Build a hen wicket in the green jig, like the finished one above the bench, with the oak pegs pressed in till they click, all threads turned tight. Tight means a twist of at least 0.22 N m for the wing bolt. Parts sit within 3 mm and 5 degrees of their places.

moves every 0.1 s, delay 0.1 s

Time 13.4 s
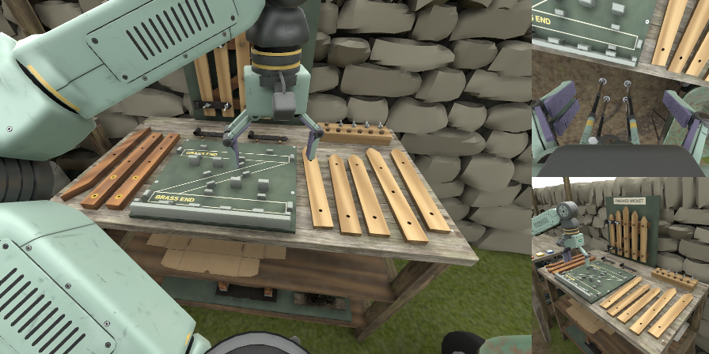C541 R503557326500600500599500511120e433533283 E494541

hold
B504502499
B513509495
B525517489
B537524485
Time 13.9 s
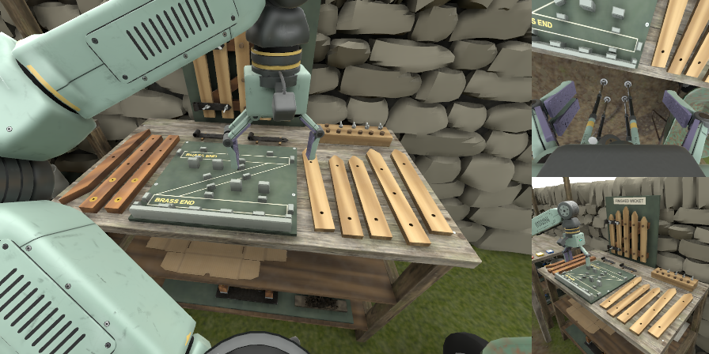C541 R503557326500600500599500511120e433533282 E494541

B546530482
B549532480
B550532479
B545529482
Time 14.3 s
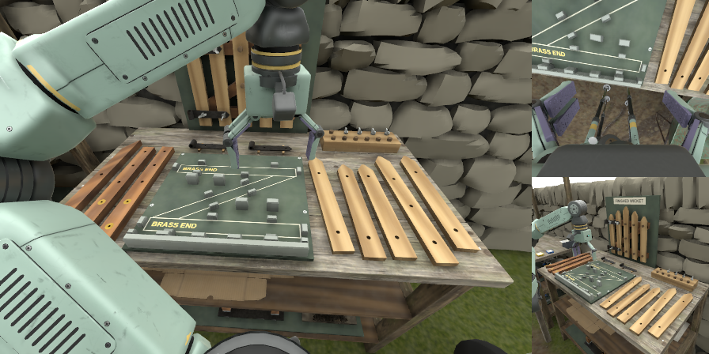C541 R503557326500600500599500511120e433533283 E494541

B537524485
B526518489
B514510494
hold
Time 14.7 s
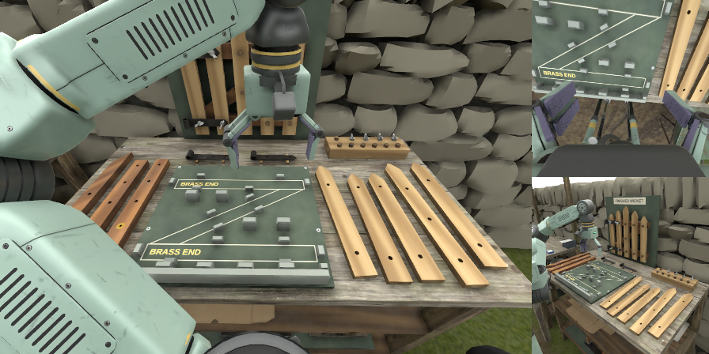C541 R503557326500600500599500511120e433533282 E494541

hold
hold
hold
hold
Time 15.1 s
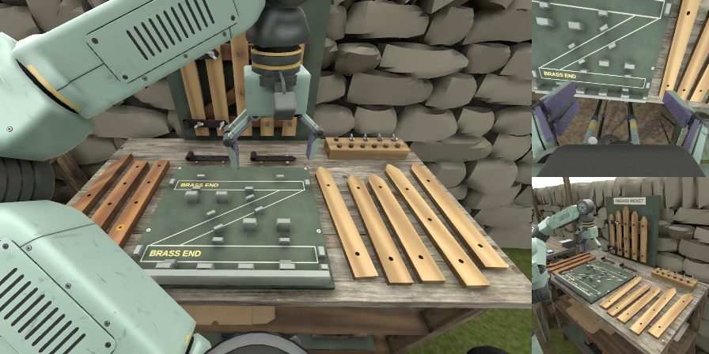C541 R503557326500600500599500511120e433533284 E494541

hold
R488503503500498500460
R473507506500495500460
R460510508500487500460
R453512509500478501460e481509472
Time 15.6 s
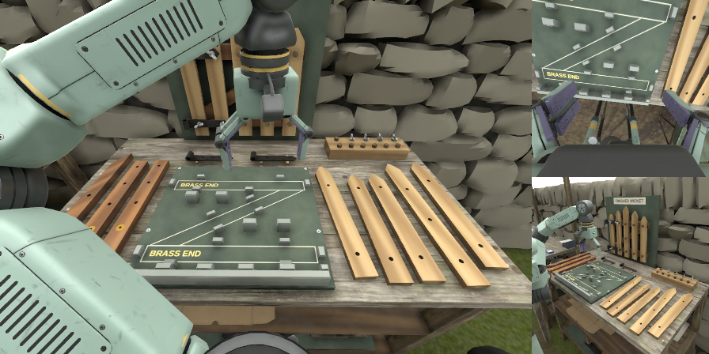C541 R498559328500600500599500515116e430535281 E494541

R447514511500466501460e483504465
R445514512500458500460e487501463
R444514512500455500460e489503468
R443514512500455501462e490505474
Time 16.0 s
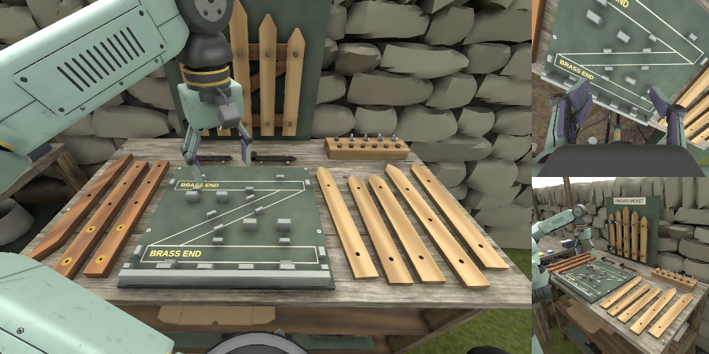C541 R476564332501600500582500557083e423538268 E494541

R444515512501455501500e491509481
R444515512501454501500e493507483
R444514512501454501500e494508488
R444514512500455501500
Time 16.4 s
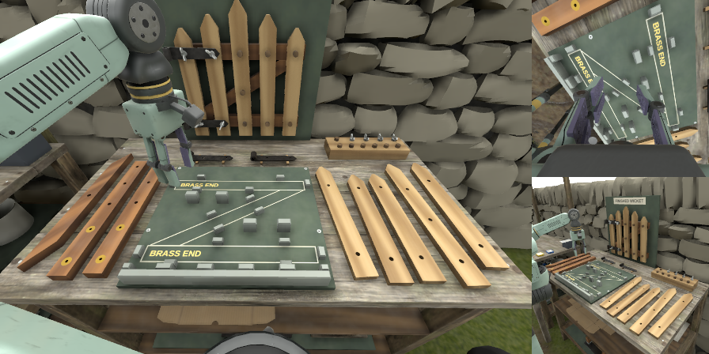C541 R451571337501600500527500596046e419541259 E494541

R444515513500455501500
R443514513501454501500
R444514513501454501500e498506502
R444514512501455501500e498507507
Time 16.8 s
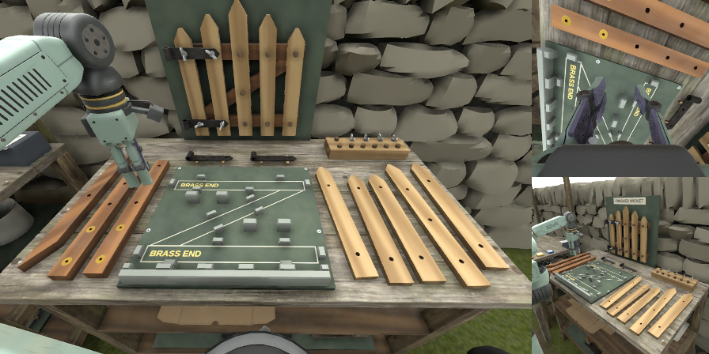C541 R427577342500600499461501592045e418543256 E494541

R445515513500455501500
R444514513500454501500
R445514513501457501500
R447515513501461501500
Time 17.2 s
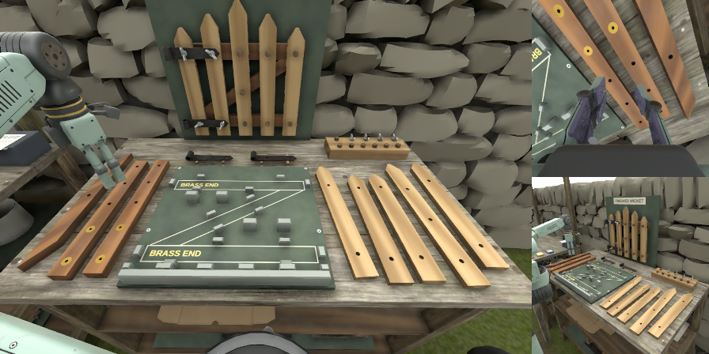C541 R402583346501600499411501547045e418545261 E494541

R453516512501470501500
R462517511500481502500
R474518508500490502500
R485518506
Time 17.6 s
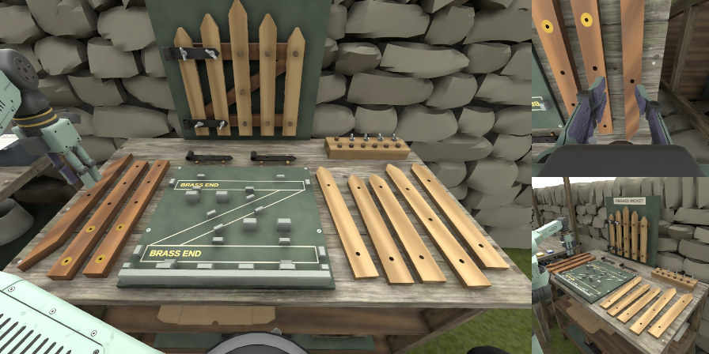C541 R382590350501600499400501502045e418549271 E494541

R494511503501500501500
hold
R501499501
hold
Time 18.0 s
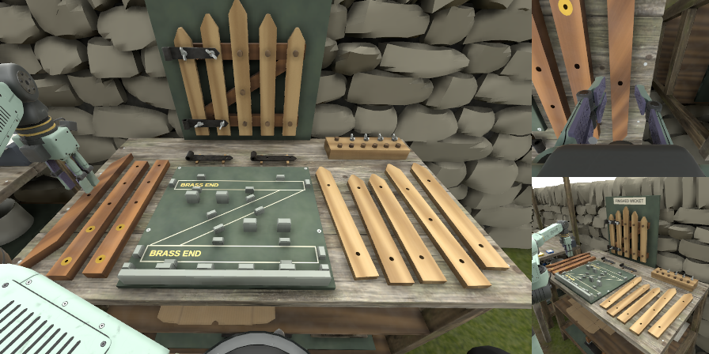C541 R378595351500600500400500499045e418552272 E494541

R500501501
R500506501
R500511502
R500514502
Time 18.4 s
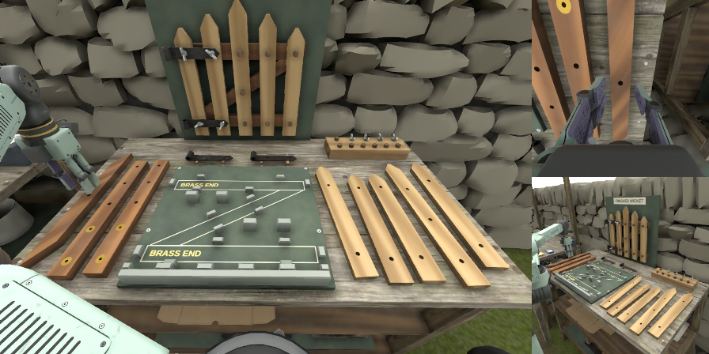C541 R378597352500600500400500499045e418553272 E494541

R500514501
R500513500
R500510500
R500507500
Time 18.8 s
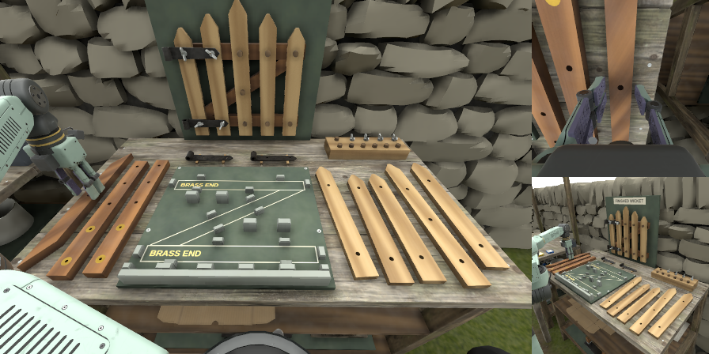C541 R378603352500600500400500499045e417555272 E494541

R500505500
hold
hold
R500500500500500500489
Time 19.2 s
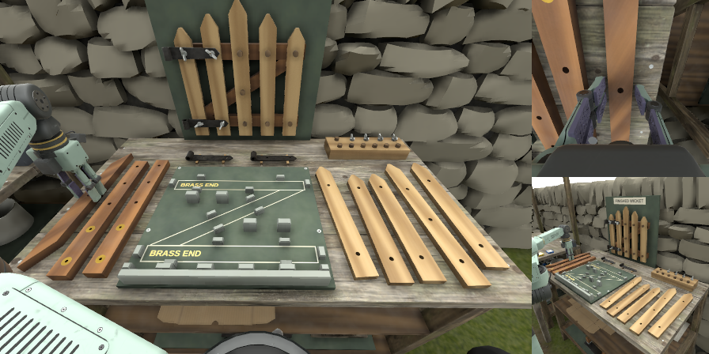C541 R378604352500600500400500499045e416556271 E494541

hold
hold
hold
hold
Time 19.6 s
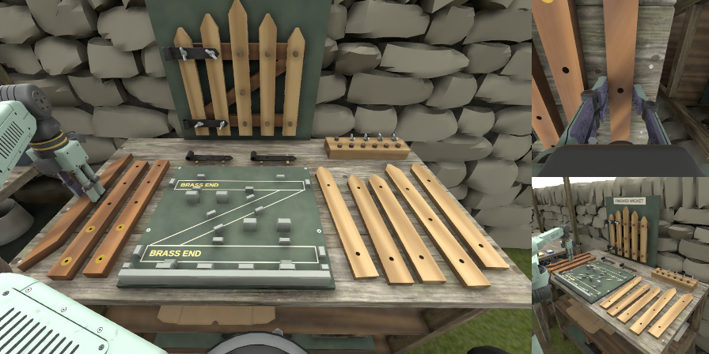C541 R378604352500600500400500499037e416556271 E494541

hold
R500486500500500500490
R502472500500500500490
R510460499500500500490
R521457496500501500500
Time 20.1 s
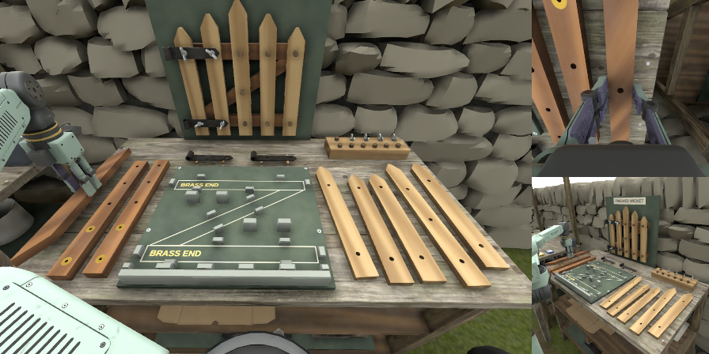C541 R378597352500600500400500499037e417554272 E494541

R539468494500507500500
R556483491500513499500
R565494490500518499500
R567498490499521499500
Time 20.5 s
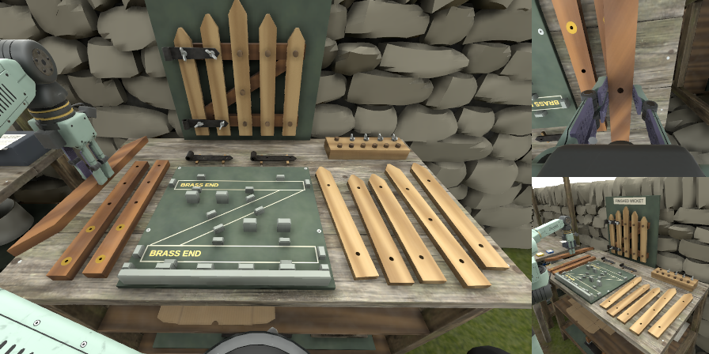C541 R397585349499600500401499512037e418546265 E494541

R569500490499523499500
R569500490499523499500
R568500490500523499500
R569500490500524499500
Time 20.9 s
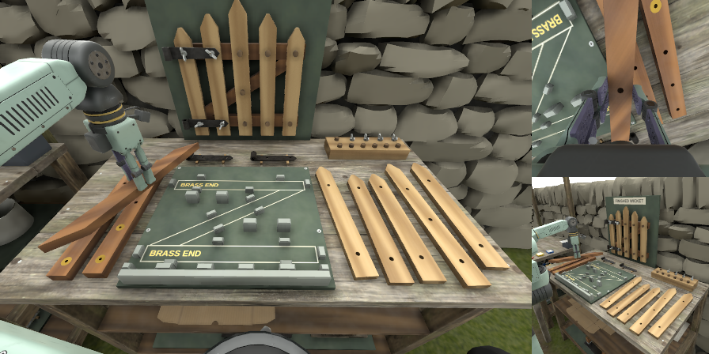C541 R426585345499600500410499544037e418543258 E494541

R569500490499523498500
R569500491499523498500
R567500491500523499500
R562501491500521499500
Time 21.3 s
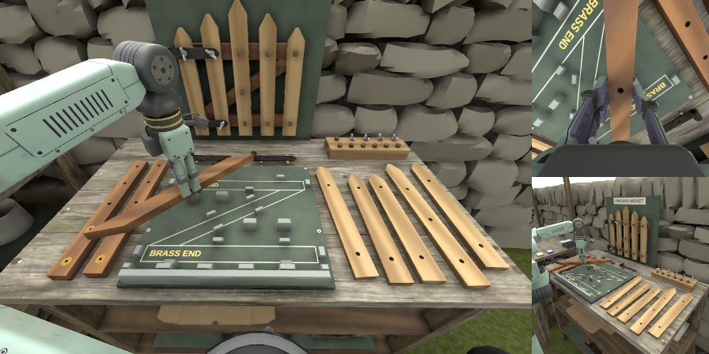C541 R456585341499600500430499572037e419542260 E494541

R555504492500516499500
R546508494499511499500e502510526
R531512496500506499500e498517522
R519515498500503499500
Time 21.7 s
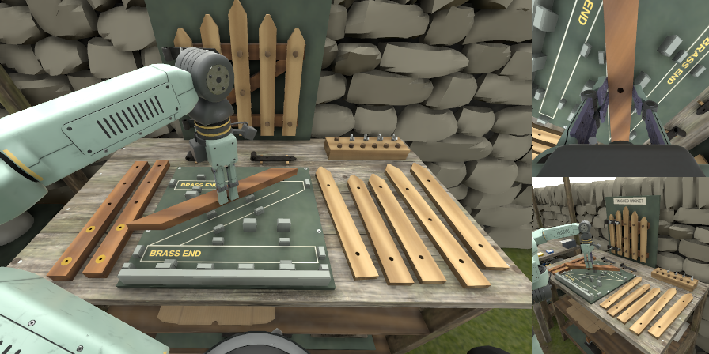C541 R477588339500600500447500585037e421542269 E494541

R508510499
R503503500
hold
hold
R500506500
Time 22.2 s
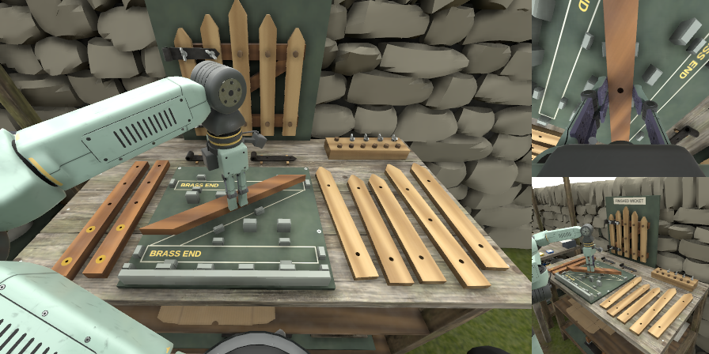C541 R481592338500600500448500586037e420546273 E494541

R500513500
R500515500
R500513499
R500512500
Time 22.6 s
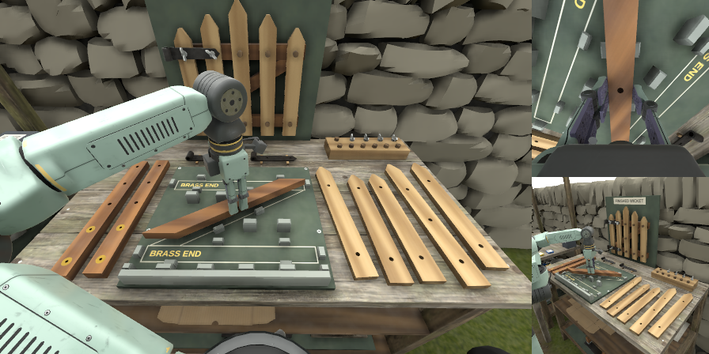C541 R481596338500600500449500586037e420548273 E494541

R500510500
R500508500
R500506500
R500504500
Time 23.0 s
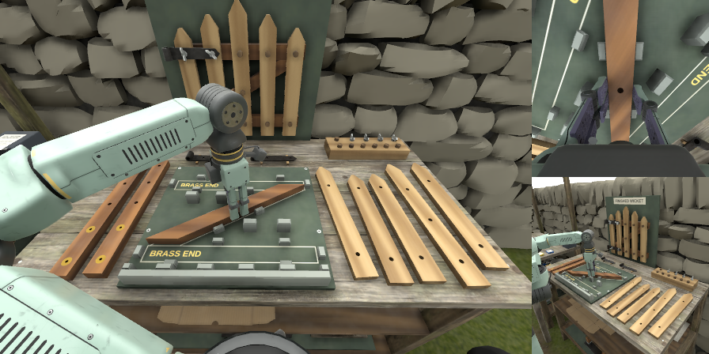C541 R481601338500600500448500586037e419550273 E494541

R500502500
hold
hold
R500500500
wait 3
R500500500500500500510
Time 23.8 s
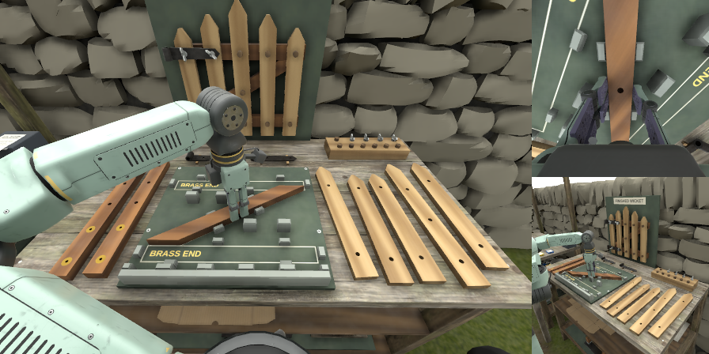C541 R481602338500600500448500586037e419550273 E494541

R500500500500500500507
hold
hold
hold
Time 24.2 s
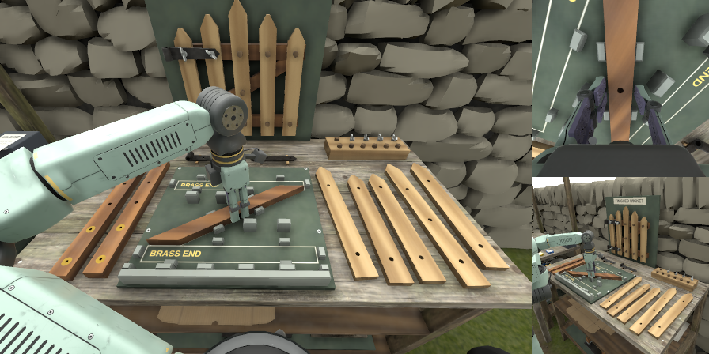C541 R481602338500600500448500586044e419550273 E494541

hold
R500489500
R498479500500500500504
R488474501500499500500
R474476502500496500500
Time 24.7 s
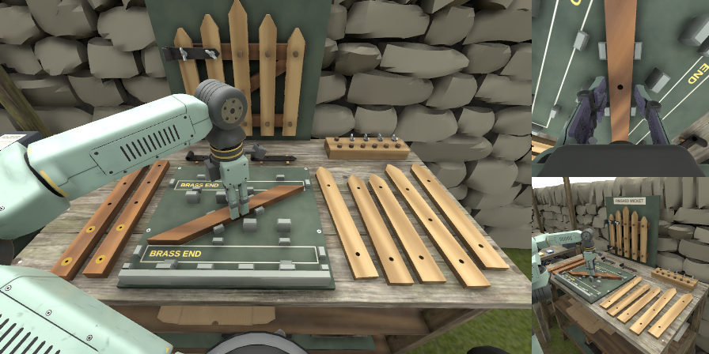C541 R480597338500600500448500586045e419548273 E494541

R458484504500486500500
R446493505500477500500
R440499505500471500500
R439500506500469500500
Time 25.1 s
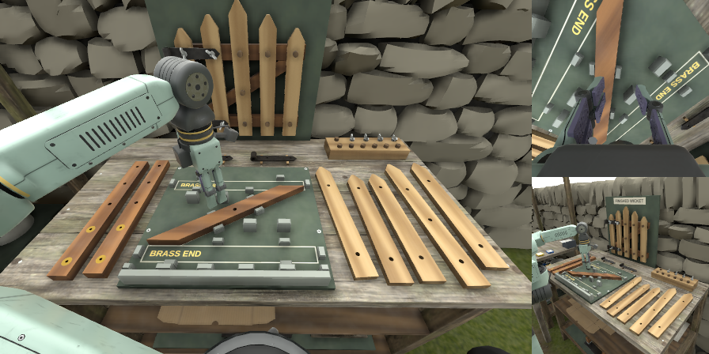C541 R464590339500600500433500574048e417547264 E494541

R440500506500468501500
R441500505500469501500
R442501505500470501500
R446502505500472501500
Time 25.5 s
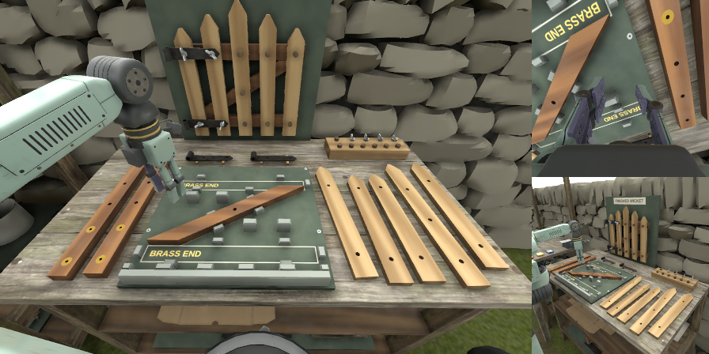C541 R438590341501600500407501536048e416547255 E494541

R456505505500478501500
R464507504500485501500
R475511503500491501500
R485513502
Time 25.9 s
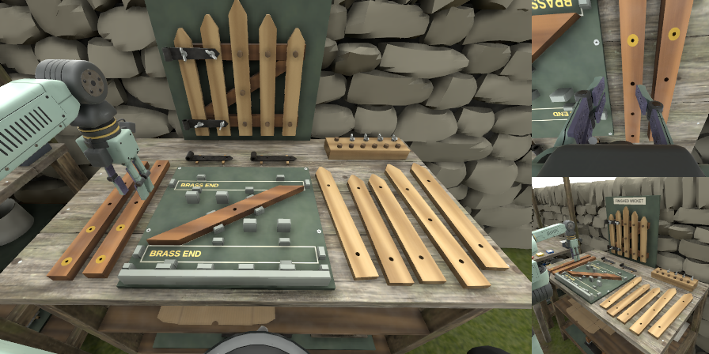C541 R418592343501600500400501503048e416547254 E494541

R494510501
hold
hold
hold
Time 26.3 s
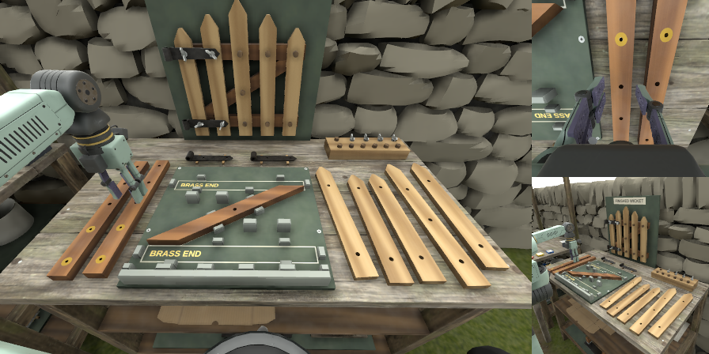C541 R414596343500600500400500500048e415549254 E494541

R499505501
R499511501501499500500
R500515501
R500515500500500500500
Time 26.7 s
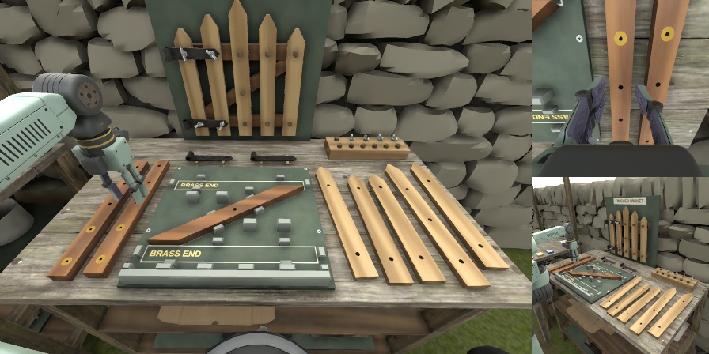C541 R414598344500600500400500500048e415550254 E494541

R500512500
R500510500
R500508500
R500505500
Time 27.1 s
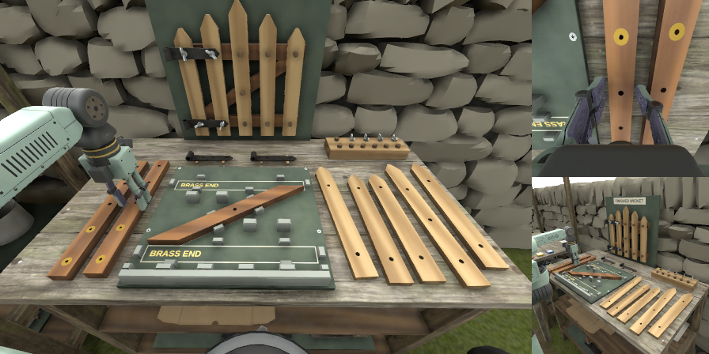C541 R414603344500600500400500500048e414553254 E494541

hold
hold
R500500500500500500489
hold
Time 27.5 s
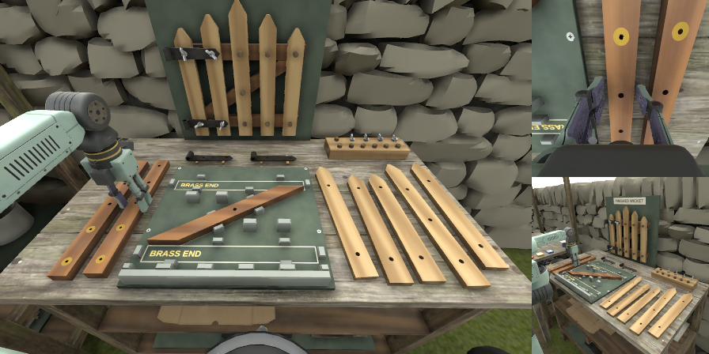C541 R414605344500600500400500500048e414553254 E494541

hold
hold
hold
hold
R500488500500500500490
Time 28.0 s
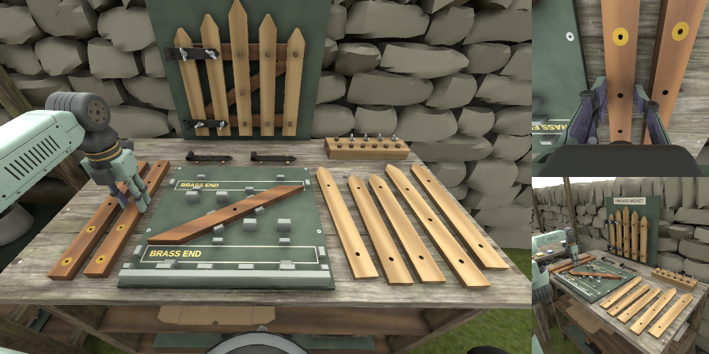C541 R414605344500600500400500500040e414553254 E494541

R501475500500500500490
R505464502500500500490
R513460504500502500500
R528468509500510500500
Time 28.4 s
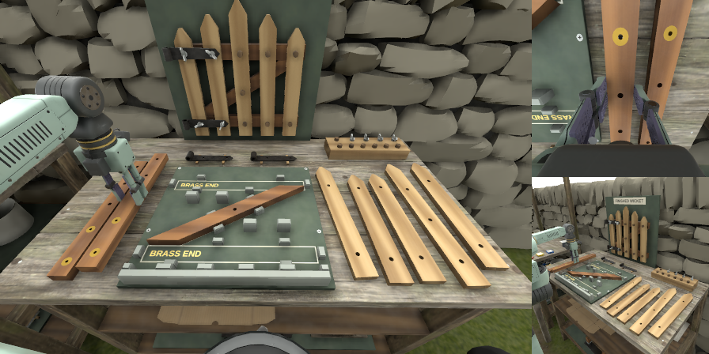C541 R414596344500600500400500500040e415549255 E494541

R541478513500520500500
R544490515500528500500
R543496514500532500500
R541499513500533500500
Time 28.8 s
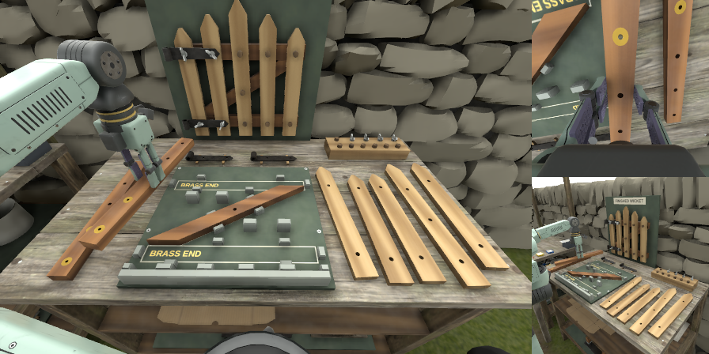C541 R430586349500600500404500527040e418545262 E494541

R541500513500533500500
R541500513500533500500
R542500513500533499500
R540500513500532499500
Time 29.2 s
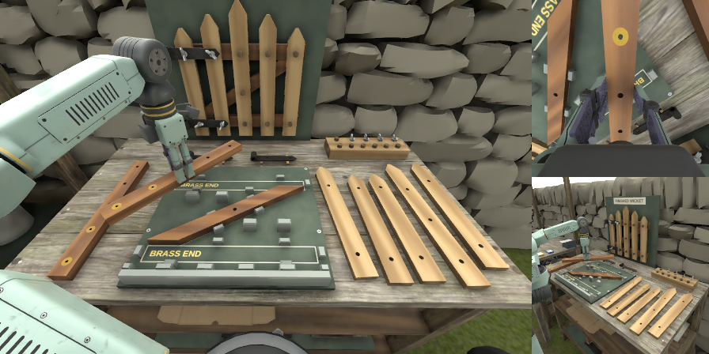C541 R447585355499600500428499570040e420546272 E494541

R541499513500533500500
R539500513500532500500
R537502512500529500500
R534505511500524499500
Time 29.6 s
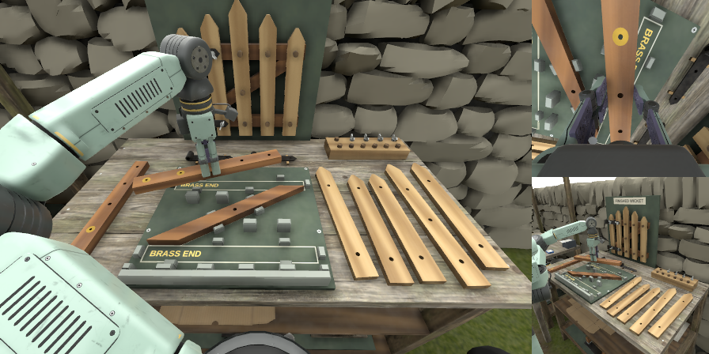C541 R465586361500600500470500595040e424549284 E494541

R531507509500519499500
R521511507500511500500
R513514504501505500500
R506510502
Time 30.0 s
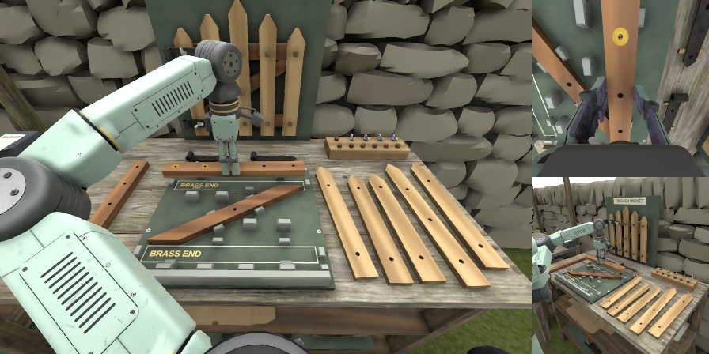C541 R478590365500600500499500600040e428552294 E494541

hold
hold
hold
R500499500
R500502500
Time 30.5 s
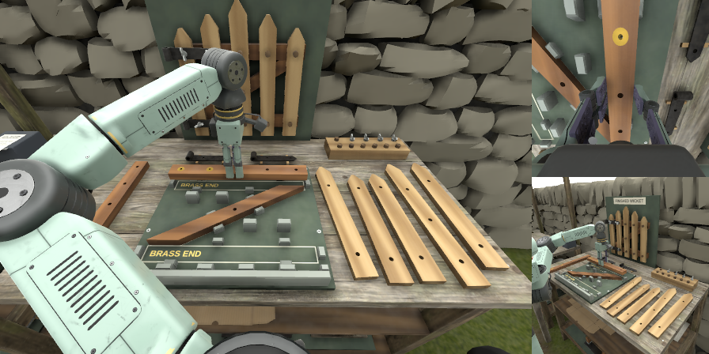C541 R479592365500600501499499600040e428552294 E494541

R500507501
R500511501499501500500
R500511501
R500510500500500500500
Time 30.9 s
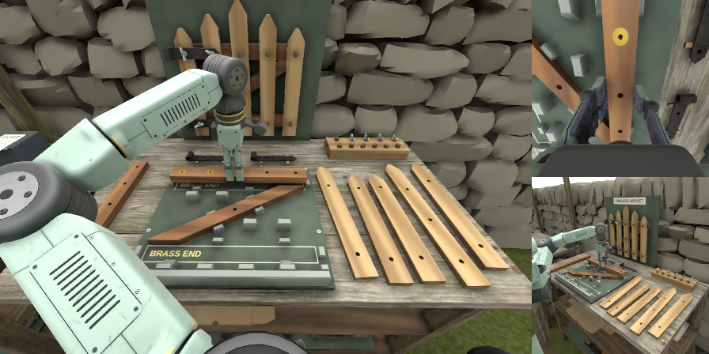C541 R479595366500600500500500600040e428554294 E494541

R500509499
R500508499
R500507499
R500506499
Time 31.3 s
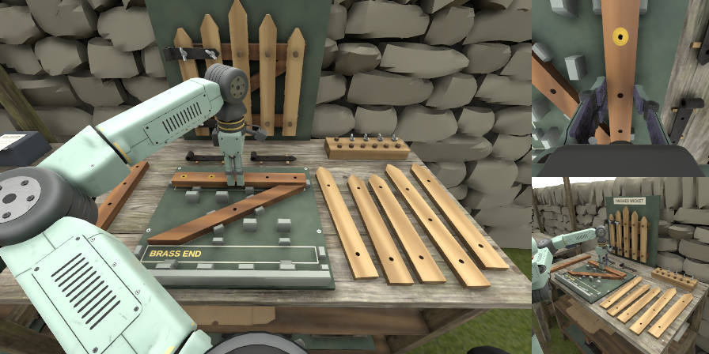C541 R479599366500600500500500600040e427556294 E494541

R500505500
R500504500
R500503500
hold
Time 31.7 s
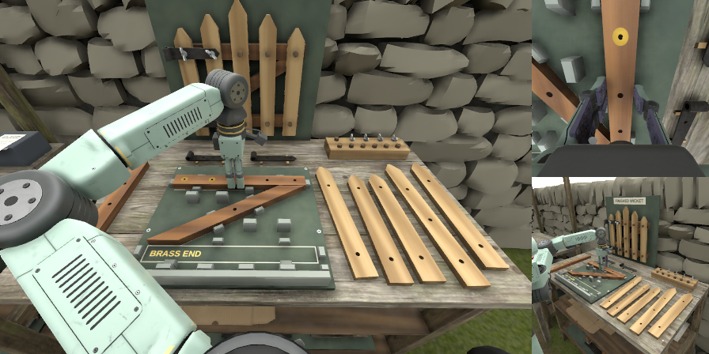C541 R479602365500600500500500600040e426557294 E494541

hold
R500501500500500500510
R500501500500500500508
hold
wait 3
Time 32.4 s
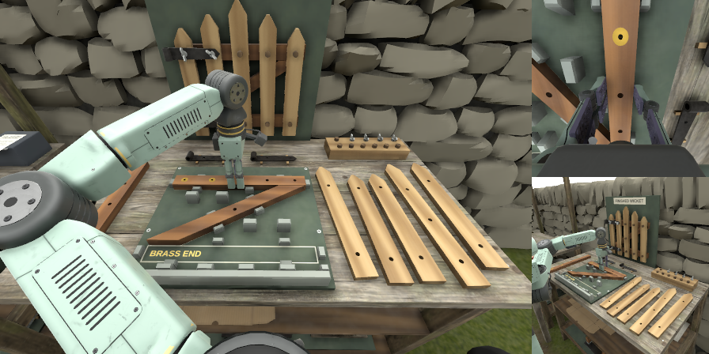C541 R479602366500600500500500600040e426557294 E494541

hold
hold
hold
hold
R500488500
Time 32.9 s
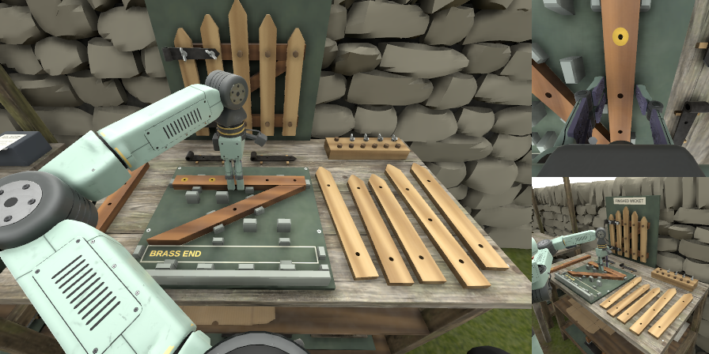C541 R479602365500600500500500600048e426557294 E494541

R498476499
R486471496500499500500
R471475493500495500500
R456486490500483500500
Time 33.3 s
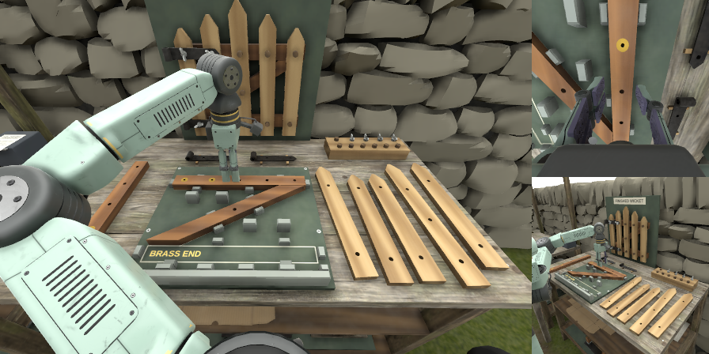C541 R473591364500600500497500600048e425553290 E494541

R444494486500471500500
R440499485500465500500
R439500485500462500500
R438500485499460501500
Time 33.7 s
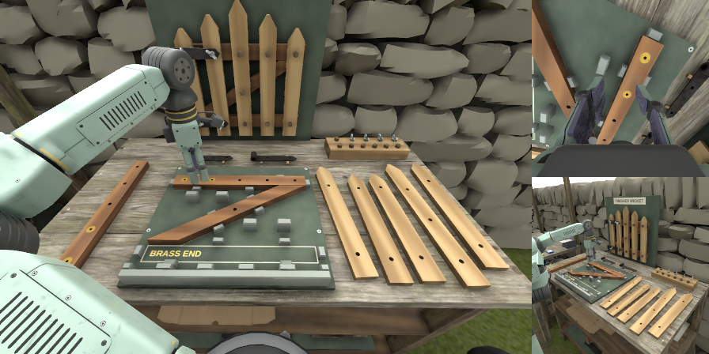C541 R451590358501600501456500590048e420552278 E494541

R438500485499460501500
R440500485500461500500
R439501485500461500500
R442501486500463501500
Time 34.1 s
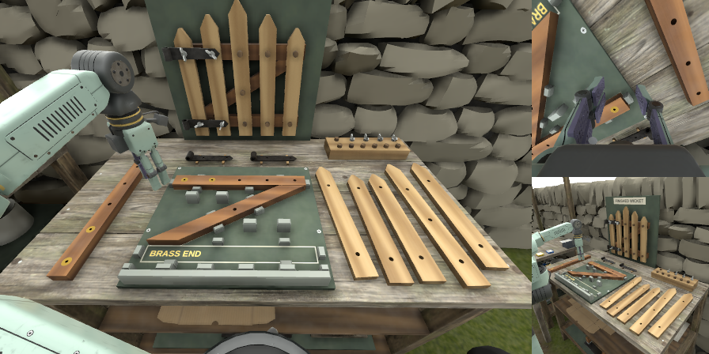C541 R424590351501600500413501549048e416550265 E494541

R446501487500466501500
R453504488500473501500
R462507490500482501500
R474512494500490501500
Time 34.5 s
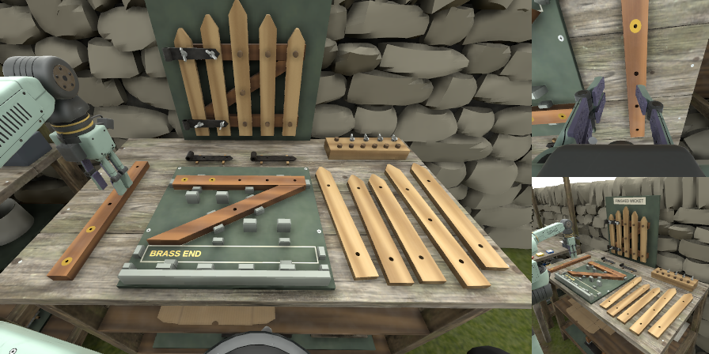C541 R403591346501600500400501506048e415550259 E494541

R484514497
R493510499
R498503500500500500500
hold
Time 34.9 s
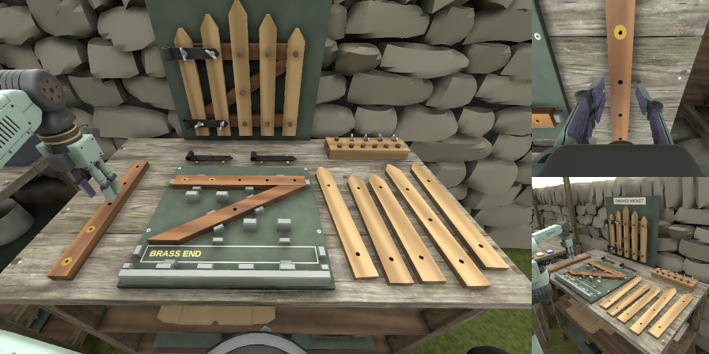C541 R396596344500600500400500500048e414552257 E494541

R501500500
hold
R500505500
R500511500
R500514500
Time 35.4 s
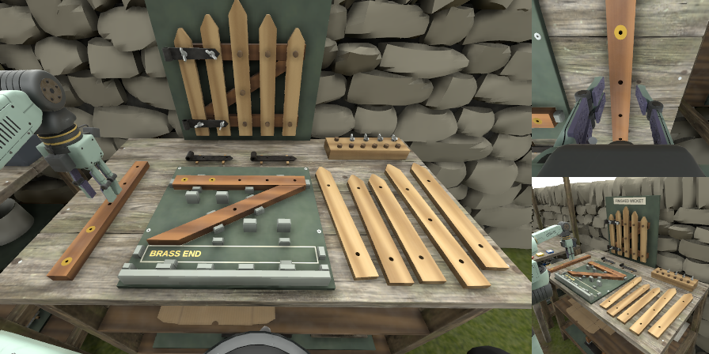C541 R396596344500600500400500500048e414553257 E494541

R500514500
R500513500
R500512500
R500507500
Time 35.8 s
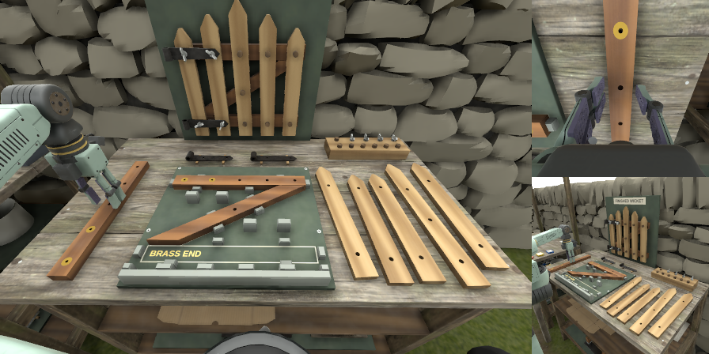C541 R396602344500600500400500500048e413555257 E494541

R500504500
hold
hold
R500500500500500500489
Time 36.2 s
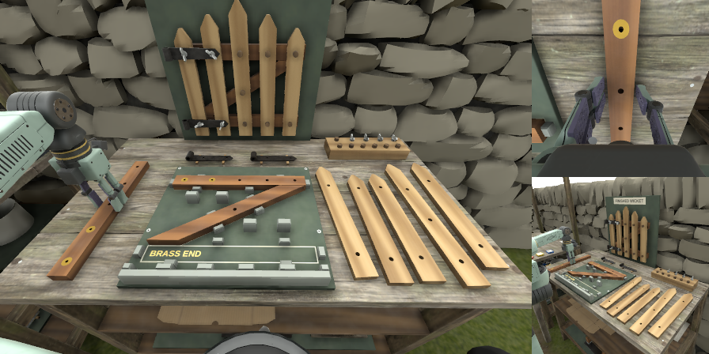C541 R396605344500600500400500500048e413557256 E494541

hold
hold
hold
hold
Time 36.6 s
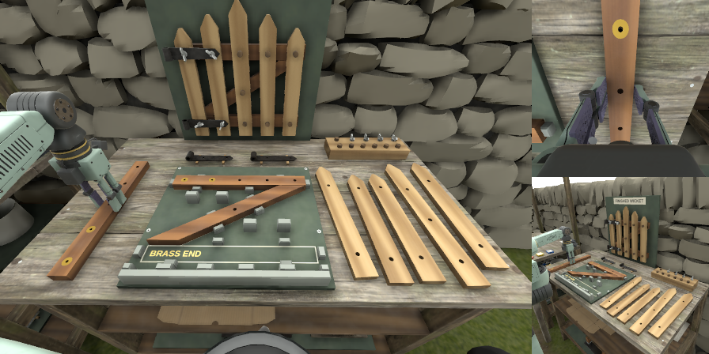C541 R396605344500600500400500500040e413557256 E494541

hold
R500487500500500500490
R501474499500500500490
R507462497500500500490
R516459494500502500500
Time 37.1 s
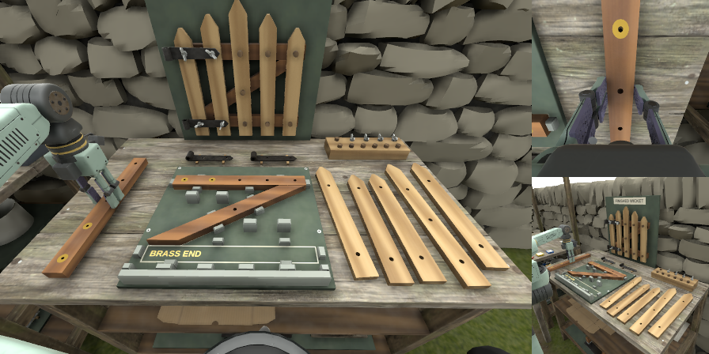C541 R397600344500600500400500499040e414554257 E494541

R532466487500510500500
R548480480500519500500
R555491477500527500500
R556497477499532499500
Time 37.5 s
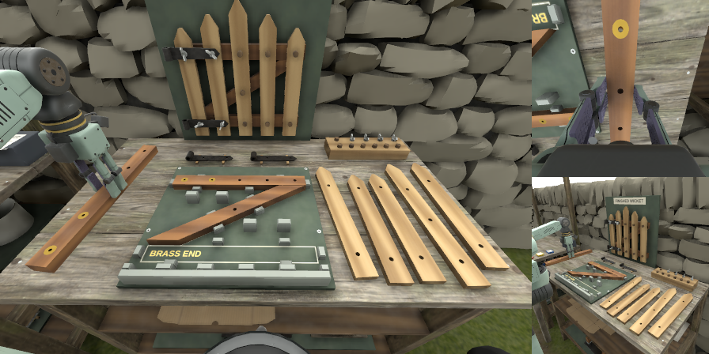C541 R410586339499600501401499514040e416547251 E494541

R555500477499534499500
R556501477499535499500
R556501477499535499500
R557500477499536499500
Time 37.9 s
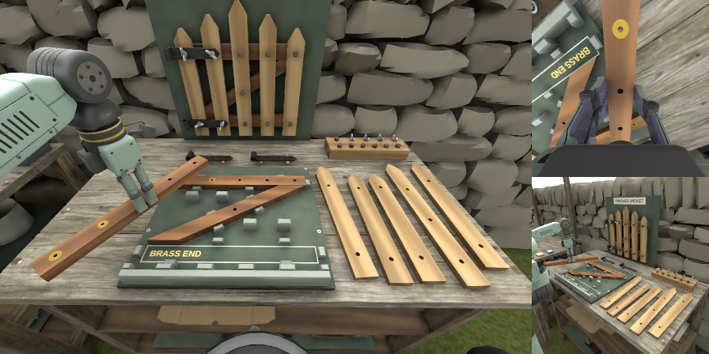C541 R437585328499600500423499564040e415549244 E494541

R555500478499535499500
R554500478499535499500e501498505
R554501478499534499500e504489504
R551501479499531499500e502493509
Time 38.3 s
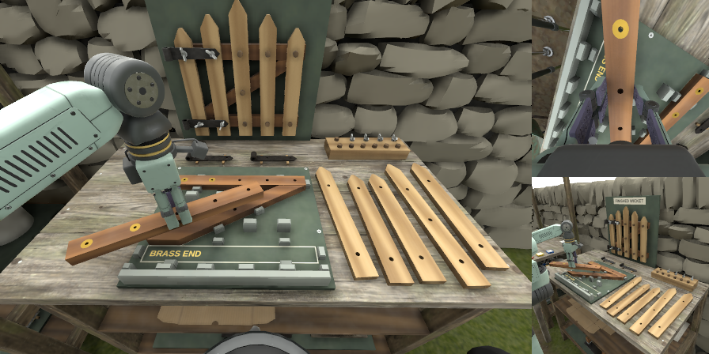C541 R460585319499600500466499594040e415548245 E494541

R546505482500525499500e500500515
R538509485500517499500e500502515
R526512490499510499500e499502511
R515514494
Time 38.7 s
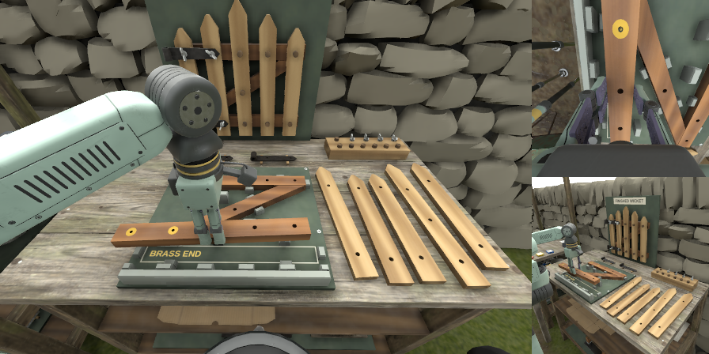C541 R477588312499600501496499600040e415548250 E494541

R507510497500501499500
R503503499
hold
hold
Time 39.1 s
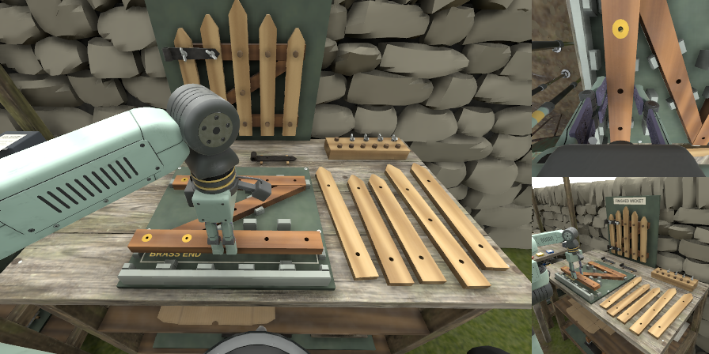C541 R481592310500600500500500600040e415549251 E494541

R500505500
R500510499
R500512499
R500511500
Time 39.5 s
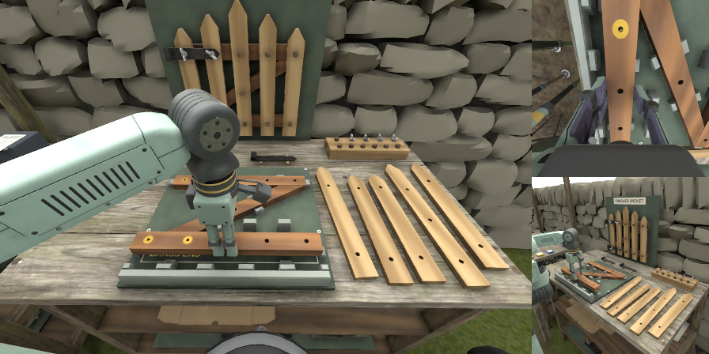C541 R481594310500600500499500600040e415550251 E494541

R500510500
R500508501
R500507501
R500507501
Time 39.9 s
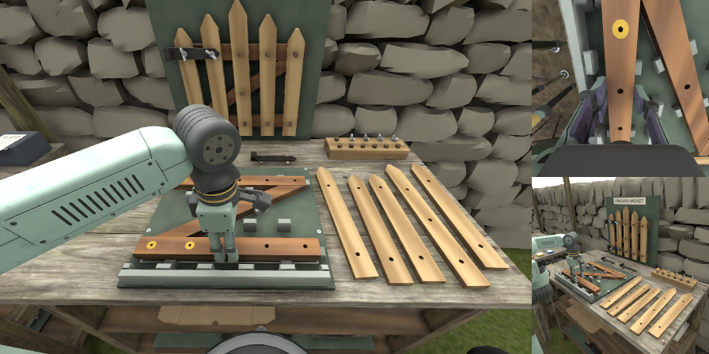C541 R481599310500600500499500600040e414552251 E494541

R500506500
R500505500
R500503500
R500501500
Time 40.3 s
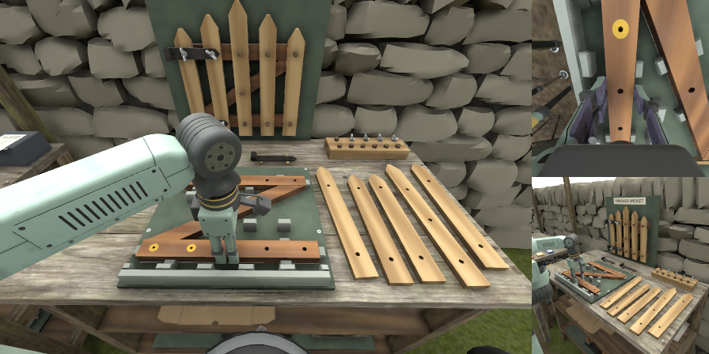C541 R481601311500600500499500600040e413553252 E494541

hold
hold
R500501500500500500510
R500501500500500500508
hold
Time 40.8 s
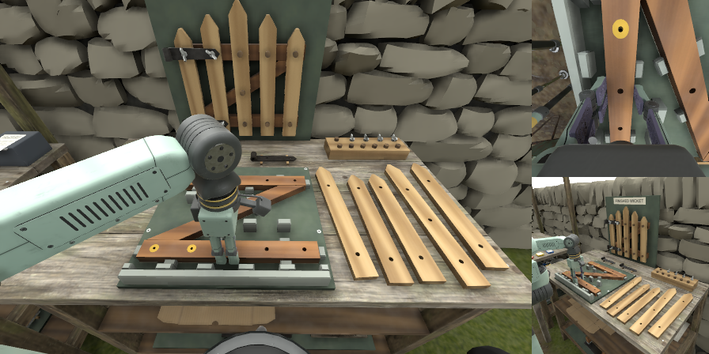C541 R481602311500600500499500600041e413553252 E494541

hold
hold
hold
R500487500500500500508
R503474501500499500500
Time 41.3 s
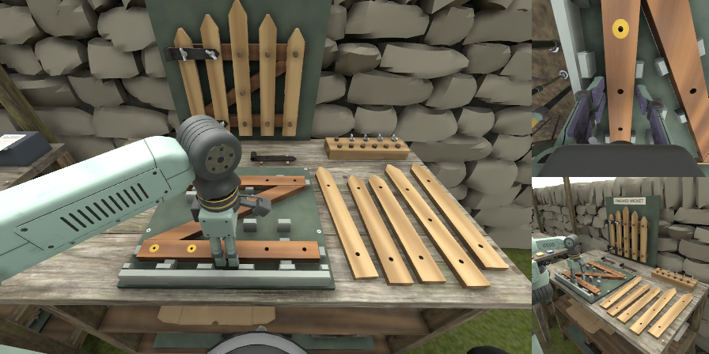C541 R481602311500600500499500600048e413553252 E494541

R518472507500496500500
R534477514500490500500
R547487519500475500500e523472550
R554496522500462500500e525487564
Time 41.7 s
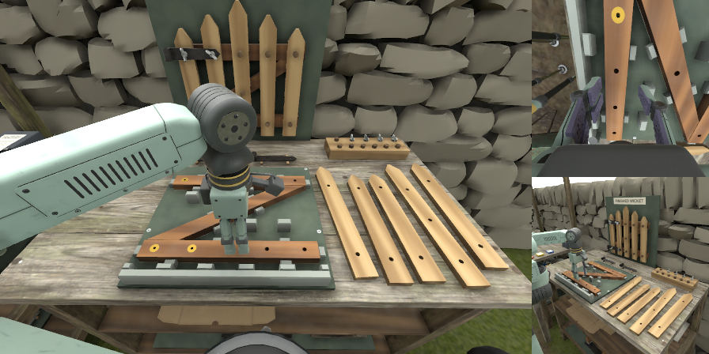C541 R488591314500600500492500600056e418544259 E494541

R556500523500456499500e530496569
R558500523501453499500e533501567
R557500522501453499500e537505564
R557501523501453499500e542510562
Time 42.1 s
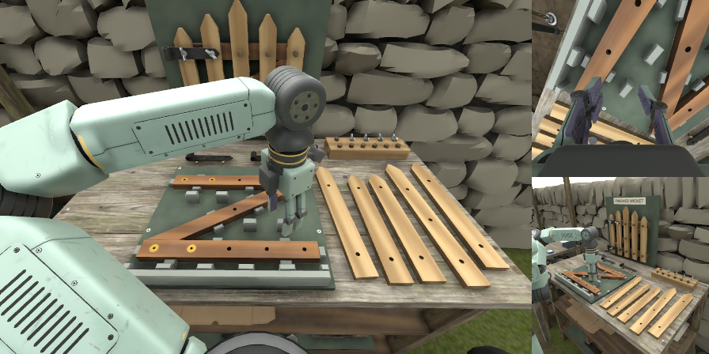C541 R512590323499600500436500577056e430539287 E494541

R555502522501454499500e545514557
R552502521501457500500e545506543
R548505519501463499500e542505534
R539509516501472499500e534505525
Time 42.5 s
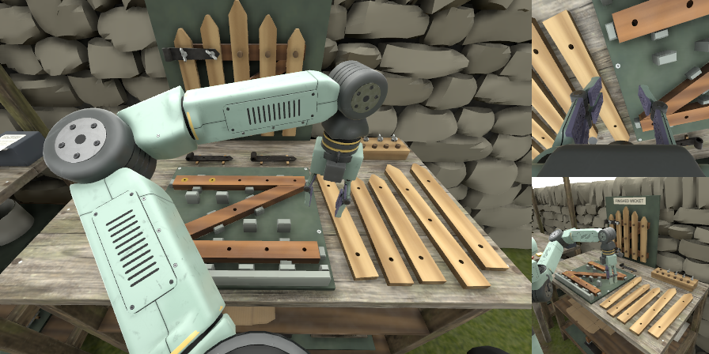C541 R535590333499600499402499520056e449543311 E494541

R527515511500484499500
R516517507500493499500
R506512503
R501504501
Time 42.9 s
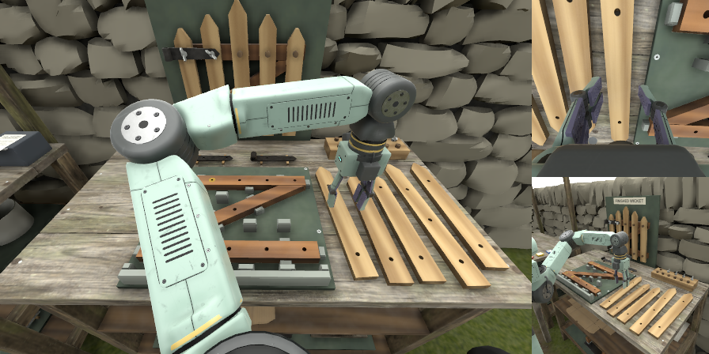C541 R548596338500600499400500492056e460544319 E494541

R500500500501500500500
hold
hold
R499509500
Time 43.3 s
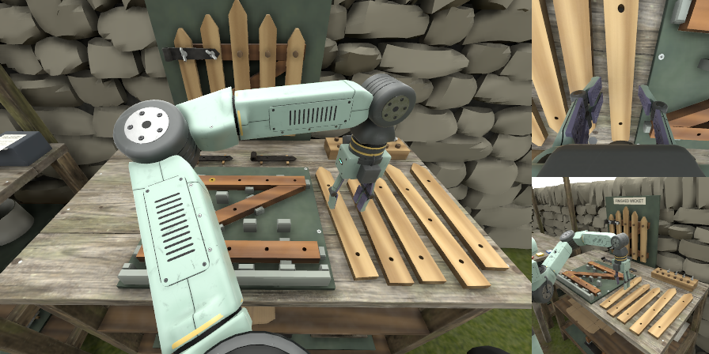C541 R548597338500600500400500492056e461544319 E494541

R499517500
R500519501
R501516500
R500513500
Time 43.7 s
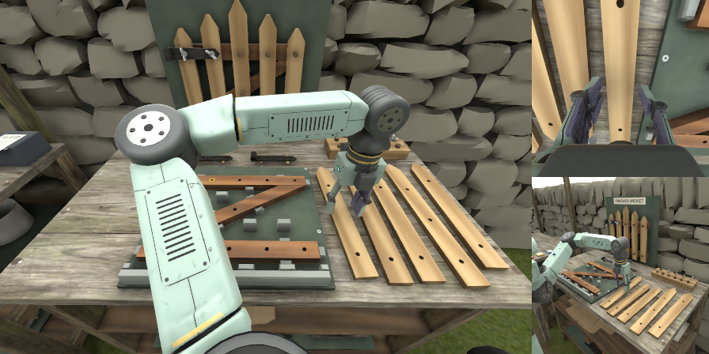C541 R548602339500600500400500492056e460546320 E494541

R500511500
R500508500
R500505500
hold
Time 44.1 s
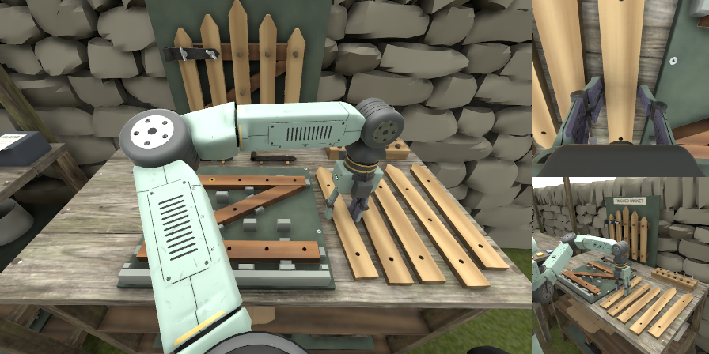C541 R548607338500600500400500492056e460548320 E494541

hold
R500500500500500500489
hold
hold
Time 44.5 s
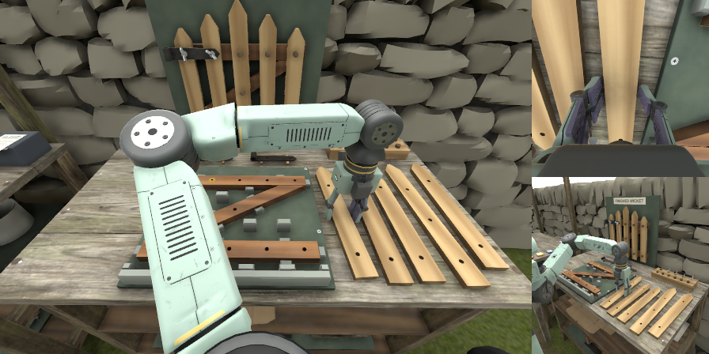C541 R548607339500600500400500492055e460549321 E494541

hold
hold
hold
R500487500500500500490
R499472500500500500490
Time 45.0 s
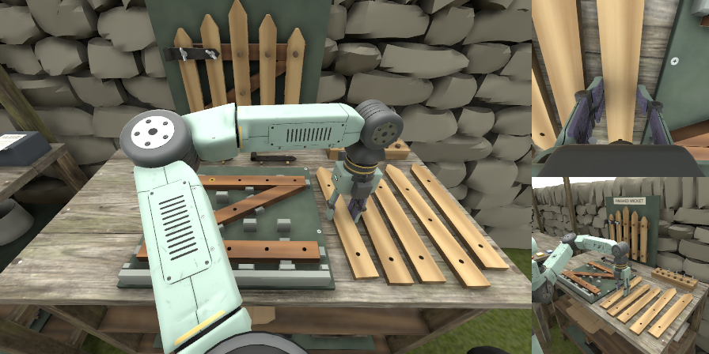C541 R548607338500600500400500492048e460549321 E494541

R493460499500500500490
R484457500
R464466501e473495481
R445478501500501500500e457506475
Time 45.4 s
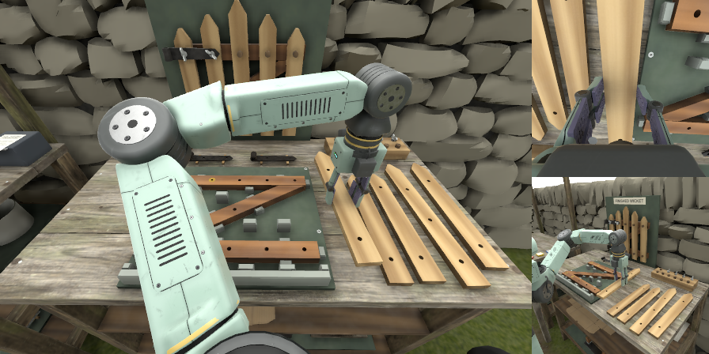C541 R543590339500600500400500492048e458543317 E494541

R434491500
R433498500499502501500
R431501501499502501500
R430501501499502501500e459512456
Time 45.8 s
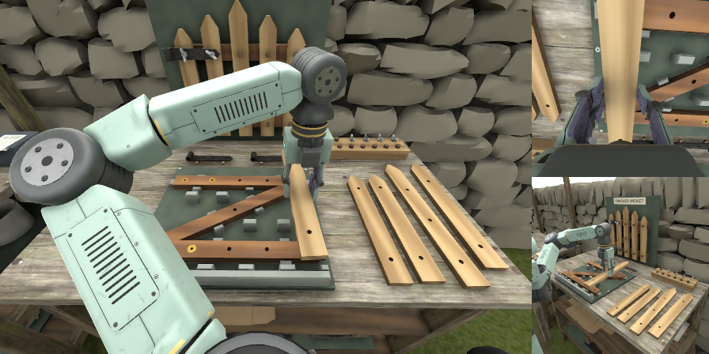C541 R511587338501600500400501495047e433549299 E494541

R432501500500502501500e465505452
R433500500500502501500e470499448
R435500500500502501500e477498451
R438501501500502501500e481504458
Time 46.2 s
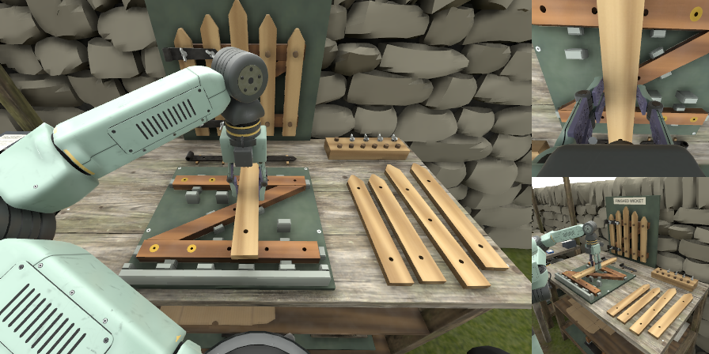C541 R486587338500600500400500497047e422550283 E494541

R446503501e487499463
R455506500e492497469
R468509500500501501500e494502480
R480511501
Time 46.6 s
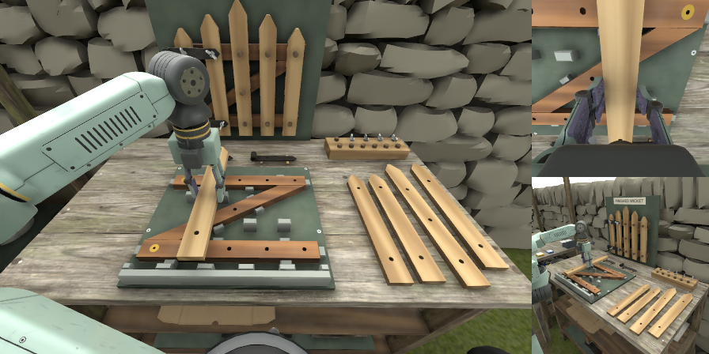C541 R464588338500600500400500499047e417550266 E494541

R490508501
hold
hold
hold
R501505500
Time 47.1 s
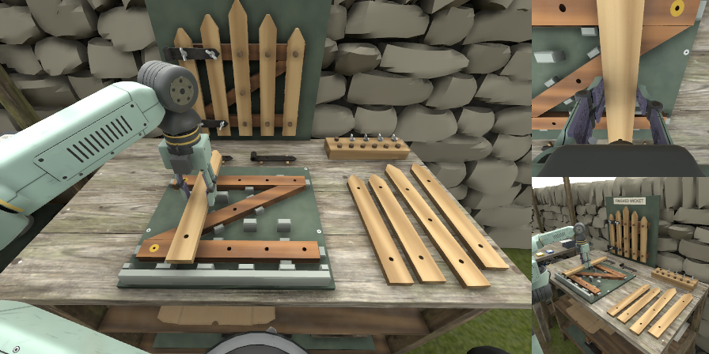C541 R461591338500600500400500500047e415553263 E494541

R501509500
R500511500
R500510500
R500509500
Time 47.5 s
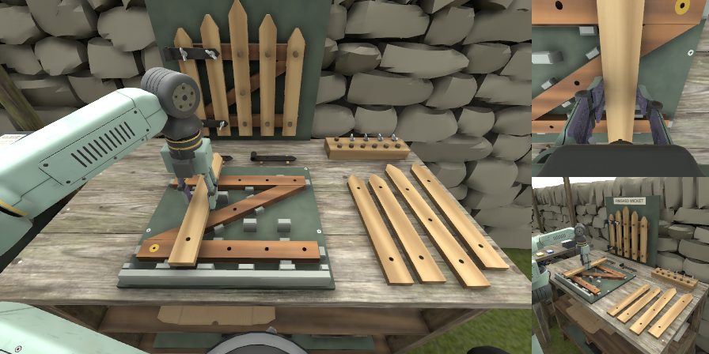C541 R461594338500600500400500500047e415554263 E494541

R500508500
R500506500
R500505500
R500503500
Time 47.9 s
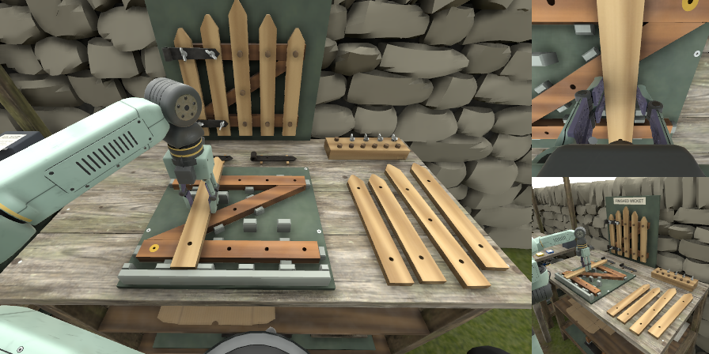C541 R461598338500600500400500500047e414556263 E494541

hold
hold
R500500500500500500510
R500501500500500500508
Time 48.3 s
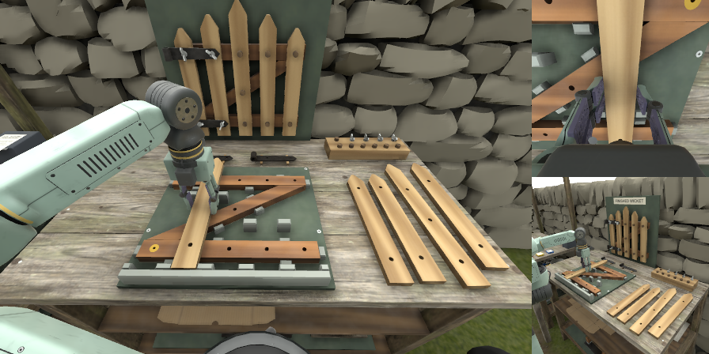C541 R461599338500600500400500500047e414556263 E494541

hold
R500500500
hold
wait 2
R502488500
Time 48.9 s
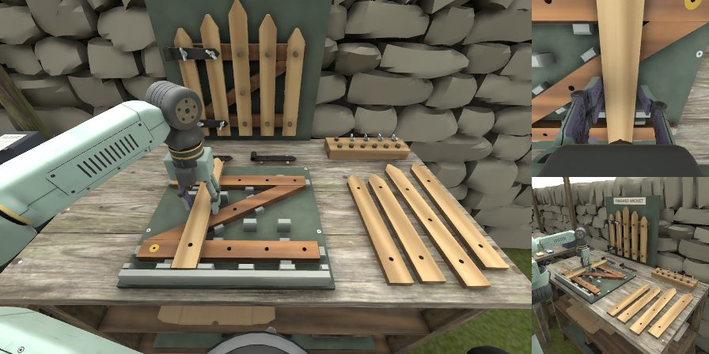C541 R461599338500600500400500500056e414556263 E494541

R507477499
R523477499
R540485499
R555493499
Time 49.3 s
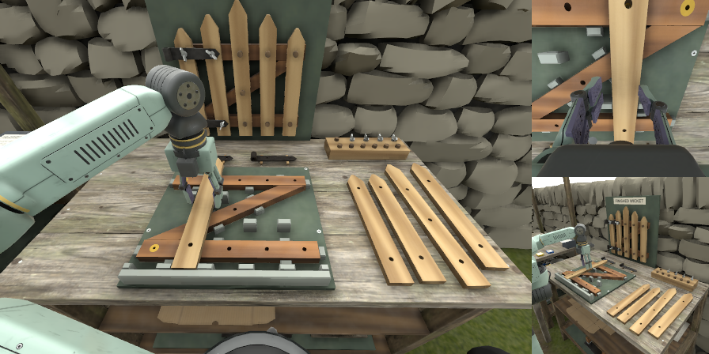C541 R465592338500600500400500500056e416552265 E494541

R562498498
R566500498
R565500498e524493544
R566500498e528500549
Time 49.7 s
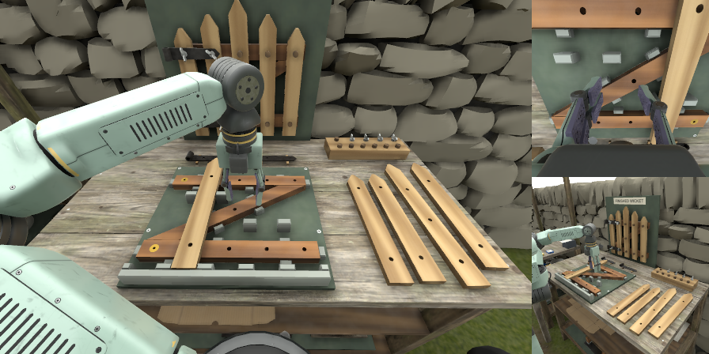C541 R491590338499600500400499500056e424544279 E494541

R565500498e533499548
R567500498e539503551
R567500498e543500546
R565501498e547504544
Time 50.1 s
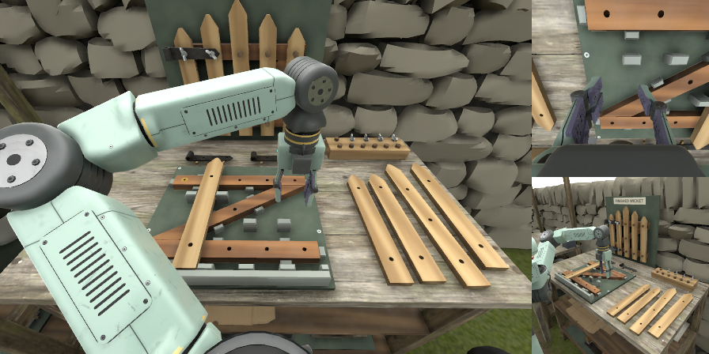C541 R519590337499600500400499500056e438543301 E494541

R565500498e551504541
R563501498e552499532
R560502498e551496524
R552505499e546508523
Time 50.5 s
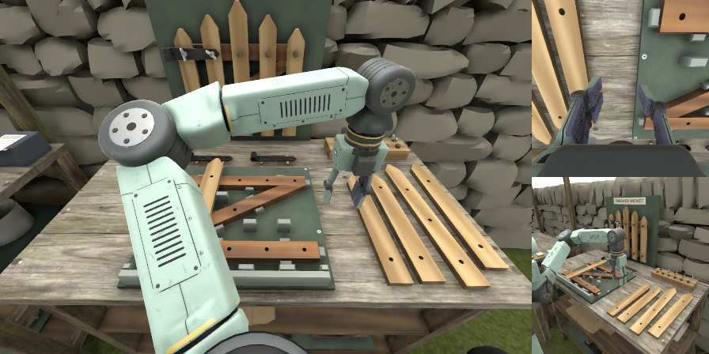C541 R551590336499600500400499500056e466543321 E494541

R542509500e537517521
R527514500
R516516500
R507510500
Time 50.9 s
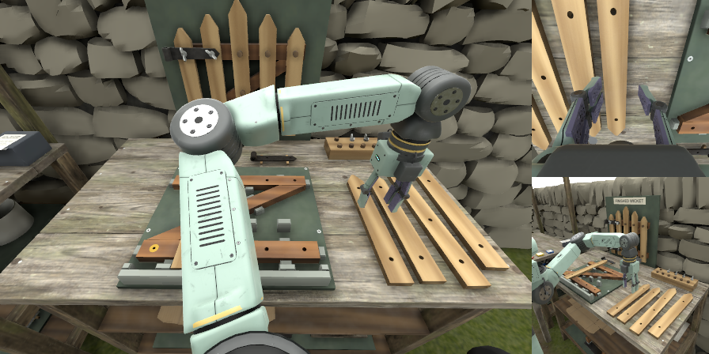C541 R566594336499600499400499500056e477547327 E494541

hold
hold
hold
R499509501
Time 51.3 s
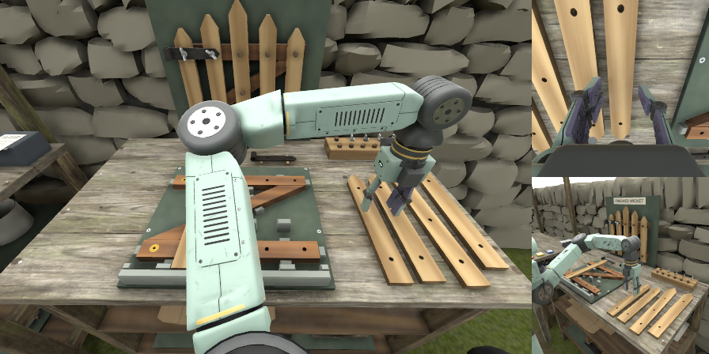C541 R567596336499600500400499500056e479548328 E494541

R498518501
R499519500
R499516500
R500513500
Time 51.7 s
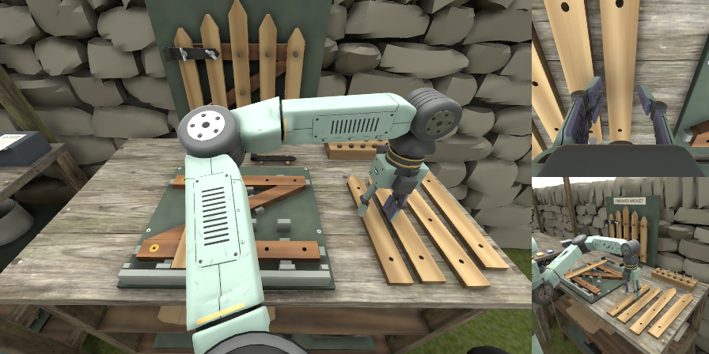C541 R567602336499600500400499500056e478550328 E494541

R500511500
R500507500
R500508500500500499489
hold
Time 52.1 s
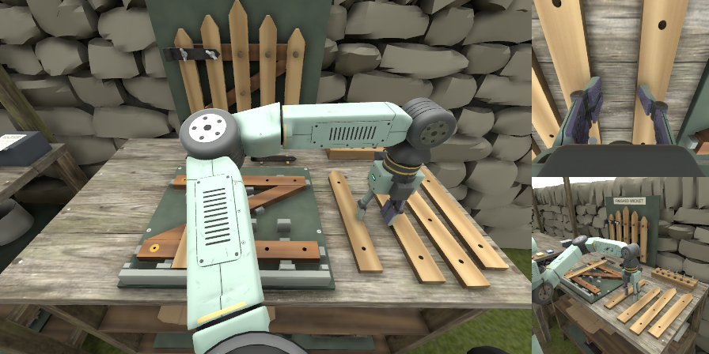C541 R567606336499600500400499500056e478552329 E494541

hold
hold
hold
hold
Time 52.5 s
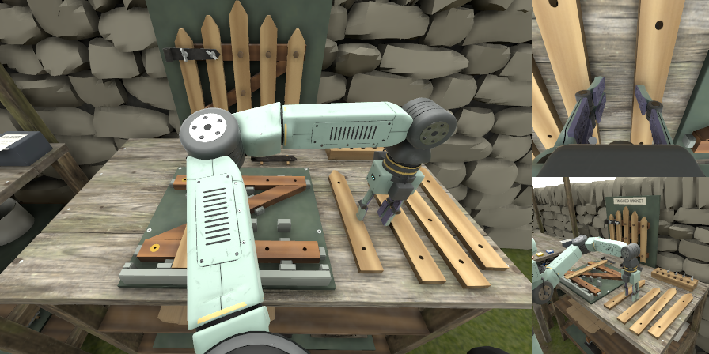C541 R567605336498600500400498500047e478551329 E494541

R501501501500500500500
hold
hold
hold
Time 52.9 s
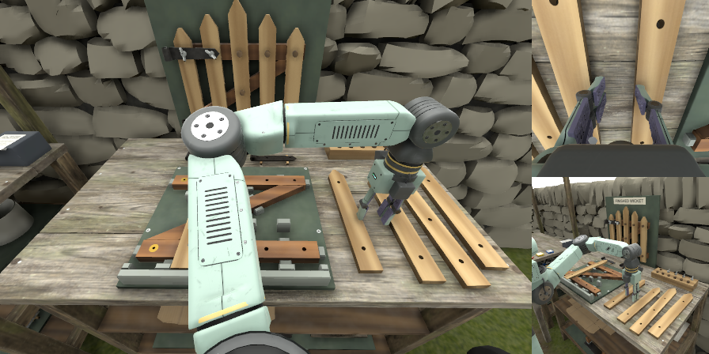C541 R566605336497600500400497500045e479551329 E494541

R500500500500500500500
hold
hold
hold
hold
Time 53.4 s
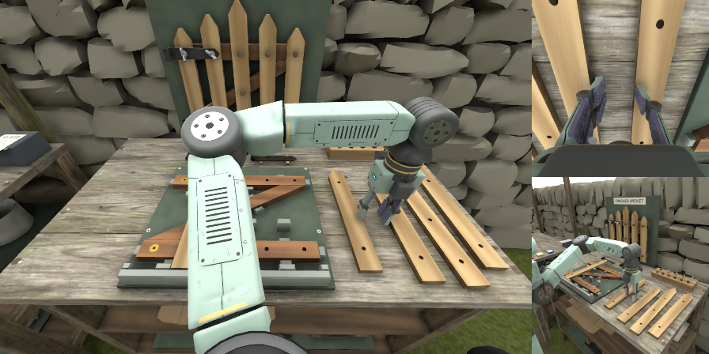C541 R566605336497600500400497500045e479551329 E494541

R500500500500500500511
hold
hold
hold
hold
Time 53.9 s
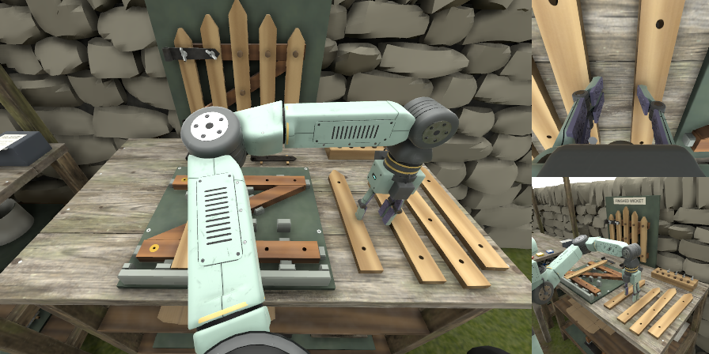C541 R566605336497600500400497500056e479551329 E494541

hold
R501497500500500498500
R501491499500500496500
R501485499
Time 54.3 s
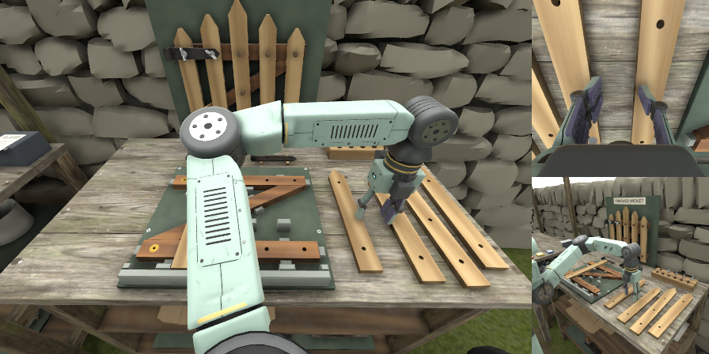C541 R567604336499600500400499500056e478551328 E494541

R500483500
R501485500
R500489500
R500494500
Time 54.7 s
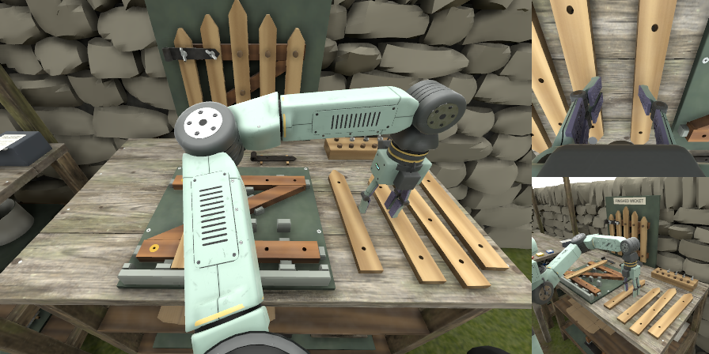C541 R567598336500600500400500500056e477548327 E494541

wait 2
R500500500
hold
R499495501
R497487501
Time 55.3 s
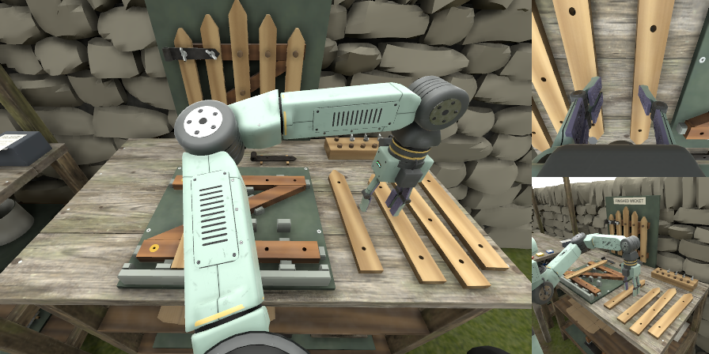C541 R567597336500600500400500500056e478547327 E494541

R490483505
R481487510
R475495513
R476506512
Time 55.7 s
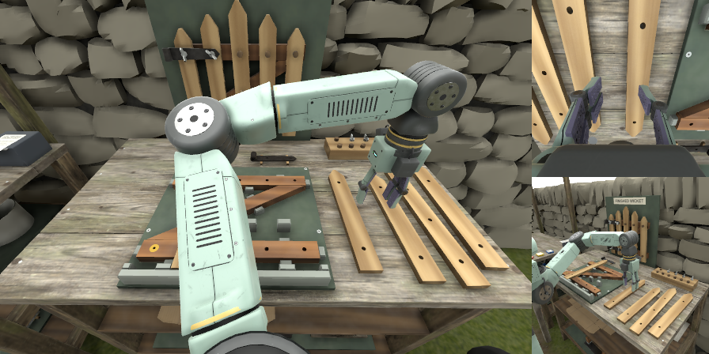C541 R562591338500600500400500500056e474545325 E494541

R482513509
R490516505
R497512502
R499506501
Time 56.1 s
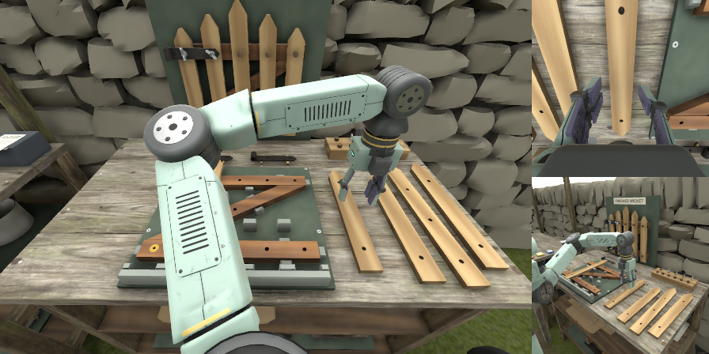C541 R555596342500600500400500500056e467549324 E494541

hold
hold
hold
R500509499500499500500
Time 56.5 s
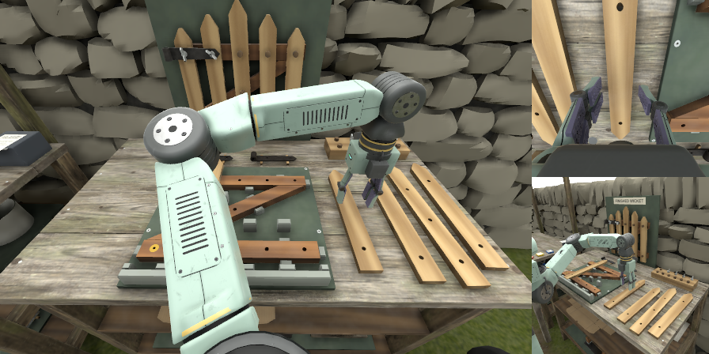C541 R554597342500600500400500500056e467549324 E494541

R500517499
R500519500e499512504
R500515501
R500514500
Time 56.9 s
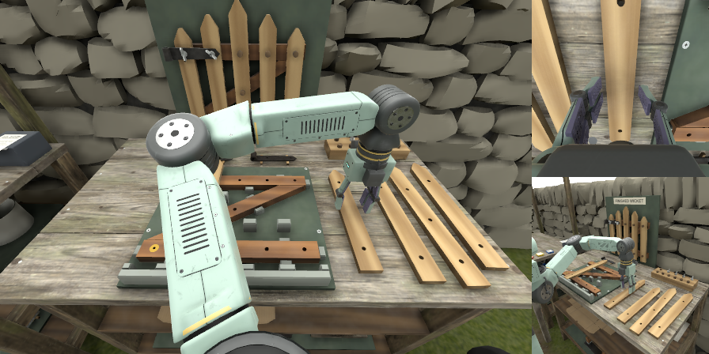C541 R554603342500600500400500499056e466552325 E494541

R500511500
R500507500
R500504500
R500502500
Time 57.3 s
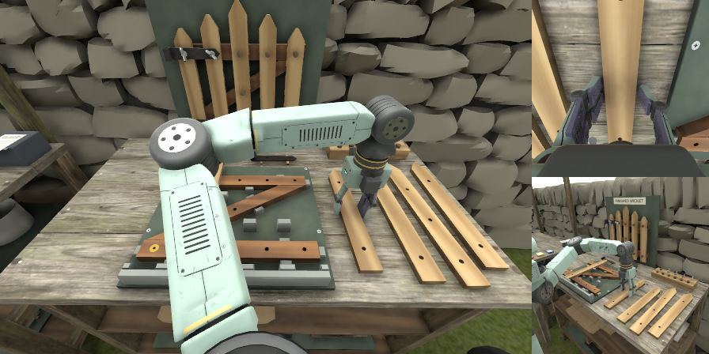C541 R554607342500600500400500499056e466554326 E494541

hold
R500500500500500500489
hold
hold
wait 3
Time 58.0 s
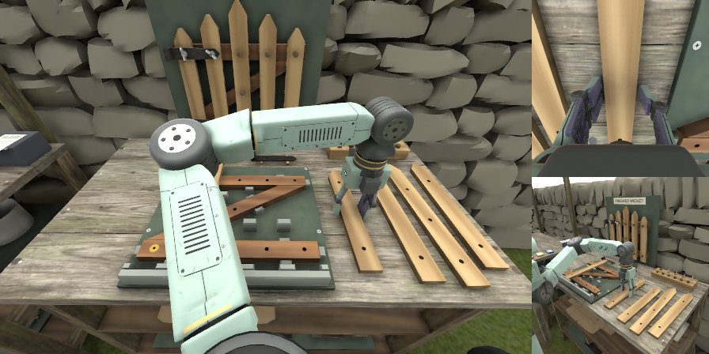C541 R554607342500600500400500499055e466555326 E494541

hold
hold
hold
R500500500500500500497
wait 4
R500487500500500500490
R499473500500500500490
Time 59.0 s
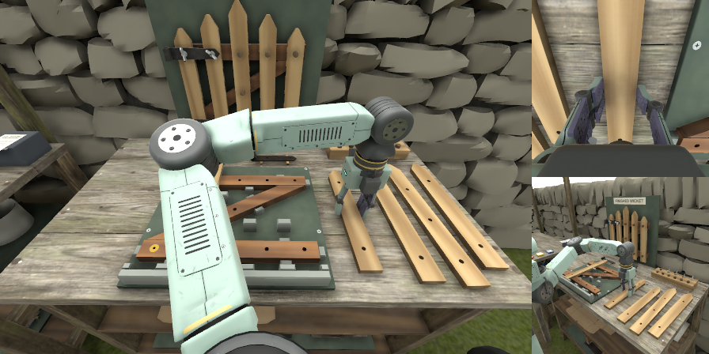C541 R554607342500600500400500499048e466555326 E494541

R494461499500500500490
R485457499
R466466500
R447479499e459500478
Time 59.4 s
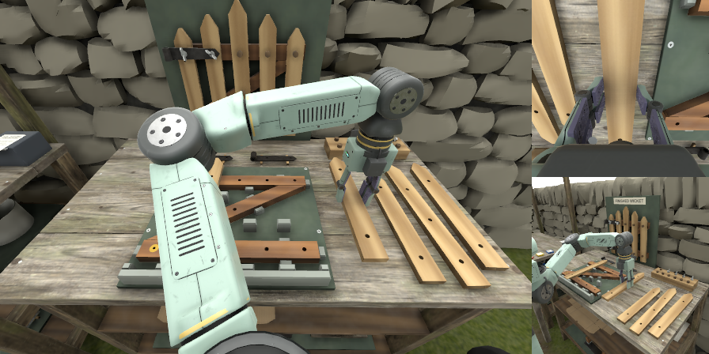C541 R551592342500600500400500499047e464548322 E494541

R436490499e449509473
R434497498e450513470
R433500498e451503460
R433501498e455500455
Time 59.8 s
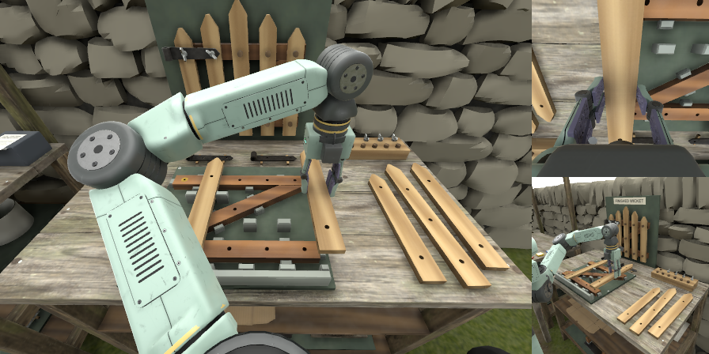C541 R523586341501600501400501499047e439550306 E494541

R433500498e459500452
R433501498e465499450
R432500499e469502450
R432500498e475499449
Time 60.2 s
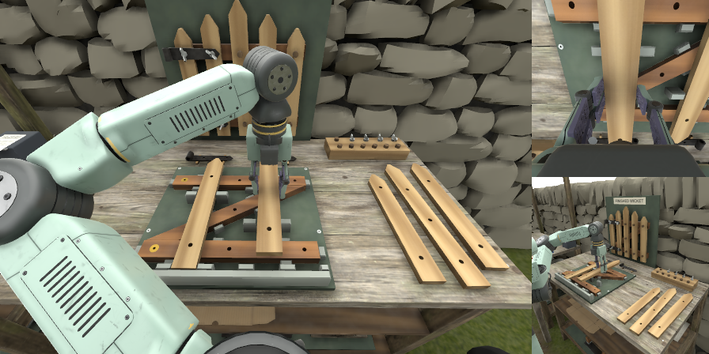C541 R498587340501600500400501499047e426551290 E494541

R435500498e481500454
R434500499499500501500e485497455
R436500499e490496460
R439500499500500501500e491502467
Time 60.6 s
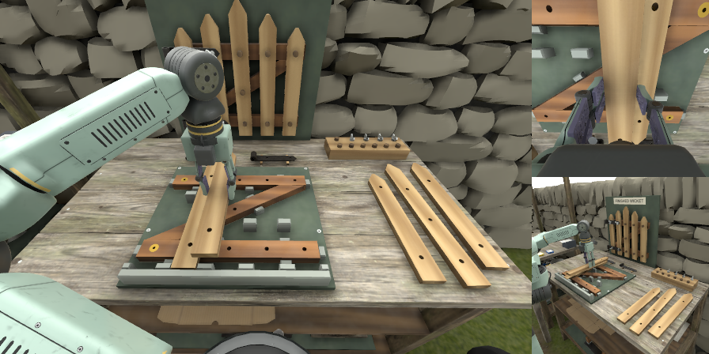C541 R469587339501600500400501499047e417551269 E494541

R447503499e493504474
R457506499e498495478
R469509499e500495484
R481510500
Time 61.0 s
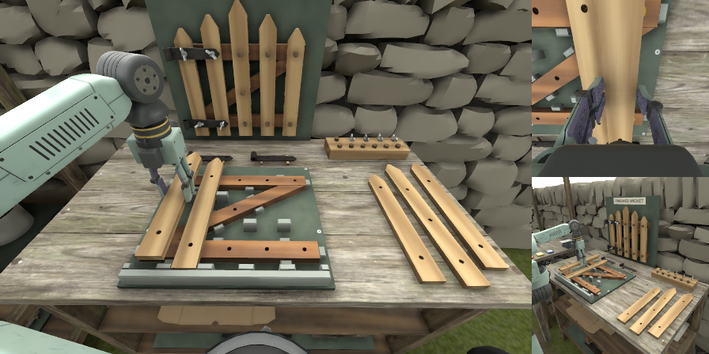C541 R446588338501600500400501499047e415551256 E494541

R491508501
hold
hold
hold
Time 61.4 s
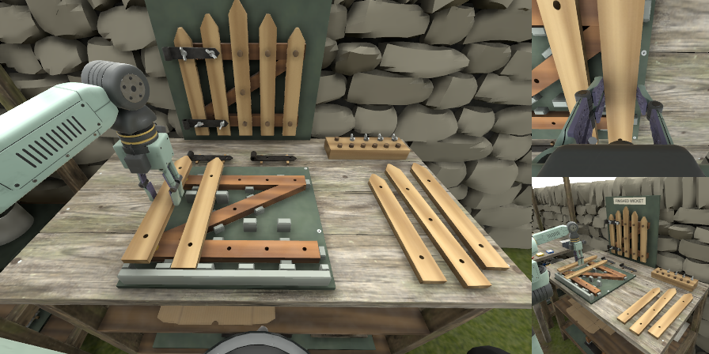C541 R440591338500600500400500499047e414551254 E494541

R500500500
hold
R500502500
R500507500
R500510500
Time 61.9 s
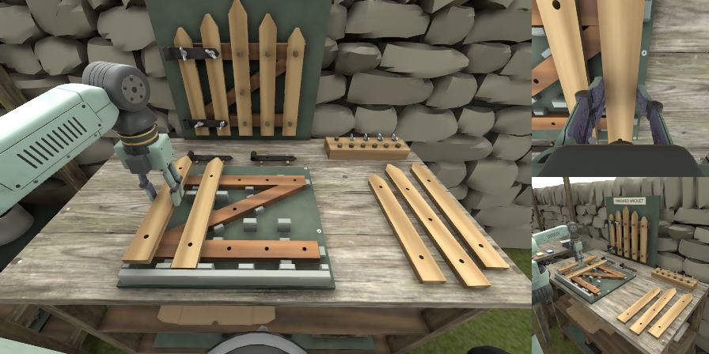C541 R440592338500600500400500499047e414552254 E494541

R501510500
R501509500
R500509500
R499508500
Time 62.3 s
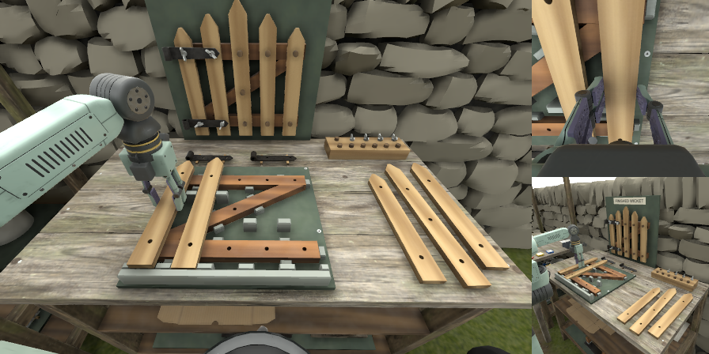C541 R441596338500600500400500499047e413553254 E494541

R500505500
R500503500
R500502500
hold
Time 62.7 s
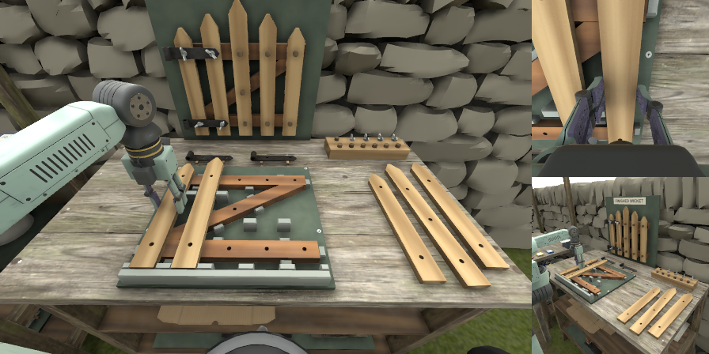C541 R441599338500600501400500499047e413555253 E494541

hold
hold
R500501499499500500510
R500501499499500500508
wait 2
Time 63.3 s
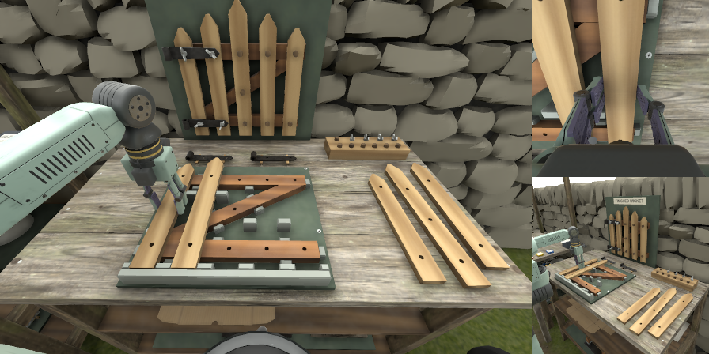C541 R441599338500600500400500499053e413555253 E494541

hold
hold
R502487500
R507476500
R525477500500503500500
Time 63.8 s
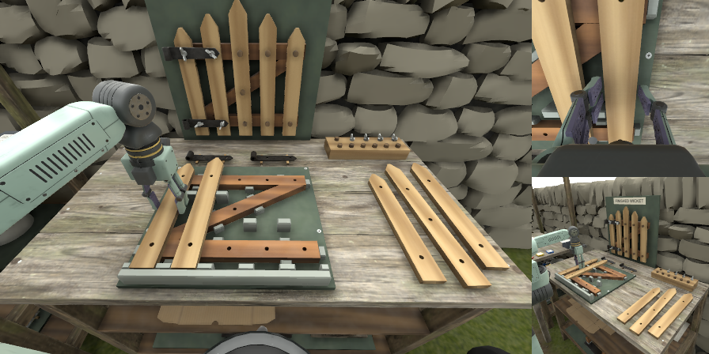C541 R441597337500600500400500499056e413554254 E494541

R543486500500509500500
R556493500500521501500
R562498499500533500500
R563500499500541499500
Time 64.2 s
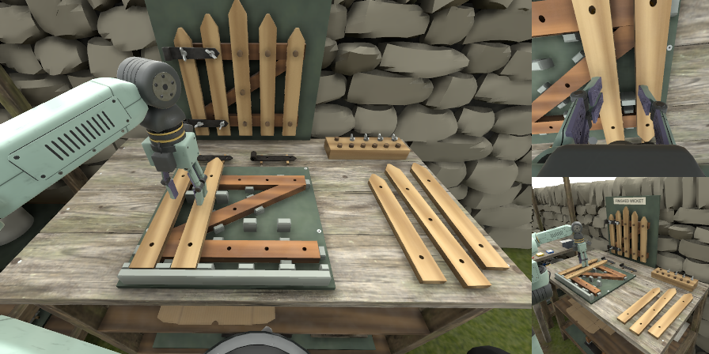C541 R457590338500600500401500515056e416549260 E494541

R563501499500544499500
R561501499500545500500
R561500499500545500500
R561500499499546499500
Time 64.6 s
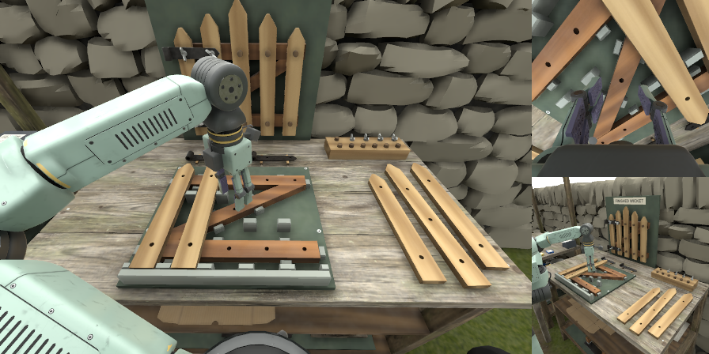C541 R484590338499600500429499571056e420550278 E494541

R562500499499546499500
R562500499500545499500
R562500499500545499500
R562500499500546499500e542492539
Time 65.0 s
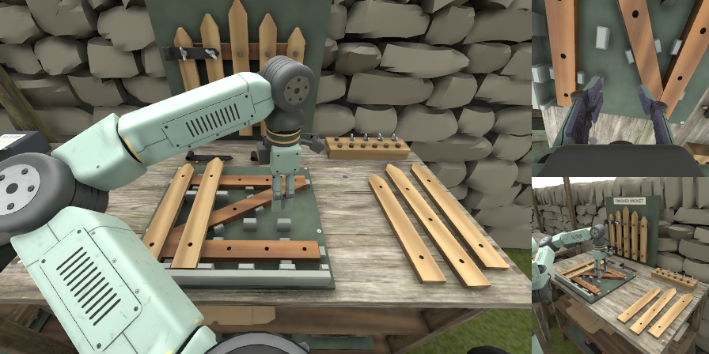C541 R511590337499600500490500599055e432552299 E494541

R561500500500545499500e545490535
R561500499500545500500
R561501499500545499500
R561501499500545499500
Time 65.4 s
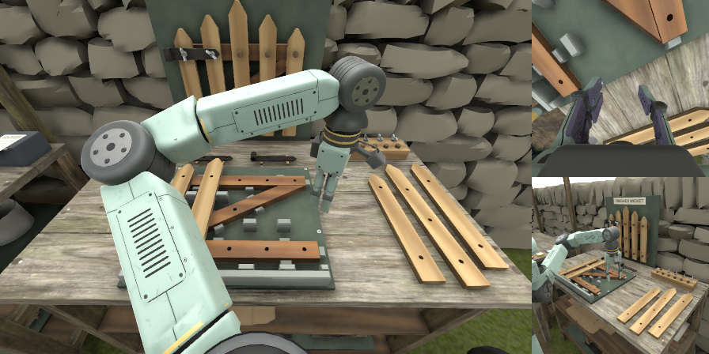C541 R541590337499600500562501578056e458551321 E494541

R559500500500544499500
R560500500500543499500
R558502499501539499500e553494511
R552505499501528499500e546488504
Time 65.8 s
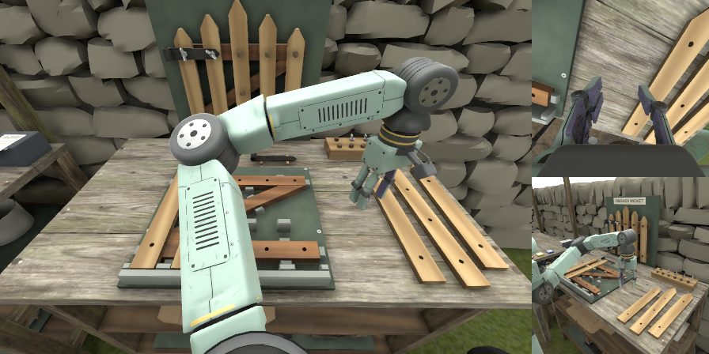C541 R563590337500600499595501532055e477554329 E494541

R543508500501517499500
R529513501500509499500
R516516501
R507511501
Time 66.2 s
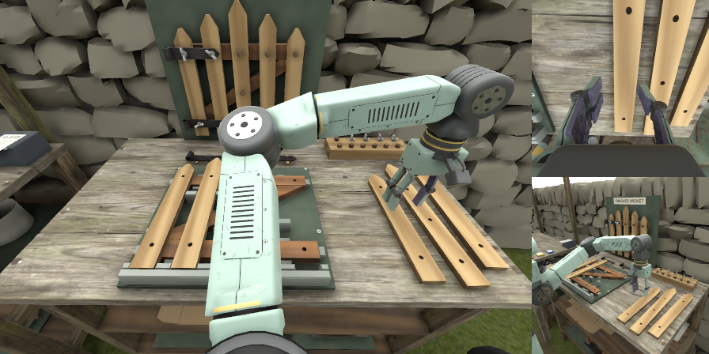C541 R582594337500600499600501502056e494552331 E494541

R502504500501500500500
hold
R499500501
hold
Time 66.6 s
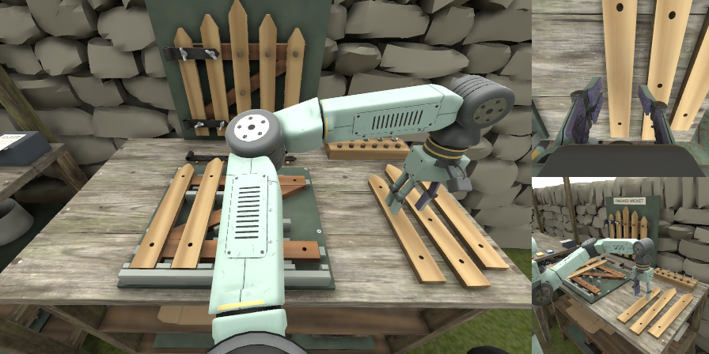C541 R584597337499600500600501501056e496553332 E494541

hold
R499508500
R499517500
R499519500
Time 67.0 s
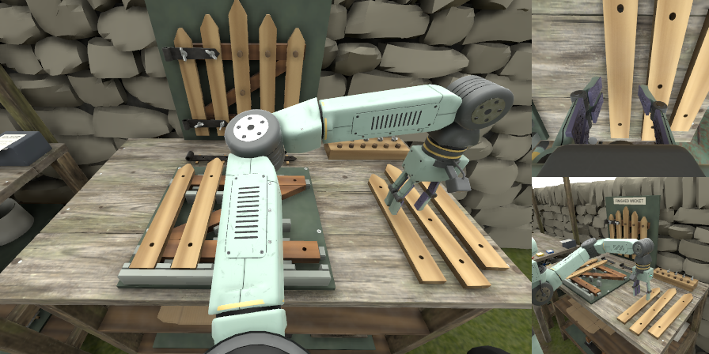C541 R584599337500600500600500501055e495555332 E494541

R500516499
R500513500
R500511500
R500507500
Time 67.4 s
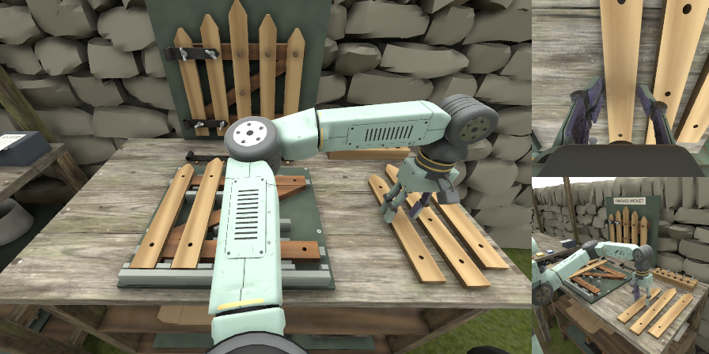C541 R584605337500600500600500501056e495557333 E494541

R500504500
R500502500
hold
R500500500500500500490
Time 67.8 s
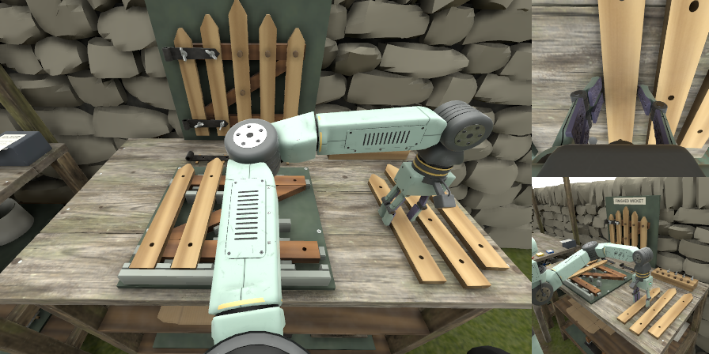C541 R584607337500600500600500501056e494558333 E494541

hold
hold
hold
hold
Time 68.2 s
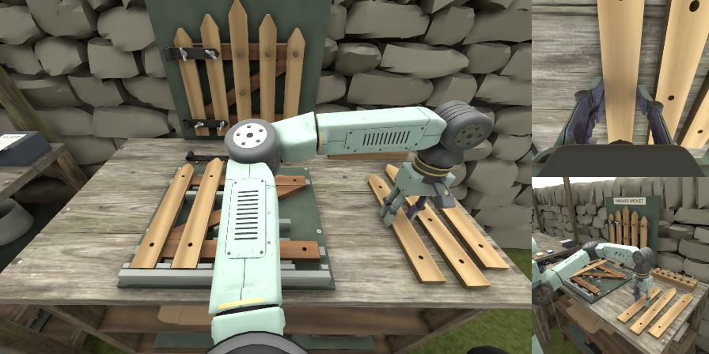C541 R584607337500600500600500501048e494558333 E494541

R500500500500500499497
R500500500500500500497
R500500500500500500497
R500500500500500500497
R500498500500500500490
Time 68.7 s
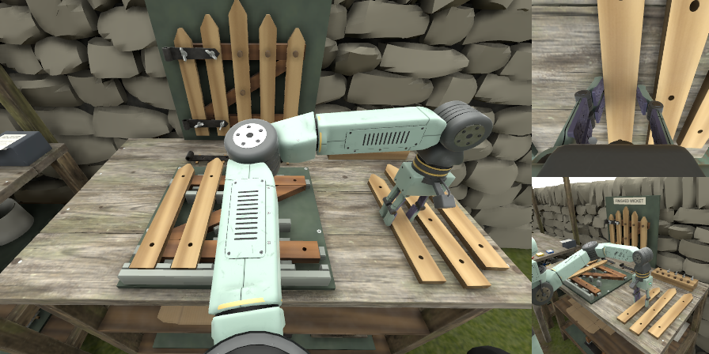C541 R584607337500600500600500501048e494558333 E494541

R500488500500500500490
R500476500500500500490
R496465499
R490460500
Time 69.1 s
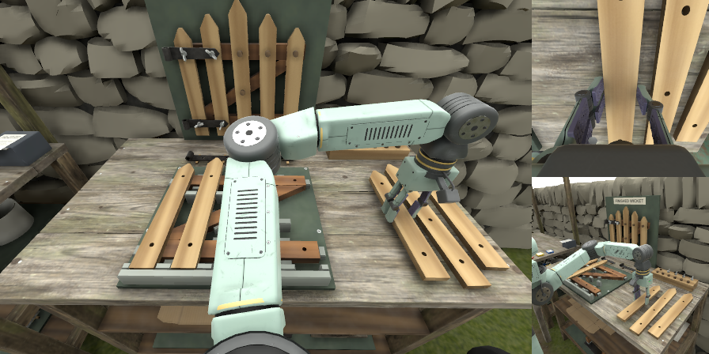C541 R583602337500600500600500501047e494556333 E494541

R472465501
R454475501
R443487502
R439495502
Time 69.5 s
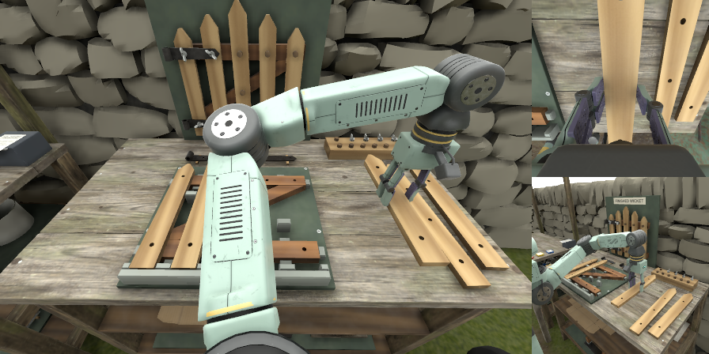C541 R572588337500600501600500501047e485550330 E494541

R437500502e442504483
R436501502e441496474
R440501502e445499472
R445502502e453505474
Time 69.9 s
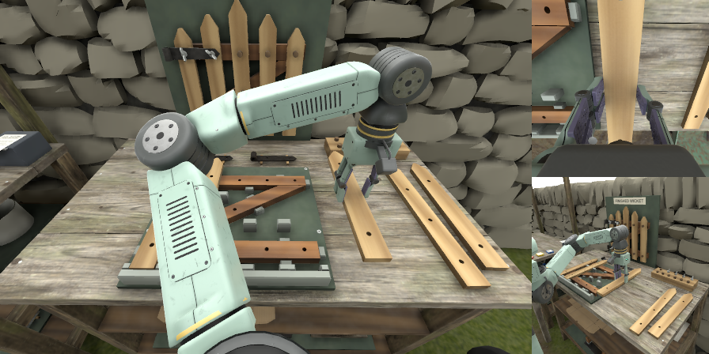C541 R546587338501600501600499501047e460550321 E494541

R453504502e461499472
R460506501e468496473
R472509500e478502482
R482511501e485507490
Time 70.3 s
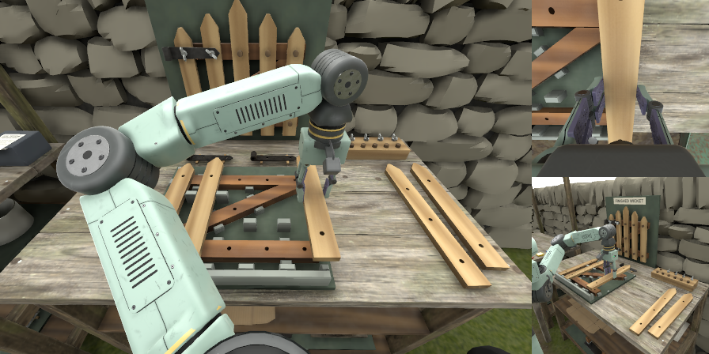C541 R525588338500600500600500501047e443550310 E494541

R492508501e493505496
Re498501499
hold
hold
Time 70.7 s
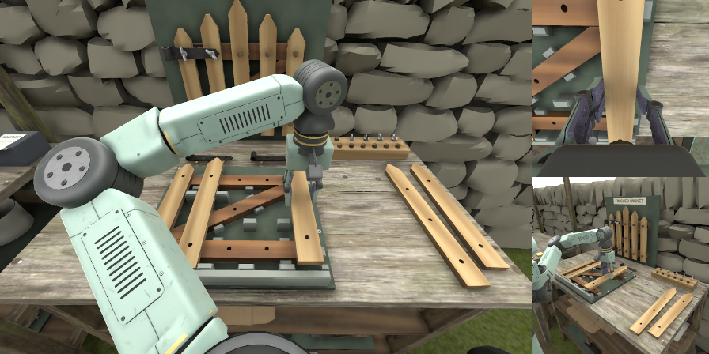C541 R520591338500600500600500501047e439552307 E494541

R500505500
R500509499
R500511500
R500510500
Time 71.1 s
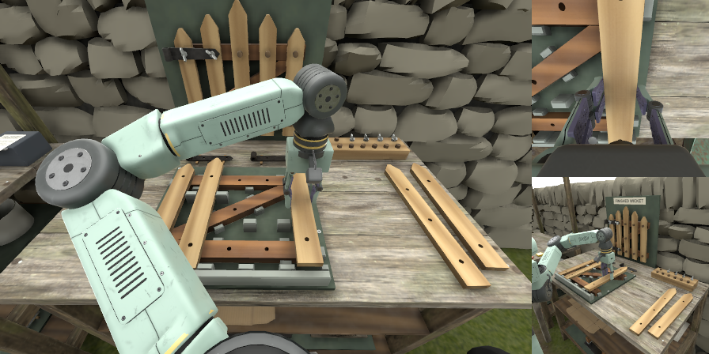C541 R520594338500600500600500501047e438554307 E494541

R500509500
R500507500
R500506500
R500505500
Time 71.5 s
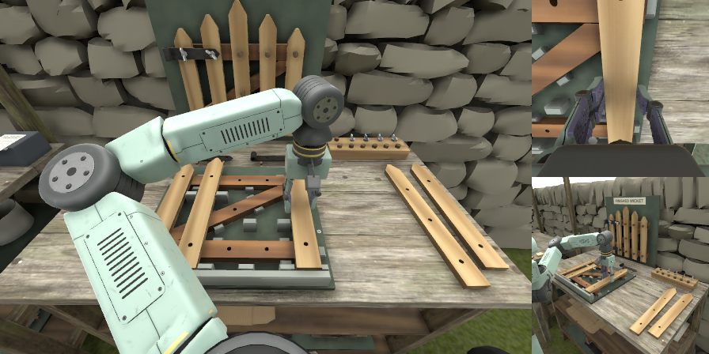C541 R521598338500600500600500501047e438556307 E494541

R500503500
hold
R500500500
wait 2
R500501500500500500510
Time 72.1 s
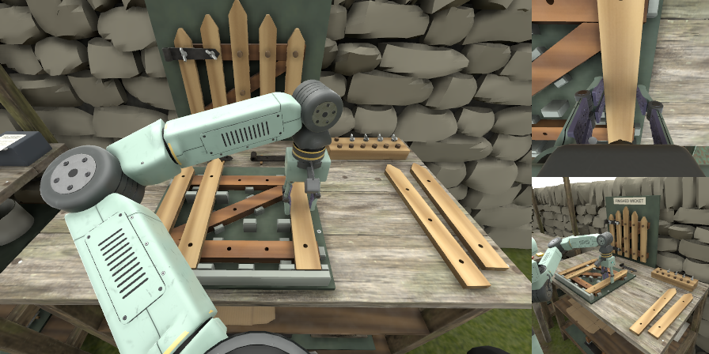C541 R520599338500600500600500501047e438556307 E494541

R500501500500500500508
hold
hold
hold
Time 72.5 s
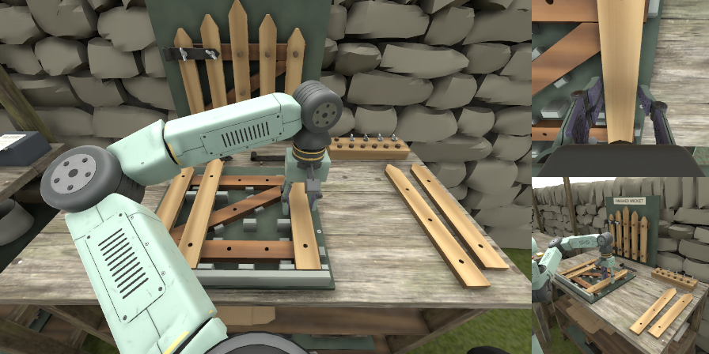C541 R520599338500600500600500501055e438556307 E494541

hold
R503487499
R508476499
R525477499
R544486499
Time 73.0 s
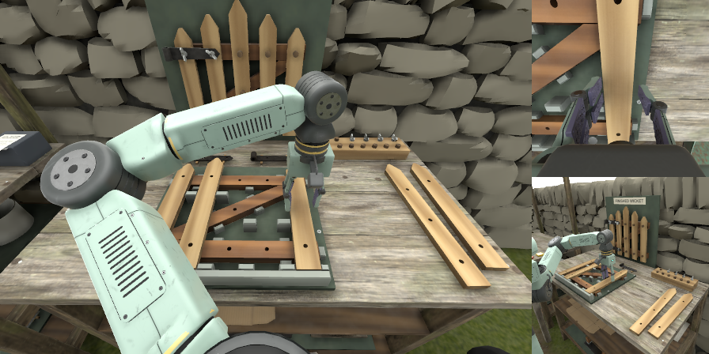C541 R522594338500600500600500501056e439554308 E494541

R559494498
R565498497
R568500496500499499500
R570500496
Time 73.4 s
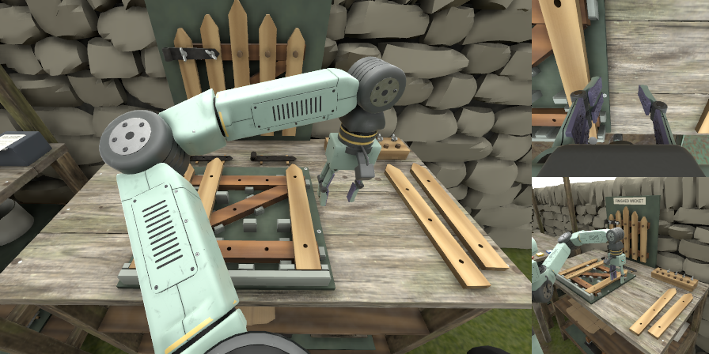C541 R545590337499600500600501501056e459547319 E494541

R569500497e563490515
R569500497
R568501497
R564502497501499499500
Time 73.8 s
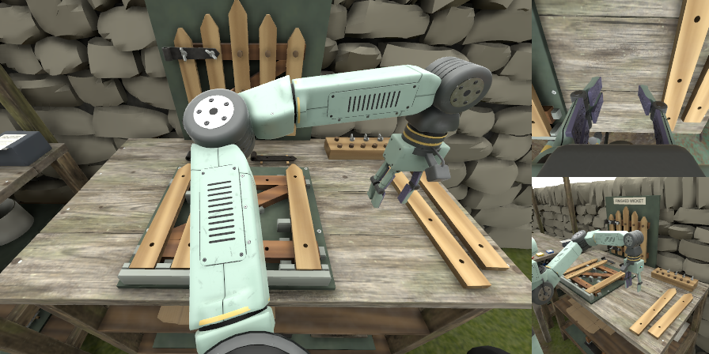C541 R575590336499600499600501502056e486543327 E494541

R555505498
R544509499
R530514499
R518517500
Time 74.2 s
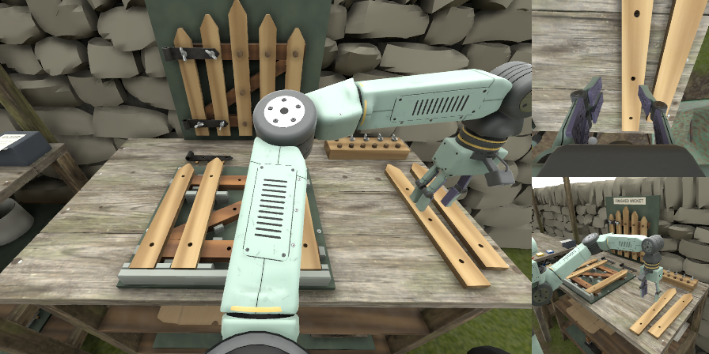C541 R598592335499600500600501503056e510544328 E494541

R507512501
hold
R500500500
R500500500500500500500
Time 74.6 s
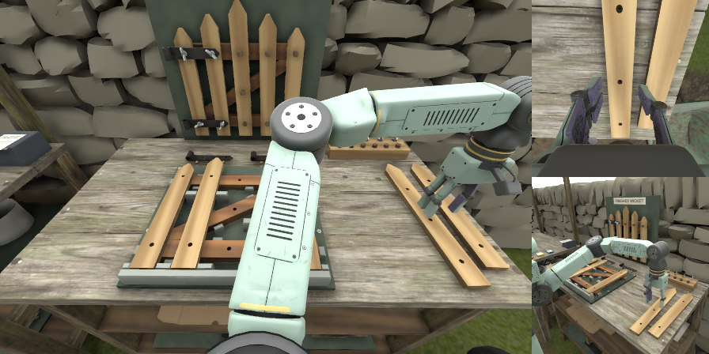C541 R603597335500600500600500503056e514546328 E494541

R500502500
R499509500
R499516499500499500500
R499518500
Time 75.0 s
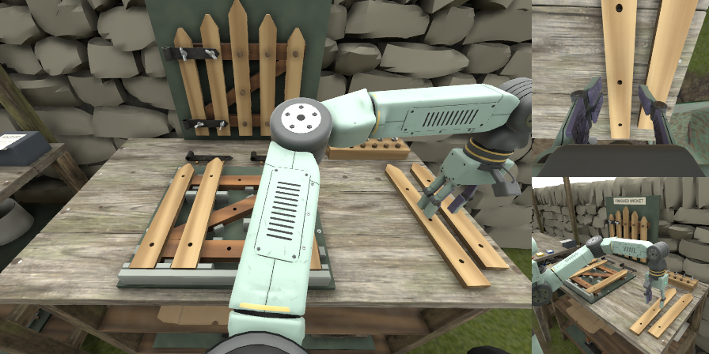C541 R603599335500600500600500503055e513548329 E494541

R500517500
R500513500
R500511500
R500508500
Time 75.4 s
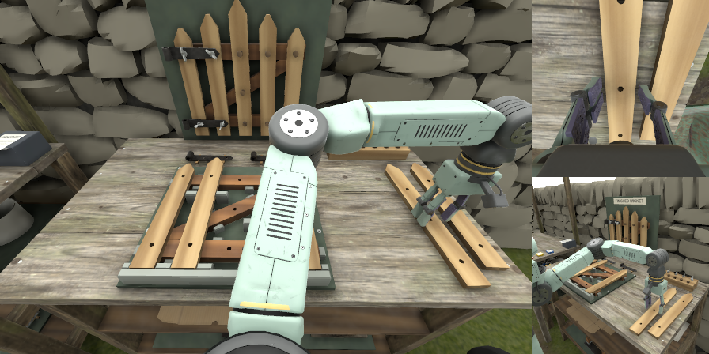C541 R603605335500600500600500504056e513550330 E494541

R500505500
hold
hold
R500500500500500500490
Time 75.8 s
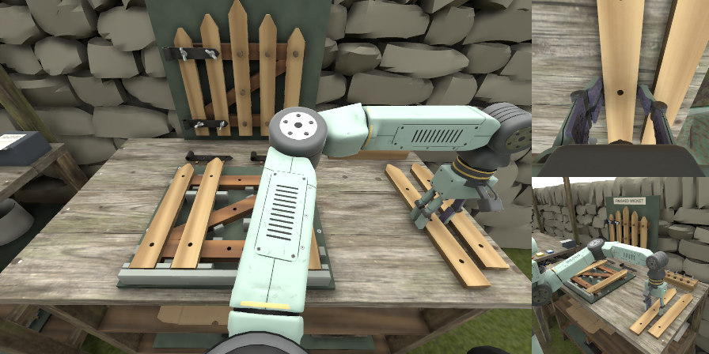C541 R603607335500600500600500504056e513551330 E494541

hold
hold
hold
hold
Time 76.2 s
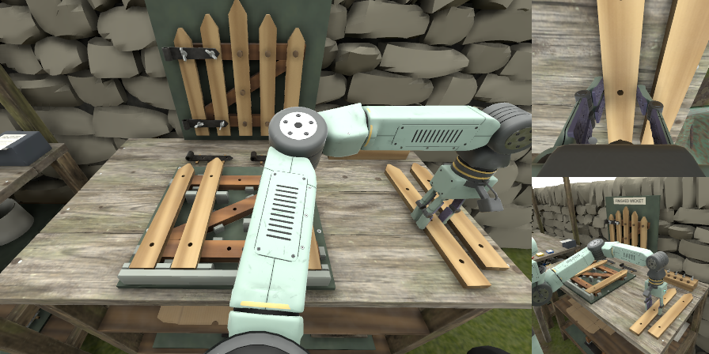C541 R603607335500600500600500504048e513551330 E494541

R500500500500500500497
hold
R500500500500500500497
R500500500500500500497
R500498500500500500490
R500488500500500500490
R499475500500500500490
R495463500
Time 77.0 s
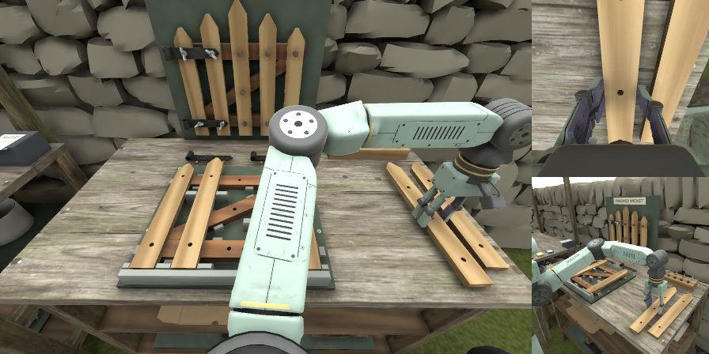C541 R603604335500600500600500504048e513550330 E494541

R488458500
R469464501
R450475502
R439488503e441491497
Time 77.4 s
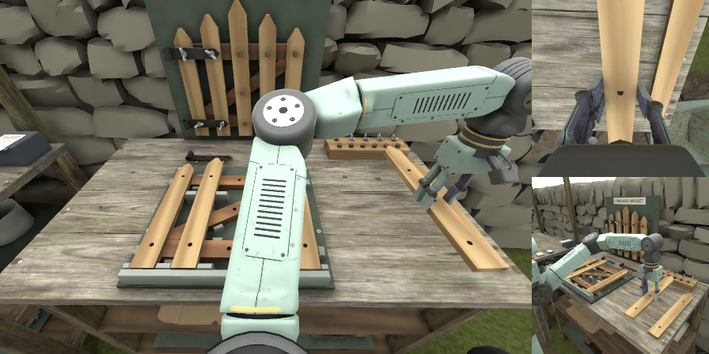C541 R590588335501600501600499504047e501542328 E494541

R437497503499501501500e439496495
R436500502
R434501502
R435501502
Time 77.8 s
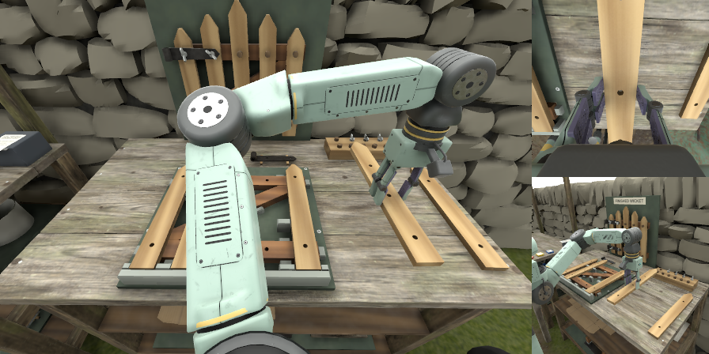C541 R566587336500600500600500503047e481541325 E494541

R435501503
R434500503500501501500
R434500502
R435501502
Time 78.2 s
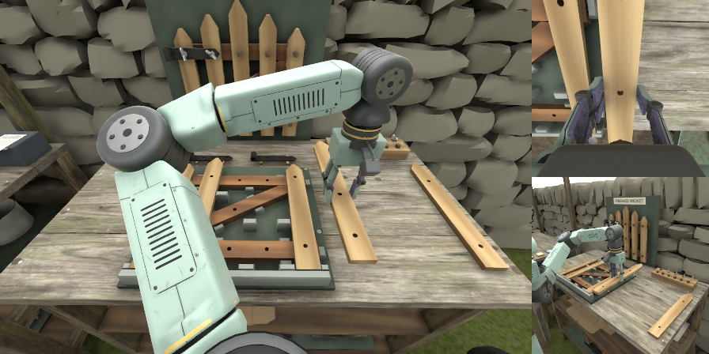C541 R539587337500600501600500502047e456546317 E494541

R435501502
R436500503499501501500e456503458
R434500503e458499452
R437500502e464498451
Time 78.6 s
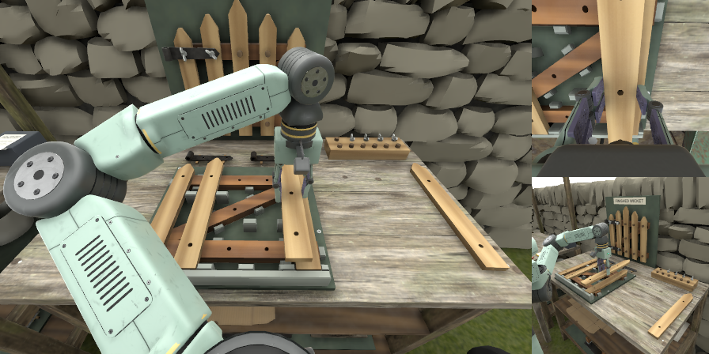C541 R511587337500600500600500501047e435551302 E494541

R442501502500500500500e471499454
R449503502e478503463
R460505501e485501470
R472510501e491495475
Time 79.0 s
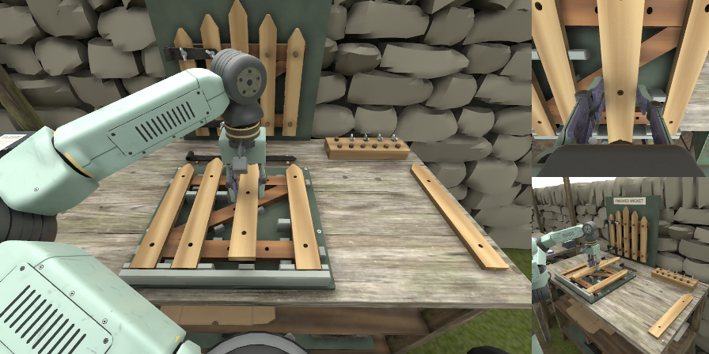C541 R487588338501600500600499501047e422552283 E494541

R481512501e494498483
R491507501e497500493
hold
hold
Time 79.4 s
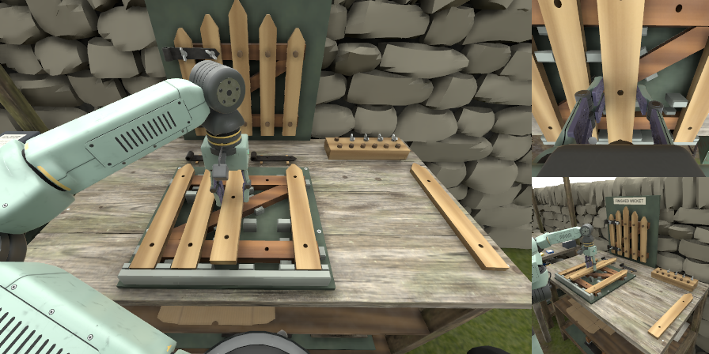C541 R480591338500600500600500501047e419551275 E494541

hold
R500500500
hold
R500502500
R501507500
R501510500
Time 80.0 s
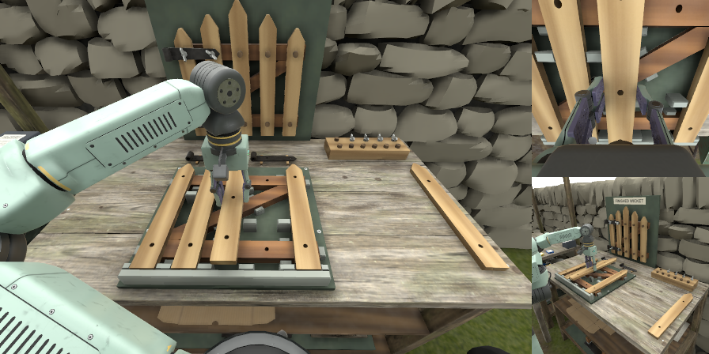C541 R480592338500600500600500501047e419551275 E494541

R500510500
R500509500
R500509500
R500507500
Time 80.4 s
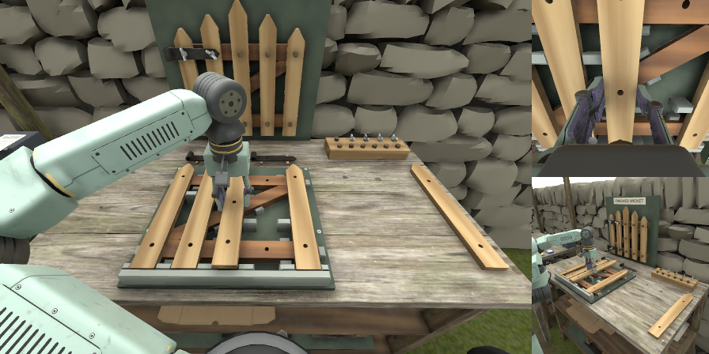C541 R481597338500600500600500501047e418554275 E494541

R500505500
R500503500
R500502500
hold
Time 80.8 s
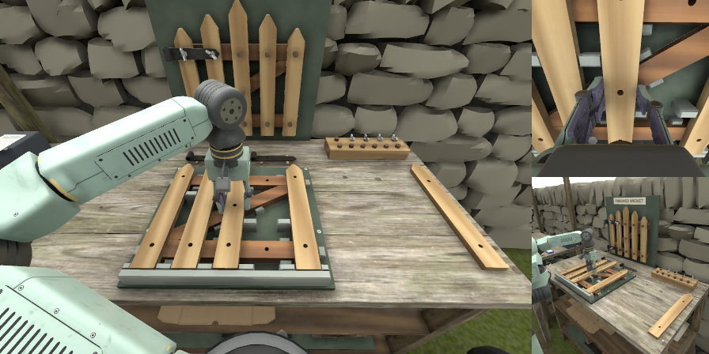C541 R481599338500600500600500501047e418555275 E494541

hold
hold
R500501500499500500510
R500501500499500500508
hold
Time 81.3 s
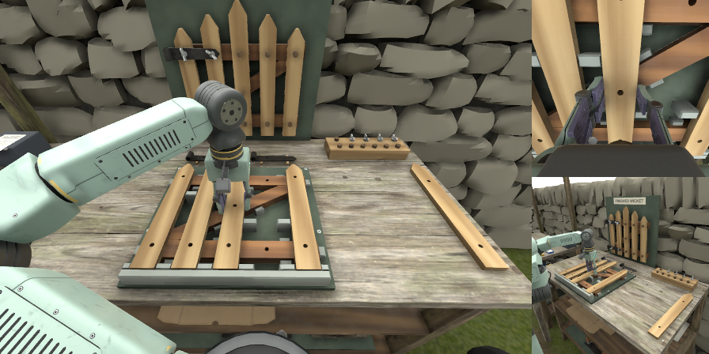C541 R481599338500600500600500501047e418555275 E494541

hold
hold
hold
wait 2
R502487500
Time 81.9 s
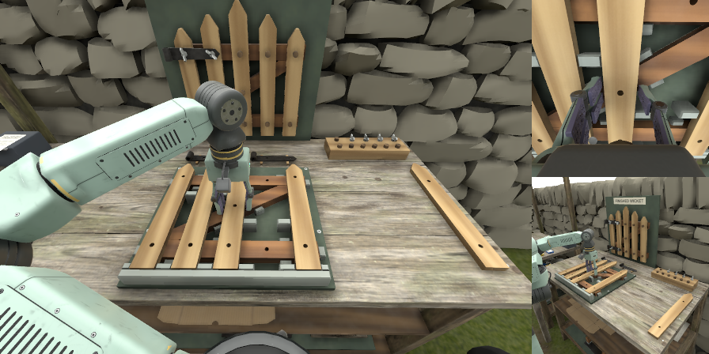C541 R481599338500600500600500501056e418555275 E494541

R508476500
R525477500
R544485502
R558494503e528479536
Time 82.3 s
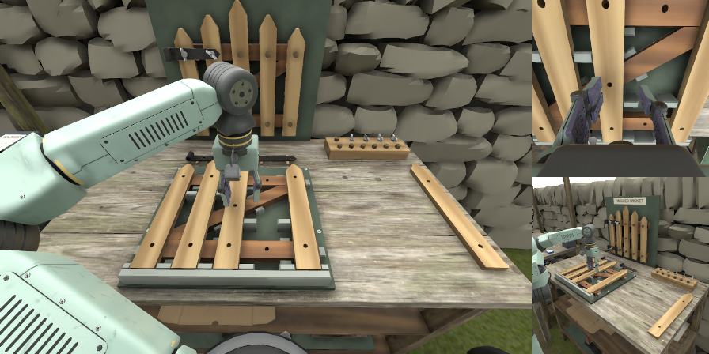C541 R488591338500600500600500501056e421551279 E494541

R566498502500501500500e534478539
R568500502e538493548
R570500502e542500551
R569501503e546503549
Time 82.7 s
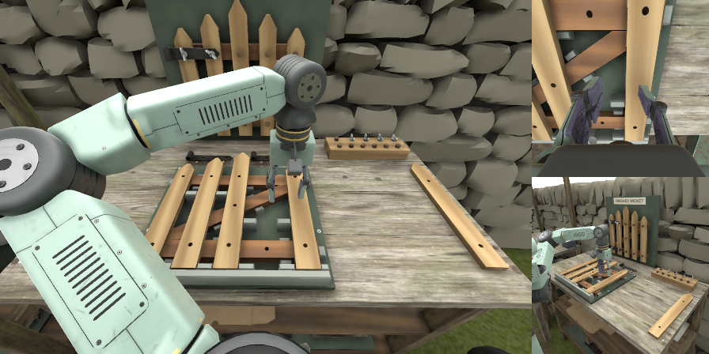C541 R516590340499600499600501500056e435543296 E494541

R569500502e551505546
R569500502501501499500e555503540
R569501503e558496531
R570500502e561494525
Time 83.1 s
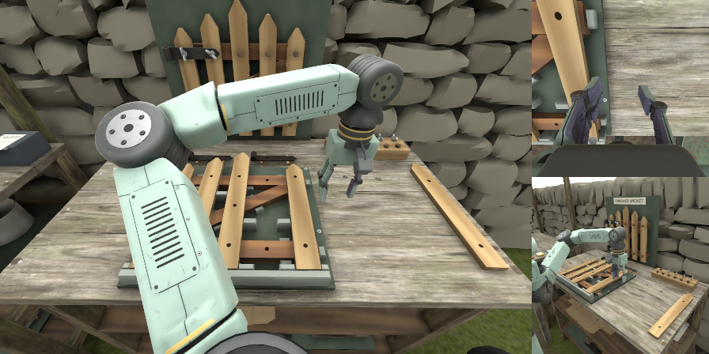C541 R545590341499600499600501499056e456544316 E494541

R569500502e563508526
R568500503501501499500e565512522
R569501503
R569500503
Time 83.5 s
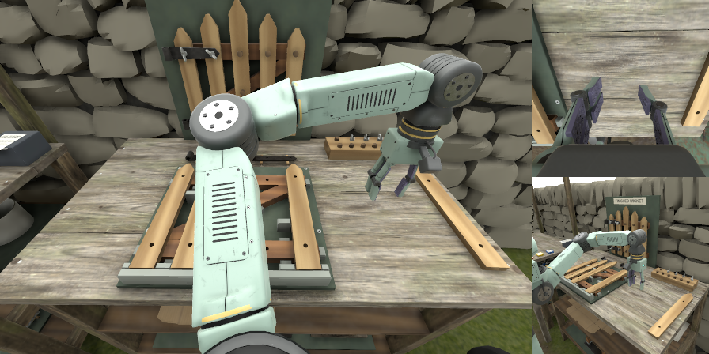C541 R575590342499600499600501498056e484545327 E494541

R568500503
R567501503500501499500
R564502503
R553506503
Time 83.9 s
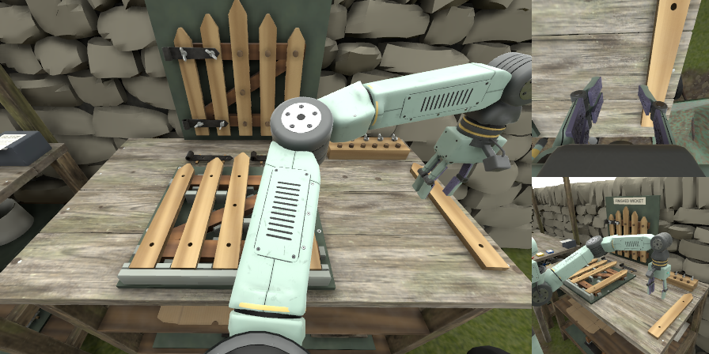C541 R604590343499600499600501498056e514546328 E494541

R545510503
R531515503
R518517503
R507512503
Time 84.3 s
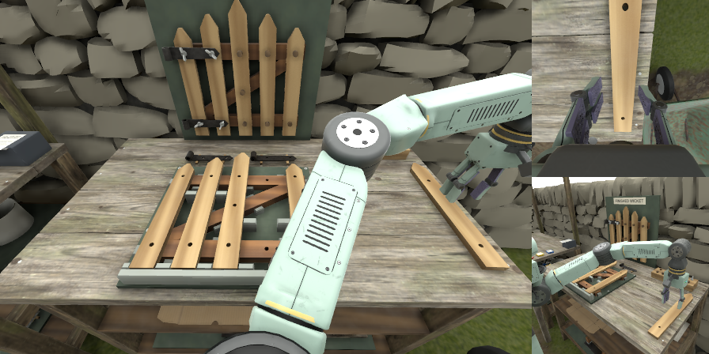C541 R621594344499600499600501497056e534550323 E494541

hold
hold
hold
R499509501
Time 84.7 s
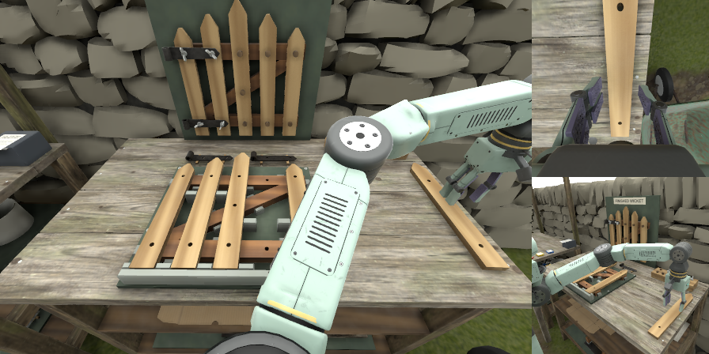C541 R622596344500600499600500497056e536552323 E494541

R499517500
R499519500
R500516500
R500514500
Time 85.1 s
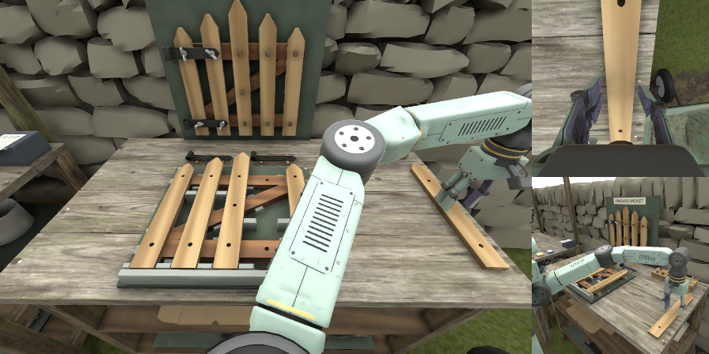C541 R622603344500600500600500498056e535554325 E494541

R500511500
R500507500
R500505500
hold
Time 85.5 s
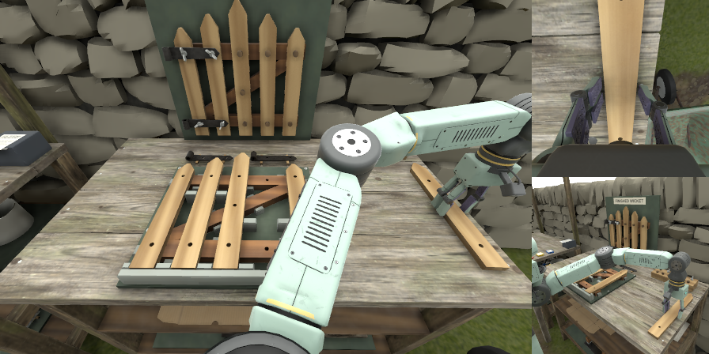C541 R622607344500600500600500498056e534556326 E494541

hold
R500499500501500500490
hold
R500500500500500500500
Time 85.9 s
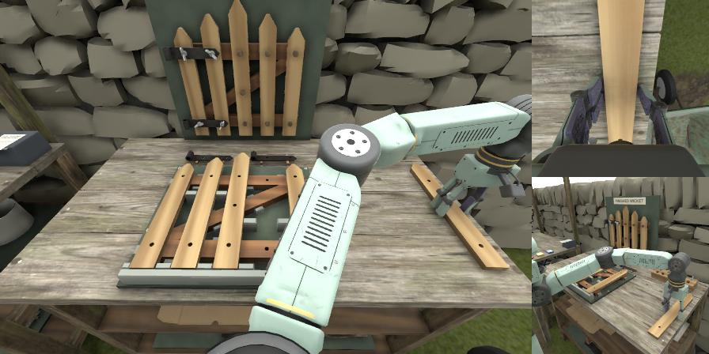C541 R622607344500600500600500497054e534557326 E494541

hold
hold
hold
R500488500500500500490
R499475500500500500490
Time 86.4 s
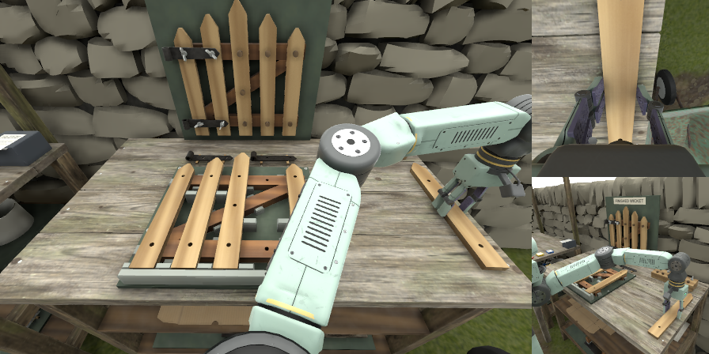C541 R622607344500600500600500498048e534556325 E494541

R496462499500500500490
R488458499
R470464499
R451477499
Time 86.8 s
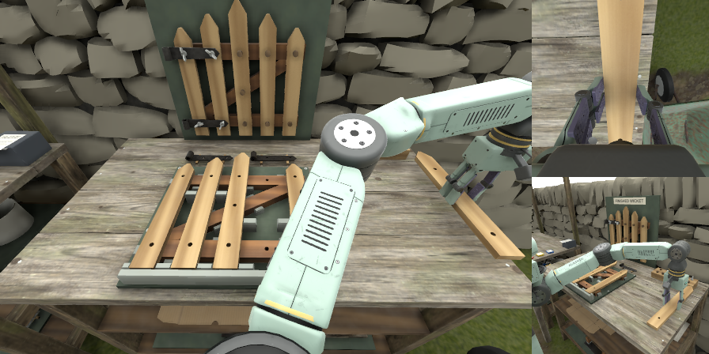C541 R619593344500600500600500498047e533550324 E494541

R440488499
R436496498
R436500497499499501500
R436500497
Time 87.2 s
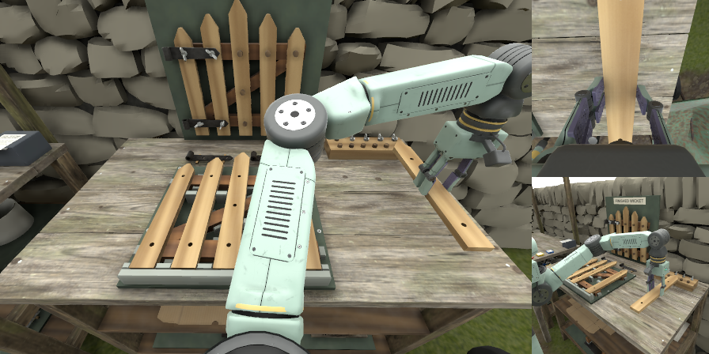C541 R596586343501600501600499498047e508545328 E494541

R436500497e438498496
R434501497e437499491
R435500498
R436500498499499501500
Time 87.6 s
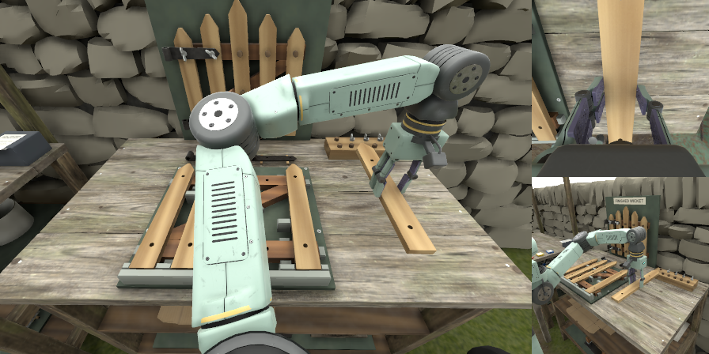C541 R568587342501600501600499498047e481544326 E494541

R436500498
R436501497
R436501497499499500500
R435501497
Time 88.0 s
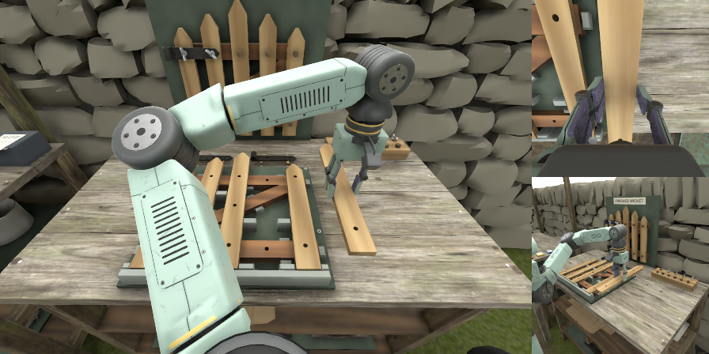C541 R541587340500600501600500499047e456548318 E494541

R438500498e453504463
R442501498e458496458
R449503498e466500463
R459505498e475508473
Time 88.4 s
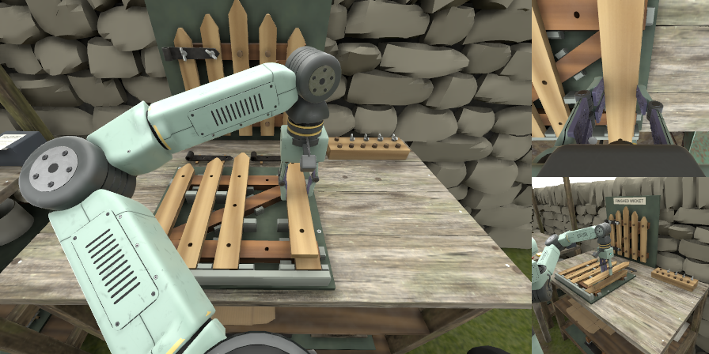C541 R515587339501600500600499500047e435550302 E494541

R471509499e483503478
R481511500e489494480
R492508500e495493488
hold
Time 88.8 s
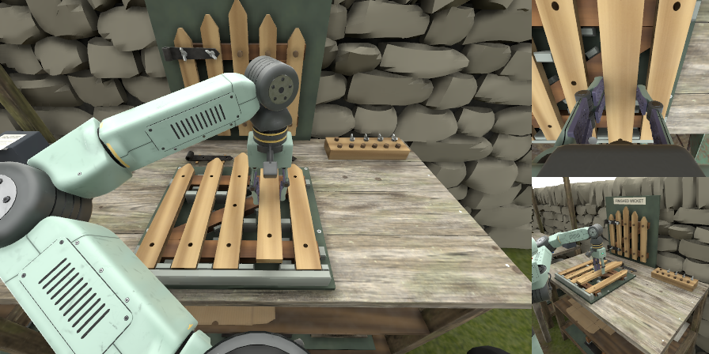C541 R501591338500600500600500500047e427551290 E494541

R499500500
hold
R500500500
R501504500
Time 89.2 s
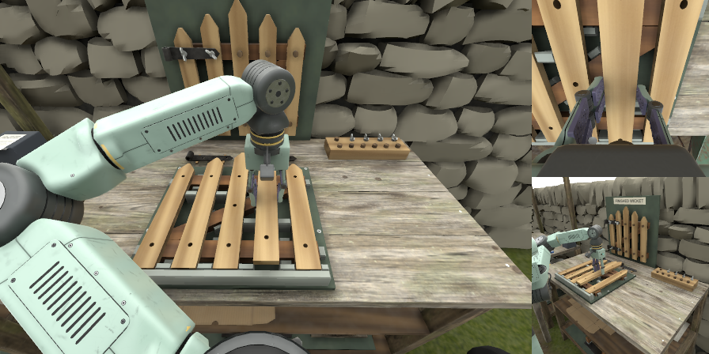C541 R500591338500600500600500500047e426551290 E494541

R501508500500499500500
R500510500
R500511500
R500510500
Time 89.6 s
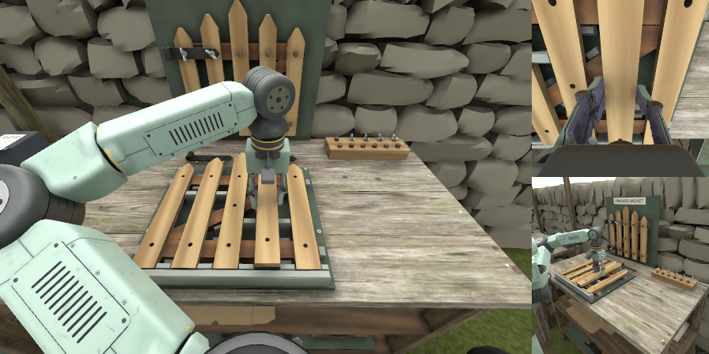C541 R501594338500600500600500501047e426552290 E494541

R500508500
R500506500
R500504500
R500503500
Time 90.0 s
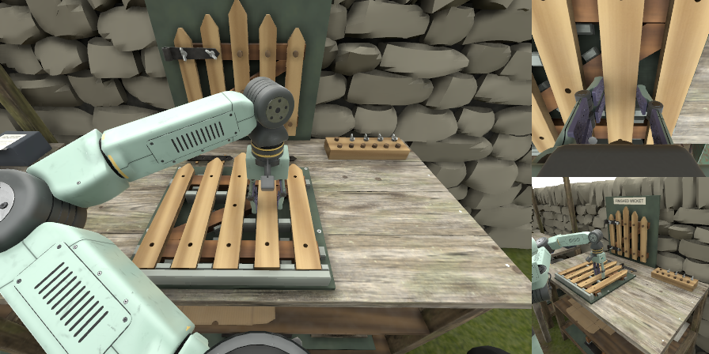C541 R501598338500600500600500501047e426554291 E494541

hold
hold
R500501499
R500502499499500500510
R500502499499500500508
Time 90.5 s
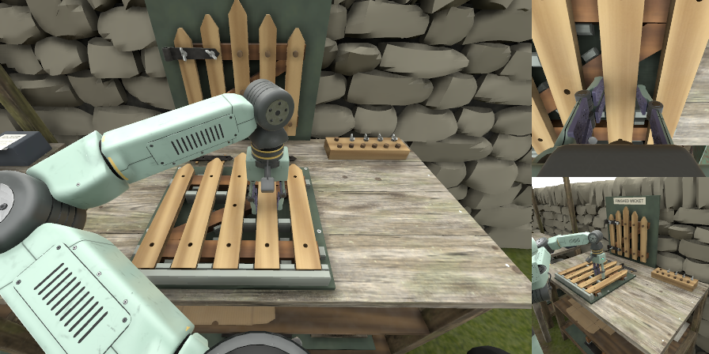C541 R501599338500600500600500501048e425554290 E494541

hold
R500499500500500500500
R500499500
hold
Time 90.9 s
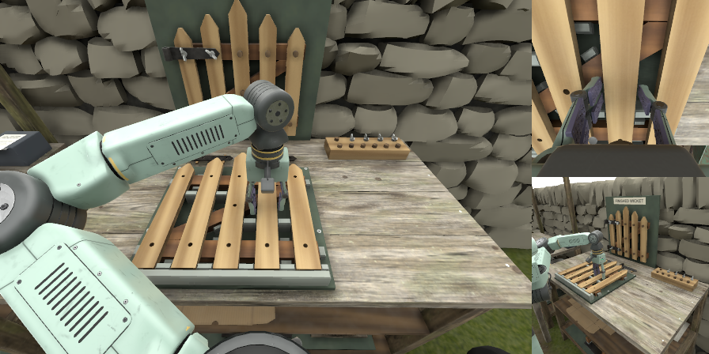C541 R501599338500600500600500501056e425554291 E494541

hold
R499488501500500500486
R495477506500499500500
R485477519500494500500
R474486533500487500500
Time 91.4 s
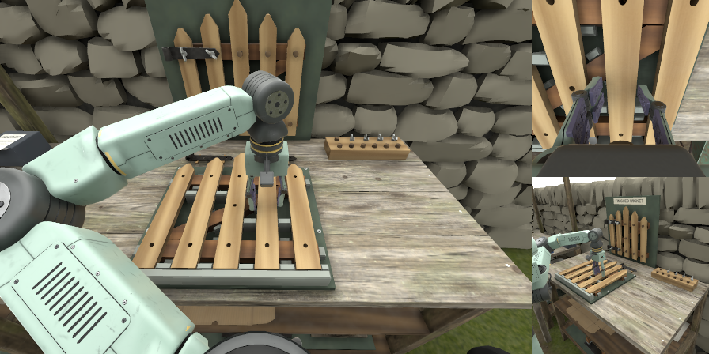C541 R500594339500600500600500501050e426552290 E494541

R464494543500475500500
R460498549500463500500
R458500551500457501500
R458501552501456501500
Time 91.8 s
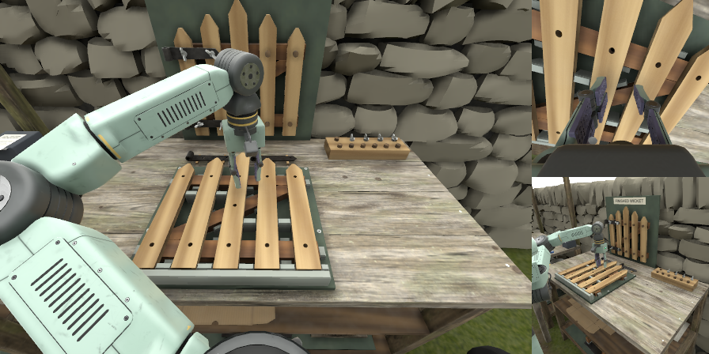C541 R485590356501600499593499536042e427550291 E494541

R457500553501454501500
R457500553501455501500
R458500552501456501500
R461501549502459501500
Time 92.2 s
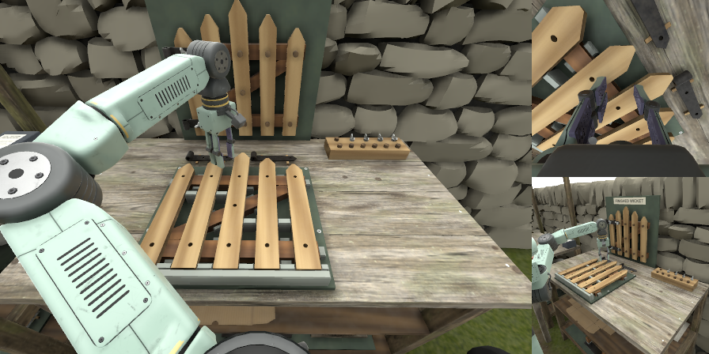C541 R467590378501600498552501585042e433548297 E494541

R466504542502467501500
R472507535501476501500
R480511526501486501500
R488514516501493501500
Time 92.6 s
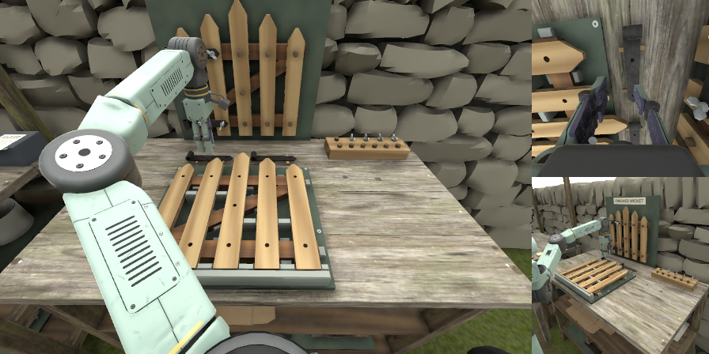C541 R452591396501600499505501600042e442550309 E494541

R494510508
hold
R500500500501500501500
hold
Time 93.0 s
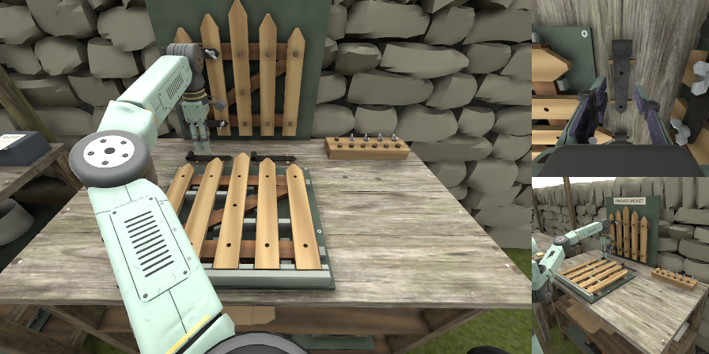C541 R449595400501600499499501600042e445553312 E494541

hold
R500510501
R500519502500501500500
R499521502
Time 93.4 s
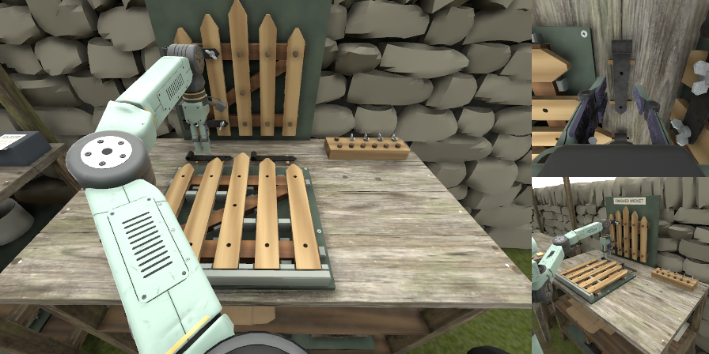C541 R449596400500600500499500600042e444553312 E494541

R500517501
R500512500
R500510500
R500508500
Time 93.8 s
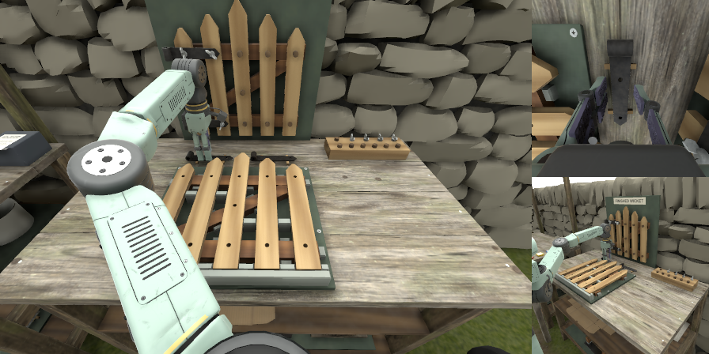C541 R448604400500600500500500600042e442556311 E494541

R500505500
hold
hold
R500500500500500500486
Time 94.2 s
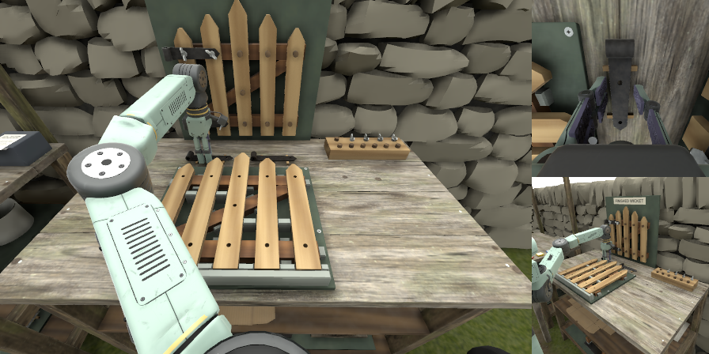C541 R449606401500600500500500600042e441558311 E494541

hold
hold
hold
hold
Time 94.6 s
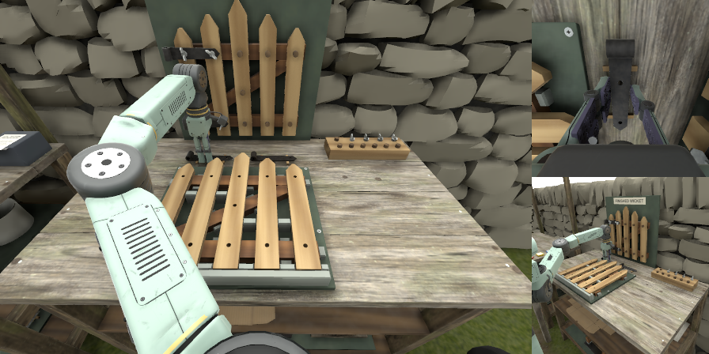C541 R449606401500600500500500600030e441558311 E494541

hold
R500488499500500500490
R500476499500500500490
R500465496500500500490
R499462490
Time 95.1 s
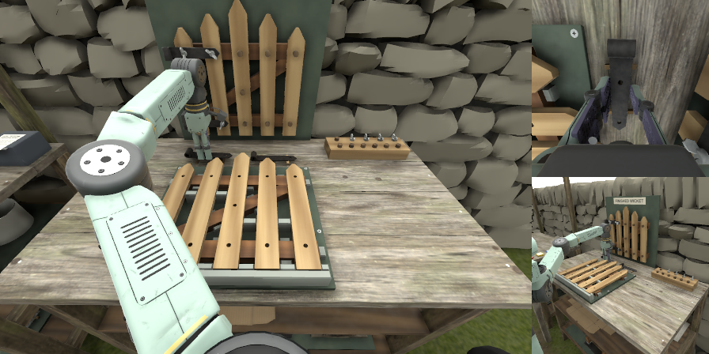C541 R448602400500600500500500600030e442555311 E494541

R496465473
R494474456
R491487448e465483451
R492496449
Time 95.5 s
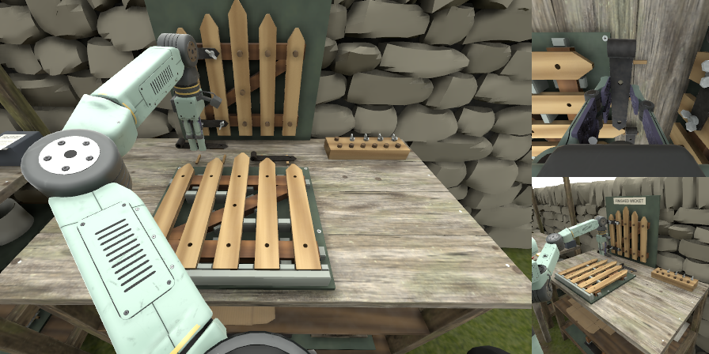C541 R447587387499600501500499600029e433546296 E494541

R494502456
R495505462
R496507473
R497509481
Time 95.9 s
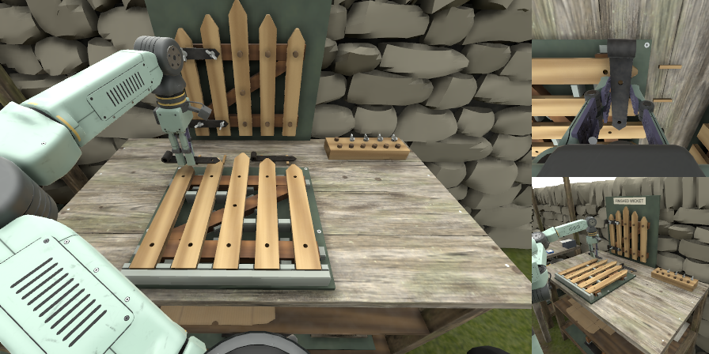C541 R445588370500600501500499600029e426544284 E494541

R499506491
R500502497
hold
hold
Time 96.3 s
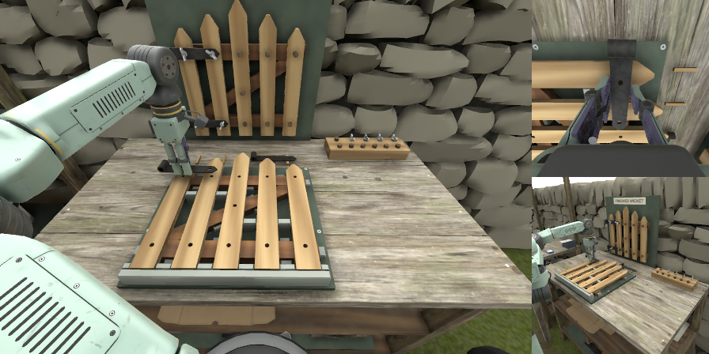C541 R444590365500600500500500600029e423545279 E494541

R499505500500498500500
R499510500
R500512500500498500500
R500510500
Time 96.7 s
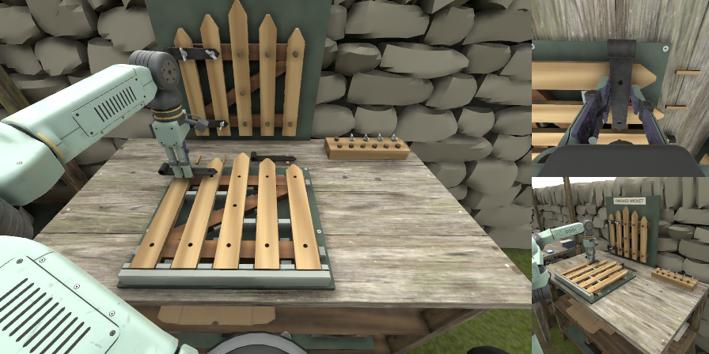C541 R444593365500600500498500600029e423546279 E494541

R500507500
R500505500
R500503500
R500502500
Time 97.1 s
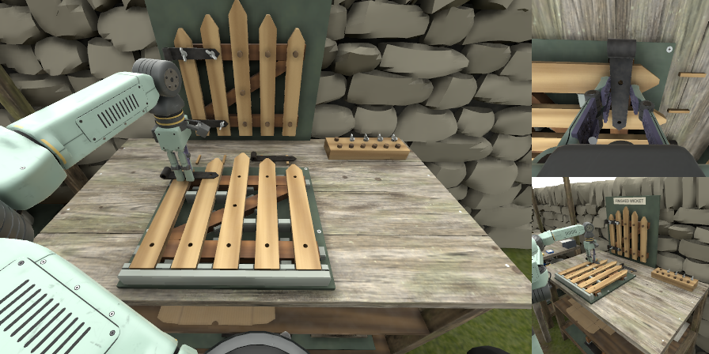C541 R444596365500600500497500600029e422547279 E494541

hold
hold
R500501500500500500510
R500501500501500500508
hold
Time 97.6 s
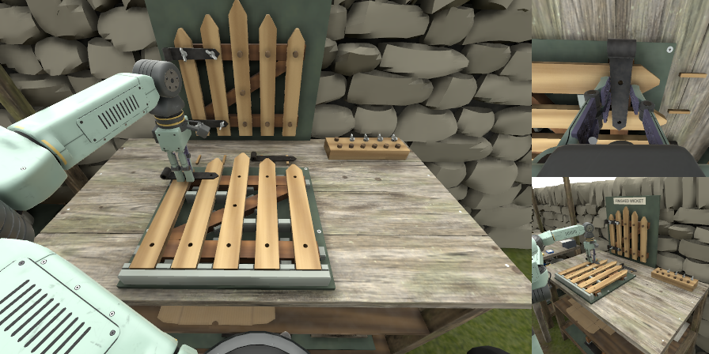C541 R444597365500600500497500600032e422548279 E494541

hold
hold
hold
R503489502500500500505
R509478505
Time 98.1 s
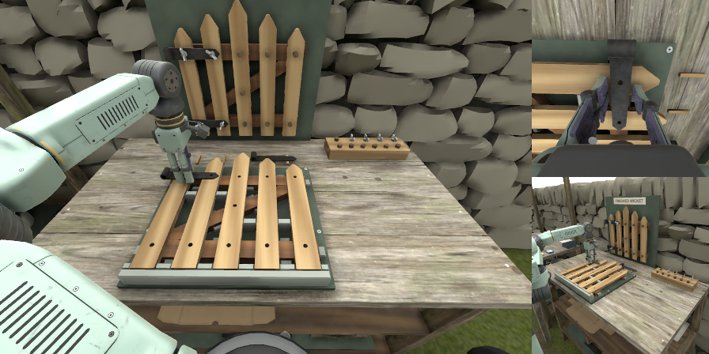C541 R444596365500600500497500600037e422548278 E494541

R525479514
R540488523
R552495530500501500500
R558498533
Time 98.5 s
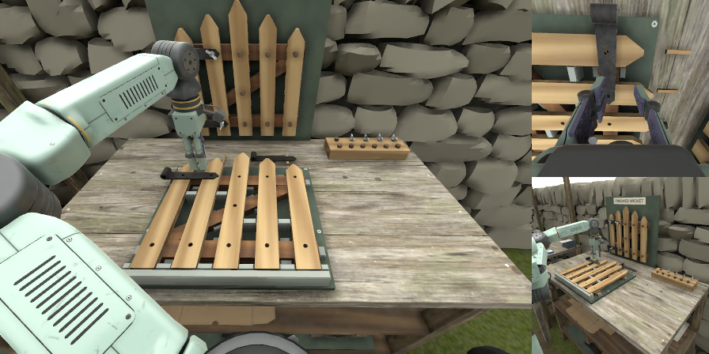C541 R456589373500600500497500600043e427544286 E494541

R559500534500501500500
R560500534
R559501534
R556501532501501500500
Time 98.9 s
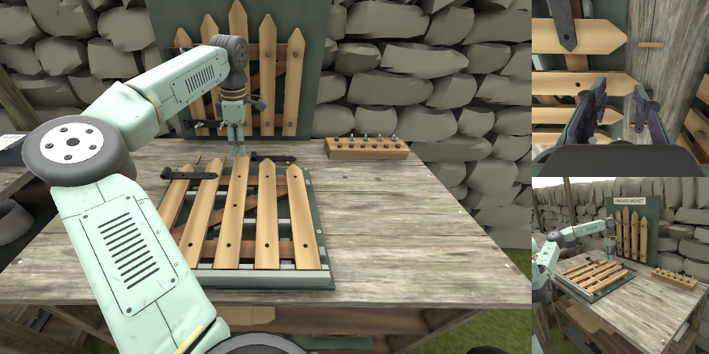C541 R482589388500600499498501600043e442544305 E494541

R547505527
R539509522
R526514515
R515516509
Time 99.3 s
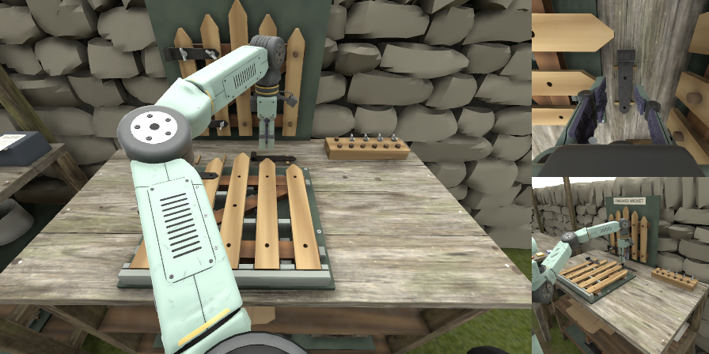C541 R501591399500600499499501600043e459546319 E494541

R505511504
hold
hold
R500500500
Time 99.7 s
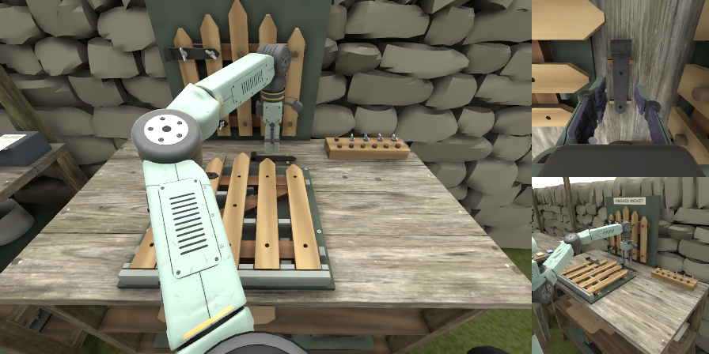C541 R504595401500600500499500600043e462549322 E494541

R500502500
R500510500
R499518500
R499520500
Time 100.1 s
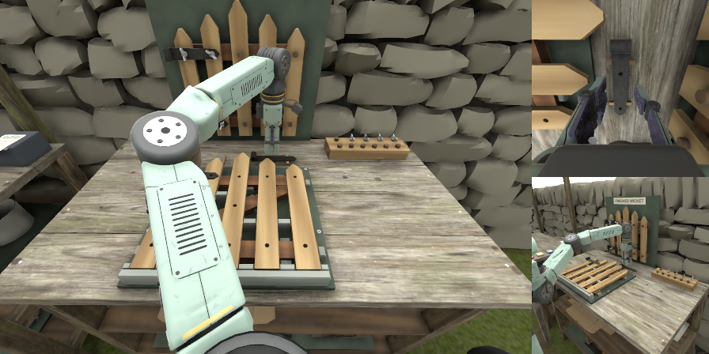C541 R504598401500600500499500600042e461550322 E494541

R500517500
R500514500
R500510500
R500507500
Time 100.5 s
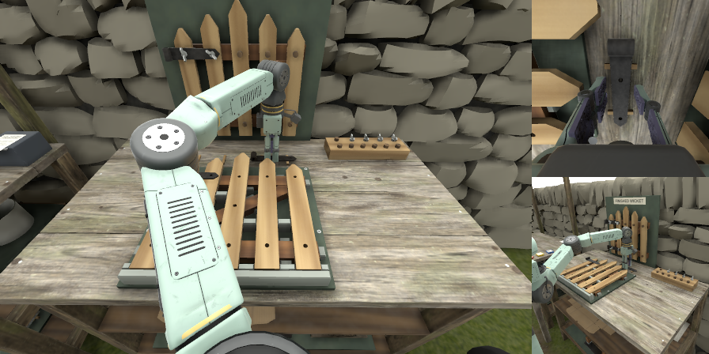C541 R504605401500600500499500600043e459553322 E494541

R500505500
hold
hold
R500500500500500500485
hold
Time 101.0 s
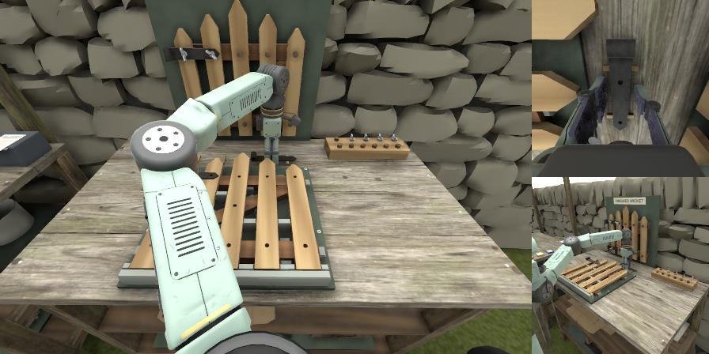C541 R504607401500600500499500600043e459554322 E494541

hold
hold
hold
hold
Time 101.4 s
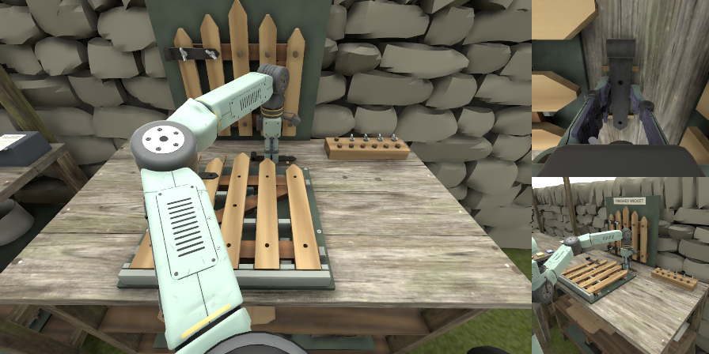C541 R504607401500600500499500600030e459554322 E494541

R500499500500500500496
hold
hold
hold
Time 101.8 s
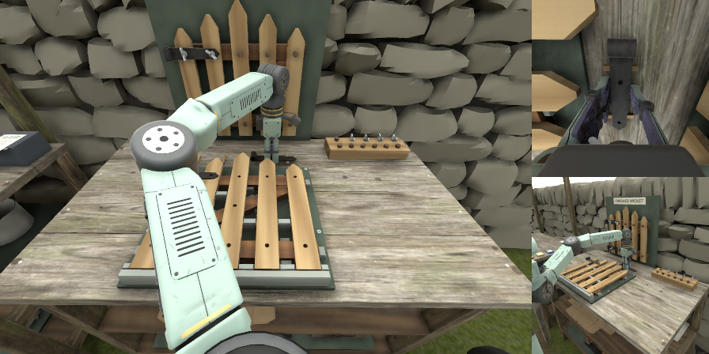C541 R504607401500600500499500600030e459554322 E494541

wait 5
R501487500500500500490
R500474499
R497463495
R492460488
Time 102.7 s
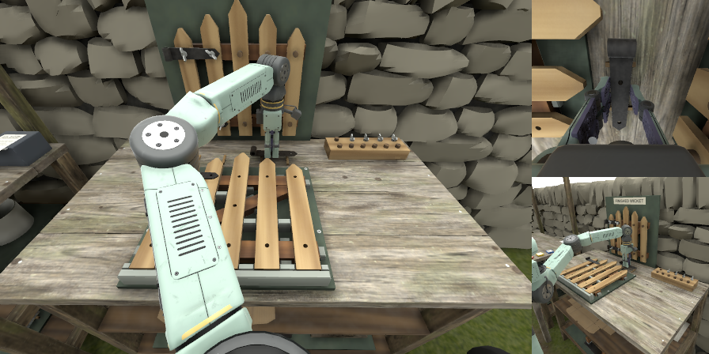C541 R503597400500600500499500600029e460550321 E494541

R482467474
R472477459e463479466
R466489450e454488460
R464496447e451502460
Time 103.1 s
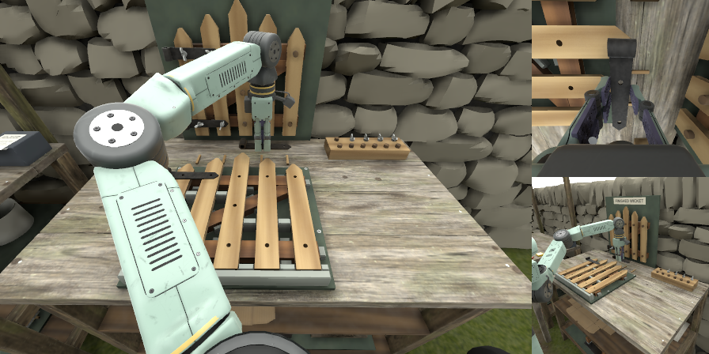C541 R495587387500600501499499600029e452543313 E494541

R464500448e454507459
R463501446
R464500447
R464501446
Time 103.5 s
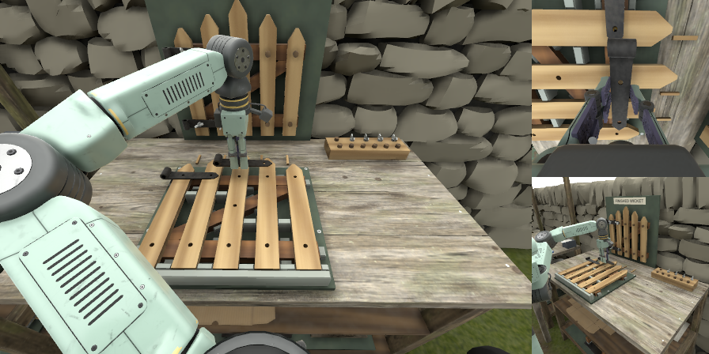C541 R480587364500600501499499600029e432543293 E494541

R463501446
R464500447
R464500446
R465500447e486504439
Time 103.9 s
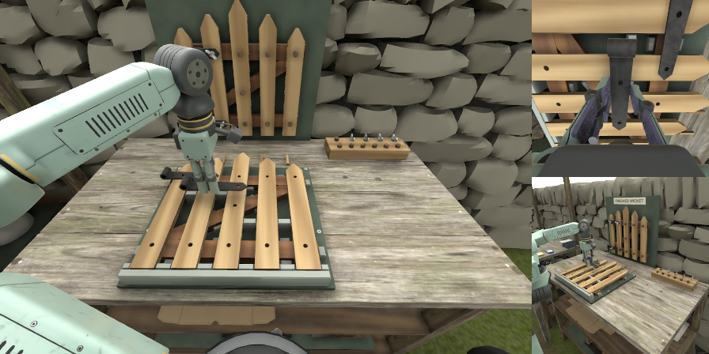C541 R465587341500600501499499600029e419546269 E494541

R465500449e491504439
R468500452e494509445
R472503459e496514453
R477504466e501507459
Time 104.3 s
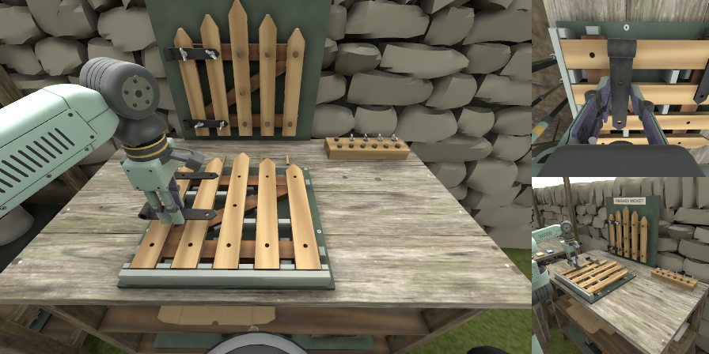C541 R451587320500600501499499600029e415549243 E494541

R483507475e503503468
R489508483
R494506492
R498502497
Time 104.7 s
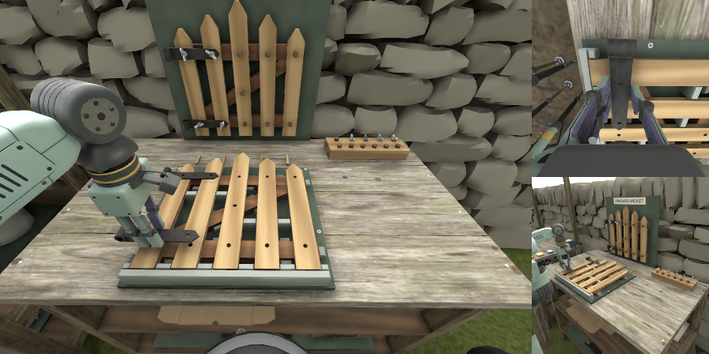C541 R445590311500600501499499600029e415552229 E494541

hold
hold
R500505501500499501500
R499510501500498500500
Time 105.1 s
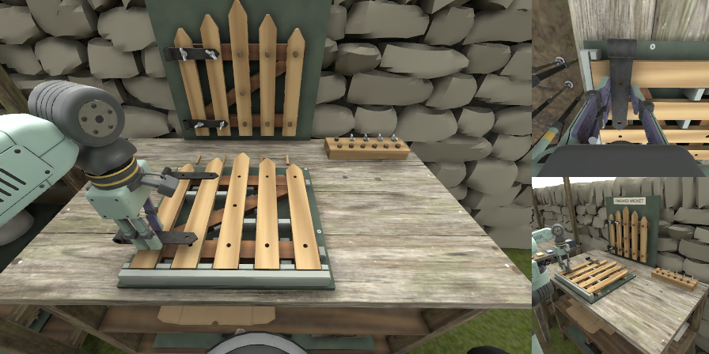C541 R444590310500600500499500600029e415553228 E494541

R499511501
R500510500
R501508500
R500505500
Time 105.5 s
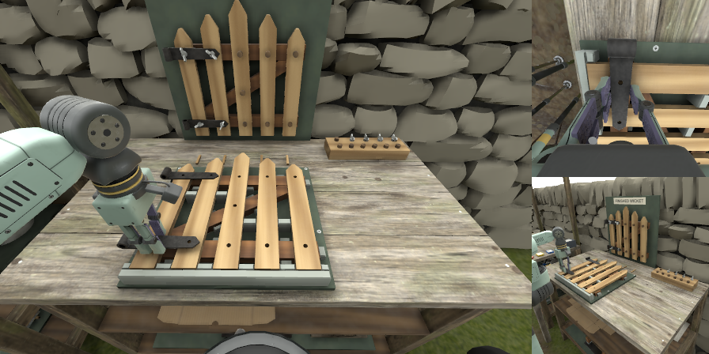C541 R444595311500600500497500600029e415555228 E494541

R499503500
R500502500
hold
hold
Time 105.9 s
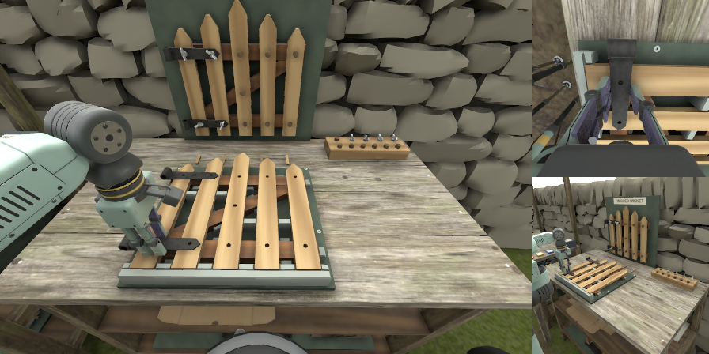C541 R444597311500600500497500600029e414556228 E494541

hold
R500500499
R500500499500500500510
R500500499500500500508
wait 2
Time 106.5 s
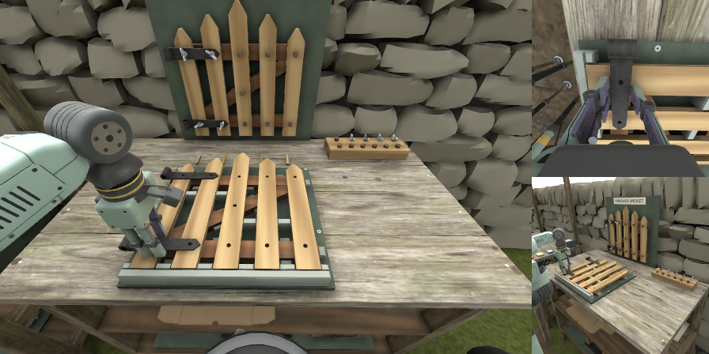C541 R444597310500600500498500600036e414556227 E494541

hold
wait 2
R500492500
R500482500
R500476500
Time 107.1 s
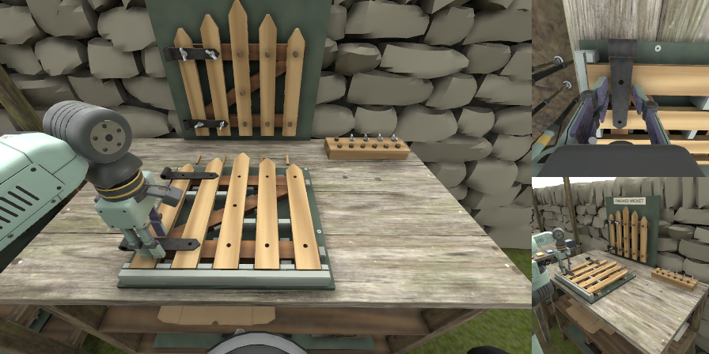C541 R444595310500600500497500600037e415555227 E494541

R500476500
R500479501
R500484500
R500491500
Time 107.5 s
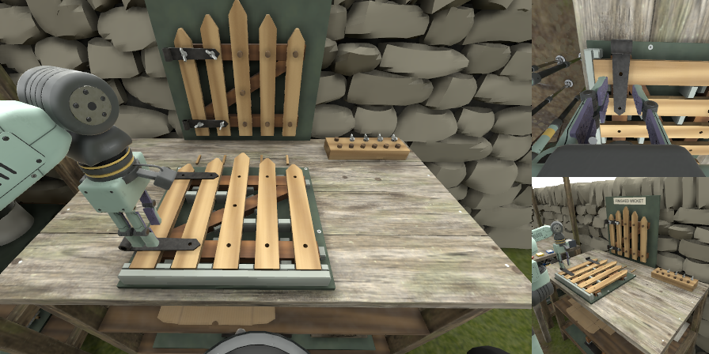C541 R444585310500600500497500600037e416551229 E494541

hold
hold
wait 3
R500501500
hold
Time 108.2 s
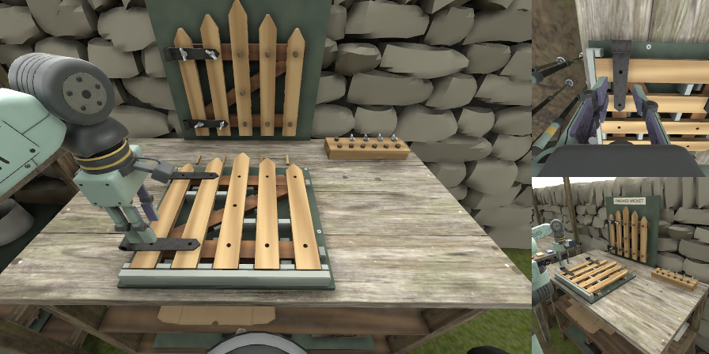C541 R444583310500600500498500600037e416550229 E494541

hold
hold
B500498499
B501494498
R500500500 B502489497
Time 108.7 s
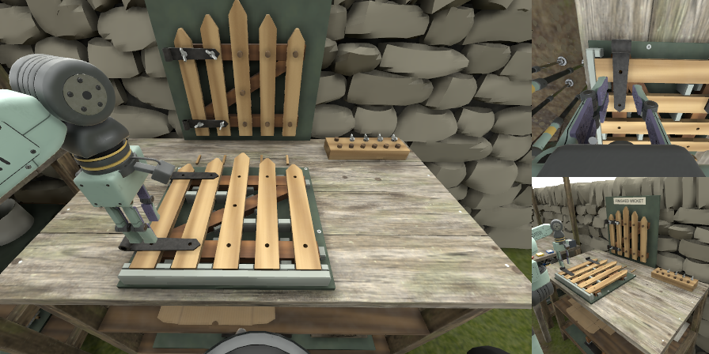C541 R444583310500600500498500600037e417550229 E494541

B503483496
B503477494
B504472493
B505467492
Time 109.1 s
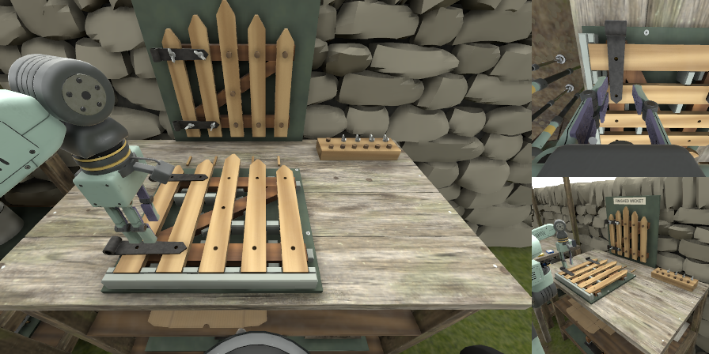C541 R444584310501600500498500600037e416550229 E494541

B506464491
B506461490
B506460489
B506458489
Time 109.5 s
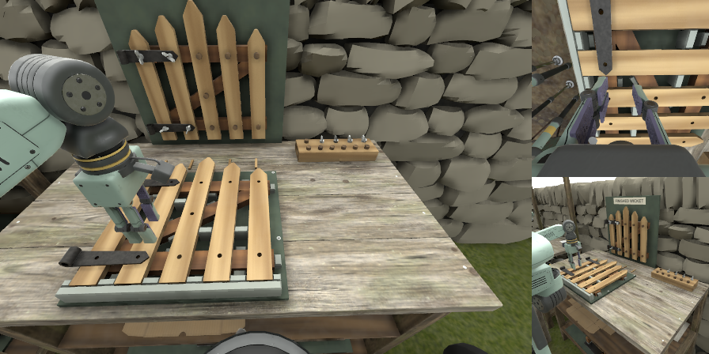C541 R444583310500600500498500600037e416550229 E494541

B506459489
B506459490
B505460490
B505463491
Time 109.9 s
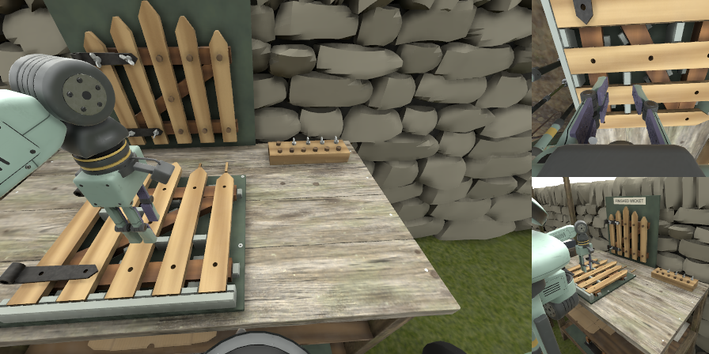C541 R444583310500600500498500600037e416550229 E494541

B505466491
B505470492
B504475493
B503480495
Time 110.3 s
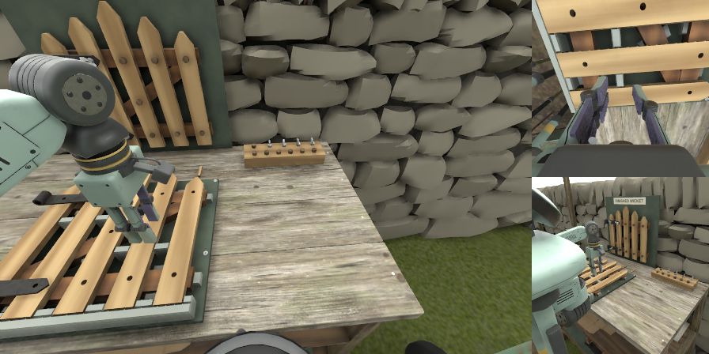C541 R444583310500600500498500600037e417550229 E494541

R499500500500500500500 B502485496
B501491498
hold
hold
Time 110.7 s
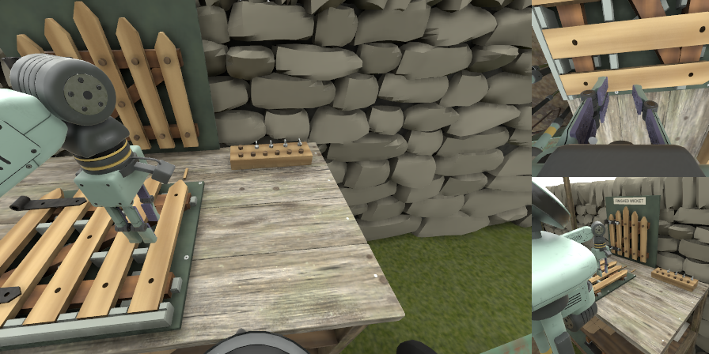C541 R444583310500600500498500600037e416550229 E494541

hold
hold
hold
E512502
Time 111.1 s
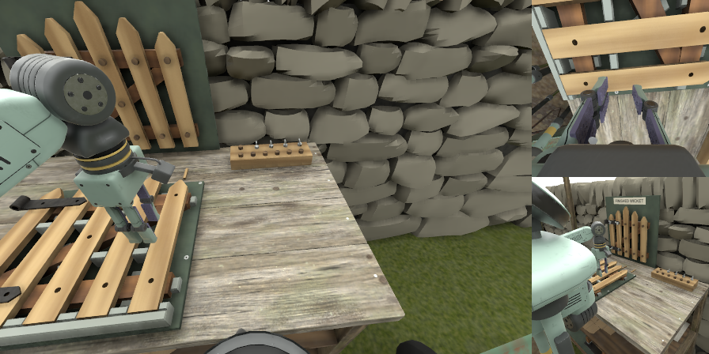C541 R444583310500600500498500600037e416550229 E494541

E538507
E570513
E592517
E596518
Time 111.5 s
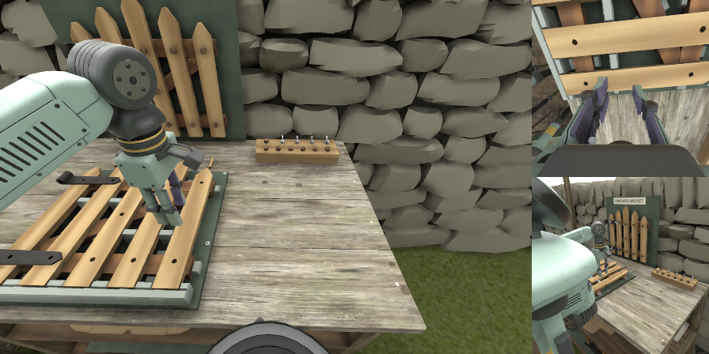C543 R459583319500600500515500599037e417549244 E504543

E578514
hold
hold
hold
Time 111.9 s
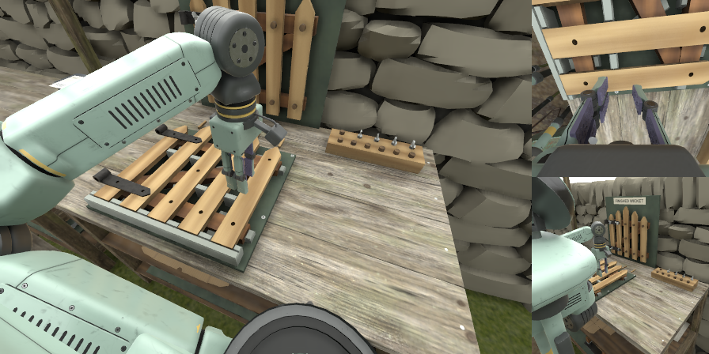C546 R489582328500600500545500590037e426548270 E522546

hold
hold
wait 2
R510500508500502500490
R522501517500505500500
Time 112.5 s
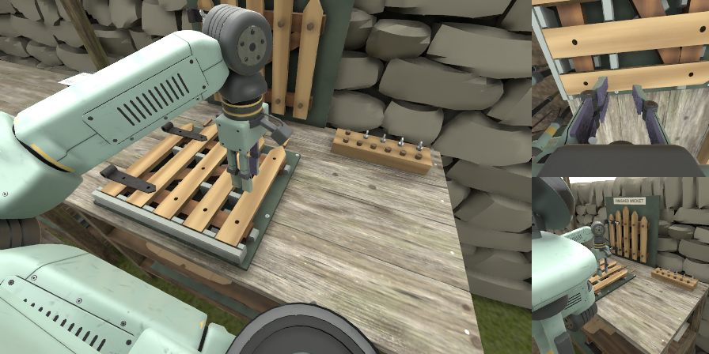C546 R491582329500600500546500589037e427548271 E523546

R534502526500513500500
R541501532500522500500
R547501536500531500500
R552501540501536500500
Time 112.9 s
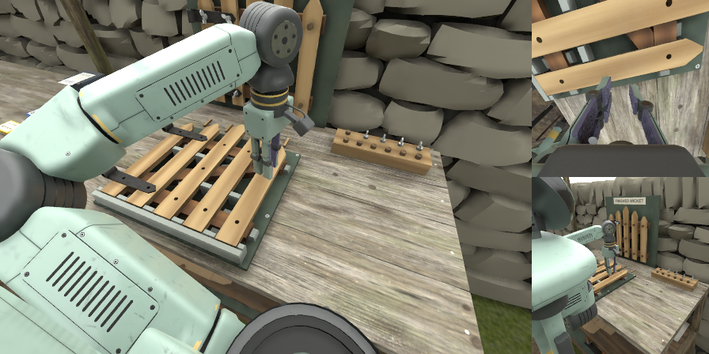C546 R503582339500600500562500579027e434547287 E523546

R556502542501538500500
R554502542501537500500
R554502542501538500500
R555502542501538500500
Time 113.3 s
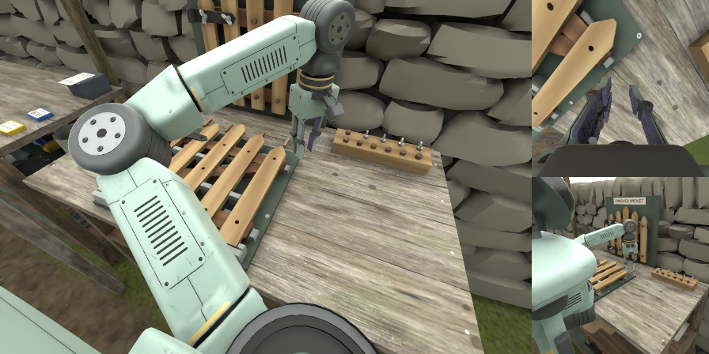C546 R526582357500600499593501536027e454549311 E523546

R553502540501537499500
R551502539501536499500
R543504534501528500500
R536506528501519500500
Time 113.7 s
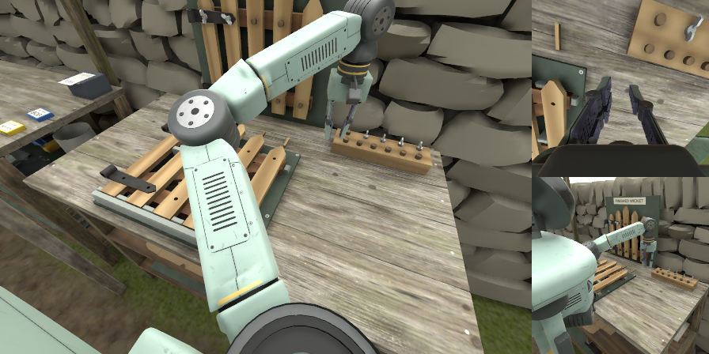C546 R549583375500600499598500481027e479552327 E523546

R525510520502510499500
R516513513502504499500
R507509507
R503503503501501500500
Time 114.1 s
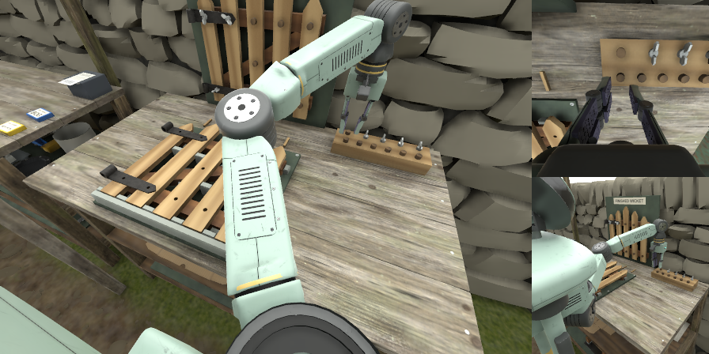C546 R561588384500600500593500463027e493554331 E523546

hold
hold
hold
hold
R499500500
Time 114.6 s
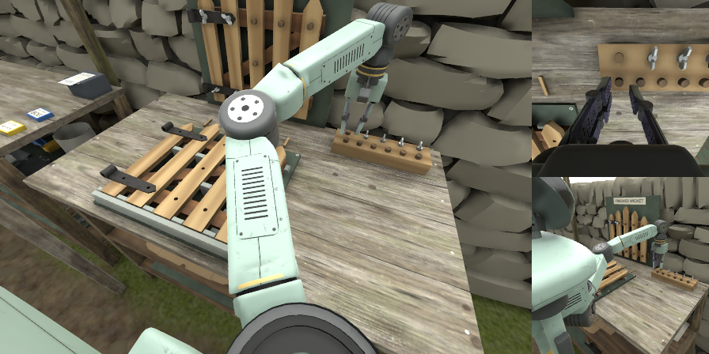C546 R561588384500600500593500463027e493554331 E523546

R499499500
R499499500
hold
hold
R500506501
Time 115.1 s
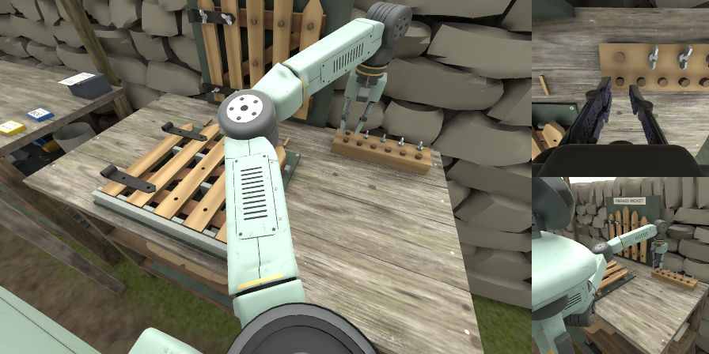C546 R561588384500600500593500463027e493554331 E523546

R499512501
R499516501
R499515500
R500512500
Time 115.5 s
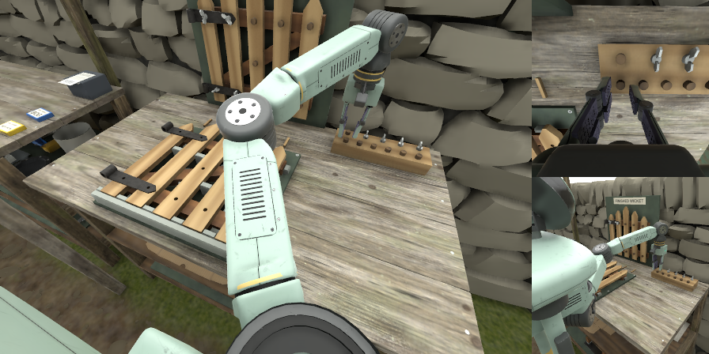C546 R560593385500600500593500463027e491557332 E523546

R500510500
R500507500
R500504500
hold
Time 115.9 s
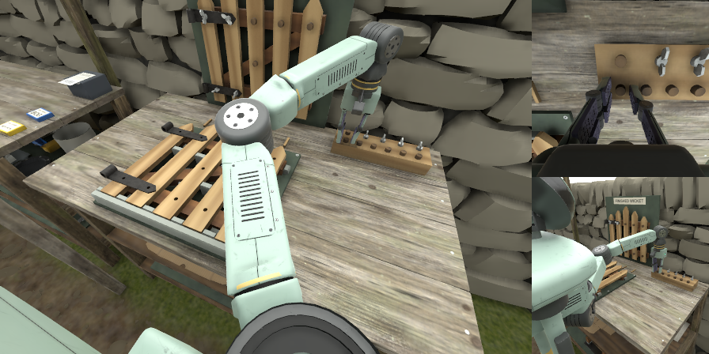C546 R560596385500600500593500463027e491558332 E523546

R500500500499500500486
hold
R500500500500500500500
hold
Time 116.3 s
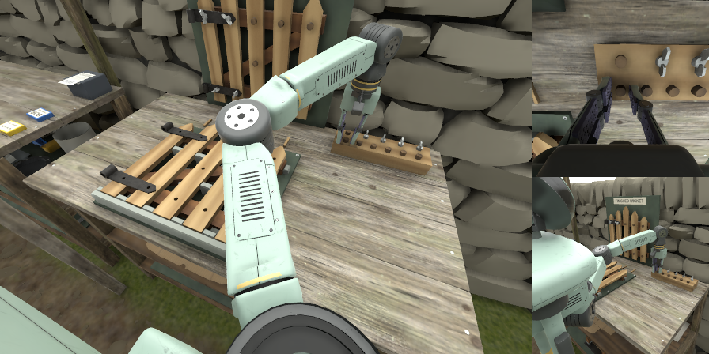C546 R560596385500600500593500463024e491558332 E523546

hold
R500500500500500500497
hold
hold
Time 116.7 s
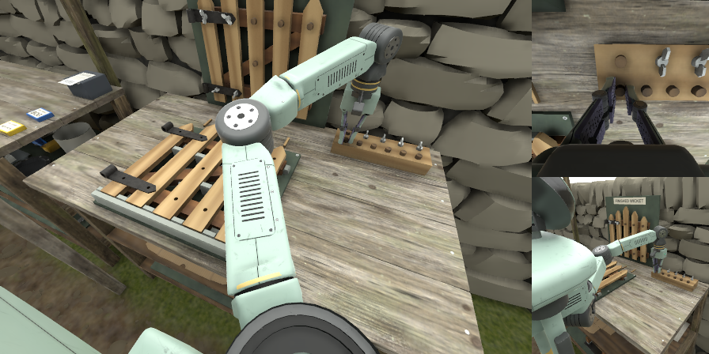C546 R560597385500600500593500463014e491558332 E523546

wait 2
R500487500500500500493
R498473500500500500493
R490463497500500500493
R478462493500499500500
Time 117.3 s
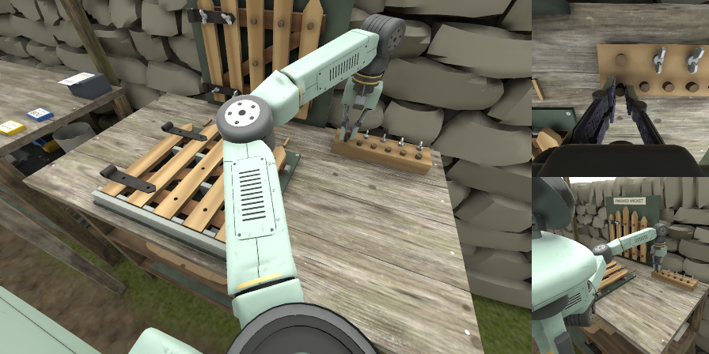C546 R560591385500600500593500463014e492555331 E523546

R459473487500496500500
R443488482500493500500e445487479
R434497481499490500500e437486471
R434500480499489500500e442492469
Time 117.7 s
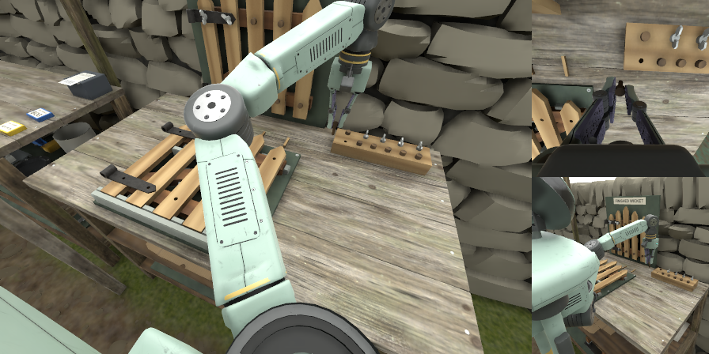C546 R544580379500600501595500468014e478549325 E523546

R433501479499488500500
R433501479499488500500
R433501480499487500500
R433501480499487501500
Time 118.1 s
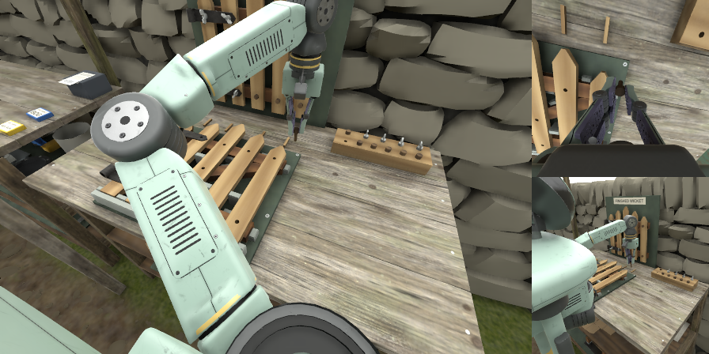C546 R516579370501600501599500484014e454547311 E523546

R434501480499488501500e463493455
R435500480499488500500e467489451
R435500480499488500500e471496454
R438501481499489500500e475504459
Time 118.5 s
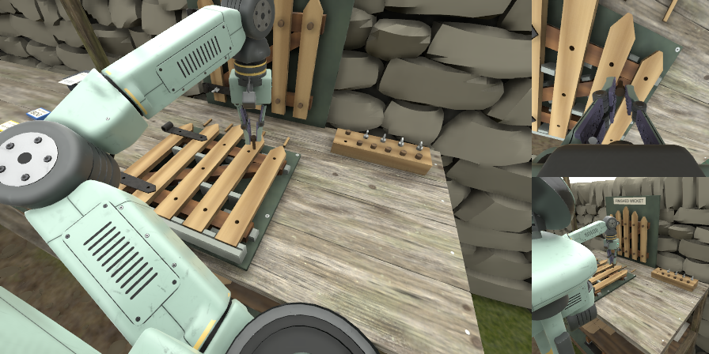C546 R488580361500600501600500503014e437546292 E523546

R446501483499491500500
R455500486500494501500
R465502490500497501500
R475503493
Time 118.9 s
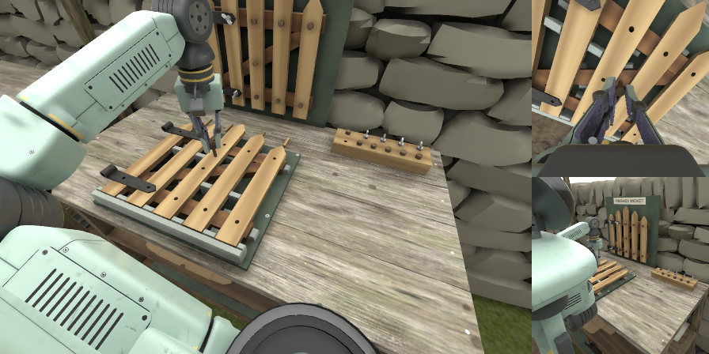C546 R465579354500600500599499516014e429548276 E523546

R487502496
hold
R500500500
hold
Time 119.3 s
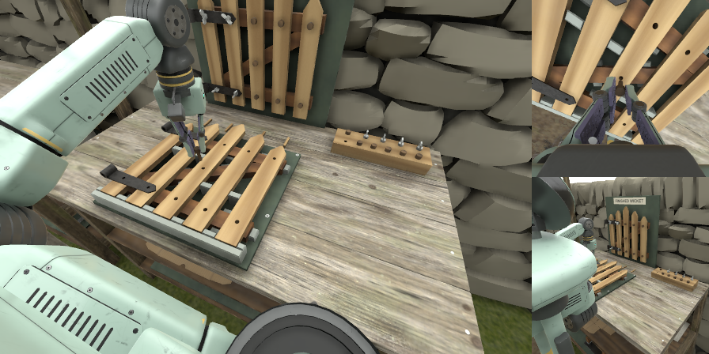C546 R458580352500600500599500517014e427549272 E523546

R500501500
R501506499
R501512498
R500513499
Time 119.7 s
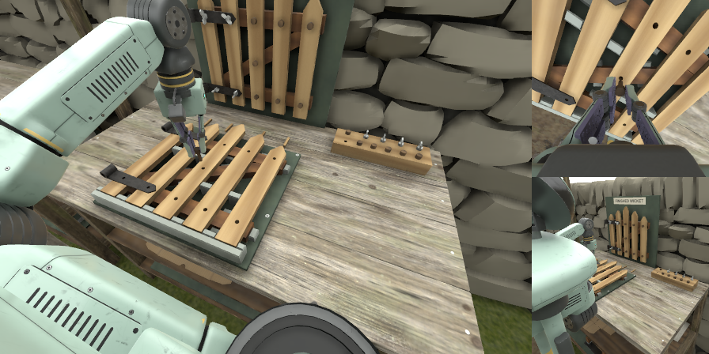C546 R458581351500600500599500517014e426550272 E523546

R500511500
R500509500e499499497
R500508500e500494495
R500506500e501492495
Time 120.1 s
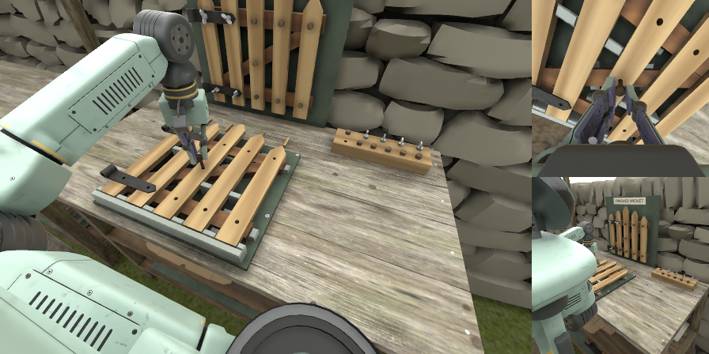C546 R458586351500600500599500517014e426552271 E523546

R500506500e501494496
Re501496497
hold
hold
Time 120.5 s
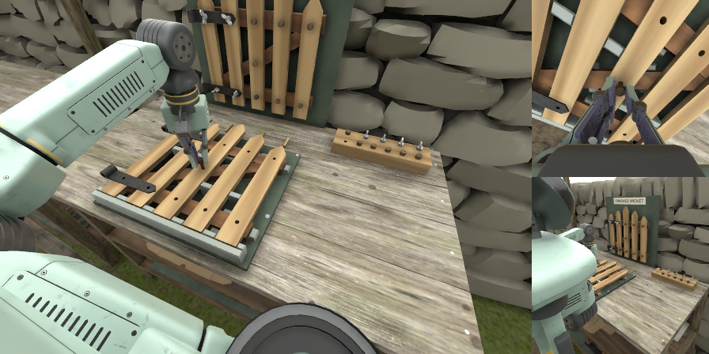C546 R458589351500600500599500517014e426549269 E523546

hold
R500504500
R500507500
R500508500
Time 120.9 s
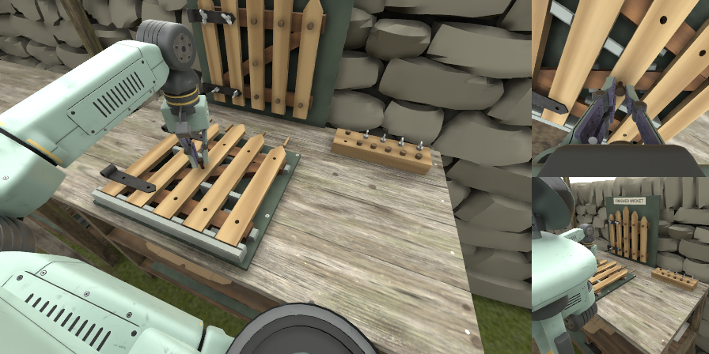C546 R458590351500600500599500517014e426549269 E523546

R500507501500500500510
R500506501
hold
hold
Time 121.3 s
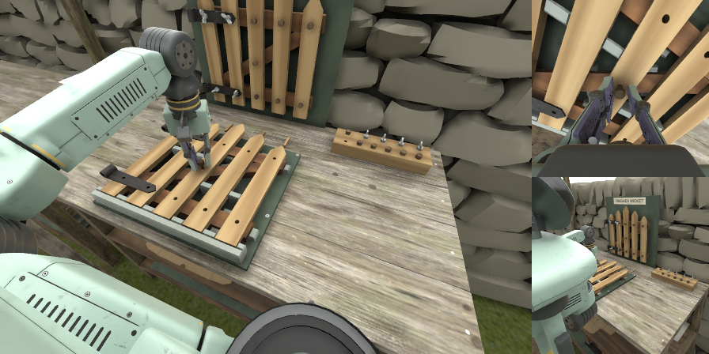C546 R458592351500600500599500517024e425551269 E523546

R500499500
R500495500
R500491500
R500490500
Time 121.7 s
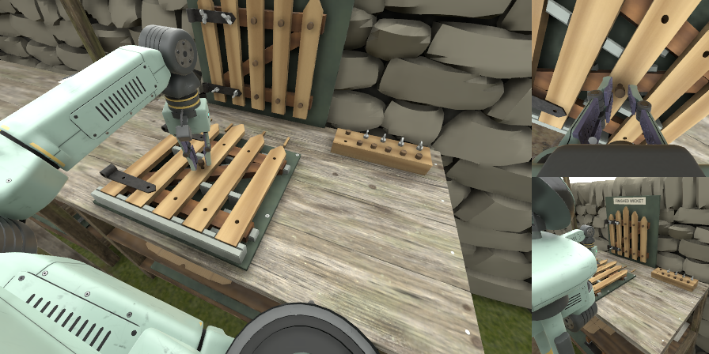C546 R458590351500600500599500517024e426550269 E523546

R500492500
hold
R500499500
R500500500500500500476
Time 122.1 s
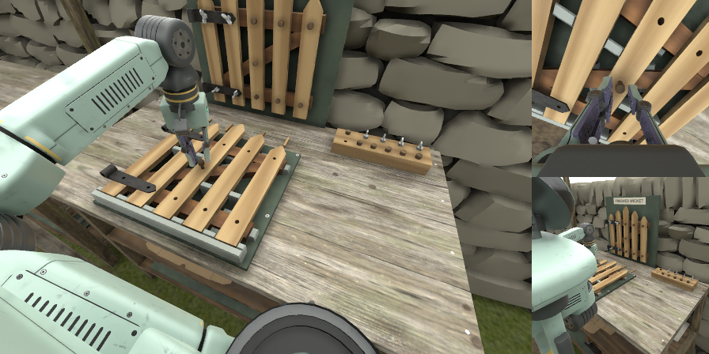C546 R458588351500600500599500517024e426549270 E523546

hold
hold
hold
hold
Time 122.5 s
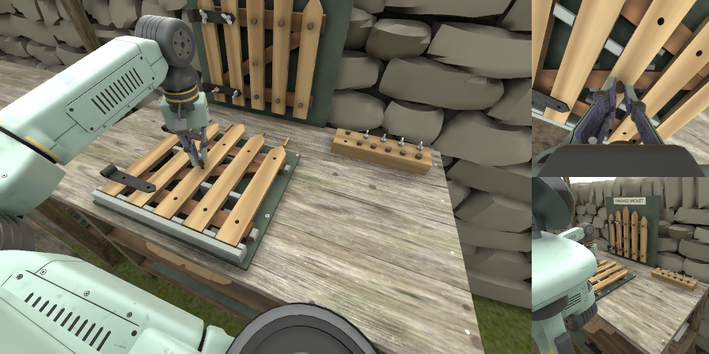C546 R458588351500600500599500517008e426549270 E523546

hold
R500501500
R500505500
R500509500
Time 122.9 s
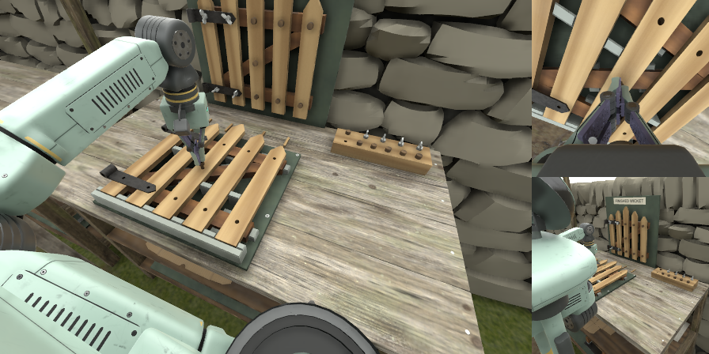C546 R458588351500600500599500517000e426549270 E523546

R500512500
R500513500
R500515500
R500515500
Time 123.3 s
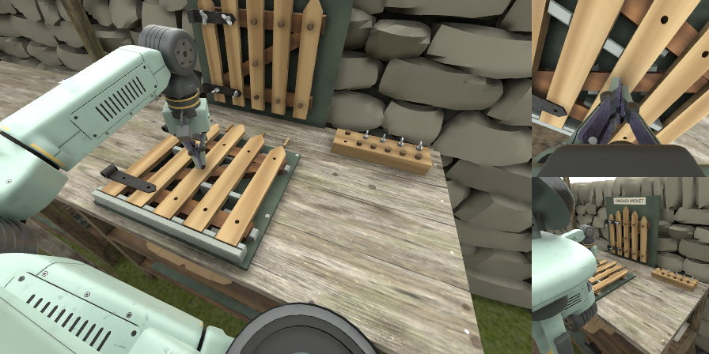C546 R458591352500600501599500517000e425550270 E523546

R500513500
R500512500
hold
hold
R500500500
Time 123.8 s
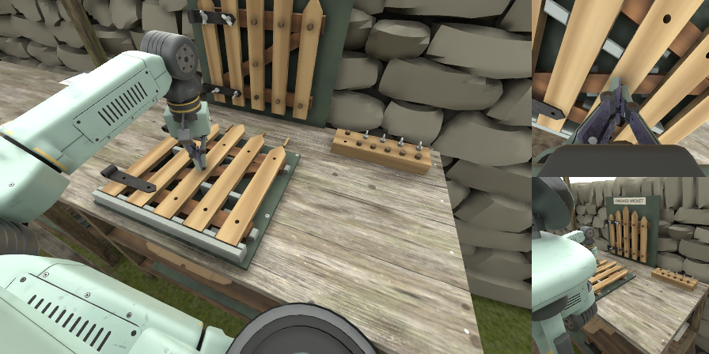C546 R458593352500600501599500517000e425552270 E523546

R503487500499500499521
R514476503
R529473507500501500500
R546483512500503501500
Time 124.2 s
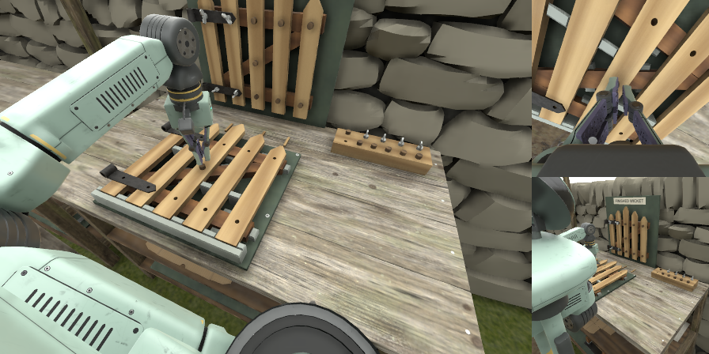C546 R462586352501600501599499517010e426549271 E523546

R556495515500506500500e520487534
R562499516500509500500
R563500515500510500500
R563500516500510500500
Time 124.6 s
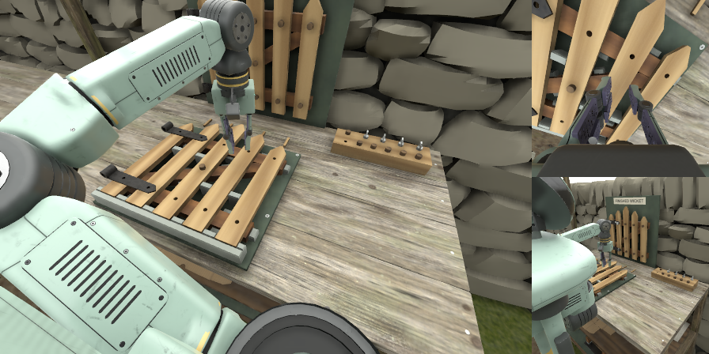C546 R486583359499600500600501507027e435543285 E523546

R564500516500511499500
R563500516500511499500
R563500516501511499500
R562500516501510500500e542496533
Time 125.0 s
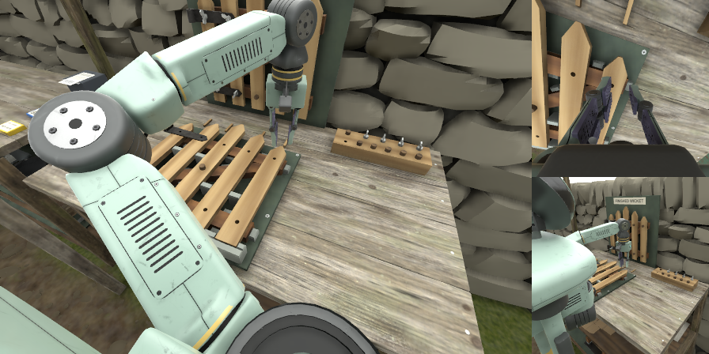C546 R513583366500600499600500491027e448542303 E523546

R563501516501511500500e547495532
R564500516500511500500
R563500516500510499500
R559501515501510499500
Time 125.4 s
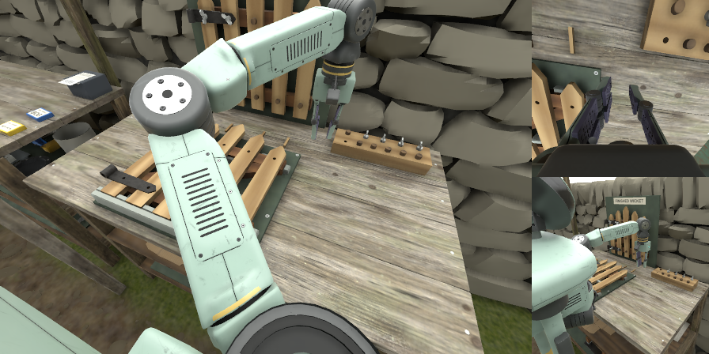C546 R541583373499600499597500475027e469541318 E523546

R555501514501509499500
R548503512501506500500
R541506511501504500500
R527510508
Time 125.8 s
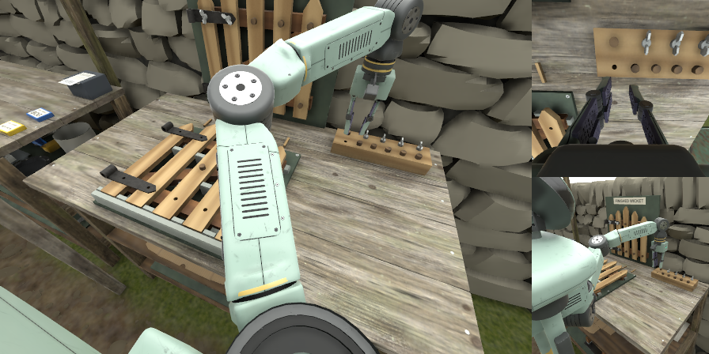C546 R563584379499600499593501464027e491543327 E523546

R517512505501501499500
R507508503
R502503502
hold
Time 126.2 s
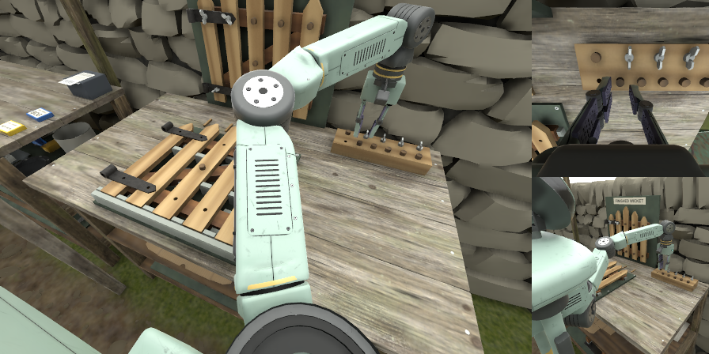C546 R570588381500600500593500462027e499545329 E523546

hold
R499506500
R499511500
R499515500
R500515500
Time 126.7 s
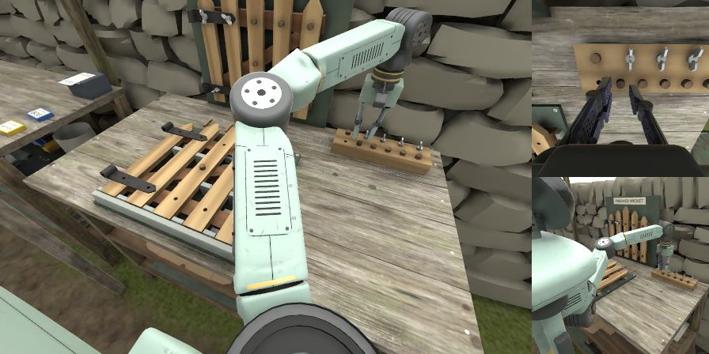C546 R570590381500600500593500463027e498546329 E523546

R500512500
R500509500
R500506500
R500504500
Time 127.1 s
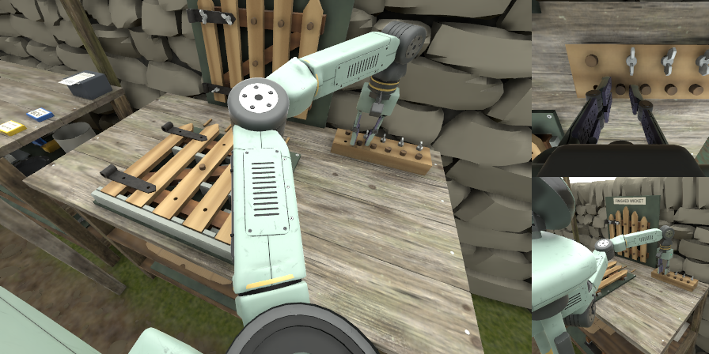C546 R570596381500600500593500463027e497549330 E523546

hold
hold
R500500500500500500486
hold
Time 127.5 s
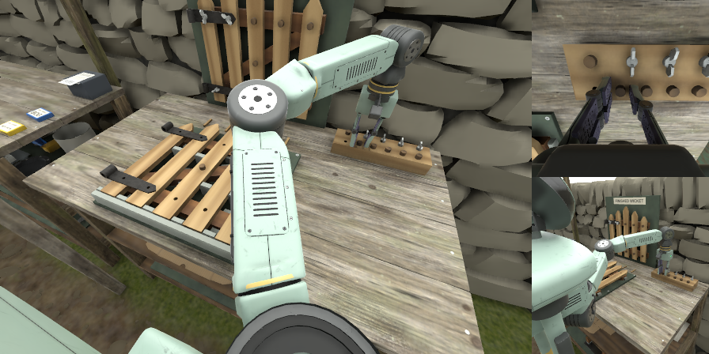C546 R570597381500600500593500463027e496549330 E523546

hold
hold
hold
hold
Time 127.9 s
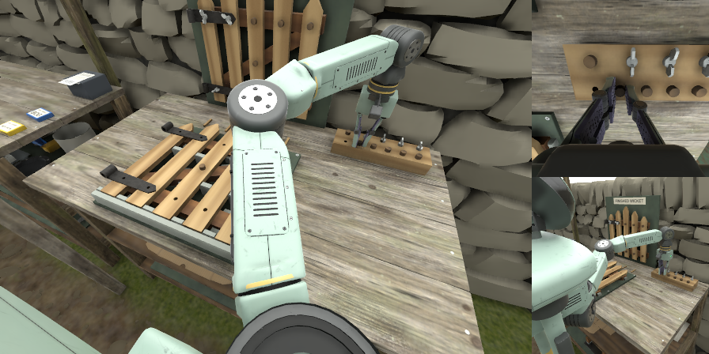C546 R570597381500600500593500463015e496549330 E523546

R500487500500500500493
R499474500500500500493
R492463500500500500493
R481463500500499500500
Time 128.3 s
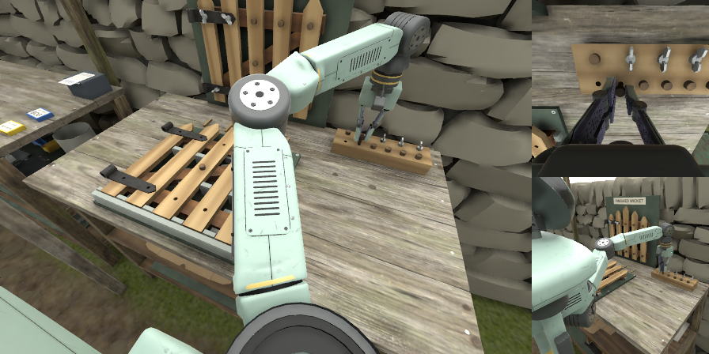C546 R569589381500600500593500462014e497547330 E523546

R461473499500496500500
R443486499500493500500
R436496498499490500500
R434500498499488500500e451495481
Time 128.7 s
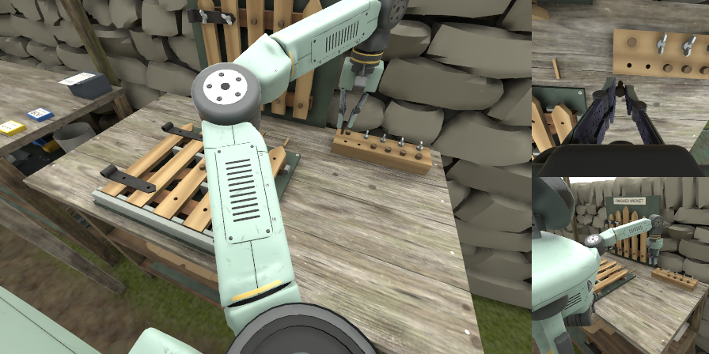C546 R551580380500600501595500470014e486542325 E523546

R435501498499487500500
R433500498499486501500
R434500499499487501500
R435501499500487500500
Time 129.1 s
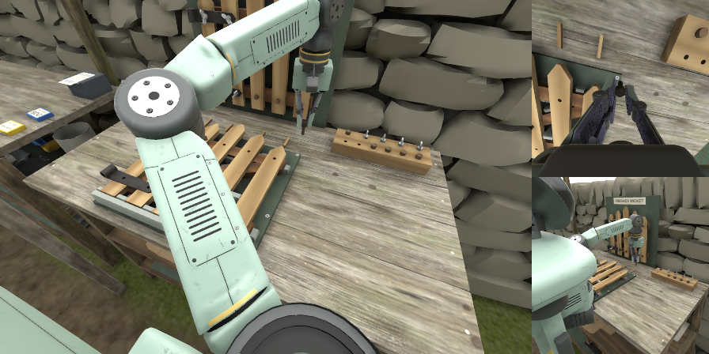C546 R522579379500600500599500489014e465540315 E523546

R434501498500487500500
R435500498499487501500
R437500499499487501500e475499475
R440500499500488500500
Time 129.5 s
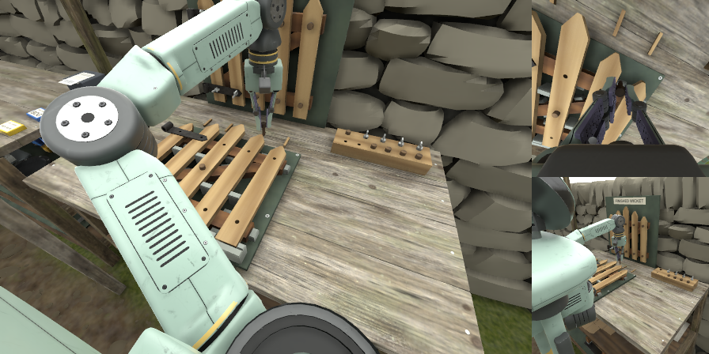C546 R491580378500600500599500511014e448541302 E523546

R448500498500491500500
R457501499500494501500
R468502500500497501500
R475502500
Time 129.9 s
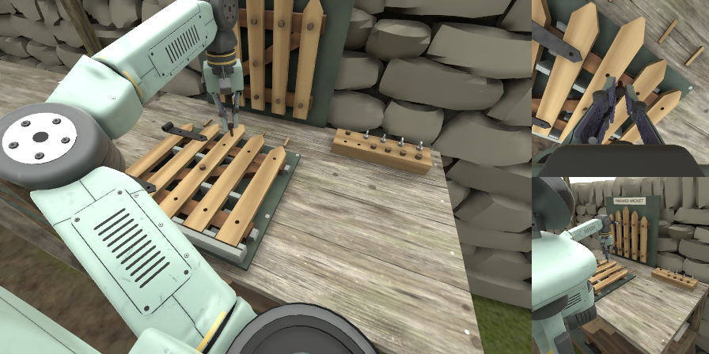C546 R473580377500600500598500520014e443542296 E523546

R487502499
hold
hold
hold
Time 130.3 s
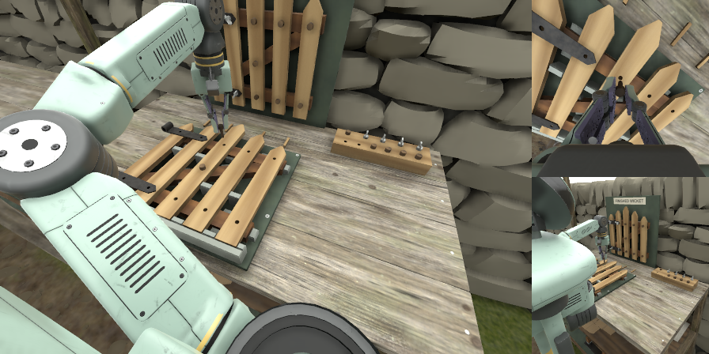C546 R468581377500600500598500520014e441543294 E523546

R500506500
R500512499
R500513499
R500511500
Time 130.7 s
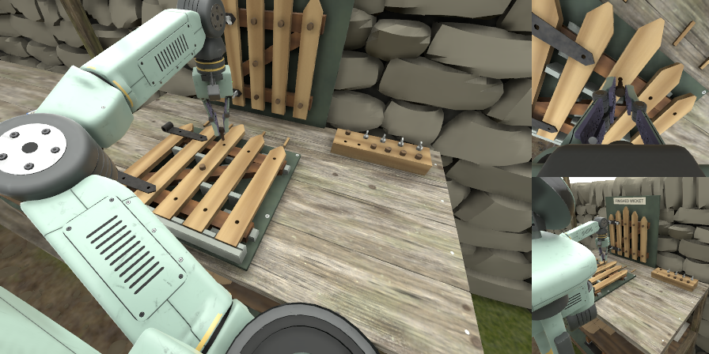C546 R468584377500600500598500521014e440544294 E523546

R500509500
R500508500
R500506500
R500505500
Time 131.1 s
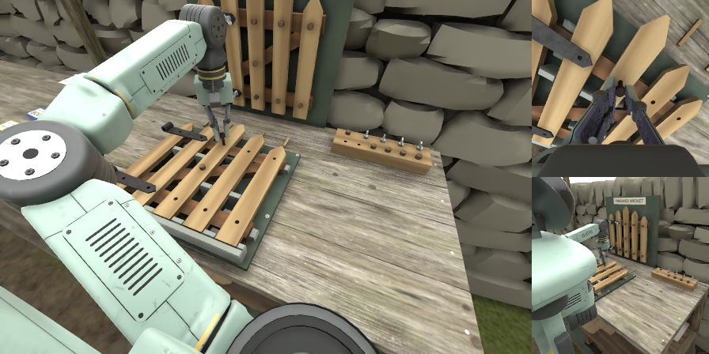C546 R468588377500600500598500521014e439546294 E523546

R500503500
hold
hold
R500504500
R500507500
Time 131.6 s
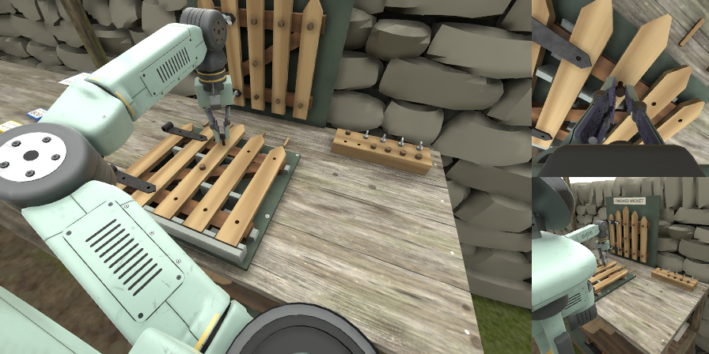C546 R468589377500600500598500521014e438547294 E523546

R500508500
R500507500500500500510
R500506500500500500509
hold
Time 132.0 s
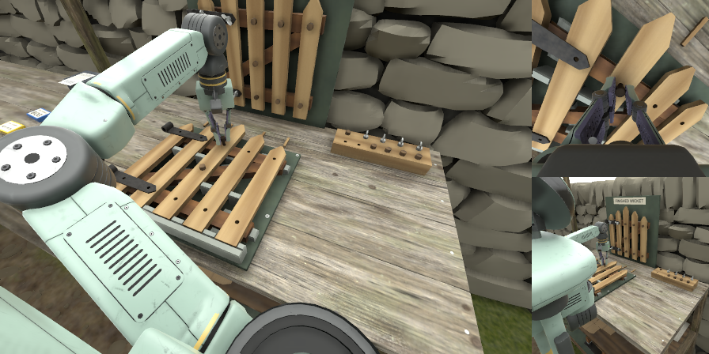C546 R468591377500600500598500520016e438548294 E523546

hold
R500498500
R500495501
R500491501
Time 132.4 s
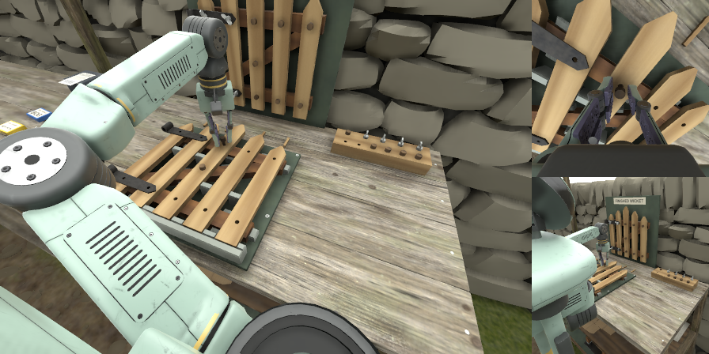C546 R468592377500600500598500520023e438548293 E523546

R500490500
R500492500
hold
hold
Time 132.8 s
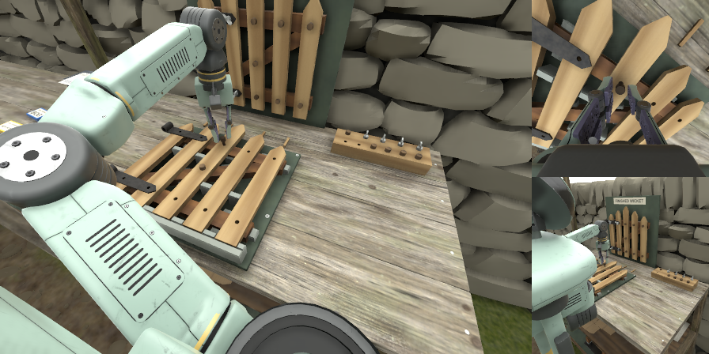C546 R468588377500600500598500520023e438547294 E523546

R500500500500500500477
hold
hold
hold
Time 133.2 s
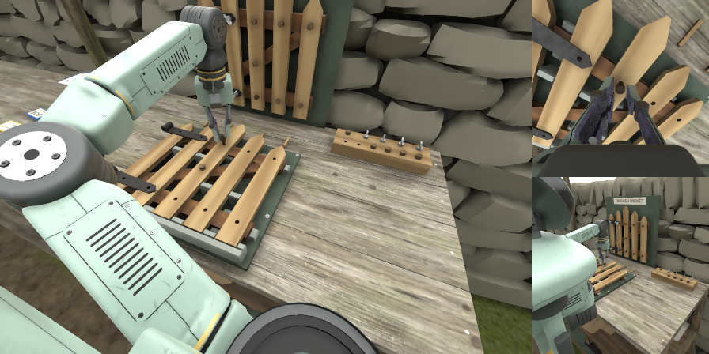C546 R468588377500600500598500520016e439547294 E523546

hold
hold
R500501500
R500505500
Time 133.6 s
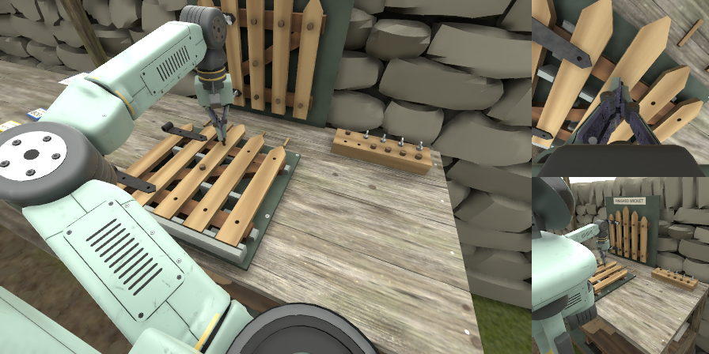C546 R468588377500600500598500520000e439547294 E523546

R500509499
R500512499
R500514500
R499515500
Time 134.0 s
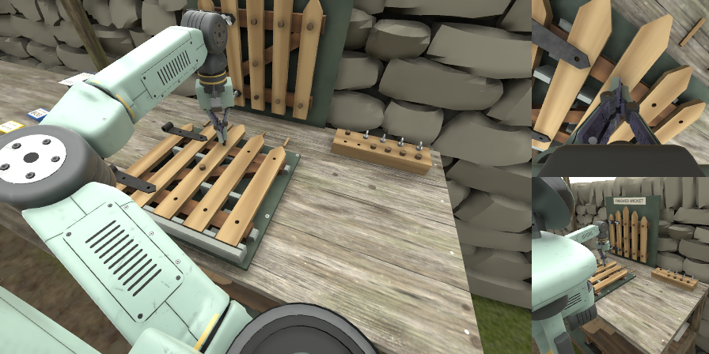C546 R468590377500600501598500520000e438548294 E523546

R499516500
R499514500
R499512500
hold
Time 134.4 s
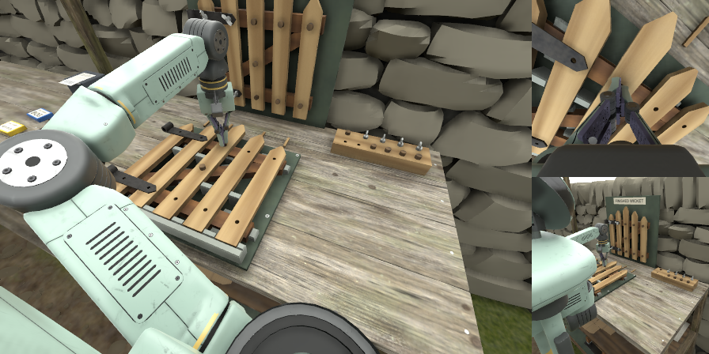C546 R468593377500600501598500520000e437549294 E523546

hold
R499498500
R502485500499500500521
R518475500
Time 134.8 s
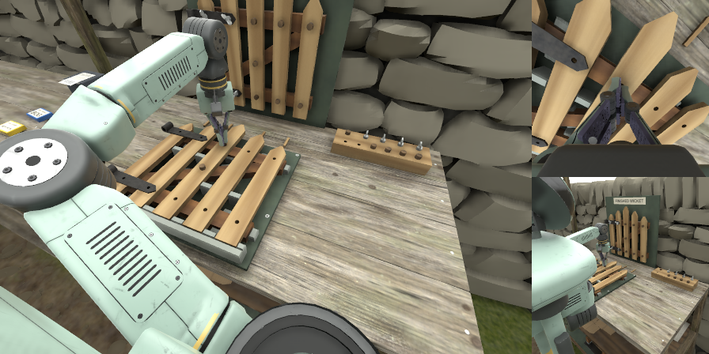C546 R469590377500600500598500520000e438548293 E523546

R536475499500501500500e517482512
R553485500499505500500
R565495500500509500500
R568500499500511500500
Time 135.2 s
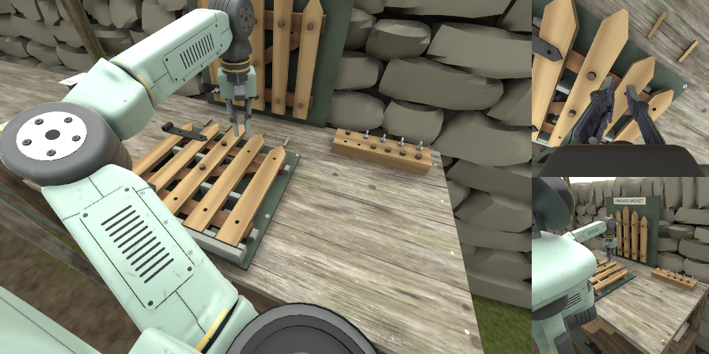C546 R486583377500600500599500515023e444543298 E523546

R569500499500512500500
R569500500500513500500
R570500499500513499500
R567500499500512499500
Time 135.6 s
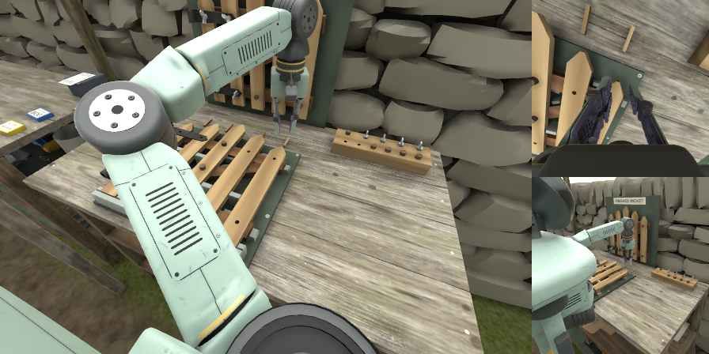C546 R516583377499600500600501497027e456542310 E523546

R569500499500512499500e543497524
R569501500500513500500
R569500500501513500500
R567500500501512499500
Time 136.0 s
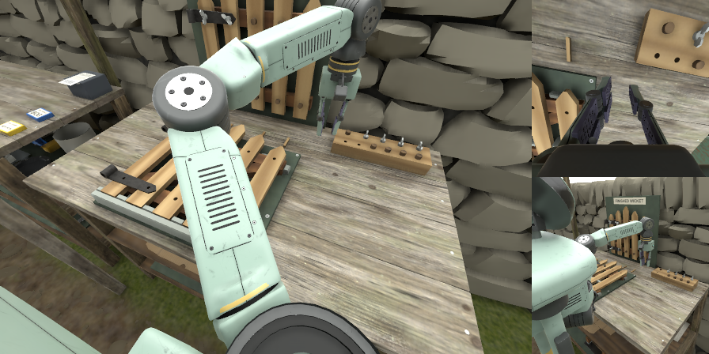C546 R545583377499600499598501478027e474541321 E523546

R563501499500511499500
R556503499500509499500
R547505500501506500500
R532510501
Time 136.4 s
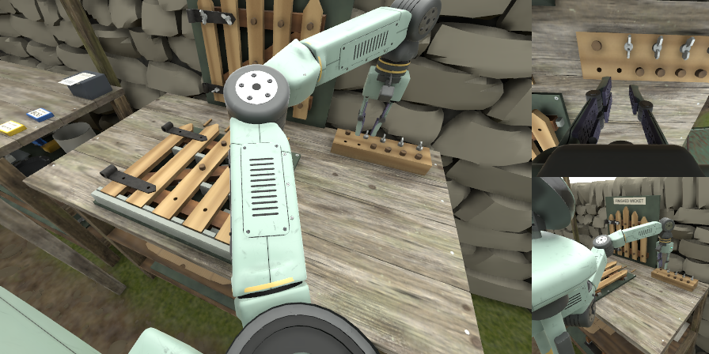C546 R571584377500600499593500464027e496543328 E523546

R521512500501501499500
R509509501
R503503500
R500500500
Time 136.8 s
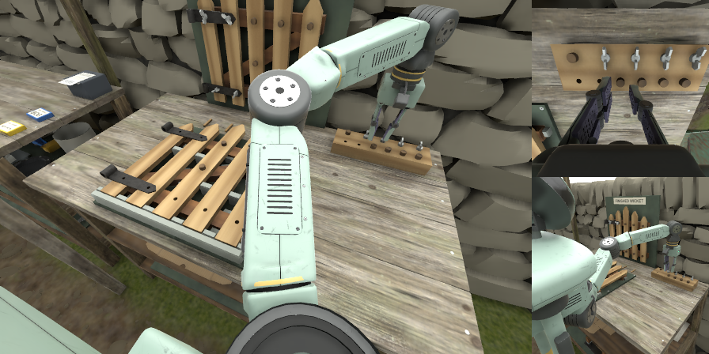C546 R579588377500600500593500463027e505545329 E523546

hold
R499501500
R499506500
R499511500
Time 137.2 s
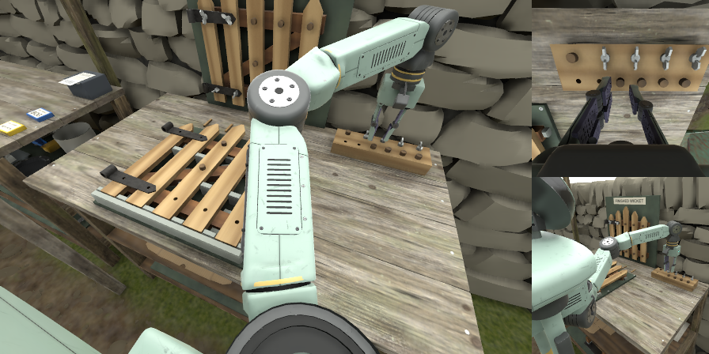C546 R579588377500600500593500463027e505545329 E523546

R500514500
R500514500
R500512500
R500510500
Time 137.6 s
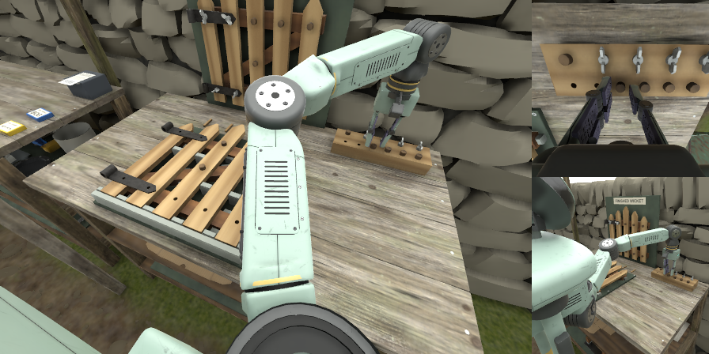C546 R579594377500600500593500463027e503548330 E523546

R500506500
R500504500
hold
hold
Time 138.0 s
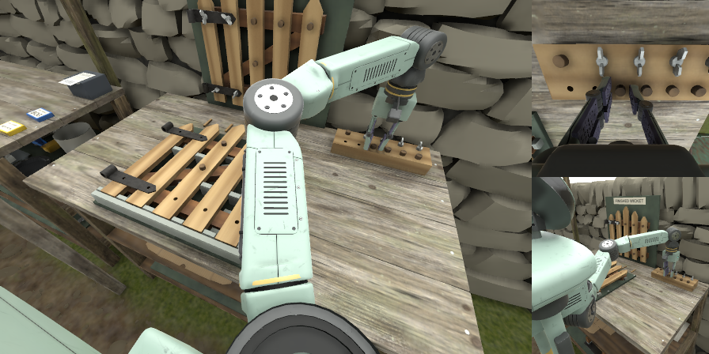C546 R579597377500600500593500463027e502549331 E523546

R500500500500500500486
hold
hold
hold
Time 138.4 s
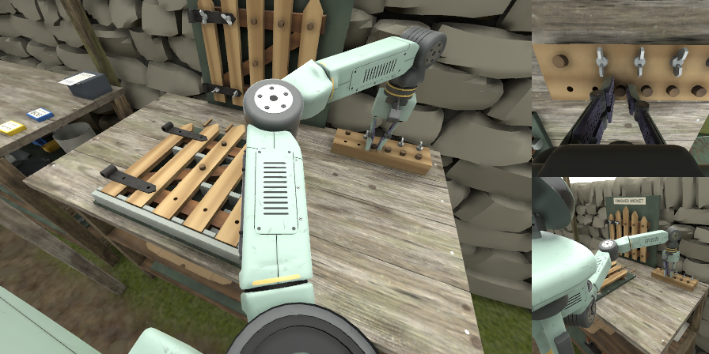C546 R579597377500600500593500463015e502549331 E523546

hold
hold
R500487500500500500493
R499474500500500500493
R493464497500500500493
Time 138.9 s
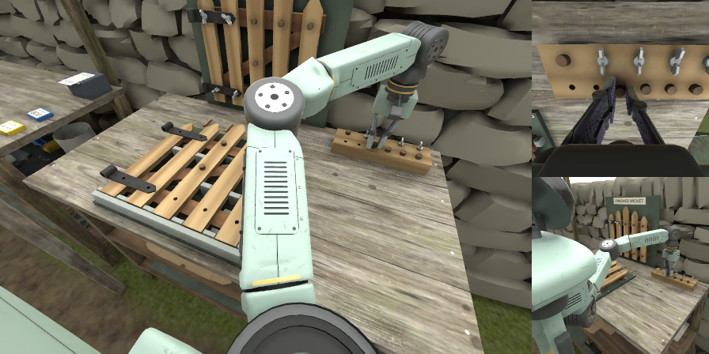C546 R579593377500600500593500463014e503549330 E523546

R484464494
R466473488499498500500e469482489
R449487482499496500500
R441496478499493500500
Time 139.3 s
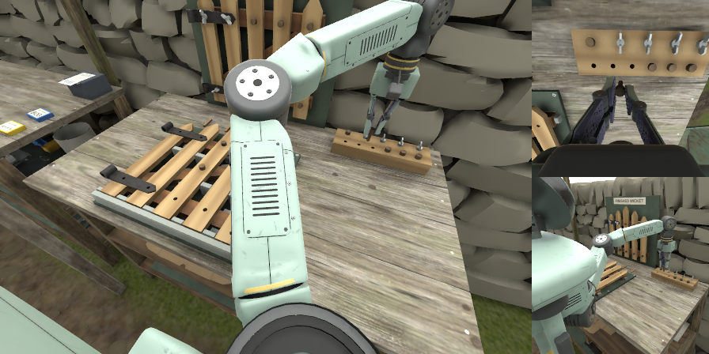C546 R565580372500600501594500465014e490540325 E523546

R439499477499491500500
R439500477499490501500
R437501477499489501500
R438501477499489500500
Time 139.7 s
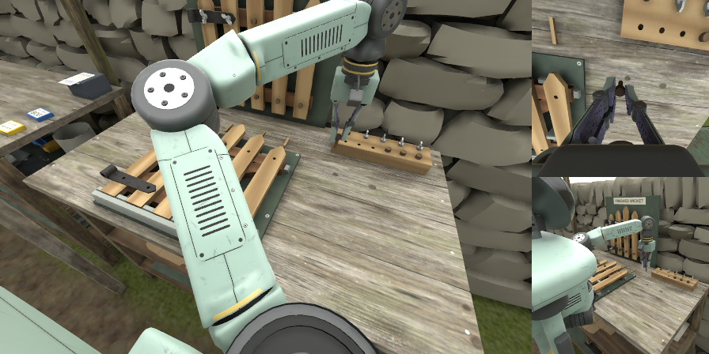C546 R543579363500600501597500477014e471538317 E523546

R438501477499489500500
R440500477499490501500e455500460
R440501477498490501500e458505459
R439501477499489500500e459513460
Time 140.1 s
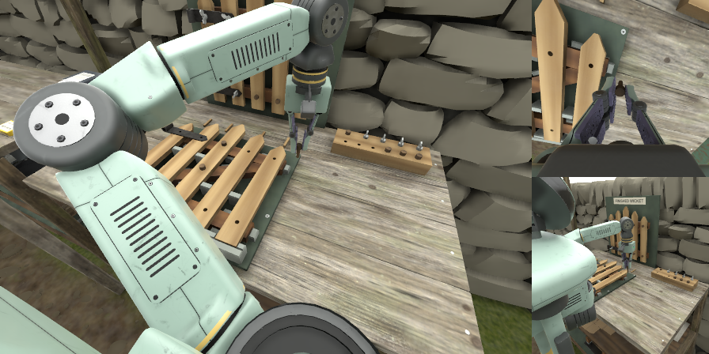C546 R517579353500600501600500492014e449539301 E523546

R438501478499489500500
R437500477499489500500
R438500477499489501500
R439501477499489501500
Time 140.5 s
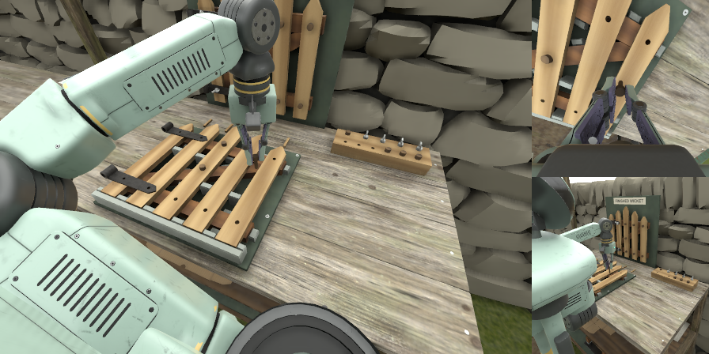C546 R490580343501600501600499509014e433545282 E523546

R439501477499489500500e482505449
R441500478499490500500e487501449
R444500479500492501500e492497451
R452501483500494501500e497494458
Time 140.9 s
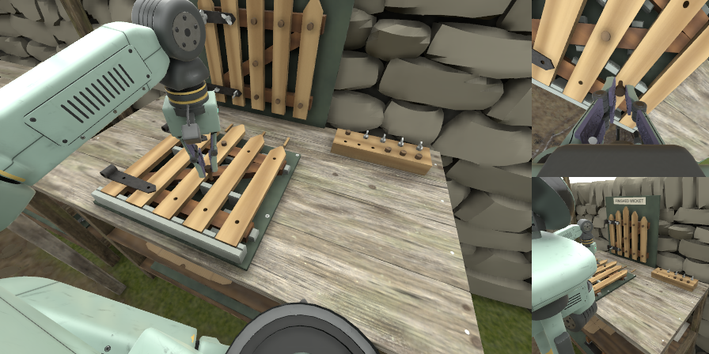C546 R465579333501600500597499523014e424547260 E523546

R460501485e499497468
R469502488500498500500
R477502492
R487501496
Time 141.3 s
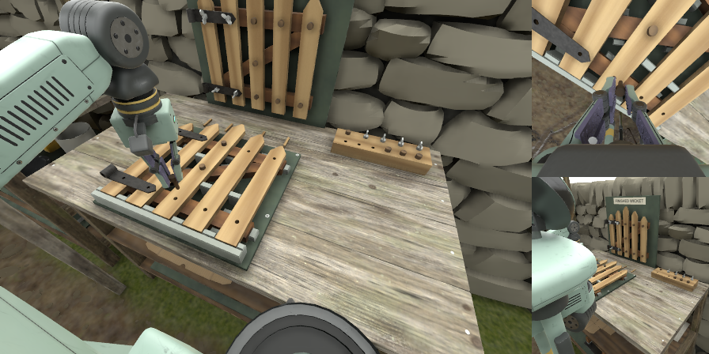C546 R449580327501600500596499528014e423547246 E523546

hold
hold
hold
hold
R500507499
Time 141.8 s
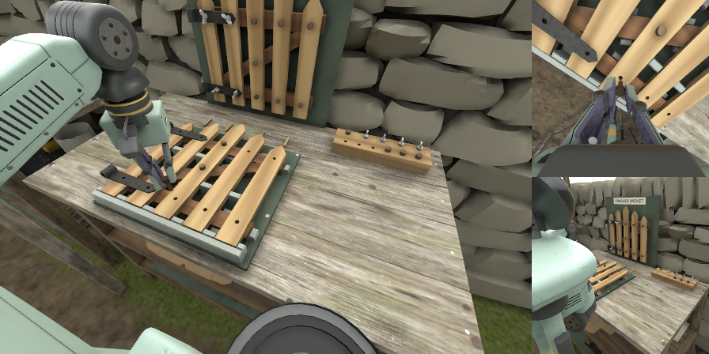C546 R447580326500600500596500528014e423548244 E523546

R500513498
R500513498
R500510499
R500509500
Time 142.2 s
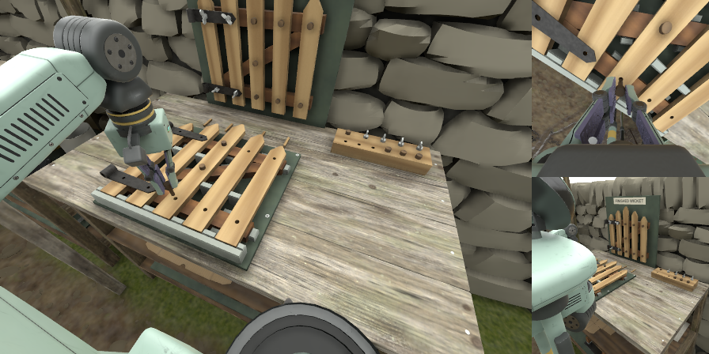C546 R447584325500600500596500528014e422550243 E523546

R500509501
R500507501
R501505500
hold
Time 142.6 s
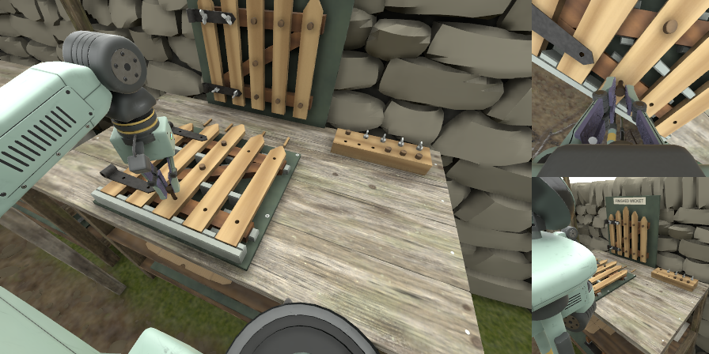C546 R447588326500600500596500528014e422552243 E523546

R500501500
hold
hold
R500503500
R500507500
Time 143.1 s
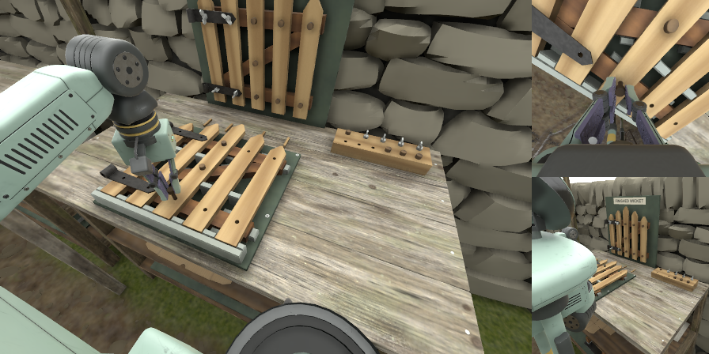C546 R448589326500600500596500528014e421553243 E523546

R500508500
R500507500500500500510
R500505500499500500509
hold
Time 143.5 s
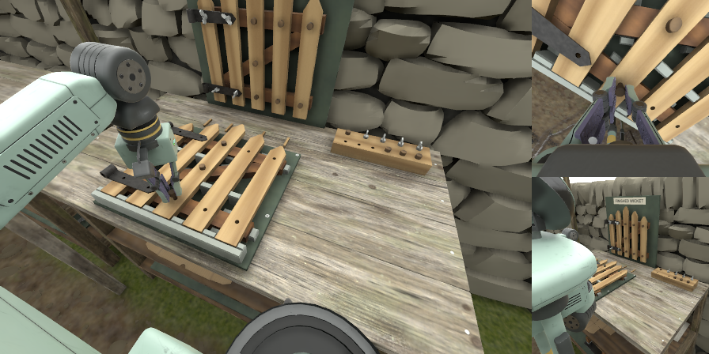C546 R448591326500600500596500528014e421554243 E523546

R500500500
R500499500
R500495501
R500491501
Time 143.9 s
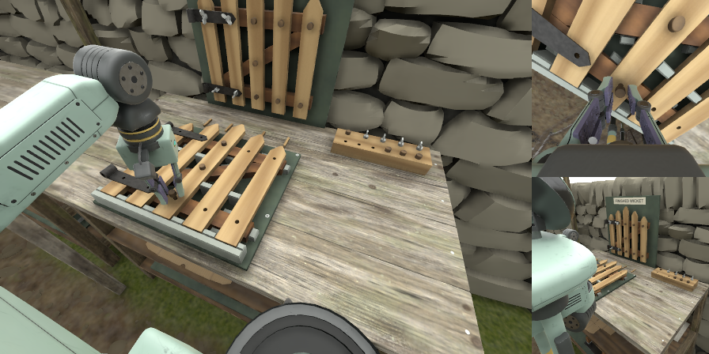C546 R448592326500600500596500528023e421554243 E523546

R500491500
R500493500
R500496500
hold
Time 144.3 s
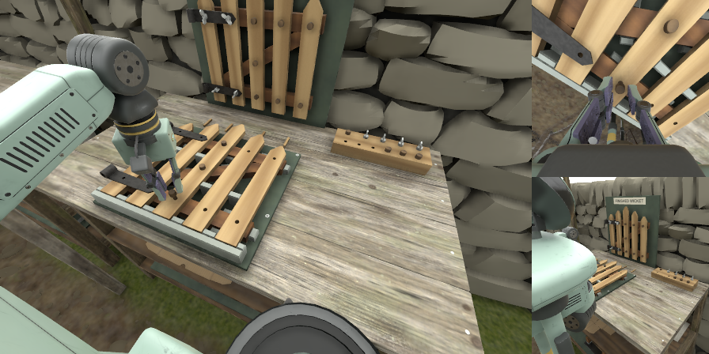C546 R448588326500600500596500528023e421552243 E523546

hold
R500500500500500500477
hold
hold
hold
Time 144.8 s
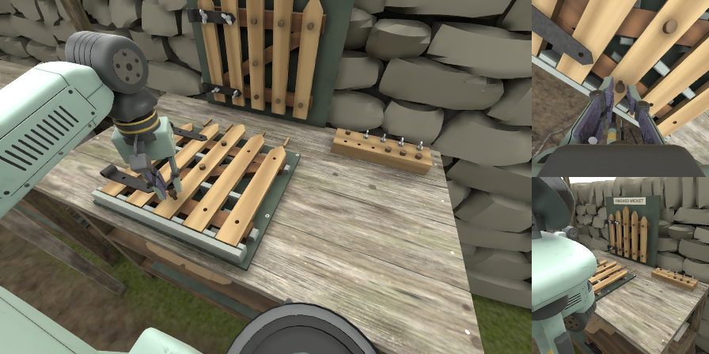C546 R448588326500600500596500528017e421552243 E523546

hold
hold
R500502500e500498496
R500507500
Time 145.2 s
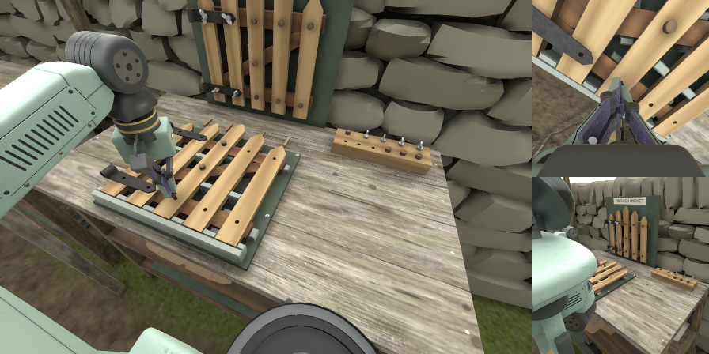C546 R448588326500600500596500528000e421552244 E523546

R500511500
R500512500
R499513500
R499515499500500500500e496515500
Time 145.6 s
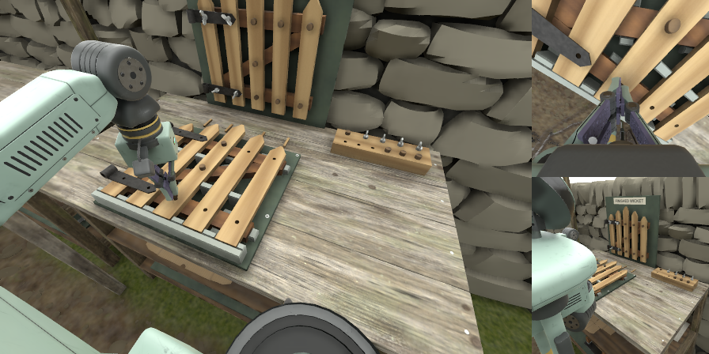C546 R448591326500600500596500528000e421553243 E523546

R499514499e496516501
R500512500
R499512500
hold
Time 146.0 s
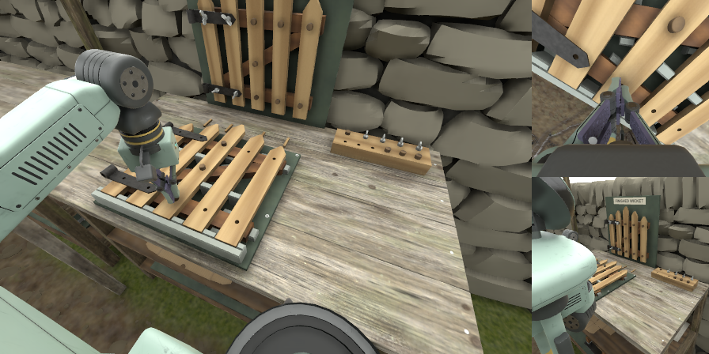C546 R448593326500600501596500528000e420557244 E523546

hold
R499499500e503490498
R502486500499500500521e505483500
R515476505e506479509
R531474510500501500500
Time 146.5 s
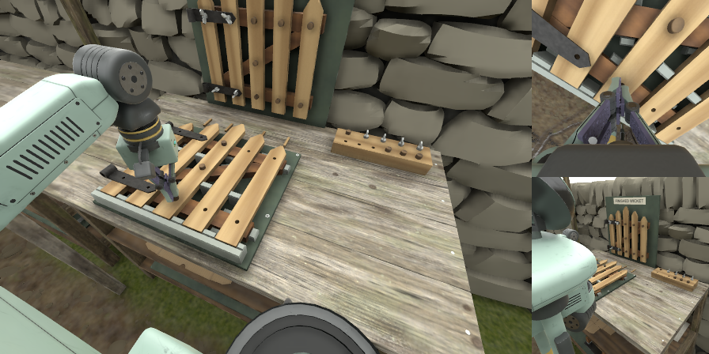C546 R448590326500600500596500528000e421553243 E523546

R546484516500503500500
R558494519500505500500
R564500520500508500500
R564501521500510500500e515493552
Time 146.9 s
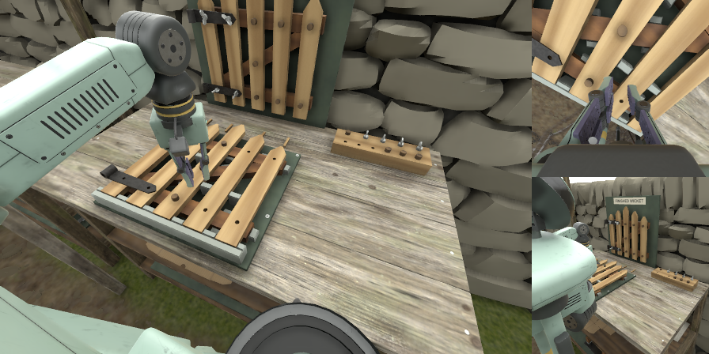C546 R466583332500600500597500524026e425545256 E523546

R563500521500510500500e517501557
R564500521500510499500
R564500521501510499500
R562500520501510499500
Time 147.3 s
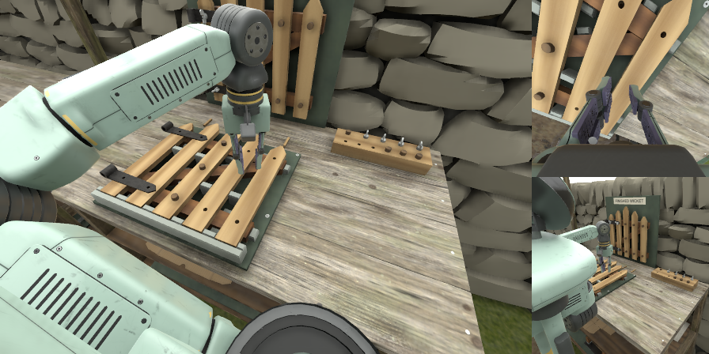C546 R497583343499600499600501508027e435542285 E523546

R563500520500510499500
R564501521500511500500
R564501521501511500500e546493543
R564500521501510499500e549494539
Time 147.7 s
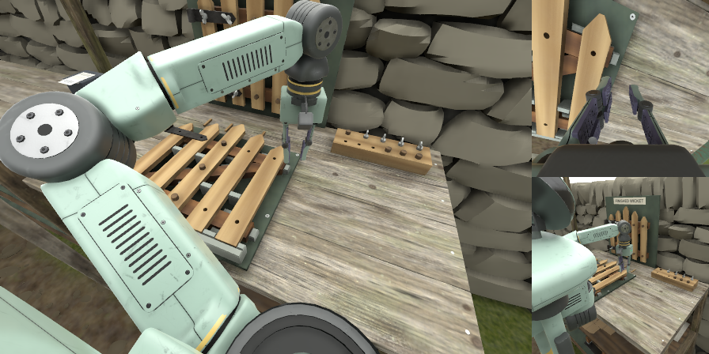C546 R521583350499600499600501494027e448540301 E523546

R562500521501510499500e550498535
R562501522501510499500e553501532
R564500522501510499500
R562500521501510500500
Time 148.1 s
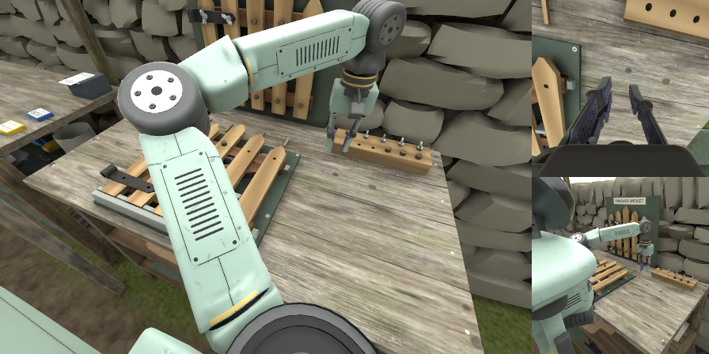C546 R548583360500600499598500479027e471538317 E523546

R560500521501510500500
R558502521501508499500
R551504518501506499500
R540506514
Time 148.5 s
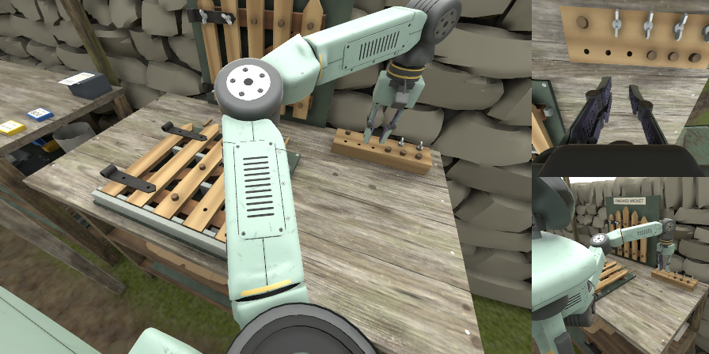C546 R574583369499600499594500466027e497541327 E523546

R528509511501502499500
R518512508
R508509505
hold
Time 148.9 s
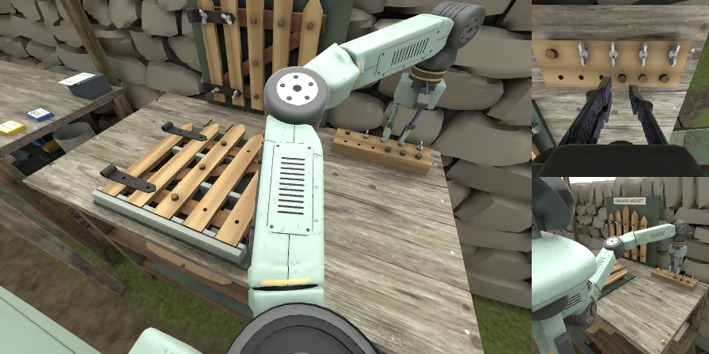C546 R588587373500600499593500463027e511545329 E523546

hold
R499500501
hold
hold
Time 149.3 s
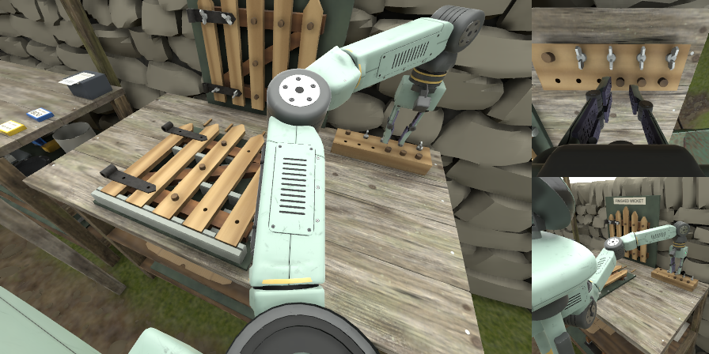C546 R588588374500600500593500463027e512545329 E523546

R500506500
R500512500
R500515500
R500515500
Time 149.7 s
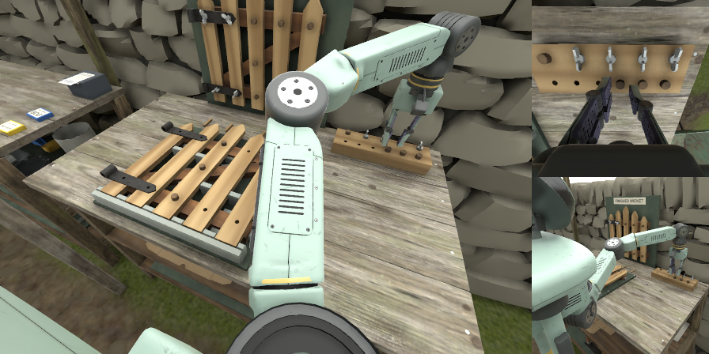C546 R588591374500600500593500463027e511546330 E523546

R499513500
R499510500
R500506500
R500504500
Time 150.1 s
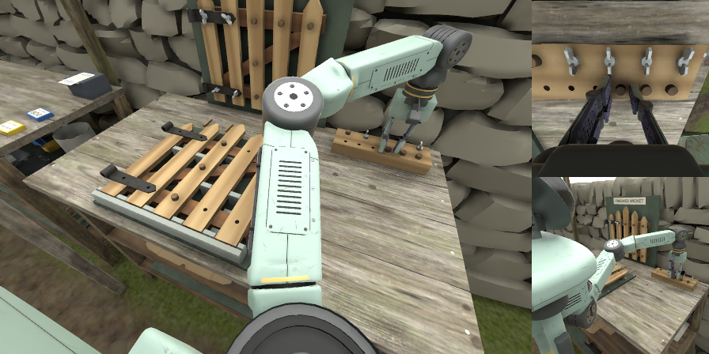C546 R588596374500600500593500463027e510548331 E523546

hold
hold
R500500500500500500486
hold
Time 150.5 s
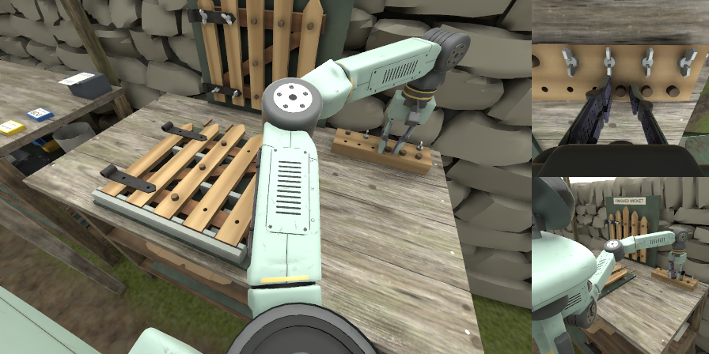C546 R588597374500600500593500463026e510549331 E523546

hold
hold
hold
hold
R500487500500500500493
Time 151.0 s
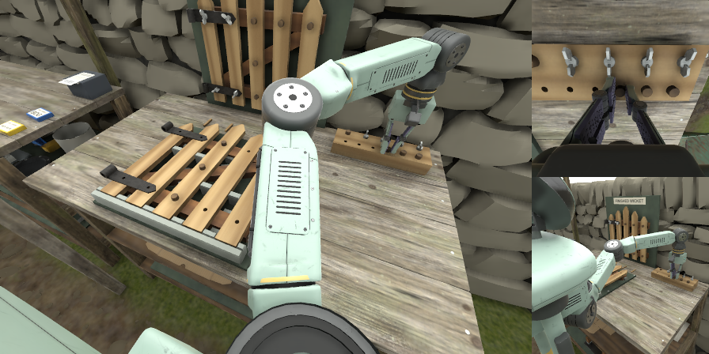C546 R588597374500600500593500463015e510549331 E523546

R499473499500500500493
R492462496500500500493
R481462492
R462473485500498500500
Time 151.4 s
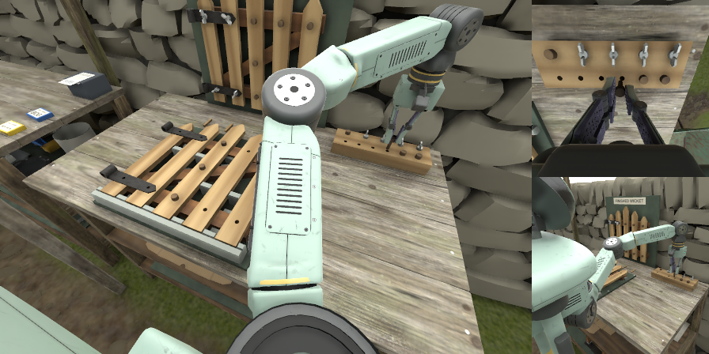C546 R586585372500600500593500463014e510545329 E523546

R447488477500496500500e441484488
R438497474499494500500
R438500473499493501500
R439501473499493501500e439506482
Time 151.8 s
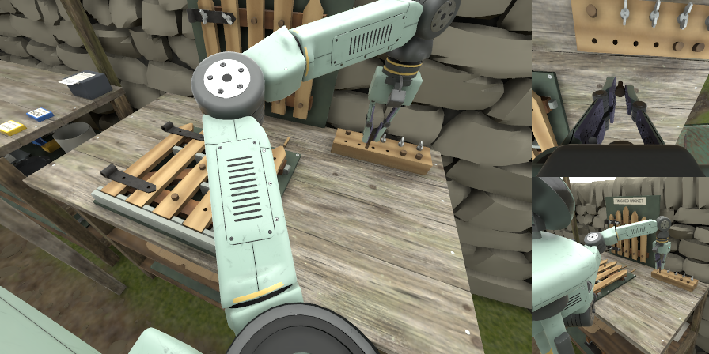C546 R564579363501600501595500469014e488538324 E523546

R438501472498492501500e441513481
R437500473498492500500
R437500473499492500500
R437500473499492501500
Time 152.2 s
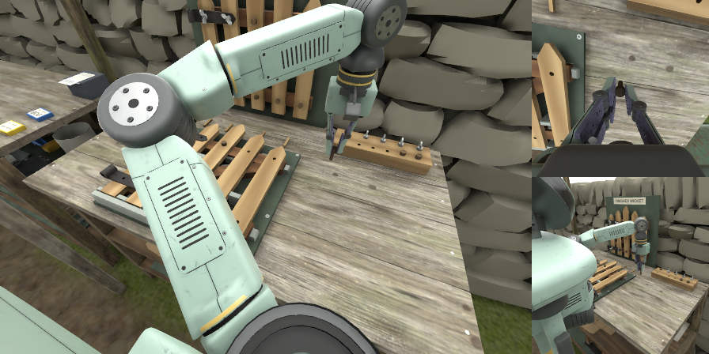C546 R537580351501600501598500480014e462541313 E523546

R438501473499492501500e452502454
R438501473498492501500e455502449
R438500473499492500500e459508448
R438500474499492500500e463514448
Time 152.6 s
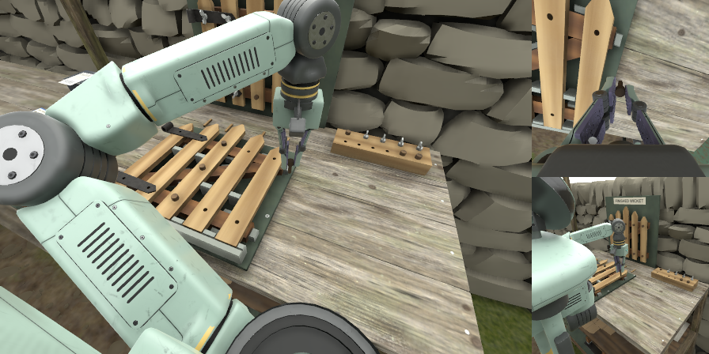C546 R511579339500600501600500492014e440543293 E523546

R437501473499492500500e467511441
R440501474499492501500e476503439
R443500475499493501500e483497436
R449500478499495500500e488502446
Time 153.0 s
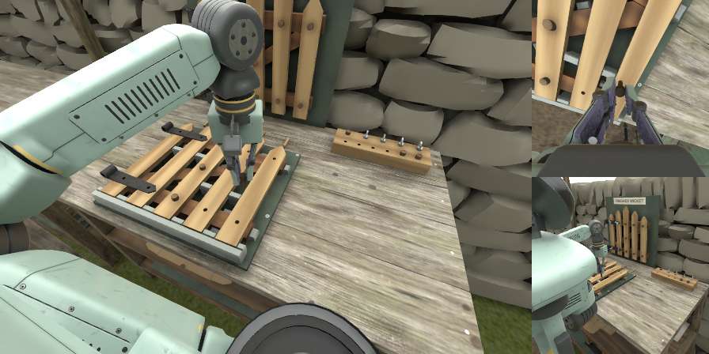C546 R485580327500600501600500503014e426547268 E523546

R458501482499497500500e493501455
R467502486e499496463
R477502490e500497475
R487502495
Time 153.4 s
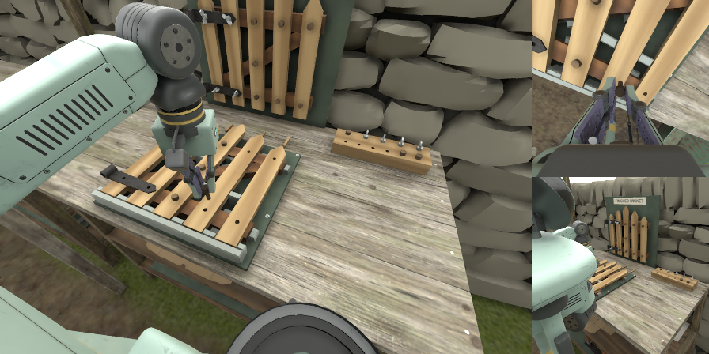C546 R468580319500600500600500507014e423546248 E523546

hold
hold
hold
R501506499
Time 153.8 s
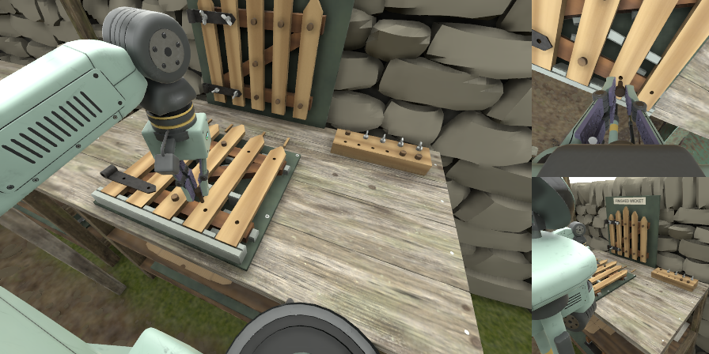C546 R466581319500600500600500507014e423547244 E523546

R501512498
R500513499
R500511500
R500509500
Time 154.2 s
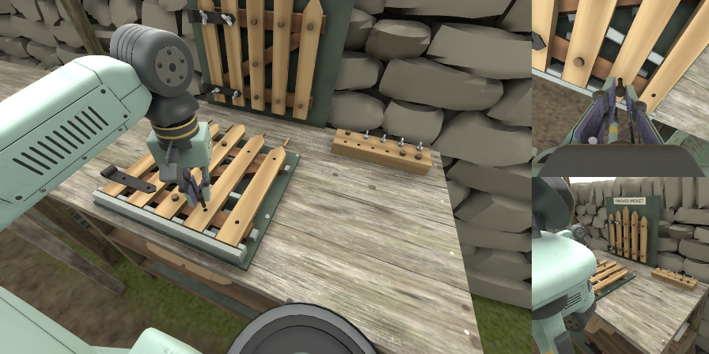C546 R467585318500600500600500507014e422549244 E523546

R500508500
R500507500
R500505500
R500503500
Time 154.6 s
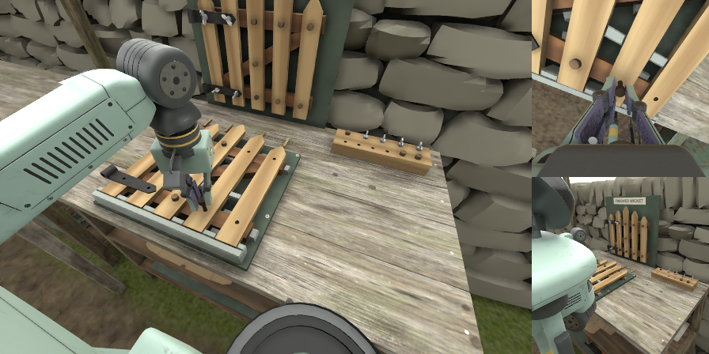C546 R467588318500600500600500507014e422551244 E523546

hold
hold
hold
R500503500
R500506500
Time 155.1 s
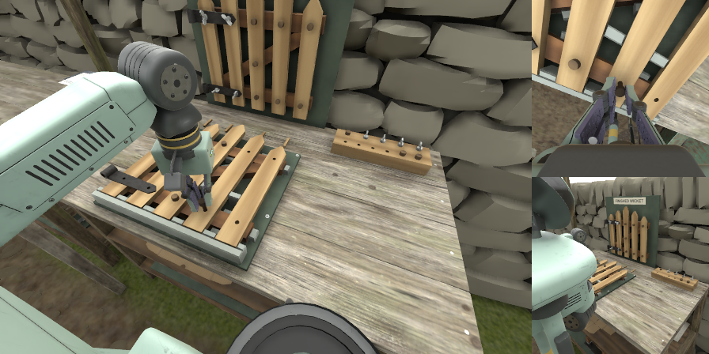C546 R467589318500600500600500507014e422552244 E523546

R500507500
R500507500500500500510
R500506500500500500509
hold
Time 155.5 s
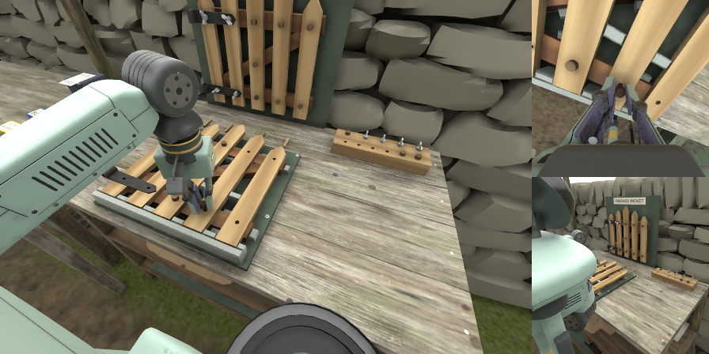C546 R466592318500600500600500507017e421553244 E523546

R500500500
R500499500
R500495500e502494498
R500491500
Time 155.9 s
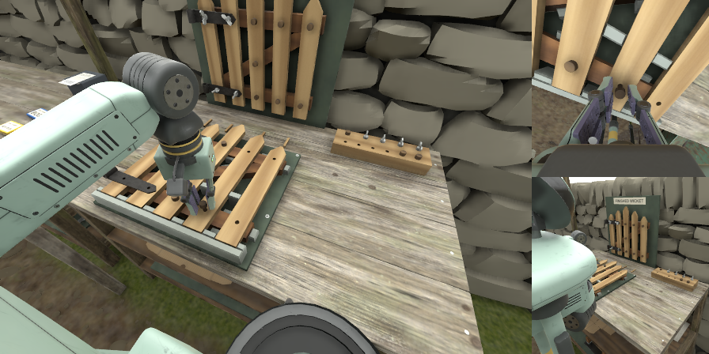C546 R467592318500600500600500507023e421553244 E523546

R500490500
R500492500
R500496500
hold
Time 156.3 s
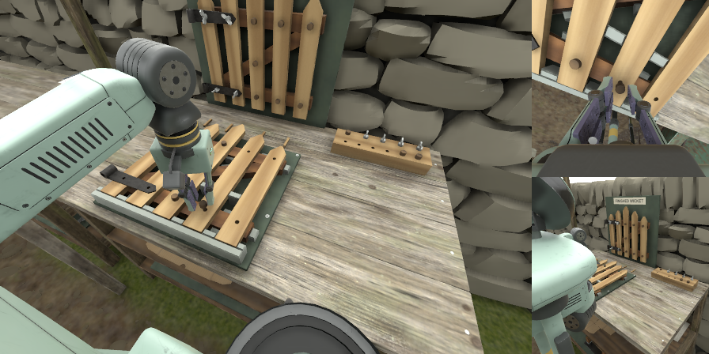C546 R466588318500600500600500507023e422551243 E523546

hold
R500500500500500500477
hold
hold
hold
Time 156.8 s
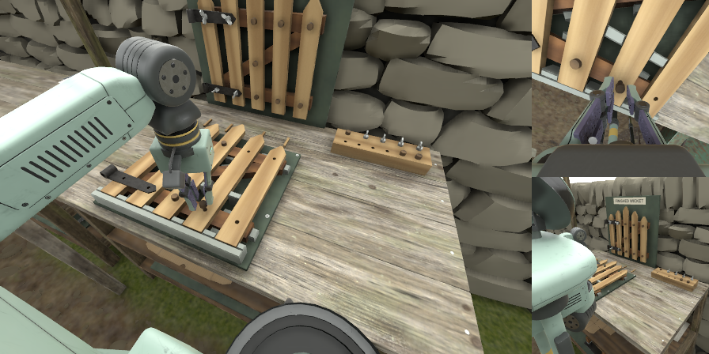C546 R466588318500600500600500507016e422551243 E523546

hold
hold
R500503500
R500507500
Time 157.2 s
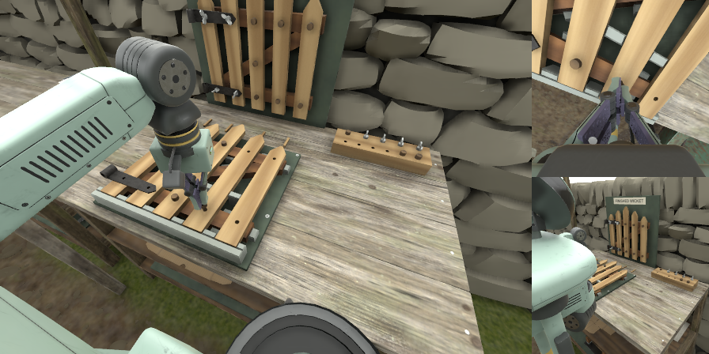C546 R466588318500600500600500507000e422551243 E523546

R500511500
R500512500
R500513500
R500515500
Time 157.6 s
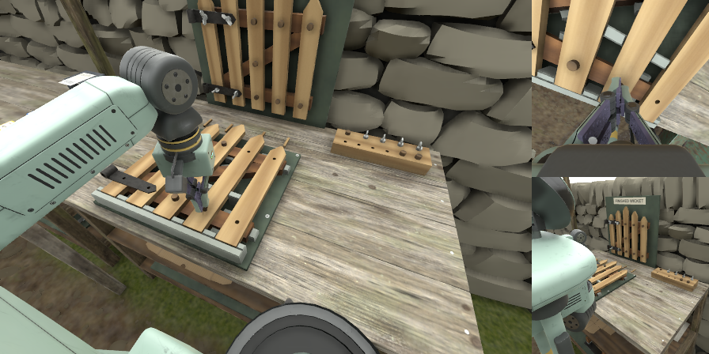C546 R466590319500600500600500507000e422552244 E523546

R500514500
R500512500
R500511500
hold
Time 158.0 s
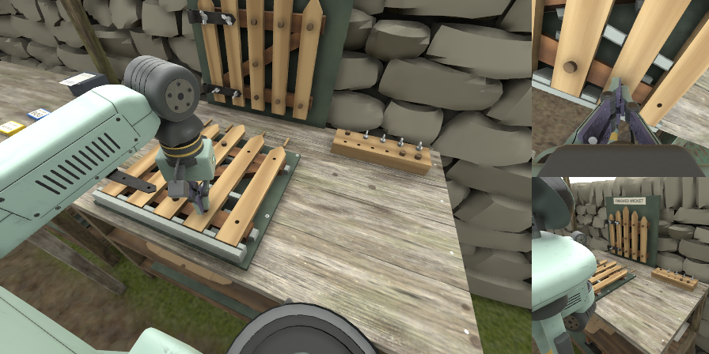C546 R466593319500600501600500507000e421554244 E523546

hold
R500498500
R503485501499500500521
R517475506500500500500e507479513
R534474512e511472527
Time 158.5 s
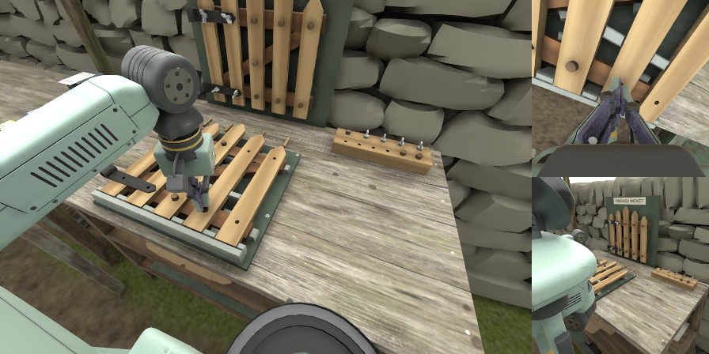C546 R468589319500600500600500507001e422552244 E523546

R550485519500503500500e512478545
R559495523500505500500e513491561
R565500525500506500500e518493567
R565501525500507500500e523501570
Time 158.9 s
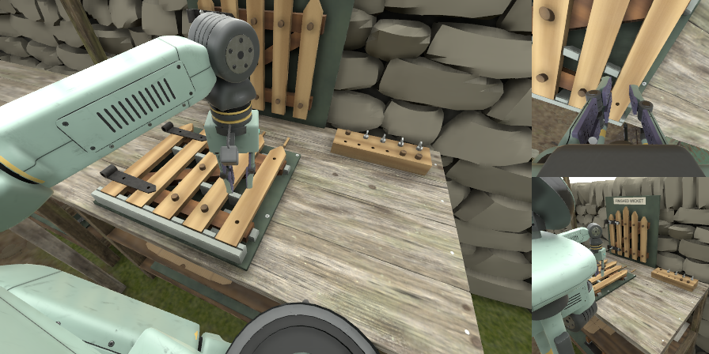C546 R490583327500600500600501502027e426544262 E523546

R566500524501508499500e530500567
R566500525501508499500
R564500524501507499500
R565501525500508499500
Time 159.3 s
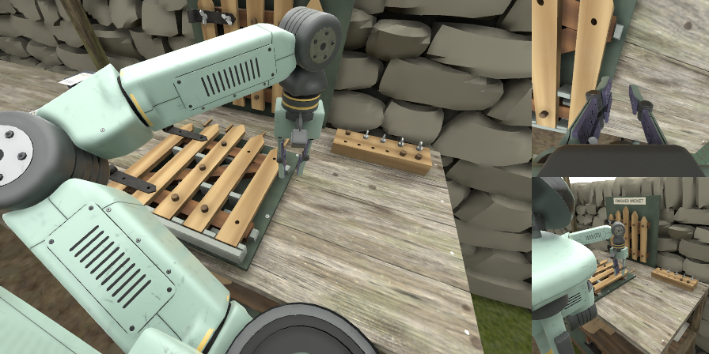C546 R518583338499600500600501491027e439541291 E523546

R565500525501508499500e551503551
R566500526501508500500e555509549
R565501525501508499500
R566501525501508499500
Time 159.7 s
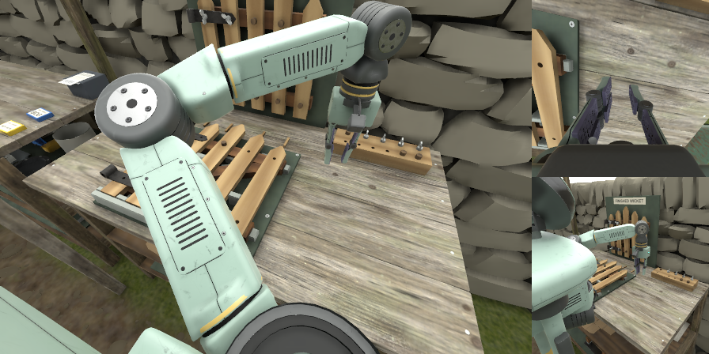C546 R545583349499600499598501480027e461541313 E523546

R565500526501507499500
R564500525501507500500
R562501525501507500500
R560502524501507499500
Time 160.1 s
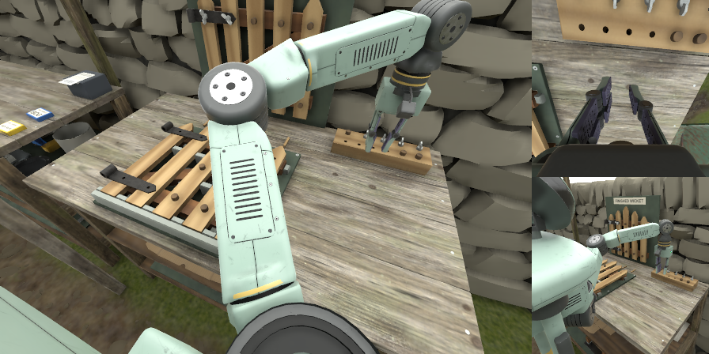C546 R577583361499600499595501468027e496542327 E523546

R551504521501505499500
R543506518501503499500
R530510513
R519512509
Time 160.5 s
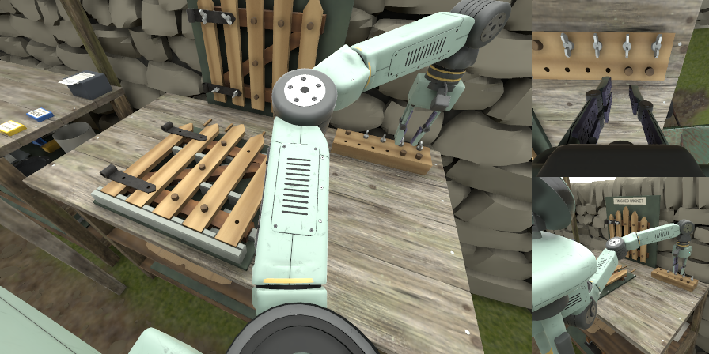C546 R594585368499600499593500463027e514545329 E523546

R508509506
hold
hold
R500500500
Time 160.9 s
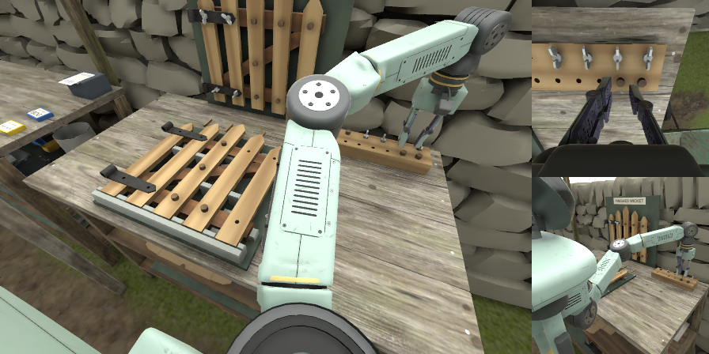C546 R598588370500600499593500463027e520547329 E523546

R500501500
R500506500
R499511500
R500514500
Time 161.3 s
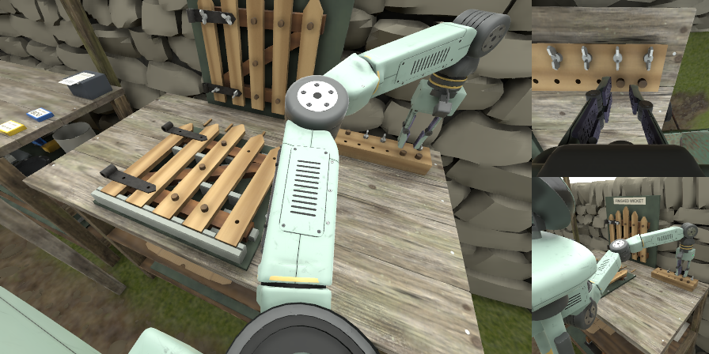C546 R598589370500600500593500463027e519547330 E523546

R500515500
R500513500
R499509500
R500506500
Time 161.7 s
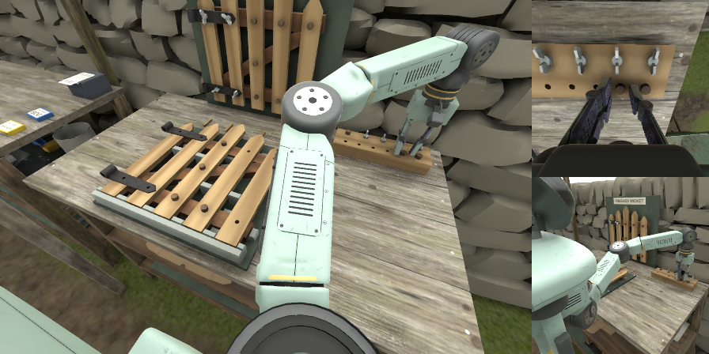C546 R597595370500600500593500463027e518550331 E523546

R500504500
hold
hold
R500500500500501500486
hold
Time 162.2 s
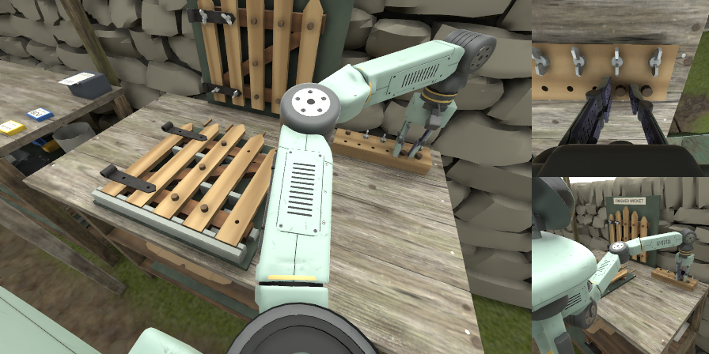C546 R597596370500600500593500463027e517551331 E523546

hold
hold
hold
hold
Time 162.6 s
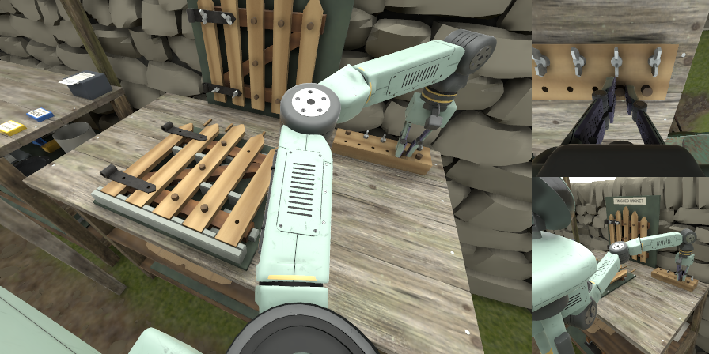C546 R597596370500600500593500462015e517551331 E523546

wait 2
R500488500500500500493
R499475500500500500493
R493464500501500500493
R484463500500499500500
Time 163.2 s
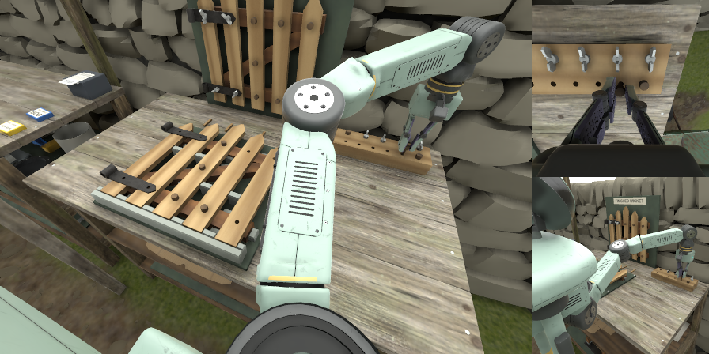C546 R597589370500600500593500462014e518549330 E523546

R465473501500498500500
R447486501500497500500
R438495501499495500500
R436499501499493501500e442494492
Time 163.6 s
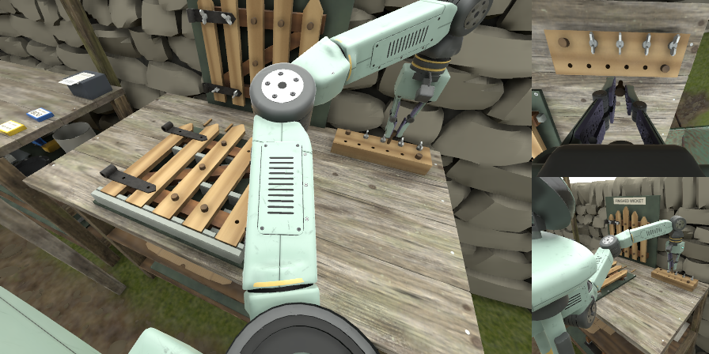C546 R580579370500600501594500466014e506543328 E523546

R437501501499493501500
R436501501499493500500
R436501501499492500500
R435501501499492501500
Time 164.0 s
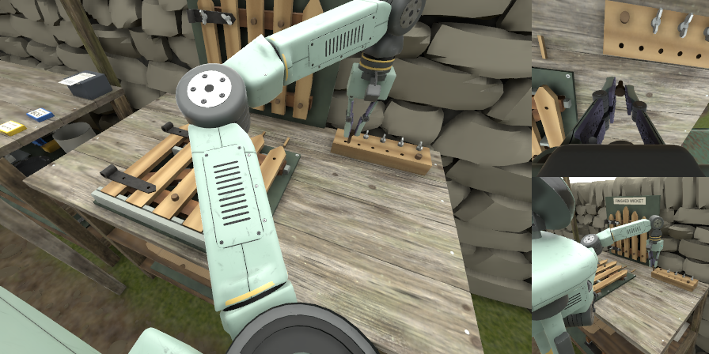C546 R552580370501600501597500476014e482541324 E523546

R437501500499493501500
R437500501500493500500
R436500501500492500500
R437500501499492501500e464502473
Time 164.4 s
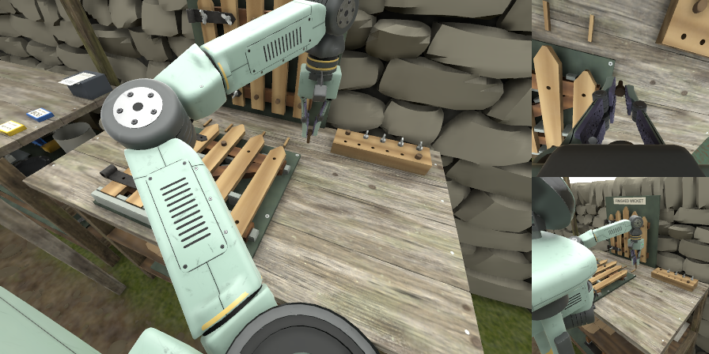C546 R525579370501600501599499487014e461543314 E523546

R441501501499493501500e470501475
R443500501500494501500
R450500500500496500500
R459501500500497500500
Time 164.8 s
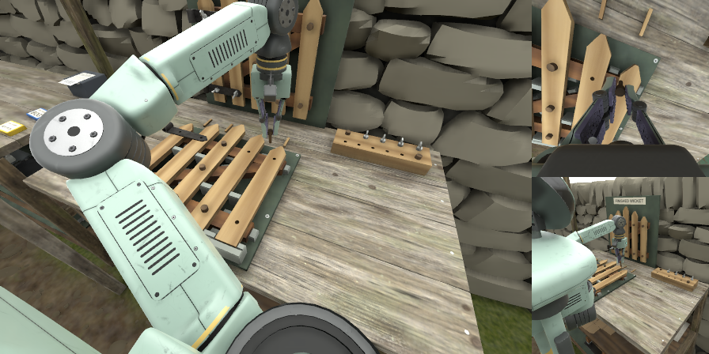C546 R499580370500600500600500497014e447544303 E523546

R469502501
R477502501
R488502500
R496501500
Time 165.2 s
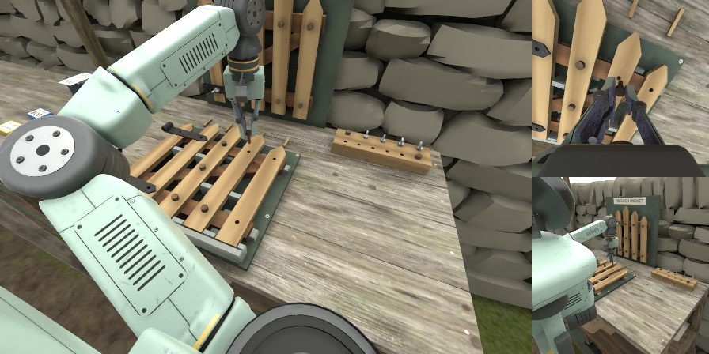C546 R487580370501600500600499499014e441547297 E523546

hold
hold
R500506499
R500512498
R500514498
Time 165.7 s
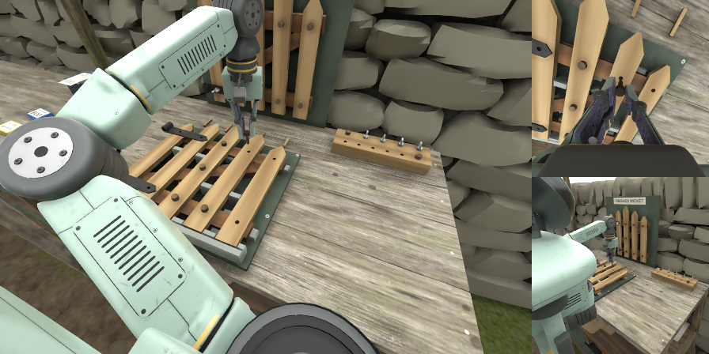C546 R487581370500600500600500499014e440547297 E523546

R501511499
R501509500
R500508500
R500507500
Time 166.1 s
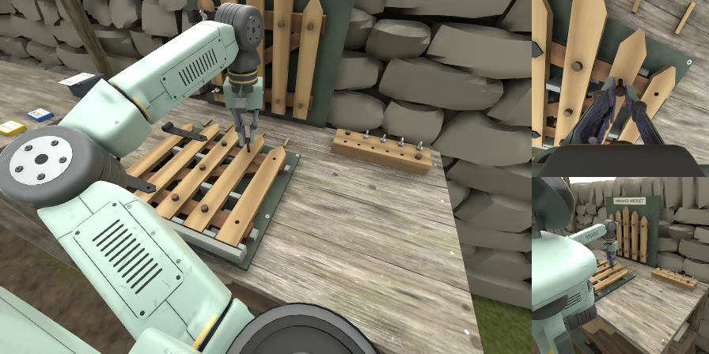C546 R487586369500600500600500499014e439550296 E523546

R500505500
R500503500
hold
hold
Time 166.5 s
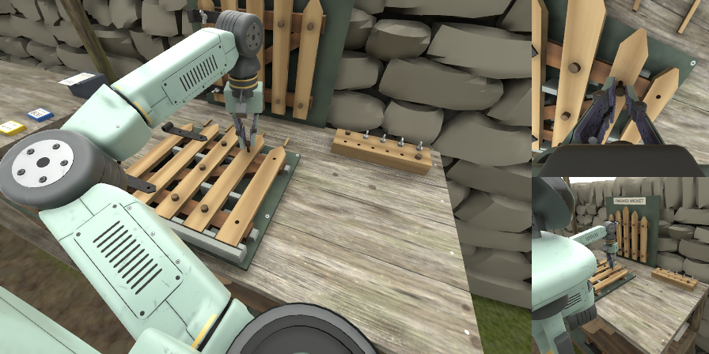C546 R487589369500600500600500499014e438551296 E523546

hold
R500503501
R500507501
R500508500
R500507500500500500510
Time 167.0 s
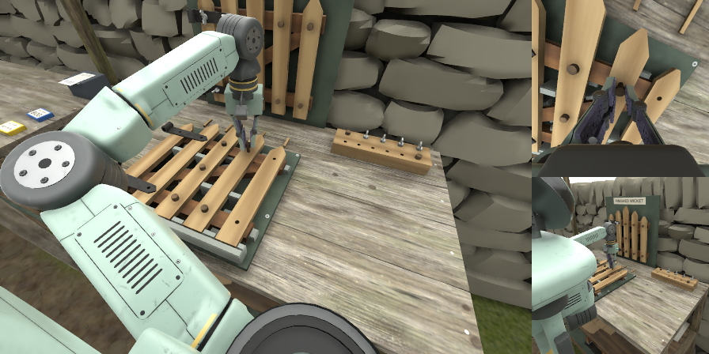C546 R487590369500600500600500499014e438551296 E523546

R500506500499500500509
hold
hold
R500499500
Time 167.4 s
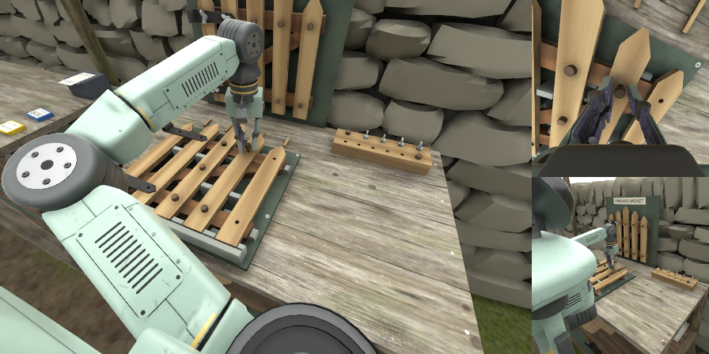C546 R487592369500600500600500499023e438552297 E523546

R500495500
R500491500
R500490500
R500492501
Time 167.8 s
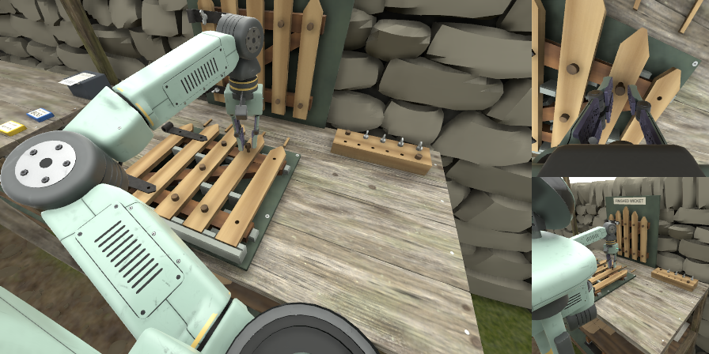C546 R487589369500600500600500499023e439551297 E523546

hold
R500499500
hold
R500500500500500500477
hold
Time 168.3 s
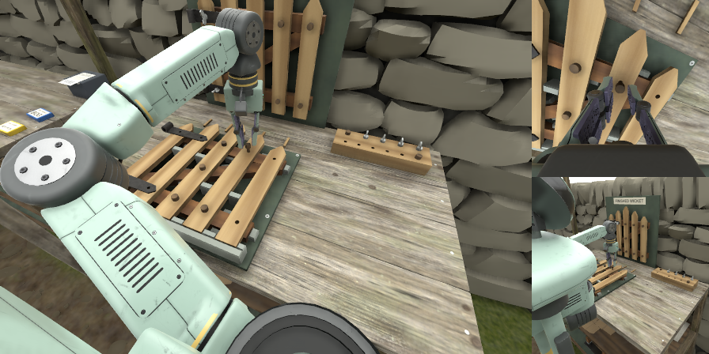C546 R487588369500600500600500499023e439550297 E523546

hold
hold
hold
hold
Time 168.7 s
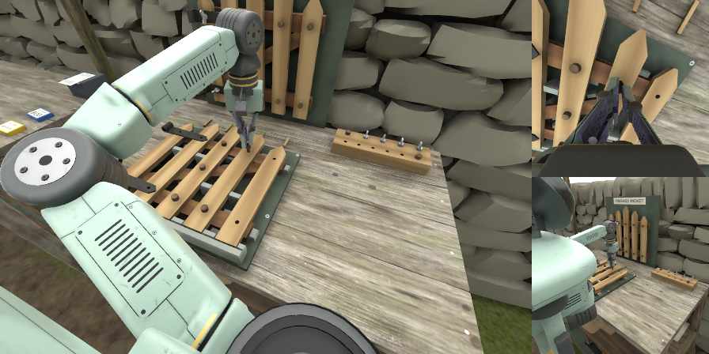C546 R487588369500600500600500499000e439550297 E523546

R500502500
R500507500
R500511500
R500513500
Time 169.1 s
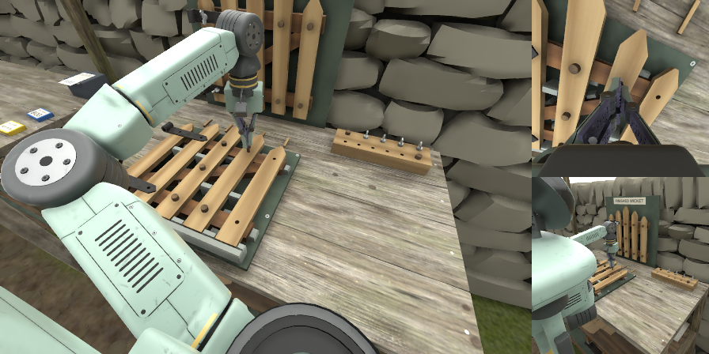C546 R487590369500600500600500499000e438551297 E523546

R500514500
R500516500
R500516500
R499513500
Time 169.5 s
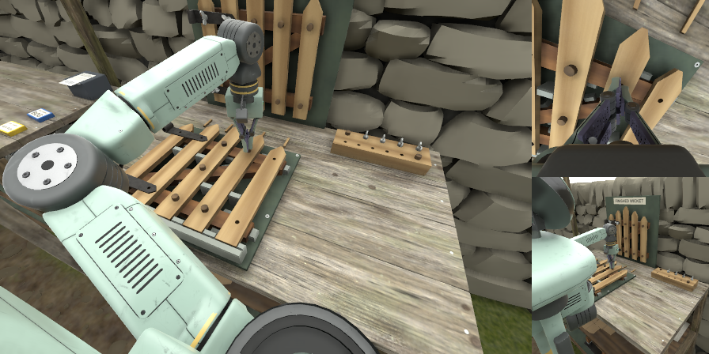C546 R487592370500600500600500499000e438553297 E523546

hold
hold
R500499500
R502486500499500500521
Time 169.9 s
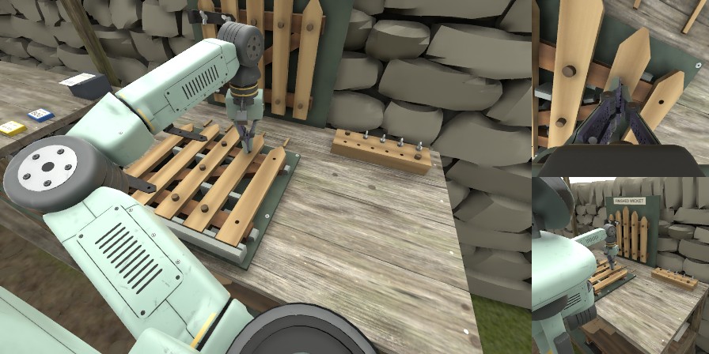C546 R487593369500600500600500499000e438553297 E523546

R516475500
R532474499e518480511
R550485498500502501500
R560495498500504501500
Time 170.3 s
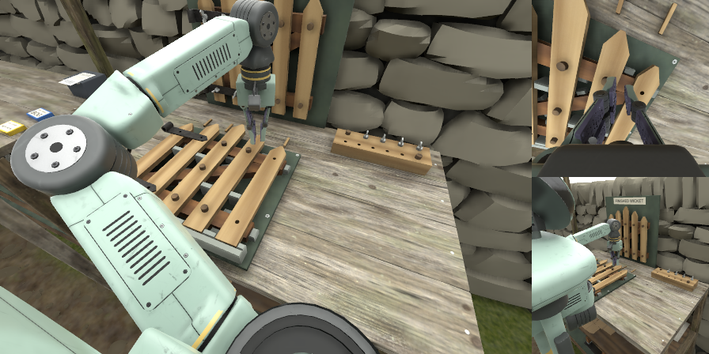C546 R496584369500600500600500498017e442548299 E523546

R566499497500506500500
R567500497500507499500
R568500497500507499500
R567500497501507500500
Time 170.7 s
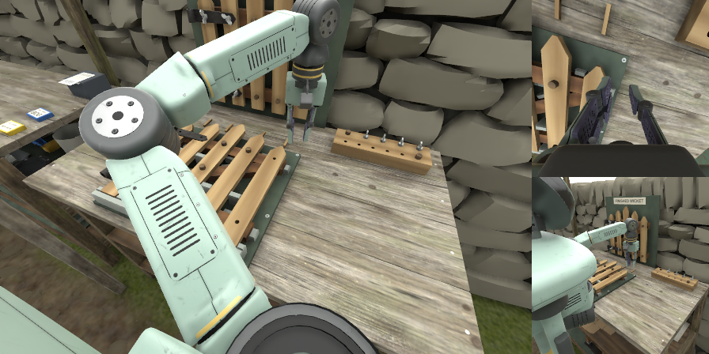C546 R525583368500600499599500489027e456544311 E523546

R566500497501507500500
R567500497500507499500
R567500498500507499500
R565501498500507499500
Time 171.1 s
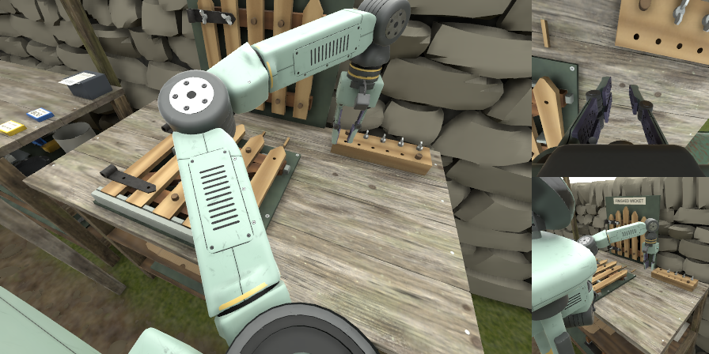C546 R553583367499600499598500479027e475543322 E523546

R567500497501508499500e556498512
R565500497501507500500
R563500498501507500500
R559502498501506499500
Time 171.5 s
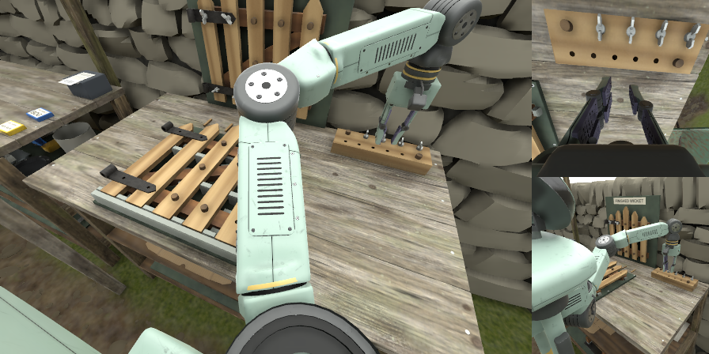C546 R582583367499600500595501469027e500543328 E523546

R553504498500504499500
R544505499500503499500
R531509500
R519512501
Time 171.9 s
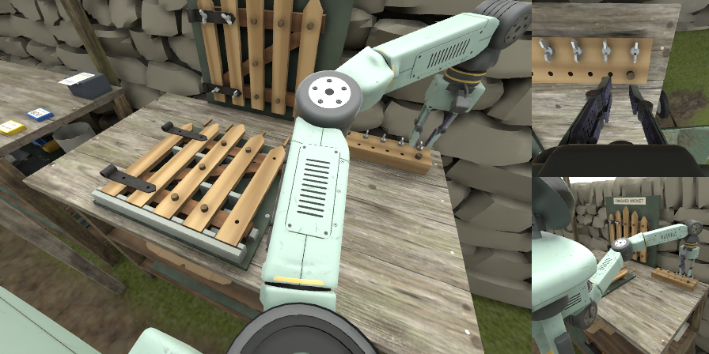C546 R603585366500600499593500463027e523545328 E523546

R508509501
R502503500501500500500
hold
hold
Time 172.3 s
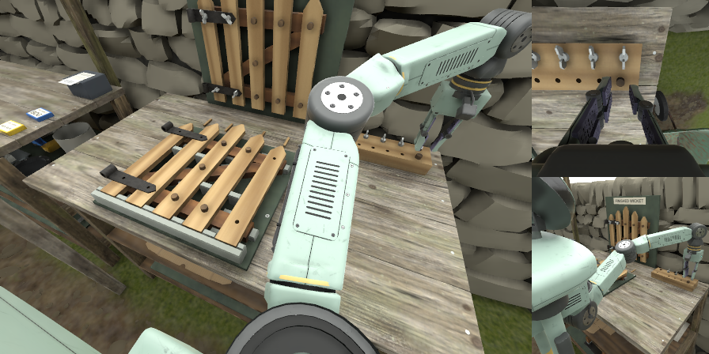C546 R607588366499600500593500463027e528547328 E523546

R500506501
R500512501
R500515500
R500514500
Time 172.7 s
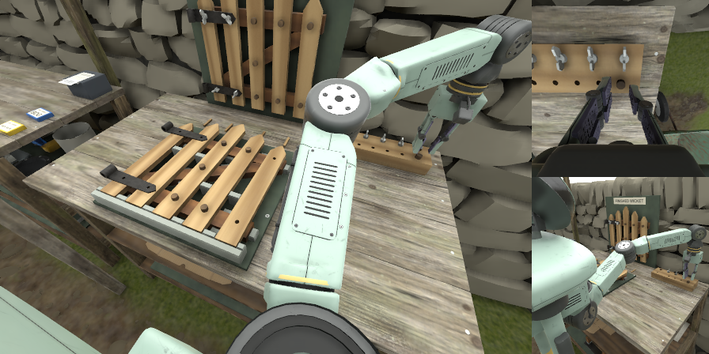C546 R607591366500600500593500463027e527548328 E523546

R500512500
R500510501
R500506500
R499504500
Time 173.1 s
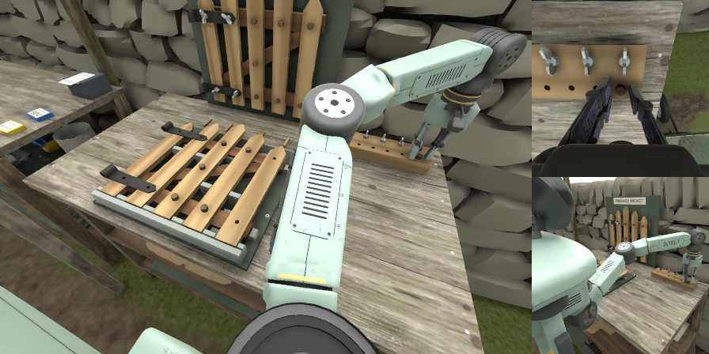C546 R607596366500600500593500463027e526550329 E523546

hold
hold
R500500500500500500486
hold
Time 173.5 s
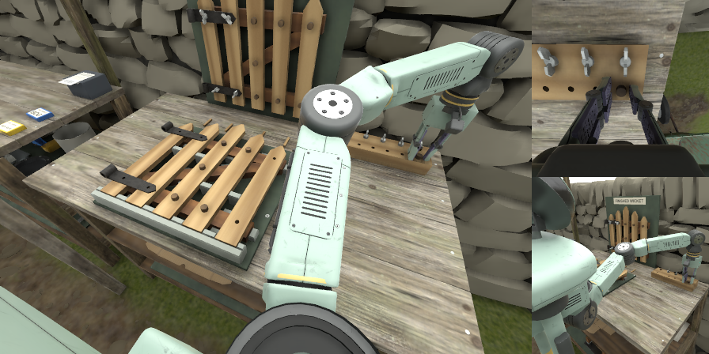C546 R607596366500600500593500463027e526551330 E523546

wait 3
R500500500
hold
hold
R500487500500500500493
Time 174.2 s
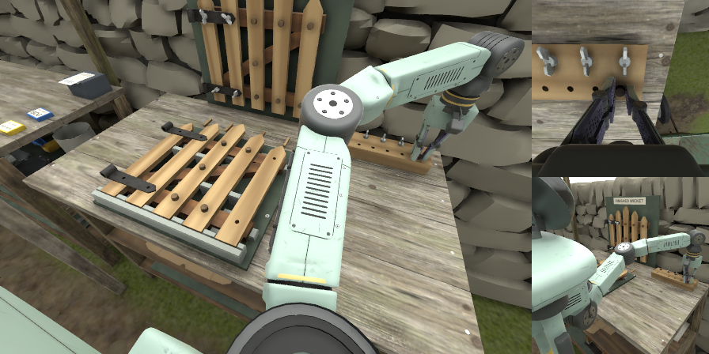C546 R607596366500600500593500463015e526551330 E523546

R498474500500500500493
R492464500500500500493
R481463500
R462472499500499500500
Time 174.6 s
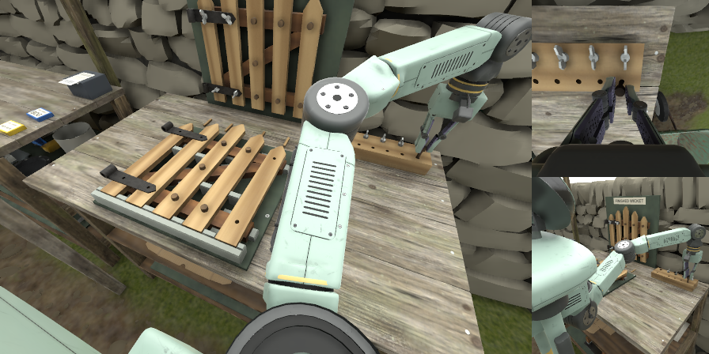C546 R605587366500600500593500463014e526547328 E523546

R444487499500498500500
R435496499499497500500
R434500498499497500500e435494496
R434501498499497500500
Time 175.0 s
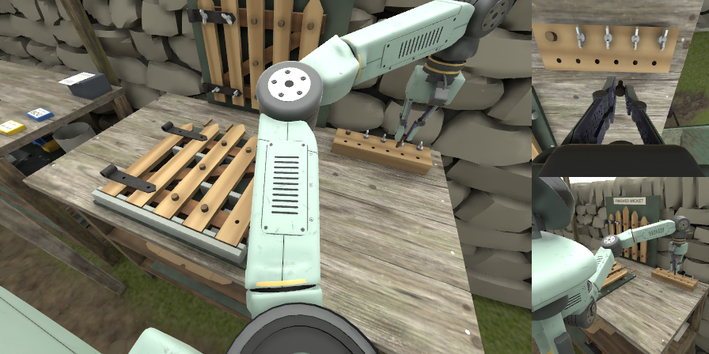C546 R584579365500600501594500465013e505542328 E523546

R434500498499497501500
R433501498499497501500
R434501498499497501500
R432501499499496500500
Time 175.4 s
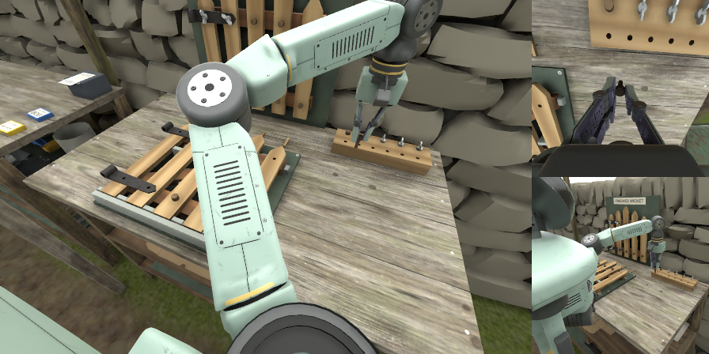C546 R556580364500600501595500469013e479541322 E523546

R434500499499496500500
R437500498499497501500
R440501498499497501500e461504473
R448501499
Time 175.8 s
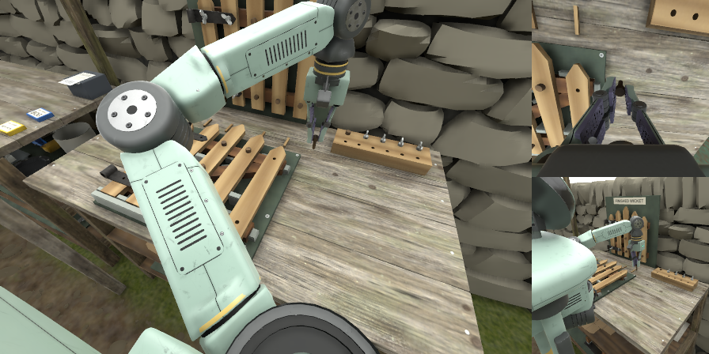C546 R528579363500600500597500475013e458544312 E523546

R456501500500498500500
R466502499
R476503499
R487502500
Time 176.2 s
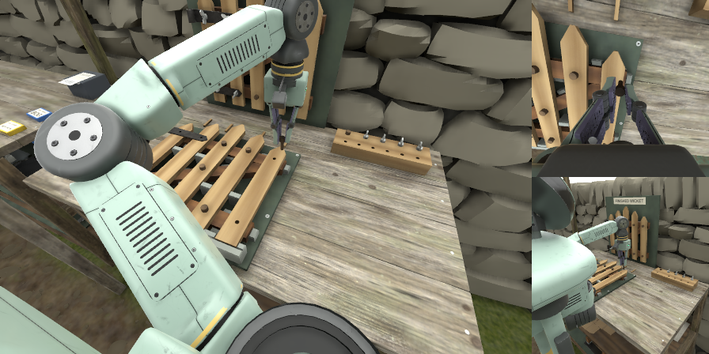C546 R509580362501600500597499477013e446546303 E523546

hold
hold
hold
hold
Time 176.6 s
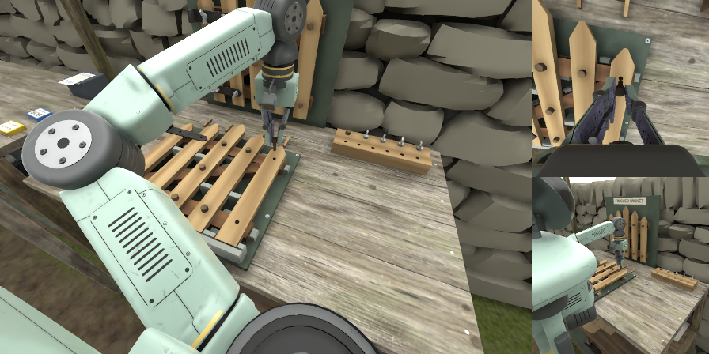C546 R505580362500600500597500477013e444547301 E523546

R500506499
R500512498
R499514498
R500511499
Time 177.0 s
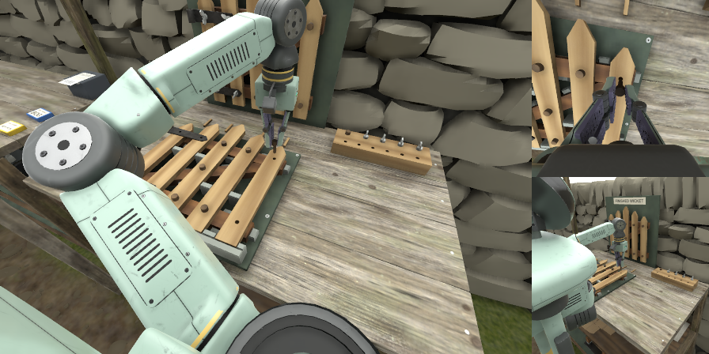C546 R505583362500600500597500477013e444548301 E523546

R500509500
R500508500
R500507500
R500505500
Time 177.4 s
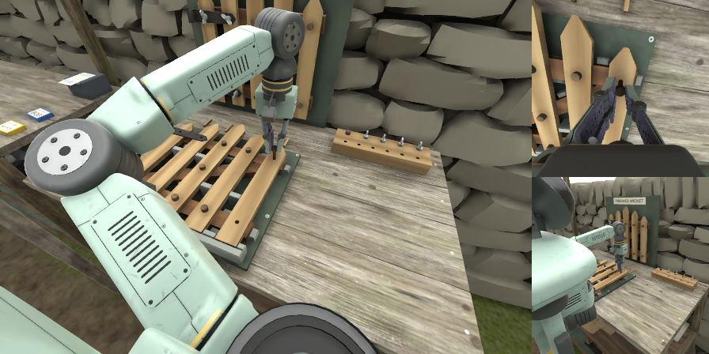C546 R505588362500600500597500477013e442551301 E523546

R500503500
hold
hold
R500504501
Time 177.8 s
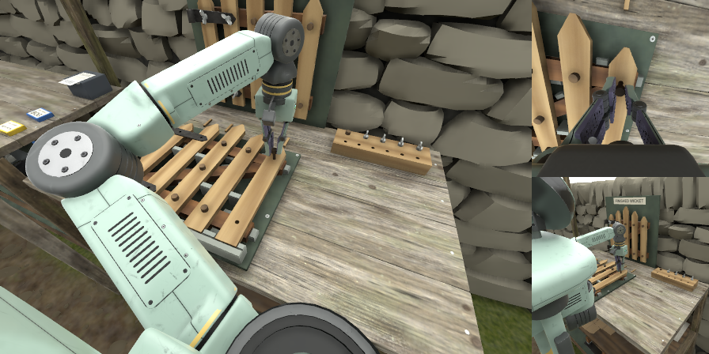C546 R505589362500600500597500477013e442551301 E523546

R500507501
R500507500
R500507500500500501510
R500507500
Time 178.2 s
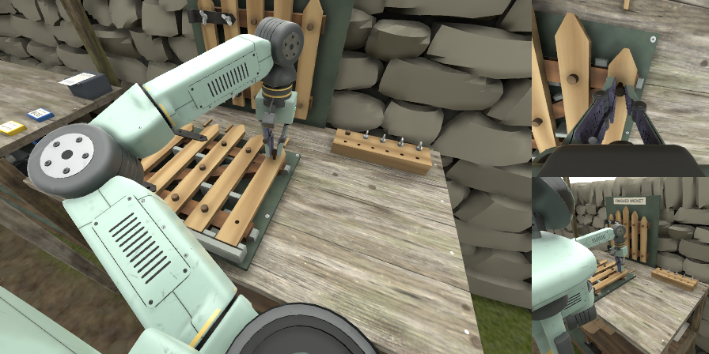C546 R505590362500600501597500477013e442552301 E523546

hold
R500500500
R500499500
R500495500
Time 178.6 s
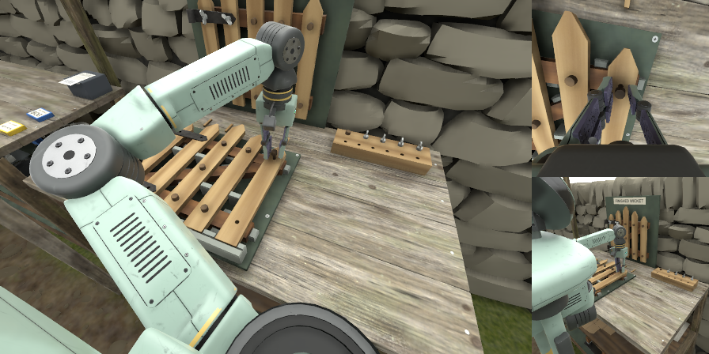C546 R505592362500600500597500477024e442552301 E523546

R500491500
R500490500
R500493500
R500496500
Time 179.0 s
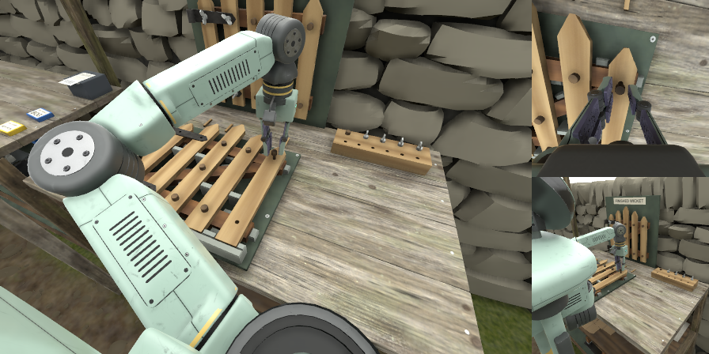C546 R505588362500600500597500477024e443551301 E523546

hold
hold
R500500500500500500476
hold
hold
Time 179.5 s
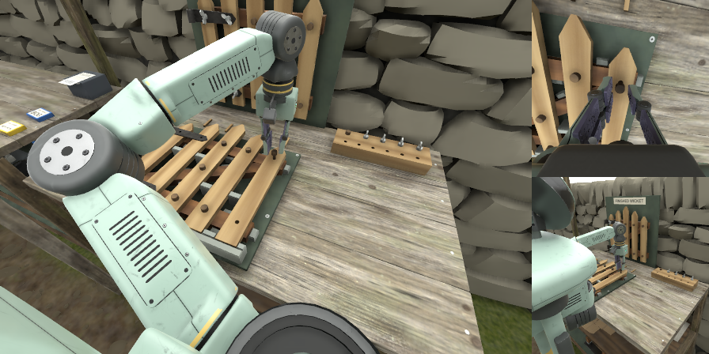C546 R505588362500600500597500477024e443550301 E523546

hold
hold
hold
R500501500
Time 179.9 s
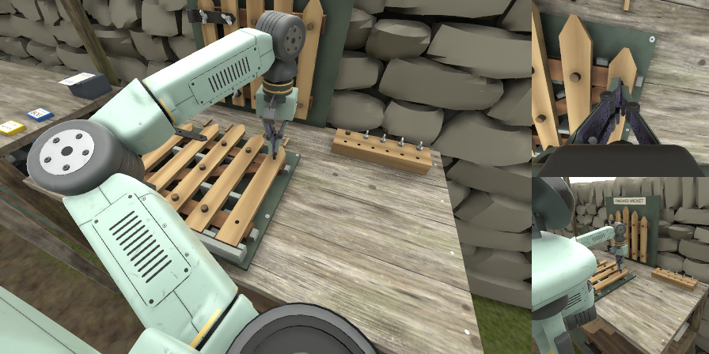C546 R505588362500600500597500477000e443550301 E523546

R500505500
R500509500
R500511501
R499514501
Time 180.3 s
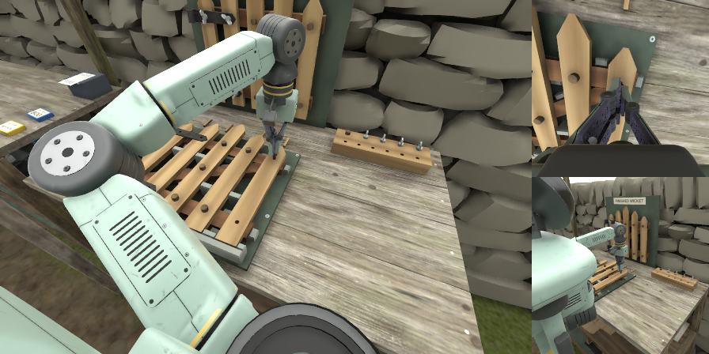C546 R505589362500600500597500477000e442551302 E523546

R499515501
R500517501
R500514501
R499511501
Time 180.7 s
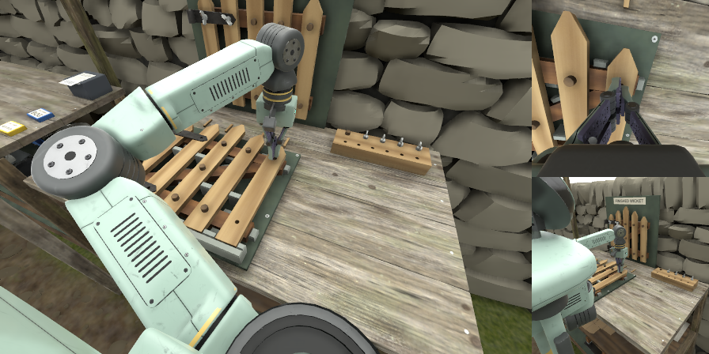C546 R505593362500600500597500477000e442553302 E523546

R499512501
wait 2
R499500501
R501488501499500500521e504489499
R512476505
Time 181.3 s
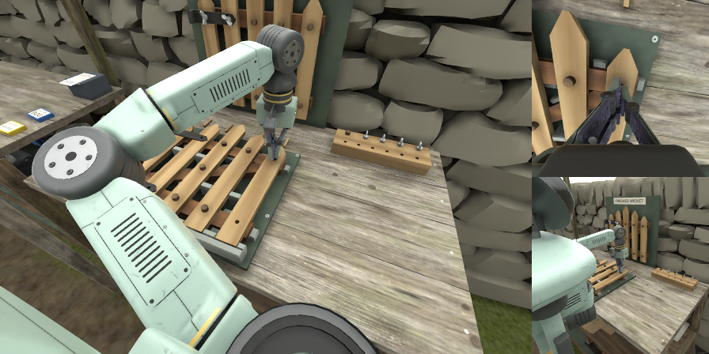C546 R505593362500600500597500477000e442553302 E523546

R526473508500501500500
R542484515500502500500
R552495519500503500500
R559499521501504500500
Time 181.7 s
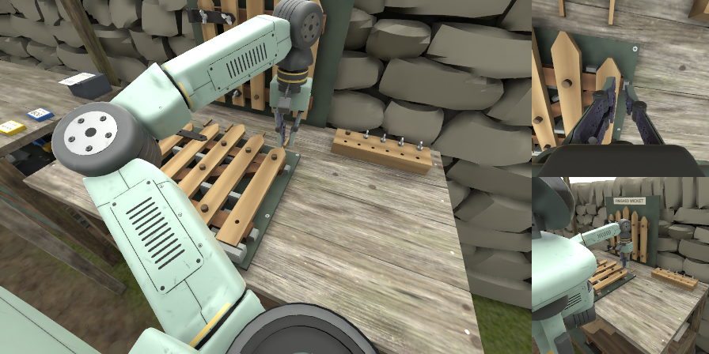C546 R516584366500600500597500476018e451547308 E523546

R560500521501505500500
R560500523501505500500
R558500524501505500500
R554500527501504499500
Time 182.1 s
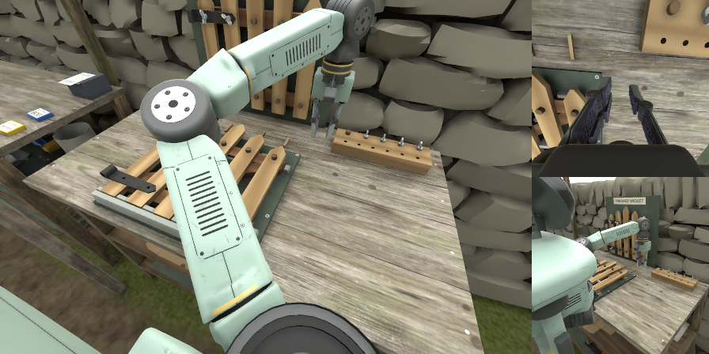C546 R540583375500600499595500469027e472546322 E523546

R547501530501504499500
R535503531501503500500
R525505531501502500500
R514510524501501500500
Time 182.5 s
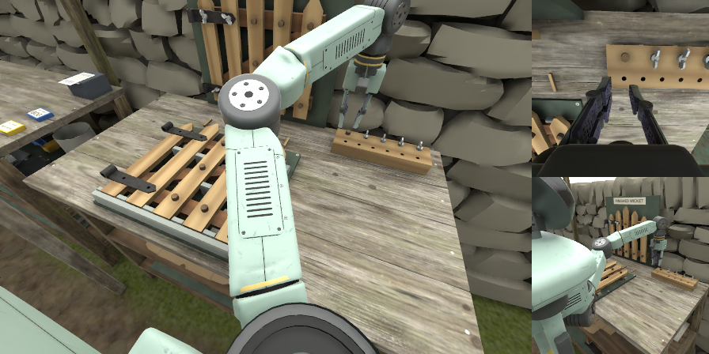C546 R560583388500600499593500464027e497547329 E523546

R507514515
R503511507
hold
hold
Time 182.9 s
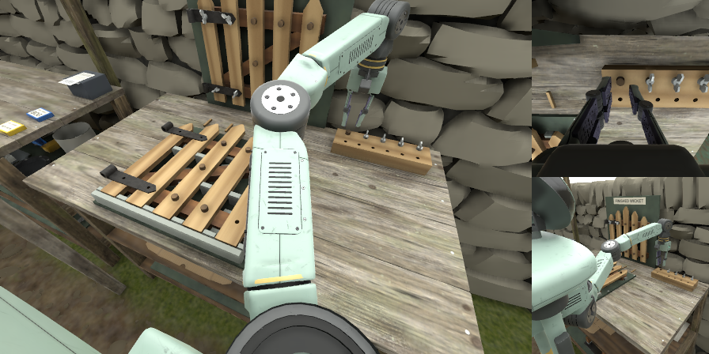C546 R565588395499600499593500463027e506550331 E523546

hold
R499505501
R499511501
R499514500
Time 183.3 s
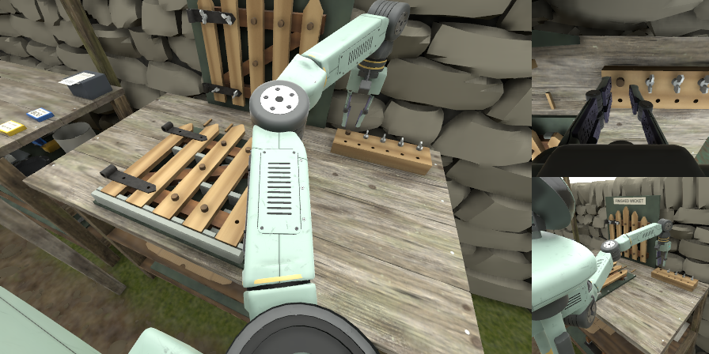C546 R565589395500600500593500463027e504551331 E523546

R500514500
R500513500
R500510500
R500507500
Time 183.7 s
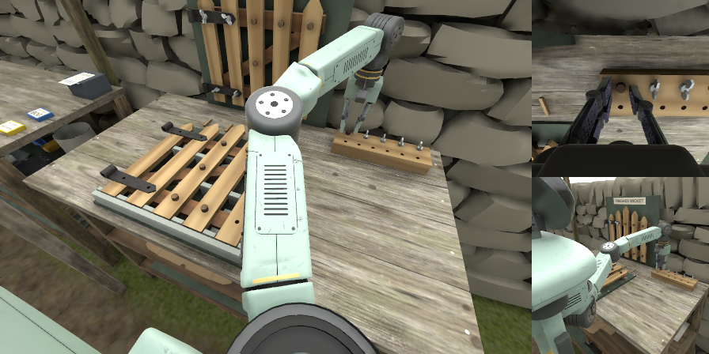C546 R564594395500600500593500463027e503553332 E523546

hold
R500502500
R500501500500501500486
hold
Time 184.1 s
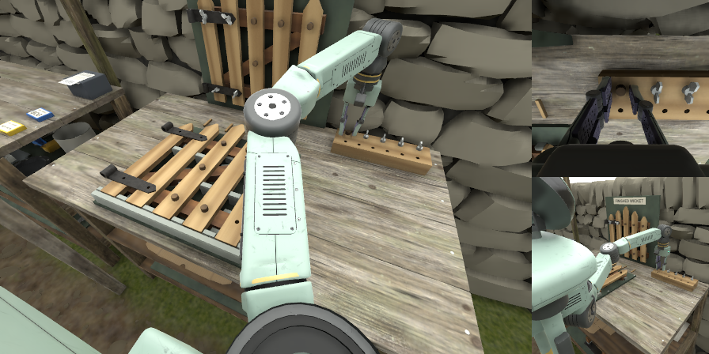C546 R564596395500600500593500463027e502554332 E523546

hold
hold
hold
hold
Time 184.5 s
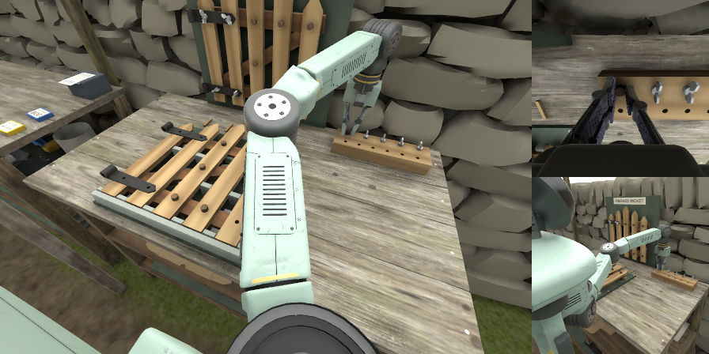C546 R564596395500600500593500462015e502554332 E523546

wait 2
R500487500500500500493
R500473499500500500493
R500460494500500500493
R498458486
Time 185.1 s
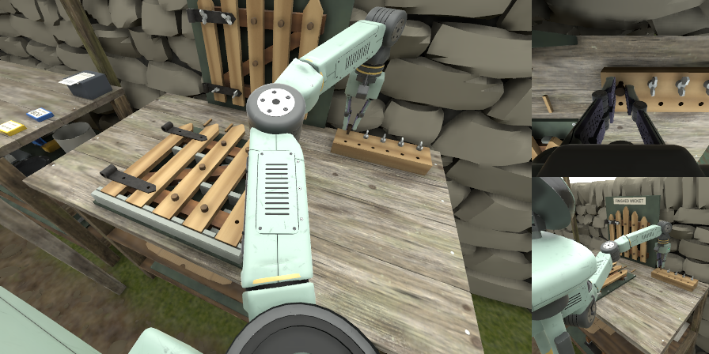C546 R564589395500600500593500462014e504551332 E523546

R485473471500499500500
R471491456500498500500
R460500451499497499500
R455501452498496500500
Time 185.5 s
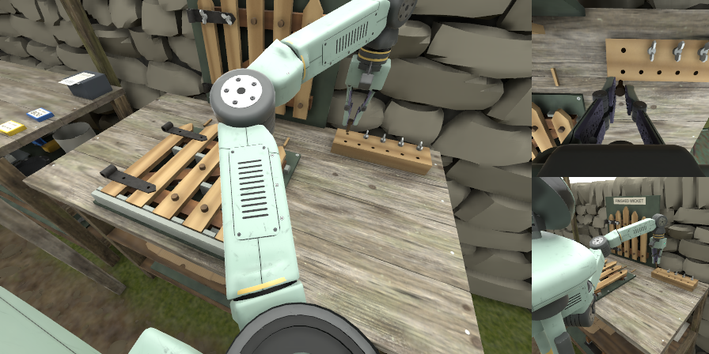C546 R557579380500600502593501464014e492544328 E523546

R452501453498496500500e439495474
R449501453498496500500
R449500453498496500500
R449500454499496500500
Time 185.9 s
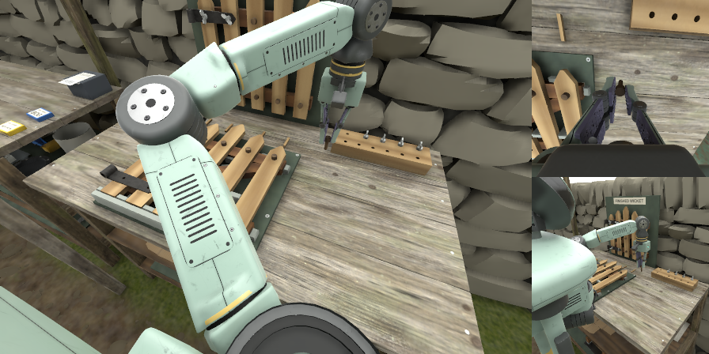C546 R536579360500600501595500470014e465543316 E523546

R451501455499497500500
R450501454498497500500
R450500454498496501500e457508453
R450500454498496501500e460507447
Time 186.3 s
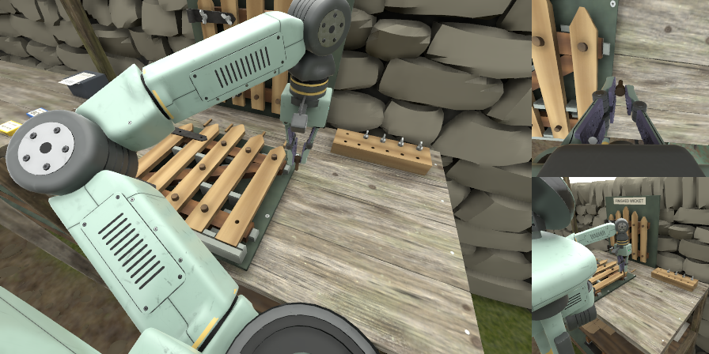C546 R515579340501600501597500474014e443546299 E523546

R452500456499496500500e465499437
R453501457499497500500e470500434
R460501462499498500500e479499438
R466501469e486500445
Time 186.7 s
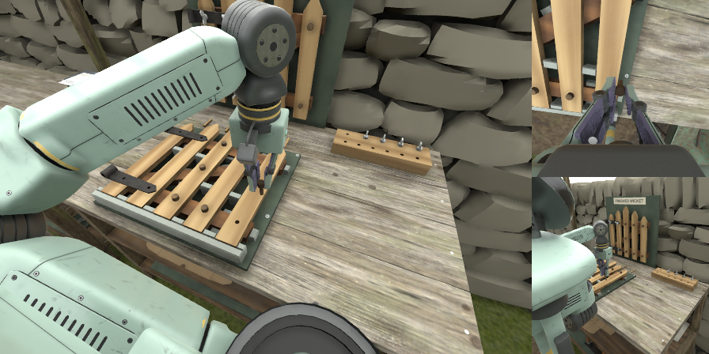C546 R495580321500600501598500479014e428547273 E523546

R473501476499499500500
R480502482
R489502490
R497501496499500501500
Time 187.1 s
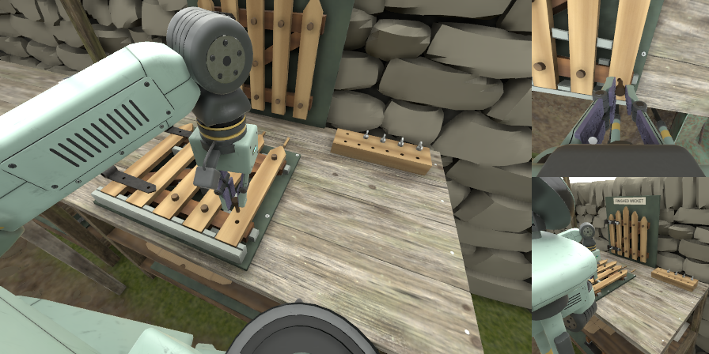C546 R485580312501600501598500481014e423550254 E523546

hold
hold
R499507500e501494491
R499513499e502491484
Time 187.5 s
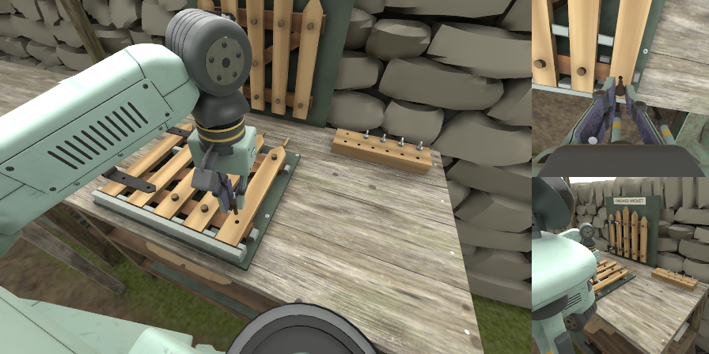C546 R485581311500600500598500481014e423549252 E523546

R500513498e501495488
R500511499e499501495
R500509500
R500508500
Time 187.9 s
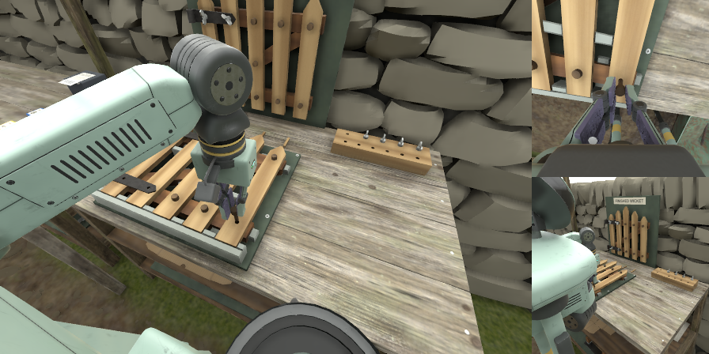C546 R485587311500600500598500481014e423548249 E523546

R500506500
R500505500
R500503500
hold
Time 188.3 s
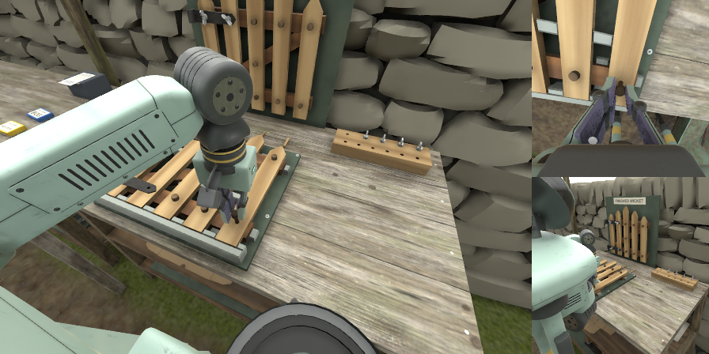C546 R485589311500600500598500481014e422549249 E523546

hold
R500504500
R500507500
R500507501
R500507501500500500510
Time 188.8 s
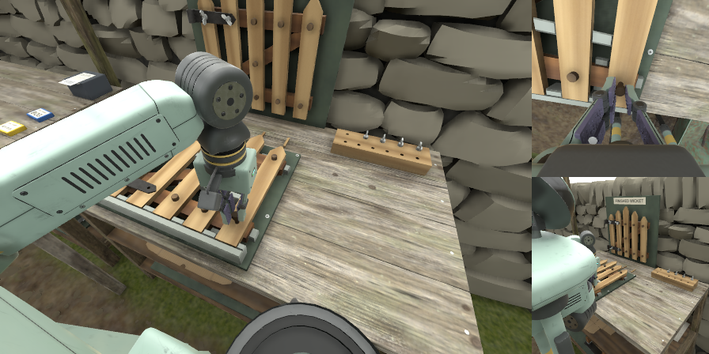C546 R485590311500600500598500481014e422551250 E523546

R500506500500500500509
hold
R500500500
R500499500
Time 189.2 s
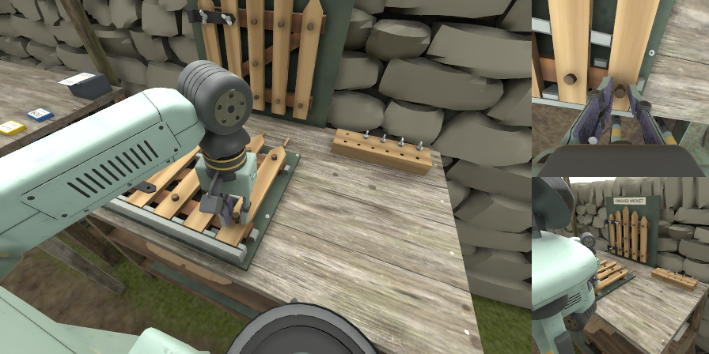C546 R485592311500600500598500481024e422551249 E523546

R500495500
R500491500
R500490500
R500492501
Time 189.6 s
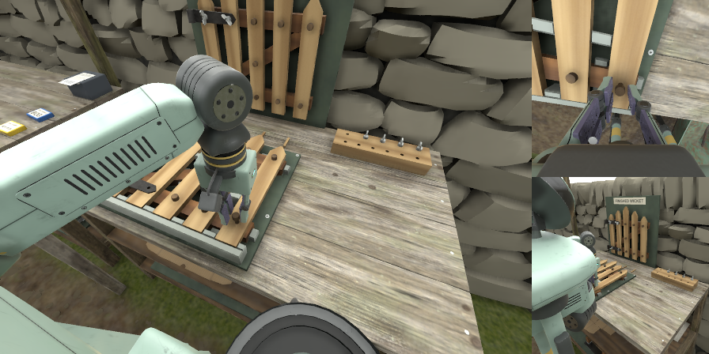C546 R485590311500600500598500481023e422551250 E523546

Re502495498
R500499500
hold
R500500500500500500477
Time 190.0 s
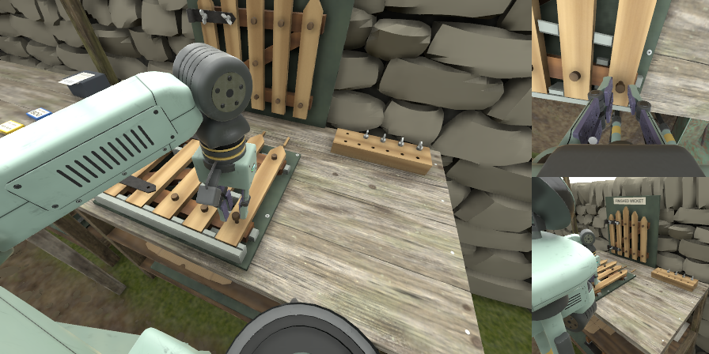C546 R485588311500600500598500481023e423549249 E523546

hold
hold
hold
hold
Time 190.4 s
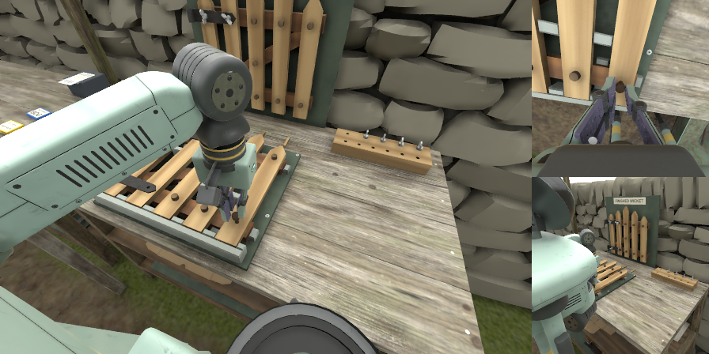C546 R485588311500600500598500481010e423549249 E523546

hold
hold
R500505500
R500509500
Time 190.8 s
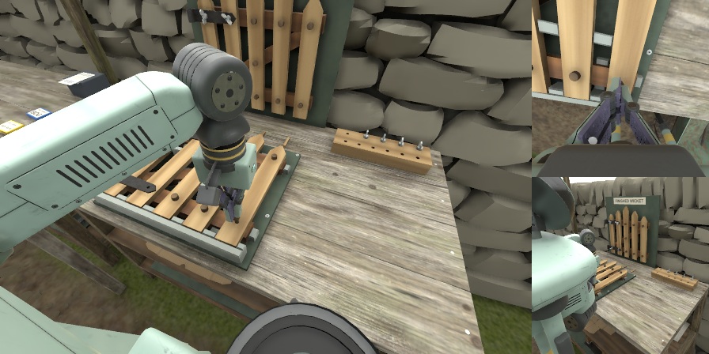C546 R485588311500600500598500481000e423549249 E523546

R500511500
R500513500
R500515500
R500515500
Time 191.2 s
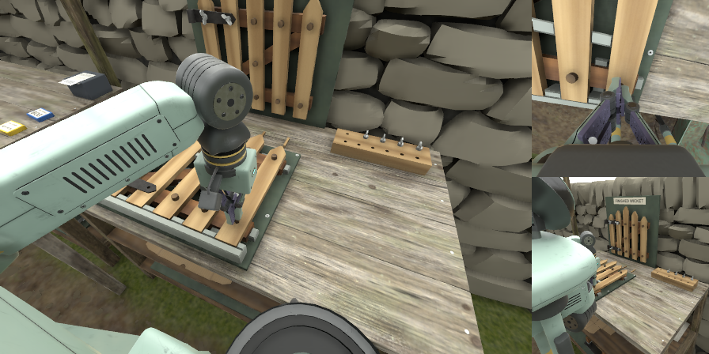C546 R485591311500600500598500481000e422550250 E523546

R500512500
R500511500
hold
hold
R499498500
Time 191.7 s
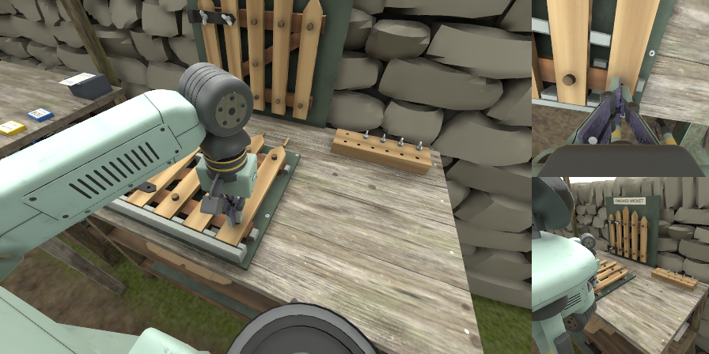C546 R485593311500600500598500481000e422552250 E523546

R501485502499500500514e503490501
R510472509500500500500e508479513
R522469518e512475531
R537481530500501500500e516483555
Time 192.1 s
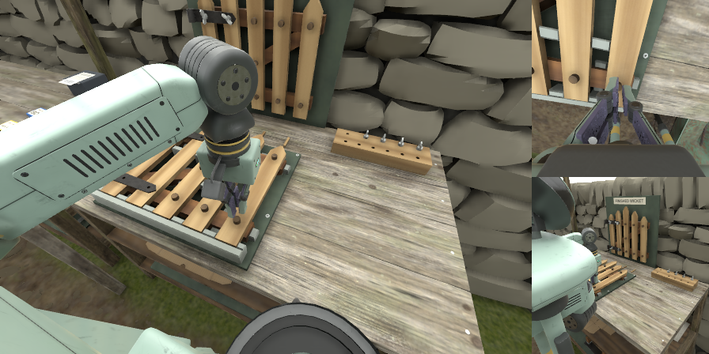C546 R488585314500600500598500481009e423547252 E523546

R548493540500502500500e522490570
R552499543500503500500e528498575
R553500544501503500500e534498570
R553501544501503499500e539494560
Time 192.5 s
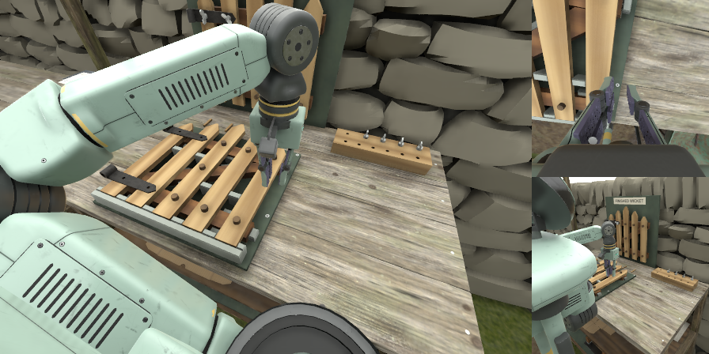C546 R507581330499600499597500477020e432542279 E523546

R553501543501503499500e543491551
R554500544501504500500e547493548
R554500545501504500500e550495544
R554500545501503499500
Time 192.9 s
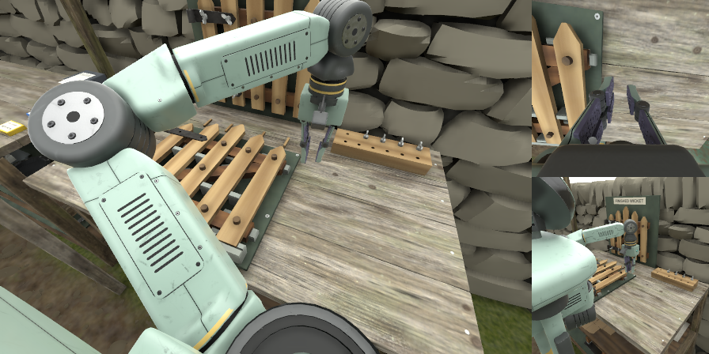C546 R530581349499600499596500472020e451539303 E523546

R554500545501503499500
R553501545502504499500
R553501544502504500500
R552501543501503500500
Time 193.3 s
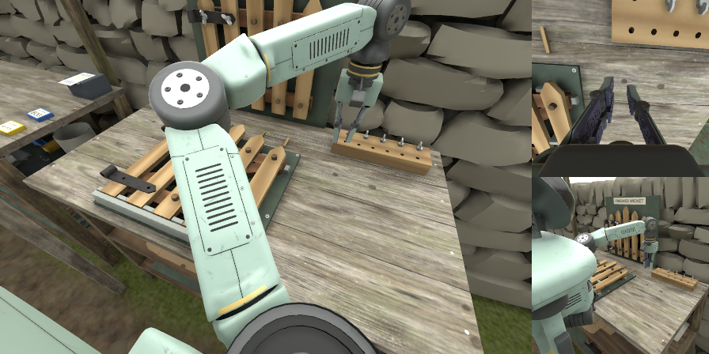C546 R552581368500600499595500468020e475540320 E523546

R549501541501503499500
R542504536
R536506530502501500500
R525511522502501500500
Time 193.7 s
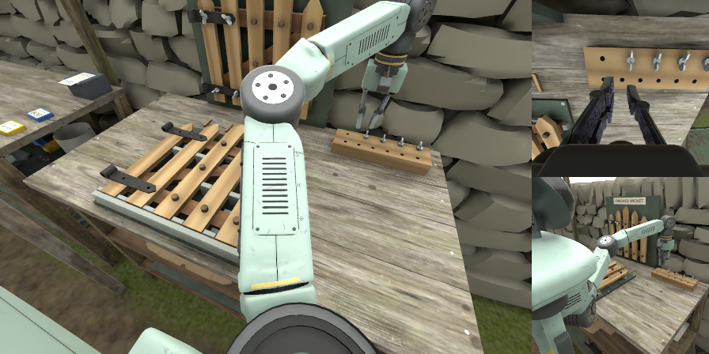C546 R572582385500600499593499464020e502543329 E523546

R515512514
R507509508
hold
hold
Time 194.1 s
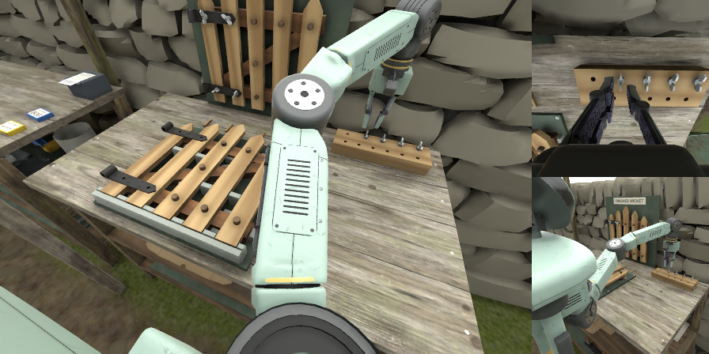C546 R577586390500600500593500464020e514547330 E523546

hold
R500505500500501500500
R500511500
R499515500500501500500
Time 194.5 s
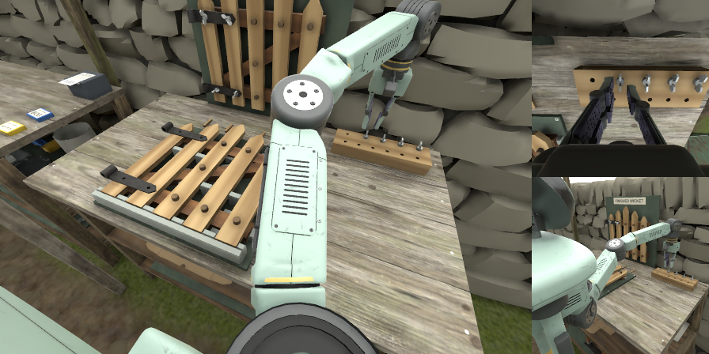C546 R578588390500600500593500463020e513548330 E523546

R499514500
R500512500
R500510500
R500507500
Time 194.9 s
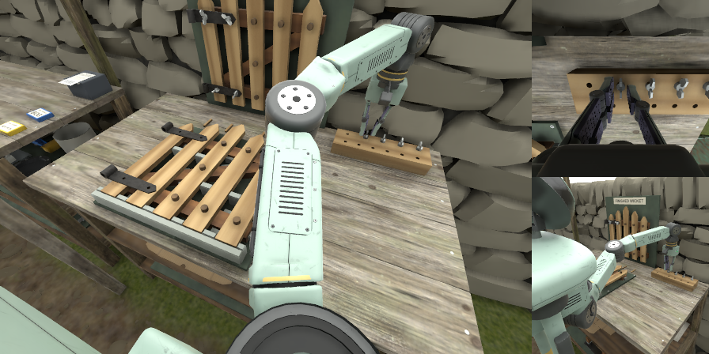C546 R577593390500600500593500462020e511550331 E523546

R500503500
R500501500
R500501500500500500480
hold
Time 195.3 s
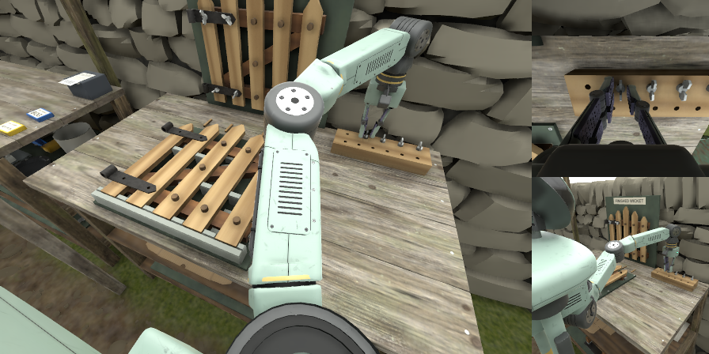C546 R577595390500600500593500462020e511551331 E523546

R500500500
hold
hold
hold
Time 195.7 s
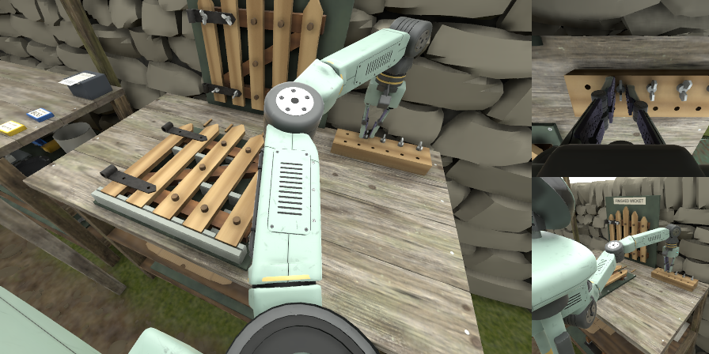C546 R577595390500600500593500462009e511551331 E523546

hold
hold
hold
hold
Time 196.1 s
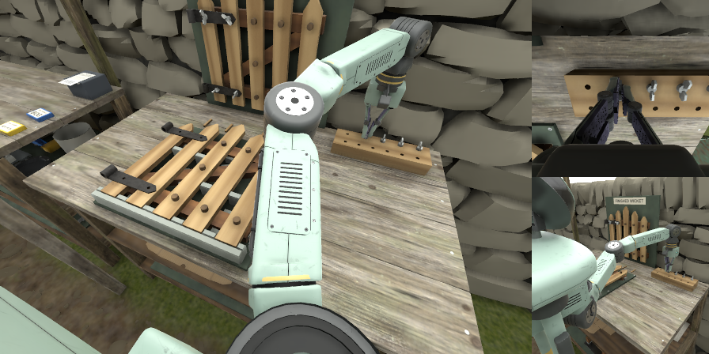C546 R577595390500600500593500462003e511551331 E523546

hold
hold
R500487500
R499473500
R492463497
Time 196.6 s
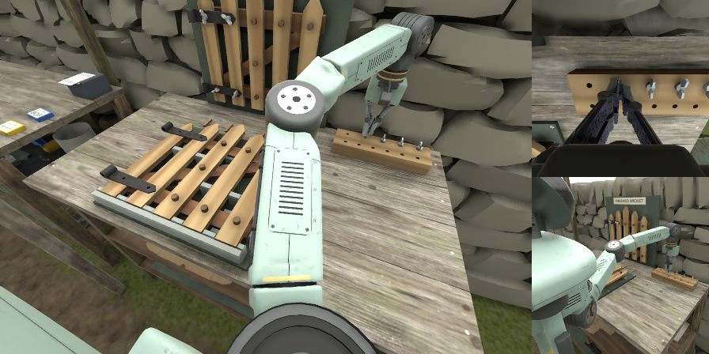C546 R577591390500600500593500462003e511550331 E523546

R482462494500498500500
R462473490500488500500
R446487486500477500500e442483490
R441496485499464500500e438485485
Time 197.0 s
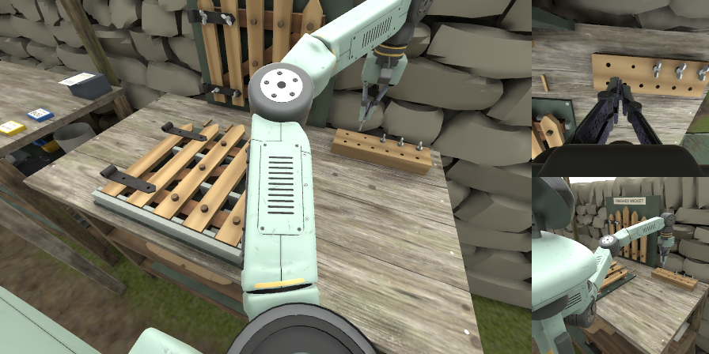C546 R566578387500600501596500474003e505543328 E523546

R447499485499456500500
R451501486499451500500e452497485
R455501487499450499500e458500485
R455501488499449500500e460502484
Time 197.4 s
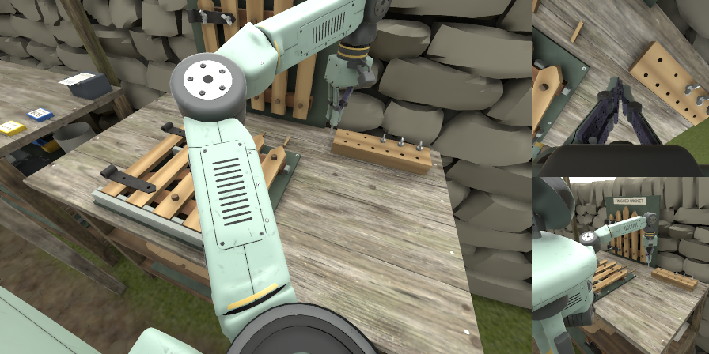C546 R544577380500600501593500537003e481537321 E523546

R456500488499450500500e463502483
R457500488499451500500e465498479
R456501488499451500500e466502480
R455500488500450500500e467502478
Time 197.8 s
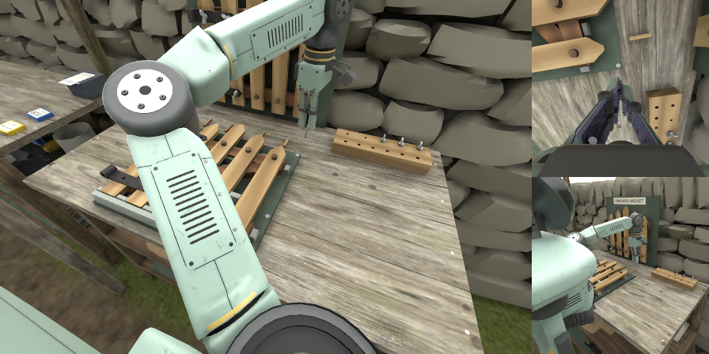C546 R525577374500600500543500590003e465537313 E523546

R457501488500451500500
R456500487499450500500e472501476
R456499487499450500500e472506477
R456501489500450500500e473510478
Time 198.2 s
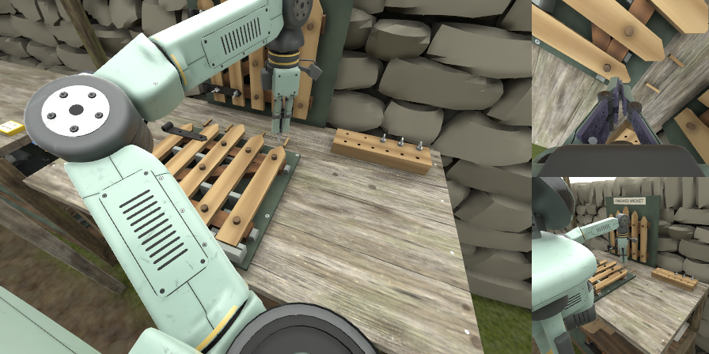C546 R506577369500600500471500596003e451538303 E523546

R456500488500450500500e476509479
R457500488499451500500e477509477
R456500488500450500500e480507478
R457501488500450501500e482505476
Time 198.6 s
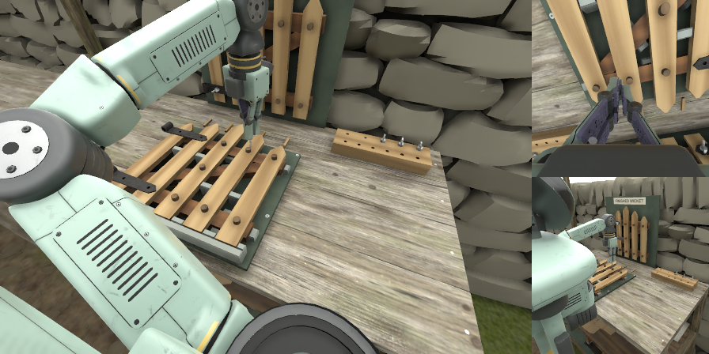C546 R485577363501600500410500543003e438543290 E523546

R457500488500450501500e484501474
R456499488500450500500e486499473
R456500488500451500500e487500473
R456500488500451500500e488502475
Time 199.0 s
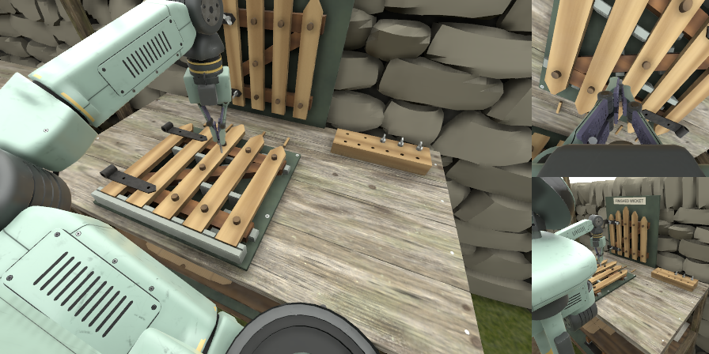C546 R468577358500600501402500480003e433543281 E523546

R456500488500450500500e490500476
R457500488500451500500e492500477
R456500488499450500500e494499478
R456500488500450500500e494502481
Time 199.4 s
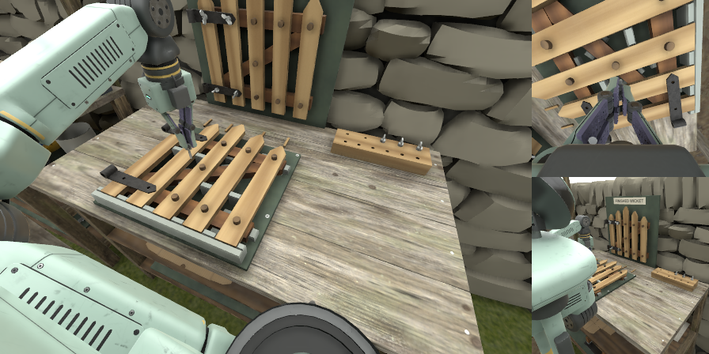C546 R447577352501600500449500414003e428543268 E523546

R456500487500452501500e494503482
R454500486500454501500e494503483
R452500486500457500500
R453501487500468500500
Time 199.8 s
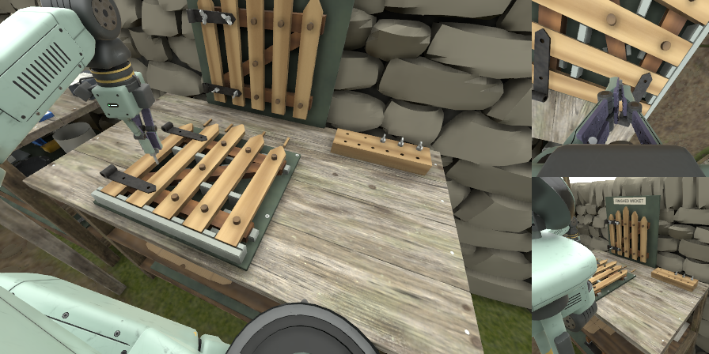C546 R430577346500600500509500400003e426545262 E523546

R459501489500481501500
R468502491500490501500
R477503494500496500500
R488503497
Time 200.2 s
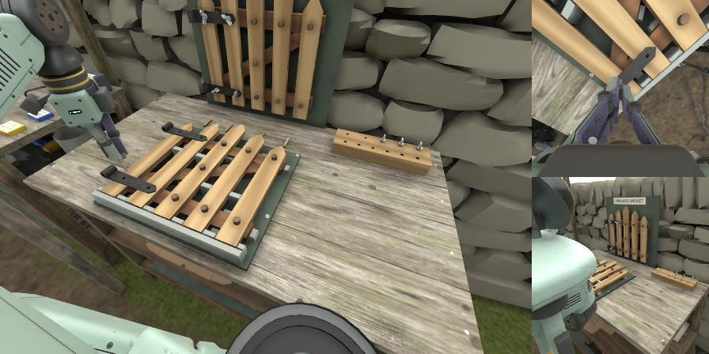C546 R414578342500600500535500406003e425545257 E523546

hold
R500500500500500501500
hold
hold
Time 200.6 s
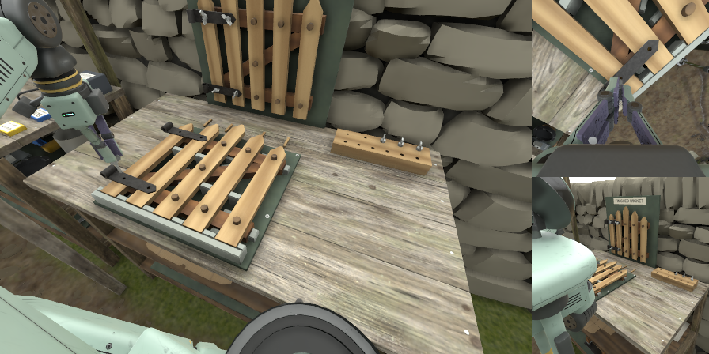C546 R411579341500600500535500406003e425545256 E523546

R498504500
R497508499
R497510499
R499509500
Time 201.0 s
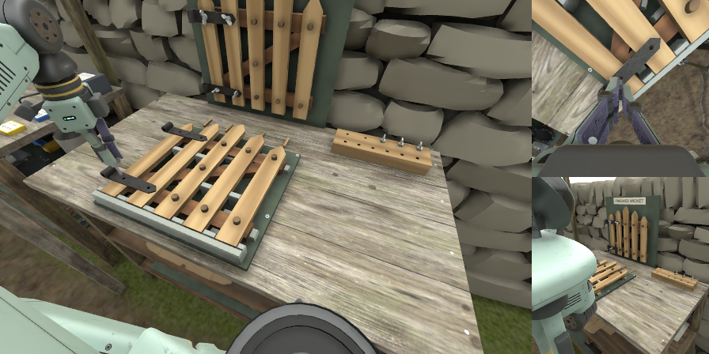C546 R411581341500600500535500406003e424546256 E523546

R500509500
R500508500
R500507500
R500506500
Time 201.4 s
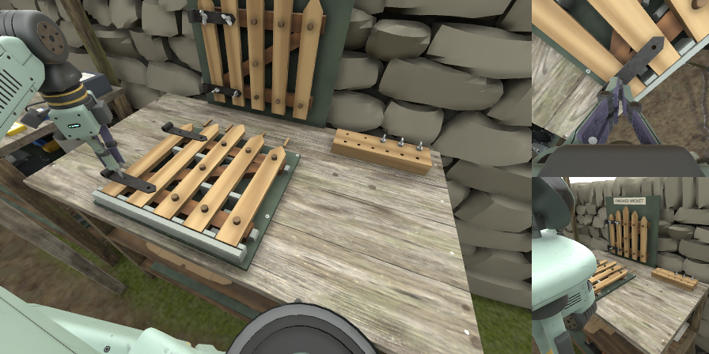C546 R411585341500600500535500406003e423548255 E523546

hold
hold
hold
R500504500
R500509500
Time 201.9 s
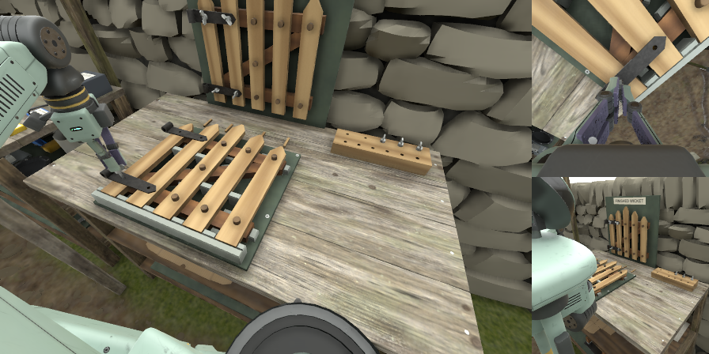C546 R411586341500600500535500406003e423549255 E523546

R500510500
R500509500
R500507500
R500505500
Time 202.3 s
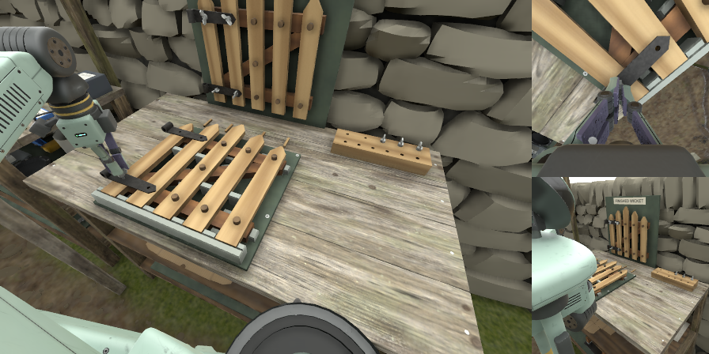C546 R411590341500600500535500406003e423550254 E523546

R500503500
R500502500500503500500
R500502500500521500500
R500502500499541500500
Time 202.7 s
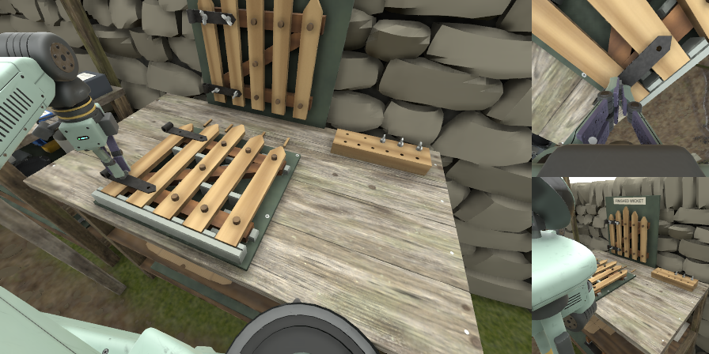C546 R411591341500600500534500406003e422551254 E523546

R500502500499551500500e499505501
R500502500500553500500e500500499
R500502500500554500500
R500502500500554500500
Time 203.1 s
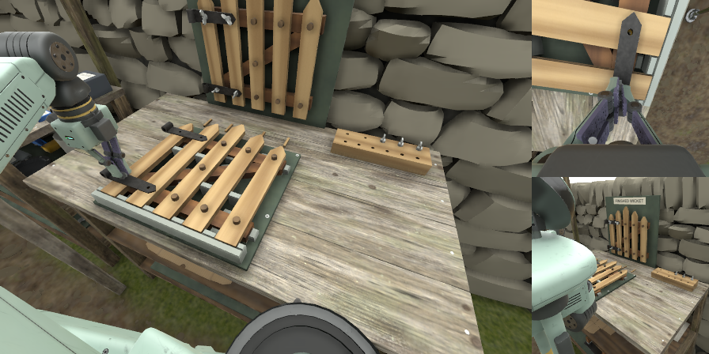C546 R411591341500600500468500405003e422552254 E523546

R500502500500553500500e500500500
R500502500499552500500e502494499
R500502500499553500500
R500502500500553500500
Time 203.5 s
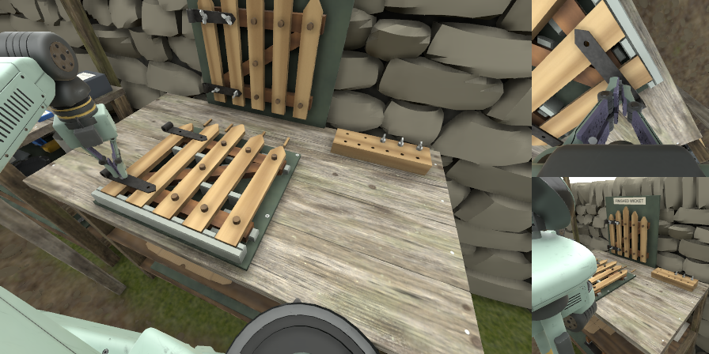C546 R411591341500600500410500456003e422552254 E523546

R500502500500554500500e500499500
R500502500499553500500e502494499
R500502500499553500500
R500502500499554500500
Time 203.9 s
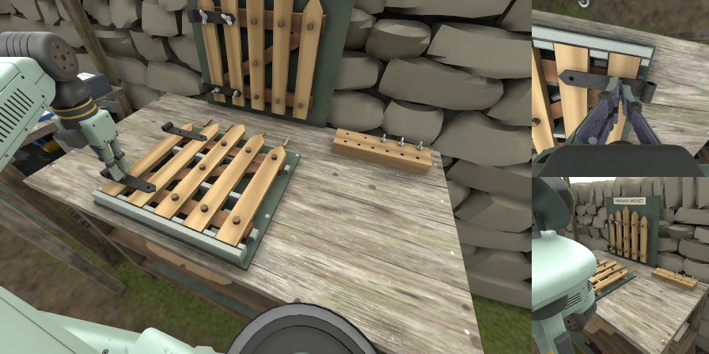C546 R411591341500600500405500531003e422552254 E523546

R500502500499554500500e500499500
R500502500499553500500
R500502500499552500500
R500502500499553500500e500503501
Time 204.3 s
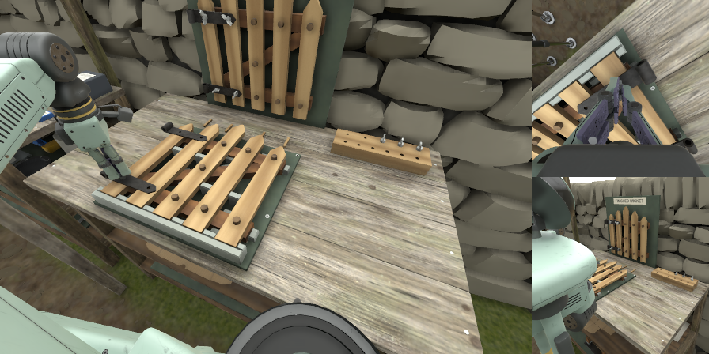C546 R411591341500600500454500589003e422553254 E523546

R500502500500553500500e502493498
R500502500500553500500
R500502500500552500500
R500502500499553500500
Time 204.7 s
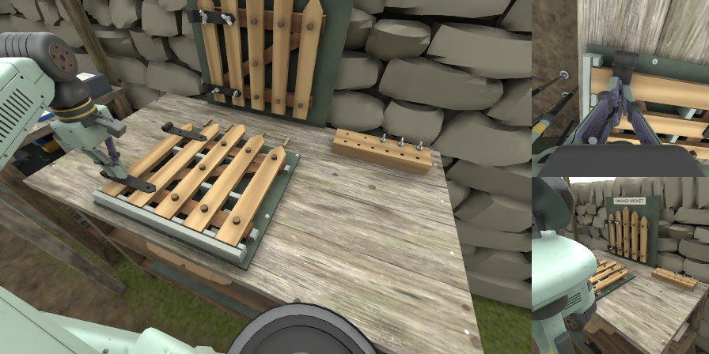C546 R411591341500600500531499595003e422552254 E523546

R500502500500552501500
R500502500500549500510
R500502500500531500506
R500501500500512500500
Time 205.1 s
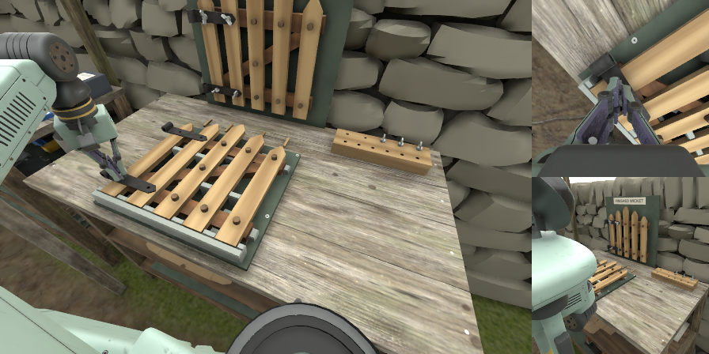C546 R411591341500600500588500548005e421556255 E523546

hold
hold
hold
R500493500500485500518e506479496
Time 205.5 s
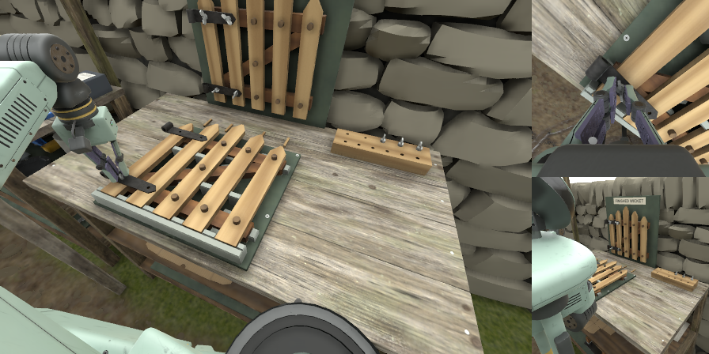C546 R411591341500600500592500539012e421556255 E523546

R500488500500469500500e508472497
R500488500500455501500
R500495500500446500500
R500499500500441500500
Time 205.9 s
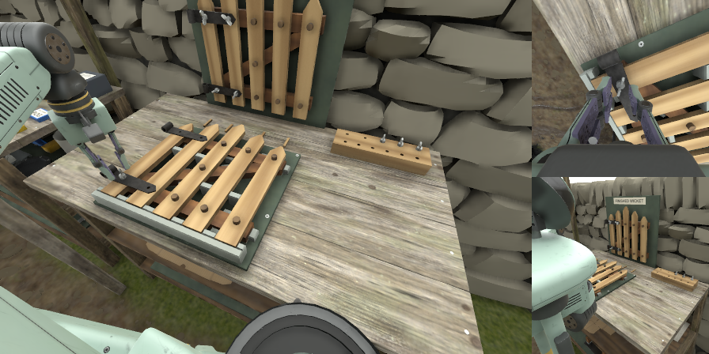C546 R411588341500600500562500578030e423548254 E523546

R500500500501440500500e502495499
R500500501501441500500e500500499
R500500500500440500500e499502500
R500500500500440500500e499502500
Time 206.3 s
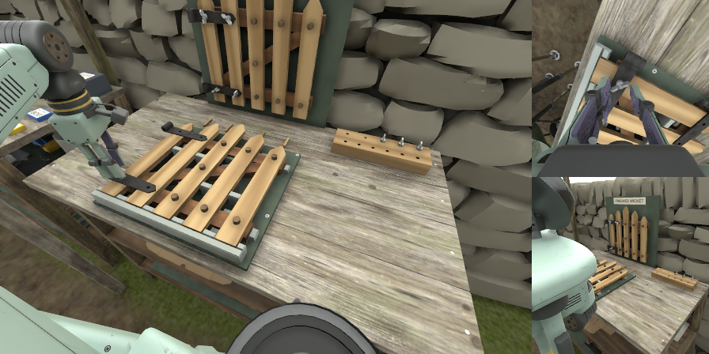C546 R411587341500600500467500595030e424546254 E523546

R500500500500441500500
R500500500500440500500e501499499
R500499500500441500500e499503500
R500500500500441500500e499503500
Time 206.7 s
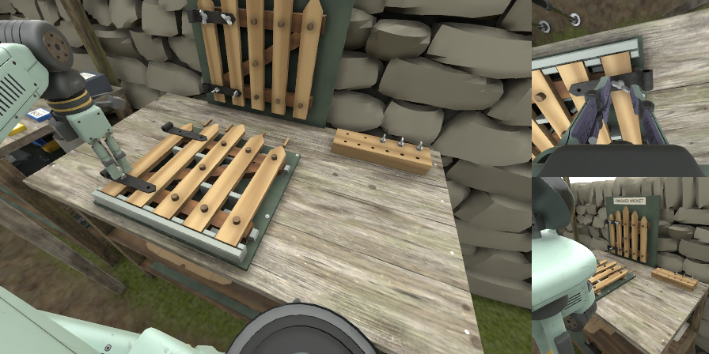C546 R411587341500600500410500544030e424545254 E523546

R500500500500441501500e501498499
R500500500500439501500e500500499
R500500500500440500500
R500501500501440500500e500500500
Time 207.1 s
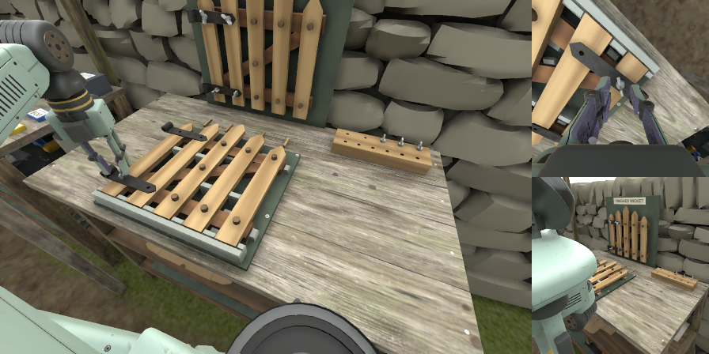C546 R411587341500600500409500459030e424546254 E523546

R500500500500440500500e500502499
R500500500500441500500e499503500
R500500500500440500500e499502500
R500500500500440500500
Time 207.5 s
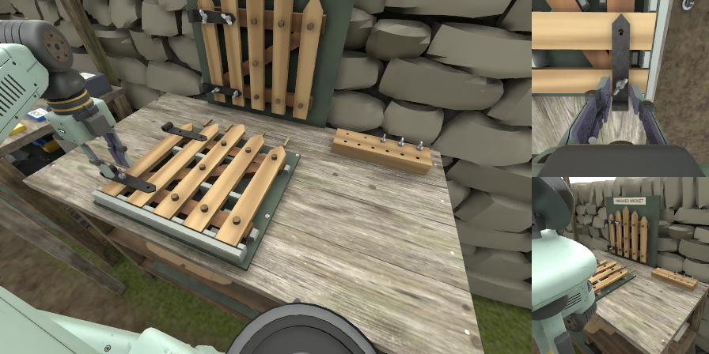C546 R411587341500600500473500404030e424546254 E523546

R500500500500440500500e501498500
R500499500500439501500e499503500
R500501500500440500500e499503500
R500500500500440500500e501498499
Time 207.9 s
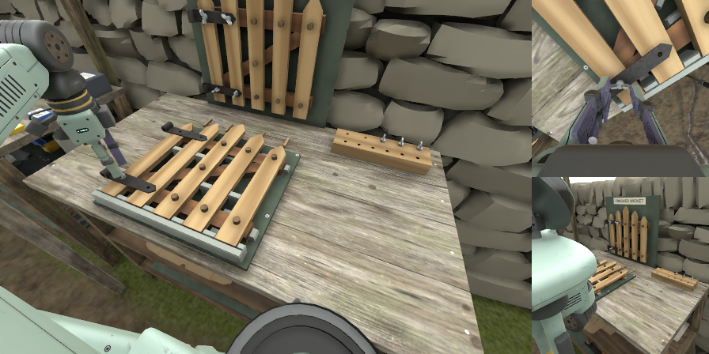C546 R411587341500600500567500426030e424546254 E523546

R500501500500444500500e500500500
R500506500500465500500e500499498
R500512500e500500497
R500509500500498500500
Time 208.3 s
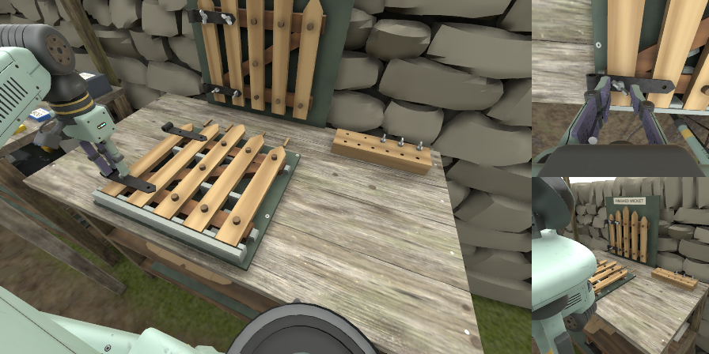C546 R411589341500600500596500470030e424546254 E523546

hold
R500500500
hold
R500501500500504500470
R500500500500522500500
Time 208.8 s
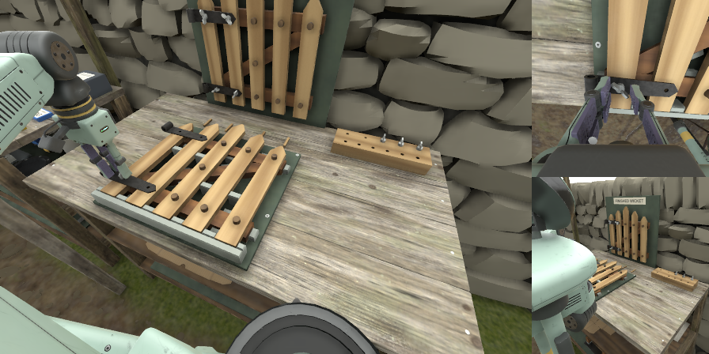C546 R411591341500600500595500469030e424546253 E523546

R500500500500542500500
R500500500500552500500
R500500499500553500500
R500500499500553500500
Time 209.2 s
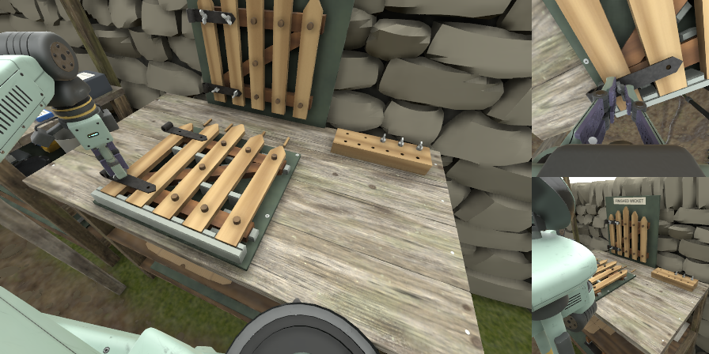C546 R411591341500600500561500421009e423549254 E523546

R500500500500553500500
R500500500500554500500
R500500500500554500500e500500501
R500500501500553500500
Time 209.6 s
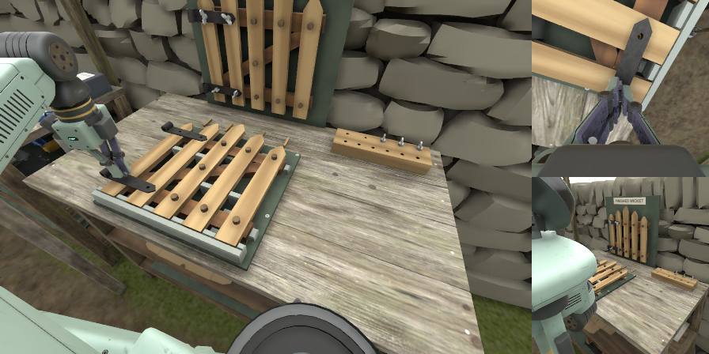C546 R411591341500600500487500401003e422553254 E523546

R500499501500555500500
R500499501500554500500e499502501
R500499501500554500500e502493499
R500499501500553500500
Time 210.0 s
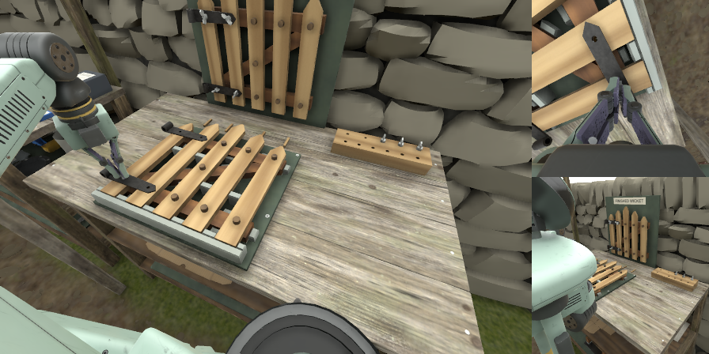C546 R411591341500600500419500441003e422553254 E523546

R500499501500553500500
R500499501500554500500e500499501
R500499501500555500500e502493499
R501499501500554500500
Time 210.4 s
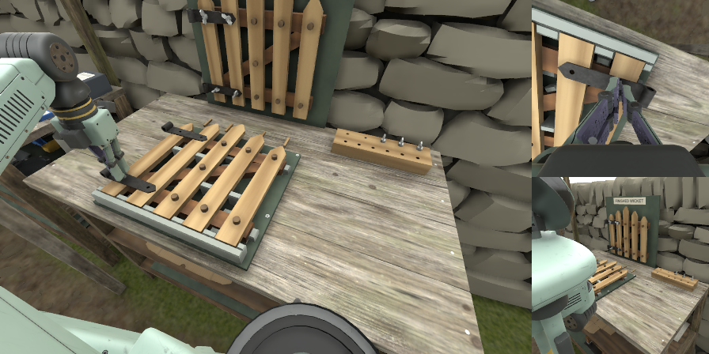C546 R411591341500600500401500516003e422553254 E523546

R501499501500554500500
R501499501499554500500e501497501
R501499500499554500500
R501499500500554500500
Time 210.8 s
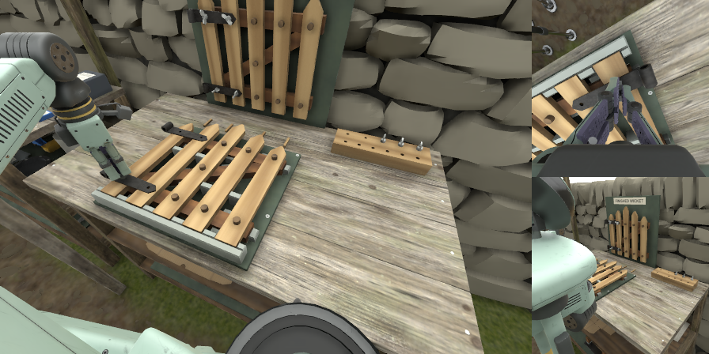C546 R411591341500600500442500582003e422553254 E523546

R500499500500555500500e499505502
R500499500499554500500e502494500
R500499500500554500500
R500499500500554500500e500501500
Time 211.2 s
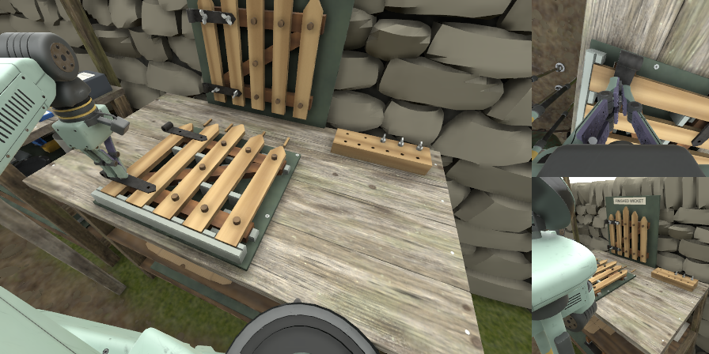C546 R411591341500600500518500598003e422553254 E523546

R500499500500555500500
R500499499500554500500e499503501
R500499499500550500510e501495499
R500499499500531500506
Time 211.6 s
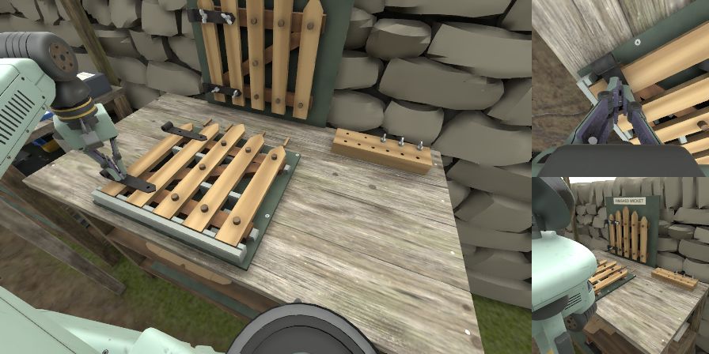C546 R411591341500600500583499556003e421554254 E523546

R500499499499512500500
hold
hold
hold
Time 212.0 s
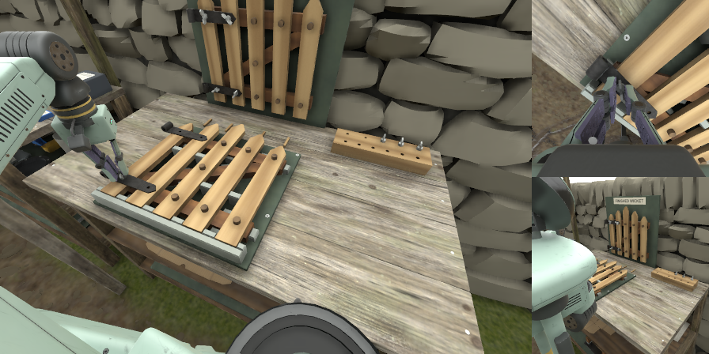C546 R411591341500600500592500539012e422552254 E523546

R500495500500485500518
R500490500501469501500
R500491500501455501500
R500495500500446500500e505485498
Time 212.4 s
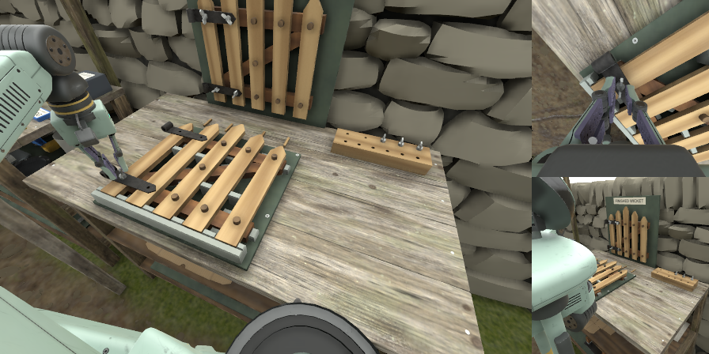C546 R411588341500600500576500565019e422550254 E523546

R500499500500441499500e504488499
R500499500500441500500
R500500500500441500500e501498500
R500500500500440500500e499502500
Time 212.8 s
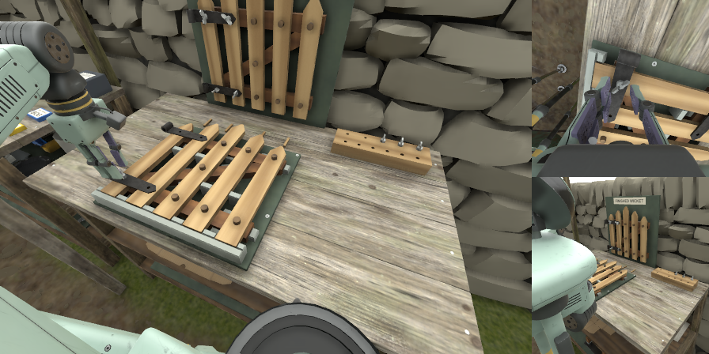C546 R411587341500600500488500599030e424545254 E523546

R500501500501441500500e498504500
R500500500500439501500
R500500500500439500500e500500500
R500499500500441500500e499503501
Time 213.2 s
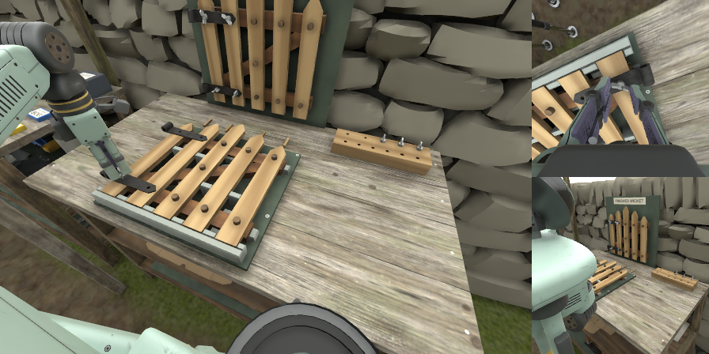C546 R411588341500600500422500562030e424546254 E523546

R499500500500441500500
R500500500500440501500e501499499
R500500500500440501500e499503500
R500501500501440500500
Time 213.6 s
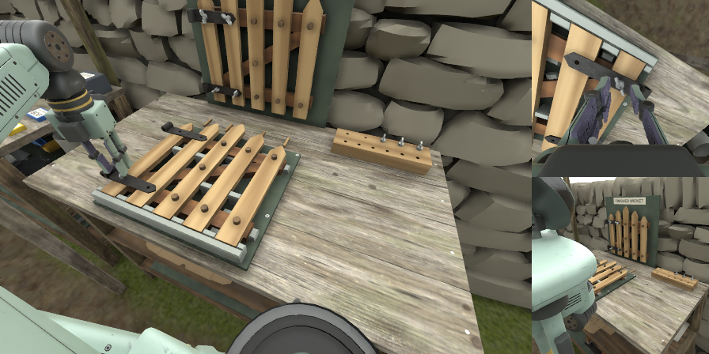C546 R411587341500600500405500469030e424546254 E523546

R500499501501440500500e500500499
R500499500500440500500e499503501
R500501500500439500500e499502501
R500500500500440500500e500500500
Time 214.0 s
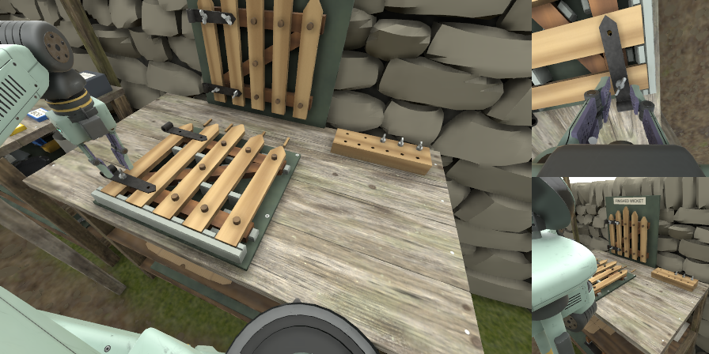C546 R411587341500600500453500412030e424546254 E523546

R500500500500440500500e501498499
R500500500500441500500e501498499
R500500500500440500500e500501500
R500500500500439500500e500500500
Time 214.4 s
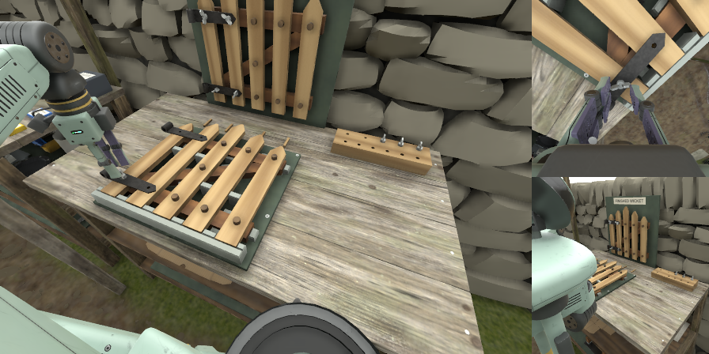C546 R411588341500600500540500408030e424546254 E523546

R500500500500441500500e500500500
R500501500500446500500e500501499
R500507500500465500500
R500512500
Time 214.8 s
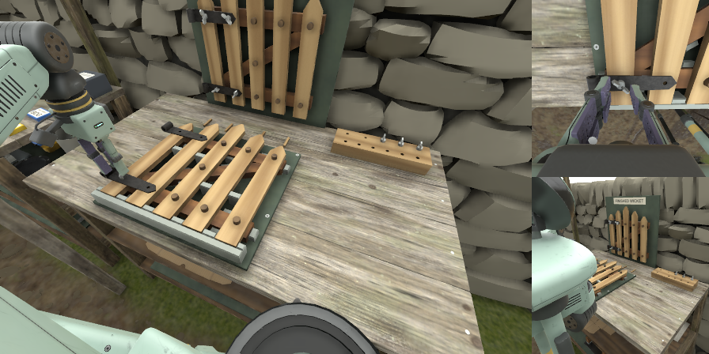C546 R411588341500600500595500470030e424546254 E523546

R500509500
R500503500500500500500
hold
hold
R500500500500522500470
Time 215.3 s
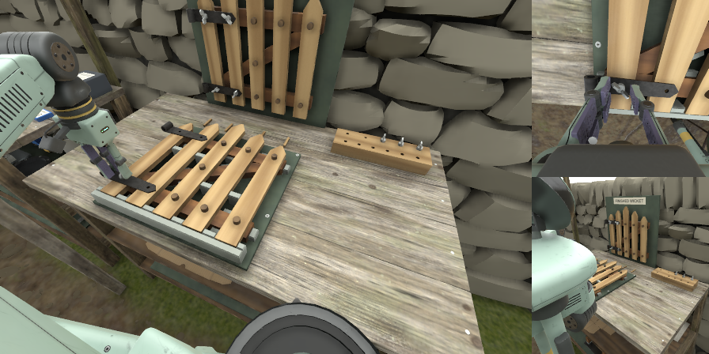C546 R411591341500600500596500471030e424547253 E523546

R500500500500544500500
R500500500500554500500
R500500499500554500500
R500500499500555500500
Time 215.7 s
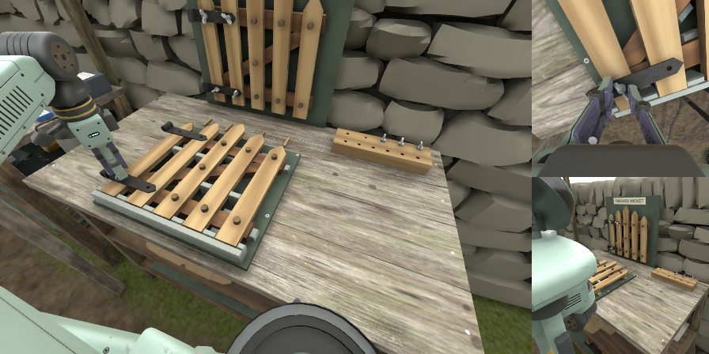C546 R411591341500600500562500421019e423549254 E523546

R500500499499554500500
R500500500500554500500
R500500500500554500500e501496499
R500500501500554500500
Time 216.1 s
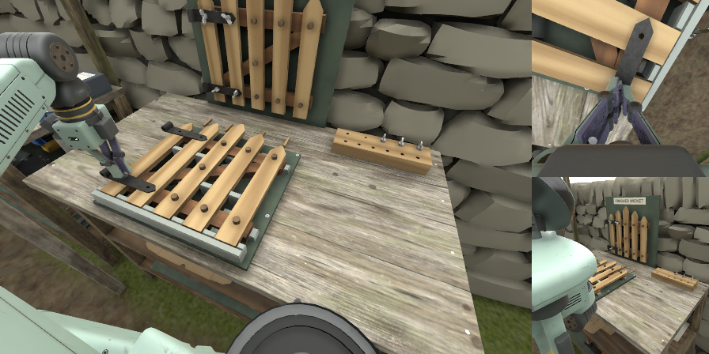C546 R411591341500600500487500401004e422553254 E523546

R500499501500554500500
R500499501500555500500e500500500
R500499500500554500500e501495500
R500499500500554500500
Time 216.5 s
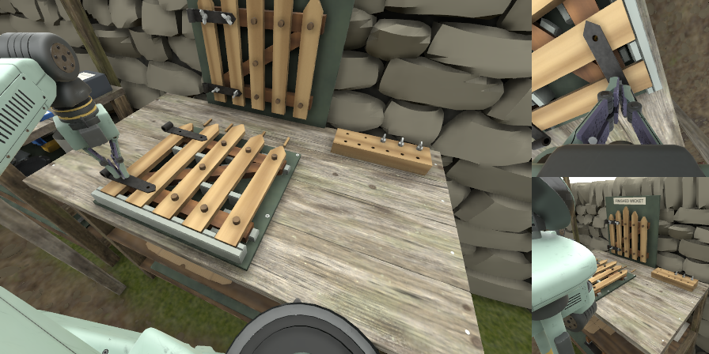C546 R411591341500600500420500440003e422553254 E523546

R500499500500555500500
R500499501500554500500e500500501
R500499501500554500500e502493500
R500499500500553500500
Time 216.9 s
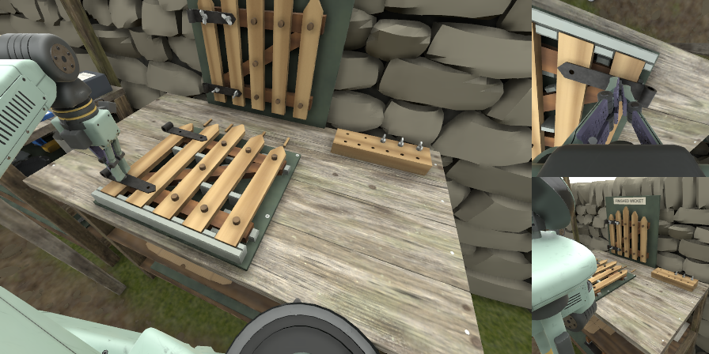C546 R411591341500600500401500517003e422553254 E523546

R500499500499553500500
R500499500499554500500e501497501
R501499500500554500500
R501499500500553500500e500501501
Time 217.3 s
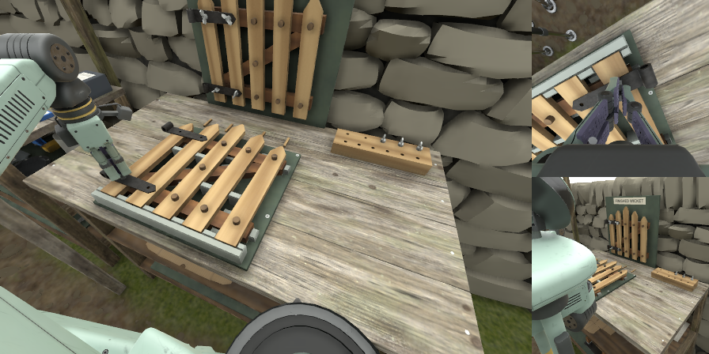C546 R411591341500600500443500582003e422553254 E523546

R500499500499554500500e500501501
R500499500499554500500e502494500
R500499500500554500500
R500499500500554500500
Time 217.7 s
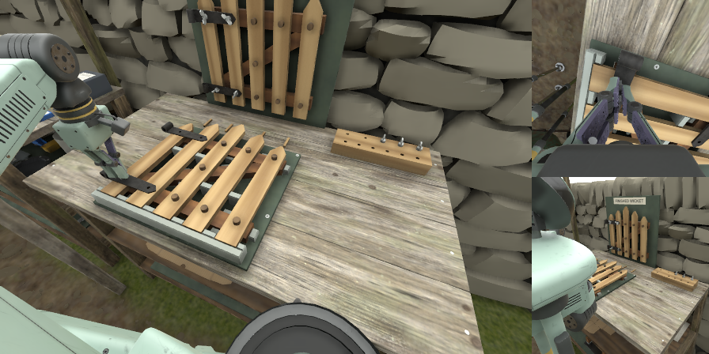C546 R411591341500600500519500598003e422552254 E523546

R500499500500553500500e499503501
R500499499500554500500e502493498
R500499499500551500510
R500499499500532500506
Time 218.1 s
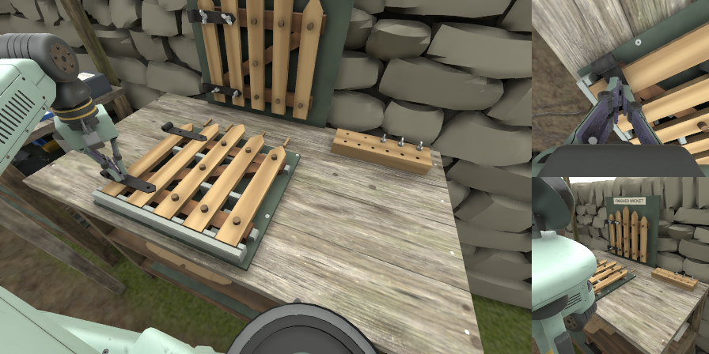C546 R411591341500600500583500556003e422552254 E523546

R500499500500511500500
hold
hold
hold
R500495500500486500518
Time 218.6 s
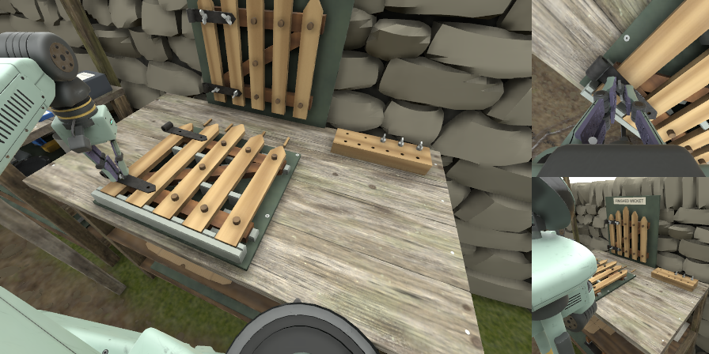C546 R411591341500600500592500539012e422553254 E523546

R500490500500470500500
R500491500500455500500
R500496500500446500500
R500499500500441500500e505485497
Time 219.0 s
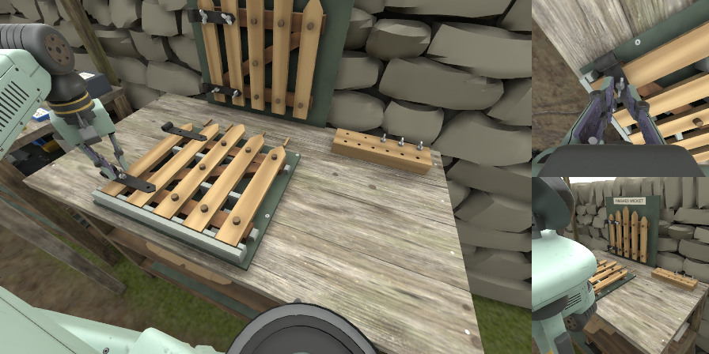C546 R411588341500600500569500572024e423550254 E523546

R500499500500441500500e503491499
R500500500500441500500e500500500
R500500500500440500500
R500500500500441500500e500500500
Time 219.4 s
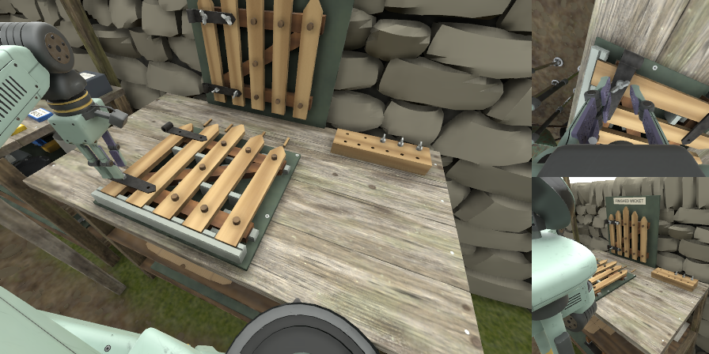C546 R411588341500600500478500598030e424546254 E523546

R500500499500441501500e499502499
R500501500500441500500
R500500500501440500500e500500499
R500499500500441500500e500502500
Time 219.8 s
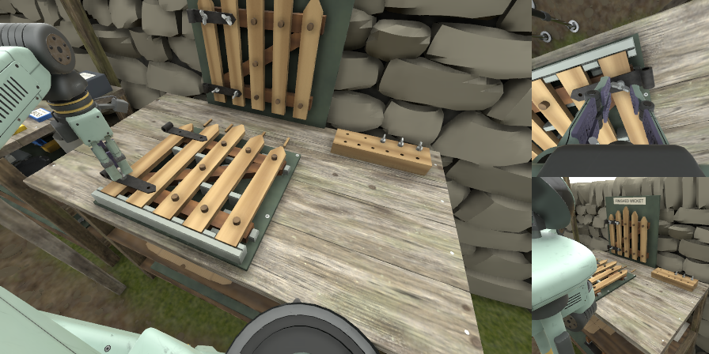C546 R411588341500600500416500554030e424546254 E523546

R500500500500440500500e500501500
R500499500500440501500e500500500
R500500500500440501500
R500500500500440500500e500499500
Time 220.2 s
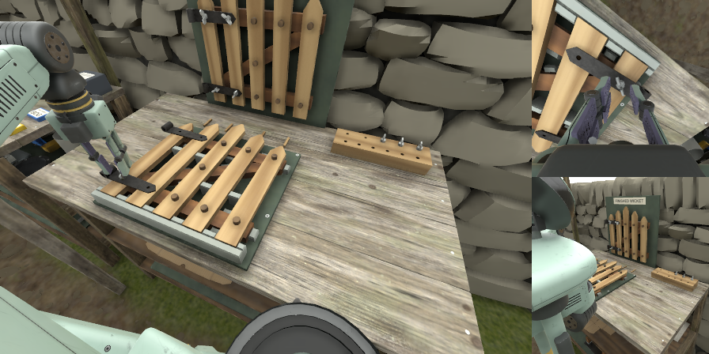C546 R411588341500600500409500459030e424545254 E523546

R500500500501440500500e498504500
R500501500501440500500
R500500500500441500500e501499500
R500499500500440500500e499502501
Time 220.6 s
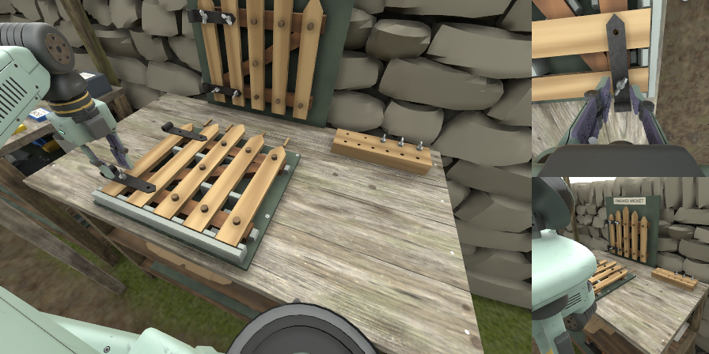C546 R411588341500600500464500407030e424546253 E523546

R500500500500440500500e499502502
R500500500500440500500e500500501
R500500500500441500500e501499500
R500500500500440500500e500500500
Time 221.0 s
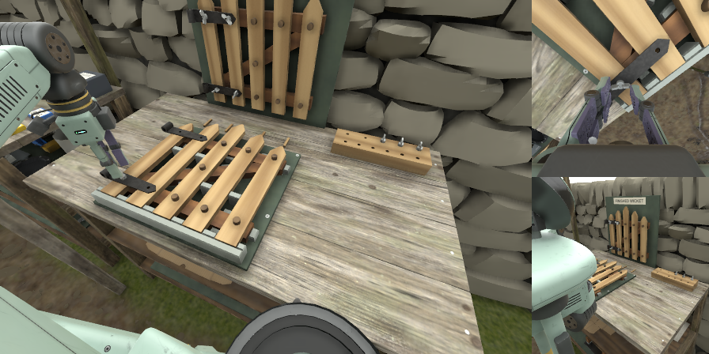C546 R411588341500600500549500413030e424546254 E523546

R500501500500443500500
R500507500500465500500
R500512500500487500500
R500510500
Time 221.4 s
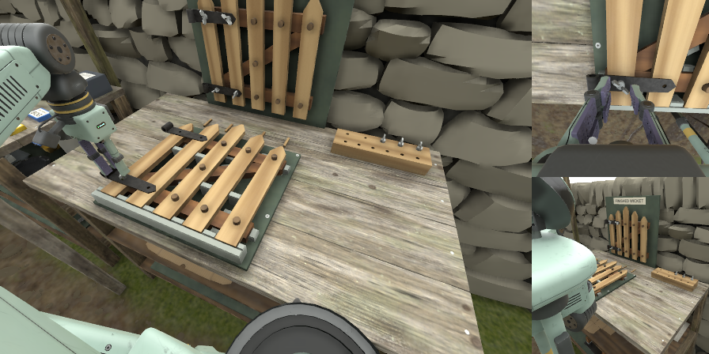C546 R411589341500600500595500469030e424545254 E523546

hold
hold
hold
R500500500500522500470
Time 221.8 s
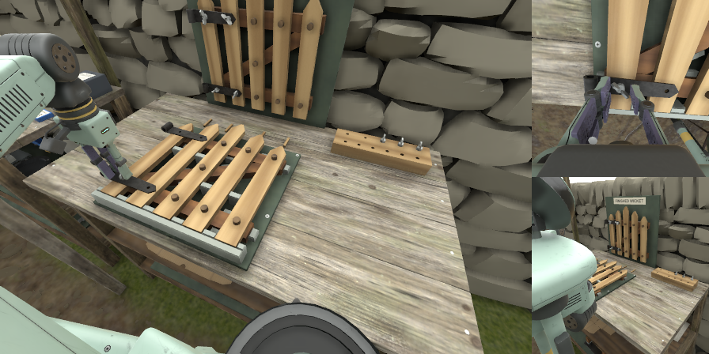C546 R411591341500600500596500471030e424546253 E523546

R500500500500544500500
R500500500500553500500
R500500500500555500500e496513501
R500500499500554500500
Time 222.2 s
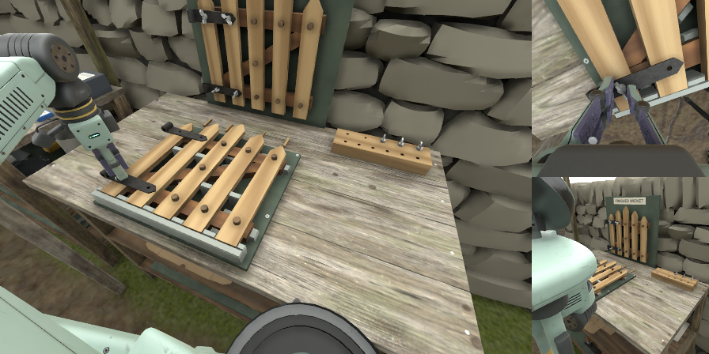C546 R411591341500600500554500416012e422550254 E523546

R500500500500554500500
R500500501500555500500e499503502
R500500500500554500500e501496500
R500500500500554500500
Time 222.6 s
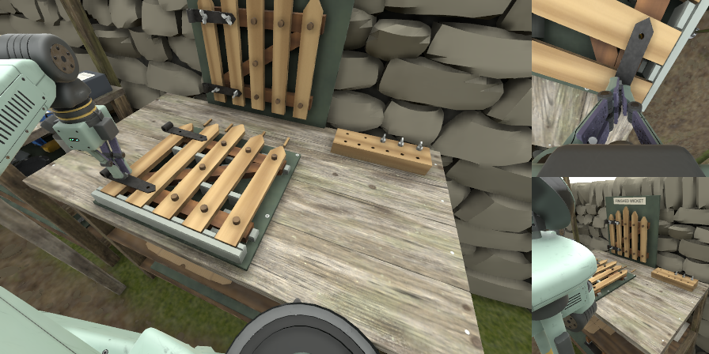C546 R411591341500600500476500403003e422552254 E523546

R500500501500553500500
R500499501500553500500e500500501
R500499501500554500500e501496501
R500499500500554500500
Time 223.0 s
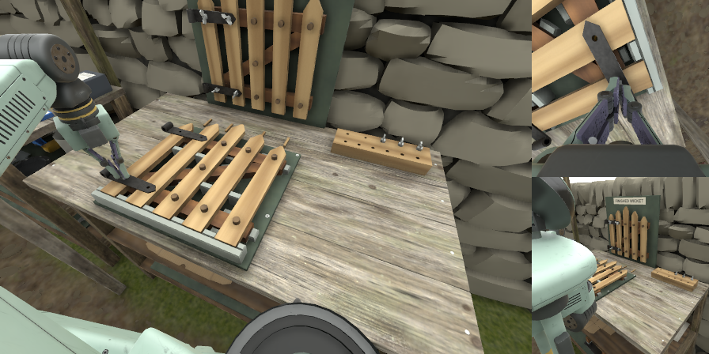C546 R411591341500600500420500440003e422553254 E523546

R500499500500555500500
R500499500500554500500e501496500
R500499500500554500500
R500499500500554500500
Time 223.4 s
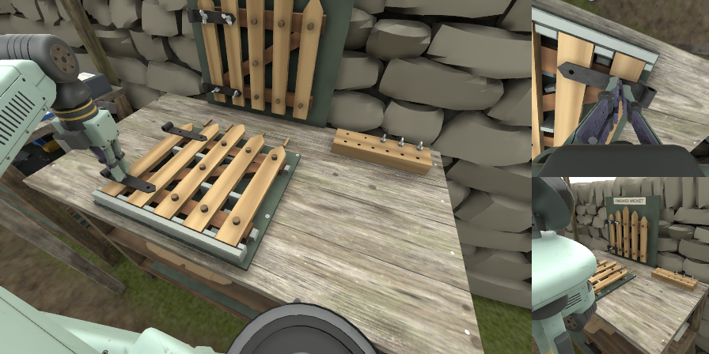C546 R411591341500600500401500517003e422553254 E523546

R501499501499553500500e500501502
R501499500499555500500e502493501
R500499500500554500500
R500499500500553500500
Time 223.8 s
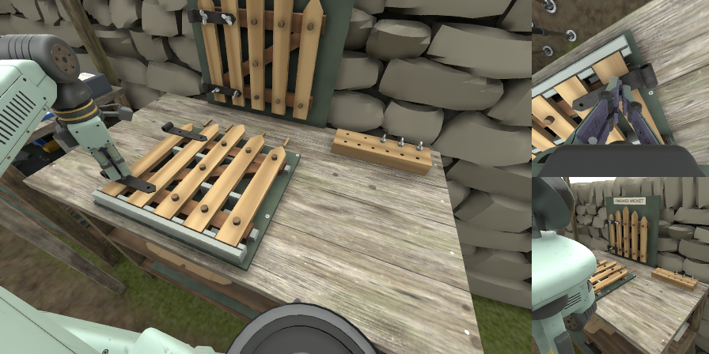C546 R411592341500600500443500582003e422553254 E523546

R500499500499553500500e501498501
R500499500500554500500e502493499
R500499500500554500500
R500499500500553500500
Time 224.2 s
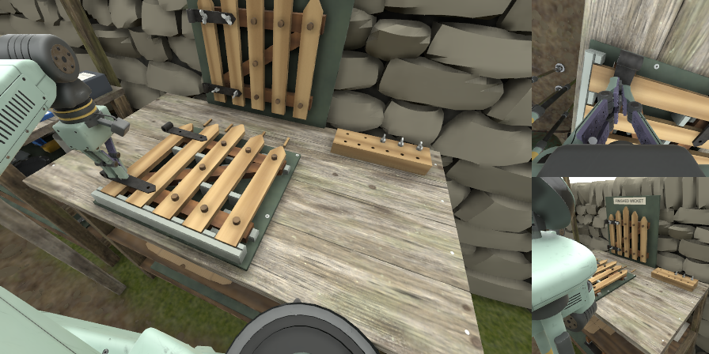C546 R411591341500600500519500598003e422552254 E523546

R500499499500553500500e500499500
R500499499500553500500e502492498
R500499499500550500510
R500499500500532500506
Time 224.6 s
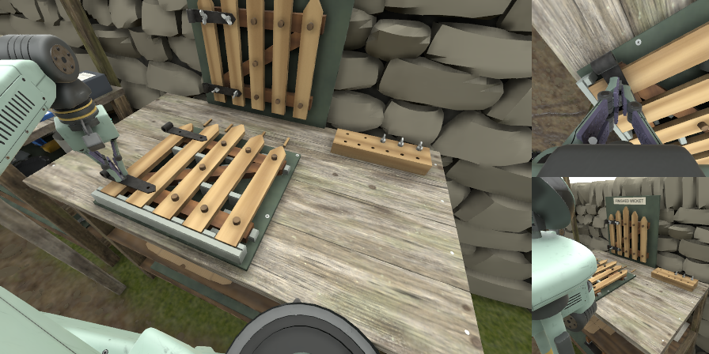C546 R411592341500600500583500556003e422552254 E523546

R500499500500512500500
hold
hold
hold
R501487500500500501508
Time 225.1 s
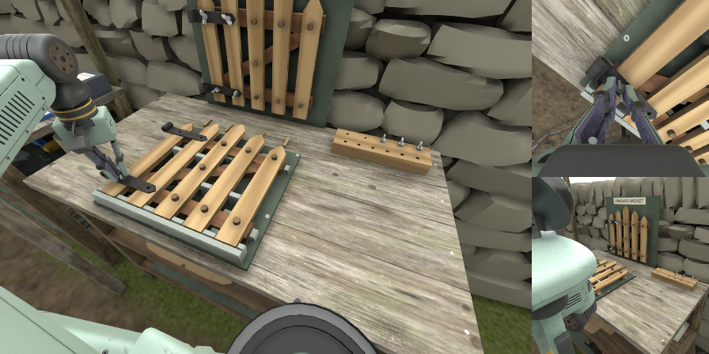C546 R411591341500600500592499539012e422553254 E523546

R505475501
R522475505
R540484510499501500500
R554492513499503500500
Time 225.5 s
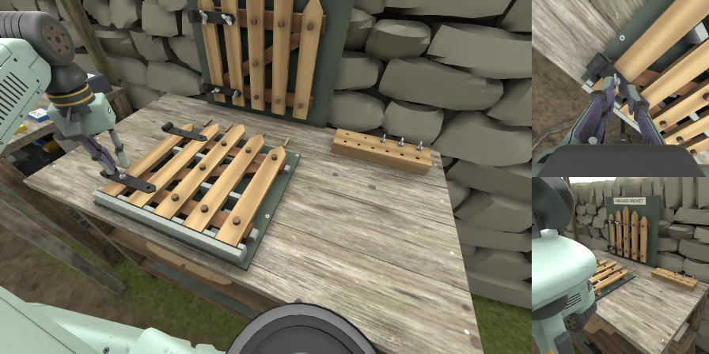C546 R415584342500600501592500539020e423549256 E523546

R562497514500505499500
R566500515500508499500
R567500516500509500500e509492525
R567500517500510500500e512491528
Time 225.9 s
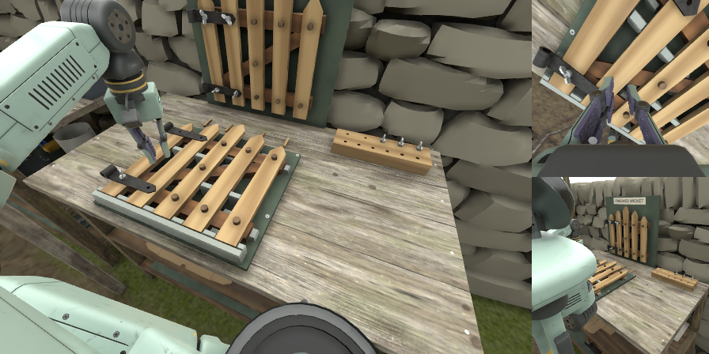C546 R443581349499600500595501530020e426545266 E523546

R568500516500510499500e514492532
R567500516500510499500
R565500516500510499500e517500539
R566500516500510499500e520503542
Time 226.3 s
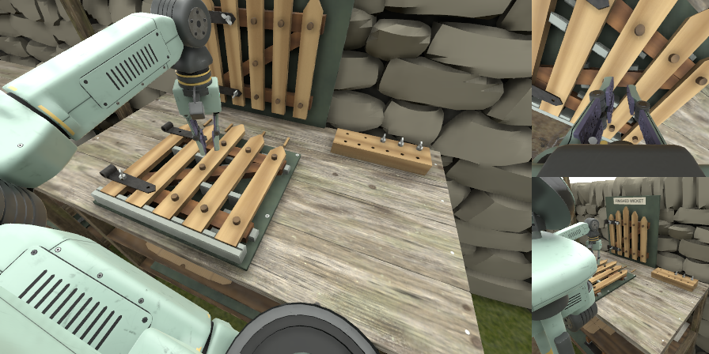C546 R468581355499600500598501518020e431542277 E523546

R566501515500509499500e523506544
R565500515501509499500
R565500516501510499500
R566500516500510500500
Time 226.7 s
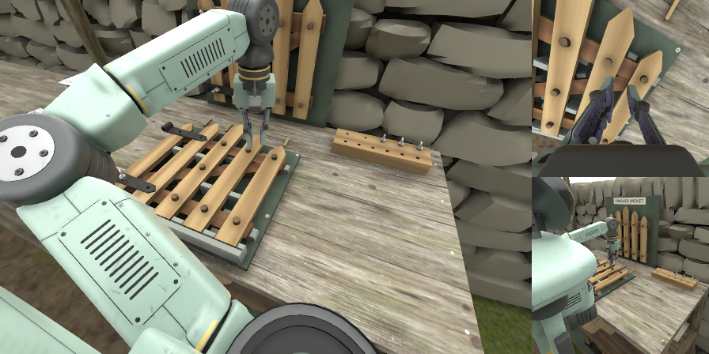C546 R497581362500600500600500504020e441544295 E523546

R567500516500510500500
R565500515501510499500
R567500516501510499500
R564500516501509500500
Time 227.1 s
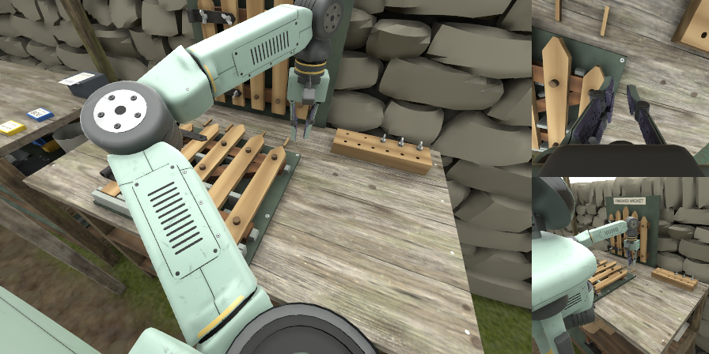C546 R526581370500600499599500488020e460542313 E523546

R565500515501509500500
R565500515501510499500
R565500516501510499500
R562500516501508499500
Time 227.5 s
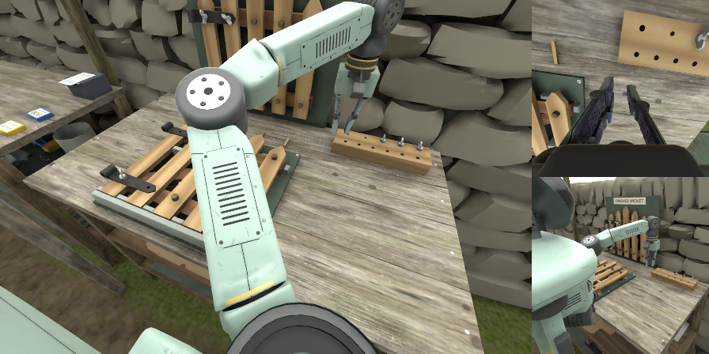C546 R554581377499600499597500474020e484543325 E523546

R561501515501507500500
R552503513501505500500
R542505511
R529510509501501499500
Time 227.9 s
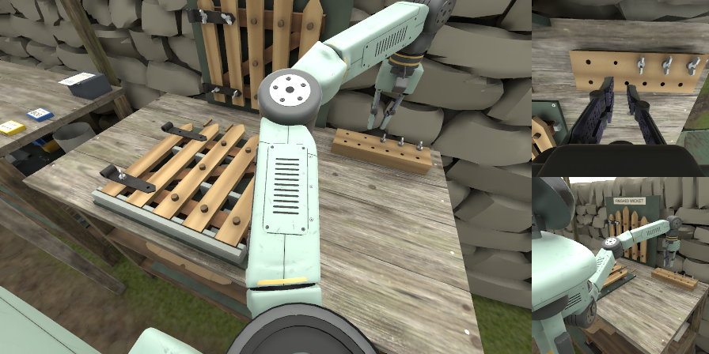C546 R580582383499600499593500464020e512545329 E523546

R518513506
R508509504
hold
hold
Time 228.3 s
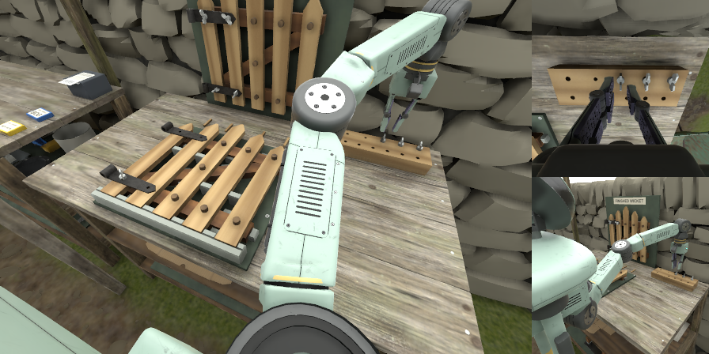C546 R589586385500600500593500463020e522548329 E523546

hold
R500505500
R500511499500501500500
R500514500
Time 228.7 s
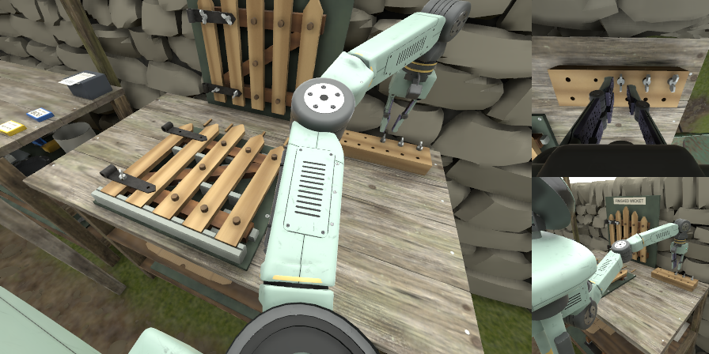C546 R589587385500600500593500463020e521549330 E523546

R500514500
R499512500
R499510500
R500506500
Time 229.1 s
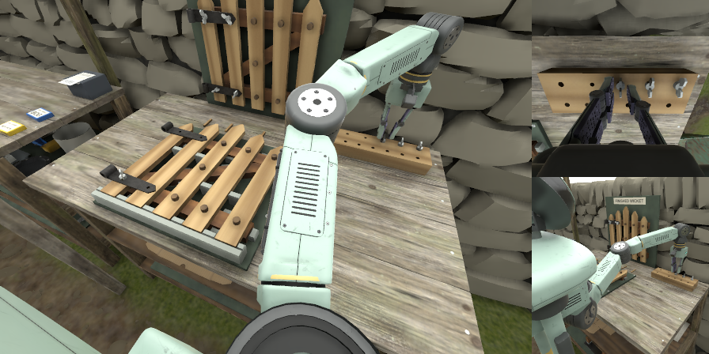C546 R589593385500600500593500463020e519551331 E523546

R501504500
hold
R500501500500500500480
hold
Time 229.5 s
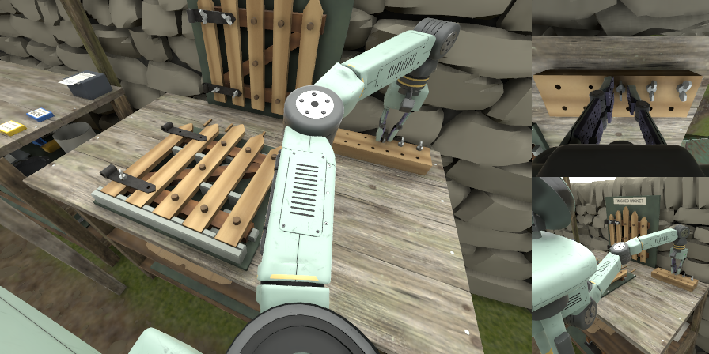C546 R589595385500600500593500463020e519552331 E523546

hold
hold
hold
hold
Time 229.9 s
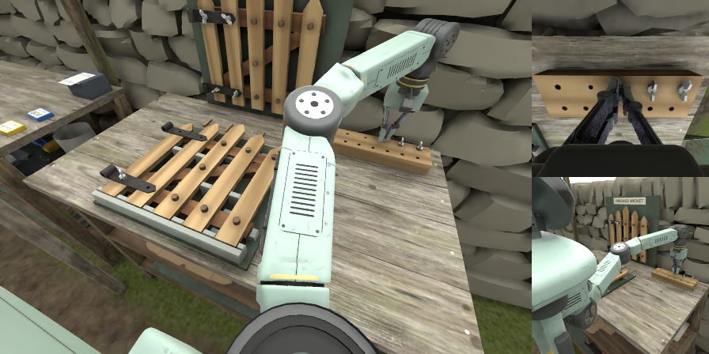C546 R589595385500600500593500463004e519552331 E523546

hold
hold
hold
hold
R500486500
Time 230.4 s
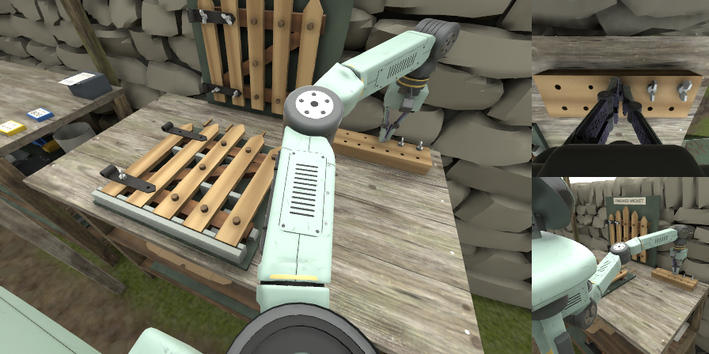C546 R589595385500600500593500463003e519552331 E523546

R498472499
R491462497
R480462494500497500500
R461473488500486500500
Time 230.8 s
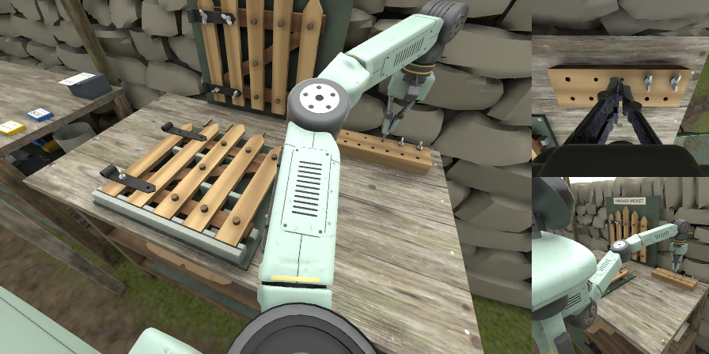C546 R587585385500600500593500463003e520547329 E523546

R446488483499475500500e437484495
R443497483499463500500
R446500484499453500500
R453500485499450500500
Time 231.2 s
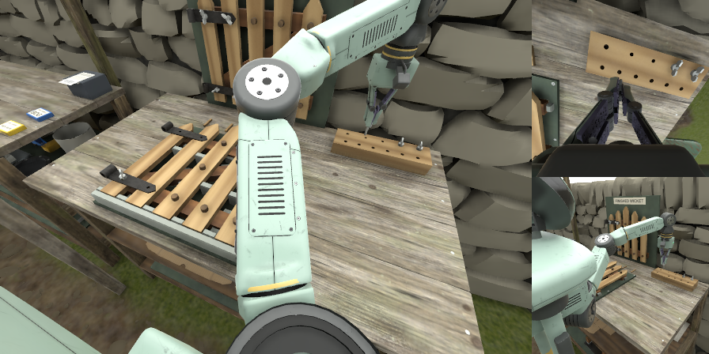C546 R567577378500600501600500497003e497540326 E523546

R454501485499449500500e455496486
R455501486499449500500e457499485
R456501487499450500500e459504485
R456500486499449500500e461502482
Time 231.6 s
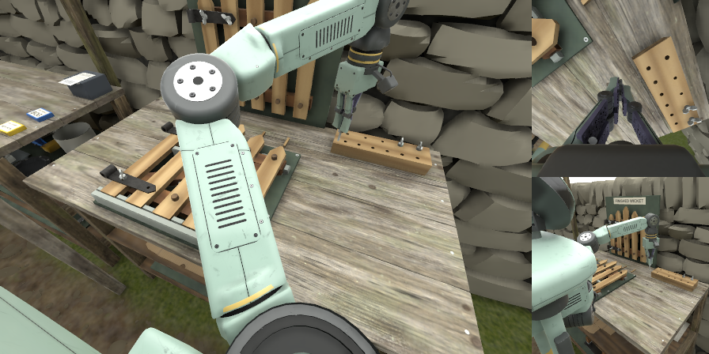C546 R547577372500600501575500566003e477537319 E523546

R454501486499448500500e461498477
R455500486500449500500e464501477
R456500486500449500500e466499474
R456500487499450500500e468500474
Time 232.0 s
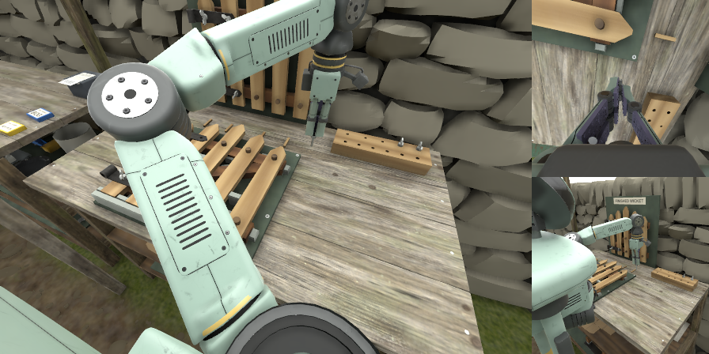C546 R528577365500600501509499600003e460538310 E523546

R455499487499449500500e469502473
R456501486500450500500e470510476
R455501486500449500500e471512475
R456500487499450500500e474509474
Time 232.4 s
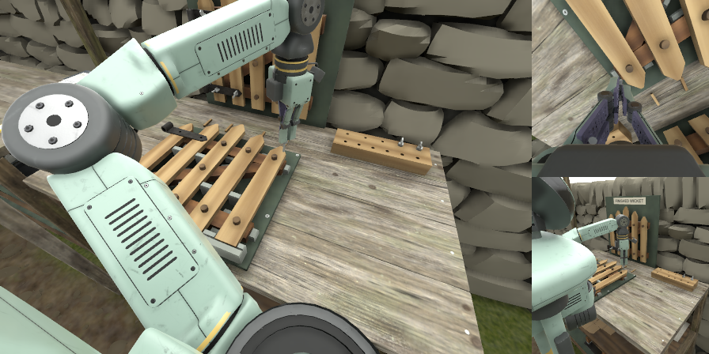C546 R509577359500600501438500579003e446539298 E523546

R455500487499449500500e476508473
R456500486500450501500e479502469
R456500486500450501500e481501467
R456499486500450500500e484500467
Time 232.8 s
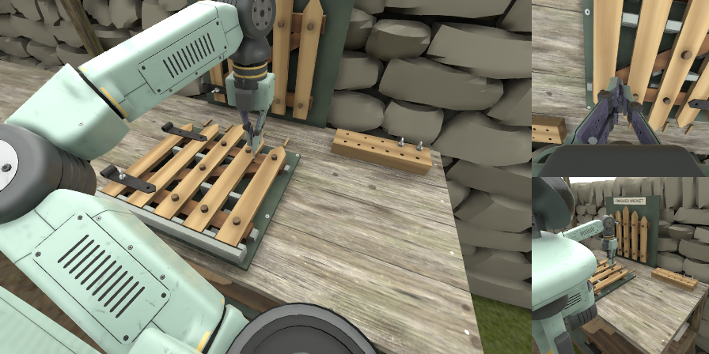C546 R488577352500600501400500506003e433543282 E523546

R456500487499450500500e486501468
R456500487499449500500e487502469
R456500486500450500500e489502470
R456500486500450501500e491501470
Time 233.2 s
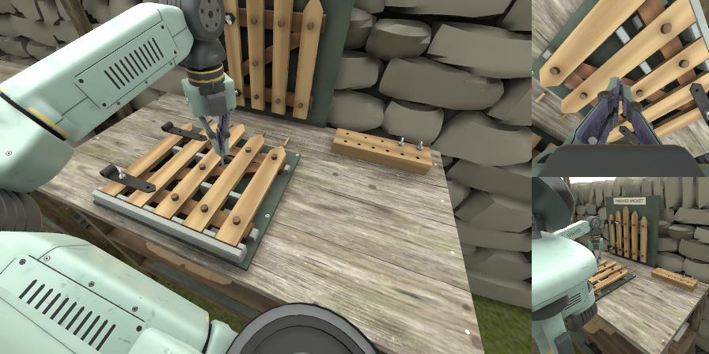C546 R471577347501600500417500444003e429543271 E523546

R455500486500449501500e492503472
R453500486500452500500e493502472
R451500485500456500500e494503473
R453500485499466501500e495504476
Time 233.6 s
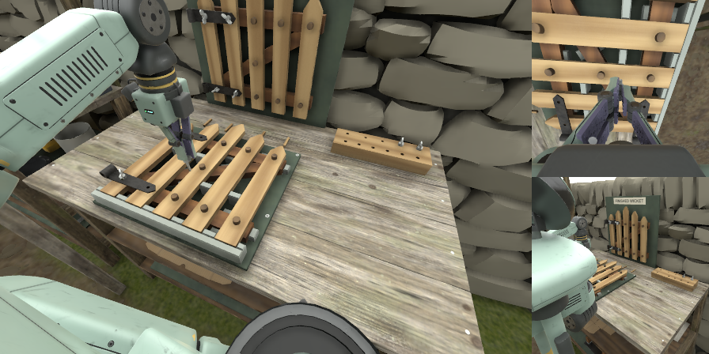C546 R451577340500600500477501403003e425544258 E523546

R458501487499478501500e497502480
R467503490500489500500
R476504493500495500500
R487503496
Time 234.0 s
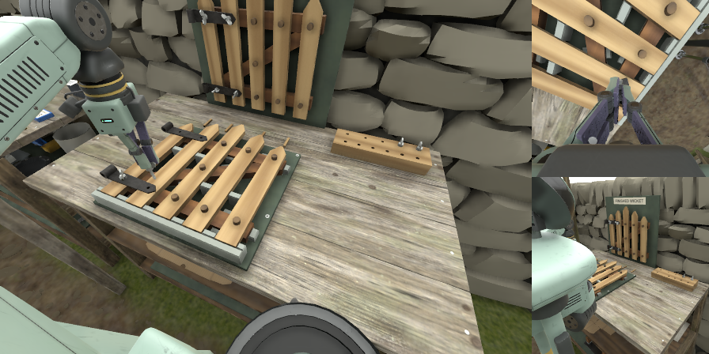C546 R433578335501600500513500401003e424546250 E523546

hold
hold
hold
hold
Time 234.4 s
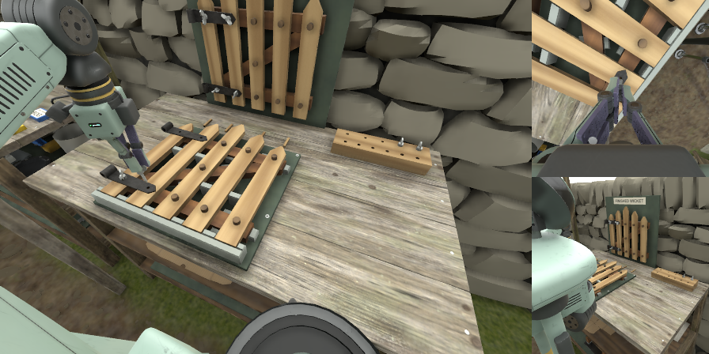C546 R430579333500600500515500401003e424546248 E523546

R500500500
R499502500
R497506501
R497509501
R498510500
R499510500
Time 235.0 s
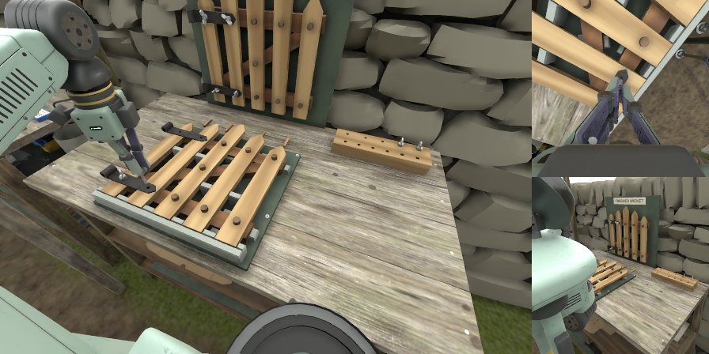C546 R429581334500600500514500401003e423548248 E523546

R500509500
R500507500
R500506500
R500505500
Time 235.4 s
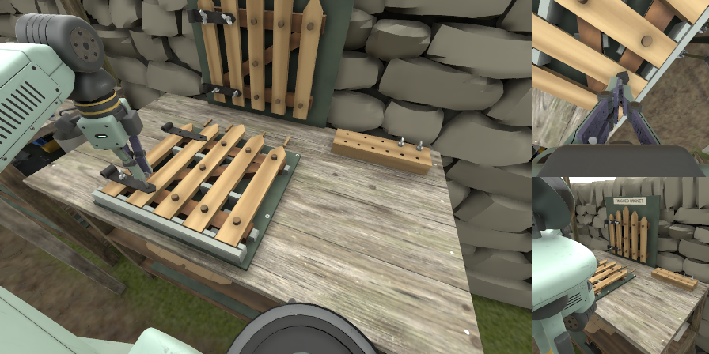C546 R429585334500600500514500401003e422549248 E523546

hold
hold
hold
R500504500
R500508499
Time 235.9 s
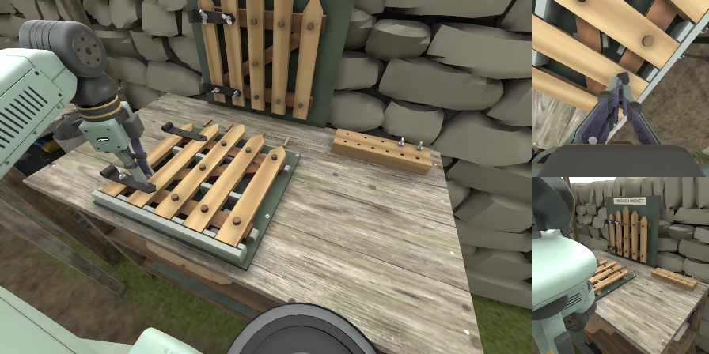C546 R429586334500600500515500401003e422550247 E523546

R500510499
R500509500
R500507500
R500505500
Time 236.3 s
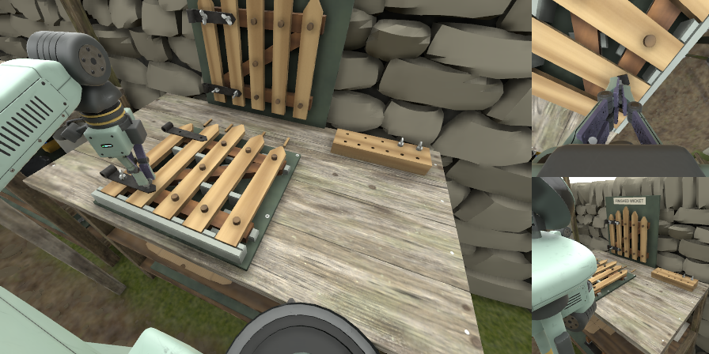C546 R429590334500600500515500401003e422552247 E523546

R500503500
R500502500500504500500
R500502500500522500500e502495498
R500502500500541500500
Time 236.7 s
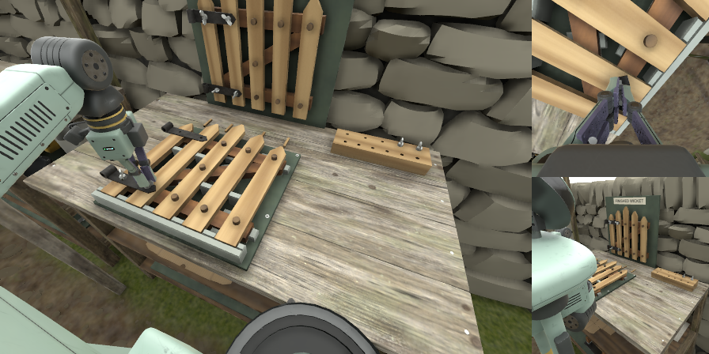C546 R429591334500600500513500401003e421552247 E523546

R500502500500551500500e499503500
R500502500500554500500e500499499
R500502500500553500500
R500502501500554500500e500500500
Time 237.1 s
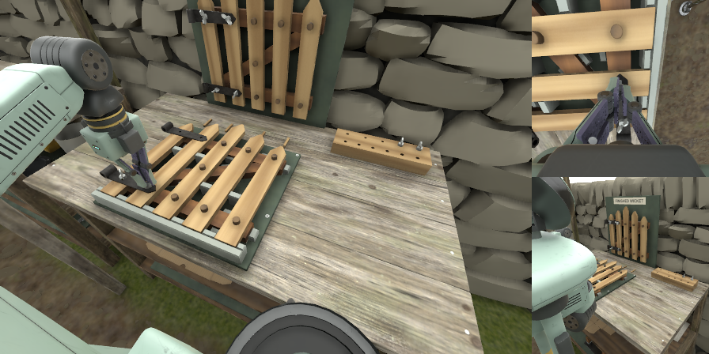C546 R429591333500600500448500415003e422551246 E523546

R500502501500553500500e501497500
R500502501500552500500
R500502501500554500500e500500500
R500502501500554500500
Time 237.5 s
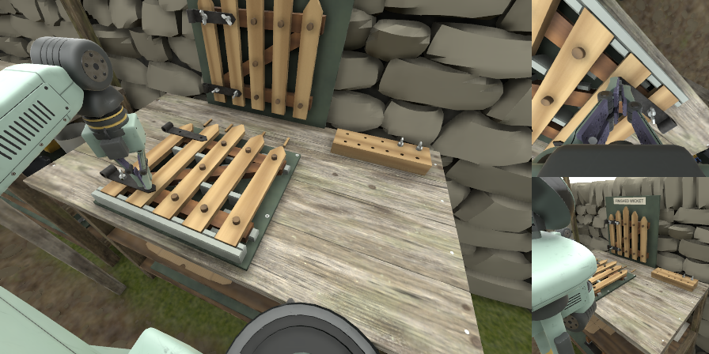C546 R429591334500600500403500476003e421552246 E523546

R500502501500553500500e499503501
R500502501499554500500e501497500
R500502501499553500500
R500502501500552500500e500500500
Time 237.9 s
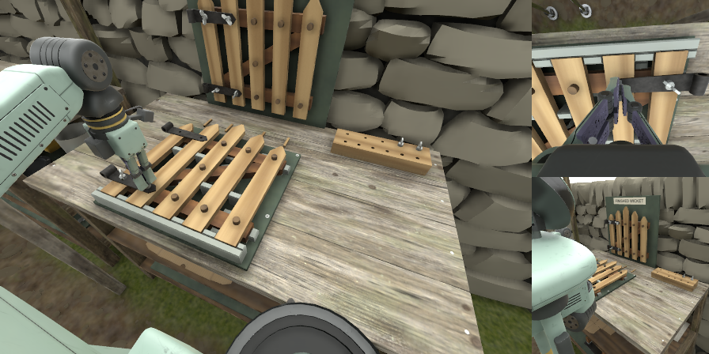C546 R429591334500600500420500559003e421552246 E523546

R500502500500553500500e501497499
R501502500500554500500e500500500
R501502501499554500500e501498500
R501502500499553500500
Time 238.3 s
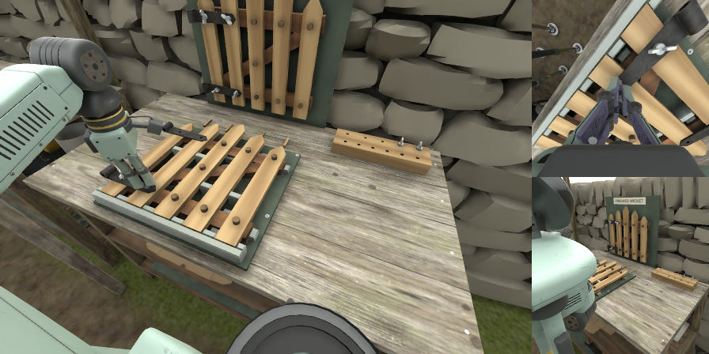C546 R429591333500600500475500597003e422552246 E523546

R500502500500553500500e500500500
R500502500500554500500e500498499
R501502500500554500500
R501502500500554500500e500500500
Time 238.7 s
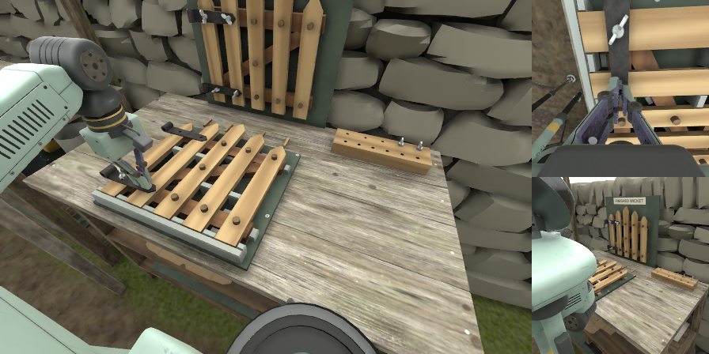C546 R429591334500600500550500587003e422551246 E523546

R501502500500554500500e501498500
R500502500500550500510
R500502500500532500506
hold
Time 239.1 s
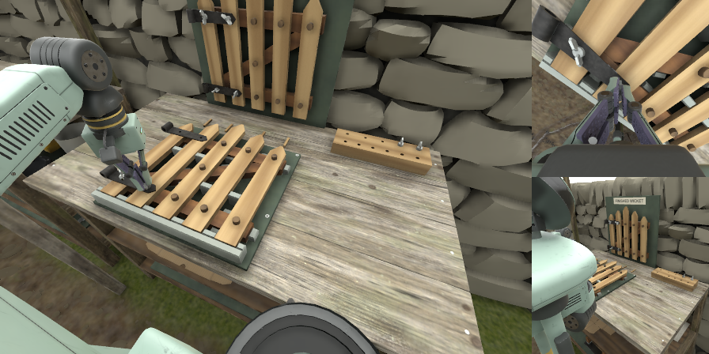C546 R429591334500600500596500528003e421552246 E523546

R501500500
hold
hold
hold
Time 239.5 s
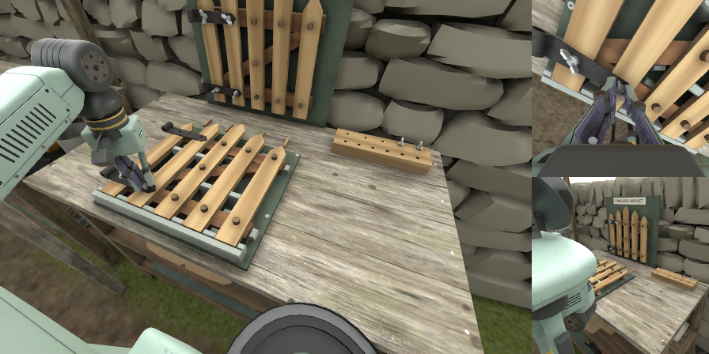C546 R429591333500600500598500517012e421554246 E523546

R500493500500486500518
R500487500500469500500
R500489500500455500500
R499496500500446500500
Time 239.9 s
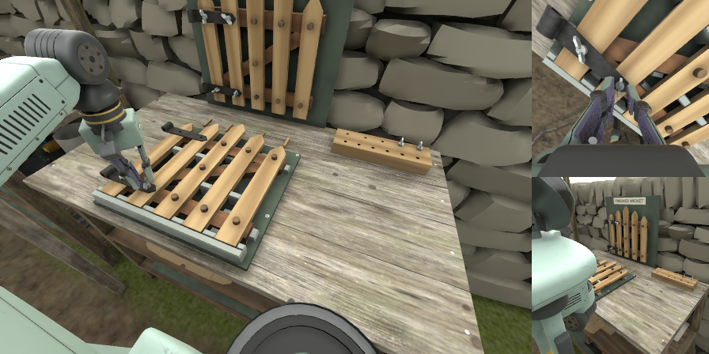C546 R429588334500600500589500546022e422551246 E523546

R500499500500442500500e503491498
R500499500500440500500e500500500
R500500500500441500500e499503501
R500500500500440500500e501498500
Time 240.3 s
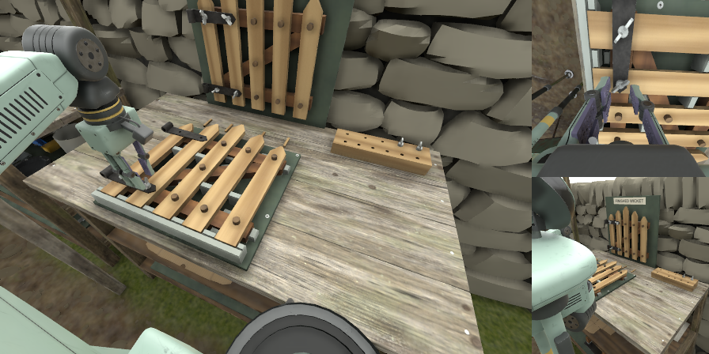C546 R429587333500600500523500597030e423547246 E523546

R500500500500440500500e500499500
R500500500500440500500e500500500
R500501500500441500500e499503500
R500500500500439500500e500501500
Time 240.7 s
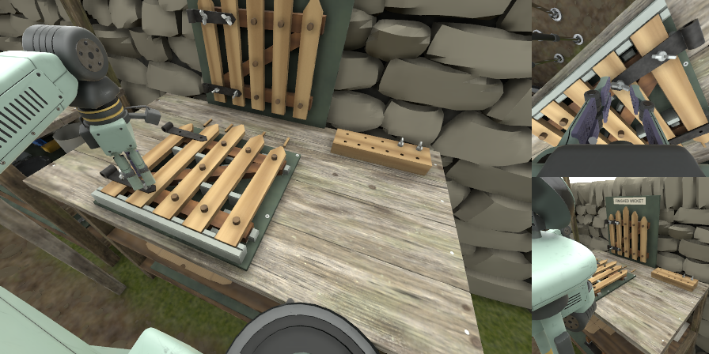C546 R429587333500600500430500572030e423547246 E523546

R500500500501441500500e500499499
R500500500500441501500e500500499
R500500500500441500500e500500500
R500500500500441500500e501498500
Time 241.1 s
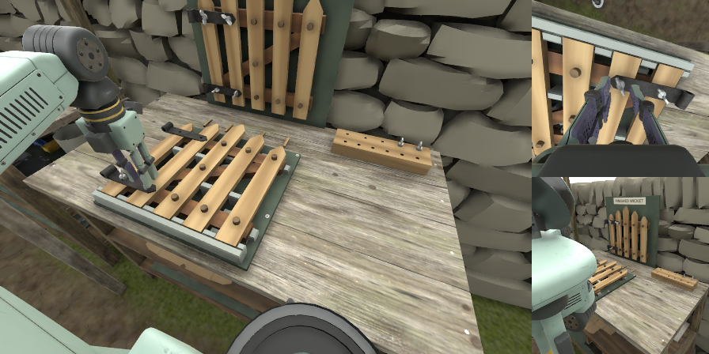C546 R429587334500600500400500491030e423547246 E523546

R500500500500441500500e500500500
R500500500500440500500e500501500
R500500500500440500500e500500499
R500500500500440500500e500500499
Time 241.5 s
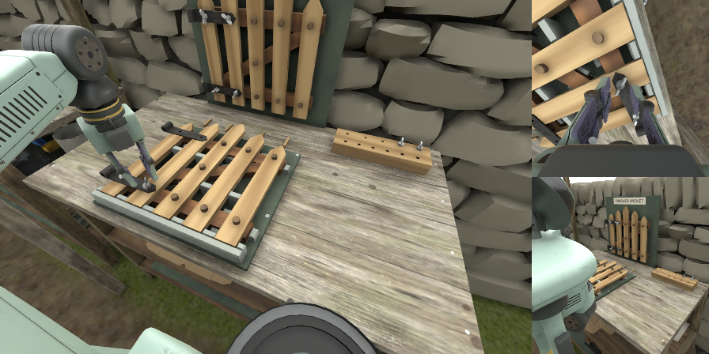C546 R429587333500600500435500424030e424546246 E523546

R500500500500441501500e500500500
R500500500500441501500e500500500
R500500500500441500500e500500500
R500500500501440500500e499502500
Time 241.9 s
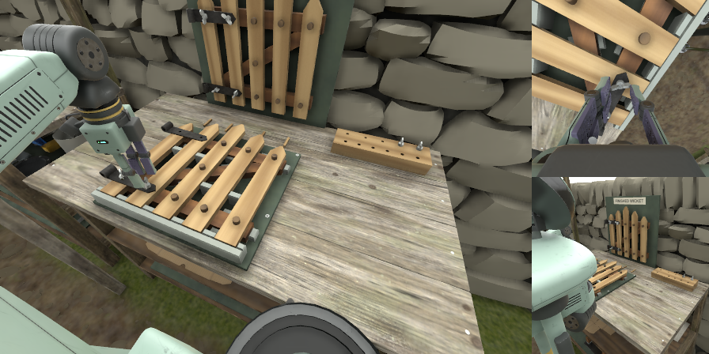C546 R429587333500600500518500402030e424546246 E523546

R500500500501441500500e499502500
R500501500500444500500e500500500
R500507500500465500500
R500512500500488500500e500499497
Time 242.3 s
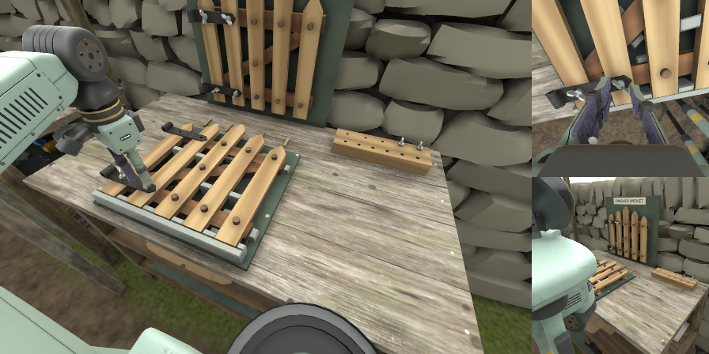C546 R429588334500600500584500446030e423547246 E523546

R500509500
R500503500
hold
hold
R500500500500522500470
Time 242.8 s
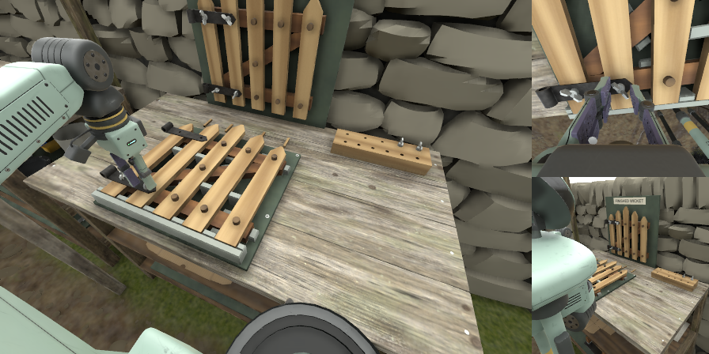C546 R429591334500600500587500450030e423547245 E523546

R500500500500544500500
R500500500500553500500
R501500500499554500500e498507502
R500500499499554500500e500501501
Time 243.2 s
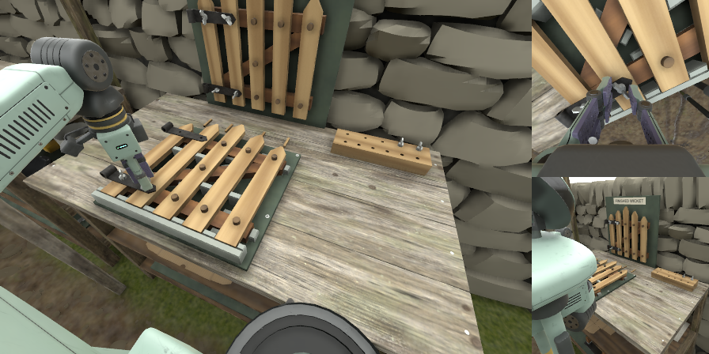C546 R429591334500600500542500409018e422551246 E523546

R500500499500554500500
R500499500500554500500e500499500
R500499501500553500500
R500499501500554500500e501497500
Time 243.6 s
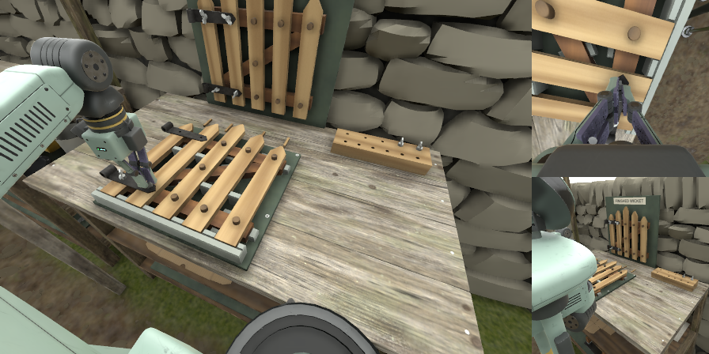C546 R429591333500600500474500403004e422552246 E523546

R500499501500554500500e502495499
R500499501500554500500
R500499501500554500500e500499500
R500499501500554499500
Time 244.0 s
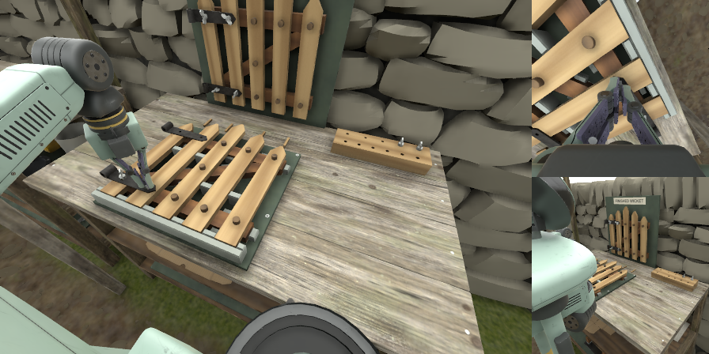C546 R429591333500600500413500450003e422552246 E523546

R500499501500553499500e499503502
R500499501500553500500e502495500
R500499501500554500500
R501499501500554500500e501497501
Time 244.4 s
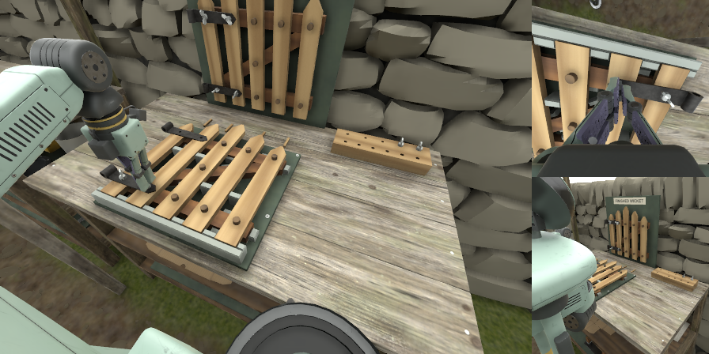C546 R429591333500600500407500537003e422552246 E523546

R501499501500553500500e501497501
R501499501500553500500e500501502
R501499501500553500500e501497501
R501499501500555500500
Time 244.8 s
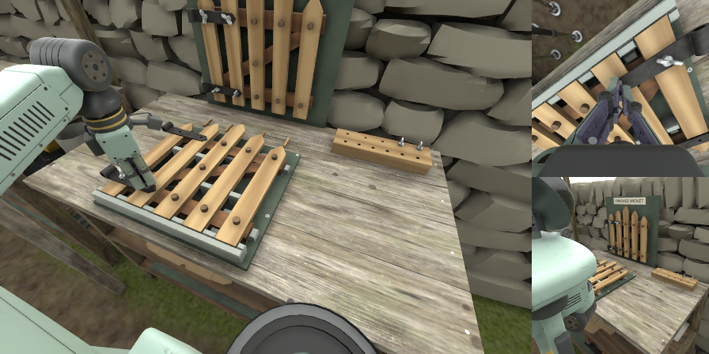C546 R429591333500600500452500588003e422552246 E523546

R501499500500553500500e500500501
R500499500500554500500e501497500
R500499500500553500500
R500499500500554501500e500499501
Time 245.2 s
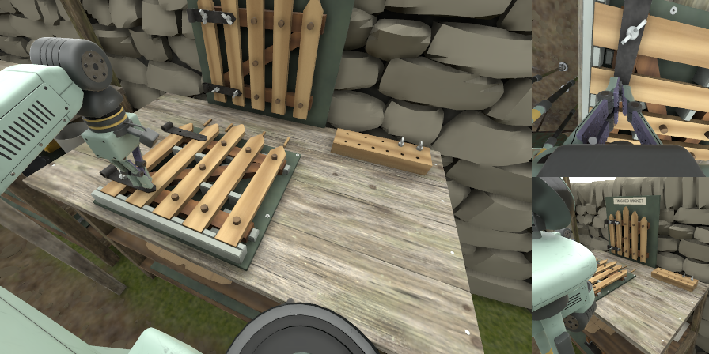C546 R429591333500600500529500596003e422551246 E523546

R500499500500553501500e501497500
R500499500500554500500
R500499500500550500510
R500499499500531500506
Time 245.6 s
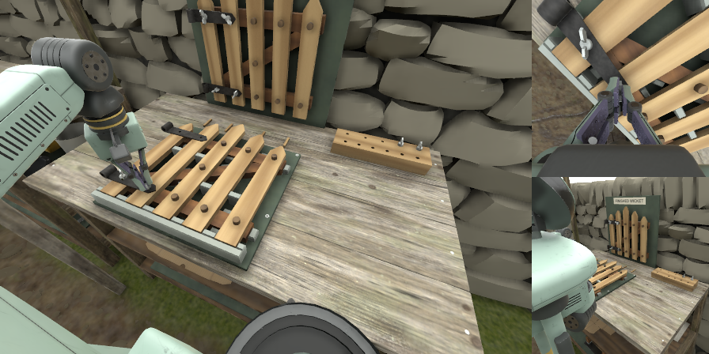C546 R429591334500600500589500545003e421553247 E523546

hold
R500500500
hold
hold
R500495500500486500518
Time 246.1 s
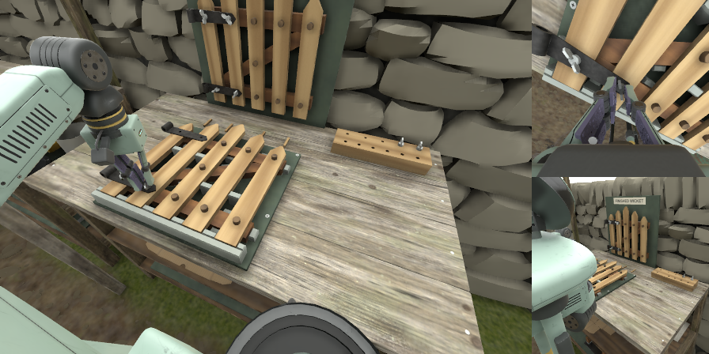C546 R429591333500600500598500519012e421555247 E523546

R500490500500469500500
R500491500500454500500e506480497
R500496500500446500500e507479495
R500498500500441500500e506483496
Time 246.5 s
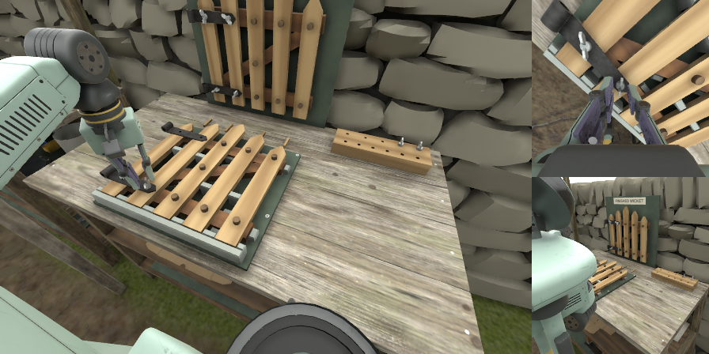C546 R429588334500600500583500555026e422551247 E523546

R500499500500441500500e503492498
R500500500500439500500e500500500
R500501500500439500500e499502500
R500500500501440500500e500500499
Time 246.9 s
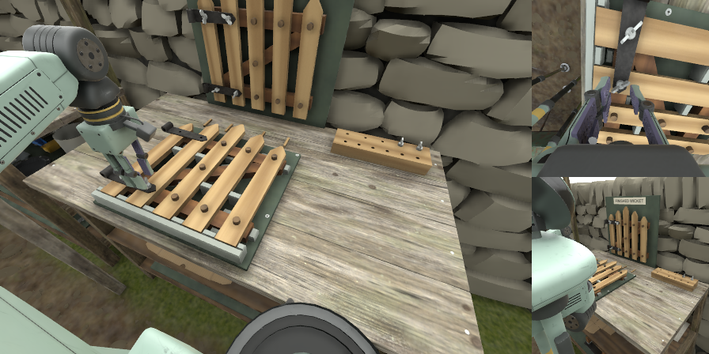C546 R429587333500600500510500599030e424546246 E523546

R500500500501441500500e500501499
R500500500500441500500e500501500
R500500500500439500500e499502501
R500500500500439500500e500500500
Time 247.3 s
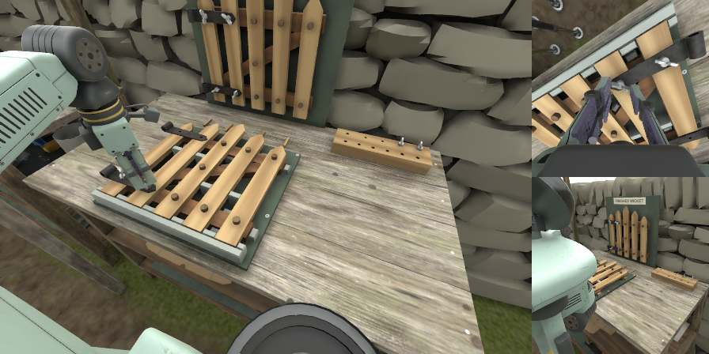C546 R429587334500600500430500571030e424546246 E523546

R500500500500441500500e501497500
R500500500500441500500e500500500
R500500500500441500500e499502500
R500500500500439500500e500500500
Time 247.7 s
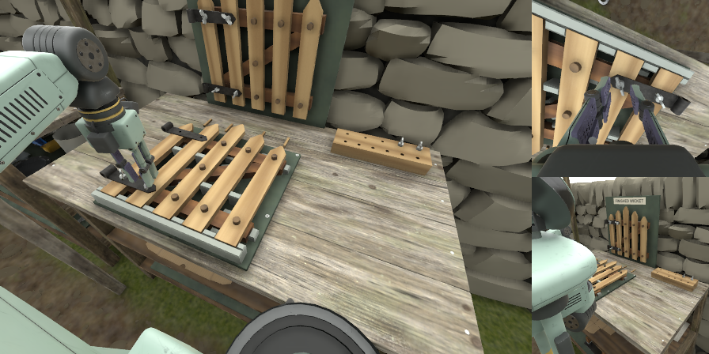C546 R429587334500600500400500490030e423546246 E523546

R500500500500441500500e500499500
R500500500500441500500e500500500
R500500500500440500500e500501500
R500500500500441500500e500500500
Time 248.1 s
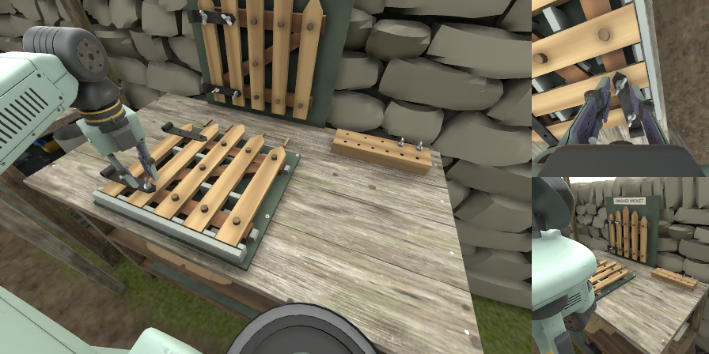C546 R429588334500600500446500416030e423547246 E523546

R500500500500440501500e500500500
R500500500500439501500e500500500
R500500500500440500500e500501500
R500500500501440500500e499502500
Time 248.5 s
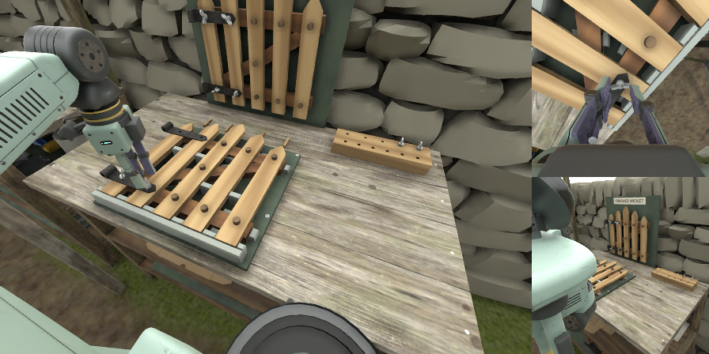C546 R429587333500600500530500405030e423546246 E523546

R500501500501444500500e499503500
R500507500500465500500
R500512500500487500500
R500509500
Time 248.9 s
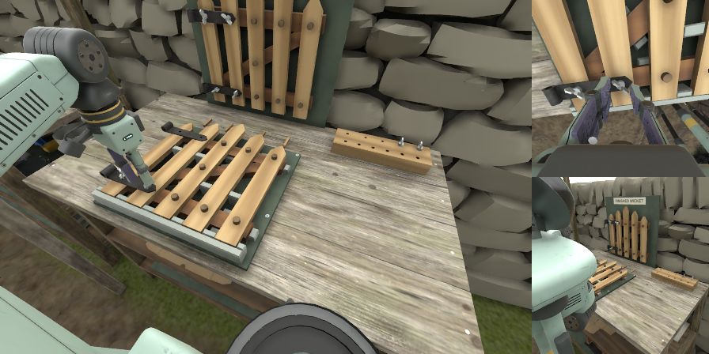C546 R429588334500600500587500450030e423547246 E523546

hold
hold
R500500500500523500470e496510503
R500500500500545500500
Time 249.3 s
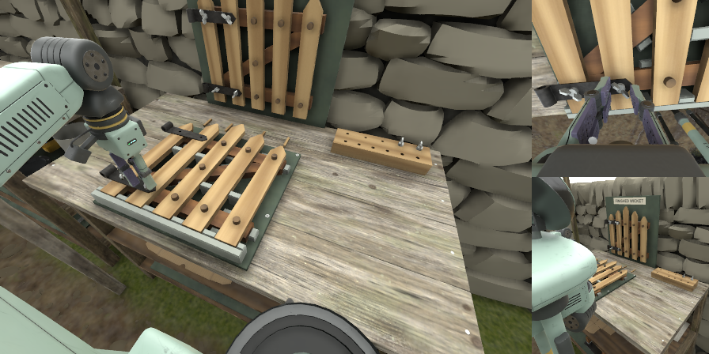C546 R429591334500600500588500452030e423548245 E523546

R500500500499553500500e499504502
R500500499499553500500
R500500499499553500500e499503501
R500500500500554500500e501496499
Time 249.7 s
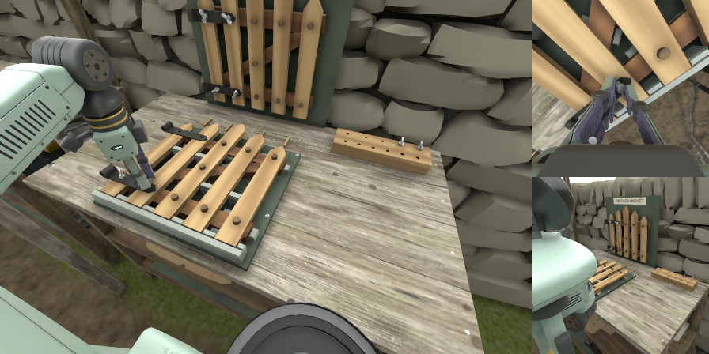C546 R429591334500600500534500406011e422552246 E523546

R500500501500555500500
R500500500500554500500e501496499
R500499500500555500500
R500499500500554500500e499503501
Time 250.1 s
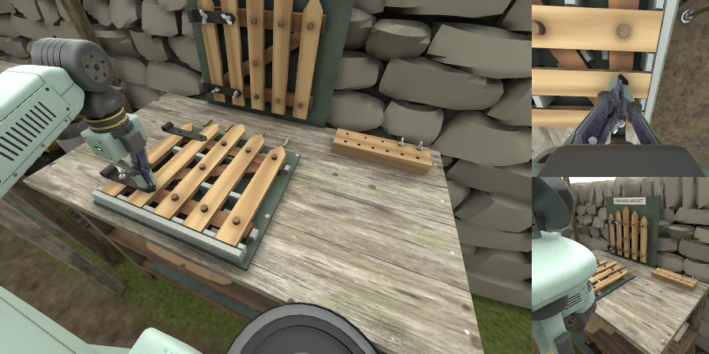C546 R429591333500600500456500410003e422551246 E523546

R500499501500553500500e501497500
R500499501500554500500
R500499500500555500500e501498501
R500499500500554500500e501498500
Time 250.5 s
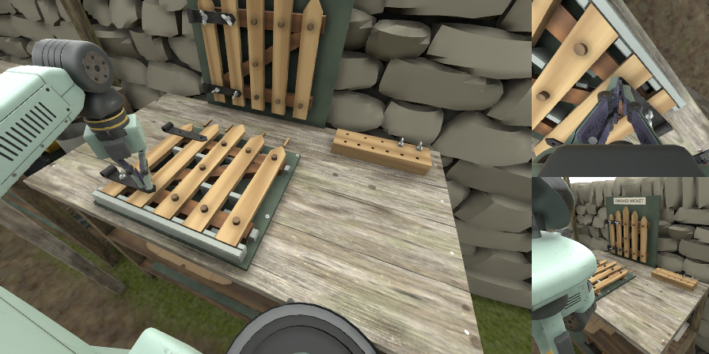C546 R429591333500600500405500468003e421552246 E523546

R500499500500554500500e500500501
R500499500499554500500e501497500
R500499500499554500500
R500499500500554500500e500500501
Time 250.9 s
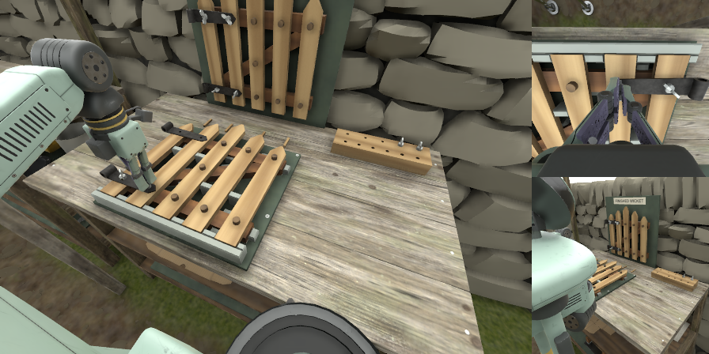C546 R429591333500600500411500546003e422551246 E523546

R500499500500554500500e501496500
R500499500500553500500
R500499500500554500500e501498501
R500499500500554501500
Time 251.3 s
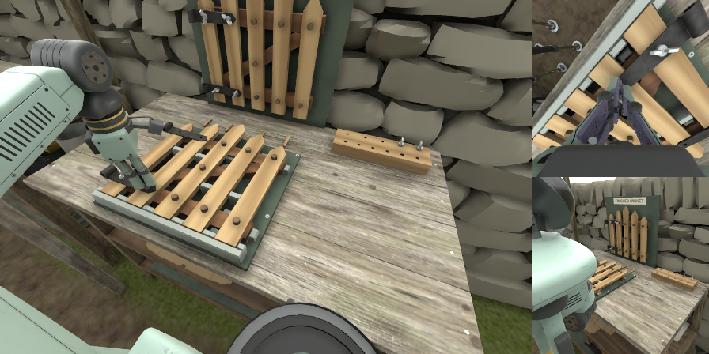C546 R429591333500600500472500596003e421553246 E523546

R500499500500554501500e499503502
R500499500499554500500e501496500
R500499500500555500500
R500499500500555500500e502494499
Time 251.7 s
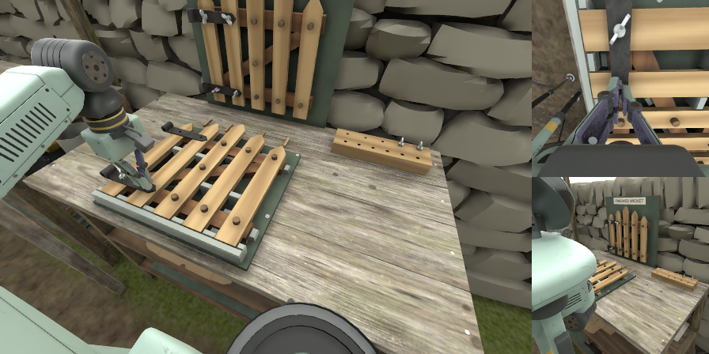C546 R429591333500600500548500588003e422552246 E523546

R500499500500554500500
R500499500500549500510e499504502
R500499500500532500506
hold
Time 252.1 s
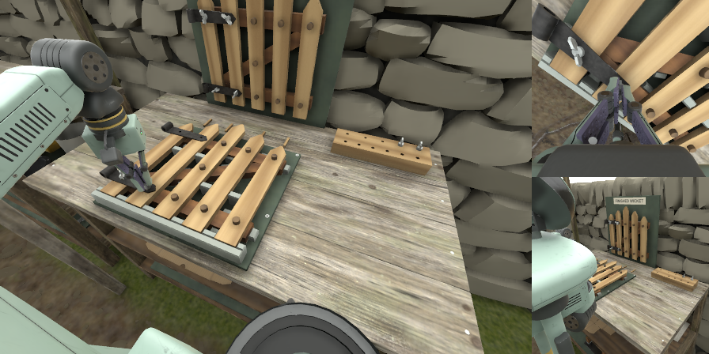C546 R429591333500600500596500528004e421553246 E523546

hold
hold
hold
R500495500500486500518
R500490500500469500500
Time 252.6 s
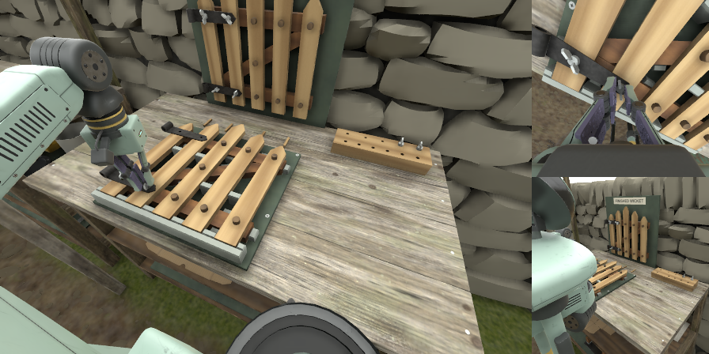C546 R429591333500600500598500518012e421553246 E523546

R500491500500454500500
R500495500500445500500
R500498500500441500500e503492499
R500500500500441500500e500499500
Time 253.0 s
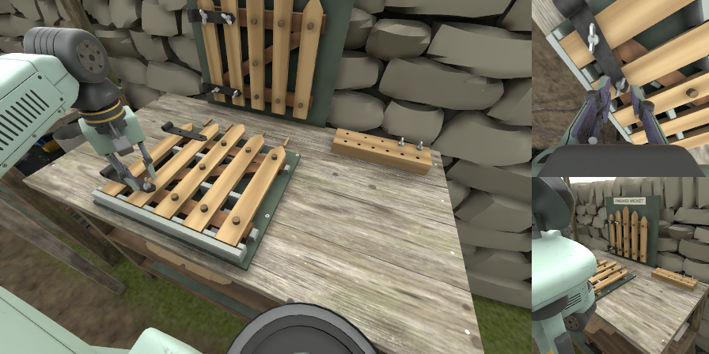C546 R429588333500600500570500572030e423547246 E523546

R500501500500439500500e499502500
R500500500500440500500e499502500
R500500500500440500500e500500500
R500500500501441500500e500500500
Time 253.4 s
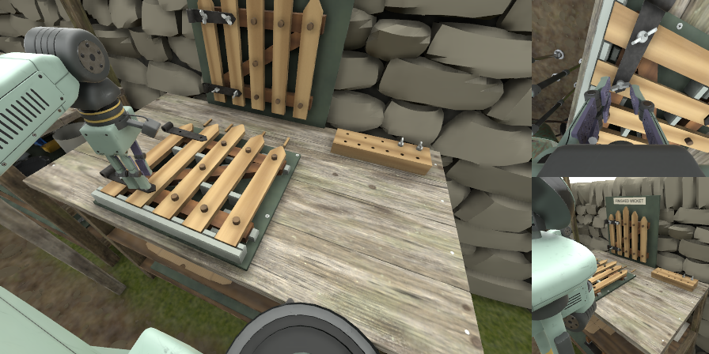C546 R429588333500600500488500599030e423547246 E523546

R500500500501440500500e500500499
R500500500500441500500e500500500
R500500500500441500500e500500501
R500500500500440500500e500500500
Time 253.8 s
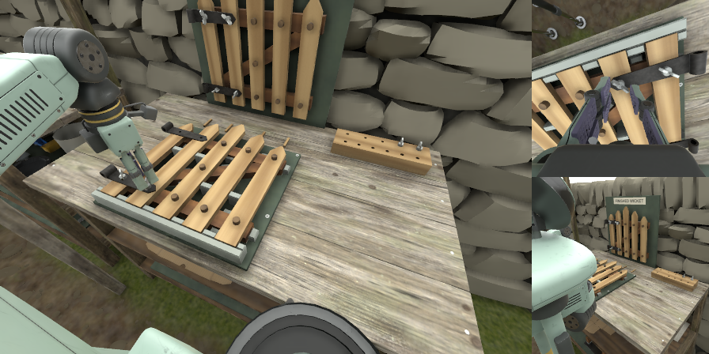C546 R429588334500600500416500555030e423547246 E523546

R500500500500441500500e500500500
R500500500500441500500e501498500
R500500500500440500500e501498500
R500500500500441500500e500500500
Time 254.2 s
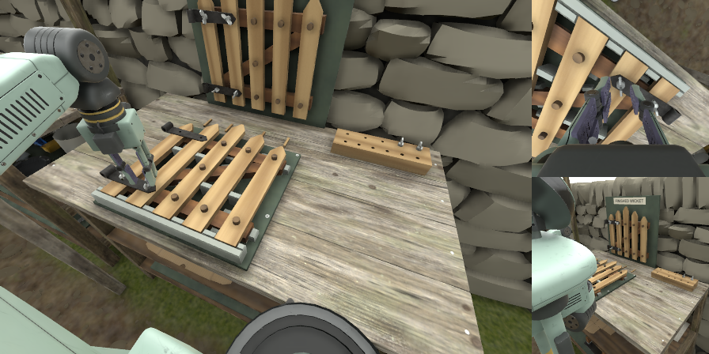C546 R429588334500600500405500469030e424546246 E523546

R500500500500439500500e499502500
R500500500500439500500e499502500
R500500500500440501500e500501500
R500500500500440501500e500500500
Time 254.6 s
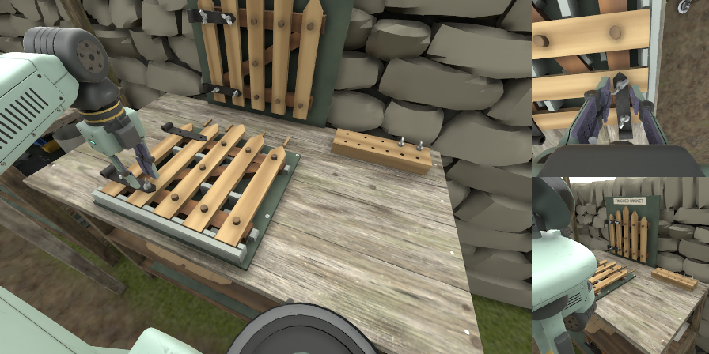C546 R429588334500600500464500407030e423547246 E523546

R500500500500440500500e500500500
R500500500501440500500e499502500
R500500500501439500500e500500499
R500501500500445500500e500500500
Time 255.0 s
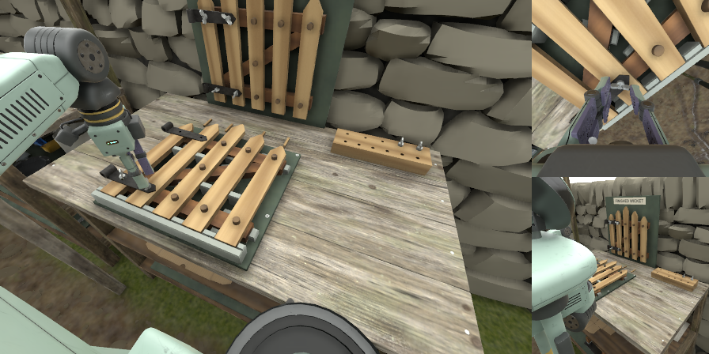C546 R429588333500600500550500413030e423547246 E523546

R500506500500464500500
R500512500500487500500
R500509500
R500503500
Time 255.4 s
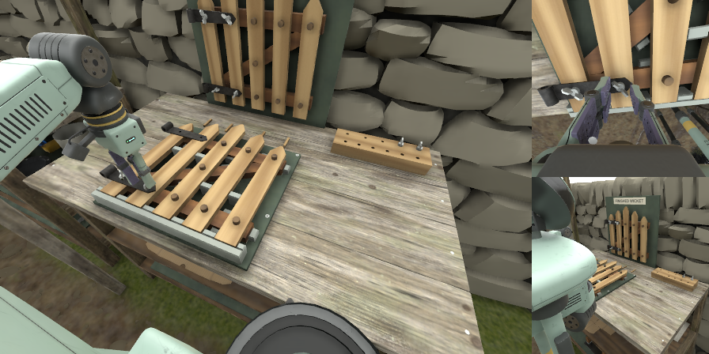C546 R429590333500600500587500451030e423547245 E523546

R500500500
hold
R500500500500503500470
R500500500500522500500
R500500500500542500500
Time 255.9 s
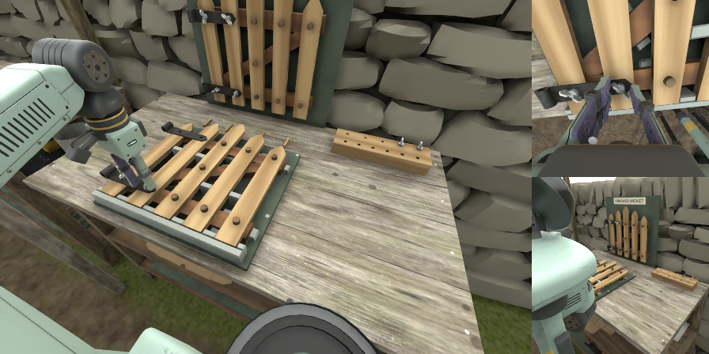C546 R429591333500600500584500446029e423549245 E523546

R500500500499552500500
R500500499499554500500e500500501
R500500500500555500500
R500499500500554500500e499503500
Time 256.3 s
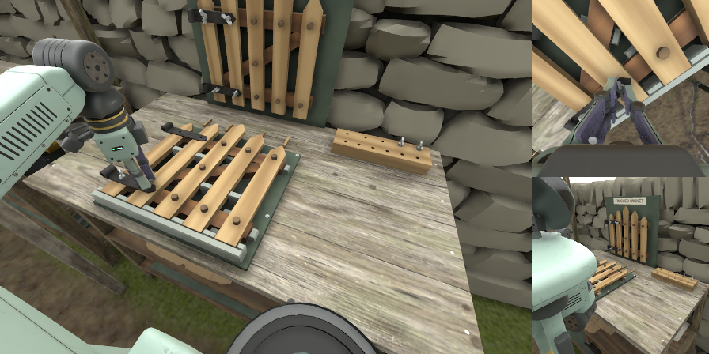C546 R429591333500600500533500406005e422551246 E523546

R500499500500554500500e501497500
R500499500500554500500
R500499500500554500500e500500501
R500499501500554500500e501497500
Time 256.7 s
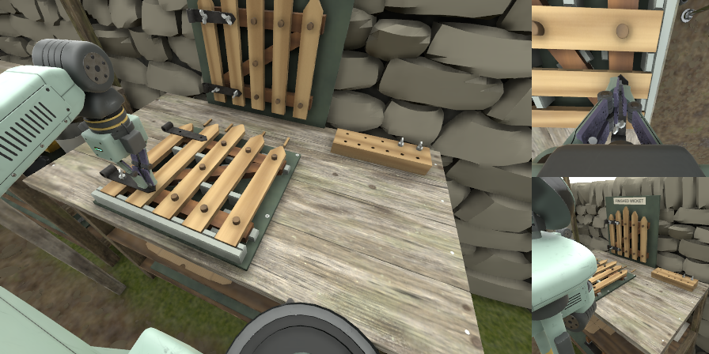C546 R429591333500600500456500410003e422552246 E523546

R500499501500553500500
R500499501500553500500e500499501
R500499501500554500500
R500499501499554500500e501497500
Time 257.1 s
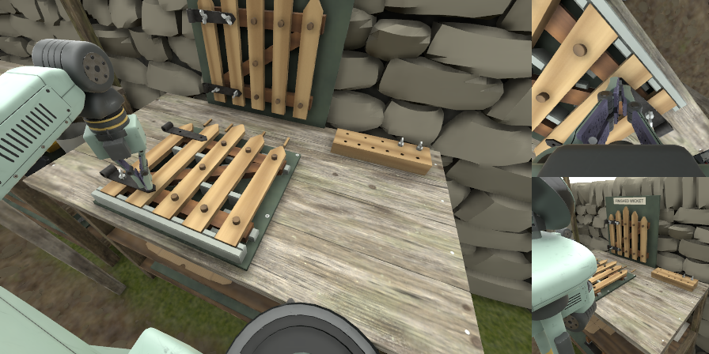C546 R429592333500600500402500478003e421553246 E523546

R500499501499554500500e502495500
R500499501500554500500
R500499501500555500500e501497500
R500499501500553500500
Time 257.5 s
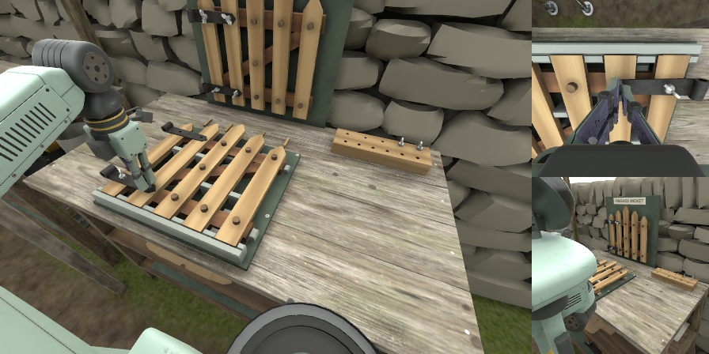C546 R429591333500600500412500547003e421552246 E523546

R500499501500555500500e499503502
R501499501499554500500e501497501
R501499500500553500500
R501499500500554500500e500500500
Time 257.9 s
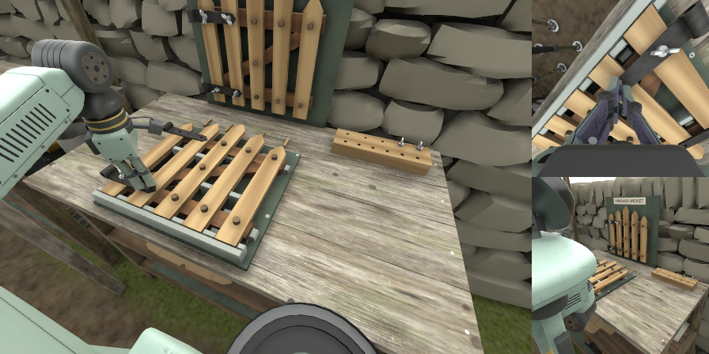C546 R429592333500600500481500598003e421553246 E523546

R500499500500553500500e501496500
R500499500500555500500e501497500
R500499500500554500500e501497500
R500499500500554500500
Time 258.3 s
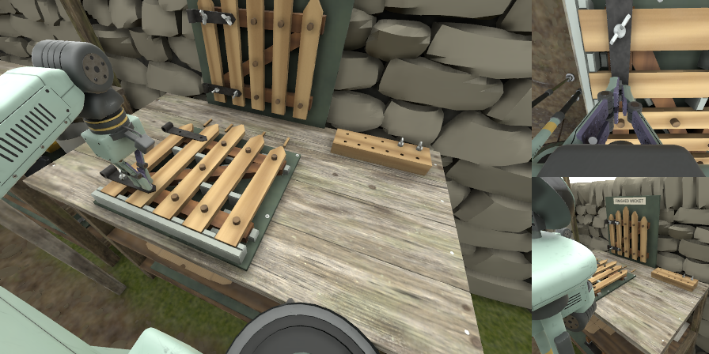C546 R429592333500600500548500588003e421552246 E523546

R500499500500555500500e498507503
R500499500500550500510
R500499500500532500506
R500499500500511500500
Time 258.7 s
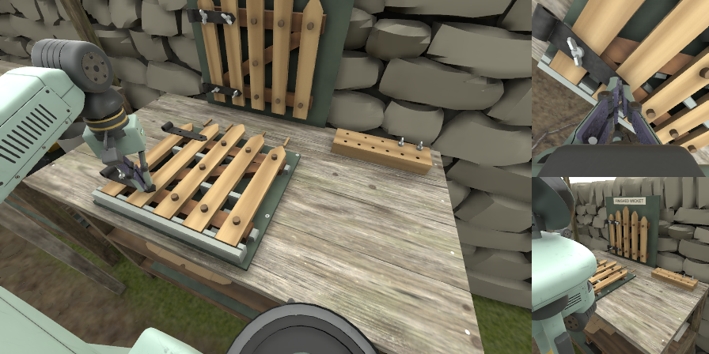C546 R429591333500600500596500528005e421554247 E523546

hold
hold
hold
R500495500500485500518
R500490500500469500500
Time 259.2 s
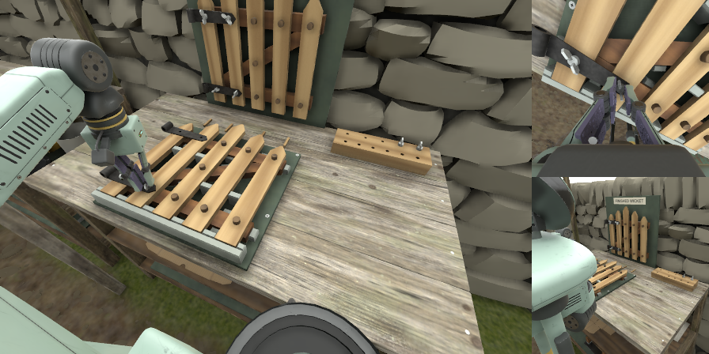C546 R429591334500600500598500518012e421555247 E523546

R500491500500456500500
R500496500500447500500
R500499500500442500500
R500499500500441500500e503491498
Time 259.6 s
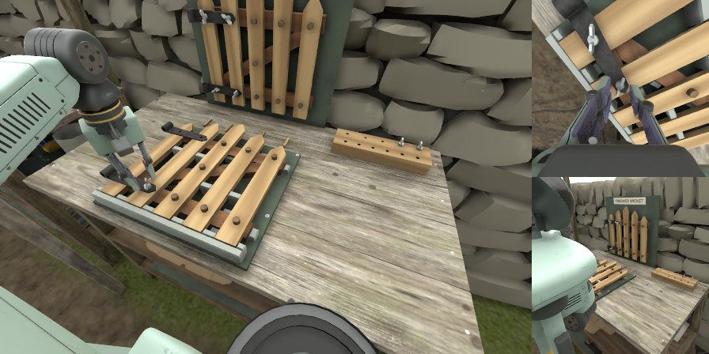C546 R429588334500600500570500571030e422549246 E523546

R500500500500442500500e501497499
R500500500500442500500e501498499
R500500500500442500500e501498499
R500500500500440500500e500500499
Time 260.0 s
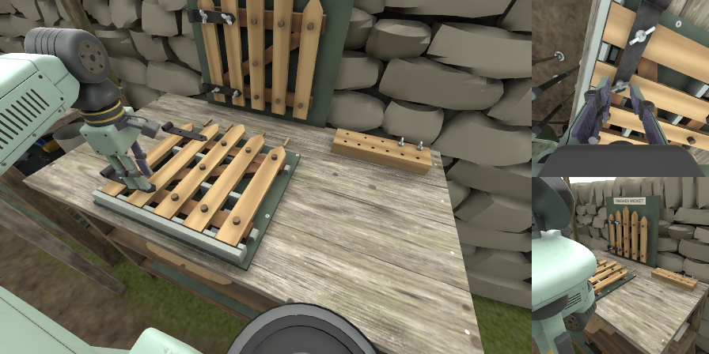C546 R429588334500600500492500600030e424546246 E523546

R500500500500442500500e499501500
R500501500500446500500e499503500
R500507500500466500500
R500512500500487500500
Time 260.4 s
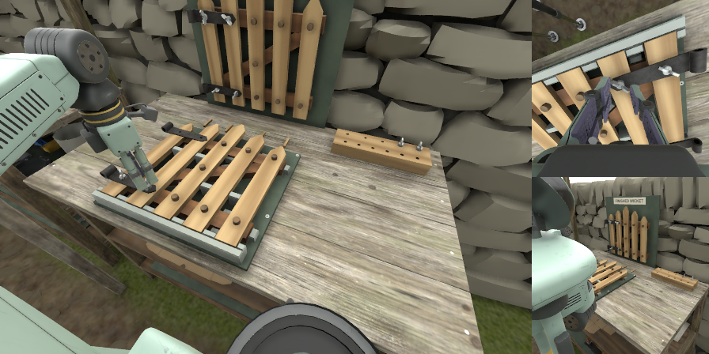C546 R429588334500600500419500559030e423547246 E523546

R500509500
hold
hold
hold
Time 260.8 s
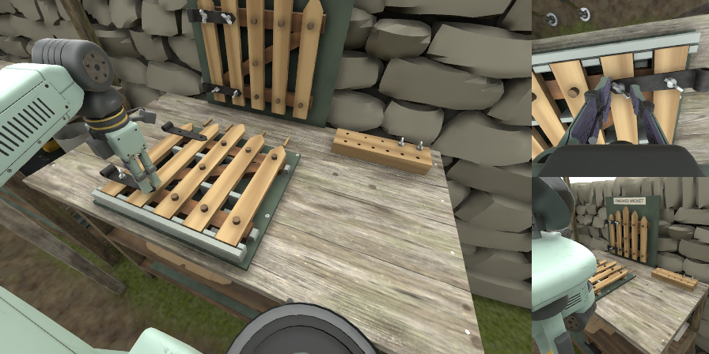C546 R429591334500600500413501549030e423548245 E523546

R500500500500515500470
R500500500500529500500
R500500500500535500500
R500500501501535500500
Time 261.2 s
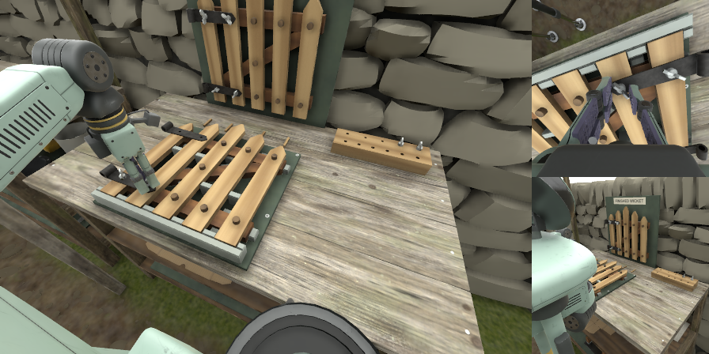C546 R429591333500600499429501571023e422550246 E523546

R500500502501533500500e498506502
R500500501500530500500e501496500
R501499500500528500500
R501499500500528500500
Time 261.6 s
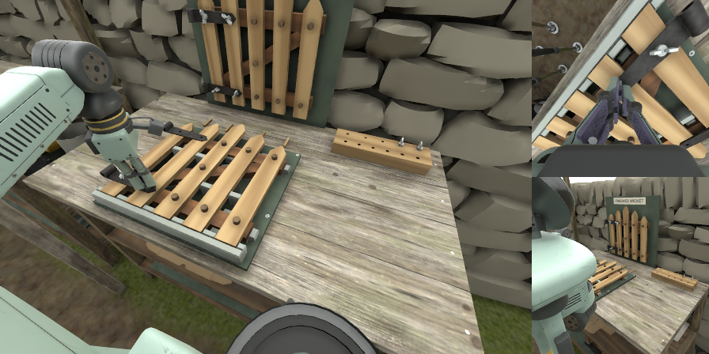C546 R429592333500600500469500595004e422552246 E523546

R501499500500528500500e499504502
R501499500500529500500e501496500
R501499500500529500500e503491498
R501499500500527500500
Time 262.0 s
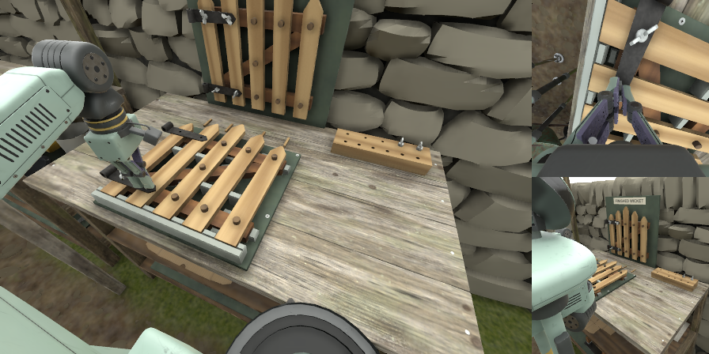C546 R429592334500600500510500600003e421552246 E523546

R501499500500517500500
R501499500500507500500
R500500500500498500500
hold
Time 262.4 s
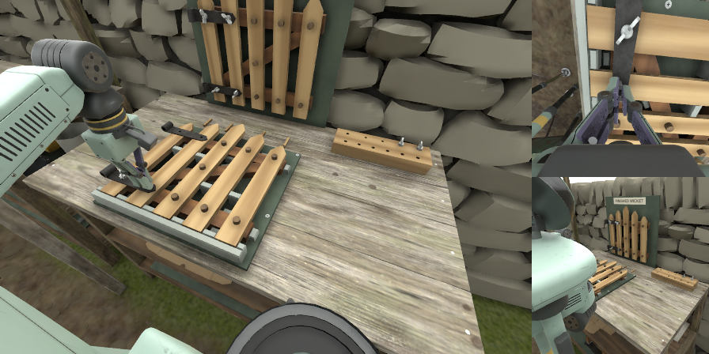C546 R429591334500600500528500596003e422552246 E523546

hold
hold
hold
R500500500500500500512
hold
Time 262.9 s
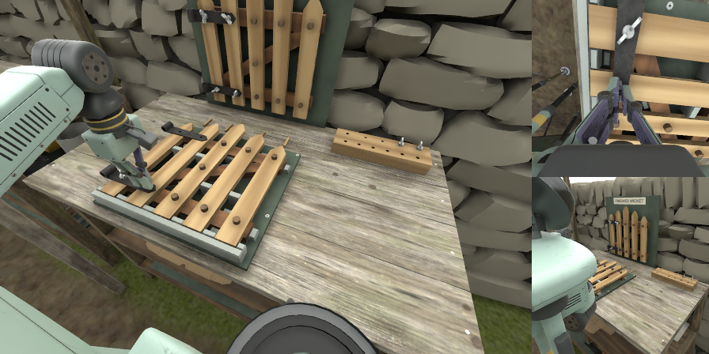C546 R429591334500600500527500596003e422551246 E523546

hold
hold
hold
hold
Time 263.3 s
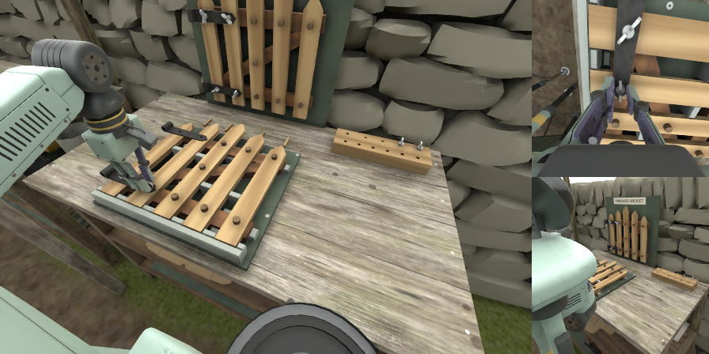C546 R429591334500600500527500596018e422551246 E523546

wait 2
R498489501500500500511
R495480502500497500500
R491483503500485500500
R488493505500471500500
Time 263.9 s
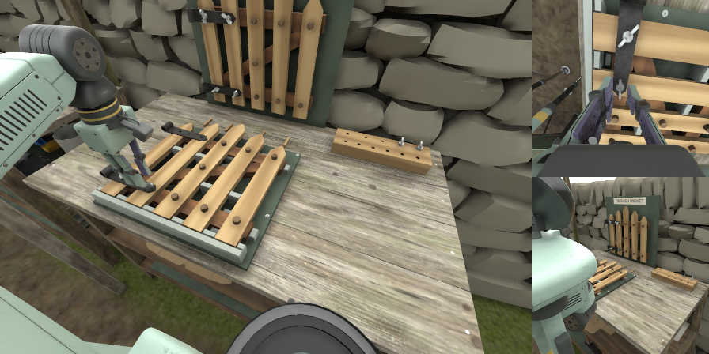C546 R428586334500600500522500598025e422550247 E523546

R487499506500462500500
R487499505500456500500e502495504
R488500504500455500500e500501505
R488500505500453500500e501499505
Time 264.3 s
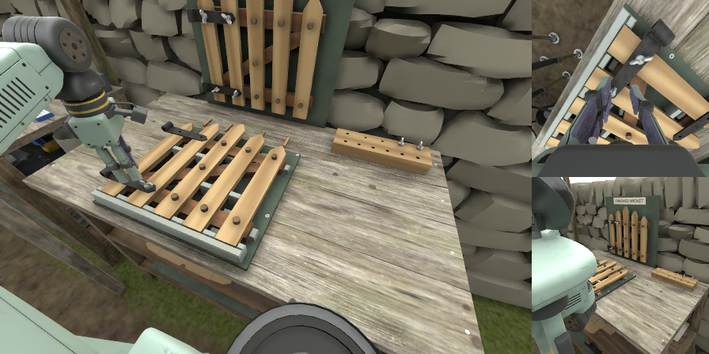C546 R422585336501600500465500594029e424546248 E523546

R488500505500453501500e501499505
R488500505500453501500e500500505
R488501505500455500500e500501505
R489501505500458500500e501498504
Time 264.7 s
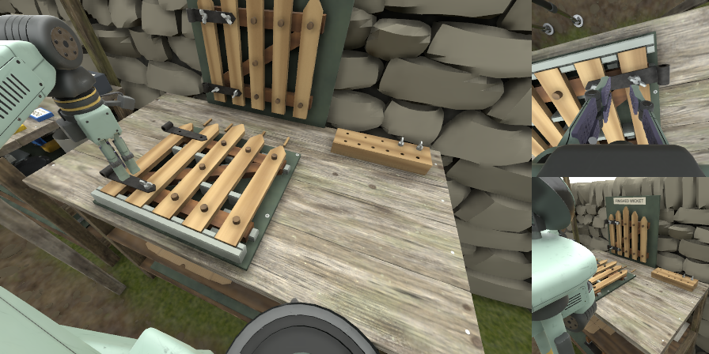C546 R417585338500600500413500549029e424546251 E523546

R491501504500464500500e500501504
R492501503500470501500e500502504
R491503503500478501500
R491505504500485500500
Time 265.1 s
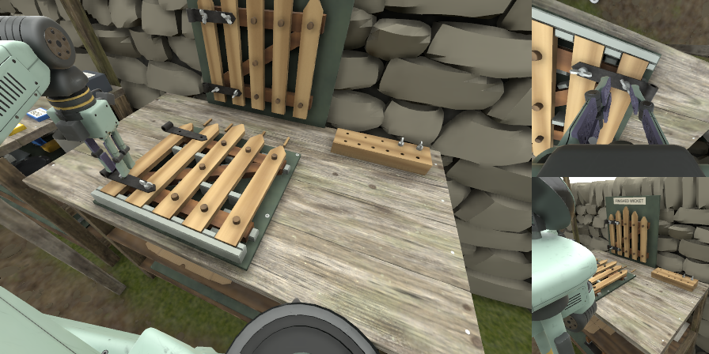C546 R413586340500600500400500502029e424546253 E523546

R494509503501493500500
R498511501
R500510500500500500500
R500508500
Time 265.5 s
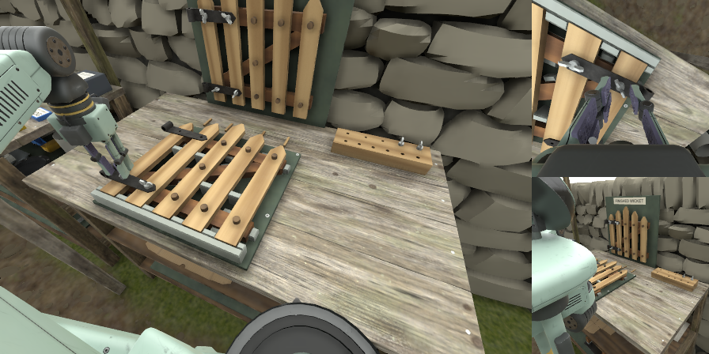C546 R411589341500600500400500492029e423547254 E523546

hold
hold
hold
hold
R500500500500522500471
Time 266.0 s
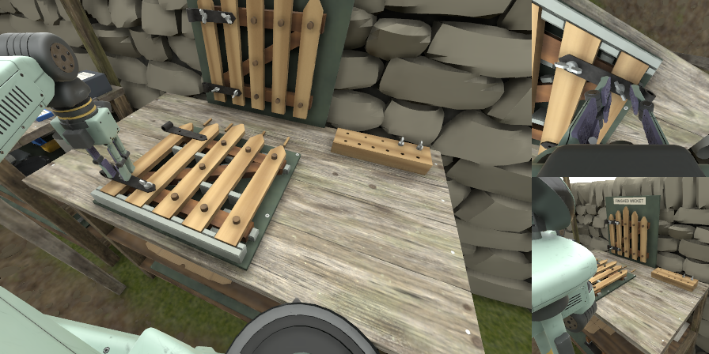C546 R411591341500600500400500492029e423548253 E523546

R500500500500544500500
R500500500500553500500
R500501500500552500500
R499500501500543500500
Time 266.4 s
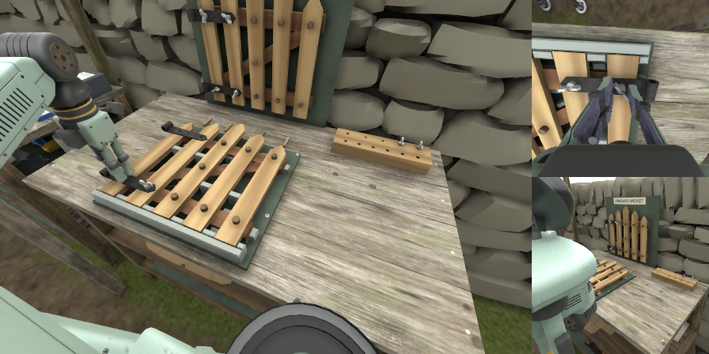C546 R411591341501600500409501542020e422551254 E523546

R500500501500534500500
R501500500500529500500e500500499
R501499500500528500500e502491498
R501499500500528500500
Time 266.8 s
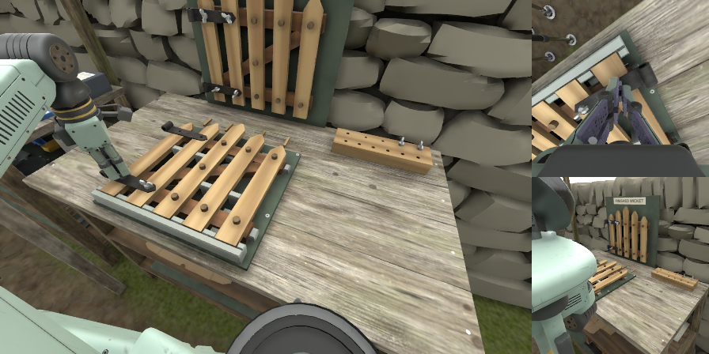C546 R410591341500600500445500583004e422553254 E523546

R501499500500528500500
R501499500500528500500
R501499500500526500500
R501499499500517500500
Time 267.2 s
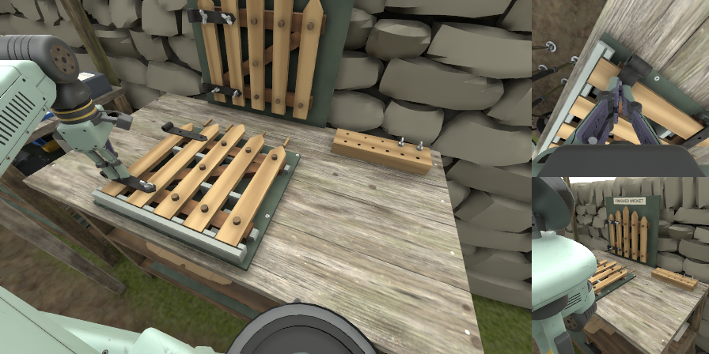C546 R410592341500600500483500598003e422553254 E523546

hold
hold
R500500500500500500500
hold
hold
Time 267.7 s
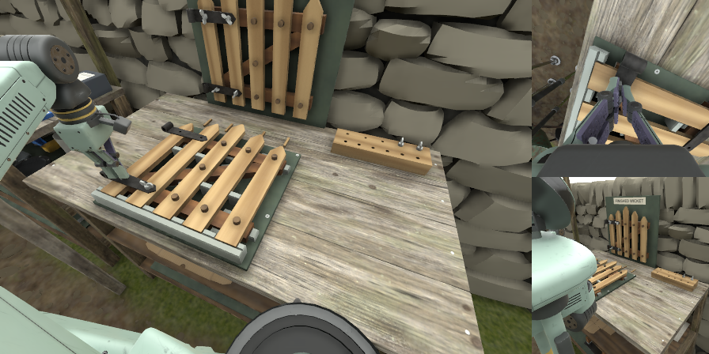C546 R410592341500600501497499600003e421554254 E523546

hold
R500500500500500500512
hold
hold
hold
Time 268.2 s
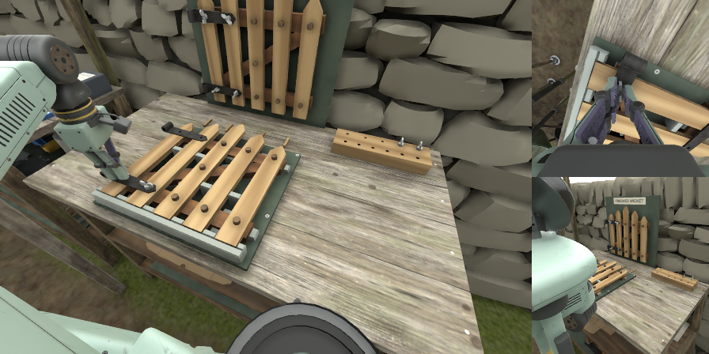C546 R410592341500600501497499600013e421554254 E523546

hold
hold
R501487500499501500500
R505475500
R521474503500502500503
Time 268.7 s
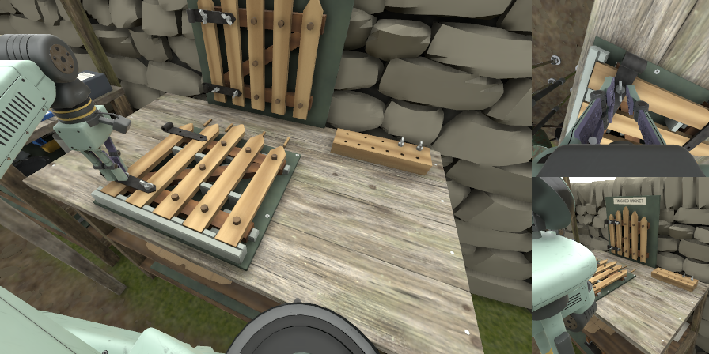C546 R410590341500600500497500600018e422553255 E523546

R538483507500503500500
R554490511500506500500
R562497512500511500500
R565500513500516500500
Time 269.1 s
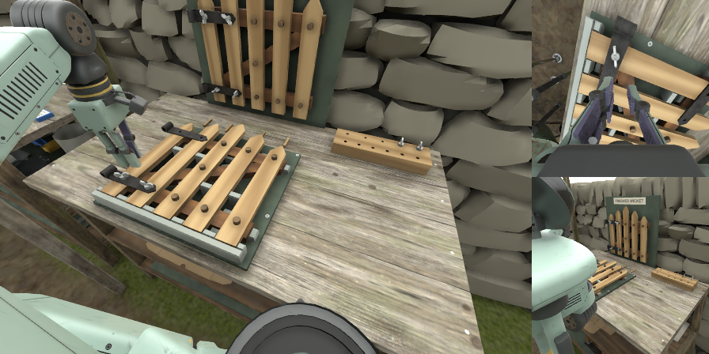C546 R425582344500600500502500600021e424548258 E523546

R565501513500520500500
R565500513500522499500
R566500513499523499500
R566500513499523499500
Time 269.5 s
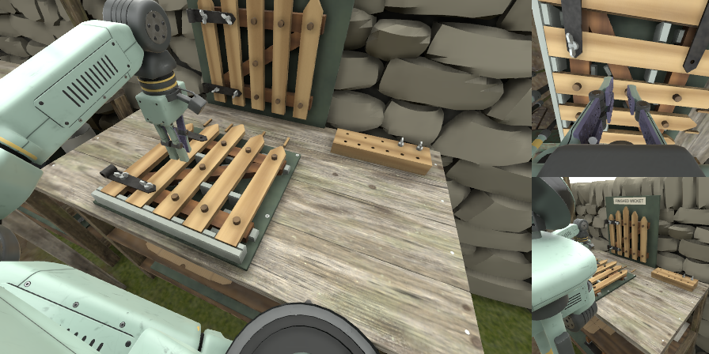C546 R453581350499600500530500595021e426547268 E523546

R565501513500523499500
R564500513500523499500e520496538
R565500513500524500500e524495539
R567500513501524500500e528496541
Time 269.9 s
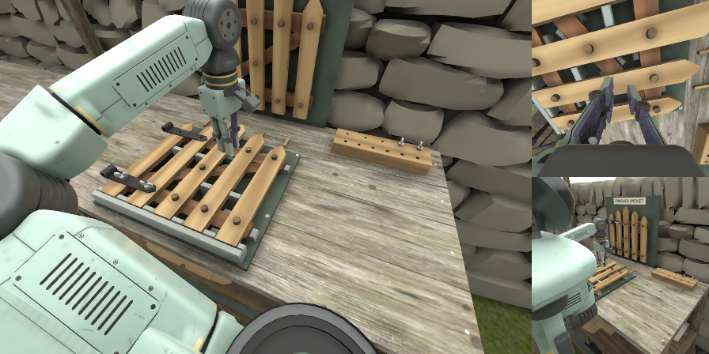C546 R481582356500600500560501580021e433546284 E523546

R566501513500523499500
R564500513500522499500
R565500513500523499500
R566500513500523500500
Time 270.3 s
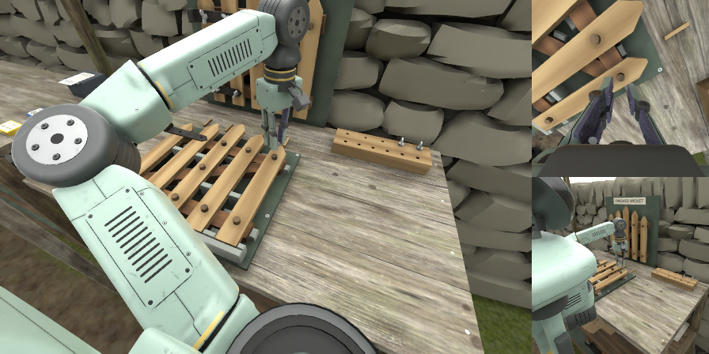C546 R513581362499600500586501550021e451545307 E523546

R564500513501523500500
R565500513501523499500
R565500513500523499500
R565501513500523499500
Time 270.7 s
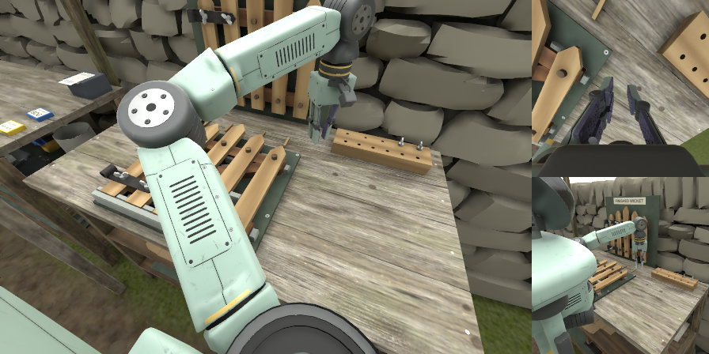C546 R541581368499600499598501518021e473545322 E523546

R566501513501523499500
R564500513501522500500
R564500513501522500500
R562501513501519499500
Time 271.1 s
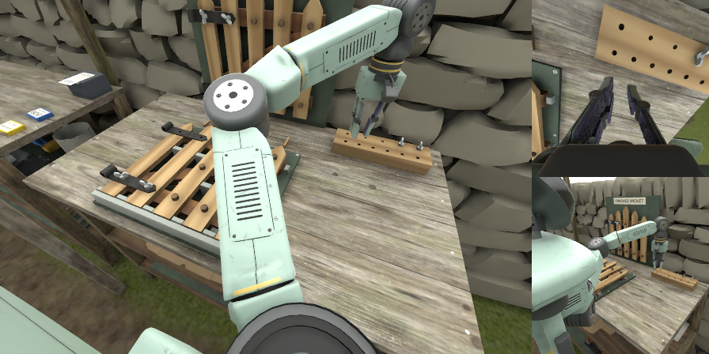C546 R570581374499600499599501484021e500547330 E523546

R559501513501515499500
R551503512501510499500
R541506510501506500500
R530510508
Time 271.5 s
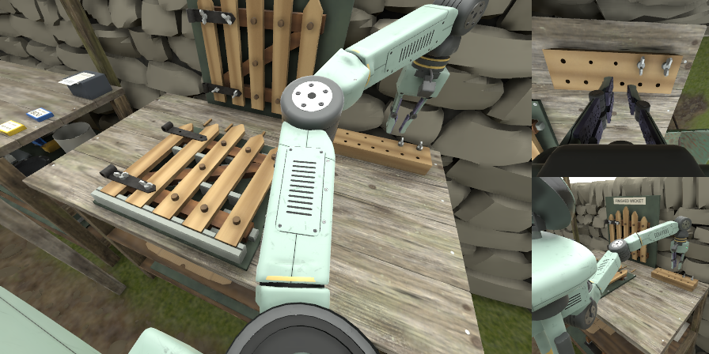C546 R591582378499600499594500465021e521548329 E523546

R519512505
R507509504
R502503503501500499500
hold
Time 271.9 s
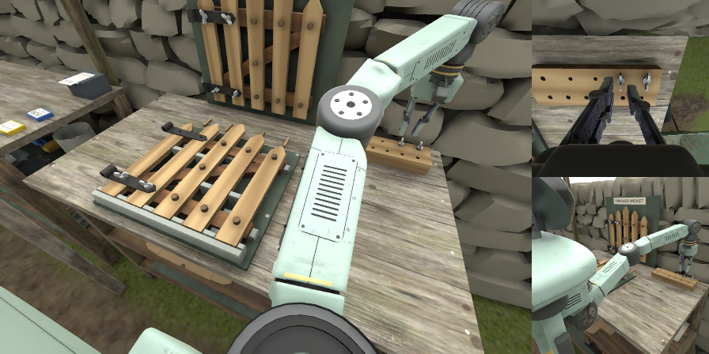C546 R601586381499600500593501463021e533550328 E523546

R499500500
hold
hold
R500505500
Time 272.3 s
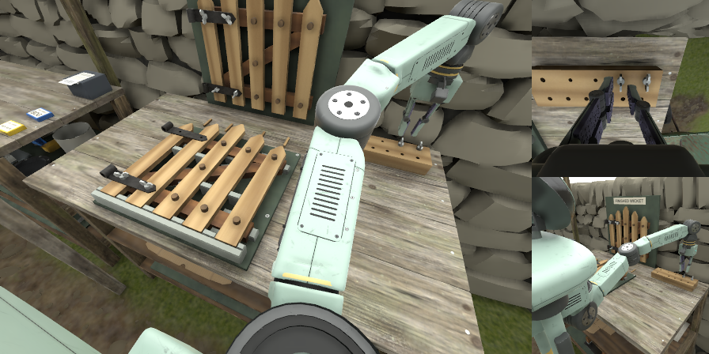C546 R600586381500600500593500463021e532550328 E523546

R500510499
R500513500
R500514500
R500512500
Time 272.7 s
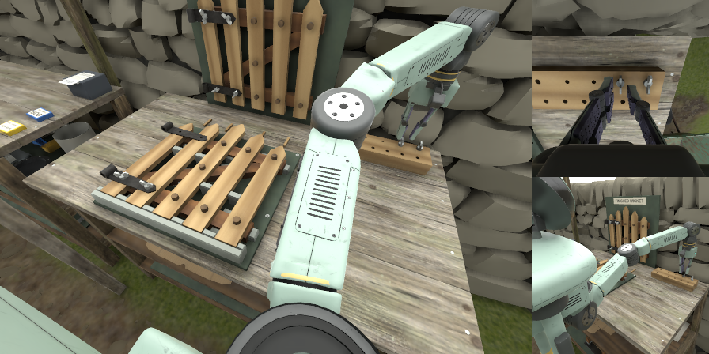C546 R601590381500600500593500463021e530552329 E523546

R500509500
R500506500
R500504500
hold
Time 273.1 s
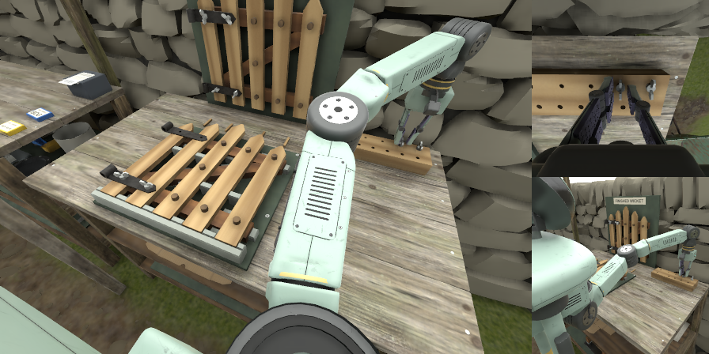C546 R601594381500600500593500463021e529554330 E523546

hold
R500500500500500500479
hold
hold
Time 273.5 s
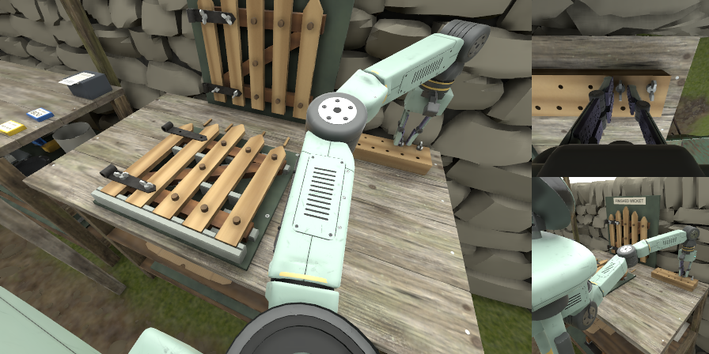C546 R601594381500600500593500463020e529554330 E523546

hold
hold
hold
hold
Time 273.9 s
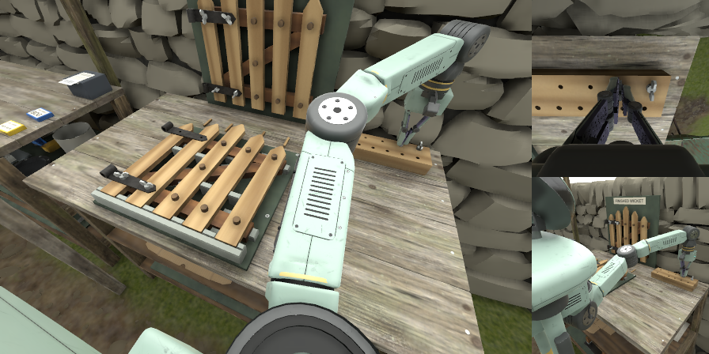C546 R601594381500600500593500463004e529554330 E523546

hold
hold
hold
R500487500
R498473500
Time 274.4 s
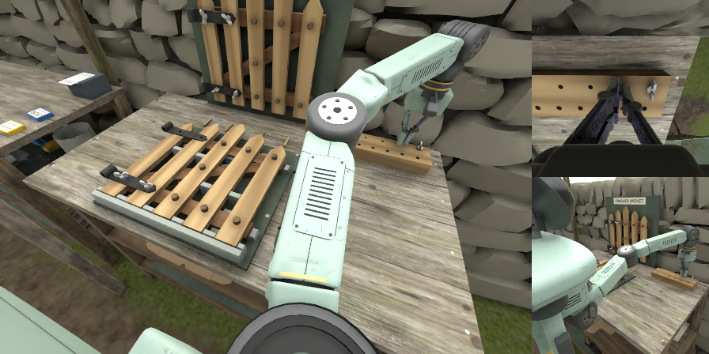C546 R600594381500600500593500463003e529554330 E523546

R491462499
R481461499500498500500
R461473499500488500500
R444488498500476500500
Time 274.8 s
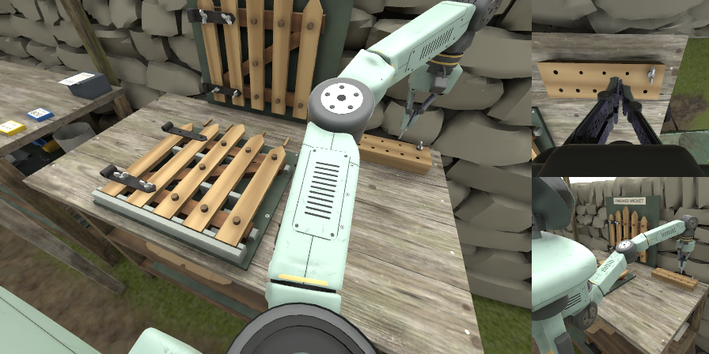C546 R595579380500600500594500466003e529547328 E523546

R440497498499463500500
R446499498499454500500
R452501498499451500500e453491494
R454501499499450500500
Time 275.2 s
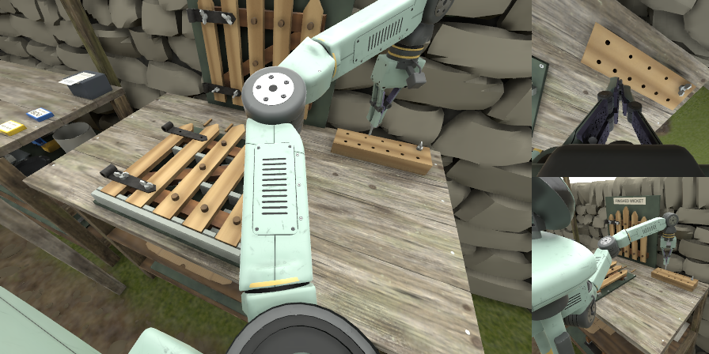C546 R571577379500600501597500522003e503544329 E523546

R455500499499451500500
R456500500500451500500
R456500500500451500500
R457500501500451500500
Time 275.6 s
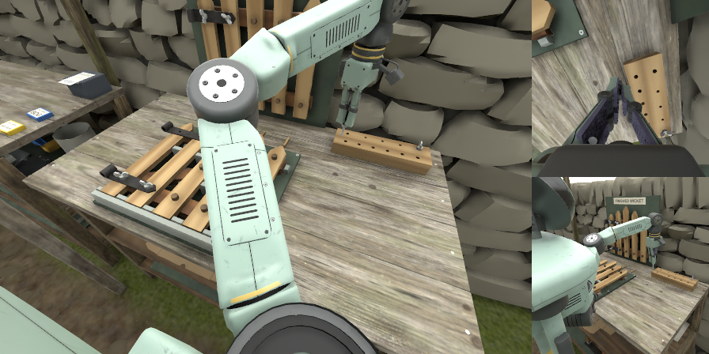C546 R551577378500600501557499582003e485540324 E523546

R457500502500451500500
R456500503499450500500e471499487
R455500504500450500500e473501488
R456501505500450500500e475498486
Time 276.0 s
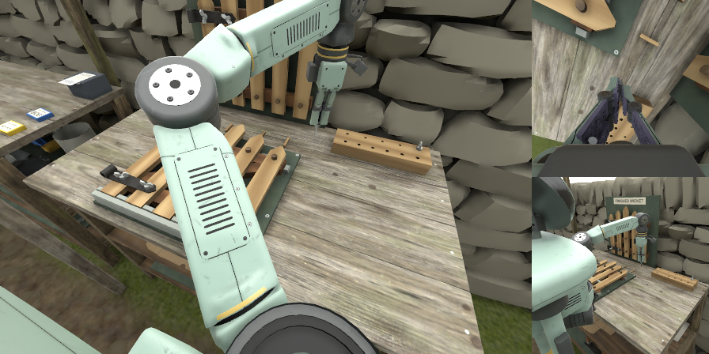C546 R530577379500600500477500597003e469538316 E523546

R457500505500450500500e478500487
R456499506500450500500e479504489
R455500507500450500500
R457500506500451500500
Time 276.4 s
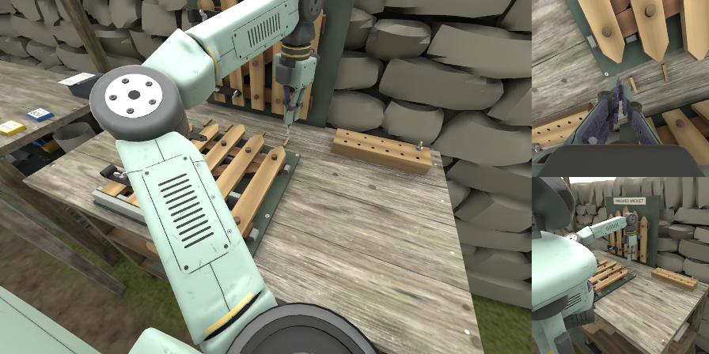C546 R513577381501600500423500564003e462538312 E523546

R456500506500450501500e485499488
R456500507500450501500e486505492
R457501507500451500500
R456500507500450500500
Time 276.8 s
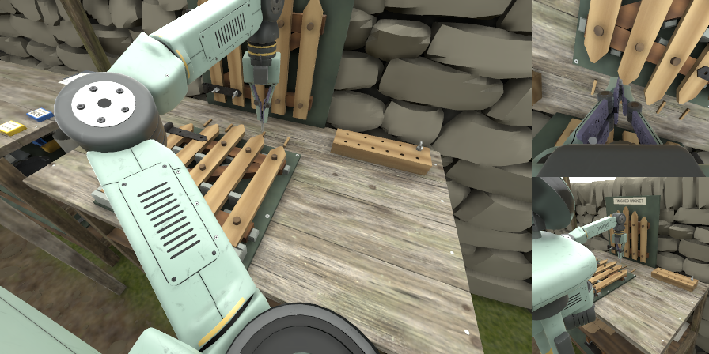C546 R495577384500600500400500496003e455538306 E523546

R456499506500450500500
R456500507500450501500
R456500507501450501500e493502495
R457499506501451501500e492507497
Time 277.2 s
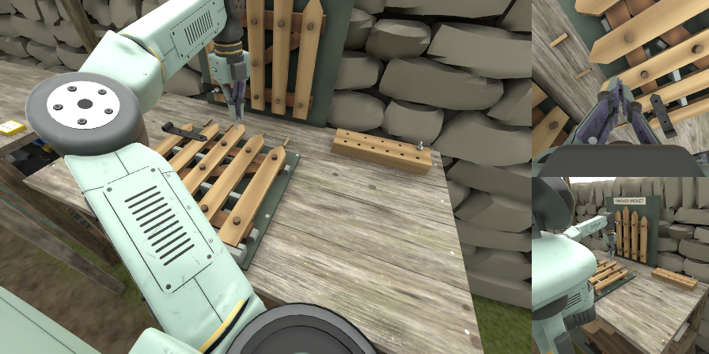C546 R475577387500600500429500429003e452537302 E523546

R456500506500450500500
R456500507500451500500
R453500507500453501500
R452500507501457501500
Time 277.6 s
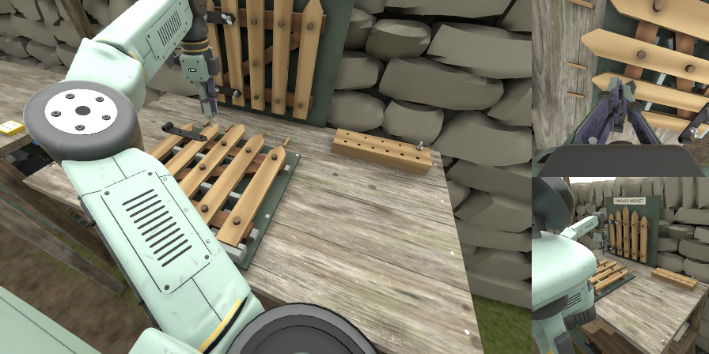C546 R456577389500600500495500400003e450539302 E523546

R454501507501467501500
R457502507500478501500
R466503505500489501500
R477503504500496501500
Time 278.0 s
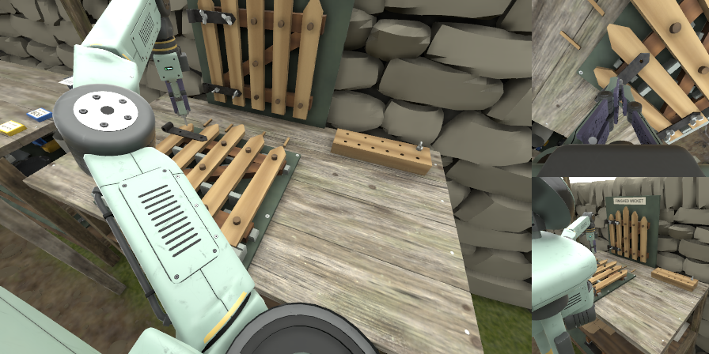C546 R437578392500600500538500408003e452541306 E523546

R487502502
hold
hold
hold
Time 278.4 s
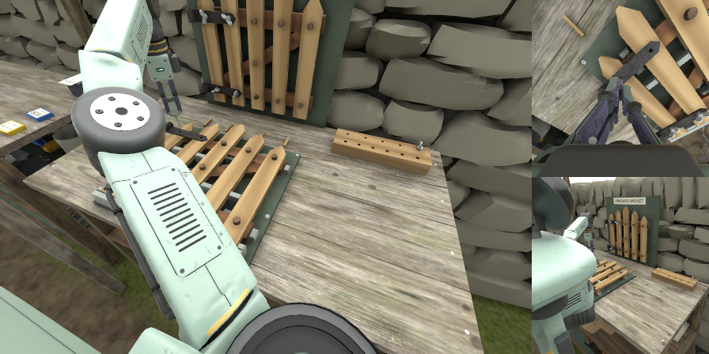C546 R432579392499600500540500408003e453543308 E523546

hold
hold
R501500501500500499500
hold
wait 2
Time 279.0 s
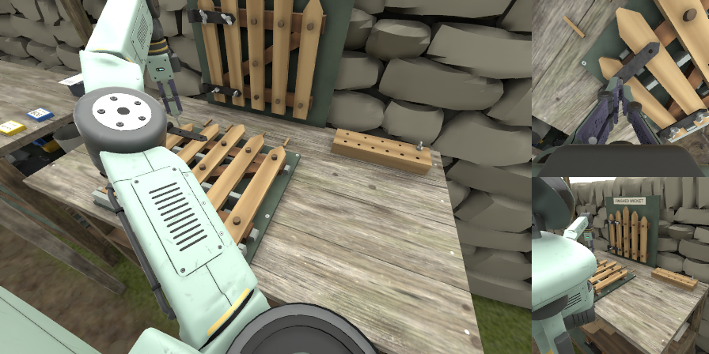C546 R432579392500600500540500408003e454543309 E523546

R498504499
R496508499
R497510499
R499510499
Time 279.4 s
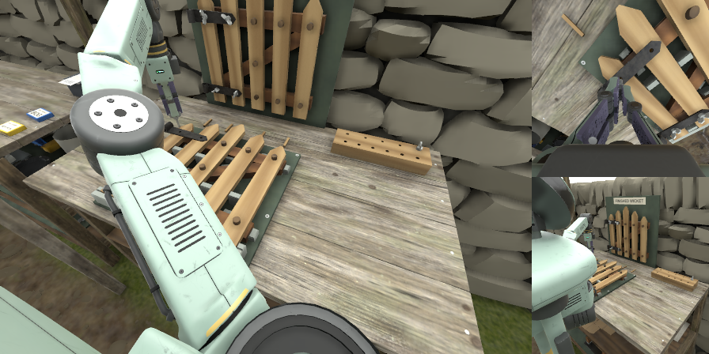C546 R432580392500600500540500408003e453544308 E523546

R500509500
R500508500
R500507500
R499506500
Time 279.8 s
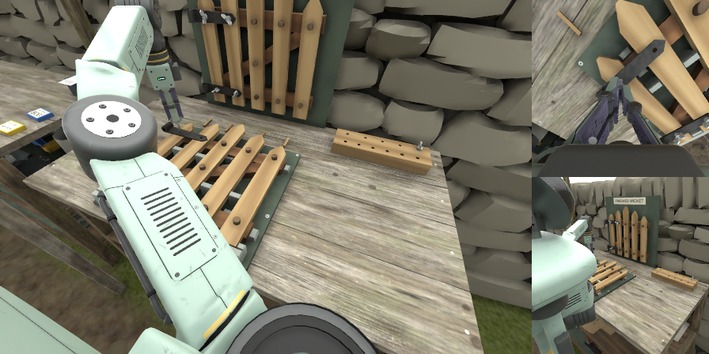C546 R431584392500600500540500408003e450545307 E523546

hold
hold
hold
R501504500
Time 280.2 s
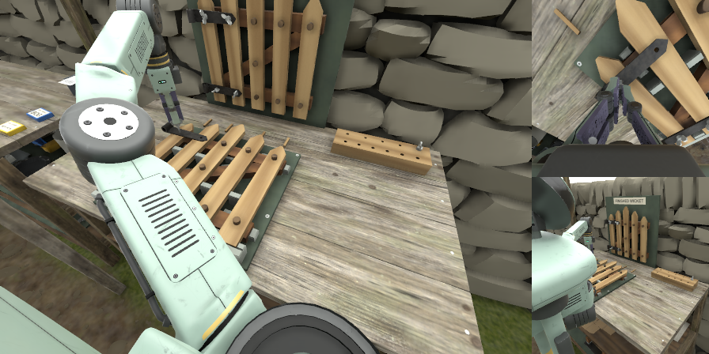C546 R431586392500600500540500408003e450546306 E523546

R501508500
R500510499
R500509499
R500507500
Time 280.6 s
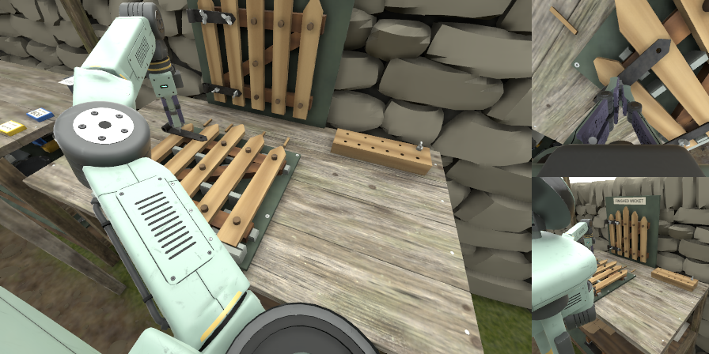C546 R431589392500600500540500408003e448546305 E523546

R500506500
R500504500
R500502500500504500500
R500502500500522500500
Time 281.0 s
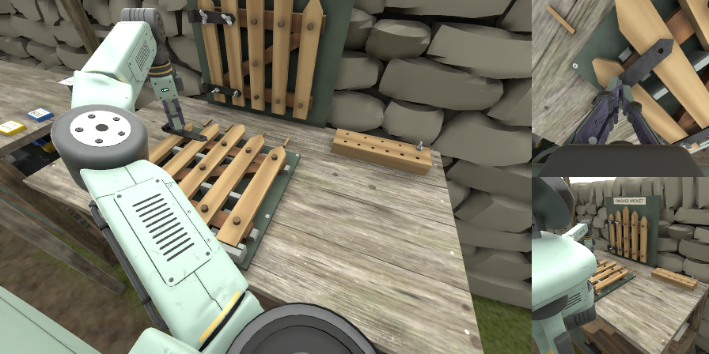C546 R431591392500600500539500408003e447547305 E523546

R500502500500541500500
R500502500500550500500
R500502500500552500500
R500502500500553500500
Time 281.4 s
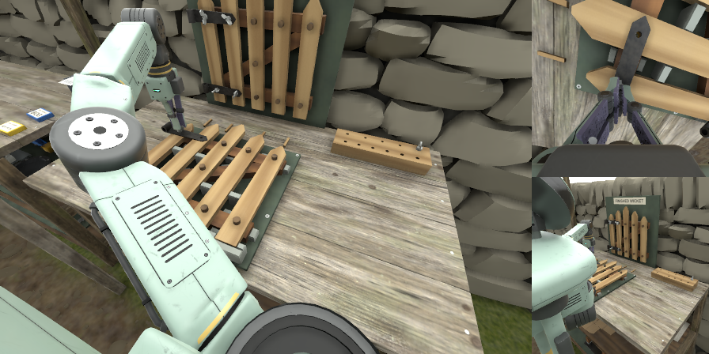C546 R431591392500600500482500402003e447548305 E523546

R500502500500553500500
R500502500500553500500
R500502500499553500500
R500502500499553500500
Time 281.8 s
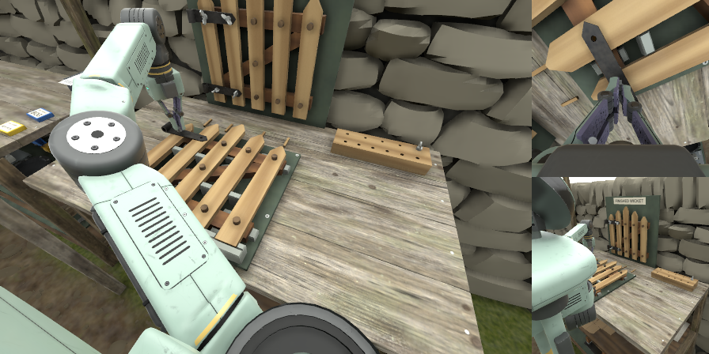C546 R431591392500600500418500443003e446549305 E523546

R500502500500553500500
R500502500500553500500
R500502500500553500500
R501502500499553500500
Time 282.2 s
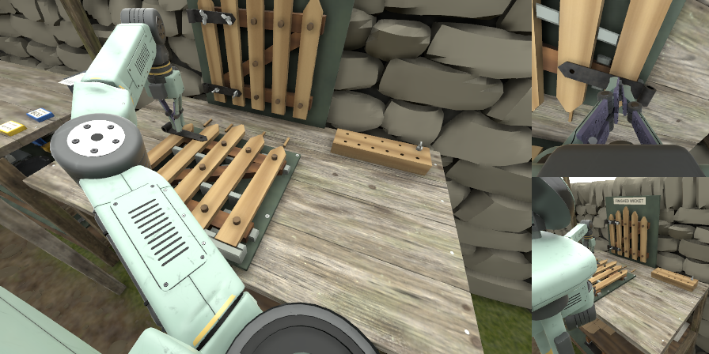C546 R431591392500600500401500516003e446550305 E523546

R501502500499552500500
R501502500500552500500
R500502500500554500500
R500502500499553500500
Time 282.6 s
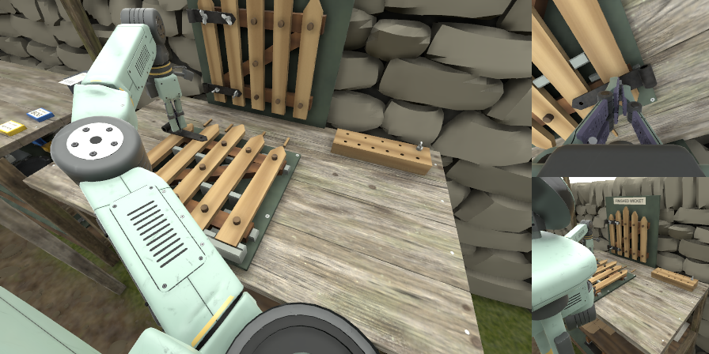C546 R431591392500600501440499580003e445551305 E523546

R501502500499554500500
R501502500499554500500
R501502500500554500500
R501502500500554500500
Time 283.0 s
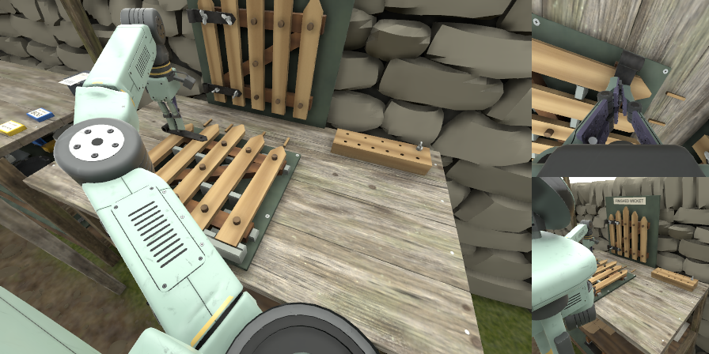C546 R431591392500600500515500599003e446552305 E523546

R501502500499552501500
R501502500499553501500
R501502500500550500510
R501502500500533500506
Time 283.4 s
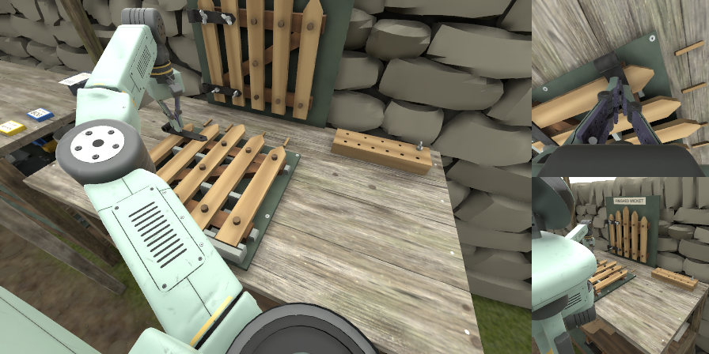C546 R431591392500600500579500562003e445553306 E523546

hold
R500500500500502500500
hold
hold
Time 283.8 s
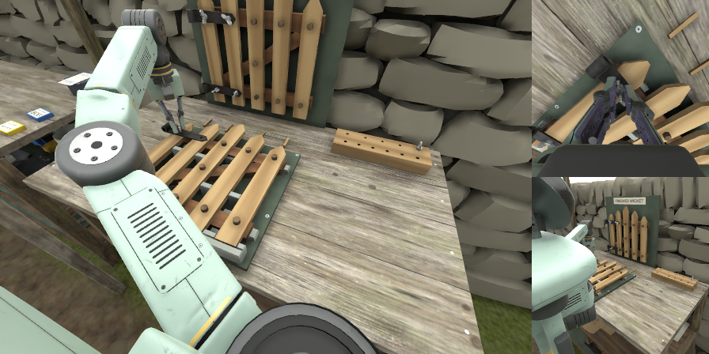C546 R431591392500600500589500545012e445553305 E523546

hold
R500493500500485500518
R500487500500469500500
R500489500500456500500
R500495500500446500500
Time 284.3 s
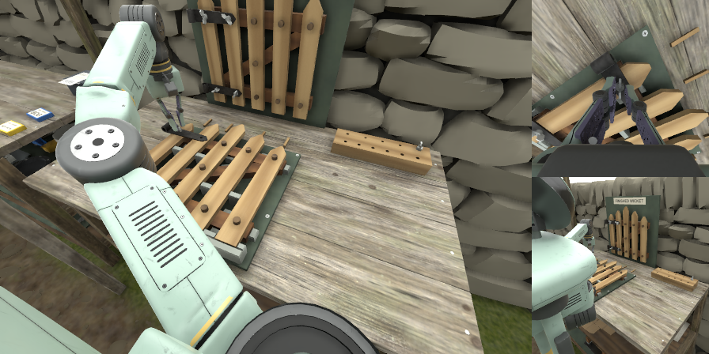C546 R431589392500600500577500564016e446552306 E523546

R500499500500440500500
R500500500500440500500
R500500500500440500500
R500500500500441500500
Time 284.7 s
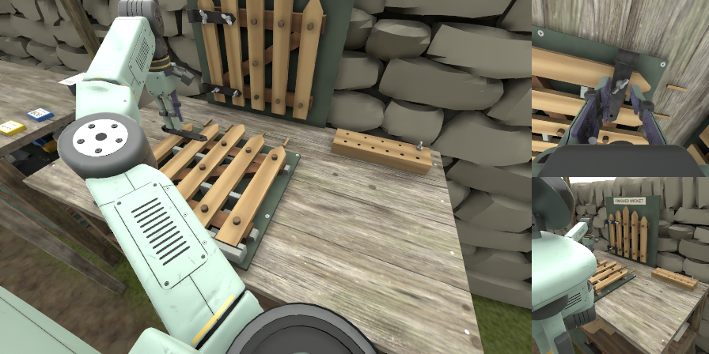C546 R431587392500600500504500600030e447551306 E523546

R500500500501440500500
R500500500501441500500
R499500500500439500500
R500500500500440500500
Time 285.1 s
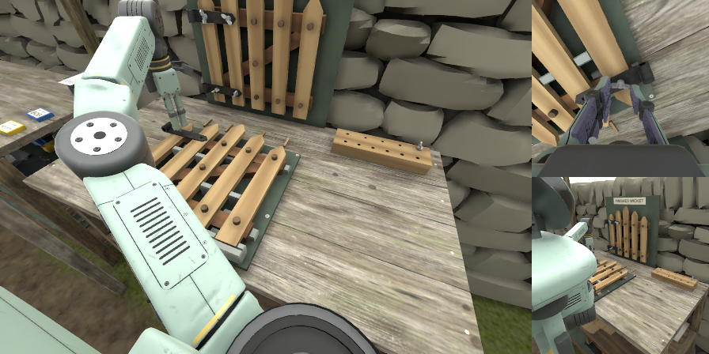C546 R431587392500600500426500567030e447550306 E523546

R500500500500440500500
R500499500500440500500
R500500500500440500500
R500500500500440500500
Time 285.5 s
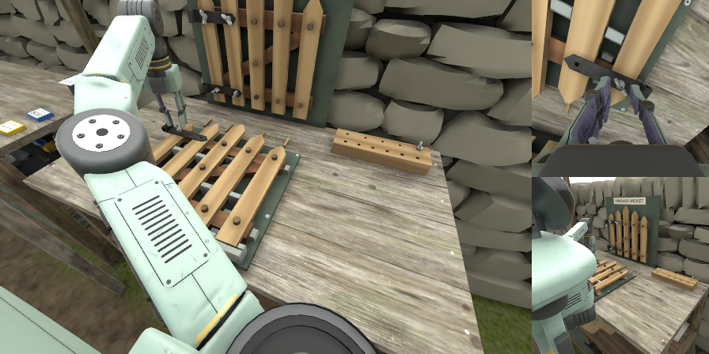C546 R431587392500600500401500484030e448549306 E523546

R500500500501440500500
R500500500501441500500
R500500499500441500500
R500500500500440500500
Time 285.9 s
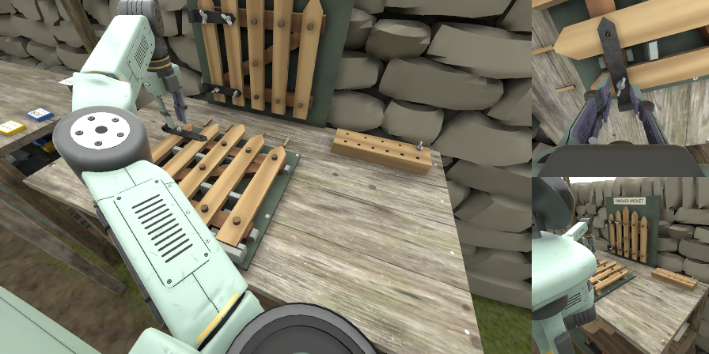C546 R431587392500600500450500413030e448548305 E523546

R500500500500440500500
R500500500500440500500
R500500500500441500500
R500500500500440500500
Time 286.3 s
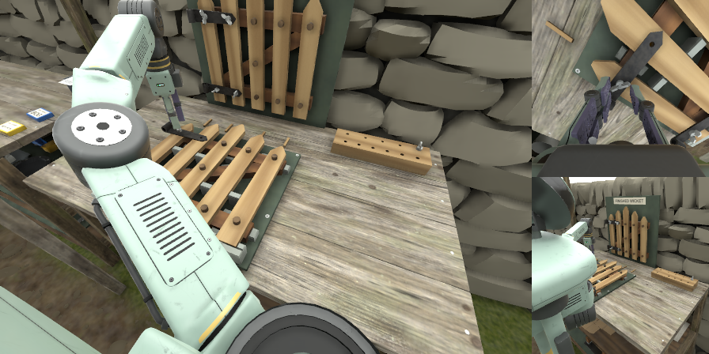C546 R431587392500600500536500407030e448546305 E523546

R500500500501441500500
R500501500501444500500
R500507500500464500500
R500512500500487500500
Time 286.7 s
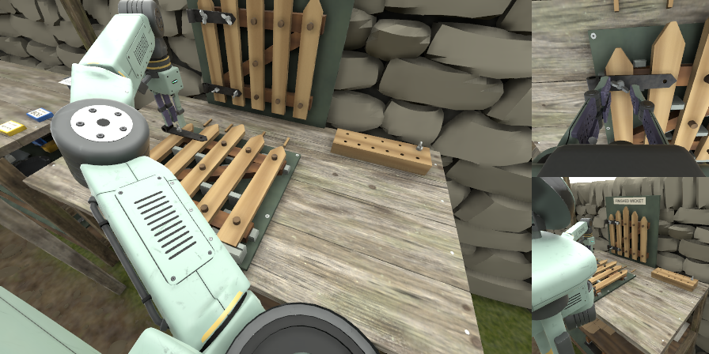C546 R431588392500600500594500466030e448545305 E523546

R500510500
hold
hold
hold
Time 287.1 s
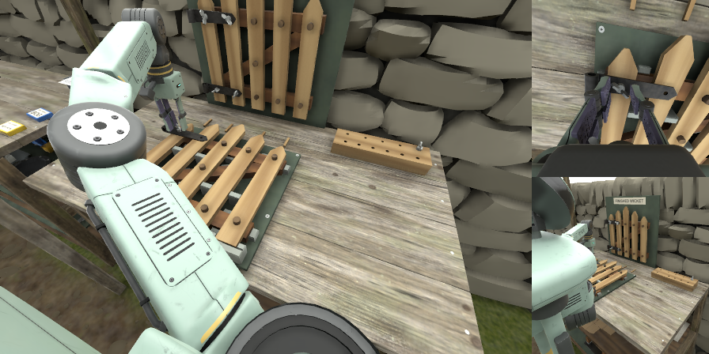C546 R431591392500600500597500477030e447546304 E523546

R500500500500522500470
R500500500500544500500
R501500500499554500500
R501500500499554500500
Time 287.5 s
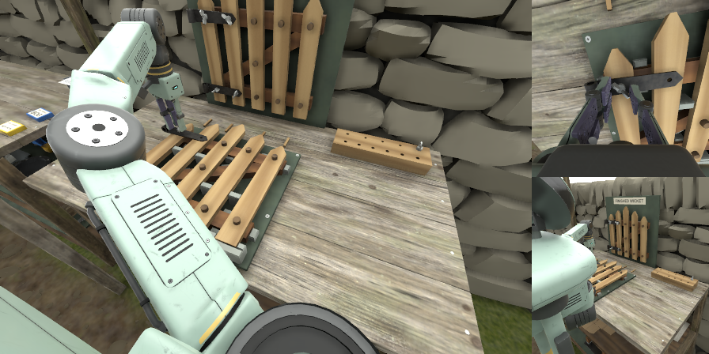C546 R431591392500600501580501440025e447546304 E523546

R501500499499555500500
R500500498500554500500
R499499500500555500500
R499499500499554500500
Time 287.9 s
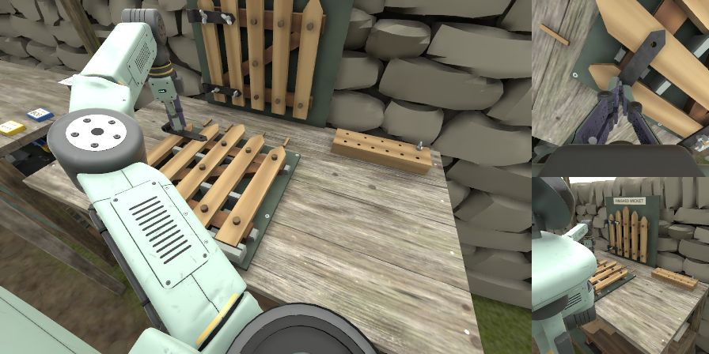C546 R432591392500600500511500401004e446548304 E523546

R499499500500553500500
R500499500500554500500
R500499500500553500500
R500499501500554500500
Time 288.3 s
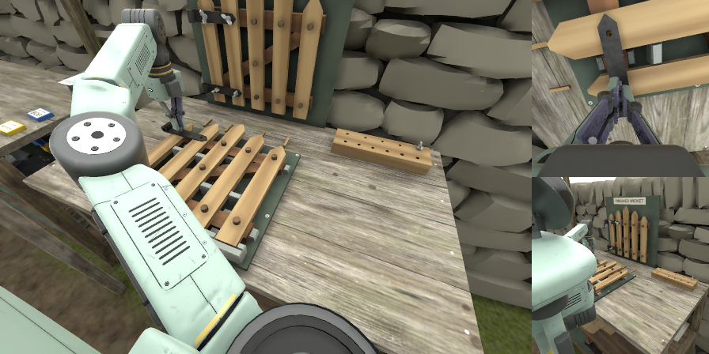C546 R431591392500600500437500423003e446549305 E523546

R500499501500554500500
R500499501500553500500
R500499501500554500500
R500499501500554500500
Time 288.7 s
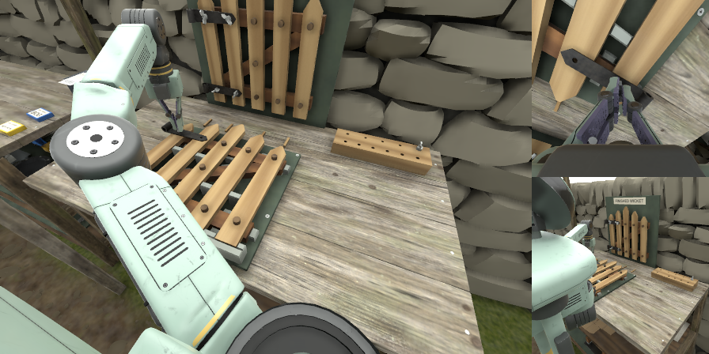C546 R431591392500600500400500490003e446551305 E523546

R501499501500555500500
R501499500499554500500
R501499500499554500500
R501499500500555500500
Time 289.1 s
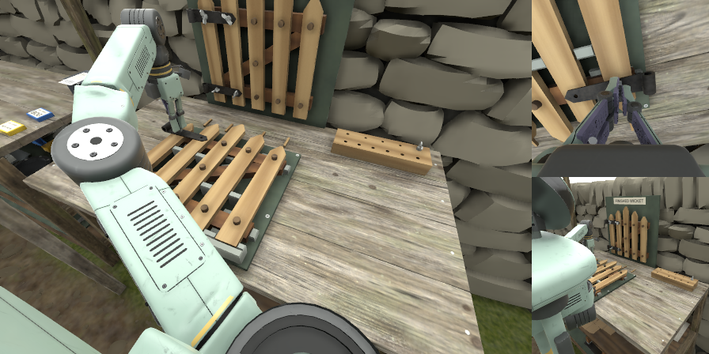C546 R431591392500600500425500566003e445552305 E523546

R502499500500554500500
R502499500499554500500
R501499500499554500500
R501499500500555500500
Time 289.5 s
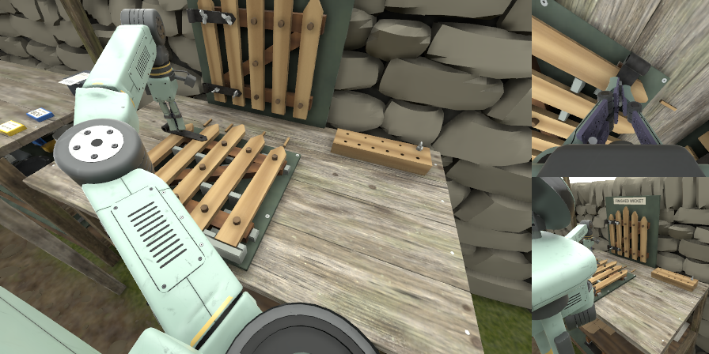C546 R431591392500600500495500600003e445552305 E523546

R501499499500554500500
R501499499500554500500
R501499499499554500500
R501499499499551501510
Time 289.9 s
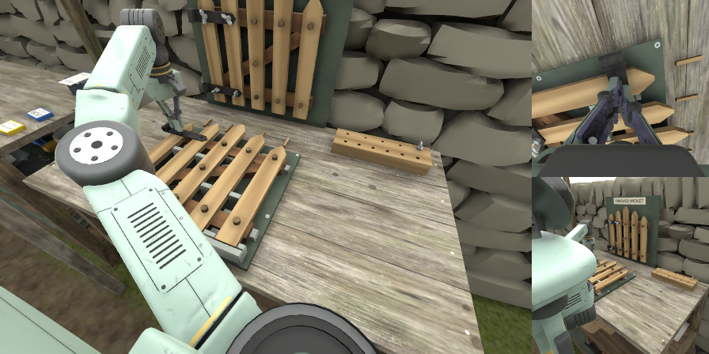C546 R431591392500600500568499573003e445553305 E523546

R501499499500532500506
hold
hold
hold
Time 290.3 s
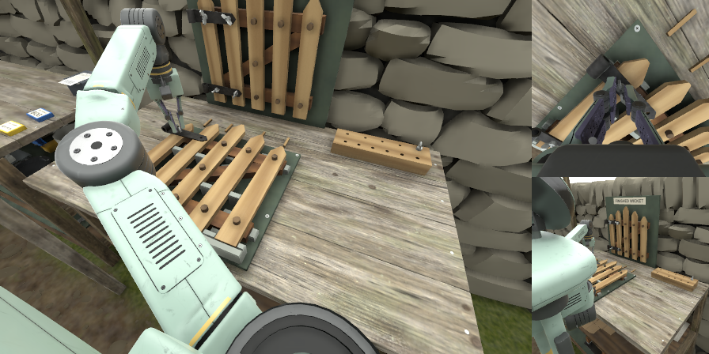C546 R431591392500600500591500542012e445554305 E523546

hold
R500494500500486500518
R500490500500469500500
R501491500500454500500
R500496500500445500500
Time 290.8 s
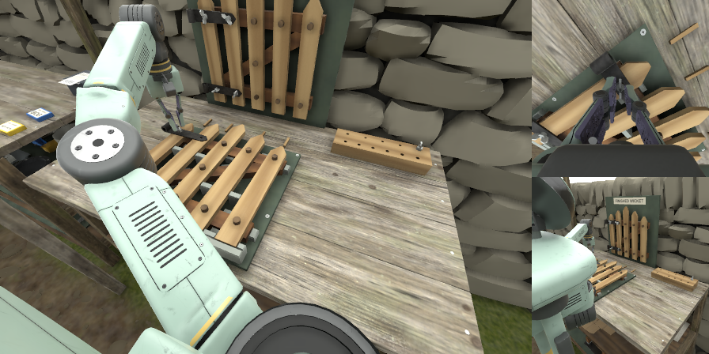C546 R431589392500600500580500560016e446552306 E523546

R499498500500441500500
R499499500500440500500
R500500500500441500500
R500500500500441500500
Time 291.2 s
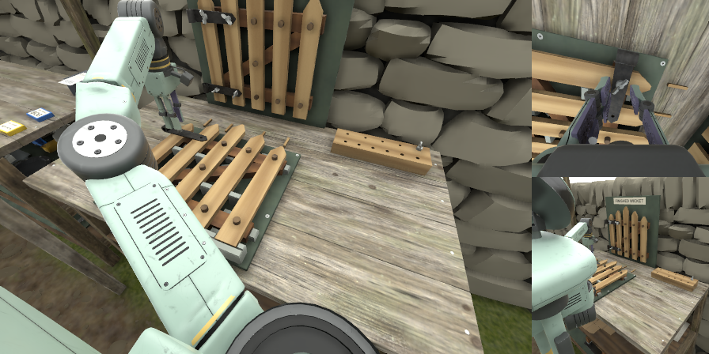C546 R431587392500600500507500600030e447551306 E523546

R500500500500439500500
R500500500500441500500
R500500500500440500500
R500500500501440500500
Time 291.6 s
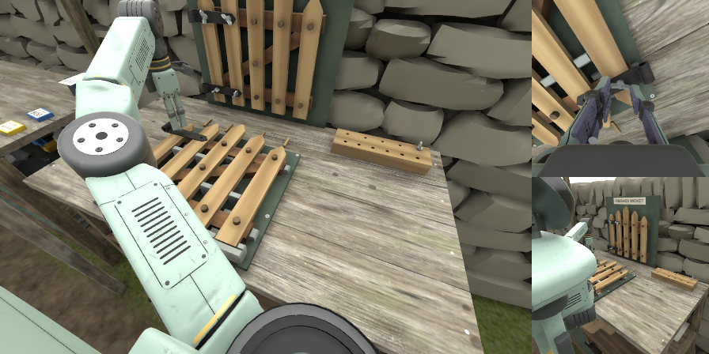C546 R431588392500600500428500569030e447550306 E523546

R500500500500440500500
R500500500500441500500
R500500500500440500500
R500500500500440500500
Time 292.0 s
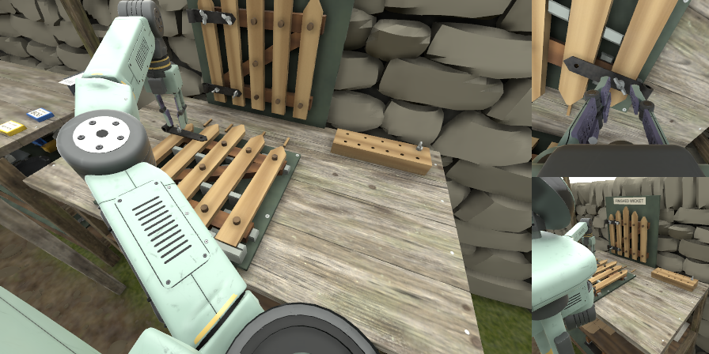C546 R431588392500600500401500488030e447549306 E523546

R500500500500440500500
R500500500500441500500
R500500500500441500500
R500500500500440500500
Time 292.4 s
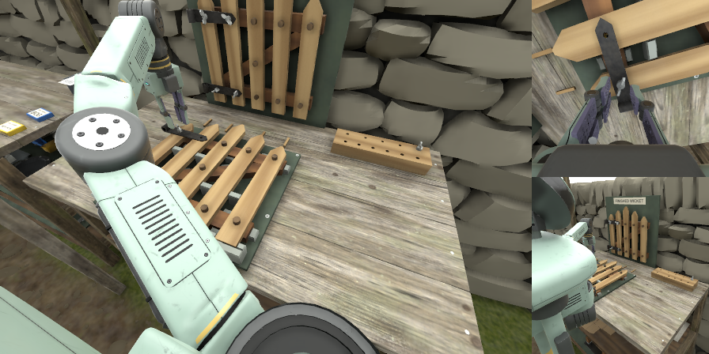C546 R431588392500600500447500415030e448548306 E523546

R500500500500440500500
R500500500500441500500
R500500500500440500500
R500500500500440500500
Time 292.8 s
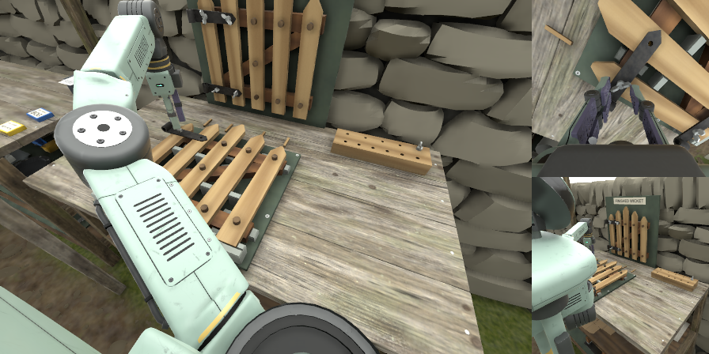C546 R431588392500600500532500405030e448547306 E523546

R500500500500441500500
R500501500500444500500
R500506500500464500500
R500511500
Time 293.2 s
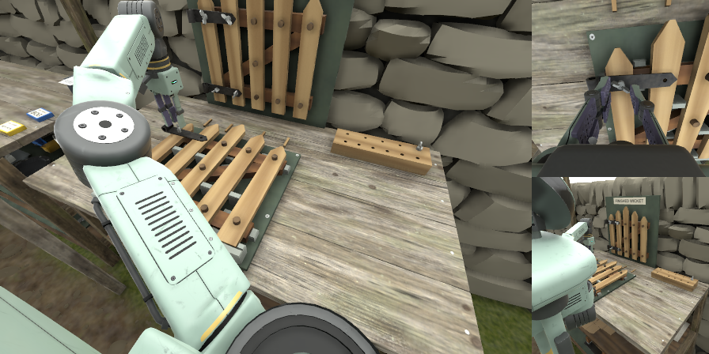C546 R431588392500600500593500464030e449546305 E523546

R500510500500498500500
hold
hold
hold
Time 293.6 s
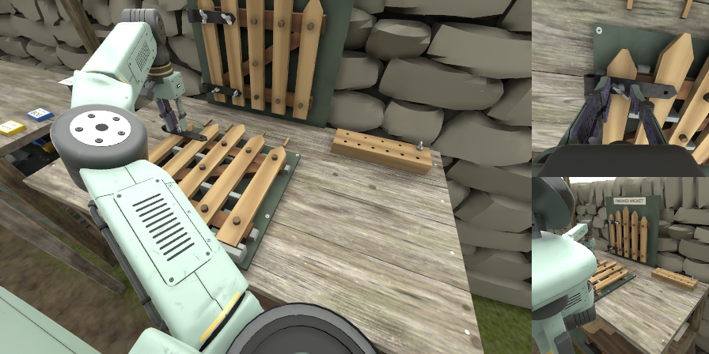C546 R431591392500600500597500474030e447547305 E523546

R500500500500522500470
R500500500500544500500
R500500500500553500500
R501500499500554500500
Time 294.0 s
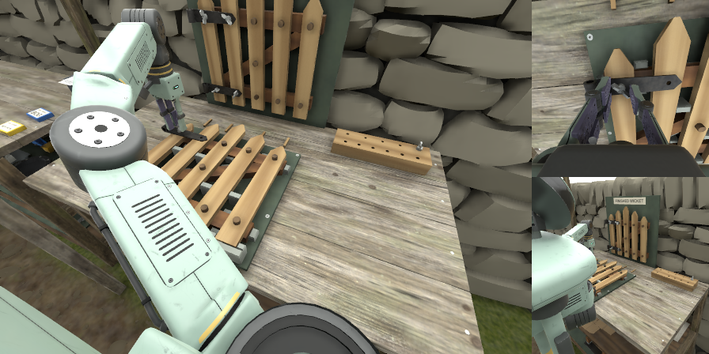C546 R431591392500600500584500445027e447547305 E523546

R501500498500555500500
R500499499500554500500
R499499500500555500500
R499499500500554501500
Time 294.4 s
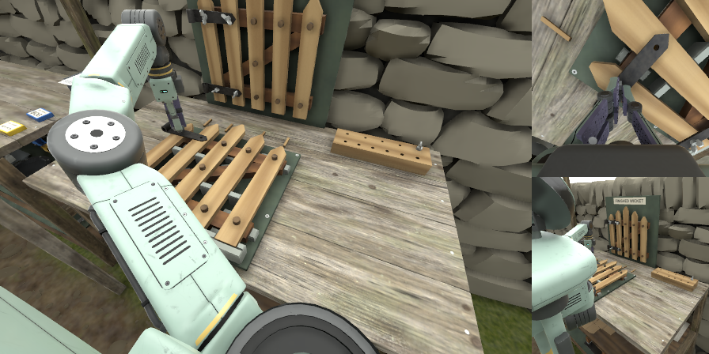C546 R431591392500600500509500400004e446549304 E523546

R499499500500553501500
R499499501500553500500
R500499501500553500500
R500499501500554500500
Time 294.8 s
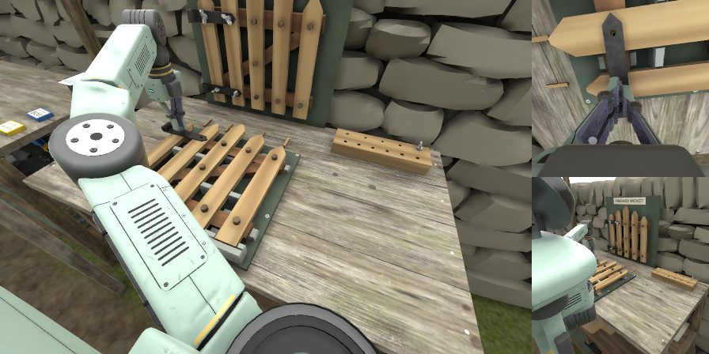C546 R431591392500600500435500424003e446550305 E523546

R500499501500554500500
R500499501500553500500
R500499501500553500500
R501499501500554500500
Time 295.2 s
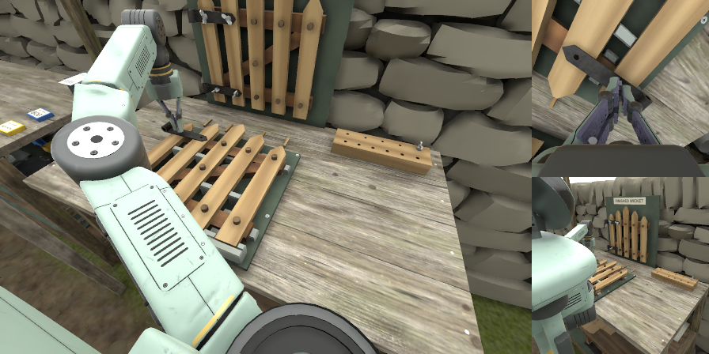C546 R431591392500600500401500483003e445551305 E523546

R501499501500554500500
R501499501500554500500
R501499501500554500500
R502499501500554500500
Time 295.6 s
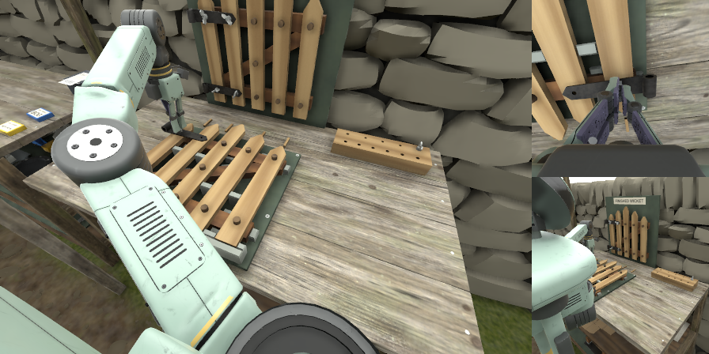C546 R431591392500600500419500558003e445552305 E523546

R502498500500555500500
R502498500500554500500
R501498500499555501500
R502498500499554501500
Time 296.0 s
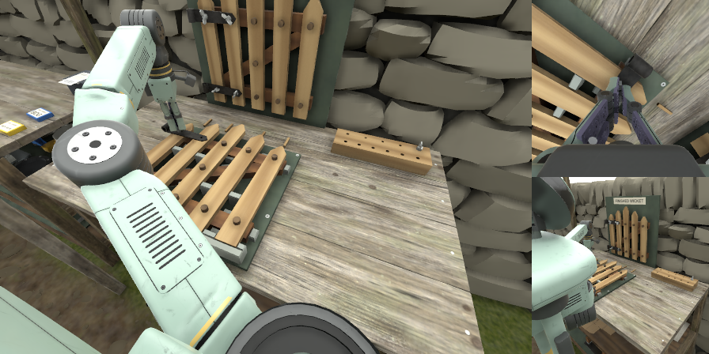C546 R431591392500600501485499599003e445553305 E523546

R502498500500555500500
R502498499500555500500
R501498499500554500500
R501498499499550500510
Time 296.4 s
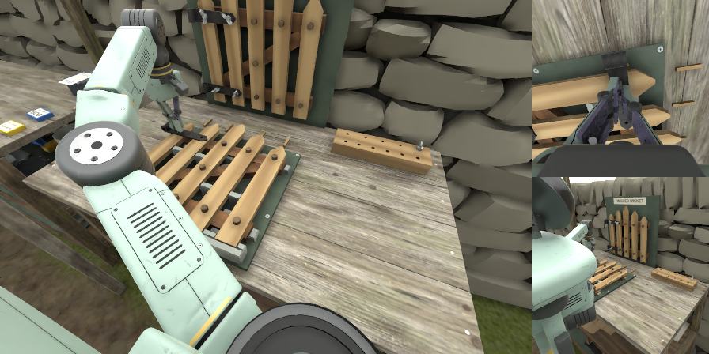C546 R431591392500600501561500580003e445554305 E523546

R501498499499531500506
R501498499500512500500
hold
hold
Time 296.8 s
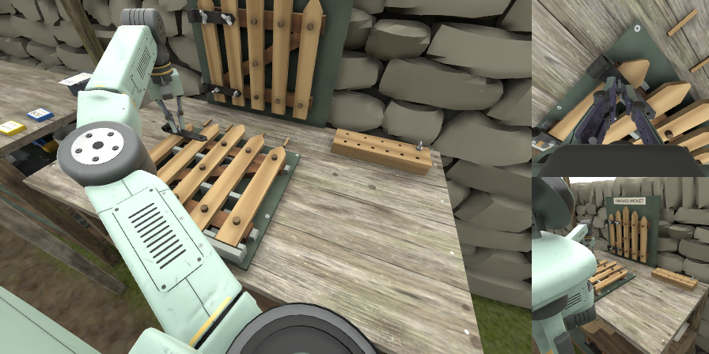C546 R431591392500600500591500542012e445554306 E523546

hold
R501495500500485500518
R500491500500469500500
R500491500500455500500
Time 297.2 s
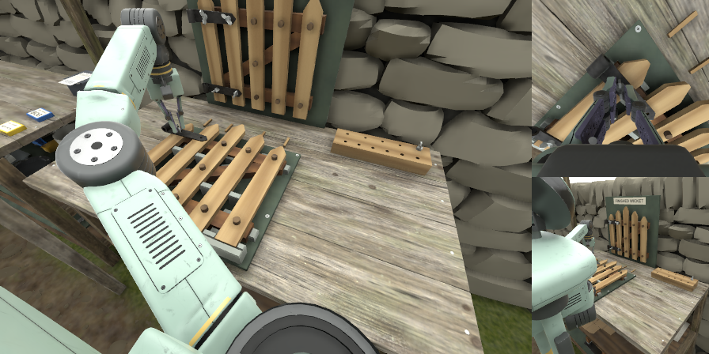C546 R431590392500600500587500549013e445553306 E523546

R500496500500445500500
R500498500500440500500
R500499500500441500500
R500500500500441500500
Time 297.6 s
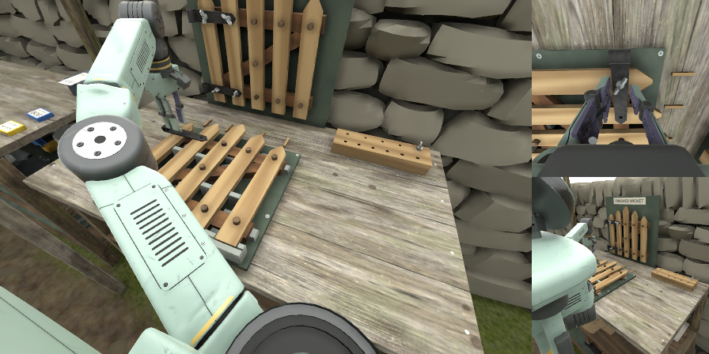C546 R431588392500600500529500596030e447552306 E523546

R500500500500440500500
R500500500501440500500
R500500500501441500500
R499500500500440500500
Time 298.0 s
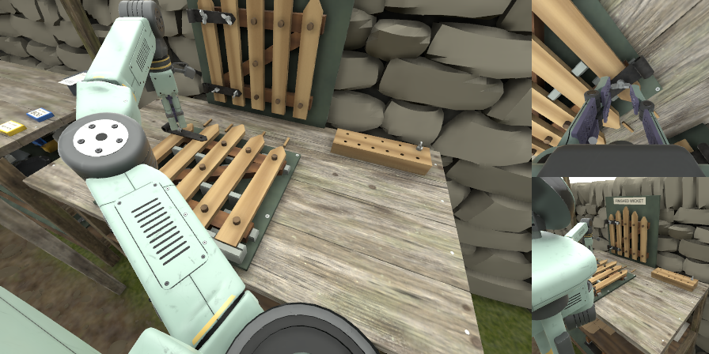C546 R432588392500600500436500577030e447551306 E523546

R499500500500439500500
R500500500500440500500
R500500499500441500500
R500500500500440500500
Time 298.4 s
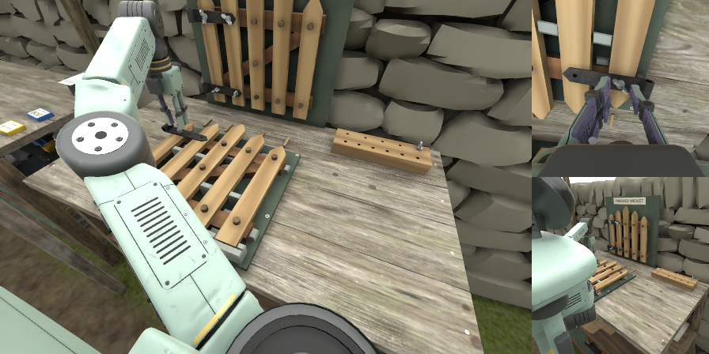C546 R431588392500600500400500510030e447550306 E523546

R500500500501440500500
R500500500501441500500
R500500500500441500500
R500500500500440500500
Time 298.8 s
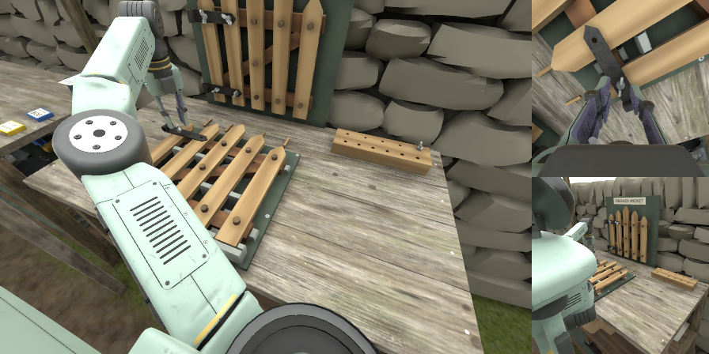C546 R431588392500600500430500429030e447549305 E523546

R501500500500439500500
R500500500500440500500
R500500500500441500500
R500500500501440500500
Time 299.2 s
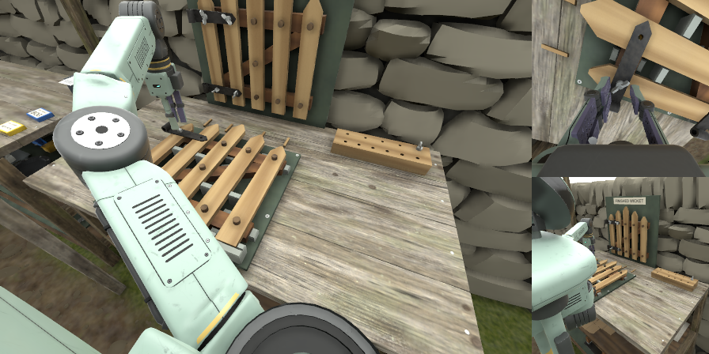C546 R431588392500600500510500401030e448548306 E523546

R500500500501441500500
R500500500500440500500
R500501500500445499500
R500506500500465500500
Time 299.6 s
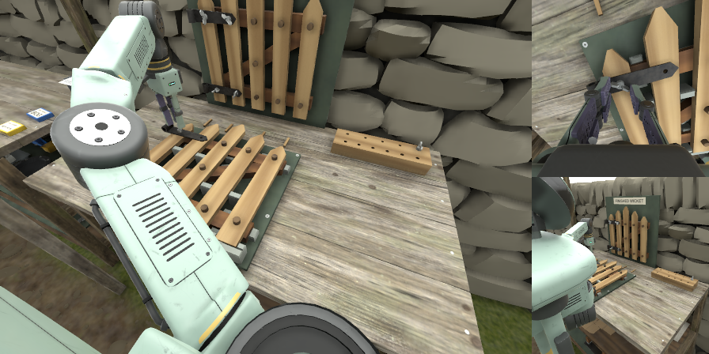C546 R431588392500600500584500446030e448546305 E523546

R500511500500486500500
R500510500
hold
hold
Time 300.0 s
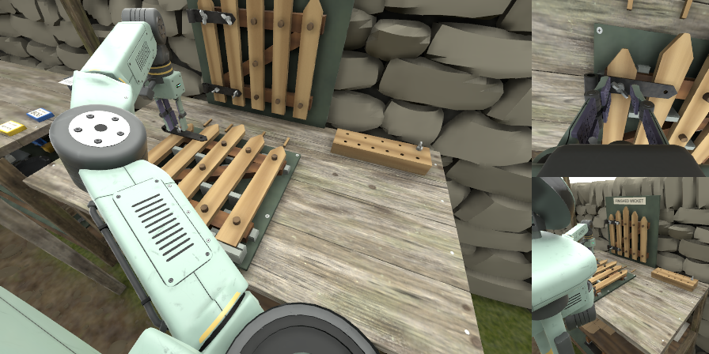C546 R431591392500600500597500474030e447547304 E523546

hold
R500500500500522500470
R500500500500544500500
R501500500500554500500
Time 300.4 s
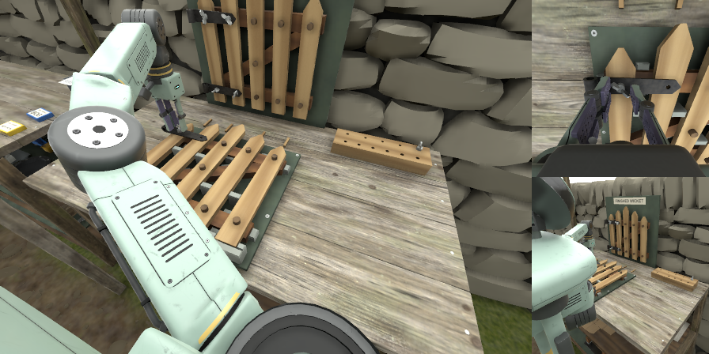C546 R431591392500600500589500454030e447547304 E523546

R501500500499554500500
R501500499499554500500
R500500499500554500500
R499499500500554500500
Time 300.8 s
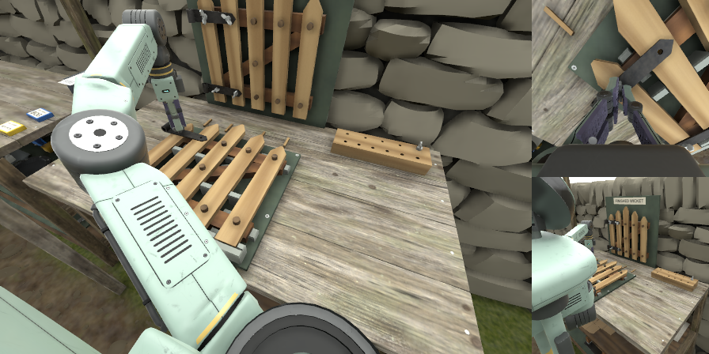C546 R432592392500600500528500404004e446549305 E523546

R499499500500553500500
R499499500500554500500
R499499501500554500500
R499499501500553500500
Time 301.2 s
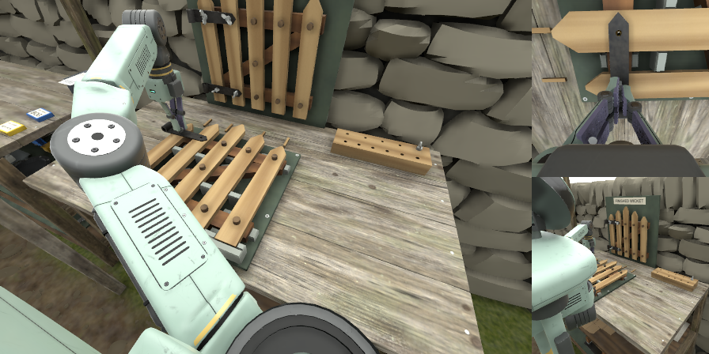C546 R431592392500600500443500418003e446550305 E523546

R500499501500553500500
R500499501500554500500
R500499501500554500500
R500499501500555500500
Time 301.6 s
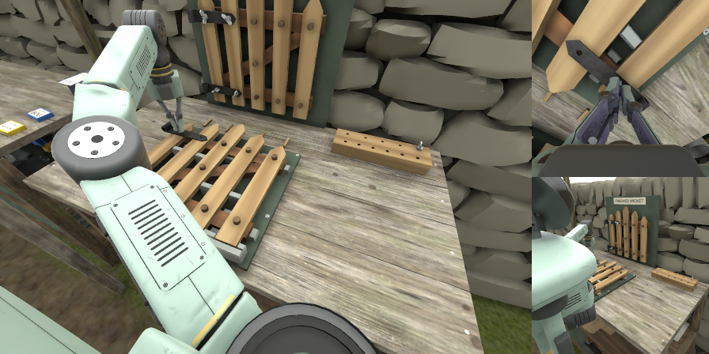C546 R431592392500600500404499473003e446551305 E523546

R500499501500554499500
R501499501500554499500
R501499501500553500500
R501499501500553500500
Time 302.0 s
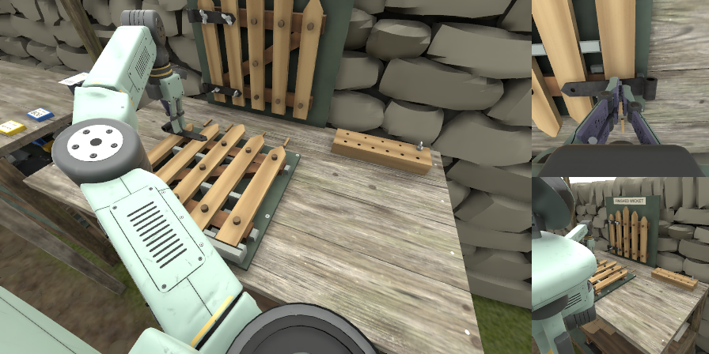C546 R431592392500600500414500550003e445552305 E523546

R502499501500555500500
R502499501500554500500
R502499501500554500500
R502499500500554500500
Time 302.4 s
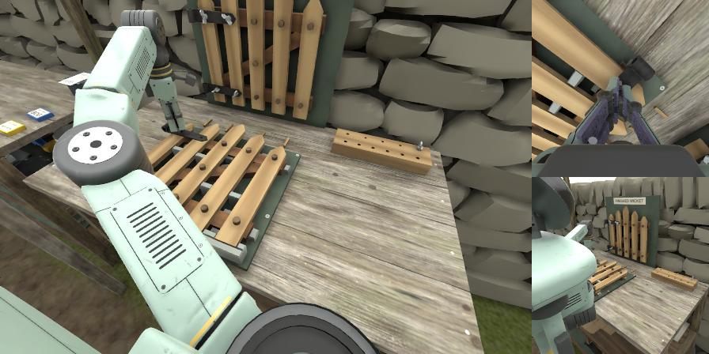C546 R431592392500600500485500599003e445553305 E523546

R502499500500555500500
R502499500499555500500
R501499500499554500500
R501499499500554500500
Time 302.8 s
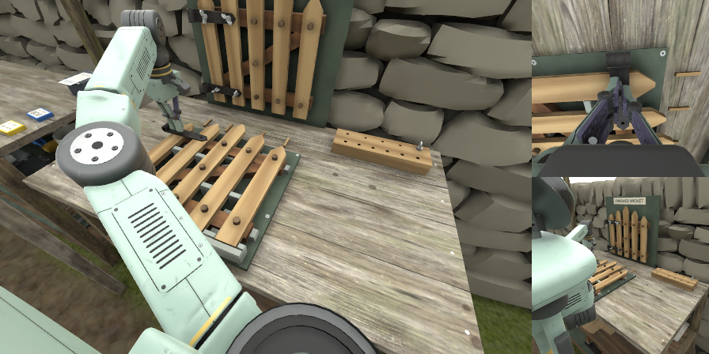C546 R431592392500600500553500585003e445554305 E523546

R501499499500550500510
R501499499500533500506
hold
R500499500500502500500
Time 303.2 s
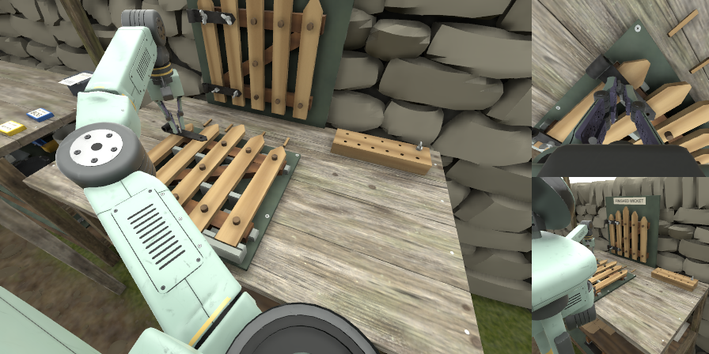C546 R431591392500600500591500542012e445554306 E523546

hold
hold
hold
R501488500500500500508
R505476500
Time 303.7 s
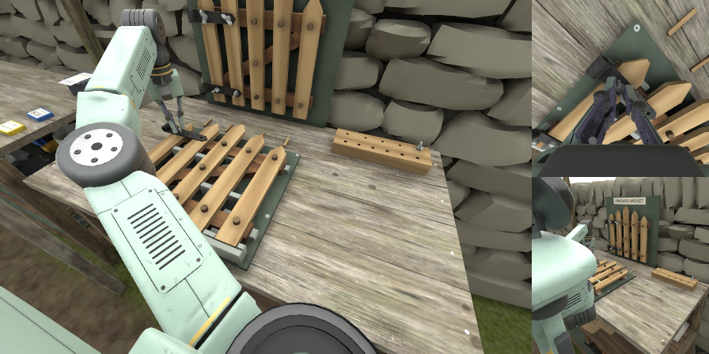C546 R431591392500600500591500541012e445554306 E523546

R521475498
R540483496500501500500
R555492495500503500500
R563497494500505500500
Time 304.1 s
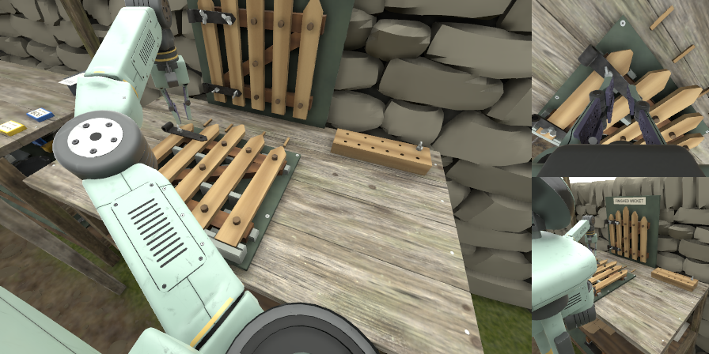C546 R440582391500600500591500541020e447549305 E523546

R566500493499507500500
R568500493499509500500
R568500493500510499500
R567500493500511499500
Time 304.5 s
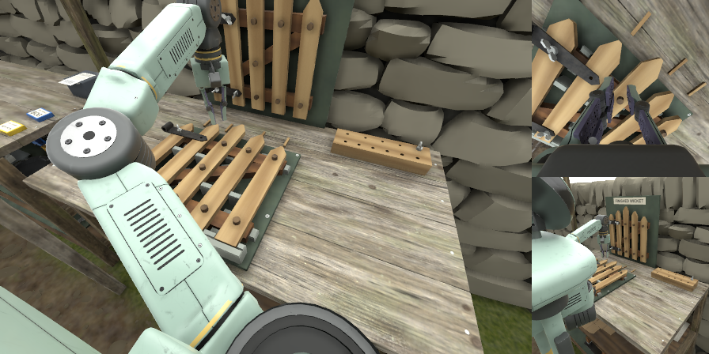C546 R468582389499600500595501531020e447548305 E523546

R566500494500511499500
R568501494500510499500
R568501493499510499500
R567500493499510500500
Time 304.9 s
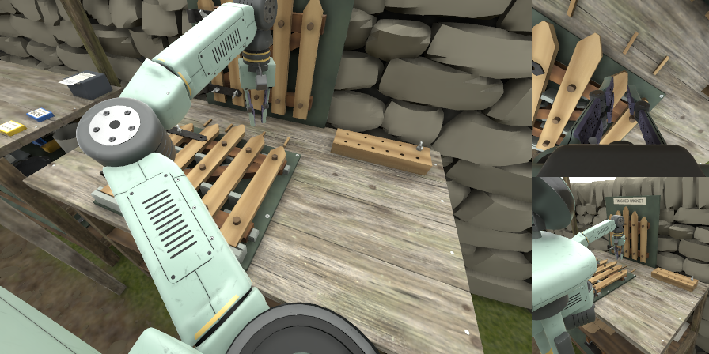C546 R497582386500600501599500516020e454547311 E523546

R566500494500510500500
R567500493500510499500
R567500493500510499500
R566500494500510500500
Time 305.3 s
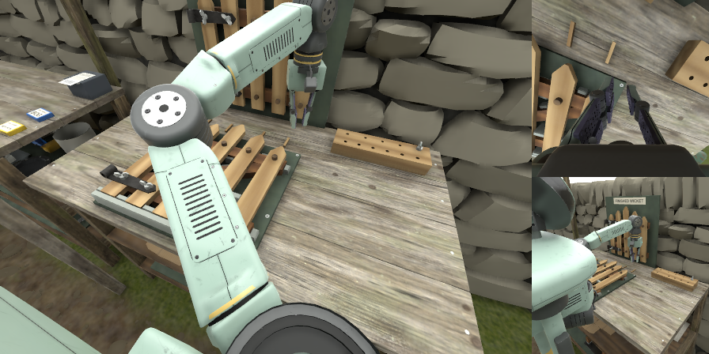C546 R526582384500600500600500501020e468547320 E523546

R567500494500510500500
R566500493500510499500
R566500493501510499500
R566500494501510499500
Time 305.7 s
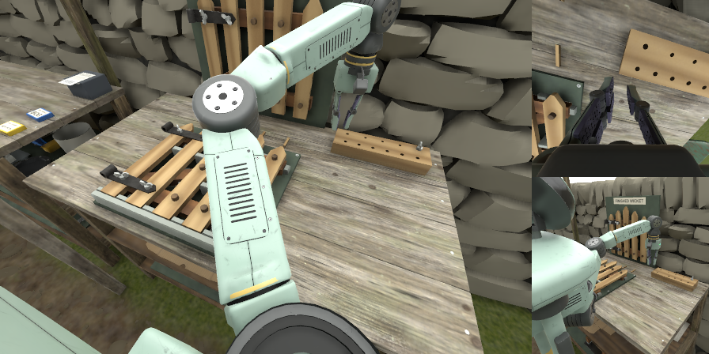C546 R555582381499600499599500486020e488546327 E523546

R566500494501510500500
R566500493500510500500
R565500493500509499500
R561501494501507499500
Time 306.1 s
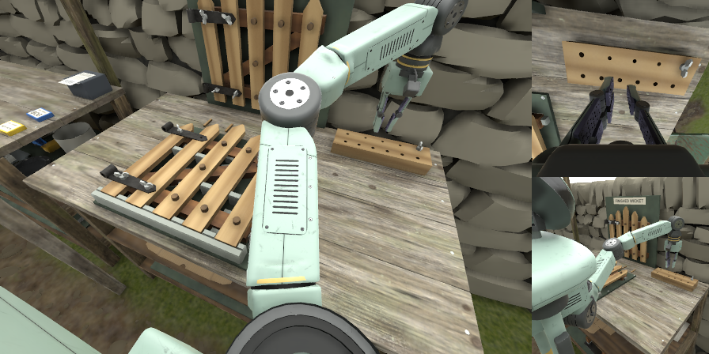C546 R584582379499600499596501471020e513547330 E523546

R553503495501505499500
R543506496501503500500
R530510499
R520512499
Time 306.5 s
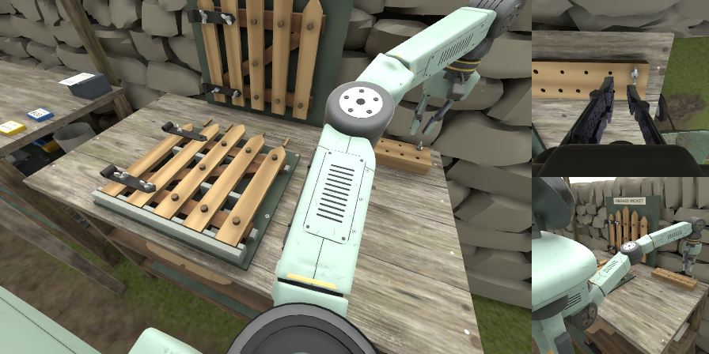C546 R607583376499600499593500464020e538548325 E523546

R508508501
hold
R500500501
hold
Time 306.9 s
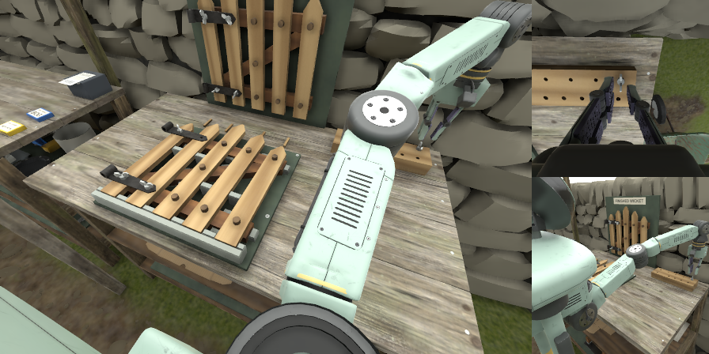C546 R612586376500600500593501463020e544550324 E523546

R500500500
R500501500
R500505499500501500500
R500510498
R500514499
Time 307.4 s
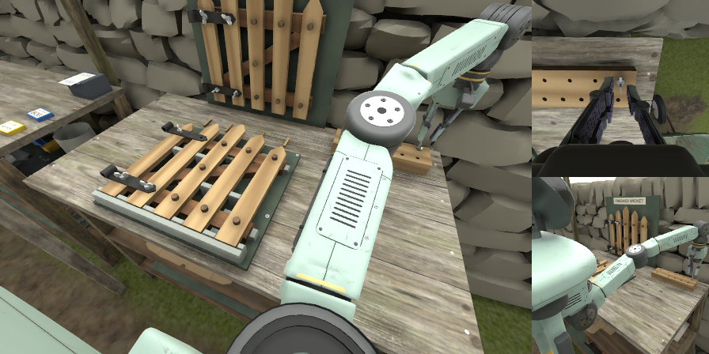C546 R612588376499600500593501463020e542551325 E523546

R500514500
R500512500
R500509500
R500506500
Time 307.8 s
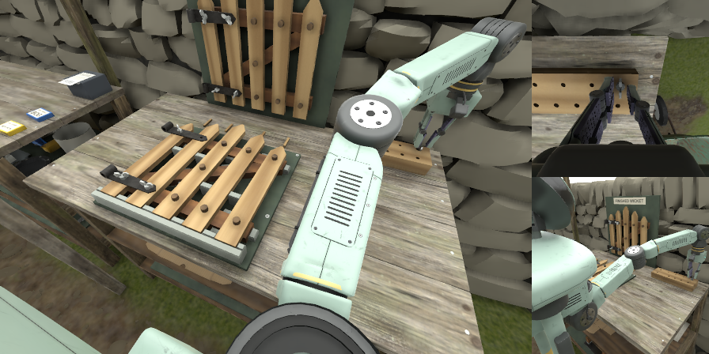C546 R612593376499600500593501463020e540553326 E523546

R500504500
R500502500
hold
R500500500500500500480
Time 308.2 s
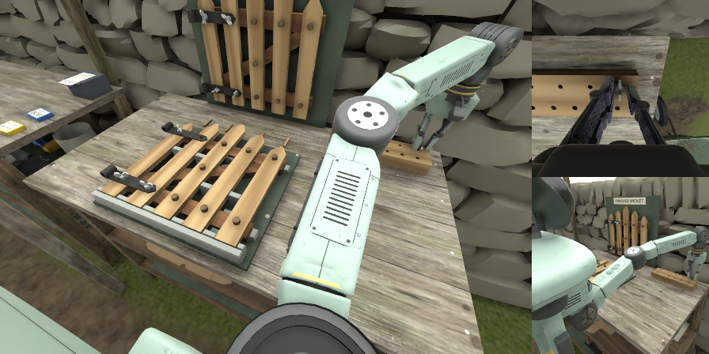C546 R612595376500600500593500463020e540554326 E523546

hold
hold
hold
hold
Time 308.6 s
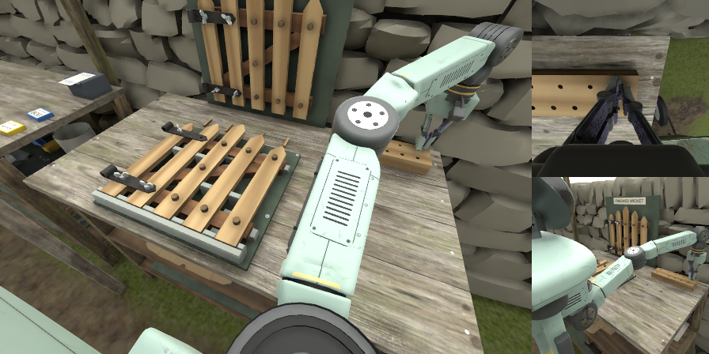C546 R612595376500600500593501463004e540554326 E523546

hold
hold
hold
R500487500
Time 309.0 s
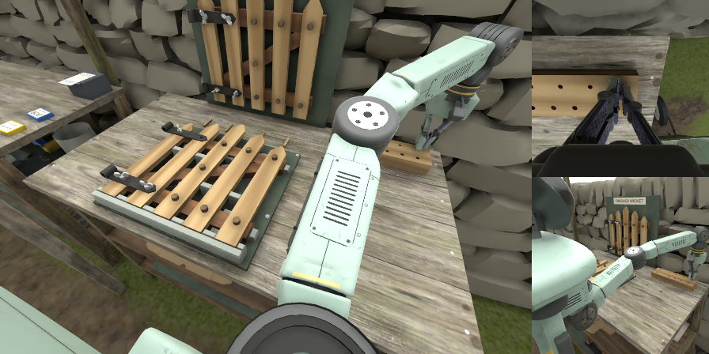C546 R612595376500600500593500463003e540554326 E523546

R498473500
R491463500
R480461501500498500500
R460473504500487500500
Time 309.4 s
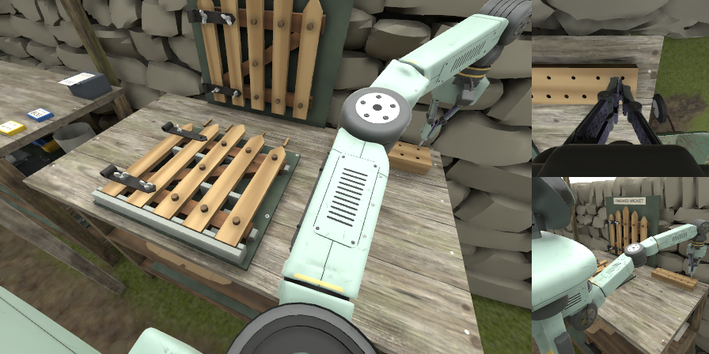C546 R610583376500600500593500463003e541550324 E523546

R444487504500474500500
R441496504499462499500
R446500504499454499500e443491505
R452501503499451500500
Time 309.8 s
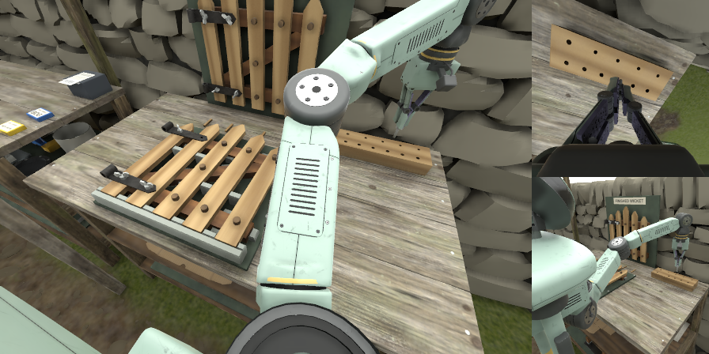C546 R588577377501600501600499505003e519544328 E523546

R453501503499449501500
R455500503499450500500
R454500503500449500500
R455500503500450500500
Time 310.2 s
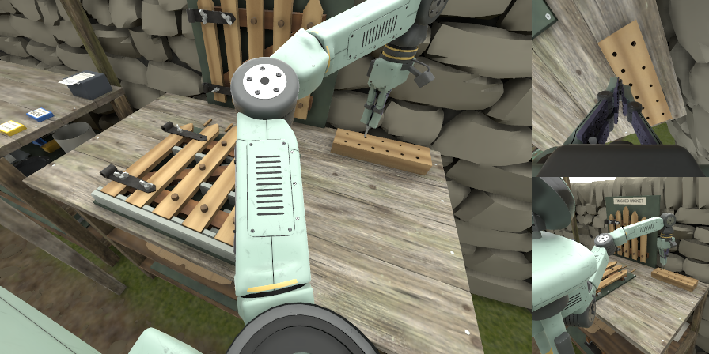C546 R568577378500600500570500571003e500540327 E523546

R454500503500449500500
R454500503499449500500e465498490
R456500503499451500500e468501490
R455501504500449500500e469497487
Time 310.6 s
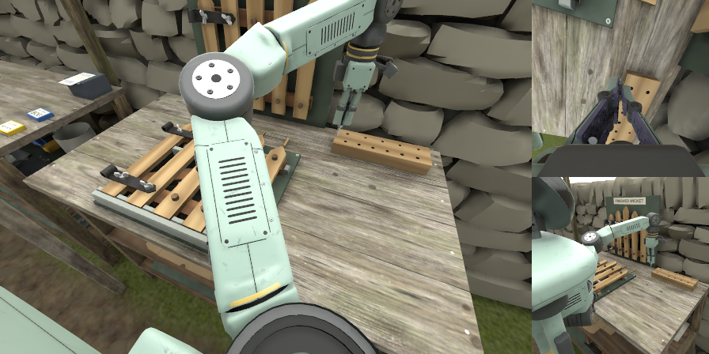C546 R548577379500600500503500600003e484538322 E523546

R456500503500450500500e470501488
R455499503500450500500e471503488
R455500503500450500500
R456500503500450500500e476499486
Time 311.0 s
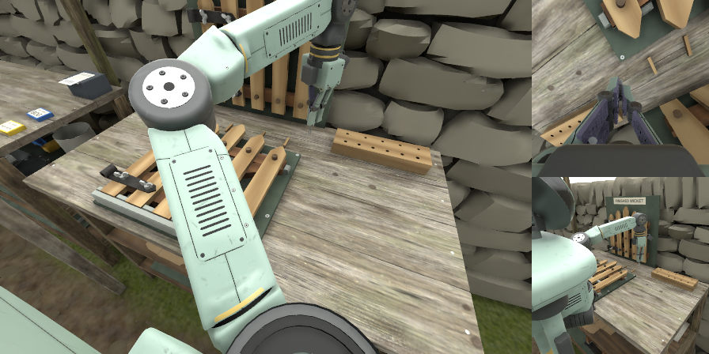C546 R529577380500600500434500575003e470538317 E523546

R455500503500449500500e476503487
R455501503500451500500e479500487
R455500503500451501500
R456499503500450501500e482501487
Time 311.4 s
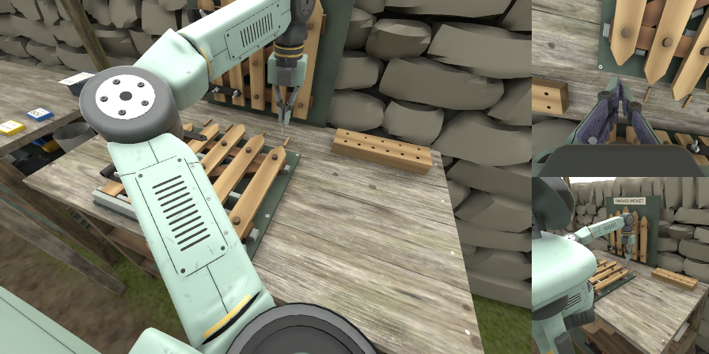C546 R509577381500600500400500510003e460538310 E523546

R456500503500451500500e482505489
R455501503500450500500
R455500503500450500500
R456499503500451500500e488503489
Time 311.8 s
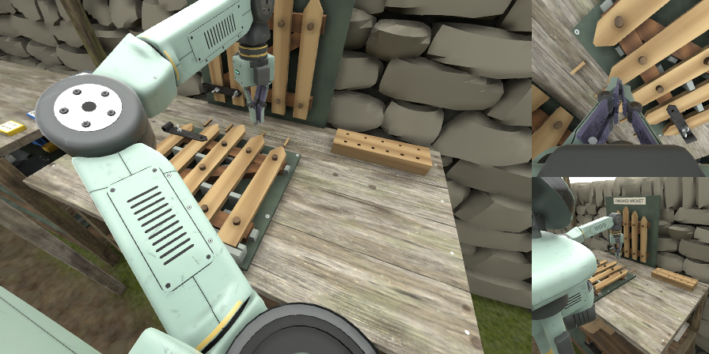C546 R490578382500600500420500440003e452538304 E523546

R455500503500451500500e488506491
R453500503500452500500e488506492
R451499503500456501500e489508494
R453501503500466501500e491508496
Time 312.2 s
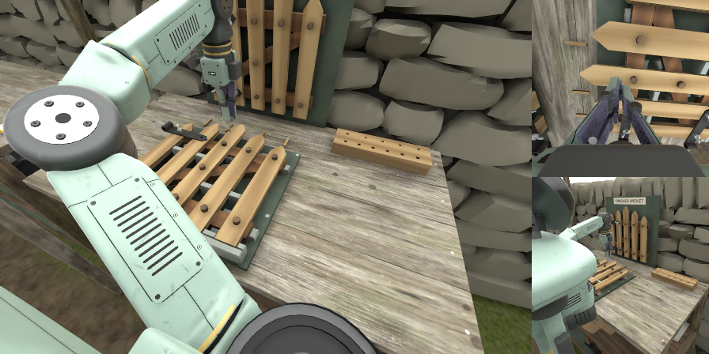C546 R467577384500600500488500401003e446540299 E523546

R458503503500478501500
R466503502500488501500
R475503502500495500500
R487502501
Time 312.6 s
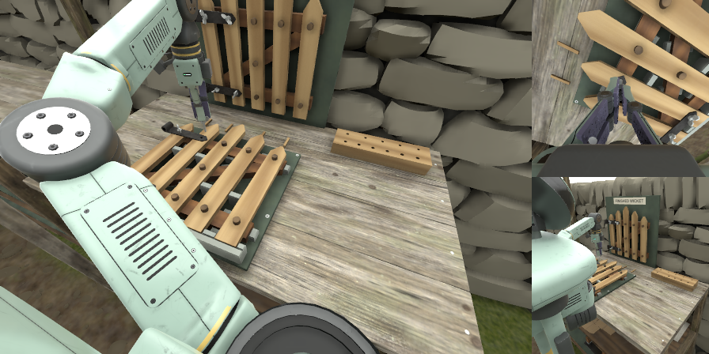C546 R453578384500600500509500400003e444542298 E523546

R495501500
hold
hold
R499504501
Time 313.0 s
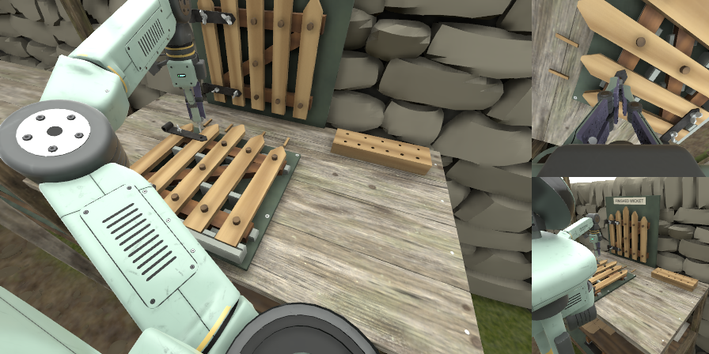C546 R451579384500600500510500400003e444542298 E523546

R497508501
R497511501
R499510501
R500509500
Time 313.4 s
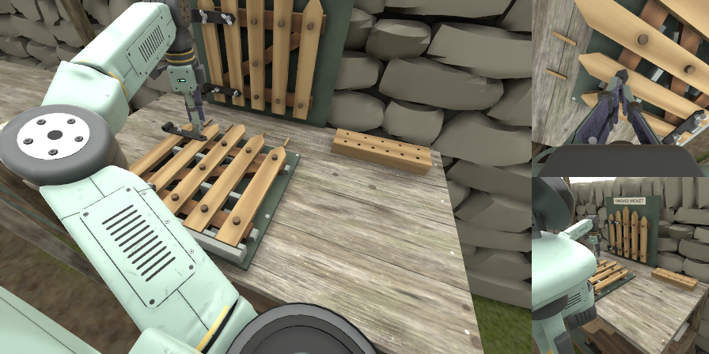C546 R450582385500600500510500400003e443543298 E523546

R500507500
R500507500
R500506500
R500503500
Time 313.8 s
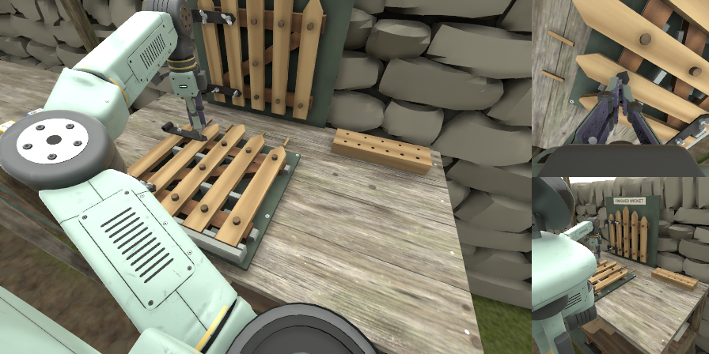C546 R450585385500600500510500400003e442545297 E523546

hold
hold
R500504500
R500509500
R500510499
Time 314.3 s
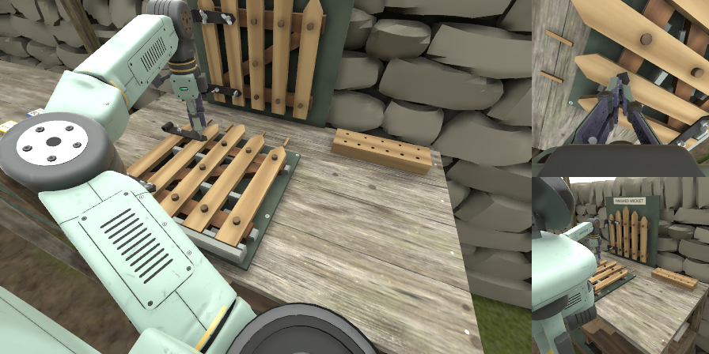C546 R450587385500600500510500400003e441546297 E523546

R500509499
R500507500
R500505500
R500503500
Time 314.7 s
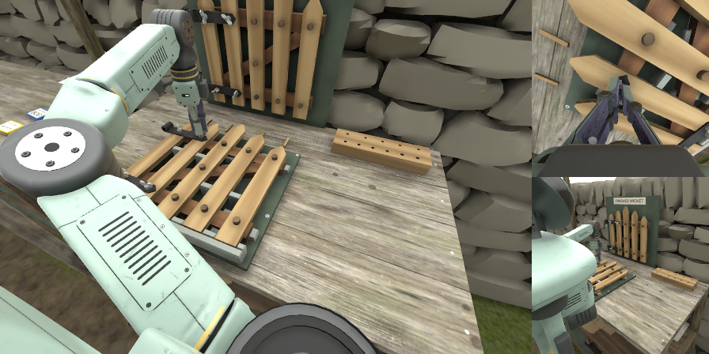C546 R450591384500600500510500400004e440547297 E523546

R500503501500504500500
R500503501500522500500
R500503501500541500500
R500503501500550500500
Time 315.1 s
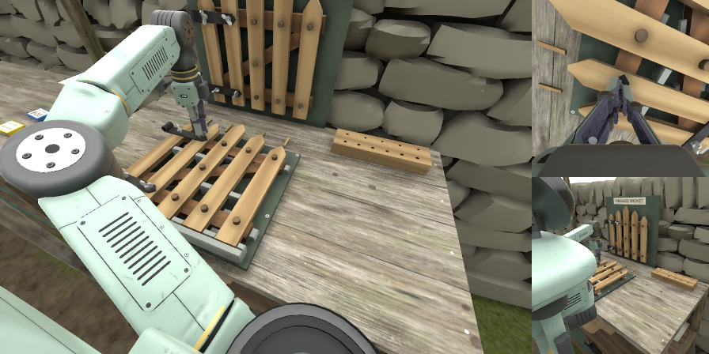C546 R450591384500600500488500401003e440548297 E523546

R500503501500552500500
R500503501500554500500
R500503501500553500500
R500503501500552500500
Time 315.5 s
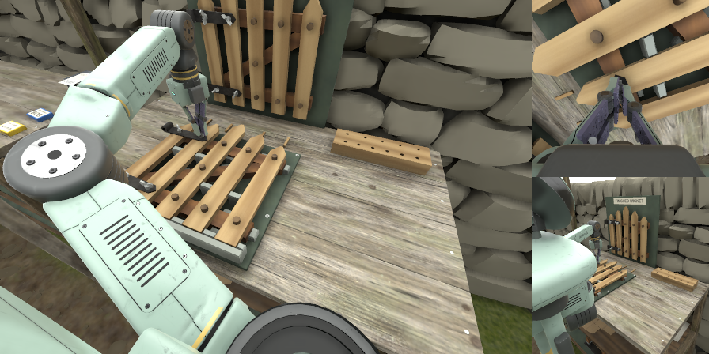C546 R450591384500600500423500436003e439550297 E523546

R500503501500553500500
R500503501500553500500
R500503501500554500500
R500503501500552500500
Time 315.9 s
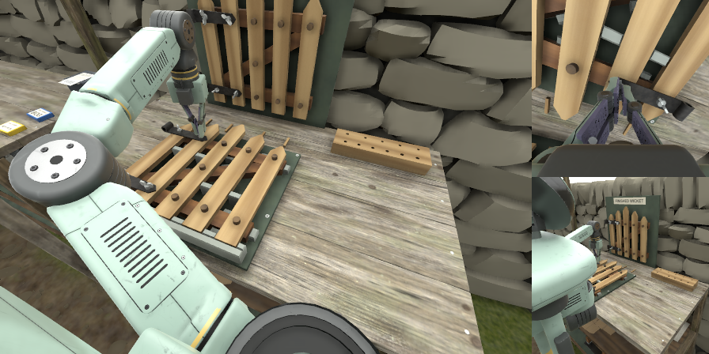C546 R450591384500600500400500508003e439552298 E523546

R500503501500553500500
R500502501500553500500
R500502501500553500500e501497501
R500502501500553500500
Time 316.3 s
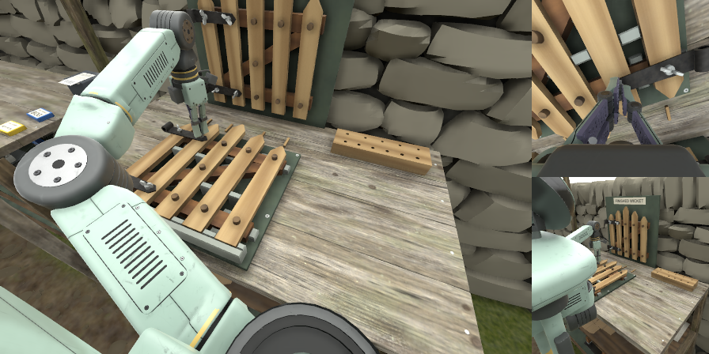C546 R450591384500600500435500576003e438554298 E523546

R500502501500553501500
R500502501500553501500
R500502501500553500500
R500502501499553500500
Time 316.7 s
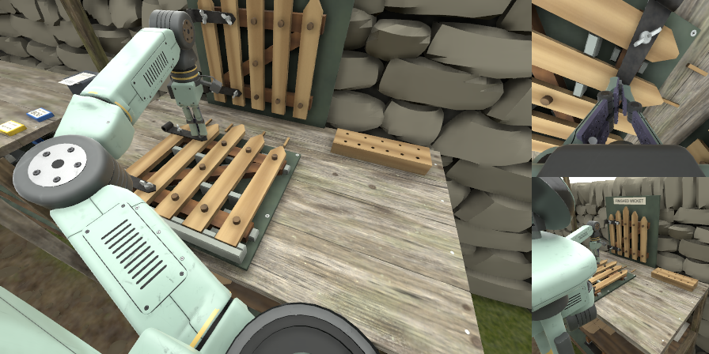C546 R450591384500600501506499600003e438554298 E523546

R500502501500554501500e501496501
R500502501500553500500e500494496
R500502501500552500500
R500502501500552500500
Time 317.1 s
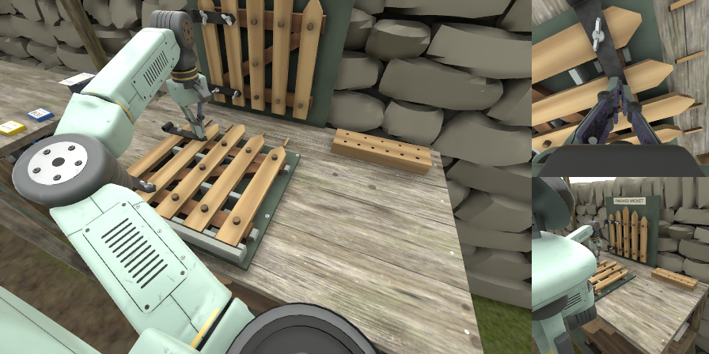C546 R450591384500600500580500559003e439553298 E523546

R500502501500549500510
R500502501500530500506
R501501500500512500500
hold
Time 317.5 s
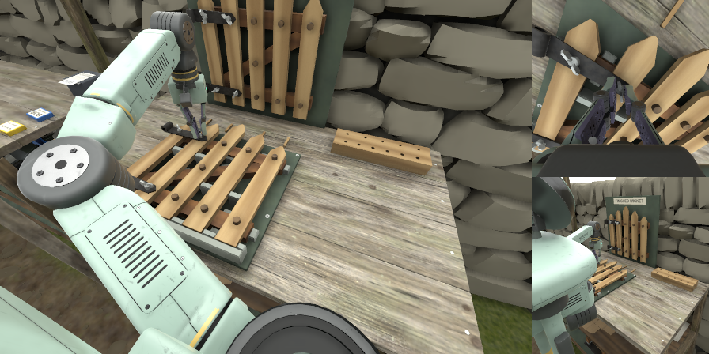C546 R450591385500600500599500517012e439555298 E523546

R500500500
hold
hold
hold
R500493500500486500518
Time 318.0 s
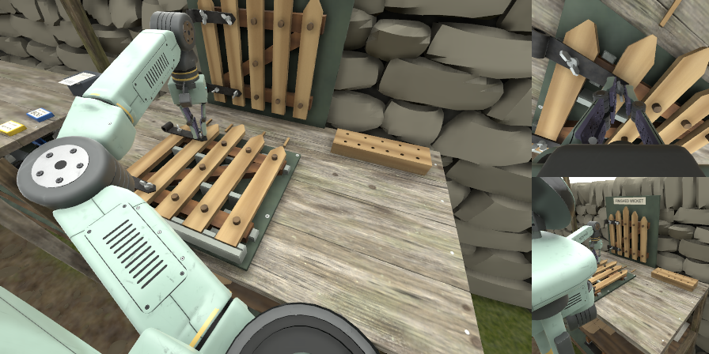C546 R450591385500600500599500516012e438555298 E523546

R500488500500470500500
R500490499500455500500
R500495500500445500500
R500499500500442500500
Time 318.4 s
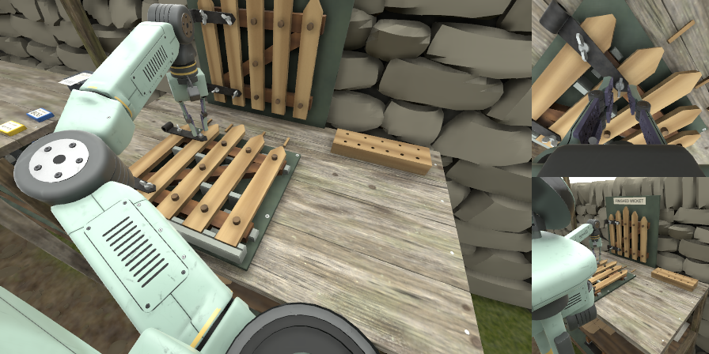C546 R450588384500600500584500554026e439552298 E523546

R500499500500440500500
R500500500500440500500
R500500500500441500500
R500500500500441500500
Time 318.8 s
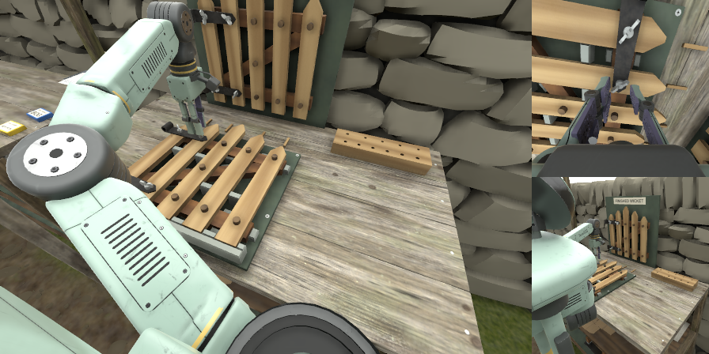C546 R450587384500600500513500599030e440550298 E523546

R500500500501441500500
R500500500500440500500
R500500500500439500500e503490497
R500500500500441500500
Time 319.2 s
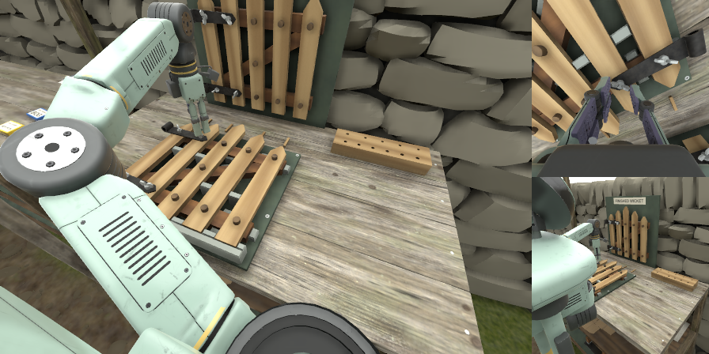C546 R450587384500600500431500572030e441547297 E523546

R500500500500441500500
R499500500500440500500
R500500500501440500500e501495499
R500500500501441500500e499500499
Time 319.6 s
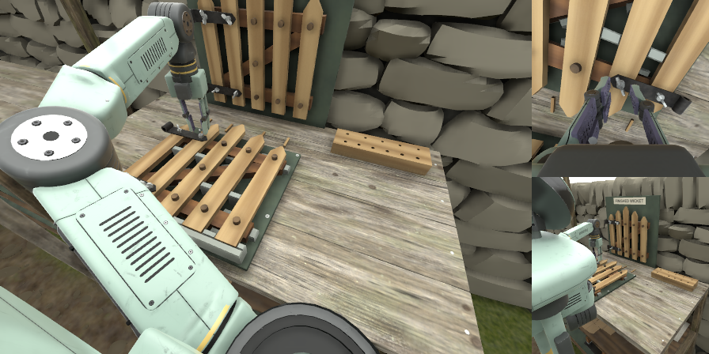C546 R450587385500600500400500492030e442543296 E523546

R500500500500440500500
R500500500500439500500e500501501
R500499500500440500500
R500500499500441500500e500498499
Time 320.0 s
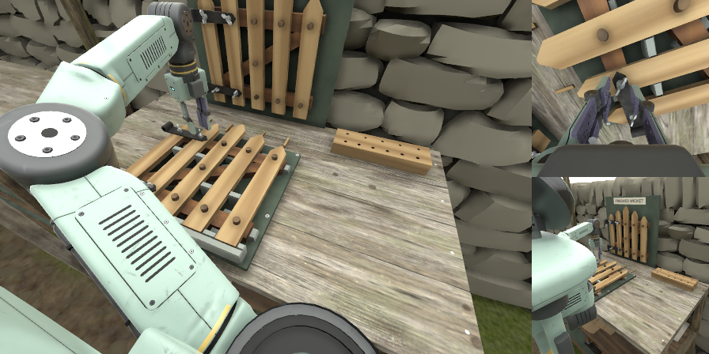C546 R450587385500600500453500412030e442542296 E523546

R500500500500441500500e500501501
R500500500500440500500e499503500
R500500500500441500500
R500500500500440500500e500501500
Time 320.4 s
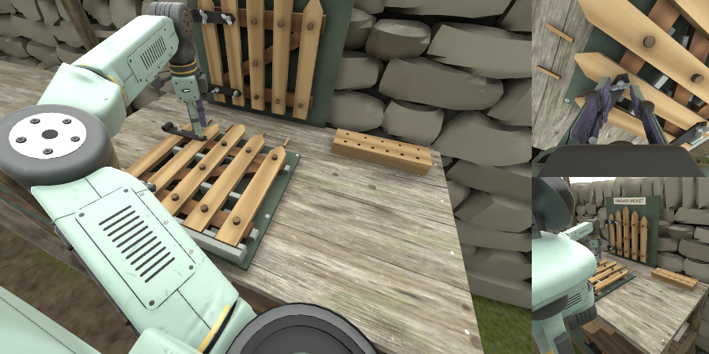C546 R450587384500600500528500404030e442543296 E523546

R500501500501444500500e498504500
R500507500500464500500
R500512500500487500500
R500510500
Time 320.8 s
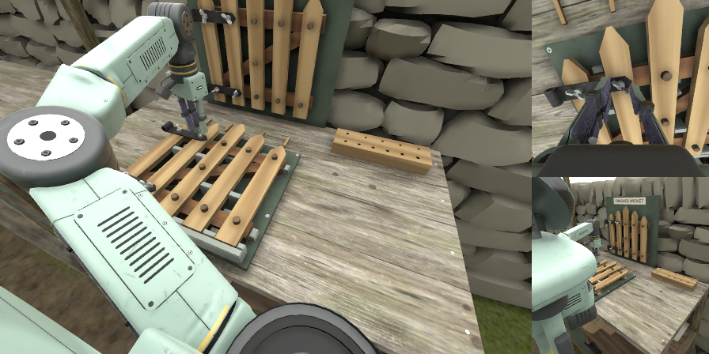C546 R450588384500600500585500447030e442543296 E523546

R500504500
hold
hold
R500500500500523500470
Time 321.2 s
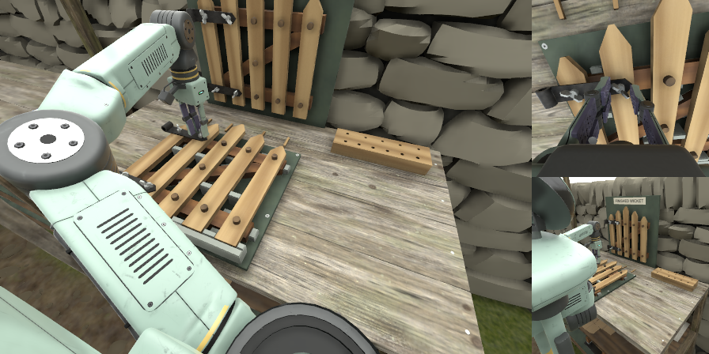C546 R450591384500600500586500449030e441544296 E523546

R500500500500545500500
R500500500500553500500
R500500500499553500500
R500500499499554500500
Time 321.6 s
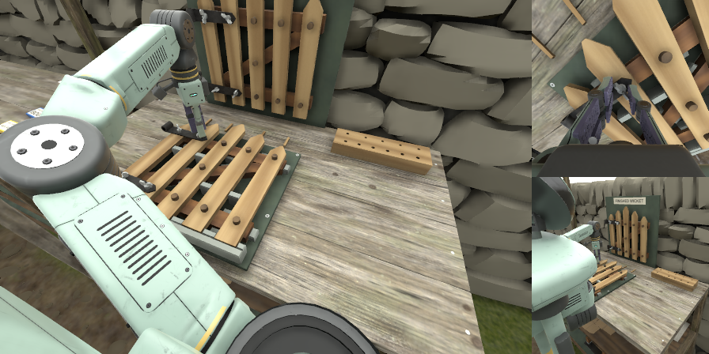C546 R450591385500600501541501409019e440546296 E523546

R500500499500555500500
R499500500500553500500
R499499501500554501500
R499499501500554500500
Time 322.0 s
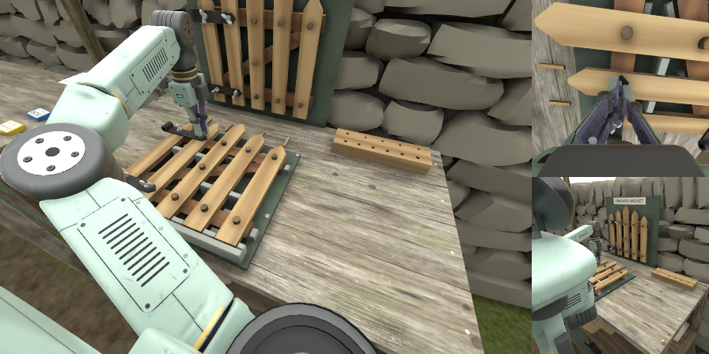C546 R450591384500600500463500407004e440549297 E523546

R500499501500554500500
R500499501501553500500
R500499501501553500500
R500499501500553500500
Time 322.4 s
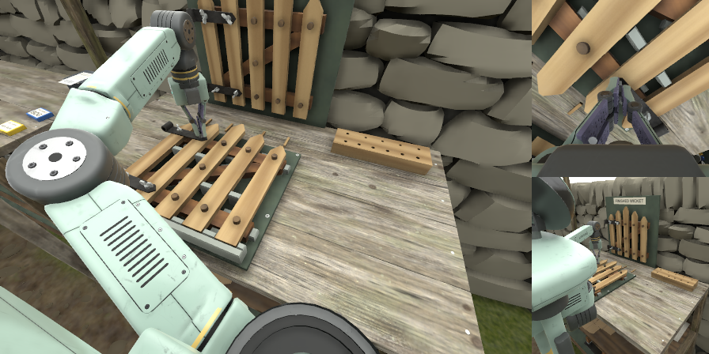C546 R450591384500600500404500471003e439552297 E523546

R500499502500554500500
R501499502500555500500
R501499502500554500500
R501499502500555499500
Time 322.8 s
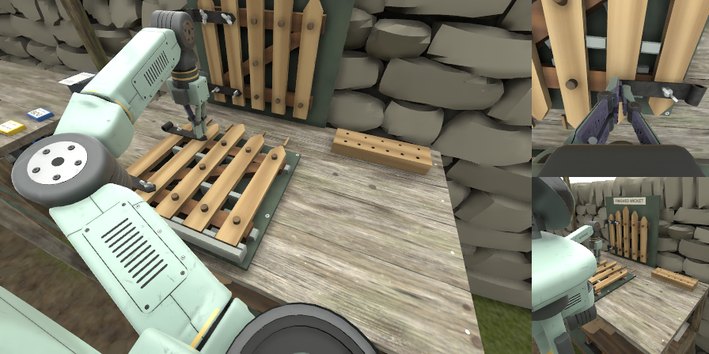C546 R450591384499600500412500548003e439554298 E523546

R501499501500554499500e501495500
R502499501500555500500
R502499501500555500500
R502499501500554500500
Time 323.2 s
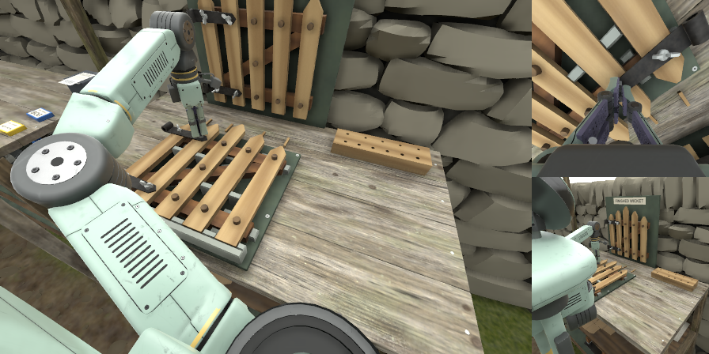C546 R449591384500600500465500594003e439553298 E523546

R502499501500554500500
R502499500500553500500
R502499500500554500500e501494499
R502499500500554500500
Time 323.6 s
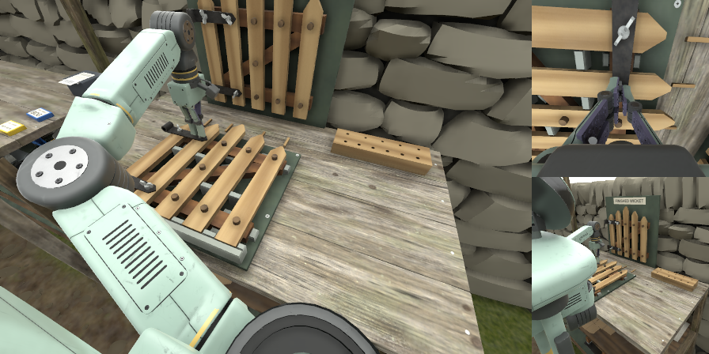C546 R450591384500600500550500586003e439554298 E523546

R501499500500555500500
R501499500499554500500
R501499499499550500510
R501499499500532500506
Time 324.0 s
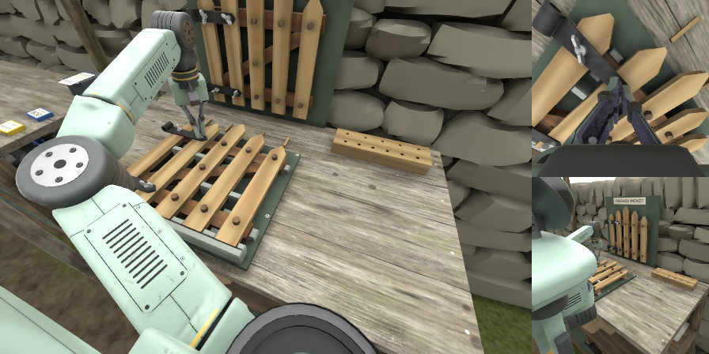C546 R450591385500600500594500534004e439554298 E523546

hold
hold
hold
hold
R500495500500486500518
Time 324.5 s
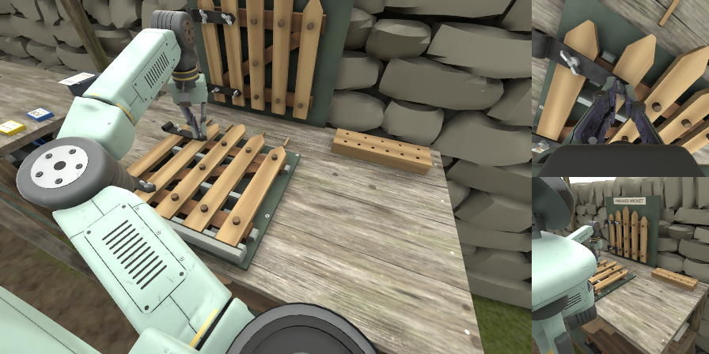C546 R450591384500600500599500515012e438555298 E523546

R500490500500470500500
R500491500500455500500
R500495500500446500500
R500498500500440500500
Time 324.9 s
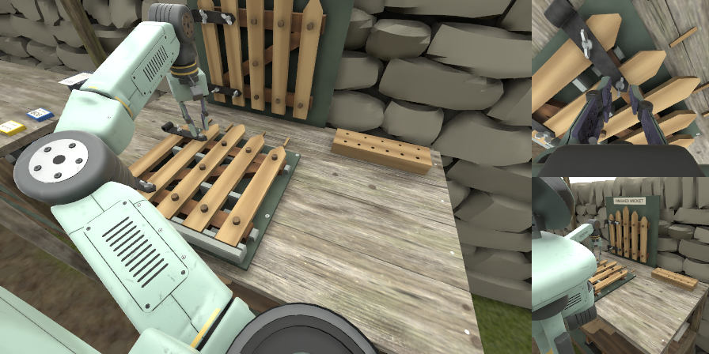C546 R450588384500600500579500561030e439553298 E523546

R500500500500441500500
R500500500501441500500
R500500500501441500500
R500500500500440500500
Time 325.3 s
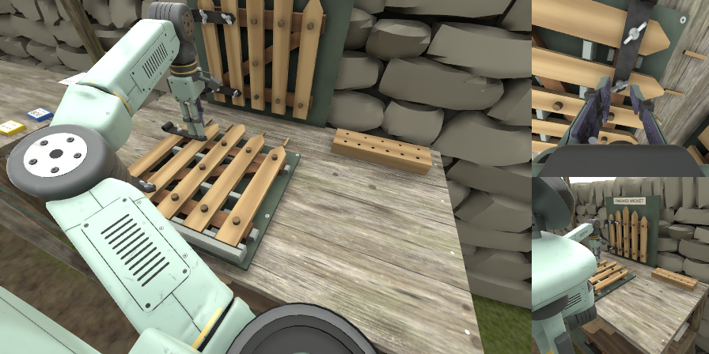C546 R450587384500600500502500600030e440550298 E523546

R499500500500441500500
R500500500501441500500
R500500500501440500500
R500500500500441500500e503490496
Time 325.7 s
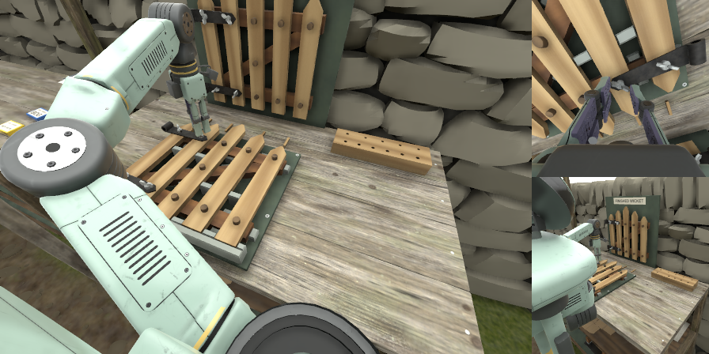C546 R450588384500600500424500565030e441547297 E523546

R500500500500440499500
R500499500501441500500
R499499500501440500500
R500500500500439500500e501498499
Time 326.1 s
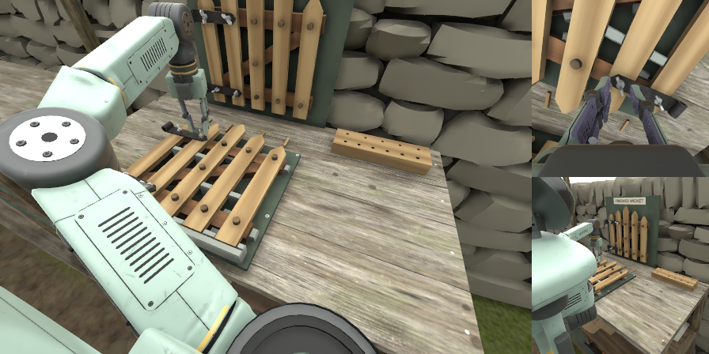C546 R450588385500600500401500483030e442543296 E523546

R500500500500440500500
R501500500500440500500e501498500
R500500500500440500500e499503500
R500500500500440500500
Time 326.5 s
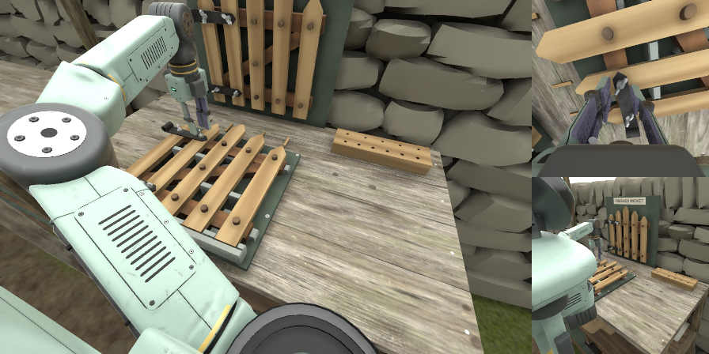C546 R450588385500600500462500408030e442543296 E523546

R500501500500441500500e501498499
R500500500501440500500e499501500
R500500500501440500500e498503500
R500500500500440500500
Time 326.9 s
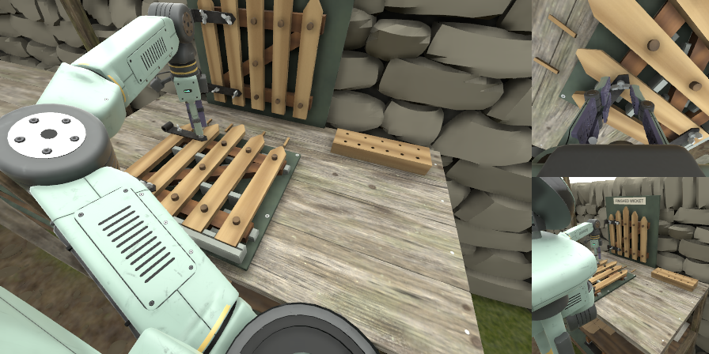C546 R450588385500600500538500407030e442542296 E523546

R500501500500445500500e499503501
R500506500500465500500
R500512500
R500509500
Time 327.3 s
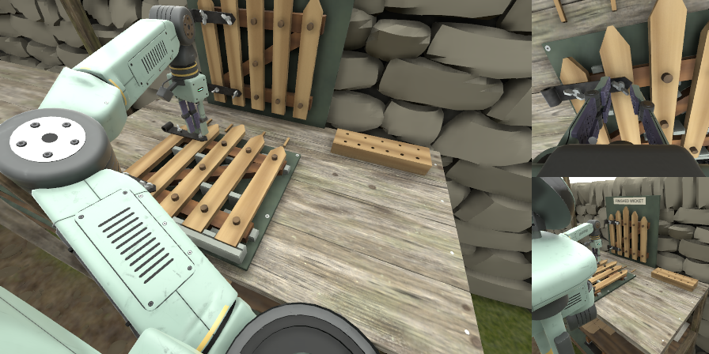C546 R450590384500600500586500448030e442544296 E523546

hold
hold
R500500500500522500470
R500500500500544500500
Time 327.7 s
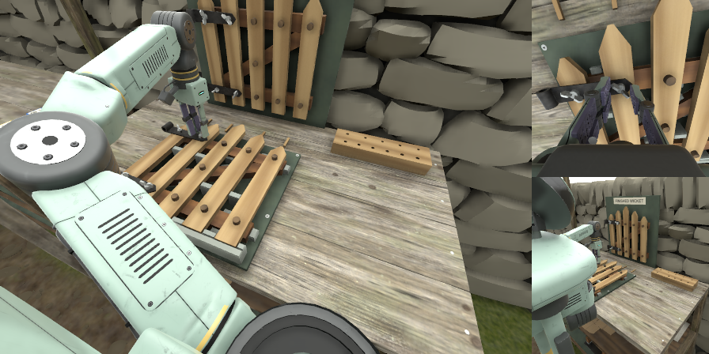C546 R450591384500600500583500445030e441545296 E523546

R500501500500552500500
R500500499500553500500
R500500498499554500500
R499500499499554500500
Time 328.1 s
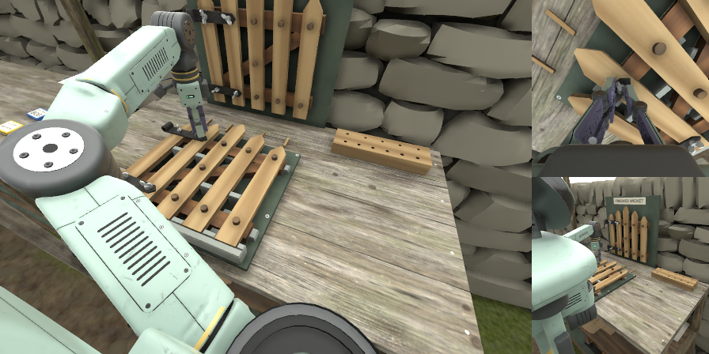C546 R450591384500600500521500402010e440547296 E523546

R499500501500554500500
R500500501500554500500
R500500501500553500500
R500500501500554500500e498510502
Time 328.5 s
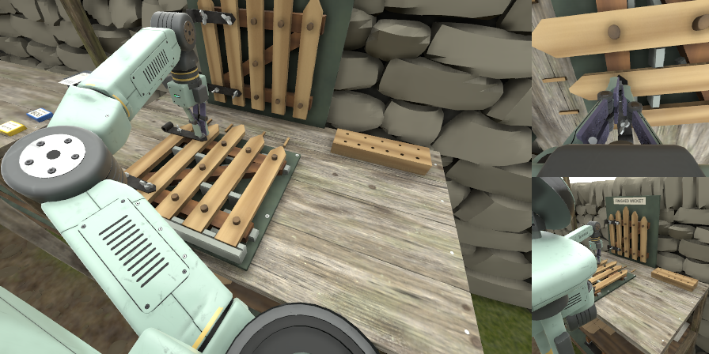C546 R450591384500600500445500417003e439550297 E523546

R500499501500554500500
R500499501500554500500
R500499501500554499500
R500499502500555499500
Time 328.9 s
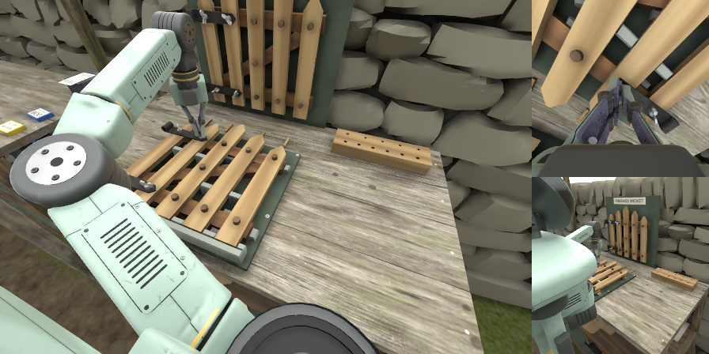C546 R450591384500600500402500481003e439553298 E523546

R500499502500554500500
R501499502500554500500e501499499
R501499501500554500500e502493499
R501499501500553500500
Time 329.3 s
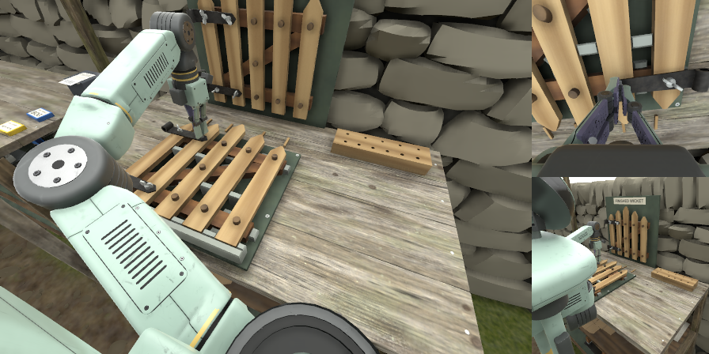C546 R450591384500600500418500558003e438554298 E523546

R501499501500553500500
R501499501500553500500
R501499501500555500500
R501499501500554500500
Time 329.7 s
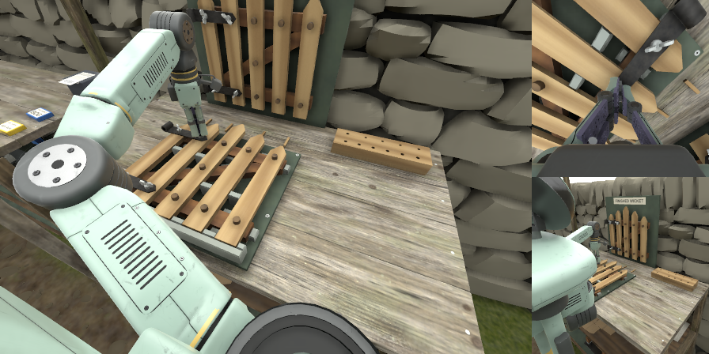C546 R450591384500600500483500599003e438554298 E523546

R501499501500555500500e502492500
R501499501500554500500
R501499500500554500500
R501499500500553500500
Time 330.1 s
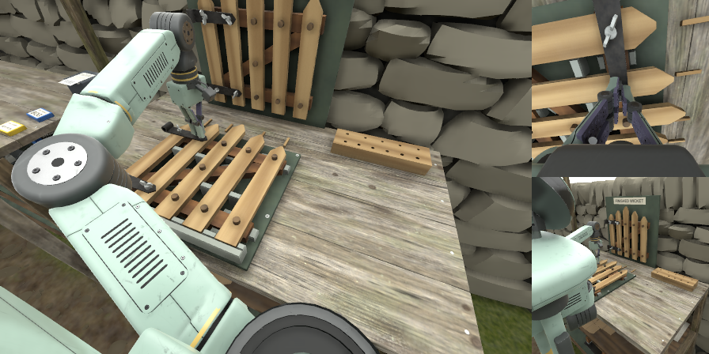C546 R450591384500600500559500581003e439553298 E523546

R501499500500555500500
R501499500500550500510
R501499500500531500506
hold
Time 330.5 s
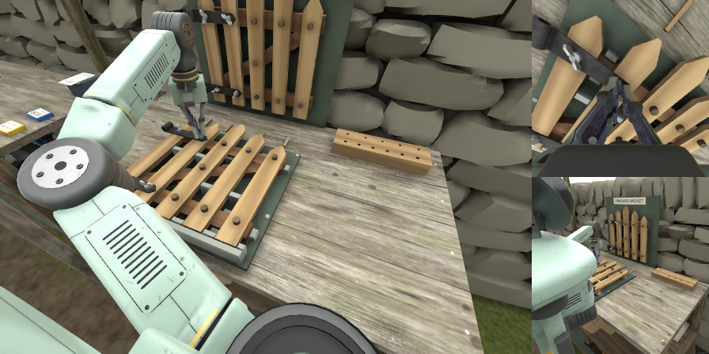C546 R450591384500600500598500520009e438555298 E523546

hold
R500500500500500500500
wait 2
R500495500500485500518
R500490500500469500500
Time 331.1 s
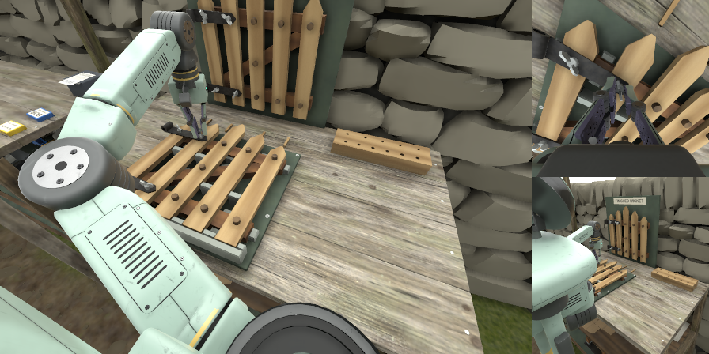C546 R450591384500600500598500517012e438555298 E523546

R500491500500455500500
R500496500500446500500
R499499500500441500500
R499500500500441500500
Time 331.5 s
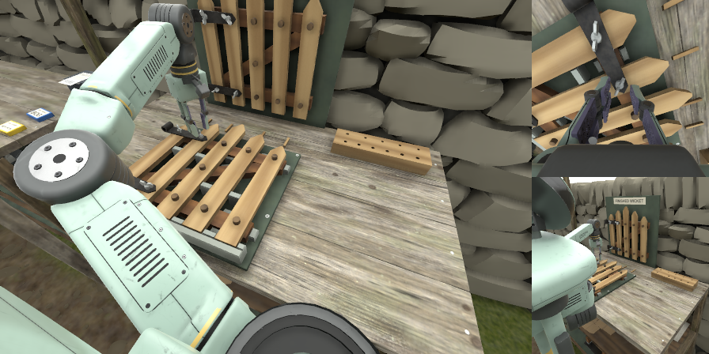C546 R450588385500600500564500577030e440552298 E523546

R500500500500439500500
R500499500501440500500
R500500500501440500500
R500500500500441500500
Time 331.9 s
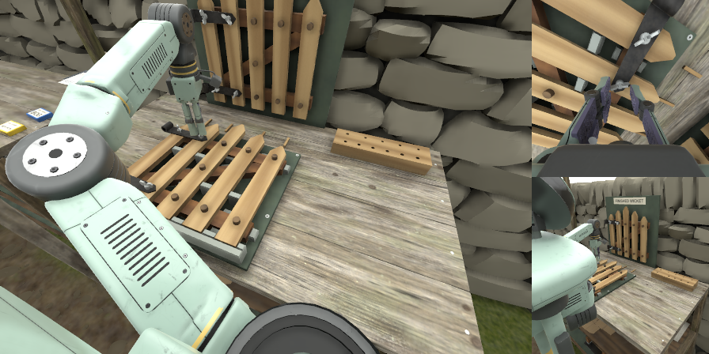C546 R450588384500600500471500596030e440549297 E523546

R500500500500439500500
R500500500500440500500
R500500499500441500500
R500500500501439500500
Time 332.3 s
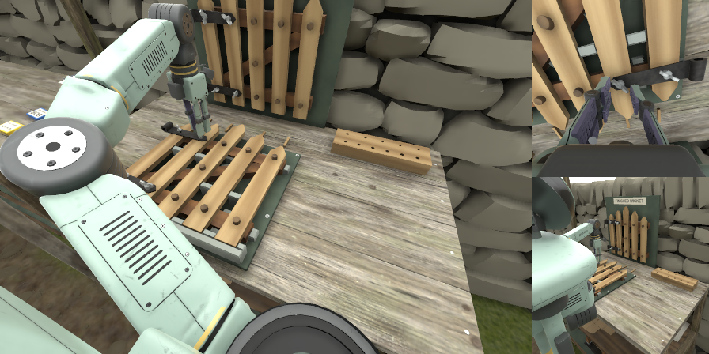C546 R450588384500600500411500546030e441547297 E523546

R500499500501441500500
R500500500500440500500
R500500500500441500500
R500500500500441500500e501497499
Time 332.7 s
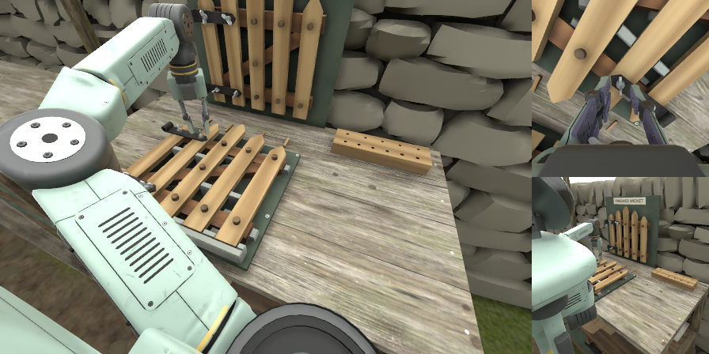C546 R450588384500600500408500460030e442544296 E523546

R499500500500441500500
R500500500501441500500e501497499
R500500500501440500500e499502501
R500499500500440500500
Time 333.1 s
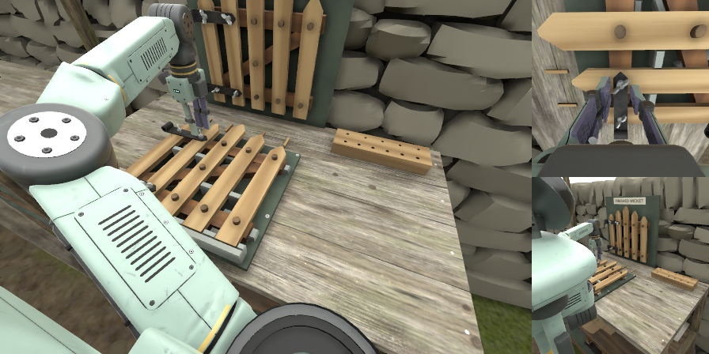C546 R450588384500600500471500404030e442542296 E523546

R500500500500439500500e501497500
R501500500500441500500e499503500
R500500500501441500500
R500502500500444500500
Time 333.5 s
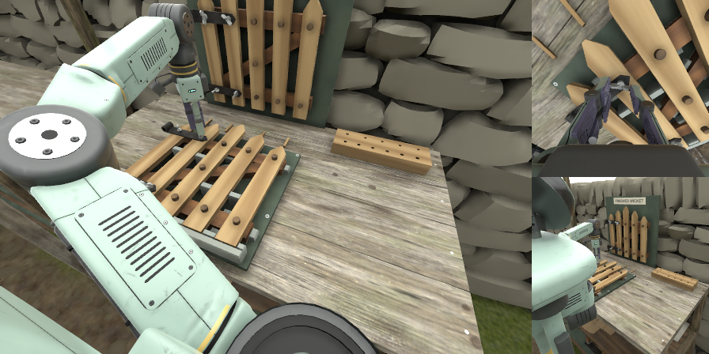C546 R450588385500600500557500418030e442543296 E523546

R500506500500465500500
R500511500500488500500e496506499
R499510500
R500504500
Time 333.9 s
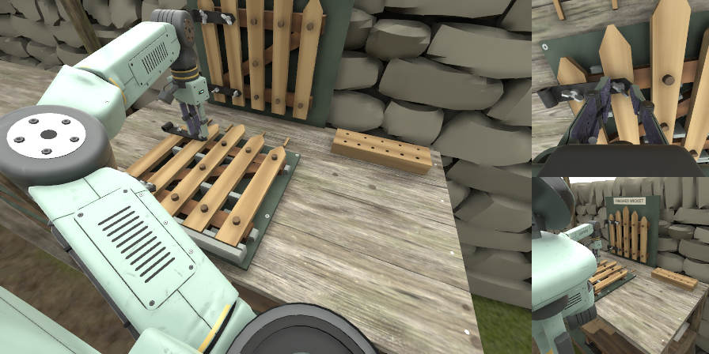C546 R450591384500600500586500449030e442543295 E523546

hold
hold
R500500500500522500470
R500500500500544500500
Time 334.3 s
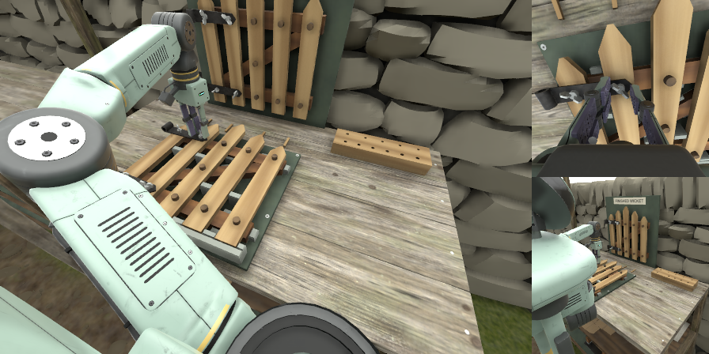C546 R450591384500600500579500439030e441544296 E523546

R500500500500553500500
R500500499500553500500
R500500499499555500500
R500500500499554500500
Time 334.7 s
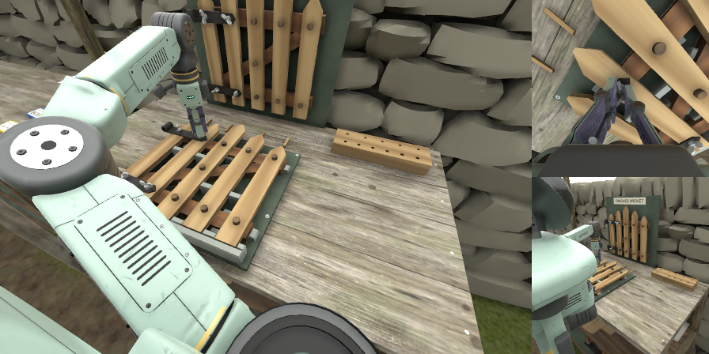C546 R450592384500600500522500402006e440546296 E523546

R500499501500554500500
R500499501500554500500
R500499501500554500500
R500499501500553500500
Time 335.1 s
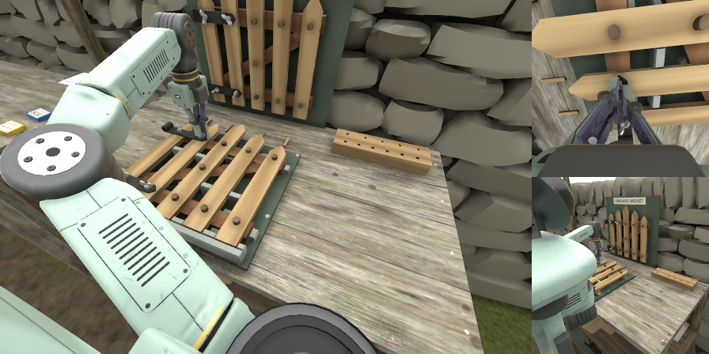C546 R450592384500600499445499416003e440549297 E523546

R500499501500554499500
R500499501500555499500
R500499501500553500500
R500499501500553500500
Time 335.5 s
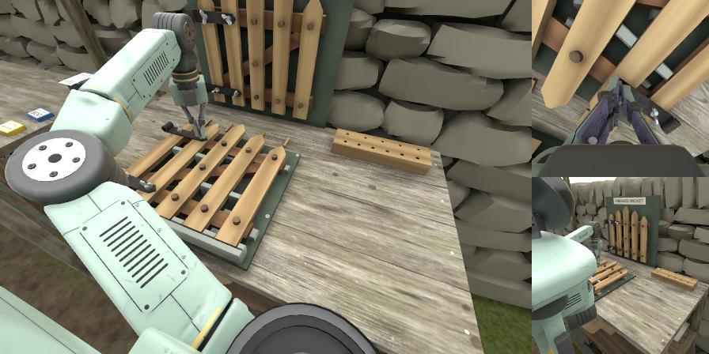C546 R450592384500600500402500481003e439552297 E523546

R500499502500554500500
R501499502500554500500
R501499501500554500500
R501499501500554500500
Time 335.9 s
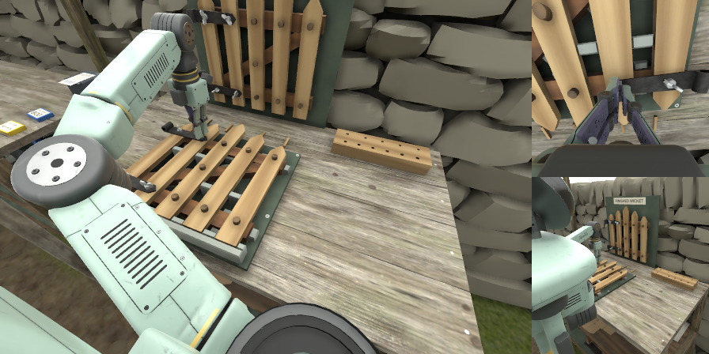C546 R450592384500600500418500557003e438554298 E523546

R501499501500554500500e501497500
R501499501500555500500
R501499501499554500500
R501499501499554500500
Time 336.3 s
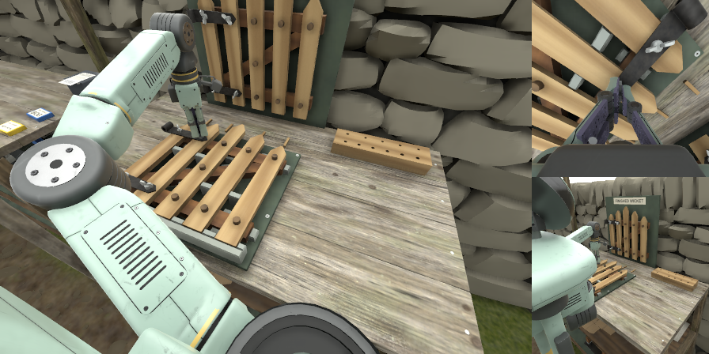C546 R450592384500600500483500599003e438554297 E523546

R502499501500554500500
R502499500500554500500
R502499500500554500500e501493498
R501499500500553500500
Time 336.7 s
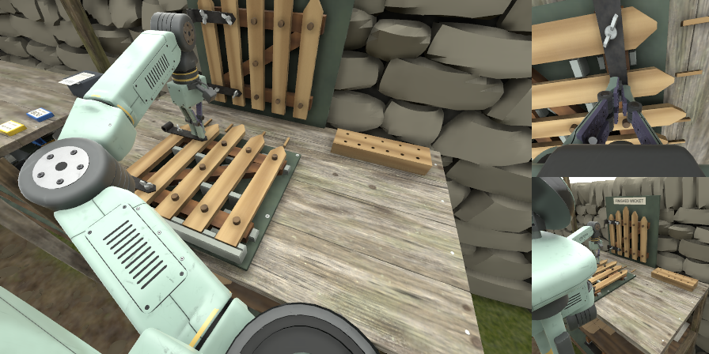C546 R450592384500600500558500581003e438555298 E523546

R501499500500554500500
R501499500500551500510
R501499500500531500506
R501499500500512500500
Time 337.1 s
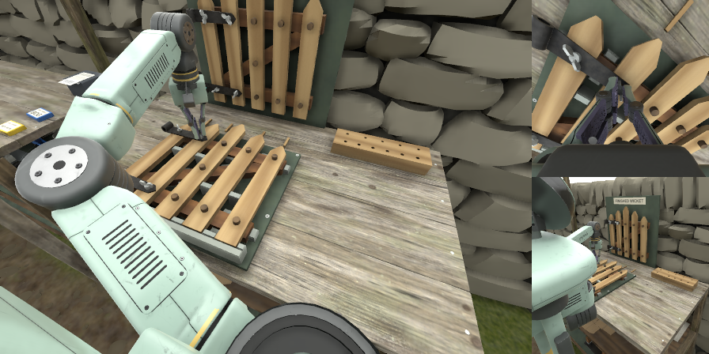C546 R450591384500600500598500520010e438555298 E523546

hold
hold
hold
R500495500500485500518
R500490500500469500500
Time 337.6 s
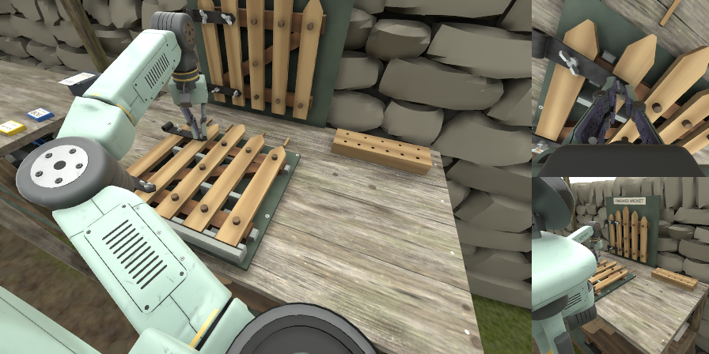C546 R450591384500600500598500518012e439554298 E523546

R500491500500455500500
R500496500500447500500
R499499500500442500500
R500499500501442500500e501491497
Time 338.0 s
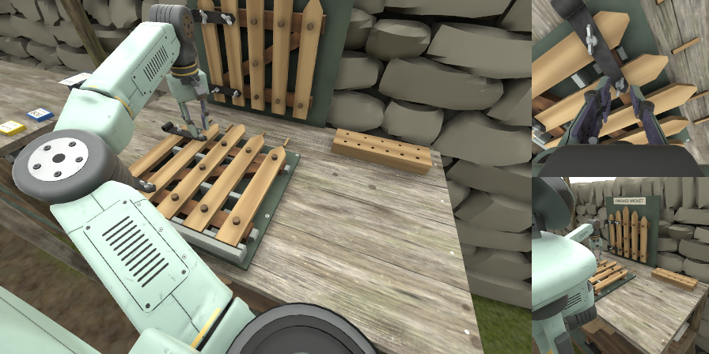C546 R450588384500600500572500570030e440552298 E523546

R500499500501442500500
R500500500500442500500
R499500500500441500500
R500500500501442500500
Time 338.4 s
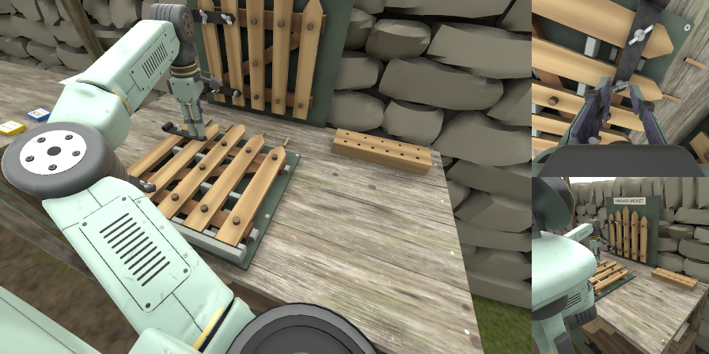C546 R450588385500600500493500600030e440548297 E523546

R500500499501441500500
R500501500500445499500
R500506500500464500500
R500512500
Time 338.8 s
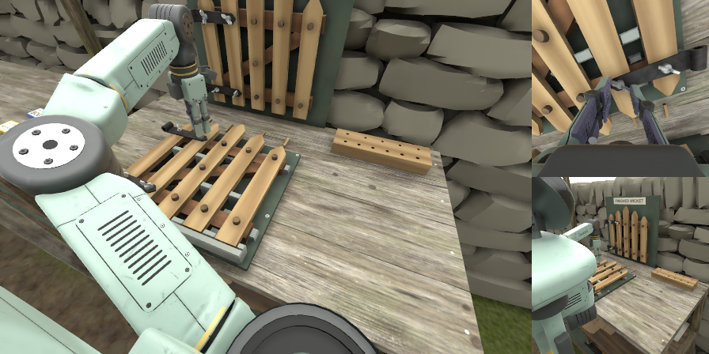C546 R450588384500600500421500561030e441546296 E523546

R500510500500498500500
hold
hold
hold
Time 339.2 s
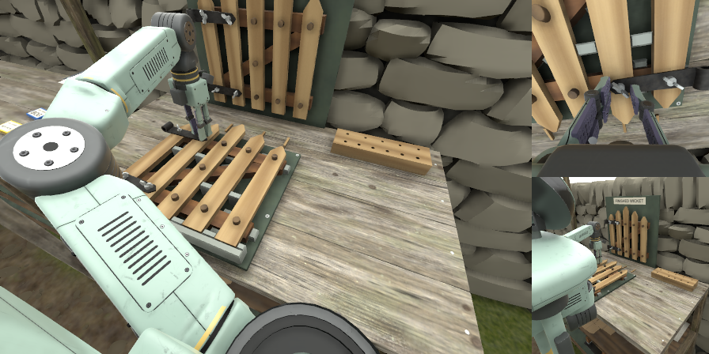C546 R450592384500600500414500551030e440547296 E523546

R500500500500516500470
R500500500500531500500
R500500500500537500500
R500500501500537500500
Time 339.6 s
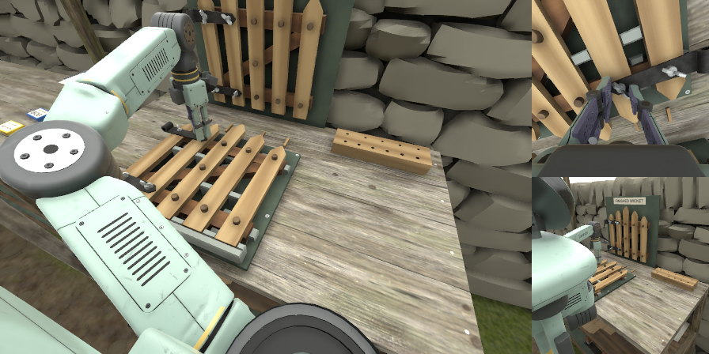C546 R450592384500600500432500573024e440548296 E523546

R500500502500533500500
R500500501500530500500
R500499500500529500500
R500499500500528500500
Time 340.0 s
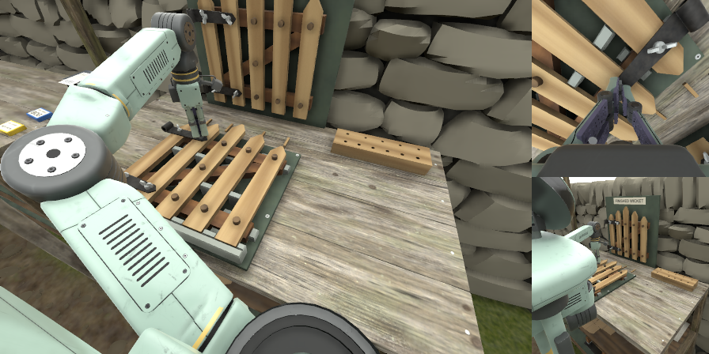C546 R450592384500600500480500598004e439550297 E523546

R500499500500528500500
R500499500500528500500
R500499500500529500500
R500499500500527500500
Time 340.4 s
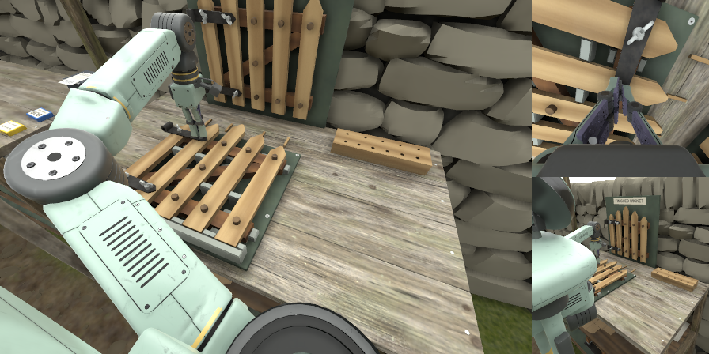C546 R450592384500600500515500599003e439551297 E523546

R500499500500518500500
hold
R500500500500499500500
hold
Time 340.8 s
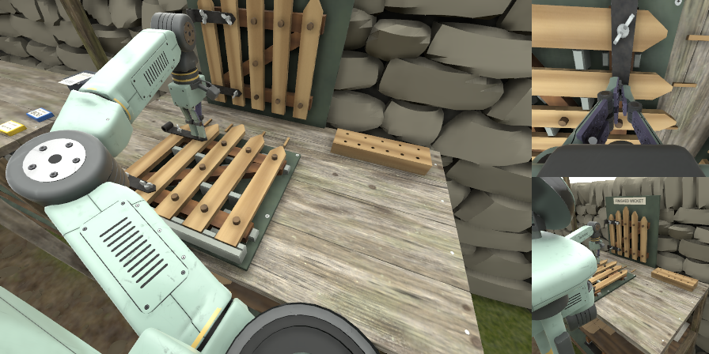C546 R450592384500600500534500594003e439552297 E523546

hold
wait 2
R500500500500500500512
hold
hold
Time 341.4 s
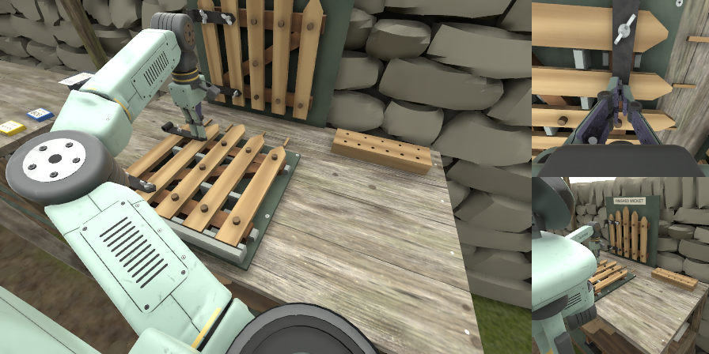C546 R450592384500600500532500595004e439552297 E523546

hold
hold
hold
R497489501500500500511
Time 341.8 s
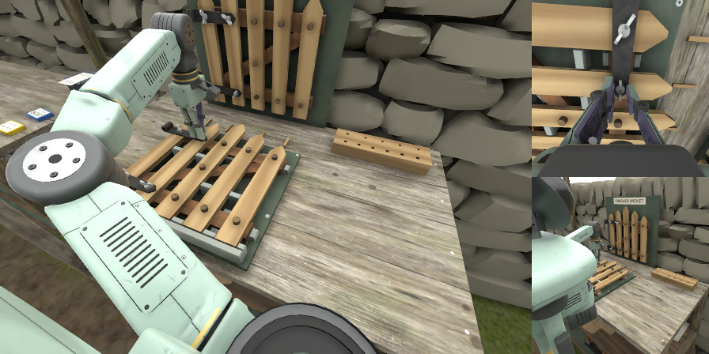C546 R450592384500600500532500595018e439552297 E523546

R494480502500497500500
R491483504500484500500
R489493505500469500500
R488499505500459500500
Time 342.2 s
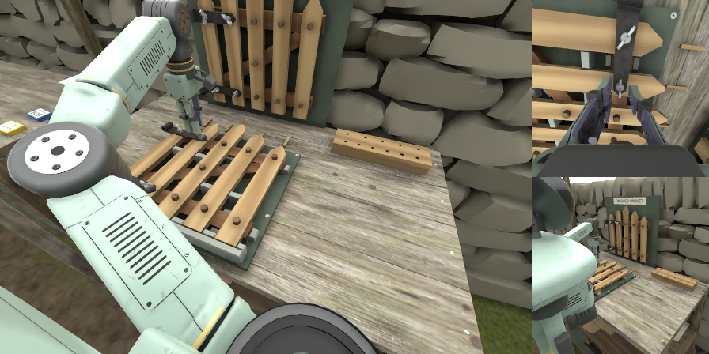C546 R447586385500600500523500597029e441549299 E523546

R487500505500454500500
R487500505500452500500
R488500505501451501500
R489500505501450501500
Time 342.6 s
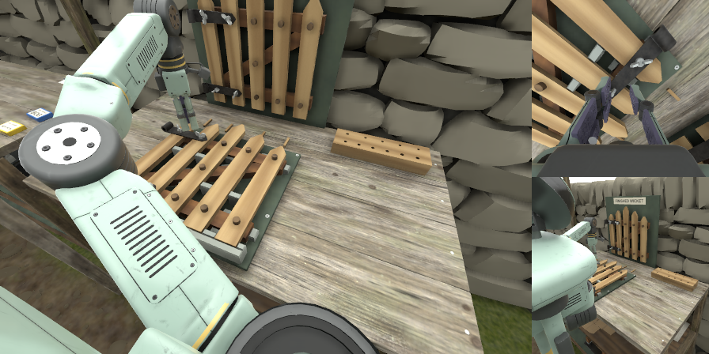C546 R441586388500600500451501587029e443548301 E523546

R488500505500450500500
R488501505500454500500
R489501505500456500500
R491500504501461501500
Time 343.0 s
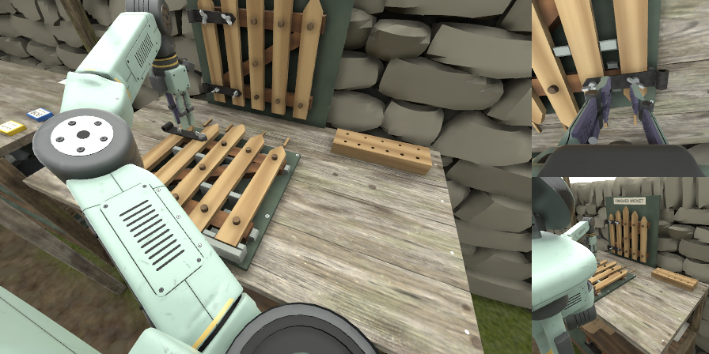C546 R437586389500600500409500541029e445547303 E523546

R491501504501468501500
R490503504500476500500
R491506504500485500500
R494509503500492500500
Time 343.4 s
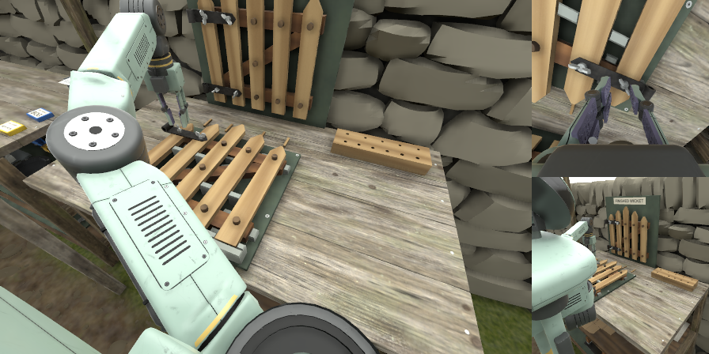C546 R433586391500600500400500493029e447548305 E523546

R498511501
R500510500
R500508499
R500504500
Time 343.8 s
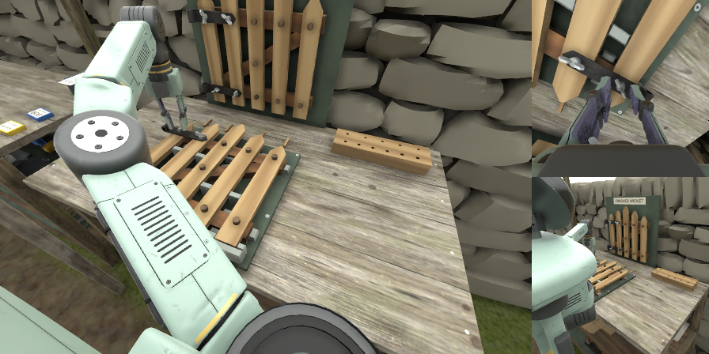C546 R431590392500600500401500486029e447549305 E523546

hold
hold
R500500500
R500500500500504500471
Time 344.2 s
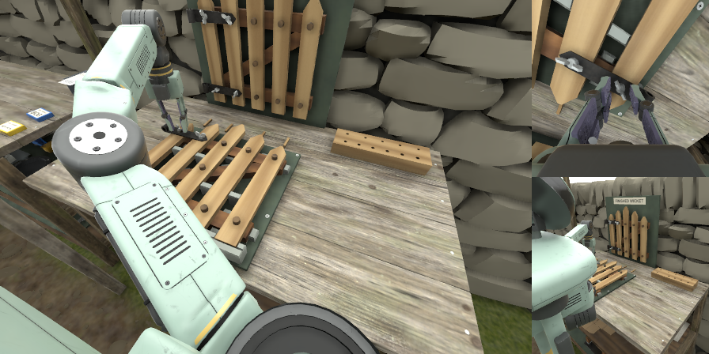C546 R431592392500600500401500486029e446550305 E523546

R500500500500521500500
R500500500500540500500
R500500500500550500500
R499500500500550500500
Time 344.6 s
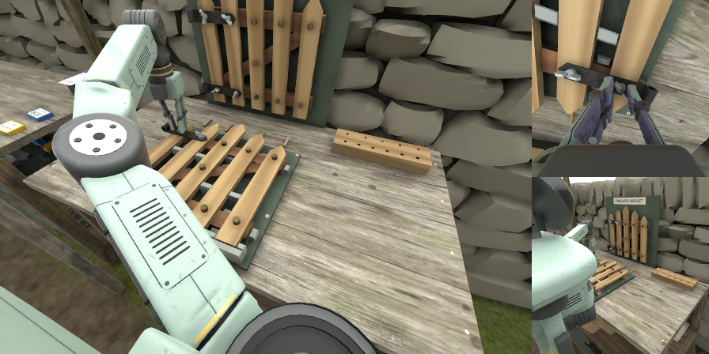C546 R431592392500600500403500525014e446551305 E523546

R500500500500543500500
R500499500500534500500
R500499500500529500500
R500499500500528500500
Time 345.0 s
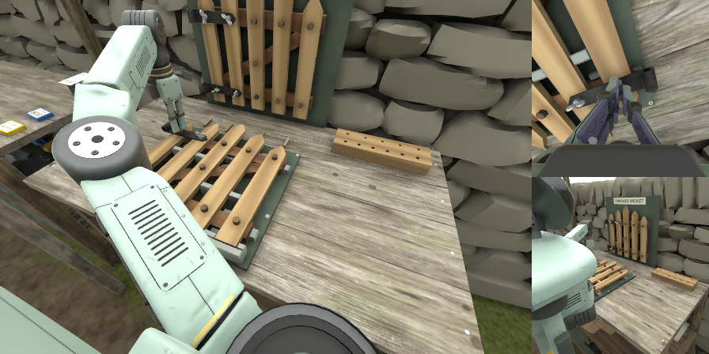C546 R431592392500600500431500572004e446551305 E523546

R500499500500527500500
R500499500500527500500
R500499500500528500500
R500499500500527500500
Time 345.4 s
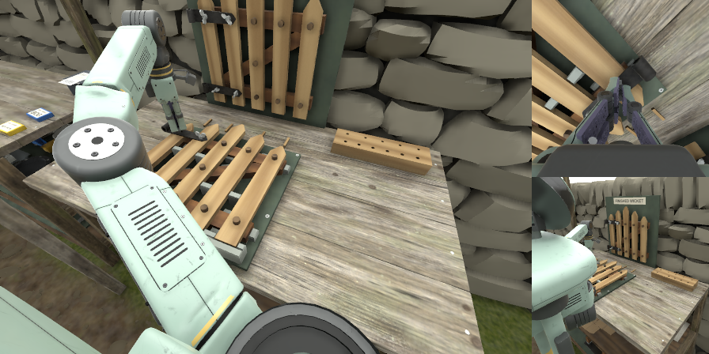C546 R431592392500600500465500594003e445552305 E523546

R500499500500517500500
hold
R500499500500502500500
hold
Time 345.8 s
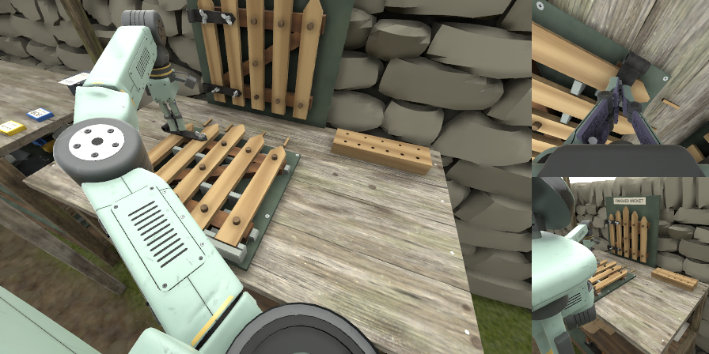C546 R431592392500600500489500599003e445552305 E523546

hold
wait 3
R500498499
hold
hold
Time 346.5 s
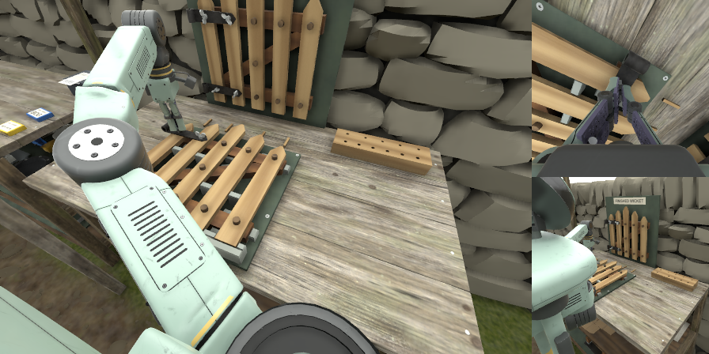C546 R431592392500600500490500599003e445552305 E523546

R500498499500510500500
R500498499500520500500
R500498499500525500500
R500500500500499500500
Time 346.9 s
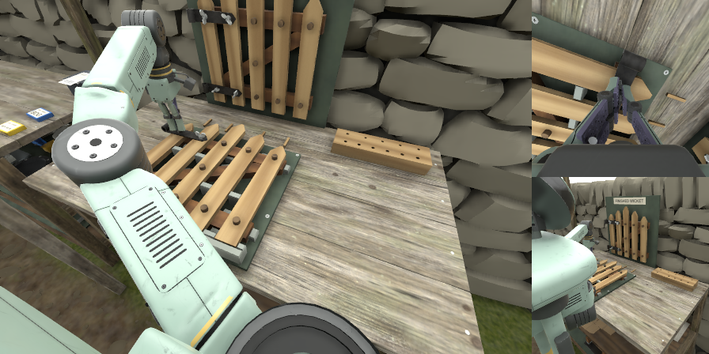C546 R431592392500600500507500600003e445552305 E523546

hold
hold
hold
hold
R500500500500499500512
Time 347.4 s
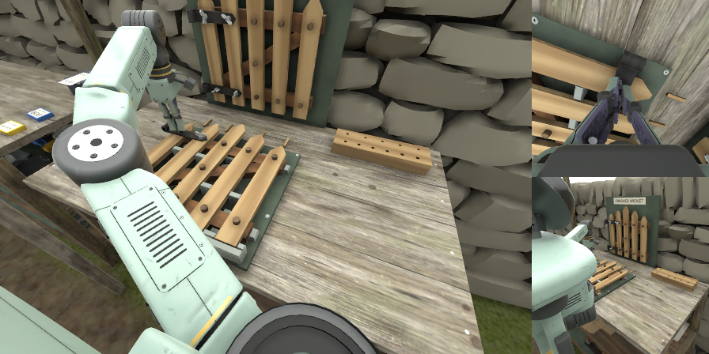C546 R431592392500600500503500600003e445552305 E523546

hold
hold
hold
hold
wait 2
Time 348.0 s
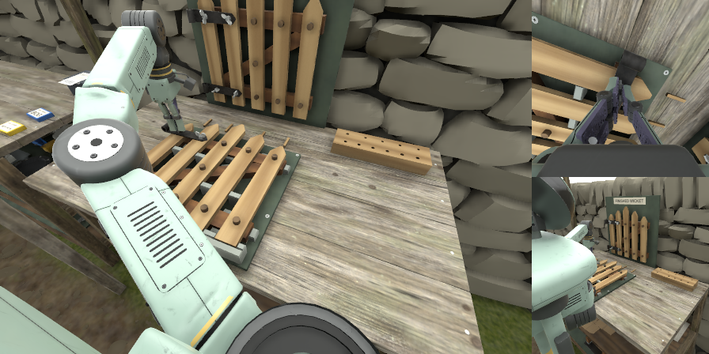C546 R431592392500600500502500600012e445552305 E523546

hold
hold
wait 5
R500488500
R500475499500500500540
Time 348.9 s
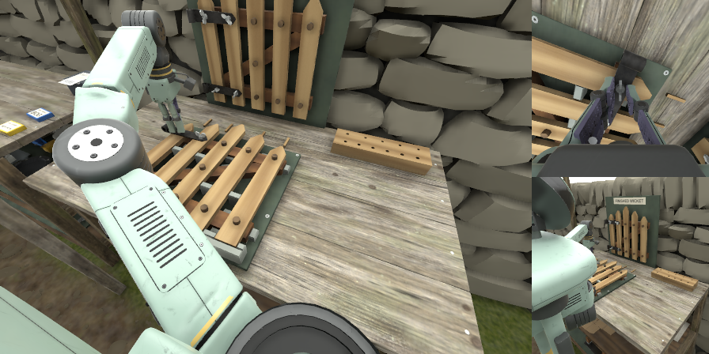C546 R431592392500600500502500600018e445552305 E523546

R501463499500500500540
R501457498500500500540
R503451493
R504451485
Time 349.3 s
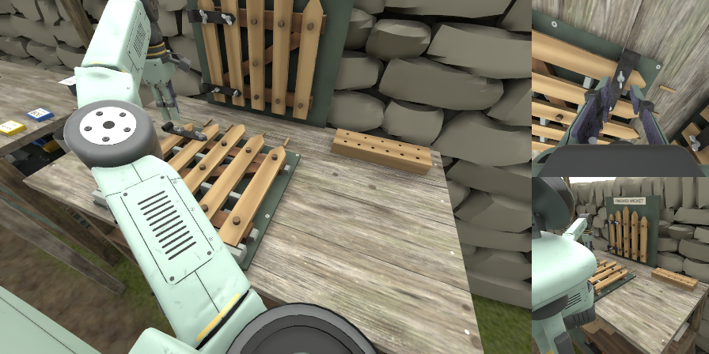C546 R432575391500600501502499600038e454543309 E523546

R506464477
R508481471
R508493471499500500500e470500470
R506498477e477508480
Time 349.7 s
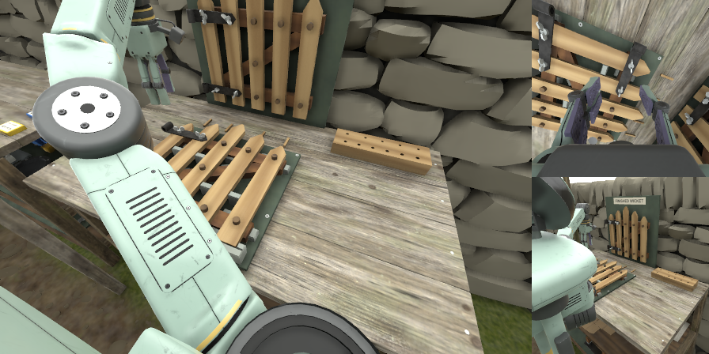C546 R434562383500600501502499600060e450538301 E523546

R503501488e488506490
Re496503497
hold
R500501500
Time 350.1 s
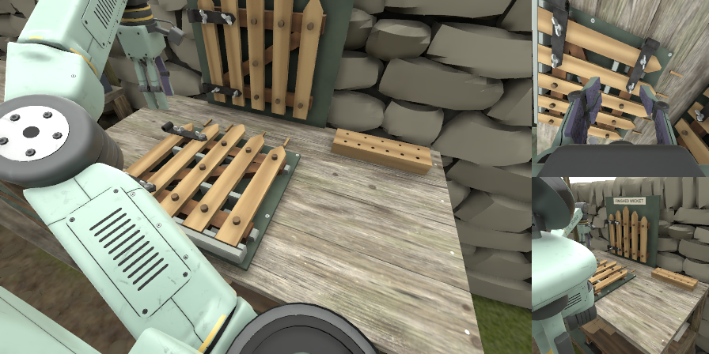C546 R436561376500600500502500600060e443540295 E523546

hold
hold
hold
hold
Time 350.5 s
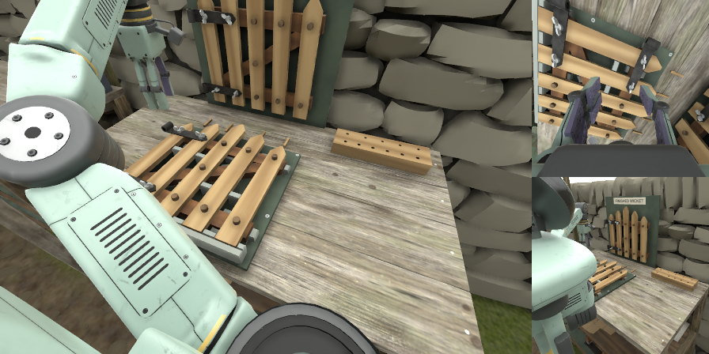C546 R436561376500600500502500600060e443540296 E523546

hold
hold
hold
hold
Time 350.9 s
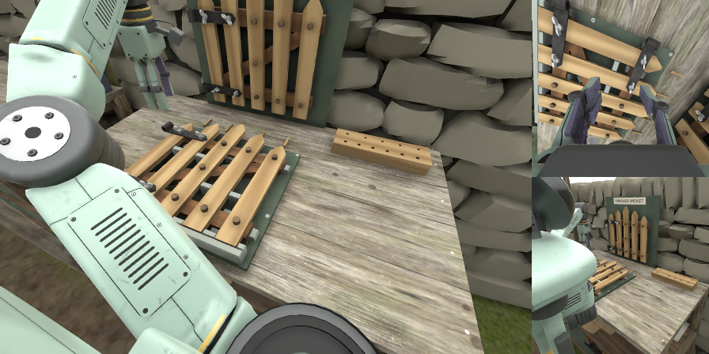C546 R436561376500600500502500600060e444540296 E523546

done
